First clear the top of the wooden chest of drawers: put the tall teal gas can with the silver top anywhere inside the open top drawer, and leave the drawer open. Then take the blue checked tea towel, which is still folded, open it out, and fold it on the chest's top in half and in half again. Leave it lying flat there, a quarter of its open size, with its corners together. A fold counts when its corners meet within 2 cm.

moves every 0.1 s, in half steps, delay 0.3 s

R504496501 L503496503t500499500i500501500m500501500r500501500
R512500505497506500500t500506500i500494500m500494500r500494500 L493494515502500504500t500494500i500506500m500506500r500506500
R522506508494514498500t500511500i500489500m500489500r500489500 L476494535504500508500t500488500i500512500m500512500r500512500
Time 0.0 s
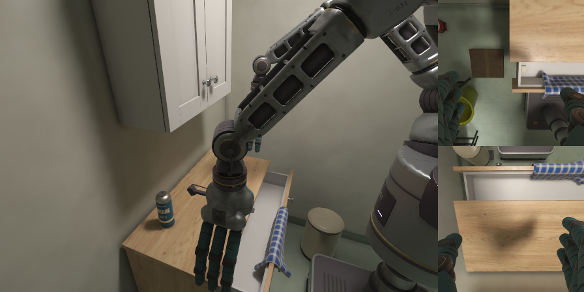C528 R547620505501600500462500408202t500381732i537616735m500616735r463616735e640473491 L507642358501600500538500593202t500620732i537383734m500383734r463383734e588477355

R534514516490522497500t500511500i500489500m500489500r500489500 L461492559504500514500t500489500i500512500m500512500r500512500
R541516519488530495500t500509499i500489499m500489499r500489499 L449492575506500518500t500491500i500511500m500511500r500511500
R544518522485532496500t500507499i500489499m500489499r500489499 L443490583507500519500t500493500i500511500m500511500r500511500
R547518519485532495500t500506500i500489500m500489500r500489500 L440490583509500521500t500494500i500511500m500511500r500511500
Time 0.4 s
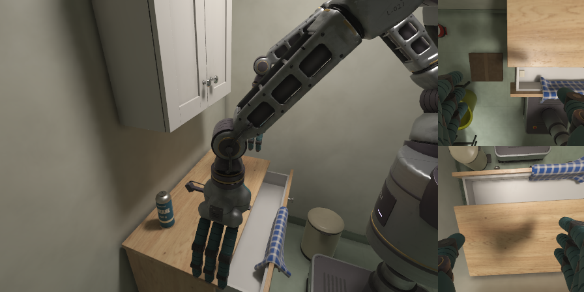C528 R550622506502600497455499411190t500389733i537608735m500608735r463608735e641473492 L503642363497600502537499593190t500611732i537393735m500393735r463393735e588477356

R547518519487532494500t500507500i500488500m500488500r500488500 L440492583507500522500t500494500i500511500m500511500r500511500
R547518519487530494500t500508500i500487500m500487500r500487500 L440492583507500522500t500493500i500511500m500511500r500511500
R547518519484530494500t500508500i500488500m500488500r500488500 L438492582509500523500t500492500i500511500m500511500r500511500
R547518519484532494500t500509499i500488500m500488500r500488500 L438490582509502523500t500491499i500511500m500511500r500511500
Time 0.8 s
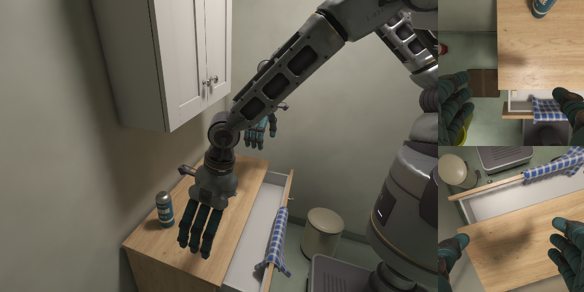C528 R559626509503599487435492425168t500398732i537594734m500594734r463594734e644473499 L489641381484598507537500593167t500602733i537407735m500407735r463407735e586479361

R547518519487532494500t500509499i500487500m500487500r500487500 L441492581510502522500t500491499i500512500m500512500r500512500
R547520519487532494500t500510499i500488500m500488500r500488500 L440492583510500522500t500490499i500512500m500512500r500512500
R547518519487532494500t500510500i500488500m500488500r500488500 L440494580509500523500t500490500i500510500m500510500r500510500
R548518517487530494500t500511500i500488500m500488500r500488500 L439492582509500523500t500489500i500505500m500505500r500505500
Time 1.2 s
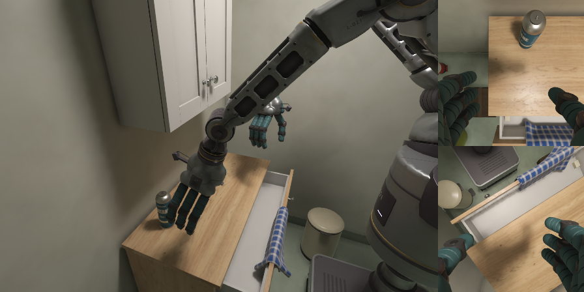C528 R569631513503597476418488444142t500408732i537579734m500579734r463579734e648474506 L475640399470595512538500592144t500593732i537420735m500420735r463420735e584482369

R547518516485530495500t500512500i500488500m500488500r500488500 L448492571509500521500t500489500i500503500m500503500r500503500
R547518516485532495500t500512500i500488500m500488500r500488500 L458492556507500516500t500489500
R548518517487532494500t500512500i500488500m500488500r500488500 L475494536505500512500t500499500i500502500m500502500r500502500
R548518517487532494500t500512500i500488500m500488500r500488500 Lt500494500i500506500m500506500r500506500
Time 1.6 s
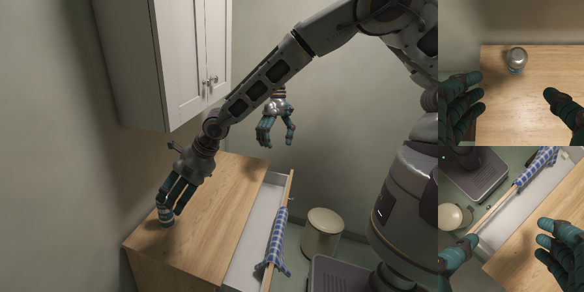C528 R578636517500594466407488467116t500419732i537563734m500563734r463564734e653476513 L460639417457588518538500593123t500581732i537431735m500431735r463431735e581488376

R547518516487532494500t500512500i500488500m500488500r500488500e511520530 Lt500497500i500501500m500501500r500501500
R548518515485530495500t500512500i500488500m500488500r500488500e512520532 Lt500495500
R548520515485530495500t500512500i500495500m500495500r500495500
R548520517487532494500t500512500i500495500m500495500r500495500 L501496498
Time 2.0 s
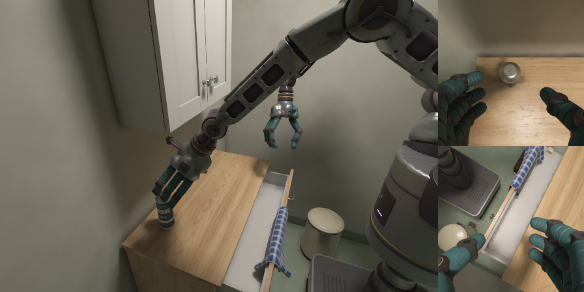C528 R588640520494590458401489493088t500433732i537549734m500549734r463549734e658477520 L456639423452585519538500593112t500575732i537434735m500434735r463434735e579491380

R548518515487532494500t500512500i500496500m500496500r500496500 Li500499500m500499500r500499500
R548518515487532494500t500512500 L501496498
R544516513488528495500t500511500i500498500m500498500r500498500
R536512510490522497500t500504499i500497499m500497499r500497499
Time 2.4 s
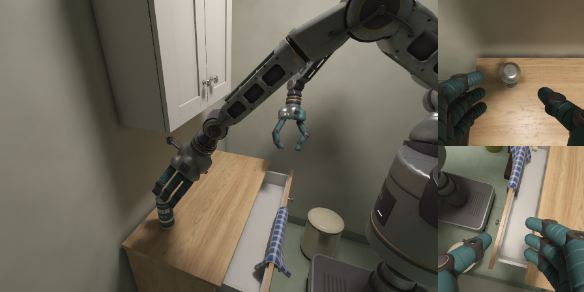C528 R597645524486586451402494518065t500447732i537540734m500540734r463540734e664480527 L456639423451585520538500593110t500571732i537433735m500433735r463433735e579491380

R522506505494514498500t500501500i500500501m500500501r500500501
R510502501t500502500i500499500m500499500r500499500
Rt500508499i500497500m500497500r500497500
Rt500502500i500501500m500501500r500501500
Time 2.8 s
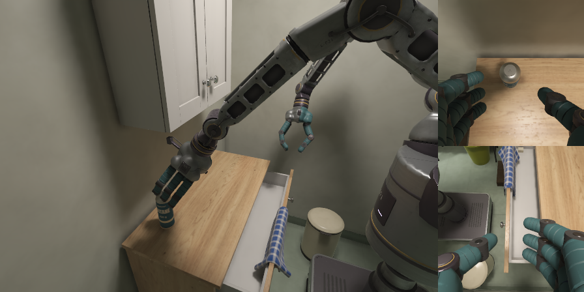C528 R605648526479582447407499536052t500457732i537537734m500537734r463537734e670483533 L456639423451585520538500593110t500571732i537433735m500433735r463433735e579491380

Rt500502500i500500499m500500499r500500499
Rt500499501i500502500m500502500r500502500
hold
R503494497 L504494495
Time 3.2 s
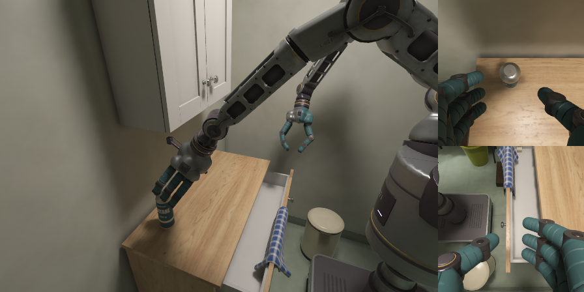C528 R606649527478582447407500538046t500461731i537536734m500536734r463536734e670483534 L456639423451585520538500593110t500571732i537433735m500433735r463433735e579491380

R504492495 L502492494
hold
hold
hold
L492518504t500498500i500502500m500502500r500502500
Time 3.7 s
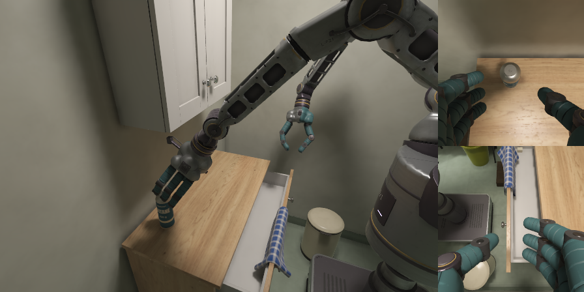C528 R606649527478582447407500538049t500460732i537537734m500537734r463537734e671483533 L456638423451585520538500593110t500571732i537433735m500433735r463433735e580490379

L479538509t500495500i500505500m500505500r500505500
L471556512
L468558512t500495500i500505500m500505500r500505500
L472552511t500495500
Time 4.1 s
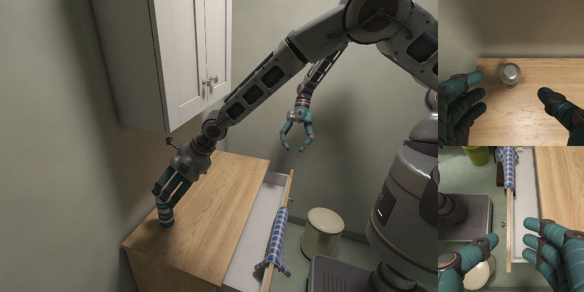C528 R606648527478582447407500538049t500460732i537537734m500537734r463537734e671482533 L455641424451585520538500593109t500571732i537433735m500433735r463433735e579492380

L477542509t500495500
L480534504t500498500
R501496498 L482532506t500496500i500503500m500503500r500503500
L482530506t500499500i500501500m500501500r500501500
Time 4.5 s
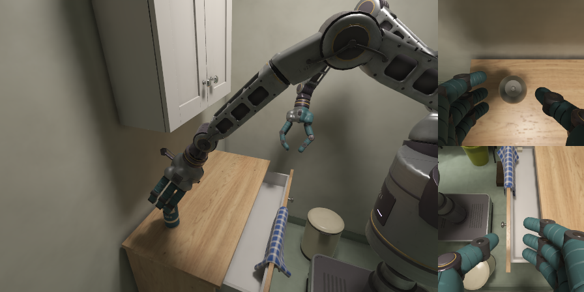C528 R606649527478582447407500538049t500460732i537537734m500537734r463537734e671482533 L447654427452586520538500593098t500565732i537439735m500439735r463439735e572505383

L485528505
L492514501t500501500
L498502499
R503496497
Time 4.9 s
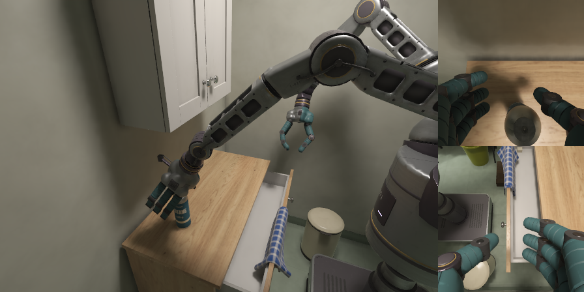C528 R606648527478582447407500538049t500460732i537537734m500537734r463537734e671482533 L443661429452585520538500593094t500562732i537440735m500440735r463440735e568514385

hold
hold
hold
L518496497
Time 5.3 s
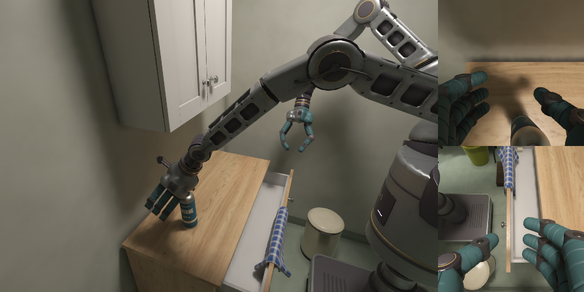C528 R606648527478582447407500538049t500460732i537537734m500537734r463537734e671482533 L442663429451585520538500593094t500563732i537440735m500440735r463440735e567517386

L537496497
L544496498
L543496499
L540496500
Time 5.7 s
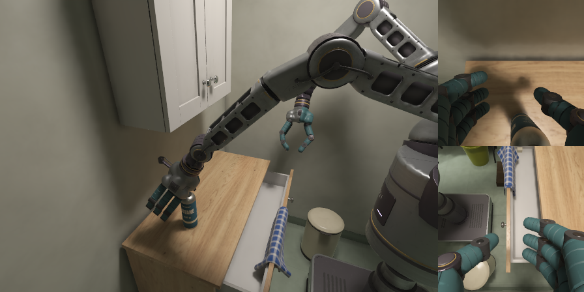C528 R606649527478582447407500538049t500460732i537537734m500537734r463537734e671482533 L445663429451585520538500593094t500563732i537440735m500440735r463440735e568515386

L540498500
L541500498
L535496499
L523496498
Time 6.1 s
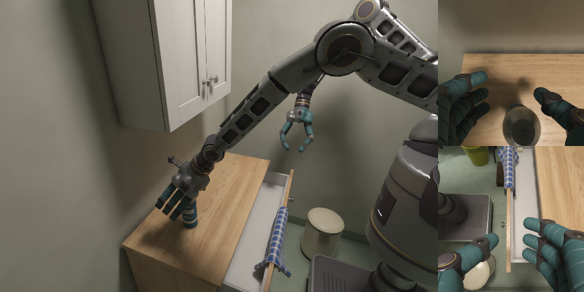C528 R606649527478582447407500538049t500460732i537537734m500537734r463537734e671483533 L454662429450584520538500593094t500563732i537440735m500440735r463440735e571509386

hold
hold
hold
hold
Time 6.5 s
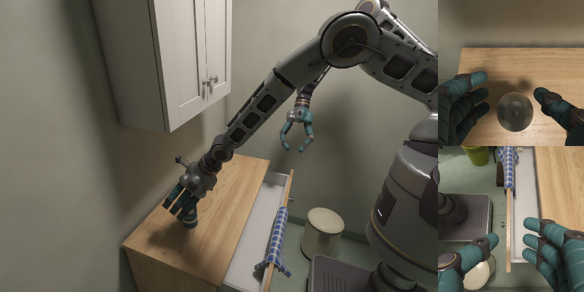C528 R606648527478582447407500538049t500460732i537537734m500537734r463537734e671483533 L459662429450584520538500593094t500563732i537440735m500440735r463440735e573504386

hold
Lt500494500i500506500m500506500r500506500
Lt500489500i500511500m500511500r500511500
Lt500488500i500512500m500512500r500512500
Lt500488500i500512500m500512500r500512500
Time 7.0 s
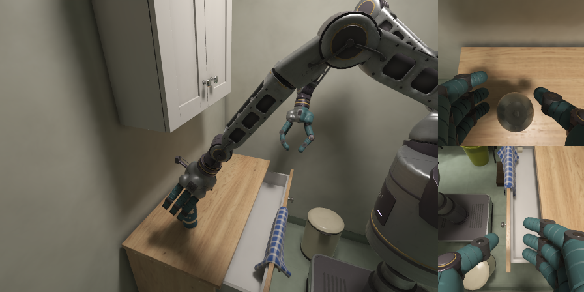C528 R606649527478582447407500538049t500460732i537537734m500537734r463537734e671482533 L459663429451585520538500593094t500563732i537440735m500440735r463440735e573505386

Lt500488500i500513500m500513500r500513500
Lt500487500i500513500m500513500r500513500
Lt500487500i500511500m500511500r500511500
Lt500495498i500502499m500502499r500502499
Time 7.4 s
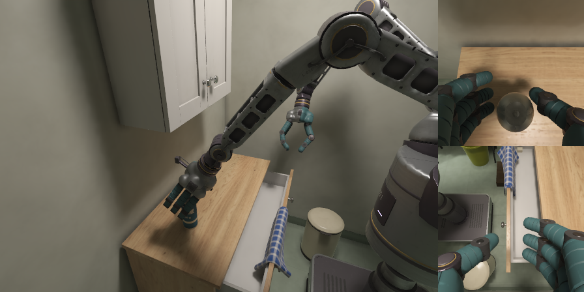C528 R606649527478582447407500538049t500460732i537537734m500537734r463537734e671482533 L459663429451585520538500593071t500552732i537452735m500452735r463452735e573505386

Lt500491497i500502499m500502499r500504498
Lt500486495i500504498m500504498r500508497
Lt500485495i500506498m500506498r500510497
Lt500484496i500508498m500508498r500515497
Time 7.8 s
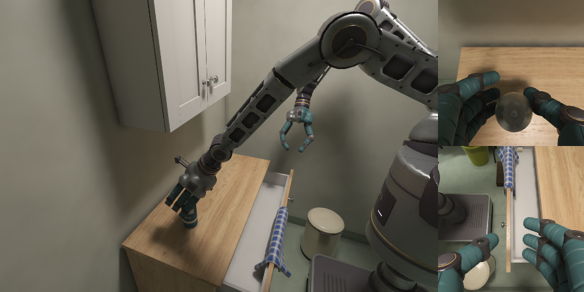C528 R606649527478582447407500538049t500460732i537537734m500537734r463537734e671482533 L459663429451585520538500593047t500541732i537465735m500465735r463462735e573505386

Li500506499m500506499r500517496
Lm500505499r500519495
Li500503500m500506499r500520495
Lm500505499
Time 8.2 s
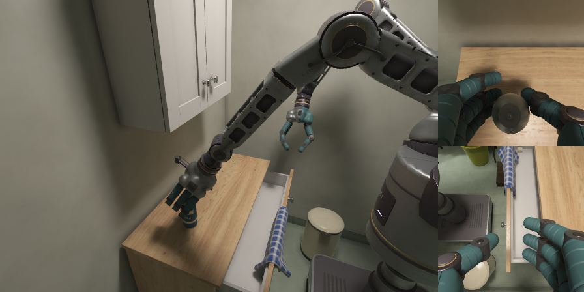C528 R606649527478582447407500538049t500460732i537537734m500537734r463537734e671482533 L459663429451585520538500593037t500535730i537470732m500469733r463460735e573505386

Lt500491498i500501500m500503499r500515497
Lt500497499i500499500m500501500r500505499
Lt500500499i500498500m500499500r500499500
Lt500501500i500497500m500498500r500498500
Lt500501500i500497500m500497500r500498500
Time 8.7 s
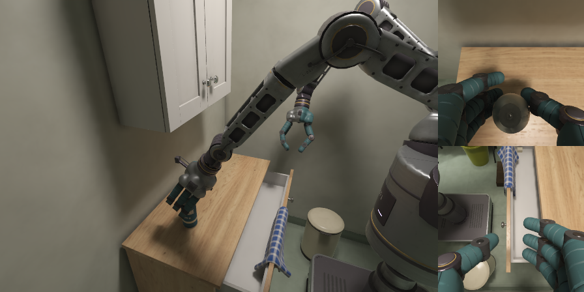C528 R606649527478582447407500538049t500460732i537537734m500537734r463537734e671482533 L459663429451585520538500593036t500535731i537475732m500471733r463460735e573505386

Lt500502500i500497500m500497500r500498500
Lt500506500i500492500m500492500r500495499
Lt500515501i500483502m500486501r500490500
Lt500520501i500480502m500483501r500488500
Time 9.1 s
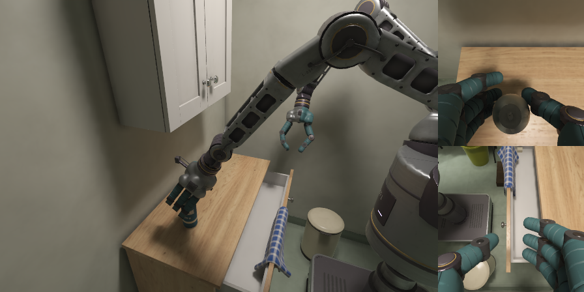C528 R606649527478582447407500538049t500460732i537537734m500537734r463537734e671482533 L459663429451585520538500593040t500537731i537472732m500469733r463457735e573505386

Lt500520501m500487501r500493500
Lt500513501i500492501r500499500
Lt500501500
Lt500496500i500498500m500498500
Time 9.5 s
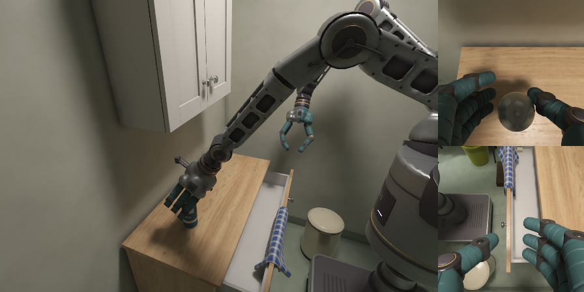C528 R606649527478582447407500538049t500460732i537537734m500537734r463537734e671482533 L459663429451585520538500593070t500552732i537454734m500454734r463447735e573505386

Lt500495500
Lt500496500i500499500
L505496497t500498500
L511496496
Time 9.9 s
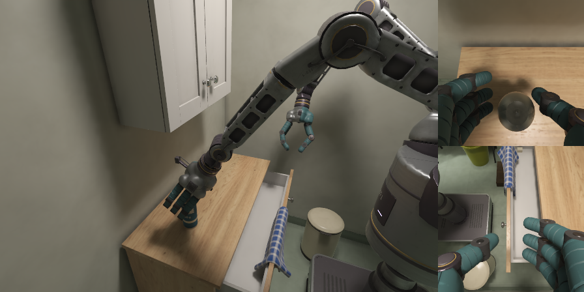C528 R606649527478582447407500538049t500460732i537537734m500537734r463537734e671482533 L459663429451585520538500593080t500557732i537449734m500449734r463448735e573505386

L519496493
L525496489
L526496488
L525498489
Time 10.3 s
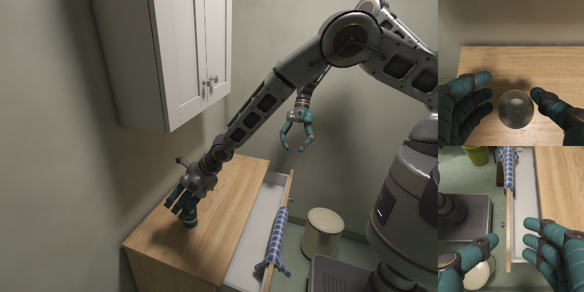C528 R606649527478582447407500538049t500460732i537537734m500537734r463537734e671482533 L460663429451585520538500593078t500555732i537449734m500448734r463448735e573504386

L518498491
L508496496
L505498497
L503498497
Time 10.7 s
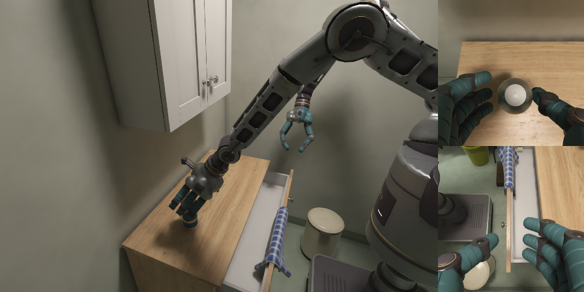C528 R606649527478582447407500538049t500460732i537537734m500537734r463537734e671483533 L466663427451585520538500593078t500555732i537449734m500448734r463448735e574501385

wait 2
Lt500494500i500505500m500505500r500506499
Lt500489500i500511500m500511500r500512499
Lt500499500i500512500m500511501r500513500
Lt500503500i500512500m500511500r500512500
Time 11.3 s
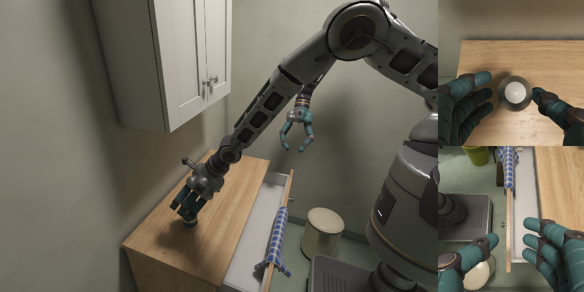C528 R606649527478582447407500538049t500460732i537537734m500537734r463537734e671483533 L467663427451585520538500593078t500555732i537449734m500448734r463448735e575500384

Lt500499499i500499500m500499500r500499500
Lt500489498i500500499m500500499r500500499
Lt500480496i500502498m500503498r500502498
Lt500478495i500508498m500508498r500508498
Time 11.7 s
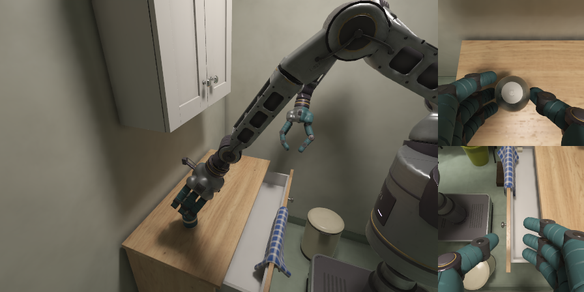C528 R606649527478582447407500538049t500460732i537537734m500537734r463537734e671482533 L467663427451585520538500593064t500552732i537461734m500459735r463461735e575500384

Lt500483496m500512498
Lt500484496i500507499m500518496r500506499
Li500507499m500520496r500504500
Li500507499m500520496
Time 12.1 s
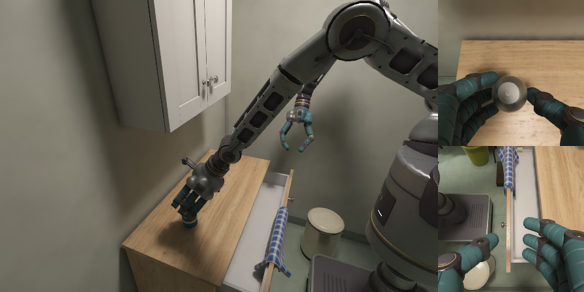C528 R606649527478582447407500538049t500460732i537537734m500537734r463537734e671482533 L467663427451585520538500593060t500543731i537463733m500455735r463463733e575500384

hold
L503488500
L509470502
L527462512
L556470530
L580482542
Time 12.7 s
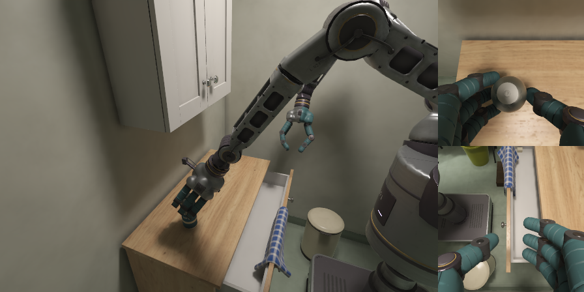C528 R606649527478582447407500538049t500460732i537537734m500537734r463537734e671483533 L467662427451585520538500593059t500542731i537465733m500455735r463468733e575500384

L591488551
L592492552
L592492552
L593492551e551480575
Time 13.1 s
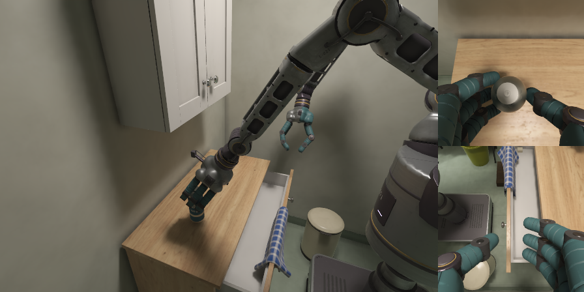C528 R606648526478582447407500538049t500460732i537537734m500537734r463537734e671482533 L477657433451585521538500592059t500542731i537465733m500455735r463468733e581492389

L595490552
L593492551
L593490551
L593492551
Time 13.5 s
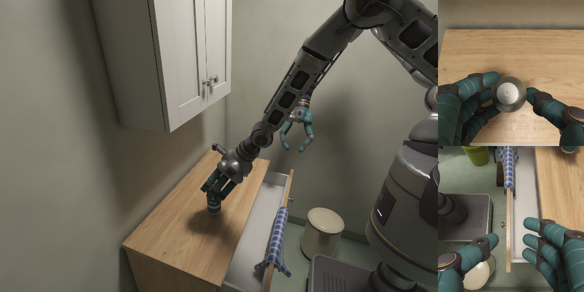C528 R606649527478582447407500538049t500460732i537537734m500537734r463537734e671483533 L497656444450584521538500593059t500542731i537465733m500455735r463468733e591485402

L593492551
L593492551
L593492551
L593492551
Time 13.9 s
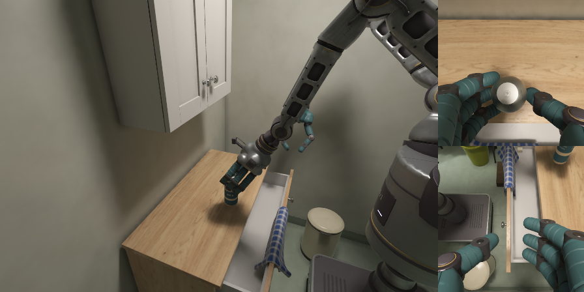C528 R606649527478582447407500538049t500460732i537537734m500537734r463537734e671483533 L517654456450584520538500593059t500542731i537465733m500455735r463468733e604480415

L593490551e583498566
L593490551e589500565
L595492549e591502559
L593492551e595504555
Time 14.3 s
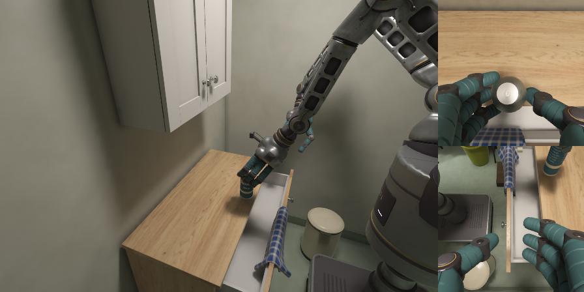C528 R606649527478582447407500538049t500460732i537537734m500537734r463537734e670483533 L537653467451585520538500593059t500542731i537465733m500455735r463468733e620477427

L592492549e598508552
L583504544e583518550
L567530536e552534550
L543554521e509548545
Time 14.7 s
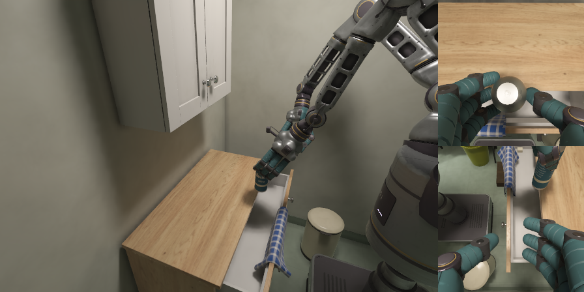C528 R606649527478582447407500538049t500460732i537537734m500537734r463537734e670483533 L558652479451585520538500593059t500542731i537465733m500455735r463468733e640476439

L518568507e472556536
L504572498e450556528
L500574494e441560526
L500572497e441564523
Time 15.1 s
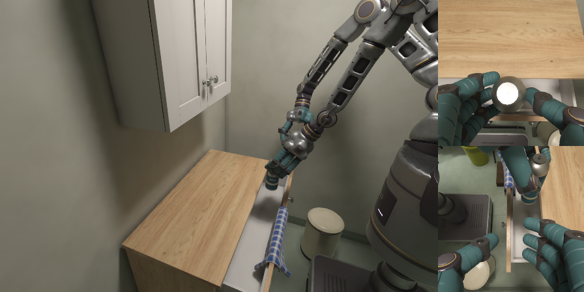C528 R606649527478582447407500538049t500460732i537537734m500537734r463537734e670482533 L572659487450585519537501593059t500542731i537465733m500455735r463468733e653482450

L503572497e451566524
L503572497e455568522
L501568496e455568519
L500556497e461558514
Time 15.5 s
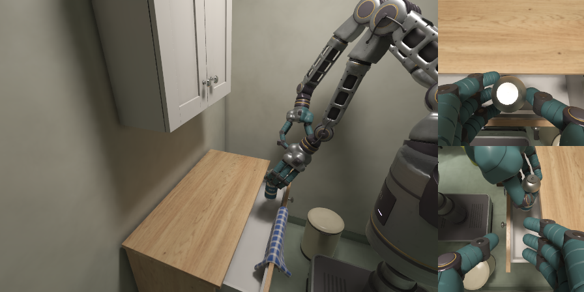C528 R606649527478582447407500538049t500460732i537537734m500537734r463537734e670482533 L572676487450585519537501593059t500542731i537465733m500455735r463468733e645495457

L501538496e474542509
L500526497e479532506
L501520496e483524504
L503520497t500485497m500520495r500502499e488526505
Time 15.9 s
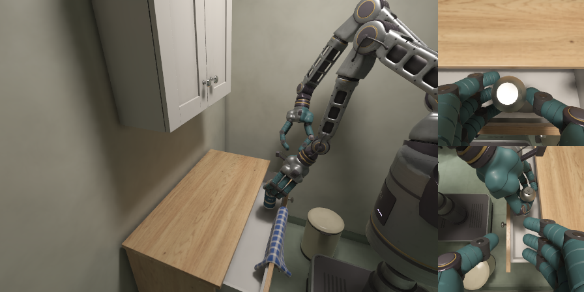C528 R606649527478582447407500538049t500460732i537537734m500537734r463537734e671482533 L572692487450585519537501593059t500542731i537465733m500455735r463468733e638509462

L503520497e489528507
L501514498e490522505
Le493512502
L504500495
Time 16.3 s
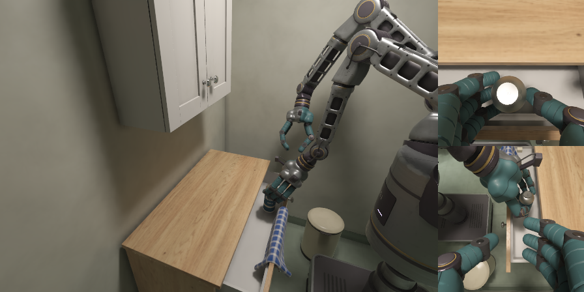C528 R606649527478582447407500538049t500460732i537537734m500537734r463537734e670482533 L572698487451585519538501593059t500543731i537466733m500455735r463468733e636514464

hold
hold
L501500496t500492498i500502499m500510498r500501500
Lt500499500i500500501m500501500r500501500
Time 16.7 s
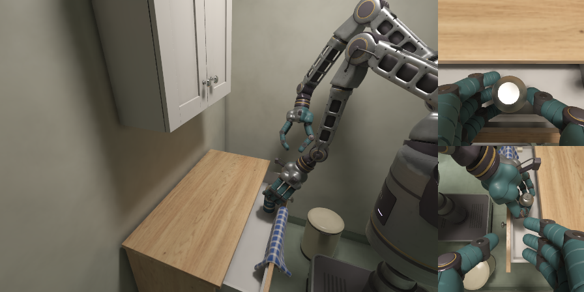C528 R606649527478582447407500538049t500460732i537537734m500537734r463537734e670482533 L572700487450585520538501593059t500543732i537466733m500456735r463469732e635516464

Lt500501500i500499500m500499500r500499500
Lt500501500i500498500m500498500r500498500
Lt500502500i500497500m500498500r500497500
Lt500502500i500497500m500497500r500496500
Lt500509500i500488501m500492500r500486501
Lt500516500i500482501m500488500r500480502
Lt500519500i500482501m500489500r500480502
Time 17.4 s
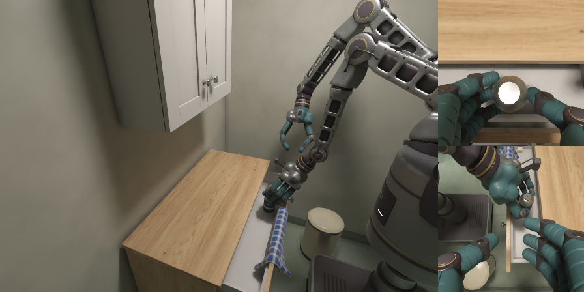C528 R606649527478582447407500538049t500460732i537537734m500537734r463537734e670482533 L572701487451585520538500593064t500546732i537464733m500454735r463467733e634517464

Lt500511500m500494500
Lt500502500i500494500m500499500
Lt500497500
hold
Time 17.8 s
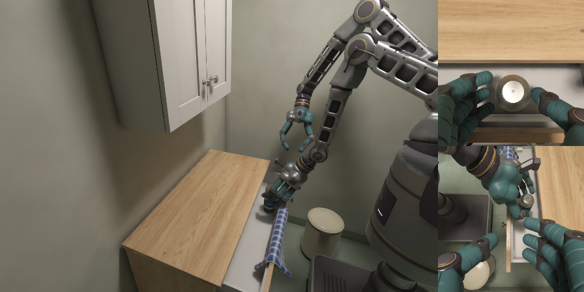C528 R606649527478582447407500538049t500460732i537537734m500537734r463537734e670482533 L572701487451585520538500593088t500559732i537448735m500443735r463448734e634517464

Lr500499500
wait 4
L501484498
L501460498
L501432496
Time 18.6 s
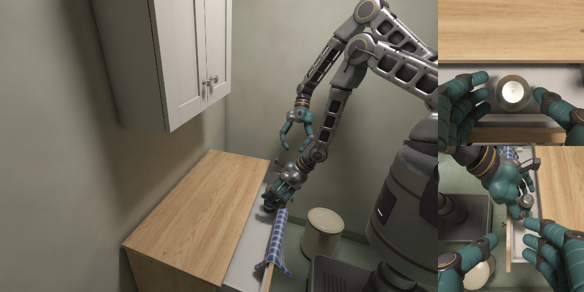C528 R606649527478582447407500538049t500460732i537537734m500537734r463537734e670482533 L572701487451585520538500593091t500561732i537442735m500442735r463443735e634517464

L501412496e529428478
L504404493e539422473
L507402485e542424470
L507414482e540432471
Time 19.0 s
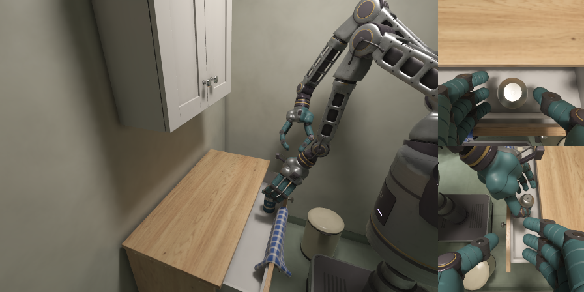C528 R606649527478582447407500538049t500460732i537537734m500537734r463537734e670482533 L573691487451585520538500593091t500561732i537442735m500442735r463443735e636509462

L506432484e534452479
L505458488e528472489
L502480494e517492501
Le512506508
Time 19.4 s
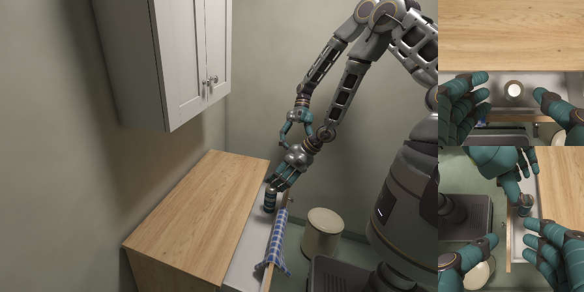C528 R606648527478582447407500538049t500460732i537537734m500537734r463537734e670483533 L574672484451585521538500592091t500561732i537442735m500442735r463443735e642491453

hold
hold
hold
Li500499500r500499500
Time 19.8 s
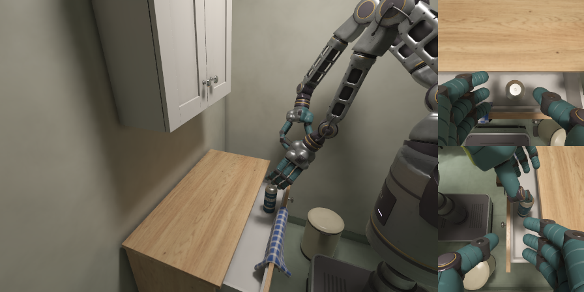C528 R606649527478582447407500538049t500460732i537537734m500537734r463537734e670483533 L574668484451585520538500593091t500561732i537442735m500442735r463443735e645487451

Lt500508503i500485502m500492502r500485502
Lt500525505i500455501m500473504r500455501
Lt500546503i500415484m500457502r500414484
Lt500544499i500424480m500458498r500423480
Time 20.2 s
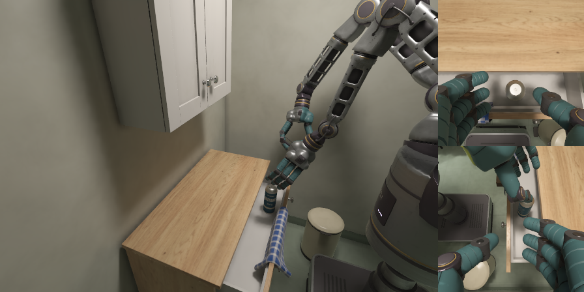C528 R606649527478582447407500538049t500460732i537537734m500537734r463537734e670483533 L574668483451585520538500593091t500561732i537442735m500442735r463442735e646487451

Lt500532496i500448478m500469496r500448478
Lt500517496i500472482m500482496r500474482
Lt500511497i500485488m500491498r500485488
Lt500508498
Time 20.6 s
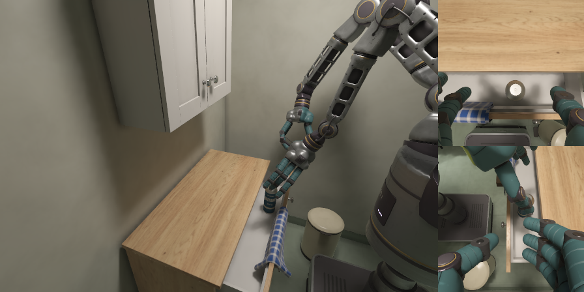C528 R606649527478582447407500538049t500460732i537537734m500537734r463537734e670483533 L574668483451585520538501593180t500605736i537356722m500396737r463355722e646487452

Lt500504499i500497497
L501496496498504499500t500493499i500496496m500506500
L501496490494512498500t500488499m500512500
L501496483491520498500t500489499m500512500
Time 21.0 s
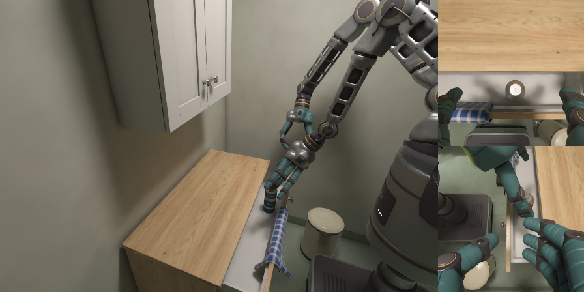C528 R606649527478582447407500538049t500460732i537537734m500537734r463537734e670483533 L574668483451585520538500593202t500619732i537341711m500383734r463336707e646487452

L503496479488528495500t500491500m500511500
L502496476487530494500t500493500m500511500
L501496477485530493500t500494500m500511500
L503494479485532493500t500494500m500511500
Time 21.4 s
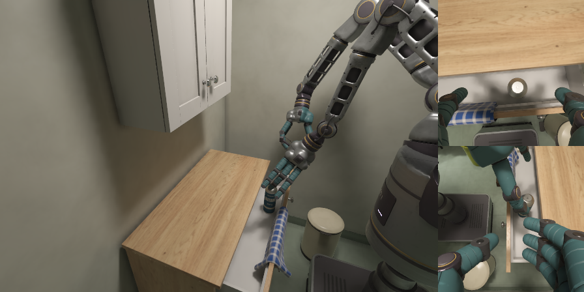C528 R606649527478582447407500538049t500460732i537537734m500537734r463537734e670483533 L575668482454587521548505587183t500607732i537341711m500396735r463335706e643486450

L503494479485532493500t500493500m500512500
L501496477485530493500t500492500m500512500
L501496477487530494500t500492500m500512500
L503496479487530494500t500492499m500512500
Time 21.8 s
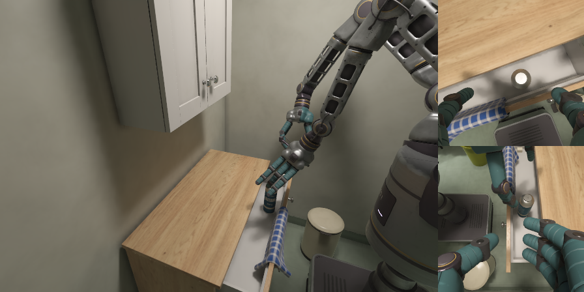C528 R606649527478582447407500538049t500460732i537537734m500537734r463537734e670483533 L575668477463591521569511572162t500600732i537341712m500410735r463335706e636482443

L503496479485530493500t500492499m500512500
L503496479485530493500t500491500m500512500
L503496479485530493500t500491500m500512500
L503496479484530494500t500490500m500512500
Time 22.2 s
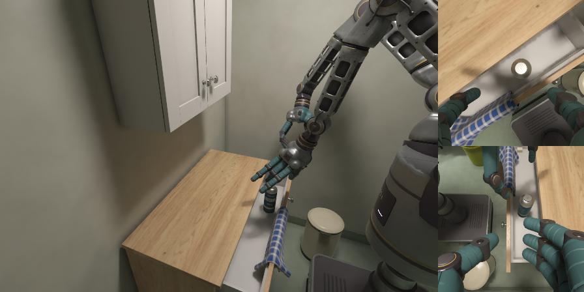C528 R606649527478582447407500538049t500460732i537537734m500537734r463537734e670483533 L576668473472594518585515551137t500590732i537341712m500425735r463335706e629479437

L504496480485530495500t500489500m500512500
L504498480487530494500t500489500m500512500
L503504479487530494500t500490500m500512500
L501512477487530494500t500491500m500512500
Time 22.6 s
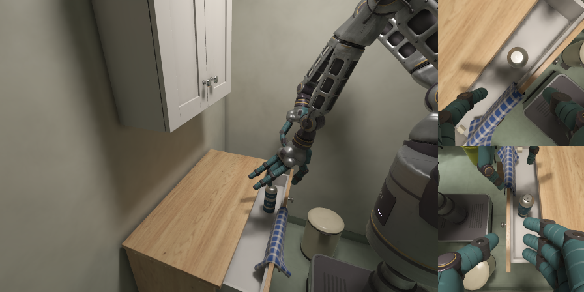C528 R606649527478582447407500538049t500460732i537537734m500537734r463537734e671483533 L577668468481597513595515527112t500580732i537341712m500439735r463335706e624478433

L504520474488530492500t500489500m500512500
L504526474491532492500t500488500m500512500
L502534473492532491500t500488500m500512500
L503542471493532489500t500488500m500512500
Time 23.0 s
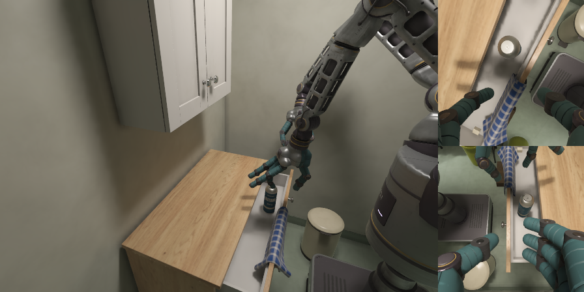C528 R606649527478582447407500538049t500460732i537537734m500537734r463537734e671483533 L578670464487599506599513502087t500569732i537341712m500454735r463335706e620479430

L502544473495530490500t500488500m500505500e432544479
L504540474496528492500t500488500m500505500
L503530481497522495500t500488500m500504500
L505518485498514496500t500487500
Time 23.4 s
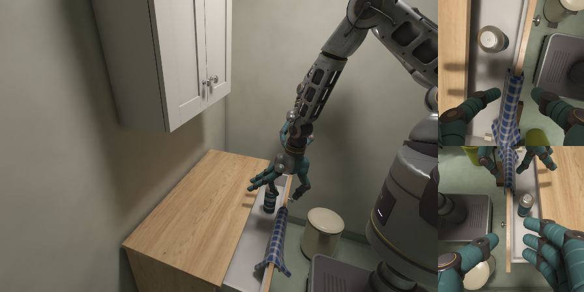C528 R606649527478582447407500538049t500460732i537537734m500537734r463537734e671482533 L578679458496600502597505476059t500555732i537341712m500468735r463335706e608486427

L502504491t500487500
Lt500487500
Lt500497499i500495496m500506498r500501501
Lt500498500i500494495m500501500r500501500
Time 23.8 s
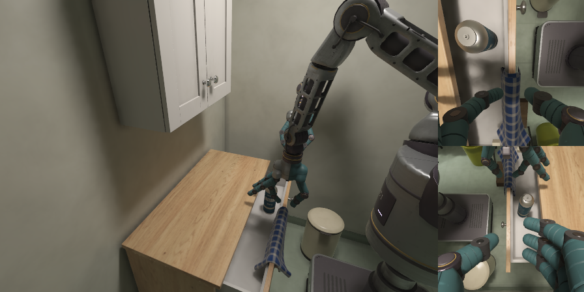C528 R606649527478582447407500538049t500460732i537537734m500537734r463537734e670482533 L579685455500600500592500462042t500543732i537341712m500472735r463335706e599492424

L501504498t500498500m500501500
L500516494502500504500t500491498i500501501m500508497r500503503
L499528489504500508500t500499500i500499499m500498500r500499499
L500532487504500508500t500498500m500497501
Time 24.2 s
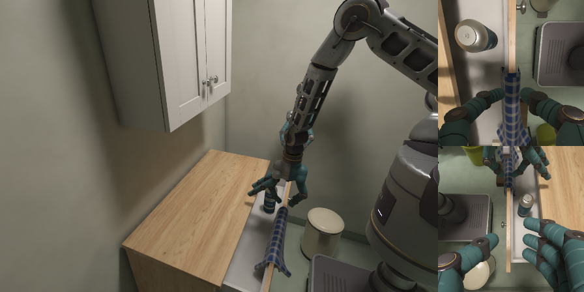C528 R606649527478582447407500538049t500460732i537537734m500537734r463537734e670482533 L579685454500600500592500462030t500534732i537337708m500475734r463337708e599492423

L502530491504500508500t500501501r500499499
L500528494r500494494
L500522497r500494494
L500510497r500495495
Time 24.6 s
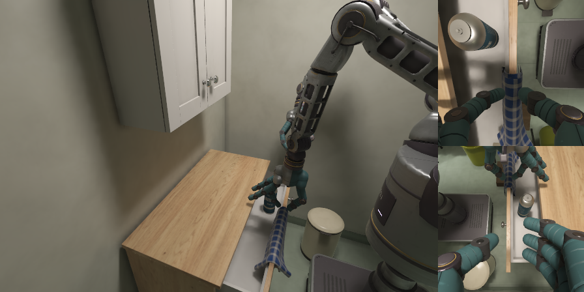C528 R606649527478582447407500538049t500460732i537537734m500537734r463537734e670482533 L578692453496600502592505462027t500530731i537338709m500475734r463341711e601496429

Lr500494494
Lr500494494
L503496497r500494494
Lt500495500m500505500r500496496
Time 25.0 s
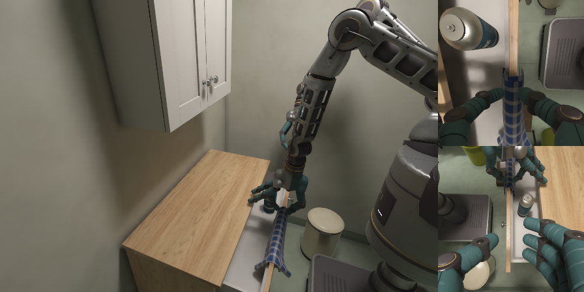C528 R606649527478582447407500538049t500460732i537537734m500537734r463537734e670482533 L578696453494600503592506462028t500530732i537338709m500474735r463341711e601500433

hold
Lt500495500m500505500
Lt500495500m500505500
Lt500495500m500505500
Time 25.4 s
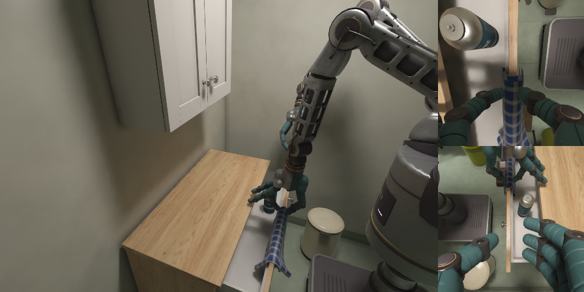C528 R606649527478582447407500538049t500460732i537537734m500537734r463537734e670482533 L578696453494600503592507462027t500529732i537338709m500474735r463341711e602500433

Lt500495500m500505500
Lt500495500m500505500
Lt500495500m500505500
Lt500495500m500505500
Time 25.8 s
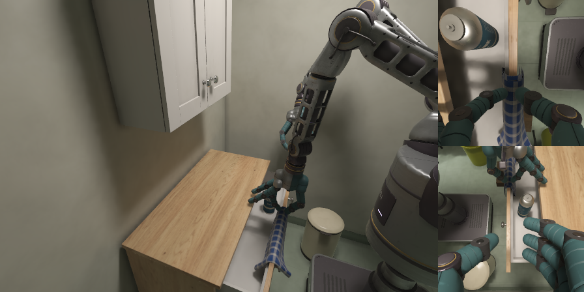C528 R606649527478582447407500538049t500460732i537537734m500537734r463537734e670482533 L578696453494600503592507462012t500522732i537338709m500482735r463342712e602500433

Lt500495500m500506500
Lt500494500m500506500
Lt500494499m500506499
Lt500498499m500503499
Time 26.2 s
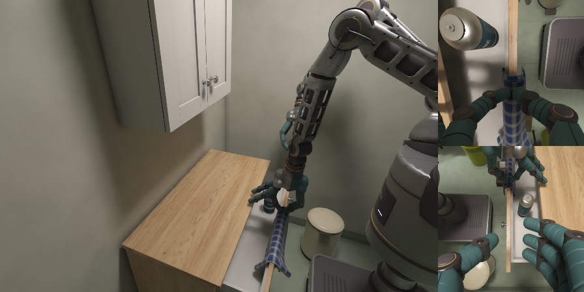C528 R606649527478582447407500538049t500460732i537537734m500537734r463537734e670482533 L578696453494600503592507462002t500518732i537338709m500487735r463342712e602500433

Lt500491496i500501500m500514494r500496497
Lt500485493i500505504m500524488r500501501
Lt500480491i500509507m500531484r500507505
Li500508507r500512509
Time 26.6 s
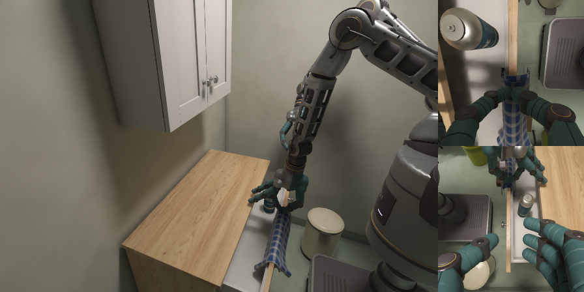C528 R606649527478582447407500538049t500460732i537537734m500537734r463537734e670482533 L578696453494600503592507462000t500515732i537338709m500489736r463342712e602500433

Li500507505m500529485r500510508
Li500504503r500511507
Li500506504r500511507
Li500506504r500506504
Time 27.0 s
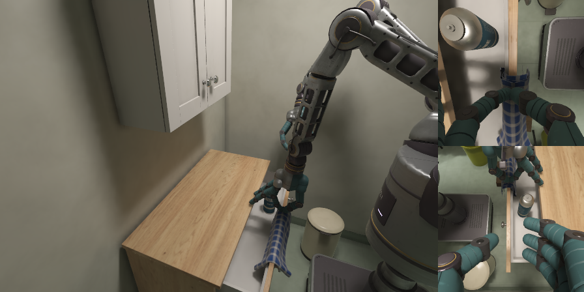C528 R606649527478582447407500538049t500460732i537537734m500537734r463537734e670482533 L578696453494600503592506462000t500513731i537352720m500491735r463349718e602500433

Li500503502
Li500503501
Li500502501
Li500503501
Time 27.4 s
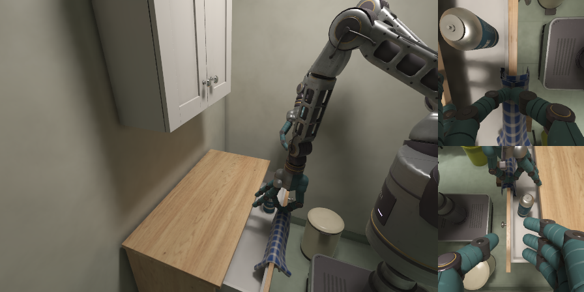C528 R606649527478582447407500538049t500460732i537537734m500537734r463537734e670482533 L578696453494600503592506462000t500513731i537359725m500491735r463365729e602500433

Li500506503
hold
Li500507503
Li500506503
L500496497t500483492i500503502m500528485r500493496
L500488497t500493495i500490494m500515491r500487491
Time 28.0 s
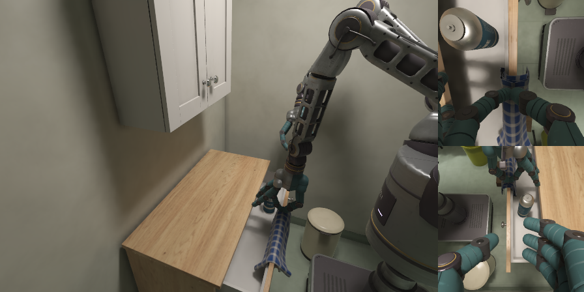C528 R606649527478582447407500538049t500460732i537537734m500537734r463537734e670482533 L578696453494600503592506462000t500513731i537365728m500491735r463362727e602500433

L501484498t500508499i500478487m500494497r500480485
L501488498t500514501i500478486m500483500r500485489
Lt500515502i500479485m500483502r500489491
Li500485488m500487502r500492492
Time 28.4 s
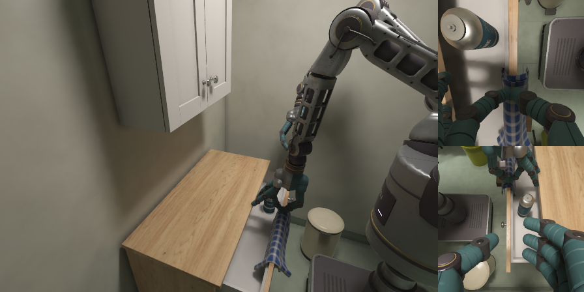C528 R606649527478582447407500538049t500460732i537537734m500537734r463537734e670482533 L578695453494600503592507462000t500513731i537368729m500491735r463357723e602499433

Li500489491r500494494
Lt500503500
Lr500496496
L501504498
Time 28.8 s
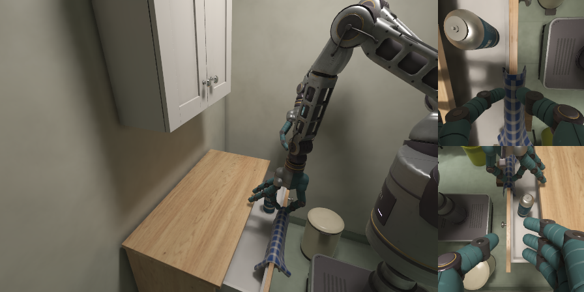C528 R606649527478582447407500538049t500460732i537537734m500537734r463537734e670482533 L578694453494600503592507462023t500527732i537341711m500475735r463342712e602498432

L501508498r500496496
L501510498r500492493
L500506497r500491492
L501502496
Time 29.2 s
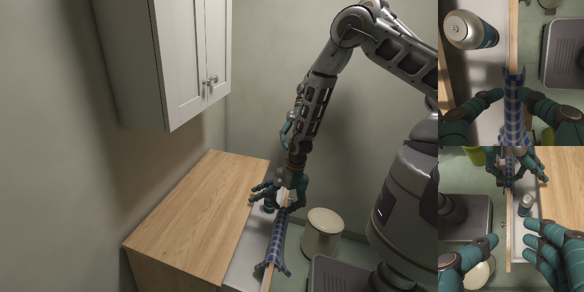C528 R606649527478582447407500538049t500460732i537537734m500537734r463537734e670482533 L578694453494600503592507462028t500529732i537336707m500473734r463344713e602499432

Lr500494494
Lr500494494
L501498498r500494494
Lr500494494
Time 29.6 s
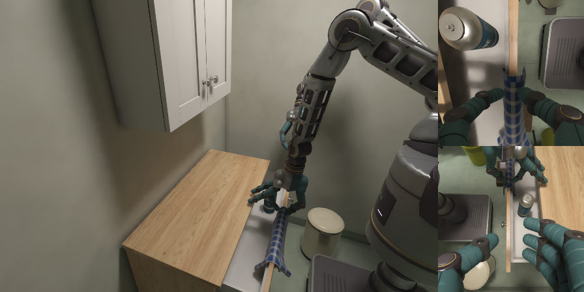C528 R606649527478582447407500538049t500460732i537537734m500537734r463537734e670482533 L578697453494600503592507462028t500529732i537336707m500473734r463341711e601501433

hold
L501498498
hold
hold
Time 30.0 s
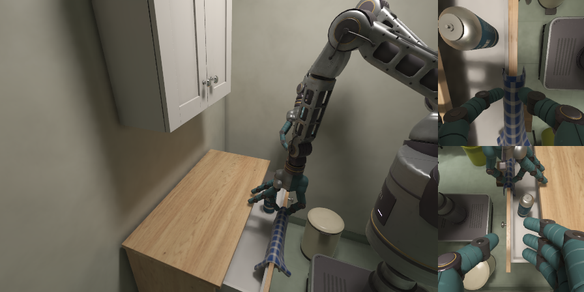C528 R606649527478582447407500538049t500460732i537537734m500537734r463537734e670482533 L578697453494600503592507462028t500529732i537336707m500473734r463341711e601501433

hold
hold
Lt500496500m500504500r500495495
Lt500495500m500505500
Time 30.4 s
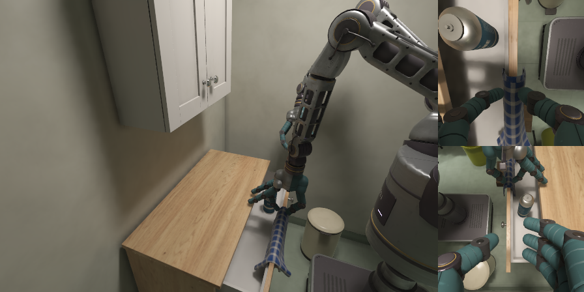C528 R606649527478582447407500538049t500460732i537537734m500537734r463537734e670482533 L578697453494600503592507462028t500529732i537336707m500473734r463341711e601501434

Lt500495500
Lt500495500m500505500
Lt500495500m500505500
Lt500495500m500505500
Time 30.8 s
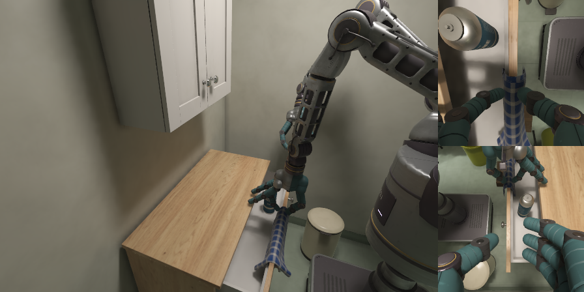C528 R606649527478582447407500538049t500460732i537537734m500537734r463537734e670482533 L578697453494600503592507462023t500527732i537336707m500476734r463342712e601501434

Lt500495500m500505500
L498498499t500494500m500505500
Lt500499499m500505500
Lt500499499m500505500
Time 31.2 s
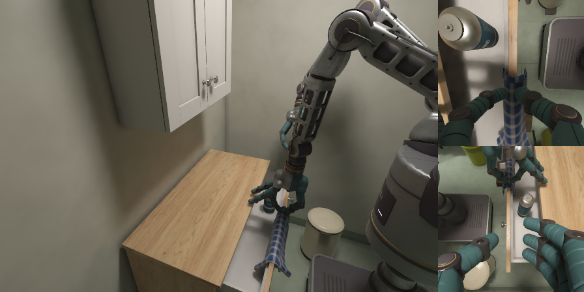C528 R606649527478582447407500538049t500460732i537537734m500537734r463537734e670482533 L578697453494600503592506462013t500523732i537336707m500482734r463342712e601501434

Lm500506500
Lm500506499
Lm500507499
Lt500497499m500504498
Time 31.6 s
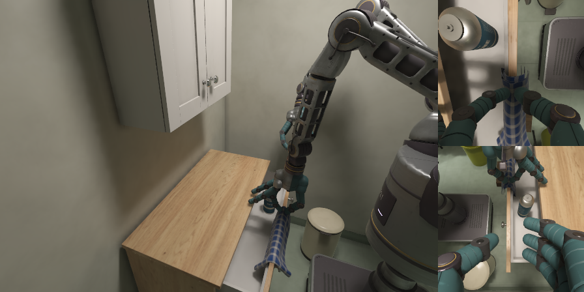C528 R606649527478582447407500538049t500460732i537537734m500537734r463537734e670482533 L578697453494600503592506462008t500522733i537336707m500486735r463342712e601501433

Lt500489496i500503502m500515493r500497497
Lt500482493i500508507m500525488r500502501
Lt500479491i500510509m500530485r500506505
Li500510508r500507505
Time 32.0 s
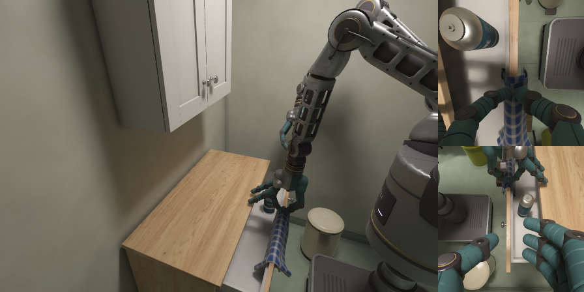C528 R606649527478582447407500538049t500460732i537537734m500537734r463537734e670482533 L578697453494600503592507462006t500523733i537336707m500488736r463342712e601501433

Li500511508r500506504
Li500509506r500506504
Li500504502r500508505
Lr500509505
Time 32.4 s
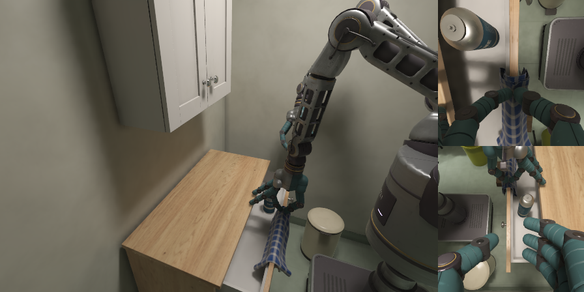C528 R606649527478582447407500538049t500460732i537537734m500537734r463537734e670482533 L578697453494600503592507462000t500520731i537347716m500491734r463351719e601500433

Li500497498r500507504
Lr500507504
Li500494496r500508504
hold
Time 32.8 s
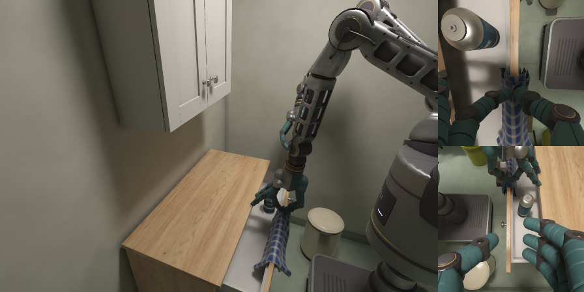C528 R606649527478582447407500538049t500460732i537537734m500537734r463537734e670482533 L578696453493600503592507462000t500520731i537363727m500491734r463360725e602500434

Lr500505502
Lr500506503
Lr500507503
hold
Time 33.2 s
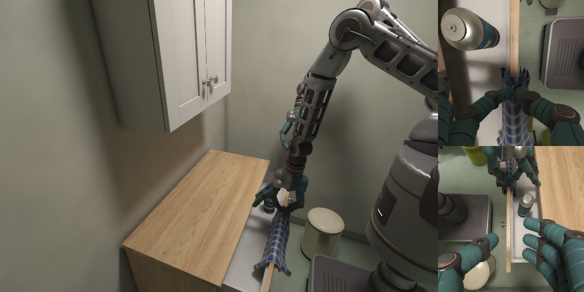C528 R606649527478582447407500538049t500460732i537537734m500537734r463537734e670482533 L578696453493600503592507462000t500520731i537364728m500491734r463367728e602500434

Lr500507503
R503496490 L504496495r500507503
R508496472 L504480493r500507503
R511496457 L503464490m500527486
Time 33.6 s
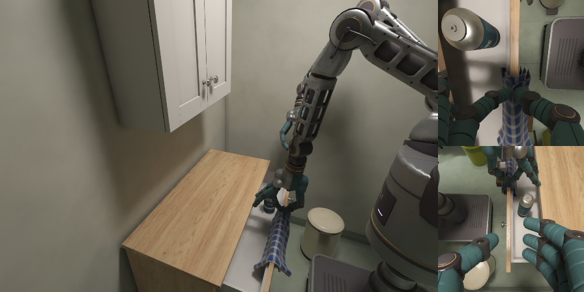C528 R606649527478582447407500538049t500460732i537537734m500537734r463537734e670482533 L578696453493600503592508462000t500520731i537364728m500491734r463368729e603500434

R513496451 L503456490501500498500
R512498449499500502500 L506452487504500498500
R511500447493500502500 L508452481507500495500
R510502445490500502500 L511452472512500492500
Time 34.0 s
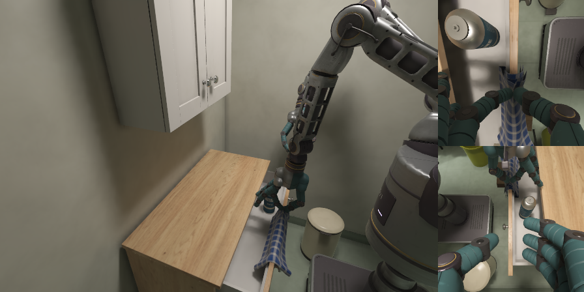C528 R607649523478582447407500538049t500460732i537537734m500537734r463537734e671481532 L578694452493600503592507462000t500519731i537364728m500492734r463375732e603497432

R507506443488500505500 L511454465518500489500
R505508441486500507500 L512454461520500486500
R506508447485500505500 L514458462519500487500
R505506454488500505500e492530519 L513462466519500487500
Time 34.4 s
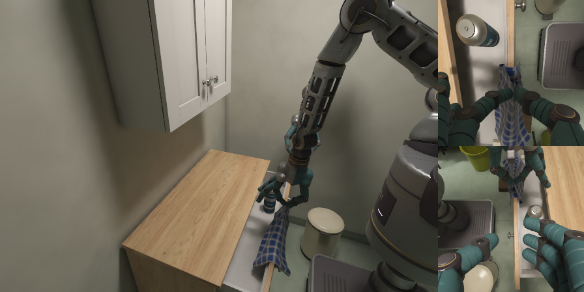C528 R609649511477580444408500538049t500460732i537537734m500537734r463537734e673480532 L580683449496600508592507462000t500519731i537364728m500492734r463375732e600487420

R505506457488500505500 L513464469519500487500e447506350
R504506456488500505500 L512464468518502489500
R504506459488500505500 L512466471518502489500
R505506460489502504500 L510468469516500487500
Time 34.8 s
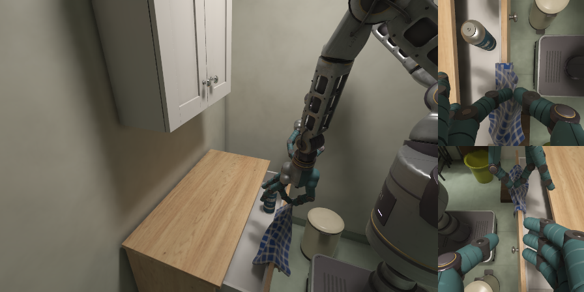C528 R610651500474574438407500538049t500460732i537537734m500537734r463537734e673485537 L583675443502598520593506462000t500519731i537364728m500492734r463376732e590482391

R505506460489502504500 L510468469516500487500
R505504460490500505500 L512470471518500489500e480532360
R504504459490500505500 L511470472519500490500e488536363
R504506459490500505500 L512470471519500487500e494538369
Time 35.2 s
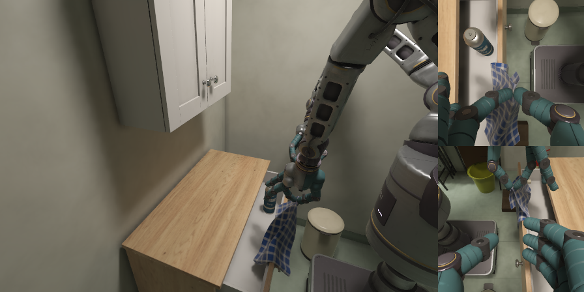C528 R610653490472566431407500538049t500460732i537537734m500537734r463537734e673491541 L585666437509594532593504462000t500519731i537364728m500492734r463376732e584482364

R504506461489500504500 L512470471519500487500
R504506461489502504500 L512470473518500489500
R505506460490502505500 L512470473518500489500
R505502470492500504500 L510476479515500492500
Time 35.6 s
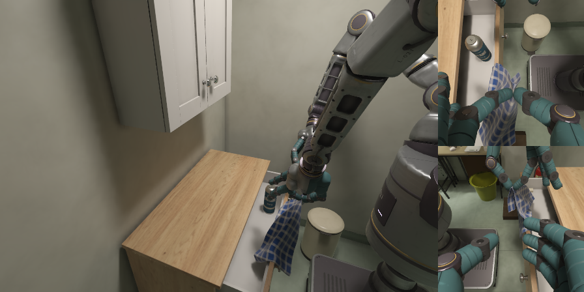C528 R611655481470560426407500538049t500460732i537537734m500537734r463537734e673496545 L588660431515589543593502462000t500519731i537364728m500492734r463376732e584485339

R503500487496500502500 L505488488510500495500
R501498498
hold
hold
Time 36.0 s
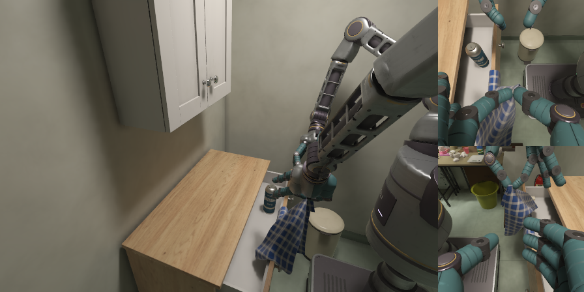C528 R611656473468554422407500538049t500460732i537537734m500537734r463537734e672503549 L590653426521583552592501462000t500519731i537364728m500492734r463376732e587490318

hold
hold
L503496500
L503496500
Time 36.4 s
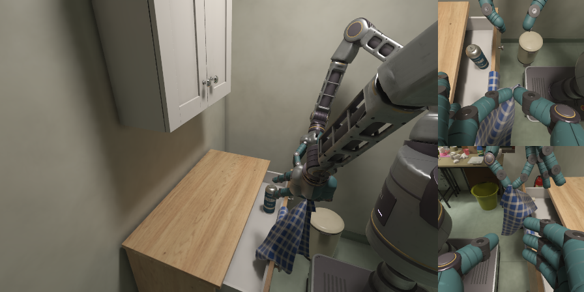C528 R611656473468553422407500538049t500460732i537537734m500537734r463537734e673504549 L590653426522582553592500462000t500519731i537364728m500492734r463376732e587492315

hold
hold
hold
hold
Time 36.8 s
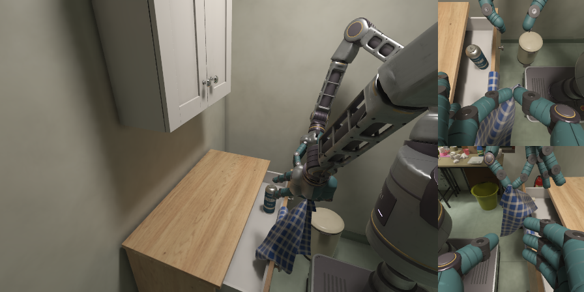C528 R611656473468553422408500538049t500460732i537537734m500537734r463537734e673504549 L591653426522582553593500462000t500519731i537364728m500492734r463376732e587492315

hold
hold
hold
hold
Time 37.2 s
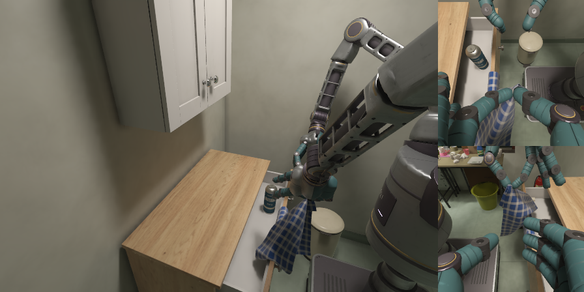C528 R611656473468553422408500538049t500460732i537537734m500537734r463537734e673504549 L591653426522582553592500462000t500519731i537364728m500492734r463376732e587492315

hold
hold
hold
hold
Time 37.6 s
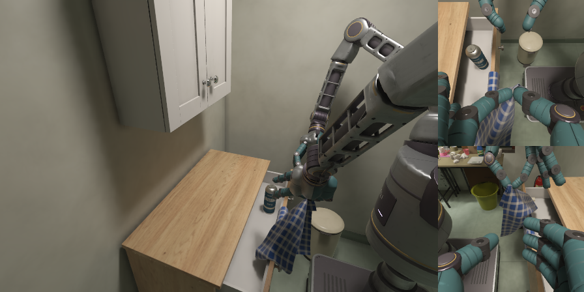C528 R611656473468553422408500538049t500460732i537537734m500537734r463537734e673504549 L591653426522582553592500462000t500519731i537364728m500492734r463376732e587492315

hold
hold
hold
hold
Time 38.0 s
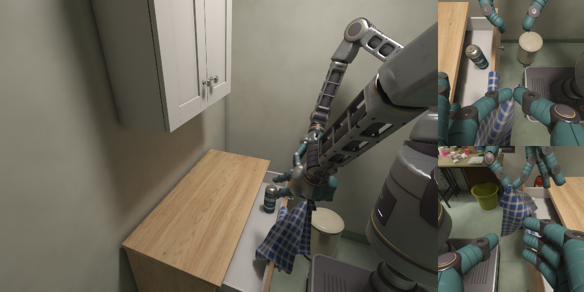C528 R611656473468553422408500538049t500460732i537537734m500537734r463537734e673504549 L591653426522582553592500462000t500519731i537364728m500492734r463376732e587492315

hold
hold
hold
L500470500
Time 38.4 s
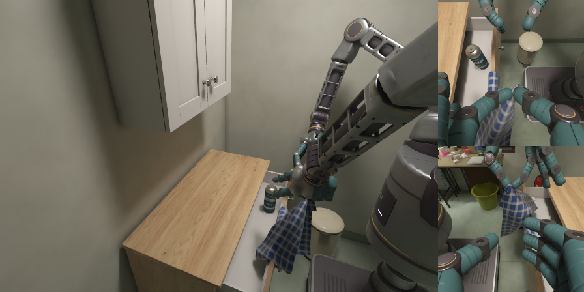C528 R611656473468553422408500538049t500460732i537537734m500537734r463537734e673504549 L591653426522582553592500462000t500519731i537364728m500492734r463376732e587492315

L496442502
L493418502
L492408503
L489402504
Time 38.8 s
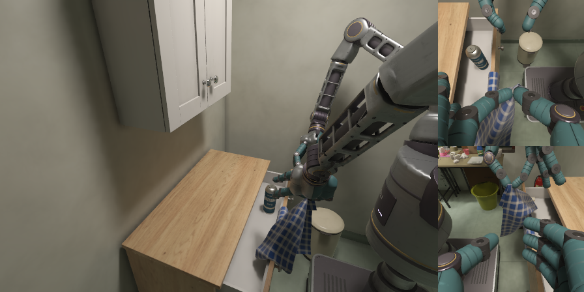C528 R611656473468553422408500538049t500460732i537537734m500537734r463537734e673504549 L591653426522582553593500462000t500519731i537364728m500492734r463376732e588491315

L488400505
L486400507
L484402510503498497500
L478406513503496497500
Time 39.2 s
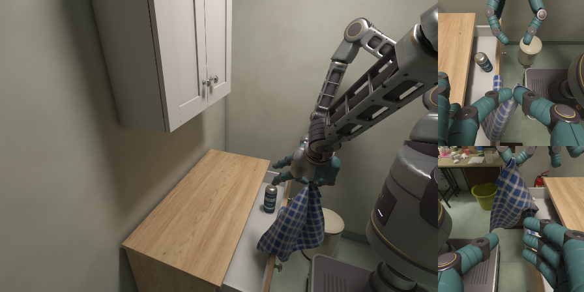C528 R611656473468553422407500538049t500460732i537537734m500537734r463537734e673504549 L588632427521583553593501462000t500519731i537364728m500492734r463376732e601476315

L472408518504494498500
L465410523504490498500
L458414525501488498500
L454418529501486498500
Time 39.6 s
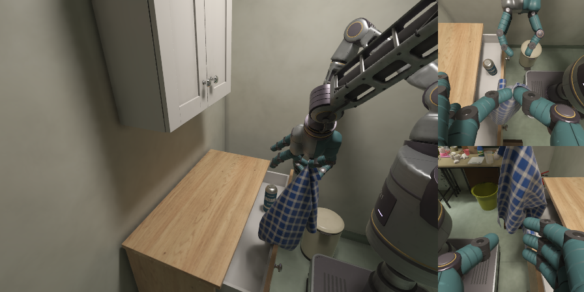C528 R611656473468553422407500538049t500460732i537537734m500537734r463537734e672504549 L584612429520583553593500464000t500519731i537364728m500492734r463376732e615464316

L450422534503484500500
L447424534503484500500
L447426534503484500500
L457440529503486500500
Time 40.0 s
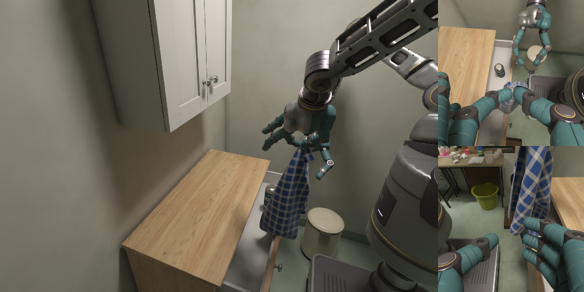C528 R611656473468553422407500538049t500460732i537537734m500537734r463537734e672504549 L575593435515583554596500473000t500519731i537364728m500492734r463376732e624457320

L470456519504488501500
L484474510
hold
hold
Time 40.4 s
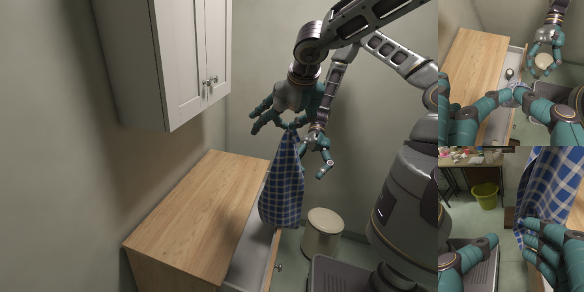C528 R611656473468553422407500538049t500460732i537537734m500537734r463537734e673504549 L564579442510583556599499484000t500519731i537364728m500492734r463376732e626455323

hold
hold
hold
hold
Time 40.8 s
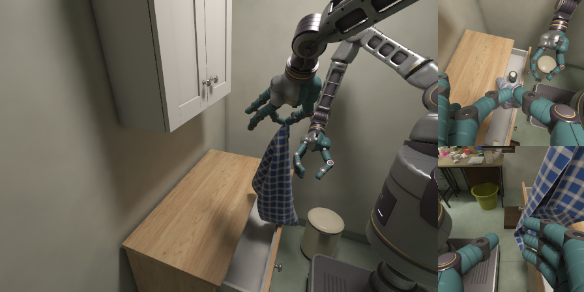C528 R611656473468553422408500538049t500460732i537537734m500537734r463537734e673504549 L561576444508582557599500487000t500519731i537364728m500492734r463376732e627454324

L501496496
hold
hold
hold
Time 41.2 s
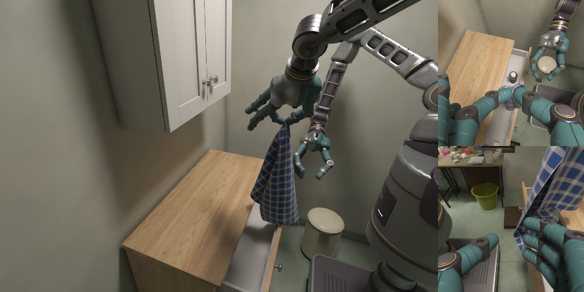C528 R611656473468553422408500538049t500460732i537537734m500537734r463537734e673504549 L561576444507582557599500487000t500519731i537364728m500492734r463376732e627454324

hold
hold
hold
hold
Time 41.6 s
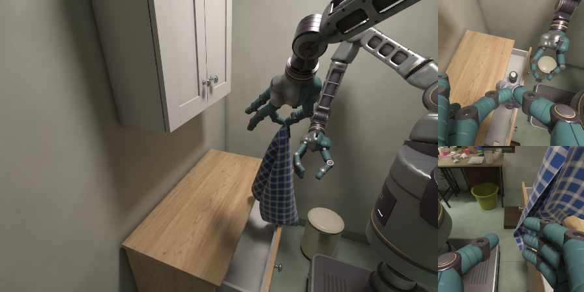C528 R611656473468553422407500538049t500460732i537537734m500537734r463537734e673504549 L561576443507582557599500487000t500519731i537364728m500492734r463376732e627454324

hold
hold
hold
hold
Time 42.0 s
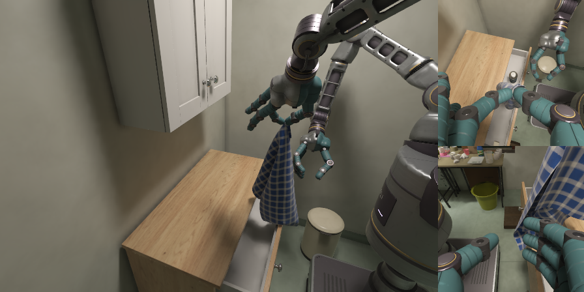C528 R611656473468553422407500538049t500460732i537537734m500537734r463537734e673504549 L561576443507582557599500487000t500519731i537364728m500492734r463376732e627454324

hold
hold
hold
hold
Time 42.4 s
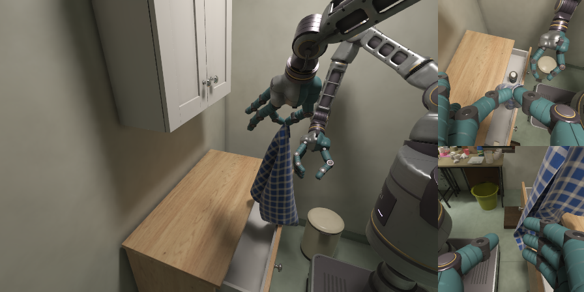C528 R611656473468553422407500538049t500460732i537537734m500537734r463537734e673504549 L561576443507582557599500487000t500519731i537364728m500492734r463376732e627454324

hold
hold
hold
hold
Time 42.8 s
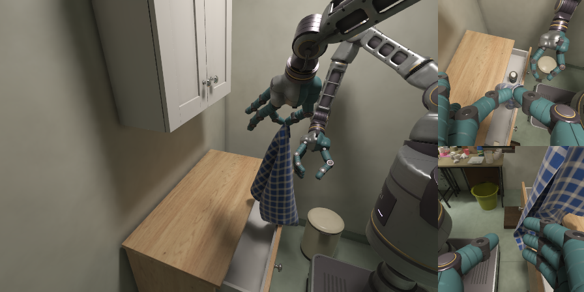C528 R611656473468553422407500538049t500460732i537537734m500537734r463537734e673504549 L561576443507582557599500487000t500519731i537364728m500492734r463376732e627454324

hold
hold
hold
hold
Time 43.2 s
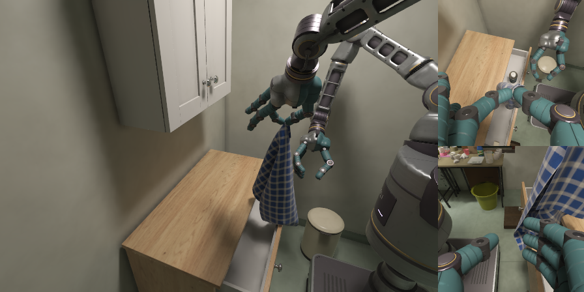C528 R611656473468553422407500538049t500460732i537537734m500537734r463537734e673504549 L561576443507582557599500487000t500519731i537364728m500492734r463376732e627454324

hold
hold
hold
hold
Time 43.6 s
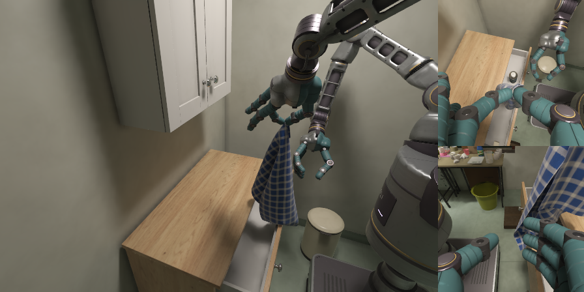C528 R611656473468553422407500538049t500460732i537537734m500537734r463537734e673504549 L561576443507582557599500487000t500519731i537364728m500492734r463376732e627454324

hold
hold
hold
hold
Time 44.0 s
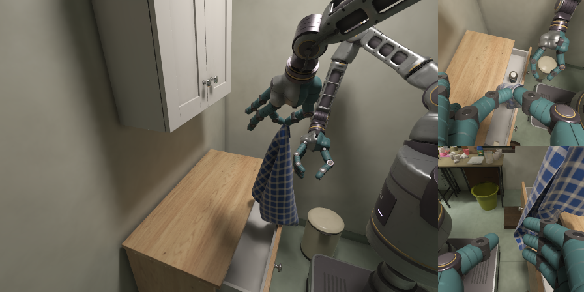C528 R611656473468553422407500538049t500460732i537537734m500537734r463537734e673504549 L561576443507582557599500487000t500519731i537364728m500492734r463376732e627454324

hold
hold
hold
hold
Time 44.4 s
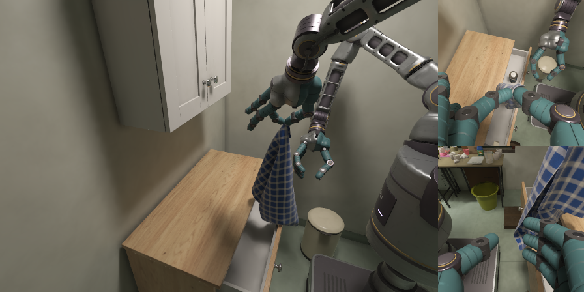C528 R611656473468553422407500538049t500460732i537537734m500537734r463537734e673504549 L561576443507582557599500487000t500519731i537364728m500492734r463376732e627454324

hold
hold
hold
hold
hold
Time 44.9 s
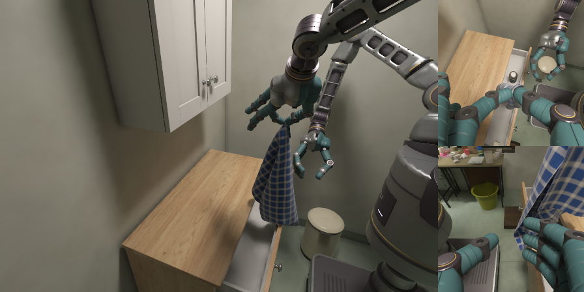C528 R611656473468553422407500538049t500460732i537537734m500537734r463537734e673504549 L561576443507582557599500487000t500519731i537364728m500492734r463376732e627454324

R501498498499502502500t500501500 L503496497500498500500
R497498497497506503500 L503496500500490500500
R493496496493514505500t500505499i500498500m500498500r500498500 L504494501500482500500
R488496498491520508500t500502500 L504494501500474500500
R487498500489524509500t500503499i500499500m500499500r500499500 L505494504500468500500
R484496497488528511500t500509497i500495499m500495499r500495499 L505494504499464502500
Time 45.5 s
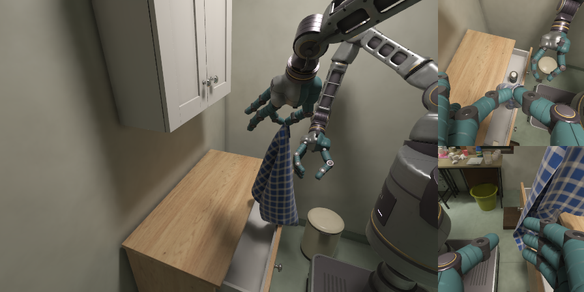C528 R611656473466552422408500540049t500460732i537537734m500537734r463537734e674505550 L561576443506582557600500490000t500519731i537364728m500492734r463376732e628454324

R481496497487530510500t500501500i500501500m500501500r500501500e551558538 L503494503499464502500
R481496497487528510500t500506499i500497500m500497500r500497500e548562536 L503492505500464500500
R483498496488528511500t500498502i500499501m500499501r500499501e550568534 L502494504500466500500
R483496496488528511500t500502500i500498500m500498500r500498500 L503494503499468502500
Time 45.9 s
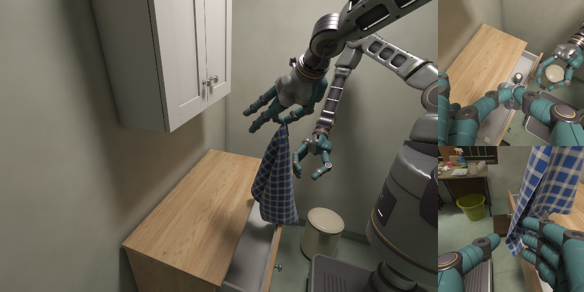C528 R606656473450544425416498554042t500464731i537535734m500535734r463535734e683513557 L561576445492582557599500514000t500519731i537364728m500492734r463376732e637449326

R485496495488526511500t500497501i500499500m500499500r500499500 L503494503500468503500
R487496497491522508500 L502492504502472501500
R490496497492518506500 L503494503500480500500
R493496496495512503500 L501496498500488500500
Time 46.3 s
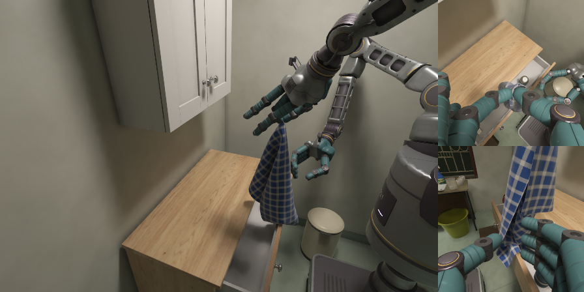C528 R601656473433533433429499570038t500467731i537533734m500533734r463533734e693526564 L561575446478582552592500539000t500519731i537364728m500492734r463376732e644446328

L501498496
hold
hold
hold
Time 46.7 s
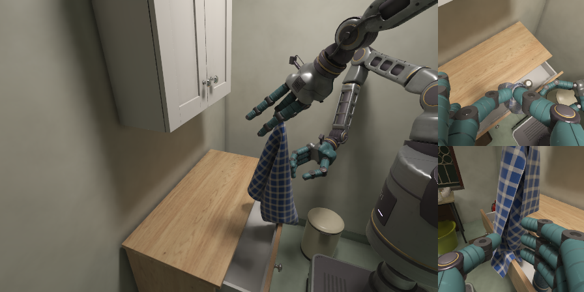C528 R598655473424526441439500579039t500465731i537533734m500533734r463533734e700536568 L561574447469582548584500554000t500519731i537364728m500492734r463376732e647445329

hold
hold
hold
hold
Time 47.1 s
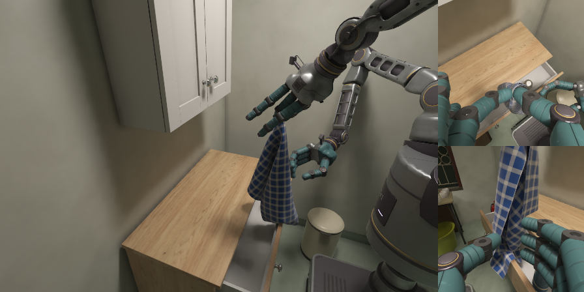C528 R598655473424526441439500579039t500465731i537533734m500533734r463533734e700536568 L560575447469582548584500554000t500519731i537364728m500492734r463376732e647445329

hold
hold
hold
hold
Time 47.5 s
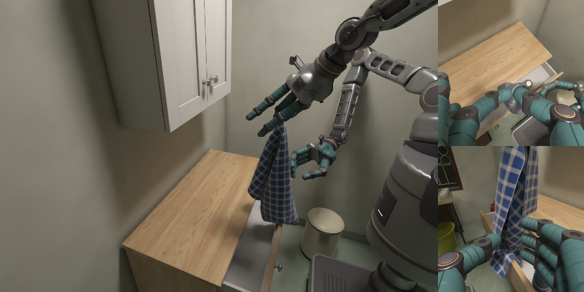C528 R598655473424526441439500579039t500465731i537533734m500533734r463533734e700536568 L561575447469582548584500554000t500519731i537364728m500492734r463376732e647445329

hold
hold
hold
L500496500
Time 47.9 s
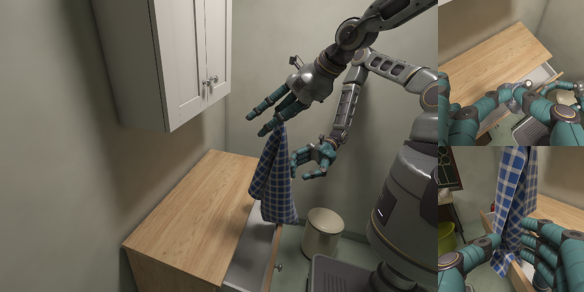C528 R598655473424526441439500579039t500465731i537533734m500533734r463533734e700536568 L561575447469582548584500554000t500519731i537364728m500492734r463376732e647445329

L501496517500506500500
Rt500504499i500498500m500498500r500498500 L501496535500512500500
Rt500501500 L498496548500514500500
Rt500503500i500499500m500499500r500499500 L499496554500516500500
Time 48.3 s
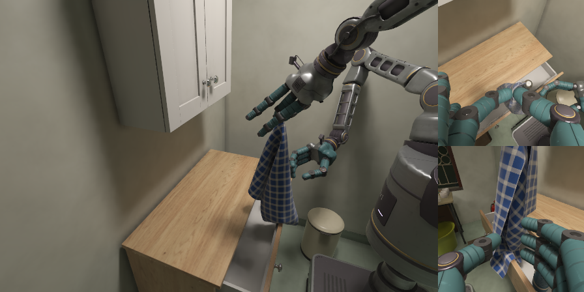C528 R598655473424526441439500579039t500465731i537533734m500533734r463533734e700536568 L560575448469582548584500554000t500519731i537364728m500492734r463376732e646445329

Rt500509498i500495499m500495499r500495499 L500496555502516501500
Rt500499500i500501500m500501500r500501500 L502496554502516501500
Rt500505498i500496499m500496499r500496499 L502496547503516500500
Rt500498502i500500501m500499501r500499501 L502496538503512500500
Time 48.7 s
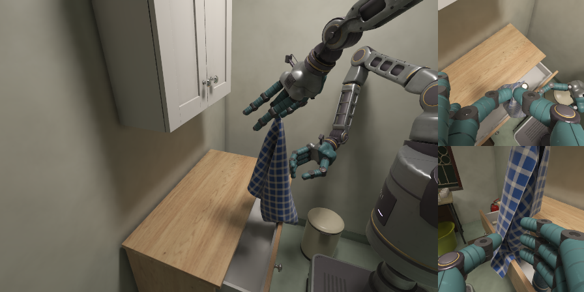C528 R598655473424526441439500579036t500467731i537531734m500531734r463531734e700536568 L560575459475582551590500543000t500519731i537364728m500492734r463376732e637447333

Rt500503500i500499500m500499500r500499500 L499496520502506501500
Rt500507498i500497499m500497499r500497499 L502496504
Rt500498500i500500501m500500501r500500501
Ri500500501m500501501r500501501
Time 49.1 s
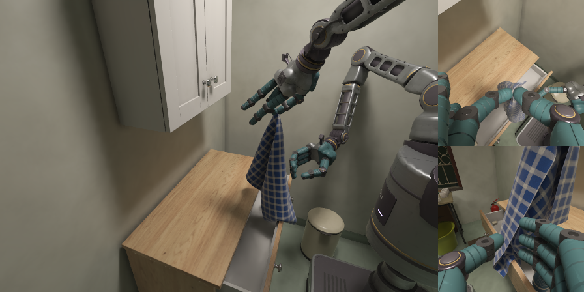C528 R598655473424526441439500579029t500471730i537529734m500529734r463529734e700536568 L560575469480582553594500535000t500519731i537364728m500492734r463376732e627451337

Rt500495502 L501496496503500500500
hold
hold
hold
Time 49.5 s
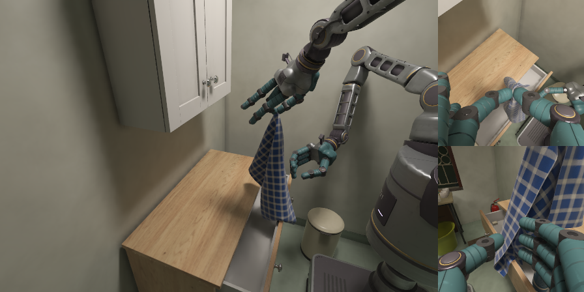C528 R598655473424526441439500579030t500470731i537529735m500528735r463528735e700536568 L560574470480582554594500534000t500519731i537364728m500492734r463376732e627451337

hold
hold
R500498497
hold
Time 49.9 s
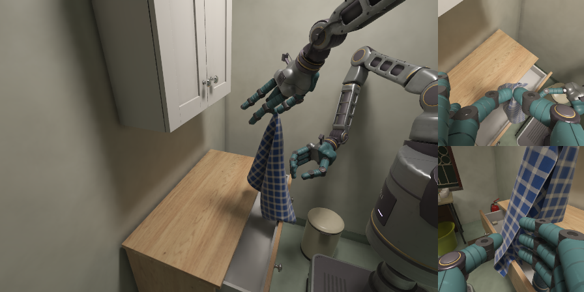C528 R598655473424526441439500579032t500469732i537529735m500529735r463529735e700536568 L560575470481582554594500534000t500519731i537364728m500492734r463376732e626451337

hold
hold
hold
hold
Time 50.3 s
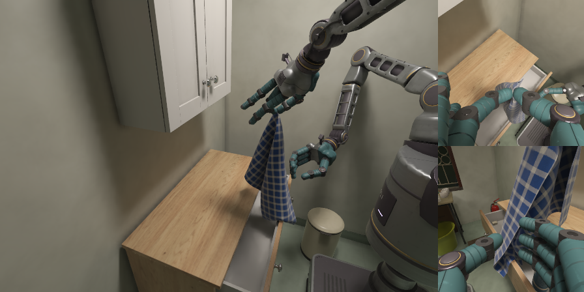C528 R598656473424526441439500579032t500469732i537529735m500529735r463529735e700536568 L560575470481582554594500534000t500519731i537364728m500492734r463376732e627451337

hold
hold
hold
hold
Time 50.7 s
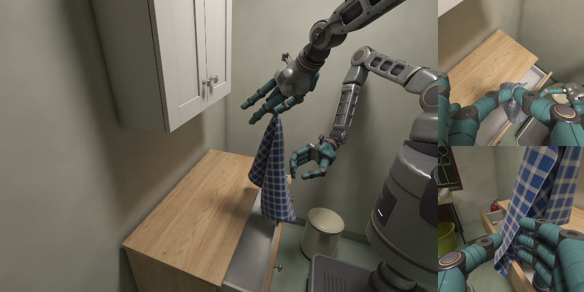C528 R598656473424526441439500579032t500469732i537529735m500529735r463529735e700536568 L560575470481582554594500534000t500519731i537364728m500492734r463376732e627451337

hold
hold
hold
hold
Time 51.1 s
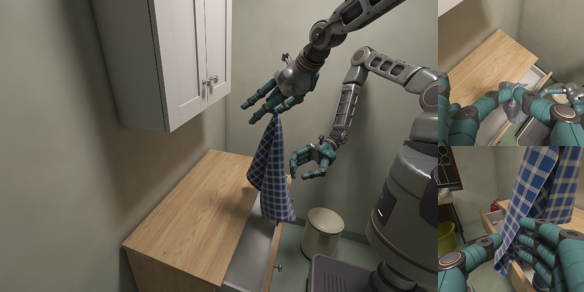C528 R598656473424526441439500579032t500469732i537529735m500529735r463529735e700536568 L560575470481582554594500534000t500519731i537364728m500492734r463376732e627451337

hold
hold
hold
hold
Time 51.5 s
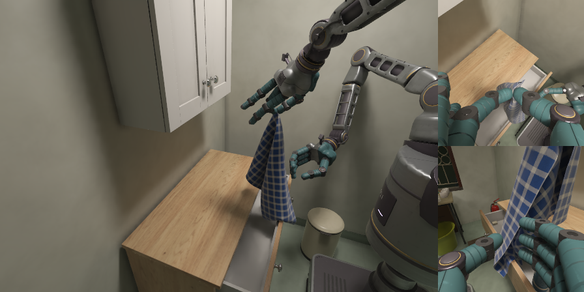C528 R598656473424526441439500579032t500469732i537529735m500529735r463529735e700536568 L560575470481582554594500534000t500519731i537364728m500492734r463376732e627451337

hold
hold
hold
hold
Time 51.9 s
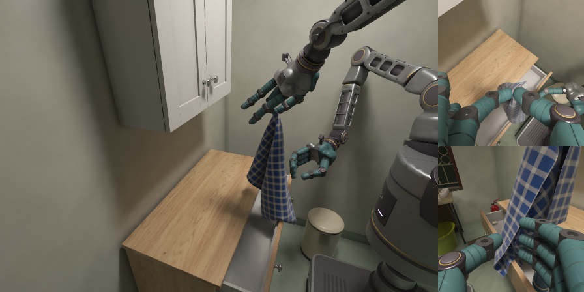C528 R598656473424526441439500579032t500469732i537529735m500529735r463529735e700536568 L560575470481582554594500534000t500519731i537364728m500492734r463376732e627451337

hold
hold
hold
hold
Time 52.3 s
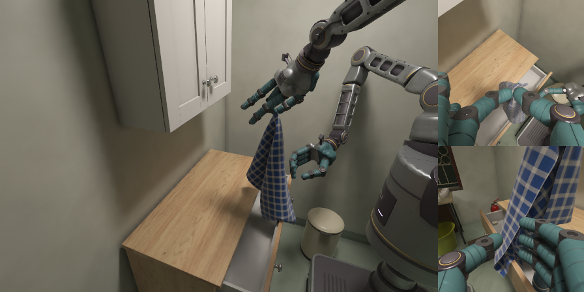C528 R598656473424526441439500579032t500469732i537529735m500529735r463529735e700536568 L560575470481582554594500534000t500519731i537364728m500492734r463376732e627451337

hold
hold
hold
hold
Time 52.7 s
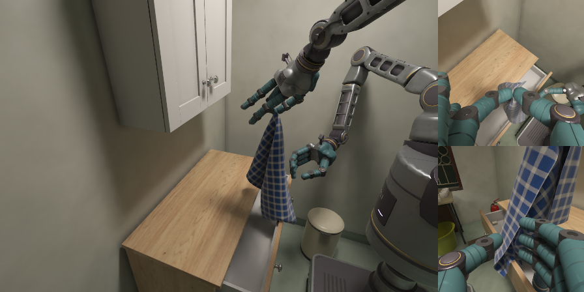C528 R598656473424526441439500579032t500469732i537529735m500529735r463529735e700536568 L560575470481582554594500534000t500519731i537364728m500492734r463376732e627451337

hold
hold
hold
hold
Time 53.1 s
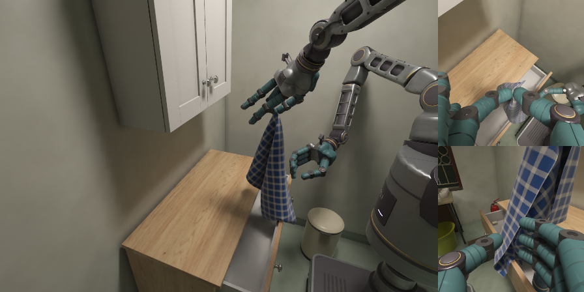C528 R598656473424526441439500579032t500469732i537529735m500529735r463529735e700536568 L560575470481582554594500534000t500519731i537364728m500492734r463376732e627451337

hold
hold
hold
hold
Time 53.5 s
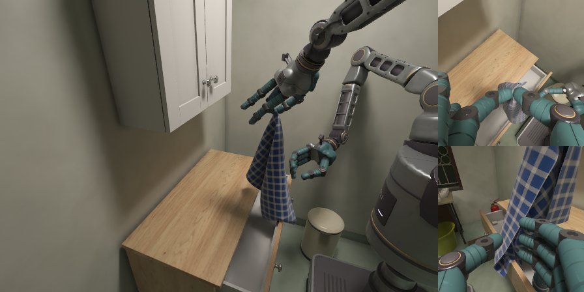C528 R598656473424526441439500579032t500469732i537529735m500529735r463529735e700536568 L560575470481582554594500534000t500519731i537364728m500492734r463376732e627451337

hold
hold
hold
hold
hold
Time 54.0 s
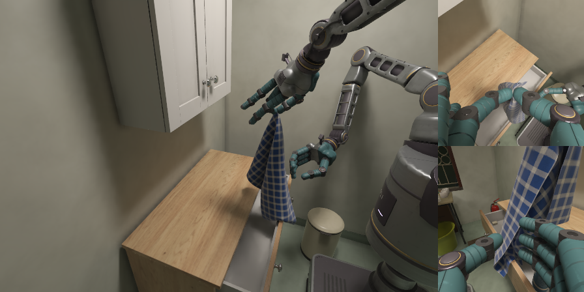C528 R598656473424526441439500579032t500469732i537529735m500529735r463529735e700536568 L560575470481582554594500534000t500519731i537364728m500492734r463376732e627451337

hold
hold
R494494508500508503500
R482492519498518506500
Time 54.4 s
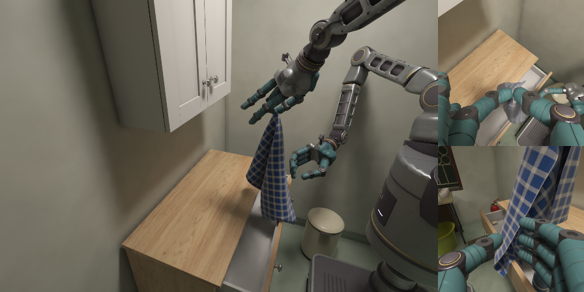C528 R598656473424526441439500579032t500469732i537529735m500529735r463529735e700536568 L560575470481582554594500534000t500519731i537364728m500492734r463376732e627451337

R474488528495526509500
R467486532494532510500
R465488535497534510500
R463488534497532510500
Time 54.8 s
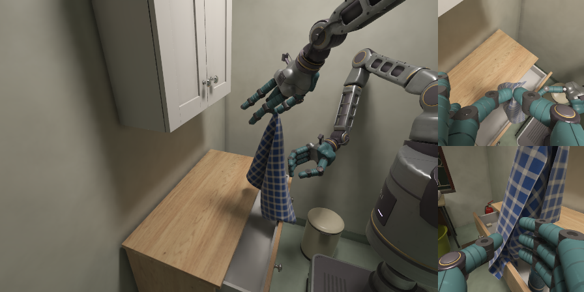C528 R595655477418524447446500584032t500469732i537529735m500529735r463529735e703539568 L560575470481582554594500534000t500519731i537364728m500492734r463376732e626451337

R464490524496526507500
R466494513498518506500
R466496500499512504500
R467500493
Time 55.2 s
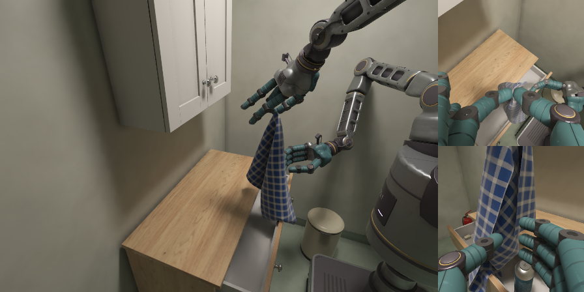C528 R587653485407516467466500594032t500469732i537529735m500529735r463529735e710551570 L560574470481582554594500534000t500519731i537364728m500492734r463376732e626451337

R467500490
R468502488e476520498
R469500487 Le490506499
R472500489
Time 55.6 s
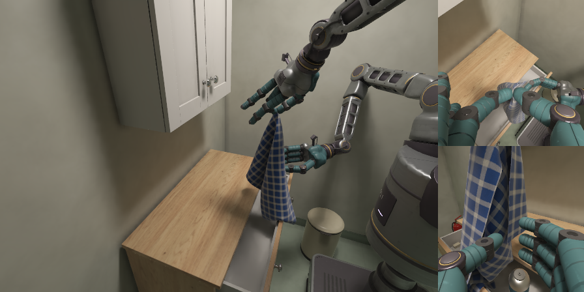C528 R579653486405514473473500596032t500469732i537529735m500529735r463529735e707558570 L560575470481582554594500534000t500519731i537364728m500492734r463376732e626451337

R484496491
R498500496
hold
hold
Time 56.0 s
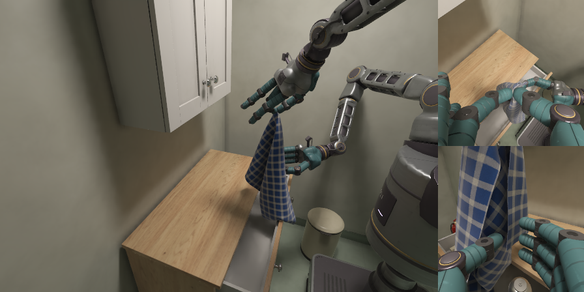C528 R572654484405514473473500596032t500469732i537529735m500529735r463529735e702561570 L560574470480582554594500534000t500519731i537364728m500492734r463376732e626451336

hold
hold
hold
hold
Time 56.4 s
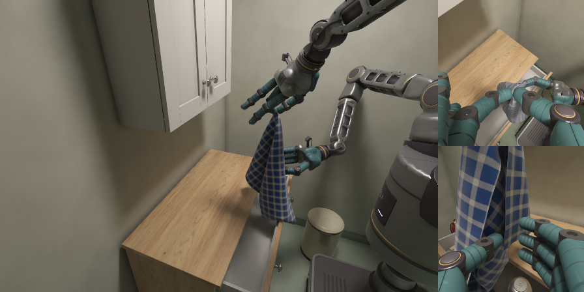C528 R572654484405514473473500596032t500469732i537529735m500529735r463529735e701561570 L560574470481582554594500534000t500519731i537364728m500492734r463376732e626451336

hold
hold
hold
hold
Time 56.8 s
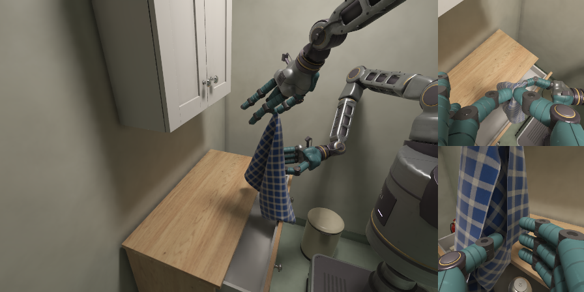C528 R572654484405514473473500596032t500469732i537529735m500529735r463529735e701561570 L560575470481582554594500534000t500519731i537364728m500492734r463376732e626451336

hold
hold
hold
hold
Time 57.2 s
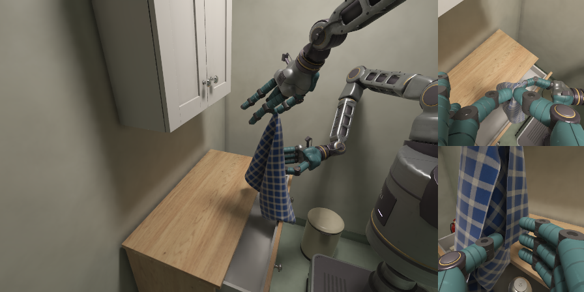C528 R572654484405514473473500596032t500469732i537529735m500529735r463529735e701561570 L560575470481582554594500534000t500519731i537364728m500492734r463376732e626451336

hold
hold
hold
hold
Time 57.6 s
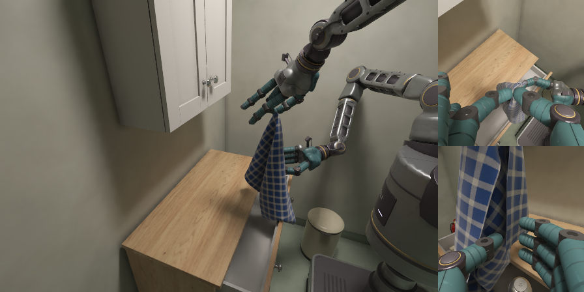C528 R572654484405514473473500596032t500469732i537529735m500529735r463529735e701561570 L560575470481582554594500534000t500519731i537364728m500492734r463376732e626451336

hold
R494498495500506500500i500499500m500499500r500499500
R485502493500512500500t500504499i500497499m500497499r500497499
R479504490500518500500t500502500i500497500m500497500r500497500
R478506489500518500500t500503499i500498499m500498499r500498499
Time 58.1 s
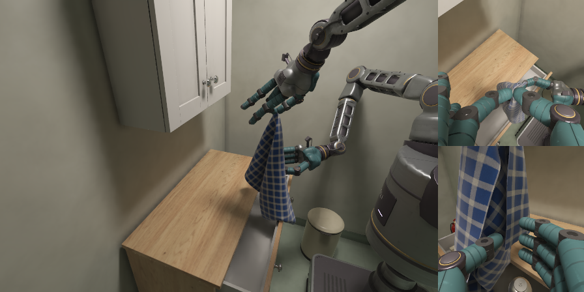C528 R572654484405514473473500596032t500469732i537529735m500529735r463529735e701561570 L560575470481582554594500534000t500519731i537364728m500492734r463376732e626451336

R481506492500516500500t500507498i500496499m500496499r500496499e481550492
R487504494500514500500t500501500i500499500m500499500r500499500e487546491
R494500495t500503499i500498500m500498500r500498500
Rt500497502i500502501m500501501r500501501
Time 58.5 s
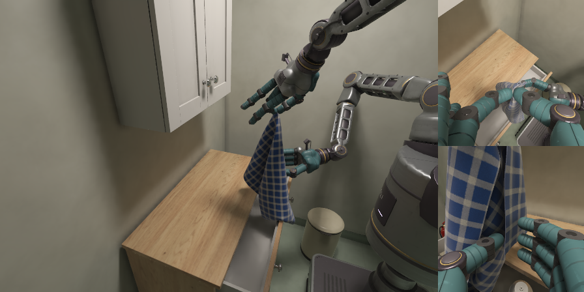C528 R568656483402514484484500599027t500471731i537526734m500526734r463526734e697570568 L560575470481582554594500534000t500519731i537364728m500492734r463376732e626451336

Rt500498501
hold
Rm500501500r500501500
hold
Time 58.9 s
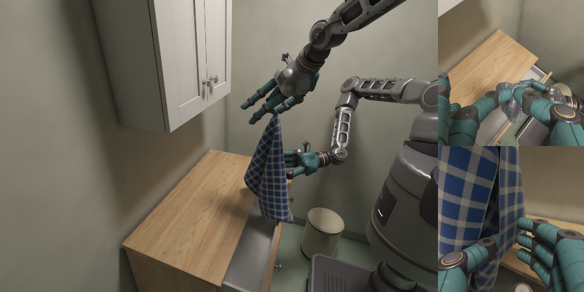C528 R566657483402514490490500600022t500474731i537524734m500524734r463524734e695575567 L560574470481582554594500534000t500519731i537364728m500492734r463376732e626451336

hold
hold
hold
hold
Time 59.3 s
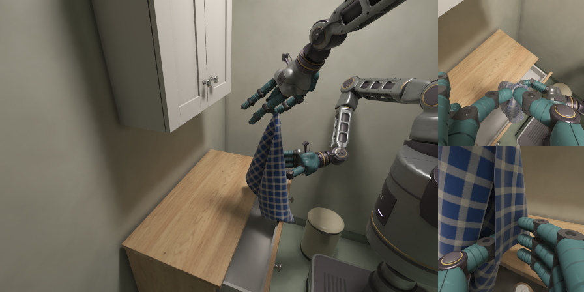C528 R566657483402514490490500599025t500472732i537526735m500526735r463526735e695575567 L560575470481582554594500534000t500519731i537364728m500492734r463376732e626451336

hold
hold
hold
hold
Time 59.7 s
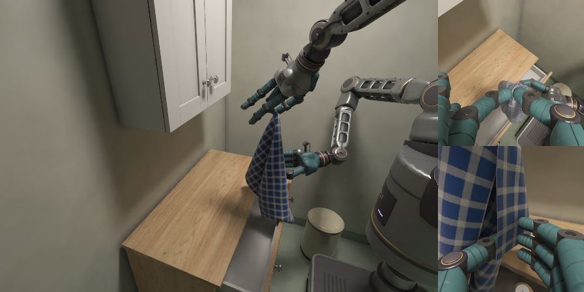C528 R566657483402514490490500599025t500472732i537526735m500526735r463526735e695575567 L560575470481582554594500534000t500519731i537364728m500492734r463376732e626451336

R510496495t500503500i500496500m500497500r500497500
R518494494t500504500i500495500m500495500r500495500
R518494494t500504500i500495500m500495500r500495500
R514496496t500504500i500495500m500495500r500495500
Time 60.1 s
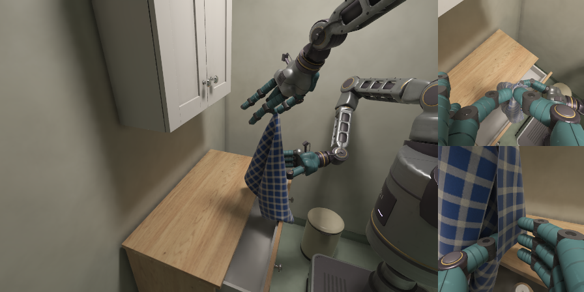C528 R566657483402514490490500599025t500472732i537526735m500526735r463526735e695575567 L560575470481582554594500534000t500519731i537364728m500492734r463376732e626451336

Rt500504500i500495500m500495500r500495500
Rt500504500i500495500m500495500r500495500
Rt500504500i500495500m500495500r500495500
Rt500504500i500495500m500495500r500495500
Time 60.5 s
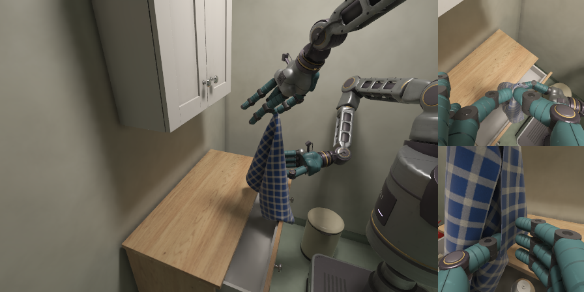C528 R569656482402514490490500599016t500476732i537520735m500521735r463521735e697575568 L560574470481582554594500534000t500519731i537364728m500492734r463376732e626451336

Rt500504501i500494500m500495500r500495500
Rt500504501i500494500m500495500r500495500
Rt500504500i500494500m500495500r500495500
Rt500506500i500494500m500495500r500495500
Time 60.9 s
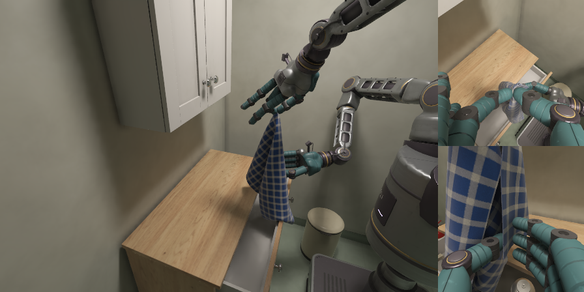C528 R569656482402514490490500599006t500481731i537514735m500515735r463515735e697575568 L560575470481582554594500534000t500519731i537364728m500492734r463376732e626451336

Rt500507500m500493500r500495500
Rt500503499i500499500m500497499r500499500
Rt500511495i500495498m500492497r500495498
Rt500519491i500492496m500487494r500492496
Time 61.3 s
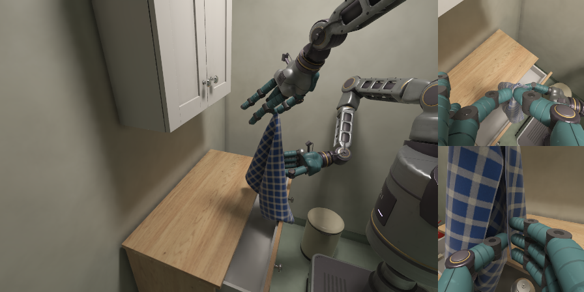C528 R569656482402514490490500599000t500483733i537507735m500511736r463509735e697575568 L560575470481582554594500534000t500519731i537364728m500492734r463376732e626451336

Rt500524489i500490495m500484494r500489496
Rt500523489
hold
hold
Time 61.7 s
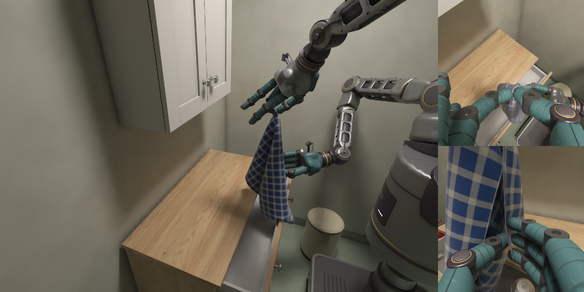C528 R569656482402514490490500599000t500485733i537502733m500512736r463503733e697575568 L560575470481582554594500534000t500519731i537364728m500492734r463376732e626451336

Ri500499500
Rt500518491
hold
hold
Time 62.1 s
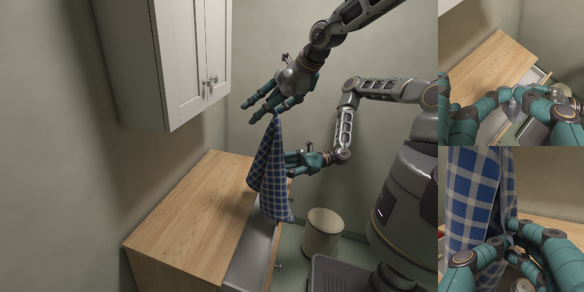C528 R569656482402514490490500599000t500489732i537496730m500514737r463496731e697575568 L560575470481582554594500534000t500519731i537364728m500492734r463376732e626451336

hold
hold
hold
hold
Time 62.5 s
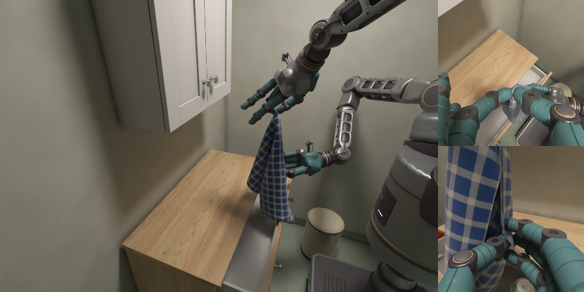C528 R569656482402514490490500599000t500489731i537496731m500514738r463496730e697575568 L560575470481582554594500534000t500519731i537364728m500492734r463376732e626451336

hold
hold
hold
hold
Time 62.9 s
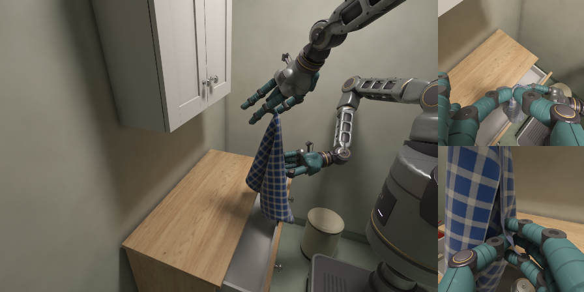C528 R569656482402514490490500599000t500489731i537496731m500514738r463496730e697575568 L560575470481582554594500534000t500519731i537364728m500492734r463376732e626451336

hold
hold
hold
hold
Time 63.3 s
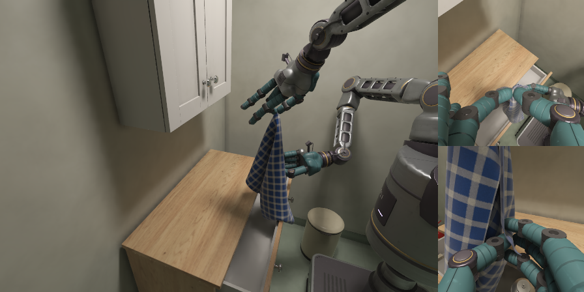C528 R569656482402514490490500599000t500489731i537496731m500514738r463496730e697575568 L560575470481582554594500534000t500519731i537364728m500492734r463376732e626451336

hold
hold
hold
hold
hold
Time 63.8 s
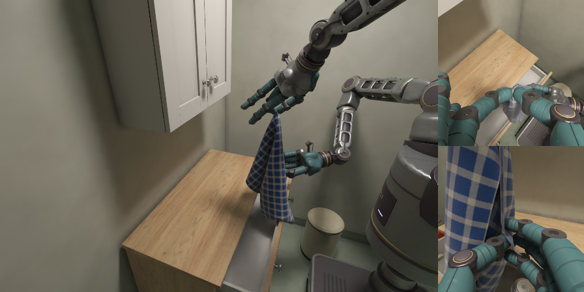C528 R569656482402514490490500599000t500489731i537496731m500514738r463496730e697575568 L560575470481582554594500534000t500519731i537364728m500492734r463376732e626451336

hold
hold
hold
hold
R503494497 L501496493
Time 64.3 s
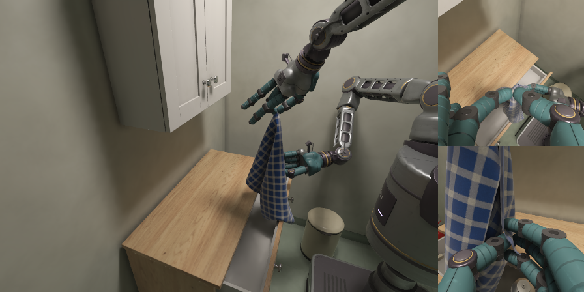C528 R569656482402514490490500599000t500489731i537496731m500514738r463496730e697575568 L560575470481582554594500534000t500519731i537364728m500492734r463376732e626451336

R501484496503492497500 L495498478502502501500
R498472493505482494500 L488500458
R496458489506474492500e495392506 L482500440504504501500e499506486
R495452488506468490500e496376502 L479502429507504501500e519500466
R496450489508466488500e497368495 L477500425507504501500e523502467
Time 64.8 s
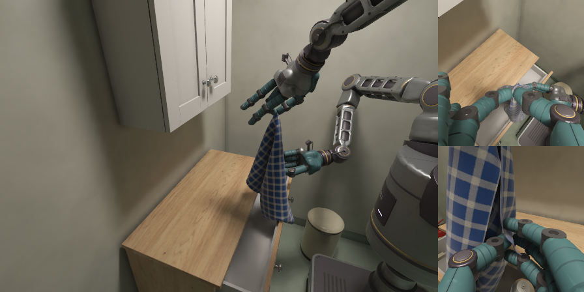C528 R569655482402515488488500599000t500489731i537496730m500514738r463495730e697572568 L560575468480582554594500533000t500519731i537364728m500492734r463376732e627451335

R496450489510466488500e499376489 L480504422506504500500e522502474
R495448490509466489500 L477500425504504501500e520498480
R492448491508466488500 L477502425504504501500e516500482
R492450494508468488500m500481492 L476502427504504501500
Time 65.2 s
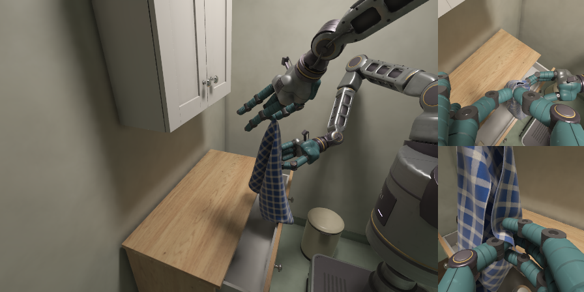C528 R568646479408522468466497594000t500489731i537496730m500515738r463495730e696547568 L555576455481579558595500531000t500519731i537364728m500492734r463376732e632451328

R491452492509470489500e467402464 L477504428504504501500
R490452494509470492500e444394452 L477504428504504501500
R488450490508468491500e433392440 L478502427504502501500
R488448487508466488500e428400431 L477502425504502501500
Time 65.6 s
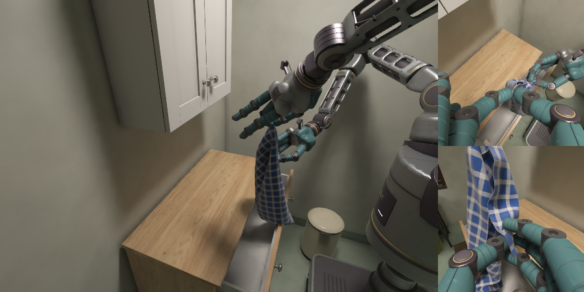C528 R567635476423534446442496581000t500490731i537495730m500515738r463495730e697524564 L549576437482576563596500527000t500519731i537364728m500492734r463376732e637450323

R489446485509466489500e429408426 L480504425504504501500
R487438481510466488500e434416423 L481510423506504502500
R484428476510468488500e443424422 L481520423507504501500
R483420467513472488500e455426423 L486530427507506501500
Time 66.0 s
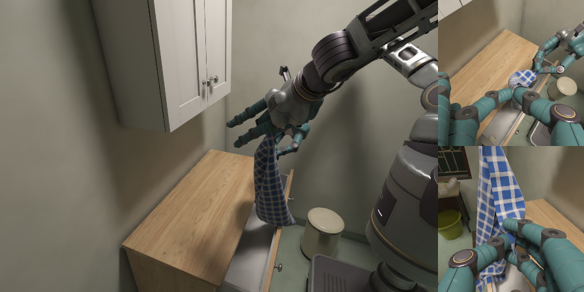C528 R565626474438541433425497567000t500490731i537495730m500515738r463495730e684501552 L544577424483573566597500525000t500519731i537364728m500492734r463376732e640450320

R483412462515478492500e471428426 L489538433509506502500
R484408457514484493500e484432429 L494546442510504501500
R484408457514488493500e495440432 L499550449508502499500
R484408457512488495500 L500550453507504501500
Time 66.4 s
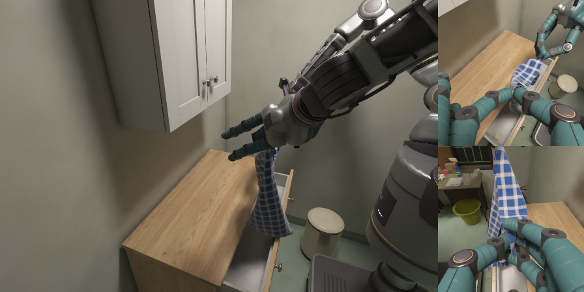C528 R563610468461553425411499546000t500491731i537495730m500515738r463495730e674484536 L540583406485569571598500520000t500519731i537364728m500492734r463376732e637454314

R482408459512488495500 L499548455506504502500
R484412457512490495500 L499550457506502502500
R482414453511492496500 L501552459507502501500
R481422445511494496500 L502552460509502502500
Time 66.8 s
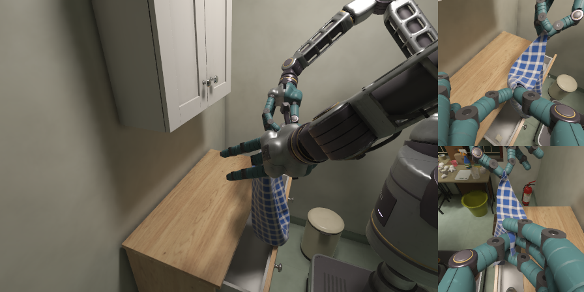C528 R559591459471562428407500537000t500491731i537495730m500515738r463495730e673469521 L538594395487563577599500516000t500519731i537364728m500492734r463376732e629462305

R480430433511496496500 L502554460509502502500
R478442424511498496500 L504554467509500502500
R479454419510502498500 L506554474510500501500
R480464415510504498500 L507552477510498501500
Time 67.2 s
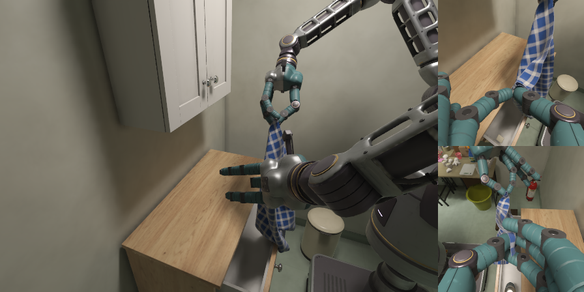C528 R556576450477570432406500533000t500491731i537495730m500515738r463495730e674460509 L538604387488558581599500514000t500519731i537365728m500492734r463376732e622473294

R479466414510504498500 L508552481509498502500
R480468412508506499500 L508550481509498502500
R480470415508506499500 L507550482509500502500e484576455
R484474429507504498500 L506542484507500501500e487566463
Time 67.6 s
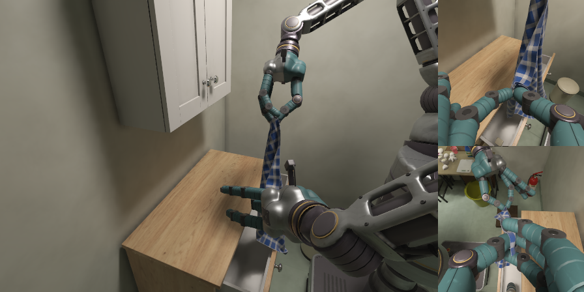C528 R550566430479577440406501534000t500491731i537495730m500516738r463495730e672456498 L539618380488550586599500514000t500519731i537365728m500492734r463376732e617486284

R490478444506504500500 L505530488506498500500e488550477
R496486473 L505514494e492526491
R504492495 Le494510498
hold
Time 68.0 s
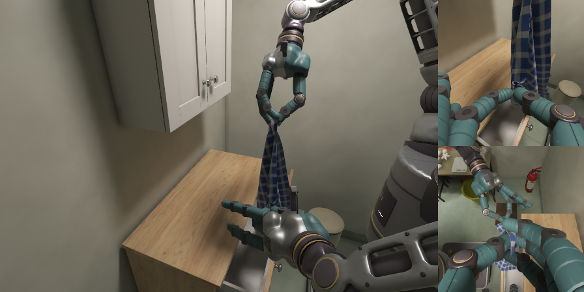C528 R545561413479582447407501537000t500491731i537495730m500516738r463495730e667453487 L539629376488543590599500513000t500519731i537365728m500492734r463376732e614501274

hold
L503498500499500502500
hold
L503496500
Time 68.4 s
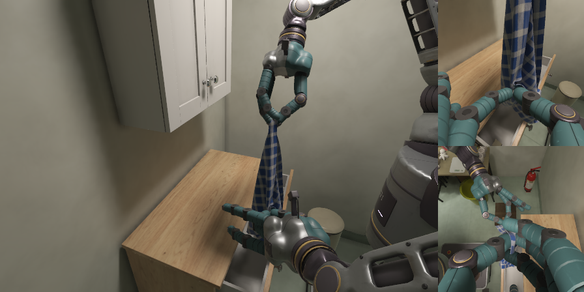C528 R545560411478582447407500538000t500491731i537495730m500516738r463495730e667453485 L540630376487542590599500514000t500519731i537365728m500492734r463376732e614504273

R505496504
hold
hold
hold
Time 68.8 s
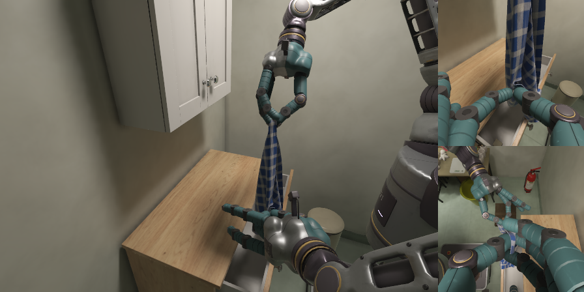C528 R545560410478582447407500538000t500491731i537495730m500516738r463495730e667453485 L540630376487543590599500514000t500519731i537365728m500492734r463376732e614504273

hold
hold
hold
hold
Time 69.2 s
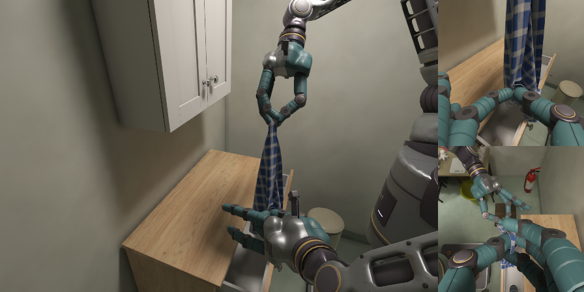C528 R545560411478582447408500538000t500491731i537495730m500516738r463495730e667453485 L540630376487543590599500514000t500519731i537365728m500492734r463376732e614504273

hold
hold
hold
hold
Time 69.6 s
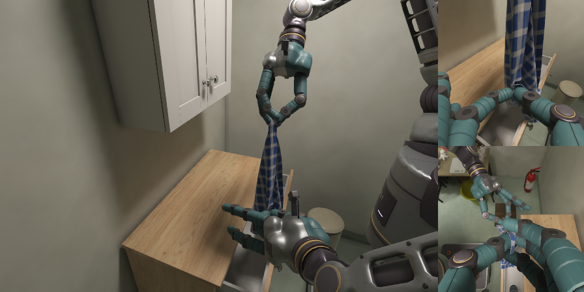C528 R545560411478582447407500538000t500491731i537495730m500516738r463495730e667453485 L540630376487543590599500514000t500519731i537365728m500492734r463376732e614504273

hold
hold
hold
L503496503502502501500t500487495i500493495m500522489
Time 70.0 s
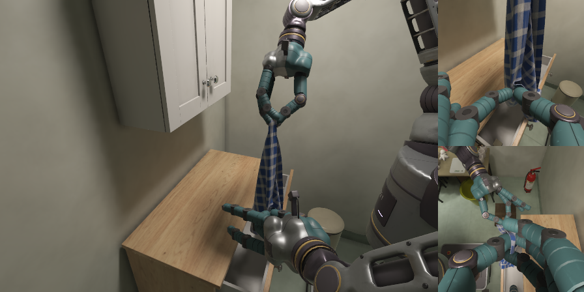C528 R545560411478582447408500538000t500491731i537495730m500516738r463495730e667453485 L540630376487543590599500514000t500519731i537365728m500492734r463376732e614504273

Lt500512506m500494502r500502501
L503498500500500500500t500550512i500507503m500445511r500505502
Lt500579508i500513505m500407506r500507503
Lt500581498i500508503r500506502
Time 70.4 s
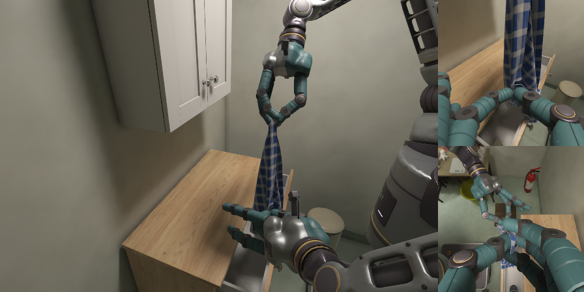C528 R545560411478582447407500538000t500491731i537495730m500516738r463495730e667453485 L540630376488542590599500513000t500519731i537365729m500492734r463376732e614504273

Lt500553492i500505500m500453494
Lt500533490i500500498m500474493
Lt500513495i500504500m500481494
Lt500511496i500504500
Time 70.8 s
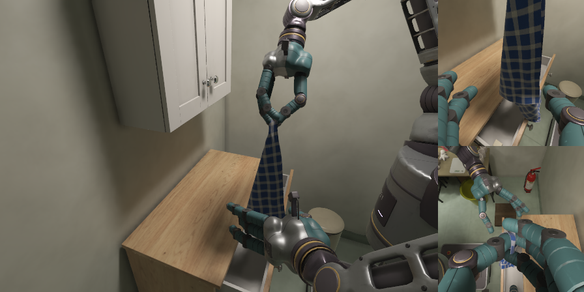C528 R545560411478582447407500538000t500491731i537495730m500516738r463495730e667453485 L540630376488542590599500513161t500595740i537378734m500406742r463382735e614504272

Lt500505499
L504502501503502500500t500494499i500505501m500501499r500504500
L505522497507504501500t500489499i500510500m500508499r500509500
L509546492512508502500i500513501m500511500r500511500
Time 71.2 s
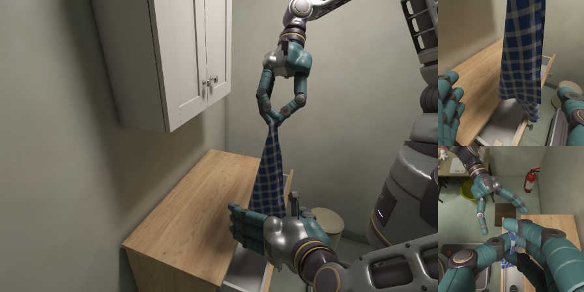C528 R545560411478582447407500538000t500491731i537495730m500516738r463495730e667453485 L540630376488542590599500513202t500616733i537383734m500385735r463383735e614504272

L512562489516512500500t500493499i500511500m500511500r500511500
L513568488518512500500t500495500i500511500m500511500r500510500
L513570488517512501500t500494499i500510499m500510499r500510499
L515568489516512500500t500494499i500510499m500510499r500510499
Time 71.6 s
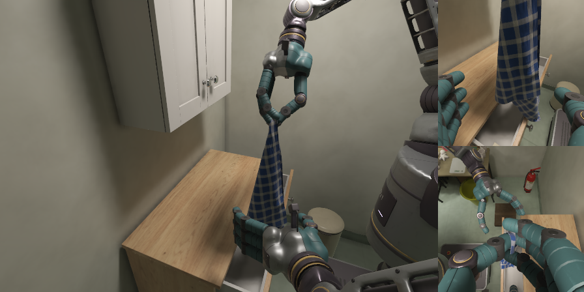C528 R545560411478582447408500538000t500491731i537495730m500516738r463495730e667453485 L541637375492536593600500508184t500606732i537395735m500394735r463394735e611513270

L514558493513510500500t500494500i500511500m500511500r500510500
R505496504 L510542495508506499500t500493500i500512500m500512500r500512500
L507518498503502500500t500492500i500513500m500513500r500512500
Lt500491500i500512500m500512500r500512500
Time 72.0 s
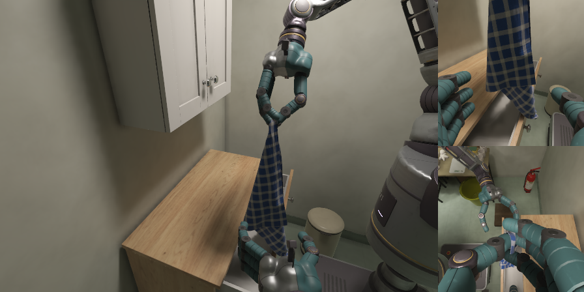C528 R545560411478582447408499538000t500491731i537495730m500516738r463495730e667453485 L544653372502523597600500498163t500599732i537408734m500408734r463408734e604538266

L503494503t500491500i500512500m500512500r500512500
Lt500490500i500512500m500512500r500512500
Lt500490500i500512500m500512500r500512500
Lt500489500i500512500m500512500r500512500
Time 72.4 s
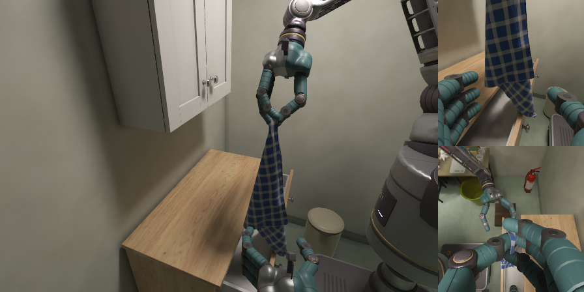C528 R545560411478582447407500538000t500491731i537495730m500516738r463495730e667453485 L545657371504520598600500496140t500591732i537423734m500423734r463422735e602547266

L500496503t500488500i500512500m500512500r500512500
Lt500488500i500512500m500512500r500512500
Lt500489500i500512500m500512500r500512500
Lt500489500i500512500m500512500r500512500
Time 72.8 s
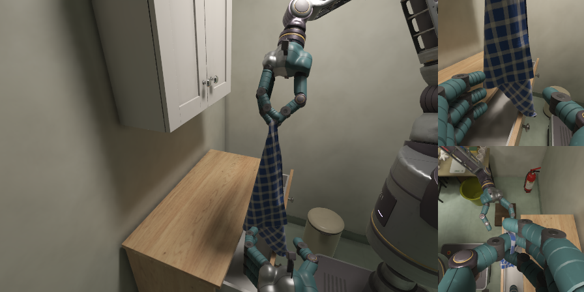C528 R545560411478582447407500538000t500491731i537495730m500516738r463495730e667453485 L544657371504521598600500496114t500580732i537438734m500437734r463437735e602547266

Lt500488500i500512500m500512500r500512500
Lt500488500i500512500m500512500r500512500
Lt500488500i500512500m500512500r500512500
Lt500488500i500512500m500512500r500512500
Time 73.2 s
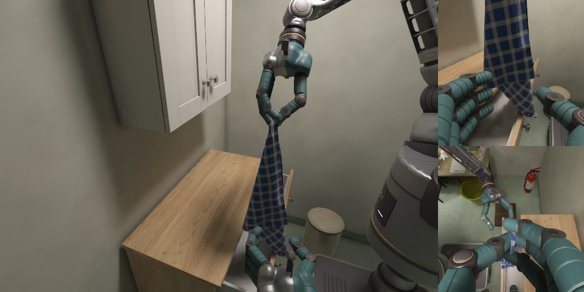C528 R545560411478582447407500538000t500491731i537495730m500516738r463495730e667453485 L544657371504521598600500496086t500567732i537452735m500452735r463451735e602547266

Lt500488500i500505500m500505500r500510500
Lt500488500i500505500m500505500r500505500
Lt500487500i500503500m500503500r500503500
Lt500487500
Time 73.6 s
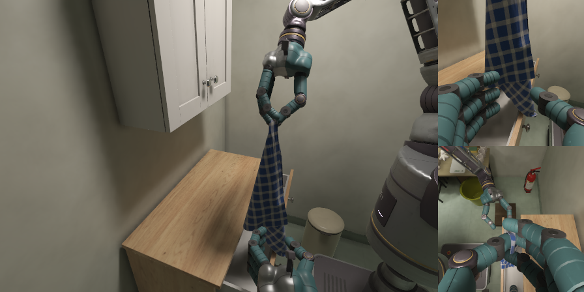C528 R545560411478582447407500538000t500491731i537495730m500516738r463495730e667453485 L544657371504521598600500496062t500555732i537465735m500465735r463464735e602547266

Lt500497500i500501500m500501500
Lt500496498i500503499m500503499r500503499
Lt500491497i500506499m500506499r500506499
Lt500497500i500500501m500501500r500501500
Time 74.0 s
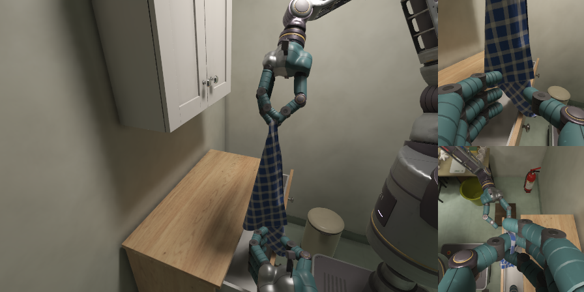C528 R545560411478582447407500538000t500491731i537495730m500516738r463495730e667453485 L544657371504521598600500496040t500538732i537470735m500470734r463470735e602547266

Lt500498501i500498501m500498501r500498501
Li500498500m500498500r500498500
Lt500495498i500502498m500502499r500502499
Lt500498500i500499500m500499500r500499500
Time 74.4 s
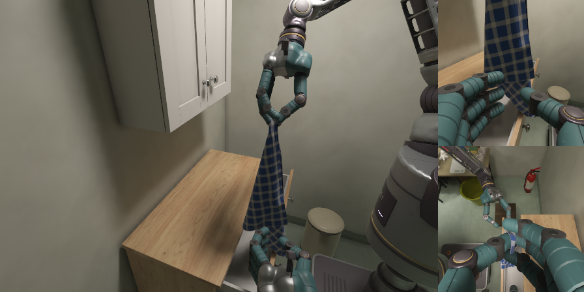C528 R545560411478582447407500538000t500491731i537495730m500516738r463495730e667453485 L544657371504521598600500496032t500534731i537473735m500473734r463473734e602547266

hold
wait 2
R494496495500498500500 L508494496502490501500t500501500i500501500
R483498486500496500500 L516494493502480501500t500497500i500502500m500502500r500502500
R475500476500494500500 L524496487502472501500t500499500
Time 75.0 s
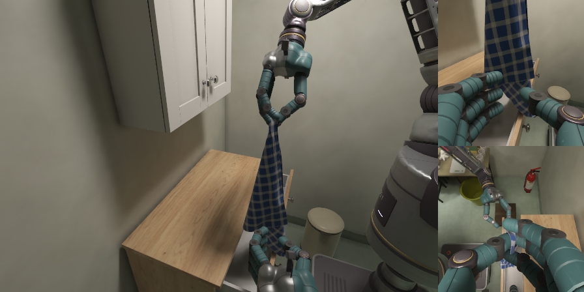C528 R545560411478582447407500538000t500491731i537495730m500516738r463495730e667453485 L544657371504521598600500496033t500532731i537471735m500471734r463471734e602547266

R470498474500494500500 L527496486502468501500t500497500m500501500
R465500473500494500500 L529494488504464501500t500493498i500504499m500504499r500504499
R464500475499492502500 L529494488504462501500t500499500i500501500m500501500r500501500
R465500473499492504500 L529496488504462501500t500501501i500499500m500500501r500499500
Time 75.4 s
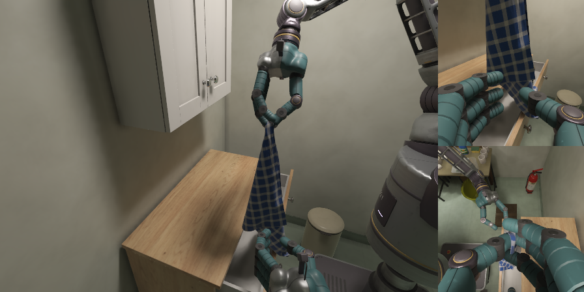C528 R540560407481582447406500535000t500491731i537495730m500516738r463495730e662455484 L547656370488520597599501512031t500531731i537472735m500472734r463472734e610545261

R465500473499494504500 L528494489504464501500
R465498473499494502500 L529494491506464502500m500499500
R465500473499494502500 L529496491504464501500
R465500473499494504500 L528496489504464501500
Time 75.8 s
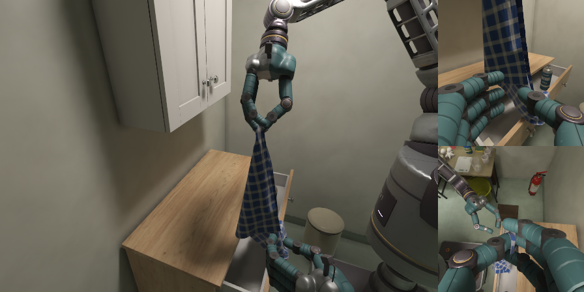C528 R533561402484582446404501529000t500491731i537495730m500516738r463495730e651460480 L550656367465518592593501536027t500529731i537474734m500473734r463474734e631548249

R468500473499494504500 L528494489503466503500
R473498479 L525494492503472503500
R480498486499498502500 L518494494504478501500
R491498495 L510496498
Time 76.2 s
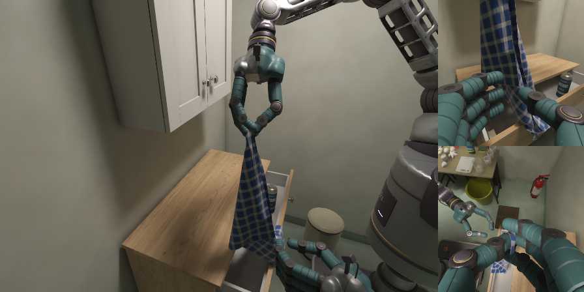C528 R523562395487582445403500523000t500491731i537495730m500516738r463495730e641466476 L555656364439516578579501562029t500530732i537472734m500472734r463472734e658560241

L504496501502496501500
R502496501
hold
hold
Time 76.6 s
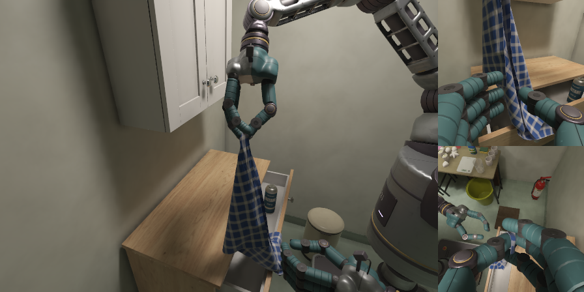C528 R520562392489582444402501521000t500491731i537495730m500516738r463495730e635471473 L557655363429514569570500572029t500530732i537472734m500472734r463472734e680574241

hold
L505496504
R503496505
hold
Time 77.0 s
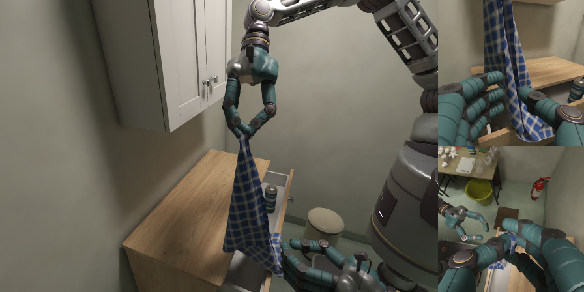C528 R520562391488582444402500521000t500491731i537495730m500516738r463495730e635470473 L557655363429514569569500572029t500530732i537472734m500472734r463472734e681574241

hold
R504496501
hold
hold
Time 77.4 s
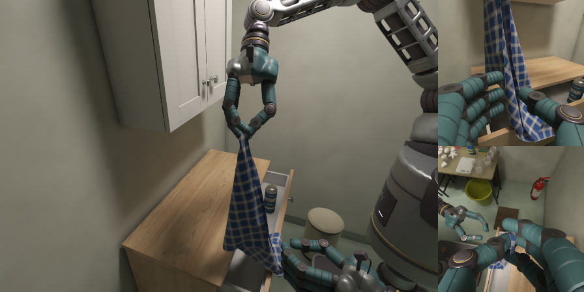C528 R520562392488582444402500521000t500491731i537495730m500516738r463495730e636470473 L558655363429514569570500572029t500530732i537472734m500472734r463472734e681574241

hold
hold
hold
hold
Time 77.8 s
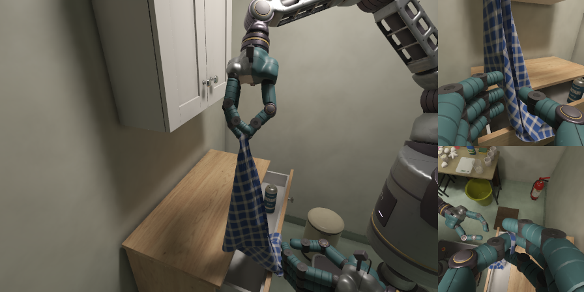C528 R520562392488582444402500521000t500491731i537495730m500516738r463495730e636470473 L558655363429514569570500572029t500530732i537472734m500472734r463472734e681574241

hold
hold
hold
hold
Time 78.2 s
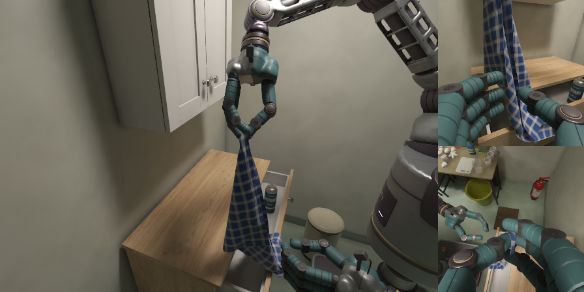C528 R520562392488582444402500521000t500491731i537495730m500516738r463495730e636470473 L558655363429514569570500572029t500530732i537472734m500472734r463472734e681574241

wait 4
L487512502500498500500t500502500i500499500m500498500r500499500
L470526501500496500500t500503500i500497500m500497500r500497500
L459534499500496500500t500503500
L456536499500494500500
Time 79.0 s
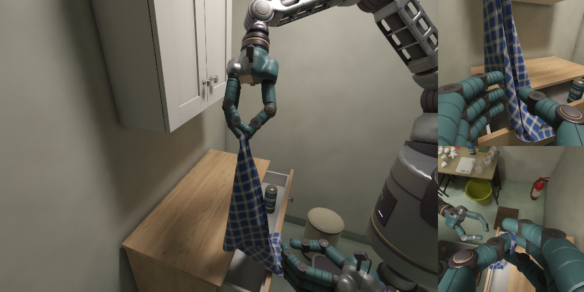C528 R520562392488582444402500521000t500491731i537495730m500516738r463495730e636470473 L558655363429514569570500572029t500530732i537472734m500472734r463472734e681574241

L456538499498492499500
L455536501497492500500
L456526505
L461514514498496499500
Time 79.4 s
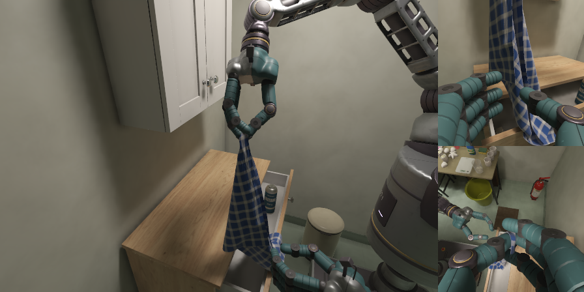C528 R519562392488582444402500521000t500491731i537495730m500516738r463495730e636470473 L549663363427513567568500574035t500533732i537469735m500470734r463469734e676584242

L472504526
L489498535
L503492537e526552519
L513486534e534548519
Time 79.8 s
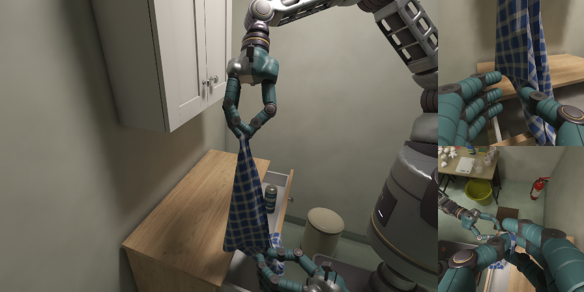C528 R520562392488582444402500521000t500491731i537495730m500516738r463495730e636470473 L540669364425513565566500575035t500533732i537469735m500469734r463469734e671595246

L513474524e535534514
L511464515e532518509
L508458506e521504503
L505456504e514498499
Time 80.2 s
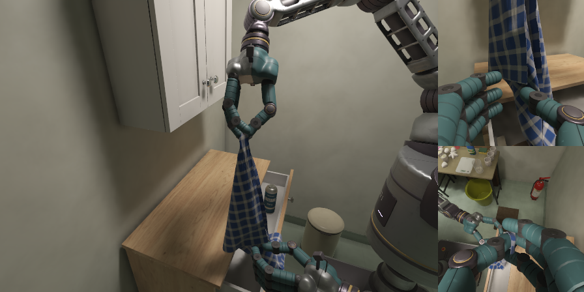C528 R520562392488582444402500521000t500491731i537495730m500516738r463495730e636470473 L538669372425514564565500576035t500533732i537469735m500469734r463469734e676604249

L504456501e514496499
L506462502e508496499
L503476503e501496498
Le491496498
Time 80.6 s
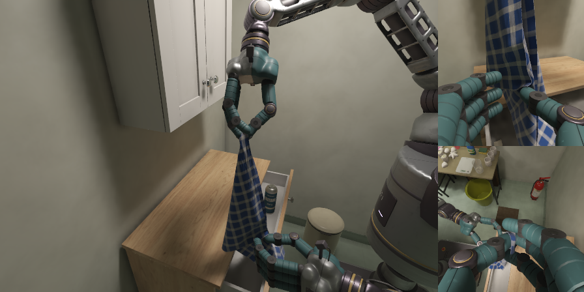C528 R520562392488582444402500521000t500491731i537495730m500516738r463495730e636470473 L539661373425515564565500576035t500533732i537469735m500469734r463469734e684608251

hold
R503496503
hold
hold
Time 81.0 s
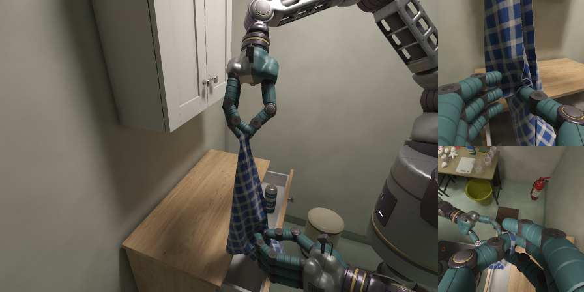C528 R520562392488582444402500521000t500491731i537495730m500516738r463495730e636470473 L539656373425515564565500576035t500533732i537469735m500469734r463469734e687608251

hold
hold
hold
hold
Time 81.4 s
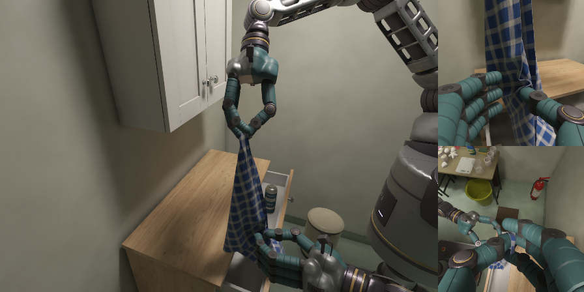C528 R520562392488582444402500521000t500491731i537495730m500516738r463495730e636470473 L539657374425514564565500576035t500533732i537469735m500469734r463469734e686608251

hold
hold
hold
hold
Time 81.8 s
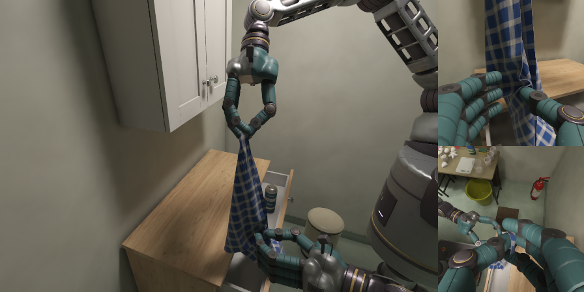C528 R520562392488582444402500521000t500491731i537495730m500516738r463495730e636470473 L539657374425514564565500576035t500533732i537469735m500469734r463469734e686608251

R506496500501508498500 L511500491500504500500t500498500i500502500m500501500r500501500
R506496500501516496500 L515502479498508499500t500498499i500501500
R507494498501524493500 L519504466498512499500t500498500i500501500e416374457
R510494498503528490500 L521506463498514499500t500497499i500501500m500501500e417378468
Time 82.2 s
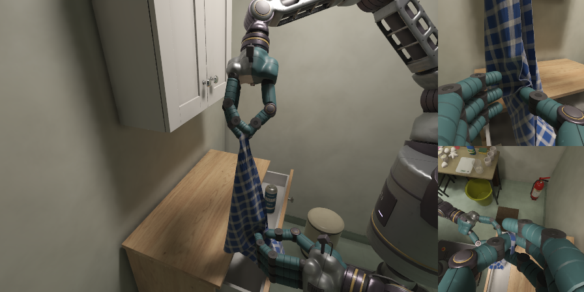C528 R520562392488582444402500522000t500491731i537495730m500516738r463495730e636470473 L539657374425514564565500576035t500533732i537469735m500469734r463469734e686608251

R510494498505530488500 L525506461497516497500t500492498i500504499m500503499r500503499e416378478
R510494495503532487500 L524506460497518497500t500499500i500501500m500501500r500501500e418386488
R507494498502534488500 L515504463497518497500t500495498i500503499m500503499r500503499e420404498
R507496498502534488500 L502500470497518497500t500503502i500500501m500500501r500501501
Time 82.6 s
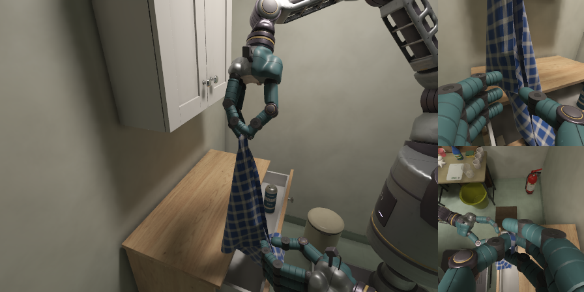C528 R520562391483584448409506540000t500491731i537495730m500516738r463495730e639466470 L544659366430515570571500571032t500531731i537471734m500471734r463470734e672584243

R508498496499534489500 L494496476497516500500t500503501
R508496496499536489500 L490494481497516500500
R511496496499536489500 L490494481498514499500
R510494495499534489500 L489492482498514499500
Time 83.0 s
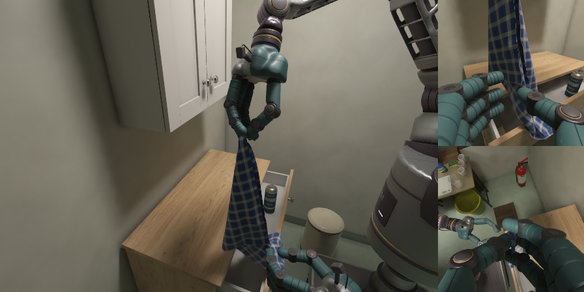C528 R521562391479586454423514563000t500491731i537495730m500516738r463495730e643462464 L546660359440517578579500561027t500528731i537473734m500472734r463472734e657564241

R508498496499534489500 L489494482497514500500
R507498495501534490500 L487492484497514500500
R507498495501534490500 L489492482498512499500
R507496495499534489500 L490492481498512499500
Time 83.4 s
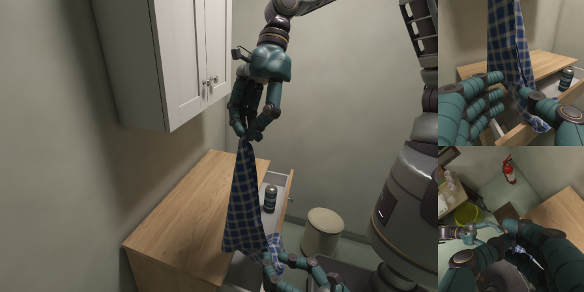C528 R522562390475588459445521581000t500491730i537495730m500516738r463495730e647458458 L544659354449518584585500552030t500530732i537472735m500472735r463472735e645554244

R508496496499534489500 L489494482497514500500
R508498496499534489500 L487494484499514502500
R507498495499536489500 L489492482500512500500
R507498495499534489500 L489492482498512499500
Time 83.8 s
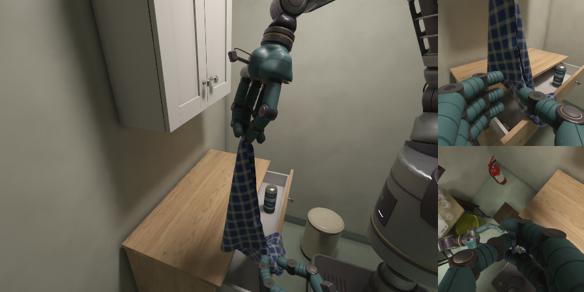C528 R522563389472590466470526592000t500492730i537495730m500516738r463495730e650456451 L541659350457519588590500543030t500530732i537472735m500472735r463472735e636549247

R507496495501530490500 L492492485497512500500
R505496497501524493500 L493494489497510500500
R506496500501516496500 L497494495500506500500
hold
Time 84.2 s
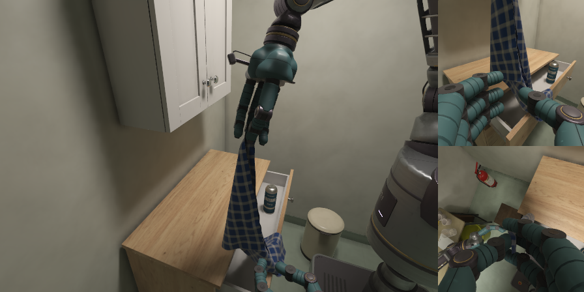C528 R523563388472592471495529596000t500492730i537495730m500516738r463495730e652455443 L539658347466520592594500535030t500530732i537472735m500472735r463472735e628546251

hold
hold
hold
hold
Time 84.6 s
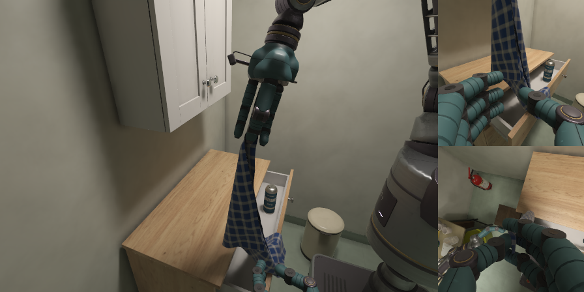C528 R523563387472593475509528596000t500492730i537495730m500516738r463495730e653455439 L538658345471520593595500530030t500530732i537472735m500472735r463472735e624546252

hold
R504496498 L503496500
R504496498
hold
hold
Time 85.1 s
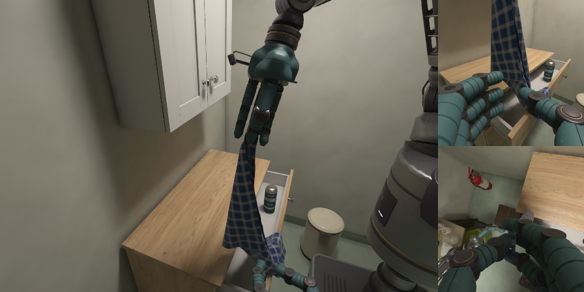C528 R523563387472593475508528596000t500492730i537495730m500516738r463495730e653455439 L538658345470521593595500530030t500530732i537472735m500472735r463472735e624546252

L502496501
R503496503498500499500
hold
hold
hold
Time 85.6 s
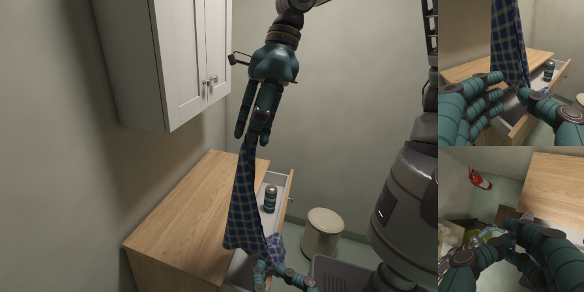C528 R524563387472593475508528596000t500492730i537495730m500516738r463495730e653455438 L538658345470521593595500530030t500530732i537472735m500472735r463472735e624546252

hold
hold
R504496501
hold
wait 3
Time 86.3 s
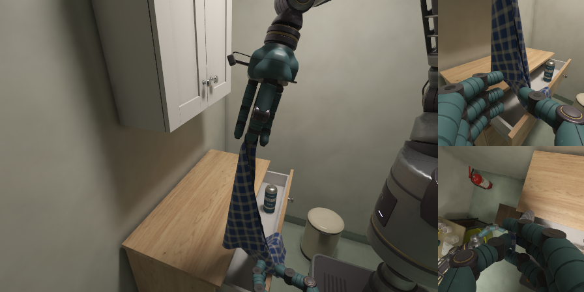C528 R524564387473593475508529595000t500492730i537495730m500516738r463495730e652456439 L538658345470521593595500530030t500530732i537472735m500472735r463472735e624546252

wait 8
R504498498 L512500495500492500500t500499500i500501500m500501500r500501500
R502502494 L523506491500484500500
R505506488 L536510483502476501500
R503508487 L540512481502470501500m500501500
R501510483 L541514483502466501500
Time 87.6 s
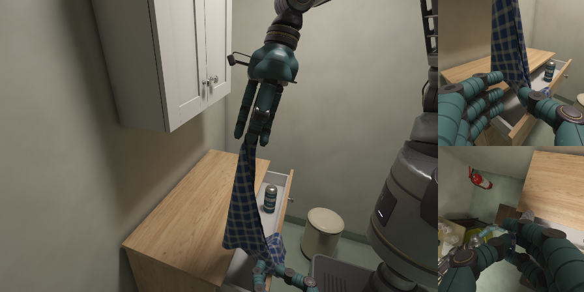C528 R523564387473593474508529595000t500492730i537495730m500516738r463495730e652456439 L538658344468521593595500532030t500530732i537472735m500472735r463472735e626546252

R499512476 L537516487502466501500
R493516462 L531516495502468501500
R486518451 L523516504500468500500
R484518445 L518514510500470500500
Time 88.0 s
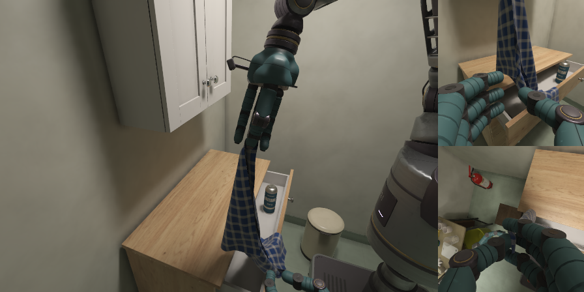C528 R523566383473593475508528595000t500492730i537495730m500516738r463495730e651457437 L545662340450520584586500551028t500530732i537473735m500473735r463473735e643549245

R484516445 L518512513500474500500
R488512453 L515508510498478499500
R493508465 L511506509500484497500
R497500485 L508500506501492498500
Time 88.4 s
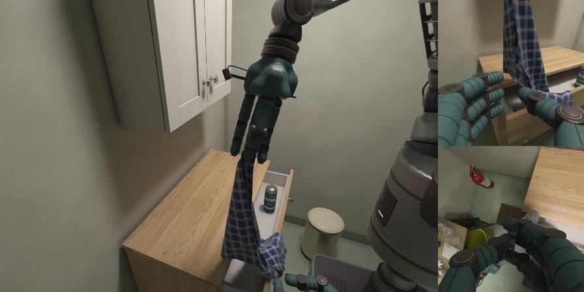C528 R520571373474593475508528596000t500492730i537495730m500516738r463495730e646461430 L549666340431520570571500570028t500530732i537473735m500473735r463473735e666561240

hold
hold
hold
R504496501
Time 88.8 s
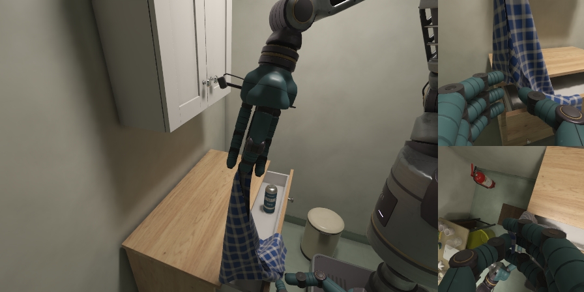C528 R518574365474593475508528596000t500492730i537495730m500516738r463495730e643465424 L550668342423521560562500579028t500530732i537473735m500473735r463473735e681572240

hold
hold
R504496501
hold
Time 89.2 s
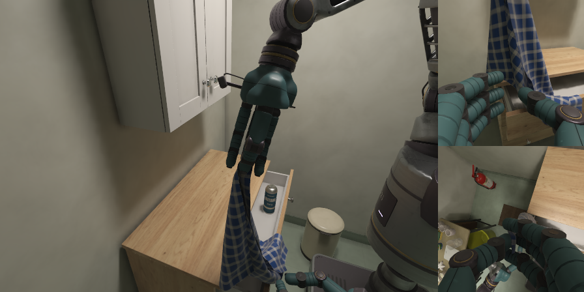C528 R517573365473593475508528596000t500492730i537495730m500516738r463495730e643465425 L550668342423521561562500579028t500530732i537473735m500473735r463473735e681572240

hold
hold
hold
hold
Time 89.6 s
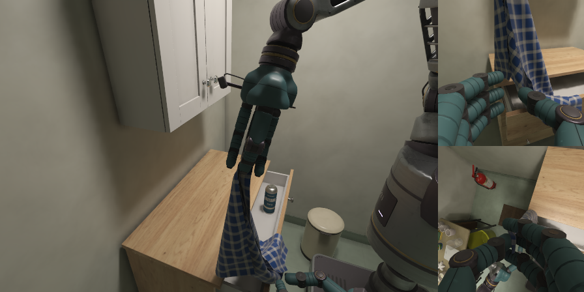C528 R517573365473593475508529595000t500492730i537495730m500516738r463495730e643465425 L550668342423521561562500578028t500530732i537473735m500473735r463473735e681572240

hold
hold
hold
hold
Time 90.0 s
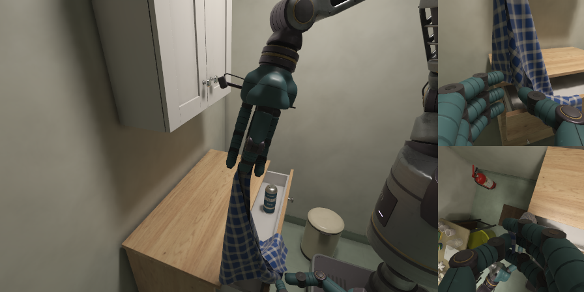C528 R517573365473593475508529595000t500492730i537495730m500516738r463495730e643465425 L550668342423521561562500578028t500530732i537473735m500473735r463473735e681572240

hold
hold
hold
hold
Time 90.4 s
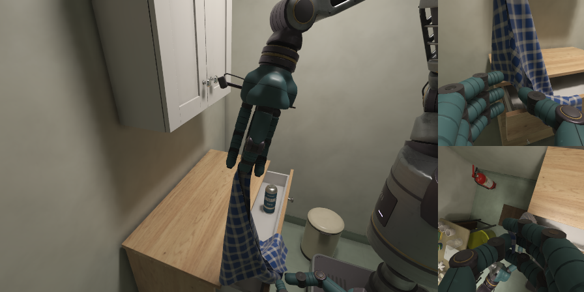C528 R517573365473593475508529595000t500492730i537495730m500516738r463495730e643465425 L550668342423521561562500578028t500530732i537473735m500473735r463473735e681572240

hold
hold
hold
hold
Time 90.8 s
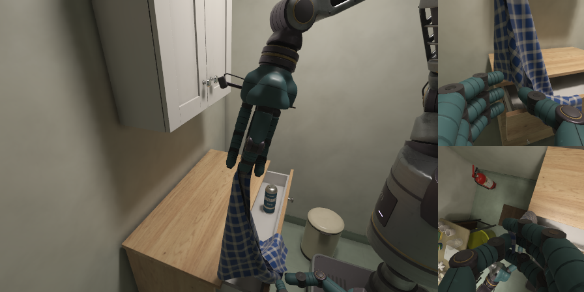C528 R517573365473593475508529595000t500492730i537495730m500516738r463495730e643465425 L550668342423521561562500578028t500530732i537473735m500473735r463473735e681572240

hold
hold
hold
hold
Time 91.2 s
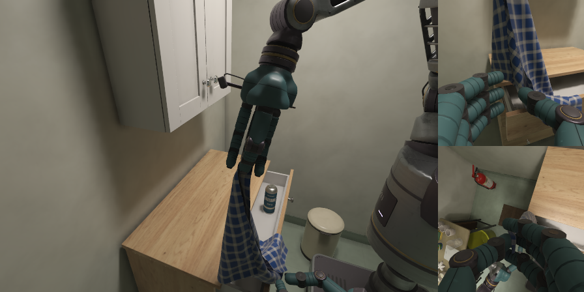C528 R517573365473593475508529595000t500492730i537495730m500516738r463495730e643465425 L550668342423521561562500578028t500530732i537473735m500473735r463473735e681572240

hold
hold
hold
hold
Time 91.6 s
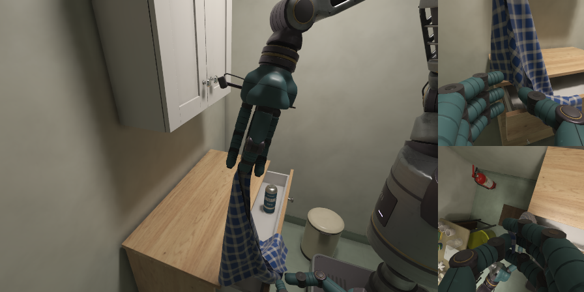C528 R517573365473593475508529595000t500492730i537495730m500516738r463495730e643465425 L550668342423521561562500578028t500530732i537473735m500473735r463473735e681572240

hold
hold
hold
R503500503 L503498500
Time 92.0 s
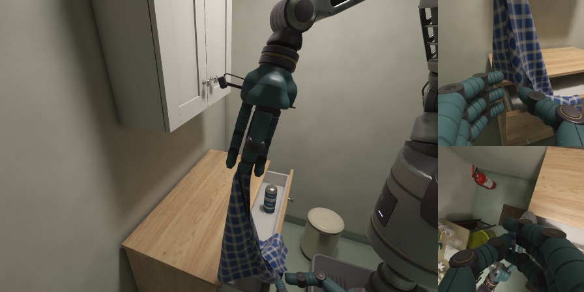C528 R517573365473593475508529595000t500492730i537495730m500516738r463495730e643465425 L550668342423521561562500578028t500530732i537473735m500473735r463473735e681572240

R506518502497498503500 L501506493499498502500
R507538501495496506500 L500516484498496499500
R508554499492496509500 L498524477498496499500
R508556494491494511500 L498526475498496499500
R503552479488492511500 L495526472498496499500
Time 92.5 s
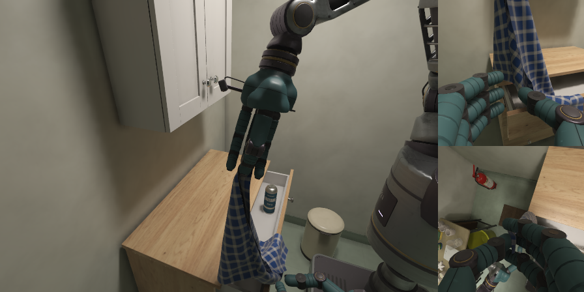C528 R518577365472592473507530595000t500492730i537495730m500516738r463495730e643465425 L550669340423521560561500579028t500530732i537473735m500473735r463473735e681573240

R497540463488492511500 L493526468497496497500
R493526449489494509500 L493522468
R488514443489494509500 L492516469498498499500
R487508439489492509500 L492516469498496499500
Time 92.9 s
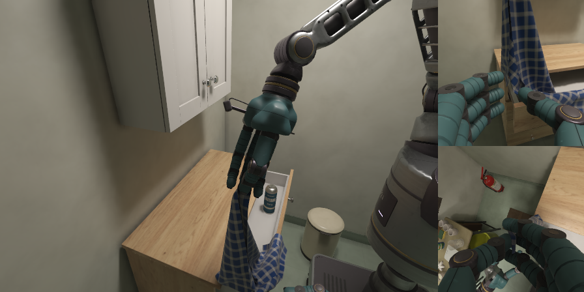C528 R518588362468589467501535593000t500492730i537495730m500516738r463495730e641465430 L549675335421522558559500580028t500530732i537473735m500473735r463473735e681575241

R485506440489492509500 L493516471497496497500
R485506440488494508500 L493516471
R487506441488494508500 L492514472498498499500
R489508448491494508500 L494514474500496497500
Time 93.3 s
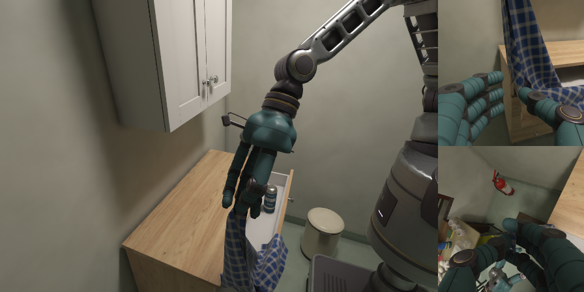C528 R514594348464583458492542590000t500492730i537495730m500516738r463495730e636469430 L547681327421524556558500582028t500530732i537473735m500473735r463473735e678575241

R491504455491494508500 L494510479
R498498475 L499502489498498499500
R501494493
hold
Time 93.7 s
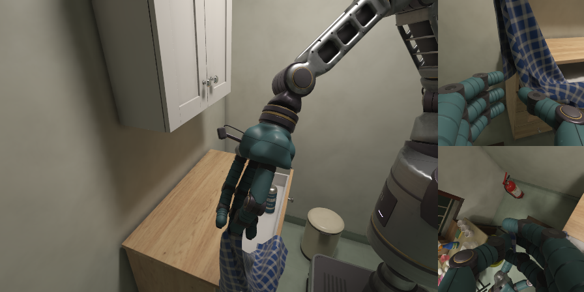C528 R510596336462579451486547587000t500492730i537495730m500516738r463495730e630475429 L545685321420525555557500582028t500530732i537473735m500473735r463473735e675575241

hold
hold
hold
hold
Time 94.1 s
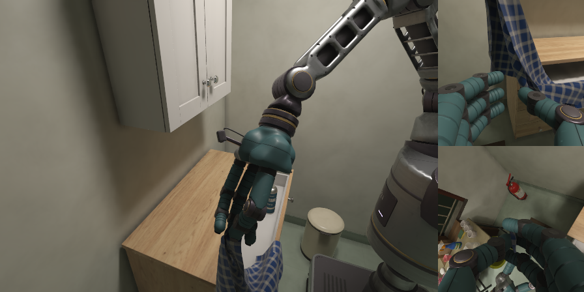C528 R510596334461577449485549586000t500492730i537495730m500516738r463495730e628477430 L545685320420526554556500583028t500530732i537473735m500473735r463473735e675575241

L502496501
hold
hold
hold
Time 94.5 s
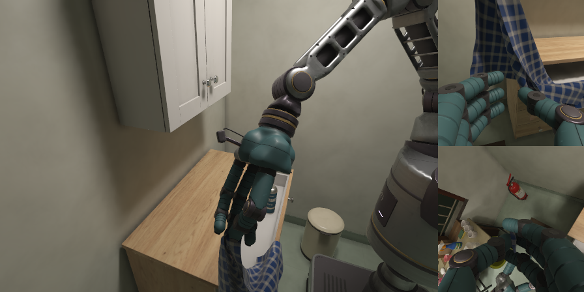C528 R510596333461577449485549586000t500492730i537495730m500516738r463495730e628477430 L544685320420526554556500583028t500530732i537473735m500473735r463473735e675575241

hold
hold
hold
hold
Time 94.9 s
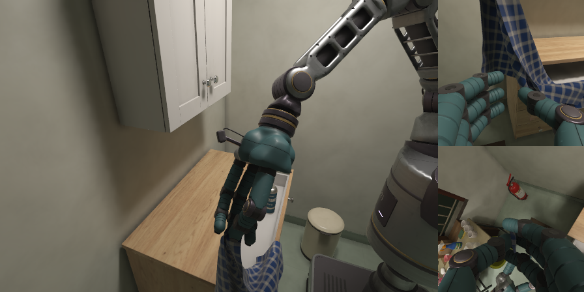C528 R510596333461577449485549586000t500492730i537495730m500516738r463495730e628477431 L544685320420526554556500583028t500530732i537473735m500473735r463473735e675575241

hold
hold
hold
hold
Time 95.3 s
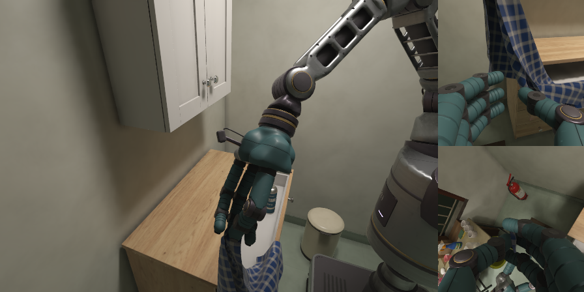C528 R510596333461577449485549586000t500492730i537495730m500516738r463495730e628477431 L544685320420526554556500583028t500530732i537473735m500473735r463473735e675575241

hold
hold
hold
hold
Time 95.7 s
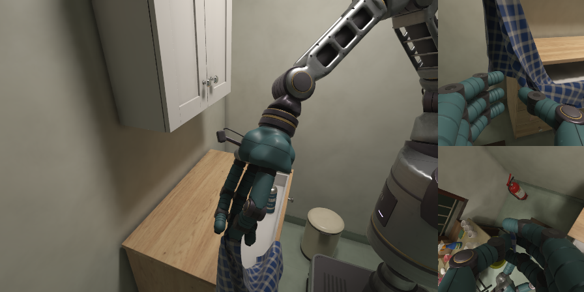C528 R510596333461577449485549586000t500492730i537495730m500516738r463495730e628477431 L544685320420526554556500583028t500530732i537473735m500473735r463473735e675575241

hold
hold
hold
hold
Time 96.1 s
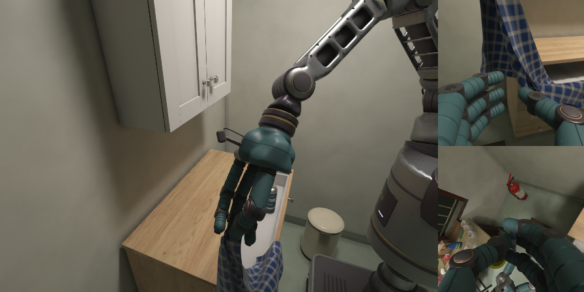C528 R510596333461577449485549586000t500492730i537495730m500516738r463495730e628477431 L544685320420526554556500583028t500530732i537473735m500473735r463473735e675575241

hold
hold
hold
hold
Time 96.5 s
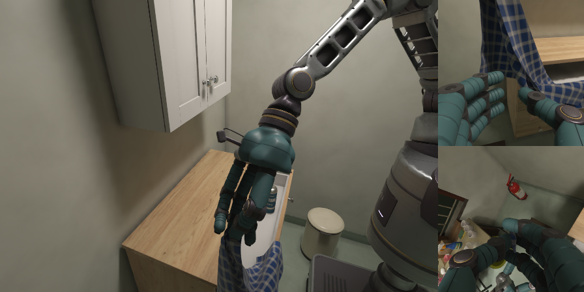C528 R510596333461577449485549586000t500492730i537495730m500516738r463495730e628477431 L544685320420526554556500583028t500530732i537473735m500473735r463473735e675575241

hold
hold
hold
hold
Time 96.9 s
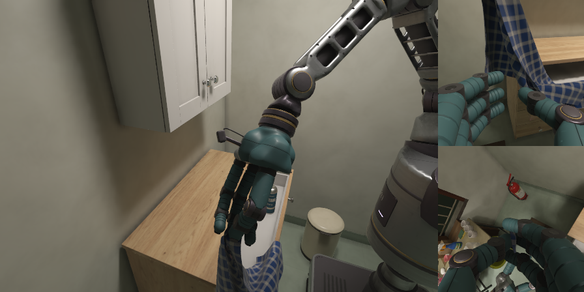C528 R510596333461577449485549586000t500492730i537495730m500516738r463495730e628477431 L544685320420526554556500583028t500530732i537473735m500473735r463473735e675575241

hold
hold
hold
hold
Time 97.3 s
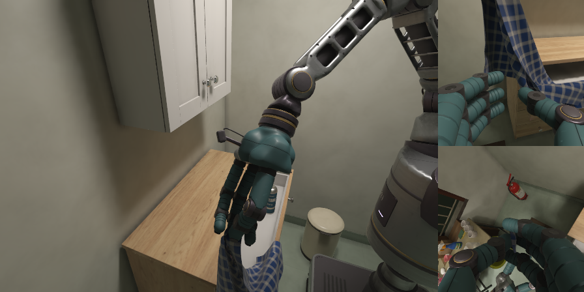C528 R510596333461577449485549586000t500492730i537495730m500516738r463495730e628477431 L544685320420526554556500583028t500530732i537473735m500473735r463473735e675575241

hold
hold
hold
hold
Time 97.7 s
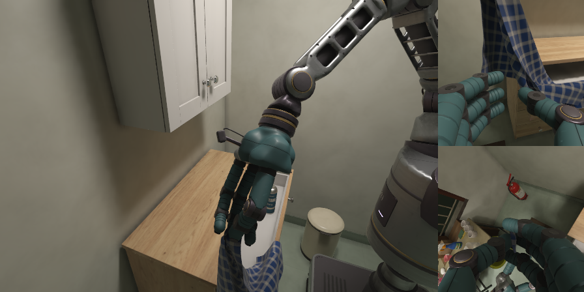C528 R510596333461577449485549586000t500492730i537495730m500516738r463495730e628477431 L544685320420526554556500583028t500530732i537473735m500473735r463473735e675575241

hold
hold
L481498489500506500500t500502500i500498500m500498500r500498500
L460500476500512500500
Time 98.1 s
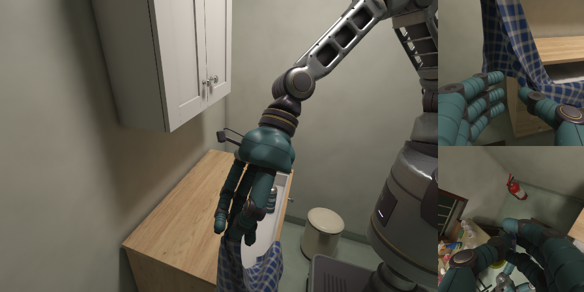C528 R510596333461577449485549586000t500492730i537495730m500516738r463495730e628477431 L544685320420526554556500583028t500530732i537473735m500473735r463473735e675575241

L443502468499516502500
R502498501 L439504467499516502500
L439502467498516499500
R506494502 L439500469498514499500
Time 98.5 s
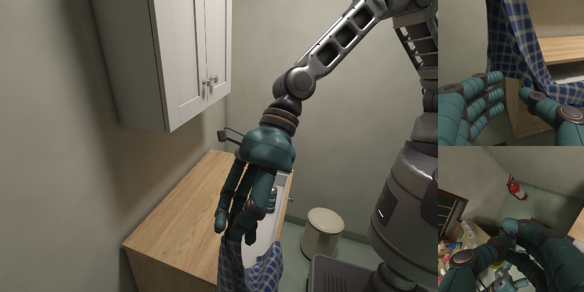C528 R510596334461577449485549586000t500492730i537495730m500516738r463495730e628477431 L539686317423525559561500579031t500531732i537472735m500472735r463472735e667572241

L443500480497510500500
L451504495497506500500
L463506510498502499500
L472506521
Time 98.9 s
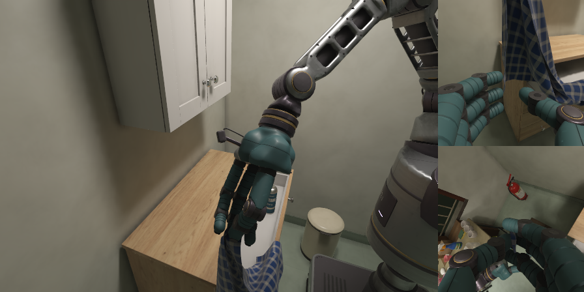C528 R510596333461577449485549586000t500492730i537495730m500516738r463495730e628477431 L525687309431525568571500571032t500531732i537471735m500471735r463471735e646569244

L477506527
L478506529
L479506527
L479504524
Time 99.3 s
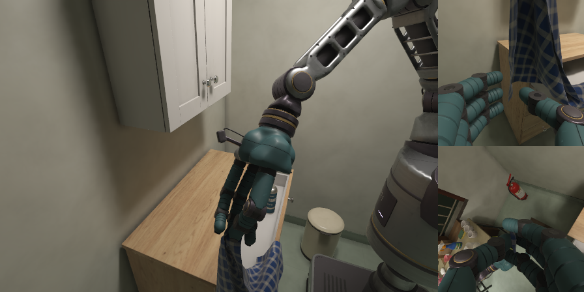C528 R510596333461577449485549586000t500492730i537495730m500516738r463495730e628477431 L518689311434526571573499568032t500531732i537471735m500471735r463471735e636572248

L487500515
hold
hold
hold
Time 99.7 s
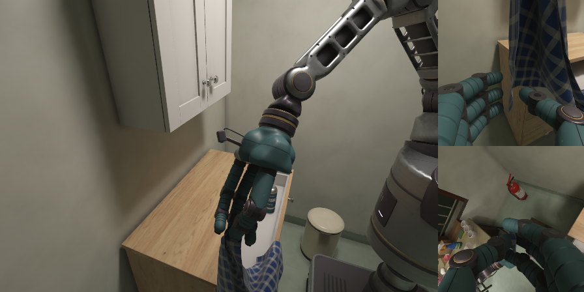C528 R510596333461577449485549586000t500492730i537495730m500516738r463495730e628477431 L512692318433526570572500569032t500531732i537471735m500471735r463471735e632575250

hold
L503496503
hold
hold
hold
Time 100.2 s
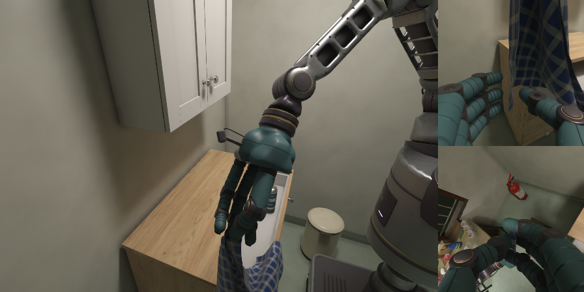C528 R510596333461577449485549586000t500492730i537495730m500516738r463495730e628477431 L512691318433526570572500569032t500531732i537471735m500471735r463471735e632575250

hold
Lt500497500i500504500m500503500r500503500
Lt500495500i500506500m500506500r500506500
Li500506500
Lt500495500i500506500m500506500r500506500
Lt500495500i500506500m500506500r500506500
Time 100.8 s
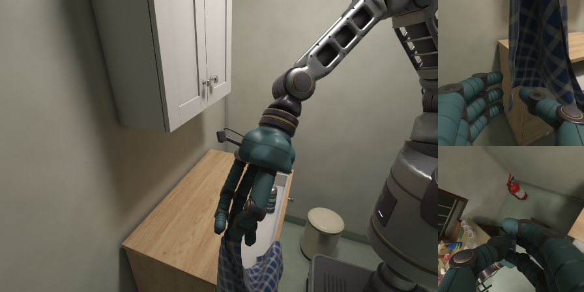C528 R510596333461577449485549586000t500492730i537495730m500516738r463495730e628477431 L512692318433526570572500569029t500530732i537473735m500473735r463473735e632576250

Li500506500m500506500r500506500
Lt500495500i500506499m500506499r500506499
Lt500495500i500506499m500506499r500506499
Li500506500m500505500r500505500
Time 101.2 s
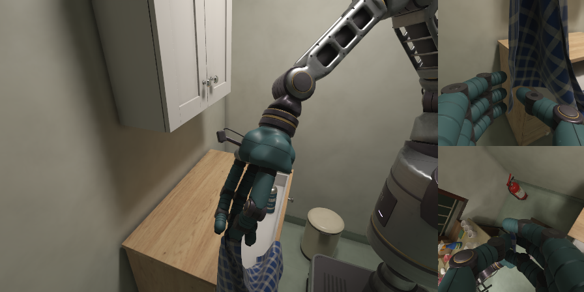C528 R510596333461577449485549586000t500492730i537495730m500516738r463495730e628477431 L512692318433526570572500569018t500525732i537479735m500479735r463479735e632576250

Lt500495500i500505500m500504500r500504500
Lt500495500i500505500m500504500r500504500
Li500505500m500505500r500505500
Lt500495500i500505500m500505500
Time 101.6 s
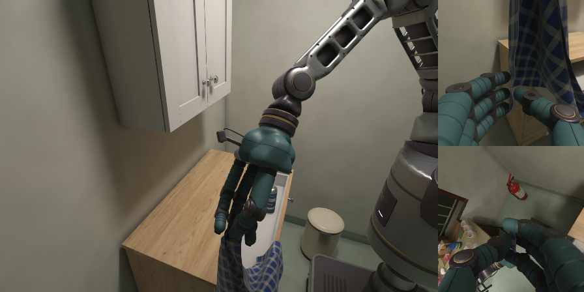C528 R510596333461577449485549586000t500492730i537495730m500516738r463495730e628477431 L512692318433526570572500569006t500520732i537486734m500486734r463486734e632576250

Lt500495500i500504500m500506500r500505500
Lt500497499i500503500m500502499r500504500
Lt500491496i500504498m500507497r500504498
Lt500483493i500508497m500511496r500507497
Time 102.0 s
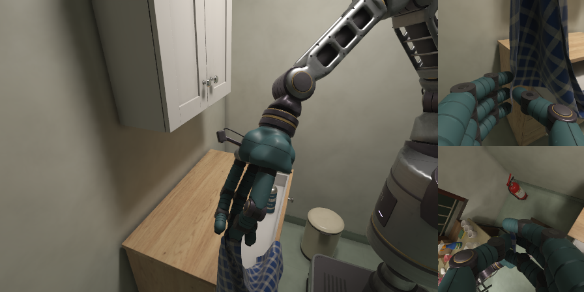C528 R510596333461577449485549586000t500492730i537495730m500516738r463495730e628477431 L512692318433526570572500569000t500517733i537493735m500489736r463491735e632576250

Lt500478490i500510496m500515495r500509496
Lm500515494
hold
hold
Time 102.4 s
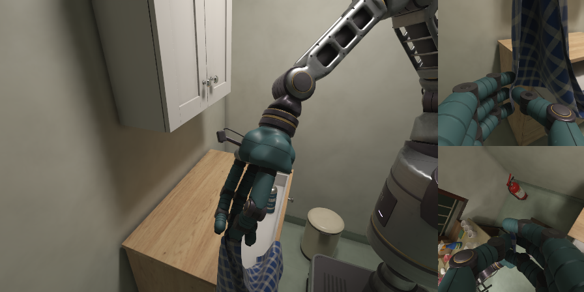C528 R510596333461577449485549586000t500492730i537495730m500516738r463495730e628477431 L512692318433526570572500569000t500515732i537497733m500488736r463496733e632576250

hold
hold
hold
hold
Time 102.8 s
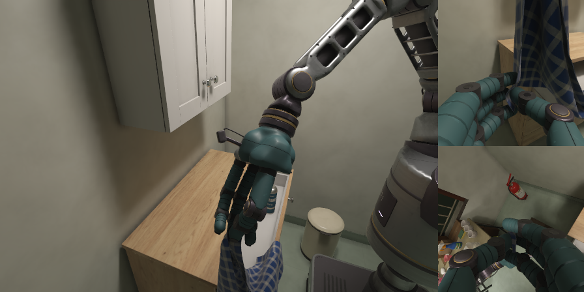C528 R510596333461577449485549586000t500492730i537495730m500516738r463495730e628477431 L512691318433526570572500569000t500511731i537504731m500486737r463503730e632576250

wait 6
R513486524503494503500 L500468503496508499500
R524476549506486508500 L499438504491518498500
R533462575509480511500 L496410507487526497500
R539460591511476509500 L495398509484532494500
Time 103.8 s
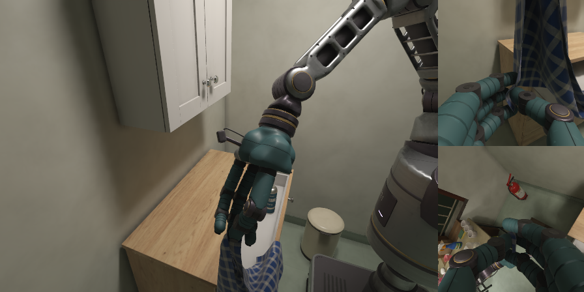C528 R510596334462577449484549586000t500492730i537495730m500516738r463495730e628477431 L512691318434526570572500569000t500511731i537504731m500486737r463503730e632576250

R540458592512474508500 L492390509484536491500
R539462591513474509500 L492390509484536491500
R540462586513474509500 L491390508485536493500
R543460589515474507500 L494388508484536494500
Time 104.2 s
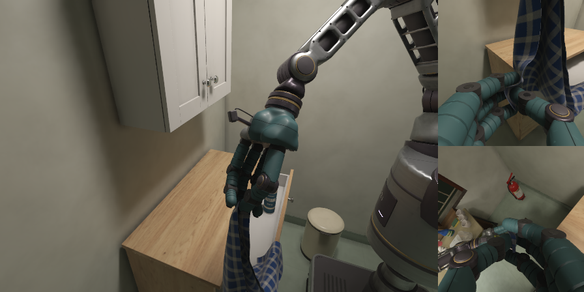C528 R516590347462577449470542586000t500492730i537495730m500516738r463495730e633469444 L512676319446533577582503557000t500511731i537505731m500486737r463503730e623555252

R543458592513474509500 L495388512484536494500
R543462594513474509500 L495388515484536494500
R543466594512474508500 L499388523485534495500
R545468596512476508500 L504390529483530499500
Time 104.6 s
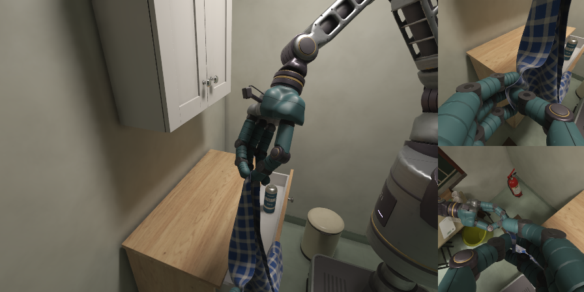C528 R525581369465579450448528581000t500492730i537495730m500516738r463495730e642462460 L511651321471547583595503531000t500510731i537505731m500485737r463503730e612529263

R547470595512476508500 L513394537483528501500
R550474595512478510500 L521394544485526503500
R550480592511480509500 L524398549485522505500
R548484591509482508500 L527402557485520508500
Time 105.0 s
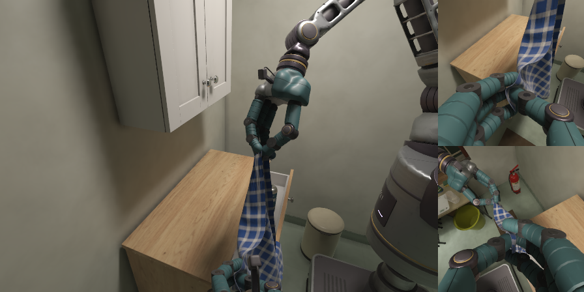C528 R534575389467581451433516572000t500492730i537495730m500516738r463495730e654457474 L511629326491558581600503508000t500510731i537505731m500485737r463503730e606511275

R548486591508482509500 L529406562485518508500
R548488591508482509500 L530408560485516508500
R549486591508484509500 L530406560485516508500
R547486590508484509500 L533406560485518508500
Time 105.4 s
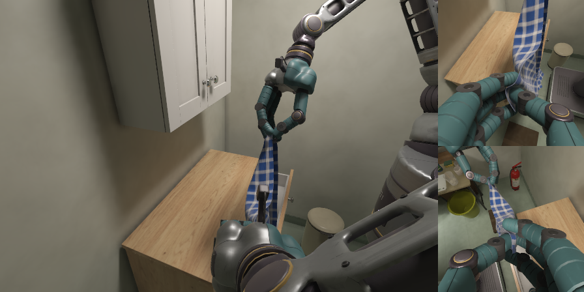C528 R543571407467581452423506564000t500492730i537495730m500516738r463495730e667453486 L516610335499566575600508494000t500510731i537505731m500485737r463503730e609491286

R548488588508484509500 L532406561485518508500
R548488588509482508500 L530408560485518508500
R552482584506484508500 L534408555486516507500
R556474574505486507500 L539406546489514507500
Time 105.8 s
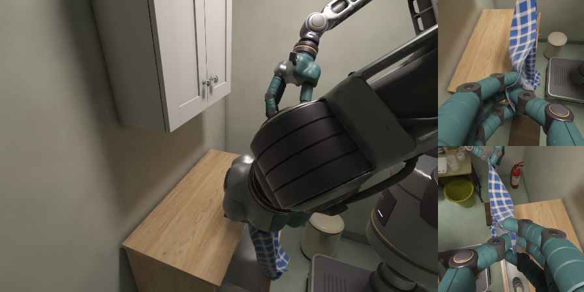C528 R553569426465581452416495554000t500492730i537495730m500516738r463495730e681451495 L522592348503575566597513481000t500510731i537505731m500485737r463503730e618472299

R559462558505488507500 L548404536492512506500
R563450540503488505500 L554402523493510505500
R567438517499492504500 L559406505496508502500
R567428499497496503500 L563410491497506500500
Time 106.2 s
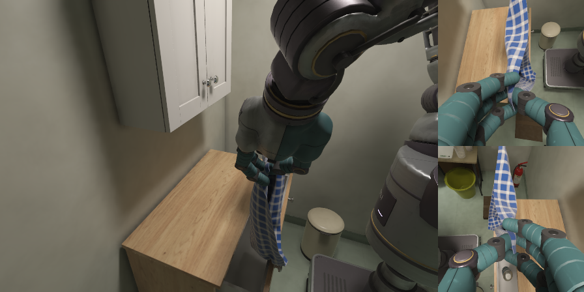C528 R565564445464580452410485542000t500492730i537495730m500516738r463495730e696449499 L530570360504583555593517468000t500510731i537505731m500485737r463503730e630459310

R567424483496496502500 L564416481
R563422478494496500500 L563422475
R551436480494498498500 L554436480
R536452486494498498500 L539452486
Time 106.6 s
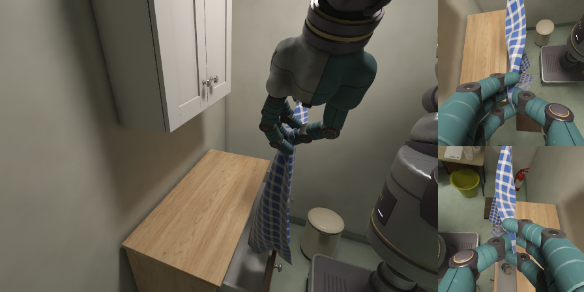C528 R579551448462577449409481538000t500492730i537495730m500516738r463495730e714445493 L543550360503586551591518463000t500510731i537505731m500485737r463503730e646448319

R518474494 L518476494
L504492501
hold
hold
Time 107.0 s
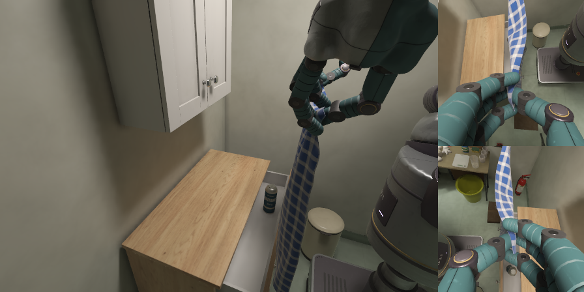C528 R589539444462576447409481538000t500492730i537495730m500516738r463495730e728443486 L553538356503586551591519463000t500510731i537505731m500485737r463503730e659444325

hold
hold
R507494501 L507496498
R507496501 L507496498
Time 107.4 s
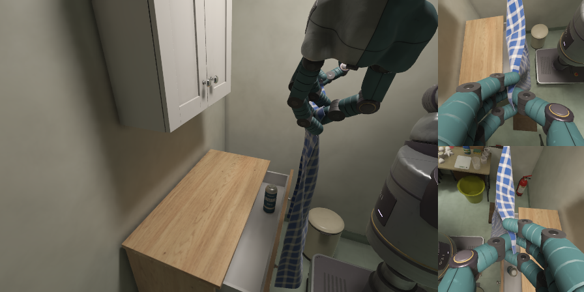C528 R588539444463576446409483537000t500492730i537495730m500516738r463495730e728443486 L552538356505585552591517463000t500510731i537505731m500485737r463503730e658444324

hold
hold
hold
hold
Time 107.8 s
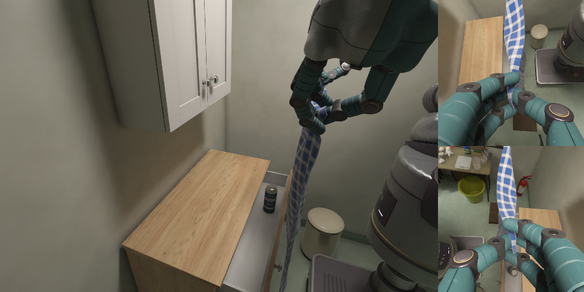C528 R589538444463576446409483537000t500492730i537495730m500516738r463495730e729443486 L553538356505585552591517463000t500510731i537505731m500485737r463503730e658444324

R504496501
hold
hold
hold
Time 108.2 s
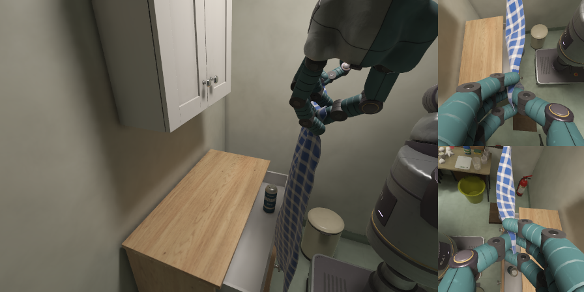C528 R589539444463576446409483537000t500492730i537495730m500516738r463495730e729443486 L553538356505585552591517463000t500510731i537505731m500485737r463503730e658444324

hold
hold
hold
hold
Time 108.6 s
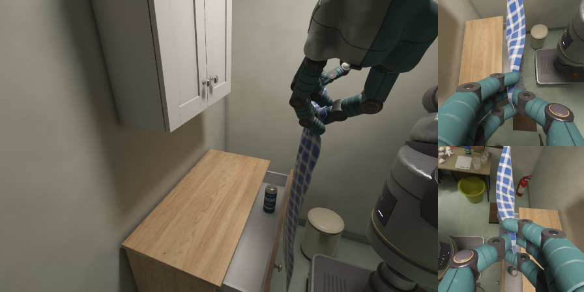C528 R589538444463576446409483537000t500492730i537495730m500516738r463495730e729443486 L553538356505585552591517463000t500510731i537505731m500485737r463503730e658444324

hold
hold
hold
hold
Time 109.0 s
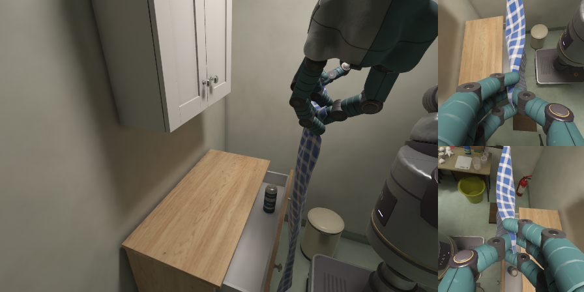C528 R589538444463576446409483537000t500492730i537495730m500516738r463495730e729443486 L553538356505585552591517463000t500510731i537505731m500485737r463503730e658444324

hold
hold
hold
hold
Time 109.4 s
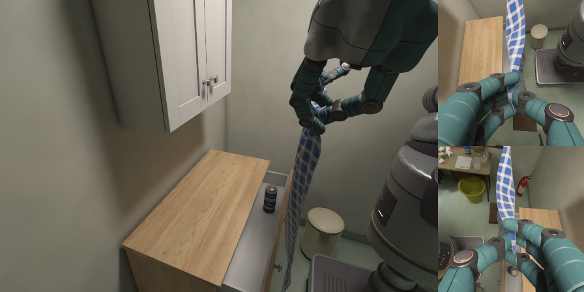C528 R589538444463576446409483537000t500492730i537495730m500516738r463495730e729443486 L553538356505585552591517463000t500510731i537505731m500485737r463503730e658444324

hold
hold
hold
hold
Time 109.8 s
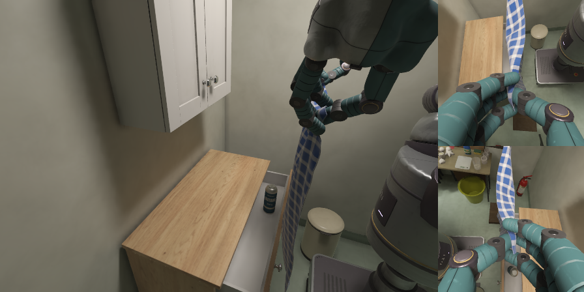C528 R589538444463576446409483537000t500492730i537495730m500516738r463495730e729443486 L553538356505585552591517463000t500510731i537505731m500485737r463503730e658444324

hold
hold
hold
hold
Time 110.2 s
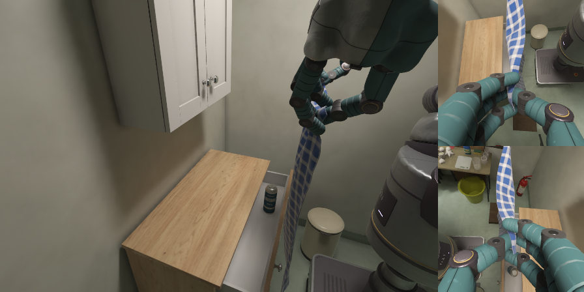C528 R589538444463576446409483537000t500492730i537495730m500516738r463495730e729443486 L553538356505585552591517463000t500510731i537505731m500485737r463503730e658444324

hold
hold
hold
hold
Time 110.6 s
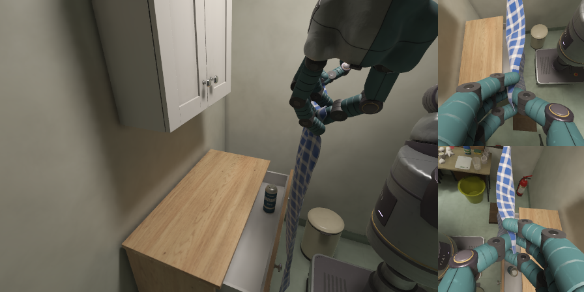C528 R589538444463576446409483537000t500492730i537495730m500516738r463495730e729443486 L553538356505585552591517463000t500510731i537505731m500485737r463503730e658444324

hold
hold
hold
hold
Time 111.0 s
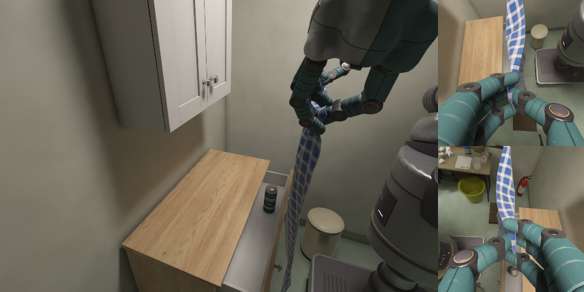C528 R589538444463576446409483537000t500492730i537495730m500516738r463495730e729443486 L553538356505585552591517463000t500510731i537505731m500485737r463503730e658444324

hold
hold
hold
hold
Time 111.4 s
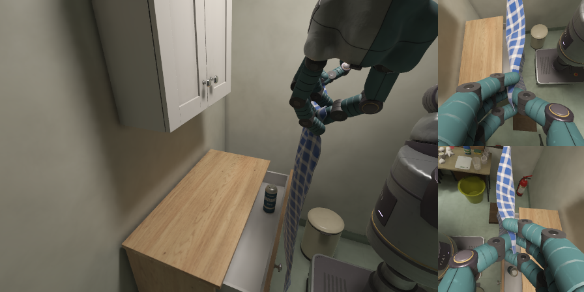C528 R589538444463576446409483537000t500492730i537495730m500516738r463495730e729443486 L553538356505585552591517463000t500510731i537505731m500485737r463503730e658444324

hold
hold
hold
hold
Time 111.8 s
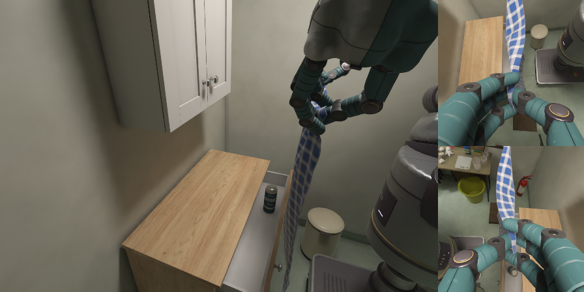C528 R589538444463576446409483537000t500492730i537495730m500516738r463495730e729443486 L553538356505585552591517463000t500510731i537505731m500485737r463503730e658444324

hold
hold
hold
hold
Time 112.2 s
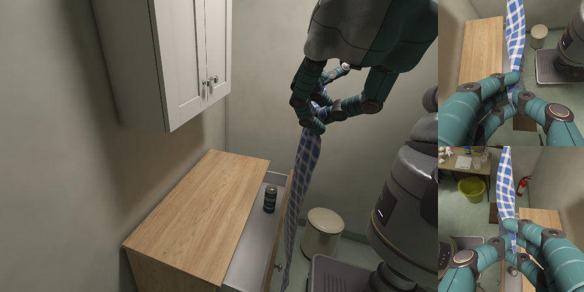C528 R589538444463576446409483537000t500492730i537495730m500516738r463495730e729443486 L553538356505585552591517463000t500510731i537505731m500485737r463503730e658444324

hold
hold
hold
hold
hold
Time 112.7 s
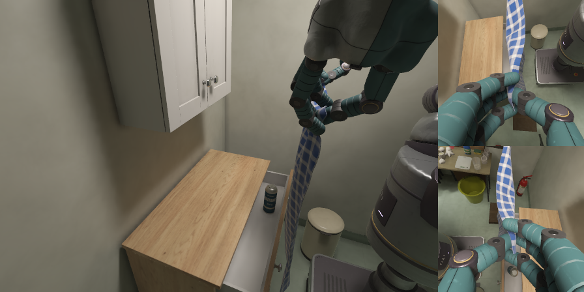C528 R589538444463576446409483537000t500492730i537495730m500516738r463495730e729443486 L553538356505585552591517463000t500510731i537505731m500485737r463503730e658444324

hold
hold
hold
hold
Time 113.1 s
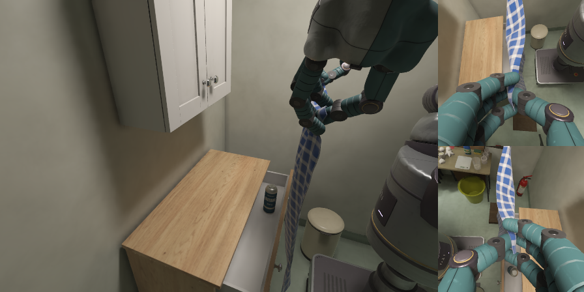C528 R589538444463576446409483537000t500492730i537495730m500516738r463495730e729443486 L553538356505585552591517463000t500510731i537505731m500485737r463503730e658444324

hold
R504522501503500500500 L506522502499500502500
R507552501504500501500 L507550501497500503500
R508578496506502502500 L508578499496498505500
R510592498509502502500 L508592499494498508500
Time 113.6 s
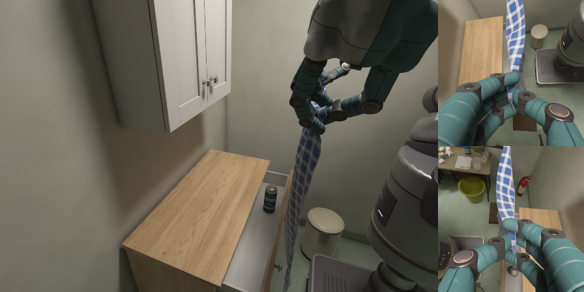C528 R589538444463576446409483537000t500492730i537495730m500516738r463495730e729443486 L553538356505585552591517463000t500510731i537505731m500485737r463503730e658444324

R507600501510502501500 L507598501492498509500
R500600503512502502500 L500598503494496510500
R492600506513504503500 L491598508492496512500
R485600508516504506500 L484598510490496515500
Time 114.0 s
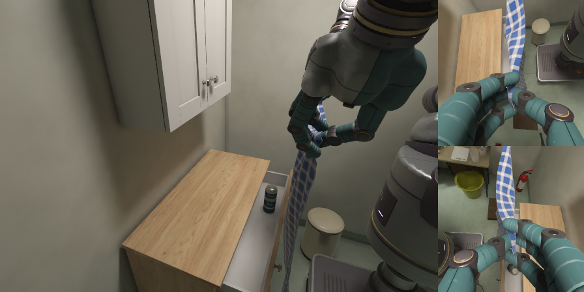C528 R590555443463578449409481537000t500492730i537495730m500516738r463495730e725443488 L554555356502587550591519463000t500510731i537505731m500485737r463503730e658444324

R477596512518504507500 L477596512490496518500
R473592514518506507500 L471592515492496519500
R466590516518506507500 L464590517493494518500
R459588518516504509500 L460588519493494518500e451526471
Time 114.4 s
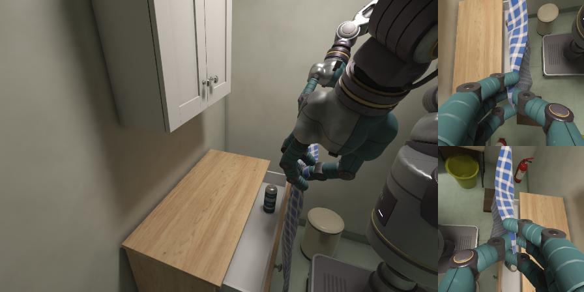C528 R587578444461581456410476536000t500492730i537495730m500516738r463495730e713445493 L551577357495589546590524463000t500510731i537505731m500485737r463503730e654446321

R452586519515504510500 L453584521494496519500
R451584521515506510500 L449580523494496519500
R447578526515506510500 L445576527497496519500
R443574527514504512500 L440574528499494517500
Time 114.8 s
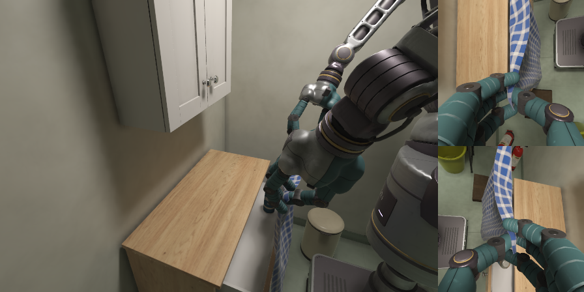C528 R578599448456583467412467536000t500492730i537495730m500516738r463495730e695449499 L543599361484590541588532464000t500510731i537505731m500485737r463503730e644450316

R437572531511504512500 L437570528499496517500
R434572531511504512500 L433568532500496518500
R433570532511504512500e398552490 L432566531501496517500
R432568531511504512500e404558489 L431566528501496514500
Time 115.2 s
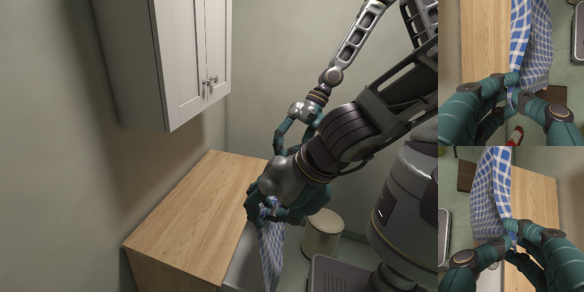C528 R566617453449583476416458534000t500492730i537495730m500516738r463495730e672456500 L530617365473588539584541466000t500510731i537505731m500485737r463503730e628460309

R432566531508504512500e407564495 L430566530500496516500
R432566534508504512500e412568496 L430566533501498517500
R427562533508504512500e419572497 L427562533501498517500
R426562534509504511500 L426558531503496515500
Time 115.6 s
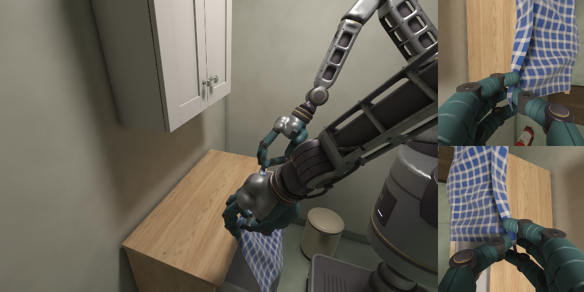C528 R550634459443580482420450532000t500492730i537495730m500516738r463495730e652468500 L514633372464585539581549467000t500510731i537505731m500485737r463503730e610474305

R422556536508504512500 L422554533503496515500
R419550536508502512500 L419550533503498515500
R418546538508502512500 L416544537502498513500
R415542538508504512500 L414540537502498513500
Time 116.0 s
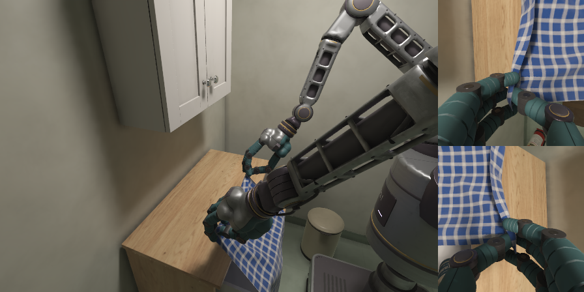C528 R533649466437577487424443531000t500492730i537495730m500516738r463495730e635483500 L498648379456580540576557469000t500510731i537505731m500485737r463503730e594491304

R414536540507504511500 L411534537504498514500
R411532540508504509500 L408530537504498514500
R410528541508504509500 L408528537504498511500
R408528540507504511500 L408526540504498511500
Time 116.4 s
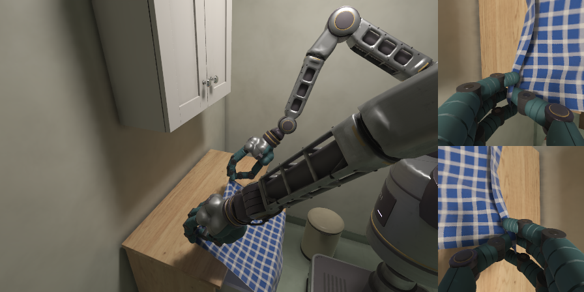C528 R515660474432572492429436529000t500492730i537495730m500516738r463495730e623498500 L479660387449576541571563470000t500510731i537505731m500485737r463503730e581508307

R408528543507504511500 L408526540504498514500
R410526541507504511500 L408524540504498514500
R409524539507504511500 L409526536504498514500
R409526539508504512500 L408526537504496514500
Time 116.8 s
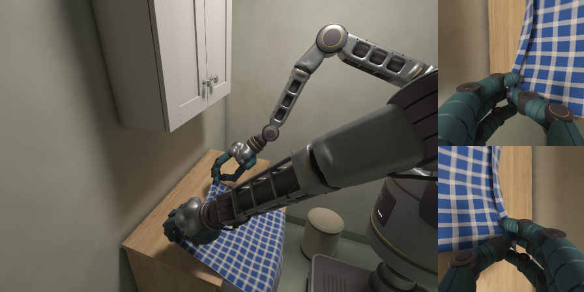C528 R497667481428570496432432527000t500492730i537495730m500516738r463495730e615512498 L461667394445572543568568472000t500510731i537505731m500485737r463503730e572526312

R410526541508504512500 L409526539505496512500
R414526540507504511500 L411524537504498511500
R429518534505504510500 L426518529502498513500
R447512526505504510500 L447512523
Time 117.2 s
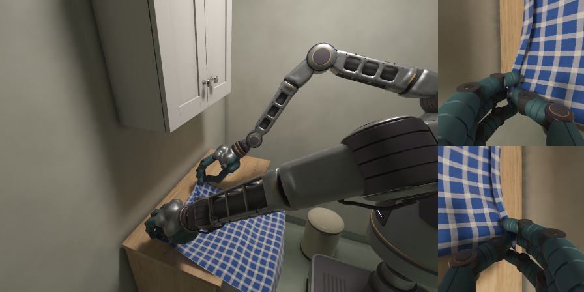C528 R473675490424565501437426525000t500492730i537495730m500516738r463495730e608529496 L438675404440566545562574474000t500510731i537505731m500485737r463503730e565545320

R473500514 L474502509
R493494505 L493494502
L501492498500498506500
L503494500502498504500
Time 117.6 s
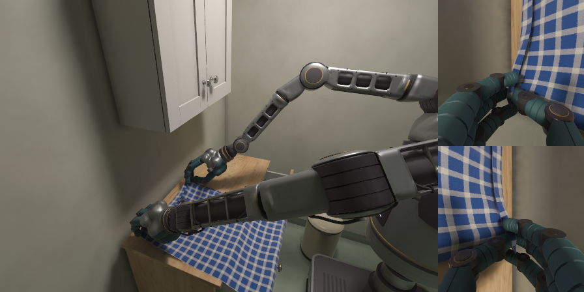C528 R457681498421561504441423523000t500492730i537495730m500516738r463495730e604546494 L421681411437562546559577475000t500510731i537505731m500485737r463503730e561563330

hold
hold
hold
hold
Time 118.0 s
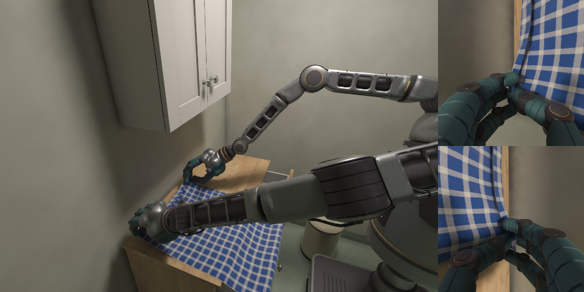C528 R456681498420560505443421523000t500492730i537495730m500516738r463495730e603547493 L420680411435561546557579476000t500510731i537505731m500485737r463503730e561565330

L500494500
R497494500 L498492499
hold
L502494501
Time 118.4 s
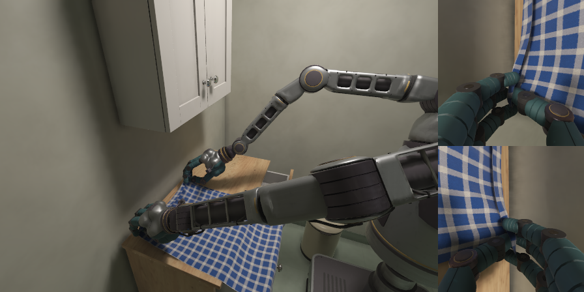C528 R456681498420560505443421523000t500492730i537495730m500516738r463495730e603547493 L420681411435560546557579477000t500510731i537505731m500485737r463503730e561565330

hold
hold
R503496500
hold
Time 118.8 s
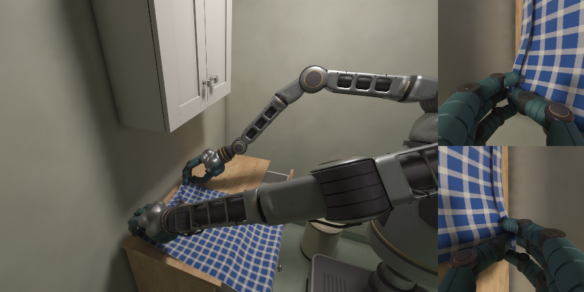C528 R455681498420560505443421523000t500492730i537495730m500516738r463495730e603548492 L419680411435560546557579477000t500510731i537505731m500485737r463503730e561566330

hold
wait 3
R502474501502500507500 L502474501502500507500
R499450504505500515500 L499450502504500514500
R497428503509500521500 L497430503507500519500
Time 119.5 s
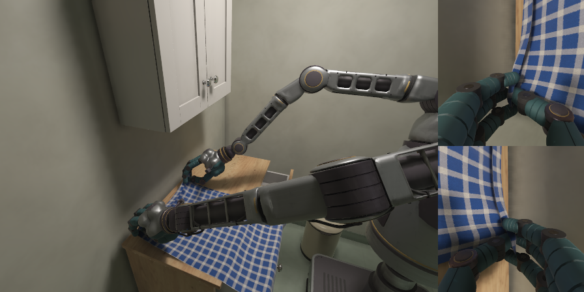C528 R455681498420560505443421523000t500492730i537495730m500516738r463495730e603548492 L419680411435560546557579477000t500510731i537505731m500485737r463503730e561566330

R496422502509500521500 L498420506510502522500
R493420505509500523500 L496418505510502525500
R493420505509500523500 L493416505512502526500
R495418503509500523500 L495414506512502523500
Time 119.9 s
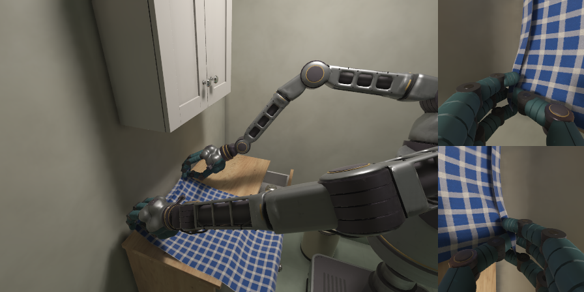C528 R454669498414550508452414519000t500492730i537495730m500516738r463495730e604543493 L418670411429552547549585480000t500510731i537505731m500485737r463503730e563565324

R496414502509500521500 L497414503512502523500
R499416502507500519500 L499412504512502523500
R499416502507500519500 L500414503510502522500e529578472
R500418503507500519500 L500414503509502521500
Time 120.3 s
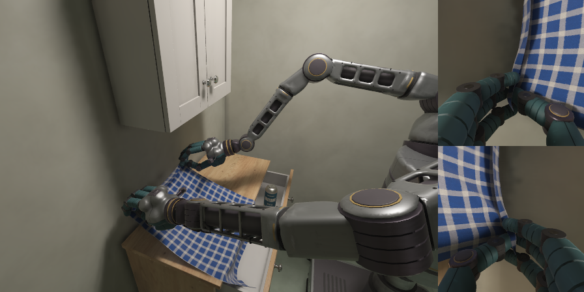C528 R452654499407536511466407514000t500492730i537495730m500517738r463495730e605536493 L416654412422539550536592485000t500510731i537505731m500485737r463503730e568571312

R500416503506500518500 L502414501510500519500
R502416501505498515500 L503414503510502519500
R502416501507500516500 L505412504509502518500
R502416501507500516500 L503414503509500518500
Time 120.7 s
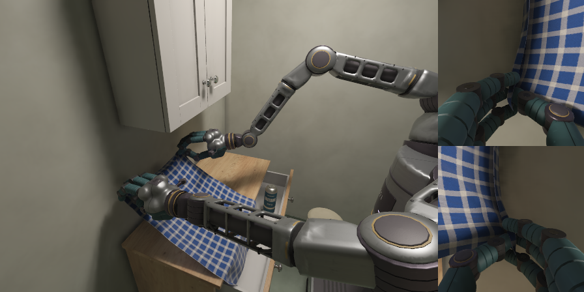C528 R451634500403521512480402508000t500492730i537495730m500517738r463495730e606529493 L415634412418523552521597491000t500510731i537505731m500485737r463503730e573578304

R503418500505500515500 L505418504509500518500
R502428501504500514500 L505430504507502516500
R502446501504500511500 L503442503505502512500
R502470501502500507500 L503468503
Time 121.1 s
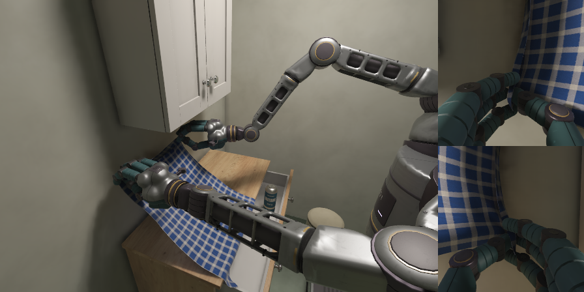C528 R451616500401510513490401503000t500492730i537495730m500517738r463495730e609521493 L415616412416511553510599496000t500510731i537505731m500485737r463503730e576582300

L503486505
hold
L505496504
hold
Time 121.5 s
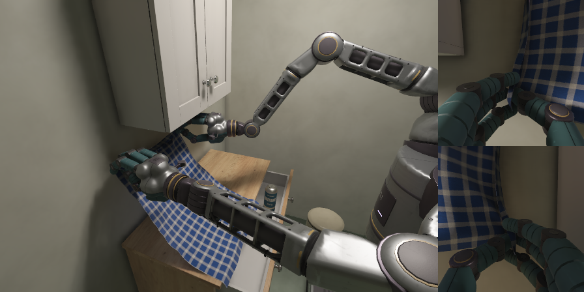C528 R451607499401504513496400501000t500492730i537495730m500517738r463495730e610517493 L415606412416505553504600498000t500510731i537505731m500485737r463503730e577585299

hold
L505494504502500501500
R504496501 L506494505
hold
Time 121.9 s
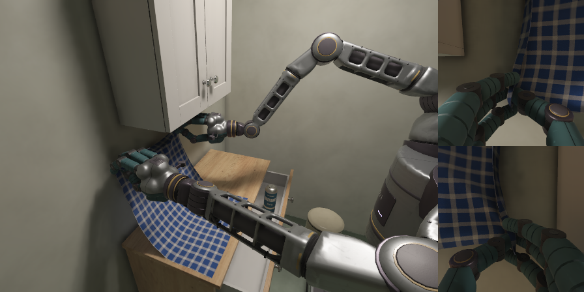C528 R451607500401504513496400501000t500492730i537495730m500517738r463495730e610518493 L415607412416504554504600498000t500510731i537505731m500485737r463503730e578587299

hold
hold
R503496503
hold
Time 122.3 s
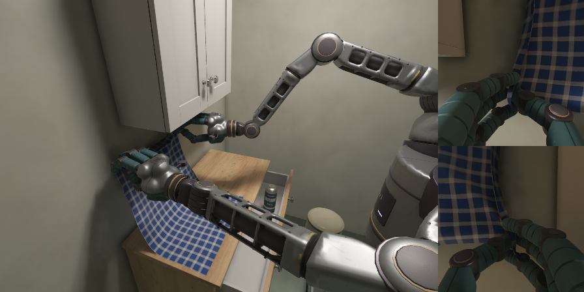C528 R451607499401504513497400501000t500492730i537495730m500517738r463495730e610518493 L416606412416503554503600499000t500510731i537505731m500485737r463503730e578588300

hold
hold
hold
hold
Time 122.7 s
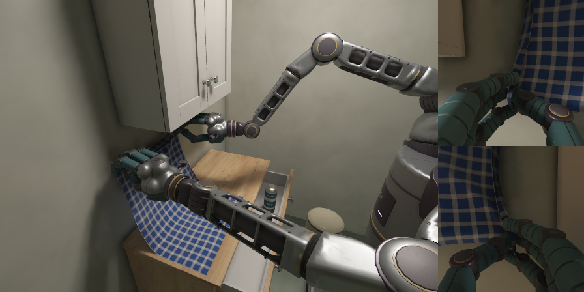C528 R451607500401504513497400501000t500492730i537495730m500517738r463495730e610518493 L416606412416503554503600499000t500510731i537505731m500485737r463503730e578588300

hold
hold
hold
hold
R513516498498500496500 L511516496498500496500
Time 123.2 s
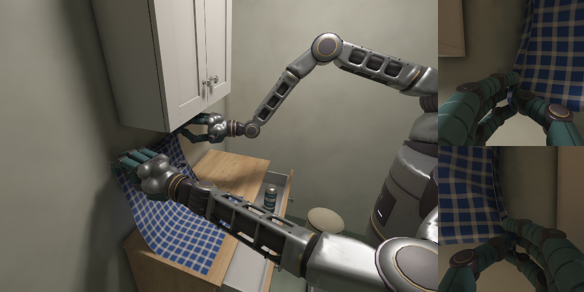C528 R451607500401504513497400501000t500492730i537495730m500517738r463495730e610518493 L416606412416503554503600499000t500510731i537505731m500485737r463503730e578588300

R519538493495500490500 L518538491495500490500
R528554489495500488500 L524550487493500486500
R533560486495500485500 L530556483493500484500
R541560485493500484500 L538558480493500484500
R547554482493500484500 L546556476491500482500
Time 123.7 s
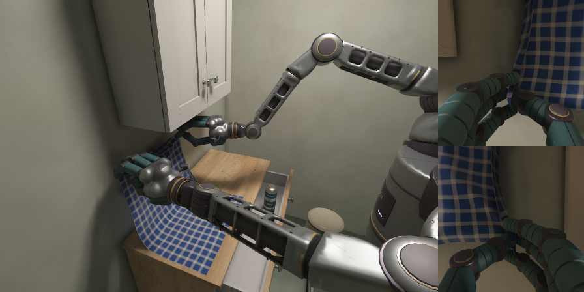C528 R454613498401508513492400503000t500492730i537495730m500517738r463495730e610518493 L418613411416508553508600497000t500510731i537505731m500485737r463503730e578585298

R552554479493500484500 L552554476491500482500e503444481
R556552477493500484500 L556552477491500482500
R559552477493500484500 L558552475491502482500
R561550478493500484500 L559548474491502482500
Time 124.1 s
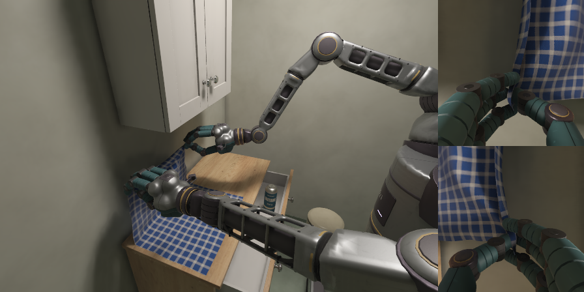C528 R463627495403521512480402508000t500492730i537495730m500517738r463495730e611517494 L426627406417520552519598493000t500510731i537505731m500485737r463503730e579575293

R561552478493500484500 L559550474491502482500
R561552478493500484500 L560550475491502482500
R558550478493500484500 L558550475491502482500
R558548478495500485500 L556548477493500484500
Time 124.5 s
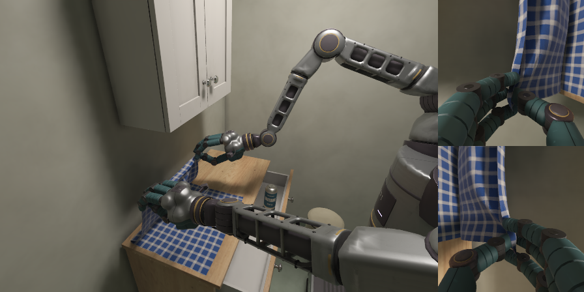C528 R474638490406531511470405512000t500492730i537495730m500517738r463495730e612514494 L437638401420531551529595488000t500510730i537505731m500485737r463503730e582565287

R554546480495498485500 L552544479493500484500
R550544482495498485500 L549544479493502484500
R547542485495500488500 L545540481493502486500e496470507
R547540485495500488500e494508492 L547540482493500486500e496478507
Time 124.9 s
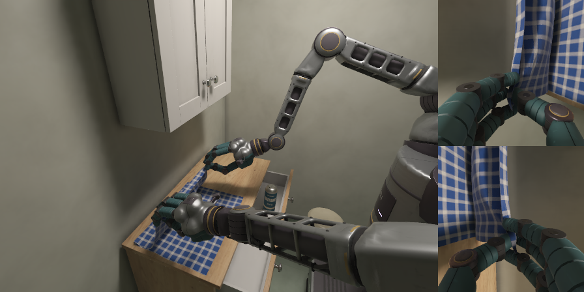C528 R488652484410543509459411517000t500492730i537495730m500517738r463495730e612513494 L452652395425544549541590484000t500509730i537505731m500485737r463503730e584556284

R548542483495500488500e492508494 L547542482493500486500e495478509
R545538484495500488500 L545538484493502486500e492474512
R548546483496500486500 L547544482493502486500
R545542484495500488500 L545540481495500488500
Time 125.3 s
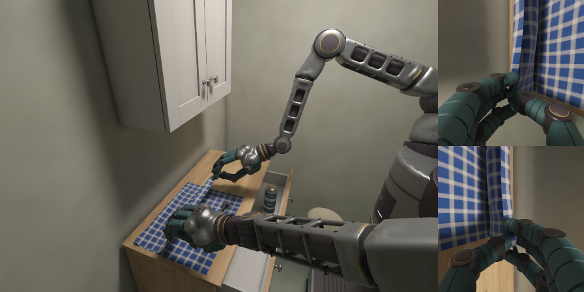C528 R497662481414551507451415520000t500492730i537495730m500517738r463495730e612514494 L460661391429552548549585481000t500509730i537505731m500485737r463503730e585551283

R547542482495500488500 L545540481495500488500
R548542483495500488500 L544540482493500486500
R543538484495500488500 L541538485495500488500
R536530489496500489500 L534530487495500490500
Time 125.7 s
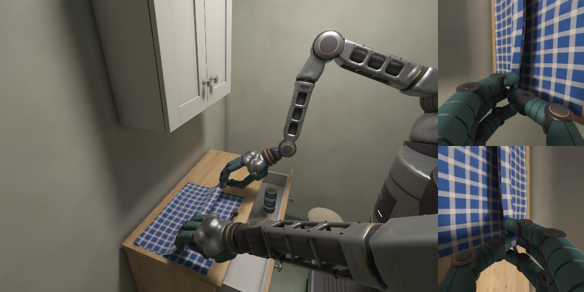C528 R508673476420559505443421524000t500492730i537495730m500517738r463495730e611516494 L472672386434560546557579477000t500509730i537505731m500484737r463503730e586547283

R521516494 L522516490
L508502496498500496500
hold
hold
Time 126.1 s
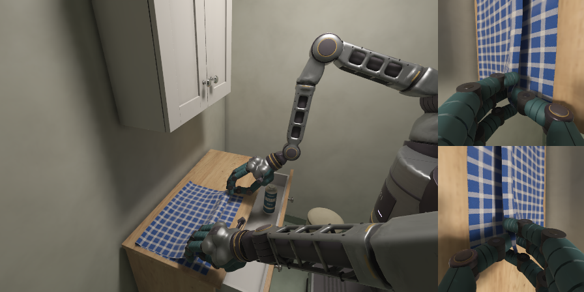C528 R517681473424565503437426526000t500492730i537495730m500517738r463495730e610518494 L479681382439566544562574475000t500509730i537505731m500484737r463503730e585545284

hold
hold
L502496501
hold
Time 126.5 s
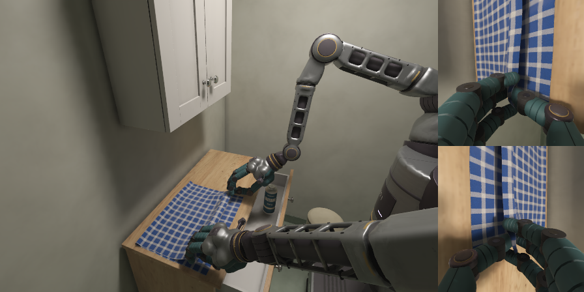C528 R517682473425566503437427526000t500492730i537495730m500517738r463495730e610518494 L480681382440567543563573474000t500509730i537505731m500484737r463503730e585544284

R502498501 L502496501
hold
L502496501
hold
R508500499 L507500498
R518506497 L514506493
R525512495 L520512488
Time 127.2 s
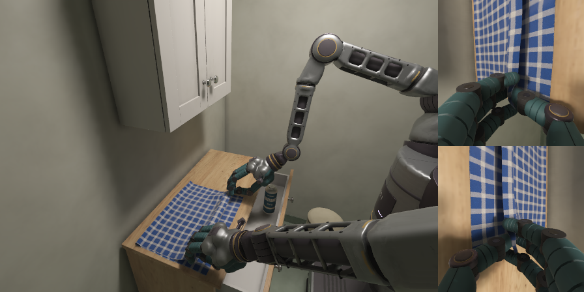C528 R517682473425566503437427526000t500492730i537495730m500517738r463495730e610519493 L479681382440567543563573474000t500509730i537505731m500484737r463503730e584544285

R526514494 L522514487
R526514494 L522516487
R525512495 L520514488
R520508498 L515510489
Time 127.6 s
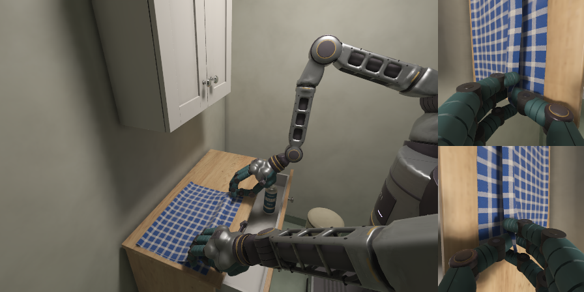C528 R520684472425566503437427526000t500492730i537495730m500517738r463495730e610520494 L482684380440567543563573474000t500509730i537505731m500484737r463503730e585545283

hold
L503496500
hold
hold
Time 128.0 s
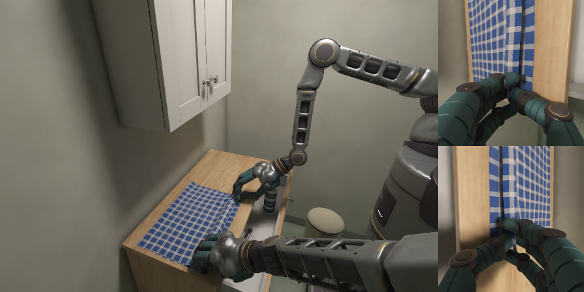C528 R524687471425566504437427526000t500492730i537495730m500517738r463495730e609523494 L485687378440567543563573474000t500509730i537505731m500484737r463503730e588549280

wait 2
Rt500511495i500503501m500482493r500504501 Lt500489494i500497500m500516493r500497500
R502494501t500498499i500514503m500493495r500515503 L503492500t500502498i500485503m500505496r500486503
R502492501t500484501i500517502m500505496r500517502 L503490500t500515501i500477503m500494497r500476504
R504490501t500480502i500525503m500508496r500517502 L502490501t500518502i500481502m500491498r500476504
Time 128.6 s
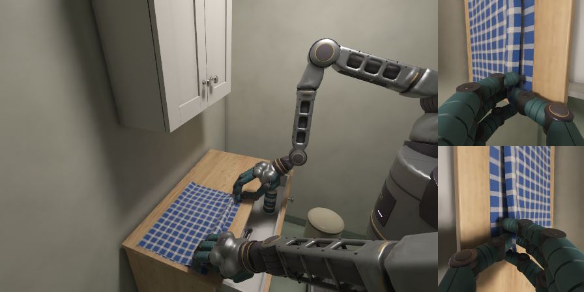C528 R524687471425566503437427526000t500492730i537495730m500517738r463495730e609523494 L485687378440567543563573474000t500509730i537505731m500484737r463503730e588549280

Rt500480502i500520502m500509498r500518502 L502492501t500519503i500479502m500490499r500483502
R503494500t500490501i500513502m500506500 L504494501t500509502i500489502m500494500r500492501
R514494496t500497500i500505501 L515494495t500503500m500498500
R526494494 L525492489
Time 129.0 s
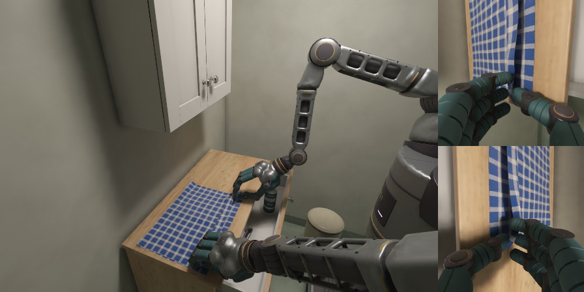C528 R524686471425566503437427526009t500481731i537512733m500519734r463511733e609522494 L485686378440567543563573474010t500519731i537486733m500480734r463483734e588548280

R532492490t500501500 L530492486t500499500
R532494490 L533494486m500501500
R531494492 L532494488
R532492490 L529492488e516500485
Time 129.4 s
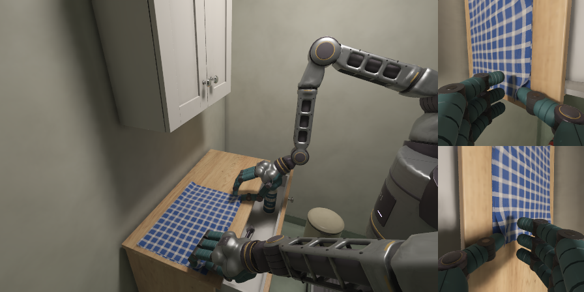C528 R527686470425566503437427526025t500472732i537525735m500525734r463524734e609521494 L488686377440567543563573474025t500528732i537475735m500475735r463475735e590547278

R529486491500500497500 L528486489500500497500e509484492
R529478491498500493500 L529476493498500493500e499458507
R528458489496502486500 L527454496492500488500e483408535
R530442486494502479500 L530440502490500481500e471368568
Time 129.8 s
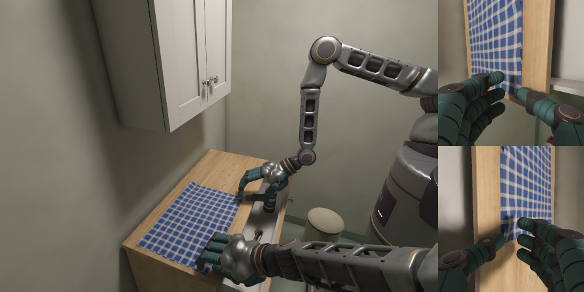C528 R534685468425566503437427526024t500473731i537525735m500525734r463525734e610520494 L494685374440567543563573474024t500527732i537475735m500475734r463475735e594546274

R524426487494502476500 L529424503487498478500e471340593
R527426486495502475500 L529422503487498476500e478340610
R522436487495502478500 L522430505488498480500
R516452490496504483500 L516446503490500484500
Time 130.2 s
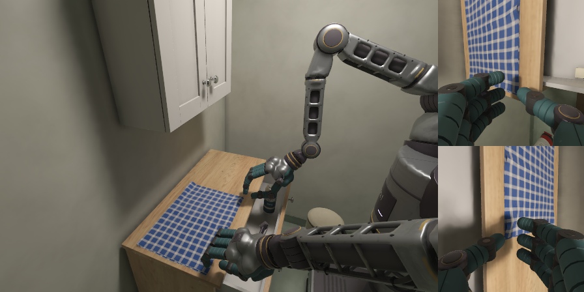C528 R540677465431572502431433528024t500473731i537525735m500525734r463525734e614507492 L500677372445573540569567472023t500527732i537475735m500476734r463475735e593529279

R507472495498502490500 L509470502493500489500
R503488500
hold
hold
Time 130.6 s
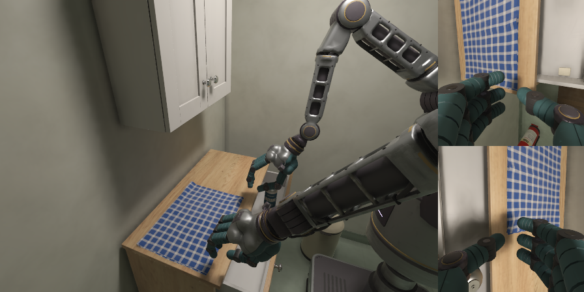C528 R545664462443582500422446532024t500473731i537525735m500525734r463525734e623488485 L506664372455582534577555469023t500527732i537475735m500476734r463475735e592501297

Lt500501500i500499500m500499500r500499500
Lt500513504i500480505m500486504r500480505
Lt500537508i500442508m500458508r500437507
Lt500571506i500400494m500432505r500396492
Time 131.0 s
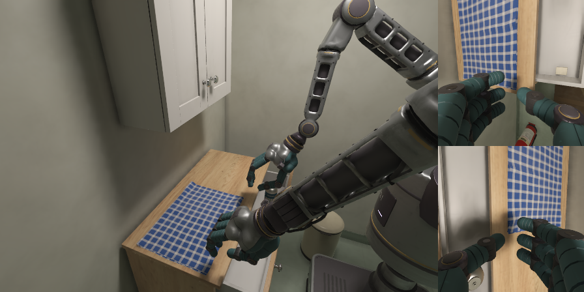C528 R545663462444583500421447532024t500473731i537525735m500525734r463525734e624486484 L505663372457584533579553468023t500527732i537475735m500476734r463475735e591498301

Lt500576498i500394474m500434498r500389470
Lt500558492i500427471m500448492r500424467
Li500465480m500471493r500464477
Li500481486r500486488
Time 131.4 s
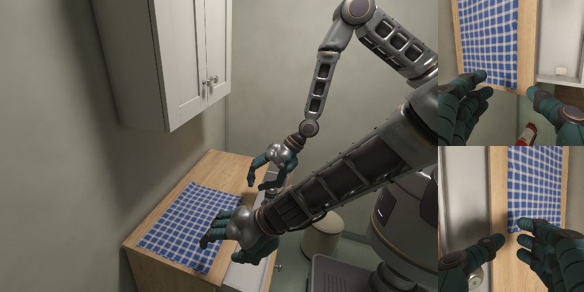C528 R545663462444583500421447532024t500473731i537525735m500525734r463525734e624486484 L506663372457584533579553468071t500548738i537437743m500449741r463435743e591498301

Lt500506497i500488490
Lt500505498
Rt500497502i500505502m500503502r500506502 Lt500503499
Rt500477508i500537508m500523507r500538508
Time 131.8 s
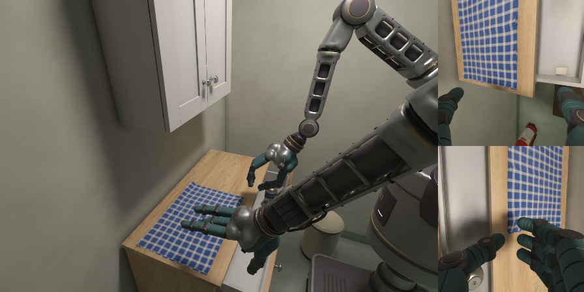C528 R545663462444583500421447532024t500473731i537525735m500525734r463525734e624486484 L506663372457584533579553468202t500616733i537344713m500385735r463340710e591498301

Rt500447509i500585502m500549507r500585502
Rt500428503i500618478m500571502r500618478
Rt500432494i500598467m500562495r500597467
Rt500454491i500555471m500545492
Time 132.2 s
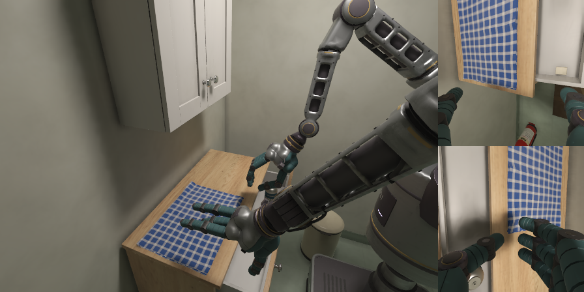C528 R545663462444583500421447532035t500468734i537534738m500531737r463535738e624486484 L506663372457584533579553468202t500620732i537336707m500384735r463336706e591498301

Rt500475493i500523483r500523483
Rt500491497i500507493
Rt500495498i500506494
Rt500496499i500506494
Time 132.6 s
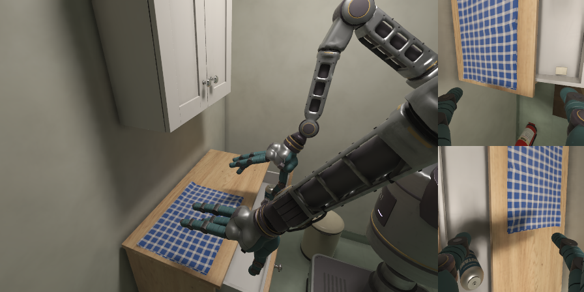C528 R545663462444583500421447532185t500392736i537656714m500606737r463655714e624486484 L506663372457584533579553468202t500620732i537336706m500384735r463336706e591498301

R501498498499504502500t500508499i500506495m500496500 L500496506502498501500t500495500m500504500
R497498495495510503500t500512500m500490500 L493496515504492501500t500489500m500509500
R492498491490518505500t500511499m500489499 L483498523507486498500t500488500m500511500
R486500488486524507500t500507499i500503497m500490499 L476500532510482498500t500490500m500510500
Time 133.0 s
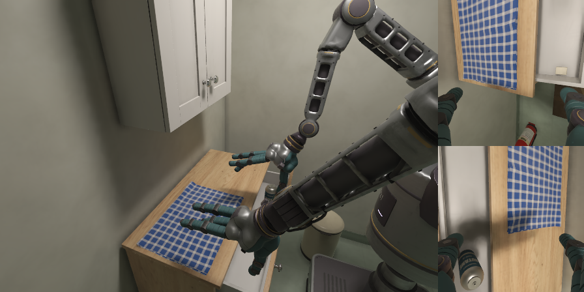C528 R545663462444583500421447532202t500383733i537658712m500616735r463664707e624486484 L506663372457584533579553468202t500620732i537336706m500384735r463336706e591498301

R483502486485528508500t500505499m500489499 L473500538511480499500t500492500m500510500
R485502484484530510500t500506500m500488500 L472498539512478502500t500494500m500510500
R485498484484528510500t500506500m500487500 L472498539512478502500t500494499m500510499
R486498486484528510500t500507500m500487501 L472498539513478500500t500494499m500510499
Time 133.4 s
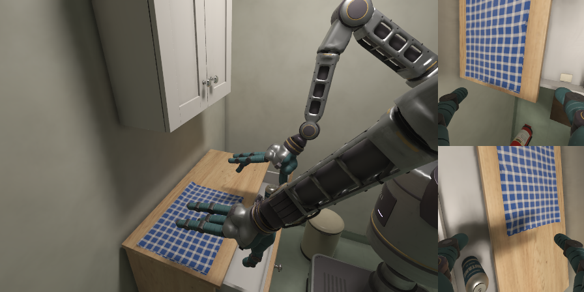C528 R543664460442581502428447545180t500395732i537663708m500603734r463664707e623488485 L502663377455583533582553479183t500607732i537336706m500396735r463336706e588501302

R485500484482528509500t500507499m500487500 L472498539513480500500t500493500m500511500
R483502483482528509500t500508499m500488500 L470498538512480502500t500492500m500512500
R485500484485528508500t500508500m500488500 L472498539512478502500t500491500m500512500e477550499
R485500484485528508500t500509500m500488500 L472498539513478500500t500491500m500512500
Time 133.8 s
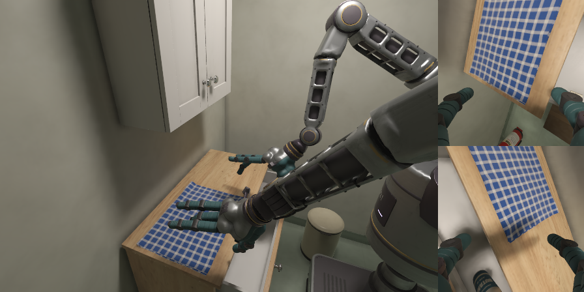C528 R538664456438578507445450567158t500402732i537660710m500588734r463664707e619494485 L495664385450580532584554498162t500599732i537336706m500409735r463336706e584507303

R483500483484528510500t500509500m500488500 L472498539513478500500t500491500m500512500
R483500486484528510500t500510500m500488500 L472498539513478500500t500491500m500512500
R480500483484528510500t500510500m500488500 L469500542513478500500t500491500m500512500
R478504479484528507500t500511500m500488500 L465502547513478500500t500490500m500512500e471552522
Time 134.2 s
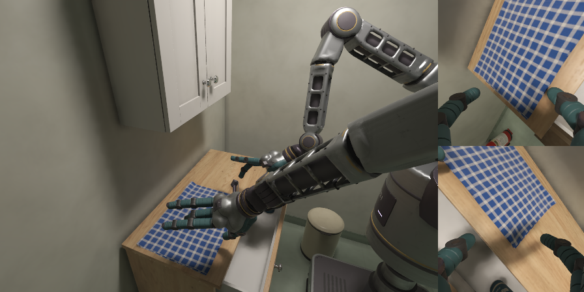C528 R534665453435575512465457583134t500411732i537660710m500573735r463664707e616499485 L487665393445578530584552517138t500590732i537336706m500423735r463336706e579515305

R475506476483528504500t500511500m500488500 L464504551511474496500t500490500m500512500e467548535
R470508474485526503500t500510500m500488500 L461506556512472492500t500490500m500512500e464542551
R468510473484524500500t500510500m500488500 L460508563512472489500t500490500m500512500
R466514471486522498500t500512500m500488500 L457512563510472488500t500490500m500512500
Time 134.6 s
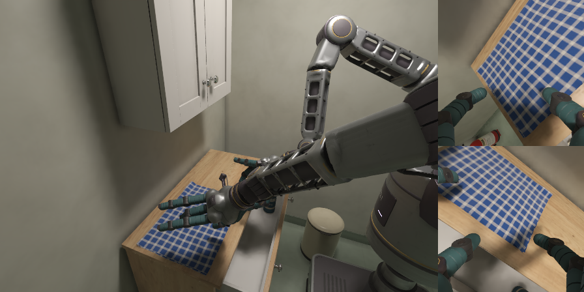C528 R529666449434573518488467594108t500422732i537660710m500558734r463664707e612505483 L480666402441576527579548537114t500580732i537336706m500438735r463336706e574523309

R464514472485518496500t500512500m500495500 L458512564512472486500t500488500m500512500
R463514469487516494500t500512500m500495500 L458512564510472485500t500488500m500505500e471536578
R463514469487516494500t500512500m500496500 L460512563509474484500t500488500m500505500e472544579
R466516469487514494500t500512500 L460514563510474482500t500488500m500504500
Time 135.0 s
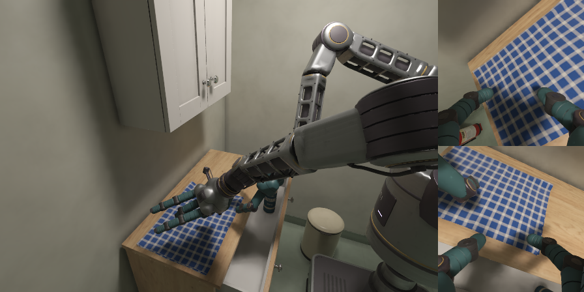C528 R523669444438575521506477597085t500432732i537660710m500546735r463664707e608511478 L471669413443579522574538556092t500570732i537336706m500451735r463336706e566530322

R465516470487514494500t500512500 L457512563510474485500t500488500
R463516469487516494500t500512500 L457512563510474485500t500488500
R465516467487516494500t500503499i500503497m500494499r500499501 L458514562510472485500t500493500
R465516470487514494500t500501500i500504496m500500501r500500499 L458514562510474485500t500497499i500502502m500507498r500502503
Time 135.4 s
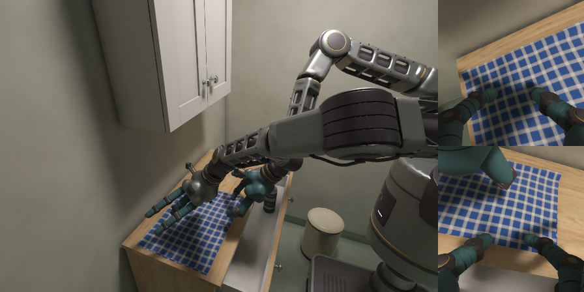C528 R513674436446581522520488597062t500448732i537660710m500538734r463664707e604517473 L461674428452586516563521575067t500556732i537336706m500460735r463336706e561538339

R468514476487512494500t500501500i500504496m500499500 L462512557509476489500t500498500i500500501m500500501r500500501
R474510481490510497500t500508499i500502498m500493498r500497502 L470510545506480492500m500501500
R483504486493508499500t500503500i500505496m500502500r500502499 L480506530505486497500t500492498i500504503m500507498r500503503
R495500490t500502500i500506494 L490500512t500497500i500500499m500498500r500500499
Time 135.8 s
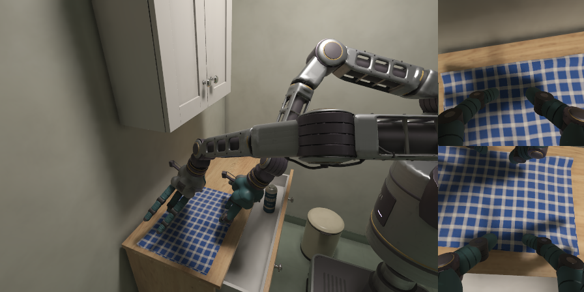C528 R505679429454586520532495594051t500456732i537660711m500535734r463663708e601524468 L451678442462591515548506588054t500546732i537336707m500463734r463336706e557552357

Ri500505495 Lt500497500i500496496
L501494498499500504500i500493494r500497497
hold
Li500494495
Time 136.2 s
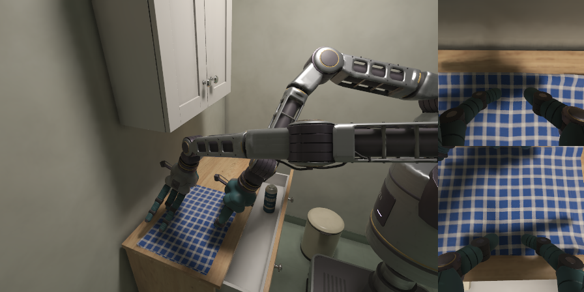C528 R500681425458589519539499592047t500460731i537662709m500535734r463665706e599530467 L446681449467593514538499593044t500541731i537343713m500468733r463338709e558561369

Li500498498
R502496501
R501506498498500496500 L503506500i500498498
R498520496496500492500 L503522500
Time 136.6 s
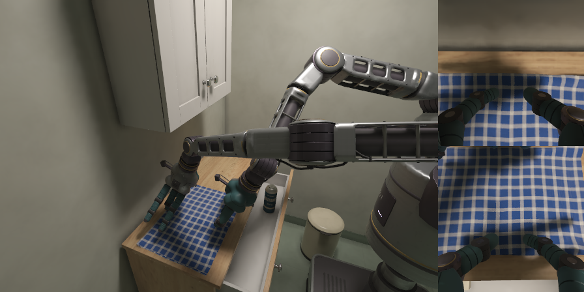C528 R501681425457588518538499592049t500460732i537664707m500538735r463664707e600529467 L446681449466593514538500593049t500541732i537337708m500463735r463335706e558561369

R497528495496500492500 L503532500
R497526497497500495500 L500528500
R500518497497500497500 L501518498
R503514500 L506514500
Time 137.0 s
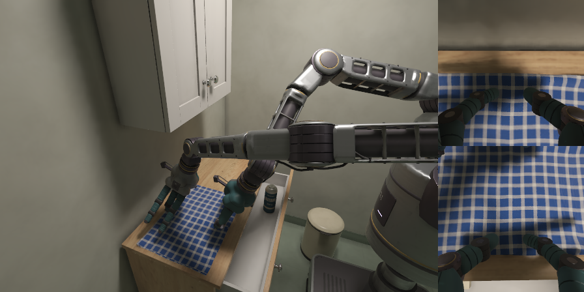C528 R500683425460590517538499592049t500460732i537664707m500538735r463664707e599532467 L446683448466593514538500593049t500541732i537339709m500463735r463335706e558563370

R503512500 L504510498
R503512500 L503510500
R503514503 L503508503
Rt500497501
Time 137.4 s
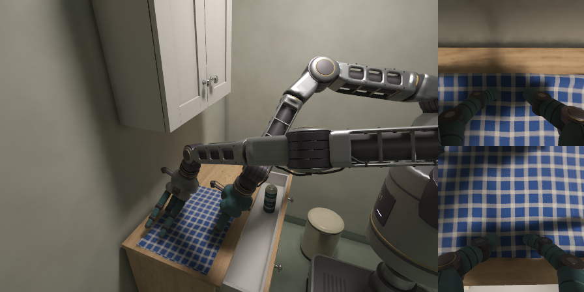C528 R499689424463592516538499592049t500460732i537664707m500538735r463664707e598538467 L446689448466593514538500593049t500541732i537339709m500463735r463335706e558567371

Rt500497502
hold
Rt500498502m500499500 Lt500500501i500497497m500502500
R505512504t500503501m500495500 Lt500496501m500505500
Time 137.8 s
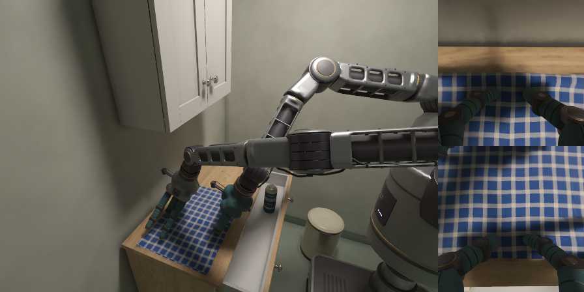C528 R499689424462591515538501592048t500461731i537664707m500538734r463664707e598539467 L446690448465593514538500593049t500540731i537339709m500462735r463335706e559569372

R505510504
Rt500504500m500495500 Lt500496500m500505500
R505510504t500505500m500495500 Lt500495500m500505500
Rm500495500 Lt500495500m500505500
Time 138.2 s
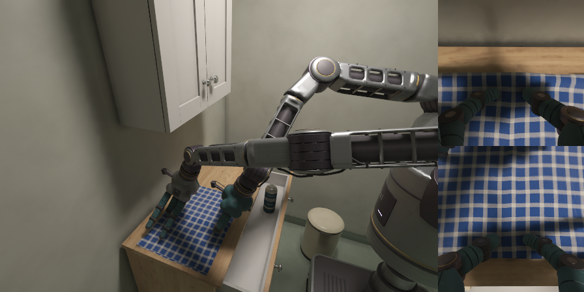C528 R499689423462591514538501593045t500462732i537664707m500536734r463664707e598538468 L446690449466593515538499593045t500538732i537339710m500465735r463335706e559569372

Rm500495500 Lt500495500m500505500
Rt500505500m500495500 Lt500495500m500505500
Rm500495500 Lt500494500m500505500
Rt500505500m500495500 Lm500505500
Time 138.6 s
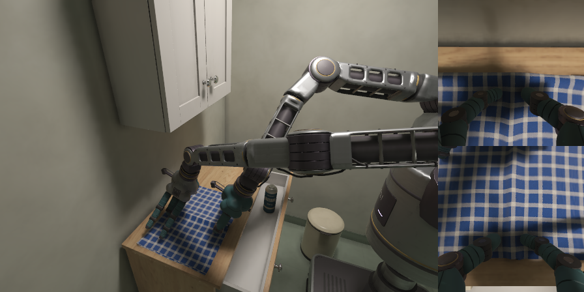C528 R499689423462591514538502593038t500464732i537664707m500531735r463664707e598538468 L446690449466593515538499592037t500536732i537340710m500470735r463335706e559569372

Rt500505500m500495500 Lt500494500m500505500
Rt500506500m500495500 Lt500494500m500506500
Rm500495500 Lt500494500m500506500
Rt500506500m500495500 Lt500493500m500506500
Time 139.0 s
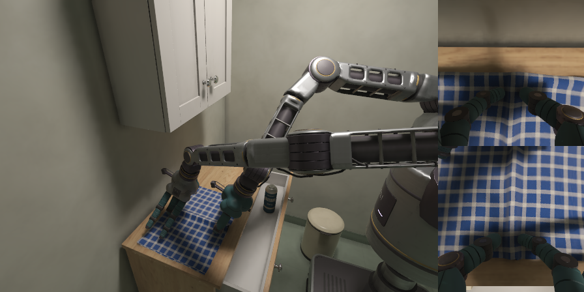C528 R499689423461591514538502593032t500465732i537664707m500525735r463664707e598538468 L446690449466593515538499593028t500532732i537340710m500476735r463335706e559569372

Rt500507499m500495500 Lt500493499m500506499
Rm500495500 Lt500493499m500506500
Rt500507499m500494500 Lt500493499m500505500
Rm500494500 Lm500505500
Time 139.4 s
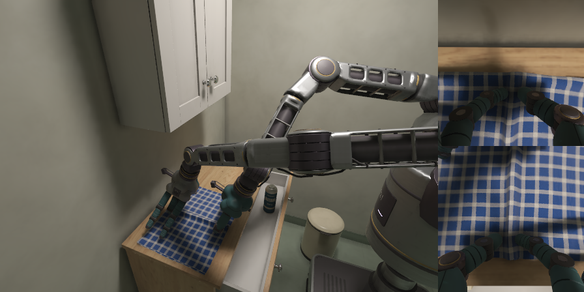C528 R499689423461591514538502593024t500467733i537664707m500520735r463664707e598538468 L446690449466593515538499593017t500528733i537340710m500482735r463335706e559569372

Rt500506500m500494500 Lt500494499m500507499
Rt500506500m500494500 Lt500497499m500505498r500501501
Rm500494500 Lt500489496i500500499m500516493r500506506
Rt500507499m500494499 Lt500481493i500505504m500527487r500510508
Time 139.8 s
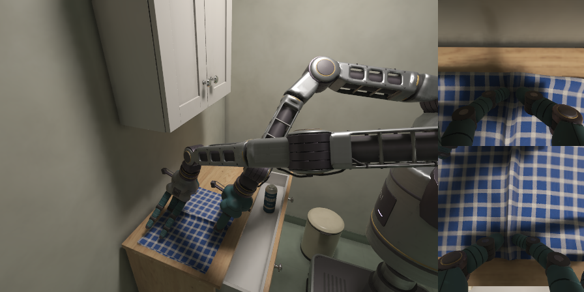C528 R499689423461591514538502592015t500470732i537664707m500514735r463664707e598538468 L446690449465593515538499593012t500525733i537340710m500485736r463335706e559569372

Rt500507499 Lt500478491i500509507m500531484r500510508
Rt500507499 Li500508506r500510508
Rt500507499m500498500 Li500506504m500524488r500510507
Li500503502r500511507
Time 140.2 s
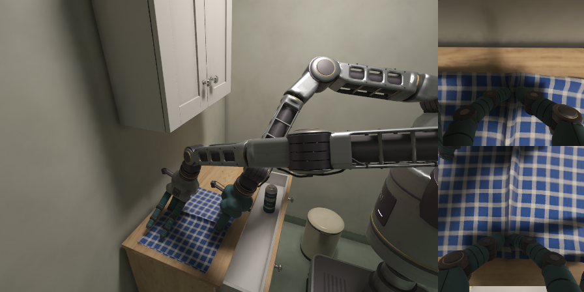C528 R499689423461591514538502592006t500473733i537664707m500507735r463664707e598538468 L446690449465593515538499593005t500523732i537347716m500490734r463343713e559569372

Rt500506499 Lr500511507
Rt500506500 Li500498498r500511507
Lr500511506
Rt500506500 Li500497498r500511506
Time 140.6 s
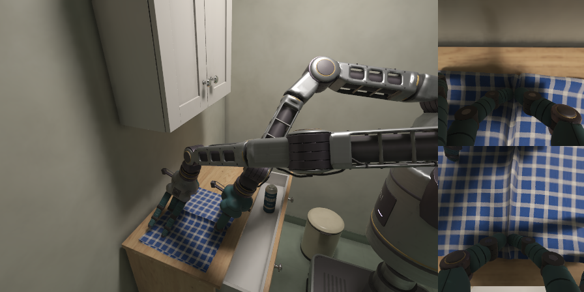C528 R499689423461591514538502592001t500476732i537664707m500506735r463664707e598538468 L446690449465593515538499593000t500521731i537360726m500493732r463356722e559569372

Rt500507499 Lr500511506
Rt500508499 Lr500511506
L504506501r500511506
R507512511t500506497m500494497 L504504501
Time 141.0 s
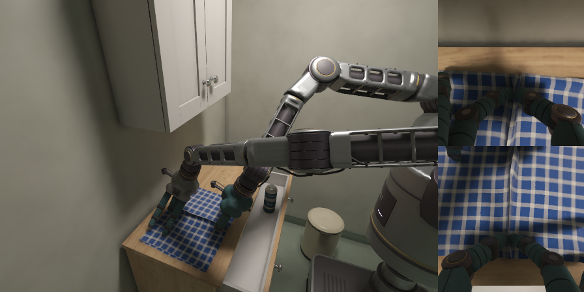C528 R499689423461591514538502593001t500477733i537664707m500506735r463664707e598538468 L446690448465593513538501593000t500521731i537364728m500493732r463363726e559569373

R508498509t500513495i500493506m500483492r500496503 L507490501
R509480508t500520491i500490508m500473486r500491507 L509470502
R510460501t500523490i500490508m500469483r500488510 L512450502r500506503
R511444496t500520491i500490508m500472485r500490507 L513438498r500504501
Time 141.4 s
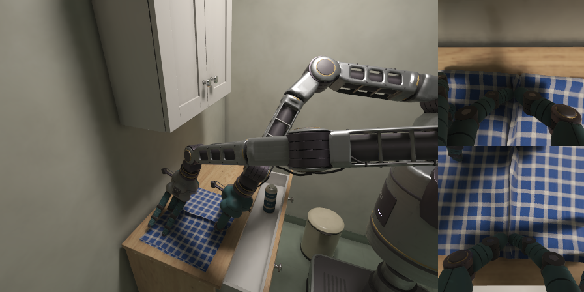C528 R499689423461591514538502593000t500479733i537664707m500507736r463664707e598538468 L446690448465593512538502593000t500521731i537362727m500493732r463366728e559568373

R518442494i500490507r500494504 L518438494503500500500
R521446494502500501500i500489507r500496503 L522442493
R528440492t500522491i500489507m500469484r500501499 L529436491502502501500
R536426489503500503500i500489507r500503498 L537422490503502503500
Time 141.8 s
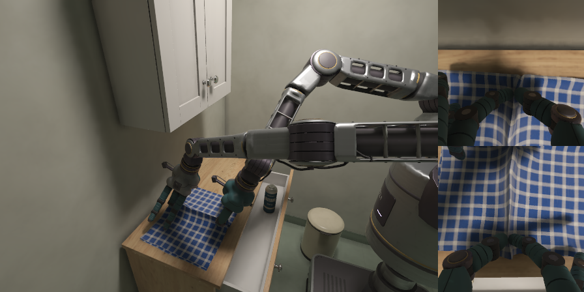C528 R501680423462591515538500593000t500479733i537651717m500507735r463645722e599532469 L447681448464592514538501593000t500521731i537362727m500493732r463376732e558561368

R543414484503500503500i500489506 L545412484503500503500
R548412481503500503500i500489506r500503498 L550410482502500501500
R551414480503502503500i500489505 L552412482502500501500
R554418480503502503500i500492504 L552416482502500501500e516442453
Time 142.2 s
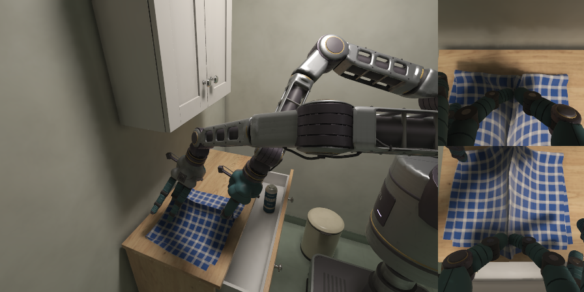C528 R506669421460590516538501593000t500479733i537639724m500507735r463639726e603520470 L452669446462591515538500593000t500521731i537362727m500493732r463376732e558546358

R555420479503500503500e527446502 L557418480500502500500e519442456
R558422478 L559420477e524440460
R561424478 L559422480501500498500
R562426477501502498500 L561426478
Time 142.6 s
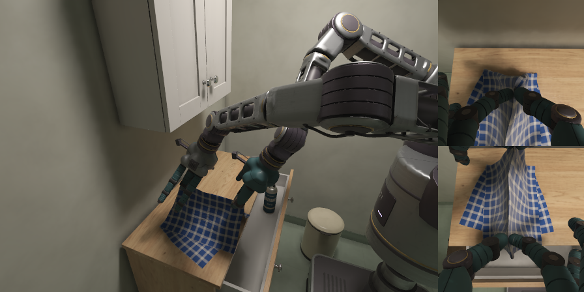C528 R516651417456588517538501593000t500479733i537626731m500507735r463639726e610503469 L463650442458589517537500593000t500521731i537362727m500493732r463376732e562527345

R554436480 L554436480
R540452484501500498500 L541450485
R522474493 L524472494
R508490499 L507488501498502499500
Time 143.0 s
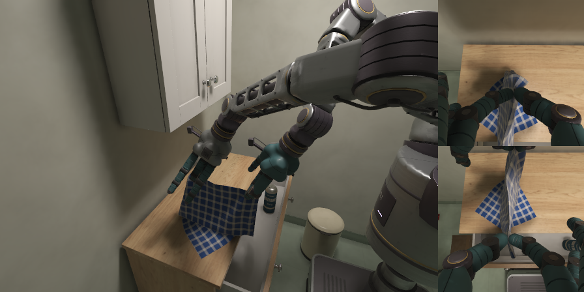C528 R531633411455587518538501593000t500479733i537625732m500507735r463639726e618490470 L477633436457588518537500593000t500521731i537362727m500493732r463376732e569511335

Rt500521491i500499500m500471485 Lt500483493m500522489
Rt500516494i500497501m500478490r500502499 Lt500488495i500497498m500515493r500502501
Rt500512495m500485493 Lt500492497m500509496
Ri500499501 Lr500501501
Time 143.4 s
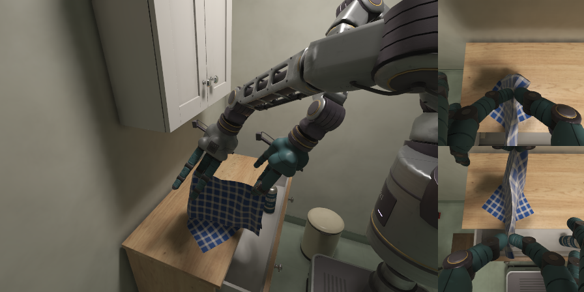C528 R535628410455588518537500593000t500479733i537625732m500507735r463639726e621485470 L481628434457589517538500592000t500521731i537362727m500493732r463376732e573505332

Ri500501500
R503496500r500501499 L506496502i500496497r500499500
hold
R504496501m500484493
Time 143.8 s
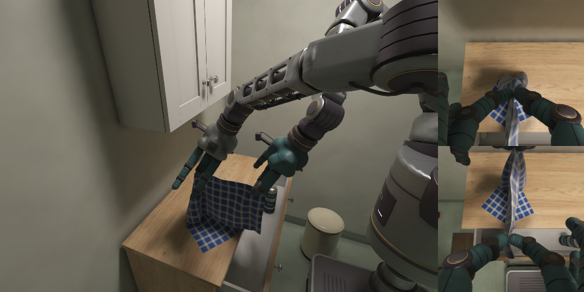C528 R535628409456588518538500593000t500479733i537623733m500507735r463640725e621485470 L481628434458589517538500592000t500521731i537362727m500493732r463377733e573505332

Rr500497502
Rr500496502
hold
Rr500498501
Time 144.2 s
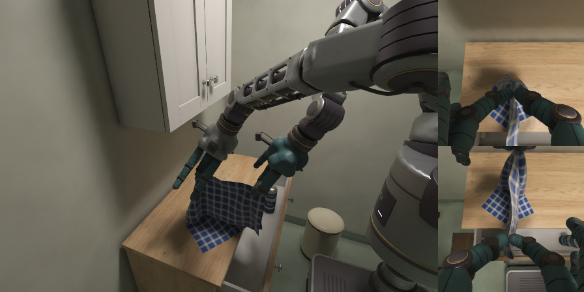C528 R535628409456588518538500593000t500479733i537623733m500507735r463641725e621485470 L482628434458589517538500592000t500521731i537365728m500493732r463376733e573505332

Rr500496502
Rr500495502
Rr500496502
Rr500496502
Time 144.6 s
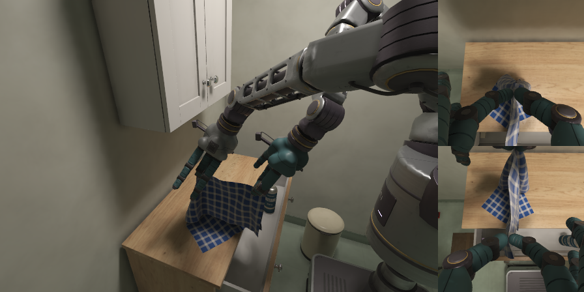C528 R535628409456588518538500593000t500479733i537623733m500507735r463637727e621485470 L482628434458589517538500592000t500521731i537365728m500493732r463376733e573505332

Rr500495502
Rr500496501
Rr500497501
Rr500497501
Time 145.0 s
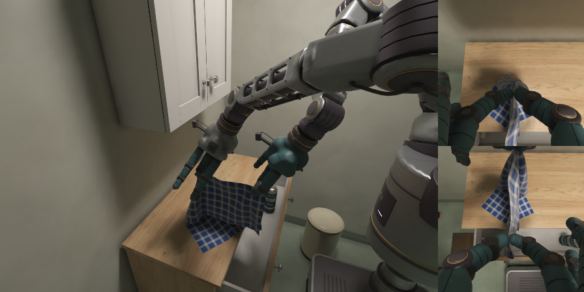C528 R535628409456588518538500593000t500479733i537623733m500507735r463631730e621485470 L482628434458589517538500592000t500521731i537365729m500493732r463376733e573505332

hold
hold
hold
hold
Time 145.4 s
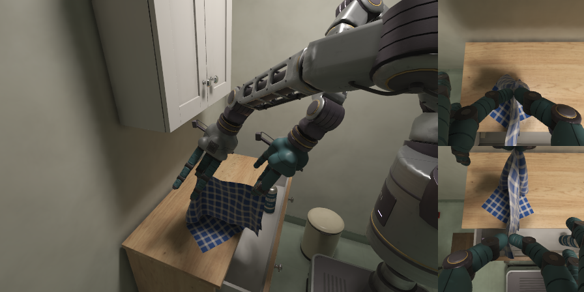C528 R535628409456588518538500593000t500479733i537623733m500507735r463626731e621485470 L482628434458589517538500592000t500521731i537365729m500493732r463376733e573505332

hold
hold
hold
hold
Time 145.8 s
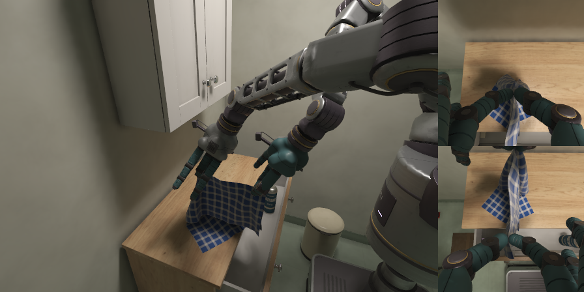C528 R535628409456588518538500593000t500479733i537623733m500507735r463625732e621485470 L482628434458589517538500592000t500521731i537365729m500493732r463376733e573505332

hold
hold
hold
hold
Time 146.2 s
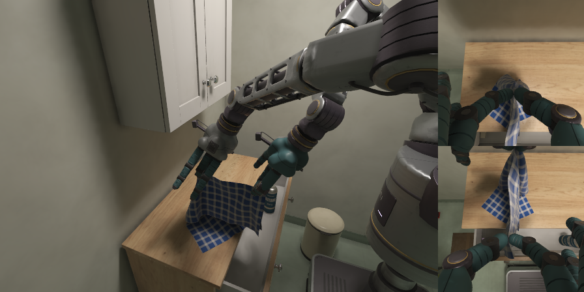C528 R535628409456588518538500593000t500479733i537623733m500507735r463625732e621485470 L482628434458589517538500592000t500521731i537365729m500493732r463376733e573505332

Lt500494498i500495497m500506497r500495498
Lt500500499i500483488m500496500r500480489
Lt500507500i500474481m500484501r500471483
Lt500509501i500480485m500480502r500476485
Lt500509501i500487489r500479485
Li500492493r500485488
Li500493494r500490492
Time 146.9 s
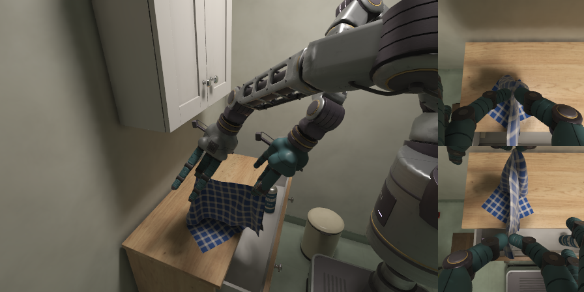C528 R535628409456588518538500593000t500479733i537623733m500507735r463625732e621485470 L482628434458589517538500592011t500524731i537348717m500484733r463354720e573505332

hold
hold
hold
hold
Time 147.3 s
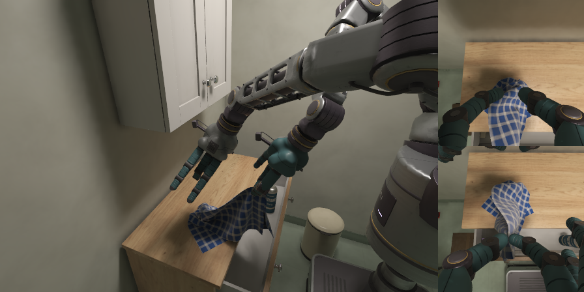C528 R535628409456588518538500593000t500479733i537623733m500507735r463625732e621485470 L482628434458589517538500592029t500530732i537337708m500472734r463337707e573505332

hold
L506498487502500501500
L511504465505502504500
L516510438508506506500
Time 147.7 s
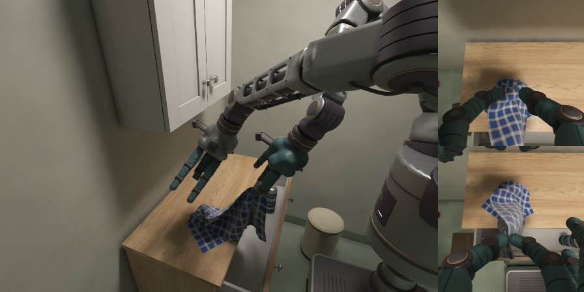C528 R535628409456588518538500593000t500479733i537623733m500507735r463625732e621485470 L482628434458589517538500592030t500531732i537335706m500472734r463336707e573505332

L520516418511508509500e531498414
R503496500 L522518409513508509500
R503496500 L522520406513508509500
L522520409513508509500
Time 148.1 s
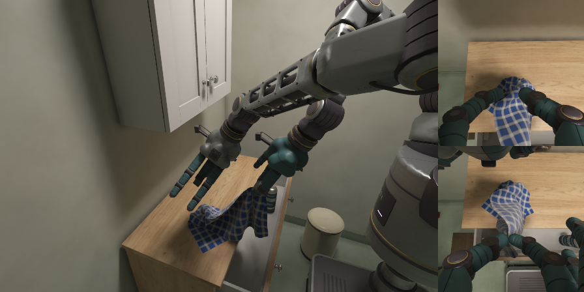C528 R535628409456588518537500593000t500479733i537623733m500507735r463625732e621485470 L484630425455587521541499591030t500531732i537335706m500472734r463336707e576502325

L525522411513508509500e544518408
R503496503 L527522416513508509500e543522416
L532522425512510508500e542534417
L537524435511510509500e542552410
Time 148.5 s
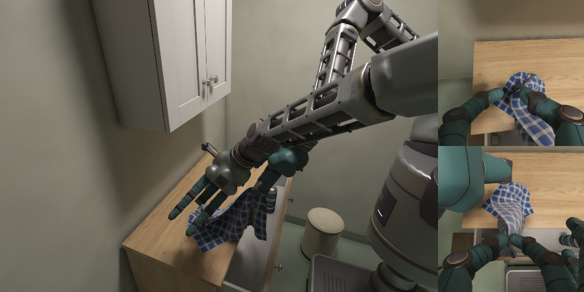C528 R535628409456588518538500593000t500479733i537623733m500507735r463625732e621485470 L488635405450580533547493588030t500531732i537335706m500472734r463336707e586501306

L545530438511510512500e549570402
L553536440512512513500e558584397
L563540451514514514500e564596400
L569540462513514516500
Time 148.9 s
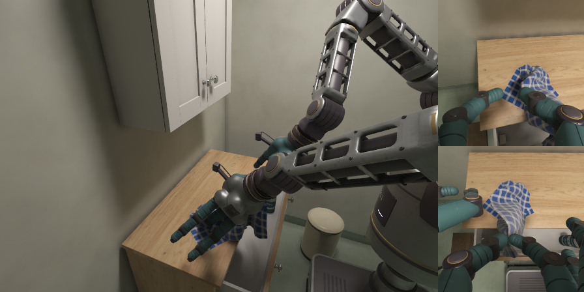C528 R535628409456588518537500593000t500479733i537623733m500507735r463625732e621484470 L495640389447573543554490583030t500531732i537335706m500472734r463336707e597507286

L574542471511514515500
L578542480511514515500
L581544488513516516500
L583546492511516518500
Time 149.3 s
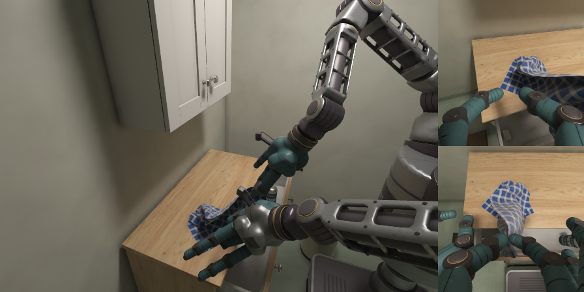C528 R535628409456588518537500593000t500479733i537623733m500507735r463625732e621484470 L508648380445563555564490576030t500531732i537335706m500472734r463336707e611526264

L582544491510514516500
R502496501502502501500 L583544492511514515500
L583546492510516513500
L582546491510516513500
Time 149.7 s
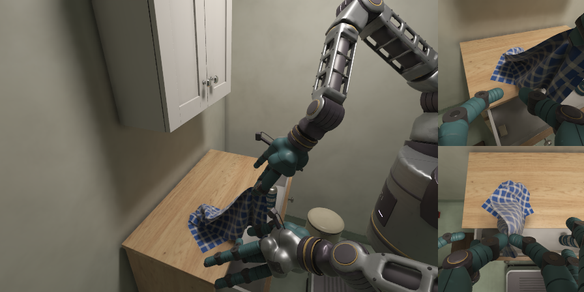C528 R535628409456588518537500593000t500479733i537623733m500507735r463625732e621485470 L526658377445552565574494567030t500531732i537335706m500472734r463336707e632552248

R504498501 L570538494508514512500
L559530495506512508500
L535518499505508504500
R502496501 L513506500
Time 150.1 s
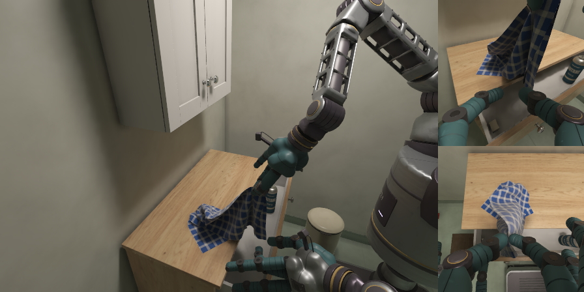C528 R535628409456588519538499592000t500479733i537623733m500507735r463625732e621485469 L543667375447541575581499558030t500531732i537335706m500472734r463336707e655574243

hold
hold
hold
L503496500
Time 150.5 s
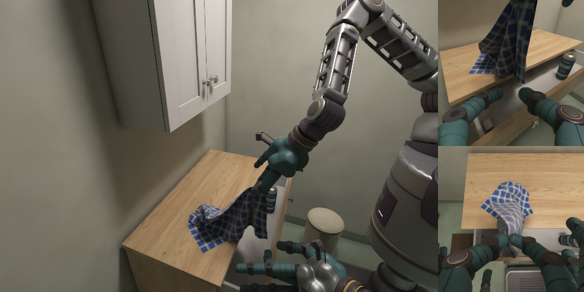C528 R535628409455588519538499592000t500479733i537623733m500507735r463625732e621485469 L549671375449536578584500554030t500531732i537335706m500472734r463336707e665583243

hold
L501498498
L500500500
hold
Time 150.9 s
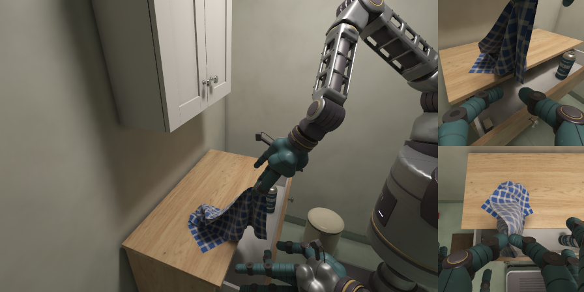C528 R535628409456588519538499592000t500479733i537623733m500507735r463625732e621485469 L549671375450537578584500554030t500531732i537335706m500472734r463336707e664582243

R503496500
hold
L498498506
L480504517
L461510527502498501500
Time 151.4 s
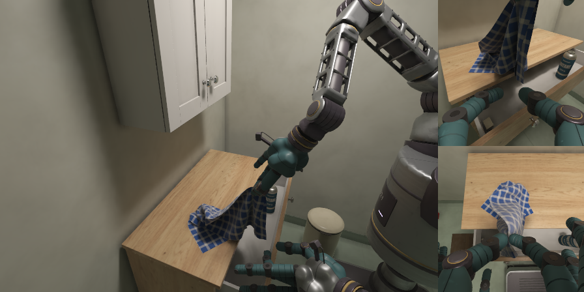C528 R535628409456588519538499592000t500479733i537623733m500507735r463625732e621485469 L549671374450537578584500554030t500531732i537335706m500472734r463336707e664582243

L452512532503498503500
L452514535
L461512540500498503500
L471508541500496503500
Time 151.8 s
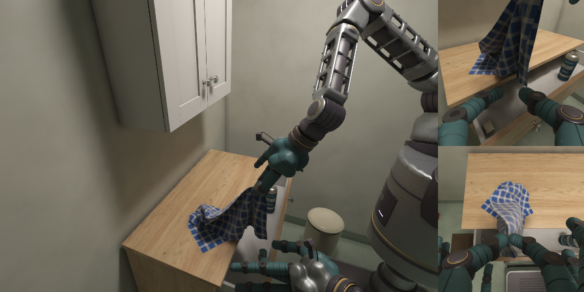C528 R535628409455587519538499592000t500479733i537623733m500507735r463625732e621485469 L544673378449537578584500554030t500531732i537335706m500472734r463336707e659586244

L486504538
L500500537
L511498536
L516498534
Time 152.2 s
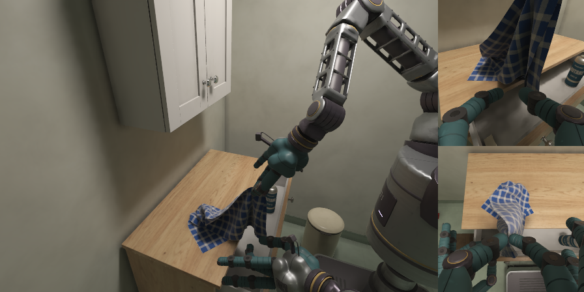C528 R535628409455588519538499592000t500479733i537623733m500507735r463625732e621485469 L535676385449535579584500555030t500531732i537335706m500472734r463336707e650595249

L516498534
L513498534
L504498532
L495498527
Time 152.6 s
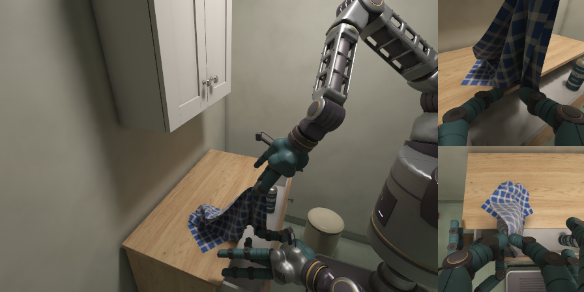C528 R535628409456588519538499592000t500479733i537623733m500507735r463625732e621485469 L535677393448535578583500556030t500531732i537335706m500472734r463336707e648599251

L489496525
L489496519
hold
L502496501
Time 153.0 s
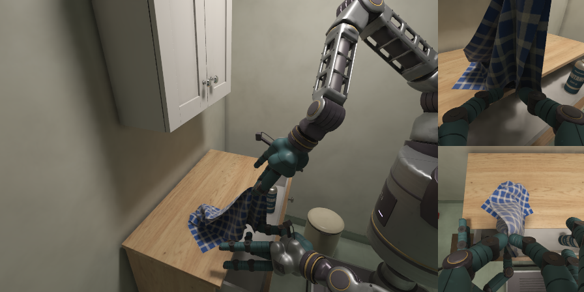C528 R535628409456588519538499592000t500479733i537623733m500507735r463625732e621485469 L536678400447535578583500556030t500531732i537335706m500472734r463336707e645603253

hold
hold
hold
hold
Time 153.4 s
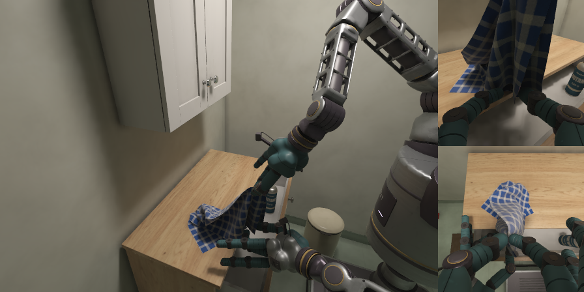C528 R535628409456588519538499592000t500479733i537623733m500507735r463625732e621485469 L534678403448535578583500556030t500531732i537335706m500472734r463336707e642603254

L500496503
hold
L503496503
hold
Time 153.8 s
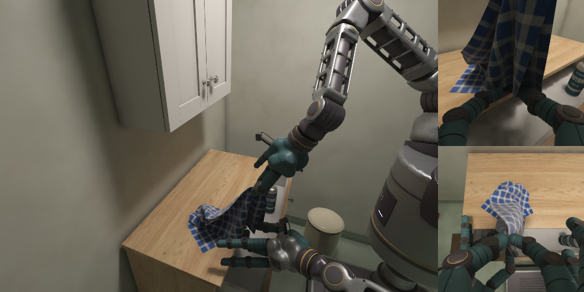C528 R535628409456588519538499592000t500479733i537623733m500507735r463625732e621485469 L534678403448535578583500556030t500531732i537335706m500472734r463336707e642603254

hold
L500496506t500499500m500501500
L499498510t500495500m500504500
L497498513
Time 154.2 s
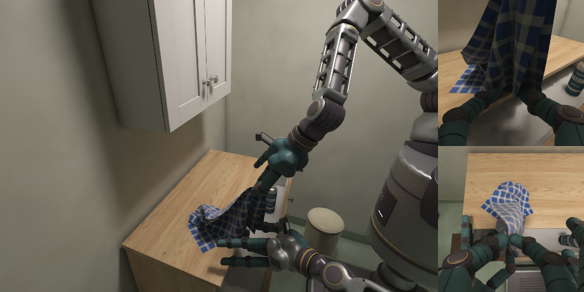C528 R535628409456588519538499592000t500479733i537623733m500507735r463625732e621485469 L534678403448535578583500556030t500531732i537335706m500472734r463336707e642603255

L498498512t500495500m500504500
Lt500495500m500504500
Lt500495500m500504500
Lt500495500m500504500
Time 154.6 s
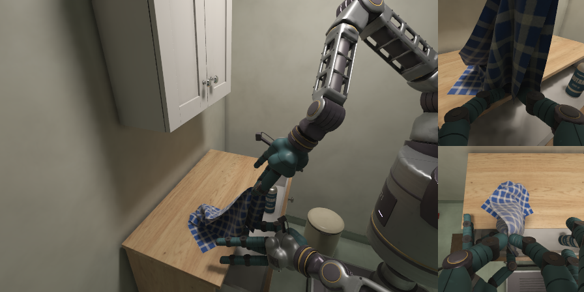C528 R535628409456588519538499592000t500479733i537623733m500507735r463625732e621485469 L533678405448535578583500556024t500527732i537335706m500475734r463336707e641604255

L502496501t500495500m500504500
Lt500496500m500504500
Lt500496500m500505500
Lt500496500m500505500
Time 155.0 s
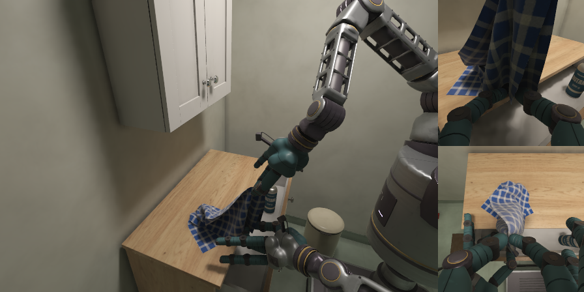C528 R535628409456588519538499592000t500479733i537623733m500507735r463625732e621485469 L533678405448535578583500556013t500521732i537335706m500480734r463336707e640605256

Lt500496500m500505500
Lt500496500m500505500
Lt500496500m500505500
Lt500495500m500506500
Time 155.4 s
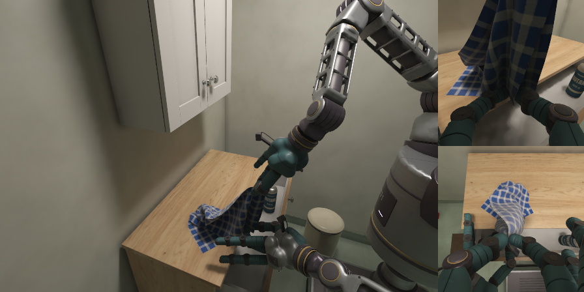C528 R535628409456588519538499592000t500479733i537623733m500507735r463625732e621485469 L533678405448535578583500556003t500517732i537335706m500485734r463336707e640605256

Lt500494499m500507499
Lt500494497i500501501m500509496r500501501
Lt500486493i500506505m500521490r500505505
Lt500479490i500511509m500531484r500510509
Lt500478490i500511509m500532484r500512510
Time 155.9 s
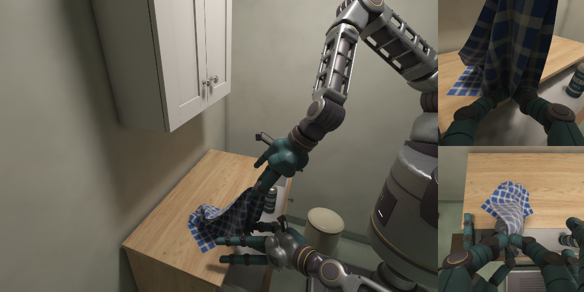C528 R535628409456588519538499592000t500479733i537623733m500507735r463625732e621485469 L533678405448535578583500556000t500515733i537335706m500487736r463336707e640605256

Li500510508r500510508
Li500510507r500510508
Li500511507r500510507
Li500511507
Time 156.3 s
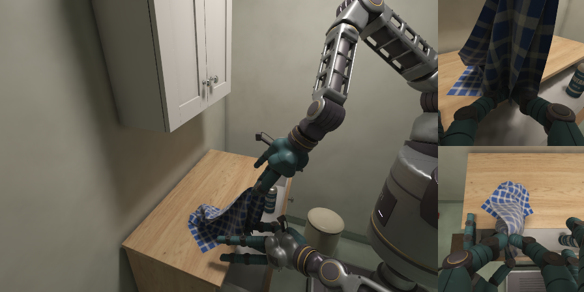C528 R535628409456588519538499592000t500479733i537623733m500507735r463625732e621485469 L533678405448535578583500556000t500515732i537343713m500488735r463342713e640605256

Li500511507
Li500511506
Li500509505
R505496504 Li500506503
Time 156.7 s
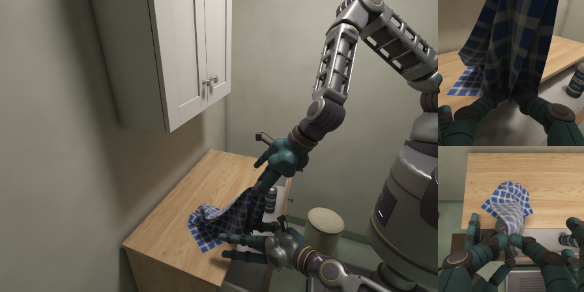C528 R535628409456588519538499592000t500479733i537623733m500507735r463625732e621485469 L533678405448535578583500556000t500514732i537358723m500488735r463360725e640605256

R506498518 L503486503495504506500i500506502r500495497
R509500536498498499500 L502474504490508512500
R512500554 L502464507484510518500i500504502
R514502570498500499500t500513495i500501499m500483492 L501458508481514523500i500503501
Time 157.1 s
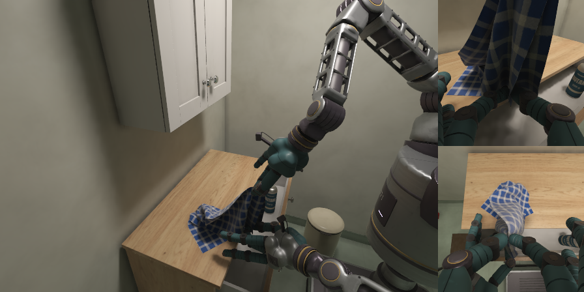C528 R535628409456588519538499592000t500479733i537623733m500507735r463625732e621485469 L533678405448535578583500556000t500514732i537369730m500488735r463363727e640605256

R516504571t500515494m500480491 L502454510478516523500i500502501
R514504573500502497500t500514494m500481491r500498501 L502454507478516523500
R514502570t500515494m500480491r500499501 L502454507478514523500
R514502570500500497500t500514494i500499501m500481491r500498501e519500548 L502454507479514524500
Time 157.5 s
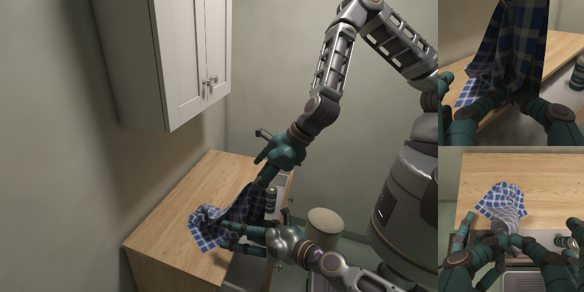C528 R537629420456588518537500593000t500479733i537623733m500507735r463625732e625483477 L533672406449536578586517548000t500514732i537375732m500488735r463358725e636597254

R514506570500500497500t500515494m500480491 L502454507479516524500
R512510566t500517493i500500501m500477489r500500499 L499460504478516523500
R507516548t500518492m500474487r500501499 L497464500479516524500
R504526532500502497500t500520491m500472485 L492472494479516524500
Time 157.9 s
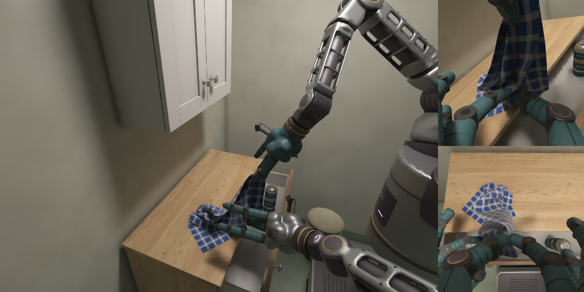C528 R539631435457589517537500593000t500479733i537624732m500507735r463624733e630481487 L533662408451540577585540534000t500514732i537376732m500488735r463358725e627581253

R498536514t500516493i500498500m500478489r500499501 L489480485479514524500
R493544496t500513495m500483492r500498501 L486486480478514523500
R488554480t500514494i500499500m500480491r500499501 L482496466478514523500
R485560469t500516493i500501499m500477489r500501500 L477502456479514524500
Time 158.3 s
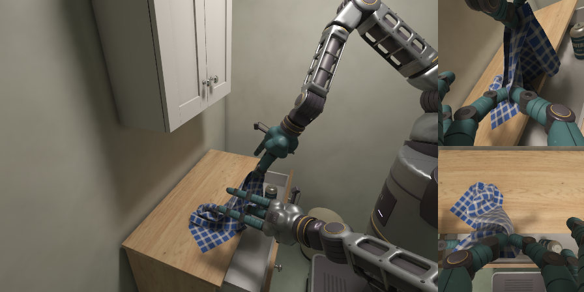C528 R540635446459589517538500593000t500479733i537624733m500507735r463623732e632482493 L532656407452544576579560515000t500514732i537376732m500488735r463358725e620565254

R482562456500500503500t500518492i500502499m500474487 L475510450482514521500
R480560446t500520491m500472485e446564465 L474514447484510518500
R480558441t500522491m500469484 L474518444487508515500
R480558443 L475520442490506512500
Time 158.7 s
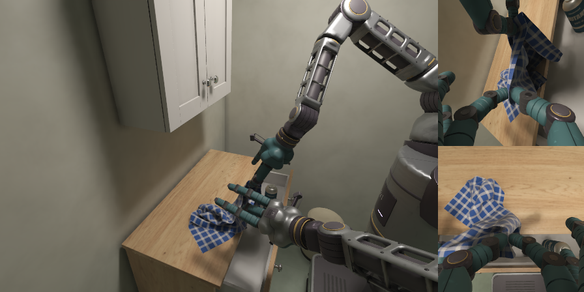C528 R537648443460590518538499592000t500479733i537622733m500507735r463623733e623491489 L527655400452548573567574496000t500514732i537376732m500488735r463358725e619555255

R478554439499500502500 L475520440489504509500
R478552439 L474522438492502506500
R477548438498498499500 L474524438496500505500
R477548438 L473528435497500503500
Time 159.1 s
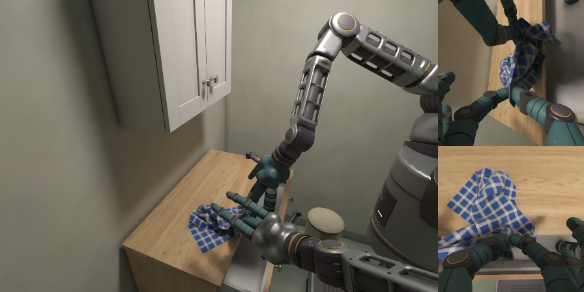C528 R532661431459590518538499592000t500479733i537624732m500507735r463624733e612504480 L521660388452550572557580483000t500514732i537376732m500488735r463358725e624558252

R476548435497500497500 L473528433e528550492
R477546438 L472526434e522546495
R480538446497498500500 L477522444e518540497
R487530460497498500500 L484516457e511530499
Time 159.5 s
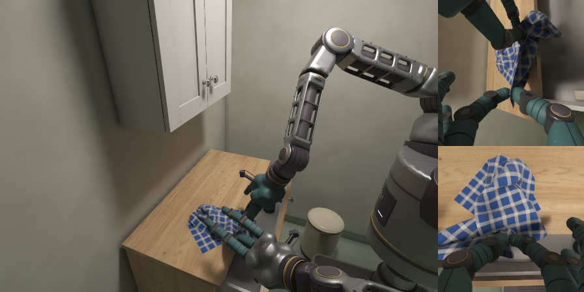C528 R526673417461591518538498592000t500479733i537624732m500507735r463624733e604516469 L515666374451551571553582478000t500514732i537376732m500488735r463358725e630565249

R493514481 L492506475e504518501
R498502496 Le499506502
hold
hold
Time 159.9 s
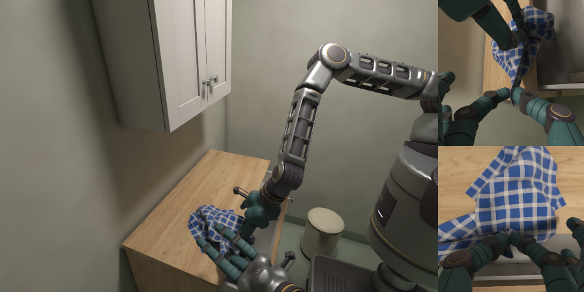C528 R522683405464592517538498592000t500479733i537624732m500507735r463624733e599527460 L510672362452551571553582478000t500515732i537376732m500488735r463358725e635573248

R505498504
hold
L503494500
hold
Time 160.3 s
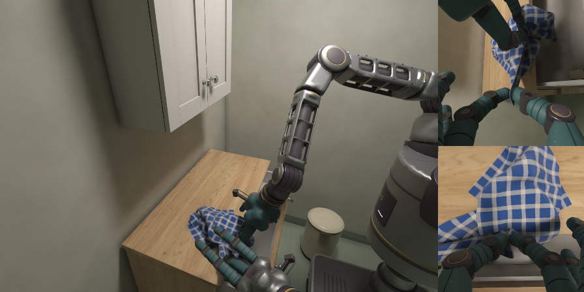C528 R521683404463592516538500592000t500479733i537624732m500507735r463624733e599528459 L509673361451551571553582478000t500515732i537376732m500488735r463358725e635574248

hold
R502498504500500500500i500501500m500470484r500501499
Rt500514493i500511495m500481489r500511494
Rt500501497i500527485m500504496r500525486
R505496504t500491499i500529482m500519499r500528484
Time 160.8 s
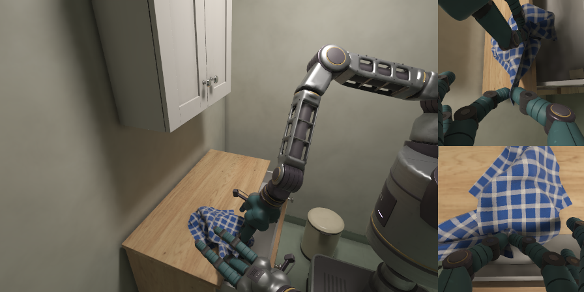C528 R521684403463592515538500593000t500479733i537624732m500507735r463624733e599528459 L509673360451551571553582478000t500515732i537376732m500488735r463358725e635573248

Rt500489500i500526483m500522501r500522486
Rt500489501i500517487m500520503r500518486
Rt500495500i500510492m500508501
Rt500499500m500501500
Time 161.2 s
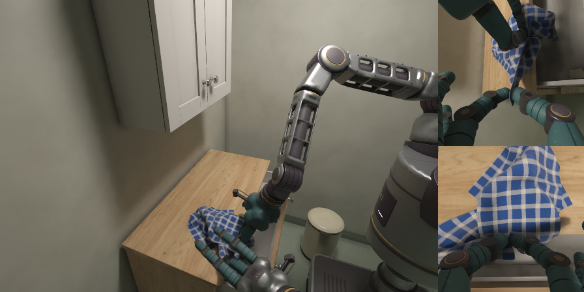C528 R521684404463592515538500593004t500478731i537647720m500511732r463646721e599528460 L509673360451551571553582478000t500515732i537376732m500488735r463358725e635573248

hold
hold
hold
hold
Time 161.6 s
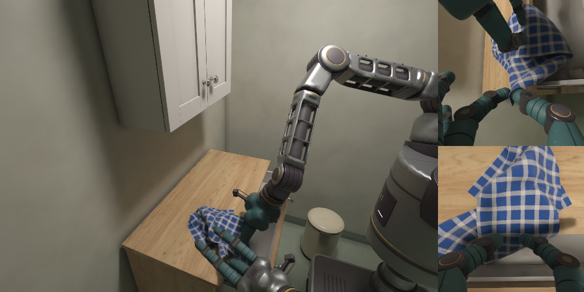C528 R521684404463592515538500593032t500469732i537663707m500529735r463663707e599528460 L509673360451551571553582478000t500514732i537376732m500488735r463358725e635573248

R503492503 L502492501
R509476511500500503500 L502478504495498493500
R514456520503500505500 L504460508489496488500
R516446527502498507500 L505446512485494484500
R521448528502498507500e515462526 L507444514483494483500
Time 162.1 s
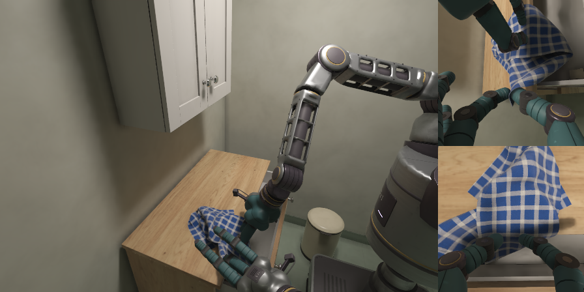C528 R521683404463591515538500593031t500469732i537664707m500528735r463663707e599528460 L509672360451551570554581479000t500515732i537376732m500488735r463358725e635573248

R522452532502498507500 L505442512483496483500e433352554
R527460533502494507500 L505440515486496483500
R531466534501490508500 L508434515486496483500
R536470538498488509500 L510432519483496483500
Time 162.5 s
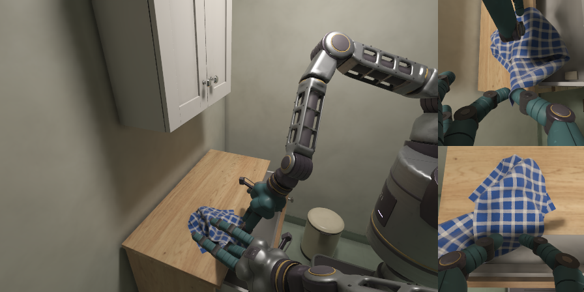C528 R525672410457589516537501593031t500469732i537664707m500528735r463663707e603518464 L510662362454563562564572474000t500514732i537376732m500488735r463358725e623544253

R540472542498486509500 L512426523483498483500
R546478547499484510500 L512420526483498483500
R551480548498480512500 L515416529481498482500e486378606
R554480554495478515500 L515406531481496479500e496382612
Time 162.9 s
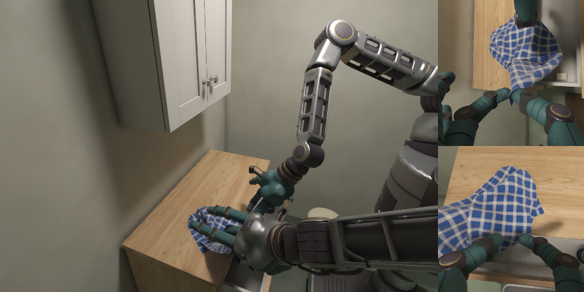C528 R530666416451586512530503595031t500469732i537664707m500528735r463664707e608508473 L511651365459573554573562471000t500514732i537376732m500488735r463358725e614512268

R559482558496476515500 L518402534481496479500
R558486552497476516500 L520400541483498480500
R556492545497476516500e541532606 L523408544487500481500
R551498536497476519500e538544601 L528414547491502482500
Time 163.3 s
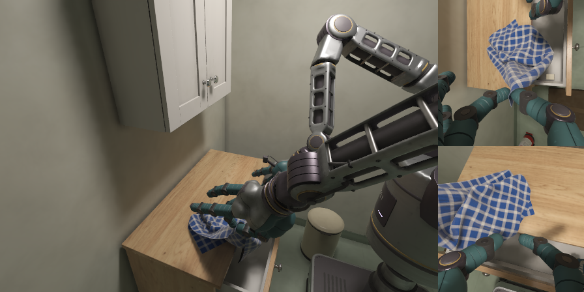C528 R540662427442581503515507599031t500469732i537664707m500528735r463664707e615503490 L514635370468584544581548467000t500514732i537376732m500488735r463358725e612484290

R548502527497478519500e536550591 L531420553496502483500
R545508518499480517500 L537426558500502487500
R542514512499480517500 L541430563505504488500
R538516508499480520500 L541432566509506489500
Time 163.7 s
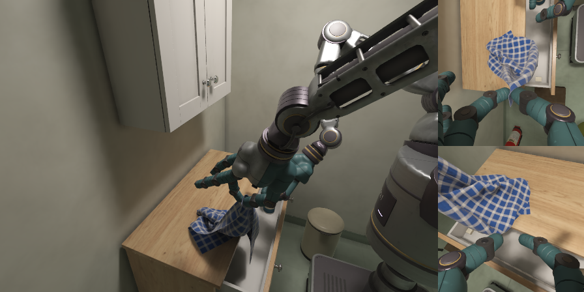C528 R553660437432572488492509599031t500469732i537664707m500528735r463664707e625508512 L520613380480592534588532465000t500514732i537376732m500488736r463358724e617468307

R538518508499480520500 L541434566509506489500
R536518507500480518500 L541436566509506489500
R538518508500480518500 L542436568511504491500
R538518508497480519500 L542436568512504489500
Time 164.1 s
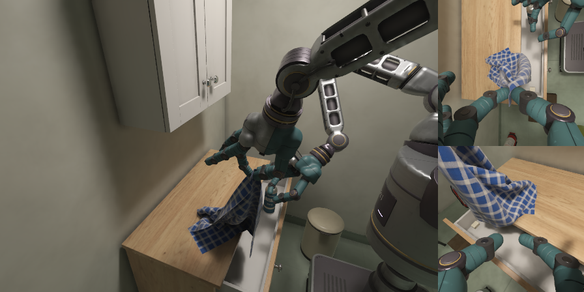C528 R562663439426563476475507597031t500469732i537664707m500528735r463664707e631520527 L528598393487592537589527464000t500514732i537376732m500488736r463358724e623461312

R536518507499482517500 L541438563509506489500
R529514506498486514500 L534448553508506491500
R520510504499488510500 L524462539506504492500
R510504503 L513480519
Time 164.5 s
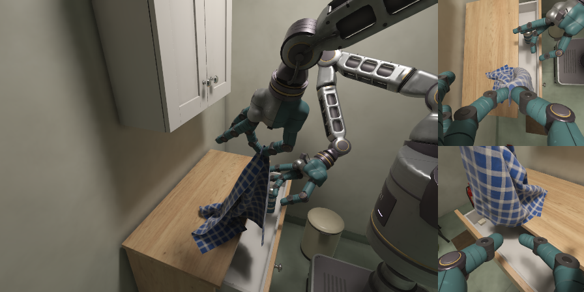C528 R570667440422552465460502592031t500469732i537664707m500528735r463664707e638533539 L537584408494590543590523464000t500514732i537376732m500488736r463358724e628457316

R504500501
L501500498504502498500
R501498498
hold
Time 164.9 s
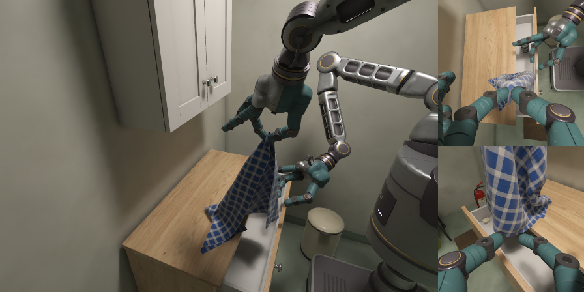C528 R573669441422547459453500588031t500469732i537664707m500528735r463664707e644541546 L541578414498589545591521463000t500514732i537376732m500488736r463358724e629456318

L504496501
hold
L506496500
R500498500
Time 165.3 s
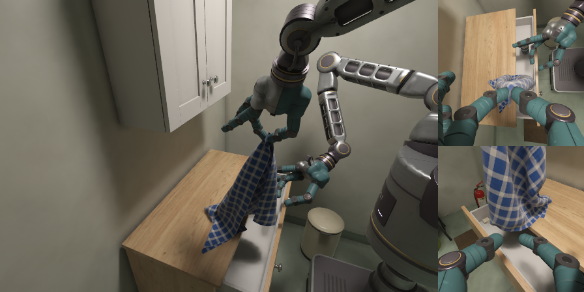C528 R573669440422548459453500589031t500469732i537664707m500528735r463664707e644541546 L541578414499589546590521463000t500514732i537376732m500488736r463358724e628456317

hold
hold
hold
hold
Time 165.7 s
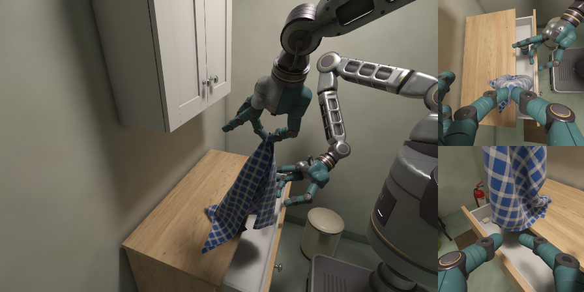C528 R573669440422548459453500589031t500469732i537664707m500528735r463664707e644541545 L541578414498589546590521463000t500514732i537376732m500488736r463358724e629456317

hold
hold
hold
hold
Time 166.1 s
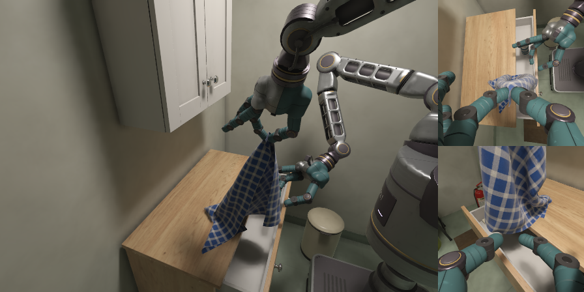C528 R573669440422548459453500589031t500469732i537664707m500528735r463664707e644541545 L541578414498589546590521463000t500514732i537376732m500488736r463358724e629456317

hold
hold
hold
hold
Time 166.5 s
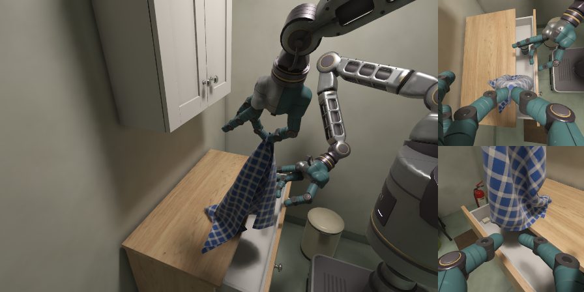C528 R573669440422548459453500589031t500469732i537664707m500528735r463664707e644541545 L541578414498589546590521463000t500514732i537376732m500488736r463358724e629456317

hold
hold
hold
hold
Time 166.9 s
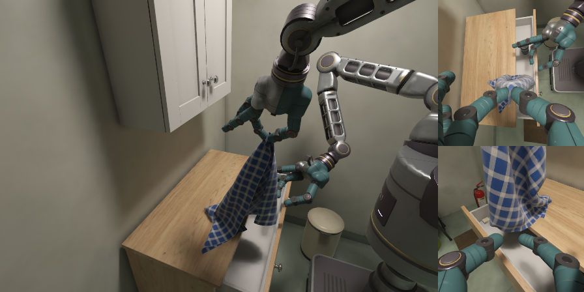C528 R573669440422548459453500589031t500469732i537664707m500528735r463664707e644541545 L541578414498589546590521463000t500514732i537376732m500488736r463358724e629456317

hold
hold
hold
hold
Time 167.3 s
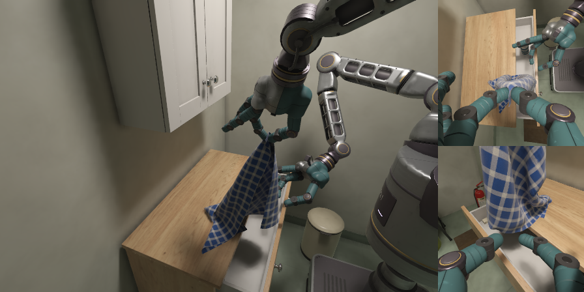C528 R573669440422548459453500589031t500469732i537664707m500528735r463664707e644541545 L541578414498589546590521463000t500514732i537376732m500488736r463358724e629456317

hold
R512490520500504500500 L505496522502500501500e481510497
R521484544501506498500 L507496548502500504500e475512502
R525478563500508497500 L510496569500500506500
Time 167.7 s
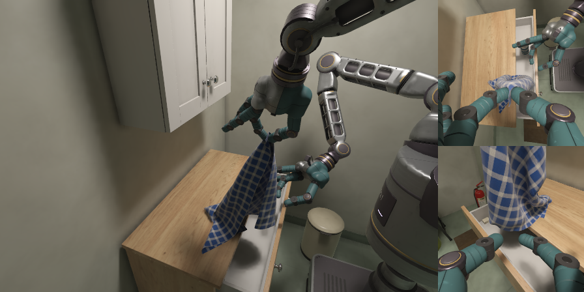C528 R573669440422548459453500589031t500469732i537664707m500528735r463664707e644541545 L541578414498589546590521463000t500514732i537376732m500488736r463358724e629456317

R529476571500510497500 L509496579502500507500
R530476576503510497500 L508496583502500507500
R529476574503510497500 L507496582504500508500
R524478573501512498500 L507496582506500508500
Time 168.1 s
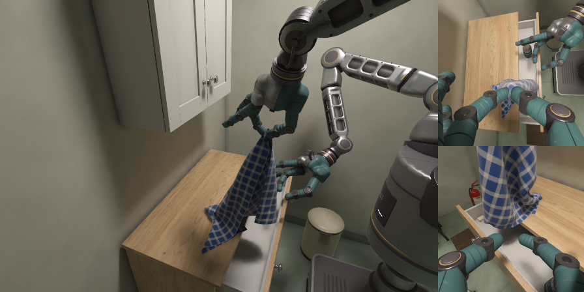C528 R577666451421549464458500591031t500469732i537664707m500528735r463664707e650536549 L542578425497588547590523463000t500514732i537376732m500488736r463358724e625457318

R522480573501512498500 L507496582506500508500
R517484570501510498500 L504498582505500507500
R514486567501510498500e537466506 L502498584506500508500
R508490565501512498500 L501500582506500508500
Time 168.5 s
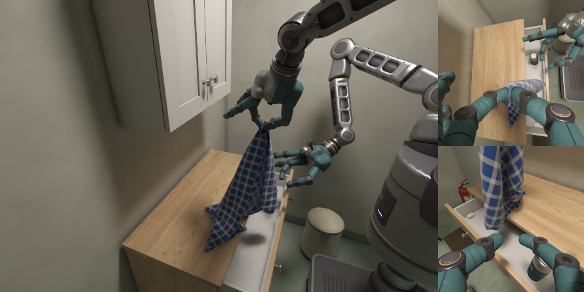C528 R582661467419552471466500594031t500469732i537664707m500528735r463664707e662525553 L543579443493587549589528463000t500514732i537376732m500488736r463358724e619459323

R503490561500512500500 L499500581506500508500
R502494559500512500500 L498500582506500508500
R499494560500510500500 L498502582508500506500
R496496557502510501500 L497502581508500506500e463518547
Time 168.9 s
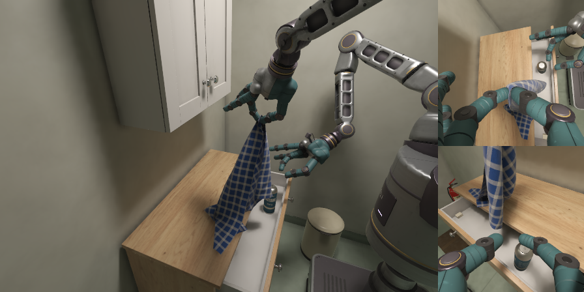C528 R585659482418553478474500596031t500469732i537664707m500528735r463664707e672517555 L542579462490585551587532464000t500514732i537376732m500488736r463358724e611461332

R495498556503512500500 L495502580506500508500e466518550
R494496553501512498500 L496502578506500508500
R496496554500510500500 L498502577508500506500
R497496547502510501500 L498500567508500506500
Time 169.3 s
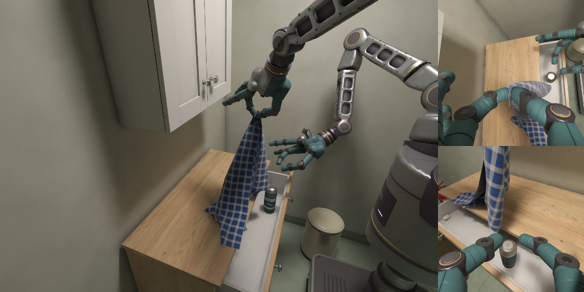C528 R584659496417553484481500598031t500469732i537664707m500528735r463664707e679514557 L541581481487583554586537465000t500514732i537376732m500488736r463358724e604464342

R499496536502508501500 L498500551
R499494517 L499496526505500504500
hold
R501496496
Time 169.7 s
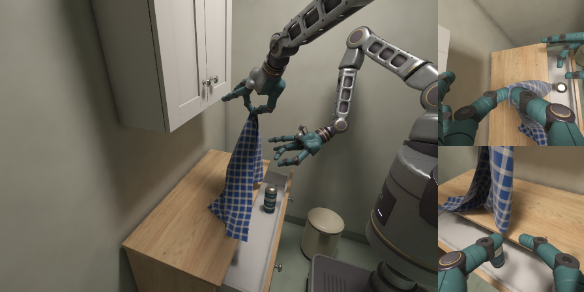C528 R583659507416553490488500599031t500469732i537664707m500528735r463664707e682513557 L540582495485581556585540465000t500514732i537376732m500488736r463358724e599467354

hold
hold
L501498498
L501498496
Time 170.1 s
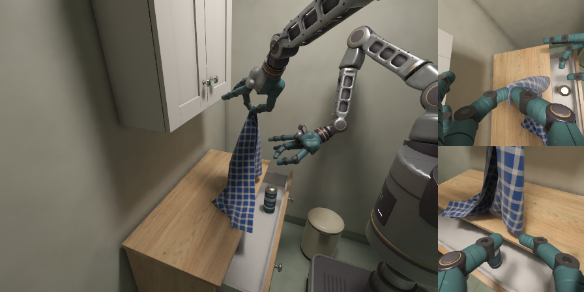C528 R582659509416553491490500599031t500469732i537664707m500528735r463664707e683512557 L540582499483580557584542466000t500514732i537376732m500488736r463358724e598467356

R498496496 L498498493
hold
hold
hold
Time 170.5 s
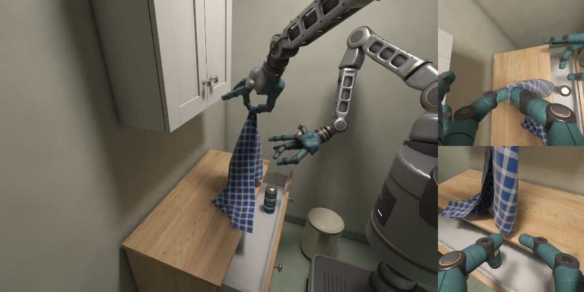C528 R582659509416553491490500599031t500469732i537664707m500528735r463664707e683512557 L540582499483580558584542466000t500514732i537376732m500488736r463358724e598467356

hold
hold
L501496496
hold
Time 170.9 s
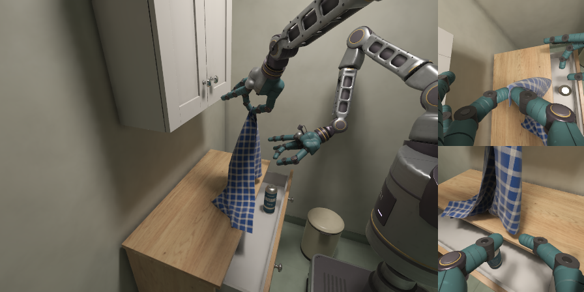C528 R582659509416553491490500599031t500469732i537664707m500528735r463664707e683512557 L539582499483580558584542466000t500514732i537376732m500488736r463358724e598467356

hold
hold
hold
hold
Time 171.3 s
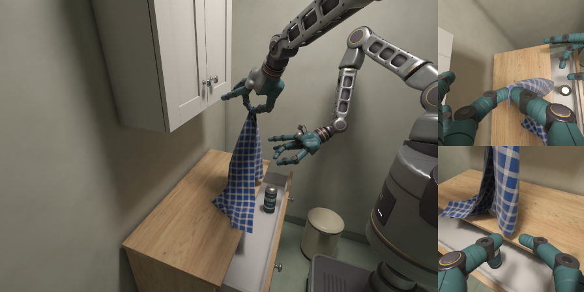C528 R582659509416553491490500599031t500469732i537664707m500528735r463664707e683512557 L539582499483580558584542466000t500514732i537376732m500488736r463358724e598467356

hold
hold
hold
hold
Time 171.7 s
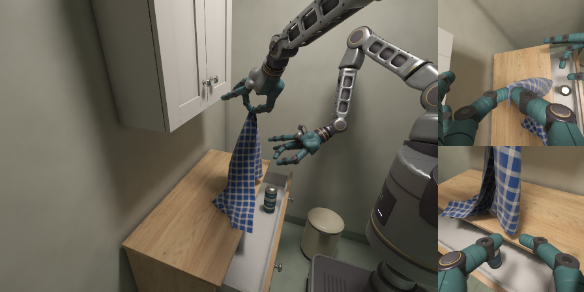C528 R582659509416553491490500599031t500469732i537664707m500528735r463664707e683512557 L539582499483580558584542466000t500514732i537376732m500488736r463358724e598467356

hold
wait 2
L501494498501490496500
L500494500501480490500
L502492501500474487500
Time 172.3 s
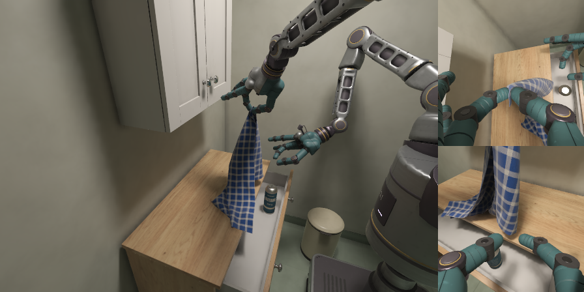C528 R582659509416553491490500599031t500469732i537664707m500528735r463664707e683512557 L539582499483580558584542466000t500514732i537376732m500488736r463358724e598467356

L500494503502470486500
L502492504502468486500
L500492503502466486500
L500490503502466486500
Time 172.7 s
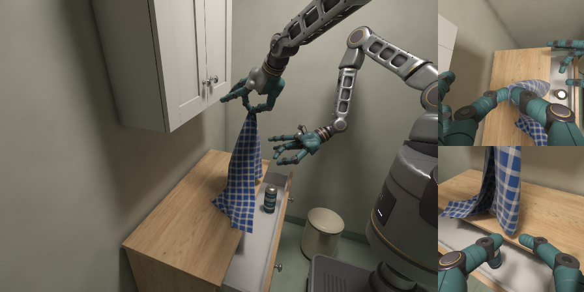C528 R582659509416553491490500599031t500469732i537664707m500528735r463664707e683512557 L539582499482581556590536477000t500514732i537376732m500488736r463358724e601465359

L500492503502468486500
L497492503502468486500
L497492503502468486500
L500492503502468486500
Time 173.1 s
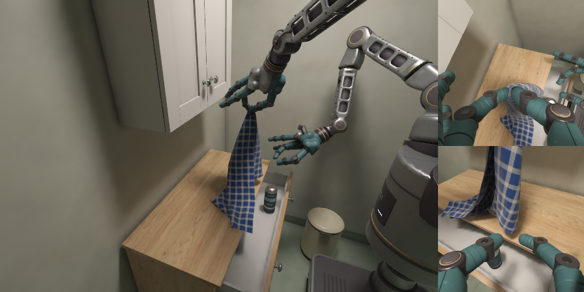C528 R582659509416553491490500599031t500469732i537664707m500528735r463664707e683513557 L538581501478583551597525502000t500514732i537376732m500488736r463358724e606461366

L500492503502468486500
L500492503502468486500
L499492504500468484500e501504533
L499494504500468484500
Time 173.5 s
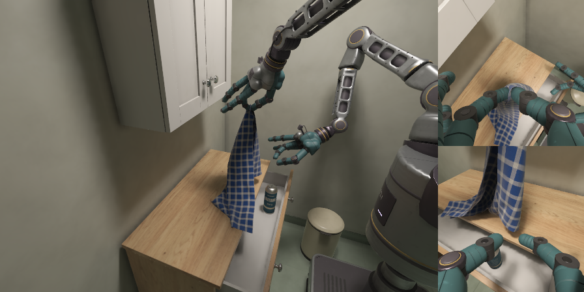C528 R582659509416553491490500599031t500469732i537664707m500528735r463664707e683513557 L538581502476585547596512527000t500514732i537376732m500488736r463358724e610459373

L497494503502468486500
L499494504502470486500
L500492503500470487500
L500492503502468486500
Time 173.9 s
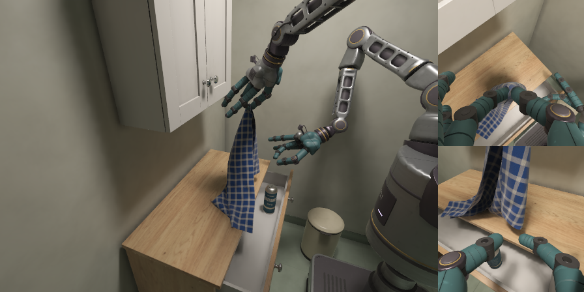C528 R582659509416553491490500599031t500469732i537664707m500528735r463664707e683512557 L537580503476588541587501550000t500514732i537376732m500488736r463358724e611459379

L499492504503468487500
L496492502502468486500
L497494503502468486500
L497494503502468486500
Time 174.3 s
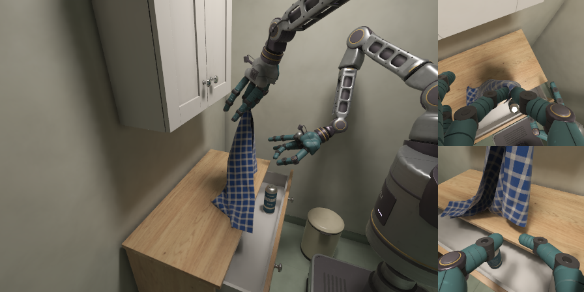C528 R582659509416553491490500599031t500469732i537664707m500528735r463664707e683512557 L537579504477591536571490570000t500514732i537376732m500488736r463358724e613459385

L499494504502470486500
L499492502502474488500
L500494500502480491500
L500496497501488496500
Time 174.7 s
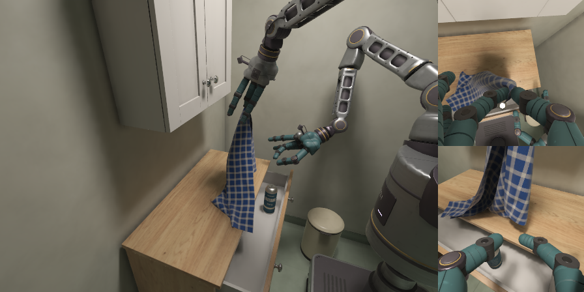C528 R582659509416553491490500599031t500469732i537664707m500528735r463664707e683512557 L536579505480593531549482585000t500514732i537376732m500488736r463358724e614460391

hold
hold
hold
hold
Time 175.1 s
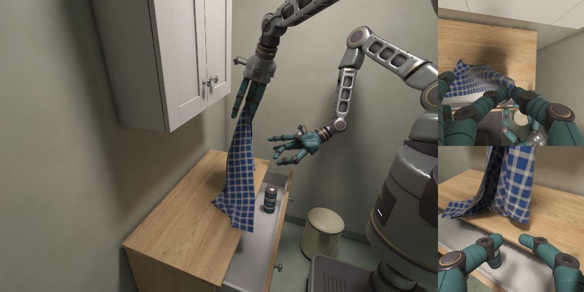C528 R582659509416553491490500599031t500469732i537664707m500528735r463664707e683512557 L535578506482594529534478592000t500514732i537376732m500488736r463358724e614461394

hold
L501494496
hold
hold
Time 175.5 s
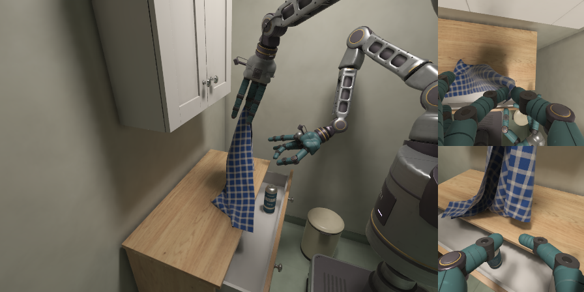C528 R582659509416553491490500599031t500469732i537664707m500528735r463664707e683512557 L536578506482594529534479592000t500514732i537376732m500488736r463358724e614461394

hold
hold
hold
hold
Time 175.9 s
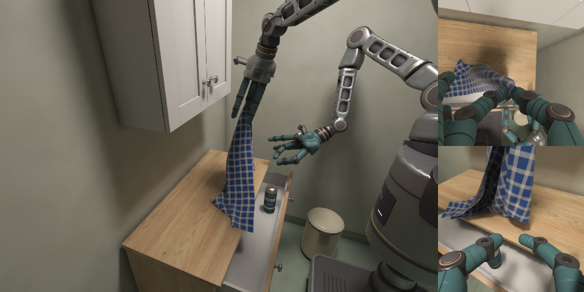C528 R582659509416553491490500599031t500469732i537664707m500528735r463664707e683512557 L535578506482594529534479592000t500514732i537376732m500488736r463358724e614461394

hold
hold
hold
hold
hold
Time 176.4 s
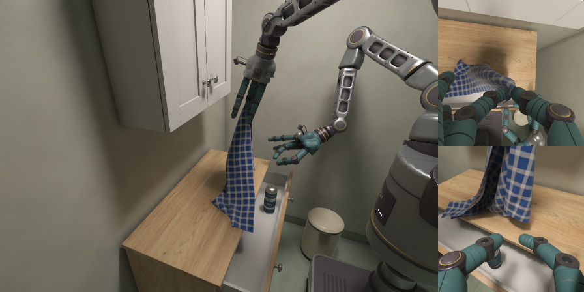C528 R582659509416553491490500599031t500469732i537664707m500528735r463664707e683512557 L535578506482594529534479592000t500514732i537376732m500488736r463358724e614461394

hold
hold
hold
hold
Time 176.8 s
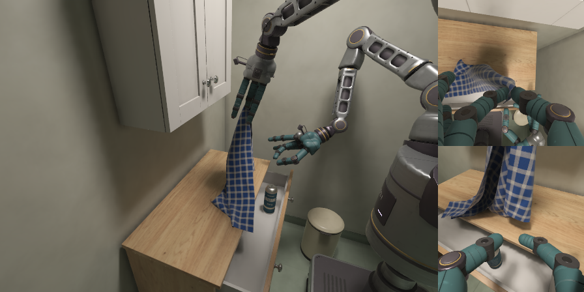C528 R582659509416553491490500599031t500469732i537664707m500528735r463664707e683512557 L535578506482594529534479592000t500514732i537376732m500488736r463358724e614461394

hold
hold
hold
hold
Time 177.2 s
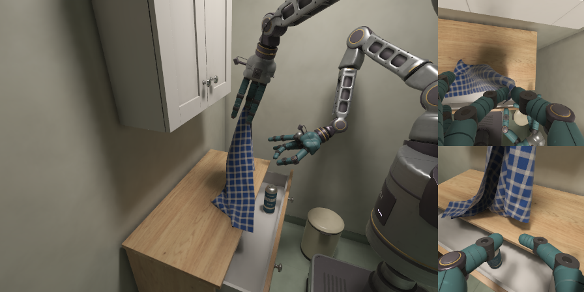C528 R582659509416553491490500599031t500469732i537664707m500528735r463664707e683512557 L535578506482594529534479592000t500514732i537376732m500488736r463358724e614461394

R502498494500508503500 L514494499501492498500
R504502493502516504500 L524494502504486495500
R506506490502524504500 L535494506505480494500
R506506487500528506500 L538494508504476493500
R505508488502532507500e449580507 L542496509504474493500e517496514
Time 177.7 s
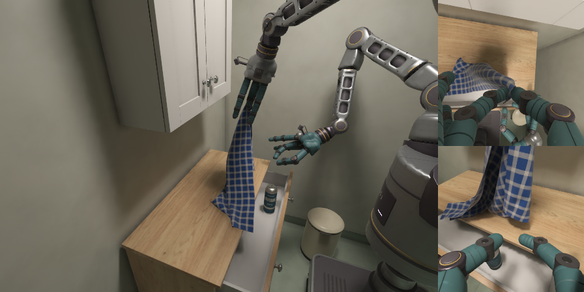C528 R582659509415552493492500600031t500469732i537664707m500528735r463664707e682513557 L536578506482594529532478592000t500514732i537376732m500488736r463358724e615461394

R506510490504532508500e448596506 L545496509505472491500
R508510488503532508500e448602503 L543496508505474491500
R508508488502532510500 L543496508504474493500
R505508488501532508500 L543494511504474493500
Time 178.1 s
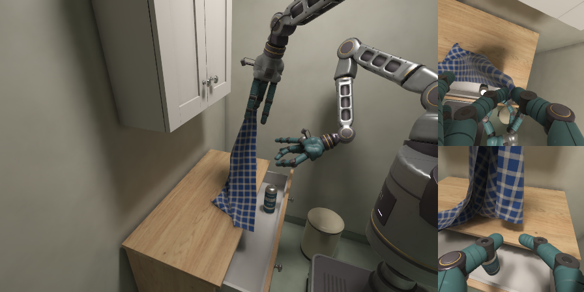C528 R583660508414549510512499599031t500469732i537664707m500528735r463664707e674525559 L544578508482594529514473595000t500514732i537376732m500488736r463358724e619458395

R505508488502530507500 L542494509504476493500
R503506490502526507500 L535494506504482493500
R502504491502518507500 L523496501502486494500e518498516
R502502494502510504500 L513496500
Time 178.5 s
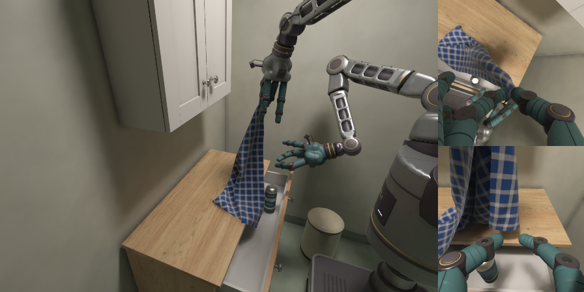C528 R584663507417544533537500593031t500469732i537664707m500528735r463664707e664546559 L555578512482594529489469595000t500514732i537376732m500488736r463358724e625456397

hold
L501496496500500500500
hold
hold
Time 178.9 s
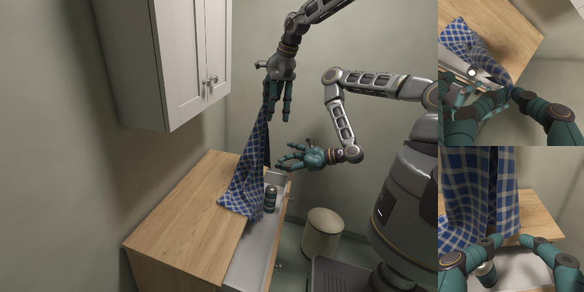C528 R584664506420541543547500588031t500469732i537664707m500528735r463664707e659560556 L559577513482594529480468593000t500514732i537376732m500488736r463358724e630454399

hold
hold
hold
hold
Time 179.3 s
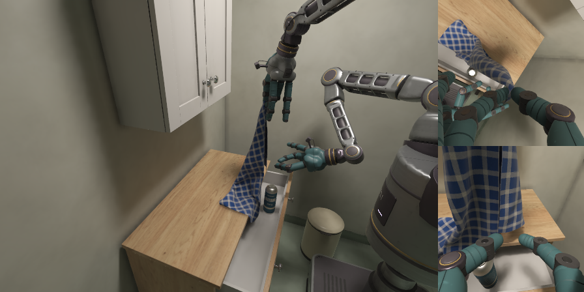C528 R584664506420541543547500588031t500469732i537664707m500528735r463664707e659561556 L559578513482594529480468593000t500514732i537376732m500488736r463358724e630454399

hold
hold
hold
hold
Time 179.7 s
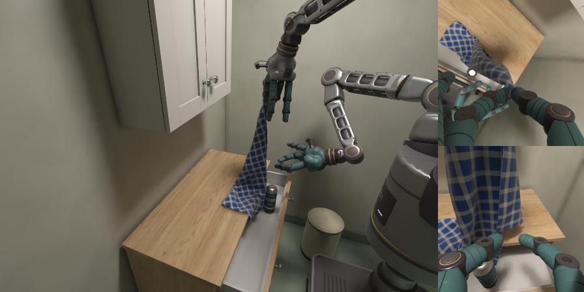C528 R584664506420541543547500588031t500469732i537664707m500528735r463664707e659561556 L559578513482594529480468593000t500514732i537376732m500488736r463358724e630454399

hold
hold
hold
hold
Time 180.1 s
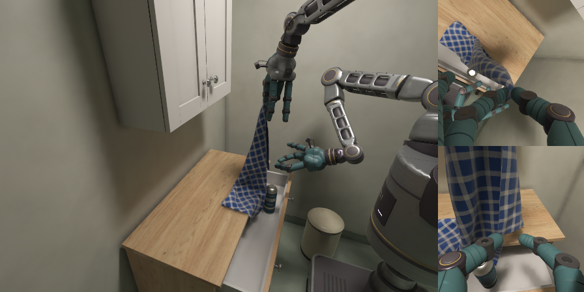C528 R584664506420541543547500588031t500469732i537664707m500528735r463664707e659561556 L559578513482594529480468593000t500514732i537376732m500488736r463358724e630454399

hold
hold
hold
hold
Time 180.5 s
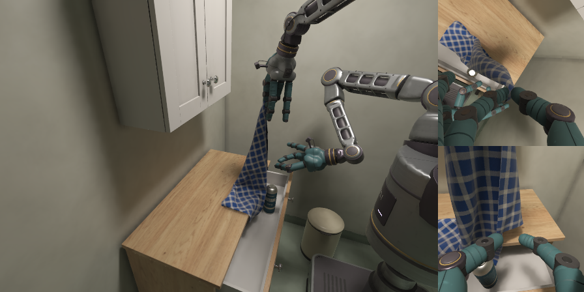C528 R584664506420541543547500588031t500469732i537664707m500528735r463664707e659561556 L559578513482594529480468593000t500514732i537376732m500488736r463358724e630454399

hold
hold
hold
hold
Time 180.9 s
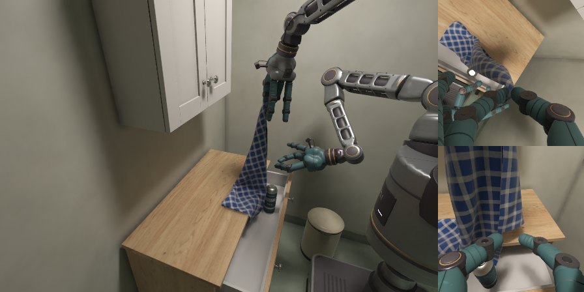C528 R584664506420541543547500588031t500469732i537664707m500528735r463664707e659561556 L559578513482594529480468593000t500514732i537376732m500488736r463358724e630454399

hold
hold
hold
hold
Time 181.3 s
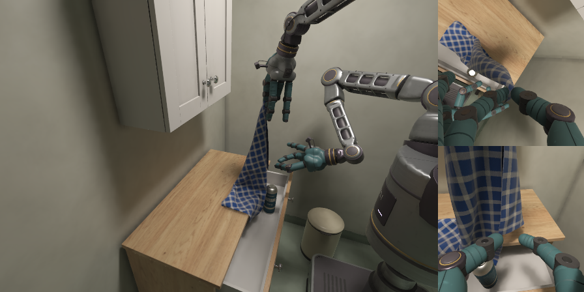C528 R584664506420541543547500588031t500469732i537664707m500528735r463664707e659561556 L559578513482594529480468593000t500514732i537376732m500488736r463358724e630454399

hold
hold
hold
hold
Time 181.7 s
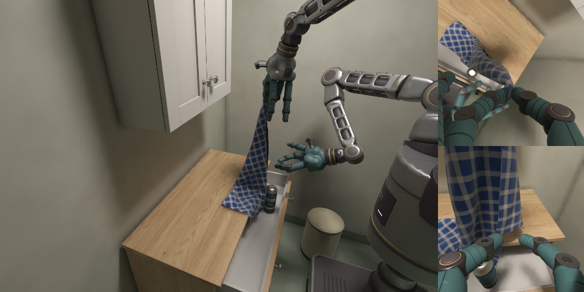C528 R584664506420541543547500588031t500469732i537664707m500528735r463664707e659561556 L559578513482594529480468593000t500514732i537376732m500488736r463358724e630454399

hold
hold
hold
R492500491502508501500
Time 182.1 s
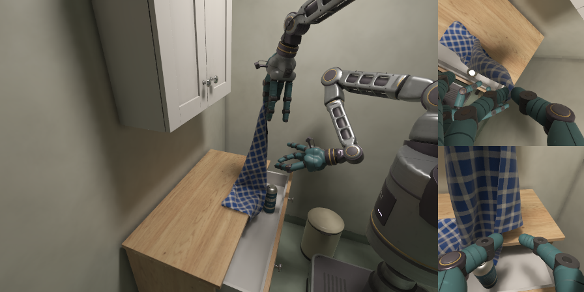C528 R584664506420541543547500588031t500469732i537664707m500528735r463664707e659561556 L559578513482594529480468593000t500514732i537376732m500488736r463358724e630454399

R483504486502518501500
R473510479502526501500
R471512478503530503500
R479508482503522503500
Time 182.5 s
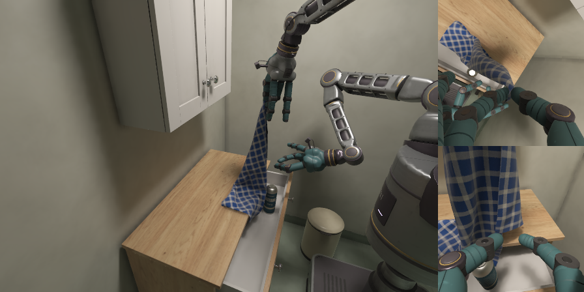C528 R583665505421541546551500586031t500469732i537664707m500528735r463664707e657563556 L559577513482594529480468593000t500514732i537376732m500488736r463358724e630454399

R489502488502512501500
R494500492500506503500
R494500492500506503500 L504496498
R493506486500504500500e470500477
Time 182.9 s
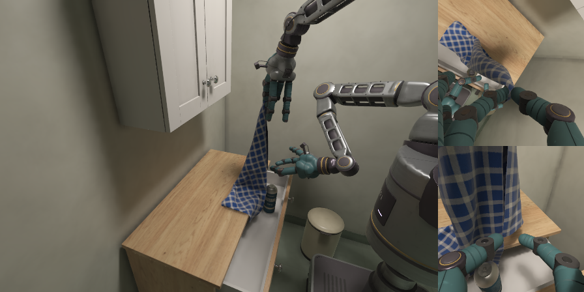C528 R578667503431540560565499576031t500469732i537664707m500528735r463664707e648579548 L558578513482594529480468593000t500514732i537376732m500488736r463358724e630454399

R494514479498502496500e428452455
R494514479498504496500e395414429 L500496494
R492502491500508497500e392400414
R490486502503512500500e400398402
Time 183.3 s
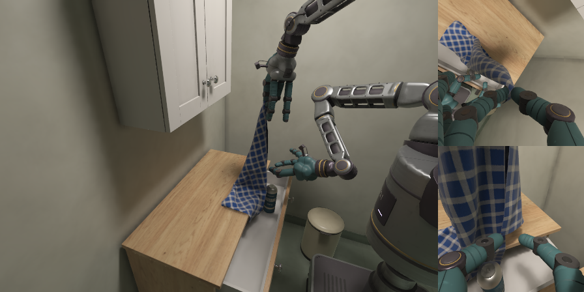C528 R577668502433539563568500573031t500469732i537664707m500528735r463664707e644582544 L559578513482594528480468593000t500514732i537376732m500488736r463358724e630454399

R483484504503518500500e423424411 Le495502506
R473496498501522498500e446464428
R466504500500520497500e463478448
R464502506e472466455
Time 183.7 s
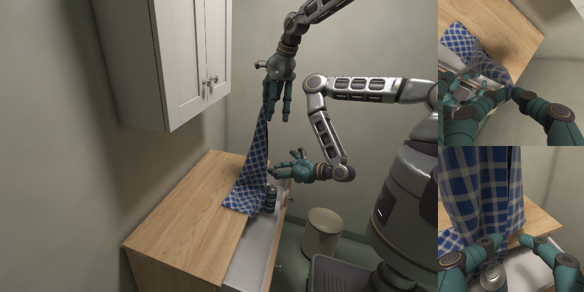C528 R575669501435537566572501570031t500469732i537664707m500528735r463664707e622563526 L559578513482594529480468593000t500514732i537376732m500488736r463358724e630454399

R467502514500504497500e480458468
R472498521e492462485
R484498525e505476507 L504496498
R497496529e511482518
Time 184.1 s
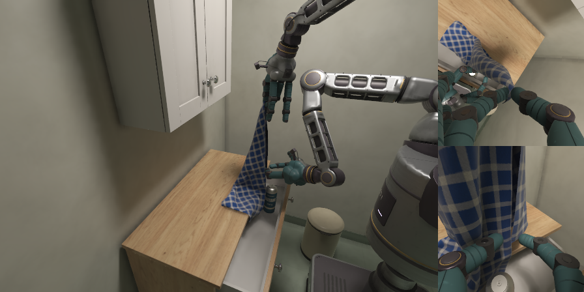C528 R567670502443536573579500561031t500469732i537664707m500528735r463664707e612556513 L558578513482594529480468593000t500514732i537376732m500488736r463358724e630454399

R509498529
R514496527
R510496519
L501496496
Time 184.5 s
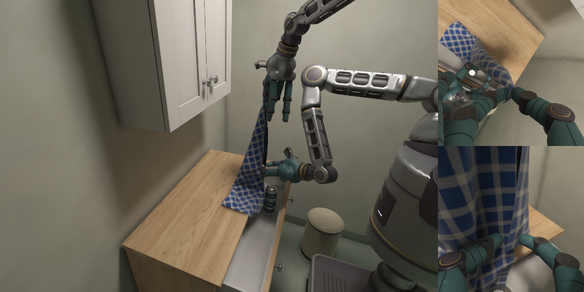C528 R564671508443537574579500561031t500469732i537664707m500528735r463664707e612551512 L559578513482594529480468593000t500514732i537376732m500488736r463358724e630454399

hold
hold
hold
hold
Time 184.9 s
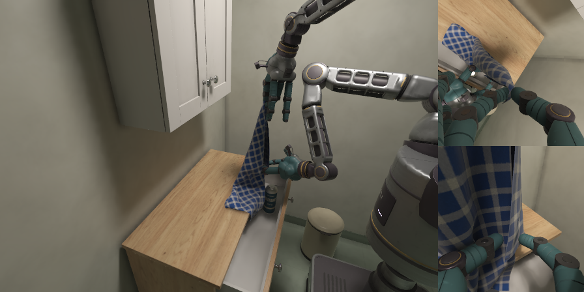C528 R566671512443538573579500562031t500469732i537664707m500528735r463664707e614549515 L559578513482594529480468593000t500514732i537376732m500488736r463358724e630454399

hold
hold
hold
hold
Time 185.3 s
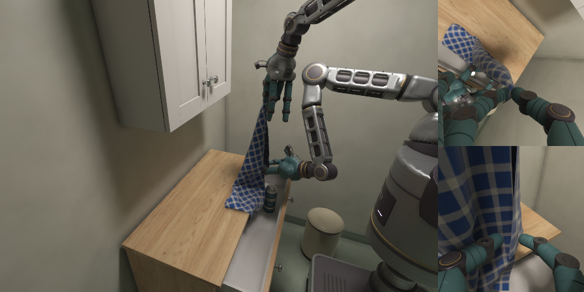C528 R566671512443538573579500561031t500469732i537664707m500528735r463664707e614549515 L559578513482594529480468593000t500514732i537376732m500488736r463358724e630454399

hold
hold
hold
hold
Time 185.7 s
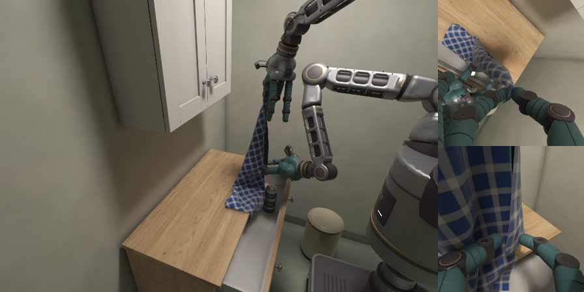C528 R566671512443538573579500561031t500469732i537664707m500528735r463664707e614549515 L559578513482594529480468593000t500514732i537376732m500488736r463358724e630454399

hold
hold
hold
hold
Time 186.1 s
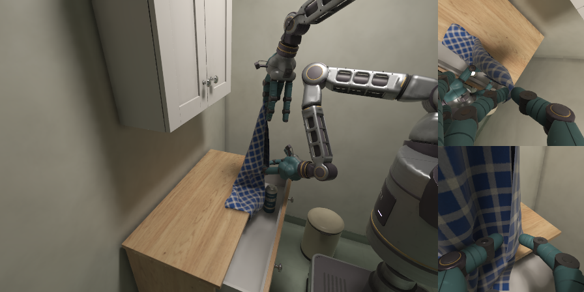C528 R566671512443538573579500561031t500469732i537664707m500528735r463664707e614549515 L559578513482594529480468593000t500514732i537376732m500488736r463358724e630454399

hold
hold
hold
hold
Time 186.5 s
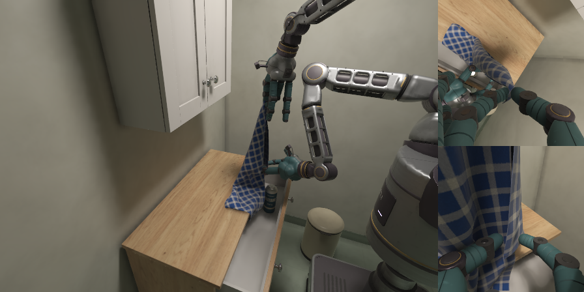C528 R566671512443538573579500561031t500469732i537664707m500528735r463664707e614549515 L559578513482594529480468593000t500514732i537376732m500488736r463358724e630454399

hold
hold
hold
hold
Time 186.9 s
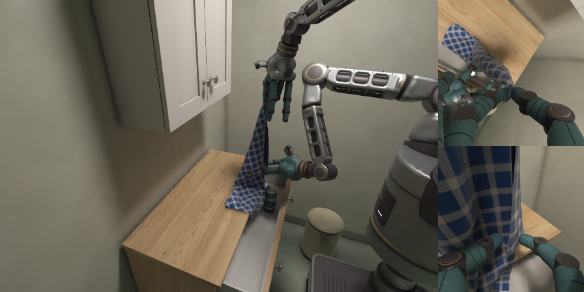C528 R566671512443538573579500561031t500469732i537664707m500528735r463664707e614549515 L559578513482594529480468593000t500514732i537376732m500488736r463358724e630454399

R503500497t500505500m500495500
R504502498
R504504501m500495500
R504504501t500504500m500495500
Rt500504500m500495500
Rt500504500m500495500
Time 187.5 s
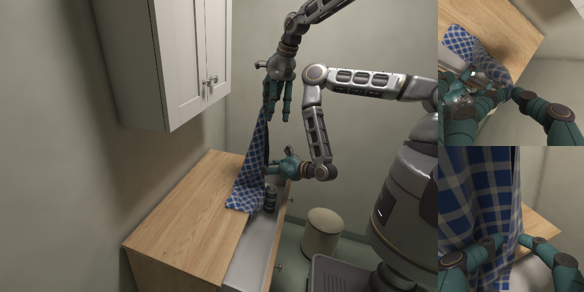C528 R566672512443538573579500561024t500472732i537664707m500525735r463664707e614550515 L559578513482594529480468593000t500514732i537376732m500488736r463358724e630454399

Rt500504500m500495500
Rt500504500m500495500
Rt500504500m500495500
Rt500504500m500495500
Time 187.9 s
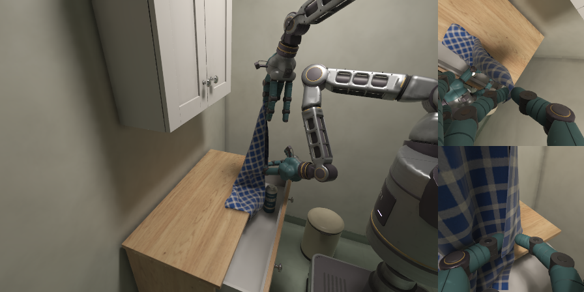C528 R566673512443537573579500561014t500477732i537664707m500519735r463664707e614551515 L559578513482594529480468593000t500514732i537376732m500488736r463358724e630454399

Rt500504500m500495500
Rt500504500m500495500
Rt500504500m500495500
Rt500505500m500494499
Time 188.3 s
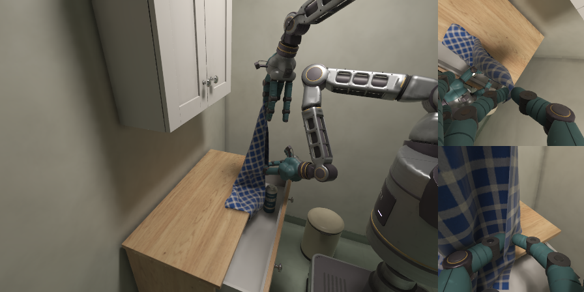C528 R566673512443538573579500561004t500481732i537664707m500514735r463664707e614551515 L559578513482594529480468593000t500514732i537376732m500488736r463358724e630454399

Rt500506500m500493499
Rt500505498i500499501m500491497r500499501
Rt500513494i500493506m500479490r500492506
Rt500521490i500490508m500468484r500490508
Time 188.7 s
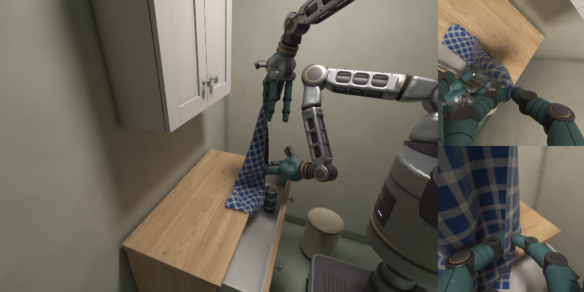C528 R566673512443538573579500561000t500483733i537664707m500511736r463664707e614551515 L559578513482594529480468593000t500514732i537376732m500488736r463358724e630454399

Rt500523490i500490508m500466483r500490508
Ri500490508r500490508
Ri500490507r500490507
Ri500489507r500489507
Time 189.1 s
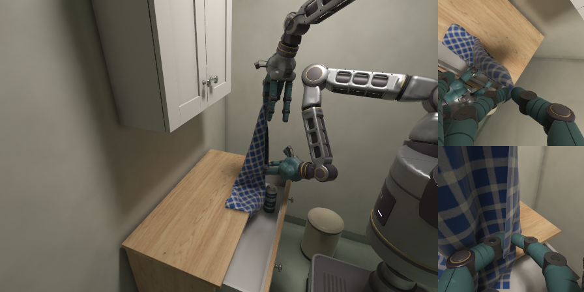C528 R566673512443538573579500561000t500483733i537658712m500511736r463657712e614551515 L559578513482594529480468593000t500514732i537376732m500488736r463358724e630454399

Rt500522490i500489507r500489507
Ri500489507r500489506
Ri500489506r500489506
Ri500490505r500489506
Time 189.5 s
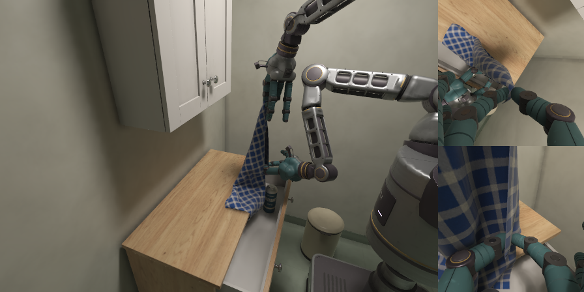C528 R566673512443538573579500561000t500483733i537645721m500511736r463645721e614551515 L559578513482594529480468593000t500514732i537376732m500488736r463358724e630454399

Ri500493504r500490505
R503488500498496499500i500492503r500492504 L499494489500504503500
R503476503497490495500 L495492478499514504500
R506464508495482493500 L490486465499524507500
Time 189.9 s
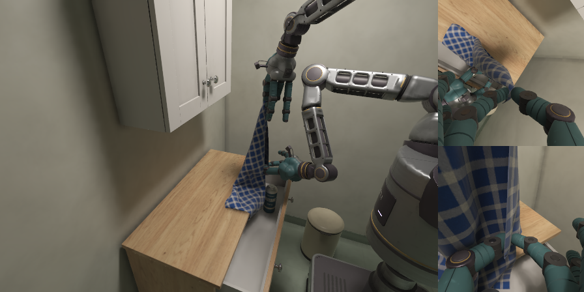C528 R566673512443538573579500561000t500483733i537632729m500511736r463632729e614551515 L559578513482594529480468593000t500514732i537376732m500488736r463358724e630454399

R505456512494478492500 L487484457499530507500
R507452514493476489500 L486484451498532509500
R507450514492476488500 L485484450498534509500
R507450514492476488500 L485484450498534509500
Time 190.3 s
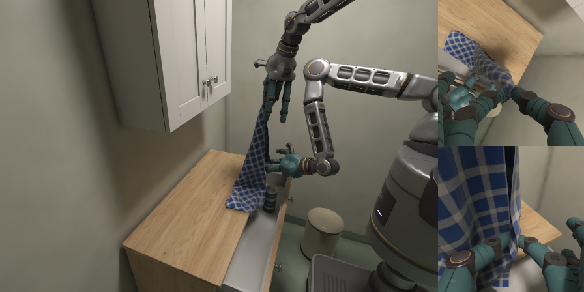C528 R567669513439541568574499567000t500483733i537624732m500511736r463624732e617542518 L557577509482594530491468594000t500514732i537376732m500488736r463358724e629453395

R507450514492474488500 L483484452496534507500
R505450512492474488500 L483486452496534507500
R507450514492474488500 L485484453496532507500
R505450512493474489500 L486484451496532507500
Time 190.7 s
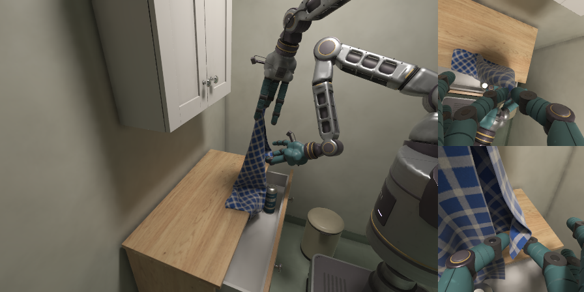C528 R568659516431549554560497580000t500484733i537624732m500510736r463624732e629520525 L554574499483593533518470594000t500514732i537376732m500488736r463358724e626451383

R505450515493476489500 L485484450498534509500
R502446510495474488500 L483484449498534509500
R502442504496472486500 L481482445498532509500
R500436497499472489500 L481480439498532509500
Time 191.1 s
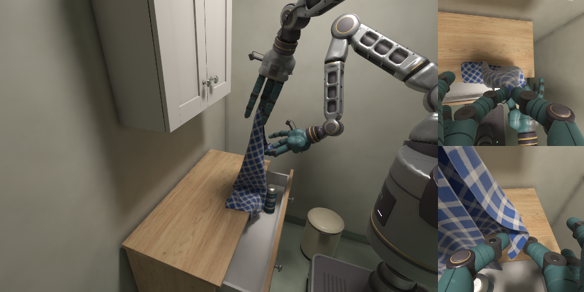C528 R569649518427557537543497590000t500484733i537624732m500510736r463624732e647498530 L550571489485593535544475586000t500514732i537376732m500488736r463358724e624451373

R495430490502470488500 L480478433501534508500
R491424482506468490500 L479478429501534508500
R488420474509468489500 L475476424501532508500
R484418466512468489500 L474474423501530508500
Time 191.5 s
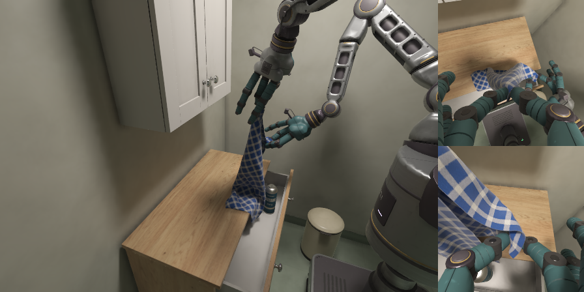C528 R569638519427565520524497597000t500484733i537624732m500511736r463624732e667479528 L546568478487592537566480572000t500514732i537376732m500488736r463358724e623450362

R483414462513468490500 L477474422502528510500
R482414459515468492500 L477474422502528510500
R481414458514468493500 L478476424502528510500
R481416458514468493500 L475476424501528508500
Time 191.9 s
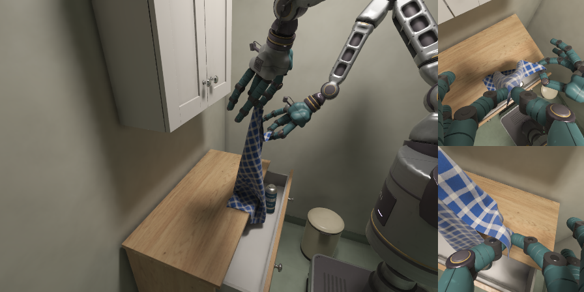C528 R567622514429570507499489599000t500484733i537624732m500511736r463624732e682464518 L541563463490591541584485553000t500514732i537376732m500488736r463358724e624450350

R481416460514468493500 L475476424501528508500
R480416459514468493500 L475474424501528511500
R480416459514468493500 L477474425501528511500
R481416458515468495500 L478474424501528508500
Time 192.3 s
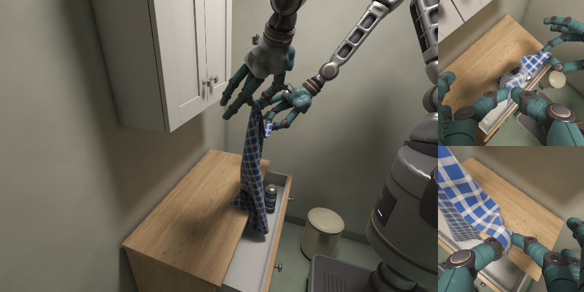C528 R564606506433574499477480595000t500484732i537624732m500511736r463624732e694454508 L536559448492589545593491535000t500514732i537376732m500488736r463358724e627450340

R481416458515468495500 L477476425501528508500
R479418456514468493500 L477476425501528508500
R479418456512468492500 L477476425502528510500
R479416456514468493500 L477476425502528510500
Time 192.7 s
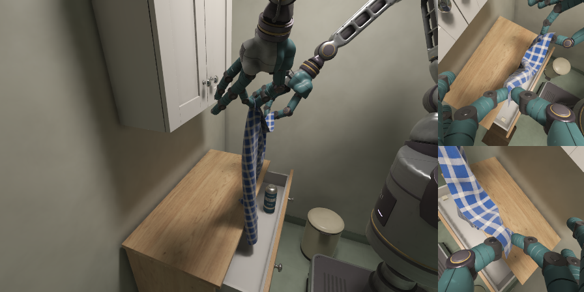C528 R560587496439579492451471582000t500484732i537624732m500511736r463624732e702450503 L530553430495587548599499511000t500514732i537376732m500488736r463358724e629450334

R479416456514468493500 L477474425501528508500
R486416451511468493500 L484474420499526510500
R494416445509468492500 L492476414499526510500
R511422438506472492500 L510476408501524508500
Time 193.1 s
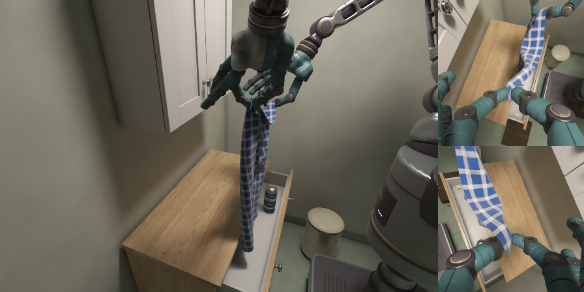C528 R556569487447584487431467564000t500484732i537624732m500511736r463624732e704448500 L525548414499586551599508489000t500514732i537376732m500488736r463358724e629452330

R530432431501476493500 L526476404500520506500
R548446428495482493500 L547480408500512503500
R561460431492490494500 L561484416499506502500
R570474431490494494500 L570488421
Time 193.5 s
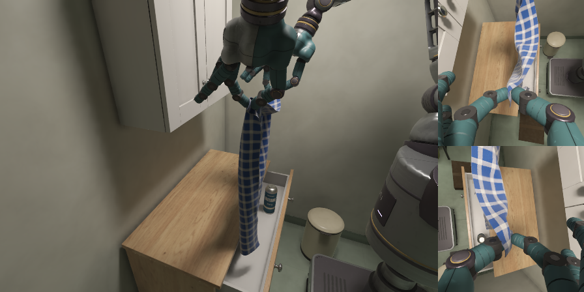C528 R556552475457589483416467544000t500484732i537624732m500511736r463624732e703448497 L522543395503585552594516469000t500514732i537376732m500488736r463358724e629452326

R573478433487496494500 L575488424
R573480433485498493500 L573490426
R571480435485498493500 L572490425
R562484442488496492500 L563492435
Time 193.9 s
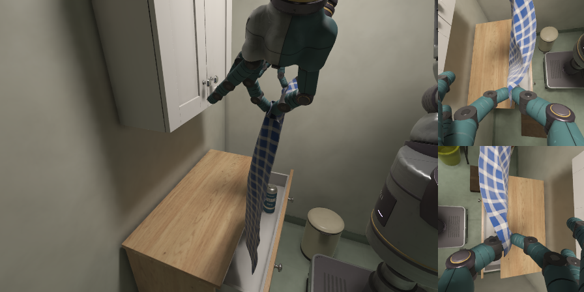C528 R567543462462590478411472537000t500484732i537624732m500511736r463624732e711445493 L532540378504585553591519464000t500514732i537376732m500488736r463358724e642449322

R549488455490496494500 L550492451
R528492474491498495500 L530496473
R509496492 L512496492
L503498503
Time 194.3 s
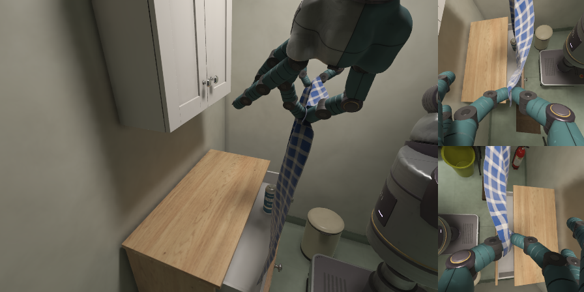C528 R584539446466589469410479537000t500484732i537624732m500511736r463624732e723443487 L549538359503585553591519464000t500514732i537376732m500488736r463358724e656445321

hold
L504498501498502499500
R506496500498500499500
hold
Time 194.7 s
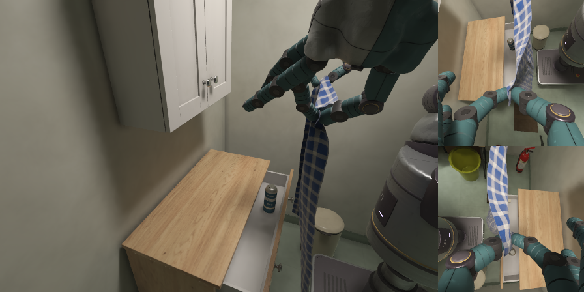C528 R588538442468589466409481537000t500484732i537624732m500511736r463624732e724443486 L552538355504585553591518464000t500514732i537376732m500488736r463358724e659445321

hold
hold
L503496503
hold
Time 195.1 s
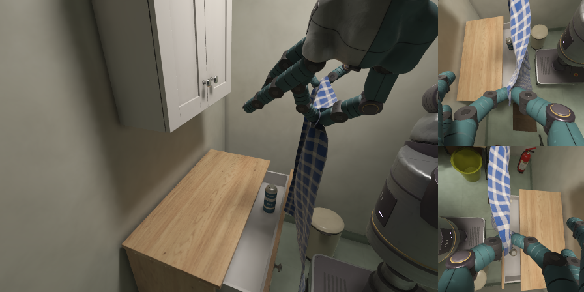C528 R588538442469589465409483537000t500484732i537624732m500511736r463624732e724443486 L552538355505585552591517463000t500514732i537376732m500488736r463358724e658445321

hold
hold
hold
hold
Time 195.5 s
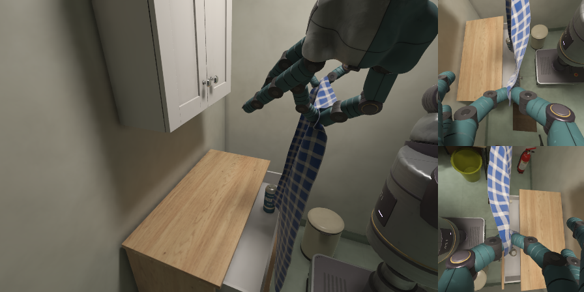C528 R587539442469589465409483537000t500484732i537624732m500511736r463624732e724443486 L552538355505585552591517463000t500514732i537376732m500488736r463358724e658445321

hold
hold
hold
hold
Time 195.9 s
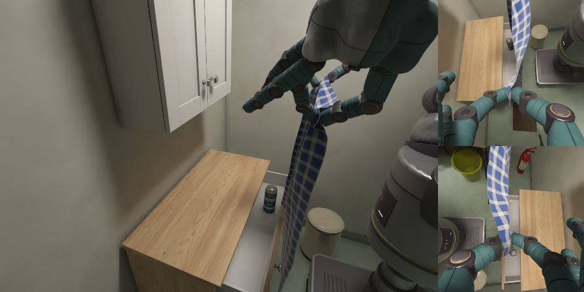C528 R588539442469589465409483537000t500484732i537624732m500511736r463624732e724443486 L552538355505585552591517463000t500514732i537376732m500488736r463358724e658445321

hold
hold
hold
hold
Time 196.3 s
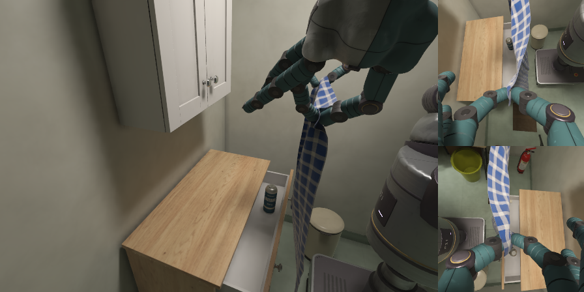C528 R588539442469589465409483537000t500484732i537624732m500511736r463624732e724443486 L552538355505585552591517463000t500514732i537376732m500488736r463358724e658445321

hold
hold
hold
hold
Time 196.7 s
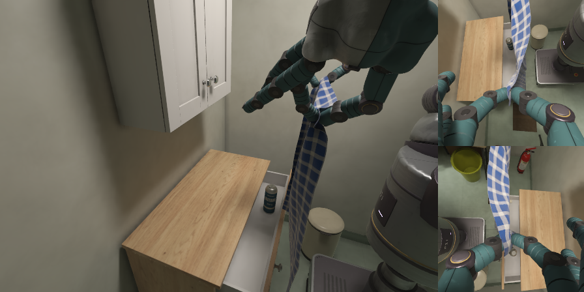C528 R588539442469589465409483537000t500484732i537624732m500511736r463624732e724443486 L552538355505585552591517463000t500514732i537376732m500488736r463358724e658445321

hold
hold
R506522502502500501500 L506520500499500502500
R510550503500500503500 L506546500496500505500
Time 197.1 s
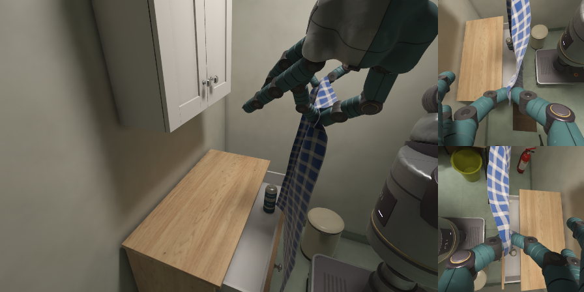C528 R588539442469589465409483537000t500484732i537624732m500511736r463624732e724443486 L552538355505585552591517463000t500514732i537376732m500488736r463358724e658445321

R512578505500500503500 L508572499496498505500
R512592508500500503500 L508584499495498506500
R509600508502500504500 L506592500494498508500
R506600508500500506500 L500594500492498509500
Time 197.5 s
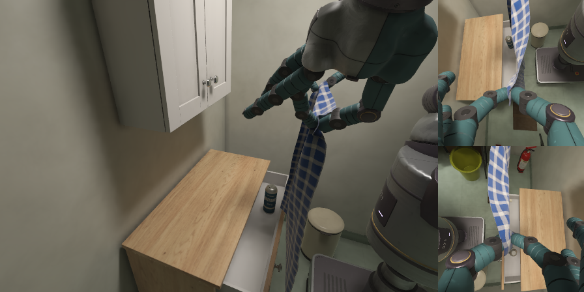C528 R588544442469589466409482537000t500484732i537624732m500511736r463624732e723443487 L552544355504586551591518462000t500514732i537376732m500488736r463358724e658445321

R498600509500500506500 L493594505491498508500
R490600512500500506500 L487594510489498509500
R480598517498500506500 L478594513488496511500
R476596519496500507500 L474592515490496512500
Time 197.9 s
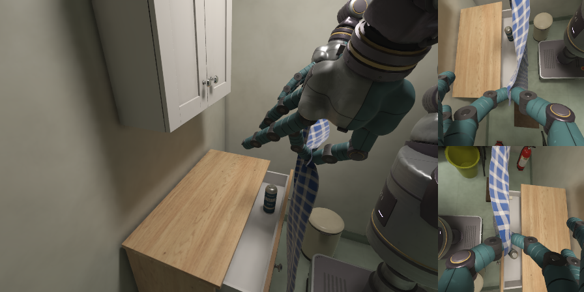C528 R589566443467588466409480536000t500485732i537624732m500511736r463624732e718444490 L553564355500588548591520463000t500514732i537376732m500488736r463358724e656446321

R470594519498500509500 L469588518490496512500
R465592520499502510500 L463588519490496512500
R461588522501502508500 L458584522491496513500e438522492
R456584523502502510500 L452582525494496516500
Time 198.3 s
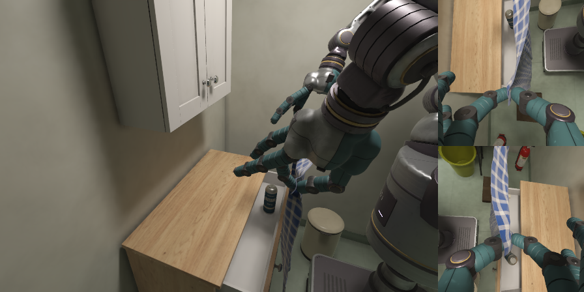C528 R583588446464586463410477536000t500484732i537624732m500511736r463624732e703448498 L547586357494590542590523463000t500514732i537376732m500488736r463358724e648448320

R451580524505502512500 L448578524496496517500
R448576524508502512500 L444576526497496519500
R443570527511504512500 L440570528500496518500
R437568528512504513500 L436568529500498518500
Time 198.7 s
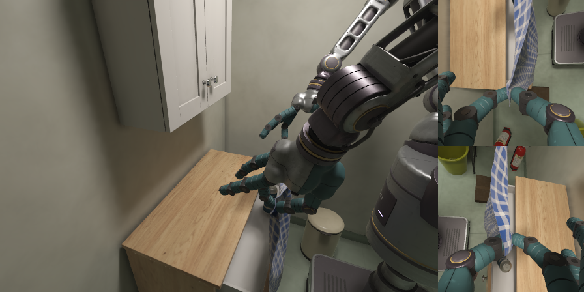C528 R573608450459583463411472536000t500485732i537624732m500511736r463624732e685457510 L537606361486592537589528464000t500514732i537376732m500488736r463358724e634453319

R438566526512504513500 L433566527502498520500
R437564528514506514500 L432566531504496520500
R437564528514506514500 L433564530504496520500
R437564528514506514500e411548472 L433564530502496520500
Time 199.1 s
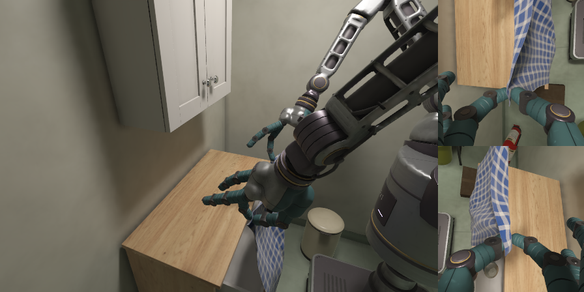C528 R562623455452582467414464535000t500485732i537624732m500511736r463624732e666468514 L525621366477590536586536465000t500514732i537376732m500488736r463358724e618462317

R436564529514504514500e411552469 L432564531503498521500
R433562530514504514500e415556470 L429562534504498520500
R429558528514506514500e418560470 L426558532506496521500
R426556532514508514500e422562465 L423554535506498521500
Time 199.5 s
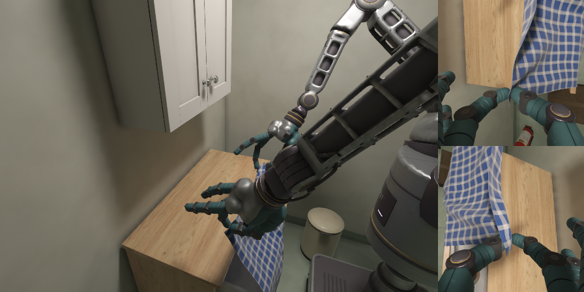C528 R545640462443579477419452533000t500485732i537624732m500511736r463624732e649478512 L508639373465586537581548467000t500514732i537376732m500488736r463358724e602476312

R423548532515508516500e426562463 L421548535506498521500
R421544535515508516500 L419544536506498521500
R416538537515510516500 L415536538507498522500
R415534535515510516500 L412532535510498522500
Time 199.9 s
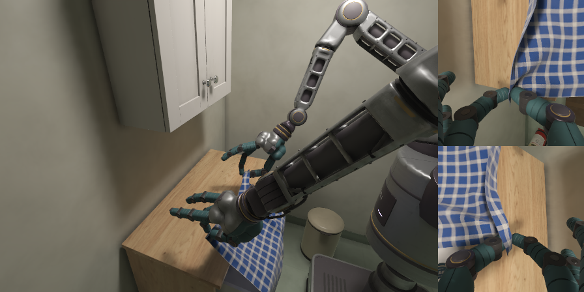C528 R528653468435575485425441531000t500485732i537624732m500511736r463624732e633491507 L491653380454580539575558469000t500514732i537376732m500488735r463358724e589497305

R414530537515510516500 L411528537510498522500
R414528537515510516500 L409528536507498522500
R412528538517510517500 L411528540509498521500
R411528537516510519500 L411528540510498522500
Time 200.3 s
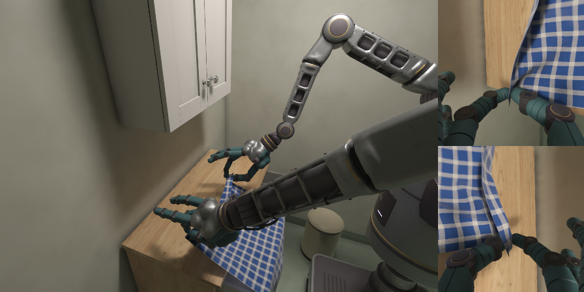C528 R510663476427568496434431528000t500485732i537624732m500511736r463624732e620504500 L472662388444572542567569472000t500514732i537376732m500488735r463358724e580520300

R411528537514510517500 L411526537509498523500
R412524535516510519500 L409522536509498523500
R415508535517510520500 L412506538511498525500
R420488532517510523500m500466482 L419488533511496528500
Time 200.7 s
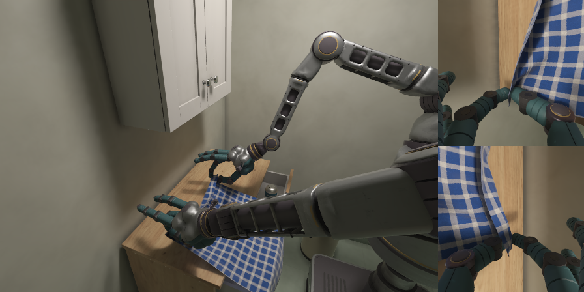C528 R489670485420560507443421524000t500485732i537624732m500511736r463624732e609519492 L452670397436562546558578476000t500514732i537376732m500488735r463358724e573544301

R435460527515510523500 L437462525511494528500
R455436519513508522500 L455438516511494528500
R471418512513508522500 L471418512509494526500
R482416509512506520500 L482412509509494523500e522564490
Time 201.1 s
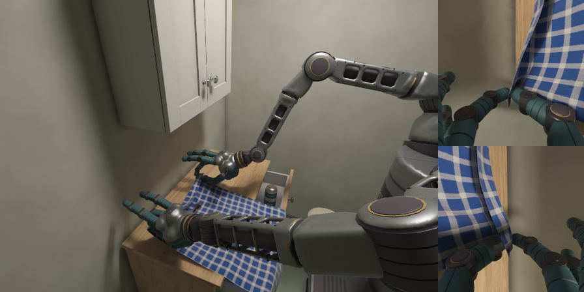C528 R469672493414547519456412518000t500485732i537624732m500511736r463624732e602535483 L432672405428548549545587481000t500514732i537376732m500488735r463358724e572571305

R488420505510506516500 L489414507509496521500
R490424505508506515500 L490420505507496519500
R495426503507506514500 L496424505506494518500
R499430502505504512500 L500426506505494515500
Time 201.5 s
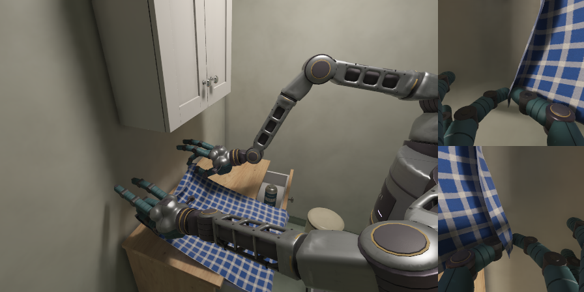C528 R462659495409534526469406513000t500485732i537624732m500511736r463624732e601534478 L424659408420535549532594486000t500514732i537376732m500488735r463358724e575583303

R502436501505504512500 L502430504505496512500
R502448501505504510500 L502444501504496511500
R501470498503502505500 L502466501
L503486503502500504500
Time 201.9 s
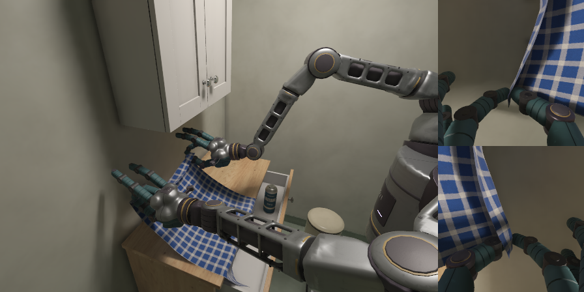C528 R460641496407522531479402508000t500485732i537624732m500511736r463624732e601528476 L422641409414522546521597491000t500514732i537376732m500488735r463358724e577584300

hold
R503496503
hold
hold
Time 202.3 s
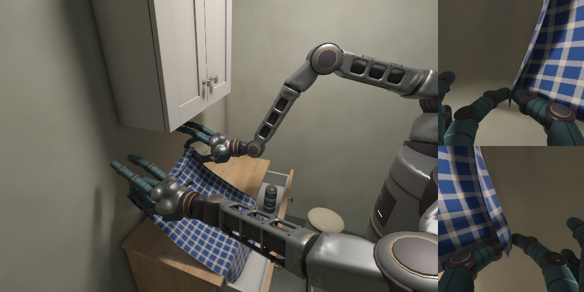C528 R460634496407518532483402506000t500485732i537624732m500511736r463624732e602525474 L422634408413518545517598493000t500514732i537376732m500488735r463358724e577584298

R504496501 L503492503e501518508
R507494504 L503492505e501516508
Le498510509
hold
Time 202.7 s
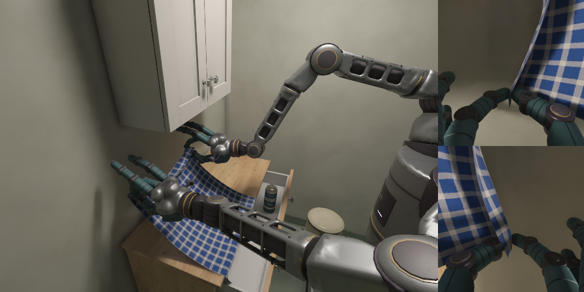C528 R460634496407517533484402506000t500485732i537624732m500511736r463624732e602525475 L422634409413517545516598493000t500514732i537376732m500488735r463358724e578585298

R502496501
hold
hold
hold
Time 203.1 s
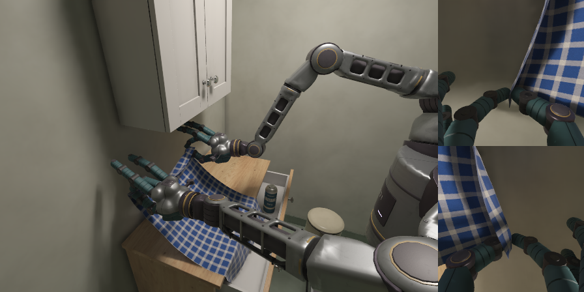C528 R460634497407517533484402506000t500485732i537624732m500511736r463624732e602525475 L422634409413517545516598493000t500514732i537376732m500488735r463358724e578586298

hold
hold
hold
hold
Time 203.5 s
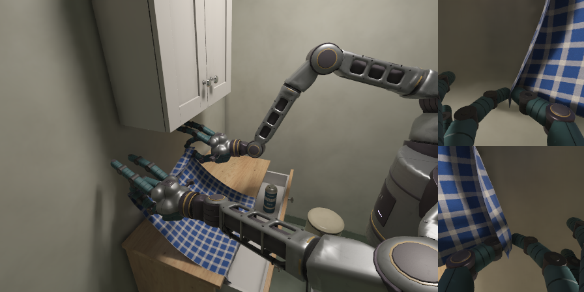C528 R460634497407517533484402506000t500485732i537624732m500511736r463624732e602525475 L422634409413517545516598493000t500514732i537376732m500488735r463358724e578586298

hold
hold
hold
hold
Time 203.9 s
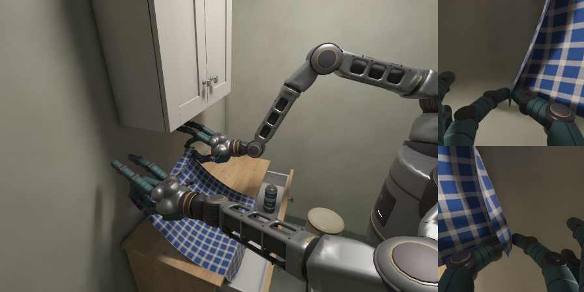C528 R460634497407517533484402506000t500485732i537624732m500511736r463624732e602525475 L422634409413517545516598493000t500514732i537376732m500488735r463358724e578586298

hold
hold
hold
hold
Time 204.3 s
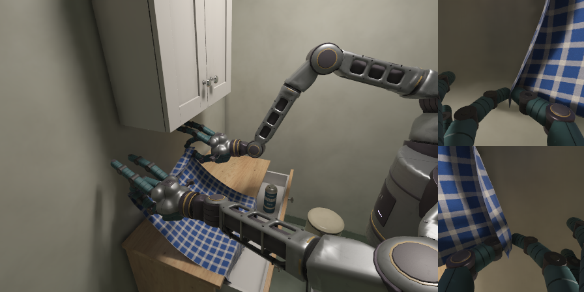C528 R460634497407517533484402506000t500485732i537624732m500511736r463624732e602525475 L422634409413517545516598493000t500514732i537376732m500488735r463358724e578586298

hold
hold
hold
hold
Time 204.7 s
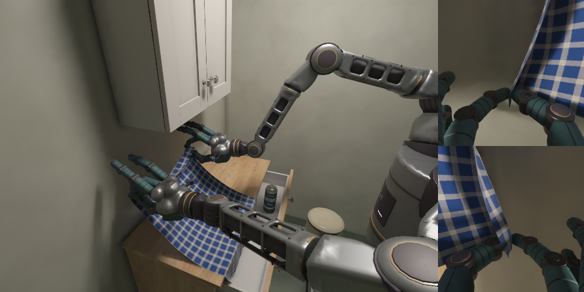C528 R460634497407517533484402506000t500485732i537624732m500511736r463624732e602525475 L422634409413517545516598493000t500514732i537376732m500488735r463358724e578586298

hold
hold
hold
hold
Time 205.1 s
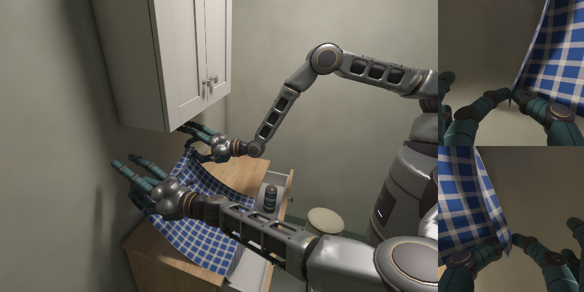C528 R460634497407517533484402506000t500485732i537624732m500511736r463624732e602525475 L422634409413517545516598493000t500514732i537376732m500488735r463358724e578586298

hold
hold
hold
hold
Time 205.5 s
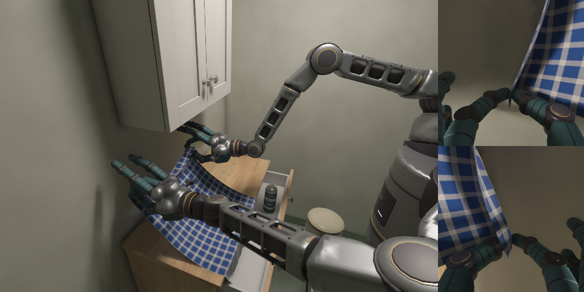C528 R460634497407517533484402506000t500485732i537624732m500511736r463624732e602525475 L422634409413517545516598493000t500514732i537376732m500488735r463358724e578586298

hold
hold
hold
hold
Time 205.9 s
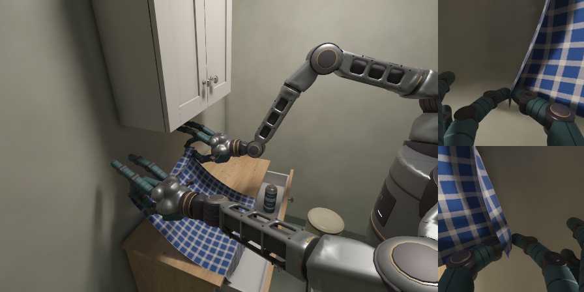C528 R460634497407517533484402506000t500485732i537624732m500511736r463624732e602525475 L422634409413517545516598493000t500514732i537376732m500488735r463358724e578586298

hold
hold
hold
hold
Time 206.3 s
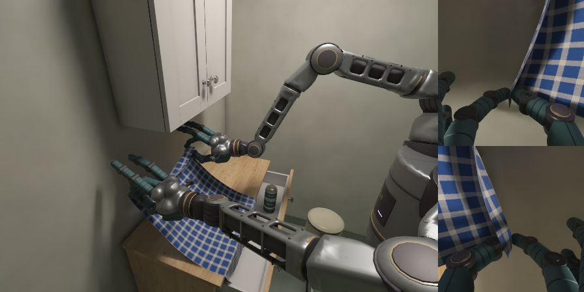C528 R460634497407517533484402506000t500485732i537624732m500511736r463624732e602525475 L422634409413517545516598493000t500514732i537376732m500488735r463358724e578586298

hold
hold
hold
hold
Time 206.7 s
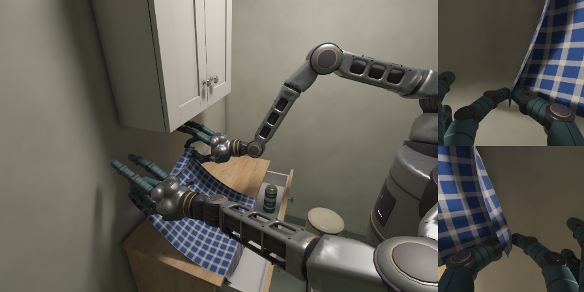C528 R460634497407517533484402506000t500485732i537624732m500511736r463624732e602525475 L422634409413517545516598493000t500514732i537376732m500488735r463358724e578586298

hold
R496486505502500504500 L496484505502498504500
R488476508504502508500 L488474508504498508500
R481472510504502508500 L482472511502496510500
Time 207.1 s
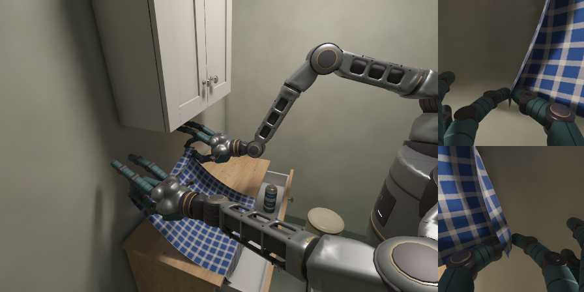C528 R460634497407517533484402506000t500485732i537624732m500511736r463624732e602525475 L422634409413517545516598493000t500514732i537376732m500488735r463358724e578586298

R479472509504502508500 L481470510504496511500
R484472510505502510500 L485472511504496511500
R489476507504500508500 L488474505504496508500
R496484505502500507500
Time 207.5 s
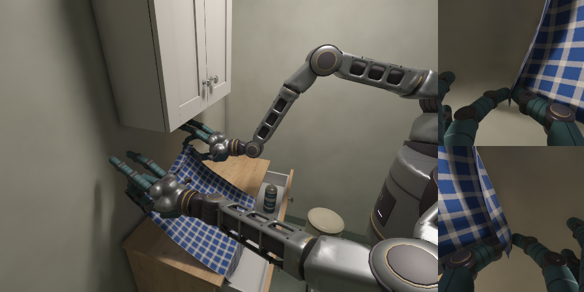C528 R458631498407514533487401505000t500485732i537624732m500511736r463624732e601527474 L420631410412514545513599495000t500514732i537376732m500488735r463358724e578590301

hold
L504494501500500503500
hold
R502496501
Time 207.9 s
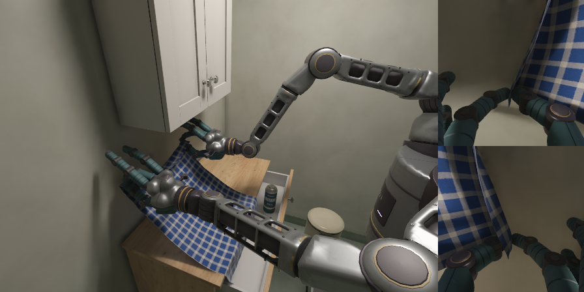C528 R454626499406508534493400502000t500485732i537624732m500511736r463624732e601529474 L416626412410508543507600497000t500514732i537376732m500488735r463358724e577594304

L503494503
hold
hold
R504496501
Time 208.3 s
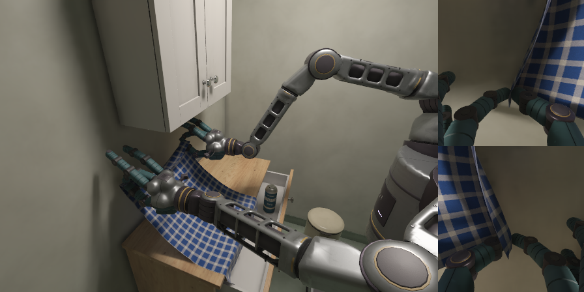C528 R454626499406507535494400502000t500485732i537624732m500511736r463624732e601529474 L416626412410507543506600497000t500514732i537376732m500488735r463358724e578595304

R503492503 L503490503
R497476503500502503500 L499474504500498503500
R493458505 L495458506502498504500
R490452505502502504500 L493452505502498504500
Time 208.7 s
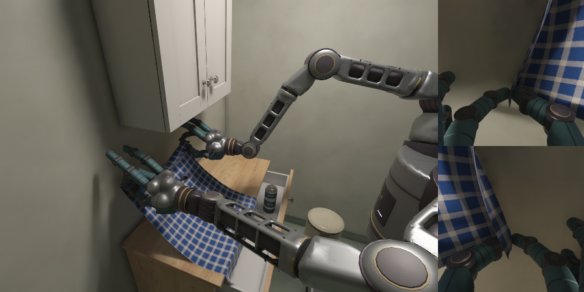C528 R453626499406507535494400502000t500485732i537624732m500511736r463624732e601529474 L416626412410507543506600497000t500514732i537376732m500488735r463358724e578595304

R494458508502502504500 L495454503502498504500
R499478504 L499470504
L502488504
hold
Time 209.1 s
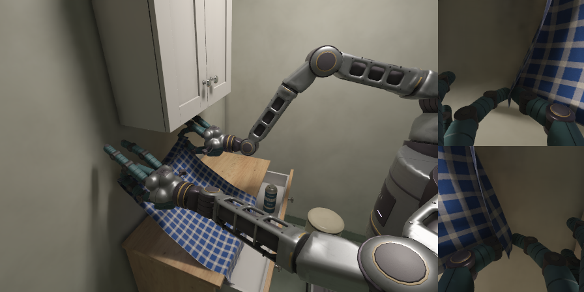C528 R452620500407504536496400502000t500485732i537624732m500511736r463624732e601526473 L414620412409505541504600498000t500514732i537376732m500488735r463358724e576593305

R502496501
hold
hold
hold
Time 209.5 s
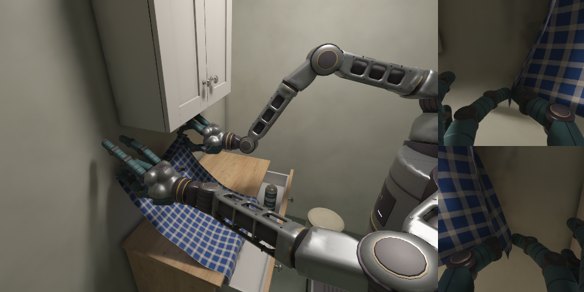C528 R451617500407504536496400501000t500485732i537624732m500511736r463624732e602525473 L413617413409504541504600499000t500514732i537376732m500488735r463358724e576591305

R504496501
hold
hold
R524500494500500497500 L525500492498500499500
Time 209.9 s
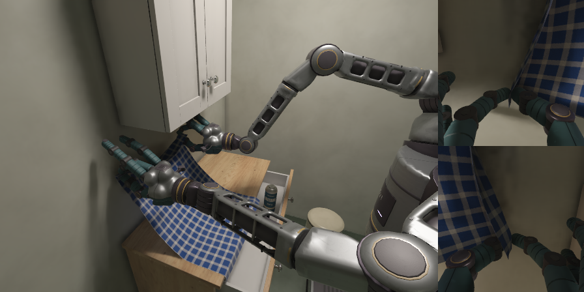C528 R451617500407504536497400501000t500485732i537624732m500511736r463624732e601526473 L413616413409504541503600499000t500514732i537376732m500488735r463358724e576591305

R546504486498500493500 L550504482497500495500e513474464
R568506479495500490500 L574506471495502490500e520452443
R579510475493500486500 L587510469495502485500e521434439
R584520472495502485500 L592522466493502484500e525432440
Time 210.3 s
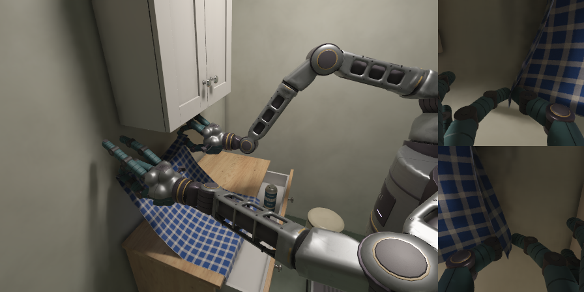C528 R451617500407504536496400501000t500485732i537624732m500511736r463624732e602524473 L414617413409504541504600499000t500514732i537376732m500488735r463358724e576590303

R581524472495502485500 L591528467491504482500e525432445
R579534472493502484500 L585536468491504482500
R576540473493502484500 L578542470493504484500
R573542473495502485500 L574544471493502484500
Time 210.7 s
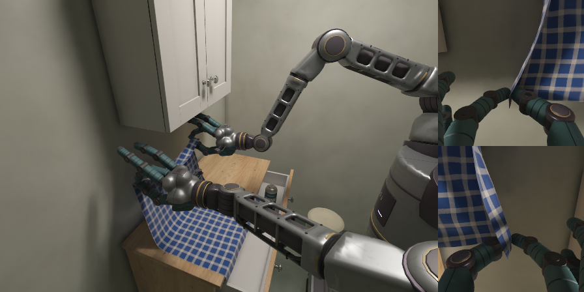C528 R469622495408515536486401505000t500485732i537624732m500511736r463624732e606513473 L433621405410514541513599495000t500514732i537376732m500488735r463358724e582578289

R570550473495502485500 L573550473493502484500e518458476
R569552475495502485500 L570552473493502484500e517468480
R567554473493502484500 L569554475493502484500e516470482
R569554472493500484500 L567556473493502481500e512466486
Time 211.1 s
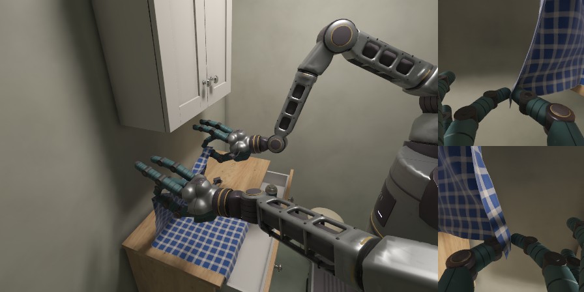C528 R483630489410526535476403510000t500485732i537624732m500511736r463624732e609506473 L448629399412525541523597491000t500514732i537376732m500488735r463358724e588567279

R570556473493500484500 L569556475493502481500
R563550475495502485500 L565550476493502484500
R559552477495502485500 L562550477493502484500
R555550479495500485500 L556550477493502484500
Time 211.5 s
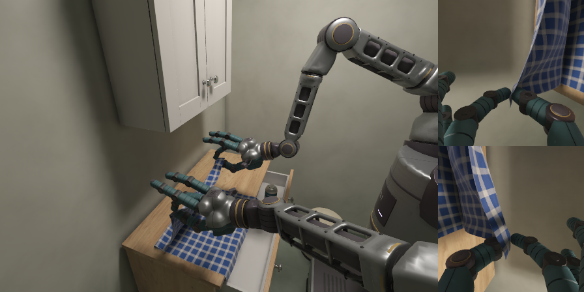C528 R500644482414539534464408514000t500485732i537624732m500511736r463624732e609506472 L465644392417538541535593486000t500514732i537376732m500488735r463358724e593561274

R557548480495500485500 L555548479493500486500e503476497
R554546480495500485500 L554548480493500486500e500480500
R554546480493500486500 L555548479493500484500e500478500
R554546480493500486500 L552546479493500484500
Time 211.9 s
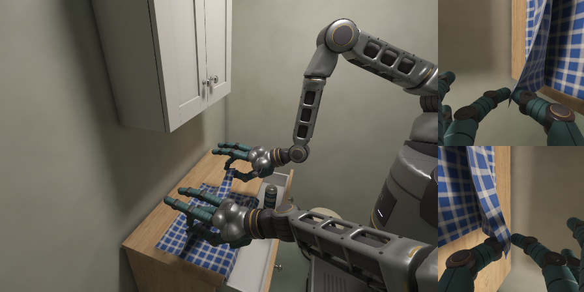C528 R513656477419549533455413518000t500485732i537624732m500511736r463624732e608507471 L479656387422548540545588482000t500514732i537376732m500488735r463358724e596555271

R554548480495500485500 L554548480495500485500
R552546479495500485500 L552546482495500485500
R551546480493500486500 L551546480493500486500
R547540485495500488500 L547538485493502486500e491488511
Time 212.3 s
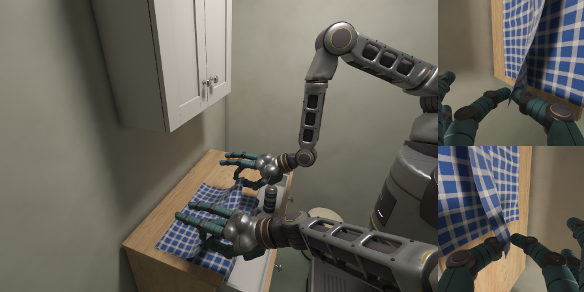C528 R525668472425558531446418522000t500485732i537624732m500511736r463624732e607509470 L490667382427557537553582478000t500514732i537376732m500488735r463358724e598553270

R537532487495500490500 L537532487495502488500e492490509
R521516491 L522516493e491486508
R510504498500500497500 Le491490508
L502494501
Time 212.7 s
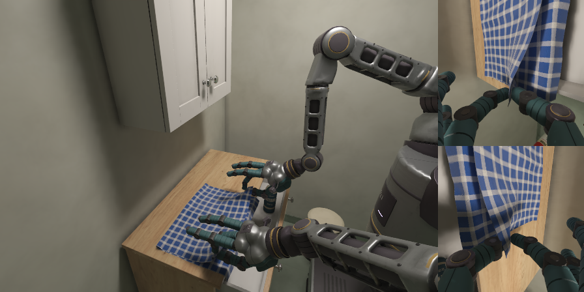C528 R536678468431566529439425525000t500485732i537624732m500511736r463624732e605513470 L501678378433565535560576475000t500514732i537376732m500488735r463358724e598551269

hold
L502494501498500499500
hold
R502496501
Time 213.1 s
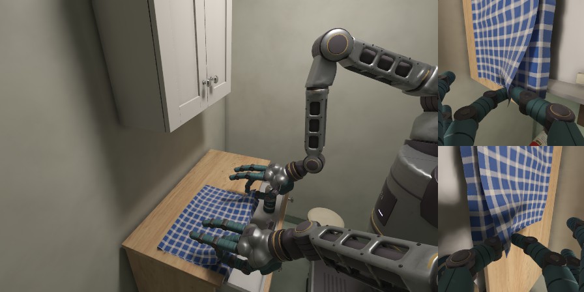C528 R539681467432568528437427525000t500485732i537624732m500511736r463624732e604514469 L504681377435567535563574474000t500514732i537376732m500488735r463358724e598550270

hold
L503496500
hold
hold
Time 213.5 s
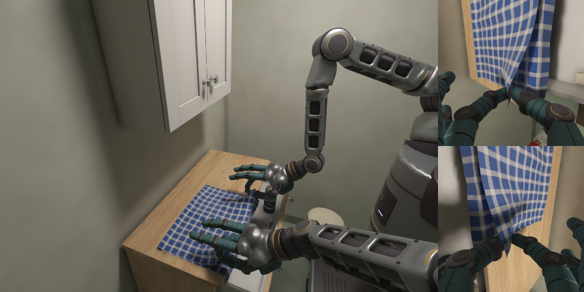C528 R538681467432568528437427525000t500485732i537624732m500511736r463624732e604514469 L504680377435568534563573474000t500514732i537376732m500488735r463358724e597549270

hold
R517504499 L515504495499498502500
R531512497500500503500 L528512489497496503500
R534516497 L530516486499496504500
R528518498 L526518491499496504500e518544481
R520520498 L518522494
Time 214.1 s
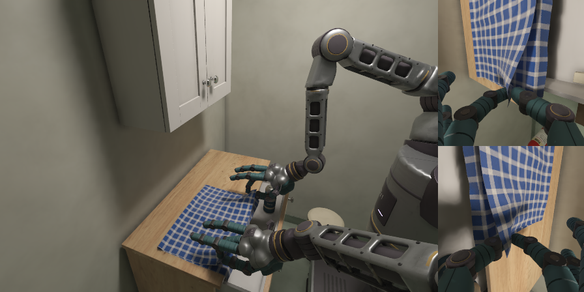C528 R540682466432568528437427525000t500485732i537624732m500511736r463624732e604514469 L505682375435568533563573474000t500514732i537376732m500488735r463358724e598549270

R513520500 L510522498
R507510501 L504510501
R504502501 L504500501
hold
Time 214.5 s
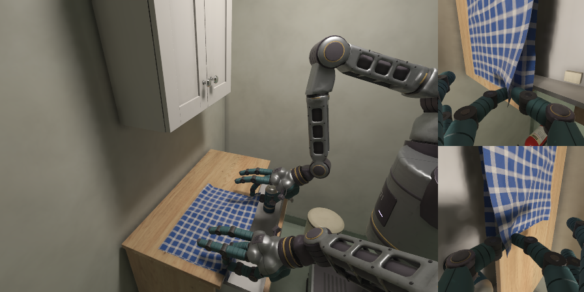C528 R545687466431567528438426525000t500485732i537624732m500511736r463624732e603520469 L510687373432567531562574475000t500514732i537376732m500488735r463358724e601557266

hold
L502496501
hold
L502498501
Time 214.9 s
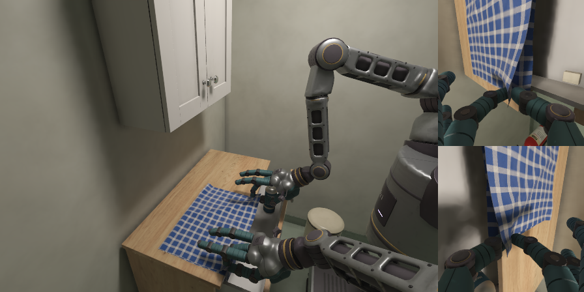C528 R546688466431567528438426525000t500485732i537624732m500511736r463624732e602522469 L510688373432567531562574475000t500514732i537376732m500488735r463358724e602559266

R502498501 L500498500
L500498500
hold
hold
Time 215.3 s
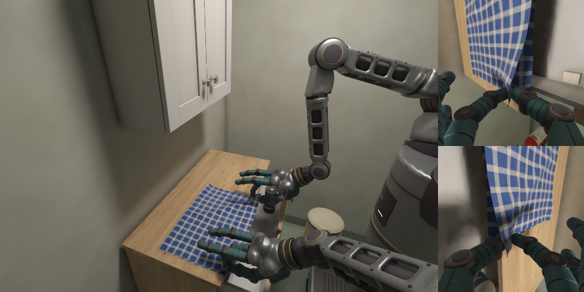C528 R546688466432567528438426525000t500485732i537624732m500511736r463624732e602521469 L510688373433567531562574475000t500514732i537376732m500488735r463358724e602559266

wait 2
R502494501 L502494501
Rt500514493i500506498m500474486r500506497 L502492501t500487493i500494497m500523488r500497497
R503492503t500496497i500523488m500498494r500522488 L503492503t500511498i500479489m500495496r500493495
R504492501t500479500i500531482m500521498r500522488 L503492503t500525499i500471483m500471499r500481485
Rt500477501i500527482m500527499r500527482 L502492501t500535501i500473482m500462500r500480485
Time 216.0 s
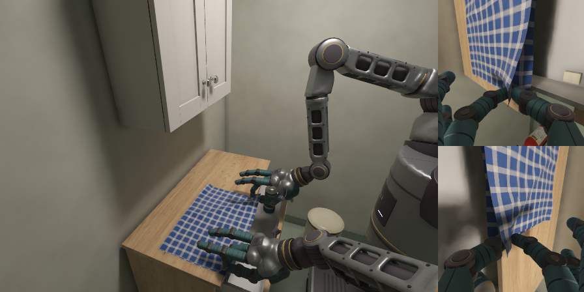C528 R545688466432567528438426525000t500485732i537624732m500511736r463624732e602521469 L509688373432567531562574475000t500514732i537376732m500488735r463358724e602559266

R506494500t500477502i500519485m500527502r500522483 L506492500t500532501i500480485m500466502
R518494494t500488500i500511491m500513500 L519494493t500520500i500487490m500484500r500493494
R532494488t500495500m500503500r500509493 L534494487t500509500r500494494e521502481
R540494484 L543494484r500494494e529508478
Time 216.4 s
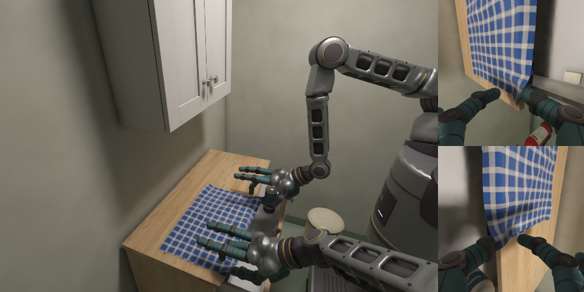C528 R546687466432567528438426525027t500471732i537653716m500526734r463647720e602521469 L510687373432567531562574475039t500533731i537349717m500466734r463347717e601558267

R543494484 L543492484r500494494e528504479
R537490479500496503500 L533476492504496498500r500496496e519490484
R535494472500490500500e495510493 L527462499505490494500e508472494
R524490465500480500500e501500496 L511434512509484489500r500496497
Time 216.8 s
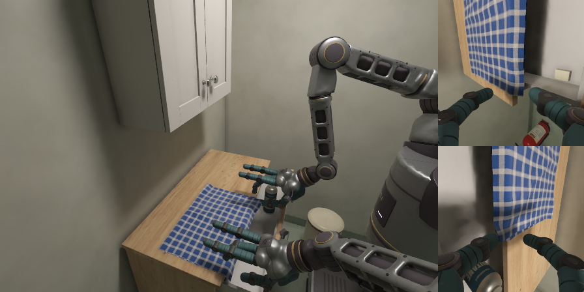C528 R552686463432567528438426525050t500459732i537664707m500538734r463665706e602521468 L517686370432567531562574475074t500552732i537336707m500450734r463343713e606558263

R512486458500472500500e504492498 L498414524514478486500r500491492
R500490450500466500500e504492498 L486416535516474485500
R487496447500466500500 L474428543517474486500r500494494
R479502448500466500500 L463450553519474484500r500494494
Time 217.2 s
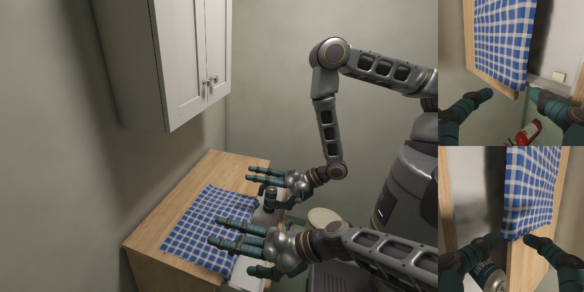C528 R558685456429567521436426518050t500459732i537664707m500538734r463664706e602521467 L520676371433568529568572486074t500552732i537336707m500450734r463344714e609552261

R475500450497468500500 L456464557519474484500r500494494
R480500459497474500500 L454474563517474486500r500494494e443504551
R488500471498480499500 L451480564516474487500r500494494e444518550
R493496484 L451484564517474486500e445522555
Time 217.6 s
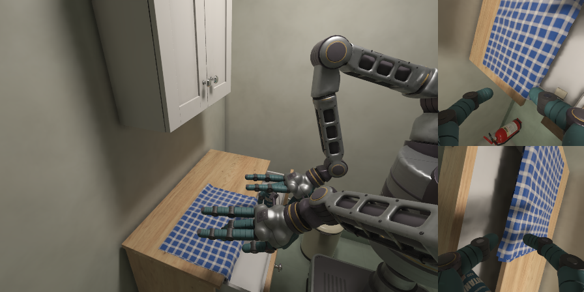C528 R555685444426567502433426500050t500459732i537664707m500538734r463664706e602519466 L514664380436573525577563510074t500552732i537336707m500450734r463341712e601540269

R498494496 L451486564517474486500e448524555
L452486562517474486500r500494494e452526554
L450484562517474486500e455528553
L451490564516474487500e456530555
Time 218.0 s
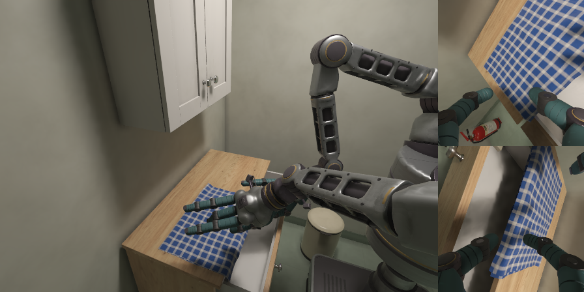C528 R552685438426567494433426493050t500459732i537664707m500538734r463664706e603518466 L503661394441578522579550535074t500552732i537336707m500450734r463342712e589541280

L453496565516474487500r500493494e455536562
L451502566516472487500e457544563
L453510568514472486500e457548569
L457520569512472486500e457554579
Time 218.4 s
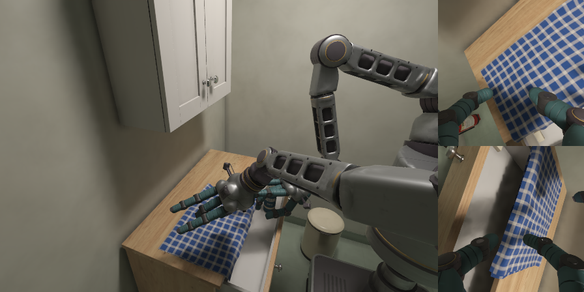C528 R552685438426567493433426493050t500459732i537664707m500538734r463664706e603518466 L492660408447582520575534557074t500552732i537336707m500450734r463342712e578545293

L460526571510472488500e460556584
L462532570509472487500e462552594
L463536568509472487500e468550593
L460532568509472489500e472552597
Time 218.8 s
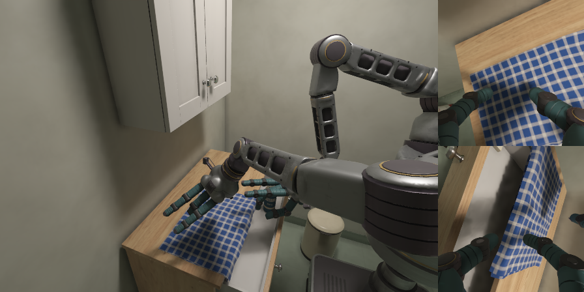C528 R552685438426567493433426493050t500459732i537664707m500538734r463664706e602518466 L481664422454587518564518575074t500552732i537336707m500450734r463336707e569554308

R504500501 L467538564508474488500
L469524555506478492500
L478518539505484497500
L487508521504492501500
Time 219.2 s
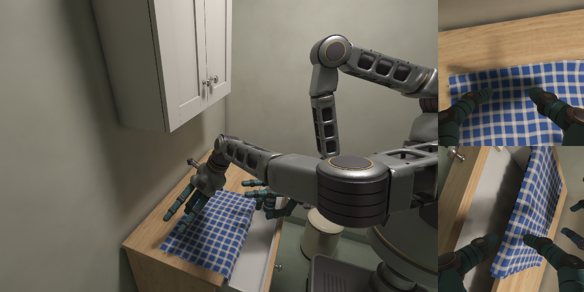C528 R552685438426567493433426493050t500459732i537664707m500538734r463664706e603519466 L473673438463592515547505588074t500552732i537336707m500450734r463335706e561565329

L496498505502498504500
R503496500
L503496497
L503498500
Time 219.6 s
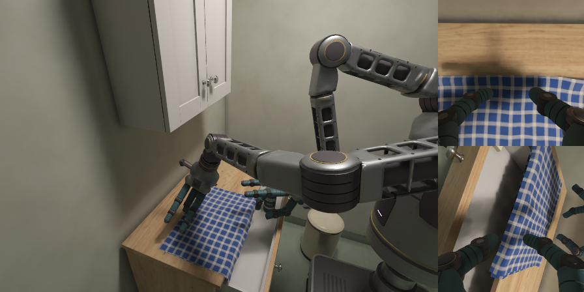C528 R552685438426567493433426493050t500459732i537664707m500538734r463664706e602518466 L468677445467593514538499593074t500552732i537336707m500450734r463335706e559570343

hold
hold
hold
hold
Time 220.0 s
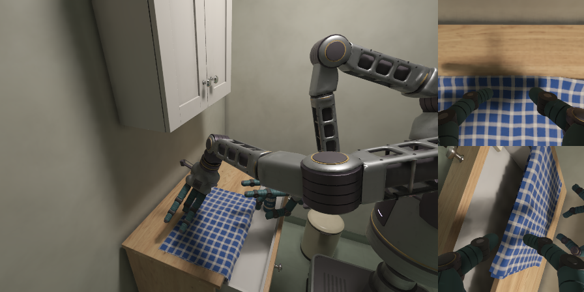C528 R552685438426567493433426493050t500459732i537664707m500538734r463664706e603518466 L469677445465593514538500593074t500552732i537336707m500450734r463335706e559570342

R486500483499492504500t500495500m500505500
R469504463498486509500
R456510452497484510500t500496500
R450510444498482512500
R449512446498480512500
R454516453497482510500
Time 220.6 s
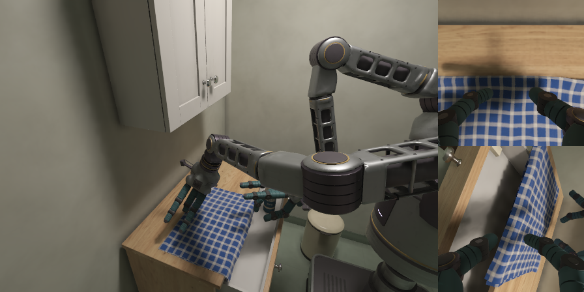C528 R548686434425565489436424490056t500456732i537664707m500541734r463664706e602521466 L468677444465593514538500593074t500552732i537336707m500450734r463335706e559570342

R462524468496488507500
R470530480
R478534489
R480530493
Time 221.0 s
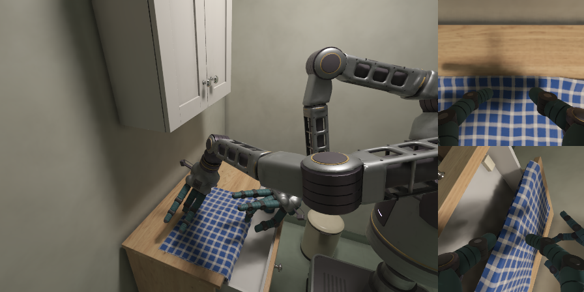C528 R538689423422559479443420483059t500455732i537664707m500542734r463664706e599529464 L468677444465593514538500593074t500552732i537336707m500450734r463335706e559570342

R474518496
R467506498
R466498503
R473494504
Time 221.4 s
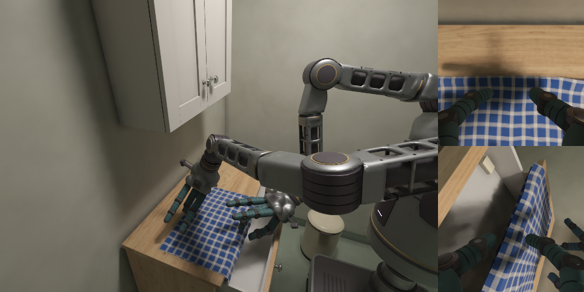C528 R530697418422557475445418483059t500455732i537664707m500542734r463664706e597538462 L468677444465593514538500593074t500552732i537336707m500450734r463335706e559570342

R486488504
R500486500
R511482496
R518478494
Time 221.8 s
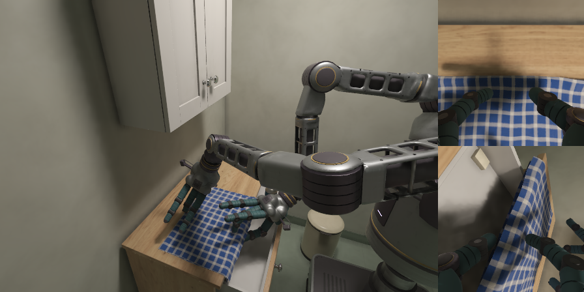C528 R523698418422557475445418482059t500455732i537664707m500542734r463664706e597539462 L468677444465593514538500593074t500552732i537336707m500450734r463335706e559570342

R518474494500504500500
R515470495500508500500
R510466498502518501500
R504466501502528501500 L503498500
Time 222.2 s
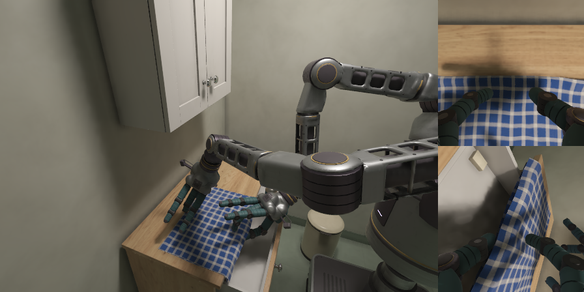C528 R524695417422558475445418483059t500455732i537664707m500542734r463664706e597536462 L468677445465593514538500593074t500552732i537336707m500450734r463335706e559570342

R500466503500534500500 L503508500
R498466506500538500500 L503520500
R494468508501538498500 L503528503
R489472507503538497500 L503530503e501530514
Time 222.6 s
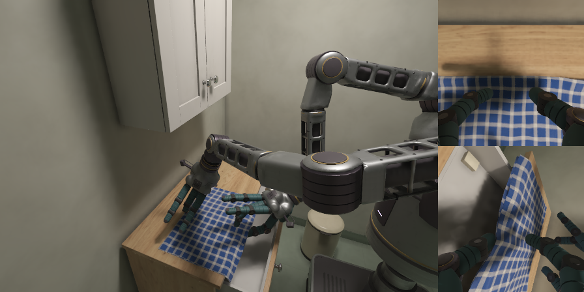C528 R526689417419557485444418490059t500455732i537664707m500542734r463664706e598530456 L468677444465593514538500593074t500552732i537336707m500450734r463335706e559570342

R487478510504538495500 L504528501e504530508
R487484510501538496500 L503522500
R487488510501536496500 L503514500
R489494509501530496500 L504510501
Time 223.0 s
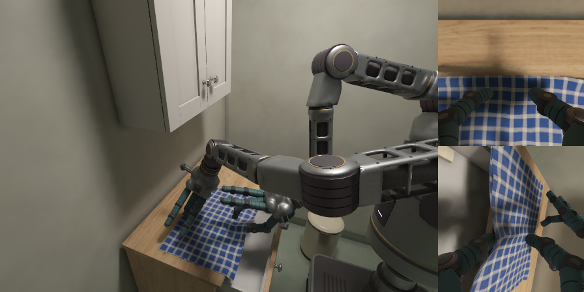C528 R524682419419559507442419506059t500455732i537664707m500542734r463664706e599525446 L468683445466593514538500592074t500552732i537336707m500450734r463335706e560574343

R495496506501518498500 L503504500
hold
hold
R503496503500500500500 L503494503
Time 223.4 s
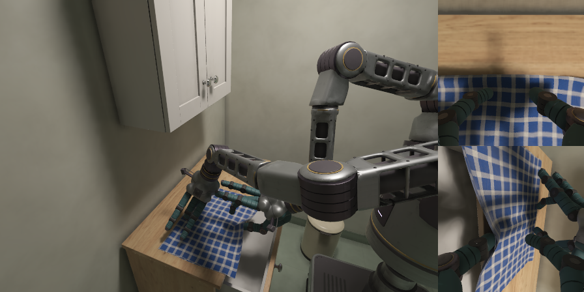C528 R521681422426562528442421522059t500455732i537664707m500542734r463664706e600524438 L469688445465593514538500593074t500552732i537336707m500450734r463335706e560577344

hold
R502496501
hold
hold
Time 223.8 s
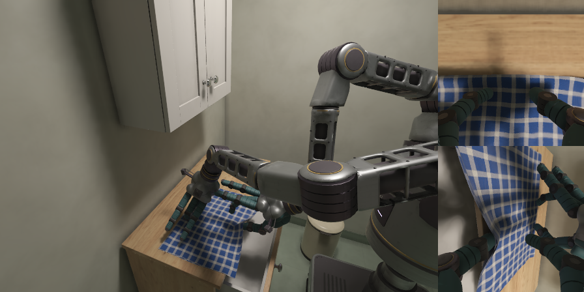C528 R521681422427562530443421523059t500455732i537664707m500542734r463664706e600524437 L468688445465593514538500593074t500552732i537336707m500450734r463335706e560577344

L504494501
R503494503 L506494500
hold
hold
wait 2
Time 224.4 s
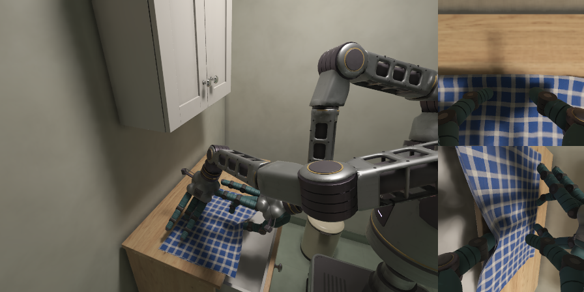C528 R521680422427562530443421523059t500455732i537664707m500542734r463664706e601524437 L469688444465593514538500593074t500552732i537336707m500450734r463335706e560577344

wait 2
L502504501
L502512501
L504514501
L504508501
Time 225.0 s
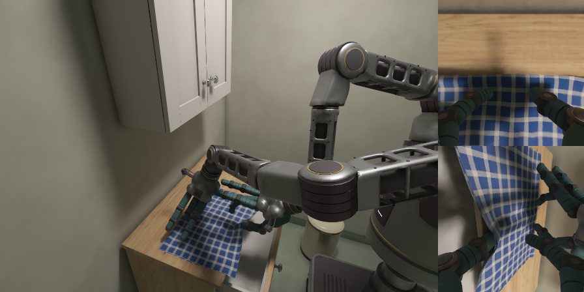C528 R521680422427562530443421523059t500455732i537664707m500542734r463664706e601524437 L469688445465593514538500593074t500552732i537336707m500450734r463335706e560577344

L503508500
hold
Lm500500501
hold
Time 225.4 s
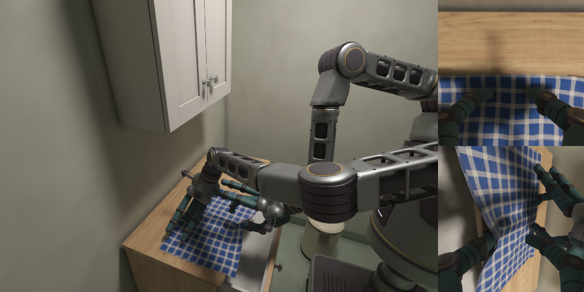C528 R521680422427562530443421523059t500455732i537664707m500542734r463664706e601524437 L469690445465593515538499593074t500552732i537336707m500450734r463335706e560578344

Rt500503500m500497500 Lt500498500m500502501
R504498501t500506500m500495500 Lt500495500m500504500
R506500500 Lm500505500
R506502500t500506500m500495500
R506500500t500506500m500495500 Lt500495500m500505500
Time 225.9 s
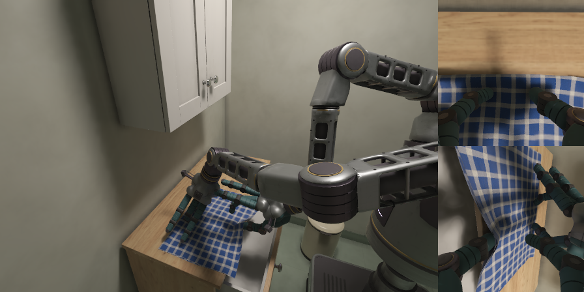C528 R521680422427562530443421523059t500455732i537664707m500542734r463664706e600524437 L469690445465593515538499593074t500552732i537336707m500450734r463335706e560578344

R506500500t500506500m500495500
R506500500t500505500m500495500 Lt500495500m500505500
R506502500t500505500m500495500 Lt500495500m500505500
R506502500t500505500m500495500 Lt500495500
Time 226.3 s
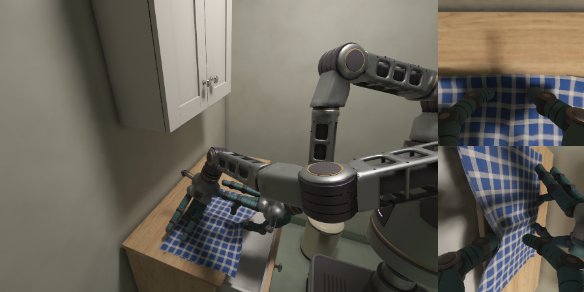C528 R521681422427562530443421523045t500462732i537664707m500536734r463664706e600525436 L469690445465593515538499592069t500550732i537336707m500453734r463335706e560578344

R506500500t500505500m500495500 Lt500495500m500505500
R507500498t500505500m500495500 Lt500495500
R507500498t500505500m500495500 Lt500495500m500504500
R506502500t500505500m500495500 Lt500494500m500504500
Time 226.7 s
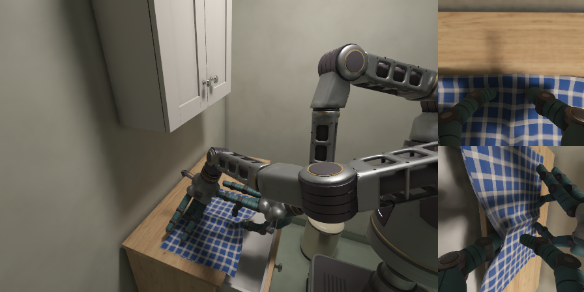C528 R522682421427562530443421523034t500468732i537664707m500530734r463664706e600525436 L469690445465593515538499592063t500549732i537336707m500457734r463335706e560578344

R506502500t500505500m500495500 Lm500504501
Rt500505500m500495500 Lm500504500
R506500500t500505500m500495500 Lt500494499m500505500
R506500500t500505500m500495500 Lt500494500m500505500
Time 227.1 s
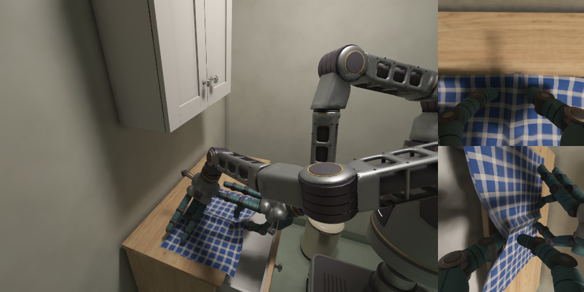C528 R523683421427562530443421523022t500473732i537664707m500524734r463664706e600526435 L469690445465593516538499592058t500547732i537336707m500461734r463335706e560578344

R506500500t500505500m500495500 Lm500505500
R506500500t500505500m500495500 Lm500505500
R506502500t500505500m500495500 Lt500494500m500505500
Rt500505500m500495500 Lt500494499m500505500
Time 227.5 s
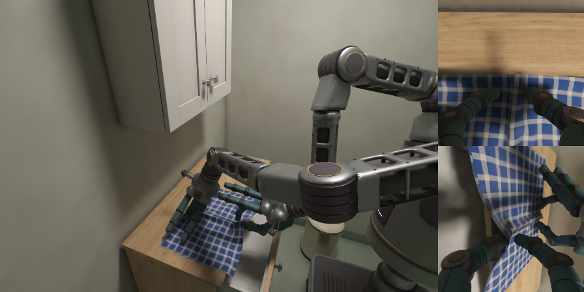C528 R524684421427562530443421523011t500479732i537664707m500518734r463664706e600527435 L469690445465593516538499593051t500544732i537336707m500465734r463335706e560578344

R503498500t500505500m500495500 Lt500493499m500505500
Rt500506500m500494500 Lm500505500
Rt500502499m500498499 Lt500494500m500505500
Rt500510496i500496503m500486494r500496504 Lm500505500
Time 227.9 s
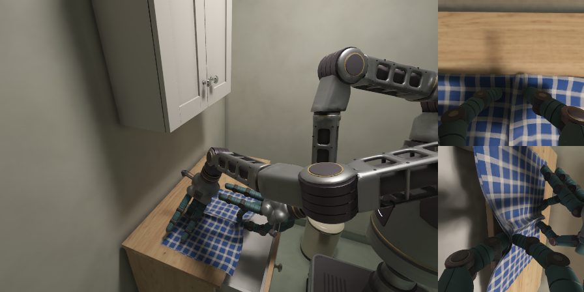C528 R525685420427562530443421523001t500484732i537664707m500514735r463664706e600527434 L469690445466593516538498592044t500542733i537336707m500470735r463335706e560578344

Rt500518492i500491508m500475488r500490508 Lt500494500m500505500
Rt500523490i500490508m500467484r500490508 Lt500494500m500505500
Ri500490508r500490508 Lt500494499m500505500
Ri500490508r500490507 Lt500493499m500505500
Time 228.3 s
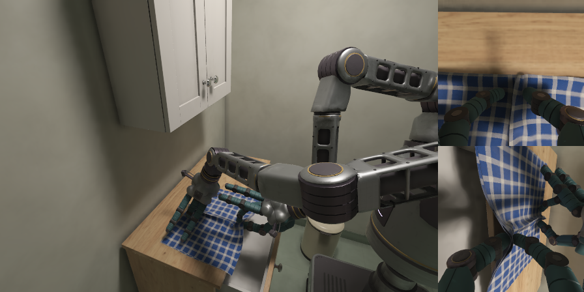C528 R525685420427562530443421523000t500485733i537663707m500513736r463664707e600528434 L469690445465592516538498592035t500539732i537336707m500475735r463335706e560578344

Ri500490507r500490507 Lm500505500
Ri500489507r500489507 Lm500505500
Ri500491506r500489507 Lt500494500m500505500
Ri500489506r500489506 Lm500505500
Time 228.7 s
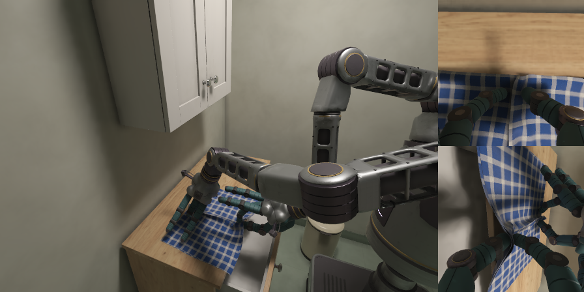C528 R525685420427562530443421523000t500485733i537651717m500513735r463651717e600527434 L469690445466592516538498592028t500536732i537336707m500480735r463335706e560578344

Ri500490505r500489506 Lt500494500m500506500
Ri500494503r500490505 Lt500493499m500506499
Ri500493503r500491504 Lm500506499
Ri500493503r500493503 Lt500493499m500506500
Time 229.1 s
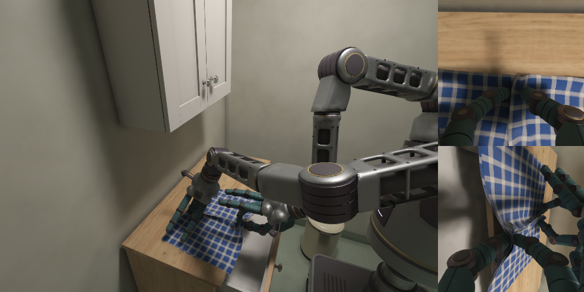C528 R525685420427562530443421523000t500485733i537639726m500513735r463637726e600527434 L469690445465592516538498592020t500534732i537336707m500485735r463335706e560578344

L502508494
Ri500496502
Lt500494500
hold
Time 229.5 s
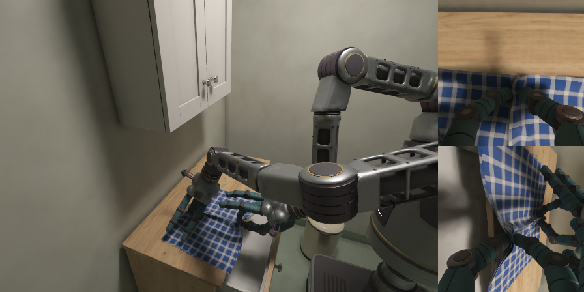C528 R525685420427562530443421523000t500485733i537628731m500513735r463626731e600527434 L469690445466592516538498592010t500531732i537336707m500492734r463335706e560578344

Lt500494500
Lt500493499
Lt500493499
Lt500493499
Lt500493499
Lt500493499
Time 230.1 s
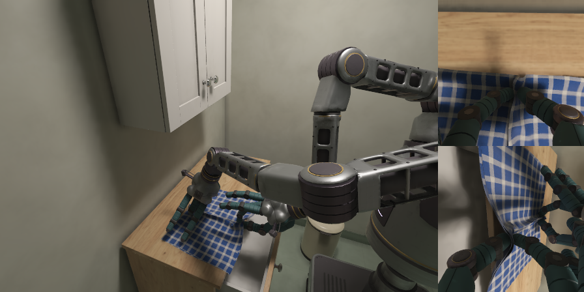C528 R525685420427562530443421523000t500485733i537624732m500513735r463625732e600527434 L469690446465592516538498592005t500528733i537336707m500495735r463335706e560578344

Lt500493499
R502494501 L501506493
R506482500500500503500 L500492494496500502500t500493499
R508466499502500504500 L500474497497500503500t500493499
R510456498503500505500 L502456501499500504500t500495498i500501500m500508497r500501501e500486494
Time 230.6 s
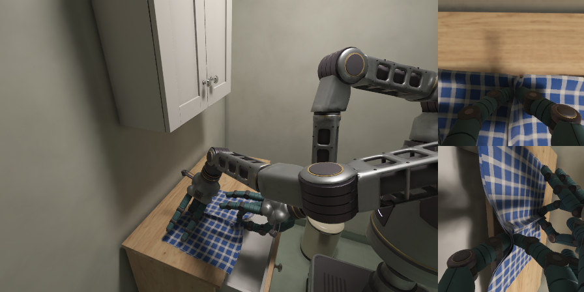C528 R525685420427562530443421523000t500485733i537624732m500513735r463625732e600527434 L469690445465592516538498592001t500523733i537336707m500494735r463335706e560578344

R510454498503500505500 L502446501500500506500t500489495i500505504m500518492r500505505e498484493
R508452499503502505500 L500448503t500483492i500509508m500527486r500510509e500484494
R503446500502502507500 L499444502500500503500t500479490i500510508m500531483r500512510
R502440501503500505500 L499436502502500504500i500510508r500511508
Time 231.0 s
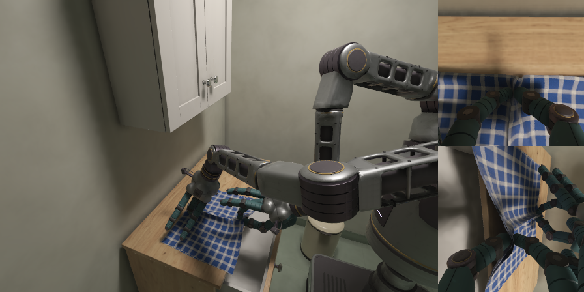C528 R526679420425559530445420522000t500485733i537624732m500513735r463624732e601523434 L468686444464592515538500593000t500520733i537337707m500492736r463335706e560575342

R500430503503500505500 L497426503502500504500i500512509r500510508
R500426503503502505500 L496422502502500504500i500506504r500511507
R497426503502502507500 L497424503502500504500t500479491r500511507e498472496
R497428503502502507500 L499426502502500504500i500499499r500509505e500476494
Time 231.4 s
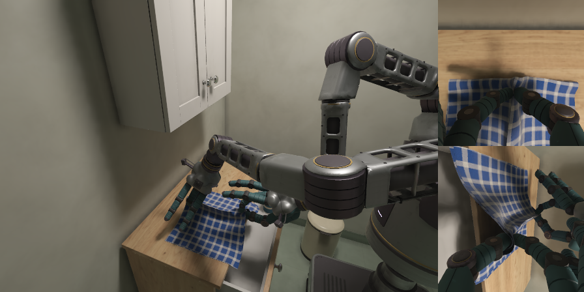C528 R526668420423556531448417521000t500485733i537624732m500513735r463624732e604516433 L468674445461591516538500593000t500520732i537351719m500493735r463348717e560569339

R497428503505500507500 L497424500502500504500i500497498r500509505e500470494
R499426502505500507500 L496422502502500504500r500509505e500468494
R500428503503502505500 L499428502502500504500r500508504
R497434503502502507500 L497434503500500506500r500506503
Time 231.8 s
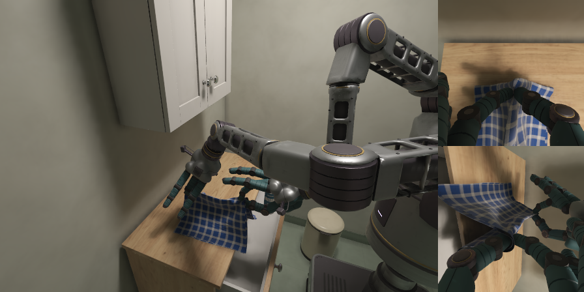C528 R526654420421553532451415520000t500485733i537624732m500513735r463624732e609504434 L467660445458589517538500593000t500520732i537362727m500493735r463360725e560561336

R500450503 L499448502r500505502
R500470500502500504500 L500470503502500501500r500505502
R500488500
Rt500522490 Lr500503501
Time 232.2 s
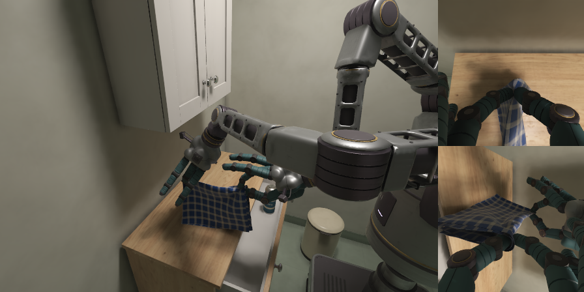C528 R525637420419548533455413518000t500485733i537624732m500513735r463624732e614494435 L465643445454587518538500593000t500520732i537362727m500493735r463370730e560552333

L502496501
hold
hold
L504494501
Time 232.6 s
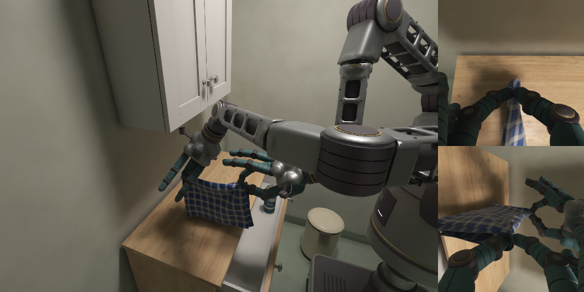C528 R524634420418547533456412518000t500485733i537624732m500513735r463624732e615492435 L465639445454587519538500593000t500520732i537362727m500493735r463375732e560551333

R504496501
hold
hold
hold
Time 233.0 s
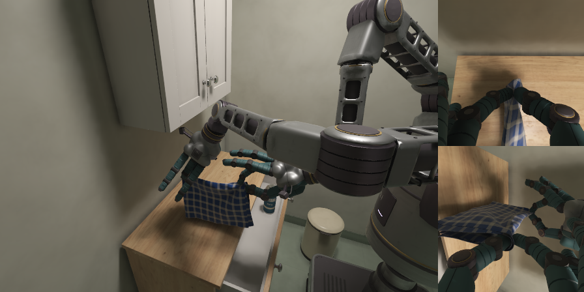C528 R524634420418547533457412518000t500485733i537624732m500513735r463624732e615492435 L465639445454587519538500593000t500520732i537362727m500493735r463376732e560550333

hold
hold
hold
hold
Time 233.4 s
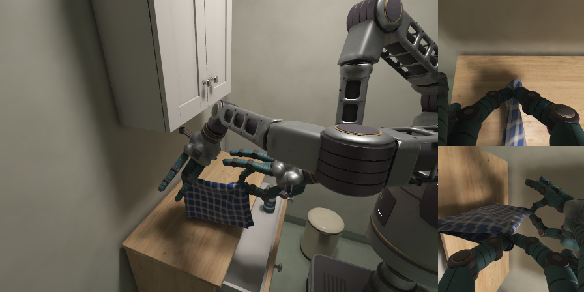C528 R525634420418547533457412517000t500485733i537624732m500513735r463624732e615492435 L465639445454587519538500593000t500520732i537362727m500493735r463376732e560550333

hold
hold
hold
hold
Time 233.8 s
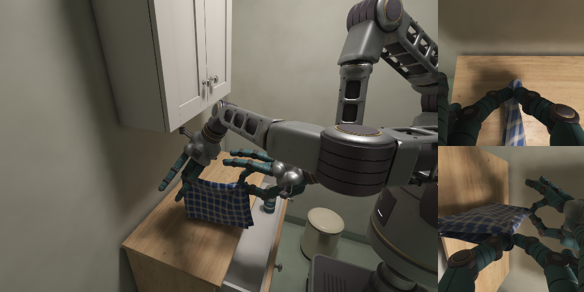C528 R525634420418547533457412517000t500485733i537624732m500513735r463624732e615492435 L465639445454587519538500593000t500520732i537362727m500493735r463376732e560550333

hold
hold
hold
hold
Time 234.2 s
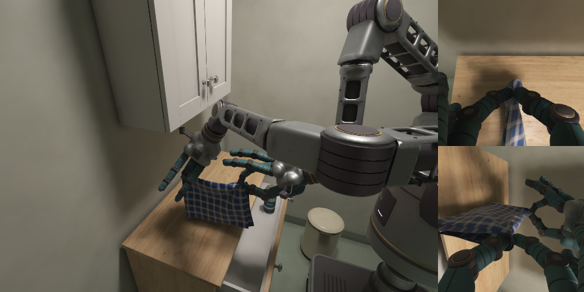C528 R525634420418547533457412517000t500485733i537624732m500513735r463624732e615492435 L465639445454587519538500593000t500520732i537362727m500493735r463376732e560550333

hold
hold
hold
hold
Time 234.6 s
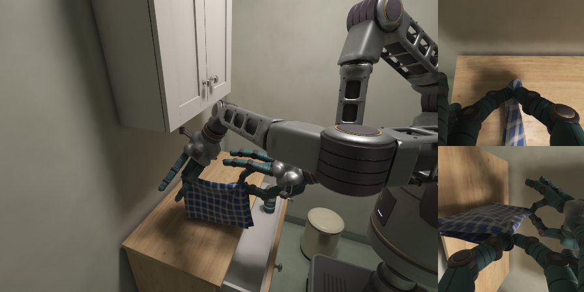C528 R525634420418547533457412517000t500485733i537624732m500513735r463624732e615492435 L465639445454587519538500593000t500520732i537362727m500493735r463376732e560550333

hold
hold
R502498501504500508500 L496494505
R499498502505500515500 L488492508
R497500503507500516500 L485494508
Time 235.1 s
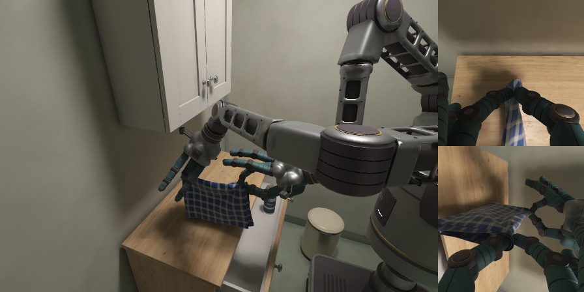C528 R525634420418547533457412517000t500485733i537624732m500513735r463624732e615492435 L465639445454587519538500593000t500520732i537362727m500493735r463376732e560550333

R496500505507500516500 L488494505e496512517
L493494505e497512513
R504496501502500504500 L502494504e498508509
Le499504504
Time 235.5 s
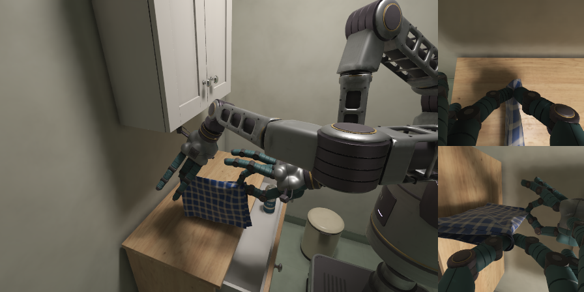C528 R524634421415539535464408515000t500485733i537624732m500513735r463624732e613497430 L462639446454587519538500593000t500520732i537362727m500493735r463376732e560551335

hold
R502496501
hold
R502498501 L502498501
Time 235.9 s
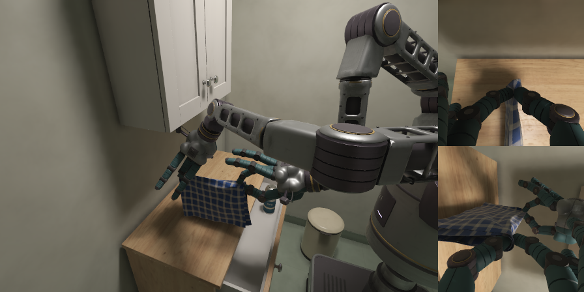C528 R523634421413534535468406513000t500486733i537624732m500513735r463624732e612500428 L461638447454587519538500593000t500520732i537362727m500493735r463376732e560551336

R502498501 L503498500
L503498500
hold
hold
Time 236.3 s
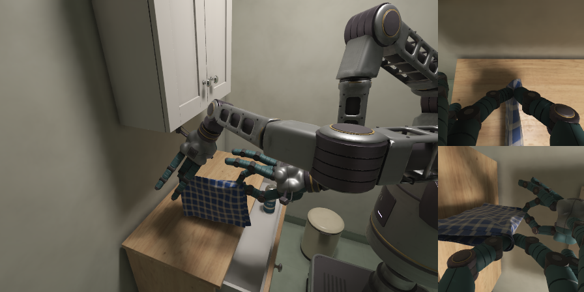C528 R523634421413534535468406513000t500486733i537624732m500513735r463624732e612500428 L461639447454587519538500593000t500520732i537362727m500493735r463376732e560551336

hold
hold
hold
hold
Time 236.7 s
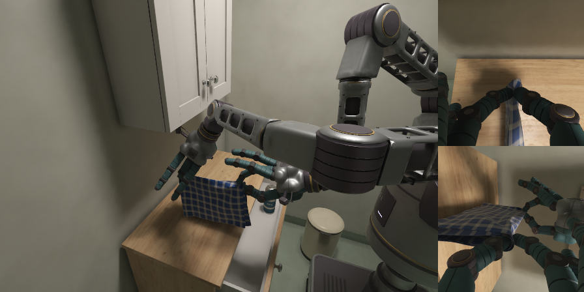C528 R523634421413534535468406513000t500486733i537624732m500513735r463624732e612500428 L461639447454587519538500593000t500520732i537362727m500493735r463376732e560551336

hold
hold
R495498525494502498500 L497496521499500502500
R488500548487506497500 L492500543500500503500
R491512566477508499500 L497512563498500506500e491522558
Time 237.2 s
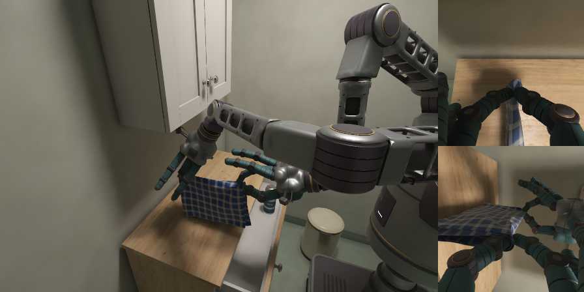C528 R523634421413534535468406513000t500486733i537624732m500513735r463624732e612500428 L461639447454587519538500593000t500520732i537362727m500493735r463376732e560551336

R503526571470510501500 L505526568495500509500e490524568
R514536570467512501500 L515536565492500509500e493526567
R524544565468512504500 L523544559491500508500
R526550559469512505500 L526546556491500508500
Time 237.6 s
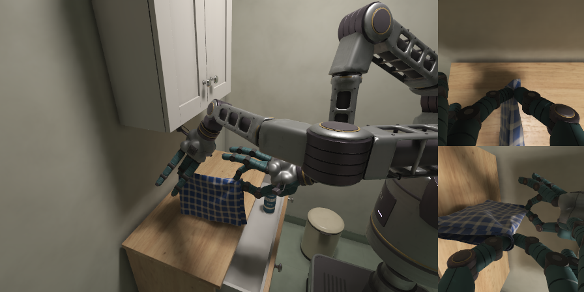C528 R521637431415540536468409526000t500485733i537624732m500513735r463624732e611499437 L459641456452586518538501592000t500520732i537362727m500493735r463376732e558553344

R526554556471512507500 L527552557491500508500
R524554558471512507500e485550576 L526552556489500509500
R526554559472512505500e488552579 L526552553489500509500
R526552559472514505500 L527548555491500508500
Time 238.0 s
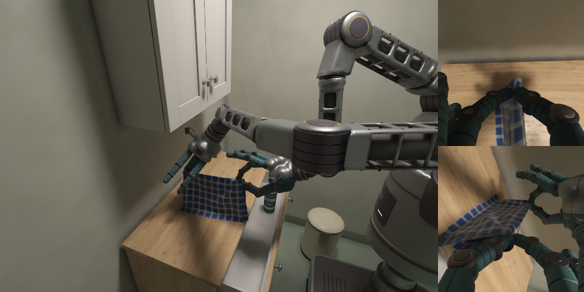C528 R525648445418546534474417550000t500486733i537624732m500513735r463624732e608503453 L463652469448585512538510592000t500520732i537362727m500493735r463376732e557557358

R526546556471514507500 L526542553489500507500
R527546555472514508500 L527542552489502507500
R526546556472514508500 L526542553489502507500e519540582
R524546555471514507500 L524542552489500507500
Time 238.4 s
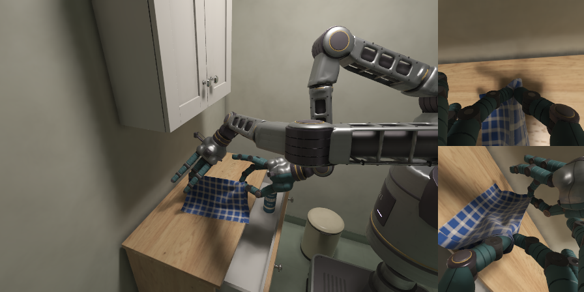C528 R530660457419549532484429569000t500486733i537624732m500513735r463624732e605513469 L468664481444582506537519591000t500520732i537362727m500493735r463376732e558563373

R524544555471514507500 L524542552491500508500
R525540550474514506500 L524538549491500508500
R522536545474514506500 L523534544492500506500
R519532542476514506500 L520528541492502506500
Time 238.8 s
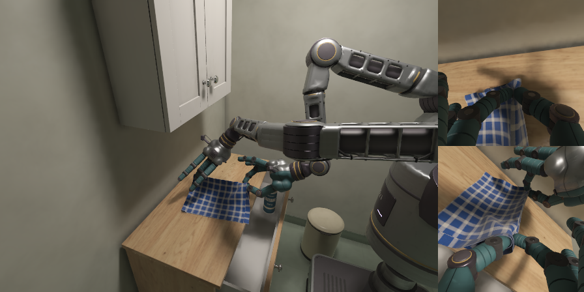C528 R535671469420552531497446584000t500486733i537624732m500513736r463624732e606523485 L472674492440580499536528589000t500520732i537362727m500493735r463376732e562570391

R520532541478514507500 L519526537490502505500
R519530540478516507500 L520526535492500504500
R517530538478514507500 L517524536493500505500
R515524531479512506500 L515520529495502506500
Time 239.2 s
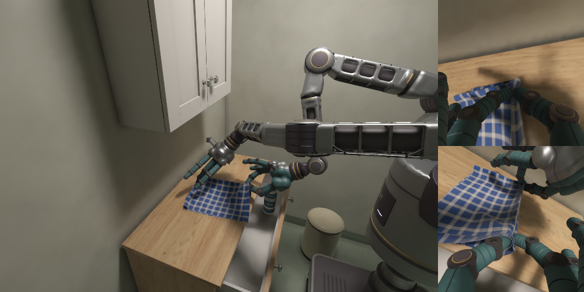C528 R539680480421554530509463592000t500486733i537624732m500513736r463624732e609532501 L476682501437578493535536586000t500520732i537362727m500493735r463376732e569576407

R513516524486508504500 L513514522496502505500
R508506512493504502500 L508506509
hold
hold
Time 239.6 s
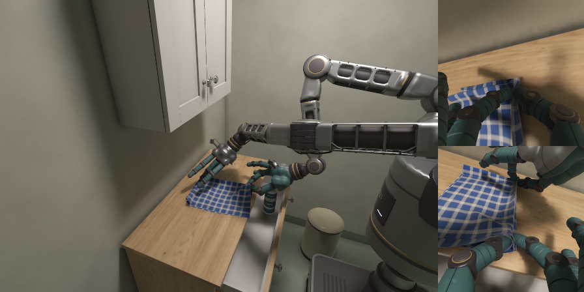C528 R542687488421555529521479596000t500486733i537624732m500513736r463624732e614540512 L480688509435575489534542584000t500520732i537362727m500493735r463376732e577581421

L501496496
L501496498500500500500
hold
R501496496
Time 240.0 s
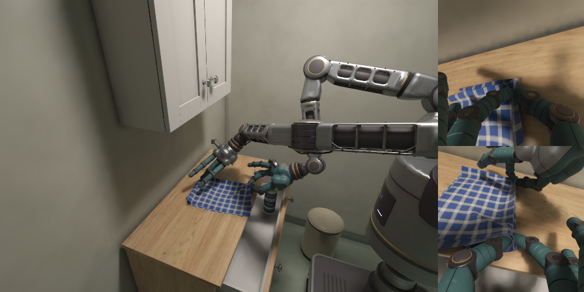C528 R543688489421555529522481596000t500486733i537624732m500513736r463624732e615541515 L480688510435575489534543584000t500520732i537362727m500493735r463376732e579582424

R501494493
hold
hold
hold
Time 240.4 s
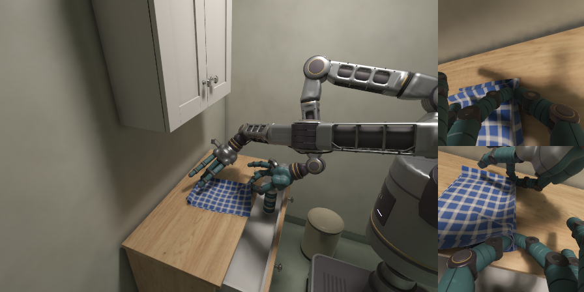C528 R543688489421555529522481596000t500486733i537624732m500513736r463624732e615541515 L480688510435575488534543584000t500520732i537362727m500493735r463376732e579582424

L503494497i500495497
L503492497t500485493i500493495m500522488r500492496
L501490498t500497497i500483488m500501495r500475486
L501488498t500508499i500487490m500483499r500473484
L503488497t500511500i500482485m500479500r500478486
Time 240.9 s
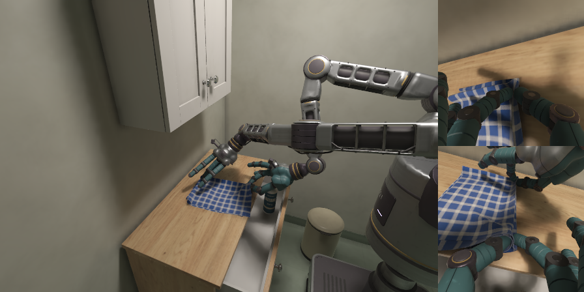C528 R543687488421555529522481596000t500486733i537624732m500513736r463624732e615541515 L480688510435575489534543584000t500520732i537362727m500493735r463376732e579582424

L501490496t500512501i500487489m500480502r500483487
L501490496t500506501i500486488m500491501r500487490
L501486498i500494494r500490492
L503476500i500497497r500495496
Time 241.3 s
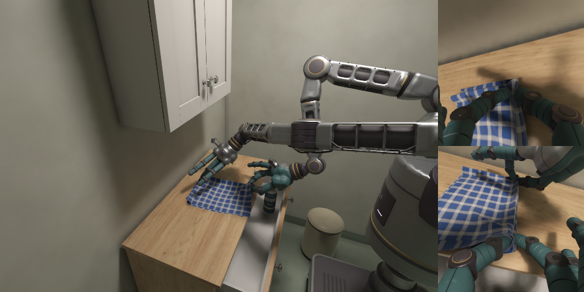C528 R543687488421555529522481596000t500486733i537624732m500513736r463624732e615541515 L480687510435575489534543584016t500525731i537348717m500481734r463350717e579581424

L503466500
L500462497501500498500
L496466492503500497500m500501500
L486472480505500497500e483496470
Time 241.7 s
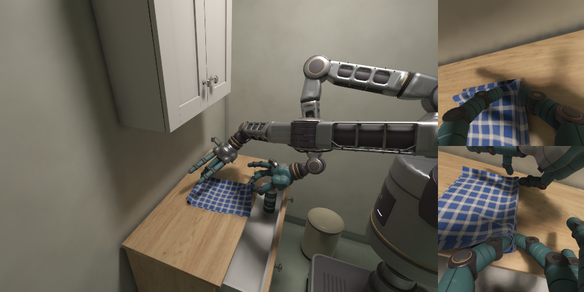C528 R543687488421555529522481596000t500486733i537624732m500513736r463624732e615541515 L480684510435575489534543584031t500531732i537337708m500472735r463336707e578580423

L479480472508500496500
L475488468511498496500
L478490471510500495500
L489494482505500497500
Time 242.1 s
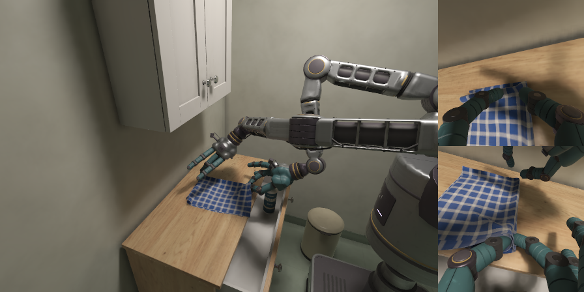C528 R543687488421555529522481596000t500486733i537624732m500513736r463624732e615541515 L479678509436576490535541584030t500531732i537335706m500472735r463336707e574576418

hold
hold
L501496498
L500498494
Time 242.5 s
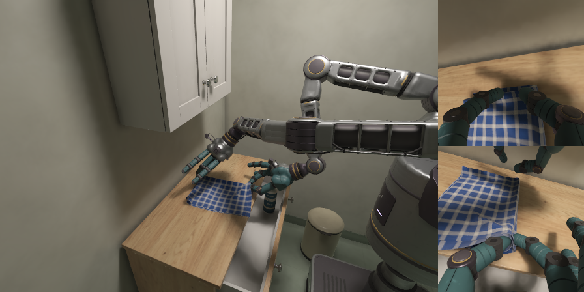C528 R543687488421555529522481596000t500486733i537624732m500513736r463624732e615541515 L474677504438578495536535587030t500531732i537335706m500472735r463336707e570574410

L498510477
L493522462
L493528462
L497526476
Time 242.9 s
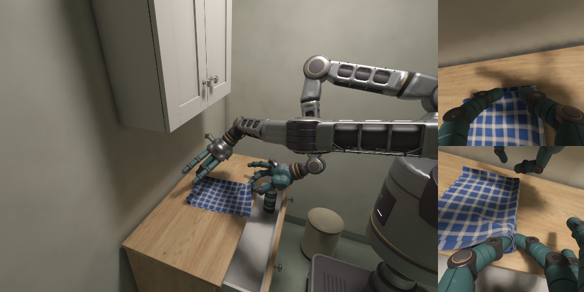C528 R543687488421555529522481596000t500486733i537624732m500513736r463624732e615541515 L474677504438578494535534587030t500531732i537335706m500472735r463336707e570575410

L499520486
L500512494
L503504500
L505500504
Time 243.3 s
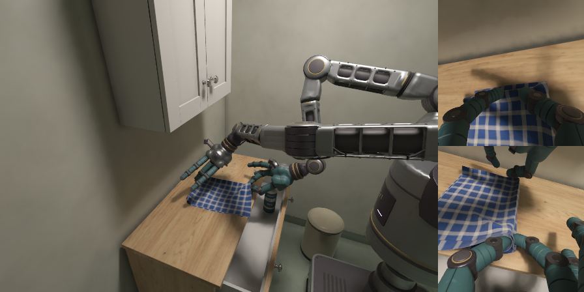C528 R543687488421555529522481596000t500486733i537624732m500513736r463624732e615541515 L473682498438578495536534587030t500531732i537335706m500472735r463336707e568577404

L506498508
L507496514
L507496516
L507496516
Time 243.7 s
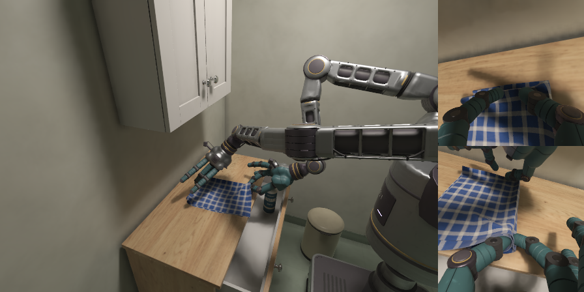C528 R543687488421555529522481596000t500486733i537624732m500513736r463624732e615541515 L472685497438578495535534587030t500531732i537335706m500472735r463336707e568578405

L505496515
L505494512
hold
L503496500
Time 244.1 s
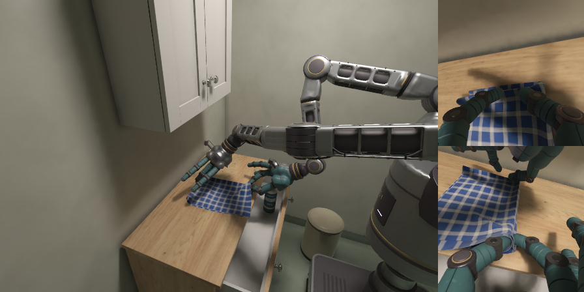C528 R543687488421555529522481596000t500486733i537624732m500513736r463624732e615541515 L473686500438578494535534587030t500531732i537335706m500472735r463336707e570579409

hold
hold
hold
hold
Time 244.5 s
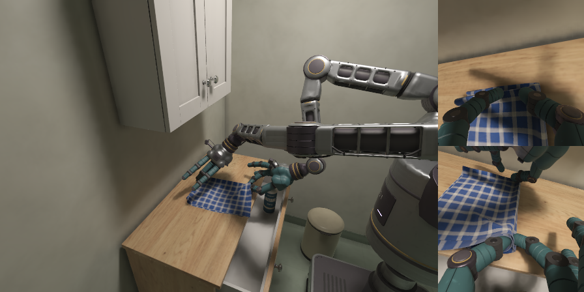C528 R543687488421555529522481596000t500486733i537624732m500513736r463624732e615541515 L474685503438578494535535587030t500531732i537335706m500472735r463336707e571579411

L501494496
hold
L501494496
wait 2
L503496497
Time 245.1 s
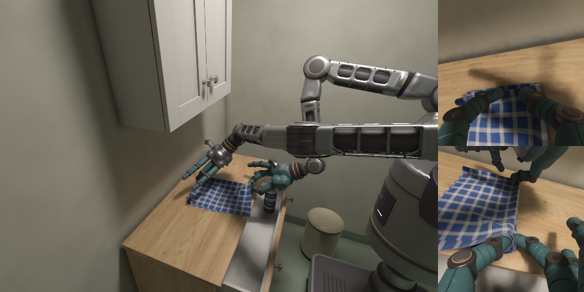C528 R543687488421555529522481596000t500486733i537624732m500513736r463624732e615541515 L474685502438578495535534587030t500531732i537335706m500472735r463336707e571579411

L501500496
L500504494
L500506497
L501502498
L503498503
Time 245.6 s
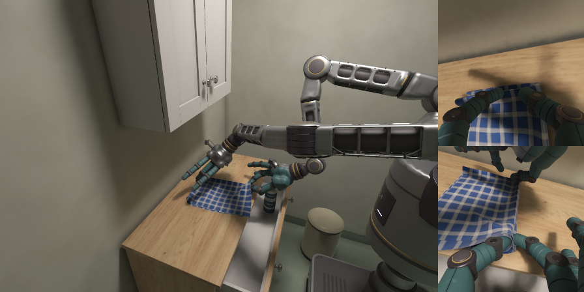C528 R543687488421555529522481596000t500486733i537624732m500513736r463624732e615541515 L473686502438578494535534587030t500531732i537335706m500472735r463336707e571579410

L505496507t500499500
L507496514
L508496515
L508496515
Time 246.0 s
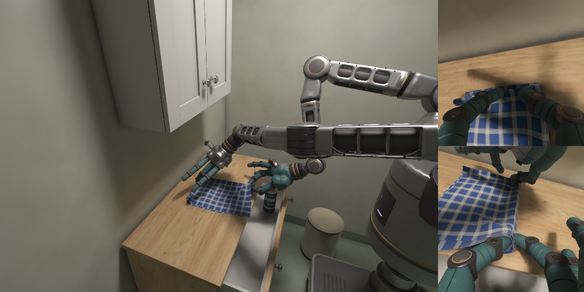C528 R543687488421555529522481596000t500486733i537624732m500513736r463624732e615541515 L473687503438578495536534587030t500531732i537335706m500472735r463336707e571580411

L505494512
L504494508t500501500
hold
hold
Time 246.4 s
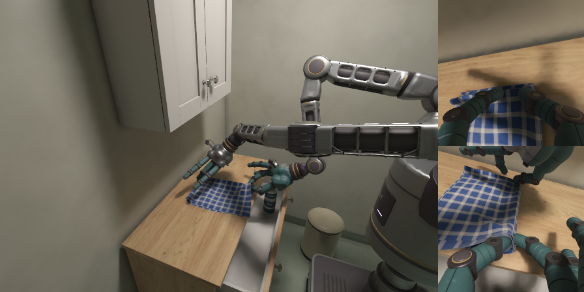C528 R543687488421555529522481596000t500486733i537624732m500513736r463624732e615541515 L474687506438578494535534587029t500530732i537335706m500472735r463336707e574580415

hold
L503480500503500500500t500502500m500498500
L503466500505500497500t500508500m500492500
L504468501512500489500t500508500m500491500
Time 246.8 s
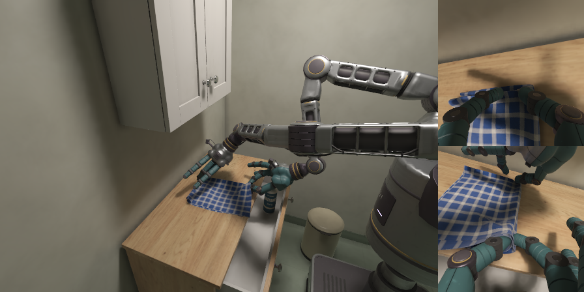C528 R543687488421555529522481596000t500486733i537624732m500513736r463624732e615541515 L475687507438578494535535587030t500530732i537335706m500472735r463336707e574581417

L505484504518498481500
L506494505522498477500m500497500e488514471
L506496508525498477500
L506500505521498481500
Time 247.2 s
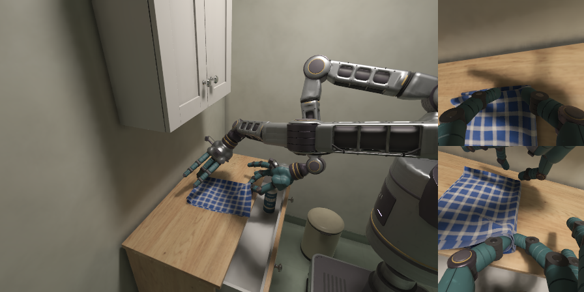C528 R543687488421555529522481596000t500486733i537624732m500513736r463624732e615541515 L475682508442581499537527589043t500537732i537335706m500465735r463336707e572577413

L505504507517500486500
L506516505
L504524501503500497500
L504516501
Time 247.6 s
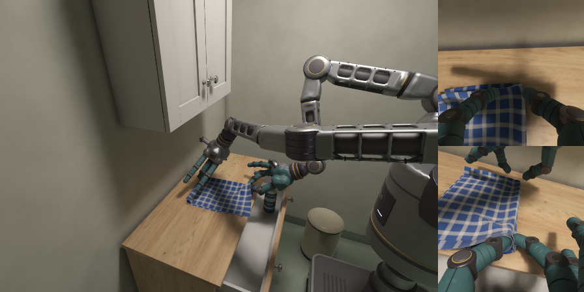C528 R543687488421555529522481596000t500486733i537624732m500513736r463624732e615541515 L477683511454588512538507592047t500539732i537335706m500464735r463336707e569579405

hold
hold
L501494496
hold
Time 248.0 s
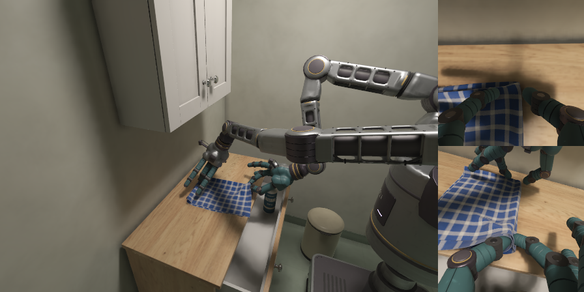C528 R543687488421555529522481596000t500486733i537624732m500513736r463624732e615541515 L477687512457589514538504593047t500539732i537335706m500464735r463336707e569582406

L503502497
L504510498
L503514500
L501512498502500501500
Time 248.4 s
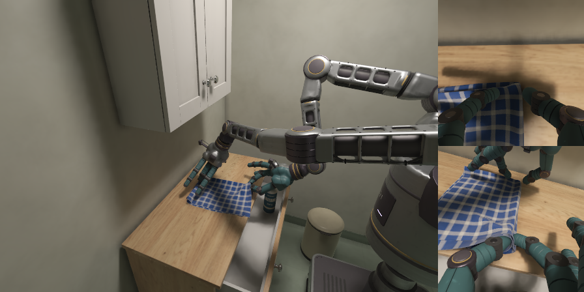C528 R543687488421555529522481596000t500486733i537624732m500513736r463624732e615541515 L477687511457589514538504592047t500539732i537335706m500464735r463336707e569582405

L503506497
Lt500501500
L503504497
hold
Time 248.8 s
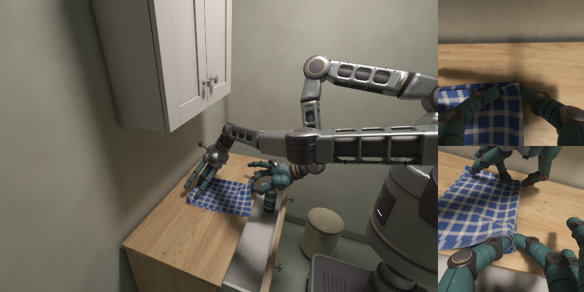C528 R543687488421555529522481596000t500486733i537624732m500513736r463624732e615541515 L477690512457589514538504592046t500538732i537335706m500464735r463336707e570583406

Lt500502501
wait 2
L504500501
L506500505t500503501m500501500
L509500511
L513500516
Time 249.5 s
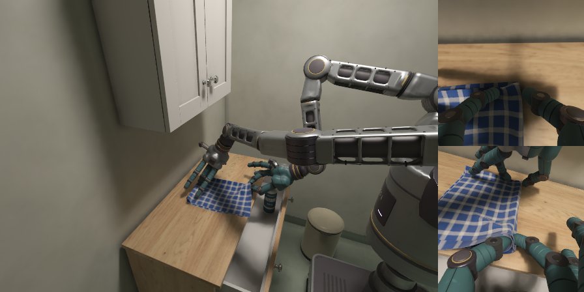C528 R543687488421555529522481596000t500486733i537624732m500513736r463624732e615541515 L477690512457589515538503592046t500538732i537335706m500463735r463336707e570583406

L513500519
L513500516
L511500512t500504501
L509500511
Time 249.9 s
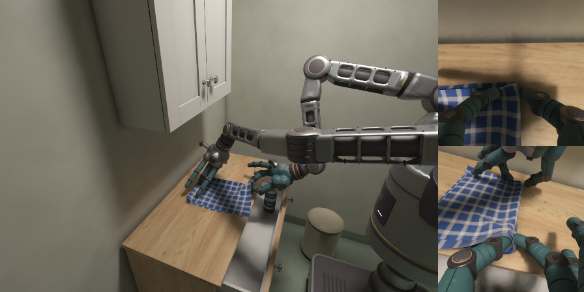C528 R543687488421555529522481596000t500486733i537624732m500513736r463624732e615541515 L478690514457589515538503593046t500538732i537335706m500464735r463336707e571583408

L508500506
hold
Lt500504501
Lt500505501
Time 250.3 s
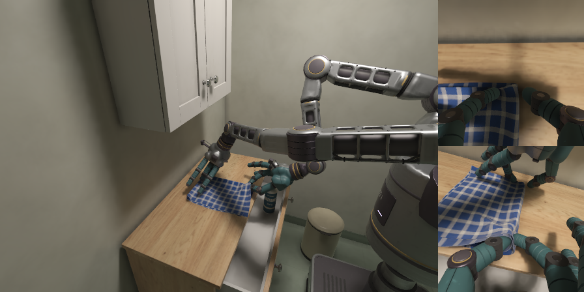C528 R543687488421555529522481596000t500486733i537624732m500513736r463624732e615541515 L479690517457589514538503593046t500538732i537335706m500464735r463336707e572583411

L504492495
L503470490501500498500
L499448476504500498500t500501500
L487436450507500495500t500498500
L474446425508502494500t500497499m500499500e465486415
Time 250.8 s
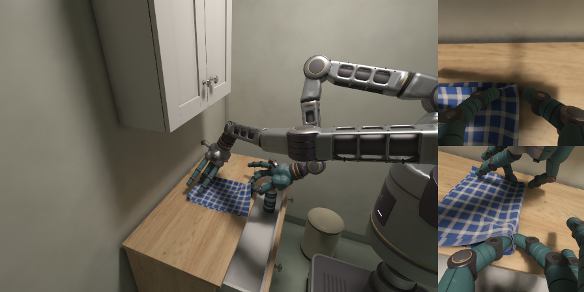C528 R543687488421555529522481596000t500486733i537624732m500513736r463624732e615541515 L480690517457589514538503593048t500541732i537335706m500464735r463336707e572583411

L460468408509502492500e470502409
L455490401509500489500e479508414
L454498400508500491500t500499500e485512419
L454496400508502494500e488514422
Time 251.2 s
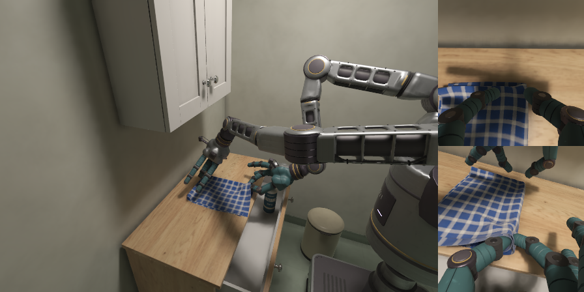C528 R543687488421555529522481596000t500486733i537624732m500513736r463624732e615541515 L477679508458589518538499593048t500541732i537335706m500464735r463336707e565578395

L456496400508500494500e493514425
L458498401508500494500e495514435
L463504405504500495500e500516445
L468506415503500497500
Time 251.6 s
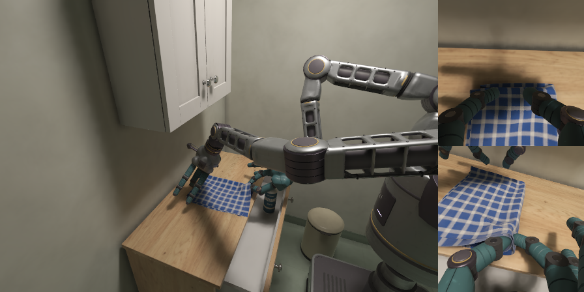C528 R543687488422555529522481596000t500486733i537624732m500513736r463624732e615541515 L468678490462590523538492592048t500540732i537335706m500463735r463336707e560579375

L479506435
L487504457
L497500482
hold
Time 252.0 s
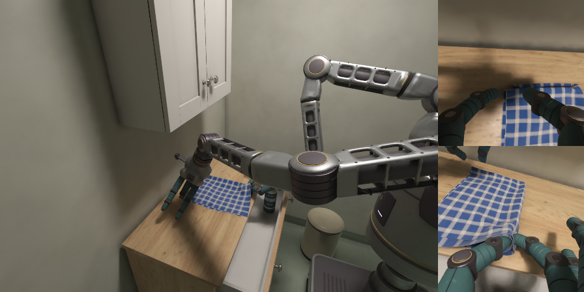C528 R543687488421555529522481596000t500486733i537624732m500513736r463624732e615541515 L458679467466590528538486591048t500539732i537335706m500463735r463336707e560581359

L503496500
hold
L509498502t500505500m500496500
L525500511497500497500t500510500m500490500
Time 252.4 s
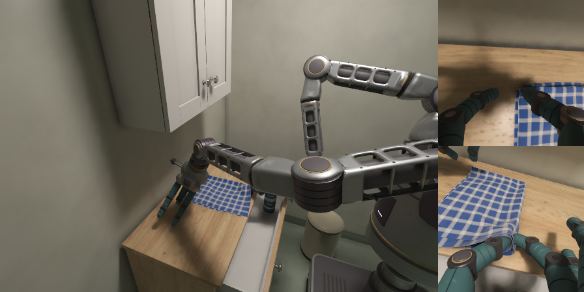C528 R543687488421555529522481596000t500486733i537624732m500513736r463624732e615541515 L456681462466590528538485591048t500539732i537335706m500463735r463336707e560581355

L537500515495500496500t500515500m500485500
L541500519495500496500t500518500m500483500
L543500521495500493500t500513500
L541500519495502493500
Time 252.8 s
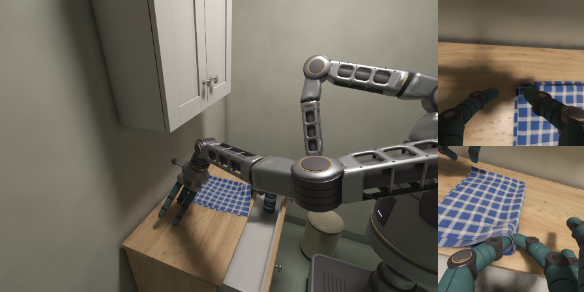C528 R543687488421555529522481596000t500486733i537624732m500513736r463624732e615541515 L457681462466590528538486592051t500541732i537335706m500461735r463336707e560581355

L540500521495502493500m500497500
L541502517495502493500
L541502519495502493500e503510524
L540502518497500495500
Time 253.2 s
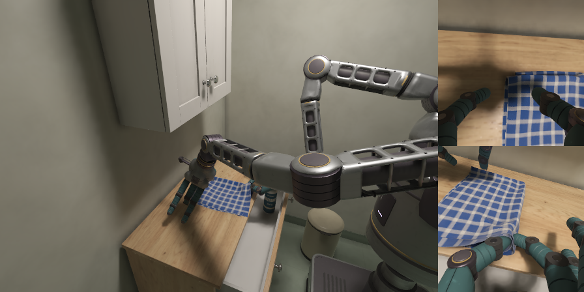C528 R543687488421555529522481596000t500486733i537624732m500513736r463624732e615541515 L467682466470592524537488592087t500559732i537335706m500444735r463336707e560580357

L534500516497500495500
L518498507
hold
hold
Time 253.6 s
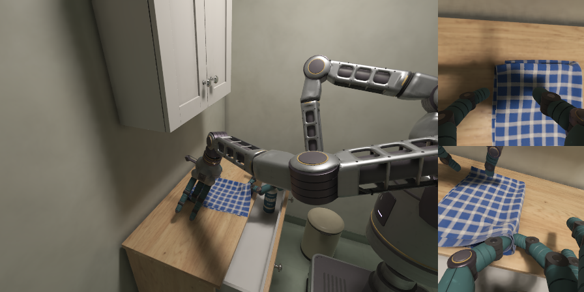C528 R543687488421555529522481596000t500486733i537624732m500513736r463624732e615541515 L476683470474594522537489592089t500560732i537335706m500442735r463336707e560580360

hold
hold
hold
L503498500
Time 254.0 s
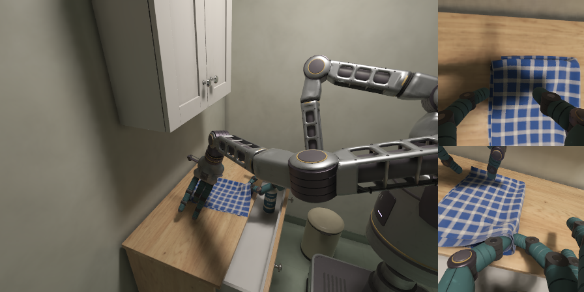C528 R543687488421555529522481596000t500486733i537624732m500513736r463624732e615541515 L478684471475595521537490592089t500560732i537335706m500442735r463336707e560580361

L504498501
hold
hold
hold
L505506504
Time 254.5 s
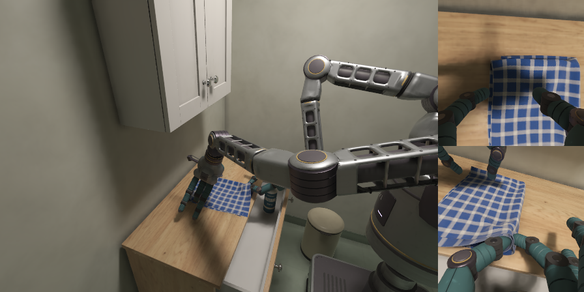C528 R543687488421555529522481596000t500486733i537624732m500513736r463624732e615541515 L478684471475595521537489592089t500560732i537335706m500442735r463336707e560580361

L505518507
L505520507
L503512503
L503504500
L501500498
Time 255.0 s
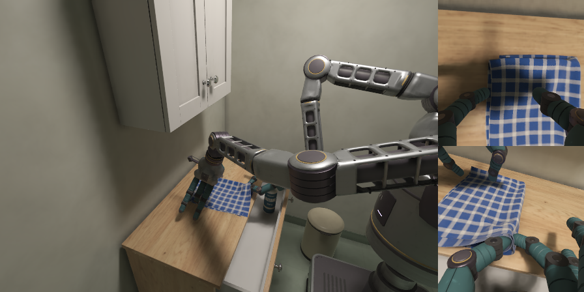C528 R543687488421555529522481596000t500486733i537624732m500513736r463624732e615541515 L478686472476595521538489592089t500560732i537335706m500442735r463336707e560581362

L501498498
hold
hold
L502498501
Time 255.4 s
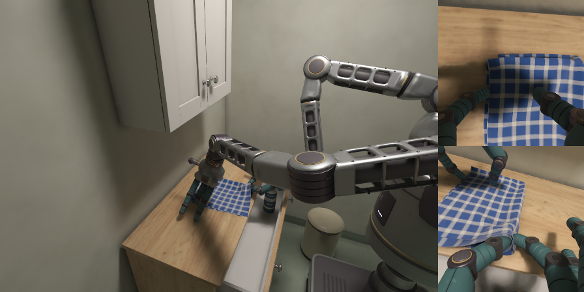C528 R543687488421555529522481596000t500486733i537624732m500513736r463624732e615541515 L478689473475595521537490592089t500560732i537335706m500442735r463336707e560582363

L499498504
L495498506
L494498508
L492498509
L492498509
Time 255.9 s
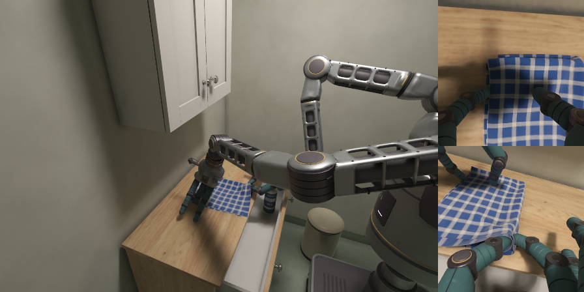C528 R543687488421555529522481596000t500486733i537624732m500513736r463624732e615541515 L478689473475595521537490592089t500560732i537335706m500442735r463336707e560582364

L491498511
L491498511
L492498509
L492498506
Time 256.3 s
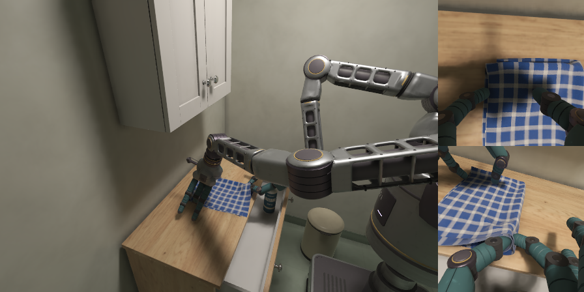C528 R543687488421555529522481596000t500486733i537624732m500513736r463624732e615541515 L476689475476595520537490592089t500560732i537335706m500442734r463336707e560582368

L495498503
hold
hold
hold
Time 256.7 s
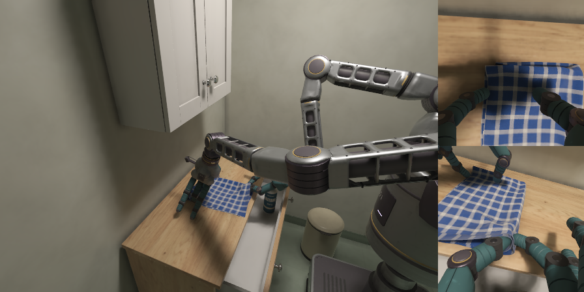C528 R543687488421555529522481596000t500486733i537624732m500513736r463624732e615541515 L474689477476595520537490592089t500560732i537335706m500442734r463336707e561583371

R500494497504498495500
R498492496508494488500t500512493i500509496m500478489r500509496
R497490495509490484500t500492497i500522488m500503496r500522488
R495490496508486481500t500481499i500530482m500522499r500535478
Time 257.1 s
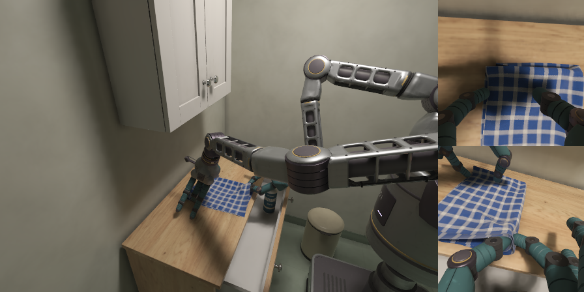C528 R543687488421555529522481596000t500486733i537624732m500513736r463624732e615541515 L474689477475595520537490592089t500560732i537335706m500442734r463336707e561583372

R493490496511484478500t500477500i500523485m500526500r500530480 Lm500499500
R488490498514482475500t500478501i500519485m500523502r500518486
R487488494512482473500t500488501i500512490m500509501r500507494
R487488494512482473500m500502500r500504496
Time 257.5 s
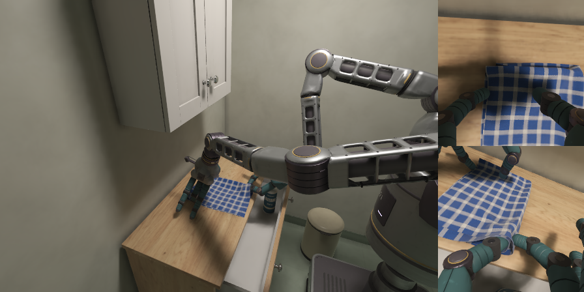C528 R542686487425561527512473595009t500480731i537644722m500517733r463645721e614533511 L474689477475595520537490592089t500560732i537335706m500442734r463336707e561583372

R487488494513482472500 Lm500499501
R487488494513482472500r500503497
R488490490511484475500r500504496
R488490490510486479500
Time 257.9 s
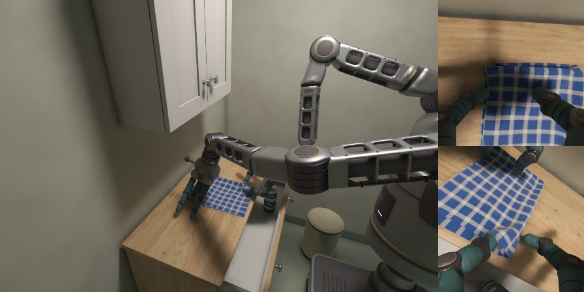C528 R539685486433571523493463593050t500460732i537664707m500538735r463661709e614520503 L474689477475595520537490592089t500560732i537335706m500442734r463336707e561583372

R487494481507490485500
R485494474505494491500
R486496473504498495500
R488498471
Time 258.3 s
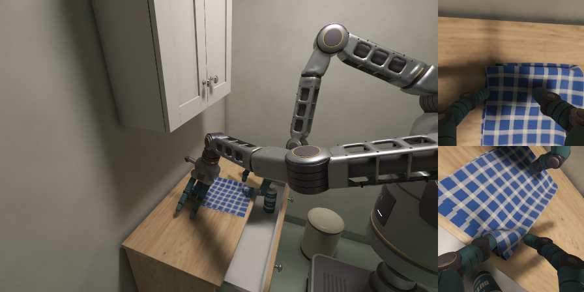C528 R536684484444580521473458587050t500460732i537665706m500538734r463661710e613509491 L474689477475595520537490592089t500560732i537335706m500442735r463336707e561582372

R491500471501500498500
R489498470
R489498470
R489498470
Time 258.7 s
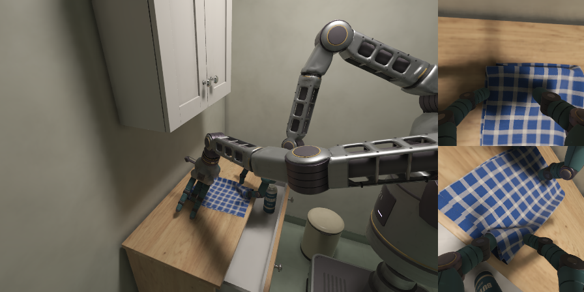C528 R533684478447582521469458585050t500460732i537665706m500538734r463661710e610507482 L474689477475595520537490592089t500560732i537335706m500443735r463336707e561582372

R489498472t500499499
R491498474 Lm500498500
R496498483
hold
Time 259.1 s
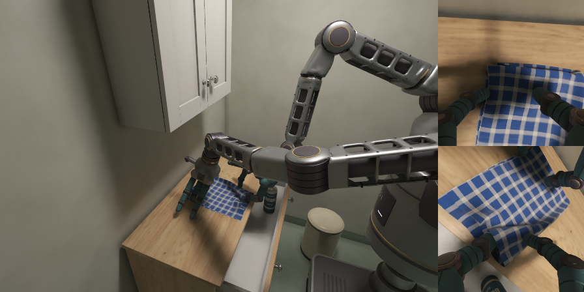C528 R531684472447582522469458585050t500460732i537665706m500538734r463661710e608508475 L474689477475595520537490592089t500560732i537335706m500443735r463336707e561582372

hold
hold
Rt500501500i500499501m500497499r500502498 Lm500498501
Rt500503499i500495504m500493498r500499501
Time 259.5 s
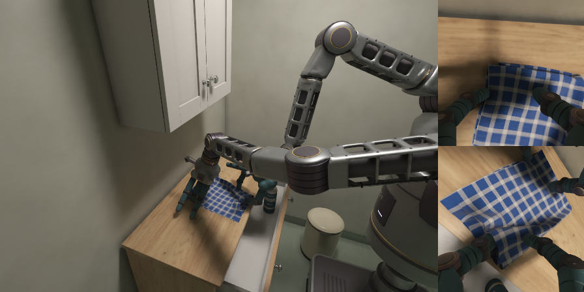C528 R528684467447582522469457585050t500460731i537665706m500538734r463661710e607508471 L473689477475595520537490592089t500560732i537335706m500443734r463336707e561583372

R503498503t500505499i500490509m500491498r500492506
Ri500490508r500489509
Ri500490508m500498500r500489508
R502496501t500501501i500491507r500491507
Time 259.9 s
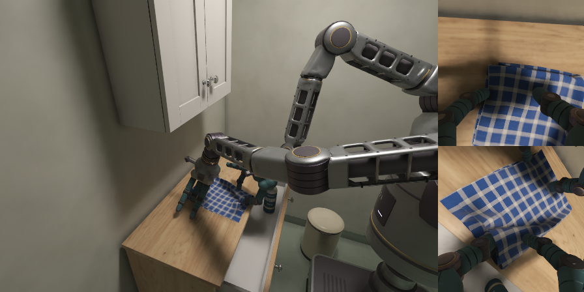C528 R529684468447582522469457585048t500460731i537664707m500537734r463660710e607508471 L474689477475595520537490592089t500560732i537335706m500442734r463336707e561583372

Ri500500499m500502501r500498501
Ri500506495 Lm500497500
Ri500509493m500502501r500507494
Ri500512491r500512491
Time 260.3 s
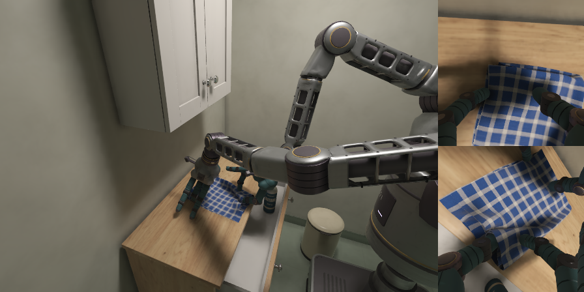C528 R529685468447582521469458585037t500464730i537647721m500530733r463648720e607509472 L474689477475595520537490592089t500560732i537335706m500442735r463336707e561582372

Ri500512490r500515489
R506496508500502503500t500504499i500509492m500495499r500512491
R513496519498506506500t500510497i500504497m500485495r500504497 Lm500498501
R518498528496506507500t500517495i500500499m500475491r500496503
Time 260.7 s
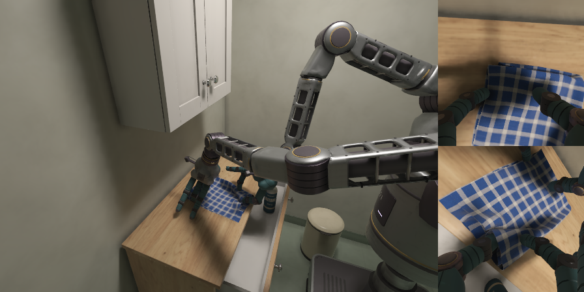C528 R529685468447582522469458585039t500464731i537649719m500531734r463647721e607509472 L474689477475595520537490592090t500560732i537335706m500442734r463336707e561583372

R518498534495508509500t500517495i500496503m500476492r500491507
R519498530495508509500t500514496i500494505m500483495r500490507
R519498530495508509500t500509498i500496503m500493499r500490507
R521498531497506510500t500504501i500497502m500499502r500491506
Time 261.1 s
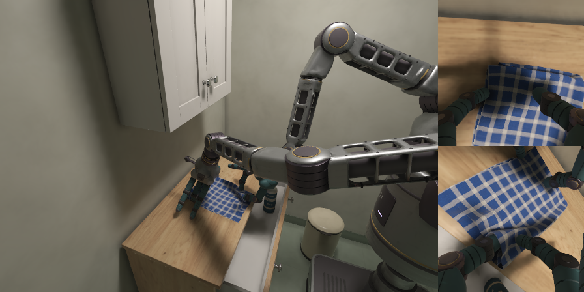C528 R530684471446581523472457586025t500469730i537652717m500522731r463656714e608509476 L474689477475595521537490592089t500560732i537335706m500442734r463336707e561583372

R518498531495508512500t500502501i500497502m500503503r500491506
R517498530494508510500t500500502m500505504r500493504
R518498528494508510500m500505503
R518500526493510515500t500498502i500501499m500505503r500499500
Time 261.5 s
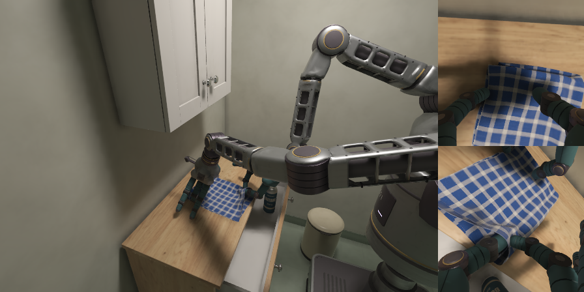C528 R534684478441578524481459589001t500480728i537644723m500508728r463643723e610512487 L474689477475595520537490592089t500560732i537335706m500442735r463336707e561582372

R520502522492514519500i500504497m500504502r500501499
R519504521489516522500t500492502i500522483m500512503r500528480
R517504517486516525500t500492501m500512502
R512502510490510518500i500513489r500519486
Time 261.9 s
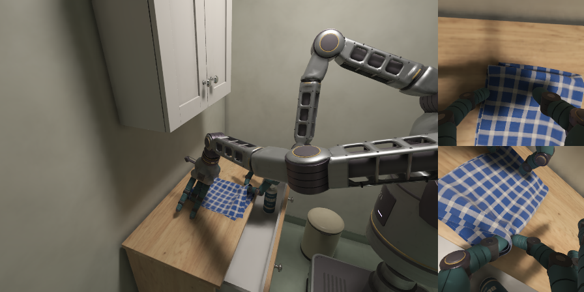C528 R537684484437574524489461592005t500479730i537642724m500513731r463636727e612516497 L474689477475595520537490592089t500560732i537335706m500442735r463336707e561582372

Ri500506495r500507494 Lm500498500
hold
R501496498r500502498 L501496498500500500500
hold
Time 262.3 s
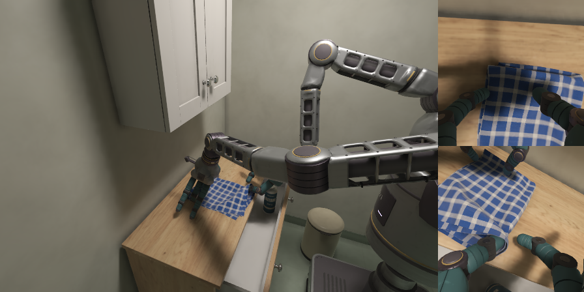C528 R541685488430566526506469595024t500472732i537661710m500525734r463660710e614525507 L474689477475595520537490592090t500560732i537335706m500442735r463336707e561582371

hold
hold
hold
R523492488t500499500m500501500 L512476489t500499500m500500501
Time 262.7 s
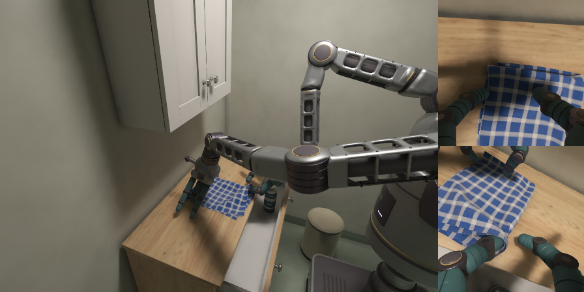C528 R540685488429565526506469595028t500470732i537665706m500527735r463664707e614526507 L474689477475595520537490592090t500560732i537335706m500441735r463336707e561582372

R543484474t500494500m500506500 L522456477500502497500t500493500m500506500
R557478464503494503500 L531442463498512496500t500488500m500512500
R556480461507488504500 L539444457498522496500t500488500m500513499
R540488468510482506500 L537464460498530499500t500488500m500512500
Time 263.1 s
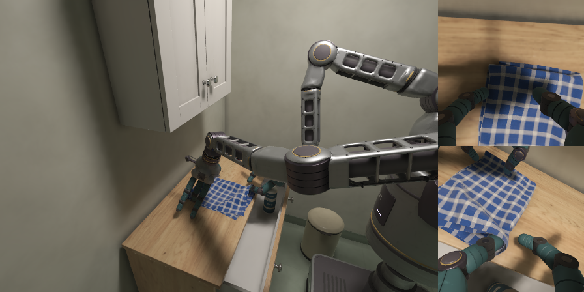C528 R543685487429566525506470595029t500470732i537664706m500527735r463664706e614525507 L475686476475595520537490592091t500560732i537335706m500441735r463336707e560581370

R519494477510478506500 L530486465497534500500t500488500m500512500
R509496487510476506500 L527498468497536500500t500488500m500512500e504512461
R508496488510476506500 L530498471500536500500t500488500m500512500
R512494486512476508500 L530496468500536500500t500498500m500502500
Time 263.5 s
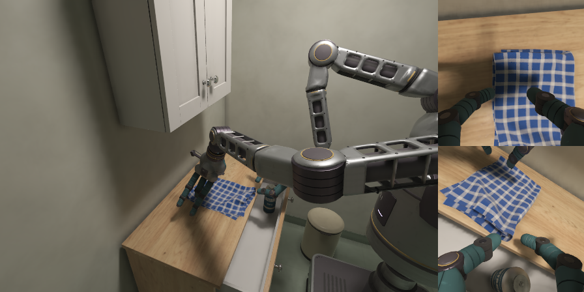C528 R553681480425563522499465594039t500465732i537664706m500533735r463664706e614525506 L481677468477595522550492586066t500548732i537335706m500454735r463336707e559575355

R513494485512476508500 L529494469499536502500t500494499i500504503m500508498r500503503
R512494486510478506500 L529494469499536502500t500498500i500501500m500503500r500499500
R509494487510478506500 L529496469499536502500t500495500i500499499m500505500
R509492487510478506500 L527496468499534502500t500496500m500503501r500499499e509514468
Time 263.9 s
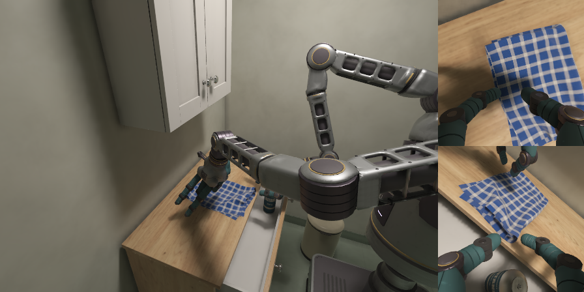C528 R555681476419557512482455588040t500465732i537664706m500533735r463664706e613528506 L488677461482594528574494567042t500536732i537336706m500466735r463336707e560576344

R510494488510478506500 L527496471499534502500t500494498i500502502m500509497r500502502
R510494488510478506500 L529496472499536502500t500498500i500500501m500502500r500500499
R510494488510478506500 L527496471499536502500t500496499i500502502m500506498r500500499
R510494488510478506500 L526496470499534502500t500491497i500509508m500512496r500504503
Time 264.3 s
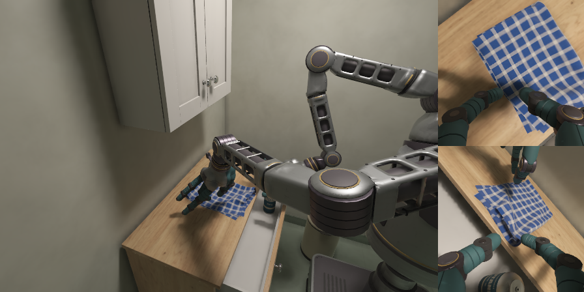C528 R556680473415553502469447579040t500465732i537664706m500533735r463664706e612529505 L494677454487594531590498544031t500531732i537335706m500472734r463337708e562576334

R509494487510476506500 L526496470499534502500t500501501i500499499m500498501r500496497
R507494485513478506500 L527498471499534502500r500496497
R509494484517480504500e488502474 L529500472499534502500r500495496
R504494477524482502500e479494451 L528504479500532500500i500498498m500496501r500494494
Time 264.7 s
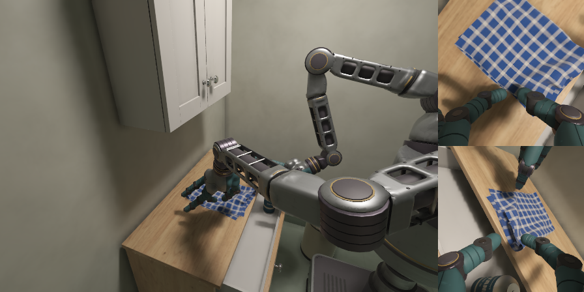C528 R558679469413549491458439567040t500465732i537664706m500533735r463664706e611530504 L500677448493594534598501518015t500525730i537341711m500482731r463345715e564576326

R501496474530486502500e474490435 L524508484500528500500r500494494
R499498470534490500500 L523510491498522499500r500494494
R500500469535492499500 L522512493498518499500r500494494
R499500470535494499500 L521510494498518499500
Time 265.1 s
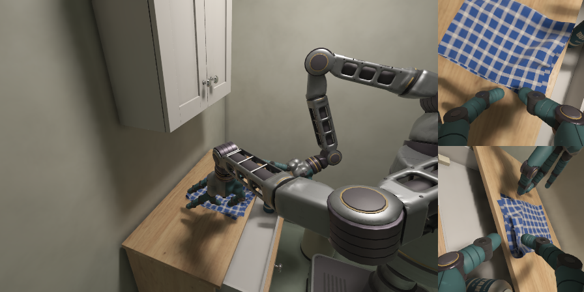C528 R559678465414548485451428549040t500465732i537664706m500533735r463664706e609530499 L506678443500594535600503492028t500529732i537336707m500473734r463341712e566577320

R499498470535494499500 L521510494498520499500e500520513
R499498470534494500500 L520510496498520499500
R499500470534494500500 L520512496500518500500r500493494
R499500476528496501500 L518508497499514502500
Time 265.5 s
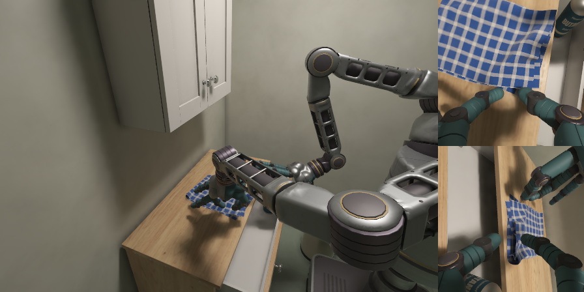C528 R558679459415552491448418525040t500465732i537664706m500533735r463664706e603528482 L510681441506594534597503476028t500530732i537336707m500473734r463342712e566579320

R501498483521498500500 L515504497497510500500
R502498494
R501498498503500500500 L504498501500502500500
hold
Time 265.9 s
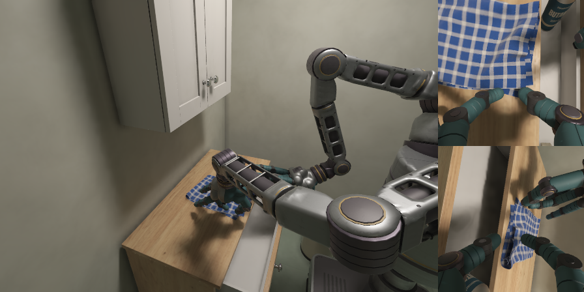C528 R558679453415553499447415503040t500465732i537664706m500533735r463664706e600528464 L514684440510594533593503464028t500530732i537336706m500473734r463337708e567582320

hold
L494510498500502500500
L488524495500506500500
L491528498
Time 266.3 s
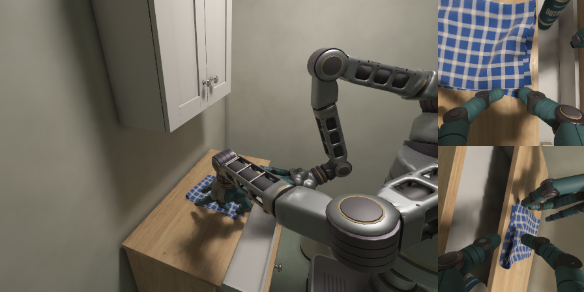C528 R557679452415553501447415500040t500465732i537664706m500533735r463664706e599528460 L514684440511594533592502462028t500530732i537336706m500473734r463336707e567582320

R502496501 L499522502
L503512503499500502500
L504508501
hold
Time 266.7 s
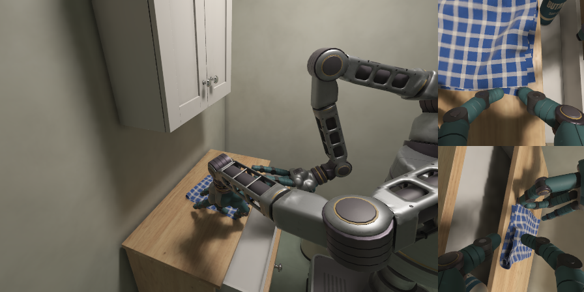C528 R557680452415553501447415500040t500465732i537664706m500533735r463664706e599527460 L512689439513594533591502459028t500530732i537336706m500473734r463336707e567585323

hold
hold
Lt500503501
Lt500500501m500502500
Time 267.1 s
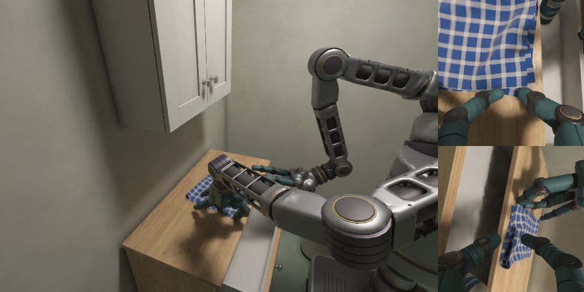C528 R558679452415553501447415500040t500465732i537664706m500533735r463664706e599527460 L513690439513594532591501459027t500528731i537336706m500473734r463336707e566585324

Lt500497501m500504500
hold
Lt500497501m500504500
Lt500496500m500504500
Lt500496500m500504500
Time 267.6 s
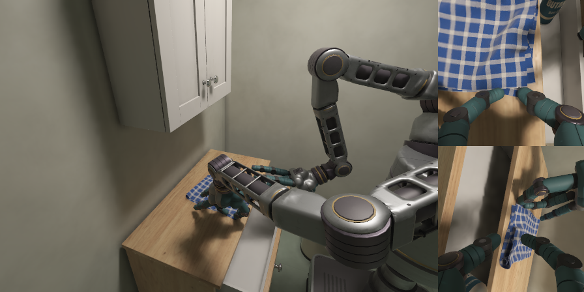C528 R558679452415553501447415500040t500465732i537664706m500533735r463664706e599527460 L513690439513594532591501459026t500528731i537336706m500474734r463336707e566585324

Lt500495500m500504500
Lm500504500
Lt500495500m500504500
Lt500495500m500504500
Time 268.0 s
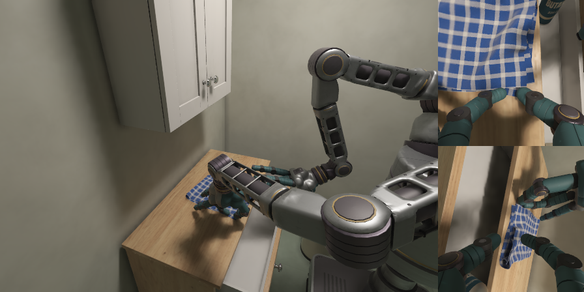C528 R558679452415553501447415500040t500465732i537664706m500533735r463664706e599527460 L513690439514594531591500459019t500526732i537336706m500479734r463336707e566585324

Lt500495500m500505500
Lt500494500
Lm500505500
Lt500494499m500505500
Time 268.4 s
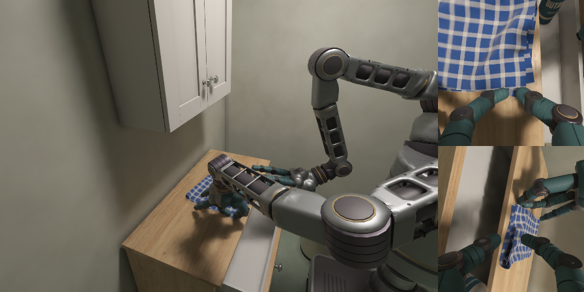C528 R558679452415553501447415500040t500465732i537664706m500533735r463664706e599527460 L513690439514594531591500459012t500524732i537336706m500484734r463336707e566585324

Lt500494499m500505500
Lt500494500m500505500
Lm500504500
Lt500495500
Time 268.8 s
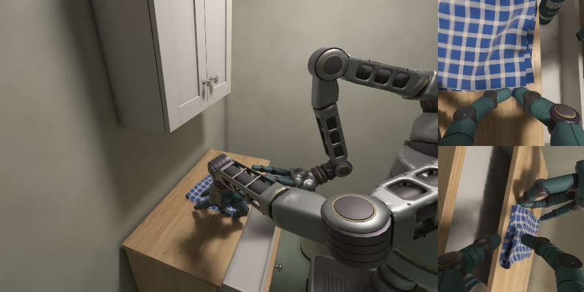C528 R558679452415553501447415500040t500465732i537664706m500533735r463664706e599527460 L513690439514594531591500459003t500521732i537336706m500489734r463336707e566585324

Lt500494500
Lt500493499
Lt500493499
Lt500492499
hold
Lt500492499
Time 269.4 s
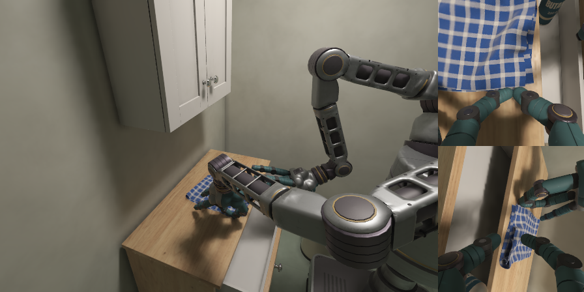C528 R558679452415553501447415500040t500465732i537664706m500533735r463664706e599527460 L513690439514594531591500459000t500517733i537336706m500492735r463336707e566585324

Lt500496498
Lt500489495i500504504m500515493r500503502
Lt500483492i500510508m500525488r500507506
Lt500478490i500510508m500532483r500510509
Li500510508r500510508
Li500510507r500510508
Li500510507r500510507
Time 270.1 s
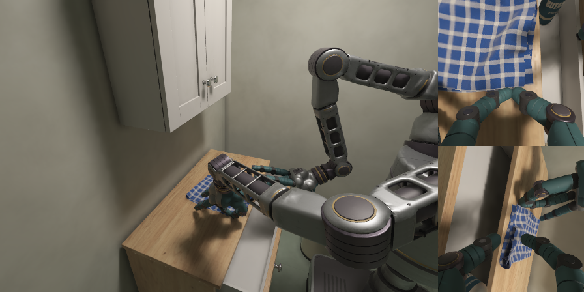C528 R558679452415553501447415500040t500465732i537664706m500533735r463664706e599527460 L513690439514594532591501459000t500514732i537340710m500492735r463339710e566585324

Li500511507r500511507
Li500511507r500511507
Li500509505m500530484r500508505
L499506502t500488494i500498499m500518490r500498499
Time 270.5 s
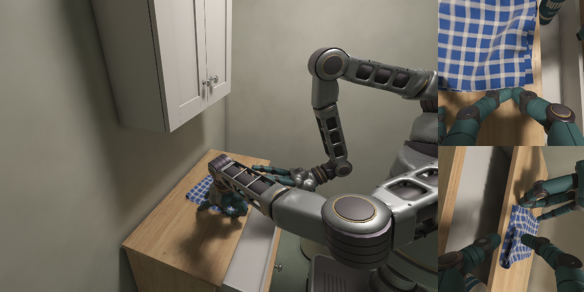C528 R558679452415553501447415500040t500465732i537664706m500533735r463664706e599527460 L513690439513594532591501459000t500514732i537353720m500493735r463351719e566585324

Lt500505498i500482488m500496497r500484489
L499504502t500517499i500476483m500481499r500476482
Lt500515500i500480485m500479501r500483487
Lt500519502i500488490r500489490
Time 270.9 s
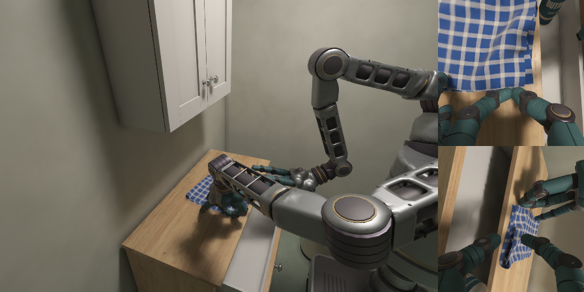C528 R558679452415553501447415500040t500465732i537664706m500533735r463664706e599527460 L513690439513594532591501459000t500514732i537363726m500492735r463361726e566585324

Lt500517503m500492501
Lt500515502i500498498r500497497
Lt500513502
L504496498t500510502
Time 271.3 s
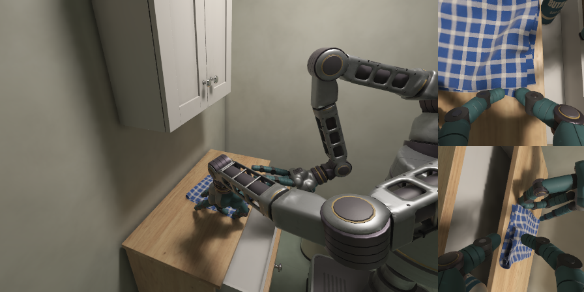C528 R557679452415553500447415500040t500465732i537664706m500533735r463664706e599527460 L512690439513594532591502459020t500524730i537339709m500475734r463340710e566585324

L506492500499500502500t500507502m500502500
L505488504493502505500t500496500i500504503m500508498r500503503
L506486508486504507500t500488497i500510508m500515495r500507506
L508484512478508507500t500482495i500510508m500521492r500510508
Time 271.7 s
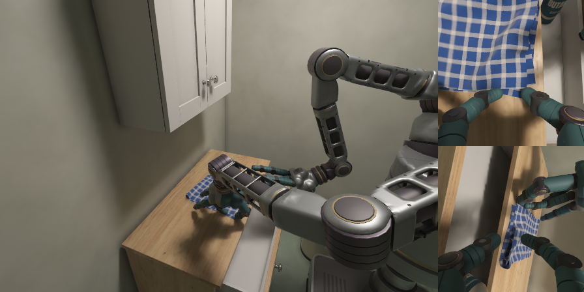C528 R557679452415553500447415500040t500465732i537664706m500533735r463664706e599527460 L512690439513594532591502459038t500537731i537336706m500471735r463336706e566585323

L508484512472508508500t500497501i500496497m500492502r500497498e476466569
L505486512475506508500
L506490508482506506500t500506503
L503492503489504504500
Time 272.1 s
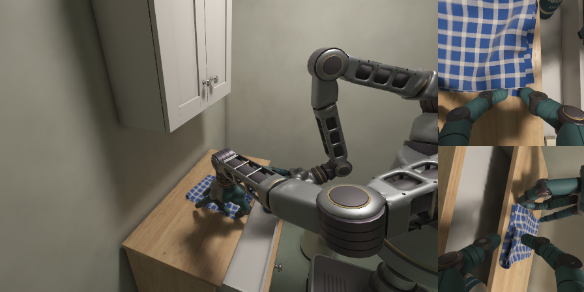C528 R558679452415553501447415500040t500465732i537664706m500533735r463664706e599527460 L513688440510597523590501456017t500530730i537344713m500485730r463342712e564580328

hold
hold
hold
hold
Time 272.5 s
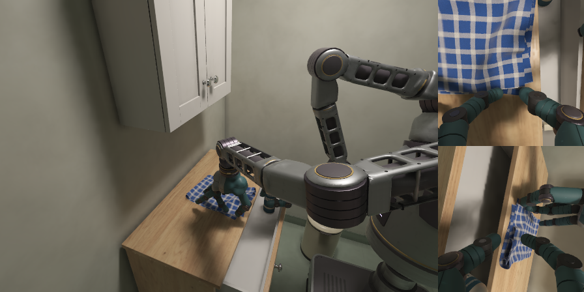C528 R557679452415553500447415500040t500465732i537664706m500533735r463664706e599527460 L513687441506599509588499453033t500532732i537336707m500471735r463336706e561574338

hold
L499502502505500510500
L495508503510500516500
L497510500
L502510501502500504500
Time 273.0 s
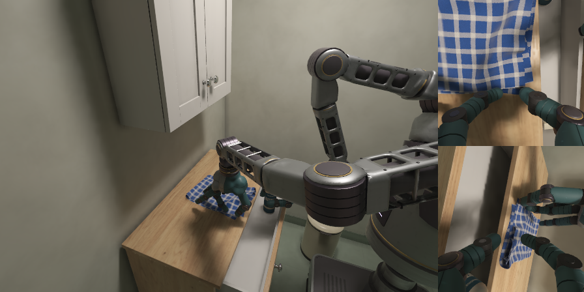C528 R557679452415553501447415500040t500465732i537664706m500533735r463664706e599527460 L513687441505599509588500453033t500532732i537336707m500470735r463336707e560574338

L503508503
L503504503
L502504501
hold
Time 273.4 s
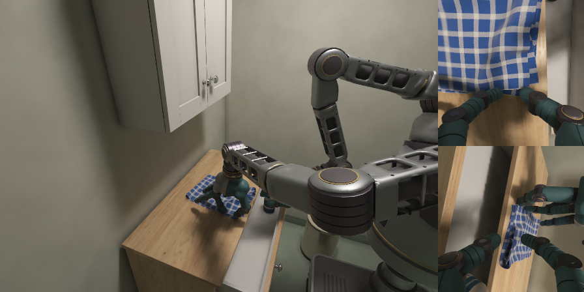C528 R558679452415553501447415500040t500465732i537664706m500533735r463664706e599527460 L512689441498599512588507453033t500532732i537336707m500470735r463336707e561575334

hold
L503504500502500501500t500495500m500505500
hold
Lm500506500
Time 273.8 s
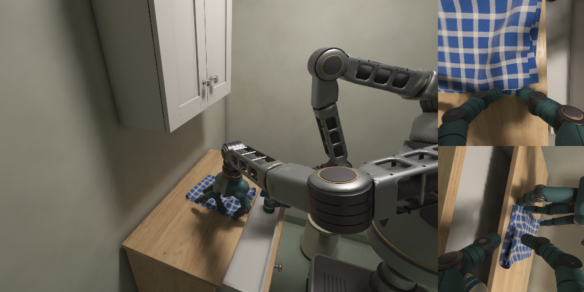C528 R558679452415553500447415500040t500465732i537664706m500533735r463664706e599527460 L512690441499599512588507453033t500532732i537336707m500470735r463336707e561575334

Lt500496500m500506500
Lt500496500m500506500
Lm500506500
Lt500496501m500506500
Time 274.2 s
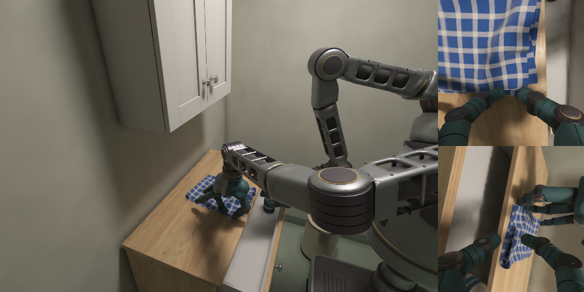C528 R558679452415553500447415500040t500465732i537664706m500533735r463664706e599527460 L512690441499599512588507453024t500528732i537336707m500476735r463336707e561575334

L502502501m500506500
Lt500496500m500506499
Lt500495500m500506500
Lt500495500m500506500
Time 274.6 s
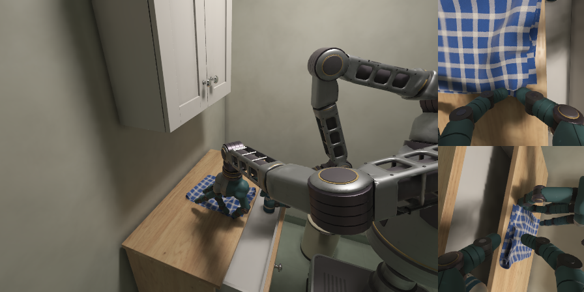C528 R558679452415553500447415500040t500465732i537664706m500533735r463664706e599527460 L512690441499599512588507453014t500525732i537336707m500483735r463336707e561575334

Lt500495500m500505500
Lt500495500m500506500
Lt500495500m500505500
Lt500495500
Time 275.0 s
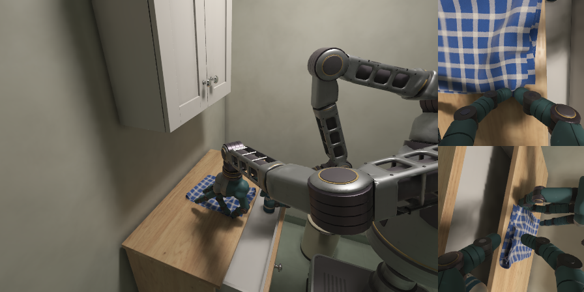C528 R558679452415553500447415500040t500465732i537664706m500533735r463664706e599527460 L512690441499599512588507453003t500520732i537336707m500489735r463336707e561575334

Lt500495500
Lt500498500
Lt500493497i500503503m500514494r500502502
Lt500486494i500509507m500524488r500507506
Lt500480491i500510508m500531483r500512510
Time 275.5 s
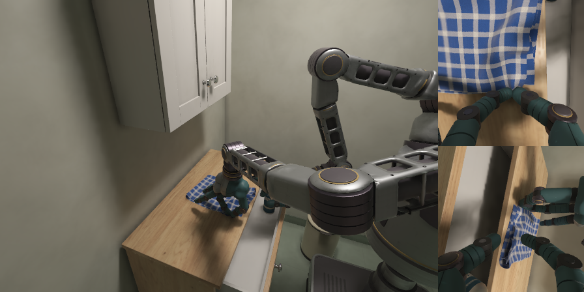C528 R558679452415553500447415500040t500465732i537664706m500533735r463664706e599527460 L512690441499599513588507453000t500517732i537336707m500492736r463336707e561575334

Lt500481491i500510508r500511509
Li500510507r500510508
Li500510507r500510507
Li500511507r500511507
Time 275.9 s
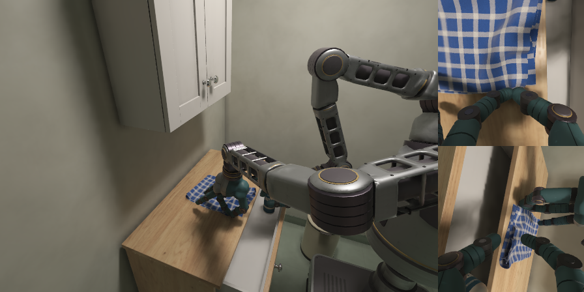C528 R557679452415553500447415500040t500465732i537664706m500533735r463664706e599527460 L512690441499599513588507453000t500515732i537345714m500494735r463344714e561575334

Li500511507r500509506
Lt500482492i500509505m500529484r500507504
L502500501t500490495i500498499m500517490r500497498
L502498501t500506499i500483488m500494497r500484489
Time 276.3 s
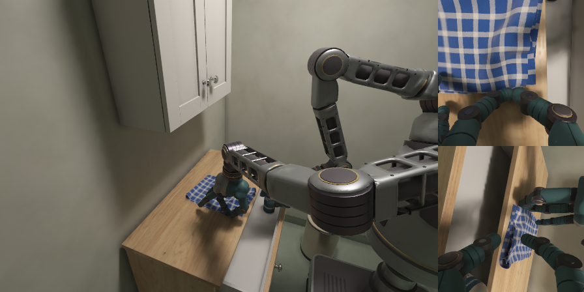C528 R558679452415553500447415500040t500465732i537664706m500533735r463664706e599527460 L512690441499599513588507453000t500515731i537356722m500494735r463356722e562575334

Lt500514500i500476483m500481499r500480486
Lt500516501i500480485m500479501r500484488
Lt500519502i500488490m500481502r500491492
Lt500517502r500494494
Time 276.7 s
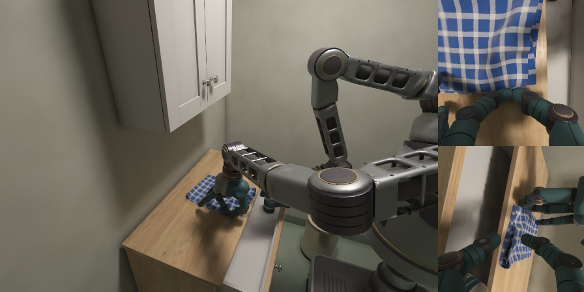C528 R557679452415553500447415500040t500465732i537664706m500533735r463664706e599527460 L512690441499599513588507453000t500517730i537352719m500491733r463350718e562575334

Lt500514501i500498498r500494495
hold
hold
R503496503498500499500 L504498498t500501501i500501501m500504499r500497497
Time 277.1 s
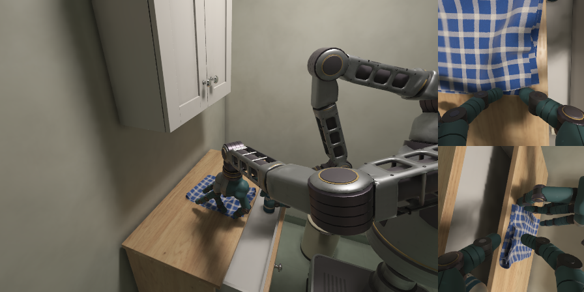C528 R558679452415553500447415500040t500465732i537664706m500533735r463664706e599527460 L512690442498599513588508453035t500534731i537336707m500470735r463341712e561575334

R501496508495504493500 L507484498503500500500t500493499i500506506m500511496r500501501
R500496516490508487500 L513470498507500501500t500487497i500510508m500519493r500506505
R497494521484510481500e523438535 L524476494517500501500t500485496i500510508m500519493r500510508e518514442
R498494527481512476500 L537492490527500499500t500501502i500495496m500490504r500495495e532540417
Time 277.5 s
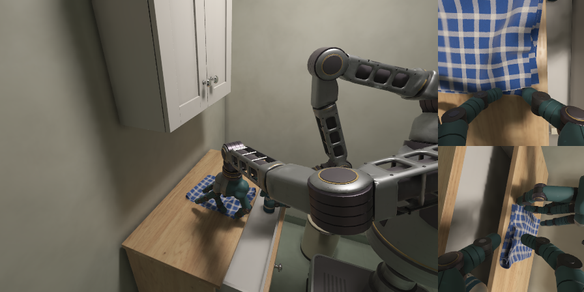C528 R558679453416554500446416501040t500465732i537664706m500533735r463664706e599527460 L512689441499599513588507453038t500538731i537336707m500471734r463339710e561575334

R494498529479512472500 L544504485533500499500t500506503m500483506
R488502527479510472500 L543506487534500497500
R482510524478506473500 L544508488534500497500
R476516522477502475500 L543506489534500497500i500498498
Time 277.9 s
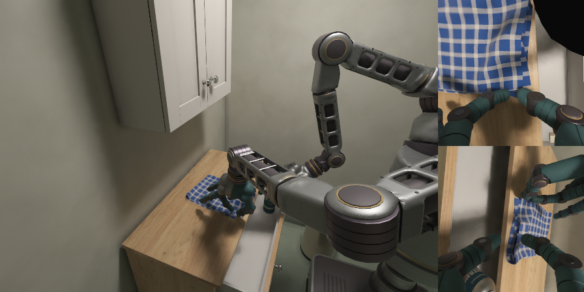C528 R557680457425566501435426516040t500465732i537664706m500533735r463664706e604515467 L518686440498596527588515455019t500528730i537340710m500481732r463343713e565577321

R472520521477498478500 L543506489534500497500e570578423
R472522518479496482500 L540506490531500497500
R474520515482496484500 L533504492527500499500i500497497
R480516512486496488500 L525502495520500498500
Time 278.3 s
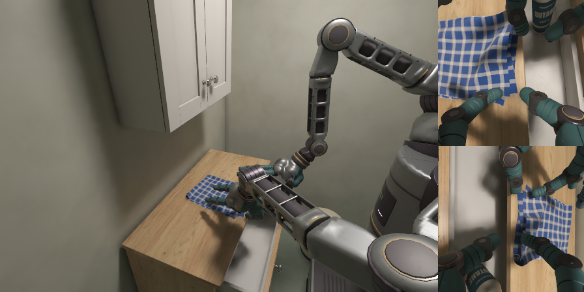C528 R553683461437577494425441529040t500464732i537664706m500533735r463664706e611505481 L526687439498588547588524459035t500533732i537338708m500470734r463336707e577587301

R489506507491498495500 L515500497510500498500
hold
L502496501501500498500
R503498500
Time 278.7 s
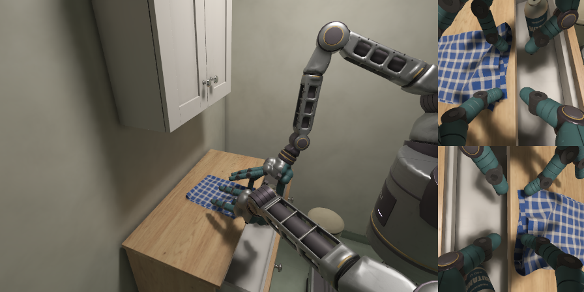C528 R547689464449584482417456534040t500464732i537664707m500533735r463664706e616508498 L533688437498577563588532464035t500533732i537338709m500470734r463336707e590600289

L503498500
hold
hold
hold
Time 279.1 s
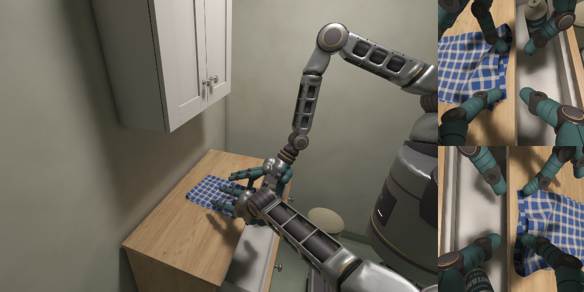C528 R547689464448583481417456535040t500464732i537664707m500533735r463664706e617509500 L533688437498576564588532465035t500533732i537339709m500470734r463336707e592601288

L503498503
hold
hold
hold
R496506492 L503506503
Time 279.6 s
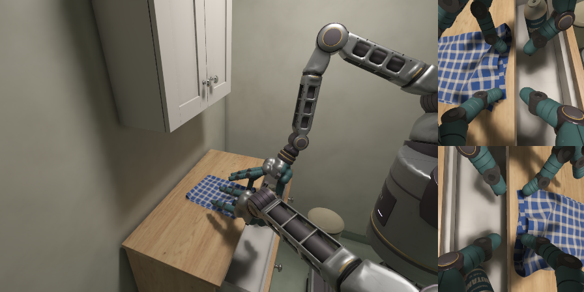C528 R547689464448583481417456535040t500464732i537664706m500533735r463664706e617509501 L533688437498577564588532465035t500533732i537339709m500470734r463336707e592601288

R491514482 L505514504
R493518486 L505518504
R498516496 L503514500
R504512501 L503510500
R506508502 L503504500
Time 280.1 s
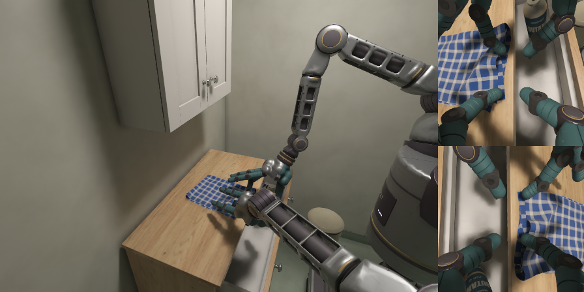C528 R546691462448583481417456535040t500464732i537664707m500533735r463664706e616511499 L533691438499577564588531465035t500533732i537339709m500470734r463336707e592602289

L503502500
hold
Rm500498500 Li500496496
R502500501
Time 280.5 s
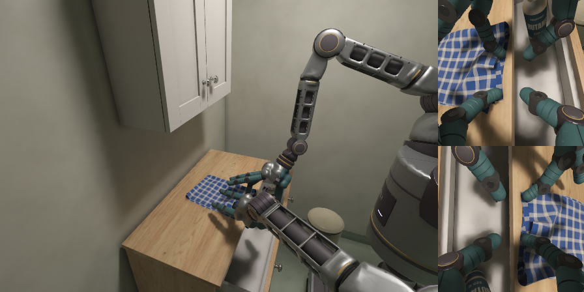C528 R545694462448583481417456535041t500464732i537664706m500534735r463664706e614514499 L533693438498576565588532465036t500533732i537339709m500469734r463336707e592603289

hold
R507500501m500498500
R512500502m500498500
R512504502m500497499
R507506504m500496499
hold
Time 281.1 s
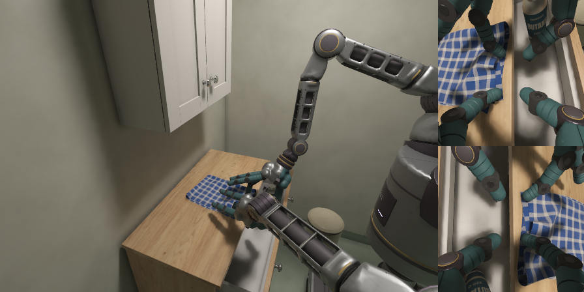C528 R546694462448583481417456534041t500465732i537664707m500534735r463664706e614514498 L533693438498576565588532465036t500533732i537339710m500469734r463336707e592604289

Rm500494499
R508504506500500497500
R511504509m500493499
R512504510 Lm500500501
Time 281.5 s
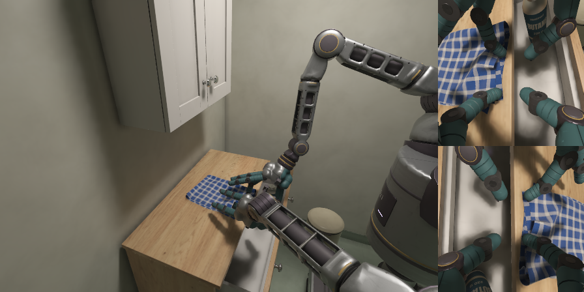C528 R546694462447583481418455534043t500465732i537664706m500536735r463664706e614515499 L533693438498576565588532465036t500533732i537339710m500469734r463336707e592604289

R514504512m500492498
R514504514m500491498
R515504516
R515504516m500491498
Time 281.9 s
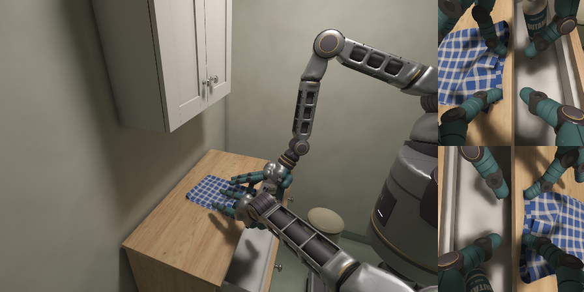C528 R547694463447583481417455534043t500465732i537664706m500536735r463664706e614515500 L533693438498576565588532465036t500533732i537339710m500469734r463336707e592604289

R517504514m500491498
R517504514m500491498
R517504514
Rm500491498
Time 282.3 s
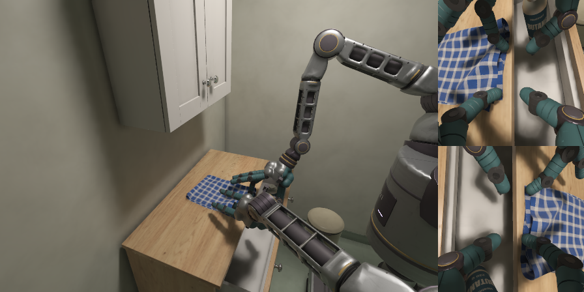C528 R549694465447583481417455534041t500465732i537664706m500534735r463664706e615514502 L533693438498576565588532465036t500533732i537339710m500469735r463336707e592604289

Rm500491498
hold
hold
R507496504m500491498 L502494501e496504507
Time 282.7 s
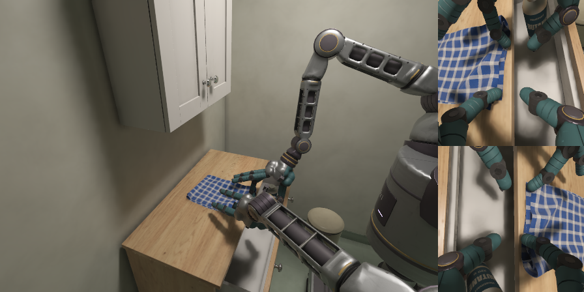C528 R551694467447583481417455534040t500465732i537664707m500533735r463664706e617514504 L533693438498576565588532465036t500533732i537339710m500469735r463336707e592604289

R507490504 L503488500m500500499e496500505
R510488501 L509486502m500500499e496500505
R511488496m500501500 L513488503e497498503
R510494495m500506502 L515494504e497500503
R505502497m500507502 L513500503e499504504
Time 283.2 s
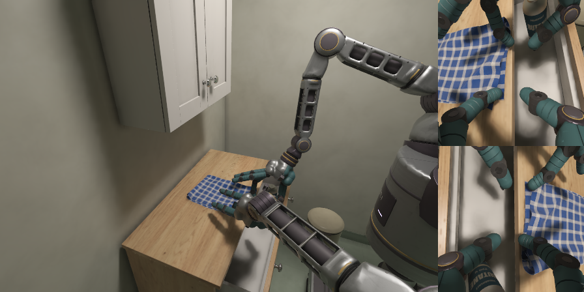C528 R552693467448583481417456534033t500465732i537664706m500526733r463664706e617513504 L533692438498577564588532465035t500533732i537339710m500469735r463336707e592604289

R501508498m500505501 L509506502e500510506
R497508500 L504508501
R499506502 L503508500
R500506503 L502504501
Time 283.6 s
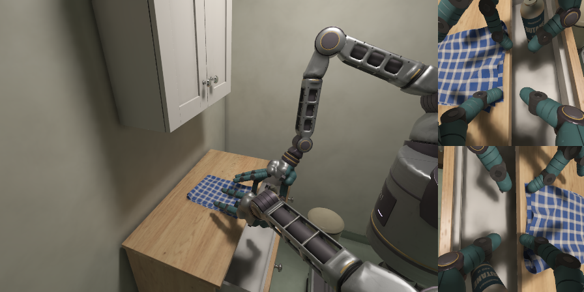C528 R553693466448583481417456534037t500465732i537664707m500530734r463664706e617512503 L536692438498577564588532465036t500533732i537339710m500469734r463336707e592603288

Rm500502501 L502504501
Lm500501501
hold
L503502500
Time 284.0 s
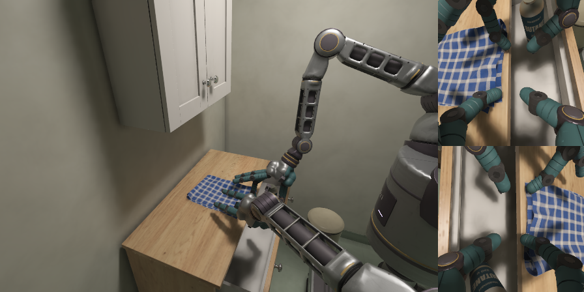C528 R552694466447583481417455534039t500465732i537664706m500531733r463664706e616514503 L536693438498576565588532465036t500533732i537339710m500469734r463336707e593604288

R502502501m500503502 L503500500t500503500m500498501
R502490501 L502490501m500497501
R500476503m500503502 L502474501
R502464501m500500501 L500462503498500499500m500498500
R504460498m500499500 L500462503496500499500e481478510
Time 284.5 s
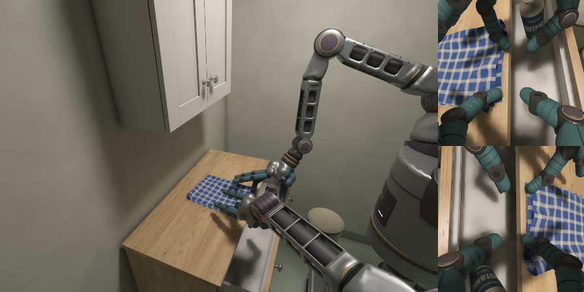C528 R552694466447583481417455534039t500465732i537664706m500532734r463664706e616514503 L536693438498576565588532465037t500534732i537339710m500469735r463336707e593604288

R504468498m500498499 L491468508487498497500m500500499e461464527
R501474498502500501500 L479476516480496496500e440452552
R501476496503502503500 L468478522470496495500e422438576
R502474494504502501500 L464476524465496494500
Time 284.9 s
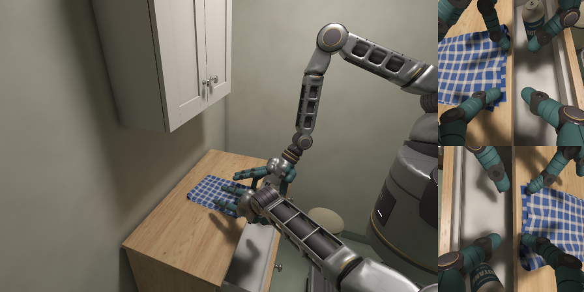C528 R552688466448583481417456534041t500465732i537664707m500534736r463664706e619508503 L535687438498577563588531465041t500536732i537339710m500466735r463336707e591600288

R504472493504500501500 L461472524464494496500
R502470491506500502500 L461474524464494499500
R509474489514500499500 L465486523467496498500
R513478490527498496500e478462384 L472496518473498498500
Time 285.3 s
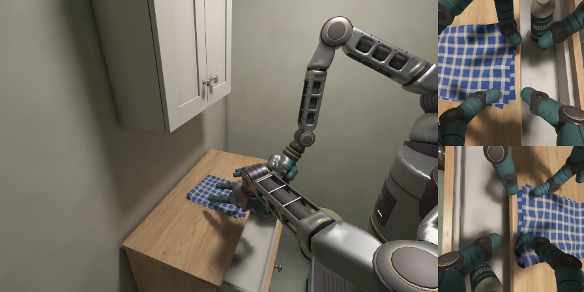C528 R552684465447583483418455534039t500465732i537664707m500532735r463664706e620503499 L530684441500587550590522463041t500536732i537339710m500467734r463336707e576587302

R517480486534496494500e478464360 L477504512479500497500
R519482487535496493500e481470350 L480506512482500500500
R516486490529498493500e484480358 L485506511484500500500
R512490495522500495500e490490379 L491506508489500501500
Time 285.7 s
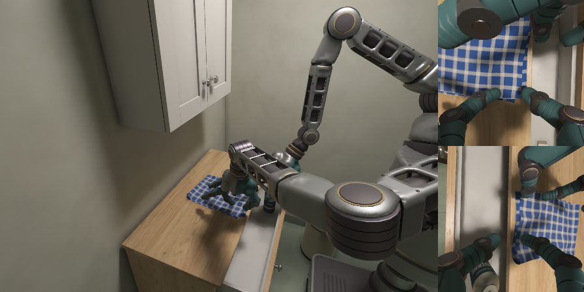C528 R554678463447584491417451529039t500465732i537664706m500532735r463664706e618495485 L521682445503597525592507462041t500536732i537339710m500467734r463336707e564575324

R507494498515500497500e494498421
L502498501
hold
L503496503
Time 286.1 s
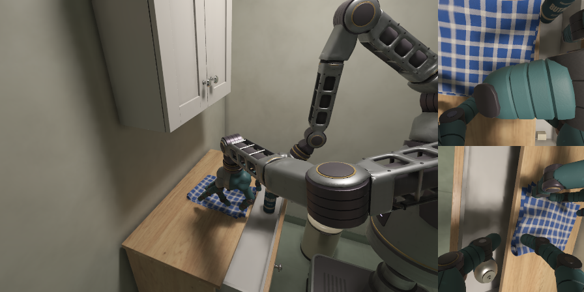C528 R557675462450586506415450517039t500465732i537664706m500532735r463664706e616490460 L517684447506599514592500462041t500536732i537339710m500467734r463336707e561573337

R504496501 L503498503
R519490503 L502506501
R535482506 L503512500
R550476509 L504514501
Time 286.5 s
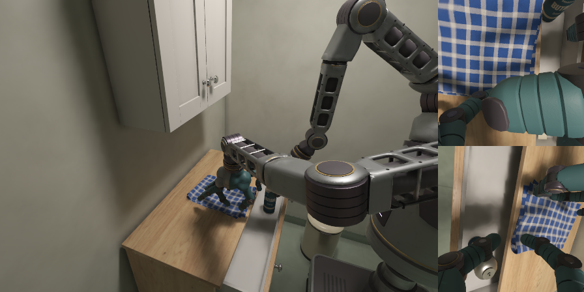C528 R557675462451587509415450515039t500465732i537664707m500532735r463664706e616490455 L517684447505599513592501462041t500536732i537339710m500467734r463336707e560573337

R558474510 L503512500e501520508
R550476509 L503506500
R537484506
R520490504
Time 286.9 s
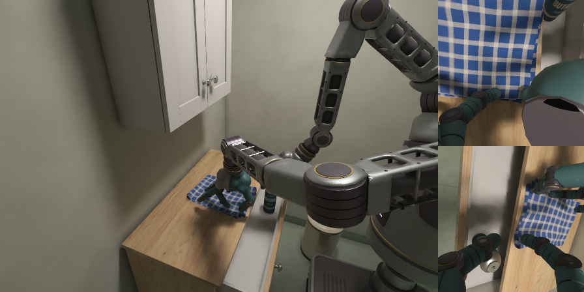C528 R563672463451586509415450515039t500465732i537664707m500532735r463664706e618486457 L517687447505599514592501462041t500536732i537339710m500467734r463336707e561574338

hold
hold
hold
L502502501
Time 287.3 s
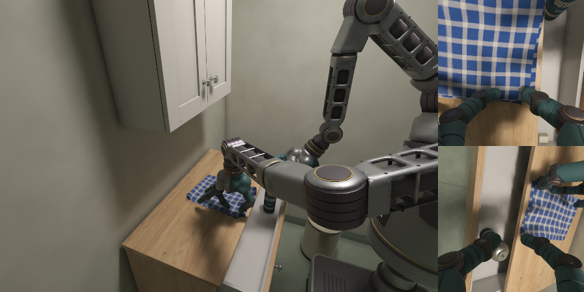C528 R571669464450586509415449515039t500465732i537664706m500532735r463664706e621483459 L517688447505599514592501462041t500536732i537339710m500467734r463336707e561576337

L502508501
L503510500
L504506501
L503504500
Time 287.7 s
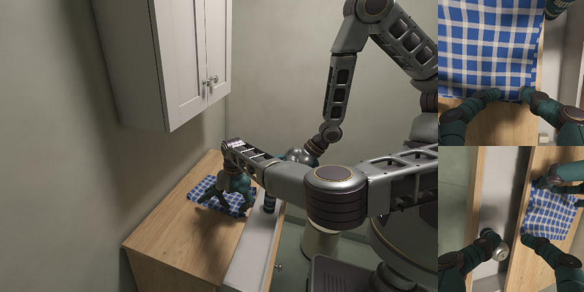C528 R571669464451587509415450515039t500465732i537664706m500532735r463664706e622482459 L517688447505599514592501462041t500536732i537339710m500467734r463336707e561576338

hold
hold
Lt500498500i500497497m500502500
L503502500499500502500t500496500m500504500
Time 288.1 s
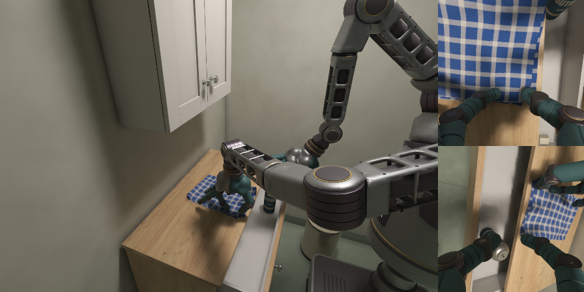C528 R571669464451587509415450515039t500465732i537664706m500532735r463664706e622482459 L517690447505599514592500462041t500535731i537339710m500466734r463336707e561577338

hold
Lt500496500m500504500
Lt500496500m500504500
Lm500505500
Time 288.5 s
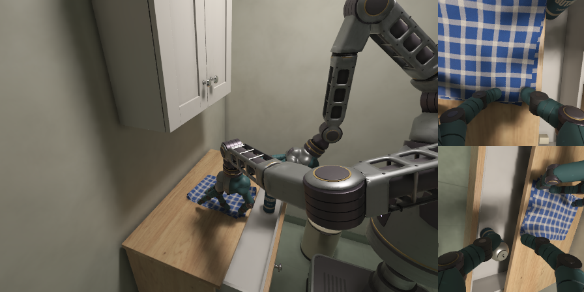C528 R571669464451587509415450515039t500465732i537664707m500532735r463664706e622482459 L517690447505599513592500462039t500535731i537340711m500468734r463336707e561577338

Lt500496500
Lm500505500
Lt500496501m500505500
Lm500505500
Lt500501501m500506500
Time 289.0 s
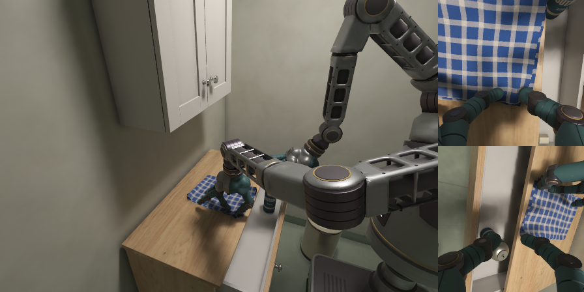C528 R571669464451587509415450515039t500465732i537664706m500532735r463664706e622482459 L517690447505599513592500462029t500530731i537341711m500472735r463336707e561577339

Lt500501500m500506500
Lm500506500
L504504501m500506500
Lm500507499
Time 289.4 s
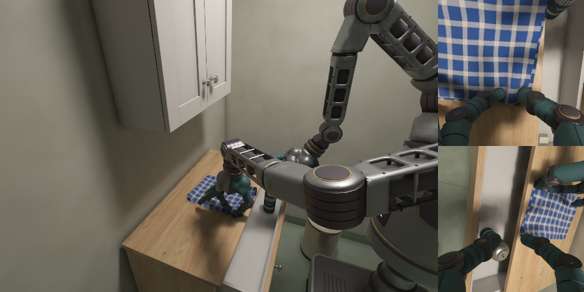C528 R571669464451587509415450515039t500465732i537664707m500532735r463664706e622482459 L517689447505599513592500462024t500528732i537341711m500476735r463336707e561577339

Lm500507499
Lm500507499
L504504501m500506499
Lm500506499
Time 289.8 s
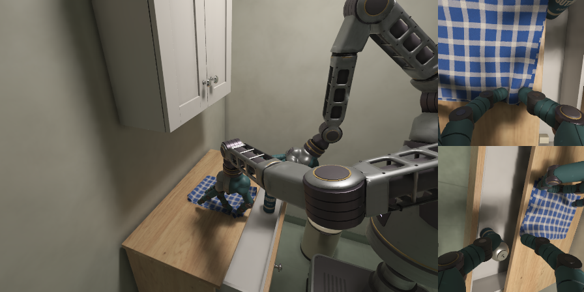C528 R571669464451587509415450515039t500465732i537664706m500532735r463664706e622482459 L517689447505599513592500462020t500529732i537341711m500481735r463336707e561577339

Lm500506499
Lm500506500
Lt500497499m500505498
Lt500489497i500499499m500516493r500507506
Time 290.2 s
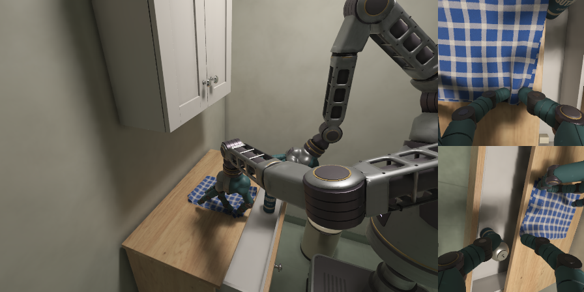C528 R571669464451587509415450515039t500465732i537664707m500532735r463664706e622482459 L517689447505599513592500462015t500529732i537341711m500486735r463336707e561577339

Lt500482494i500504504m500526487r500510508
Lt500480493i500509507m500527486r500510508
Lt500483494i500511508r500510508
Li500510507r500510507
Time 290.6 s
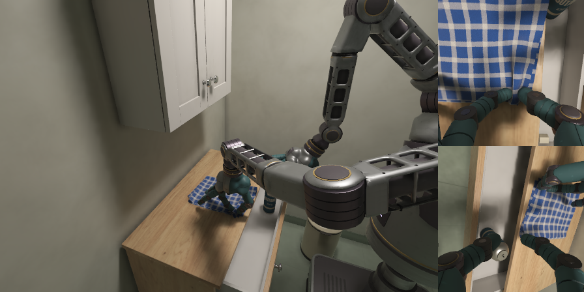C528 R571669464451587509415450515039t500465732i537664706m500532735r463664706e622482459 L517690447505599513592500462004t500527731i537342712m500494732r463339709e561577339

Li500511507r500511507
Li500511507r500511507
L502500501i500511506r500511507
L502490501i500509505r500511506
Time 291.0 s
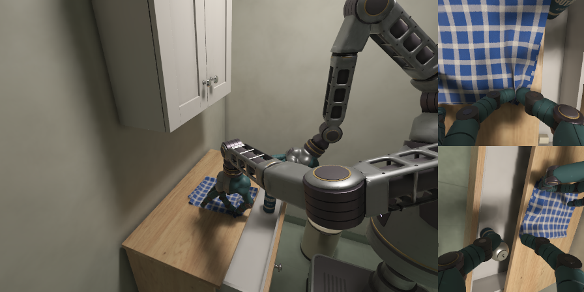C528 R571669464451587509415450515039t500465732i537664707m500532735r463664706e622482459 L517690447505599513592500462000t500524731i537354721m500496731r463352719e561577339

L503476503i500507504r500511506
L503468503i500507503m500522489r500511505
L503464505r500508504
L501462511i500504502
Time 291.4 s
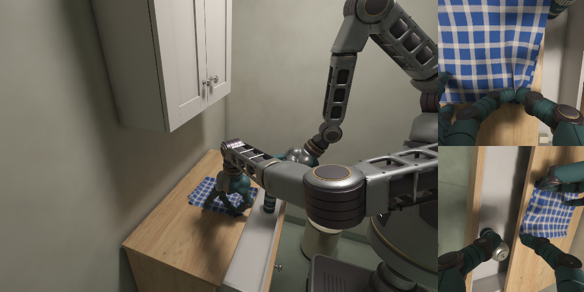C528 R571669464451587509415450515039t500465732i537664707m500532735r463664706e622482459 L517689447505599513592500462000t500524731i537366728m500496731r463366727e561576338

L502460520t500483494i500504502e497492516
L502456528
L501454533i500503501
L500458531t500483493
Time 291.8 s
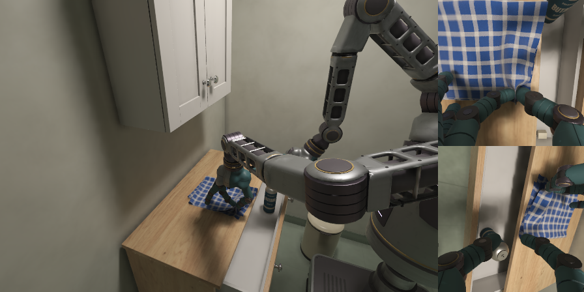C528 R571669464451587509415450515039t500465732i537664707m500532735r463664706e622482459 L517681448504599513592501462000t500524731i537373731m500496731r463375732e560572338

L501466527m500523488
L501478514
hold
hold
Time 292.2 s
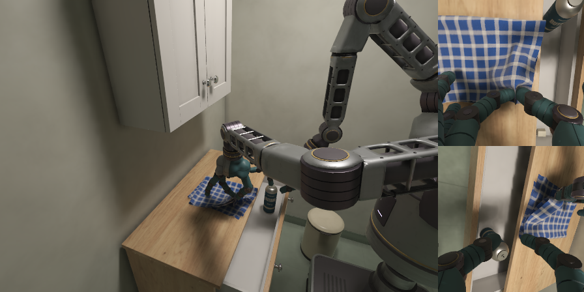C528 R571669464451587509415450515039t500465732i537664706m500532735r463664706e622482459 L516673455505599513593500462000t500524731i537376733m500496732r463375732e559568343

hold
hold
L501482493
L498472480
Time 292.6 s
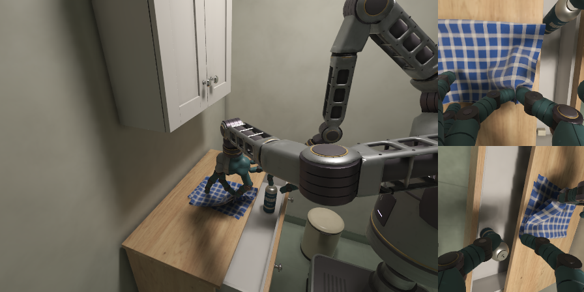C528 R571669464451587509415450515039t500465732i537664706m500532735r463664706e622482459 L516672456505599513592500462000t500524731i537376733m500496732r463375732e559567345

L496486471
L496514468
L496534471e506532484
L498538477
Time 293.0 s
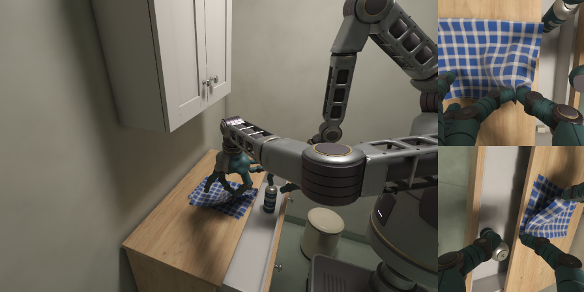C528 R571669464451587509415450515039t500465732i537664707m500532735r463664706e622482459 L516668453504599513592501462000t500524731i537376733m500496732r463375732e559565343

L501534483
L502530486
L501526490
L501526493
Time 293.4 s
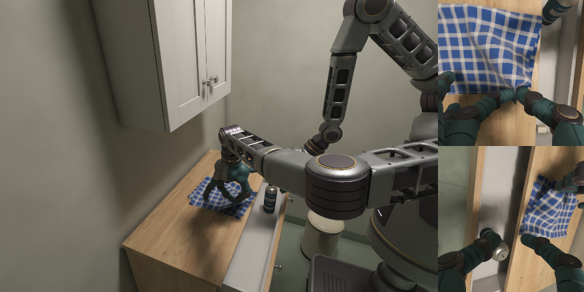C528 R571669464451587509415450515039t500465732i537664706m500532735r463664706e621482459 L515676447505599513592500462000t500524731i537376733m500496732r463375732e560569338

L502528494
L504526495
L504512498
L503500500
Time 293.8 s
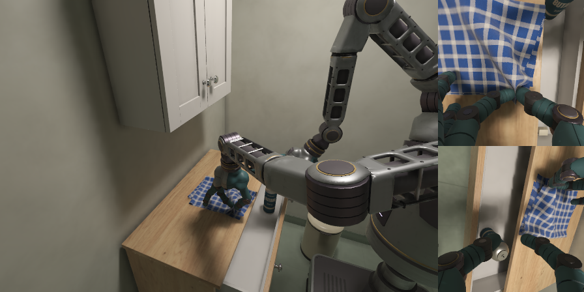C528 R571669464451587509415450515039t500465732i537664706m500532735r463664706e621482459 L514683445505599513592500462000t500524731i537376733m500496732r463375732e560572337

hold
hold
hold
L504504498
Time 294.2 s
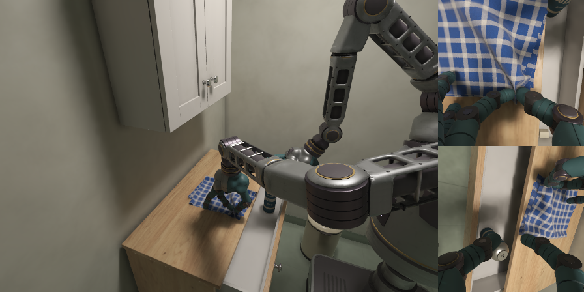C528 R571669464451587509415450515039t500465732i537664706m500532735r463664706e621482459 L515686444505599513592500462000t500524731i537376733m500496732r463375732e561574337

L507510498
L507512498
L507510498
L507506498
hold
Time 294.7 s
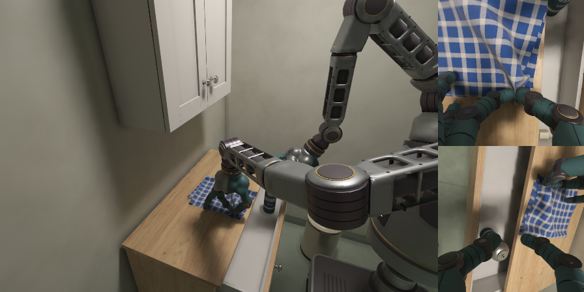C528 R571669464451587509415450515039t500465732i537664707m500532735r463664706e621482459 L515687444505599513592500462000t500524731i537376733m500496732r463375732e561575336

hold
hold
Lt500486494i500496498m500519490r500497498
Lt500496497i500480490m500500497r500481490
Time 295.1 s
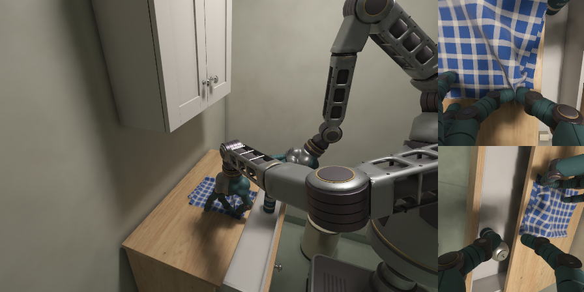C528 R571669464451587509415450515039t500465732i537664706m500532735r463664706e621482459 L516689444505599513592501462000t500524731i537376733m500496732r463375732e561576336

Lt500508500i500472484m500479502r500469482
Lt500512501m500471503r500473483
Lt500514502i500480485m500471504r500479485
Lt500508502i500484487m500486502r500488490
Lt500504501
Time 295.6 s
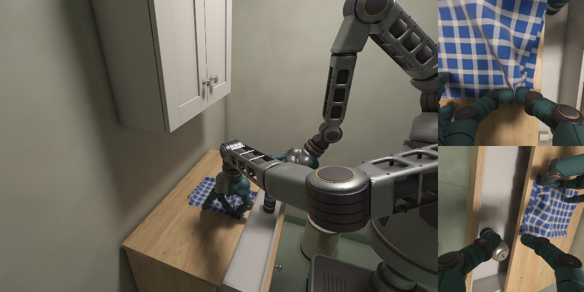C528 R571669464451587509415450515039t500465732i537664706m500532735r463664706e621482459 L516689444505599513592501462003t500524730i537359724m500492731r463358723e561576336

Lt500501500m500501500r500498498
Lr500495495
hold
hold
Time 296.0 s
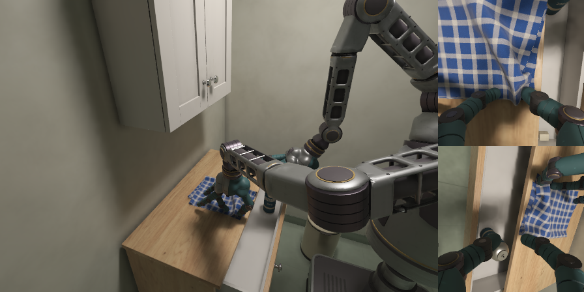C528 R571669464451587509415450515039t500465732i537664707m500532735r463664706e621482459 L516689444505599513592501462042t500536732i537337708m500466735r463339710e561576336

hold
Lr500494495
L502496501
L502494501r500496496
Lr500500499
L503492500r500501501
L503492500
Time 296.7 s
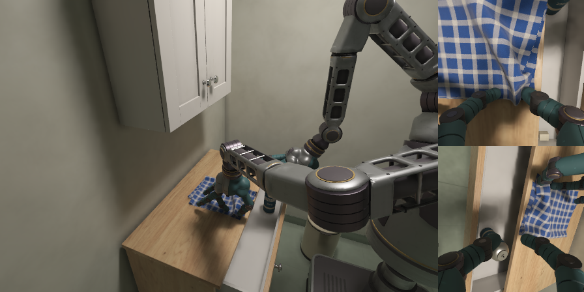C528 R571669464451587509415450515039t500465732i537664706m500532735r463664706e621482459 L516689444505599513592501462041t500536732i537336706m500467735r463336707e561576336

L502492501
L503490503e500510506
L503488503
L503490500
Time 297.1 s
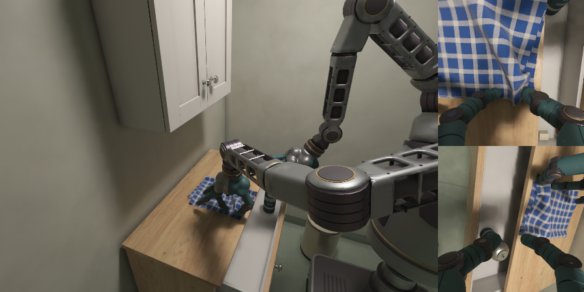C528 R571669464451587509415450515039t500465732i537664707m500532735r463664706e621482459 L516688444505599513592501462041t500536732i537336706m500467735r463335706e561575336

L502490501
hold
hold
hold
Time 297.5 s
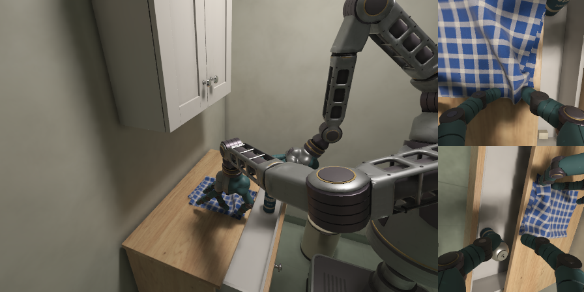C528 R571669464451587509415450515039t500465732i537664706m500532735r463664706e621482459 L516687444505599513592501462041t500536732i537336706m500467735r463336707e561575335

L500494497500506500500
L496494492500510500500
L493500489500510500500
L495508490
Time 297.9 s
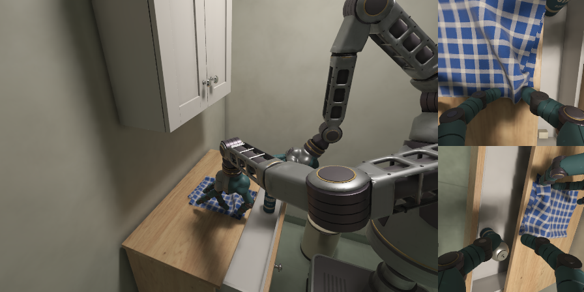C528 R571669464451587509415450515039t500465732i537664706m500532735r463664706e621482459 L516687444505599513592500461041t500536732i537336706m500467735r463336707e561575336

L498508496
hold
hold
hold
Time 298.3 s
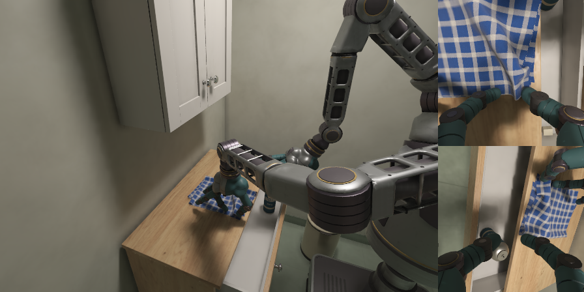C528 R571669464451587509415450515039t500465732i537664707m500532735r463664706e621482459 L514688442506599513590500456041t500536732i537336706m500467735r463336707e561576335

hold
L502502501
L503508503
L504512501
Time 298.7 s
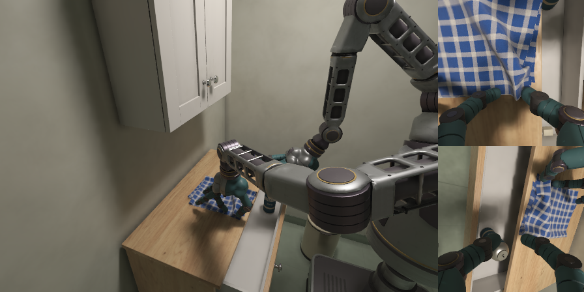C528 R571669464451587509415450515039t500465732i537664706m500532735r463664706e621482459 L514688442506599513590500456041t500536732i537336706m500467735r463336707e561576335

L503510500
hold
hold
hold
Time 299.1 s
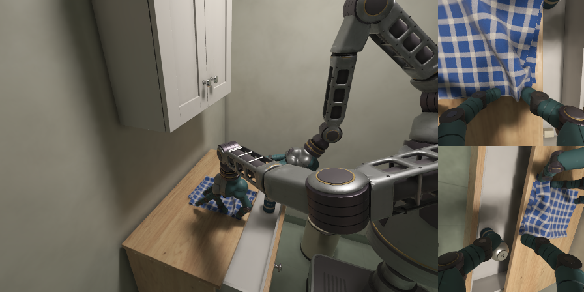C528 R571669464451587509415450515039t500465732i537664706m500532735r463664706e621482459 L514690442506599513590500456041t500536732i537336706m500467734r463336707e561577336

Lt500496500m500505500
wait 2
Lt500496500m500504500
Lm500504500
Lt500496500m500504500
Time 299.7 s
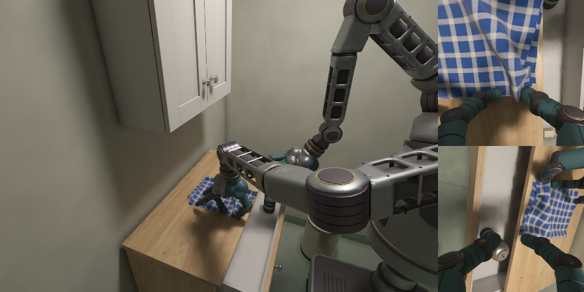C528 R571669464451587509415450515039t500465732i537664706m500532735r463664706e621482459 L514690442506599513590500456038t500535732i537336706m500469734r463336707e561577336

Lm500504500
Lt500496501m500504501
hold
Lt500496500m500505500
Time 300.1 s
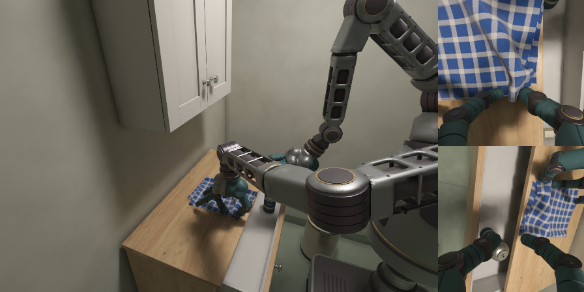C528 R571669464451587509415450515039t500465732i537664706m500532735r463664706e621482459 L514690442506599513590500456029t500530731i537336706m500473734r463336707e561577336

Lt500495500m500506500
Lt500495500m500506500
Lt500495500m500506500
Lt500495500m500500499
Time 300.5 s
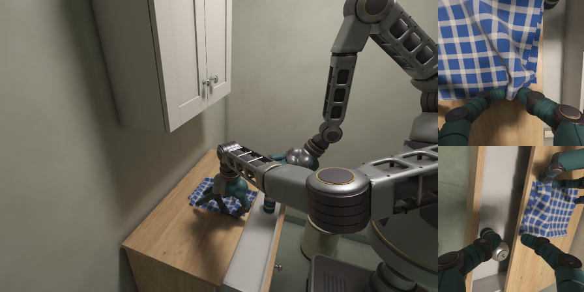C528 R571669464451587509415450515039t500465732i537664706m500532735r463664706e621482459 L514690442506599513590500456023t500528732i537336706m500476735r463336707e561577336

Lt500495500
Lt500495500
Lt500498499i500501501m500507498
Lt500492496i500509507m500519494r500505504
Lt500486493i500510508m500528489r500510508
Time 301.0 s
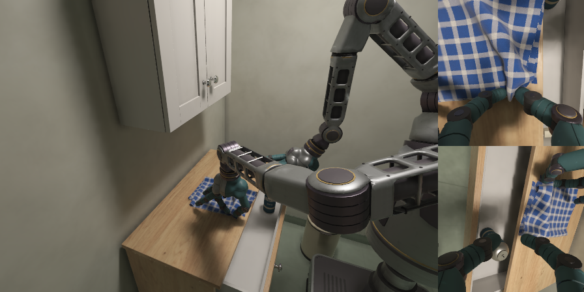C528 R571669464451587509415450515039t500465732i537664706m500532735r463664706e621482459 L514690442506599513590500456015t500521732i537336706m500478734r463336707e561577336

Lt500485493i500510508m500526489r500510508
Lt500486495i500510508r500510508
Li500510507r500510507
Li500511507r500511507
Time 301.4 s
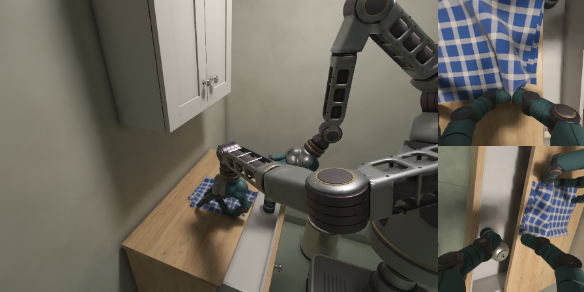C528 R571669464451587509415450515039t500465732i537664706m500532735r463664706e621482459 L514690442506599513590500456000t500517729i537344713m500488731r463343712e561577336

Li500511507r500511507
Li500511506m500522490r500511507
L502496501t500486494i500511506r500511506
L502482501i500511506r500511506
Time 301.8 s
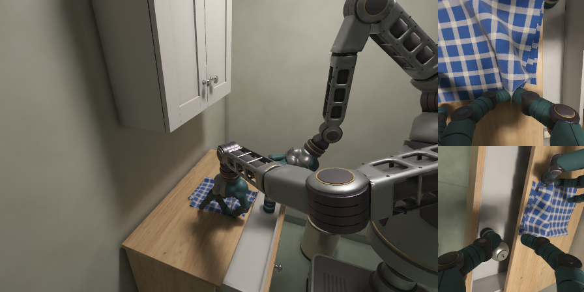C528 R571669464451587509415450515039t500465732i537664706m500532735r463664706e621482459 L514690442506599513590500456000t500516730i537356722m500488732r463355721e561577336

L503470503i500510505r500509505
L505464504i500508504r500509504
L507462511
L506458521e496494517
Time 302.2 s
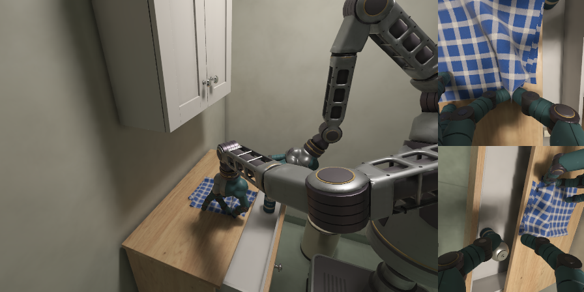C528 R571669464451587509415450515039t500465732i537664707m500532735r463664706e621482459 L514689442506599513590500456000t500516730i537368728m500488732r463367728e561576336

L507456532e495492525
L509456539
L510456540
L509458536
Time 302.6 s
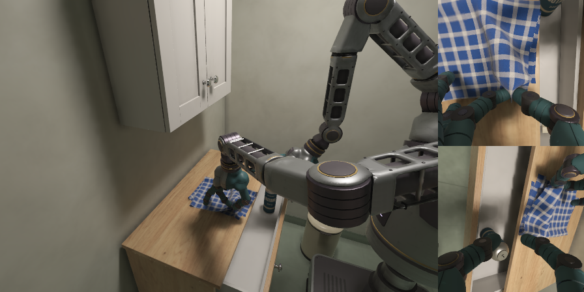C528 R571669464451587509415450515039t500465732i537664706m500532735r463664706e621482459 L514680445505599513590501456000t500516730i537375732m500488732r463376732e561572336

L506470524
L505486512
hold
hold
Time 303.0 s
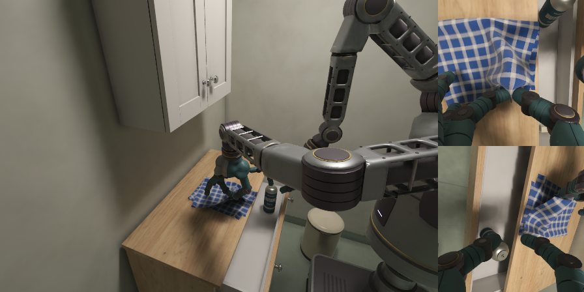C528 R571669464451587509415450515039t500465732i537664706m500532735r463664706e622482459 L516672453506599513590501456000t500516730i537375732m500488732r463376732e559568342

hold
hold
L506514502
L509534505
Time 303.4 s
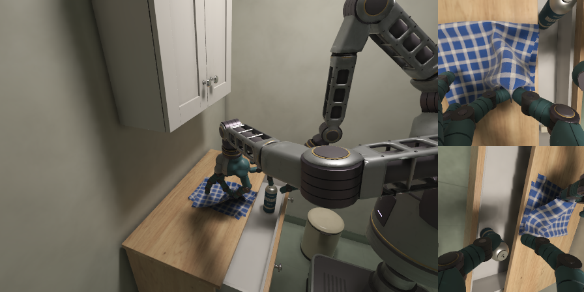C528 R571669464451587509415450515039t500465732i537664707m500532735r463664706e621482459 L516672453506599513590500456000t500516730i537375732m500488732r463376732e559567343

L510546506
L509546508e504538511
L509540505
L507532504
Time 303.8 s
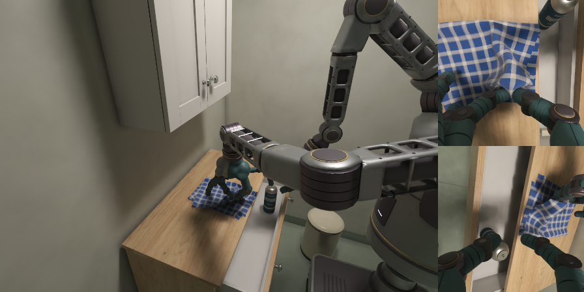C528 R571669464451587509415450515039t500465732i537664706m500532735r463664706e622482459 L517677454506599513590500456000t500516730i537375732m500488732r463376732e559569344

L506524502
L507520501
L506510500
hold
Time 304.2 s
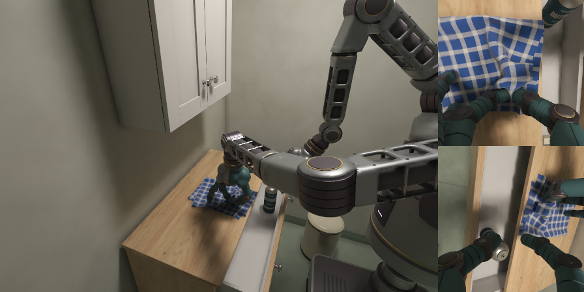C528 R571669464451587509415450515039t500465732i537664706m500532735r463664706e622482459 L518686455506599513590500456000t500516730i537376732m500488732r463376732e560575345

hold
hold
hold
L502496501r500499500
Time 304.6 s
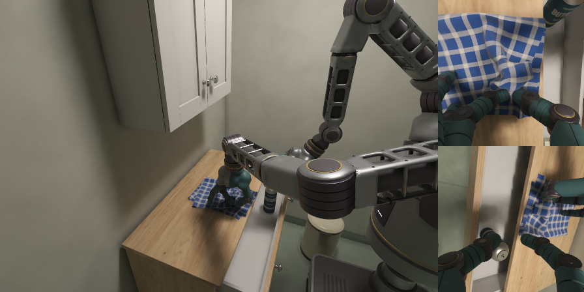C528 R571669464451587509415450515039t500465732i537664706m500532735r463664706e622482459 L519688455506599513590500456000t500516730i537376732m500488732r463376732e560577345

Lt500493497i500490495m500512494r500489495
Lt500506500i500474486m500495500r500478488
Lt500515502i500473484m500483503r500471483
Lt500517502i500479486m500480503r500474483
Lt500513502i500482486m500485503r500480485
Lt500506501m500494501
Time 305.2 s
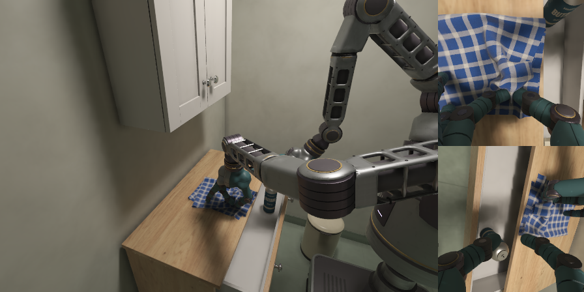C528 R571669464451587509415450515039t500465732i537664706m500532735r463664706e622482459 L519688455506599513590500456001t500517730i537365727m500488731r463366728e560577345

hold
hold
hold
hold
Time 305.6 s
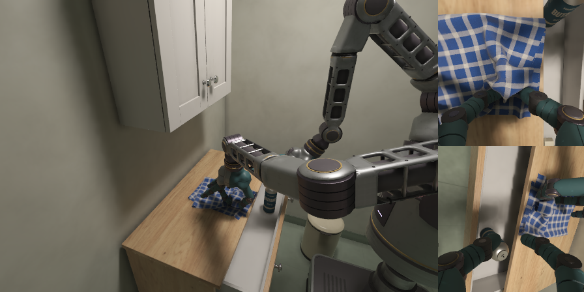C528 R571669464451587509415450515039t500465732i537664706m500532735r463664706e622482459 L519688455506599513590500456035t500533732i537336707m500470734r463338708e560577345

hold
L503494500
L503492500
L502490501
L502488501
L502486501
L504480501
L504478501
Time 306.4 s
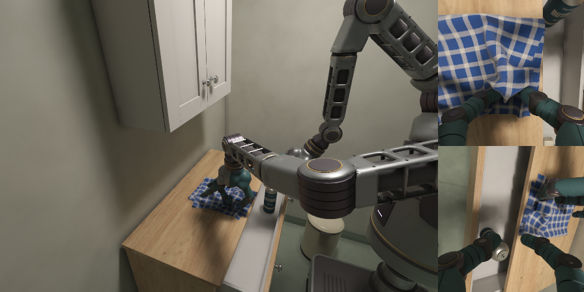C528 R571669464451587509415450515039t500465732i537664706m500532735r463664706e622482459 L519688455506599513590500456035t500533732i537336707m500470734r463337708e560576345

L503484500
hold
L502496501
hold
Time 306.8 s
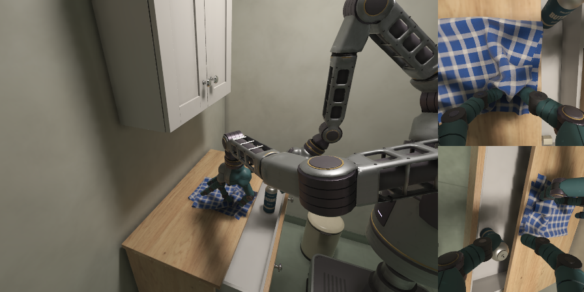C528 R571669464451587509415450515039t500465732i537664706m500532735r463664706e622482459 L519684455505599513590501456035t500533732i537336707m500470734r463337708e559574345

hold
hold
R502496501m500501500 L500476494t500506500m500494500
R496496502498502499500 L496458483t500511500m500489500
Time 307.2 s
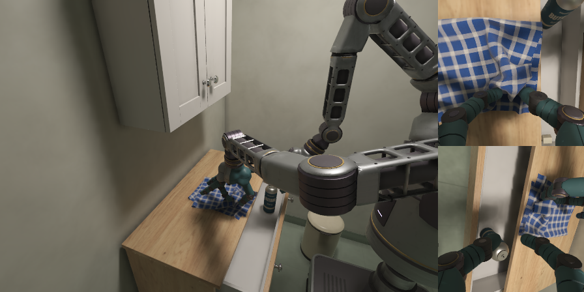C528 R571669464451587509415450515039t500465732i537664707m500532735r463664706e622482459 L519684455506599513590500456035t500533732i537336707m500470734r463337708e559574345

R473494504498504493500 L485456456504498498500e506490456
R454492505497506485500 L477472428507496495500t500507500m500493500e513502432
R441490505496506480500 L469486410510496495500e517510425
R436488504494506482500 L467492412510496495500m500499500e520512427
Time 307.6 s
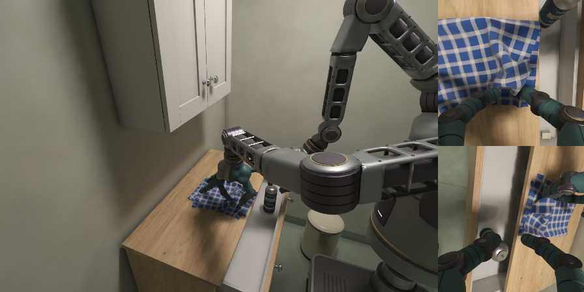C528 R570669464452587509414451517040t500464732i537664707m500533735r463664706e622482459 L518678452505599513590501456049t500540732i537336707m500463735r463337708e559571343

R435488505496508483500 L469494413507494495500e520512436
R437492507496508483500 L472496416507494495500e520512443
R428502502489506485500 L475494424505496497500e516512456
R420514498482506484500 L481496439503496497500e513510469
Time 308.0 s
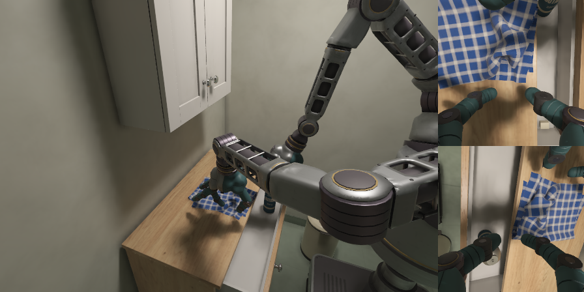C528 R557668465465593508409464523040t500464732i537664707m500533735r463664706e623480455 L511676434507598520591501459058t500544732i537336707m500458735r463337708e563571326

R419526497473506488500 L489496470
R423534492468506491500 L498498490
R428538492467506493500
R435536490467506496500
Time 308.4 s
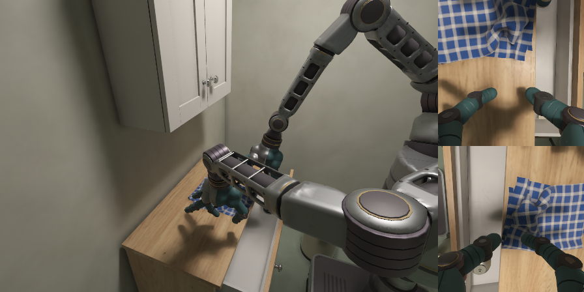C528 R540670464480598500407481530040t500465732i537664707m500533735r463664706e618487454 L505675419509596525593501462058t500544732i537336707m500458735r463337708e568573313

R448530490472506499500 L503496500500500500500
R463520494479504500500
R483508496
R498502499495502506500
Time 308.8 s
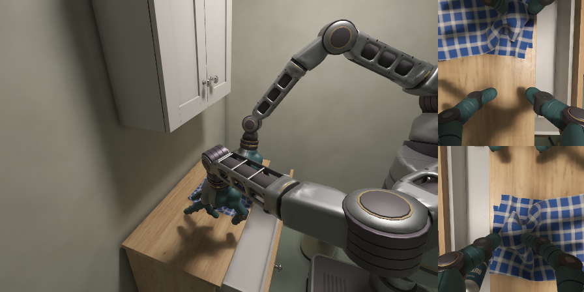C528 R525678461490597478407498537040t500465732i537664707m500533735r463664706e609506472 L505675419509597524593501463058t500544732i537336707m500458735r463337708e568573313

hold
hold
R503496500 L502496501
hold
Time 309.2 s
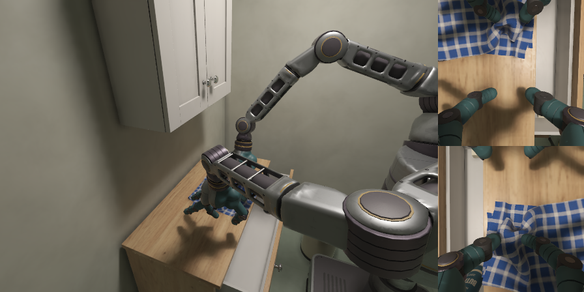C528 R521680460490595472407501538040t500465732i537664707m500533735r463664706e606515479 L505675419509597524593501463058t500544732i537336707m500458735r463337708e568573312

hold
L503496500
hold
hold
L502496501
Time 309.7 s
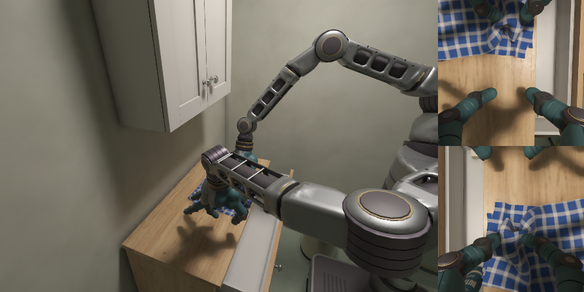C528 R521680460488595471408500538040t500465732i537664707m500533735r463664706e607514480 L505675418509597524593501463058t500544732i537336707m500458735r463337708e568573313

hold
R504498495
R507500485
R508506481
R505512485
R502516491
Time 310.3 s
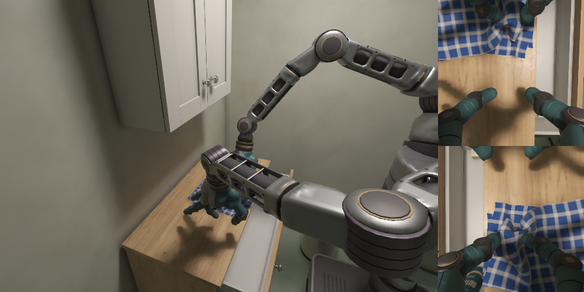C528 R521680459488595471408500538040t500465732i537664707m500533735r463664706e607514480 L505675418509597524593501463058t500544732i537336707m500458735r463337708e568573313

R500518497
R500520500
R499520502
R499514502
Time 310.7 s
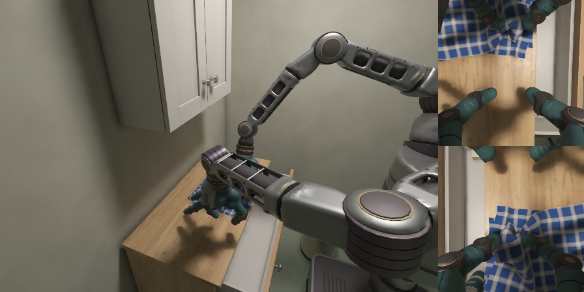C528 R522684456488595472408500538040t500465732i537664707m500533735r463664706e606516478 L505675418509597524593501463058t500544732i537336707m500458735r463337708e568573313

hold
R504498501
hold
hold
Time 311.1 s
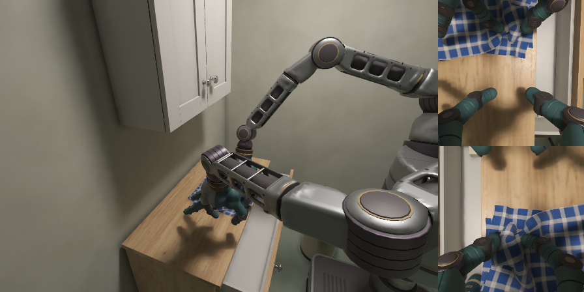C528 R521688456489595471407500538040t500465732i537664707m500533734r463664706e604520479 L505675418509597524593501463058t500544732i537336707m500458735r463337708e568573313

Rt500502500m500498500
Rt500505500m500495500
hold
Rt500505500m500495500
Rt500505500m500495500
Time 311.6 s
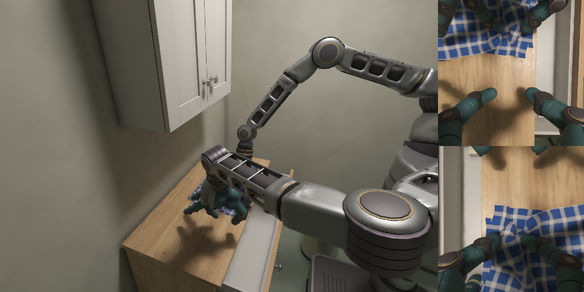C528 R521688456488595471407500538039t500465732i537664707m500532734r463664706e605520479 L505675418509597524593501463058t500544732i537336707m500458735r463337708e568573313

Rt500505500m500495500
Rt500505500m500495500
Rt500505500m500494500
Rt500505500m500494500
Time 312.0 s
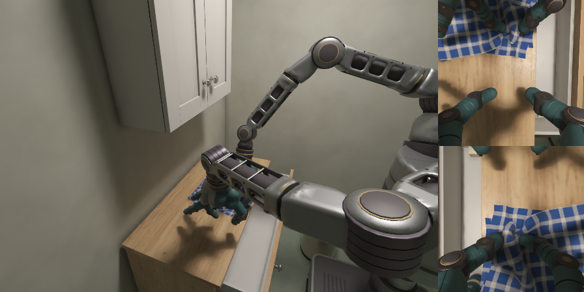C528 R521688456488595471408500538028t500471732i537664707m500528735r463664706e605520479 L505675418509597524593501463058t500544732i537336707m500458735r463337708e568573313

Rt500505500m500494500
Rt500505500m500493499
Rt500505500m500492499
Rt500506500m500497499
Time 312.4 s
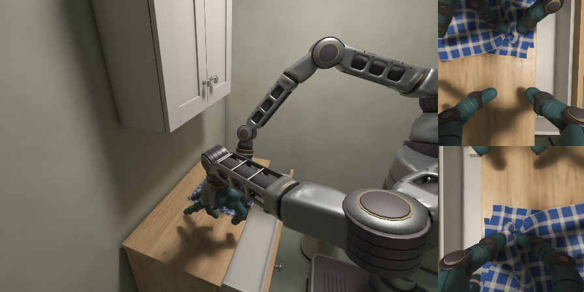C528 R521688456488595471408500538019t500476732i537664707m500523735r463664706e605520479 L505675418509597524593501463058t500544732i537336707m500458735r463337708e568573313

Rt500507499
Rt500505498i500499501m500491497r500499501
Rt500511495i500495504m500479492r500493506
Rt500517492i500490508m500470487r500490508
Rt500518492i500490508m500472487r500490508
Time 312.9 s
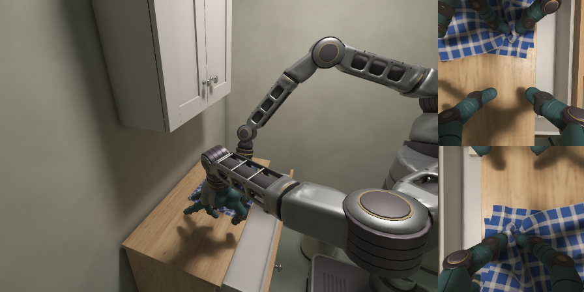C528 R521688456488595471407500538014t500480733i537664707m500522736r463664706e605520479 L505675418509597524593501463058t500544732i537336707m500458735r463337708e568573313

Ri500490508r500490508
Ri500490507r500490507
Ri500489507r500489507
Ri500489507r500489507
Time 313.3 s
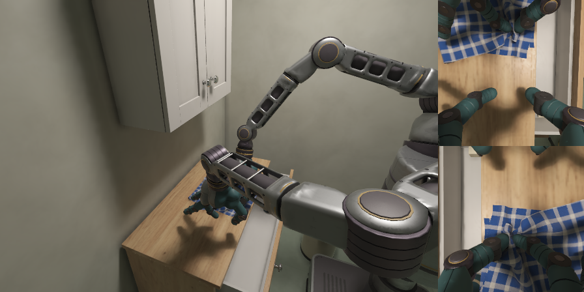C528 R521688456488595471408500538001t500484731i537656713m500514733r463655714e605520479 L505675418509597524593501463058t500544732i537336707m500458735r463337708e568573313

Ri500489507r500489507
R502496501i500489506r500489506
R502482504i500489506r500489506
R502466507i500491505r500491505
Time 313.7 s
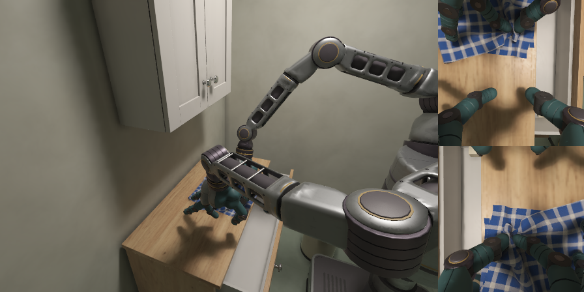C528 R521688456488595471408500538001t500484731i537643722m500514733r463643722e605520479 L505675418509597524593501463058t500544732i537336707m500458735r463337708e568573313

R501456514i500491504r500492504
R499452520i500494502
R498452530
R498450540
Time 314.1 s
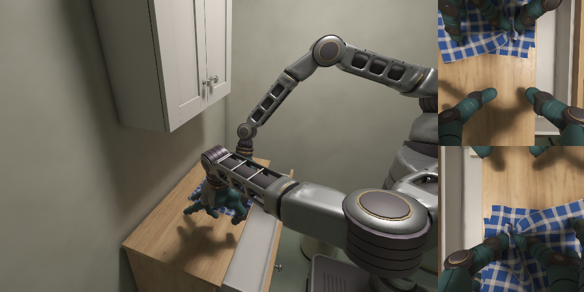C528 R521686457488595471408500538001t500484731i537631729m500513733r463631729e606517479 L505676418509597524593501463058t500544732i537336707m500458735r463337708e568573313

R498456543r500499500
R497462537
R500476521
hold
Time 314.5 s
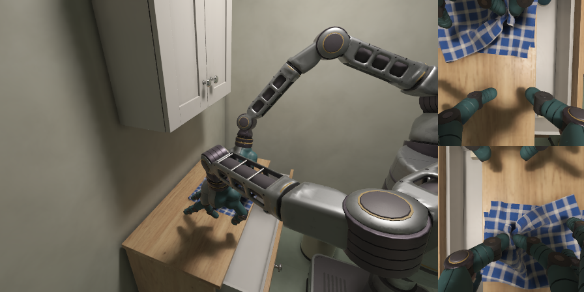C528 R520675463488595472408500538001t500484731i537624732m500513733r463625732e609511481 L505675418509597524593501463058t500544732i537336707m500458735r463337708e568573313

hold
hold
hold
hold
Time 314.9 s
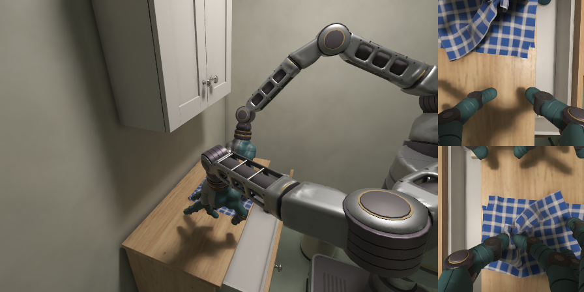C528 R519670468488595471408500538001t500484731i537624732m500513733r463624732e610509484 L505675418509597524593501463058t500544732i537336707m500458735r463337708e568573313

R499486523500500503500 Lt500495500m500505500
R495474543499500507500
R493468557498500509500 Lt500495500m500505500
R494468563497500510500 L503494503t500495499i500501501m500507498r500500499
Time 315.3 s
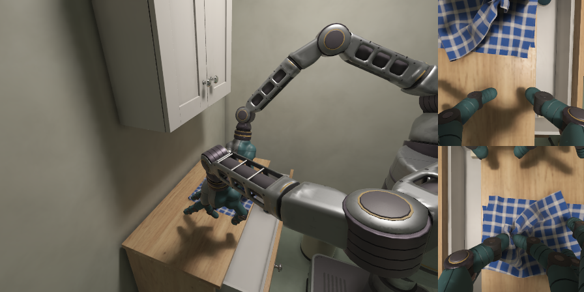C528 R519670468488595471407500538001t500484731i537624732m500513733r463624732e610509484 L505675419509597524593501463058t500544732i537336707m500458735r463337708e568573313

R492466564497500510500 L503496505t500498500i500500499m500501500r500498498
R497468566497500510500e518502544 L507500511497502500500i500500499r500497497
R500470565497500510500 L512506523495504503500i500498498m500498501r500494494
R504474566497500510500 L516510537492504506500i500496496
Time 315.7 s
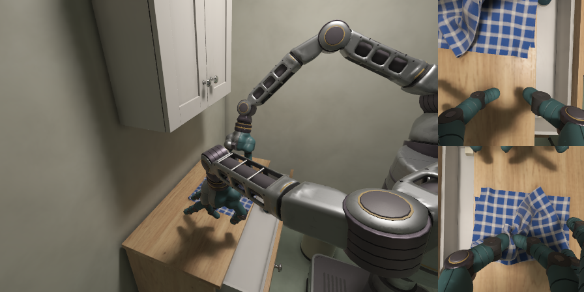C528 R517664480482594470408494538001t500484731i537624732m500513733r463624732e614507492 L505675419509597524593501463044t500538732i537336707m500466734r463340710e568573313

R511480564498500509500 L523514553489504509500i500496496r500495495
R516484558496500507500 L526518562487506510500i500494495r500496496
R518486552496500507500 L526518565487506510500r500496496e477502573
R517486554496500507500 L525518563487506510500i500494494e482504571
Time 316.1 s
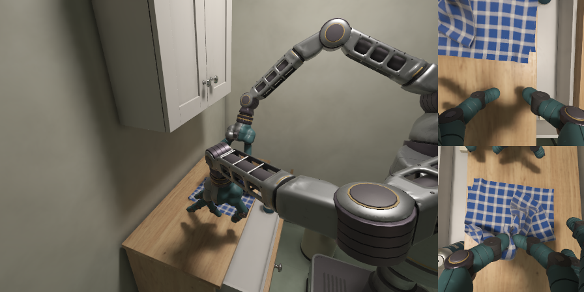C528 R516658494475592468408488537001t500484731i537624732m500514733r463624732e620505502 L507678424507598520592501460045t500538732i537340711m500464734r463340711e566572317

R516488545498500506500 L525516558489506509500i500497497r500496496e484506568
R513490537499500504500 L521514547491506508500r500496496
R507492519 L512506523i500495495r500496496
L503498505i500495495r500496496
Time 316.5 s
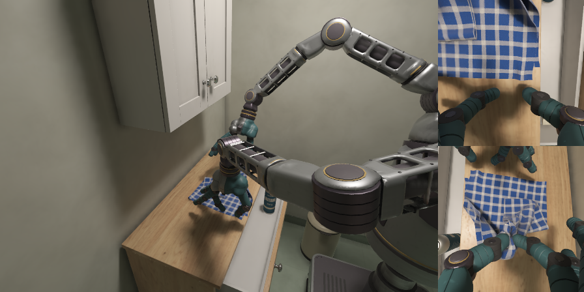C528 R519656504471590466408484537001t500484731i537624732m500514733r463624732e627504512 L511682436502599511590503457045t500538732i537337708m500464734r463341712e562571331

Lr500496496
L501496498i500495495r500496496
Lr500496497
R503496500
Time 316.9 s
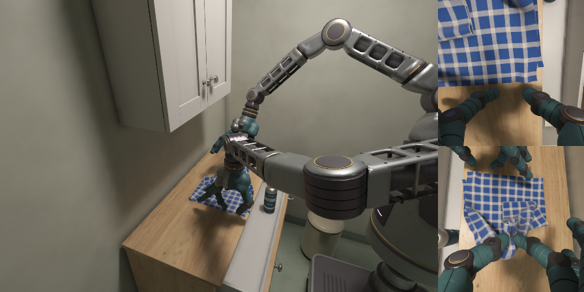C528 R521655510469589465409483537001t500484731i537624732m500514733r463624732e629504516 L514685443499600506589504454045t500538732i537339710m500464734r463344714e560571338

L503496497
R503496497 Lr500494494
Lr500494494
Lr500494494
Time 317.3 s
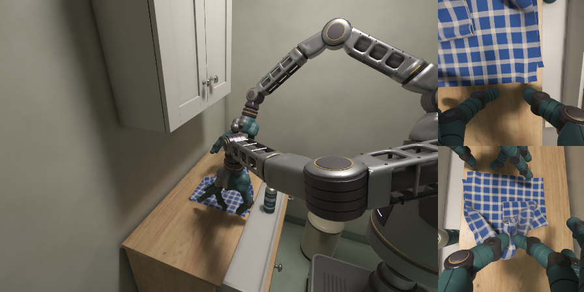C528 R521655510469589466409483537001t500484731i537624732m500514733r463624732e629504516 L514685442499600507589504454045t500538732i537339710m500464734r463343713e560571338

Lr500493494
R503496500499500502500
hold
Lr500497497
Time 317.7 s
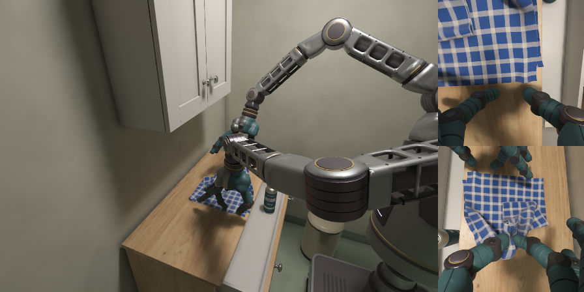C528 R521655509469589466409483537001t500484731i537624732m500514733r463624732e629504516 L514685442499600507589504454045t500538732i537339710m500464734r463343713e560571338

hold
L501498498r500498498
Lr500496496
hold
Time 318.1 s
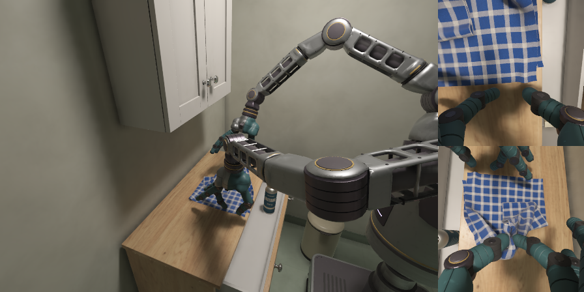C528 R521655509469588465409483537001t500484731i537624732m500514733r463624732e630504516 L514685442499600507589504454045t500538732i537339710m500464734r463338709e560571338

hold
L512496508497496500500
L521498513496492502500
L526500519496490502500
L524502518496490499500
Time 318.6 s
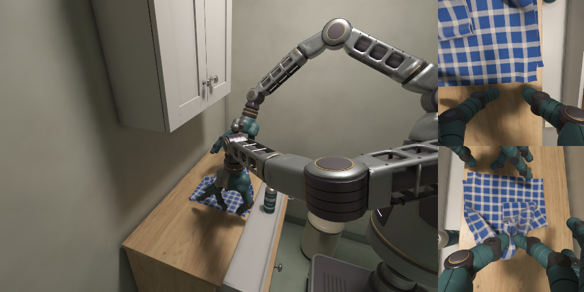C528 R521655509469588465409483537001t500484731i537624732m500514733r463624732e630504516 L514685442499600507589504454045t500538732i537339710m500464734r463339710e560571338

L520510514496492499500
L510516506
L504510501
R501496498 L503500500
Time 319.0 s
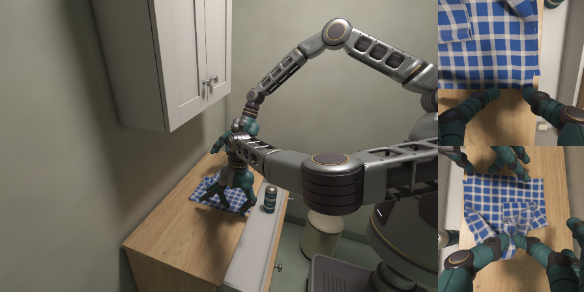C528 R521655509469588465409483537001t500484731i537624732m500514733r463624732e630504516 L518685445498600504592503460045t500538732i537339710m500464734r463339710e559570342

hold
hold
L501504498
L501510498
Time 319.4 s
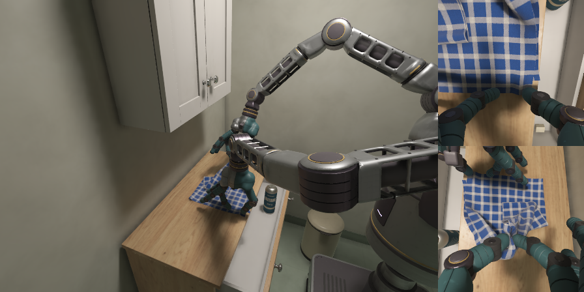C528 R521655509469588465409483537001t500484731i537624732m500514733r463624732e630504516 L519688446498600502593502462045t500538732i537339710m500464734r463339710e559571344

L503512500e502522507
L503508500
L501506498t500501500
hold
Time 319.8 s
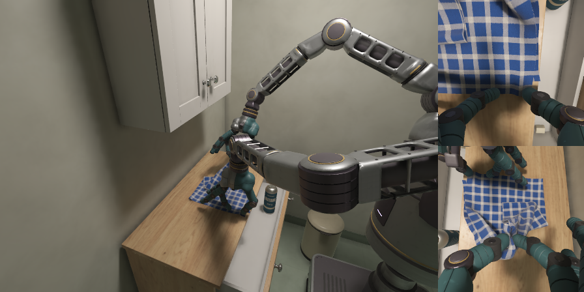C528 R521655509469588465409483537001t500484731i537624732m500514733r463624732e630504516 L519690446499600502593502462045t500538732i537339710m500464734r463339710e559572344

Lt500502501
hold
hold
L500504500t500497501i500496497m500505500r500497497
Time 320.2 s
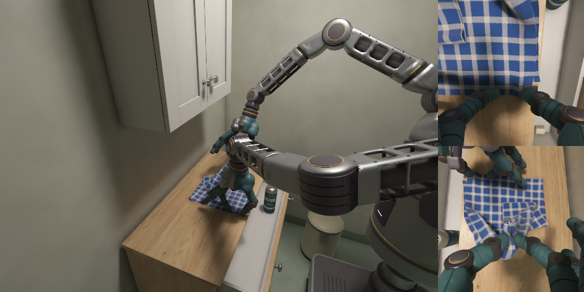C528 R521655509469588465409482537001t500484731i537624732m500514733r463624732e630505516 L519690447499600502592501462045t500537731i537339710m500464734r463339710e559574344

L497504500
L496504502t500496500m500505500
L494506500t500502500m500505500
L494506500m500505500
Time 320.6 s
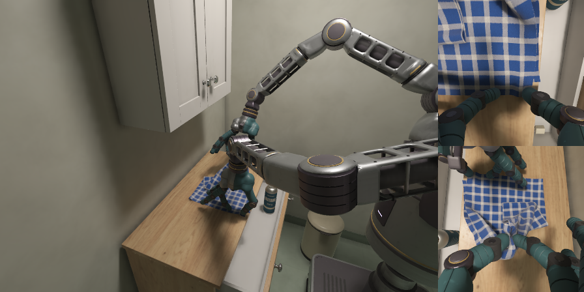C528 R521655509469588465409483537001t500484731i537624732m500514733r463624732e630505516 L519690447500600502592501462043t500537732i537338708m500466735r463340710e559574344

L494504500m500505500
L494504500m500505500
L496504502m500505500
L496504502t500501500m500505500
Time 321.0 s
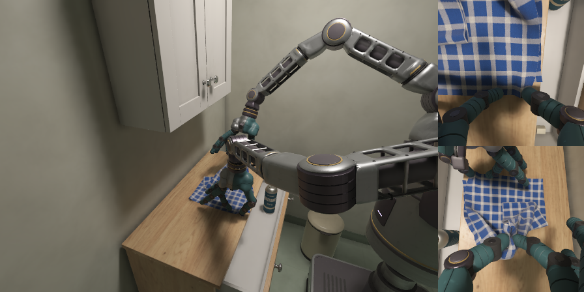C528 R521655509469588465409483537001t500484731i537624732m500514733r463624732e630505516 L518690447500600502593501462037t500538731i537336707m500472735r463341711e559574345

L496504502m500505500
L494504500m500505500
L494504500t500501500m500505500
L496504502m500505500
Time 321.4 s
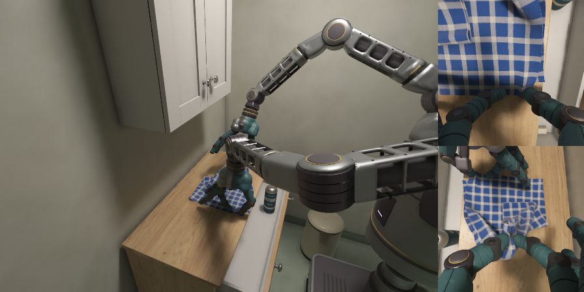C528 R521655509469588465409483537001t500484731i537624732m500514733r463624732e630505516 L517690448500600502593501462034t500540731i537336707m500478735r463341711e559574346

L496504502m500505500
L497504500t500501501m500505500
L497504500m500505500
Lm500505500
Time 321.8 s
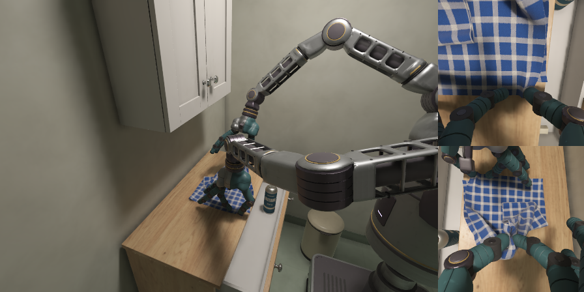C528 R521655509469588465409483537001t500484731i537624732m500514733r463624732e630505516 L516690448500600502592501462030t500542731i537336707m500484735r463341711e559574347

Lm500506500
Lm500506500
Lt500499500m500502499
Lt500491498i500505504m500511495r500498498
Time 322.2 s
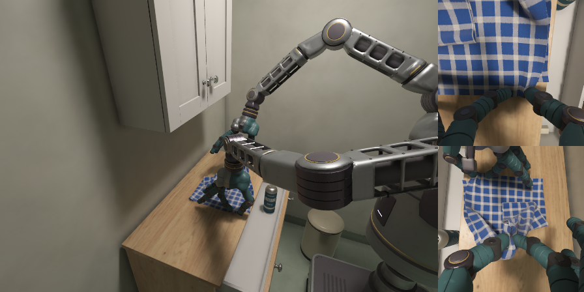C528 R521655509469588465409483537001t500484731i537624732m500514733r463624732e630505516 L515690448500600502593501462026t500543732i537336707m500489735r463341711e559574348

Lt500483496i500510508m500521489r500503502
Lt500479494i500510508m500526486r500507506
Lt500483496i500510508m500519490r500509507
L500496500t500486496i500510507m500515492r500507505
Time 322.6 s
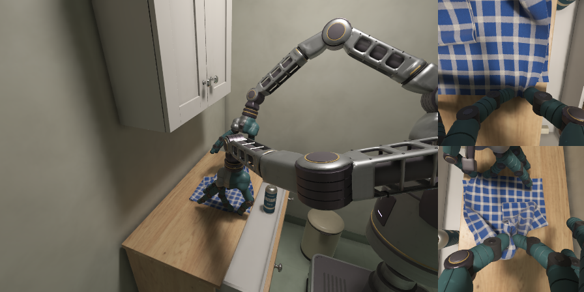C528 R521655509469588465409483537001t500484731i537624732m500514733r463624732e630505516 L515690448500600502593501462014t500540731i537339709m500498732r463342712e559574348

L497482500i500511507r500506504
L497468503t500486496i500511507m500517492r500503502
L495460509i500511507
L494460513i500511506r500498498
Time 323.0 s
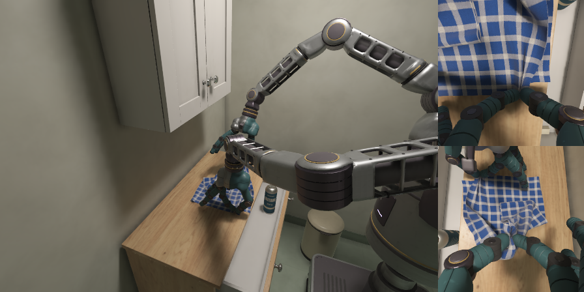C528 R521655509469588465409483537001t500484731i537624732m500514733r463624732e630505516 L515690449499600502593502462000t500532730i537352719m500506728r463356723e559574348

L493464515t500485495i500511506m500516491e499498520
L494472513i500511506r500497498e499500520
L496484507i500509505
hold
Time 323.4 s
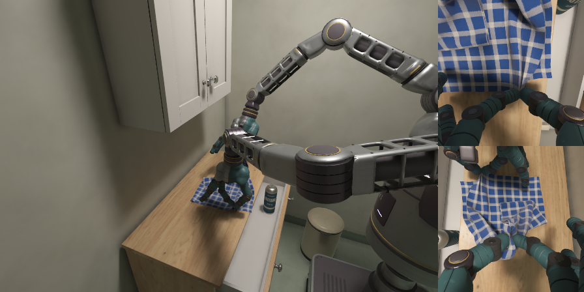C528 R521655509469588465409483537001t500484731i537624732m500514733r463624732e630504516 L513683451498600503593503462000t500533731i537365727m500507729r463362727e558570348

Li500503501
hold
hold
L503498500
hold
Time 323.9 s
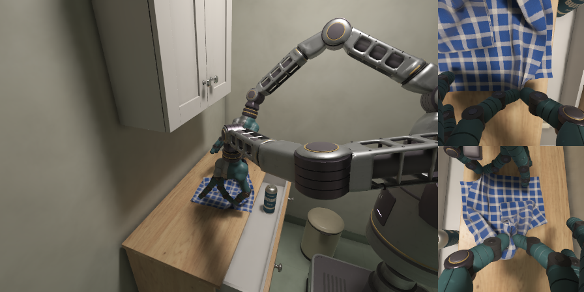C528 R520655509469588465409483537001t500484731i537624732m500514733r463624732e630504516 L512680452498600502593502462000t500533731i537376732m500507729r463361727e558569350

L495486503506500502500
L481468510510500506500
L470452514515502507500
L466446518518502507500
L463446519519502508500
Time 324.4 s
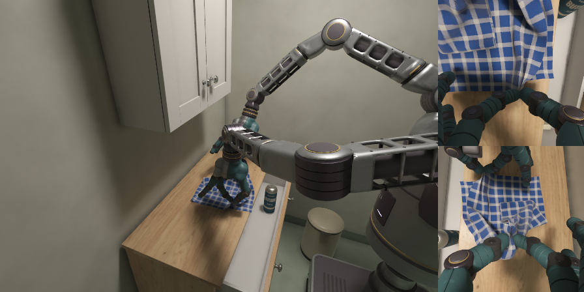C528 R520655509469588465409483537001t500484731i537624732m500514733r463624732e630504516 L511679453497600505593505462000t500533731i537376732m500507729r463361727e558569349

L464446517518502510500e505504473
L466444516519502511500
L469442518519502511500
R503496500 L471440515518502510500
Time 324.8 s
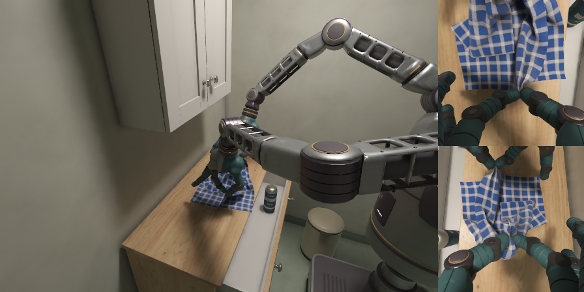C528 R521655509469588465409483537001t500484731i537624732m500514733r463624732e630504516 L503668458491598517591515462000t500533731i537376732m500507729r463361727e559565344

L474438515517502511500
L477436515518502513500
L483436514518504513500e506502471
L482434511515504513500e506500474
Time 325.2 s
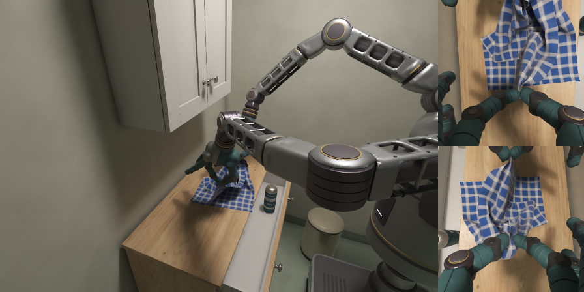C528 R521655509469588465409483537001t500484731i537624732m500514733r463624732e630504516 L495655462484594530589527463000t500533731i537376732m500506729r463361727e560563337

L482436511514504512500t500485495e504500483
L484438513515502510500e506504481
L487448510513502509500
L491464508509502508500t500485495
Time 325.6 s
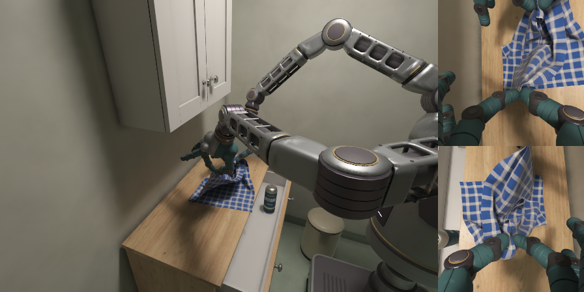C528 R521655509469588465409483537001t500484731i537624732m500514733r463624732e630505516 L490642465476588541585540465000t500532731i537376732m500506729r463361726e561561330

L499484502
hold
L503496500
hold
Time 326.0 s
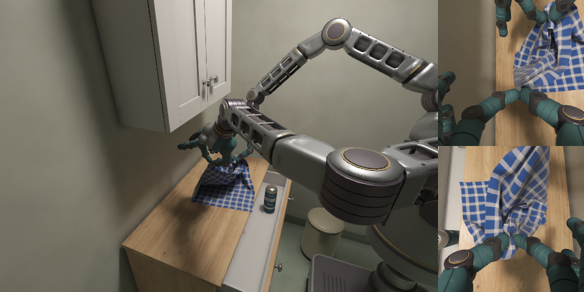C528 R521655509469588465409483537001t500484731i537624732m500514733r463624732e630504516 L487632468472583548582547467000t500532731i537376732m500506729r463361726e562560326

hold
hold
hold
hold
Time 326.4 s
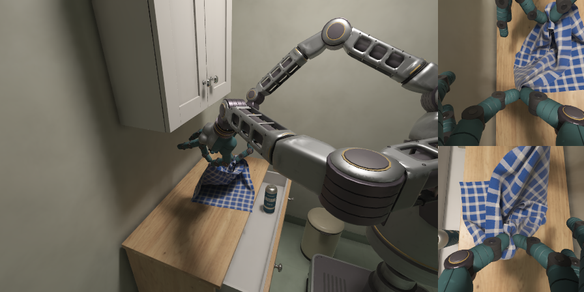C528 R520655509469588465409483537001t500484731i537624732m500514733r463624732e630504516 L487632468472583548582547467000t500532731i537376732m500506729r463361726e562560326

hold
L504496501
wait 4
L519506490497498497500
L535518480492498494500
L546524476489496491500
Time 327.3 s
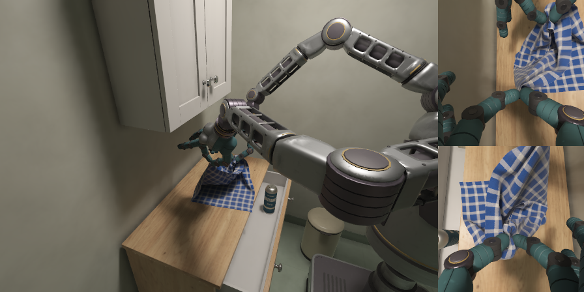C528 R521655509469588465409483537001t500484731i537624732m500514733r463624732e630504516 L487632468472583548582547467000t500532731i537376732m500506729r463361726e562560326

L550528475487496491500e497498510
L549532479485496490500e496500515
L547538482486494488500e494502519
Re492512501 L546540486488492490500e493506520
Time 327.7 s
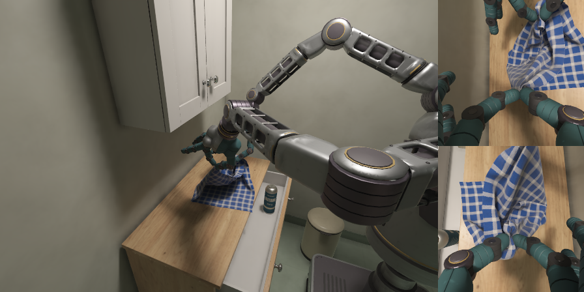C528 R521655509469588465409483537001t500484731i537624732m500514733r463624732e630504516 L493636464474586544584543467000t500532731i537376732m500506729r463361726e563558324

L546542486487492491500e493506523
L544544488487494491500e492508528
L543546489487494491500e494516526
L540542490488494492500
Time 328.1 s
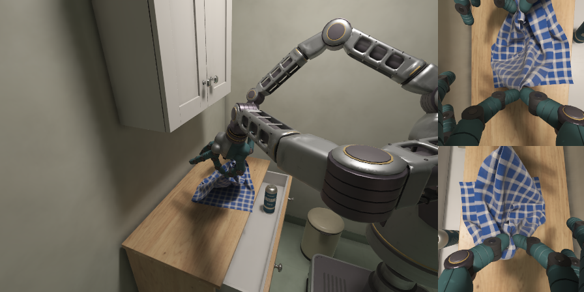C528 R521655509469588465409483537001t500484731i537624732m500514733r463624732e630505516 L502644460478591535588535467000t500532731i537376732m500506729r463361726e562558325

L536540491489494491500
L535542490489494491500
L531538492489494491500
L531536495489494491500
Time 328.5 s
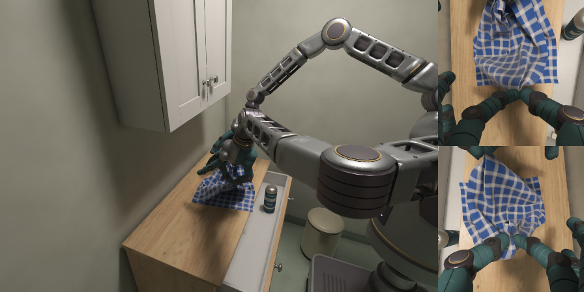C528 R520655509469588465409482537001t500484731i537624732m500514733r463624732e629504517 L512655457481595525592526470000t500532731i537376732m500506729r463361726e561559329

L529538493488494492500e493522536
L528538495490494494500
L528536495492496494500
L522528495495498496500
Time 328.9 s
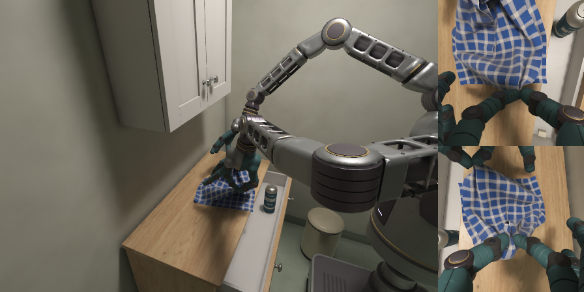C528 R521655509469588465409483537001t500484731i537624732m500514733r463624732e629504517 L519665455487598517595517473000t500532731i537376732m500506729r463361726e560561334

L521528494497498497500
L518528494
L517528496e502528504
L517526496
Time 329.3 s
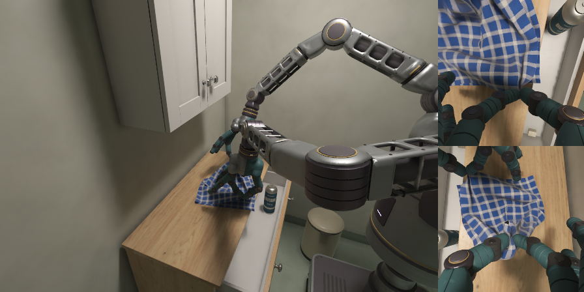C528 R520655509469588465409482537001t500484731i537624732m500514733r463624732e630504516 L525674454491599510596512475000t500532731i537376732m500506729r463361726e559565338

L517524496
L511512496
hold
L501496498
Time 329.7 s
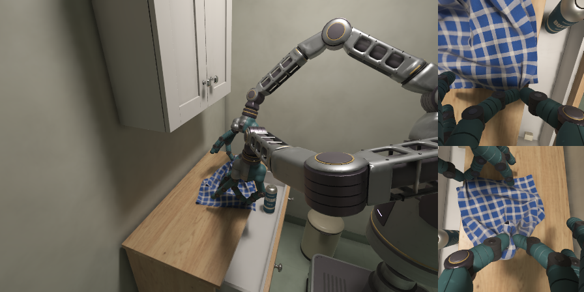C528 R521655509469588465409483537001t500484731i537624732m500514733r463624732e630504517 L528681453491599510596511476000t500532731i537376732m500506729r463361726e560569338

hold
hold
hold
L507500504498494499500
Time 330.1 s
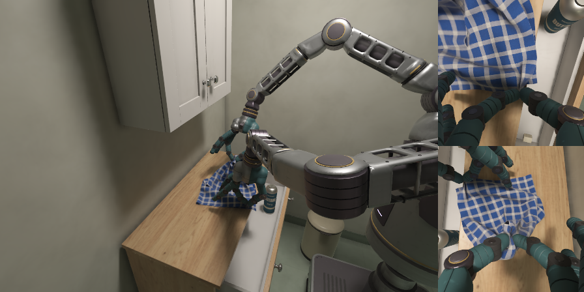C528 R521655509469588465409483537001t500484731i537624732m500514733r463624732e630505516 L529683453491599510596511476000t500532731i537376732m500506729r463361726e560570338

L512504508497488495500
L513506509497486495500
L513506509497486495500
L512510508497490497500
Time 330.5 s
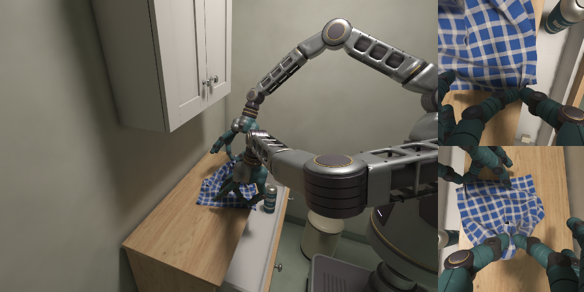C528 R521655509469588465409483537001t500484731i537624732m500514733r463624732e630505517 L530683453492599509597510479000t500532731i537376732m500506729r463361726e560570339

L510514506498496499500e500522518
L512516505
L510514503
L504506501502500501500
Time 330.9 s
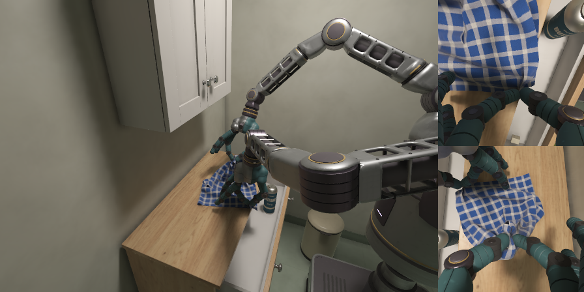C528 R521655509469588465409483537001t500484731i537624732m500514733r463624732e630504516 L532686455495600506599506487000t500532731i537376732m500506730r463361726e559571343

L503500500
hold
hold
hold
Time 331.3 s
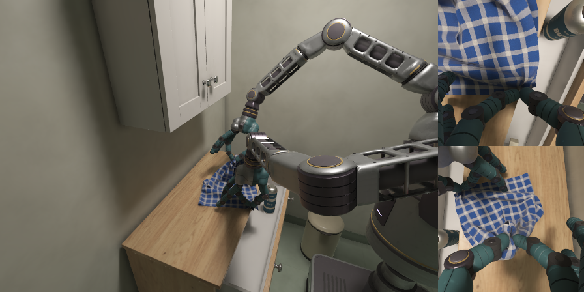C528 R521655509469588465409483537001t500484731i537624732m500514733r463624732e630505516 L534689456495600506599506487000t500532731i537376732m500506730r463361726e559574344

hold
L501498498
L500498497
hold
L501496498
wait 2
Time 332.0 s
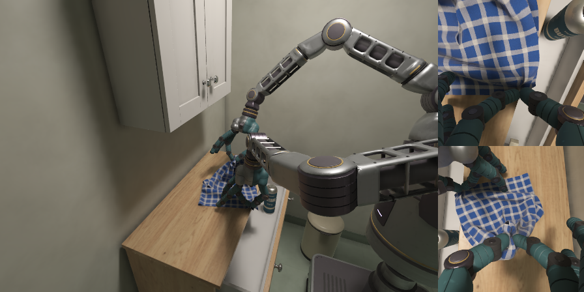C528 R521655509469588465409483537001t500484731i537624732m500514733r463624732e630505516 L534689455495600506599506487000t500532731i537376732m500506730r463361726e560574344

L489476501
L475456502
L461446503502500501500e496478507
L458446503503500505500e497482503
L455446504505500510500e500486494
L451446503507500511500e499480492
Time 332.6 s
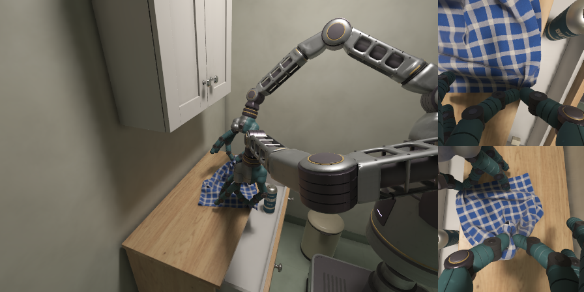C528 R521655509469588465409483537001t500484731i537624732m500514733r463624732e630505516 L531685456495600506599506487000t500532731i537376732m500506730r463361726e559571344

L449450501507500511500e501482490
L452450501508500509500
L451448503508500512500
L452452501508502512500
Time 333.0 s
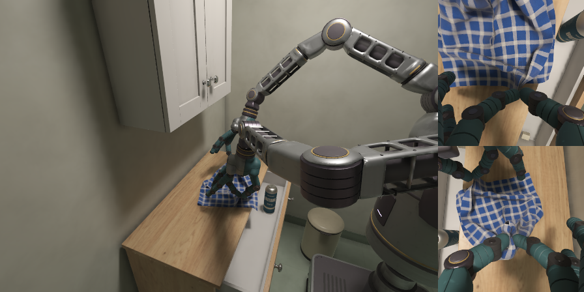C528 R521655509469588465409483537001t500484731i537624732m500514733r463624732e630505516 L522675457490599509599511487000t500532730i537376732m500506730r463361726e559566342

L453450502508502512500
L452448501508500512500e502492488
L453446502509502511500t500485495
L455448501511504512500
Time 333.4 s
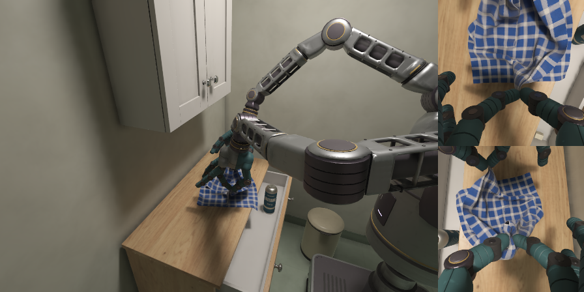C528 R521655509469588465409483537001t500484731i537624732m500514733r463624732e630504517 L509664458482597515597520487000t500532730i537376732m500506730r463361726e559561339

L456444502511506512500
L459442502512506510500
L462440502514506512500e505502475
L465442501514508512500
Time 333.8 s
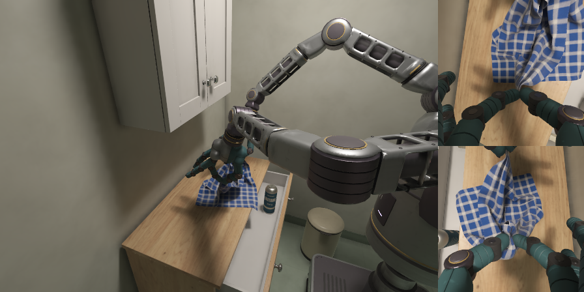C528 R520655509469588465409483537001t500484731i537624732m500514733r463624732e630504517 L498653458475594522595528487000t500532730i537376732m500506730r463361726e560558335

L467448501512508510500
L472454502511506509500
L485472503
L497490500503500503500
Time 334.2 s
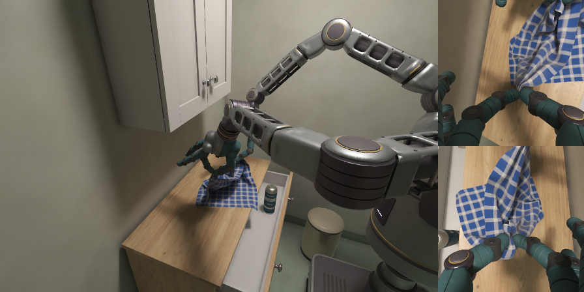C528 R521655509469588465409483537001t500484731i537624732m500514733r463624732e630505517 L488641459470590532592537484000t500532731i537376732m500506730r463361726e561556330

hold
hold
hold
hold
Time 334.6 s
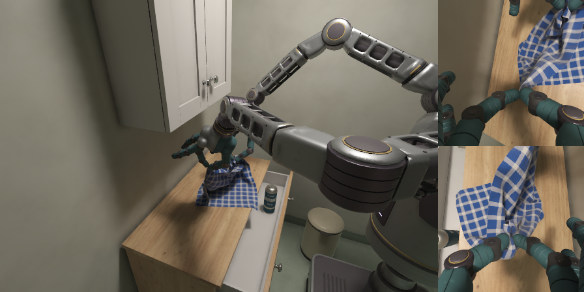C528 R520655509469588465409483537001t500484731i537624732m500514733r463624732e630504516 L484635460467587537590541484000t500532730i537376732m500506730r463361726e562554327

hold
hold
hold
hold
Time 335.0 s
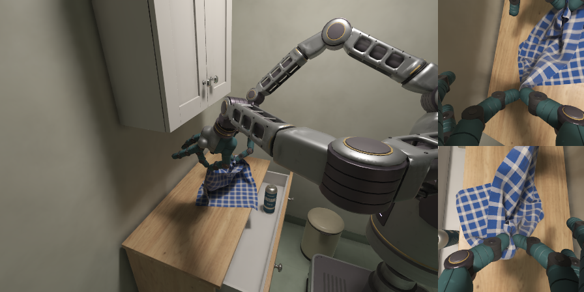C528 R520655509469588465409483537001t500484731i537624732m500514733r463624732e630504516 L484635460467587537590541484000t500532730i537376732m500506730r463361726e562555327

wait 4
L521506500498498499500
L538518498497496495500e497514510
L547524500495494493500
L548526499495494493500
L548526499495496493500
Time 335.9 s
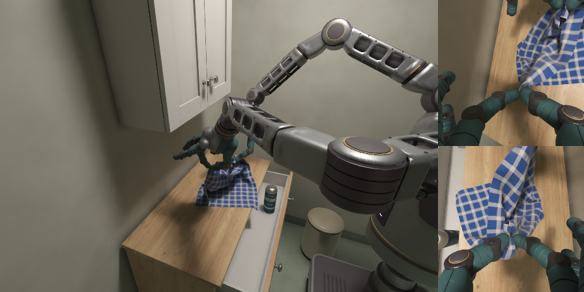C528 R520655509469588465409483537001t500484731i537624732m500514733r463624732e630504517 L486636460467587537590541484000t500532730i537376732m500506730r463361726e562554327

L548526499495496493500
L550526500496494492500e495514512
L548524499496494492500e497516513
L547528498495496490500e495514515
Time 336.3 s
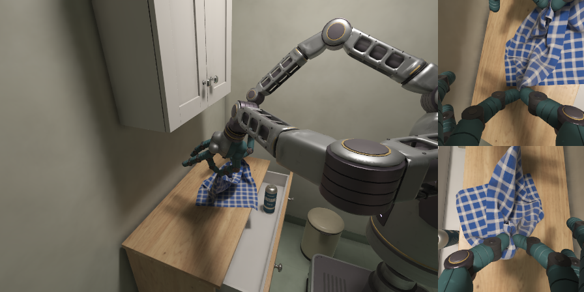C528 R520655509469588465409483537001t500484731i537624732m500514733r463624732e630505516 L495642459469589533592536487000t500532731i537376732m500506730r463361726e562556327

L545528499495496490500e496516517
L544534498495496490500e497522513
L538532498495496493500e497518513
L539542497496498492500e497526516
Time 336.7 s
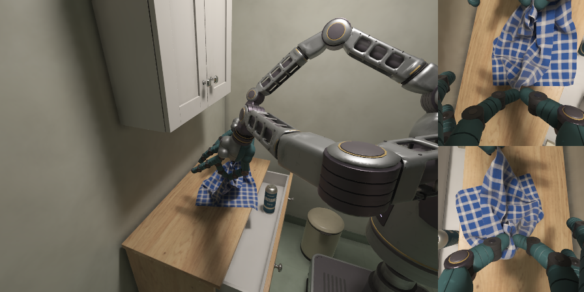C528 R520655509469588465409483537001t500484731i537624732m500514733r463624732e630505516 L507650459473592528595530491000t500532731i537376732m500506730r463361726e562557328

L535540499496498492500e497526516
L531538498496498492500e497524516
L537544497496498492500e498532514
L530536499498498493500
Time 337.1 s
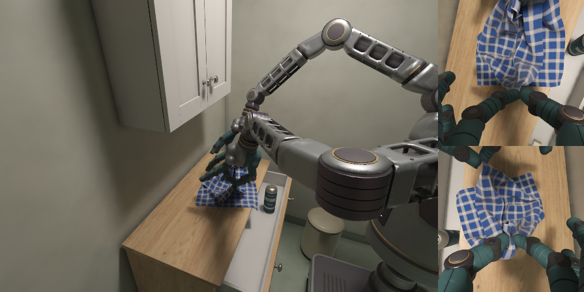C528 R521655509469588465409483537001t500484731i537624732m500514733r463624732e630505516 L515658459478594525597525493000t500532731i537376732m500506730r463361726e561561329

L525530498498498493500
L517518499498498496500
L507502501
hold
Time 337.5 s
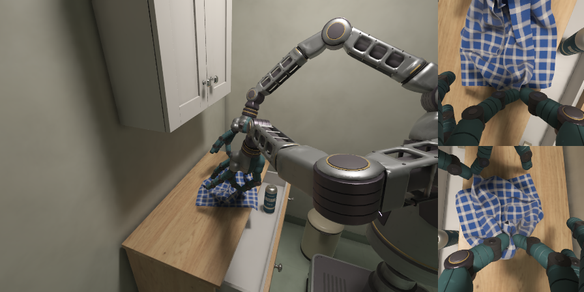C528 R520655509469588465409482537001t500484731i537624732m500514733r463624732e630504517 L522668458483596522598519494000t500532730i537376732m500506730r463361726e561566331

hold
L501496498
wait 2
L508504499498500499500
L518518500495500496500
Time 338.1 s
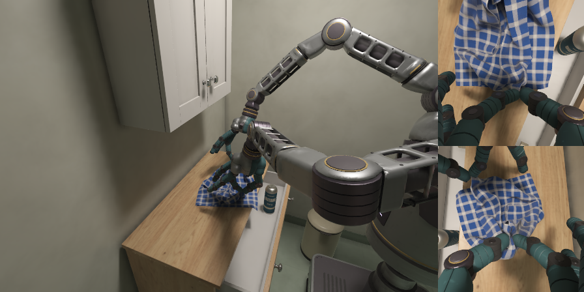C528 R521655509469588465409483537001t500484731i537624732m500514733r463624732e630504517 L523669458484596522598518495000t500532730i537376732m500506730r463361726e561567332

L527528499494500495500
L528532498494500495500e497524521
L528532498494498495500
L527532499494498495500
L521526500493500496500
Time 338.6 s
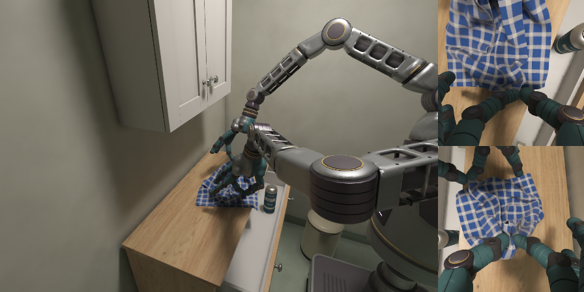C528 R521655509469588465409483537001t500484731i537624732m500514733r463624732e630504517 L527674458486597519599515494000t500532730i537376732m500506730r463361726e561568334

L517524499493500496500
L513520500494500498500
L511522499494500498500e499520523
L510522501494500498500
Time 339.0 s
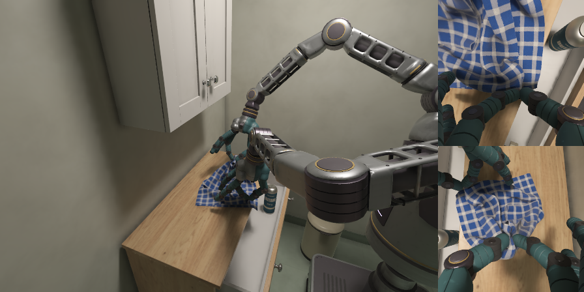C528 R521655509469588465409482537001t500484731i537624732m500514733r463624732e630504517 L532681458490598514599511494000t500532730i537376732m500506730r463361726e560571338

L508522499494498498500
L506512500496498499500
hold
L503498500
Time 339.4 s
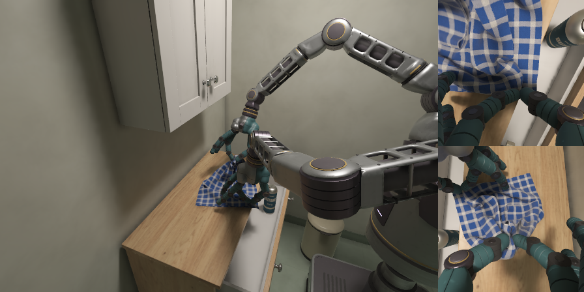C528 R521655509469588465409483537001t500484731i537624732m500514733r463624732e630505516 L534687458492599510599509494000t500532730i537376732m500506730r463361726e560574342

hold
hold
L501496498
R502500501 L498492499
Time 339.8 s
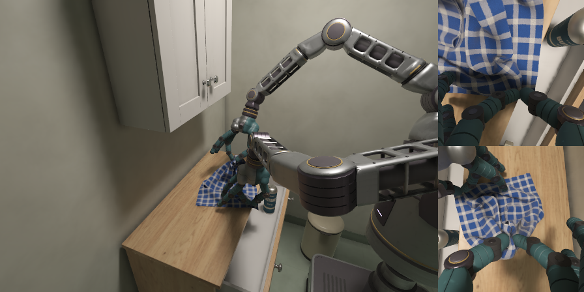C528 R521655509469588465409483537001t500484731i537624732m500514733r463624732e630504516 L535689458492599507600508495000t500532730i537376732m500506730r463361726e560575344

R502516507 L487476500
R502536513 L473460501
R501550517 L460446500e496480507
R500554518 L456440499e498484506
R500548516502502501500 L454440498503504500500
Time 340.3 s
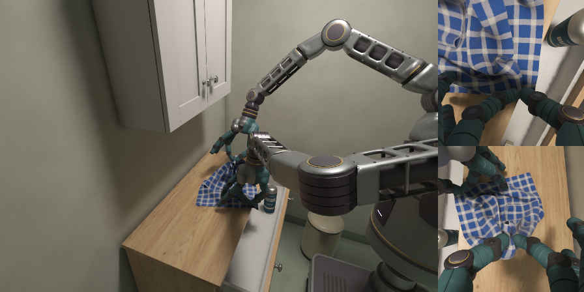C528 R521657510469589465409483537001t500484731i537624732m500514733r463624732e629506517 L534687458492599508600508495000t500532730i537376732m500506730r463361726e559573344

R501540514503502500500 L453442497506506502500
R501530508506502500500 L450446491510506506500
R500522506506502500500 L448450490513508509500
R500518503506502500500 L445452487515510510500
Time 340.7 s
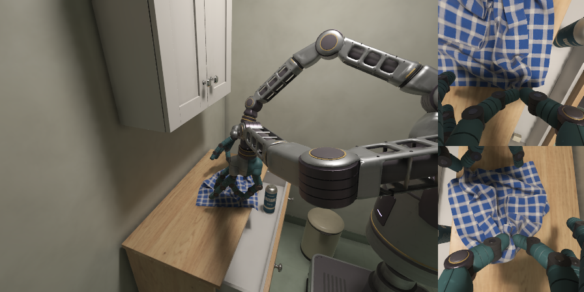C528 R520669514470589465409483537001t500484731i537624732m500514733r463624732e626516520 L524676458493599509599508494000t500532730i537376732m500506730r463361726e559568344

R499516504506502500500 L444452489517510511500e508506460
R498514506507502498500 L444454489518510510500
R499516504507500498500 L444454489518510510500
R500516503506500500500 L442454488516508509500
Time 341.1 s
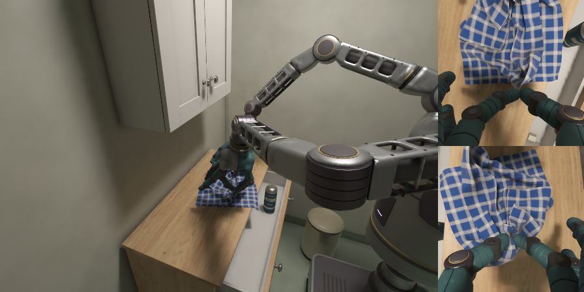C528 R520675516470590468409483538001t500484731i537624732m500514733r463624732e624520519 L512665457489598518598514488000t500532730i537376732m500506730r463361726e560563337

R502516504506502500500 L447456489515508510500
R500512506506502500500 L454460492513508509500
R500508503506500500500 L464468493512506508500e506516484
R502504501 L481480497e504516493
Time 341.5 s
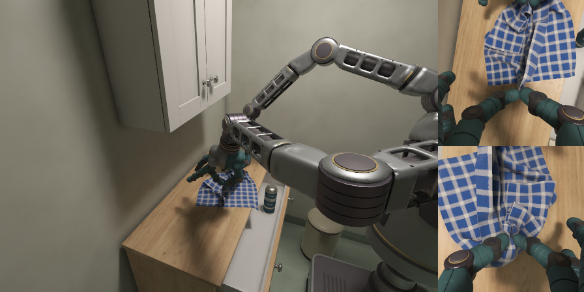C528 R519680517471591471409483537001t500484731i537624732m500514733r463624732e621522517 L499655455485594531596522482000t500531730i537376732m500506730r463361726e562564328

hold
L502496501
hold
hold
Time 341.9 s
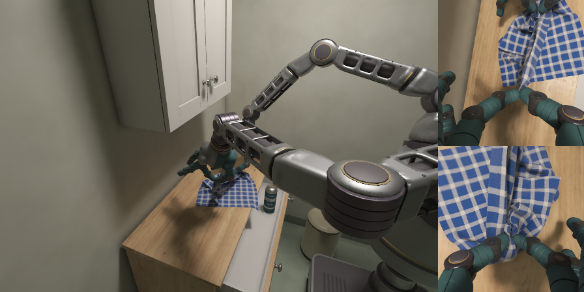C528 R519683518472593475409483537001t500484731i537624732m500514733r463624732e620523515 L491649454482590539594527479000t500531730i537376732m500506730r463361726e563565323

Rt500512494i500505498m500480490r500505498 L504496498
Rt500496498i500521489m500499497r500520490
Rt500480501i500526486m500518501r500526485 L503496500
R501496498t500476501i500528482m500524502r500527483
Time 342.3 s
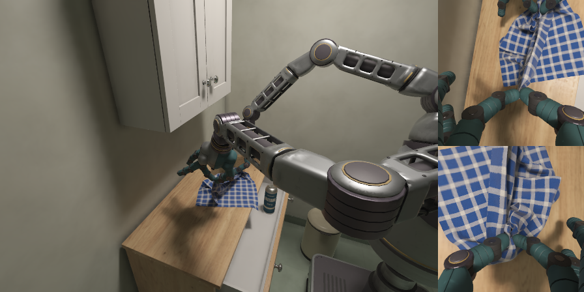C528 R519683518472593475409482537001t500484731i537624732m500514733r463624732e620523515 L490649454481590539594528480000t500531730i537376732m500506730r463361726e563565323

Rt500477502i500522483m500525503r500521485
Rt500489501m500512502r500515488
Ri500508494m500503500
hold
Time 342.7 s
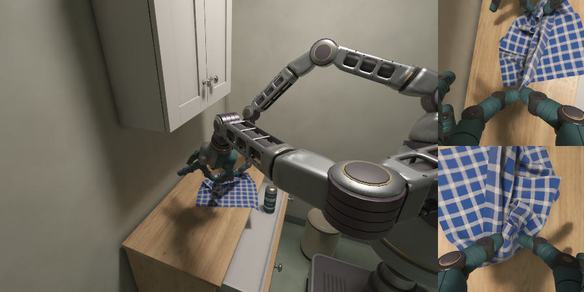C528 R519683518472593475409482537037t500466731i537653715m500531734r463653716e620523515 L490649454481590539594528480000t500531730i537376732m500506730r463361726e563565323

Rm500499500r500504496
Rr500505495
hold
hold
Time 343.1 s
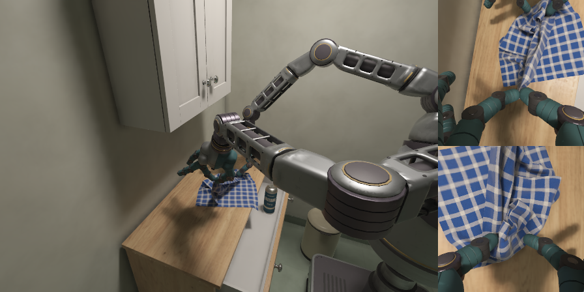C528 R519683518472593475409482537051t500459732i537665706m500538734r463660710e620523515 L490649454481590539594528480000t500531730i537376732m500506730r463361726e563565323

Rr500506495
R503494500
R503492500r500504496
R502490501r500500499
R503484500r500499501
R503478500
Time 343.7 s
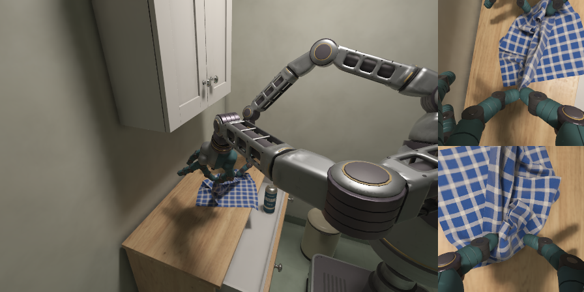C528 R519682518472593475409482537050t500459732i537664706m500538735r463665706e620523515 L490649454481590539594528480000t500531730i537376732m500506730r463361726e563565323

R503468500
R502458501
R500462500
hold
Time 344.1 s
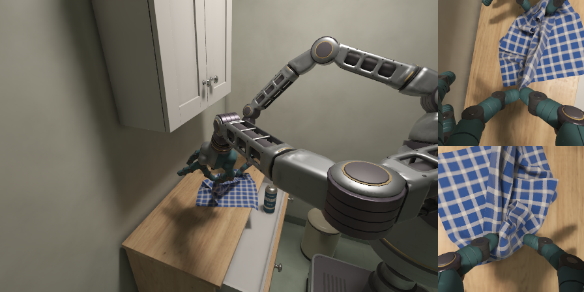C528 R519680518472593475409482537050t500459732i537664706m500538735r463665706e621521515 L490649454481590539594528480000t500531730i537376732m500506730r463361726e563565323

R503496500
hold
hold
hold
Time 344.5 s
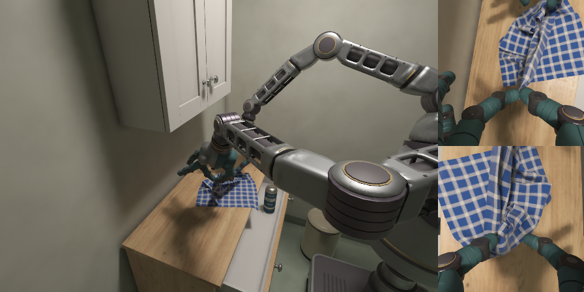C528 R519674518472593475409482537050t500459732i537664706m500538735r463664707e622516514 L491649453481590539594528480000t500531730i537376732m500506730r463361726e563565323

R507474498
R512450495
R521430481504502501500
R531428463509502502500
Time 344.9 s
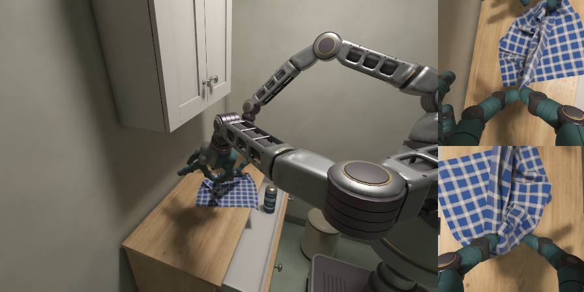C528 R519674518472593475409482537050t500459732i537664706m500538735r463664707e622517514 L490649454481590539594528480000t500531730i537376732m500506730r463361726e563565323

R540444437514502502500
R549468418519504503500
R552486408521504503500
R552492411524504502500
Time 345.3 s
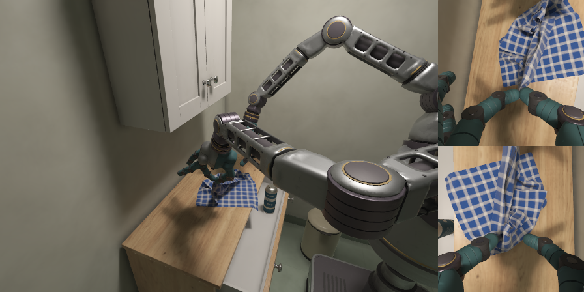C528 R524660513469593480410478538050t500459732i537664706m500538735r463664707e627502511 L491649454482590539594528480000t500531730i537376732m500506730r463361726e563565323

R550494417523504501500
R546494421520504501500
R544498424518504500500
R540502422520504501500
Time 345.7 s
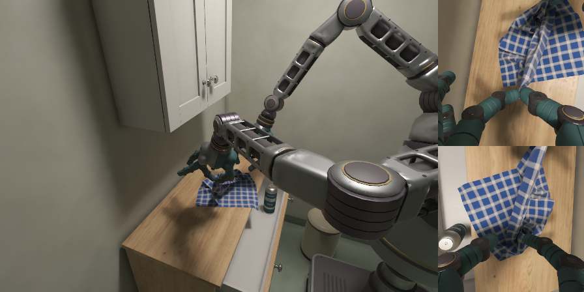C528 R534657494464593496413468538050t500459732i537664706m500538735r463664707e629485492 L490649454482590539594528480000t500531730i537376732m500506730r463361726e563565323

R532512419519504503500
R520528417517504504500e467526357
R506546419515502504500e460548377 L503496503
R493558425510500506500e456562400
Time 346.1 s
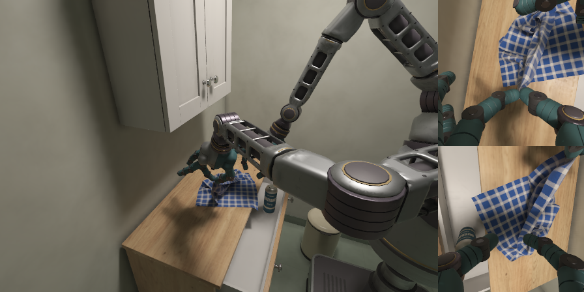C528 R543658478460591510416459536050t500459732i537664706m500538735r463664707e626478466 L490649453482590539594528480000t500531730i537376732m500506730r463361726e563565323

R483564430505498507500e457570421
R480562433504498508500e459572437
R484556439504498508500
R489544448502498507500
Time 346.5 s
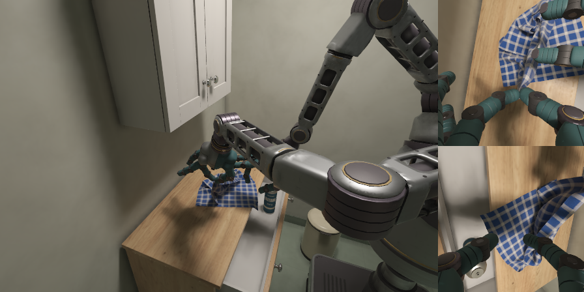C528 R543669462456588519419452534050t500459732i537664706m500538735r463664707e619485440 L490649454482590539594528480000t500531730i537376732m500506730r463361726e563565324

R492528467
R497510485497500503500
hold
R503496503499498502500
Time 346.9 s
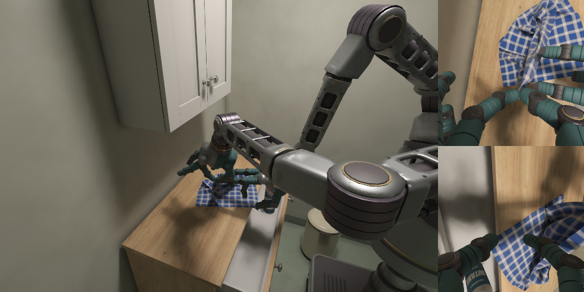C528 R538680449452585521421448532050t500459732i537664707m500538735r463664707e613499426 L490649453481590539594528480000t500531730i537376732m500506730r463361726e563565324

hold
hold
R503496500 L503496500
R503498500
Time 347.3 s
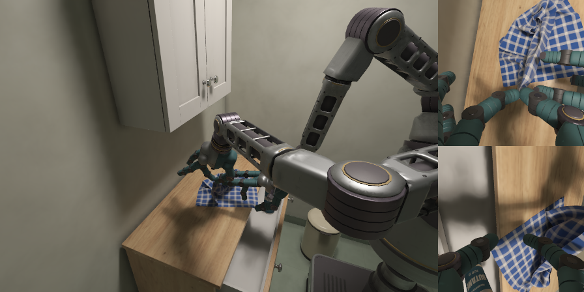C528 R538681448451585520422447532050t500459732i537664707m500538735r463664707e612501426 L491649454481590539594528480000t500531730i537376732m500506730r463361726e563565324

R500512503
R500528506
R501540508
R500544506
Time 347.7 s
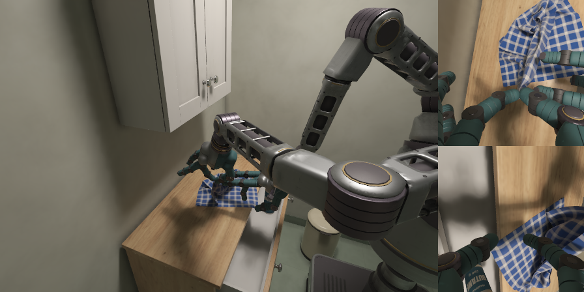C528 R538682448451585520422447532050t500459732i537664707m500538735r463664707e612501426 L491649453481590539594528480000t500531730i537376732m500506730r463361726e563565324

R499544504
R502544507
R504532514
R507518522
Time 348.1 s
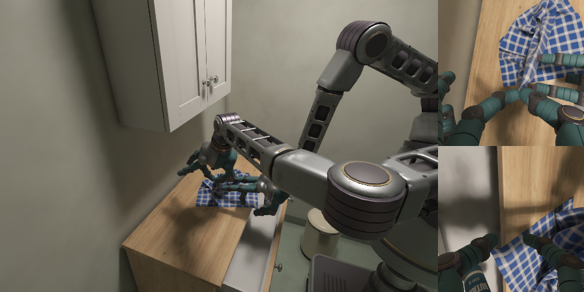C528 R537690449451585520422447532050t500459732i537664707m500538735r463664707e608508428 L490649454481590539594528480000t500531730i537376732m500506730r463361726e563565324

R512514532
R514512536m500494500
R516510537m500492499
R514506536t500504499i500499501m500491498
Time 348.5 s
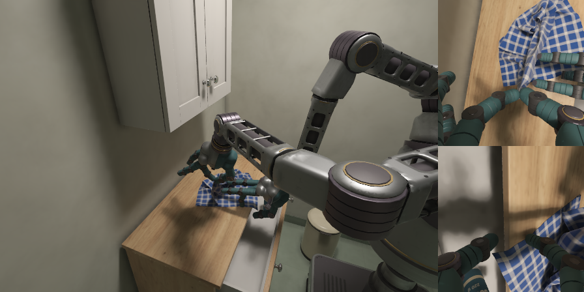C528 R537697452449584521423445531056t500459732i537664707m500543735r463664707e605515430 L491649453481590539594528480000t500531730i537376732m500506730r463361726e563565323

R515500529498502496500t500510498i500494505m500483496r500495504
R513490519500502500500t500515496i500490508m500475493r500490508
R511482509502502504500t500513496i500490508m500475493r500490508
R507478504502502507500t500509498i500490508m500484496r500490508
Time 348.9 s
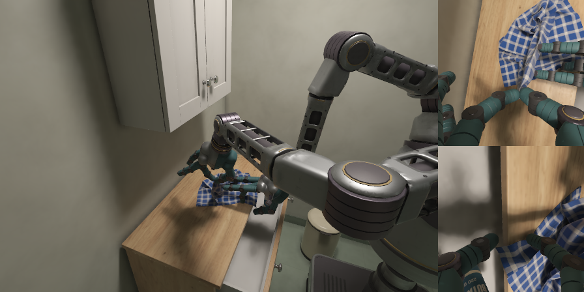C528 R539697458449583521423445531057t500459732i537664707m500545735r463664707e603515438 L491649453481590539594528480000t500531730i537376732m500506730r463361726e563565324

R506474502502500507500t500504500i500490507m500498501r500490507
R503472503504500508500t500491503i500507494m500513506r500507494
R500480503t500484503i500514488m500517505r500514488
Rt500484503i500515488m500513503
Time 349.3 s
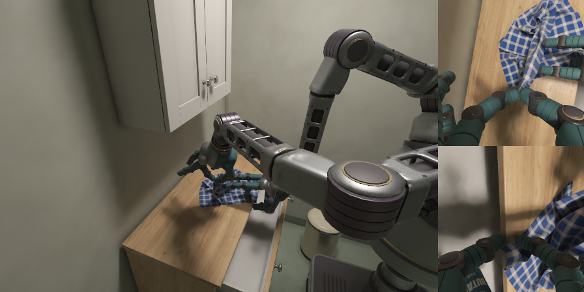C528 R540694461446581522425442531021t500472729i537653716m500521729r463653716e604513440 L491649454482590539594528480000t500531730i537376732m500506730r463361726e563565324

R502496501t500492501
Rt500499500
hold
Rr500501500
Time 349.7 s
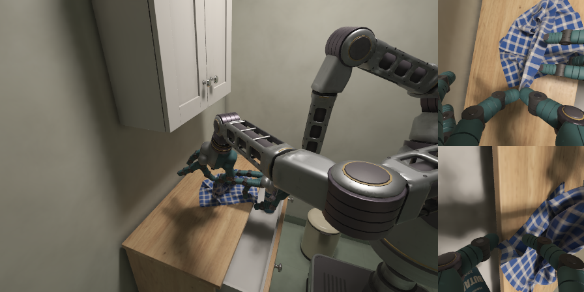C528 R540691461443579523427439530050t500458732i537663707m500536734r463662708e605512439 L490649453481590539594528480000t500531730i537376732m500506730r463361726e563565323

hold
Rt500501500
hold
hold
R508500494498500496500
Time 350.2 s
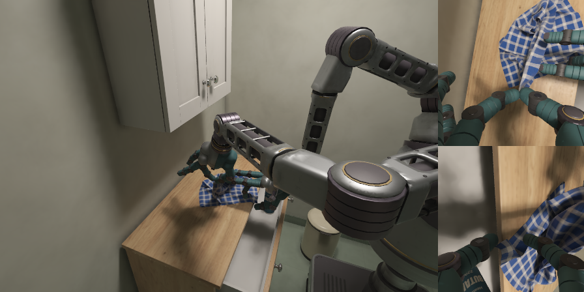C528 R540691461443579523427439530050t500459732i537664706m500537734r463665706e605511439 L491649453481590539594528480000t500531730i537376732m500506730r463361726e563565323

R516504485495500490500
R517508480495500488500
R518510481496500489500
R517514486498500490500
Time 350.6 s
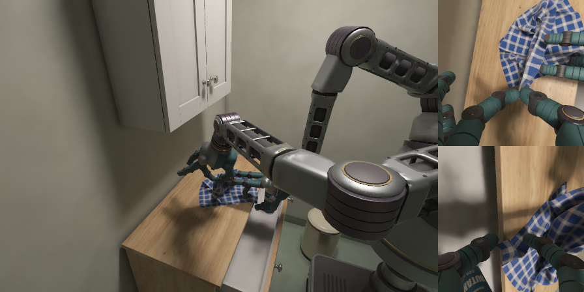C528 R541691460445580522426441531050t500459732i537664706m500538734r463665706e605511439 L490649453481590539594528480000t500531730i537376732m500506730r463361726e563565323

R518520491496500492500
R515522495497500495500
R513520498497500497500
R510518498
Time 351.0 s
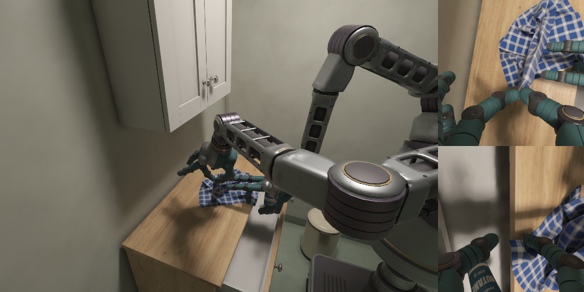C528 R545695456452585520421448532050t500459732i537664706m500538734r463664706e605510436 L491649453481590539594528480000t500531730i537376732m500506730r463361726e563565323

R506516500m500494501
Rm500491500
Rm500490500
Rm500488500
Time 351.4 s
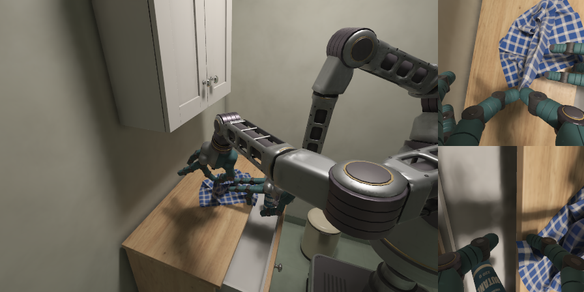C528 R547697455451585520421447533057t500459732i537664706m500545734r463664707e604512437 L491649453481590539594528480000t500531730i537376732m500506730r463361726e563565324

Rm500487500
Rm500486500
Rm500486500
R503506503t500494500m500492500
R502490501495498488500m500493499
R499476507495500485500
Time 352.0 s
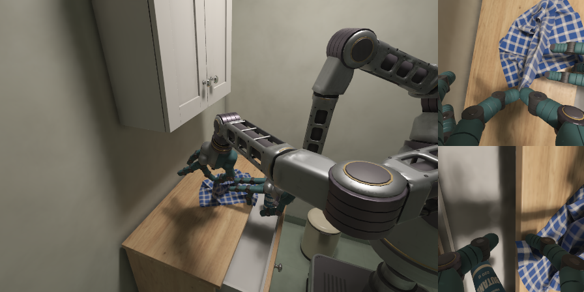C528 R546696455450584520422446533055t500459732i537664706m500543735r463664707e604513437 L491649453481590539594528480000t500531730i537376732m500506730r463361726e563565324

R500466516495500488500m500495498
R503468524496500492500m500504500
R507482535496500492500m500507500
R507500535496500492500
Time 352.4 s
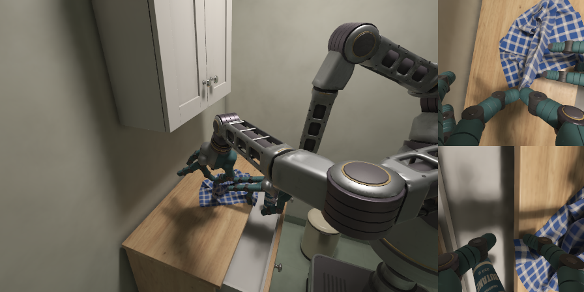C528 R546694456456588519419452533054t500454732i537664706m500537735r463664707e606509437 L490649454482590539594528480000t500531730i537376732m500506730r463361726e563565324

R505514522m500504500
R505520507
R510518498
R514512493
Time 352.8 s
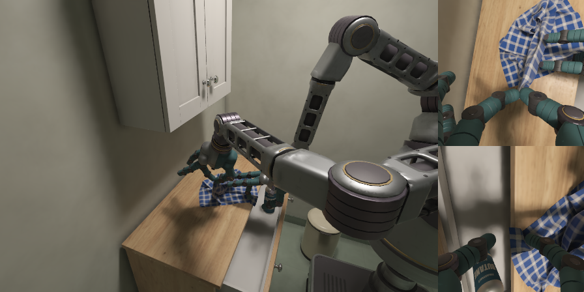C528 R547692462461591516416458534061t500453732i537664706m500542734r463664707e608504444 L491649453481590539594528480000t500531730i537376732m500506730r463361726e563565323

R521504491
R522502490
R522498490m500495500
R518490491m500494500
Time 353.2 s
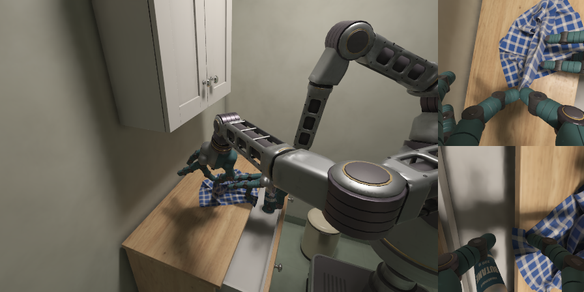C528 R549695462460590517417457534065t500453732i537664706m500547735r463664707e606507445 L491649453481590539594528480000t500531730i537376732m500506730r463361726e563565323

R511480496
R504478498
Rm500500499
R503496503m500501500
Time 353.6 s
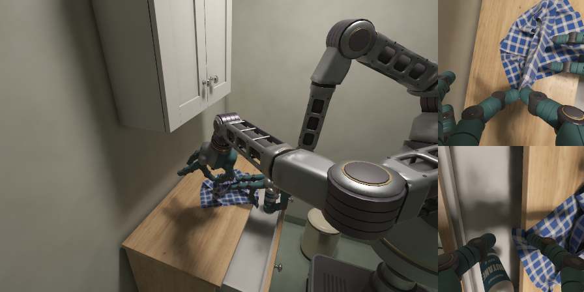C528 R552694460460590516416457534062t500453732i537664706m500544735r463664707e606506444 L490649453482590539594528480000t500531730i537376732m500506730r463361726e563565324

Rm500502500
R502496501
hold
hold
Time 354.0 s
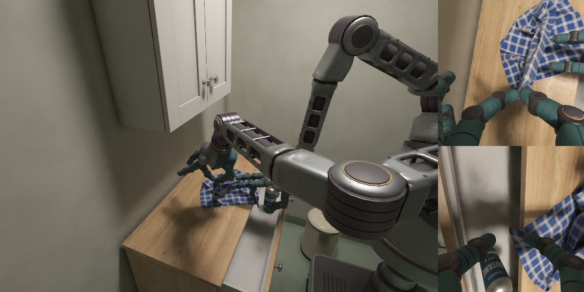C528 R552692460461591516416458534061t500453732i537664706m500543734r463664707e608504444 L491649453481590539594528480000t500531730i537376732m500506730r463361726e563565323

hold
R501498498502500507500t500502500m500498500
R498498496505500515500t500505500m500495500
R498500493509500521500
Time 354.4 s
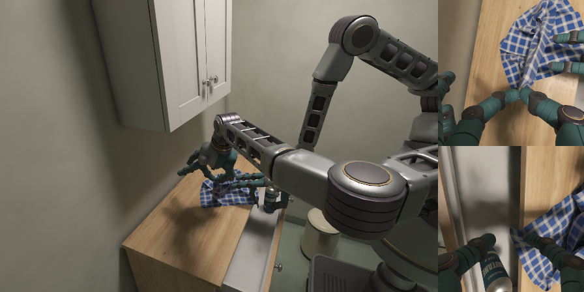C528 R552692460461591516416458534062t500453732i537664706m500544735r463664707e608504444 L491649453481590539594528480000t500531730i537376732m500506730r463361726e563565323

R495498493509500523500t500505500m500495500
R493498496509500521500t500505500m500495500
R493498499505500515500t500505499i500497502m500493498r500498501
R496496502504500508500t500502500i500500501m500498500r500499500
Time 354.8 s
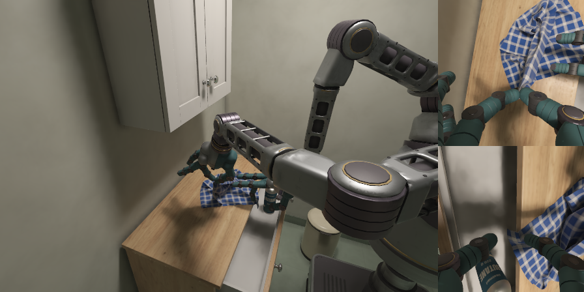C528 R551692459451585520422447532053t500457732i537664706m500539735r463664707e606507442 L491649453482590539594528480000t500531730i537376732m500506730r463361726e563565323

Rt500505499i500498502m500493499r500499500
Rt500509498i500492507m500487497r500492507
Rt500500501i500501499m500502500r500502499
Rt500500501i500503497m500502502
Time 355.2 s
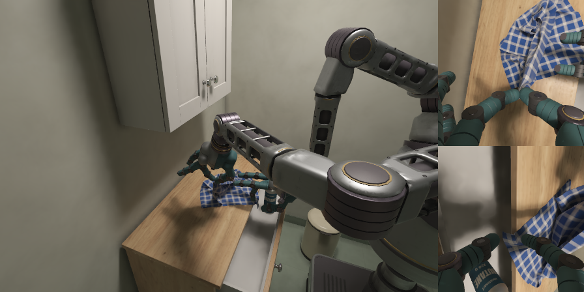C528 R549692459443579524427438530044t500462732i537664707m500534734r463662708e604512438 L490649454481590539594528480000t500531730i537376732m500506730r463361726e563565324

Rt500502501m500500502
Rt500504500m500497501
Rt500505500m500495500
Rt500505500m500495500
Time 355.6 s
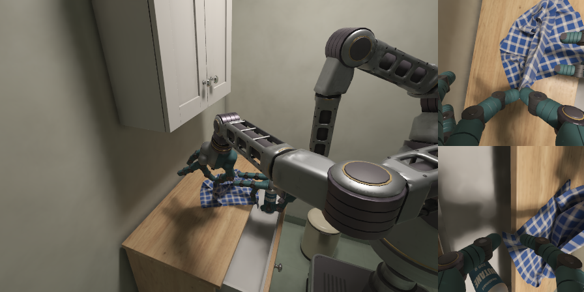C528 R549692459443579524427439530038t500465732i537662708m500531734r463663708e604512438 L491649453481590539594528480000t500531730i537376732m500506730r463361726e563565324

Rt500504500m500495500
Rt500505500m500495500
Rt500505500m500495500
Rm500495500
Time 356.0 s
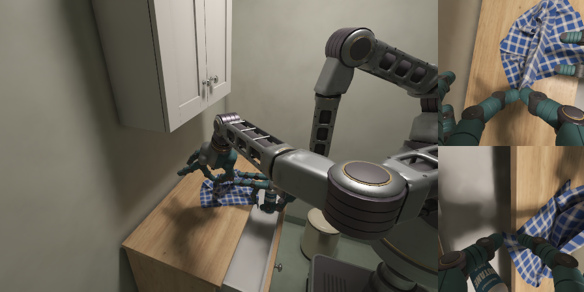C528 R549692459443579524427439530026t500470732i537664706m500525734r463665706e604512438 L491649453481590539594528480000t500531730i537376732m500506730r463361726e563565323

Rt500504500m500495500
Rt500504500m500495500
Rt500504500m500495500
Rt500504500m500495500
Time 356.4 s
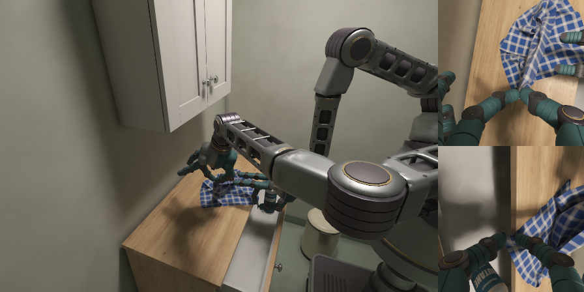C528 R549692459443579524427439530016t500475732i537664706m500519735r463665706e604512438 L491649453481590539594528480000t500531730i537376732m500506730r463361726e563565324

Rt500504500m500495500
Rt500504500m500495500
Rt500504500m500495500
Rt500504500m500495500
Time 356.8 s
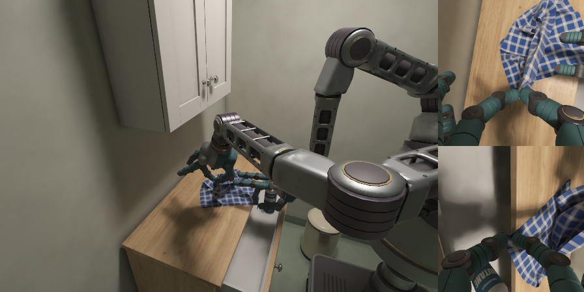C528 R549692459443579524427439530005t500480732i537664706m500514735r463665706e604512438 L491649453481590539594528480000t500531730i537376732m500506730r463361726e563565324

Rt500504500m500495500
Rt500505500
Rt500505500
Rt500506500
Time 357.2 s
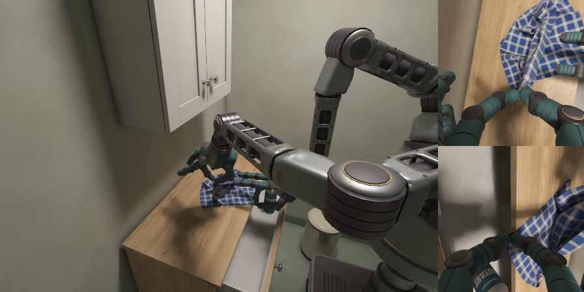C528 R549692459443579524427439530000t500483732i537664706m500509735r463665706e604512438 L491649453481590539594528480000t500531730i537376732m500506730r463361726e563565324

Rt500507499
Rt500504498m500493497
Rt500510495i500495505m500483493r500496503
R504492498500502500500t500505496i500495504m500489494r500497503
R507486495500508500500t500487500i500498502m500512499r500499501
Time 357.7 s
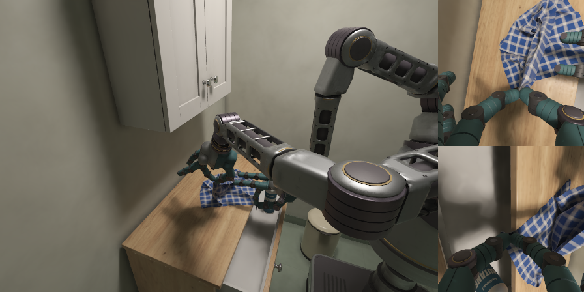C528 R549692459443579524427439530000t500486733i537664706m500510737r463665706e604512438 L491649453481590539594528480000t500531730i537376732m500506730r463361726e563565324

R509480492500514500500t500469500i500502498m500529499r500502498
R511478491500516500500t500461500i500505496m500538500r500502498
R510480495502518501500m500533500
R506484502502520501500t500479499m500523499r500505495
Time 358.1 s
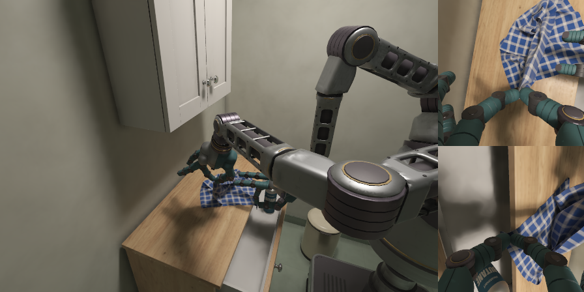C528 R550690458444579526428439533003t500481732i537661710m500513735r463663708e605511437 L490649454482590539594528480000t500531730i537376732m500506730r463361726e563565323

R498488509503524500500t500490499r500505495
R494492516504526501500
R491494516503528503500r500505495
R492494519503528503500t500499500
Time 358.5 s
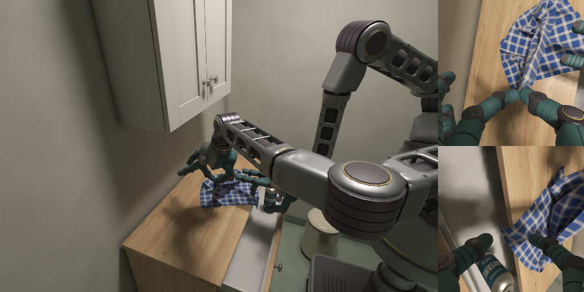C528 R551687458448579533434438543078t500445732i537665706m500552735r463661710e608508429 L491649453482590539594528480000t500531730i537376732m500506730r463361726e563565324

R493494518504526501500
R495492515504522501500
R496494507503514503500
hold
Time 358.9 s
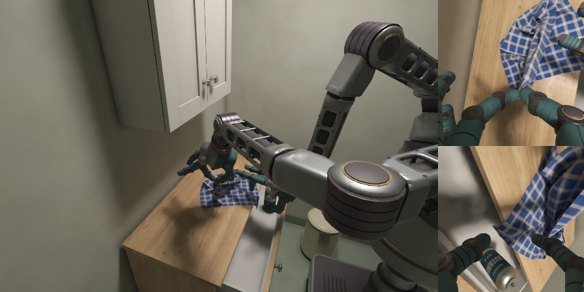C528 R549686462455578545446437555085t500443732i537665706m500556734r463661710e610509418 L490649453482590539594528480000t500531730i537376732m500506730r463361726e563565324

hold
hold
hold
R503496503500500500500
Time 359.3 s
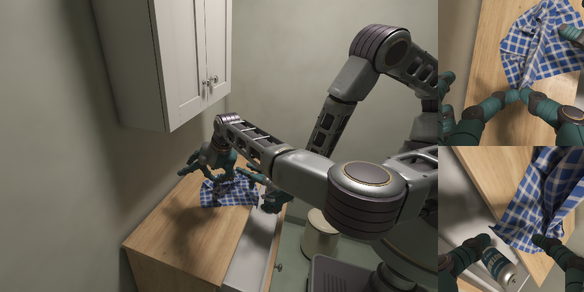C528 R548686463459577550452436559085t500442732i537665706m500556734r463661710e611511413 L491649453481590539594528480000t500531730i537376732m500506730r463361726e563565324

hold
R502496501
hold
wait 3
R503504503
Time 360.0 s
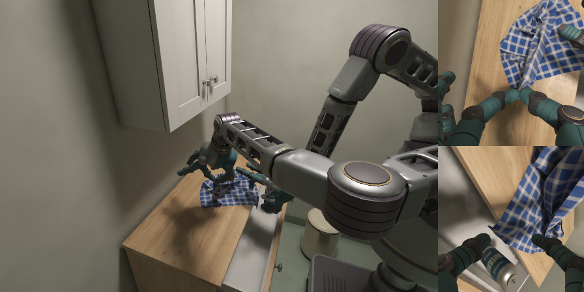C528 R548686463459576550451435559085t500442732i537665706m500556734r463661710e611511412 L491649453481590539594528480000t500531730i537376732m500506730r463361726e563565324

R500516503
R499524504
R497526503
R499526504
R499524504
R499524504
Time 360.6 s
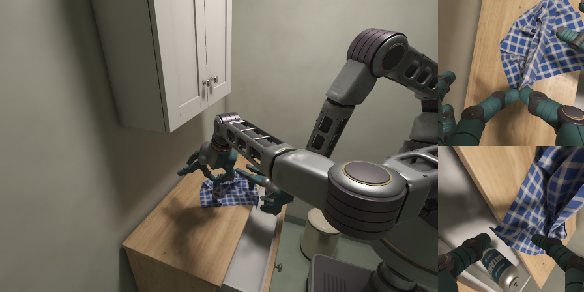C528 R547689464459576550451435559085t500442732i537665706m500556734r463661710e609515413 L491649453481590539594528480000t500531730i537376732m500506730r463361726e563565324

R497524503
R500518503
R502508501
hold
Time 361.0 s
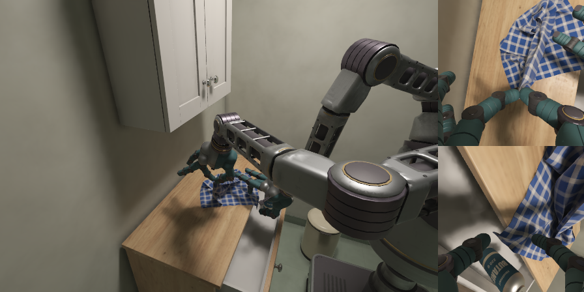C528 R546696464459576550451435559085t500442732i537665706m500556734r463661710e607521413 L491649453481590539594528480000t500531730i537376732m500506730r463361726e563565324

hold
hold
R494496508
R483494514
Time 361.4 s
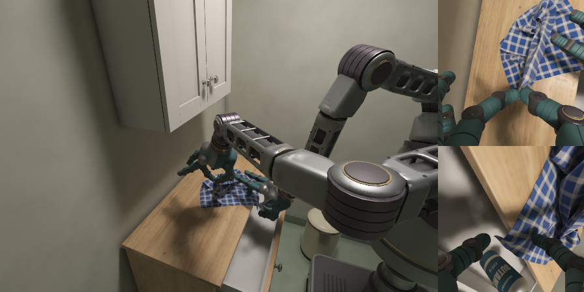C528 R546699464459576550451435559085t500442732i537665706m500556734r463661710e606524413 L491649453481590539594528480000t500531730i537376732m500506730r463361726e563565324

R479494519
R480494517
R483492514
R487486510
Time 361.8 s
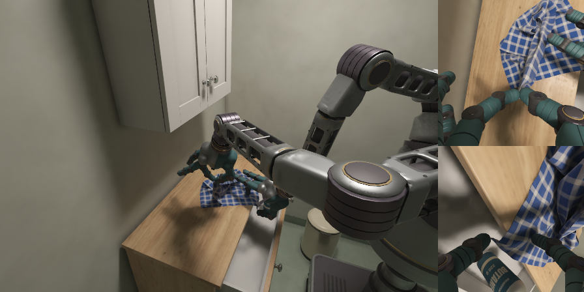C528 R544699466459576550451435559085t500442732i537665706m500556734r463661710e606524414 L491649453481590539594528480000t500531730i537376732m500506730r463361726e563565324

R499480502
R510474495
R514472493
R510472495
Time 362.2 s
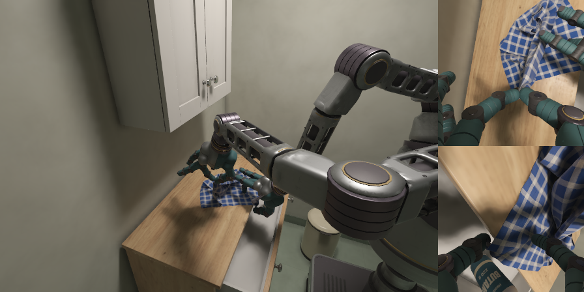C528 R540697469459577550451436559085t500442732i537665706m500556734r463661710e605523416 L490649453481590539594528480000t500531730i537376732m500506730r463361726e563565324

R506470500
R504470501
R502470501e509484492
R502472501
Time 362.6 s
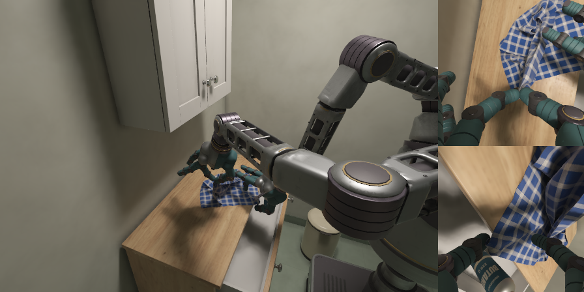C528 R541691467458576549451436559085t500442732i537665706m500556734r463661710e607518416 L491649453481590539594528480000t500531730i537376732m500506730r463361726e563565324

R503482500
hold
hold
hold
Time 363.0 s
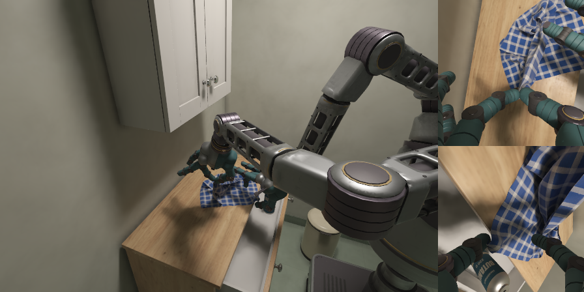C528 R541686467459577549451436559085t500442732i537665706m500556734r463661710e609513415 L491649453482590539594528480000t500531730i537376732m500506730r463361726e563565324

hold
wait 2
Rt500505500m500495500r500504497
R504498501
R504500498t500505500
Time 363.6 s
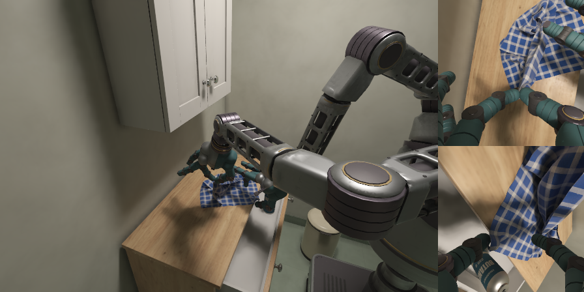C528 R541686467459576550451435559085t500442732i537665706m500556734r463661710e610513415 L491649453481590539594528480000t500531730i537376732m500506730r463361726e563565324

R505502497t500505500m500495500
Rt500505500m500495500
R506500500t500505500
R507500498t500505500m500495500
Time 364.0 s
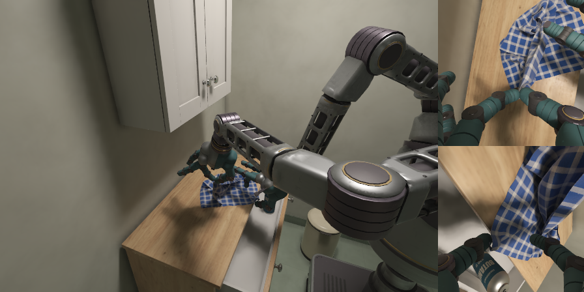C528 R541686467459576550451436559077t500446732i537665706m500552734r463664707e609513415 L491649453481590539594528480000t500531730i537376732m500506730r463361726e563565324

R505502497t500505500m500495500
R505502497t500505500
R505500497t500505500m500496500
R505500497t500505500m500496500
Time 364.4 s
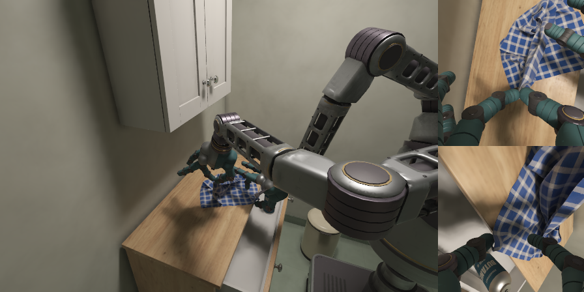C528 R542687466459576550451435559067t500451732i537665706m500547734r463664707e609514414 L491649453481590539594528480000t500531730i537376732m500506730r463361726e563565324

R505500497t500505500m500496500
R507502498t500505500m500496500
Rt500505500m500496500
R504500498t500505500m500496500
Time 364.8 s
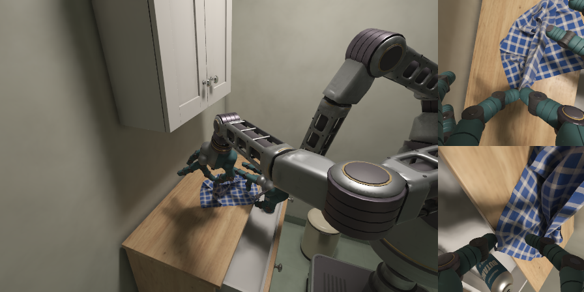C528 R542688465459576550451435559056t500457732i537665706m500541734r463664707e609514413 L491649453481590539594528480000t500531730i537376732m500506730r463361726e563565324

R505500497t500505500m500496500
R505500497t500505500m500496500
R505500497t500505500m500496500
R505500497t500505500m500496500
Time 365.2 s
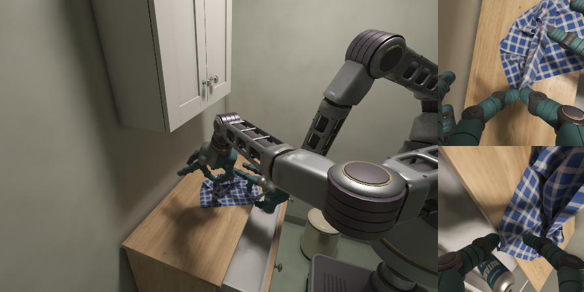C528 R543688465459576550451435559045t500463732i537665706m500536734r463664707e609515413 L491649453481590539594528480000t500531730i537376732m500506730r463361726e563565324

R505502497t500505500m500496500
Rt500505500m500496500
R504500498t500505500m500496500
R505500497t500505500m500496500
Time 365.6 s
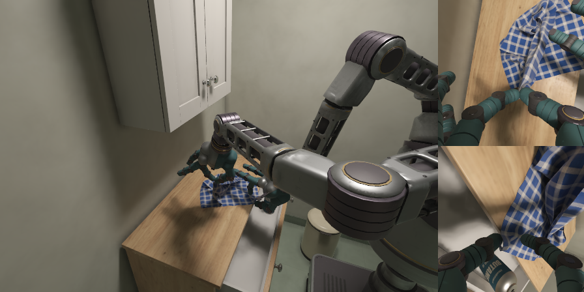C528 R544689464459576550451435559035t500469732i537665706m500532734r463664707e609516412 L491649453481590539594528480000t500531730i537376732m500506730r463361726e563565324

R505500497t500505500m500496500
R507500498t500505500m500496500
R507502498t500505500m500496500
Rt500505500m500496500
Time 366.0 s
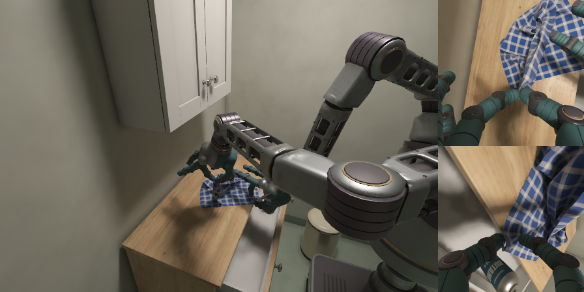C528 R544690463459576550451435559024t500474732i537665706m500527734r463664707e609516412 L491649453481590539594528480000t500531730i537376732m500506730r463361726e563565324

R504500498t500505500m500496500
R505500497t500505500m500496500
R505502497t500505500m500496500
R504500498t500505500m500496500
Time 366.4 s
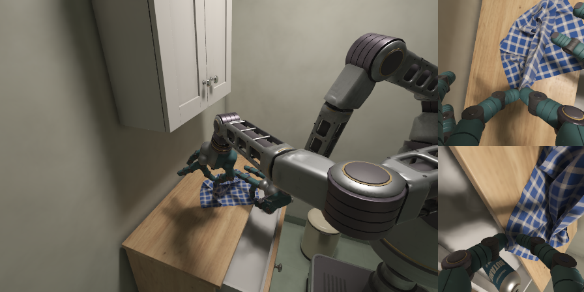C528 R545691462459576550451435559014t500480732i537665706m500522734r463664707e609517411 L491649453481590539594528480000t500531730i537376732m500506730r463361726e563565324

R504498498t500505500m500496500
Rt500505500m500496500
R504498501t500505500m500496500
Rt500505500m500495500
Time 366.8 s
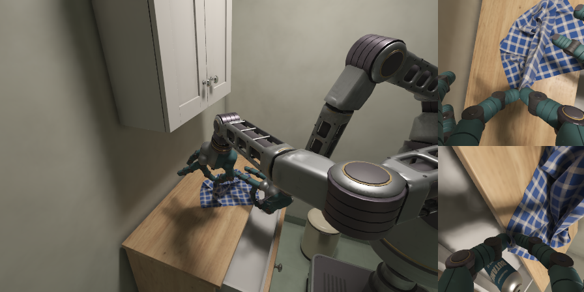C528 R545692461459576550451435559004t500485732i537665706m500518734r463664707e609518411 L491649453481590539594528480000t500531730i537376732m500506730r463361726e563565324

Rm500494500
Rt500507497i500499501m500491497r500498501
Rt500515493i500494505m500479491r500492507
R502494501t500522489i500489509m500469485r500490508
R501480508500492500500t500523489i500489509m500467484r500490508 L508488494499500502500
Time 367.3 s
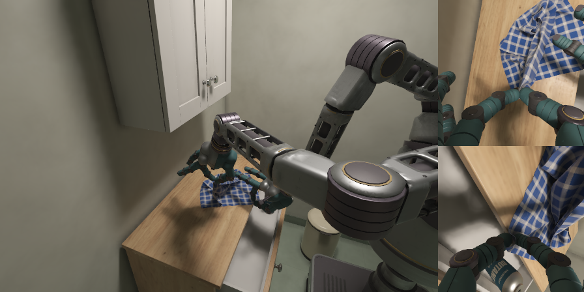C528 R545692461459576550451435559000t500488733i537665706m500516736r463664707e609518411 L491649453481590539594528480000t500531730i537376732m500506730r463361726e563565324

R501462517500484500500i500490508r500490508 L516478485497500503500
R505442525499474502500i500490507r500490507 L525464474496500507500
R504428532499468502500t500520491i500489507m500471487r500489507 L530458465494502508500
R506420539497466500500t500521490i500489507m500470486r500489507 L531454461494502508500e513470464
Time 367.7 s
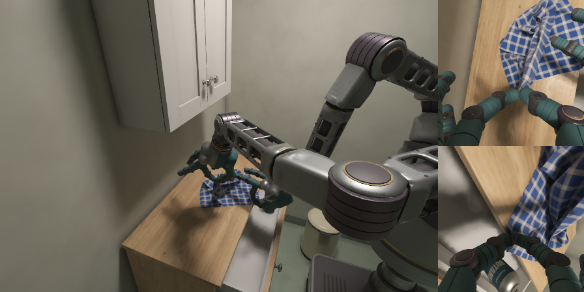C528 R545690462457576548449435556000t500489733i537654715m500516736r463653715e609516411 L491648452481590539594529480000t500531730i537376732m500506730r463361726e563564323

R506418545496466502500i500489507r500489506 L528452461495500506500e514472465
R508420549495468506500t500522489i500489506m500468485r500489506 L525450461496500507500e517472462
R509422555492472509500t500523489m500468484r500490505 L520448462495500509500
R510424556489476509500i500495502r500490505 L517448462497500510500
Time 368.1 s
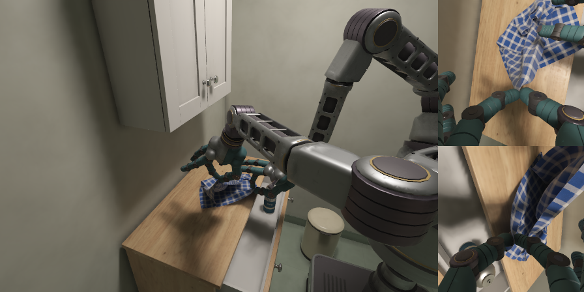C528 R546674469447576536437436543000t500489733i537641724m500516736r463640724e612501428 L497639444475590535591534479000t500531730i537376732m500506730r463361726e566557314

R513426559487480512500i500494502 L513446464498500512500
R513426561486482514500i500494503 L511444462498500512500e523472464
R515428563486480514500i500495502 L511444462499498510500e523476467
R515430563487480512500 L510446464499498510500e522474471
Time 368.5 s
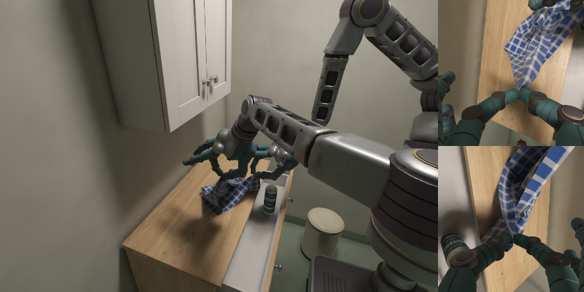C528 R547658479437575520432434532000t500489733i537630730m500516736r463628731e619485459 L500629436466588534588542479000t500531730i537376732m500506730r463361726e571548305

R513428561486482514500 L509446465498498512500e523472470
R513432559484482513500r500499500 L509450468499498510500
R512436557485482511500 L509452468499498510500
R512432557487482512500 L506448468499498510500
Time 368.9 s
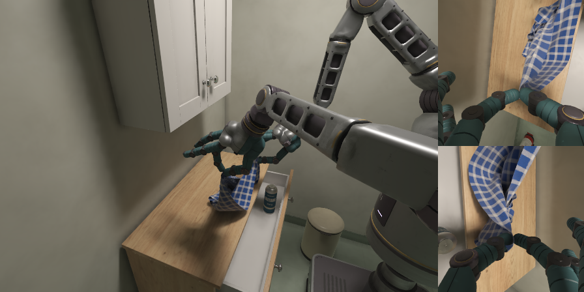C528 R550643492428570504434431528000t500489733i537624732m500516736r463625732e636475489 L502617427457584533584551480000t500531730i537376732m500506730r463361726e577541295

R513428556488484514500 L507446464498500512500e527476471
R514422554488484514500 L506444463498500512500e529480469
R512418547490486512500 L504442461499498510500e529478472
R510416540491488511500 L500440460499498510500e529476475
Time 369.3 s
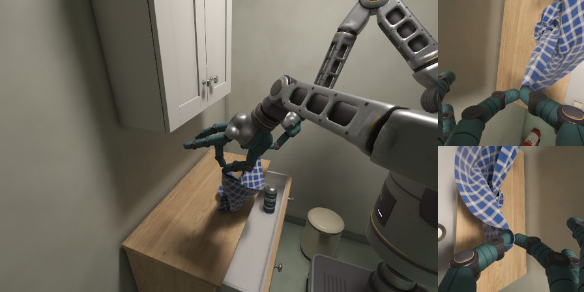C528 R552630503424564489436428526000t500489733i537624732m500516736r463624732e658471512 L503607420450580533579558481000t500531730i537376732m500506730r463361726e584534288

R505412531494490510500 L497440461499498510500e529474478
R503410524497494510500 L494440461501498508500e531478476
R504410520498496509500 L492440459501498508500e531482476
R504408517498496509500 L492440459501498508500e530480481
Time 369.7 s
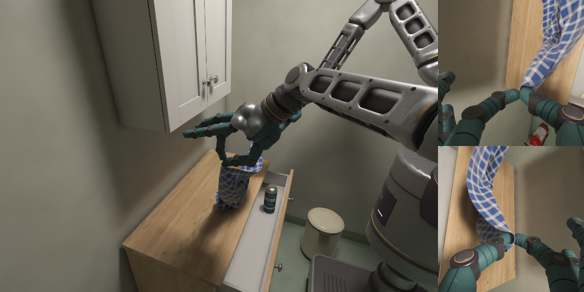C528 R554612512421557478439425525000t500489733i537624732m500516736r463624732e678467521 L503594411443575532574564481000t500531730i537376732m500506730r463361726e592529280

R504408517499496507500 L493438462501498508500e531480479
R503410518499496507500 L493438462501498508500e531484479
R503410518498496509500 L491440461499498510500e530486481
R504416517498496509500 L493444462501498508500e528488482
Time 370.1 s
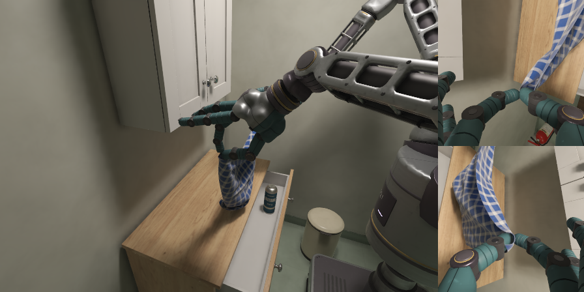C528 R554593516419553475442422523000t500489733i537624732m500516736r463624732e690460517 L501581403438571532570569482000t500531730i537376732m500506730r463361726e600524274

R504428514499498507500 L496452471501498508500e523492485
R502448510500498506500 L498464480
R502476504 L499482492
hold
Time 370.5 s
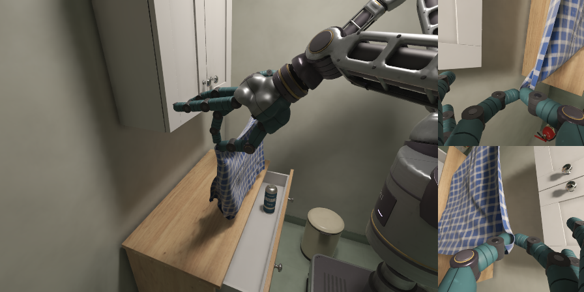C528 R555575520417549473445419522000t500489733i537624732m500516736r463624732e699455511 L498569394433567532566573484000t500531730i537376732m500506730r463361726e608521269

hold
hold
hold
hold
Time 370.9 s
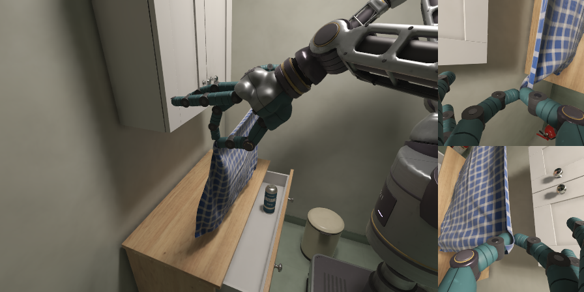C528 R554570520416548473446418522000t500489733i537624732m500516736r463624732e702453509 L498566393432566532565574484000t500531730i537376732m500506730r463361726e610519268

R506496500 L506494500
R504496501
hold
R504496501
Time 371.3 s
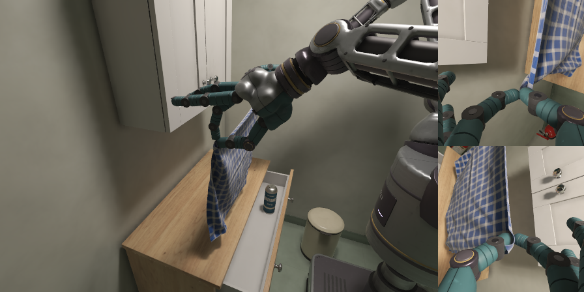C528 R555570520416547473447418522000t500489733i537624732m500516736r463624732e702454509 L498566392432566532565574484000t500531730i537376732m500506730r463361726e610519268

hold
hold
hold
hold
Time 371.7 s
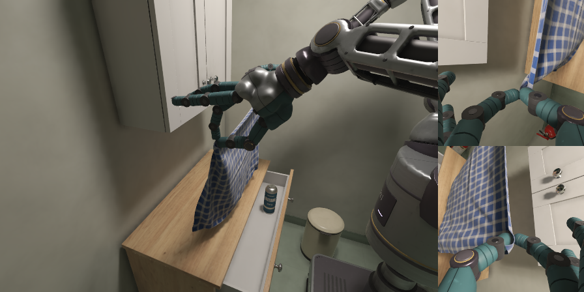C528 R555570520416547473447418522000t500489733i537624732m500516736r463624732e702453509 L498566393432566532565574484000t500531730i537376732m500506730r463361726e610519268

hold
hold
hold
hold
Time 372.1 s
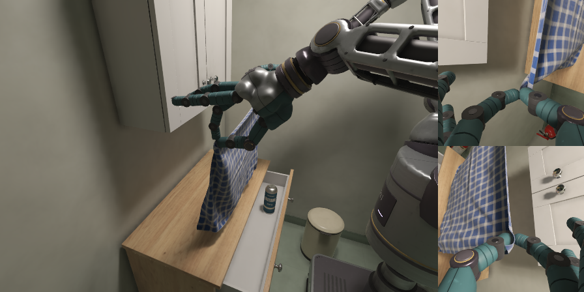C528 R555570520416547473447418522000t500489733i537624732m500516736r463624732e702453509 L498566393432566532565574484000t500531730i537376732m500506730r463361726e610519268

hold
hold
hold
hold
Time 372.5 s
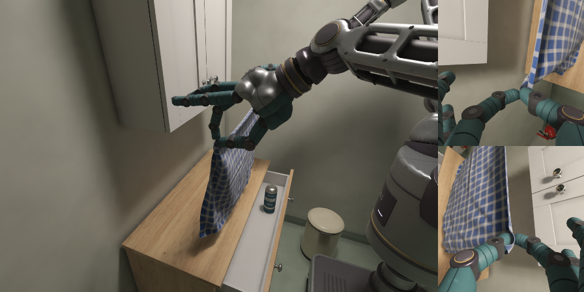C528 R555570520416547473447418522000t500489733i537624732m500516736r463624732e702453509 L498566393432566532565574484000t500531730i537376732m500506730r463361726e610519268

hold
hold
hold
hold
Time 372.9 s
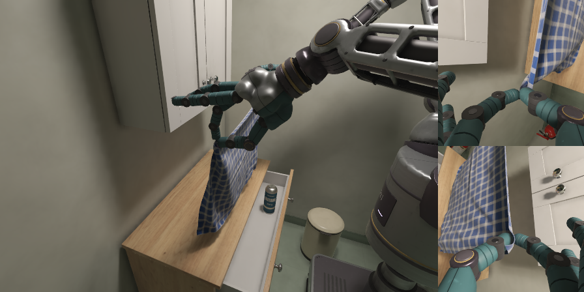C528 R555570520416547473447418522000t500489733i537624732m500516736r463624732e702453509 L498566393432566532565574484000t500531730i537376732m500506730r463361726e610519268

hold
hold
hold
hold
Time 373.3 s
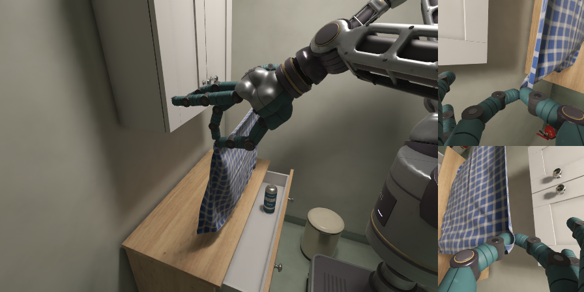C528 R555570520416547473447418522000t500489733i537624732m500516736r463624732e702453509 L498566393432566532565574484000t500531730i537376732m500506730r463361726e610519268

hold
hold
hold
hold
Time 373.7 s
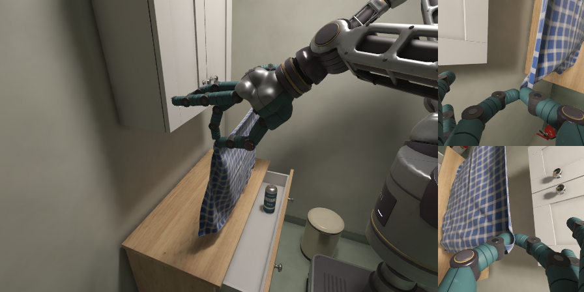C528 R555570520416547473447418522000t500489733i537624732m500516736r463624732e702453509 L498566393432566532565574484000t500531730i537376732m500506730r463361726e610519268

hold
hold
hold
hold
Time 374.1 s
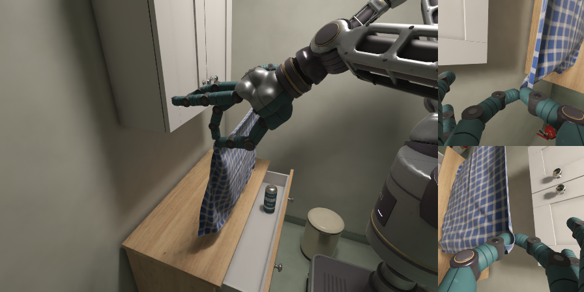C528 R555570520416547473447418522000t500489733i537624732m500516736r463624732e702453509 L498566393432566532565574484000t500531730i537376732m500506730r463361726e610519268

hold
hold
hold
R507500498 L508500499493504505500
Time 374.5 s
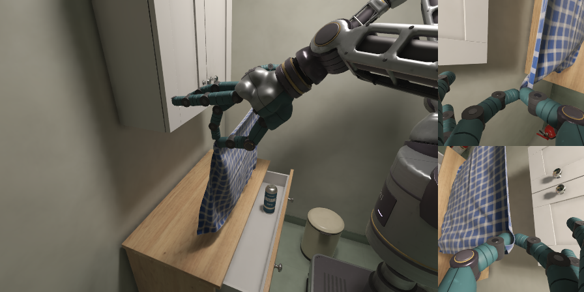C528 R555570520416547473447418522000t500489733i537624732m500516736r463624732e702453509 L498566393432566532565574484000t500531730i537376732m500506730r463361726e610519268

R511504496 L516506500487510510500
R517508496498500499500 L521510500480514514500
R521510494 L524512499476518516500e507492498
R519512493500500497500 L524512499476518516500e508496494
R518512494500500497500 L524512499477518515500e510494495
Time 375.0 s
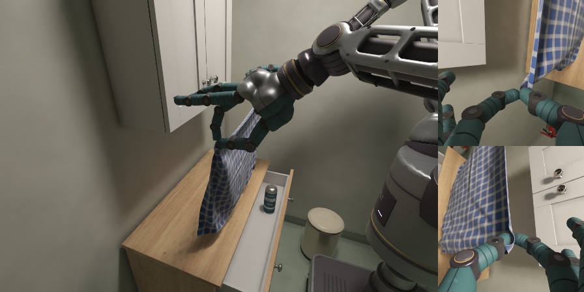C528 R556571520416547473447418522000t500489733i537624732m500516736r463624732e703453509 L499567393431565531562576478000t500531730i537376732m500506730r463361726e611518267

R518512494498500496500 L524514499476518516500e511490496
R521512494 L525514498474518515500e511488496
R521512494 L525514498474518515500t500486495
R518512494498500499500 L523512498477518515500
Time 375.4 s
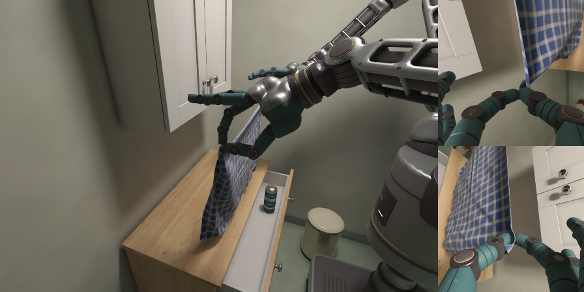C528 R559574519417548472446419522000t500489733i537624732m500516736r463624732e703453509 L503570393427562530549577459000t500531730i537376732m500506730r463361726e614516266

R515510495498500496500 L518510500482514511500
R512506495 L514506499485510508500t500502502i500460474m500488506r500475480
L510502501492506504500t500500502
R504498498500498500500 Lt500499502m500486505
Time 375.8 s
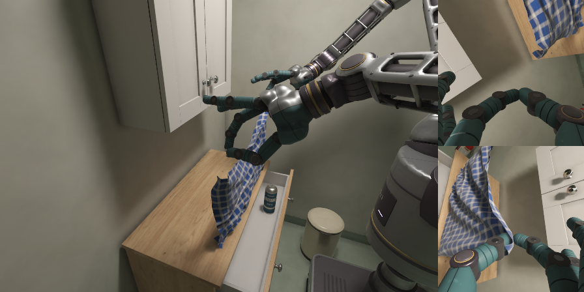C528 R562577517418549472444420523000t500489733i537624732m500516736r463624732e704453509 L508574392424558529532572439000t500529730i537376732m500507729r463361726e618514265

Lt500497501
Lt500495500m500495500
Lt500495500
Lt500495500
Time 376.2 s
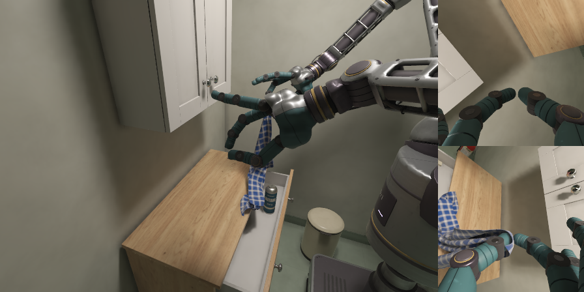C528 R564579516418550471443421524000t500489733i537624732m500516736r463624732e704453509 L510575392423556529524568431005t500529732i537339709m500496734r463344714e619512265

Lt500495500
Lt500495500
Lt500495500
Lt500495500
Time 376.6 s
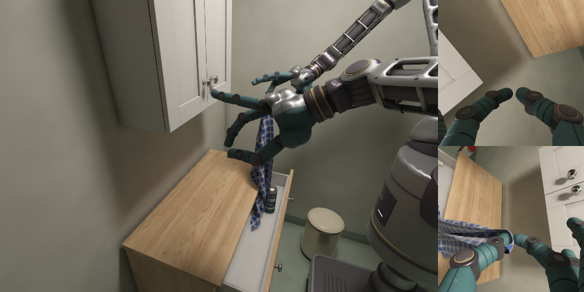C528 R564579516419550471443421523000t500489733i537624732m500516736r463624732e704453509 L510575392423557529524568431004t500524732i537336707m500492734r463343713e619512265

Lt500495500
Lt500495500
Lt500495500
Lt500497499i500500501m500504499r500493494
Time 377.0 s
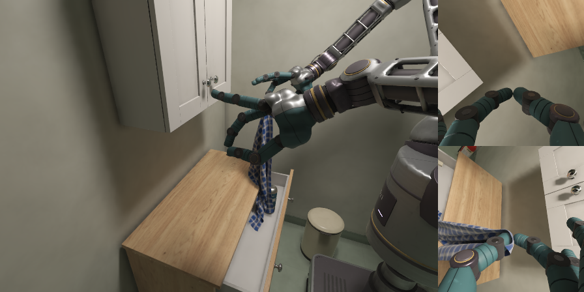C528 R564579516419550471443421523000t500489733i537624732m500516736r463624732e704453509 L510575392423557529524568431000t500519732i537336707m500491734r463343713e619512265

Lt500497498i500505505m500505498r500497498
Li500509508r500501500
Li500510508m500505498r500505504
Lt500497499i500508506r500506505
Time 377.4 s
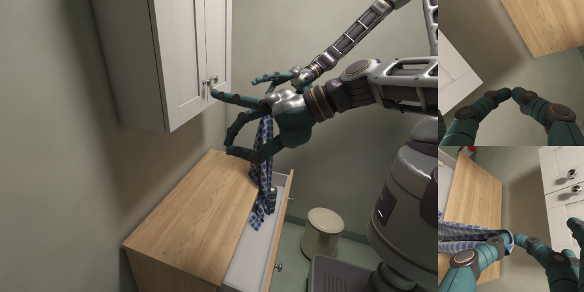C528 R564579516419550471443421523000t500489733i537624732m500516736r463624732e704453509 L510575392423557529524568431000t500515732i537336706m500490735r463343713e619512265

Li500508506r500509507
Li500508506r500506505
Lt500497499m500504499r500503502
Li500504502r500501500
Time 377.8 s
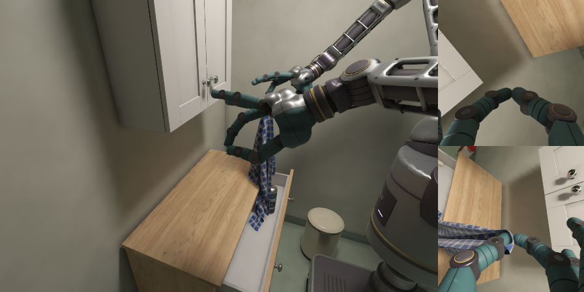C528 R564579516419550471443421523000t500489733i537624732m500516736r463624732e704453509 L510575392423557529524568431000t500515732i537345714m500491734r463343713e619512265

Lt500498499i500502501r500499499
Lr500502501
Lm500503498r500504503
Lr500504503
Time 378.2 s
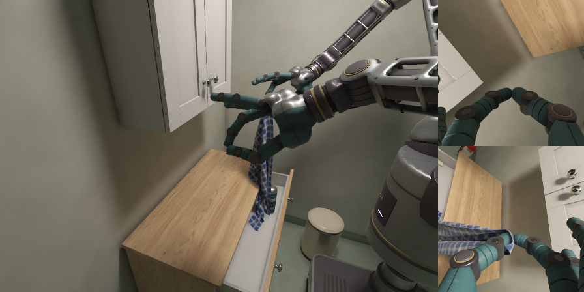C528 R564579516419550471443421523000t500489733i537624732m500516736r463624732e704453509 L510575392423557529524568431000t500516732i537354721m500491735r463351719e619512265

Lr500503502
hold
Lr500501500
hold
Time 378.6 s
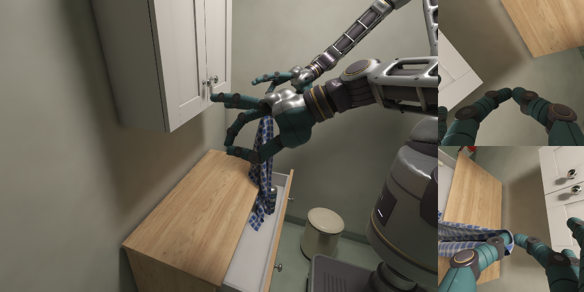C528 R564579516419550471443421523000t500489733i537624732m500516736r463624732e704453509 L510575392423557529524568431000t500516732i537355721m500491734r463353720e619512265

hold
Lt500498499
hold
hold
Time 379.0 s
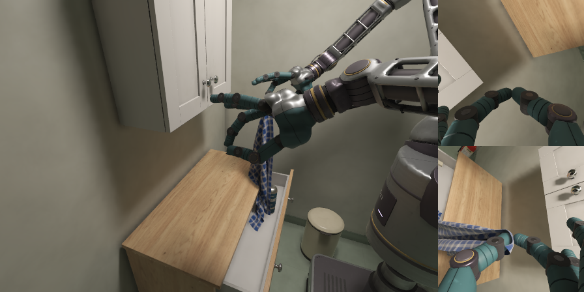C528 R564579516419550471443421523000t500489733i537624732m500516736r463624732e704453509 L510575392423557529524568431000t500516732i537355721m500491734r463355721e619512265

hold
Lm500503499
hold
hold
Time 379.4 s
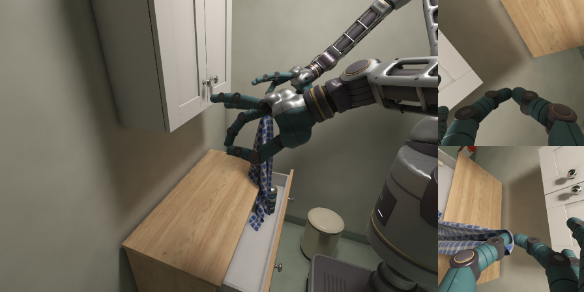C528 R564579516419550471443421523000t500489733i537624732m500516736r463624732e704453509 L510575392423557529524568431000t500516732i537355721m500491734r463355721e619512265

hold
Lt500499499
hold
hold
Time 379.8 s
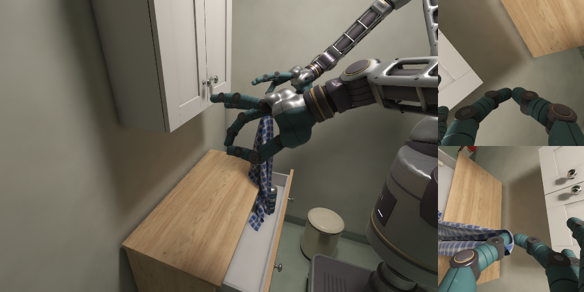C528 R564579516419550471443421523000t500489733i537624732m500516736r463624732e704453509 L510575392423557529524568431000t500516732i537355721m500491734r463355721e619512265

Lt500498499
hold
hold
R503494500 L503494500
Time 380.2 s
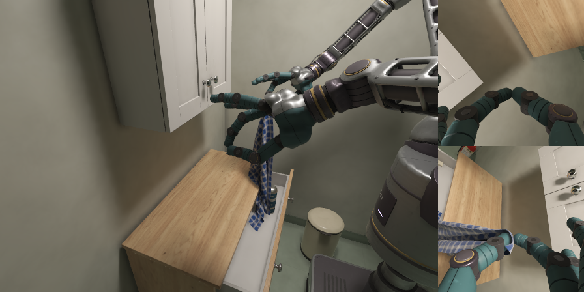C528 R564579516419550471443421523000t500489733i537624732m500516736r463624732e704453509 L510575392423557529524568431000t500516732i537355721m500491734r463355721e619512265

R503496500 L503496500
hold
hold
hold
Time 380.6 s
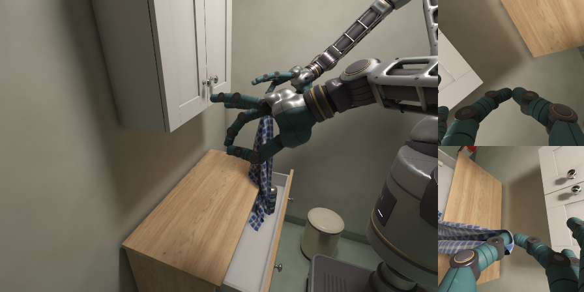C528 R564579516419550471443421524000t500489733i537624732m500516736r463624732e704453509 L510575392423557529524568431000t500516731i537355721m500491734r463355721e619512265

hold
hold
hold
hold
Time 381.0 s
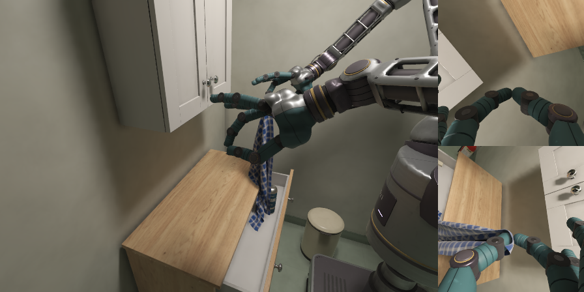C528 R564579516419550471443421524000t500489733i537624732m500516736r463624732e704453509 L510575392423557529524568431000t500516731i537355721m500491734r463355721e619512265

hold
hold
hold
hold
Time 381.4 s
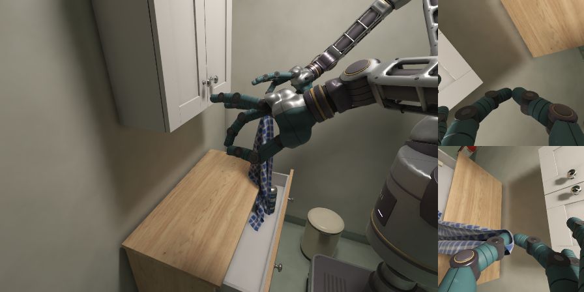C528 R564579516419550471443421524000t500489733i537624732m500516736r463624732e704453509 L510575392423557529524568431000t500516731i537355721m500491734r463355721e619512265

hold
R501484498500500503500 L506508502508496496500t500499499i500499499m500501499r500499499
R498470496502500504500 L510520506516492490500t500509500i500493495m500490500r500493495
R496458492503498505500 L513528509524490487500t500516500i500485489m500476501r500485489e483554489
R495452490502498507500 L515534510529488485500t500525501i500484488m500469501r500485489e482568484
R495450490501498508500 L516538509530486483500t500521500i500488490r500488490e483572486
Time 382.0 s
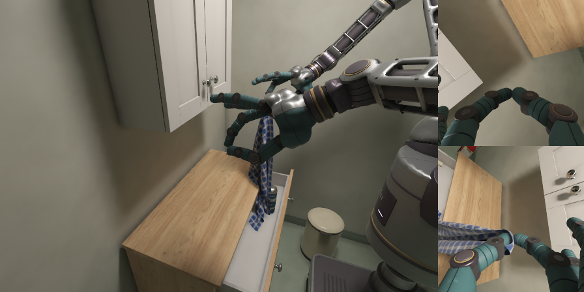C528 R564578516418550471444421524000t500489733i537624732m500516736r463624732e704453509 L510576392423557529526569433000t500516731i537355721m500491734r463355721e619513264

R495448490502498510500 L515538510530486483500t500514500m500488500e486572486
R496448492502498510500 L515538510530488483500e492576485
R496448492501498508500 L515536510529488485500e493578486
R496450492501498508500 L515538510527488484500t500500501m500500499e493580489
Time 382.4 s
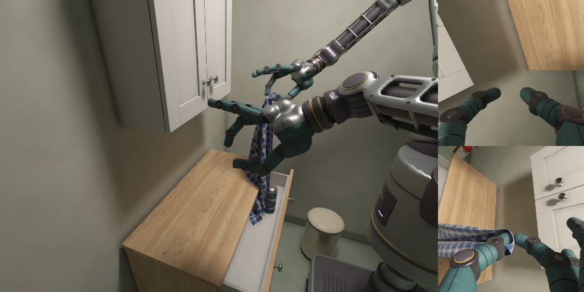C528 R562568514416547471447418522000t500489733i537624732m500516736r463624732e709451505 L513584395427559534540578451046t500537732i537338709m500463735r463339709e616526261

R495448490502496510500 L517538511530488483500t500499500m500501500e499578492
R494450492502496510500 L517538511530486483500e501580493
R494450492502498510500 L517538511530486483500e504582493
R493450489501498508500 L517540511528488482500e507584495
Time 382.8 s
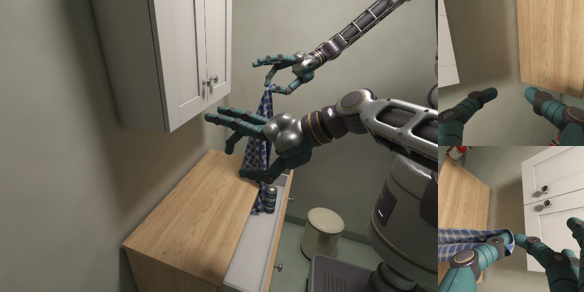C528 R561559513414543471451415520000t500489733i537624732m500516736r463624732e713449502 L515592397430560539552580471056t500543732i537336706m500459735r463336706e615543258

R490450487501498508500e506496492 L517542514528488482500e506588500
R483450480502498510500 L517544520527488481500e503586505
R475452476504498511500 L519546524525488480500e500582513
R470458474502500510500 L521554528525488477500e500576513
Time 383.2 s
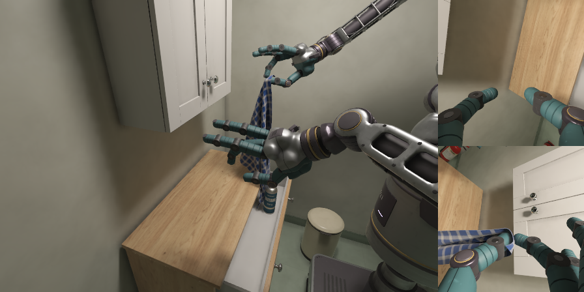C528 R559547510412537470456412517000t500489733i537624732m500516736r463624732e717448499 L519602400434559546566575499054t500543732i537336706m500460735r463336706e616561256

R466456469502500510500 L521552531525490477500e500574518
R463454463502498510500 L522552532524490475500e500576521
R463456463502498510500 L521552534522490474500e500576521
R462458465502498510500 L521554534522490474500e505574522
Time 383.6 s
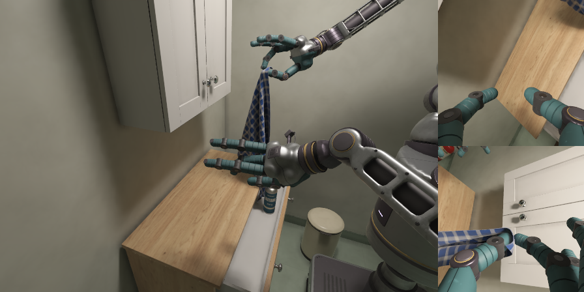C528 R553537505410532470462409515000t500489733i537624732m500516736r463624732e717447497 L522614405438559552576561520054t500543732i537336706m500460735r463336706e617579258

R462456465504500511500 L521556534524490475500e512574523
R463454463502500513500 L522554532524490475500e519576524
R463456463502500510500 L522554532524490475500e522576527
R463456466502498510500 L522554532524490475500e524574528
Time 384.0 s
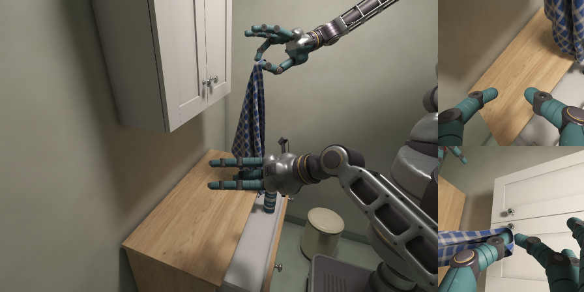C528 R543528497409528469467406513000t500489733i537624732m500516736r463624732e715447497 L527626412446561558584540537054t500543732i537336706m500460735r463336706e618596263

R463458466502498510500 L521554531524490475500e527572530
R471466473502500510500 L519544527518492479500e523556522
R480470478 L514530520513494485500e509522511
R492482491500500506500 L509514511506496492500e500502500
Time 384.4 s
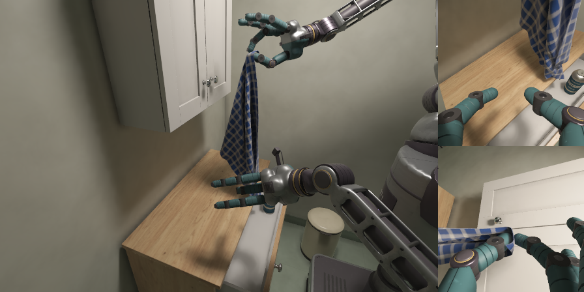C528 R534519488408523469473404510000t500489733i537624732m500516736r463624732e711447497 L531639420452559565586516549054t500543732i537336706m500460735r463336706e623613268

Le496496499
hold
hold
hold
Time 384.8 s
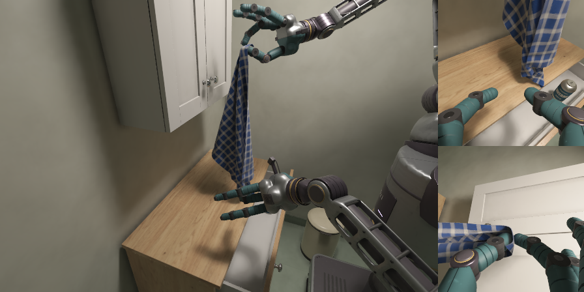C528 R528513483407519469477403509000t500489733i537624732m500516736r463624732e709447497 L534647425456557569584500554054t500543732i537336706m500460735r463336706e626620271

hold
L502498501
R503498503 L500498503
hold
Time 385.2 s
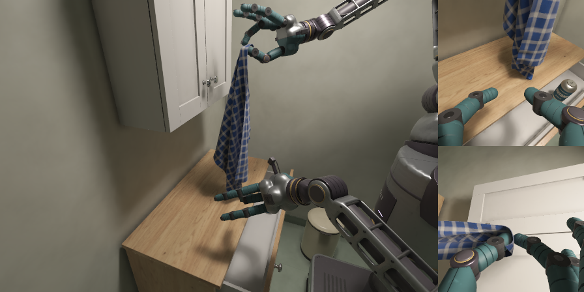C528 R528514484407518468478403509000t500489733i537624732m500516736r463624732e708447497 L534647425456558569584500554054t500543732i537336706m500460735r463336706e626620271

hold
hold
hold
hold
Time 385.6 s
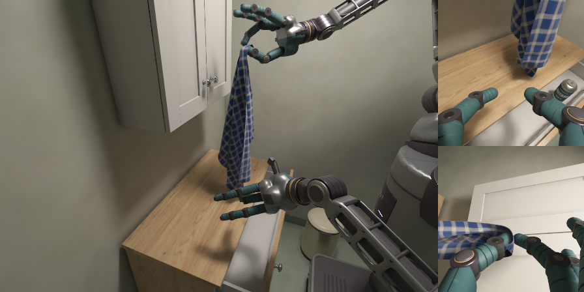C528 R528514484407518468478403509000t500489733i537624732m500516736r463624732e708447497 L533647425456558569584500554054t500543732i537336706m500460735r463336706e626620271

hold
hold
hold
hold
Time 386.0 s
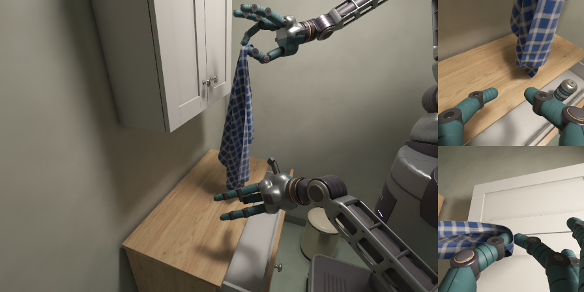C528 R528514484407518468478403509000t500489733i537624732m500516736r463624732e708447497 L533647425456558569584500554054t500543732i537336706m500460735r463336706e626620271

hold
hold
hold
hold
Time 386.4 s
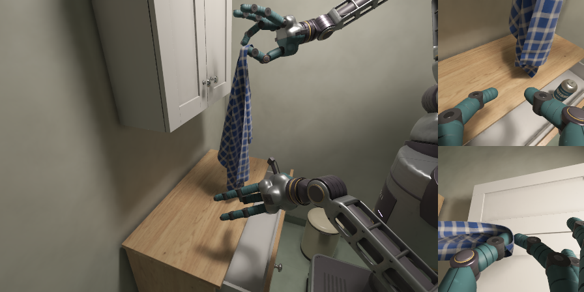C528 R528514484407518468478403509000t500489733i537624732m500516736r463624732e708447497 L533647425456558569584500554054t500543732i537336706m500460735r463336706e626620271

hold
hold
hold
hold
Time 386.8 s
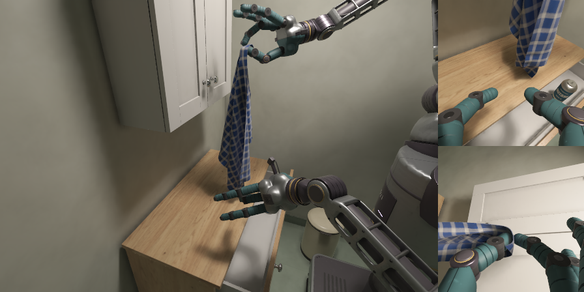C528 R528514484407518468478403509000t500489733i537624732m500516736r463624732e708447497 L533647425456558569584500554054t500543732i537336706m500460735r463336706e626620271

hold
hold
hold
hold
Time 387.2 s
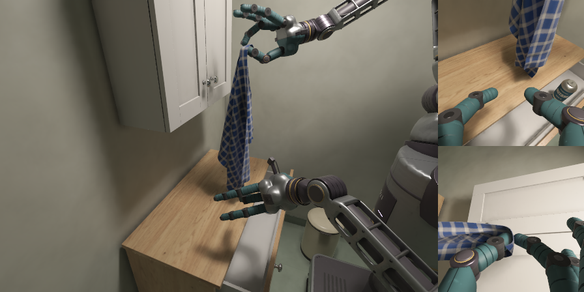C528 R528514484407518468478403509000t500489733i537624732m500516736r463624732e708447497 L533647425456558569584500554054t500543732i537336706m500460735r463336706e626620271

hold
hold
hold
hold
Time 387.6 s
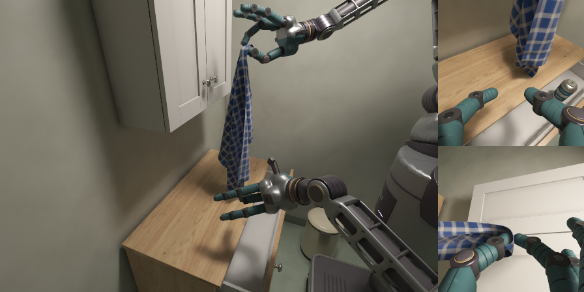C528 R528514484407518468478403509000t500489733i537624732m500516736r463624732e708447497 L533647425456558569584500554054t500543732i537336706m500460735r463336706e626620271

hold
hold
hold
hold
hold
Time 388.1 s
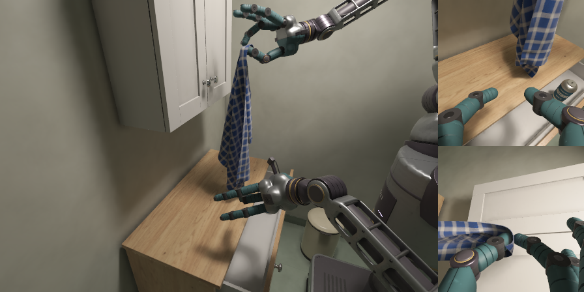C528 R528514484407518468478403509000t500489733i537624732m500516736r463624732e708447497 L533647425456558569584500554054t500543732i537336706m500460735r463336706e626620271

hold
hold
hold
hold
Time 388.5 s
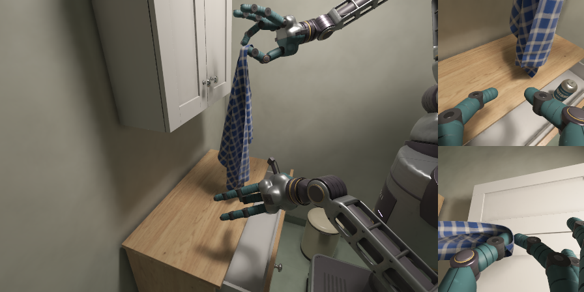C528 R528514484407518468478403509000t500489733i537624732m500516736r463624732e708447497 L533647425456558569584500554054t500543732i537336706m500460735r463336706e626620271

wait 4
L496500507500508500500t500498500m500503500
L489504517500518500500t500495500m500506500
L482506524500528500500e446444499
L477508527500532500500t500495500m500506500e437440507
L473506529500534500500t500495500e432444515
R504496501500500500500 L473506529500534500500t500499500m500501500e433462530
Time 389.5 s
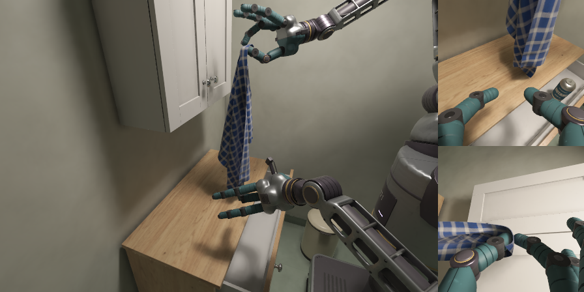C528 R529514484407518468478403509000t500489733i537624732m500516736r463624732e708447497 L532648427460558571587500549050t500541732i537336706m500463735r463336706e622615270

L474506530500532500500t500495499i500503503m500508498r500503503e440488543
L474506533500532500500t500498500i500500501m500501500r500500501e441504554
L474508533499532502500t500497499i500501501m500505498r500501501e440512564
L474508533499532502500t500499501i500499499m500498501r500499499
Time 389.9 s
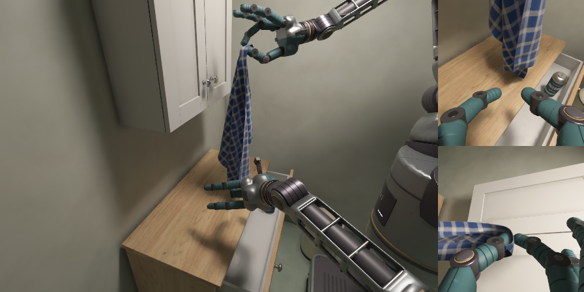C528 R528514484407518469478403509000t500489733i537624732m500516736r463624732e708447497 L528650432478558579596500528040t500536732i537336706m500468735r463336706e608604273

L476506535499530502500
L480508536499528502500m500497501
L492508538499520502500r500496496
L502508541499512502500
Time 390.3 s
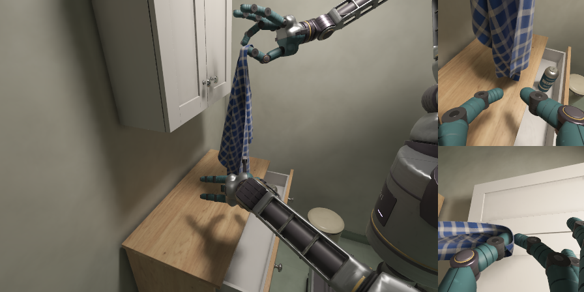C528 R528514484407519469478403509000t500489733i537624732m500516736r463624732e708447497 L522653440502557582600499498033t500533731i537337708m500472734r463340710e595607287

L512508539497506503500
L519508537r500496496
L521508534r500496496
L523506535r500496496
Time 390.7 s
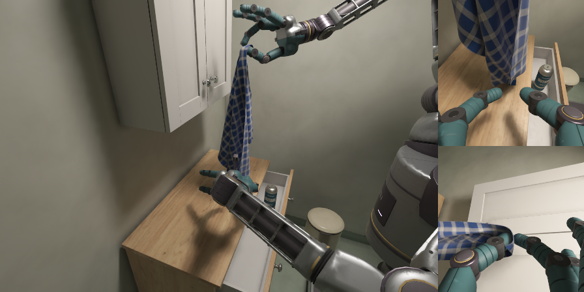C528 R528514484407519469478403509000t500489733i537624732m500516736r463624732e709447497 L520655448518556581598499479036t500533732i537336707m500469735r463342712e585607301

L520506532r500496496
L519504530r500496496
L513502519r500496497
Lr500495495
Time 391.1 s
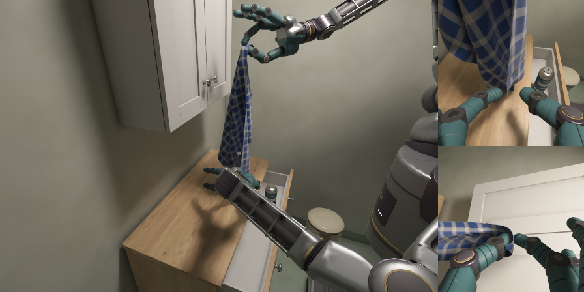C528 R528514484407519469478403509000t500489733i537624732m500516736r463624732e709447497 L523658456518558580598500479036t500533732i537336707m500469735r463344714e583608305

hold
Lr500494494
Lr500493494
L502494501t500494500m500505500r500489490
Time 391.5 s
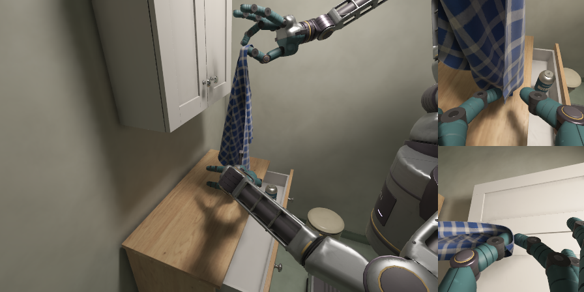C528 R528514484407519468478403509000t500489733i537624732m500516736r463624732e708447497 L526659461517558580598500479036t500533732i537336707m500469735r463345715e583609306

L503490503
L503490503t500494500m500505500r500491492
Lt500494500m500505500
Lt500494500m500505500
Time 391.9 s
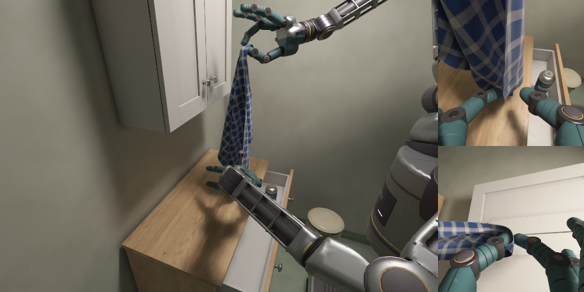C528 R528514484407519469478403509000t500489733i537624732m500516736r463624732e708447497 L526659461517558580598500479034t500532732i537336707m500470735r463345714e583609306

Lt500494500m500505500
Lt500494500m500505500
Lt500494500m500505500
Lt500494500m500505500
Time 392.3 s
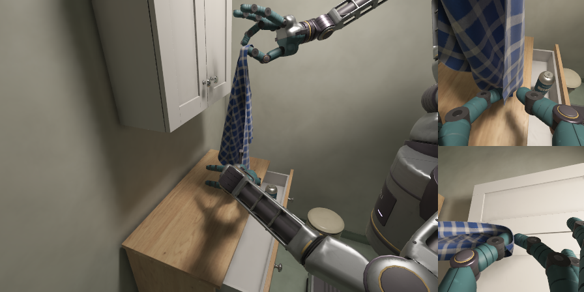C528 R528514484407519469478403509000t500489733i537624732m500516736r463624732e708447497 L526658461517558580598500479022t500526732i537336707m500476735r463341711e583608306

Lt500494500m500505500
Lt500494500m500505500
Lt500494500m500505500
Lt500494500m500505500
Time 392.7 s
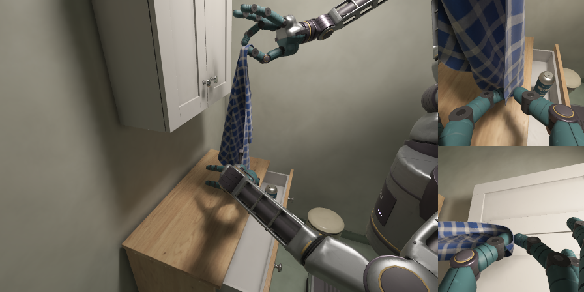C528 R528514484407519469478403509000t500489733i537624732m500516736r463624732e708447497 L526658461517558580598500479007t500518732i537336707m500482735r463340710e583608306

Lt500493499m500507499
Lt500494497m500508497
Lt500486493i500507506m500520491r500501500
Lt500479490i500510508m500530486r500505504
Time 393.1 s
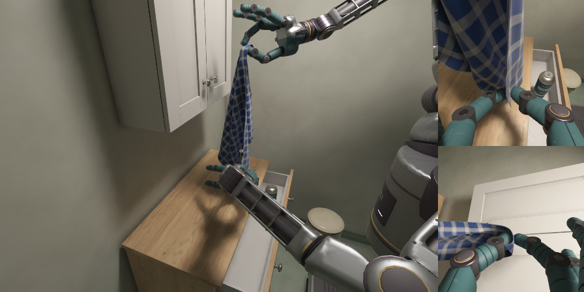C528 R528514484407519469478403509000t500489733i537624732m500516736r463624732e708447497 L526658461517558580598500479000t500514733i537336707m500485735r463340710e583608306

Lt500477489i500510508m500533484r500509507
Lt500477489i500510508r500508506
Li500510507r500506504
Li500511507r500503502
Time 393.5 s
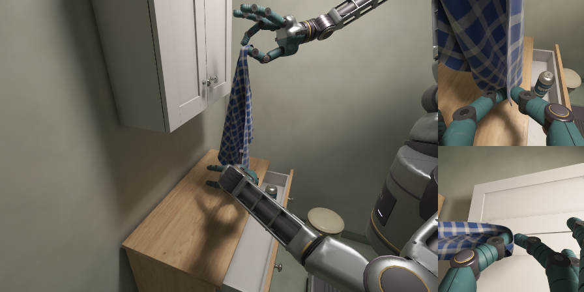C528 R528514484407519469478403509000t500489733i537624732m500516736r463624732e708447497 L526658461517558580598500479000t500513733i537341711m500486735r463346715e583608306

L503494500i500511507
R507496504 L500484487501502508500i500511507r500498498
R511496509498500499500 L496472471499504517500i500511506
R514496514 L488460453495504527500i500511506
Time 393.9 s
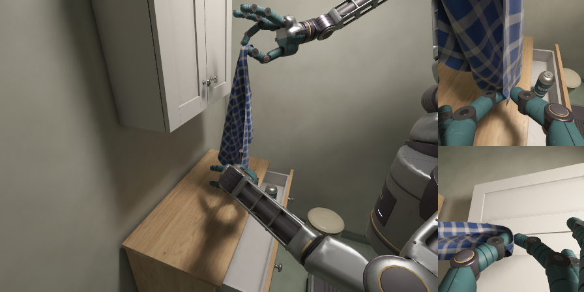C528 R528514484407519469478403509000t500489733i537624732m500516736r463624732e708447497 L526658461517558580598500479000t500512733i537354720m500486736r463360725e583608306

R515496516500500497500 L485452443496504533500i500510505r500494496
R514498517 L485450440494506535500i500508504e519468450
R514498517500502497500 L485450440494506535500e520472454
R513498519 L482452440496506533500
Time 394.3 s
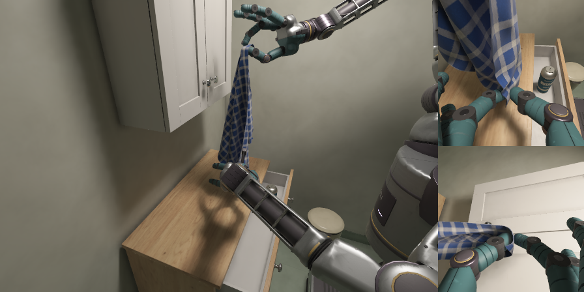C528 R529514485407519468477403510000t500489733i537624732m500516736r463624732e710447497 L524653455511560579597512477000t500511732i537368728m500485736r463365729e584604300

R513498519 L482452440496508533500
R514498517498500499500 L482452440494506535500
R514498517 L485452440494506535500
R514498517500500497500 L485452440496506533500e535484456
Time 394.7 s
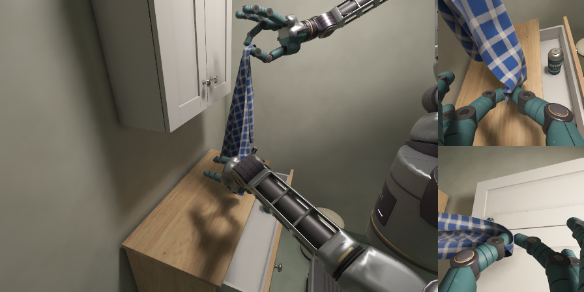C528 R532514489407521469475404510000t500489733i537624732m500516736r463624732e711446497 L520644443499564577590533474000t500511732i537375732m500485736r463364728e590597287

R516498519500502497500 L484450439496506533500e537490460
R516500521498502496500 L484448442494504532500e537484460
R517502523 L484442442494500532500e537474460
R518506526498500496500 L485438443494496526500e533470465
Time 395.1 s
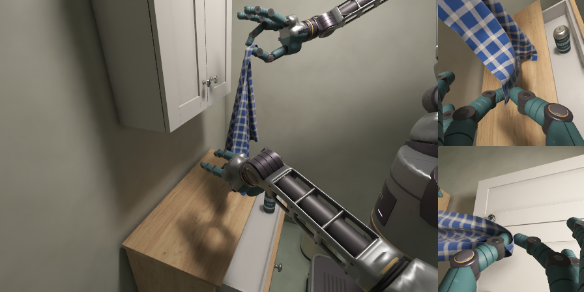C528 R534515493408522469474404510000t500489733i537624732m500516736r463624732e713446497 L515633428483565574575557467000t500511732i537375732m500485736r463364728e598591276

R520508525500502494500 L487434447493492520500e527462468
R521512528500502494500 L488430453493488515500e518448473
R524516528498502493500 L489426457492486512500e512448479
R524518531498502493500 L491422461491482508500e506440484
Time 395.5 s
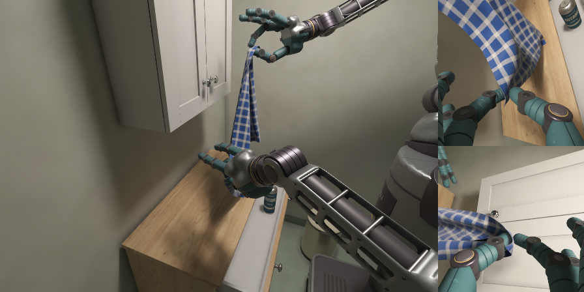C528 R537516497408524470471405512000t500489733i537624732m500516736r463624732e714446496 L511623416470563572561571464000t500511732i537375732m500485736r463364728e607586267

R525520532498502493500 L491420464493480505500i500501500e501432490
R525524532496500492500 L492420467493478502500e498430493
R524526531496500492500e494504508 L492418467493476502500e494428498
R525536532498502490500 L492418467493476502500e492426501
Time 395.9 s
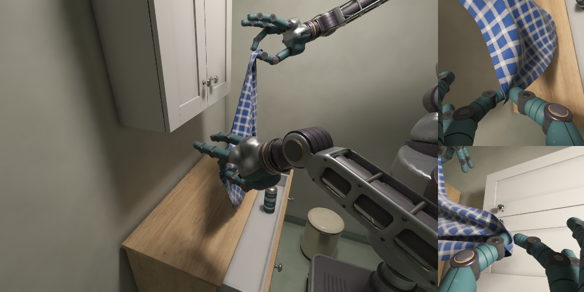C528 R541520504409529471467407513000t500489733i537624732m500516736r463624732e716446496 L507606403454563563557575466000t500511732i537375732m500485736r463364728e611574261

R529550530498502490500 L494424466493478502500e495432503
R526552528496502492500e488508514 L493424471493480502500e494432508
R526566525496504489500 L495442475493482502500e492444509
R522572521498504490500 L497458482496484502500
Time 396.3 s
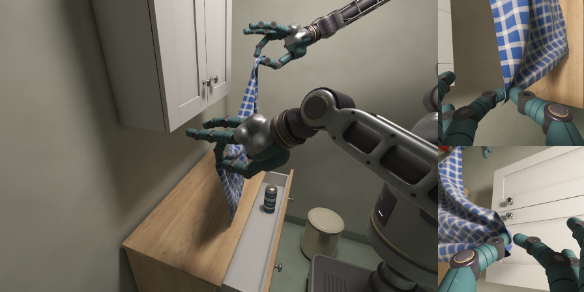C528 R546528510411534471461409516000t500489733i537624732m500516736r463624732e716447497 L504590395443565551561574473000t500511732i537376732m500485736r463364728e611558259

R518568516499502492500 L498462487497488503500
R518572513498502490500 L500474487497492500500
R518572510498502490500 L501478490499492502500
R518572507499502492500 L501478490499492502500
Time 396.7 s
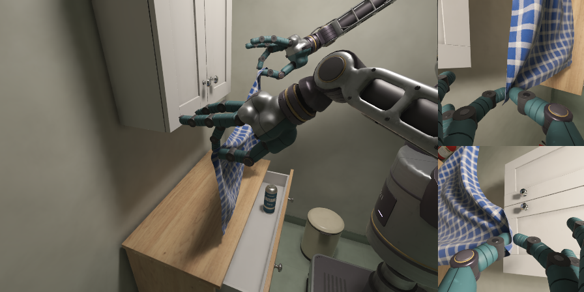C528 R551542516412539472455412519000t500489733i537624732m500516736r463624732e713448500 L502577389436566540564574479000t500511732i537376732m500485736r463364728e611545260

R518570510499502492500 L501480490499494502500e495490506
R517562511499502492500 L502482491499494502500e495490506
R515552507 L502486494e495492506
R509528502501500496500 L503488497
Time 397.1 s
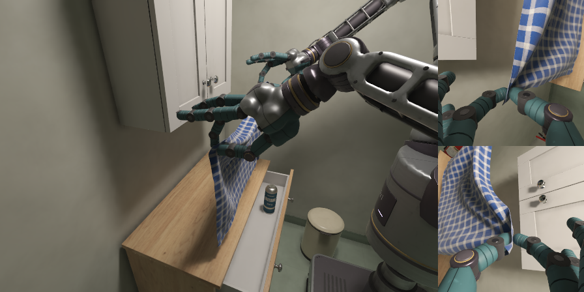C528 R554558518414544472450416520000t500489733i537624732m500516736r463624732e708450505 L502573386433566534565574482000t500511732i537376732m500485736r463364728e611539261

L503494497500498500500
R503496500
hold
L503496503
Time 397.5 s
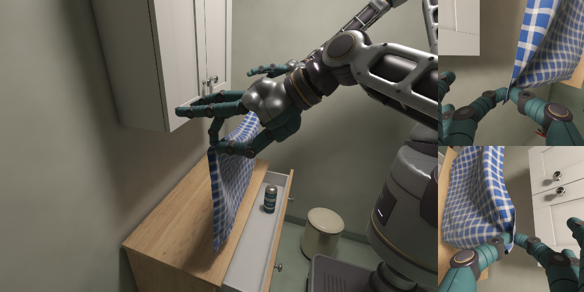C528 R557570519416546472447418521000t500489733i537624732m500516736r463624732e703453509 L501570384432566532565574483000t500511732i537376732m500485736r463364728e611538261

hold
hold
R503496500499500502500 L504496501
hold
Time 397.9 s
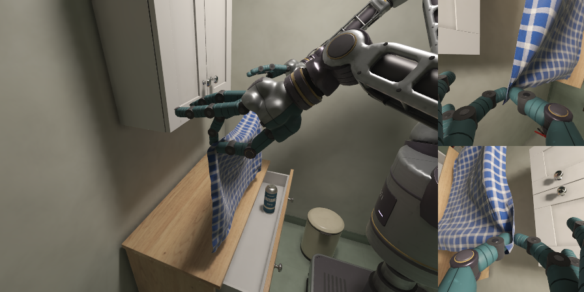C528 R557570519416547473447418521000t500489733i537624732m500516736r463624732e703453509 L501570384432566532565574484000t500511732i537376732m500485736r463364728e611538261

R504498501
hold
hold
hold
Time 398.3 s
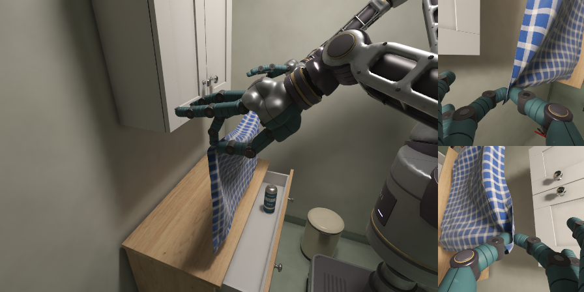C528 R556570519416547472447418521000t500489733i537624732m500516736r463624732e703453509 L501570384432566532565574484000t500511732i537376732m500485736r463364728e611537261

hold
hold
hold
hold
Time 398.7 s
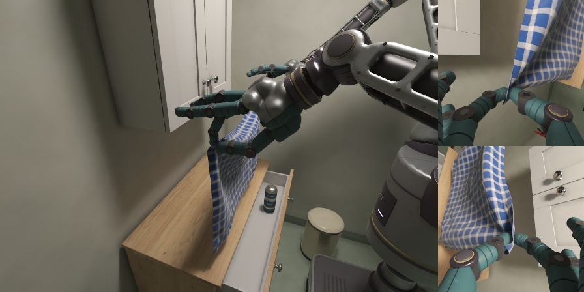C528 R557570519416547472447418521000t500489733i537624732m500516736r463624732e703453509 L501570384432566532565574484000t500511732i537376732m500485736r463364728e611537261

hold
hold
hold
hold
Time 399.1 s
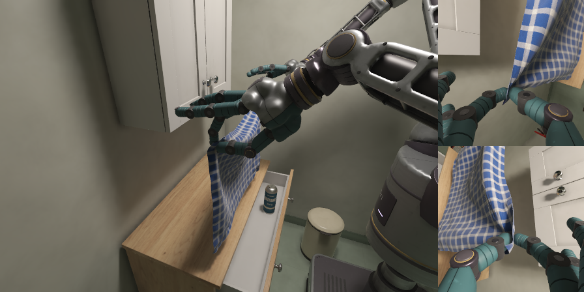C528 R557570519416547472447418521000t500489733i537624732m500516736r463624732e703453509 L501570384432566532565574484000t500511732i537376732m500485736r463364728e611537261

hold
hold
hold
hold
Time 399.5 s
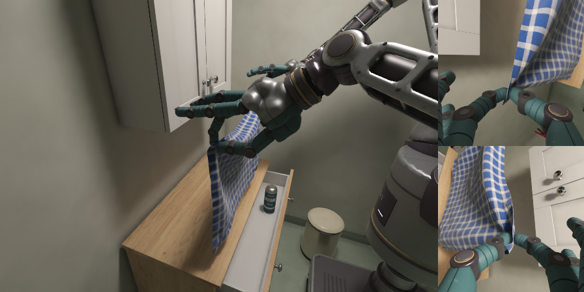C528 R557570519416547472447418521000t500489733i537624732m500516736r463624732e703453509 L501570384432566532565574484000t500511732i537376732m500485736r463364728e611537261

hold
hold
hold
hold
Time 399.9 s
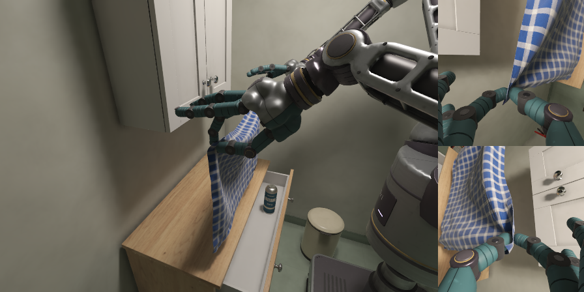C528 R557570519416547472447418521000t500489733i537624732m500516736r463624732e703453509 L501570384432566532565574484000t500511732i537376732m500485736r463364728e611537261

hold
hold
hold
R515506495 L517506496
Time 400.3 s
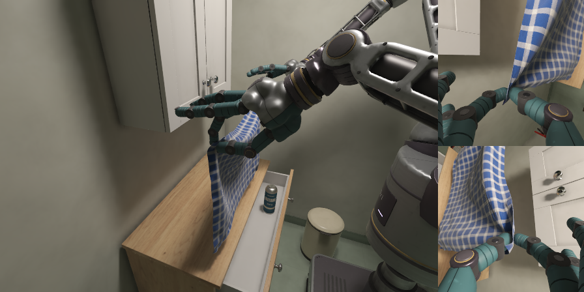C528 R557570519416547472447418521000t500489733i537624732m500516736r463624732e703453509 L501570384432566532565574484000t500511732i537376732m500485736r463364728e611537261

R529516491 L529518491
R537520487 L537522487e520518486
R536522486 L536524486e519520487
R530528489498500499500 L530528489e515522489
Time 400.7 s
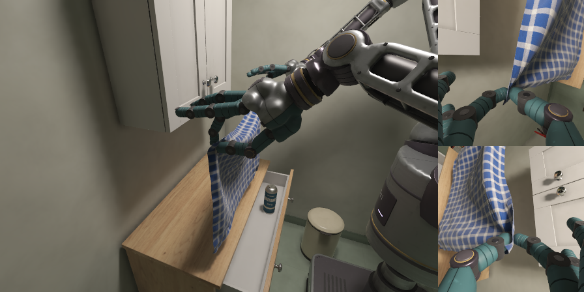C528 R557571519416547472447418521000t500489733i537624732m500516736r463624732e704453509 L502571384432566532565574484000t500511732i537376732m500485736r463364728e612538261

R522532493 L524532494e509522492
R513536498 L513536498498498499500e500520497
R502538501500500497500 L502538501e490516505
R488536508498500496500 L486534507500498497500e480516512
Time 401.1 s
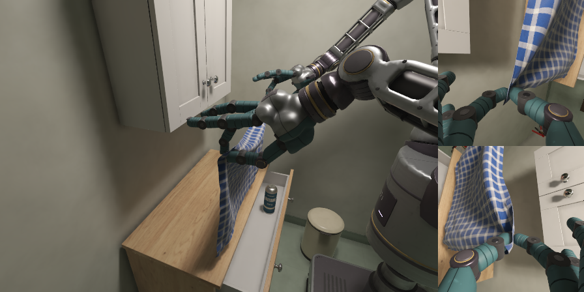C528 R564576516416547473447418521000t500489733i537624732m500516736r463624732e705453509 L509576381431566532564575484000t500511732i537376732m500485736r463364728e617542257

R476530513498500496500 L477530512500498497500e469514518
R466526516498500496500 L467526514500498497500e463514521
R462522517498500496500 L463522516e463516521
R463522519 L462520517e464512524
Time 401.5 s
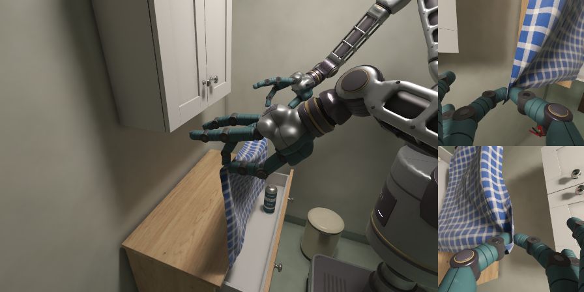C528 R564585516417548472446419522000t500489733i537624732m500516736r463624732e700456513 L509586381432566530565574485000t500511732i537376732m500485736r463364728e617546257

R463522519501500498500 L462520517500498500500e462512526
R462528520500502497500 L462526517e462524526
R458532522 L458530519500498500500e461528527
R456542521500502497500 L456540518e463532529
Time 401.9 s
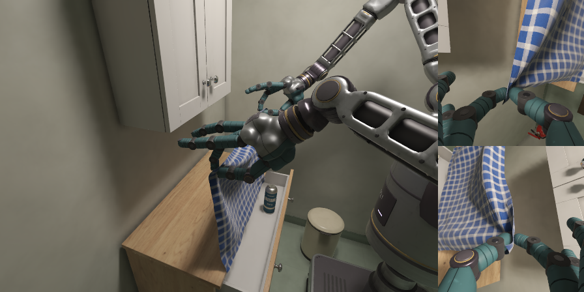C528 R557591519418550471444421523000t500489733i537624732m500516736r463624732e691461518 L502591384433568530567573485000t500511732i537376732m500485736r463364728e609549261

R456546521 L455544519500500500500e463534529
R456548521500502497500 L455548519500498500500e464534530
R456548521500502497500 L456548518e467534530
R456550521500502497500 L458548519500498500500e467540532
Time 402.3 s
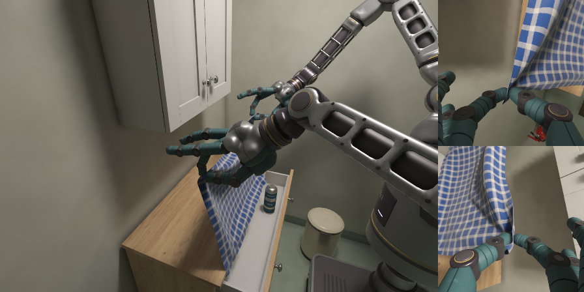C528 R546600524420552470441423523000t500489733i537624732m500516736r463624732e681468523 L491600389433569528568572486000t500511732i537376732m500485736r463364728e601554267

R458546522e449554523 L455546519e467538532
R456546523501502498500 L455546519e470536532
R458554522500504497500 L456552518500500500500e469542537
R452542522498504499500 L452540519500498500500
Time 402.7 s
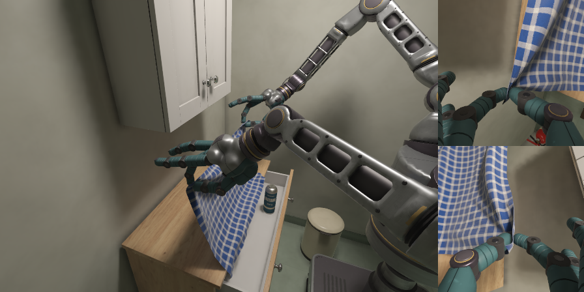C528 R535612528421554469439425524000t500489733i537624732m500516735r463624732e669478529 L480612393434570528569571486000t500511732i537376732m500485736r463364728e594560273

R455546522500502497500 L455544519
R454546524500502497500 L452542522e471534541
R451544521 L451542521500500500500e471538543
R451542521501504498500 L449542520501498498500e470536548
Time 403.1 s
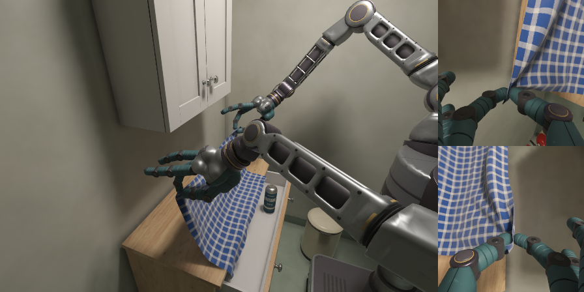C528 R525623533422555469438426525000t500489733i537624732m500516735r463624732e658489532 L469623397435571527570570486000t500511732i537376732m500485736r463364728e587566281

R451542524501504498500 L449542520e471528546
R451542524500502497500 L451542521500498500500e471528549
R451544524500502497500 L451540521e473528550
R449542523501504498500 L449540523500498500500e475532555
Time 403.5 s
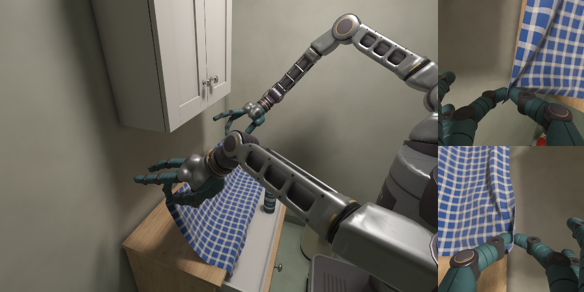C528 R513634538424556468436428526000t500489733i537624732m500516735r463624732e647501533 L458634402436573526572568486000t500511732i537376732m500485736r463364728e581572290

R451542521501504498500 L451538521
R456538521 L458536519500498500500
R464532517500504500500 L466528513
R481514510502504501500 L481512507
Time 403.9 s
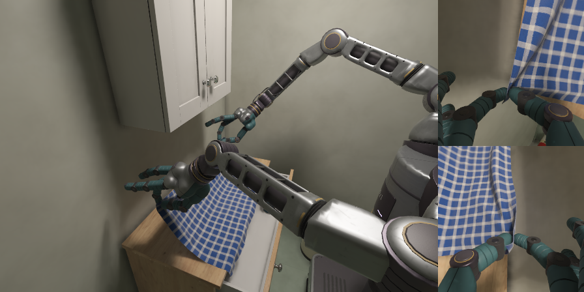C528 R502644543426558467433430526000t500489733i537624732m500516735r463624732e637515531 L446644406438574526573567486000t500511732i537376732m500485736r463364728e575577301

R497500503 L496498502
hold
hold
hold
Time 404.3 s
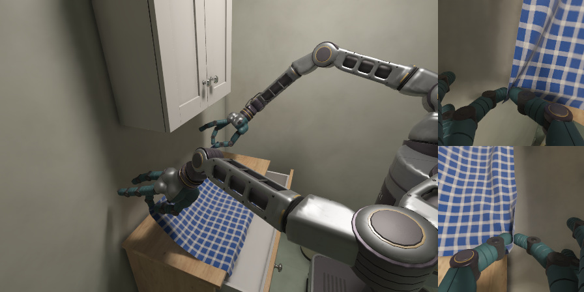C528 R493652546427559467432431527000t500489733i537624732m500516735r463624732e630526529 L438652410439575525574566486000t500511732i537376732m500485736r463364728e571579309

hold
R500498500 L500496500
R500496500 L501496498
L501496498
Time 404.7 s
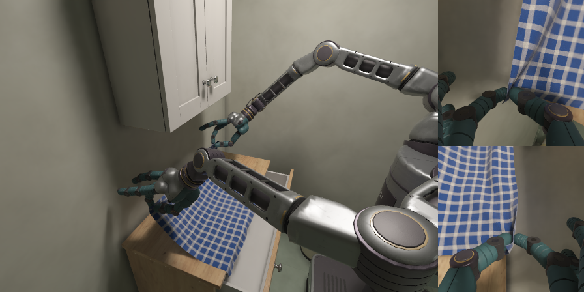C528 R494651546426559468433431527000t500489733i537624732m500516735r463624732e631526530 L438651410438574525573567487000t500511732i537376732m500485736r463364728e571579308

R501496498
hold
hold
hold
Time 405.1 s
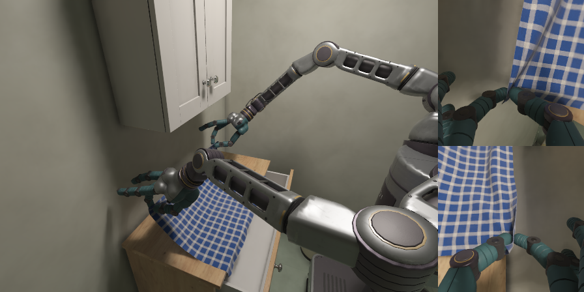C528 R493651546426559468433431527000t500489733i537624732m500516735r463624732e630526530 L437652410438574525573567487000t500511732i537376732m500485736r463364728e571579309

hold
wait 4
R496490502500500497500 L503496497
R490482502497500495500 L504500495e500514506
R487478502498500493500 L504502495
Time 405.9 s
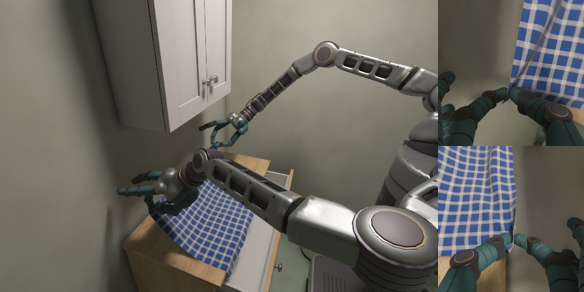C528 R493651546426559468433431527000t500489733i537624732m500516735r463624732e630526530 L437652409438574525573567487000t500511732i537376732m500485736r463364728e571579309

R487480502498500493500 L504502495
R492482501498500496500 L510498495502500501500
R498488499 L516498493
R513496498 L528496489500500503500
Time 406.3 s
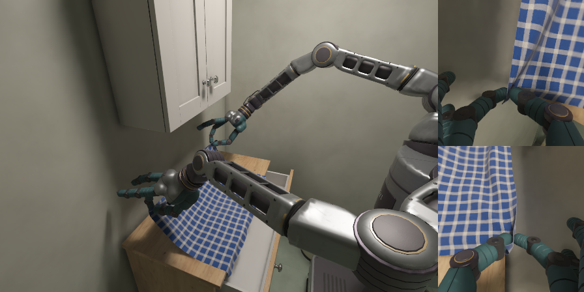C528 R490649547428561467431434528000t500489733i537624732m500516735r463624732e628526527 L438653409438574525573567487000t500511732i537376732m500485736r463364728e571581308

R520502496502502504500 L534494484
R524508494 L537496484500500503500e516512475
R523510491502500504500 L537496484e517516477
R522508490 L536498486502500501500
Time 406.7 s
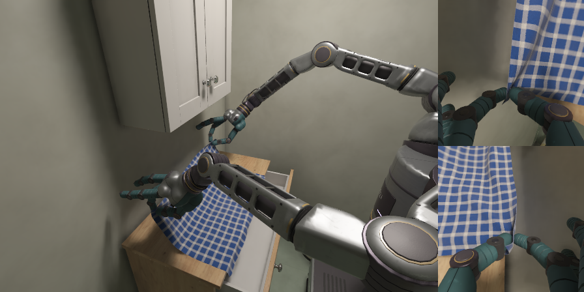C528 R490647546429562467430435528000t500489733i537624732m500516735r463624732e627525525 L441653407437573526573568487000t500511732i537376732m500485736r463364728e573581304

R519504493500500503500 L530494489
L519496493500500500500
R506500500 L507496498
hold
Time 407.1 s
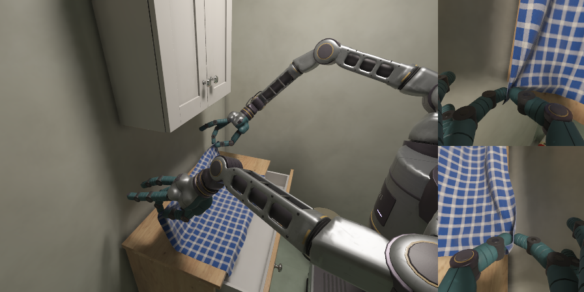C528 R495650544427561468432432528000t500489733i537624732m500516735r463624732e630523528 L449653403435571526571570488000t500511732i537376732m500485736r463364728e578583297

hold
hold
R506494500
L506494500
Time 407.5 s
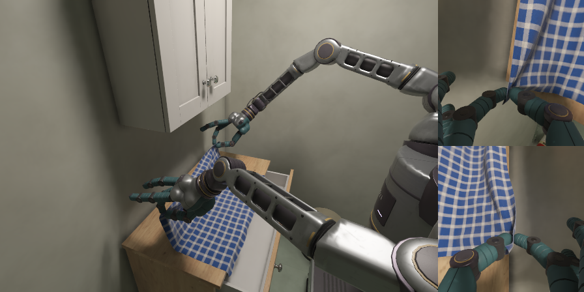C528 R495651544427560468432432528000t500489733i537624732m500516735r463624732e631523529 L450653403435571526571569488000t500511732i537376732m500485736r463364728e579583295

L506494500
hold
hold
hold
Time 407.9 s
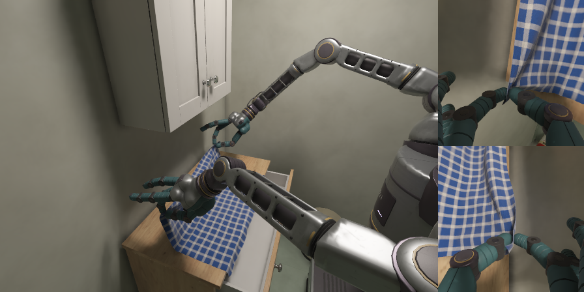C528 R496650544427560468432432528000t500489733i537624732m500516735r463624732e631523529 L451652403435571526571569488000t500511732i537376732m500485736r463364728e579583295

hold
L503494500
hold
R500494500
R494482500 L497494500
R489470501498500499500 L493492502
R486466504498500496500 L490490502
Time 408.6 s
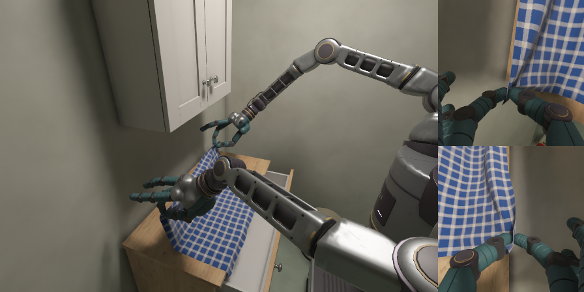C528 R496650544427560468432432528000t500489733i537624732m500516735r463624732e631523529 L451652403435571526571569487000t500511732i537376732m500485736r463364728e579583295

R485468503 L490490502e490504518
R485466503500500497500 L490490502500500497500e490502518
R486466501500500497500 L493490502
R487468502 L492490501
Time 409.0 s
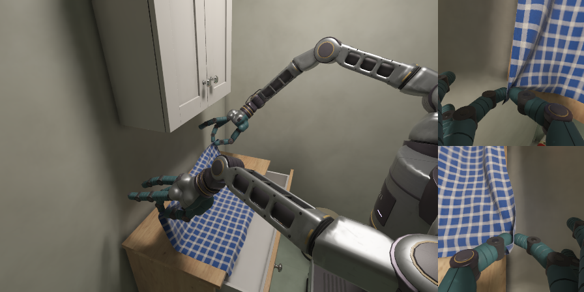C528 R493646544428561467431433528000t500489733i537624732m500516735r463624732e629521526 L449651403435571526571569487000t500511732i537376732m500485736r463364728e579582296

R489470501498500499500 L493490502
R493478502 L496492502
R497490503
R502500501
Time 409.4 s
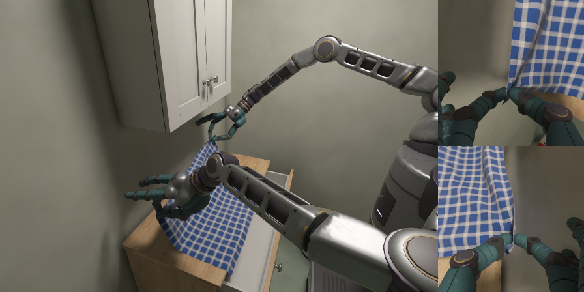C528 R489639545429562467429435528000t500489733i537624732m500516735r463624732e627519523 L446650403436573526572568487000t500511732i537376732m500485736r463364728e577581298

R508508499 L508496499
R514520496502500504500 L515498497
R520530496 L520502496500500503500
R522534495502500504500e510524522 L521504494
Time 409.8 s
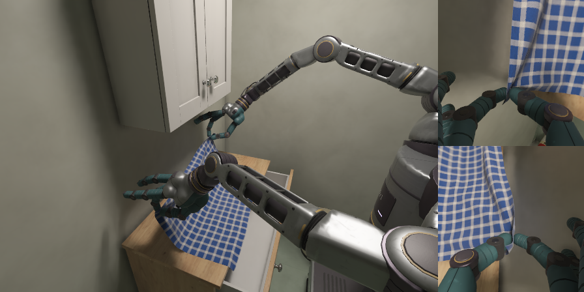C528 R488637545430563467429436529000t500489733i537624732m500516735r463624732e627519522 L446650403436573526572568487000t500511732i537376732m500485736r463364728e577581298

R522532495500500506500e511526525 L521504494
R521530497500500506500 L520502496
R518526497 L515500497502500501500
R511514496 L510500498
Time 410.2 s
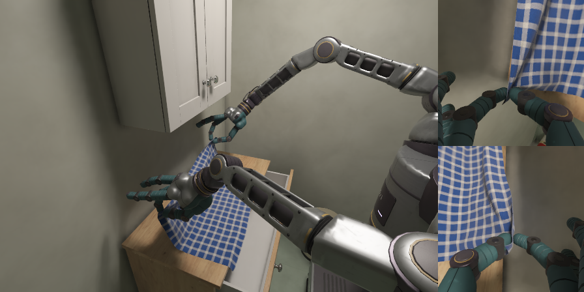C528 R491644544428562467430434528000t500489733i537624732m500516735r463624732e629521525 L449651402435572526571569487000t500511732i537376732m500485736r463364728e579582296

hold
hold
L503496500498500499500
hold
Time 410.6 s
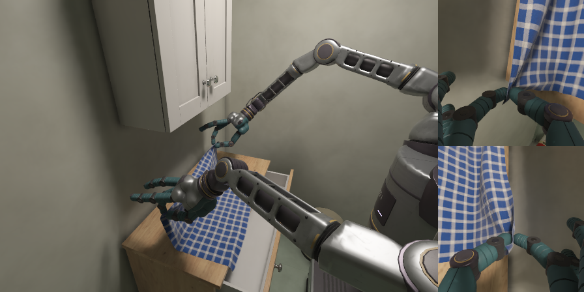C528 R494650543427560468432432528000t500489733i537624732m500516735r463624732e630524529 L452652401434571526571570488000t500511732i537376732m500485736r463364728e581583293

hold
hold
hold
R504496501 Le498514509
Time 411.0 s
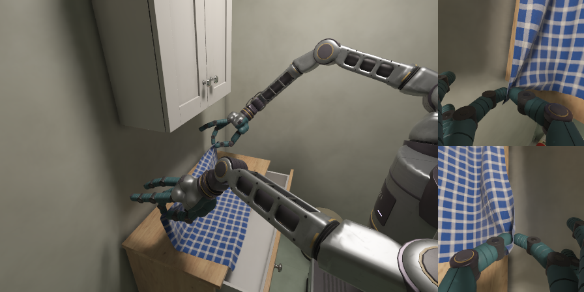C528 R494650543427560468432432528000t500489733i537624732m500516735r463624732e630523528 L452652401435571526571569487000t500511732i537376732m500485736r463364728e580582294

R507494501 L500498500
L501498498
R503496500
hold
hold
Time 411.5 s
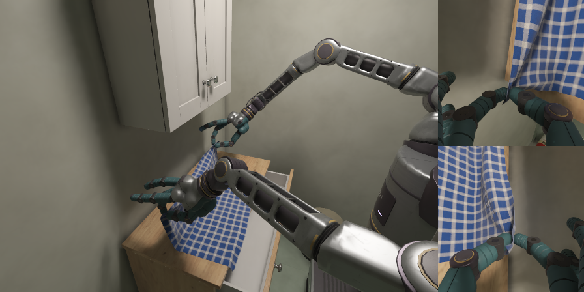C528 R494650543427560468432432527000t500489733i537624732m500516735r463624732e630523528 L452653401435572526571569487000t500511732i537376732m500485736r463364728e580584294

hold
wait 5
R518494497500498503500 L522494495
R535492493500496503500 L540492490502498501500
R545490491500494503500 L550488485e521512476
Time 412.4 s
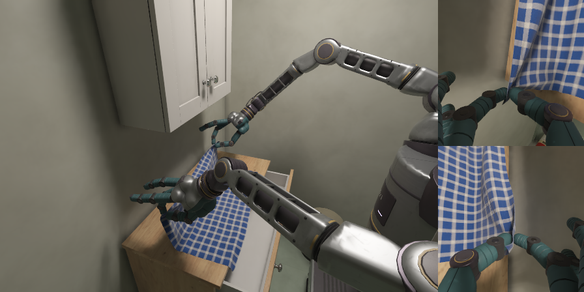C528 R494650543427560468432432527000t500489733i537624732m500516735r463624732e630523528 L452652401435571526571569487000t500511732i537376732m500485736r463364728e580583294

R544488488500492503500 L551490486500498503500
R542492491500492503500 L549494486
R542496491499492502500 L549494486500498500500e518504479
R542496491500494500500 L549494486e518508481
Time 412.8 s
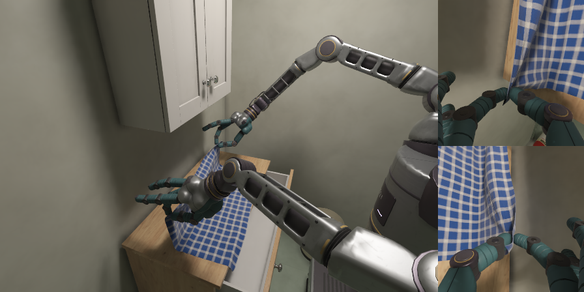C528 R500649542427559466432431525000t500489733i537624732m500516735r463624732e634520531 L458651399434571525570570488000t500511732i537376732m500485736r463364728e584584289

R544496488500494500500 L551496486500498500500e520506480
R547496488500494503500 L551498483e522508480
R549502486 L551504486e524510478
R548506483499498502500 L549506486500500500500e524514481
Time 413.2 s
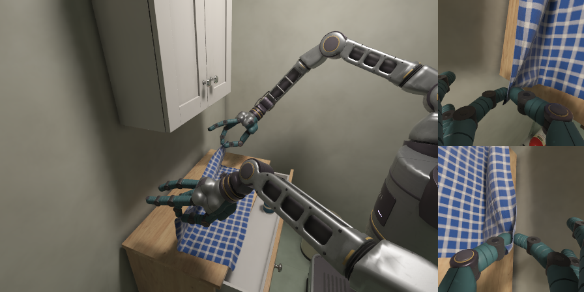C528 R509649540428558463432430522000t500489733i537624732m500516735r463624732e639516533 L469651396433570525570571490000t500511732i537376732m500485736r463364728e590586282

R549510486500498503500 L547510485499500502500e524514481
R547512485 L544512485500500503500e527516481
R547516485499498502500 L544516488e528522482
R543518487500498503500 L542520488502500501500e529524485
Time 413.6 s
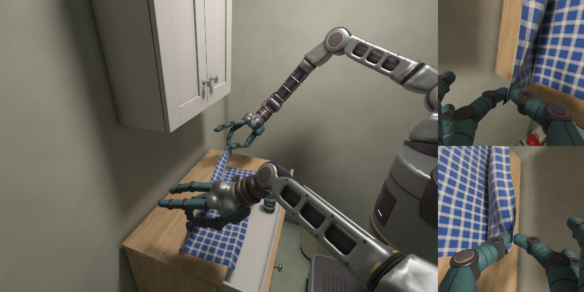C528 R518649537427557462433428520000t500489733i537624732m500516735r463624732e644512536 L478651393432569524569572490000t500511732i537376732m500485736r463364728e597588276

R539524488500498503500 L537526487e528528489
R533528489497500503500 L533528489499500502500e525530492
R530532489499500502500 L531532492499500502500
R531534492500500503500e509534521 L528534492500500503500
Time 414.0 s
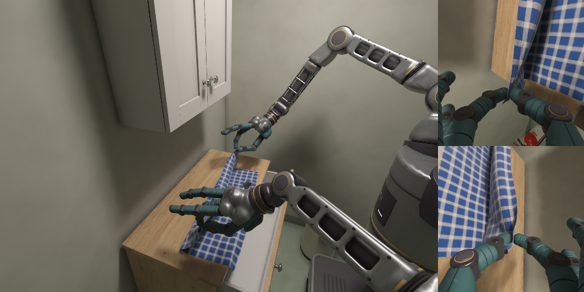C528 R529654533426556462435427519000t500489733i537624732m500516735r463624732e650512540 L489655389430567524567574491000t500511732i537376732m500485736r463364728e604592271

R528532492e509534521 L526532491
R528534492 L528532492
R525530492502498501500 L525528492e523528498
R523530491 L522530493500500500500e524532499
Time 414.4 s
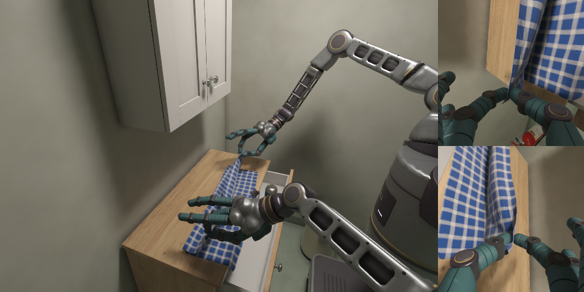C528 R534660531425555462436425519000t500489733i537624732m500516735r463624732e653516544 L494662387429566524566575490000t500511732i537376732m500485736r463364728e611599269

R523530491499500502500 L522530493e524530499
R522528493 L522526493500500503500e523524498
R522526495 L521526494
R521526494502500501500 L521526494
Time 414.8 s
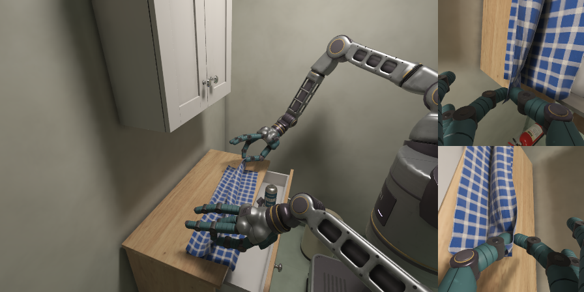C528 R540669529425554462437424518000t500489733i537624732m500516735r463624732e654522548 L500670385428565525565575491000t500511732i537376732m500485736r463364728e617605267

R519526493 L518524494
R511514496 L512514495
hold
R501496498 L503496500500500500500
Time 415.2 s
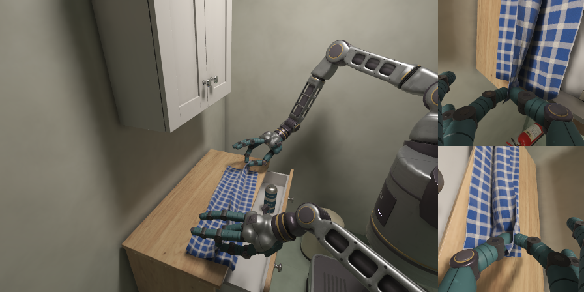C528 R545675528424553462438424518000t500489733i537624732m500516735r463624732e655527550 L504676384427564525564576491000t500511732i537376732m500485736r463364728e622610267

hold
hold
hold
hold
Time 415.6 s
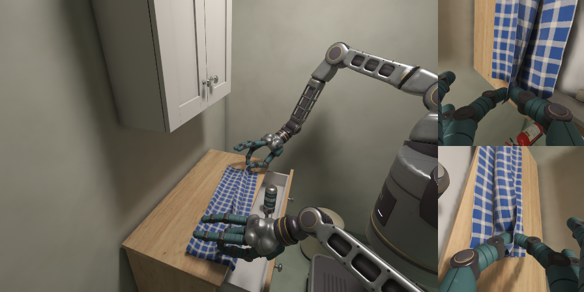C528 R546678527424553462438424518000t500489733i537624732m500516735r463624732e656529551 L505679383427564525564576491000t500511732i537376732m500485736r463364728e624611266

hold
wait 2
R492478504 L492480504e489500507
R481460507 L482462509
R472448508 L477454509
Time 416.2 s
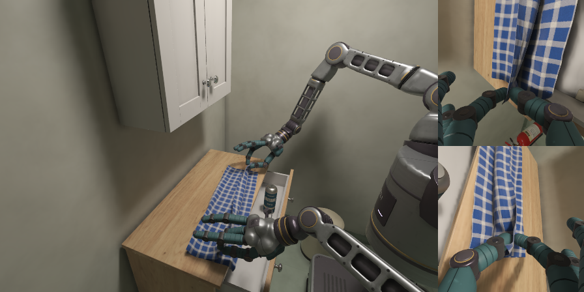C528 R546678527424553462438424518000t500489733i537624732m500516735r463624732e656529551 L505679384427564525564576491000t500511732i537376732m500485736r463364728e624611266

R471448509 L477454509500500497500e461470509
R472448508 L474452509
R471448509 L474452509
R468452510500500503500 L470454511e461474514
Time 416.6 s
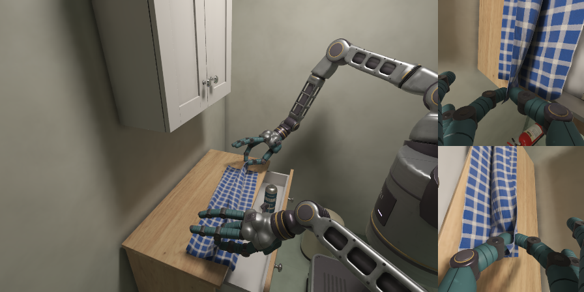C528 R542671529424553462438424518000t500489733i537624732m500516735r463624732e655524549 L502673385427564525564576491000t500511732i537376732m500485736r463364728e620607267

R461452512 L467456511500500500500e460474516
R459454515502502504500 L463458513e458470519
R456454515502504504500 L461458514500500497500e456472523
R453454515500504506500 L459458515
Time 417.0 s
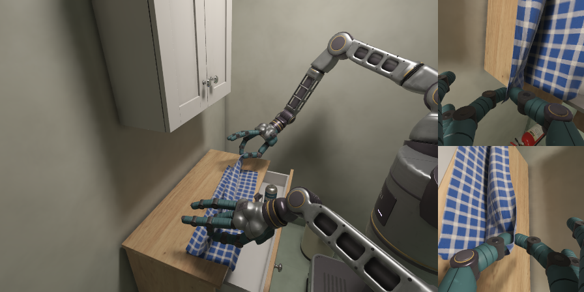C528 R535661531424553462438423518000t500489733i537624732m500516735r463624732e654517546 L496664387428565525565575490000t500511732i537376732m500485736r463364728e612600269

R452456517502504507500 L457460516
R450464518 L455466516500500500500e458474527
R448470518502504504500 L452472517e460484532
R443482520502504507500 L448480518e462492536
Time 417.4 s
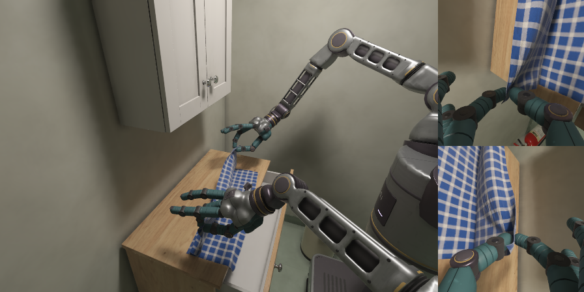C528 R524651534422551464440422519000t500489733i537624732m500516735r463624732e651514543 L487655390430567524567574490000t500511732i537376732m500485736r463364728e603593272

R441492520502504507500 L443488520e462496539
R439498522 L442490519e462500541
R439498522502504504500 L443492520e464502543
R442500522503506505500 L443492520e465504544
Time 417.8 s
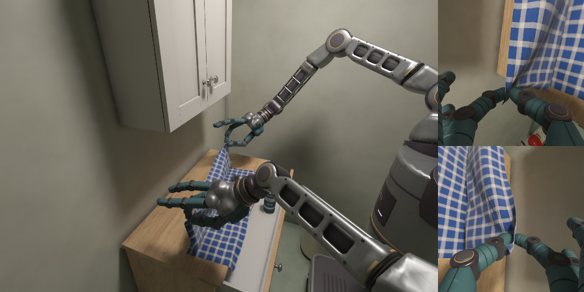C528 R514645538420549466443420519000t500489733i537624732m500516735r463624732e647516540 L477651394431568524568573490000t500511732i537376732m500485736r463364728e594587278

R443502520503506505500 L445494519e467502542
R455508516502506507500 L456500515e475506536
R467514514502508507500 L468506510e483514530
R477518512 L478508507e486516525
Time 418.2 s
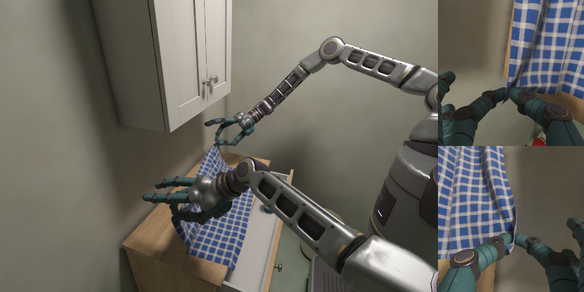C528 R498645543418547467445418519000t500489733i537624732m500516736r463624732e640524538 L462649399431568524568573490000t500511732i537376732m500485736r463364728e586586287

R482522509502506504500 L482512506e488516524
R484524507503506505500 L482514506e489514522
R485524508503506505500 L485514505e489514522
R493514505 L493508502e494514516
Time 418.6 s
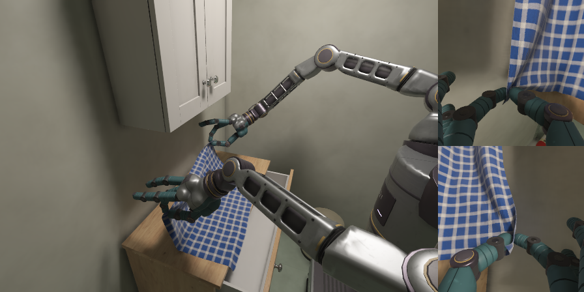C528 R489649546416545470448417520000t500489733i537624732m500516736r463624732e636532537 L453651402431568524568573490000t500511732i537376732m500485736r463364728e582586292

hold
L504494498
hold
hold
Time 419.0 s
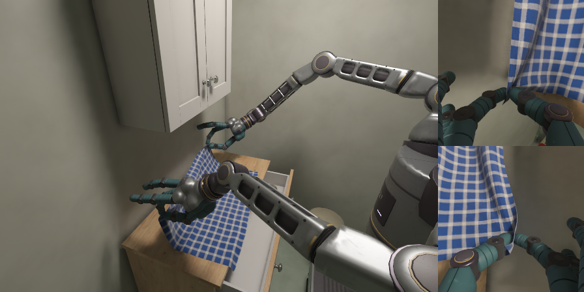C528 R485653547414543472451415520000t500489733i537624732m500516736r463624732e634538537 L449655403431568524568573490000t500511732i537376732m500485736r463364728e581588295

R500498500
hold
R503496500 L502496501
hold
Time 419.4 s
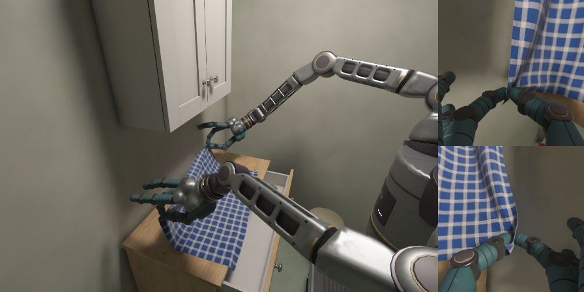C528 R485654547414543473451415520000t500489733i537624732m500516736r463624732e635538537 L450655403430567524567573490000t500511732i537376732m500485736r463364728e581588295

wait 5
R506496500 L504496498
R522496493498500499500 L519494493
R540494487498498496500 L536490489e510502485
R551492483 L544488485e515504479
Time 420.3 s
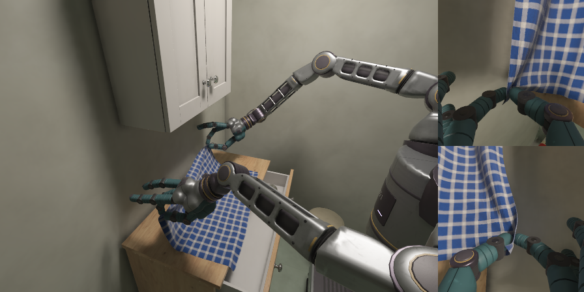C528 R485654547414543473451415520000t500489733i537624732m500516736r463624732e634538537 L449655403430567524567573490000t500511732i537376732m500485736r463364728e581588295

R553494484498496496500 L544488485e517502477
R553500484 L544490485e516504482
R550500485498494496500 L546494486500500497500e517504480
R550504485498494496500 L547498485e518502479
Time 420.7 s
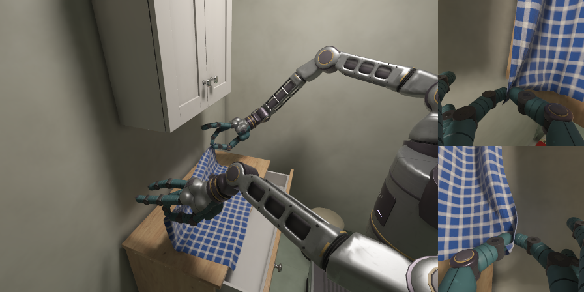C528 R494653544415545472449416520000t500489733i537624732m500516736r463624732e638533539 L457654400430567524567574490000t500511732i537376732m500485736r463364728e584588291

R547506485497494495500 L547500485500500500500e521506478
R545510484 L547502485e522510480
R543512487498494496500 L547506485e522512480
R542514488498494496500 L547508485500500500500e523514483
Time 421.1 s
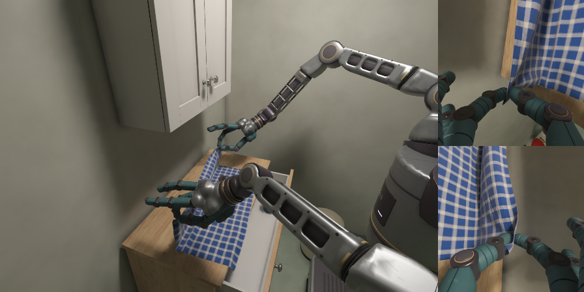C528 R504655541417547470446418520000t500489733i537624732m500516736r463624732e643527541 L466653397430567524567574490000t500511732i537376732m500485736r463364728e589589284

R540514487497496497500 L547510485e524512481
R541518485498496496500 L544510485500500500500e524516484
R543518487498496496500 L543514487500500500500
R540518487498496496500 L540518487
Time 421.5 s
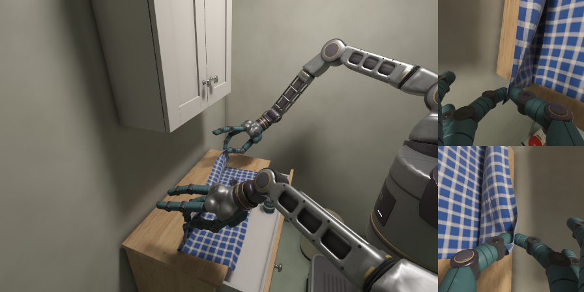C528 R513658538419549467444420519000t500489733i537624732m500516735r463624732e646525543 L477655394429566524566574491000t500511732i537376732m500485736r463364728e596592278

R537520490498496496500 L536520489500500500500e522520490
R536520489 L533524489e523524491
R536520489498498499500 L533528489500500500500e522522493
R536518486498498499500 L532526490e524526494
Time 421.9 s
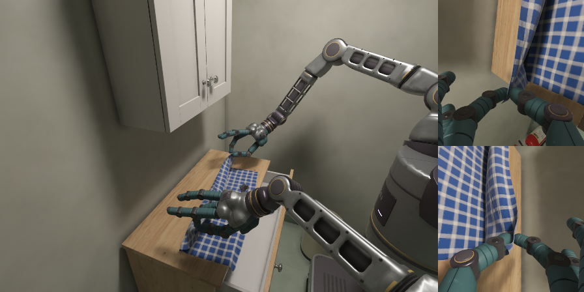C528 R522663535421551465441421518000t500489733i537624732m500516735r463624732e648525545 L485659391429566524566575491000t500511732i537376732m500485736r463364728e603595274

R537520487500498497500 L532528490
R536520489500498497500 L530528489500500500500
R534520487 L529526491
R533520489498498499500 L529528491500500500500e525526495
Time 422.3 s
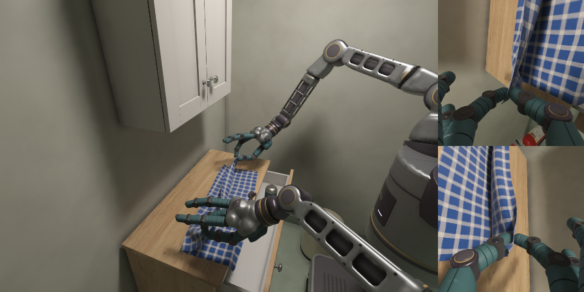C528 R530668532422551463440422518000t500489733i537624732m500516735r463624732e650526546 L492665388428565525565575491000t500511732i537376732m500485736r463364728e609601271

R532520490 L528526492
R533520489 L526526491499500502500
R532520488 L528526492
R530520489 L528524492502500501500e528526498
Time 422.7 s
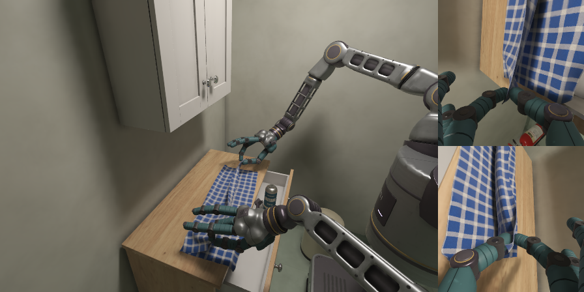C528 R536673530423552463439423518000t500489733i537624732m500516735r463624732e652528548 L497671387428565525565575491000t500511732i537376732m500485736r463364728e615606269

R528516492 L523522491e530528499
R520506496 L515512495e514516502
Le500504503
R501498498
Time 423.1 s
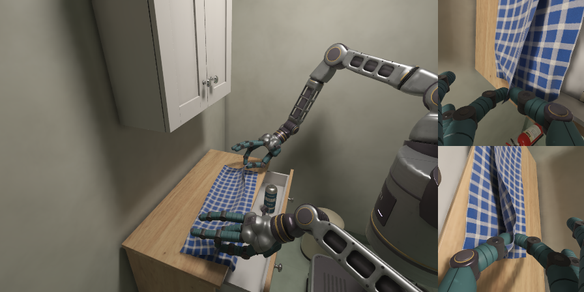C528 R543678528423552462439423518000t500489733i537624732m500516735r463624732e654531550 L504678384427564525564576491000t500511732i537376732m500485736r463364728e622610267

hold
hold
hold
hold
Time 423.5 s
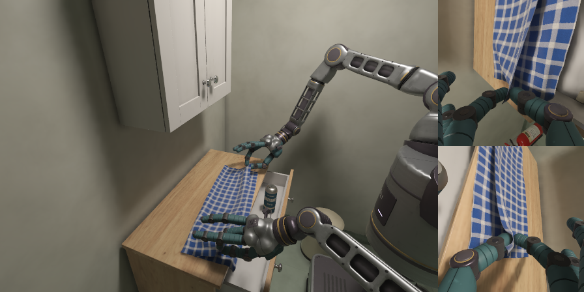C528 R545679527424552462439423518000t500489733i537624732m500516735r463624732e655531551 L505679384427564525564576491000t500511732i537376732m500485736r463364728e624613267

L501496498
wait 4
R500494500 L500492500
R495490503 L492478504
R489484504 L484464507
R485482505 L479456509
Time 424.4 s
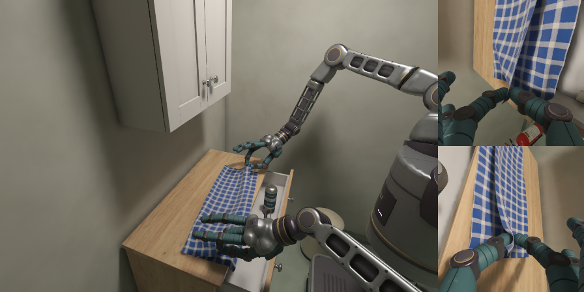C528 R545679527424552462438423518000t500489733i537624732m500516735r463624732e655531551 L505679384427564525564576491000t500511732i537376732m500485736r463364728e624612267

R484480507 L478456510498500499500e461472509
R484480507 L478454510498500499500e463474510
R485480505 L478454510e464474511
R486480504 L477454509500500500500e465472510
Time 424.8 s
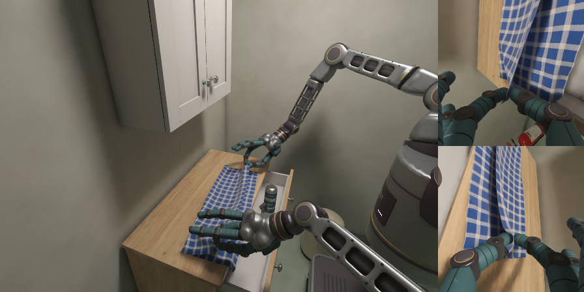C528 R542677528424552462438423518000t500489733i537624732m500516735r463624732e654530550 L501673385427564525564576491000t500511732i537376732m500485736r463364728e619607267

R485480505 L477454509e467472511
R485482505 L479454509501500498500e468472512
R485480505 L479456509e470470511
R489484507 L485462508500500500500e474478512
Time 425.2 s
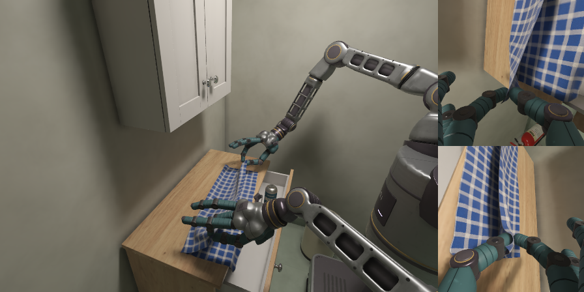C528 R538673530424552462438423518000t500489733i537624732m500516735r463624732e653528549 L496664387428565524565575490000t500511732i537376732m500485736r463364728e612601269

R493486505 L490472505e482488509
R501492498 L500490500e494502508
R508500496 L510508495e507514501
R512506495 L518522491e517522496
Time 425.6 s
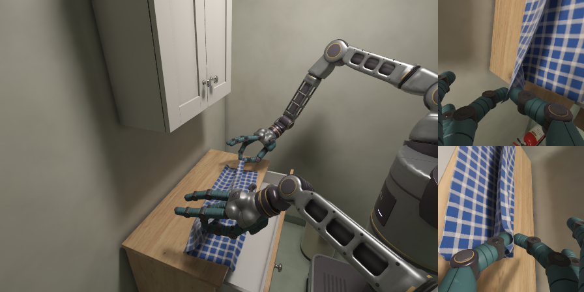C528 R535670531424553462438423518000t500489733i537624732m500516735r463624732e651526547 L491656389429566524566574491000t500511732i537376732m500485736r463364728e606594270

R515510495 L523532491500500503500e521532497
R515510495 L525536492e524536497
R515508497 L523534491500500503500e525534498
R517510496 L525534492e525532498
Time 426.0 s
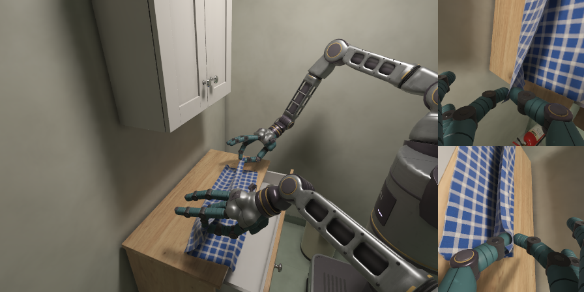C528 R535670530424553462438423518000t500489733i537624732m500516735r463624732e652526548 L492657389429566524566574490000t500511732i537376732m500485736r463364728e607595270

R518512494 L525534489e524528497
R518512494 L523532491e523528498
R518512494 L522532493502500501500e523526498
R519512493 L522528493e523524498
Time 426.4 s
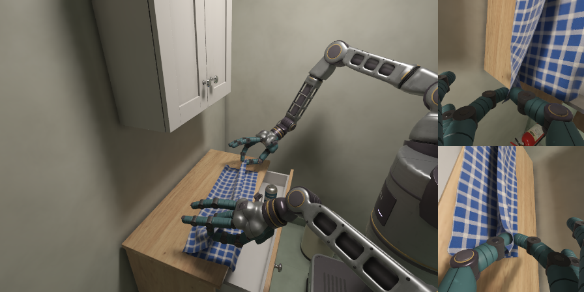C528 R538673530424552462439423518000t500489733i537624732m500516735r463624732e653528549 L497666387428565524565575490000t500511732i537376732m500485736r463364728e614602268

R522514493 L523530491e524524499
R520512496 L523528491
R517510496 L519526493
R511504496 L514516496500500500500
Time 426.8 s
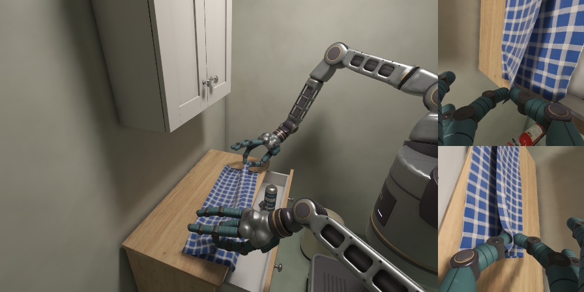C528 R542677528424552462439423518000t500489733i537624732m500516735r463624732e654530550 L502673385427564525564576491000t500511732i537376732m500485736r463364728e620608267

hold
R501496498
hold
hold
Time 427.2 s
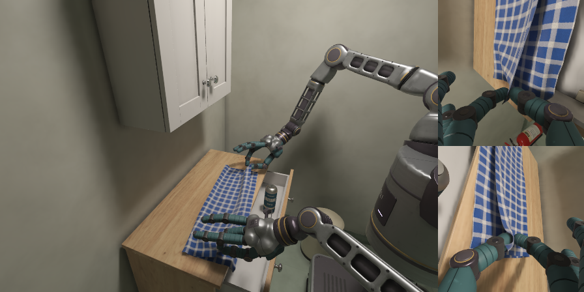C528 R545680527423552462439423518000t500489733i537624732m500516735r463624732e655532551 L505679384427564525564576491000t500511732i537376732m500485736r463364728e625612266

hold
hold
hold
R486484507 L489480507
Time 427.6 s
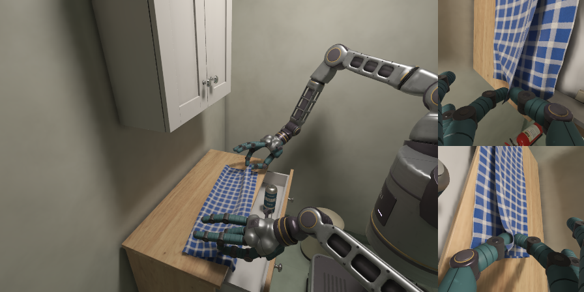C528 R545680527424552462438423518000t500489733i537624732m500516735r463624732e655531551 L505679384427564525564576491000t500511732i537376732m500485736r463364728e624611266

R471470515 L477462512e466486513
R463462519 L470454517e456478515
R462462517 L470454517e455474516
R462462517 L469450515500498500500e455472516
R460462519 L470452517e456474518
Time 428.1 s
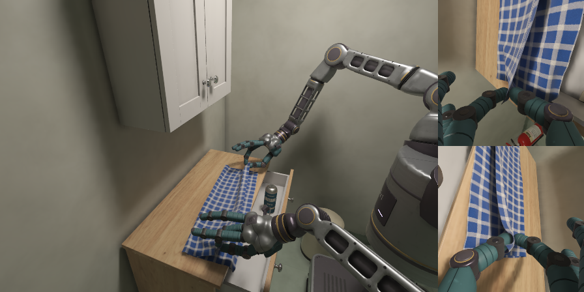C528 R542677529423552462439423518000t500489733i537624732m500516735r463624732e654530550 L503675385427564525564576491000t500511732i537376732m500485736r463365728e621609267

R462464520 L469456515500500500500e459476518
R462464520502502501500 L470460517e462476517
R462466520 L470464517e465480520
R460468519500502503500 L470468514500500500500e466484521
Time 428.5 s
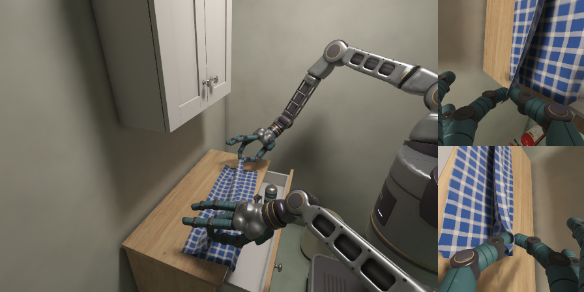C528 R533669533424552462438423518000t500489733i537624732m500516735r463624732e651526547 L495666389428565524565576491000t500511732i537376732m500485736r463365728e612603270

R459470518502502504500 L470472517e466488524
R462472517 L470474514e469486521
R462470517 L471472515e471488522
R462470517502502504500 L471474512500500500500e471486522
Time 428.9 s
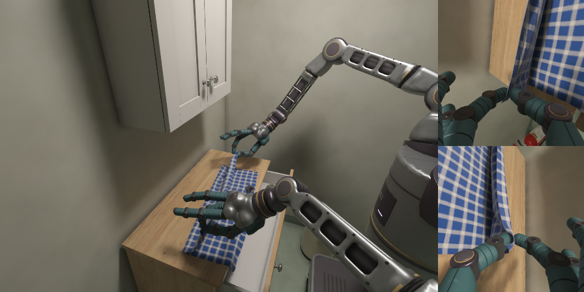C528 R524662537423552462439423518000t500489733i537624732m500516735r463624732e647524544 L488659392429566524566575491000t500511732i537376732m500485736r463365728e604597273

R466474516 L474476512e473490522
R474480515 L479478509e480492517
L495486506e489498509
R506496500 L506494500e499502502
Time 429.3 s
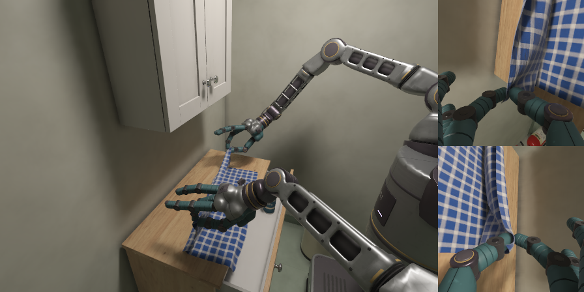C528 R516657540423551463440422518000t500489733i537624732m500516735r463624732e644524542 L482655395429566524566575491000t500511732i537376732m500485736r463365728e598593277

R525504492 L519500493e508510496
R535508490500502503500 L529502491e515512492
R537510490 L535506490e516514490
R537512490 L532508490e515512492
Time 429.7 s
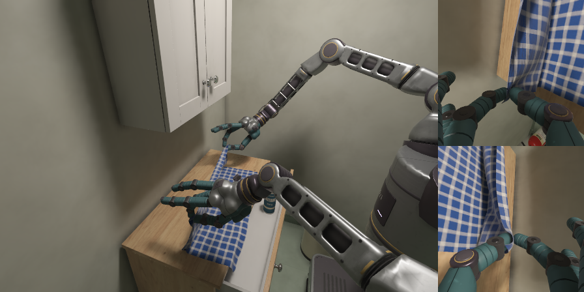C528 R511655543422551464440422518000t500489733i537624732m500516735r463624732e643524541 L479652397429566524566574490000t500511732i537376732m500485736r463365728e595592279

R536512489 L531508492e515512492
R534514487 L528510492e514512493
R536518489 L529516491e515516495
R534520487498498499500 L528522489e519520493
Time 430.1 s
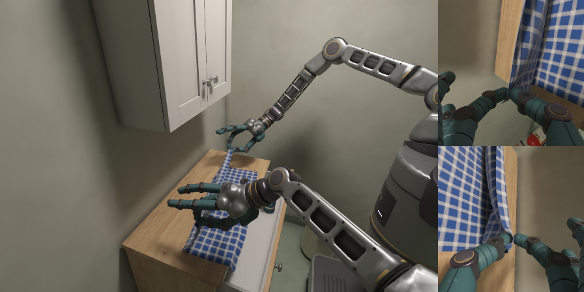C528 R518657541421550465442421518000t500489733i537624732m500516735r463624732e647523544 L484654395429566524566575491000t500511732i537376732m500485736r463365728e600594275

R534522487498498496500 L528528489e521524494
R534524487498498496500 L528532489500500500500e521526494
R534524487 L525530489e521524494
R534524487500498497500 L525530489e522524495
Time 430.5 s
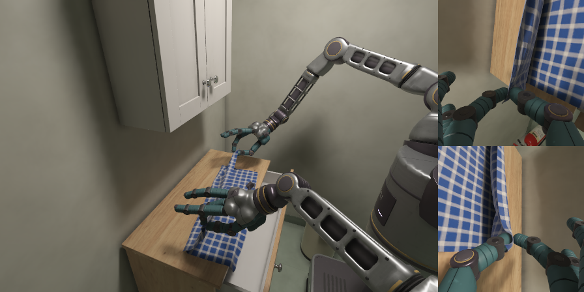C528 R525661538421550465441421518000t500489733i537624732m500516735r463624732e650524546 L490657393429566524566575491000t500511732i537376732m500485736r463365728e605597273

R533522489 L525528489
R532524488 L526530491502500501500
R532524488498498499500 L525528489
R532522488 L523528488499500502500e524528497
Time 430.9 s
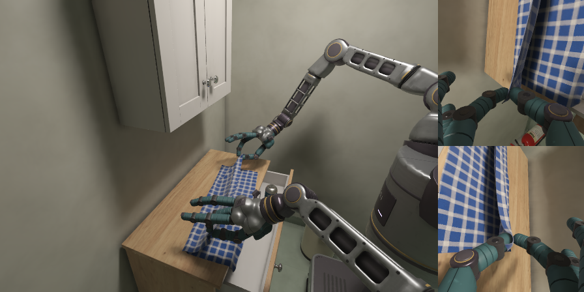C528 R532668535422552464440422518000t500489733i537624732m500516735r463624732e652525548 L496664391428565524565575491000t500511732i537376732m500485736r463365728e611603271

R532520488 L525528489
R530522486 L523528491500500500500
R528520489e511518512 L522522493502500501500
R528518489 L522522493
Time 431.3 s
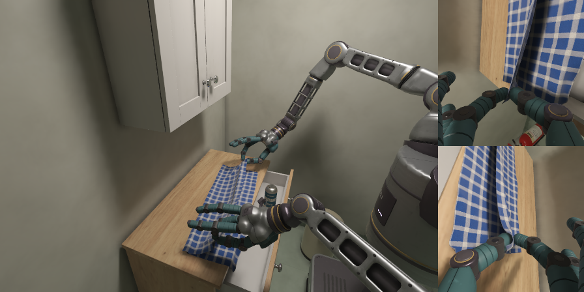C528 R540674533423552463439423518000t500489733i537624732m500516735r463624732e654528549 L501672388428565525565576491000t500511732i537376732m500485736r463365728e617608269

R516508493 L514512493
hold
L501498498
hold
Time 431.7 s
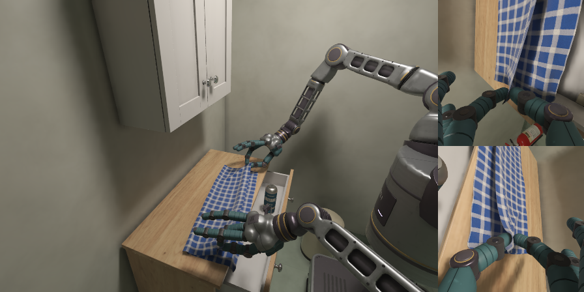C528 R546679530424552462439423518000t500489733i537624732m500516735r463624732e656531552 L506678386427564525564576491000t500511732i537376732m500485736r463365728e623612268

R503496500
hold
hold
hold
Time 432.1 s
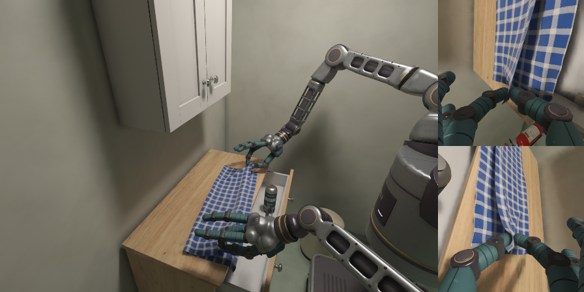C528 R546680530424553462438423518000t500489733i537624732m500516735r463624732e656532552 L506679386427564525564576491000t500511732i537376732m500485736r463365728e623612267

hold
R496492502 L490480505e488500508
R490486505 L481462510
R486482507 L477452512
R486482507 L476450513e458472512
R486482504 L476450513e460476513
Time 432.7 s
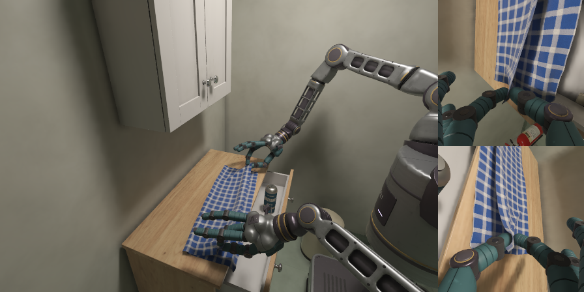C528 R546679530424552462438423518000t500489733i537624732m500516735r463624732e656532552 L505677387427564525564576491000t500511732i537376732m500485736r463365729e622612268

R487482502 L476450513500500500500e460472513
R486482504 L477452512e463472513
R488482505 L477452512500500500500e467476514
R490486505 L484460507e474482512
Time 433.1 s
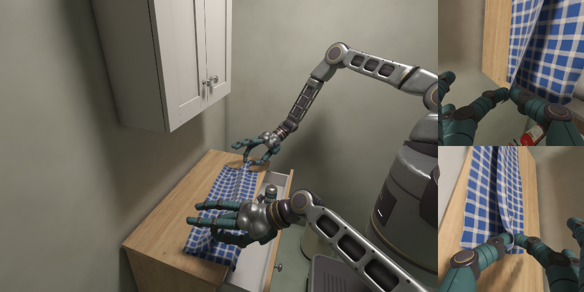C528 R542676531424553462438423518000t500489733i537624732m500516735r463624732e655529551 L499667390428565525565576491000t500511732i537376732m500485736r463365729e614605269

R493488505 L490466505e482486509
R496490502 L495472503e488488505
R496488502 L497472503e490488502
L506482500e496496502
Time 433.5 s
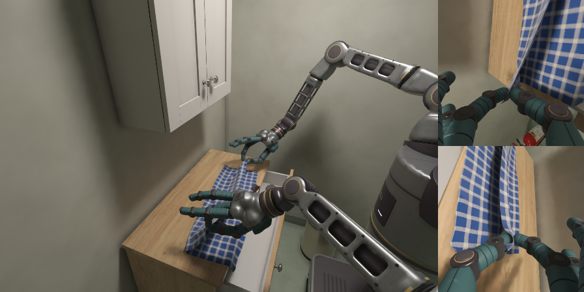C528 R539673532424553462438423518000t500489733i537624732m500516735r463624732e654528550 L494658392429566524566575491000t500511732i537376732m500485736r463365729e608599271

L513494498e503504500
R504496498 L515502495e508512499
R505498497 L517506496
R507498498 L517508496
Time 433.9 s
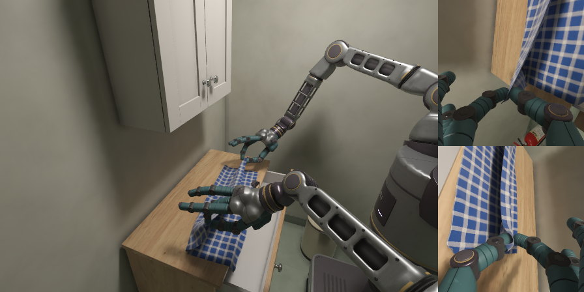C528 R538672533424553462438423518000t500489733i537624732m500516735r463624732e654527549 L494654392428565525565575491000t500511732i537376732m500485736r463365729e606596271

R506498500 L515510495
R506500500 L516514493
R508502496 L516516493
R510502498 L516518493e512518502
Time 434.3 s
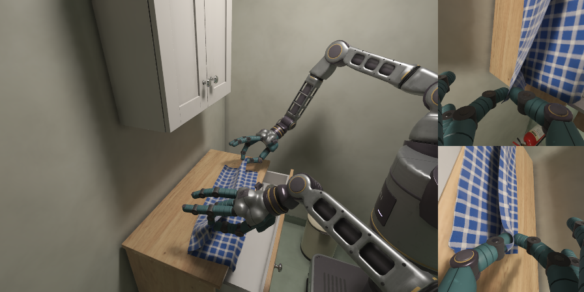C528 R539672532424553462438423518000t500489733i537624732m500516735r463624732e654527549 L497656391428565525565576491000t500511732i537376732m500485736r463365729e609598270

R510502498 L516518493e513520500
R510504498 L516518493e511514499
R508504496 L515518495e511514499
R508502496 L515518495e513516500
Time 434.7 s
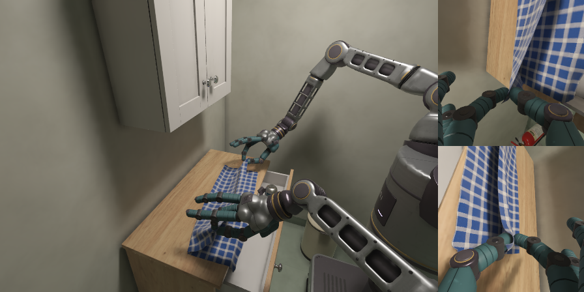C528 R540673532424552462438423518000t500489733i537624732m500516735r463624732e655528550 L501661390428565525565576491000t500511732i537376732m500485736r463365729e612600269

R511504496 L515520492e513516500
R511506496 L513522490e513516500
R512506495 L514524493e513518500
R511508493 L514524493e514520502
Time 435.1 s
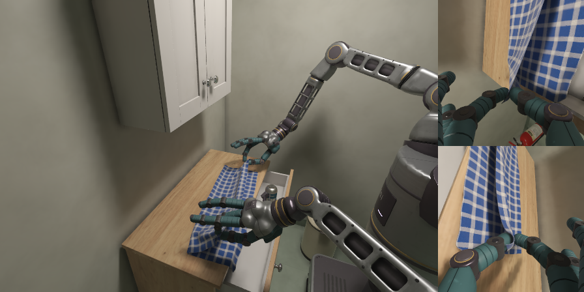C528 R542675532424552462438423518000t500489733i537624732m500516735r463624732e655528550 L504666389428565525565576491000t500511732i537376732m500485736r463365729e616604268

R512508495 L514526493
R512508495 L514526493
R512508495 L512524495500500503500
R512510495 L514524493e520526504
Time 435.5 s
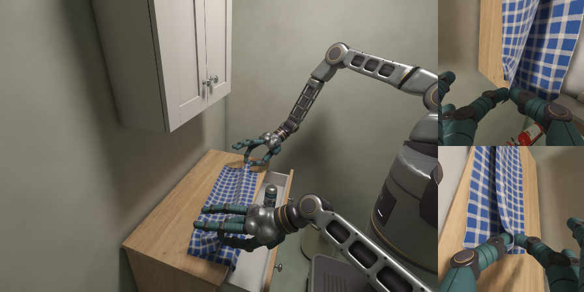C528 R544677531424553462438423518000t500489733i537624732m500516735r463624732e656530551 L506672387428565525565576491000t500511732i537376732m500485736r463365729e620607267

R511508496 L511522493
R508502499 L508514496
R504498498
hold
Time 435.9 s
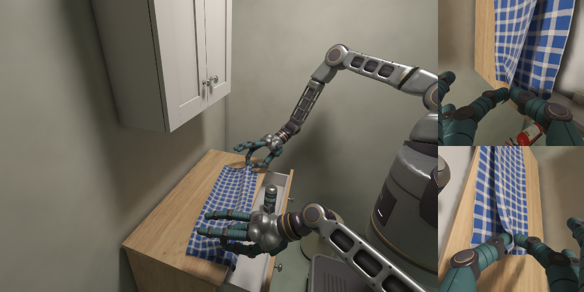C528 R546680530424553462438423518000t500489733i537624732m500516735r463624732e656532552 L508677386427564525564576491000t500511732i537376732m500485736r463365729e624612267

hold
hold
hold
hold
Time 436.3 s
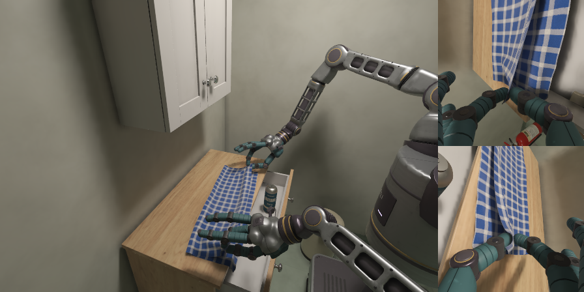C528 R547680529424552462438423518000t500489733i537624732m500516735r463624732e657532552 L509679385427564525564576491000t500511732i537376732m500485736r463365729e625613267

hold
R507500498500502494500 L508502496500500497500
R511504496499502489500 L514508493
R514506493498502487500 L514510493500500494500
R515508492498502487500 L515512495500500494500e497498500
R514510493499502486500 L515512495498500493500e497498500
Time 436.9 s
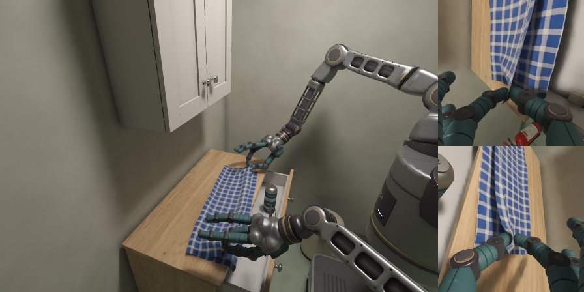C528 R547681529425554463436425519000t500489733i537624732m500516735r463624732e656531552 L510680385428565524565575491000t500511732i537376732m500485736r463365729e625612266

R514508493500502484500 L515512495499500492500
R511506493500502484500 L512512495499500492500
R511508493500502484500 L512514495499500492500
R512508495500502484500 L510514495498500490500
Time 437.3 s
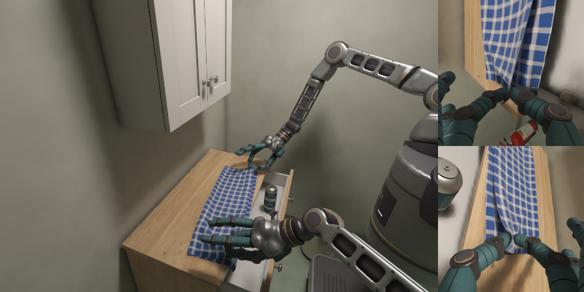C528 R550684528430561463430432521000t500489733i537624732m500516735r463624732e654528549 L513683384431568524568572490000t500511732i537376732m500485736r463365729e626611266

R512506492500502484500 L511514496498500490500
R512508492500502484500 L511514496499500492500e486492504
R511508493499502486500 L510512495499500492500e490498505
R507502498499500492500 Le492498504
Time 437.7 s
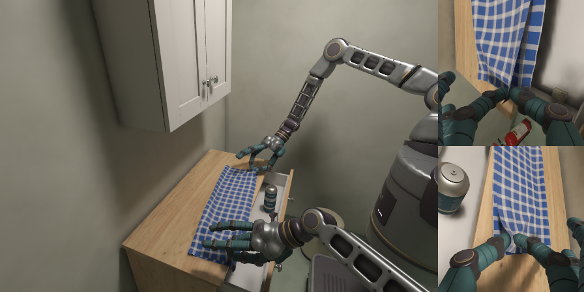C528 R552686527436568464424439523000t500489733i537624732m500516735r463624732e650524546 L515687383435572524572568490000t500511732i537376732m500485736r463365729e624608265

R503498500 L503498500
hold
hold
hold
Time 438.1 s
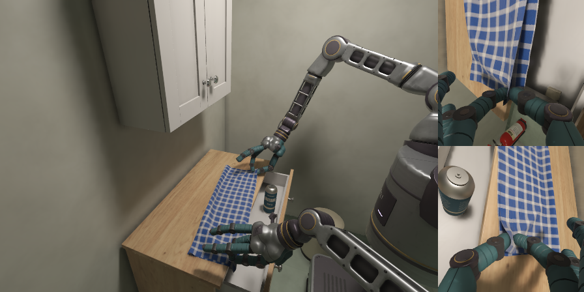C528 R554688526442573465419447524000t500489733i537624732m500516735r463624732e646521542 L516690382439576523576564489000t500511732i537376732m500485736r463365729e622607265

hold
hold
R501498498
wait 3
Lr500495497
R502494501t500515492i500506497m500475488r500506497 L503498500t500486493i500494497m500526487r500490493
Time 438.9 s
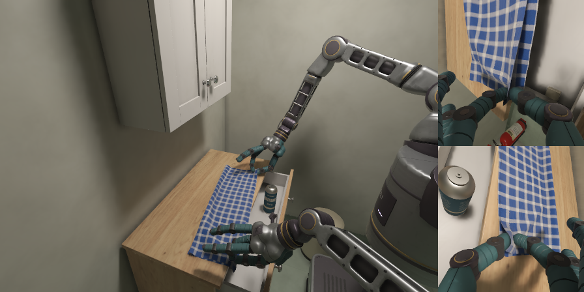C528 R554688526442573465419447524000t500489733i537624732m500516735r463624732e645521541 L516690382439576523576564489000t500511732i537376732m500485736r463365729e622607265

Rt500495497i500520489m500497495r500523488 L503500500t500507497i500480490m500504494r500488492
R503494500t500482498i500530483m500517499r500528484 Lt500519499i500467480m500483498r500480486
R503494500t500473499i500527483m500523500r500528482 Lt500529500m500477499
R504494501t500474501i500519486m500523502r500519485 L503498500t500527502i500480485m500476502
R512494502i500512490m500511501r500513490 L507498498t500516501i500489491m500488501
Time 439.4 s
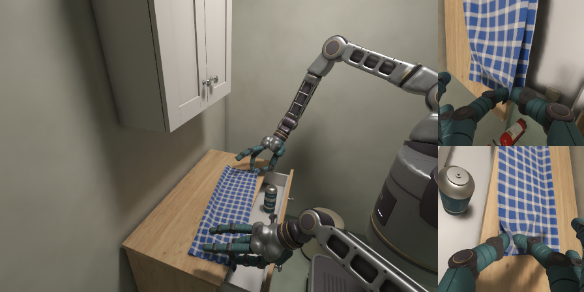C528 R554688526442573465419447524000t500487731i537637726m500515733r463638725e646521541 L517691382439576523576564489000t500513731i537363726m500485734r463360726e622607265

R520496504t500486501m500503500 L512498495t500506500m500497500r500494495
R525498505t500487502 L515496492r500494494
R525498505t500487502 L515496492r500494494
R526498506t500488503 L515496492r500494494e510502495
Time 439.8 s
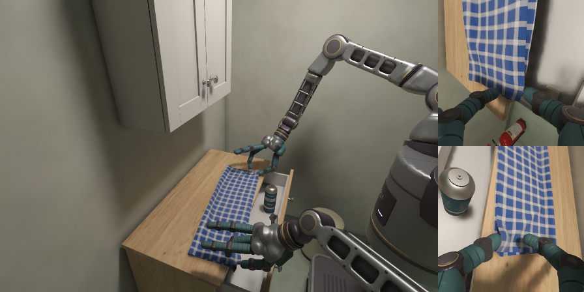C528 R555686526442573465419447524042t500467730i537661710m500538734r463661709e646520541 L517691382439576523576564489049t500540732i537339709m500462735r463346716e622607265

R526498506t500489503 L515494492r500493494e511504496
R525496505 L515492492r500493494
R525492505 L513486490
R525482505 L510476485r500494494
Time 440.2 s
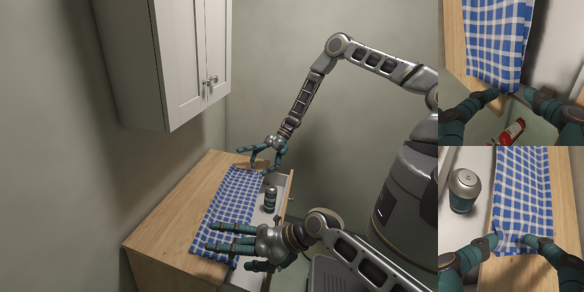C528 R559685527442573465419447524050t500460731i537664707m500538734r463665706e649518542 L520691380439576523576564489050t500541732i537337707m500462734r463346715e625607263

R523470504t500499500 L508464481r500494494e505472485
R520464504t500506499 L510456479e504466483
R519462503t500507499 L508454478r500496497e503464484
R519462503t500506499 L503454479e500462484
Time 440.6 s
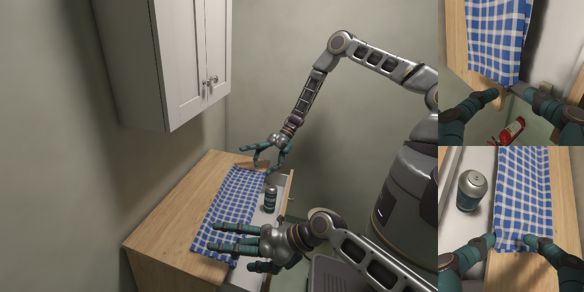C528 R564683528442573465419447524058t500452733i537664707m500538734r463665706e652516543 L522687377439576523576565489050t500541732i537337707m500462734r463343713e628605261

R516458503 L500452479e499460486
R516450500 L493448478r500494494e493452486
R513438500 L481440476r500494494e489446488
R514428502 L471434475r500494494e485442490
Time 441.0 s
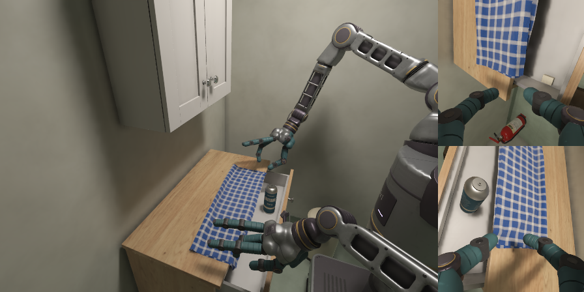C528 R568675529442574465419447524051t500458732i537664707m500538734r463665706e655508542 L524678372439576523576564489050t500541732i537337707m500462734r463342712e630597256

R512426502 L467432474r500496496e485442493
R510436501 L471440478e487446494
R508450499 L477456483r500496496e490460497
R506472500 L488474492r500496496e496486499
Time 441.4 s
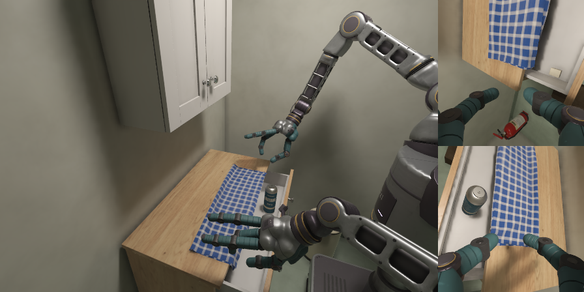C528 R571661529442573466419447524051t500459732i537664707m500538734r463664706e660497539 L519665367439576523576564489050t500541732i537337707m500462734r463342712e629585253

Lr500492493e497498500
hold
hold
Lr500494494
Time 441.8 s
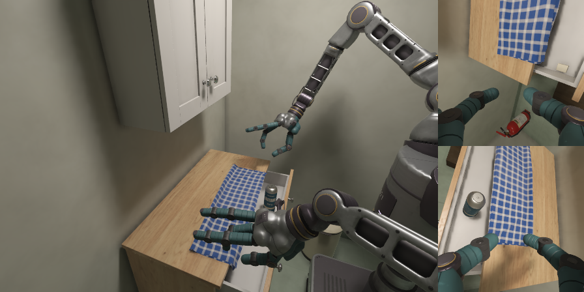C528 R572653529442574465419447524051t500459732i537664707m500538734r463665706e664488534 L514657364440576523576564489050t500541732i537336707m500462734r463345715e627575252

hold
Lr500495496
Lr500496496
R504498501 Lr500495496
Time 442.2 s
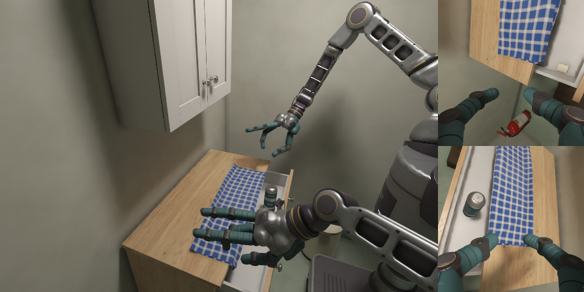C528 R572653529442573465419447524051t500459732i537664707m500538734r463665706e664489534 L514658364439576523576564489050t500541732i537336707m500462734r463340710e628575252

Lr500499499
hold
hold
R505504497506494505500 L493498505504492495500
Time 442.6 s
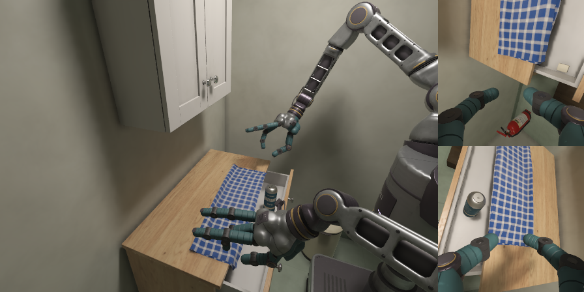C528 R572653529442573465419447524051t500459732i537664707m500538734r463665706e664489534 L514658364439576523576564489050t500541732i537336707m500462734r463336707e628576252

R514512493513488509500 L485500511509482492500e469526521
R519522490519484511500 L479500519511476491500e458540530
R522524487524482515500 L479500522512472489500e452538535
R526526488525480516500 L476500522513470488500e448536540
R528526489525480516500 L475500523513470488500e448532540
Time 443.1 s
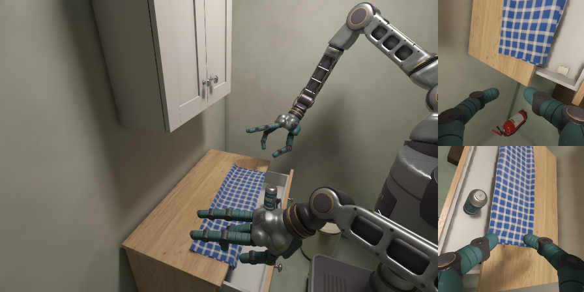C528 R573655529441573466419443517051t500459732i537664707m500538734r463665706e665489536 L513658365440577522578562496050t500541732i537336707m500462734r463336707e625578253

R525526489524480515500 L473500522513470488500e449528541
R523526488524480515500 L475502520513470488500e451528542
R519522490520484514500 L475500520513470488500e454526542
R515516492513488509500 L475502520512472489500e455526543
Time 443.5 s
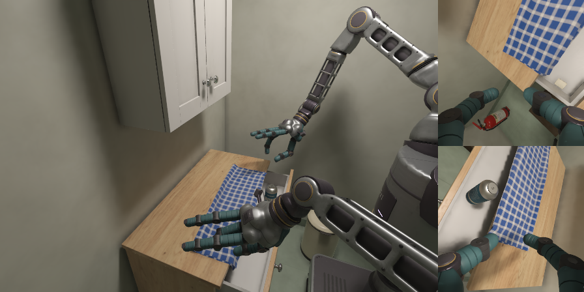C528 R577660526438573469425435496051t500459732i537664707m500538734r463665706e669493541 L508659369443581517582554518050t500541732i537336707m500462734r463336707e615585261

R508504496507494504500 L472500521512472489500e458524543
L473502519513470488500e460524544
L473500519513470488500e462524544
L475500520512470489500
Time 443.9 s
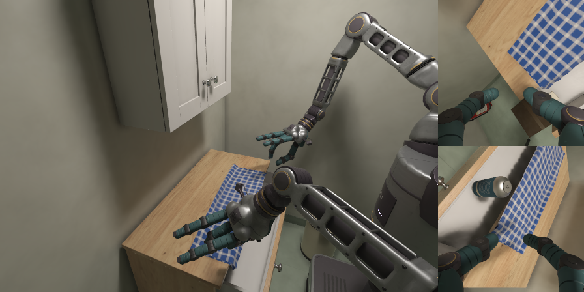C528 R581666524435571472435429474051t500459732i537664707m500538734r463664706e671498545 L501660374450585513580540545050t500541732i537336707m500462734r463336707e606591269

R503498500 L475500520512470489500
L473500519513472490500
L473502519513472490500e471520543
L473500519512470489500e471524546
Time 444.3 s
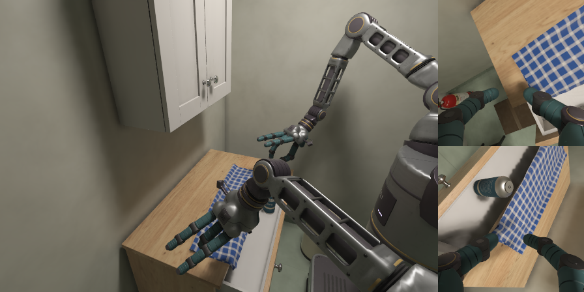C528 R582667524435571473435429473051t500459732i537664707m500538734r463664706e671498545 L495662378457589511570526566050t500541732i537336707m500462734r463336707e597595278

L473500519513470488500
L474502518512472489500
L480500514511476493500
L484498513508482496500
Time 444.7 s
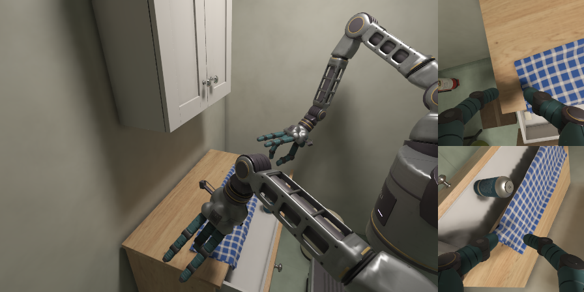C528 R582667524435571473435429473051t500459732i537664707m500538734r463664706e671498545 L489663383463592511555512583050t500541732i537336707m500462734r463336707e591599288

L492496506504490498500
hold
hold
hold
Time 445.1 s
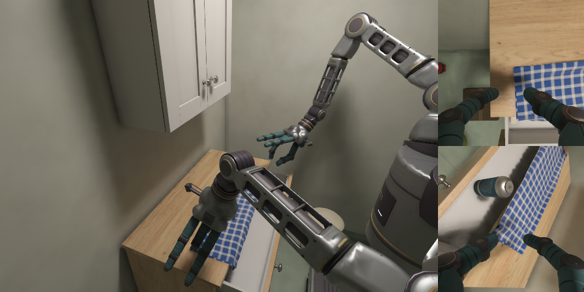C528 R582667524435571473435429473051t500459732i537664707m500538734r463664706e671498545 L484664386469594513539500592050t500541732i537336707m500462734r463336707e586600294

hold
R501496498
R500496497
hold
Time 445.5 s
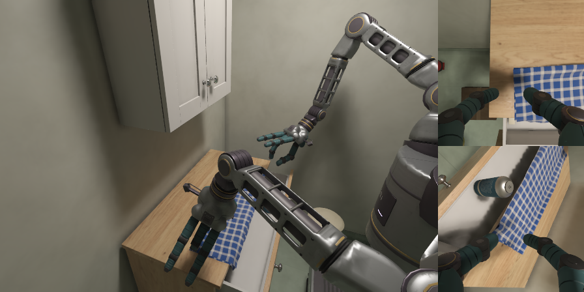C528 R582667524435571473435429473051t500459732i537664707m500538734r463664706e671498545 L484664386469594513537500593050t500541732i537336707m500462734r463336707e586600295

hold
hold
R518512500
R534528497
R539534497
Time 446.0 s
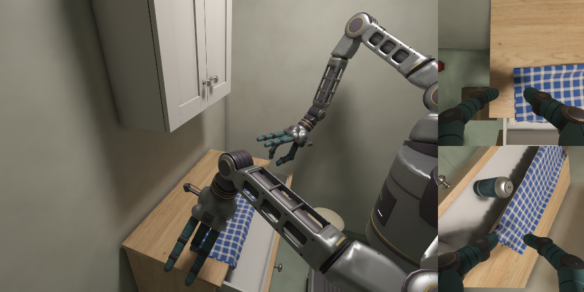C528 R582667524435571473435429473051t500459732i537664707m500538734r463664706e671498545 L484664386469594513538500593050t500541732i537336707m500462734r463336707e586600295

R535528499
R523514501
R510504498
hold
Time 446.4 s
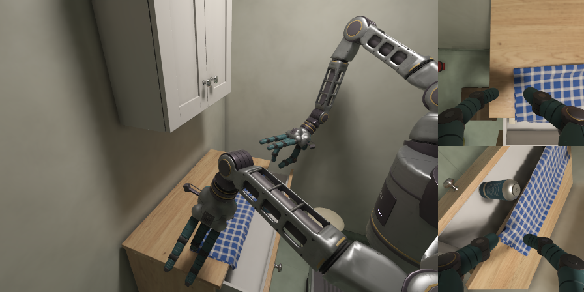C528 R587672523435571472435429473051t500459732i537664707m500538734r463665706e671502548 L484664386469594513538500593050t500541732i537336707m500462734r463336707e586600295

hold
R493480481t500497500m500503500 L482490493e492500512
R483462462499498502500t500491500m500509500 L462484489e484492518
R473446443t500490500m500510500 L452482485e478482520
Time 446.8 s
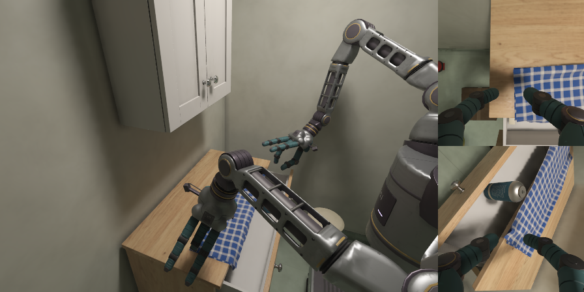C528 R590674523435571472435429473051t500459732i537664707m500538734r463665706e672504549 L484664386469594513538500593050t500541732i537336707m500462734r463336707e586600295

R467440430500498503500 L449482483e476482522
R462446415 L446478483e478482523
R460460411499496502500 L448478484e479482524
R458478407499496502500 L449480486
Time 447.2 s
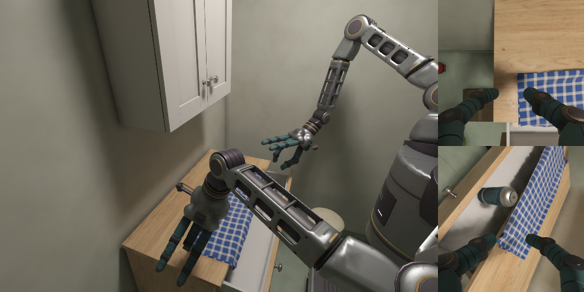C528 R586668516435570472435429473064t500453732i537664707m500545734r463664706e671499546 L477662385469594513538500593050t500541732i537336707m500462734r463336707e583598297

R458490404499496502500 L448480484
R458496404 L448478484
R460498403499496502500 L449478486
R461496404500496503500 L454478487e480484530
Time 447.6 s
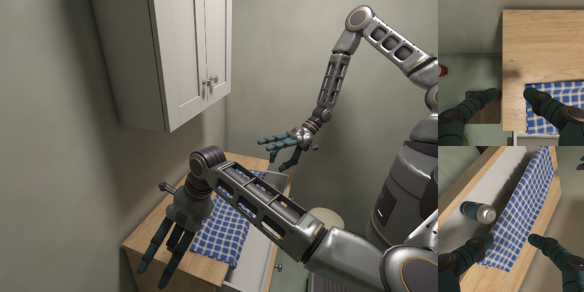C528 R577659497435570471436428472071t500449732i537664707m500548734r463664706e664492537 L465658381470594514538499592050t500541732i537336707m500462734r463336707e578593302

R460496405500496503500 L464480487e482488527
R461496404 L481488494e491496516
R458496404499496502500
R461496404 L504496501
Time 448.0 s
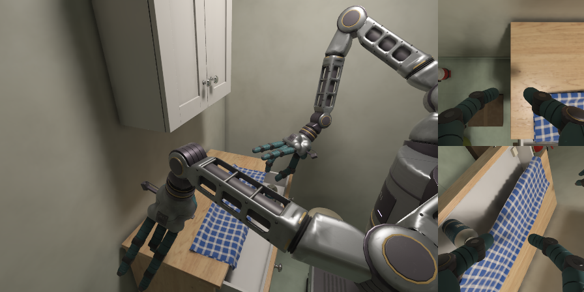C528 R567659475435569469438428471071t500449732i537664707m500548734r463664706e649493527 L453655378470594514538499592050t500541732i537336707m500462734r463336707e573588308

R460496405
R458500404502498501500
R457504406502496501500
R456510407 L502496501
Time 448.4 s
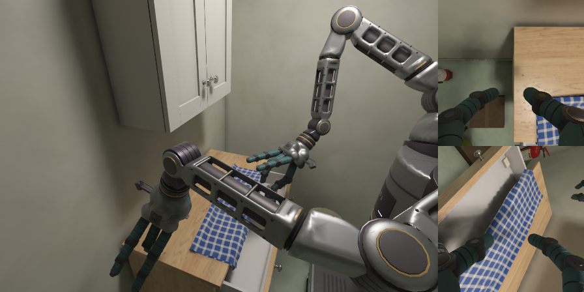C528 R558659454435569467439427470071t500449732i537664707m500548734r463664706e635495514 L450654377469594513538500593050t500541732i537336707m500462734r463336707e572587309

R456514410
R456518410500500503500e445532416
R453520410e448536416
R453522410499500502500e452538417
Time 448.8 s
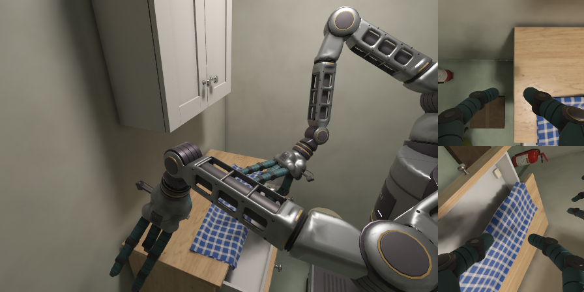C528 R547661433436569466439427468071t500449732i537664707m500548734r463664706e622497497 L450654377469594513538500593050t500541732i537336707m500462734r463336707e573587309

R453520410
R455520411500500503500
R453520413
R455522417
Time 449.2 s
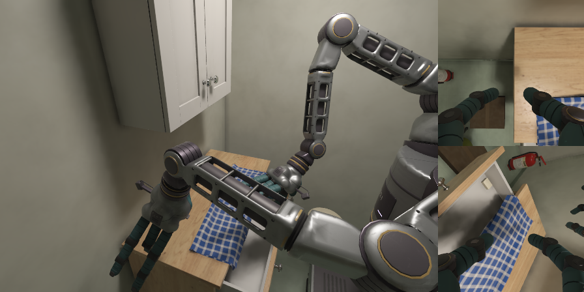C528 R537667412435568465440427469071t500449732i537664707m500548734r463664706e612504479 L450654377468594513538500593050t500541732i537336707m500462734r463336707e573587309

R459526425
R470530443
R477532462
R483536477497500503500
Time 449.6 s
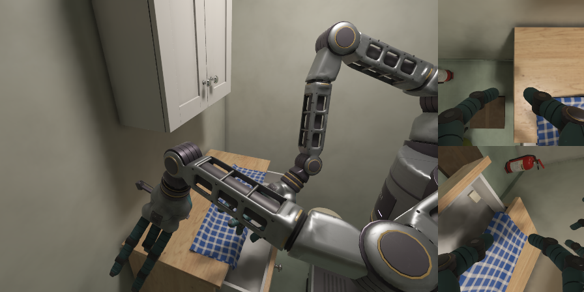C528 R526672393435568465440426468071t500449732i537664707m500548734r463664706e605511461 L450654377468594513538500593050t500541732i537336707m500462734r463336707e573587309

R487540484
R491542489
R490540494
R494534498
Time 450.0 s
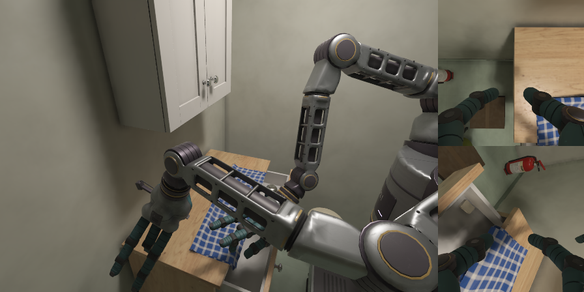C528 R520681382435568466440426469071t500449732i537664707m500548734r463664706e601520452 L450654377468594513538500593050t500541732i537336707m500462734r463336707e573587309

R497530500
R497526500
R499526502
R499524502
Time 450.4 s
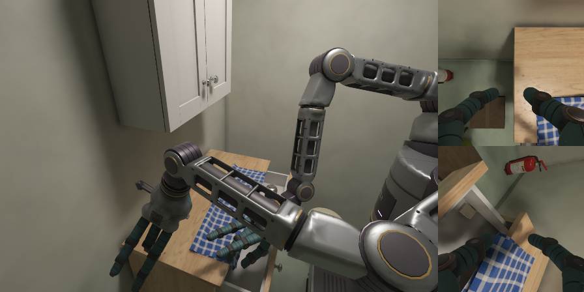C528 R517690380435567465441426469071t500449732i537664707m500548734r463664706e598530450 L450654377469594513538500593050t500541732i537336707m500462734r463336707e573587309

R500524500
R499512502
hold
hold
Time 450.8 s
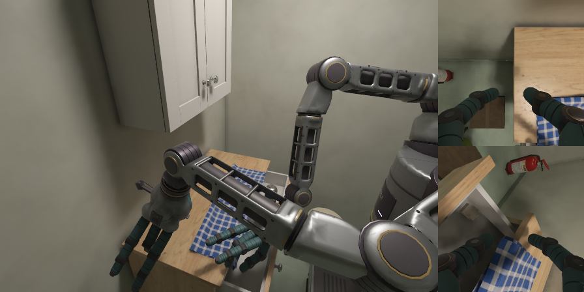C528 R516697379435567465441426469071t500449732i537664707m500548734r463664706e597536449 L450654377469594513538500593050t500541732i537336707m500462734r463336707e573587309

hold
hold
hold
hold
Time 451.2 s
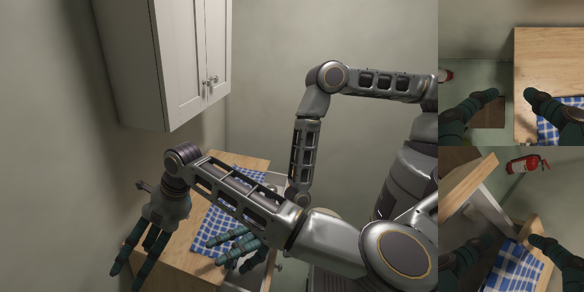C528 R516699380434567465441426469071t500449732i537664707m500548734r463664706e596538449 L450654377469594513538500593050t500541732i537336707m500462734r463336707e573587309

R503496503 L503496503
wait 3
R490496505
R477496509
R472496511
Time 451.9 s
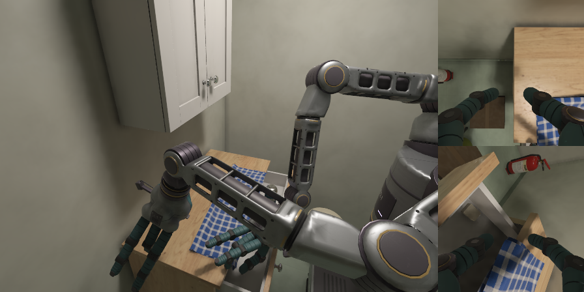C528 R516699380434567465441426469071t500449732i537664707m500548734r463664706e596538449 L450654377469594513538500593050t500541732i537336707m500462734r463336707e572587309

R472494511
R472494511
R474492509 L504494501
R485486505
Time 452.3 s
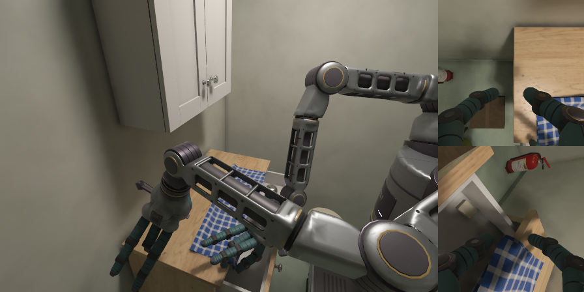C528 R512699381434567465441426469071t500449732i537664707m500548734r463664706e596539451 L450654377469594513538500593050t500541732i537336707m500462734r463336707e572587309

R496480502
R507480498
R511482496
R512482495
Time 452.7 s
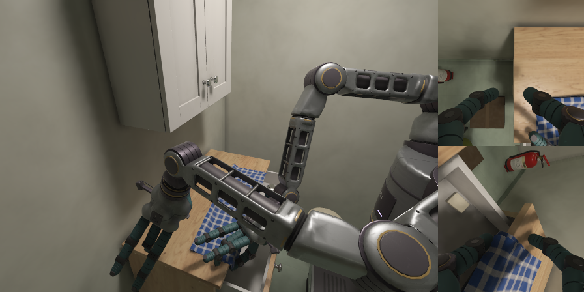C528 R506699383435567465441426469071t500449732i537664707m500548734r463664706e596540452 L450654377469594513538500593050t500541732i537336707m500462734r463336707e573587309

R511482496
R513482498
R510480498500502500500
R508478499500504500500
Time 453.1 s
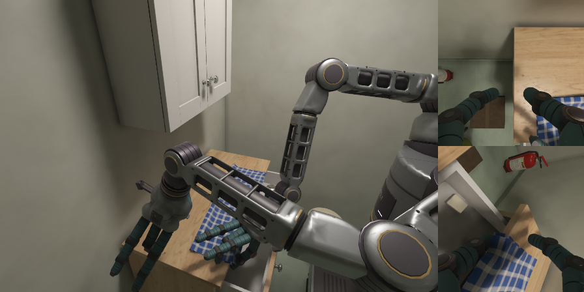C528 R508695382434567465441426469071t500449732i537664707m500548734r463664706e597536452 L450654377469594513538500593050t500541732i537336707m500462734r463336707e573587309

R507476501500506503500
R504474501500508503500
R503474503499510502500
R503480503499514502500
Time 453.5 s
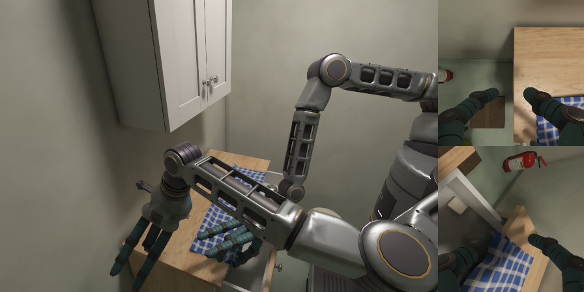C528 R509691381434567466440426470071t500449732i537664707m500548734r463664706e598532450 L450654377469594513538500593050t500541732i537336707m500462734r463336707e573587309

R502486504502520501500
R502488504502528501500
R503488503502534501500
R505490504503538503500
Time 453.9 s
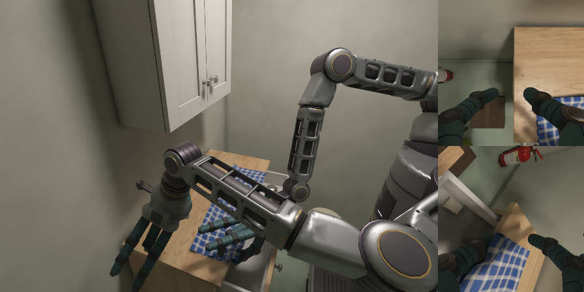C528 R510686382430565470439424476071t500449732i537664707m500548734r463664706e599528446 L450654377469594513538500593050t500541732i537336707m500462734r463336707e573587309

R503490505503538503500
R503490505503538503500
R502492507503540500500
R505496507503540500500
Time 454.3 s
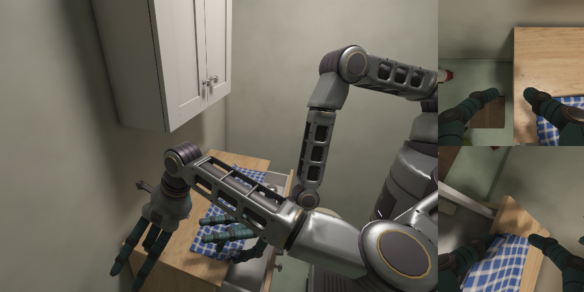C528 R509685383425565487436424491071t500449732i537664707m500548734r463664706e601526431 L450654377469594513538500593050t500541732i537336707m500462734r463336707e572587309

R506496505503538500500
R507496504504538501500
R506496502503536500500
R506498502503530500500
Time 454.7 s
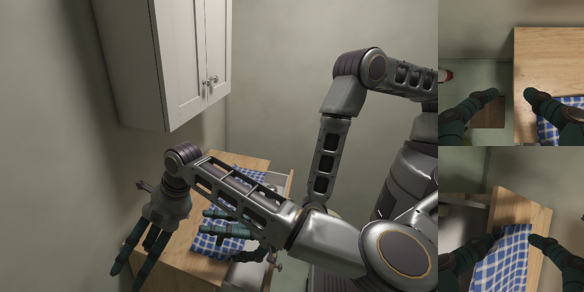C528 R509684385424565509436424510071t500449732i537664707m500548734r463664706e605526415 L450654377469594513538500593050t500541732i537336707m500462734r463336707e572587309

R505498504503522500500
L503496503
hold
hold
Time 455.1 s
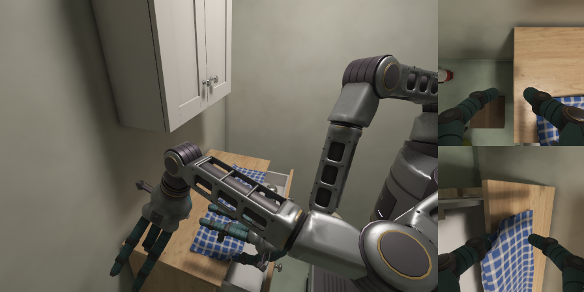C528 R510684387429565529440424525071t500449732i537664707m500548734r463664706e607530406 L450654377469594513538500593050t500541732i537336707m500462734r463336707e572587309

R503496500500500500500
Rt500505500m500495500
R504498501
R506500502t500505500m500495500
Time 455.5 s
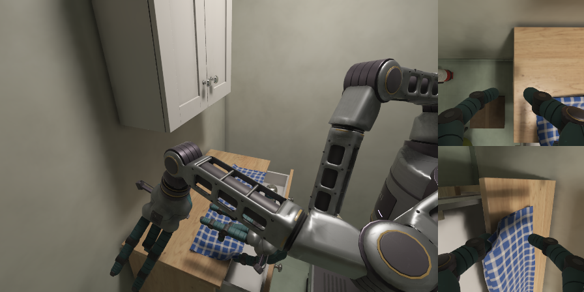C528 R510684387431564532442423527071t500449732i537664707m500548734r463664706e607532404 L450654377469594513538500593050t500541732i537336707m500462734r463336707e572587309

R507500501t500505500m500495500
R506500500t500505500m500495500
R506498500t500505500m500495500
R507498501t500505500m500495500
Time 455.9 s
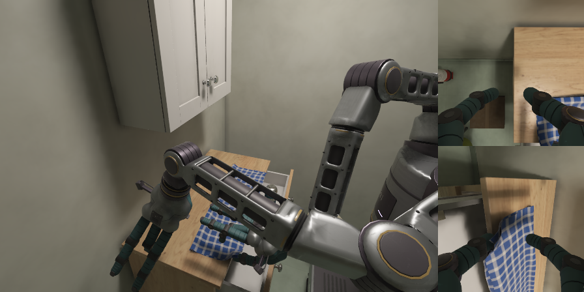C528 R510684387431564533442424527062t500453732i537664707m500543734r463664706e607532404 L450654377469594513538500593050t500541732i537336707m500462734r463336707e572587309

R507498501t500505500m500495500
R507500501t500505500m500495500
Rt500505500m500495500
R504500501t500505500m500495500
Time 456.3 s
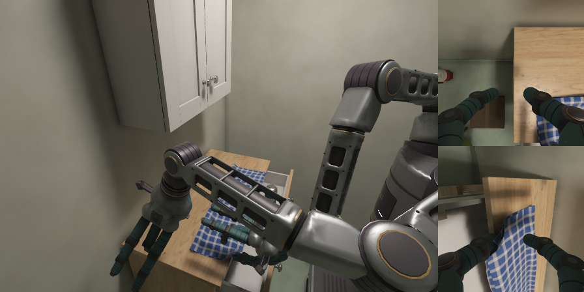C528 R511685387431564533442424527050t500459732i537664707m500537734r463664706e607532404 L450654377469594513538500593050t500541732i537336707m500462734r463336707e572587309

R506500500t500505500m500496500
R507502501t500505500m500496500
R507500498t500505500m500496500
R506500500t500505500m500496500
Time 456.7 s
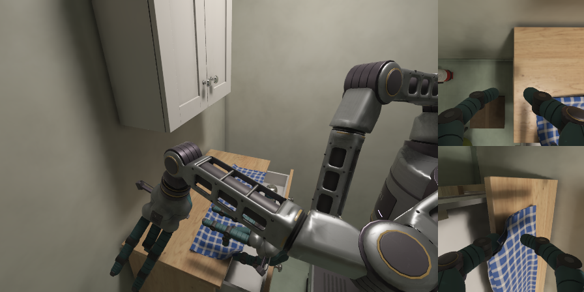C528 R512685387431564533442423527040t500464732i537664707m500532734r463664706e607533403 L450654377469594513538500593050t500541732i537336707m500462734r463336707e572587309

R506500500t500505500m500496500
R507502501t500505500m500496500
R507500498t500505500m500496500
R507500498t500505500m500496500
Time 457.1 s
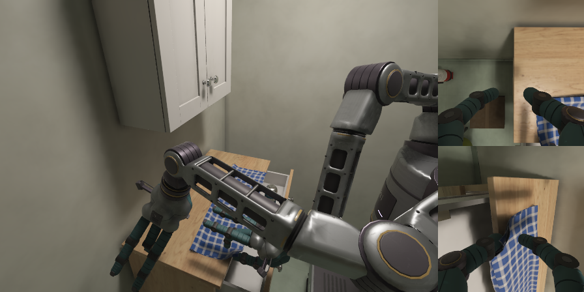C528 R513687386431564533442424527028t500470732i537664707m500527734r463664706e607534403 L450654377469594513538500593050t500541732i537336707m500462734r463336707e572587309

R506500500t500505500m500496500
R507502501t500505500m500496500
R506502500t500505500m500496500
R506502500t500505500m500496500
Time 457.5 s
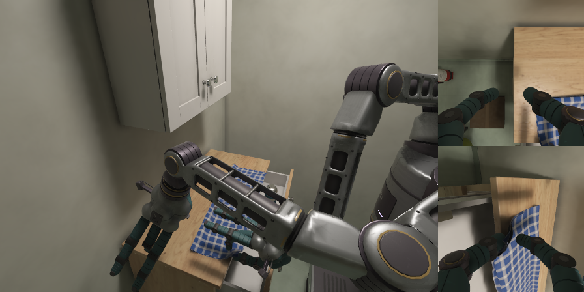C528 R513688386431564533442424527018t500476732i537664707m500522734r463664706e608534402 L450654377469594513538500593050t500541732i537336707m500462734r463336707e572587309

R506500500t500505500m500496500
R507500501t500505500m500495500
Rt500505500m500495500
Rt500505500m500495500
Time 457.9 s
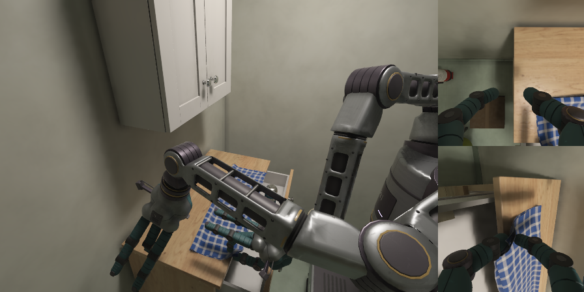C528 R514689385431564533442424527007t500482732i537664707m500517734r463664706e608535402 L450654377469594513538500593050t500541732i537336707m500462734r463336707e572587309

R503496500t500505500m500495500
Rt500506500m500494500
Rt500505498i500499501m500493497r500499501
Rt500513494i500494505m500480491r500494505
Rt500521490i500490508m500469485r500490508
Rt500523489i500490508m500466483r500490508
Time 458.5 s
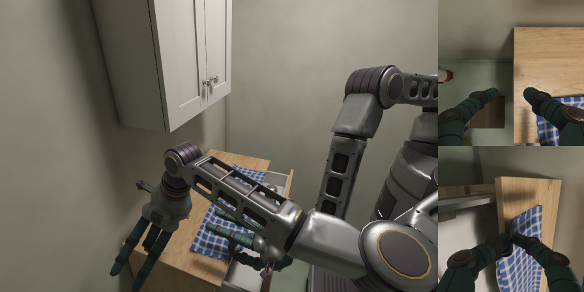C528 R515689385431564533442424527001t500486734i537664707m500514736r463664706e608536401 L450654377469594513538500593050t500541732i537336707m500462734r463336707e572587309

R502492501497502503500i500490508r500490508
R502486504491506508500i500490507r500490507 L504496501
R502480504484512510500i500489507r500489507 L506496502
R500476506478516513500i500489507r500489507 L506498502
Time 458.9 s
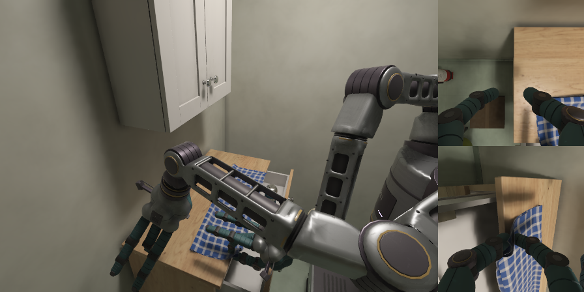C528 R515689385431564533442423528000t500486733i537654715m500514736r463655714e608535401 L450654377469594513538500593050t500541732i537336707m500462734r463336707e572587309

R500474506474518515500i500489507r500489507 L506498502
R500472506473518516500i500489506r500489506 L506498502
R500472506473518516500i500489506r500489506 L507498504
R500472506474518518500i500491504r500491505 L507498504
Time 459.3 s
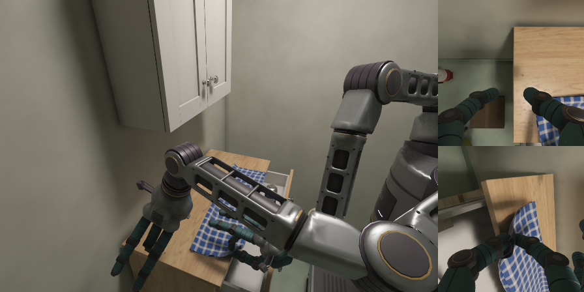C528 R514685386429563531452424543000t500486733i537641723m500514736r463642723e607533403 L451654377469594513538500593050t500541732i537336707m500462734r463336707e573587309

R499472507474518518500i500492504r500491504 L509500505
R498472509472516518500e490498531 L513502506498500499500
R497474510472514518500e487500536 L518504510498500496500
R497472513472514518500 L521506515500500494500
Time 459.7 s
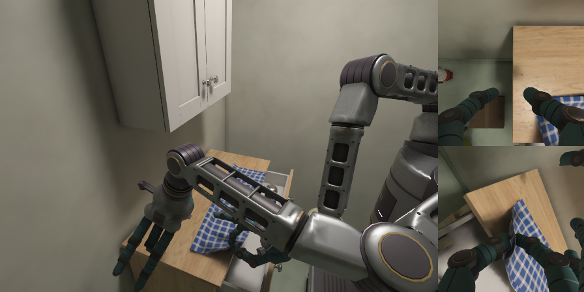C528 R514680387425560529469430565000t500486733i537629730m500514736r463629731e606530408 L451655378468594513538500593050t500541732i537336707m500462734r463336707e573587309

R497472513470514517500i500499500 L521508518498500493500
R497472513470514517500 L523510517497500495500
R498474512473514516500 L523508517497500495500
R497472513473514516500 L523508517498500493500e492508522
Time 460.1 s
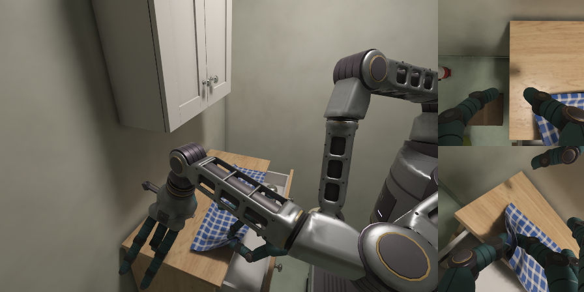C528 R513674389421556525486444582000t500486733i537625732m500514736r463624732e604528415 L455657380471595512537500593050t500541732i537336707m500462734r463336707e573588309

R497476510474512515500 L524510518497502492500e492510525
R497480510481510513500 L527518518496502492500
R500486506488506508500 L528522516496500492500
R502492504 L528526513497500492500
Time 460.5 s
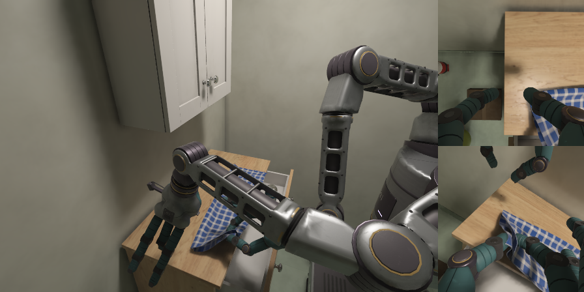C528 R511669391418552522501463593000t500486733i537624732m500514736r463624732e602526423 L459660383476596510537500593050t500541732i537336707m500462734r463336707e572589311

L527526515498500493500
R503496500 L528528516498500493500
L528526516496500492500
L527526515496500492500
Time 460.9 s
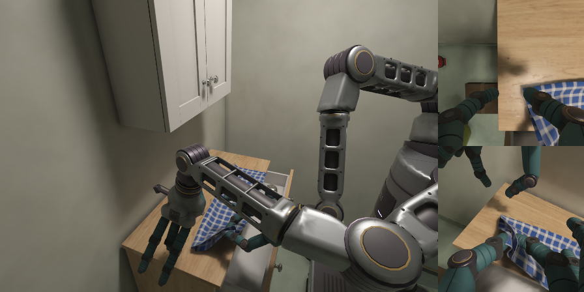C528 R511667392416550521506471595000t500486733i537624732m500514736r463624732e602526427 L464665386481598508538500593050t500541732i537336707m500462734r463336707e571591314

L521518512
L512508505500500497500e498512514
hold
hold
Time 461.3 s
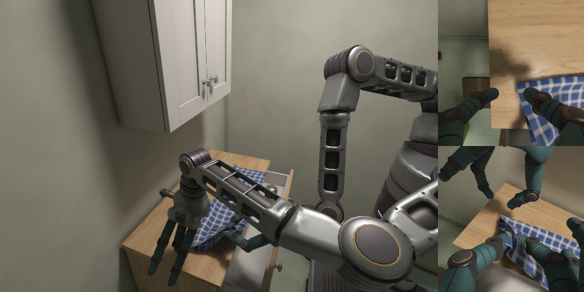C528 R511667392416550521506470595000t500486733i537624732m500514736r463624732e602526427 L471673390486599505537500593050t500541732i537336707m500462734r463336707e571593317

hold
L500498503507504498500
L497500503515506492500
L494502500523506488500
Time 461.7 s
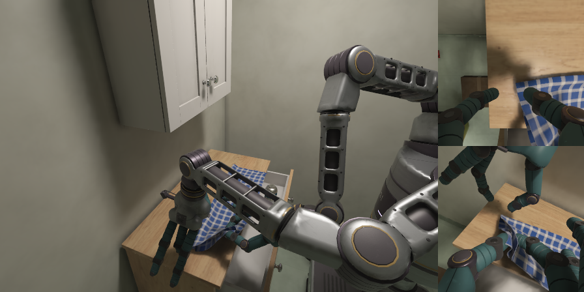C528 R511667392416550521506470595000t500486733i537624732m500514736r463624732e602526427 L471674390487599506537499593050t500541732i537336707m500462734r463336707e571594318

L492504501527508486500
L492506501530510486500
L492508504531510485500
L492508504530508486500
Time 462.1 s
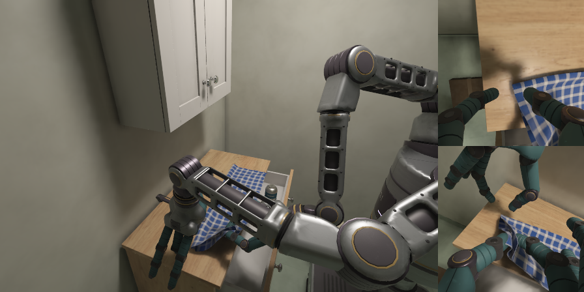C528 R511667392416550521506470595000t500486733i537624732m500514736r463624732e602526427 L470675391495598519541485590050t500541732i537336707m500462734r463336707e571595318

L492506504527508486500
L495504503521506491500
L496504505515504495500
R503494503 L499506502510502495500
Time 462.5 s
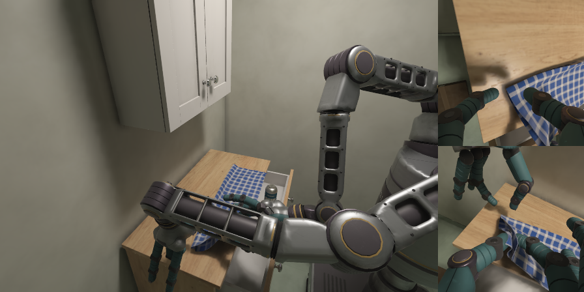C528 R511667392416550521506470595000t500486733i537624732m500514736r463624732e602526427 L468677392510590542545458579050t500541732i537336707m500462734r463336707e569595325

L503512505504502498500
R503496503 L508518506499500502500
L510520503
R503496500 L513516503
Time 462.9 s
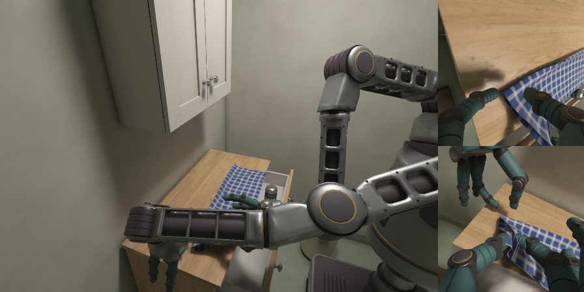C528 R511667392416550521506470595000t500486733i537624732m500514736r463624732e602526427 L467679393518582554544444570050t500541732i537336707m500462734r463336707e563589341

L518514507
L522510508
L523502509500500500500
L523496509
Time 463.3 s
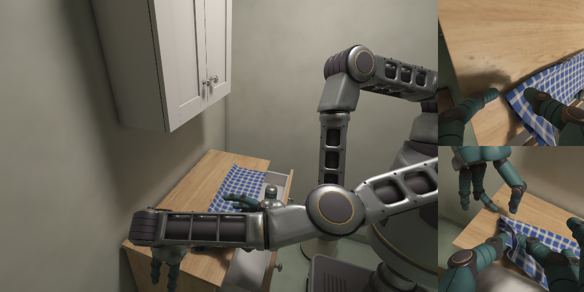C528 R511667392416550521506470595000t500486733i537624732m500514736r463624732e602526427 L468684394517583553545445571050t500541732i537336707m500462734r463336707e564591342

L525494511
L525496511
L523494509
L522492508
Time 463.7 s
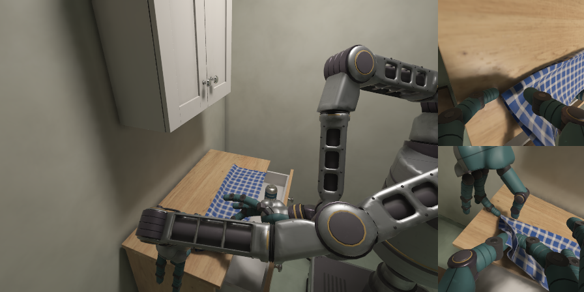C528 R511667392416550521506470595000t500486733i537624732m500514736r463624732e602526427 L472686396517584552545446572050t500541732i537336707m500462734r463336707e567598334

L519488508e505512504
L516484506
L513482506
L510484503
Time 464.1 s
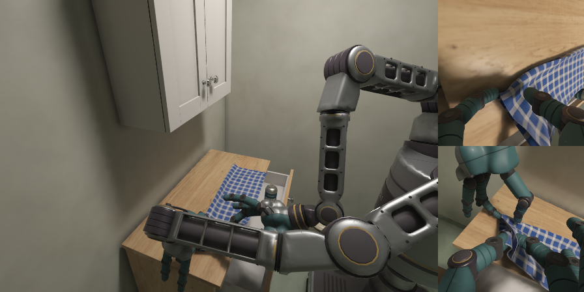C528 R511667392416550521506470595000t500486733i537624732m500514736r463624732e602526427 L476685398516584552545446572050t500541732i537336707m500462734r463336707e571602328

hold
L504494501
hold
hold
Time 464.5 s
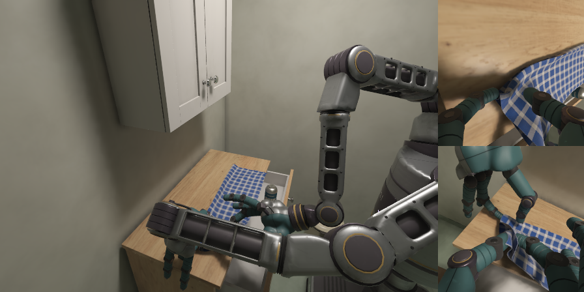C528 R511667392416550521506470595000t500486733i537624732m500514736r463624732e602526427 L478683399517583553545446571050t500541732i537336707m500462734r463336707e572604326

hold
L503496500501506498500t500498500m500502500
L503496497503512497500t500496500m500505500
L503496497504514498500
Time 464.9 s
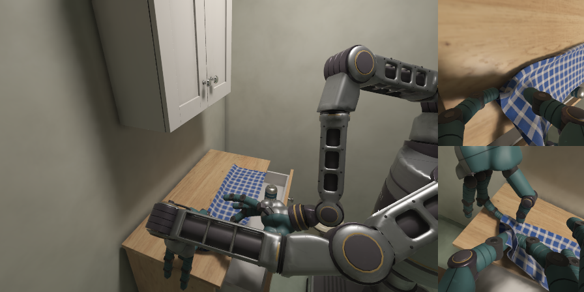C528 R511667392416550521506470595000t500486733i537624732m500514736r463624732e602526427 L478683399517583553545445571050t500541732i537336707m500462734r463336707e572604326

L503496497501512498500t500496500m500505500
L504496495501512498500t500496500m500505500
L504494498501514498500t500496500
L504496498500512497500t500496500m500504500
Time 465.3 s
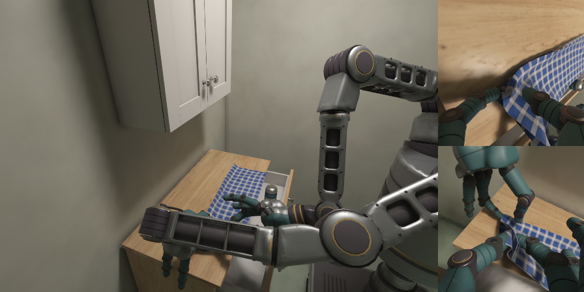C528 R511667392416550521506470595000t500486733i537624732m500514736r463624732e602526427 L478683398523581554549442565043t500537731i537336707m500466734r463336707e569600332

L506494502498508499500t500496500m500505500e471432612
L509492502t500496500e485454574
L508492497t500496500m500504500e496476541
Lt500496500m500505500
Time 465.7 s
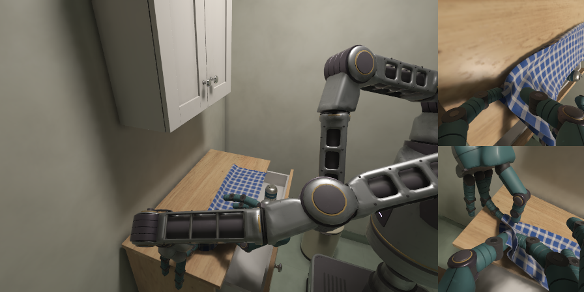C528 R511667392416550521506470595000t500486733i537624732m500514736r463624732e602526427 L478683397530578555553439558033t500533731i537336707m500471734r463336707e563591347

Lt500496500
L510494501t500496500m500505500e505510485
L510494498t500496500m500505500e506518471
Lt500496500m500505500e505518475
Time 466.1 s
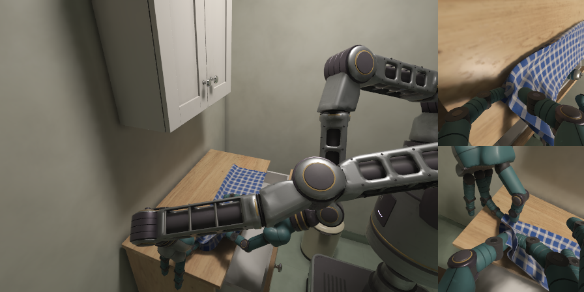C528 R511667392416550521506470595000t500486733i537624732m500514736r463624732e602526427 L478683397530579554554440559023t500529731i537336707m500477734r463336707e560584358

Lt500496500m500505500
L513496500t500496501m500505500
Lt500496501m500505500
Lt500496500m500505500
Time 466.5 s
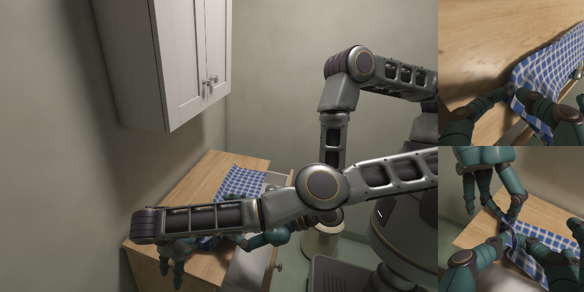C528 R511667392416550521506470595000t500486733i537624732m500514736r463624732e602526427 L478683396530580553554441559013t500524731i537336707m500482734r463336707e561586355

Lt500495500m500505500
L510494501t500495500m500505500
Lt500495500m500505500
Lt500494499m500506499
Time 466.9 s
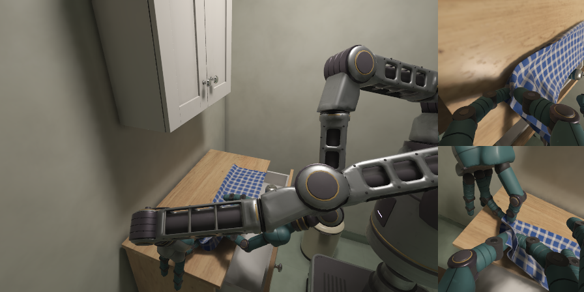C528 R511667392416550521506470595000t500486733i537624732m500514736r463624732e602526427 L478683396530579553554440559003t500520732i537336707m500488735r463336707e561586355

Lt500495498m500507497
Lt500487494i500507506m500519491r500507506
Lt500480491i500510508m500529485r500510508
Lt500478490i500510508m500532483r500510508
Li500510508r500510508
Li500510507r500510507
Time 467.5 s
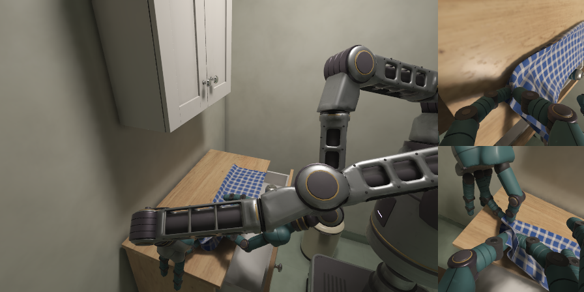C528 R511667392416550521506470595000t500486733i537624732m500514736r463624732e602526427 L477683396530579553554440559001t500518733i537337707m500489736r463336707e561586355

L514492502500500500500i500510507r500511507
Li500510507r500511507
Li500511507r500511507
L516492506r500511506
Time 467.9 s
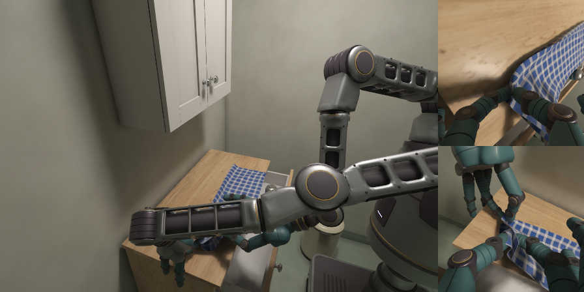C528 R511667392416550521506470595000t500486733i537624732m500514736r463624732e602526427 L477683396529580553554441559000t500518733i537346715m500489735r463351718e561586355

Li500511507r500511506
Lr500508504
Li500511507r500508504
hold
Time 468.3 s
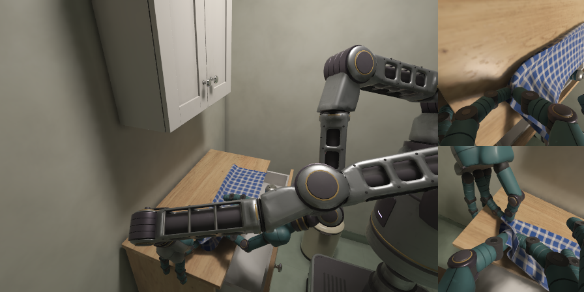C528 R511667392416550521506470595000t500486733i537624732m500514736r463624732e602526427 L477683395529580553554441560000t500518733i537348716m500489735r463363726e561586355

hold
Li500511507r500507503
L518490507
L513492506502500501500r500507503e505510488
L509492505499500502500e509516477
L507490504497498503500i500511507e506520468
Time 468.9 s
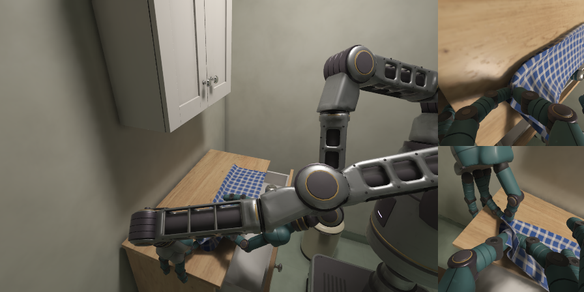C528 R511667392416550521506470595000t500486733i537624732m500514736r463624732e602526427 L477684395529580552554441560000t500518733i537350717m500489735r463369729e561586355

L504492501499498504500i500511507
L503490500500498506500i500511506
L504492501499498507500i500511506
L506492500499496507500i500511506
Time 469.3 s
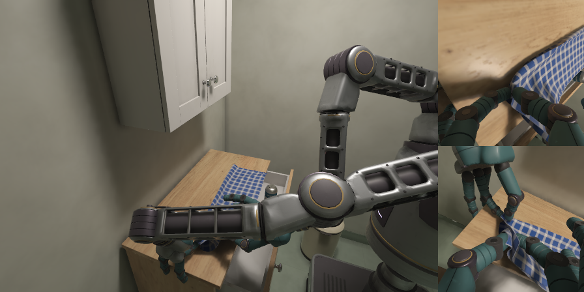C528 R511667392416550521506470595000t500486733i537624732m500514736r463624732e602526427 L476684395527582550554444563000t500518733i537355720m500489735r463373731e562589349

L507490501499496507500
L509490502500496506500i500508505
L510490503500496506500i500508505
L510490503502496504500i500509505
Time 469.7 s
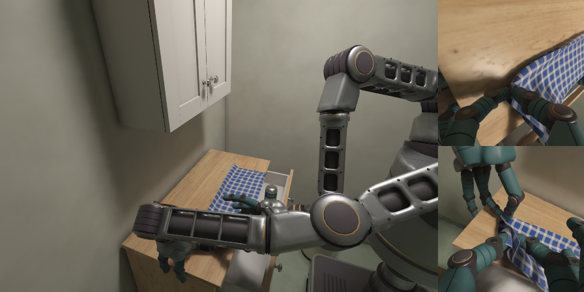C528 R511667392416550521506470595000t500486733i537624732m500514736r463624732e602526427 L475684394522584549554448566000t500518733i537362725m500489735r463375732e565595338

L513488503502498504500i500510505
L513488506503498503500i500511505
L513490506503498503500
L513492506i500510505
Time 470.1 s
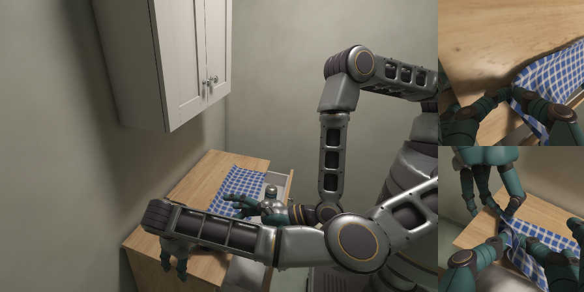C528 R511667392416550521506470595000t500486733i537624732m500514736r463624732e602526427 L476682394517586548554451569000t500518733i537365727m500489735r463375732e570600328

L510492506
Li500509505
hold
L506496505503502500500i500510505
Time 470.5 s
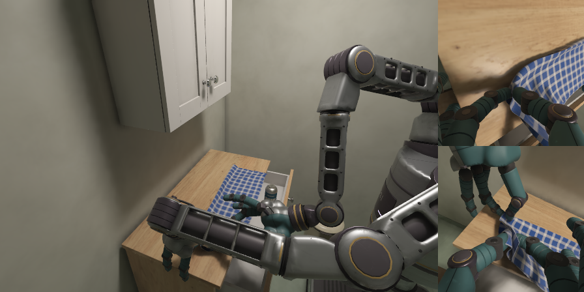C528 R511667392416550521506470595000t500486733i537624732m500514736r463624732e602526427 L477681395514587548554453570000t500518733i537365726m500489735r463375732e573603322

Li500511506
L506494505
R505494504 L505484507497498503500
R508492506 L502474510492494509500
R512488508 L500464513487490515500
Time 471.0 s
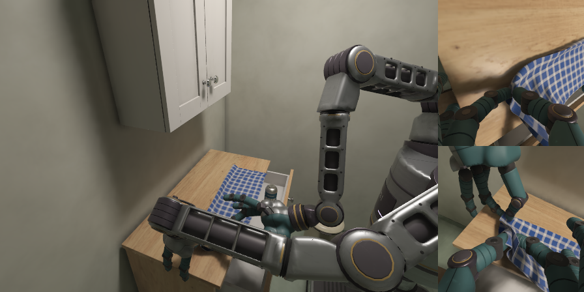C528 R511667392416550521506470595000t500486733i537624732m500514736r463624732e602526427 L477681395513587548554453570000t500518733i537364726m500489735r463374731e573603321

R512486510499500502500 L498458514484488518500i500503501
R513484519 L502458528487488515500
R515484526499502502500 L506462545490490512500
R518484531 L509462555492492512500e492496512
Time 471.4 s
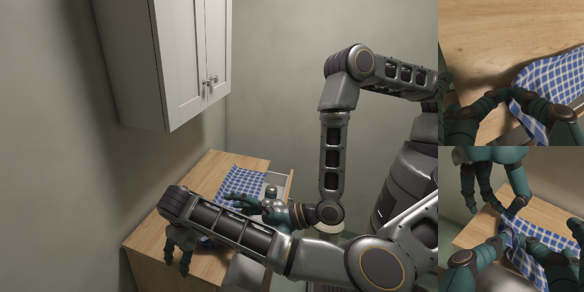C528 R512666393416550521506470595000t500486733i537624732m500514736r463624732e602525427 L477677396505590543553461576000t500518733i537374732m500489735r463375732e576603316

R517482533497502500500 L510460556494494510500e493498515
R518480531 L513460556494494510500e490494518
R520482532499502502500 L512462557494494510500
R518476534499502502500 L515462557497494510500
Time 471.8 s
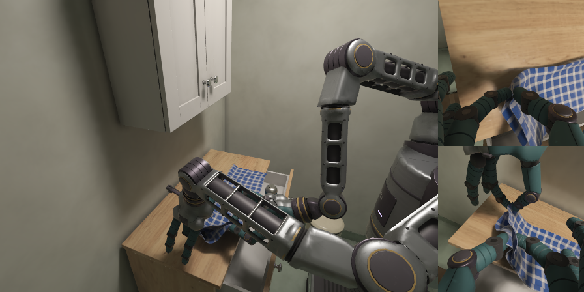C528 R515664398416550521507471596000t500486733i537624732m500514736r463624732e602522431 L477669405491594533549475583000t500518733i537376732m500489735r463375732e576601313

R520474538497502500500 L515460557497494510500
R523468544 L516456555497492510500e485490527
R527462549497504500500 L519454558497494510500e484492531
R530458552 L522454561498494509500e484490531
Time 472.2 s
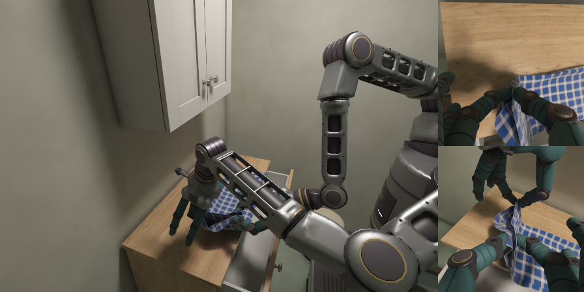C528 R518660405416550521508473596000t500486733i537624732m500514736r463624732e603517437 L479662416481594528546484587000t500517733i537376732m500489735r463375732e574599316

R531456553497502500500 L522454558498494509500e483486533
R531456553497502500500 L520454559498496509500e483484535
R531458553499504502500 L520456559501496508500e483486538
R530460554 L520456559499496507500e483486541
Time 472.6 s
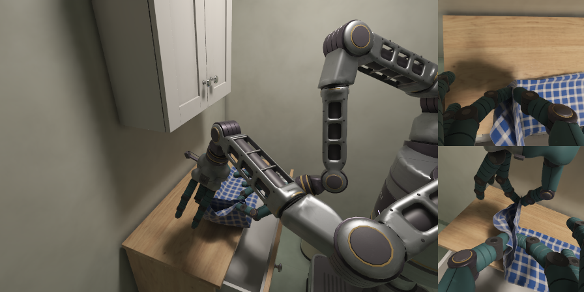C528 R522652416416550521509475596000t500486733i537624732m500514736r463624732e606508446 L483653428473593523542490590000t500517732i537376732m500489735r463376732e570596321

R531464553499502502500 L520462559499496507500e481484547
R531468556 L519466561498498506500e483486551
R531474556 L520470559498500506500
R531476553 L519472558499500504500m500532484
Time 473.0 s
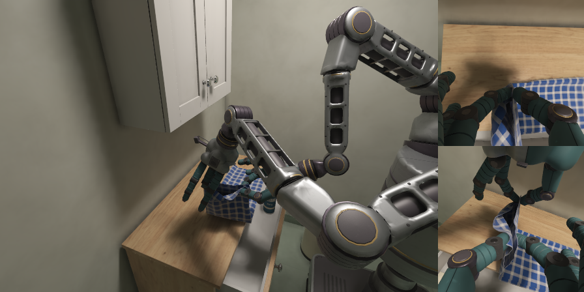C528 R527644428416550521511477597000t500486733i537624732m500514736r463624732e610499456 L488644441467592521539494592000t500517732i537376732m500489735r463376732e567592328

R531478553 L519476558497500503500e486486554
R531478556 L520476559e488488558
R533480554 L520476559497500503500e489486556
R529480546 L516478553e491486550
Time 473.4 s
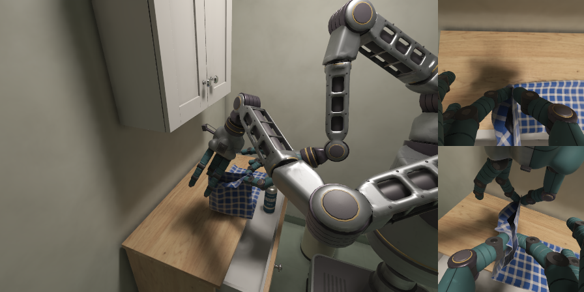C528 R531638440416550521511478597000t500486733i537624732m500514736r463624732e615493465 L493638453463591518538497593000t500517732i537376732m500489735r463376732e563588338

R524484539 L512482542e493488542
R517490520 L505488522500500503500e498496524
R512496505 L499494507
hold
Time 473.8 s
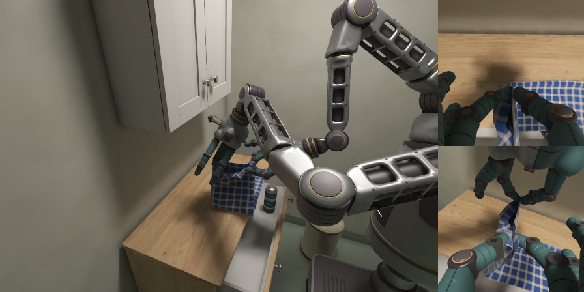C528 R536634452416549521511478597000t500486733i537624732m500514736r463624732e620488474 L498633465462591516538499593000t500517732i537376732m500489735r463376732e561585349

hold
hold
hold
hold
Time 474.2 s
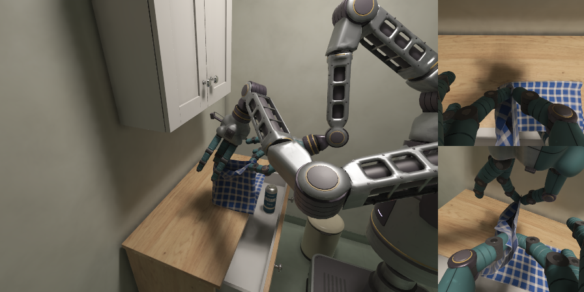C528 R537633455416549521511477597000t500486733i537624732m500514736r463624732e621486476 L499632469461591516538500593000t500517732i537376732m500489735r463376732e561584352

hold
hold
hold
hold
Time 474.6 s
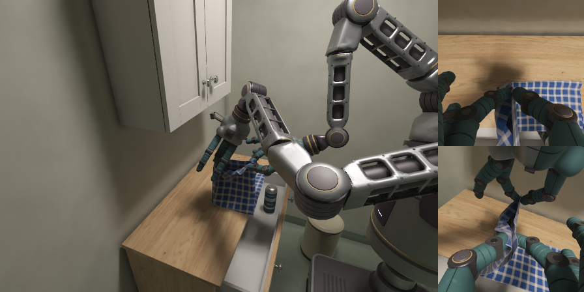C528 R537633455416549522511477597000t500486733i537624732m500514736r463624732e621486476 L499632469461591516538500593000t500517732i537376732m500489735r463376732e561584352

hold
hold
hold
hold
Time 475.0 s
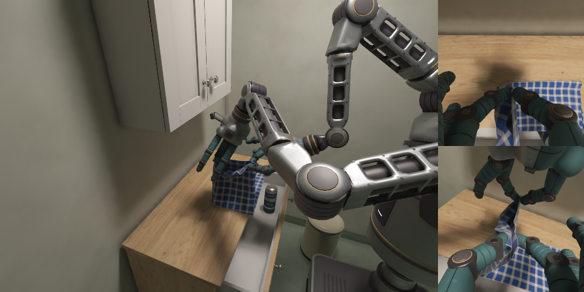C528 R537633455416549522511477597000t500486733i537624732m500514736r463624732e621486476 L499632468461591516538500593000t500517732i537376732m500489735r463376732e561584352

hold
R517504514498502499500 L500502518
R522510532 L507508538
R526512543499502502500 L510514550
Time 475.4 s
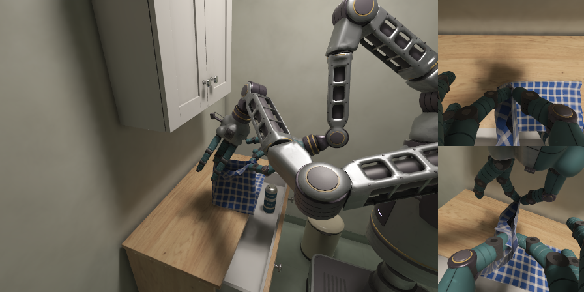C528 R537633455416549522511477597000t500486733i537624732m500514736r463624732e621486476 L499632468461591516538500593000t500517732i537376732m500489735r463376732e561584352

R531514544499502502500 L510514553e501510551
R531516544499504502500 L510514550e503512552
R530518542499504502500 L510516550e503508549
R532520540499504502500 L507520548499500502500e504506548
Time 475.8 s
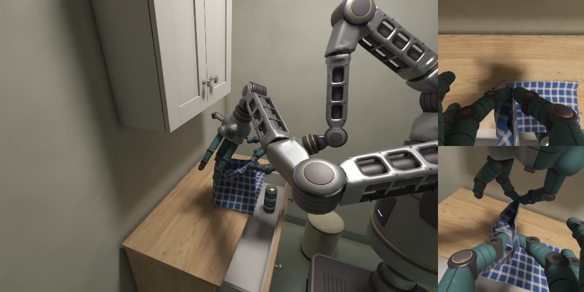C528 R539635461416549523513478597000t500486733i537624732m500514736r463624732e621488479 L501634475462591516538500593000t500517732i537376732m500489735r463376732e560584357

R532526540499504502500 L508524546e504506551
R531530537499504502500m500466483 L508526546499500502500e506506552
R528532535497504500500 L506530542496500502500e508508552
R528534535498506499500 L505532541496500502500e508506552
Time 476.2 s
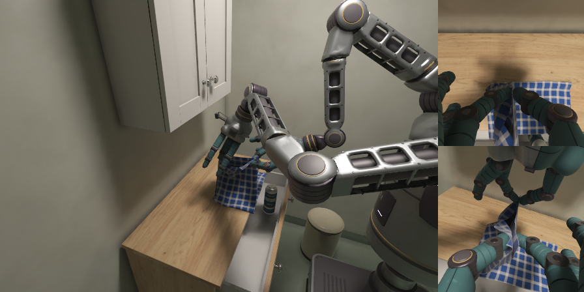C528 R543639472416548524516479596000t500487733i537624732m500515736r463624732e621492486 L504639486462591515538501593000t500517732i537376732m500489735r463376732e561585367

R531536534500506500500 L505532541497500500500e510508553
R529536530499504502500 L506532539497500500500e511508552
R528534532497504500500 L505532541496500502500e513506553
R528534532498506499500 L503530539496500502500e514506551
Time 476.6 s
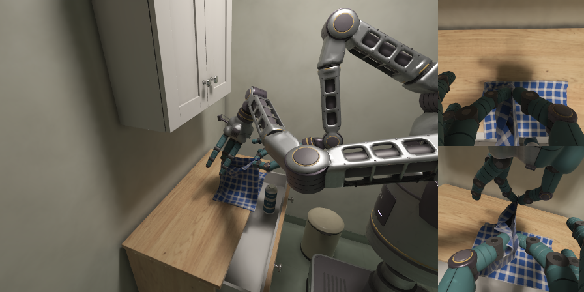C528 R546646481416547527519480596000t500487733i537624732m500515736r463624732e619499492 L507646495463592512538504593000t500517732i537376732m500489735r463376732e562586378

R529534530498506499500 L504530535496500502500e515508550
R528530526499504502500 L504528532497500503500
R528530526499504502500 L501528533497500503500
R528532526498504499500 L501528533497500503500
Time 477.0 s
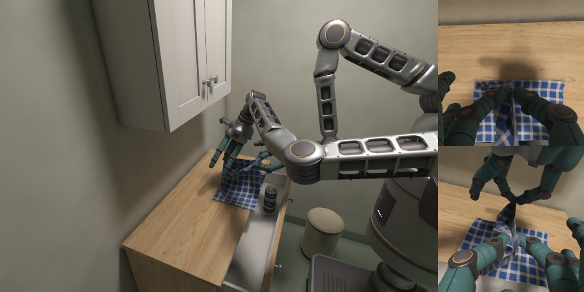C528 R549654490416546529523482596000t500487733i537624732m500515737r463624732e616507497 L510653504464593508538507592000t500517732i537376732m500489735r463376732e565587389

R528532526498504499500 L501528533497500503500
R527532523498504499500 L503528531497500503500
R527530523498506499500 L501526530497500503500
R527528523500506500500 L499524528499500502500
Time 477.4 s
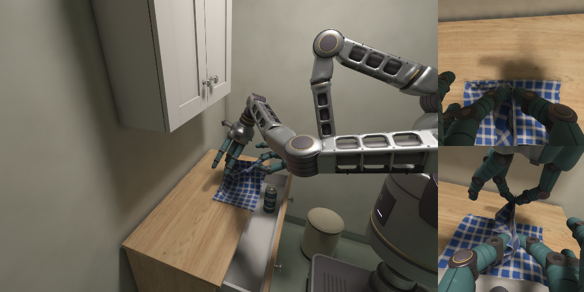C528 R552661497416545531526483595000t500487733i537624732m500515737r463624732e615515502 L513660512464593504538510592000t500517732i537376732m500489735r463376732e568587399

R526526519499504502500 L499522526499500502500
R522516508498502499500 L494512513
Le510508513
hold
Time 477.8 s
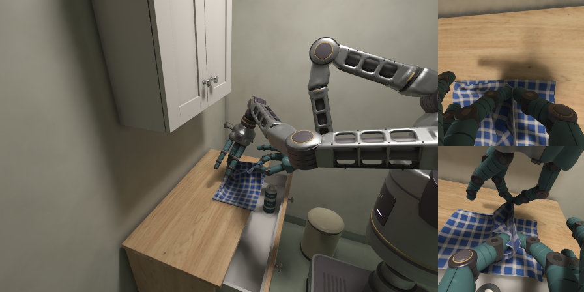C528 R554667503417545533529484594000t500487733i537624732m500515737r463624732e615523507 L516666518464593502538513592000t500517732i537376732m500489735r463376732e572588409

L487496494
hold
hold
R513496490 L487494494
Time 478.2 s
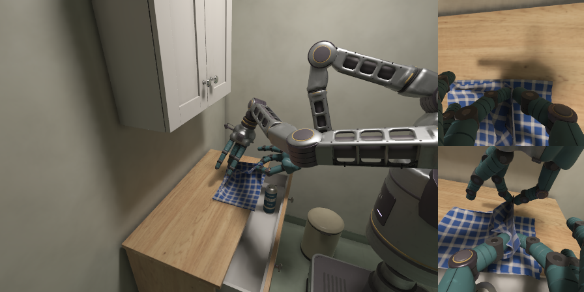C528 R556669506417545534530485594000t500487733i537624732m500515737r463624732e615525508 L517669521464593501538514592000t500517732i537376732m500489735r463376732e574588412

R511480483 L483478486503500503500
R509462474500498497500 L481458476e488494477
R504450467501498496500 L479446469504500501500e485492471
R504448467503498497500 L481446470507500501500e482490469
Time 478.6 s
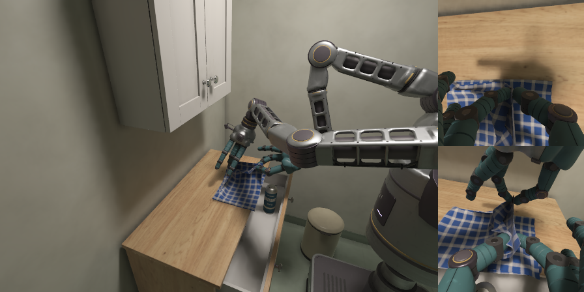C528 R556669506417545534530485594000t500487733i537624732m500515737r463624732e615524508 L517669521464593501538513592000t500517732i537376732m500489735r463376732e574588411

R503448469503498497500 L479448469507500501500e482488466
R503448469501498496500 L479446472e486486470
R505448473501498496500 L481446476504500501500
R508450475 L484450479503498500500
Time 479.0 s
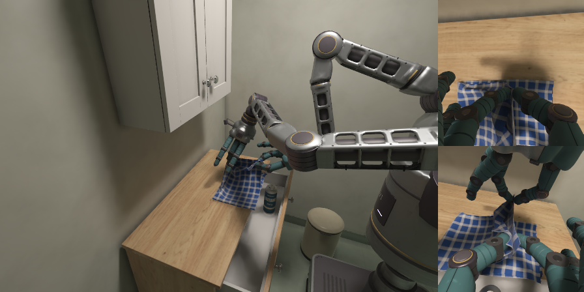C528 R554660501417545533529483594000t500487733i537624732m500515737r463624732e617515505 L515659516463593505538511592000t500517732i537376732m500489735r463376732e570587403

R510456485e516458485 L485454487503498500500
R512462492 L490460497
R514468499 L492466504
R518472507501500498500 L494470510
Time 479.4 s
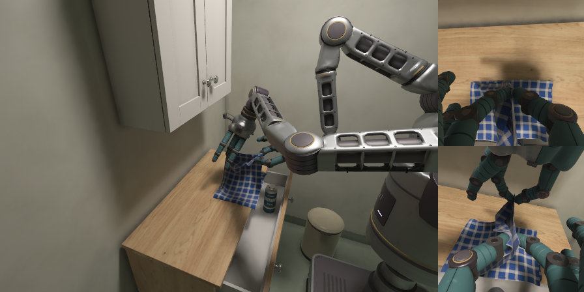C528 R553651497418546532527482595000t500487733i537624732m500515737r463624732e621502501 L514650512463593508539507592000t500517732i537376732m500489735r463376732e566584396

R521486510 L497484513
R522498511 L498498514
R521510513 L497508516
R521516513 L497512519e511508528
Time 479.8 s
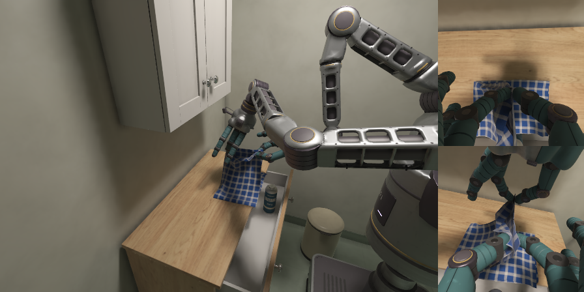C528 R553643497417546532527482595000t500487733i537624732m500515737r463624732e625495500 L514642512464593509538506592000t500517732i537376732m500489735r463376732e566579397

R521522513 L499520517499500502500e514514530
R522530511498500499500 L497528516
R521534513 L497532516497500503500
R519534511 L497534516
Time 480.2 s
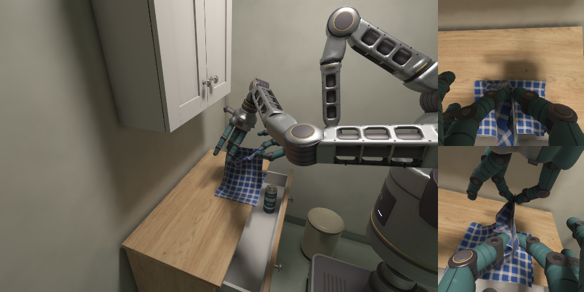C528 R554644502418546532527482595000t500487733i537624732m500515737r463624732e626496503 L515643517464593508538507592000t500517732i537376732m500489735r463376732e567579402

R521534513498502499500 L497532516
R521534510497502500500 L495530515499500502500
R521534510 L497530516
R521534510 L497532516499500502500
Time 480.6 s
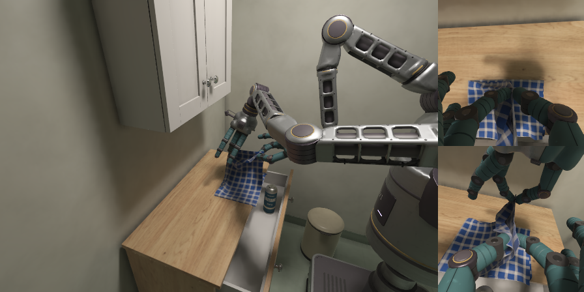C528 R556650505417547532527482595000t500487733i537624732m500515737r463624732e624503507 L517649520464593506538509592000t500517732i537376732m500489735r463376732e570582407

R521534510500500500500 L495534515499498502500
R521536510 L495532515499498502500e521516534
R521536510 L495532512497500503500
R522534508498502499500e491540511 L495532512
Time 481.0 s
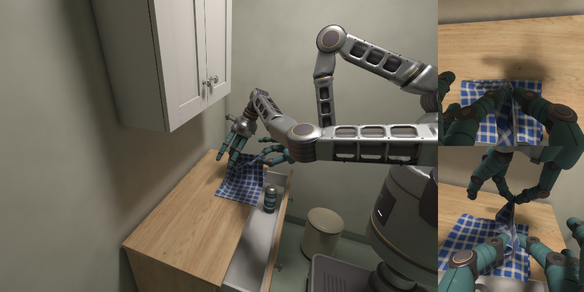C528 R557658510417546532527483595000t500487733i537624732m500515737r463624732e622511511 L519658525464593504538511592000t500517732i537376732m500489735r463376732e573583412

R519532508497502500500e491540511 L494528513500500503500
R519532508e492538509 L494526510500500503500
R519520503e496526505 L493516505
Re497512503
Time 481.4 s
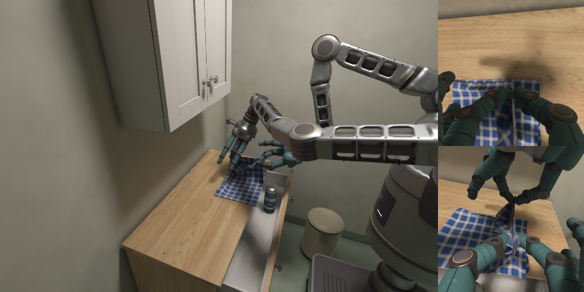C528 R559666514417545532528484595000t500487733i537624732m500515737r463624732e621520514 L520665529464593501538513592000t500517732i537376732m500489735r463376732e577586418

L488496495502500501500
hold
hold
hold
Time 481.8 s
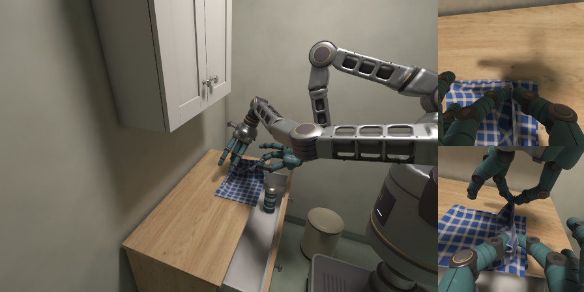C528 R560671516416545532528485595000t500487733i537624732m500515737r463624732e620525516 L521670531464593501538514591000t500517732i537376732m500489735r463376732e579587421

R512496489 L488494492
R506482474501500498500 L483480477
R501466459 L474464460504500501500
R494456448 L470454448e470502448
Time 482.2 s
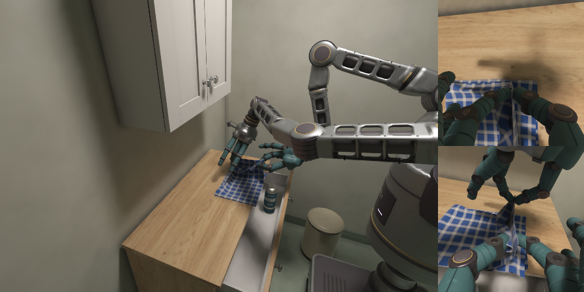C528 R560671516417545532528485595000t500487733i537624732m500515737r463624732e620524516 L521670531464593501538514591000t500517732i537376732m500489735r463376732e579586421

R494456442501500496500 L469454444506498500500
R494454445 L469454447504498501500
R494454445503498497500 L469452447504500501500
R495454444e495458456 L470454446503500500500
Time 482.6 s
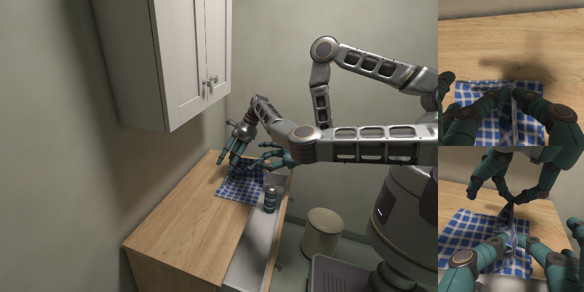C528 R558666511417545532528484595000t500487733i537624732m500515737r463624732e619519512 L519665526463593503538512592000t500517732i537376732m500489735r463376732e574586412

R492454441 L469454444503498500500
R492456441500500497500 L467454443503498500500
R492458441501498496500 L467454443503500500500e485494450
R492458438 L467458443506500500500
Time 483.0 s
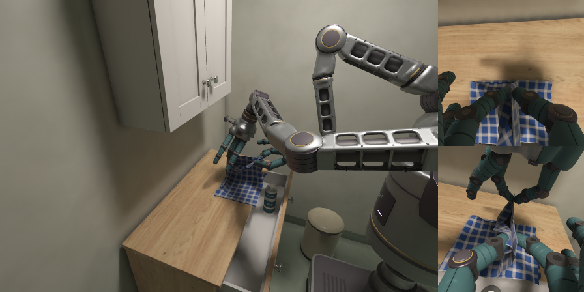C528 R553655499417546532527482595000t500487733i537624732m500515737r463624732e619509504 L515654514463593507539509592000t500517732i537376732m500489735r463376732e568585399

R492460438503498497500 L467462443504498501500
R492462438 L467462440504498501500
R492464438 L468462442504500501500e490498450
R492464438500498497500 L468462442504500501500
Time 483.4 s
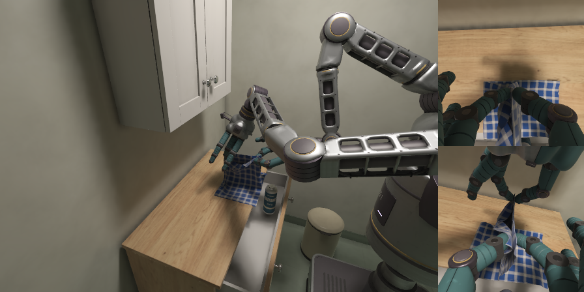C528 R549646488418547532526482595000t500487733i537624732m500515737r463624732e620500495 L510645503463592511539505592000t500517732i537376732m500489735r463376732e563584386

R492464438501498496500 L470464443504498501500
R494466442 L472468447504498501500
R496474449501498498500 L474474454e497496463
R500490466 L476486469502500501500e500504482
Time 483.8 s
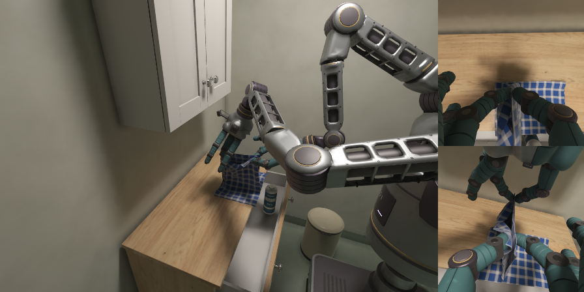C528 R544639476418547532526480595000t500487733i537624732m500515737r463624732e620493487 L505637490462591514539502592000t500517732i537376732m500489735r463376732e561583372

R507502482 L485502487
R516512503 L494514510
R526518519 L502516528
R528518529 L506516536
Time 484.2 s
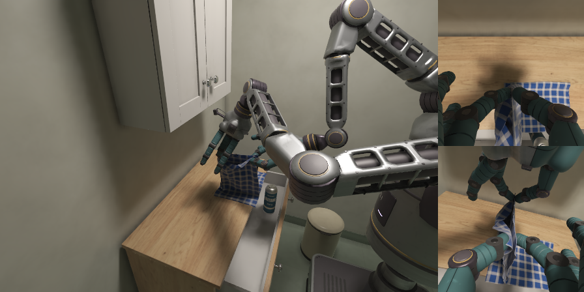C528 R541634467418548533525478594000t500487733i537624732m500515737r463624732e621489480 L502632481462591517539499592000t500517732i537376732m500489735r463376732e560583363

R529516530 L506514536
R529514530498500499500 L506510536497498503500e504504548
R530512533 L506508539496498502500e506502552
R531508537497502500500 L508506543496500502500e506498555
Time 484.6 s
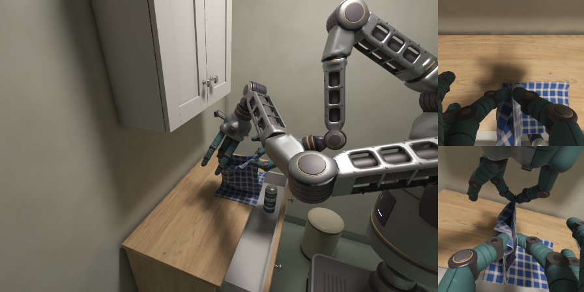C528 R542637471418547532525479595000t500487733i537624732m500515737r463624732e620492483 L503636485462591517539499592000t500517732i537376732m500489735r463376732e561584366

R531506537 L508504543494500500500
R533506536 L508504543494500500500
R531506537499502502500 L508502543497500500500
R530506536 L508502541497500500500
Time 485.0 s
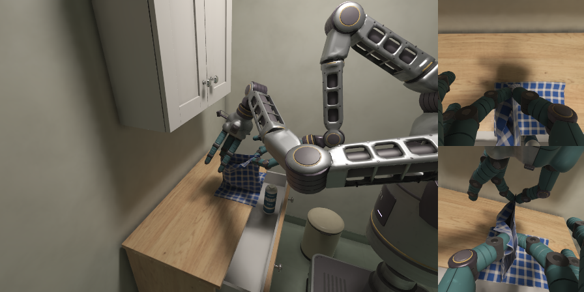C528 R545640479418547532525480595000t500487733i537624732m500515737r463624732e621494489 L506639494462592514538502592000t500517732i537376732m500489735r463376732e561584376

R530506533 L506502536496500502500
R526504525498500499500 L502502531e511498543
R524504518 L499502523e510508532
R522506514 L499504517502500501500
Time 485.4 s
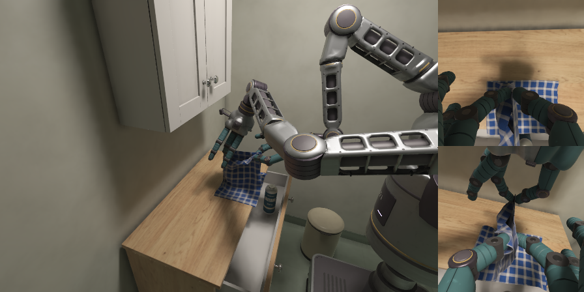C528 R549641487418547532526481595000t500487733i537624732m500515737r463624732e623495496 L510640502464593510538505592000t500517732i537376732m500489735r463376732e563581387

R522510511 L497508516
R522520511e489522507 L499518517500500503500
R521530513498502499500 L497528519499500502500
R521534513 L497532519
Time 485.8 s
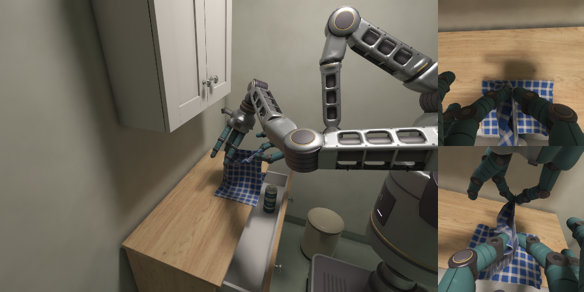C528 R551642494417546531526482595000t500487733i537624732m500515737r463624732e625496501 L512641508464593508538507592000t500517732i537376732m500489735r463376732e565580394

R521534513 L496532517499500502500
R522534511 L497532516497500503500
R522536511498500499500 L499532517
R521536513497502500500 L497534516499498502500e517518530
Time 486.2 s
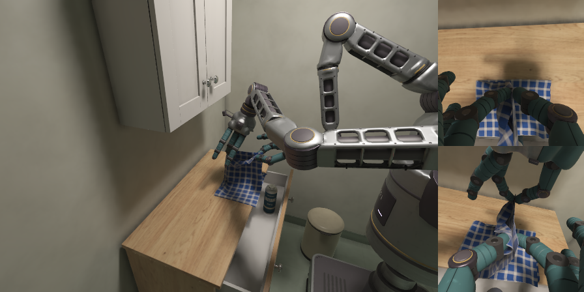C528 R553648498417547532527482595000t500487733i537624732m500515737r463624732e623501503 L514647514464593507538508592000t500517732i537376732m500489735r463376732e567582399

R521536513 L495534515499498502500
R521536510 L495534515499500502500
R521536510500500500500 L495532515
R521536510 L495532515497500503500
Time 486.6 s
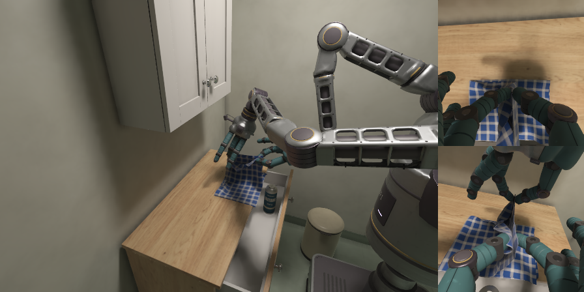C528 R554656503417546532527483595000t500487733i537624732m500515737r463624732e621509507 L516655518464593504538510592000t500517732i537376732m500489735r463376732e570584405

R522536511500502500500 L495534515
R522536511498502499500e491542508 L497532516
R520532507 L495528512500500503500
R517518499498500499500 L490516505
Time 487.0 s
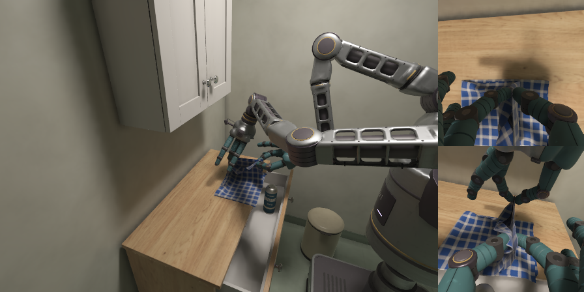C528 R556664506417545532528484595000t500487733i537624732m500515737r463624732e619518511 L517663521465593502538512592000t500517732i537376732m500489735r463376732e573586411

R517506496
L488496495
R515500492
hold
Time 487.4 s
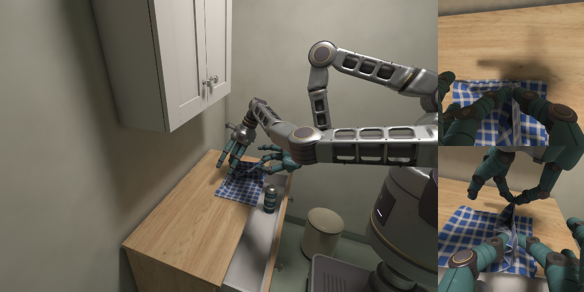C528 R557670509416545532528485595000t500487733i537624732m500515737r463624732e618525513 L518670525464593501538514591000t500517732i537376732m500489735r463376732e575588415

hold
hold
hold
hold
hold
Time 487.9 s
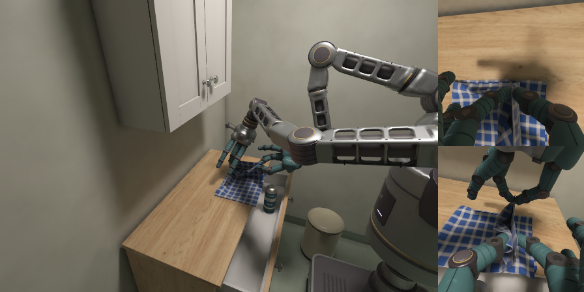C528 R557670510417545532528485595000t500487733i537624732m500515737r463624732e618525513 L518669525464593501538513591000t500517732i537376732m500489735r463376732e575588415

hold
R508480478 L483478480
R503460463501500498500 L477458465504500501500e481496470
R499448452503500497500 L472444453e476494454
R497446448 L472444450506500500500e475490455
R496444449501500496500 L471444451506500500500e477490456
R497444448501498496500 L471444454504500501500
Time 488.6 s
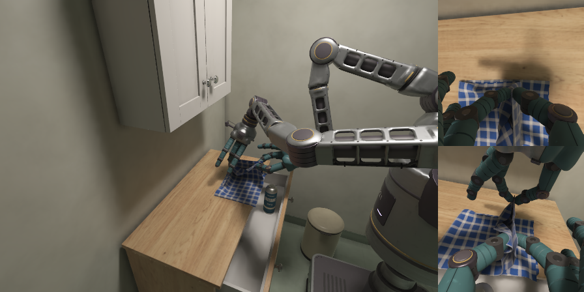C528 R556665506417545532528484595000t500487733i537624732m500515737r463624732e618522511 L517664521464593503538512592000t500517732i537376732m500489735r463376732e573587411

R496444449 L471442451504498501500
R497446448503498497500 L472444450504498501500
R495448444 L472448447506500502500
R495450441e506452456 L470450446506500505500e487494444
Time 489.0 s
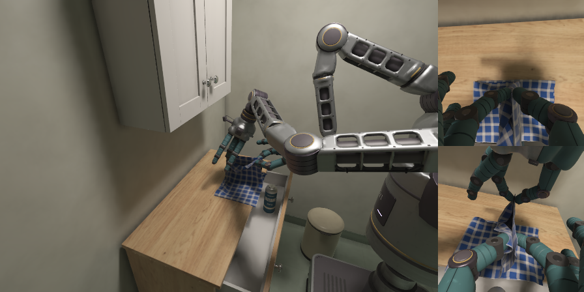C528 R552653496417546532527483595000t500487733i537624732m500515737r463624732e619509504 L513652511463593507539508592000t500517732i537376732m500489735r463376732e567586398

R495452441501498496500e508454454 L470452443508498506500e487498441
R495454438 L470454443508498506500e488498440
R494454439503498497500 L468456442506500508500e491500437
R492456438 L471458441506500508500
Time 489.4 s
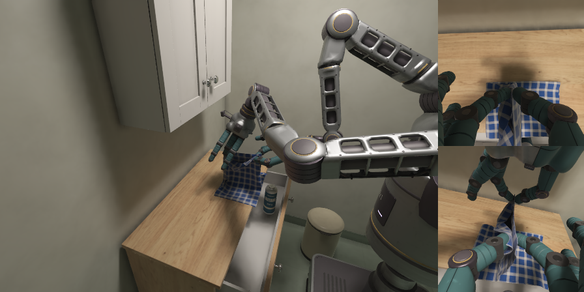C528 R548643486418547532526481595000t500487733i537624732m500515737r463624732e621498496 L509641501461591512539505592000t500517732i537376732m500489735r463376732e563583385

R493458437 L470458440506498508500
R495464435500500497500 L470462440508498506500
R492472438 L468472442505500504500e500504445
R492482438501498498500 L468484442502500504500e502506454
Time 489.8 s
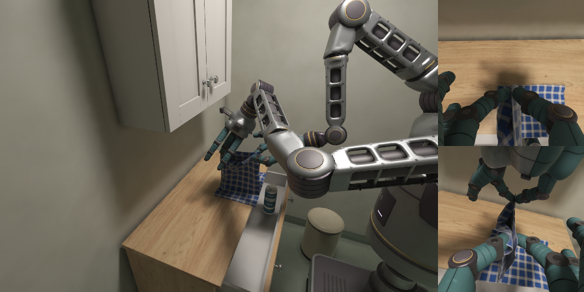C528 R545634476418547532525480595000t500488733i537624732m500515737r463624732e623489487 L506634490456588517539502592000t500517732i537376732m500489735r463376732e561583369

R492490441 L469490444e502504457
R494494440 L469494444e502502460
R494496440 L470496446e503500463
R495498444 L472496450e503500469
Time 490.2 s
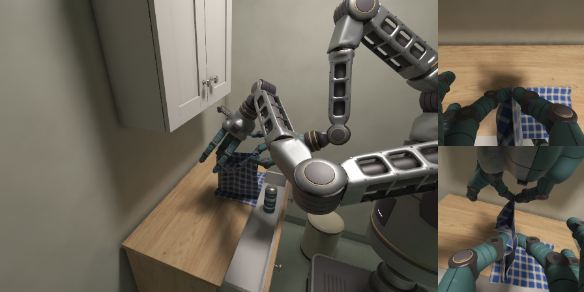C528 R540628462418548532525479594000t500488733i537624732m500515737r463624732e623485479 L501628476453586520539499592000t500517732i537376732m500489735r463376732e560584355

R499504455 L476502461498498499500e504504477
R504510467 L480508475498498496500e502504491
R506514474 L481514482497500495500e500504503
R507514480 L483514486497500495500e500502503
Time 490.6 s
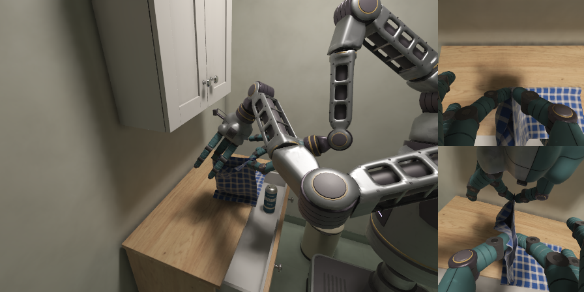C528 R535628451418547533525478594000t500488733i537624732m500515737r463624732e620486471 L496627465453586520539500592000t500517732i537376732m500489735r463376732e561584345

R513514490 L488510498e498500512
R519512506 L494508513498498499500e496500526
R523510519 L501506527498500499500e496500533
R526506528 L503504534498500499500e495498540
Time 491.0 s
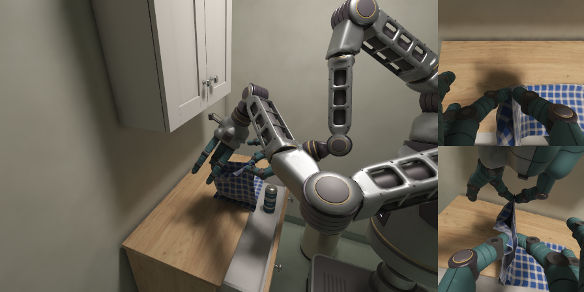C528 R534631447418547532525479594000t500488733i537624732m500515737r463624732e617489467 L494631461457589519538499592000t500517732i537376732m500489735r463376732e562585343

R528506529 L504506535498498499500e496500541
R528506529 L504506538e496502544
R528508532 L504508538500500500500e498504543
R531512537 L508508543e498504546
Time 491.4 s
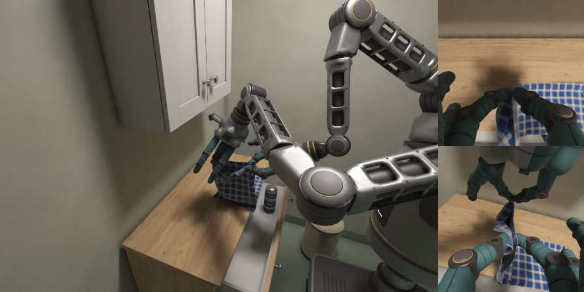C528 R536633452418547532525479595000t500488733i537624732m500515737r463624732e617491470 L496633466460590517538499592000t500517732i537376732m500489735r463376732e561584347

R533512539 L509508545500500500500e499502544
R533512538 L510510547e500502547
R532512540 L508510546e501504545
R532512540 L508508543e501504548
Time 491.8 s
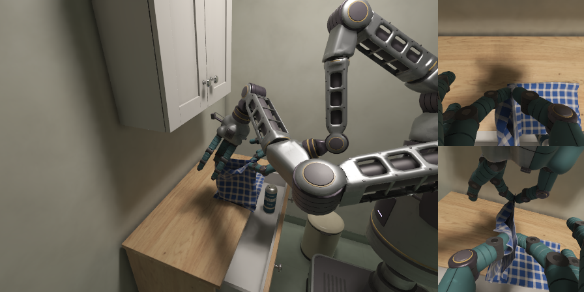C528 R538635459418547532524479595000t500488733i537624732m500515737r463624732e618492475 L499635474461590517538499592000t500517732i537376732m500489735r463376732e561584356

R531510537 L506506542499500502500e502500547
R531508534 L506506542e503498549
R530508533498502499500 L506506539497500500500e504498548
R530508533497502500500 L504506538497500500500
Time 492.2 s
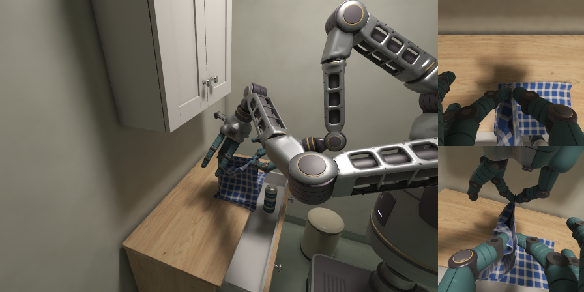C528 R542638469418547532524479595000t500488733i537624732m500515737r463624732e619493482 L503637484462591516538500592000t500517732i537376732m500489735r463376732e561585365

R529506530 L504506538497500500500
R529506530 L504504538496500502500
R529506530498502499500 L506502536496500502500
R529508530497502500500 L506504536
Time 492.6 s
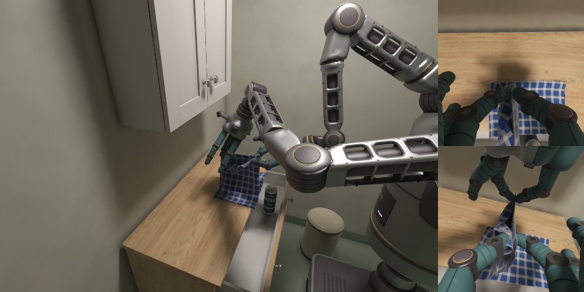C528 R545640478418547532525480595000t500488733i537624732m500515737r463624732e620494488 L506639492463592513538502592000t500517732i537376732m500489735r463376732e561583375

R528508529499502502500 L503504537497500500500e511500552
R528506526 L501504533497500500500
R522504514 L497500519
hold
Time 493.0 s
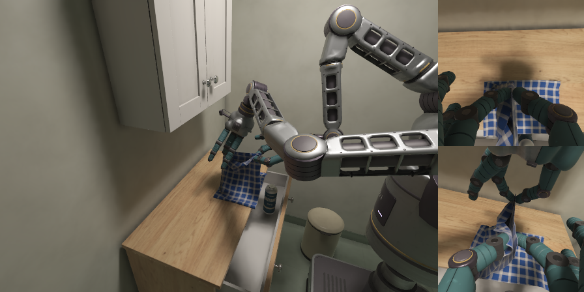C528 R549642487417547532526481595000t500488733i537624732m500515737r463624732e622495494 L510641501464593510538505592000t500517732i537376732m500489735r463376732e562581384

hold
L488498495
hold
L488498498
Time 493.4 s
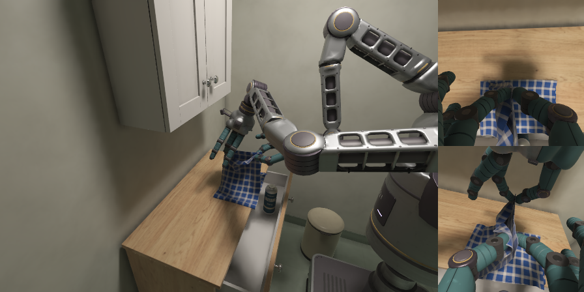C528 R550643490417546532526482595000t500488733i537624732m500515737r463624732e623497497 L511642505464593508538507592000t500517732i537376732m500489735r463376732e564580390

hold
hold
hold
hold
hold
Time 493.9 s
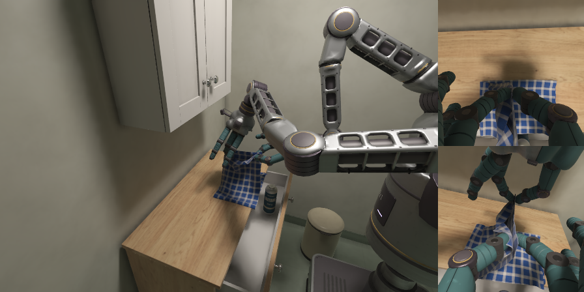C528 R550643490417546532526481595000t500488733i537624732m500515737r463624732e623497497 L511642505464593509539506592000t500517732i537376732m500489735r463376732e564581390

R517500499498500499500 L492500504
R519504506 L494502510499498502500
R522514511 L496512515
R522524511 L497520516499500502500
R522530511 L496528517499500502500
R521530513498502499500 L496528517497500503500
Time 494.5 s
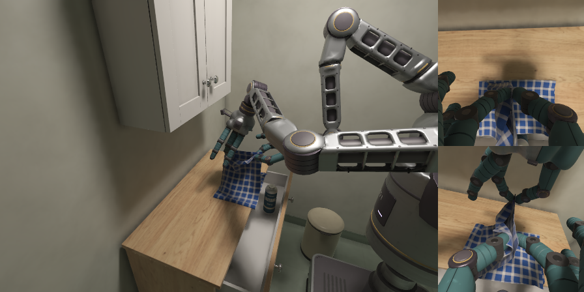C528 R551643492417546532527482595000t500488733i537624732m500515737r463624732e623497498 L511642507464593508538507592000t500517732i537376732m500489735r463376732e564580392

R524532512 L497530519
R524532512 L497530519499500502500e514514530
R522532511498500499500 L497528516499500502500e514516533
R522532511 L497528516499500502500e514514533
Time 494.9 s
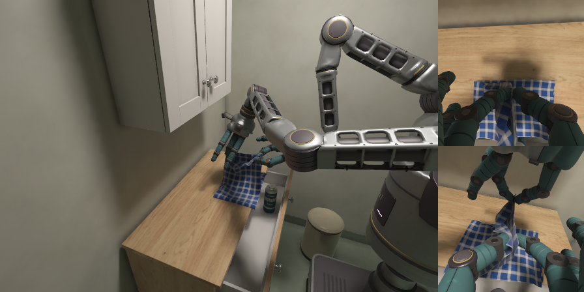C528 R552650496417546532527482595000t500488733i537624732m500515737r463624732e621503502 L513649511464593506538509592000t500517732i537376732m500489735r463376732e566582397

R524532512498502499500 L496530517497500503500
R524532512 L496528517497500503500
R524532512500500500500 L496528517499498502500
R524532512499500502500e490542512 L497528519497498500500
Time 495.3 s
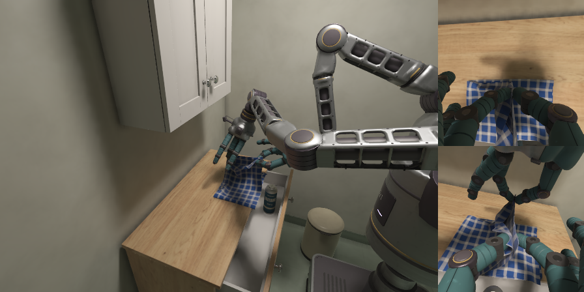C528 R554657500417546532527483595000t500488733i537624732m500515737r463624732e619510505 L515656515465593504538511592000t500517732i537376732m500489735r463376732e569584402

R524532512 L497530519496500502500
R524532512 L497528519497500503500
R522530511498502499500 L496526517497500503500
R522528511 L496524517496500502500
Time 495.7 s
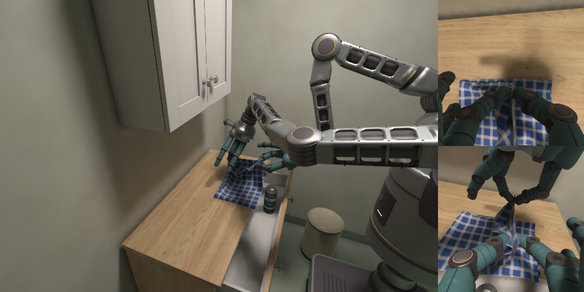C528 R555664505417545532528484595000t500488733i537624732m500515737r463624732e618518509 L516663520465594501538513592000t500517732i537376732m500489735r463376732e572585410

R522526511500502500500 L494522516
R522524511 L495520515497500503500
R523524509497502500500 L495520515497500503500
R523522509 L496520515496498502500
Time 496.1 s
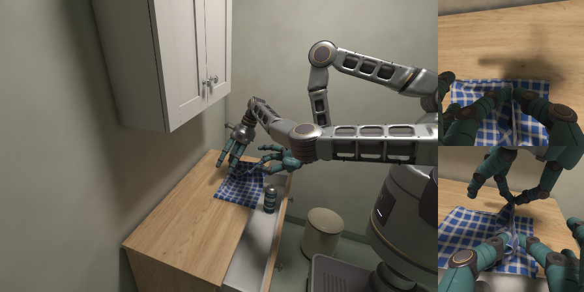C528 R557670509417545532529485595000t500488733i537624732m500515737r463624732e617525512 L518670525466594497538517591000t500517732i537376732m500489735r463376732e576586418

R522522511 L497518516495498503500
R522524511498500499500 L494518516496500505500
R522522508497502500500 L495518515496500505500
R522520508 L495516512497500503500
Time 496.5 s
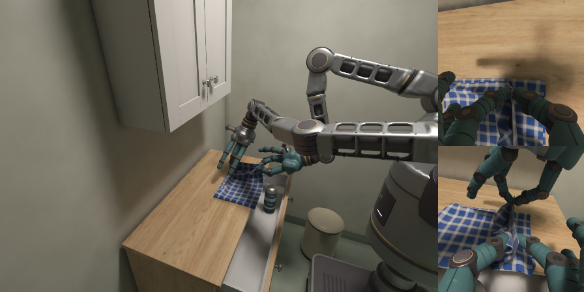C528 R559676513416544533530486595000t500488733i537624732m500515737r463624732e617531515 L520675528466594493537520591000t500517732i537376732m500489735r463376732e582585426

R520512501 L494506508
R517504496 L490498499500500503500
hold
R515500492 L487496494
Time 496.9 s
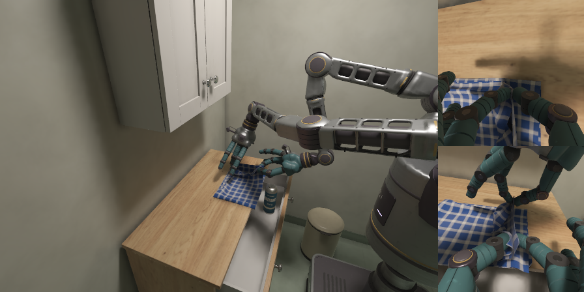C528 R560680517416543533530488594000t500488733i537624732m500515737r463624732e618536518 L521679532466593490537524590000t500517732i537376732m500489735r463376732e589585436

hold
L488496495
R515502495500496497500 L488498498502500504500
R514506499499490492500 L489504501505502507500
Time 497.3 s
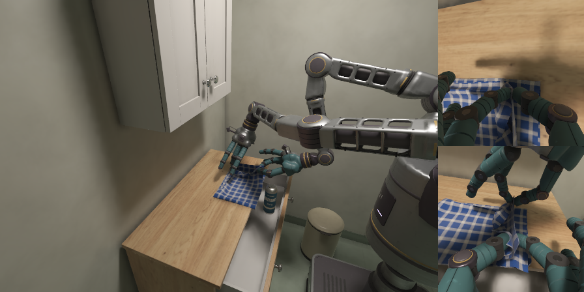C528 R560680517416543533530488594000t500488733i537624732m500515737r463624732e618537518 L521679532465593489537524590000t500517732i537376732m500489735r463376732e590585437

R515512504499484486500e507472501 L490510505508502509500
R515514505500480482500 L490516505508502509500
R513514506500480482500 L490516505508502509500
R515512505500482484500 L492514504508502509500e494510492
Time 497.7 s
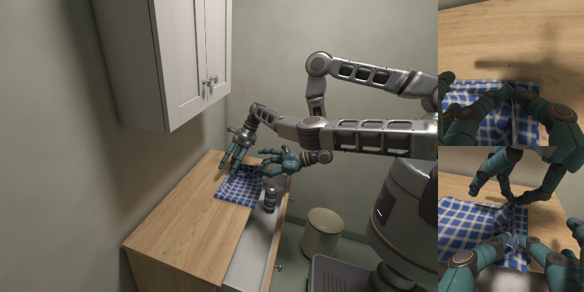C528 R560681518416545530527487595000t500488733i537624732m500515737r463624732e619535519 L521680533464593491537524590000t500517732i537376732m500489735r463376732e589586436

R514506502500488487500 L492510501e498502496
hold
R514500493
hold
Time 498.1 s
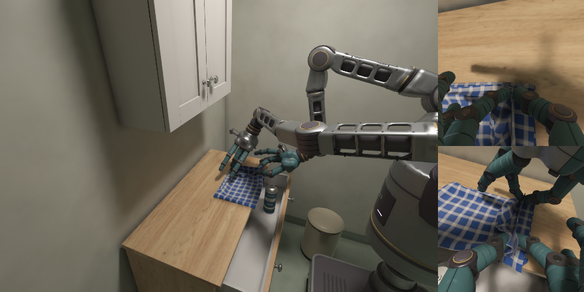C528 R560685520417554517510484598000t500488732i537624732m500516737r463624732e621529520 L521685536457590496537521590000t500517732i537376732m500489735r463376732e587589432

L488496495502500501500
hold
hold
R514498493 L488494498t500482492i500496498m500527486r500496498
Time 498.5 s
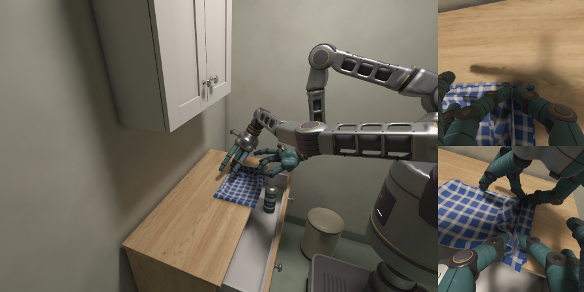C528 R560685520418555517509484598000t500488732i537624732m500516737r463624732e622527519 L522685536457590497537521590000t500517732i537376732m500489735r463376732e587589431

L489496501t500496496i500481490m500508493r500481490
L490496502t500512499i500469482m500486498r500471483
L490496502t500518500i500472482m500478500r500473483
L499496504t500520501i500479485m500475502r500480485
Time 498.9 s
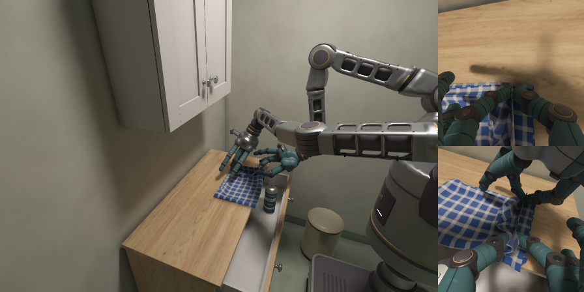C528 R560685520418555517509484598000t500488732i537624732m500516737r463624732e622527519 L522685536457590497538521590000t500517732i537374731m500489735r463374731e587589431

L505496504t500511501i500488490m500487502r500486489
L505492507
L502490513m500501500
L503488515
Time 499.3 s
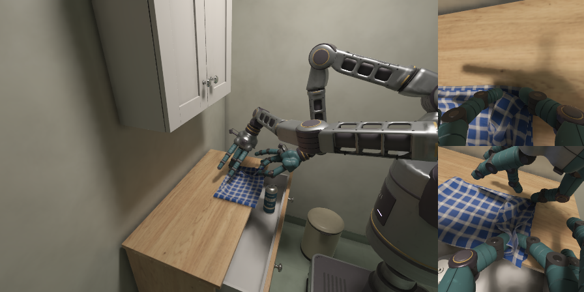C528 R562685519419556517509484598000t500488732i537624732m500516737r463624732e622527519 L520685538457590497537521590038t500534732i537340711m500468734r463342712e588588434

L503486515
L502484513
L502480513
L501472511
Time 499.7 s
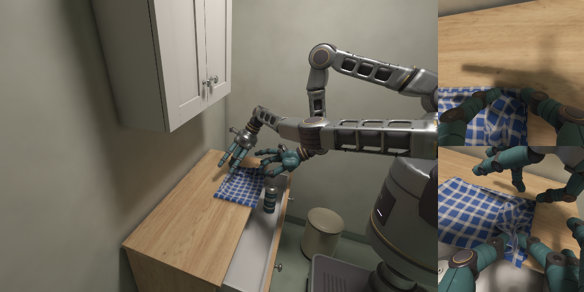C528 R562685520419556517509484598000t500488732i537624732m500516737r463624732e622527519 L521684541457590497537521590041t500536732i537336707m500467735r463335706e591587438

L499462510
L496456505
L494454498
L489456475506500500500
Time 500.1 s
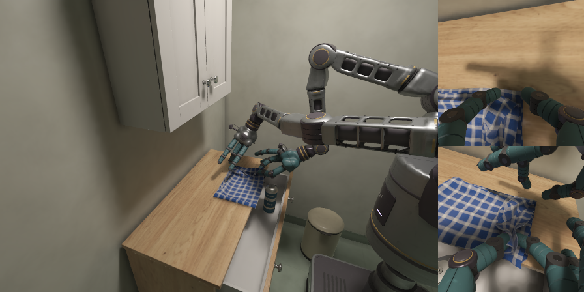C528 R561685520419556517509484598000t500488732i537624732m500516737r463624732e622527519 L520679545457590497537521590041t500536732i537336707m500467735r463335706e595584442

L485458453510500498500
L479458435511500496500e425512400
R501496496 L482460429511500493500
L482462429511500493500
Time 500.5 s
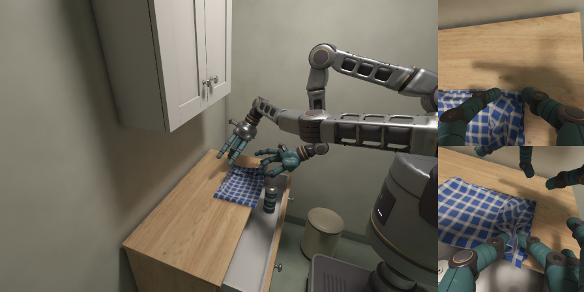C528 R562686520419556516509484598000t500488732i537624732m500516737r463624732e621527519 L519670543456590499537519591040t500536732i537336707m500467735r463335706e590580439

R501496498 L482460429511500493500
L480460431511500493500
L480462431510500495500e468506420
L484466439508500494500e478508434
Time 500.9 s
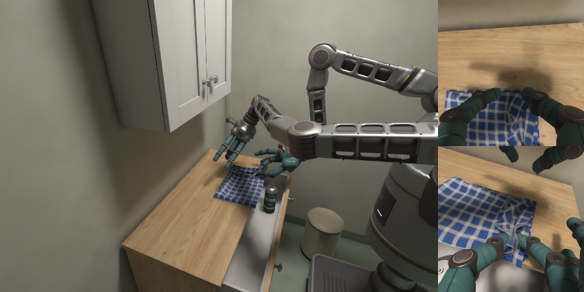C528 R561685519419556517509484598000t500488732i537624732m500516737r463624732e622527519 L515662529458590508538509592040t500536732i537336707m500467735r463335706e574582415

L486472451505498494500
L492484472503498497500
hold
hold
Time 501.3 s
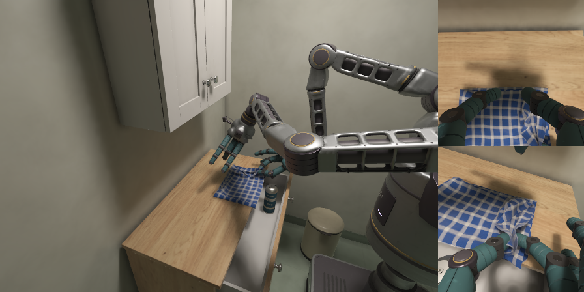C528 R561685519419556516509484598000t500488732i537624732m500516737r463624732e622527520 L511655516460590516539501592040t500536732i537336707m500467735r463335706e565583394

L501496498
L503496497498500499500
hold
L501496496
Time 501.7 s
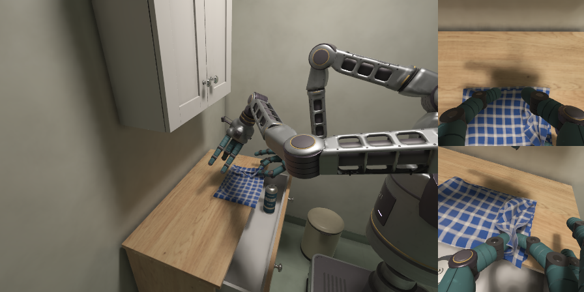C528 R561686520419556516509484598000t500488732i537624732m500516737r463624732e622527519 L510654514461590516538500593040t500536732i537336707m500467735r463335706e564583390

hold
L504500495500498500500
L519514487498494496500
L532528478497490495500
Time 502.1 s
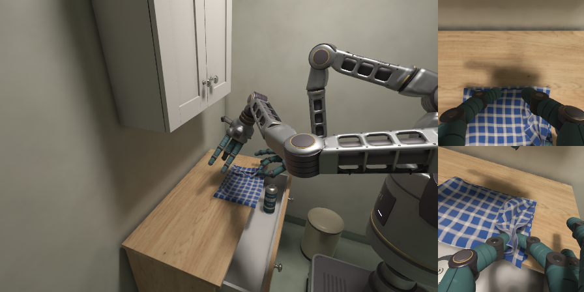C528 R561685520419556516509484598000t500488732i537624732m500516737r463624732e622527519 L510654514461591516538500592040t500536732i537336707m500467735r463335706e564583390

L543542468494486492500
L550548463492484491500e510534506
L552550460491482489500e512536508
L554552462491482489500e510528506
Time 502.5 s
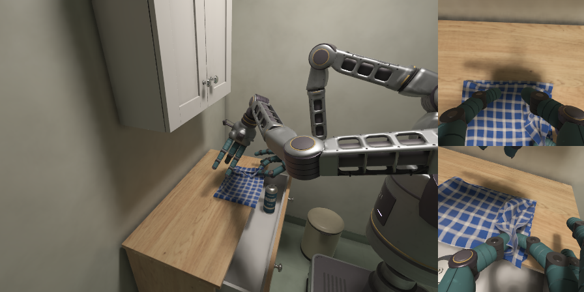C528 R561685520419556516509484598000t500488732i537624732m500516737r463624732e622527520 L515658511463592512533501594040t500536732i537336707m500467735r463335706e565584390

L550552463491484489500e503504505
L547552466492486491500e502502507
L538546474494488492500
L533544483495492493500
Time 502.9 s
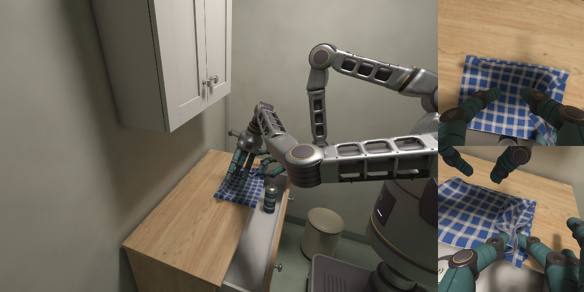C528 R561685520419556516509484598000t500488732i537624732m500516737r463624732e622527519 L526670502468595503520504598040t500536732i537336707m500467735r463335706e566591389

L525542492e505506512
L518540500e501492514
L512526513e503490521
L512512523500500497500e509500529
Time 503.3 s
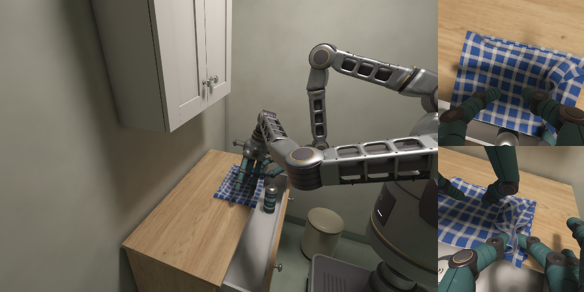C528 R562685520419556516509484598000t500488732i537624732m500516737r463624732e622527520 L534680498472596497513506599040t500536732i537336707m500467735r463335706e567594389

L509502529
L508496531
L507494529
L507496529
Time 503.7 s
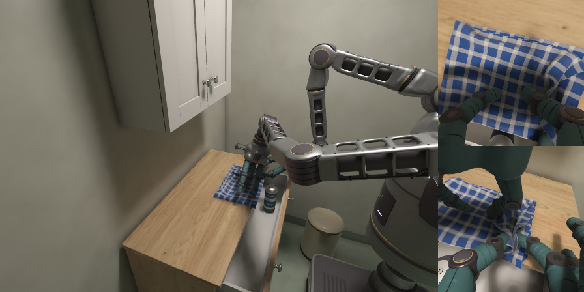C528 R561685520419556517509484598000t500488732i537624732m500516737r463624732e622527519 L537687502474596496512507599040t500536732i537336707m500467735r463335706e568592393

L505496531
L504496532
L504496532
L502496531
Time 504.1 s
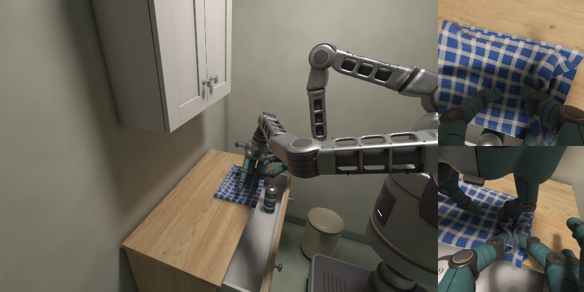C528 R561685520419556517509484598000t500488732i537624732m500516737r463624732e622527519 L538687508474596496512508599040t500536732i537336707m500467735r463335706e570591401

L502494531e518506534
L501494530
L501496530
L501496527
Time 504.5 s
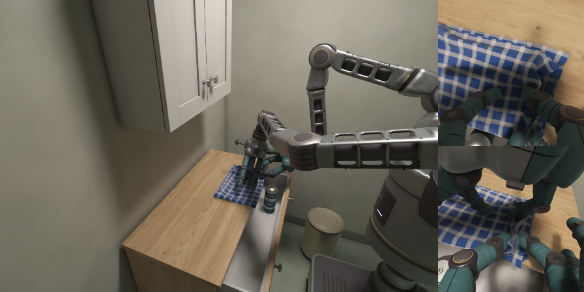C528 R562685520419556517509484598000t500488732i537624732m500516737r463624732e622527519 L538687517474596495512508599040t500536732i537336707m500467735r463335706e573590409

L503496515
hold
Lt500499500
hold
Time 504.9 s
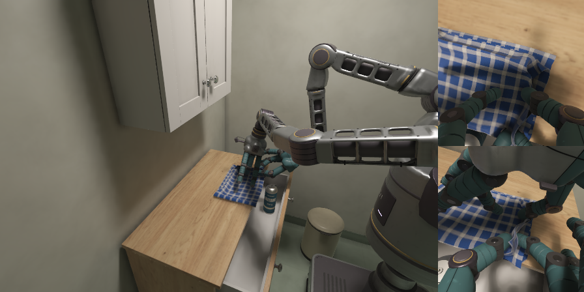C528 R561686520419556517509484598000t500488732i537624732m500516737r463624732e622527519 L538687523474597495512508599040t500536732i537336707m500467735r463335706e577590417

hold
hold
hold
L501496496
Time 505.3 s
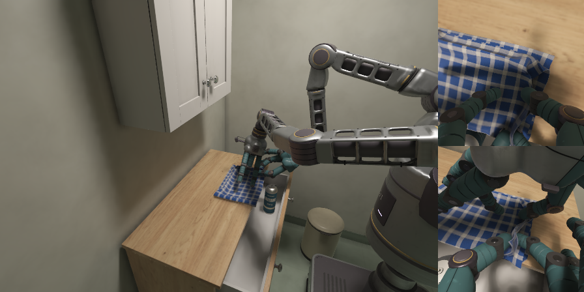C528 R561685519419556516509484598000t500488732i537624732m500516737r463624732e622527519 L538687523474596496513507599040t500535732i537336707m500467735r463335706e577590417

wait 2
L500494500
L499486507502504504500
L497476516502508510500
L491468516502510513500
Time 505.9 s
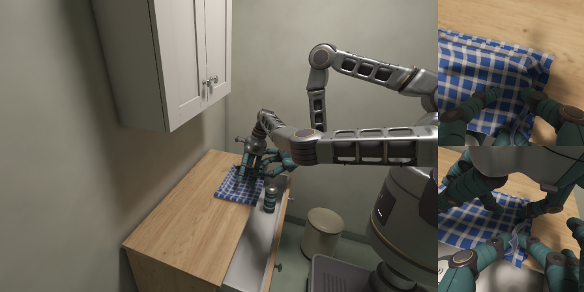C528 R561685520419556516509484598000t500488732i537624732m500516737r463624732e622527519 L538687523474596496513507599040t500535732i537336707m500467735r463335706e577590416

L484464513502510513500
L471468509502510510500
L464480506502508510500
L462492504504508508500
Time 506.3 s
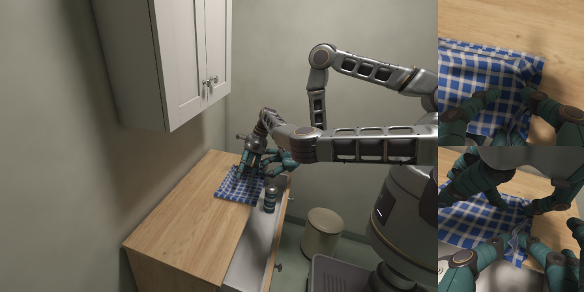C528 R561685520419556516509484598000t500488732i537624732m500516737r463624732e622527519 L537684526468595499517507598039t500535732i537336707m500467735r463335706e576587417

L469498502504506508500
L482498500
Le504512501
hold
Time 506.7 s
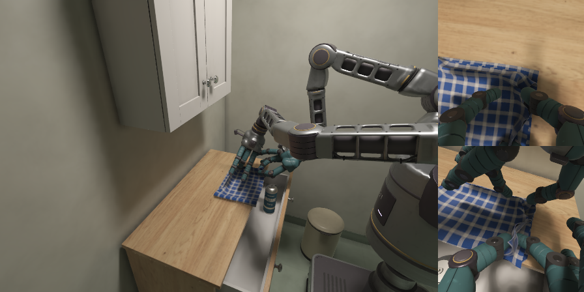C528 R561686520419556516509484598000t500488732i537624732m500516737r463624732e622527519 L530680529461592502523507597039t500535732i537336707m500467735r463335706e575584416

hold
hold
hold
L500508497
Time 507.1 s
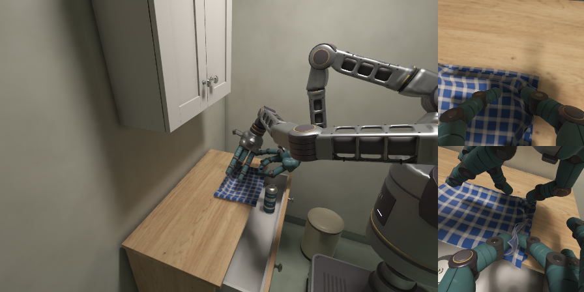C528 R562686520419556516509484598000t500488732i537624732m500516737r463624732e622527519 L527680529459591503524507597039t500535732i537336707m500467735r463335706e575585416

L498520499
L497524497
L497522497
L497522497
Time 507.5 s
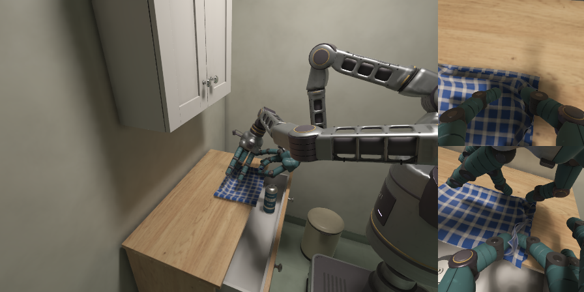C528 R562685520419556516509484598000t500488732i537624732m500516737r463624732e622527519 L527682529459591503524507597039t500535732i537336707m500467735r463335706e575586416

L498520496
L500510497
hold
Lt500501500
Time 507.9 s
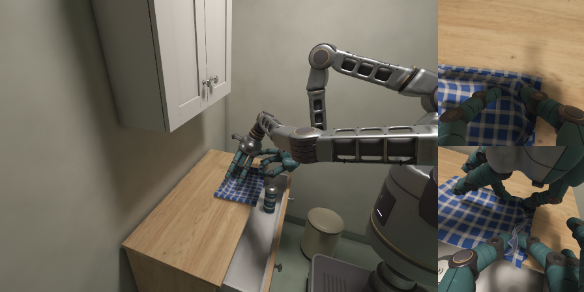C528 R561685520419556517509484598000t500488732i537624732m500516737r463624732e622527519 L526687529459591503524507597039t500535732i537336707m500467735r463335706e577588417

hold
hold
L497498503
L492496509
L491496513
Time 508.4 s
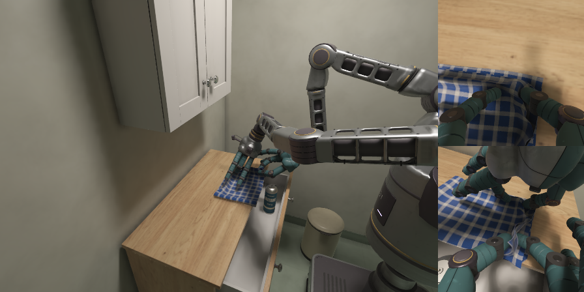C528 R561685520419556516509484598000t500488732i537624732m500516737r463624732e622527519 L526689529459591504524507597040t500535732i537336707m500467735r463335706e577589417

L490496512
L492496512
L491496511
L495496506
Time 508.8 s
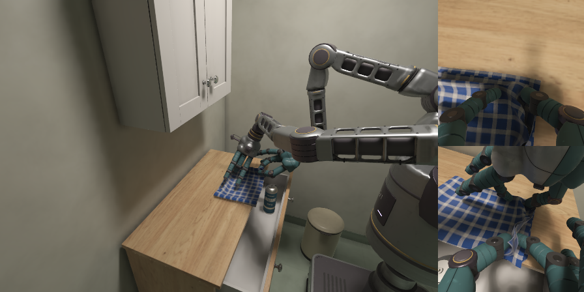C528 R562685520419556517509484598000t500488732i537624732m500516737r463624732e622527519 L524689531460591503524507597040t500535732i537336707m500467735r463335706e578589420

hold
Lt500502500
hold
hold
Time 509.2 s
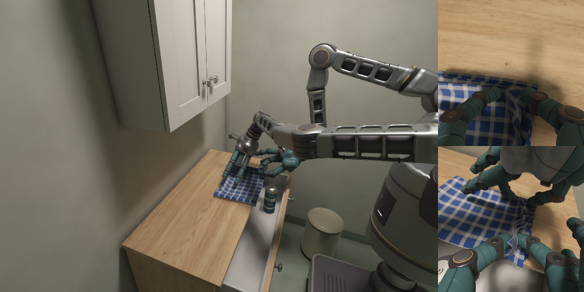C528 R561685520419556517509484598000t500488732i537624732m500516737r463624732e622527519 L522689534460591503524507597039t500535732i537336707m500467735r463335706e581588423

L497496503
L494496508
L492496512
L491496511
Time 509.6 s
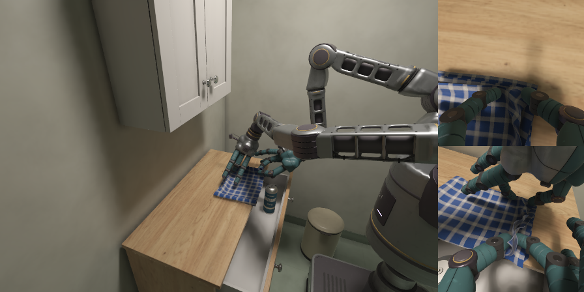C528 R561685520419556516509484598000t500488732i537624732m500516737r463624732e622527519 L522689534459591504524507597040t500536732i537336707m500467735r463335706e580588423

L492496509t500501501
L492496509
Lt500499500
hold
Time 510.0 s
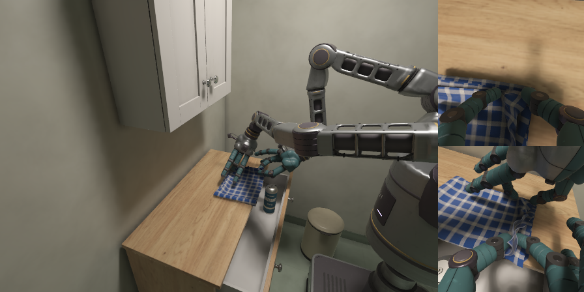C528 R561685520419556517509484598000t500488732i537624732m500516737r463624732e622527519 L520689537460591503524507597040t500536731i537336707m500467735r463335706e583587427

hold
hold
hold
Rt500520491i500501500r500501500
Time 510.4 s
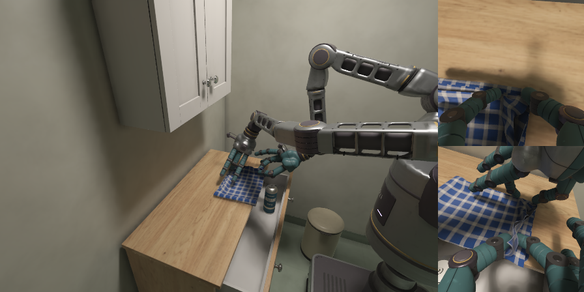C528 R561685520419556516509484598000t500488732i537624732m500516737r463624732e622527519 L519689538460591503524507597041t500536732i537336707m500467735r463335706e585587430

Rt500510494i500511495m500477488r500511495
Rt500492498i500522488m500498495r500522488
Rt500480500i500529483m500513498r500529483
Rt500478501i500526483m500517499r500526483
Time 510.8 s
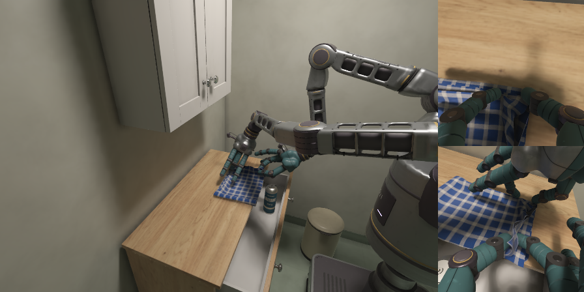C528 R561685520419556516509484598000t500488732i537625732m500516737r463625732e622527519 L519689538459591504524507597040t500536732i537336707m500467735r463335706e584587429

Rt500482501i500519485m500517501r500520485
Rt500493500m500507500
Ri500506494
Ri500506494
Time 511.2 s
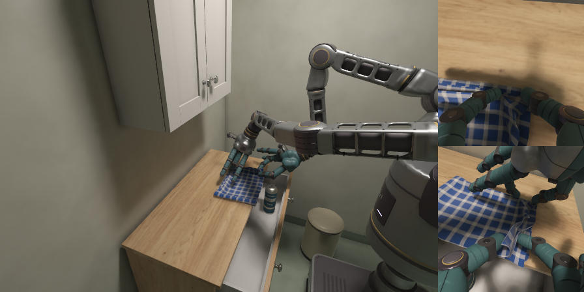C528 R562685520419556517509484598023t500473732i537655715m500524734r463654716e622527519 L519689538459591504524507597040t500536732i537336707m500467735r463335706e584587429

Ri500504496
R501496498
R503496503i500504496
R503496505i500504496
R506496508i500504496
R508496509i500504496
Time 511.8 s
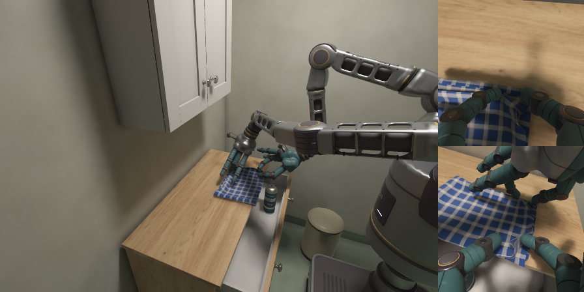C528 R562685520419556516509484598037t500466732i537658712m500531734r463663708e622527519 L519689538459591504524507597040t500536732i537336707m500467735r463335706e584587429

R507496511i500508493
R507496511i500509492
R508496512
R508496512i500506494
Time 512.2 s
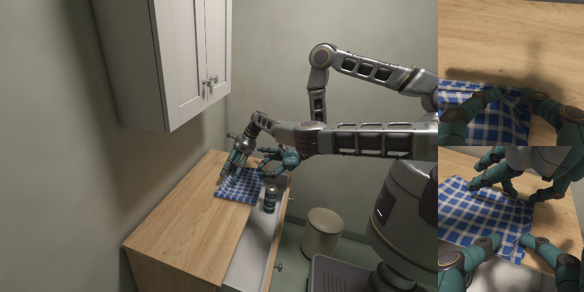C528 R563685522419556517509484598037t500466732i537655715m500531734r463663708e623527521 L519689538459591504524507597040t500536732i537336707m500467735r463335706e584587429

R508498515i500506494
R510498516i500506494e503506505
R509496518i500506494
R509496518
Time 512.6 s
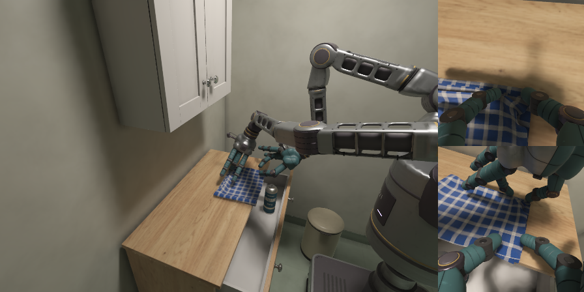C528 R564685525419556516509484598037t500466732i537659711m500531734r463663708e625526523 L519689538459591504524507597040t500536732i537336707m500467735r463335706e584587429

R510496519
R510494519
R510490519
R509488518
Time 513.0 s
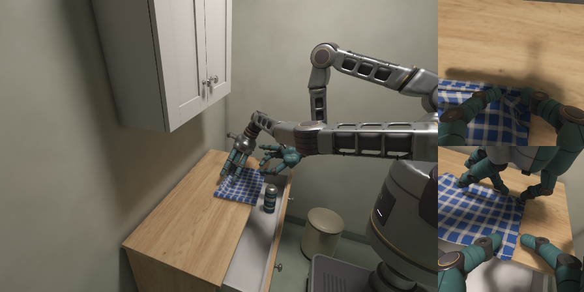C528 R566686530419556516509484598037t500466732i537659711m500531734r463663708e626526525 L519689538459591504524507597040t500536732i537336707m500467735r463335706e584587429

R509484518
R509480518
R508474515e509482502
R505470512e508478499
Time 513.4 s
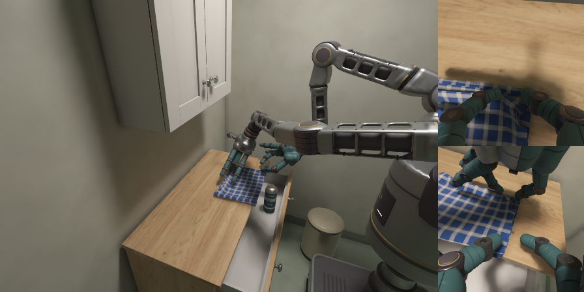C528 R568684534419556516509484598037t500466732i537659712m500531734r463663708e629525527 L519689538459591504524507597040t500536732i537336707m500467735r463335706e584587429

R505468510e510478498
R506472505
R503480503
hold
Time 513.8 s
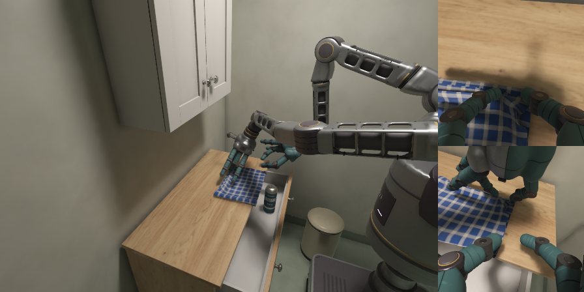C528 R569679538419556516509484598037t500466732i537659712m500531734r463663708e632520528 L519689538459591504524507597040t500536732i537336707m500467735r463335706e584587429

R500496497
hold
hold
hold
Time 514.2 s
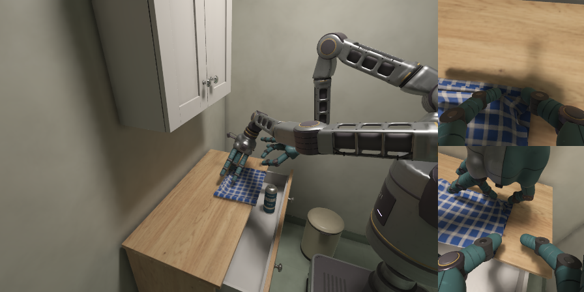C528 R570676539419556516509484598037t500466732i537659712m500531734r463663708e633516528 L519689538459591504524507597040t500536732i537336707m500467735r463335706e584587429

hold
R500496494
hold
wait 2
R501494496 L500472497
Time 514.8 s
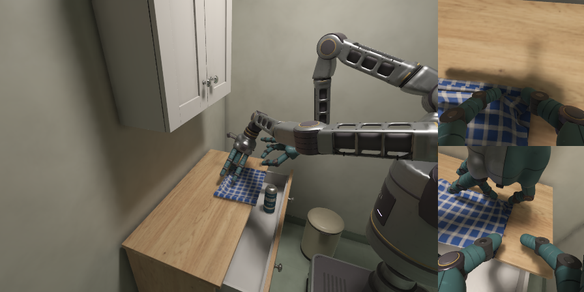C528 R569677539419556517509484598037t500466732i537659712m500531734r463663708e633516528 L519689538459591504524507597040t500536732i537336707m500467735r463335706e584587429

R499490492 L497450495
R496488489 L491438471500502497500
R496488486 L487442441501504493500e457488437
R496488486 L476450417502506491500e445494414
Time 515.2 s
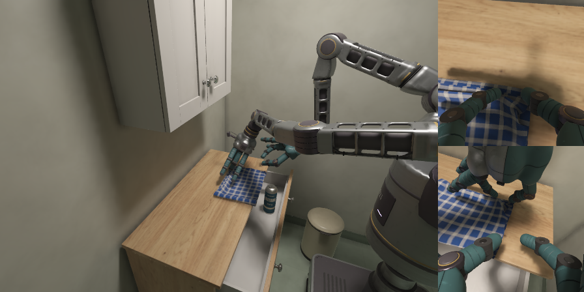C528 R569676538419556517509484598037t500466732i537659712m500531734r463663708e633516528 L519686538459591504524507597040t500536732i537336707m500467735r463335706e584586429

R496488486 L475464405501506490500e450496405
R498490487 L476474401499506489500e457498408
R499490489 L476476401498506487500e466500413
R499492489 L476484401499506486500
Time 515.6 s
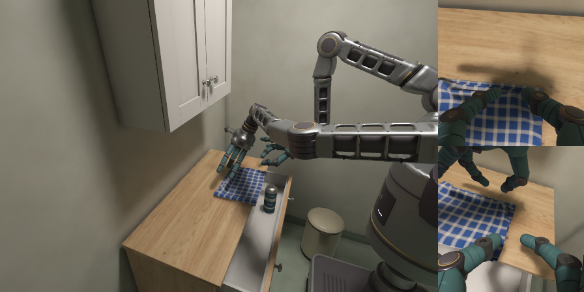C528 R568674536419556517509484598037t500466732i537659712m500531734r463663708e632515526 L515675525462592506528505596040t500536732i537336707m500467735r463335706e573582414

R498492487 L474494401499506486500
R495490488 L472502403498506487500
R496490489 L476506408498506487500e489510436
R498492490 L480506425499504489500e495514451
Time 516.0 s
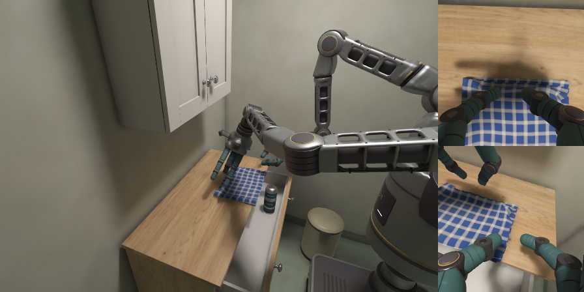C528 R568673534419556517509484598037t500466732i537659712m500531734r463663708e632513525 L511671507468594508533503594040t500536732i537336707m500467735r463335706e564582391

R499494492 L486504446499502492500e497510469
L493500471
L499500489497500497500
hold
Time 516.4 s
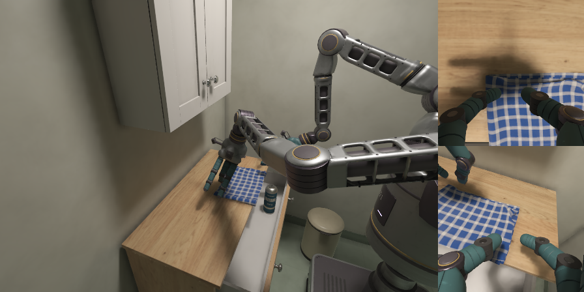C528 R566672532419556517509484598037t500466732i537659712m500531734r463663708e632512524 L506672488476597510538499593040t500536732i537336707m500467735r463335706e561583373

hold
hold
hold
L501496498
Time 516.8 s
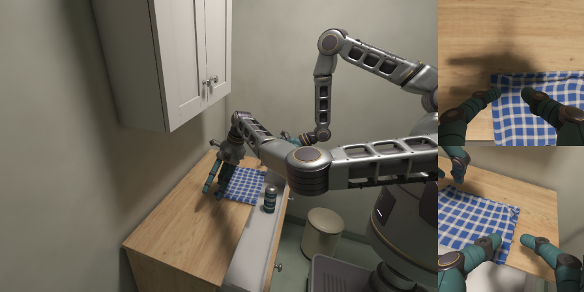C528 R566672532419556517509484598037t500466732i537659712m500531734r463663708e631512524 L505673485478597510538499592040t500536732i537336707m500467735r463335706e561584371

R503496500
hold
hold
hold
Lt500505500m500494500
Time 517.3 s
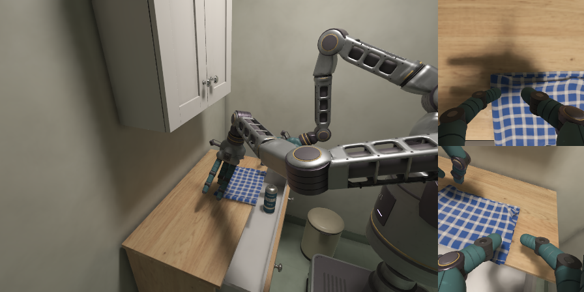C528 R567672532419556517509484598037t500466732i537659712m500531734r463663708e632512524 L505673485478597509538500593040t500536732i537336707m500467735r463335706e561583372

Lt500511500m500489500
Lt500516500m500484500
Lt500518500m500483500
Lt500519500m500482500
Lt500519500m500482500
Lt500519500m500481500
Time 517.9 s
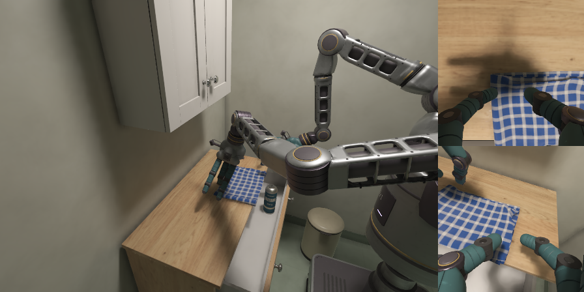C528 R567672532419556517509484598037t500466732i537659712m500531734r463663708e632512524 L505673485478597509538500593059t500545732i537336707m500457735r463335706e561583372

Lt500519500m500482500
Lt500520500m500482500
Lt500520500m500482500
L505498510500498500500t500518500m500482500
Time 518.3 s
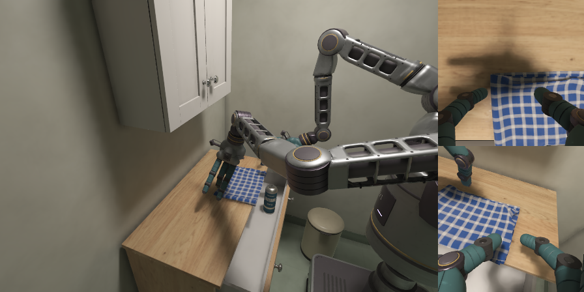C528 R567672532419556517509484598037t500466732i537659712m500531734r463663708e632512524 L505673485478597509538500593103t500566732i537336707m500435735r463335706e561583372

L510500532500496500500t500517500m500482500
L515502560498494499500t500520499m500482499
R503496500 L517504582497492497500t500520499m500482499
L519510592498490499500t500517501m500484500e528502618
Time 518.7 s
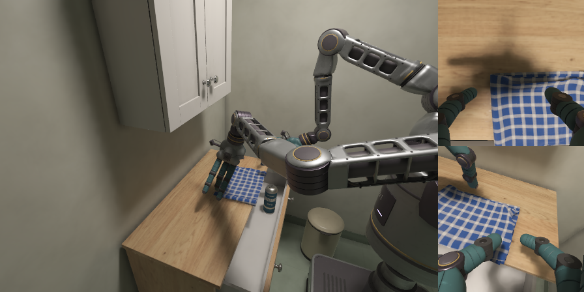C528 R567672532419556517509484598037t500466732i537659712m500531734r463663708e632512524 L505673486478597509537500593148t500589732i537336707m500412735r463335706e561583373

L520520591500492500500t500511501m500488500e536512612
L519526574502496501500t500504501e534514589
R501496496 L513526550t500505499e526514562
L506518526t500504499
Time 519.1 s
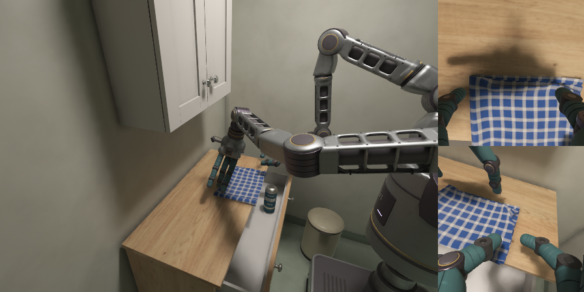C528 R567672532419556517509484598037t500466732i537659712m500531734r463663708e632512524 L508675502481598506532500595194t500612732i537336707m500389734r463335706e565582393

L503504508
R500496497 L501496498
hold
hold
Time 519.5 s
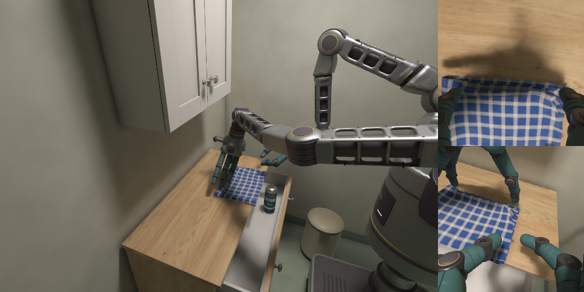C528 R567672532419556516509484598037t500466732i537659712m500531734r463663708e632512524 L511681514482598505530501595202t500617733i537336707m500383735r463336706e571584408

hold
R501496498
L500496494
hold
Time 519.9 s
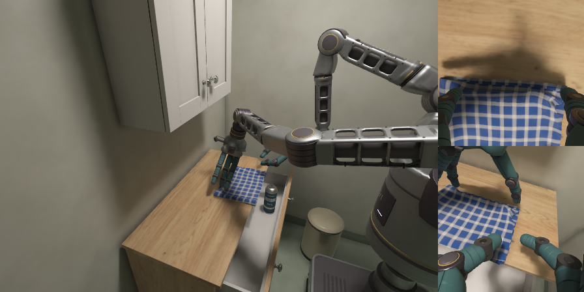C528 R567672532419556517509484598037t500466732i537659712m500531734r463663708e632512524 L511682515481598506530500595202t500620732i537336707m500383735r463335706e570585407

hold
hold
L501508498
L500522500
L500530500
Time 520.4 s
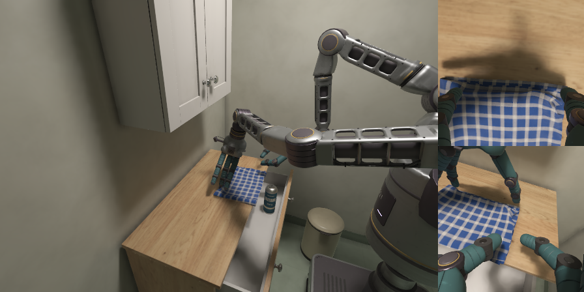C528 R567672532419556517509484598037t500466732i537659712m500531734r463663708e632512524 L511682515480598506530500595202t500620732i537336707m500383735r463335706e570585406

L500526500
R501496496 L501512498
hold
hold
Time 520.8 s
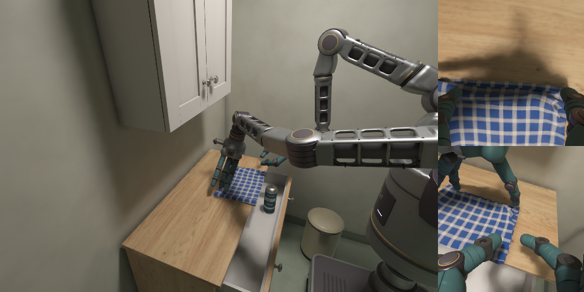C528 R567672532419556517509484598037t500466732i537659712m500531734r463663708e632512524 L511686515481598506530500595202t500620732i537336707m500383735r463335706e572587408

hold
hold
hold
hold
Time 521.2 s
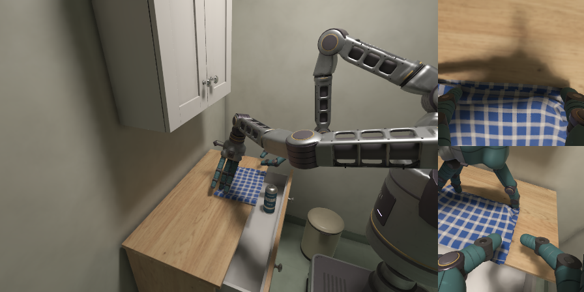C528 R567672532419556517509484598037t500466732i537659712m500531734r463663708e632512524 L511688515480598506530500595202t500620732i537336707m500383735r463335706e572587408

L504496498
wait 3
L501500498
L501504498
hold
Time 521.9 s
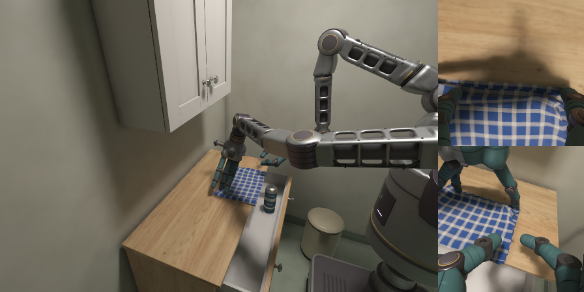C528 R567672532419556517509484598037t500466732i537659712m500531734r463663708e632512524 L511689516480598506530500595202t500620732i537336707m500383735r463335706e572588408

hold
L501496496
hold
hold
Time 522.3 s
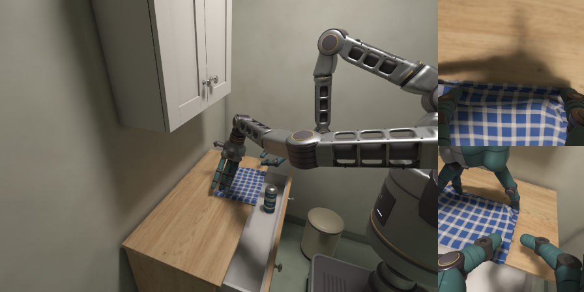C528 R567672532419556517509484598037t500466732i537659712m500531734r463663708e632512524 L511690516481598506530500595202t500620732i537336707m500383735r463335706e572588409

hold
L503498497
L503500497
hold
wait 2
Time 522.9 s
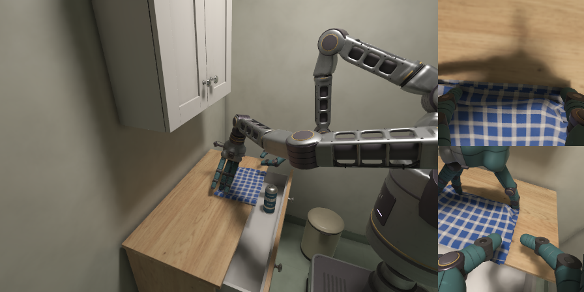C528 R567672532419556517509484598037t500466732i537659712m500531734r463663708e632512524 L511690516480598506530500595202t500620732i537336707m500383735r463335706e572588409

L501498498
L501500498m500501500
hold
hold
hold
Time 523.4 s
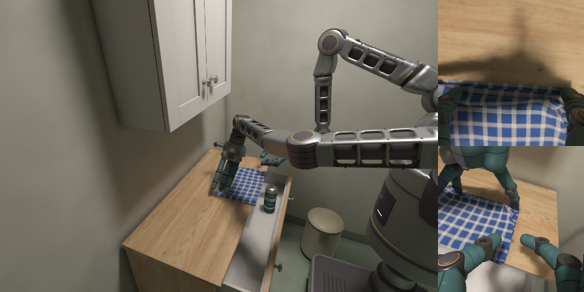C528 R567672532419556517509484598037t500466732i537659712m500531734r463663708e632512524 L511690516480598506530500595202t500620732i537336707m500383735r463335706e572588409

L501500496t500499500
hold
hold
hold
L501500498
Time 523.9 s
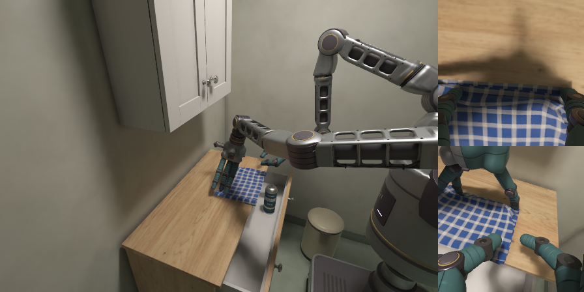C528 R567672532419556517509484598037t500466732i537659712m500531734r463663708e632512524 L511691516480598506530500595202t500620732i537336707m500383734r463335706e572588409

hold
L498500499m500501501
L493500499
L492500501
L490500502
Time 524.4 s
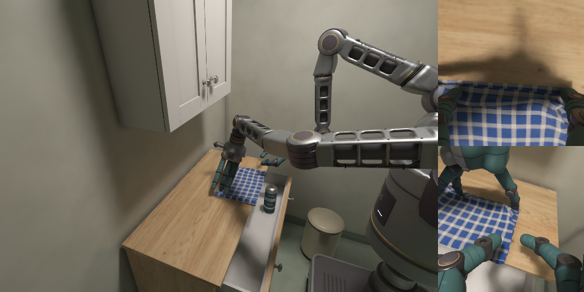C528 R567672532419556517509484598037t500466732i537659712m500531734r463663708e632512524 L511691516480598506530500595202t500620732i537336707m500383734r463335706e573588409

L490500502
L492500501
Lm500503501
hold
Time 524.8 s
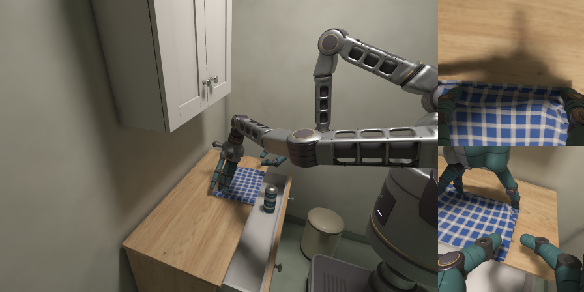C528 R567672532419556517509484598037t500466732i537659712m500531734r463663708e632512524 L509691517481598506530500595202t500620732i537336707m500382734r463335706e574588411

hold
L496500499m500503501
L493500502t500499501
L490500502
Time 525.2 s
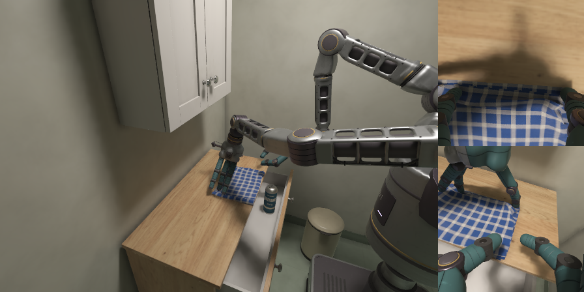C528 R567672532419556517509484598037t500466732i537659712m500531734r463663708e632512524 L508691517481598506530500595202t500620732i537336707m500382734r463335706e574588413

L487500502m500503501
L486500504
L486500504
L487500502
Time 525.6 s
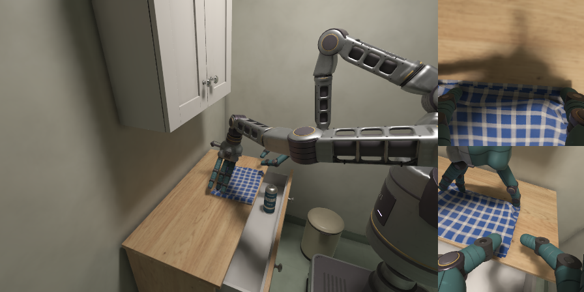C528 R567672532419556517509484598037t500466732i537659712m500531734r463663708e632512524 L506691518481598506530500595202t500620732i537336707m500383735r463335706e575587414

L489500501
L492500501t500498500
L494500500m500502501
hold
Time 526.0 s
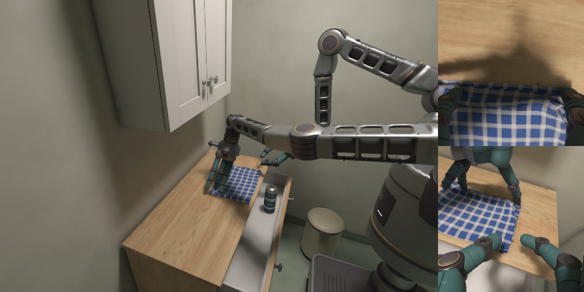C528 R567672532419556517509484598037t500466732i537659712m500531734r463663708e632512524 L503691519481598506530500595202t500620732i537336707m500384735r463335706e577586419

hold
hold
R496504507 L502480494
R490512518501498498500 L504460493500500503500m500502501
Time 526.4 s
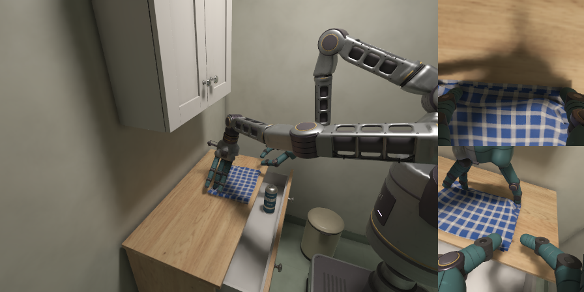C528 R567672532419556517509484598037t500466732i537659712m500531734r463663708e632512524 L502691520481598506530500595202t500619732i537336707m500383735r463335706e578586421

R487518521502496494500 L510448488499500510500t500501500m500500501
R487524521503496490500e488508490 L523448483497500516500m500499499e474494454
R486526520503496487500e481504482 L529452475494502519500m500499499
R486526517505496485500e483502483 L530456473493502520500m500499499
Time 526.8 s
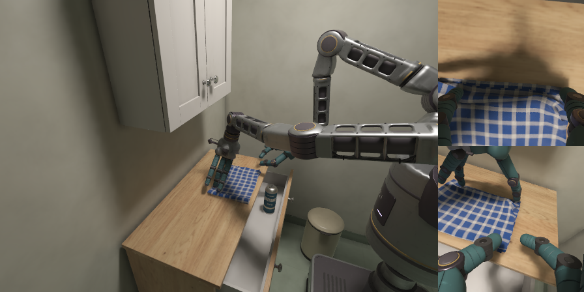C528 R565674535419557516508484598037t500466732i537659712m500531734r463663708e632513525 L503686519478597506530501595202t500618732i537336707m500385735r463335706e576584418

R486522517504496485500e486502486 L528462476494502519500
R491520513503498487500 L524470481496500515500
R495510506502500491500 L513480488496500507500
hold
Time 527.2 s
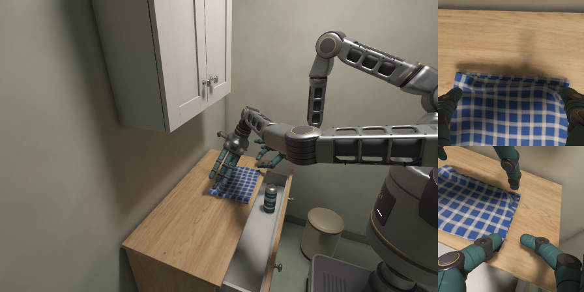C528 R562681539424563514502481598037t500466732i537659712m500531734r463663708e629515523 L508676514462593503530509595202t500620732i537336707m500384735r463335706e569582405

hold
hold
hold
hold
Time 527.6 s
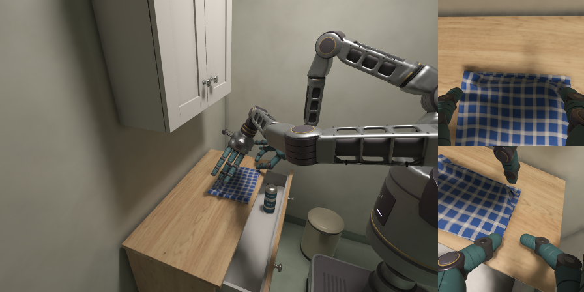C528 R561684541427567514501480598037t500466732i537659712m500531734r463663708e628514521 L510673513457590502530512595202t500620732i537336707m500384735r463335706e567580401

hold
R500496497
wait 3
R503502497 L514506493
R503508497 L526518488
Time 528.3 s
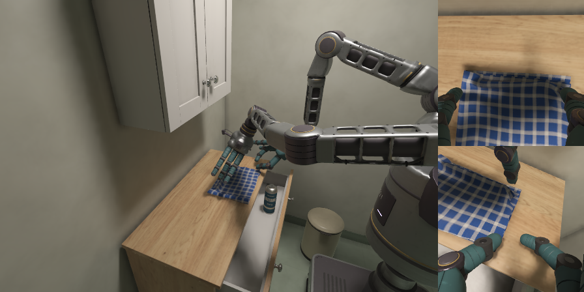C528 R560684541427567514501480598037t500466732i537659712m500531734r463663708e628514521 L510673513458591502530512595202t500620732i537336707m500384735r463335706e567580402

R501512498 L530526486
R501510498 L529526485
R503508500 L523522488
R504504498 L516520493e506520502
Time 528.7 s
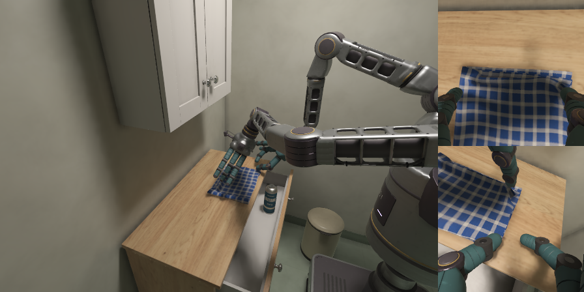C528 R561686541427567514501480598037t500466732i537659712m500531734r463663708e628515521 L514676511457590502530512595202t500620732i537336707m500384735r463335706e567581401

R503504497 L510518495e508522506
R503504497 L507518495
R501504498 L504516495
R501504498 L504516495
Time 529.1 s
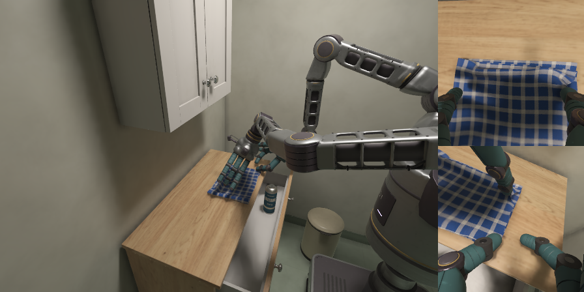C528 R561688541427567514501480598037t500466732i537659712m500531734r463663708e627518522 L518681510457590502530512595202t500620732i537336707m500384735r463335706e567585398

L504508495
L503500497
hold
hold
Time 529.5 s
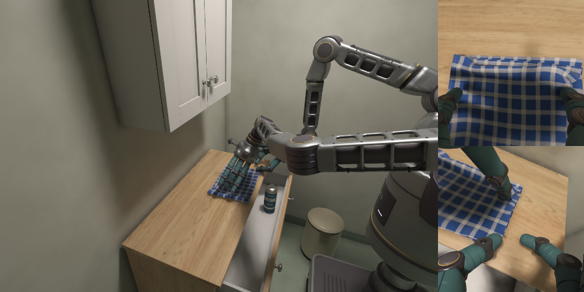C528 R561689541427567514501480598036t500467731i537659712m500531734r463663708e627519522 L519686509458591502530512595202t500620732i537336707m500384735r463335706e568587399

Rt500499501 L490496505
L481496510
L477494512
L478494510
L480494512
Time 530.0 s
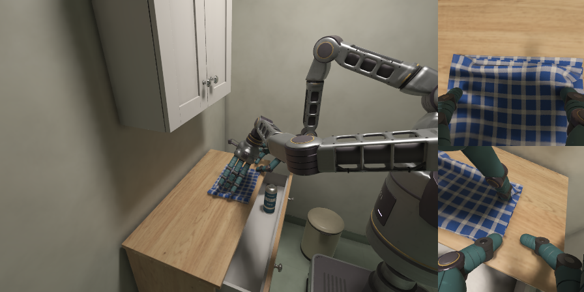C528 R561689541427567514501481598036t500467731i537659712m500531734r463663708e627519523 L518686510458591502530512595202t500620732i537336707m500384735r463335706e568587399

L480496512
L478496513
Rt500498501 L478496513
L481496513
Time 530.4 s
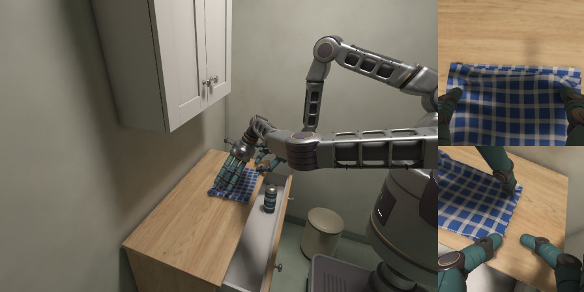C528 R561689541427567514501481598036t500467732i537659712m500531734r463663708e627519523 L513686513458591501530512595202t500620732i537336707m500384735r463335706e570586404

L482496511
L489496507
L497496500
hold
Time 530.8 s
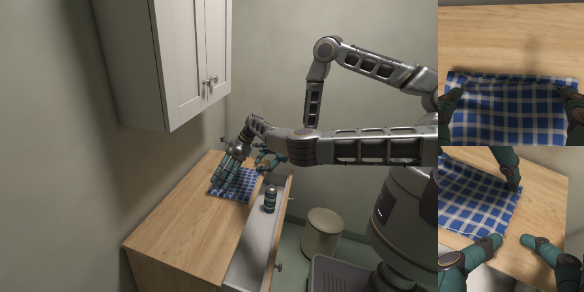C528 R561689541427567514501481598036t500467732i537659712m500531734r463663708e627519523 L509686516459591501530512595202t500620732i537336707m500384735r463335706e571585408

hold
Rt500498501
hold
L499496502
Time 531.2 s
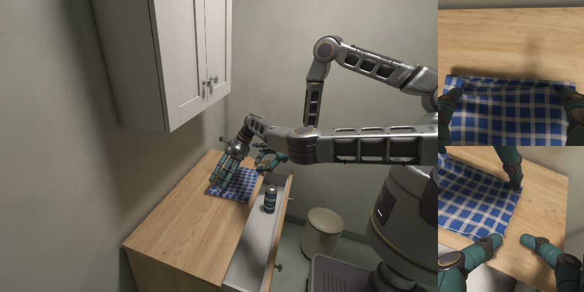C528 R561688541427567514501481598036t500467732i537659712m500531734r463663708e627519523 L507686517458591502530512595202t500620732i537336707m500384735r463335706e572585410

L495496509
L492498512
L494498513
Rt500498501 L494496513
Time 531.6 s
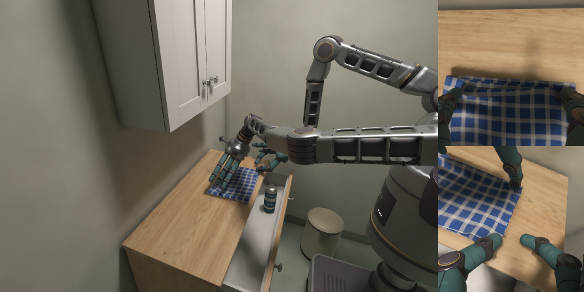C528 R561688541427567514501481598036t500467732i537659712m500531734r463663708e627519523 L506686518458591502530512595202t500620732i537336707m500384735r463335706e572585410

L491496513
L494496508
R501504498 L499496502
hold
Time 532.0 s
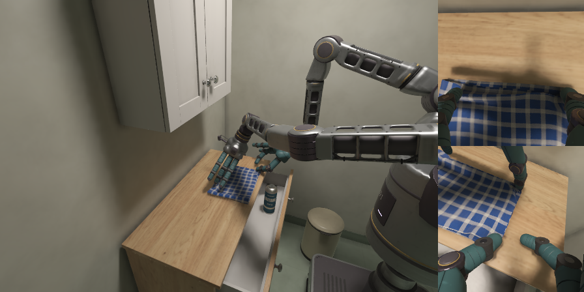C528 R561688541427567514501481598036t500467732i537659712m500531734r463663708e627519523 L504686521458591501530512595202t500620732i537336707m500384735r463335706e575585415

hold
R501500498 L500492497500500500500e506508508
R503488497 L498480499
R501474496t500497500 L500468497
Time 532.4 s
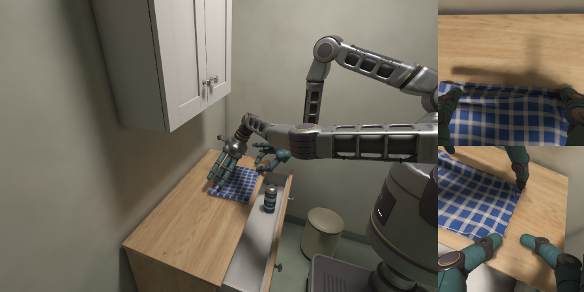C528 R561688541427567514501481598036t500467732i537659712m500531734r463663708e627519523 L504686522458591502530512595202t500620732i537336707m500384735r463335706e576585417

R499460492t500498500e500470484 L502454494
R498450487t500501499e501462480 L506448490501500498500
R495442475 L518444481504500493500
R493438468 L528444476505498485500
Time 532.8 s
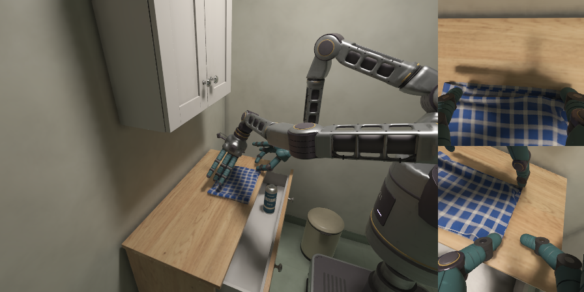C528 R561685540427567514501480598038t500465732i537659712m500531734r463663708e628517522 L503682522458591501530512595202t500620732i537336707m500384735r463335706e575584416

R492448469 L531458476507498482500
R494464476 L526474482507500482500
R496482486 L515492489503500487500
L505496497
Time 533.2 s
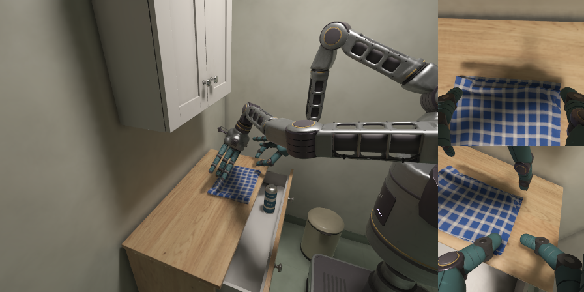C528 R560675536427567515501480598037t500466732i537659712m500531734r463663708e630505517 L507672519462592503530509595202t500620732i537336707m500384735r463335706e570579409

hold
L503496497
R501498498 L500498497
R499512507 L492514501498500506500e512514520
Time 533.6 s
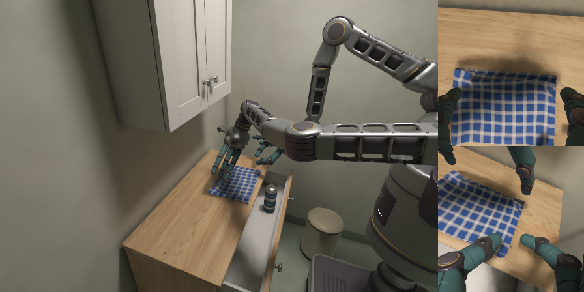C528 R559671533427567515501480598037t500466732i537659712m500531734r463663708e631501515 L510669518470595507530503595202t500620732i537336707m500384735r463335706e568578404

R497530516 L482532506495500509500e520520532
R496542523 L478546510495500512500e523526541
R495544525 L472546511495500515500
R499538520i500506494e484550513 L478540507497502513500
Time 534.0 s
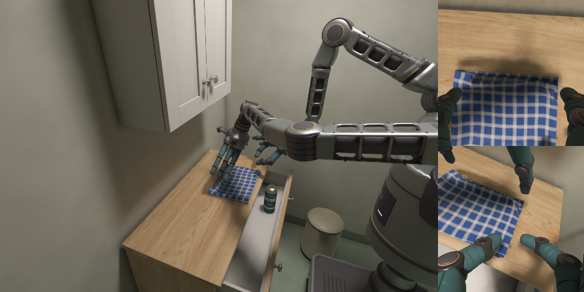C528 R559673535427567515501480598037t500466732i537659712m500531734r463663708e630503516 L509672518468594505530505595202t500620732i537336707m500384735r463335706e569579406

R500530513 L486532504498502512500
R500522506 L493524499
R502518501i500506494 L498518499
R503516497 L501516498500500503500
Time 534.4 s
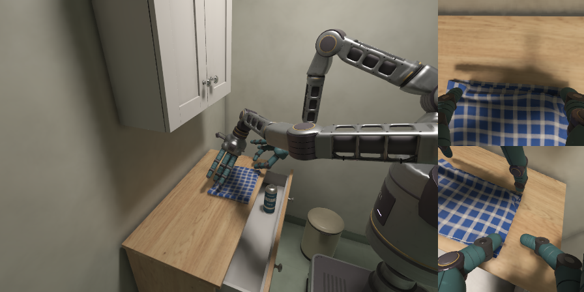C528 R557683540427567514500480598037t500466732i537658712m500531734r463663708e628513520 L503682520461592501530511595202t500620732i537336707m500384735r463335706e573583414

R500514497 L501514498
R500508497i500507494 L501508498502500501500
L501502496
hold
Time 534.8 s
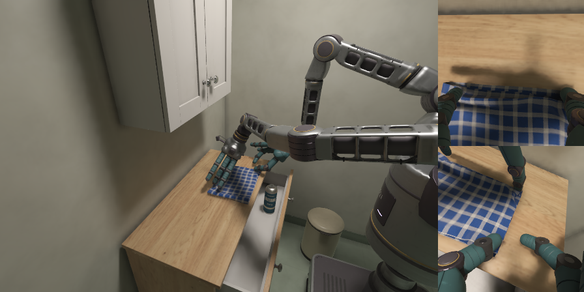C528 R557688541427567514501480598037t500466732i537657713m500531734r463663708e626518521 L502687520458591501530513595202t500620732i537336707m500384735r463335706e575585416

Rt500500501
hold
Rt500499501
R503502500
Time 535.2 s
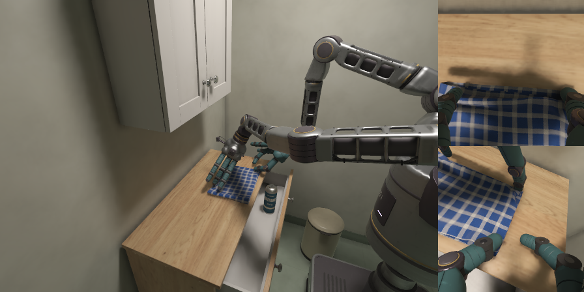C528 R557688541427567514501480598036t500467731i537664707m500531734r463663708e626519521 L502688520458591502530511595202t500620732i537336707m500384735r463335706e575586415

R504502498
R508502496 Lt500499501
R511502496
R512502495t500498501
R510502495 Lt500499500
hold
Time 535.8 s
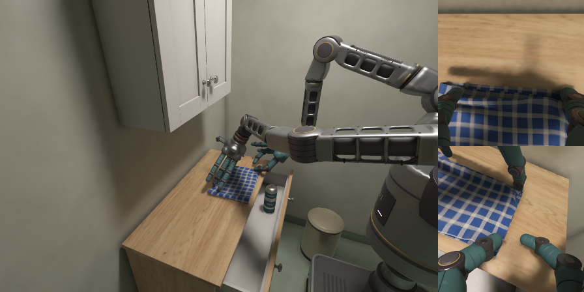C528 R558688541427567514501480598035t500468732i537664707m500531734r463663708e626519522 L502688520458591503530511595202t500620732i537336707m500384735r463335706e575586415

Rt500497501
hold
hold
R507500495t500496501
hold
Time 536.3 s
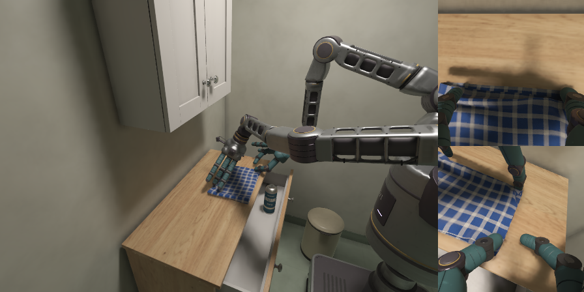C528 R558688540427566514501480598035t500468732i537664707m500531734r463663708e626519522 L502688521458591503530511595202t500619732i537336707m500384735r463335706e575586414

R508500496
R510500495t500496501
R510498495
R508498494
hold
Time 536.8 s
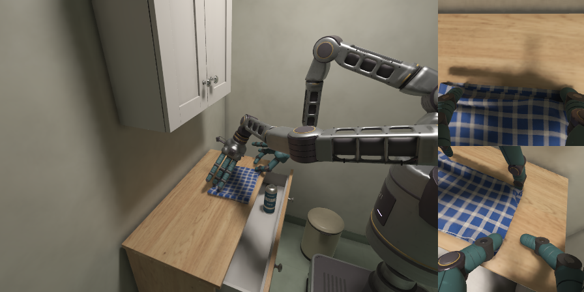C528 R559688540427566514501480598036t500467732i537664707m500531734r463663708e626519522 L502688521458591503530511595202t500619732i537336707m500384735r463335706e575586414

hold
hold
R504488495e497498495 L501488496
R504478495e498486490 L501476496
R502470494 L503468497
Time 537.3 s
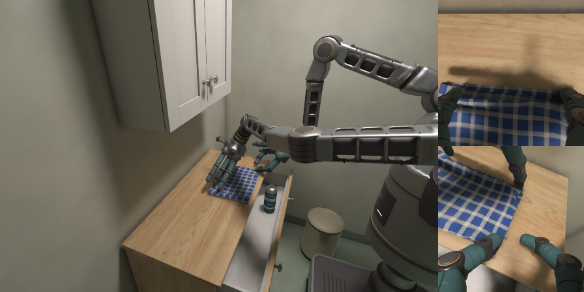C528 R560688540427567515501480598037t500466732i537664707m500531734r463663708e627519522 L502688521458591503530511595202t500619732i537336707m500384735r463335706e575586414

R501468493t500501499 L505464497
R498460490t500502499 L508456494t500501500
R497452485 L514448493500500497500
R497446479 L522446487503500490500e487486484
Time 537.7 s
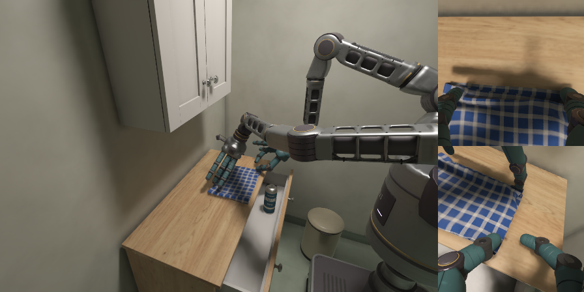C528 R560685539427567514501480598039t500464733i537664707m500531734r463663708e627515520 L502684520458591502530512595202t500619732i537336707m500384735r463335706e574584414

R498450475t500501500 L531450485506498484500t500499500
R497460476 L530464483507498482500t500499500
R497472482e500482484 L523476488506498484500
R499486492 L514488493
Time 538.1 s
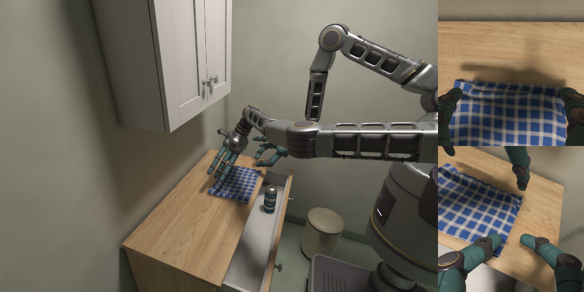C528 R560677537427567515501480598038t500465732i537664707m500531734r463663708e630506518 L505676520459591502530511595202t500620732i537336707m500384735r463335706e571580410

R500494497
hold
hold
hold
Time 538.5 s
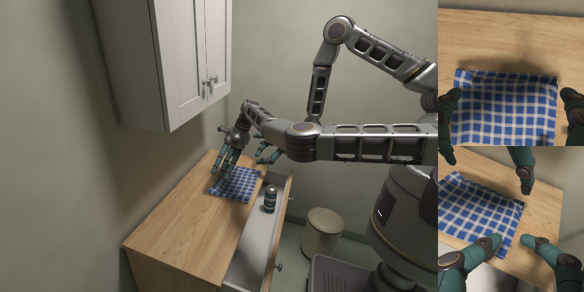C528 R559670533427567515501480598037t500466732i537664707m500531734r463663708e631500514 L511669517469595506530503595202t500619732i537336707m500384735r463335706e568579405

hold
L501496496
hold
L501496496
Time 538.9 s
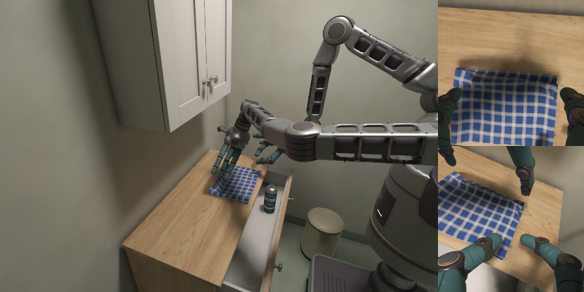C528 R559670533427567514501480598037t500466732i537664707m500531734r463663708e631500514 L511669518469595506529504596202t500619732i537336707m500384735r463335706e568579405

hold
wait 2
R505486504 L501482480
R511474512 L504464461
R516462519 L507446440
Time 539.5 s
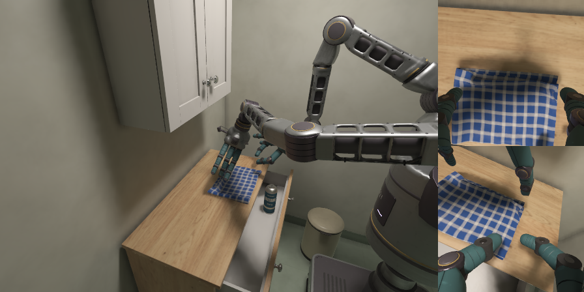C528 R559670533427567514501480598037t500466732i537664707m500531734r463663708e631500514 L511669517469595506529504595202t500619732i537336707m500384735r463335706e568579405

R519458521 L510438427e476486430
R519456527 L508440417
R521458528 L510450411
R522464529 L514458407
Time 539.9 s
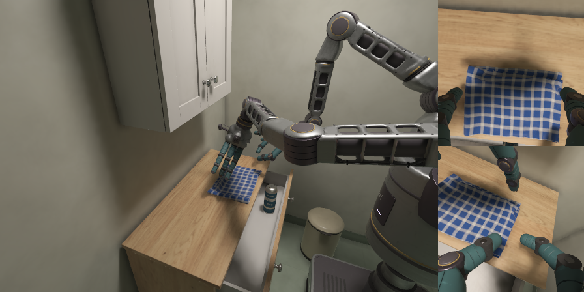C528 R561665537427567515501480598037t500466732i537664707m500531734r463663708e635496516 L511662508468595507529503596202t500619732i537336707m500384735r463336706e564576396

R524468531e529482512 L518462405e488490419
R524470531 L519468403e492496420
R524470528 L519470401e496496418
R524468528 L519472401
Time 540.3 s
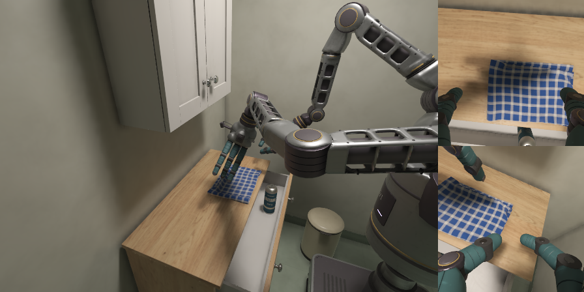C528 R566657544427567515501480598037t500466732i537664707m500531734r463663708e644489519 L514651490468594508530503595202t500619732i537336707m500384735r463336706e559572375

R525468529 L519470401
R525470529 L520472402e505488423
R522470529 L520472402e509492421
R522472529 L519472403495500496500e512490424
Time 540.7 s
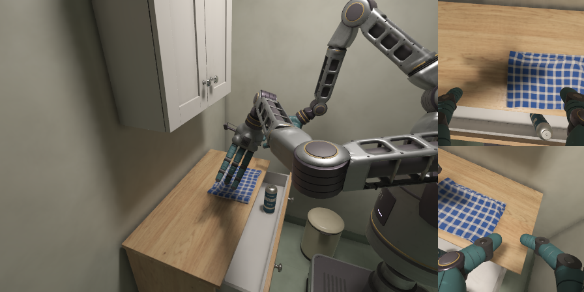C528 R571651550427567515501480598037t500466732i537664707m500531734r463663708e651484521 L518645469468594508530502595202t500619732i537336707m500384735r463336706e558571354

R522472527 L518472408e514484428
R520476522 L516478422e514486441
R517482517 L512482442e511494459
R508488509 L506488468e504494483
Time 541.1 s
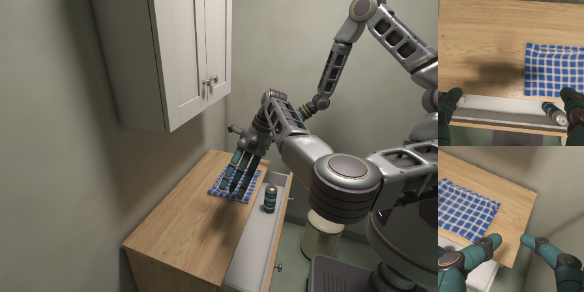C528 R575646556427567514501480598037t500466732i537664707m500531734r463663708e659480523 L522640451468594508530502595202t500619732i537336707m500384735r463336706e561568334

hold
hold
hold
hold
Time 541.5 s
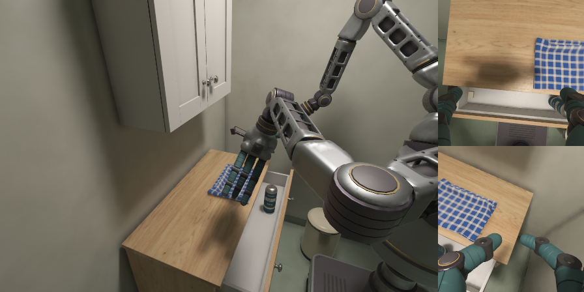C528 R579642560427567515501480598037t500466732i537664707m500531734r463663708e664477524 L524637438469595508530502595202t500619732i537336707m500384735r463336706e564566322

hold
hold
R501496498
hold
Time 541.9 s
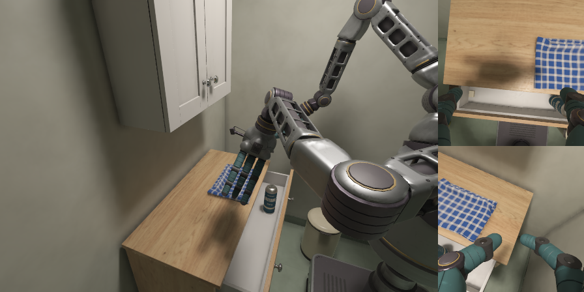C528 R578642560427567515501480598037t500466732i537664707m500531734r463663708e664477524 L524637439469595506530503595202t500619732i537336707m500384735r463336706e563566323

hold
hold
hold
hold
hold
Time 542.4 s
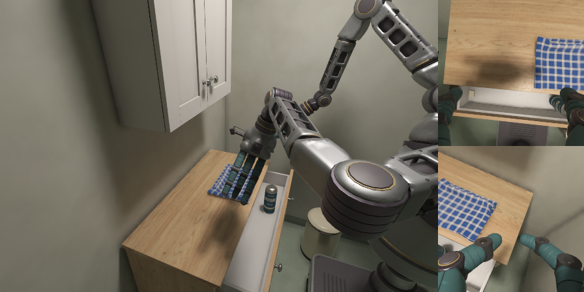C528 R578642560427567515501480598037t500466732i537664707m500531734r463663708e664477524 L524637439470595506530504595202t500619732i537336707m500384735r463336706e563566323

hold
hold
hold
hold
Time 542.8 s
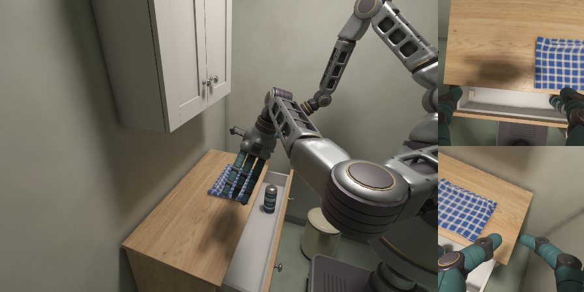C528 R578642560427567515501480598037t500466732i537664707m500531734r463663708e664477524 L524637439469595506530504595202t500619732i537336707m500384735r463336706e563566323

hold
hold
hold
hold
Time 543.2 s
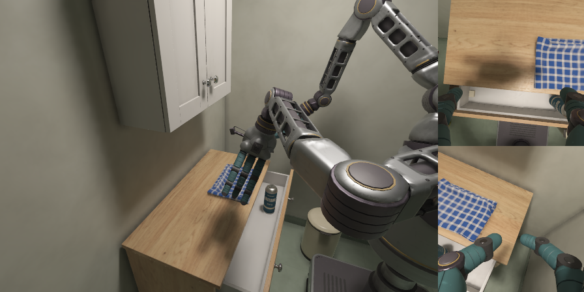C528 R578642560427567515501480598037t500466732i537664707m500531734r463663708e664477524 L524637439469595506530504595202t500619732i537336707m500384735r463336706e563566323

done
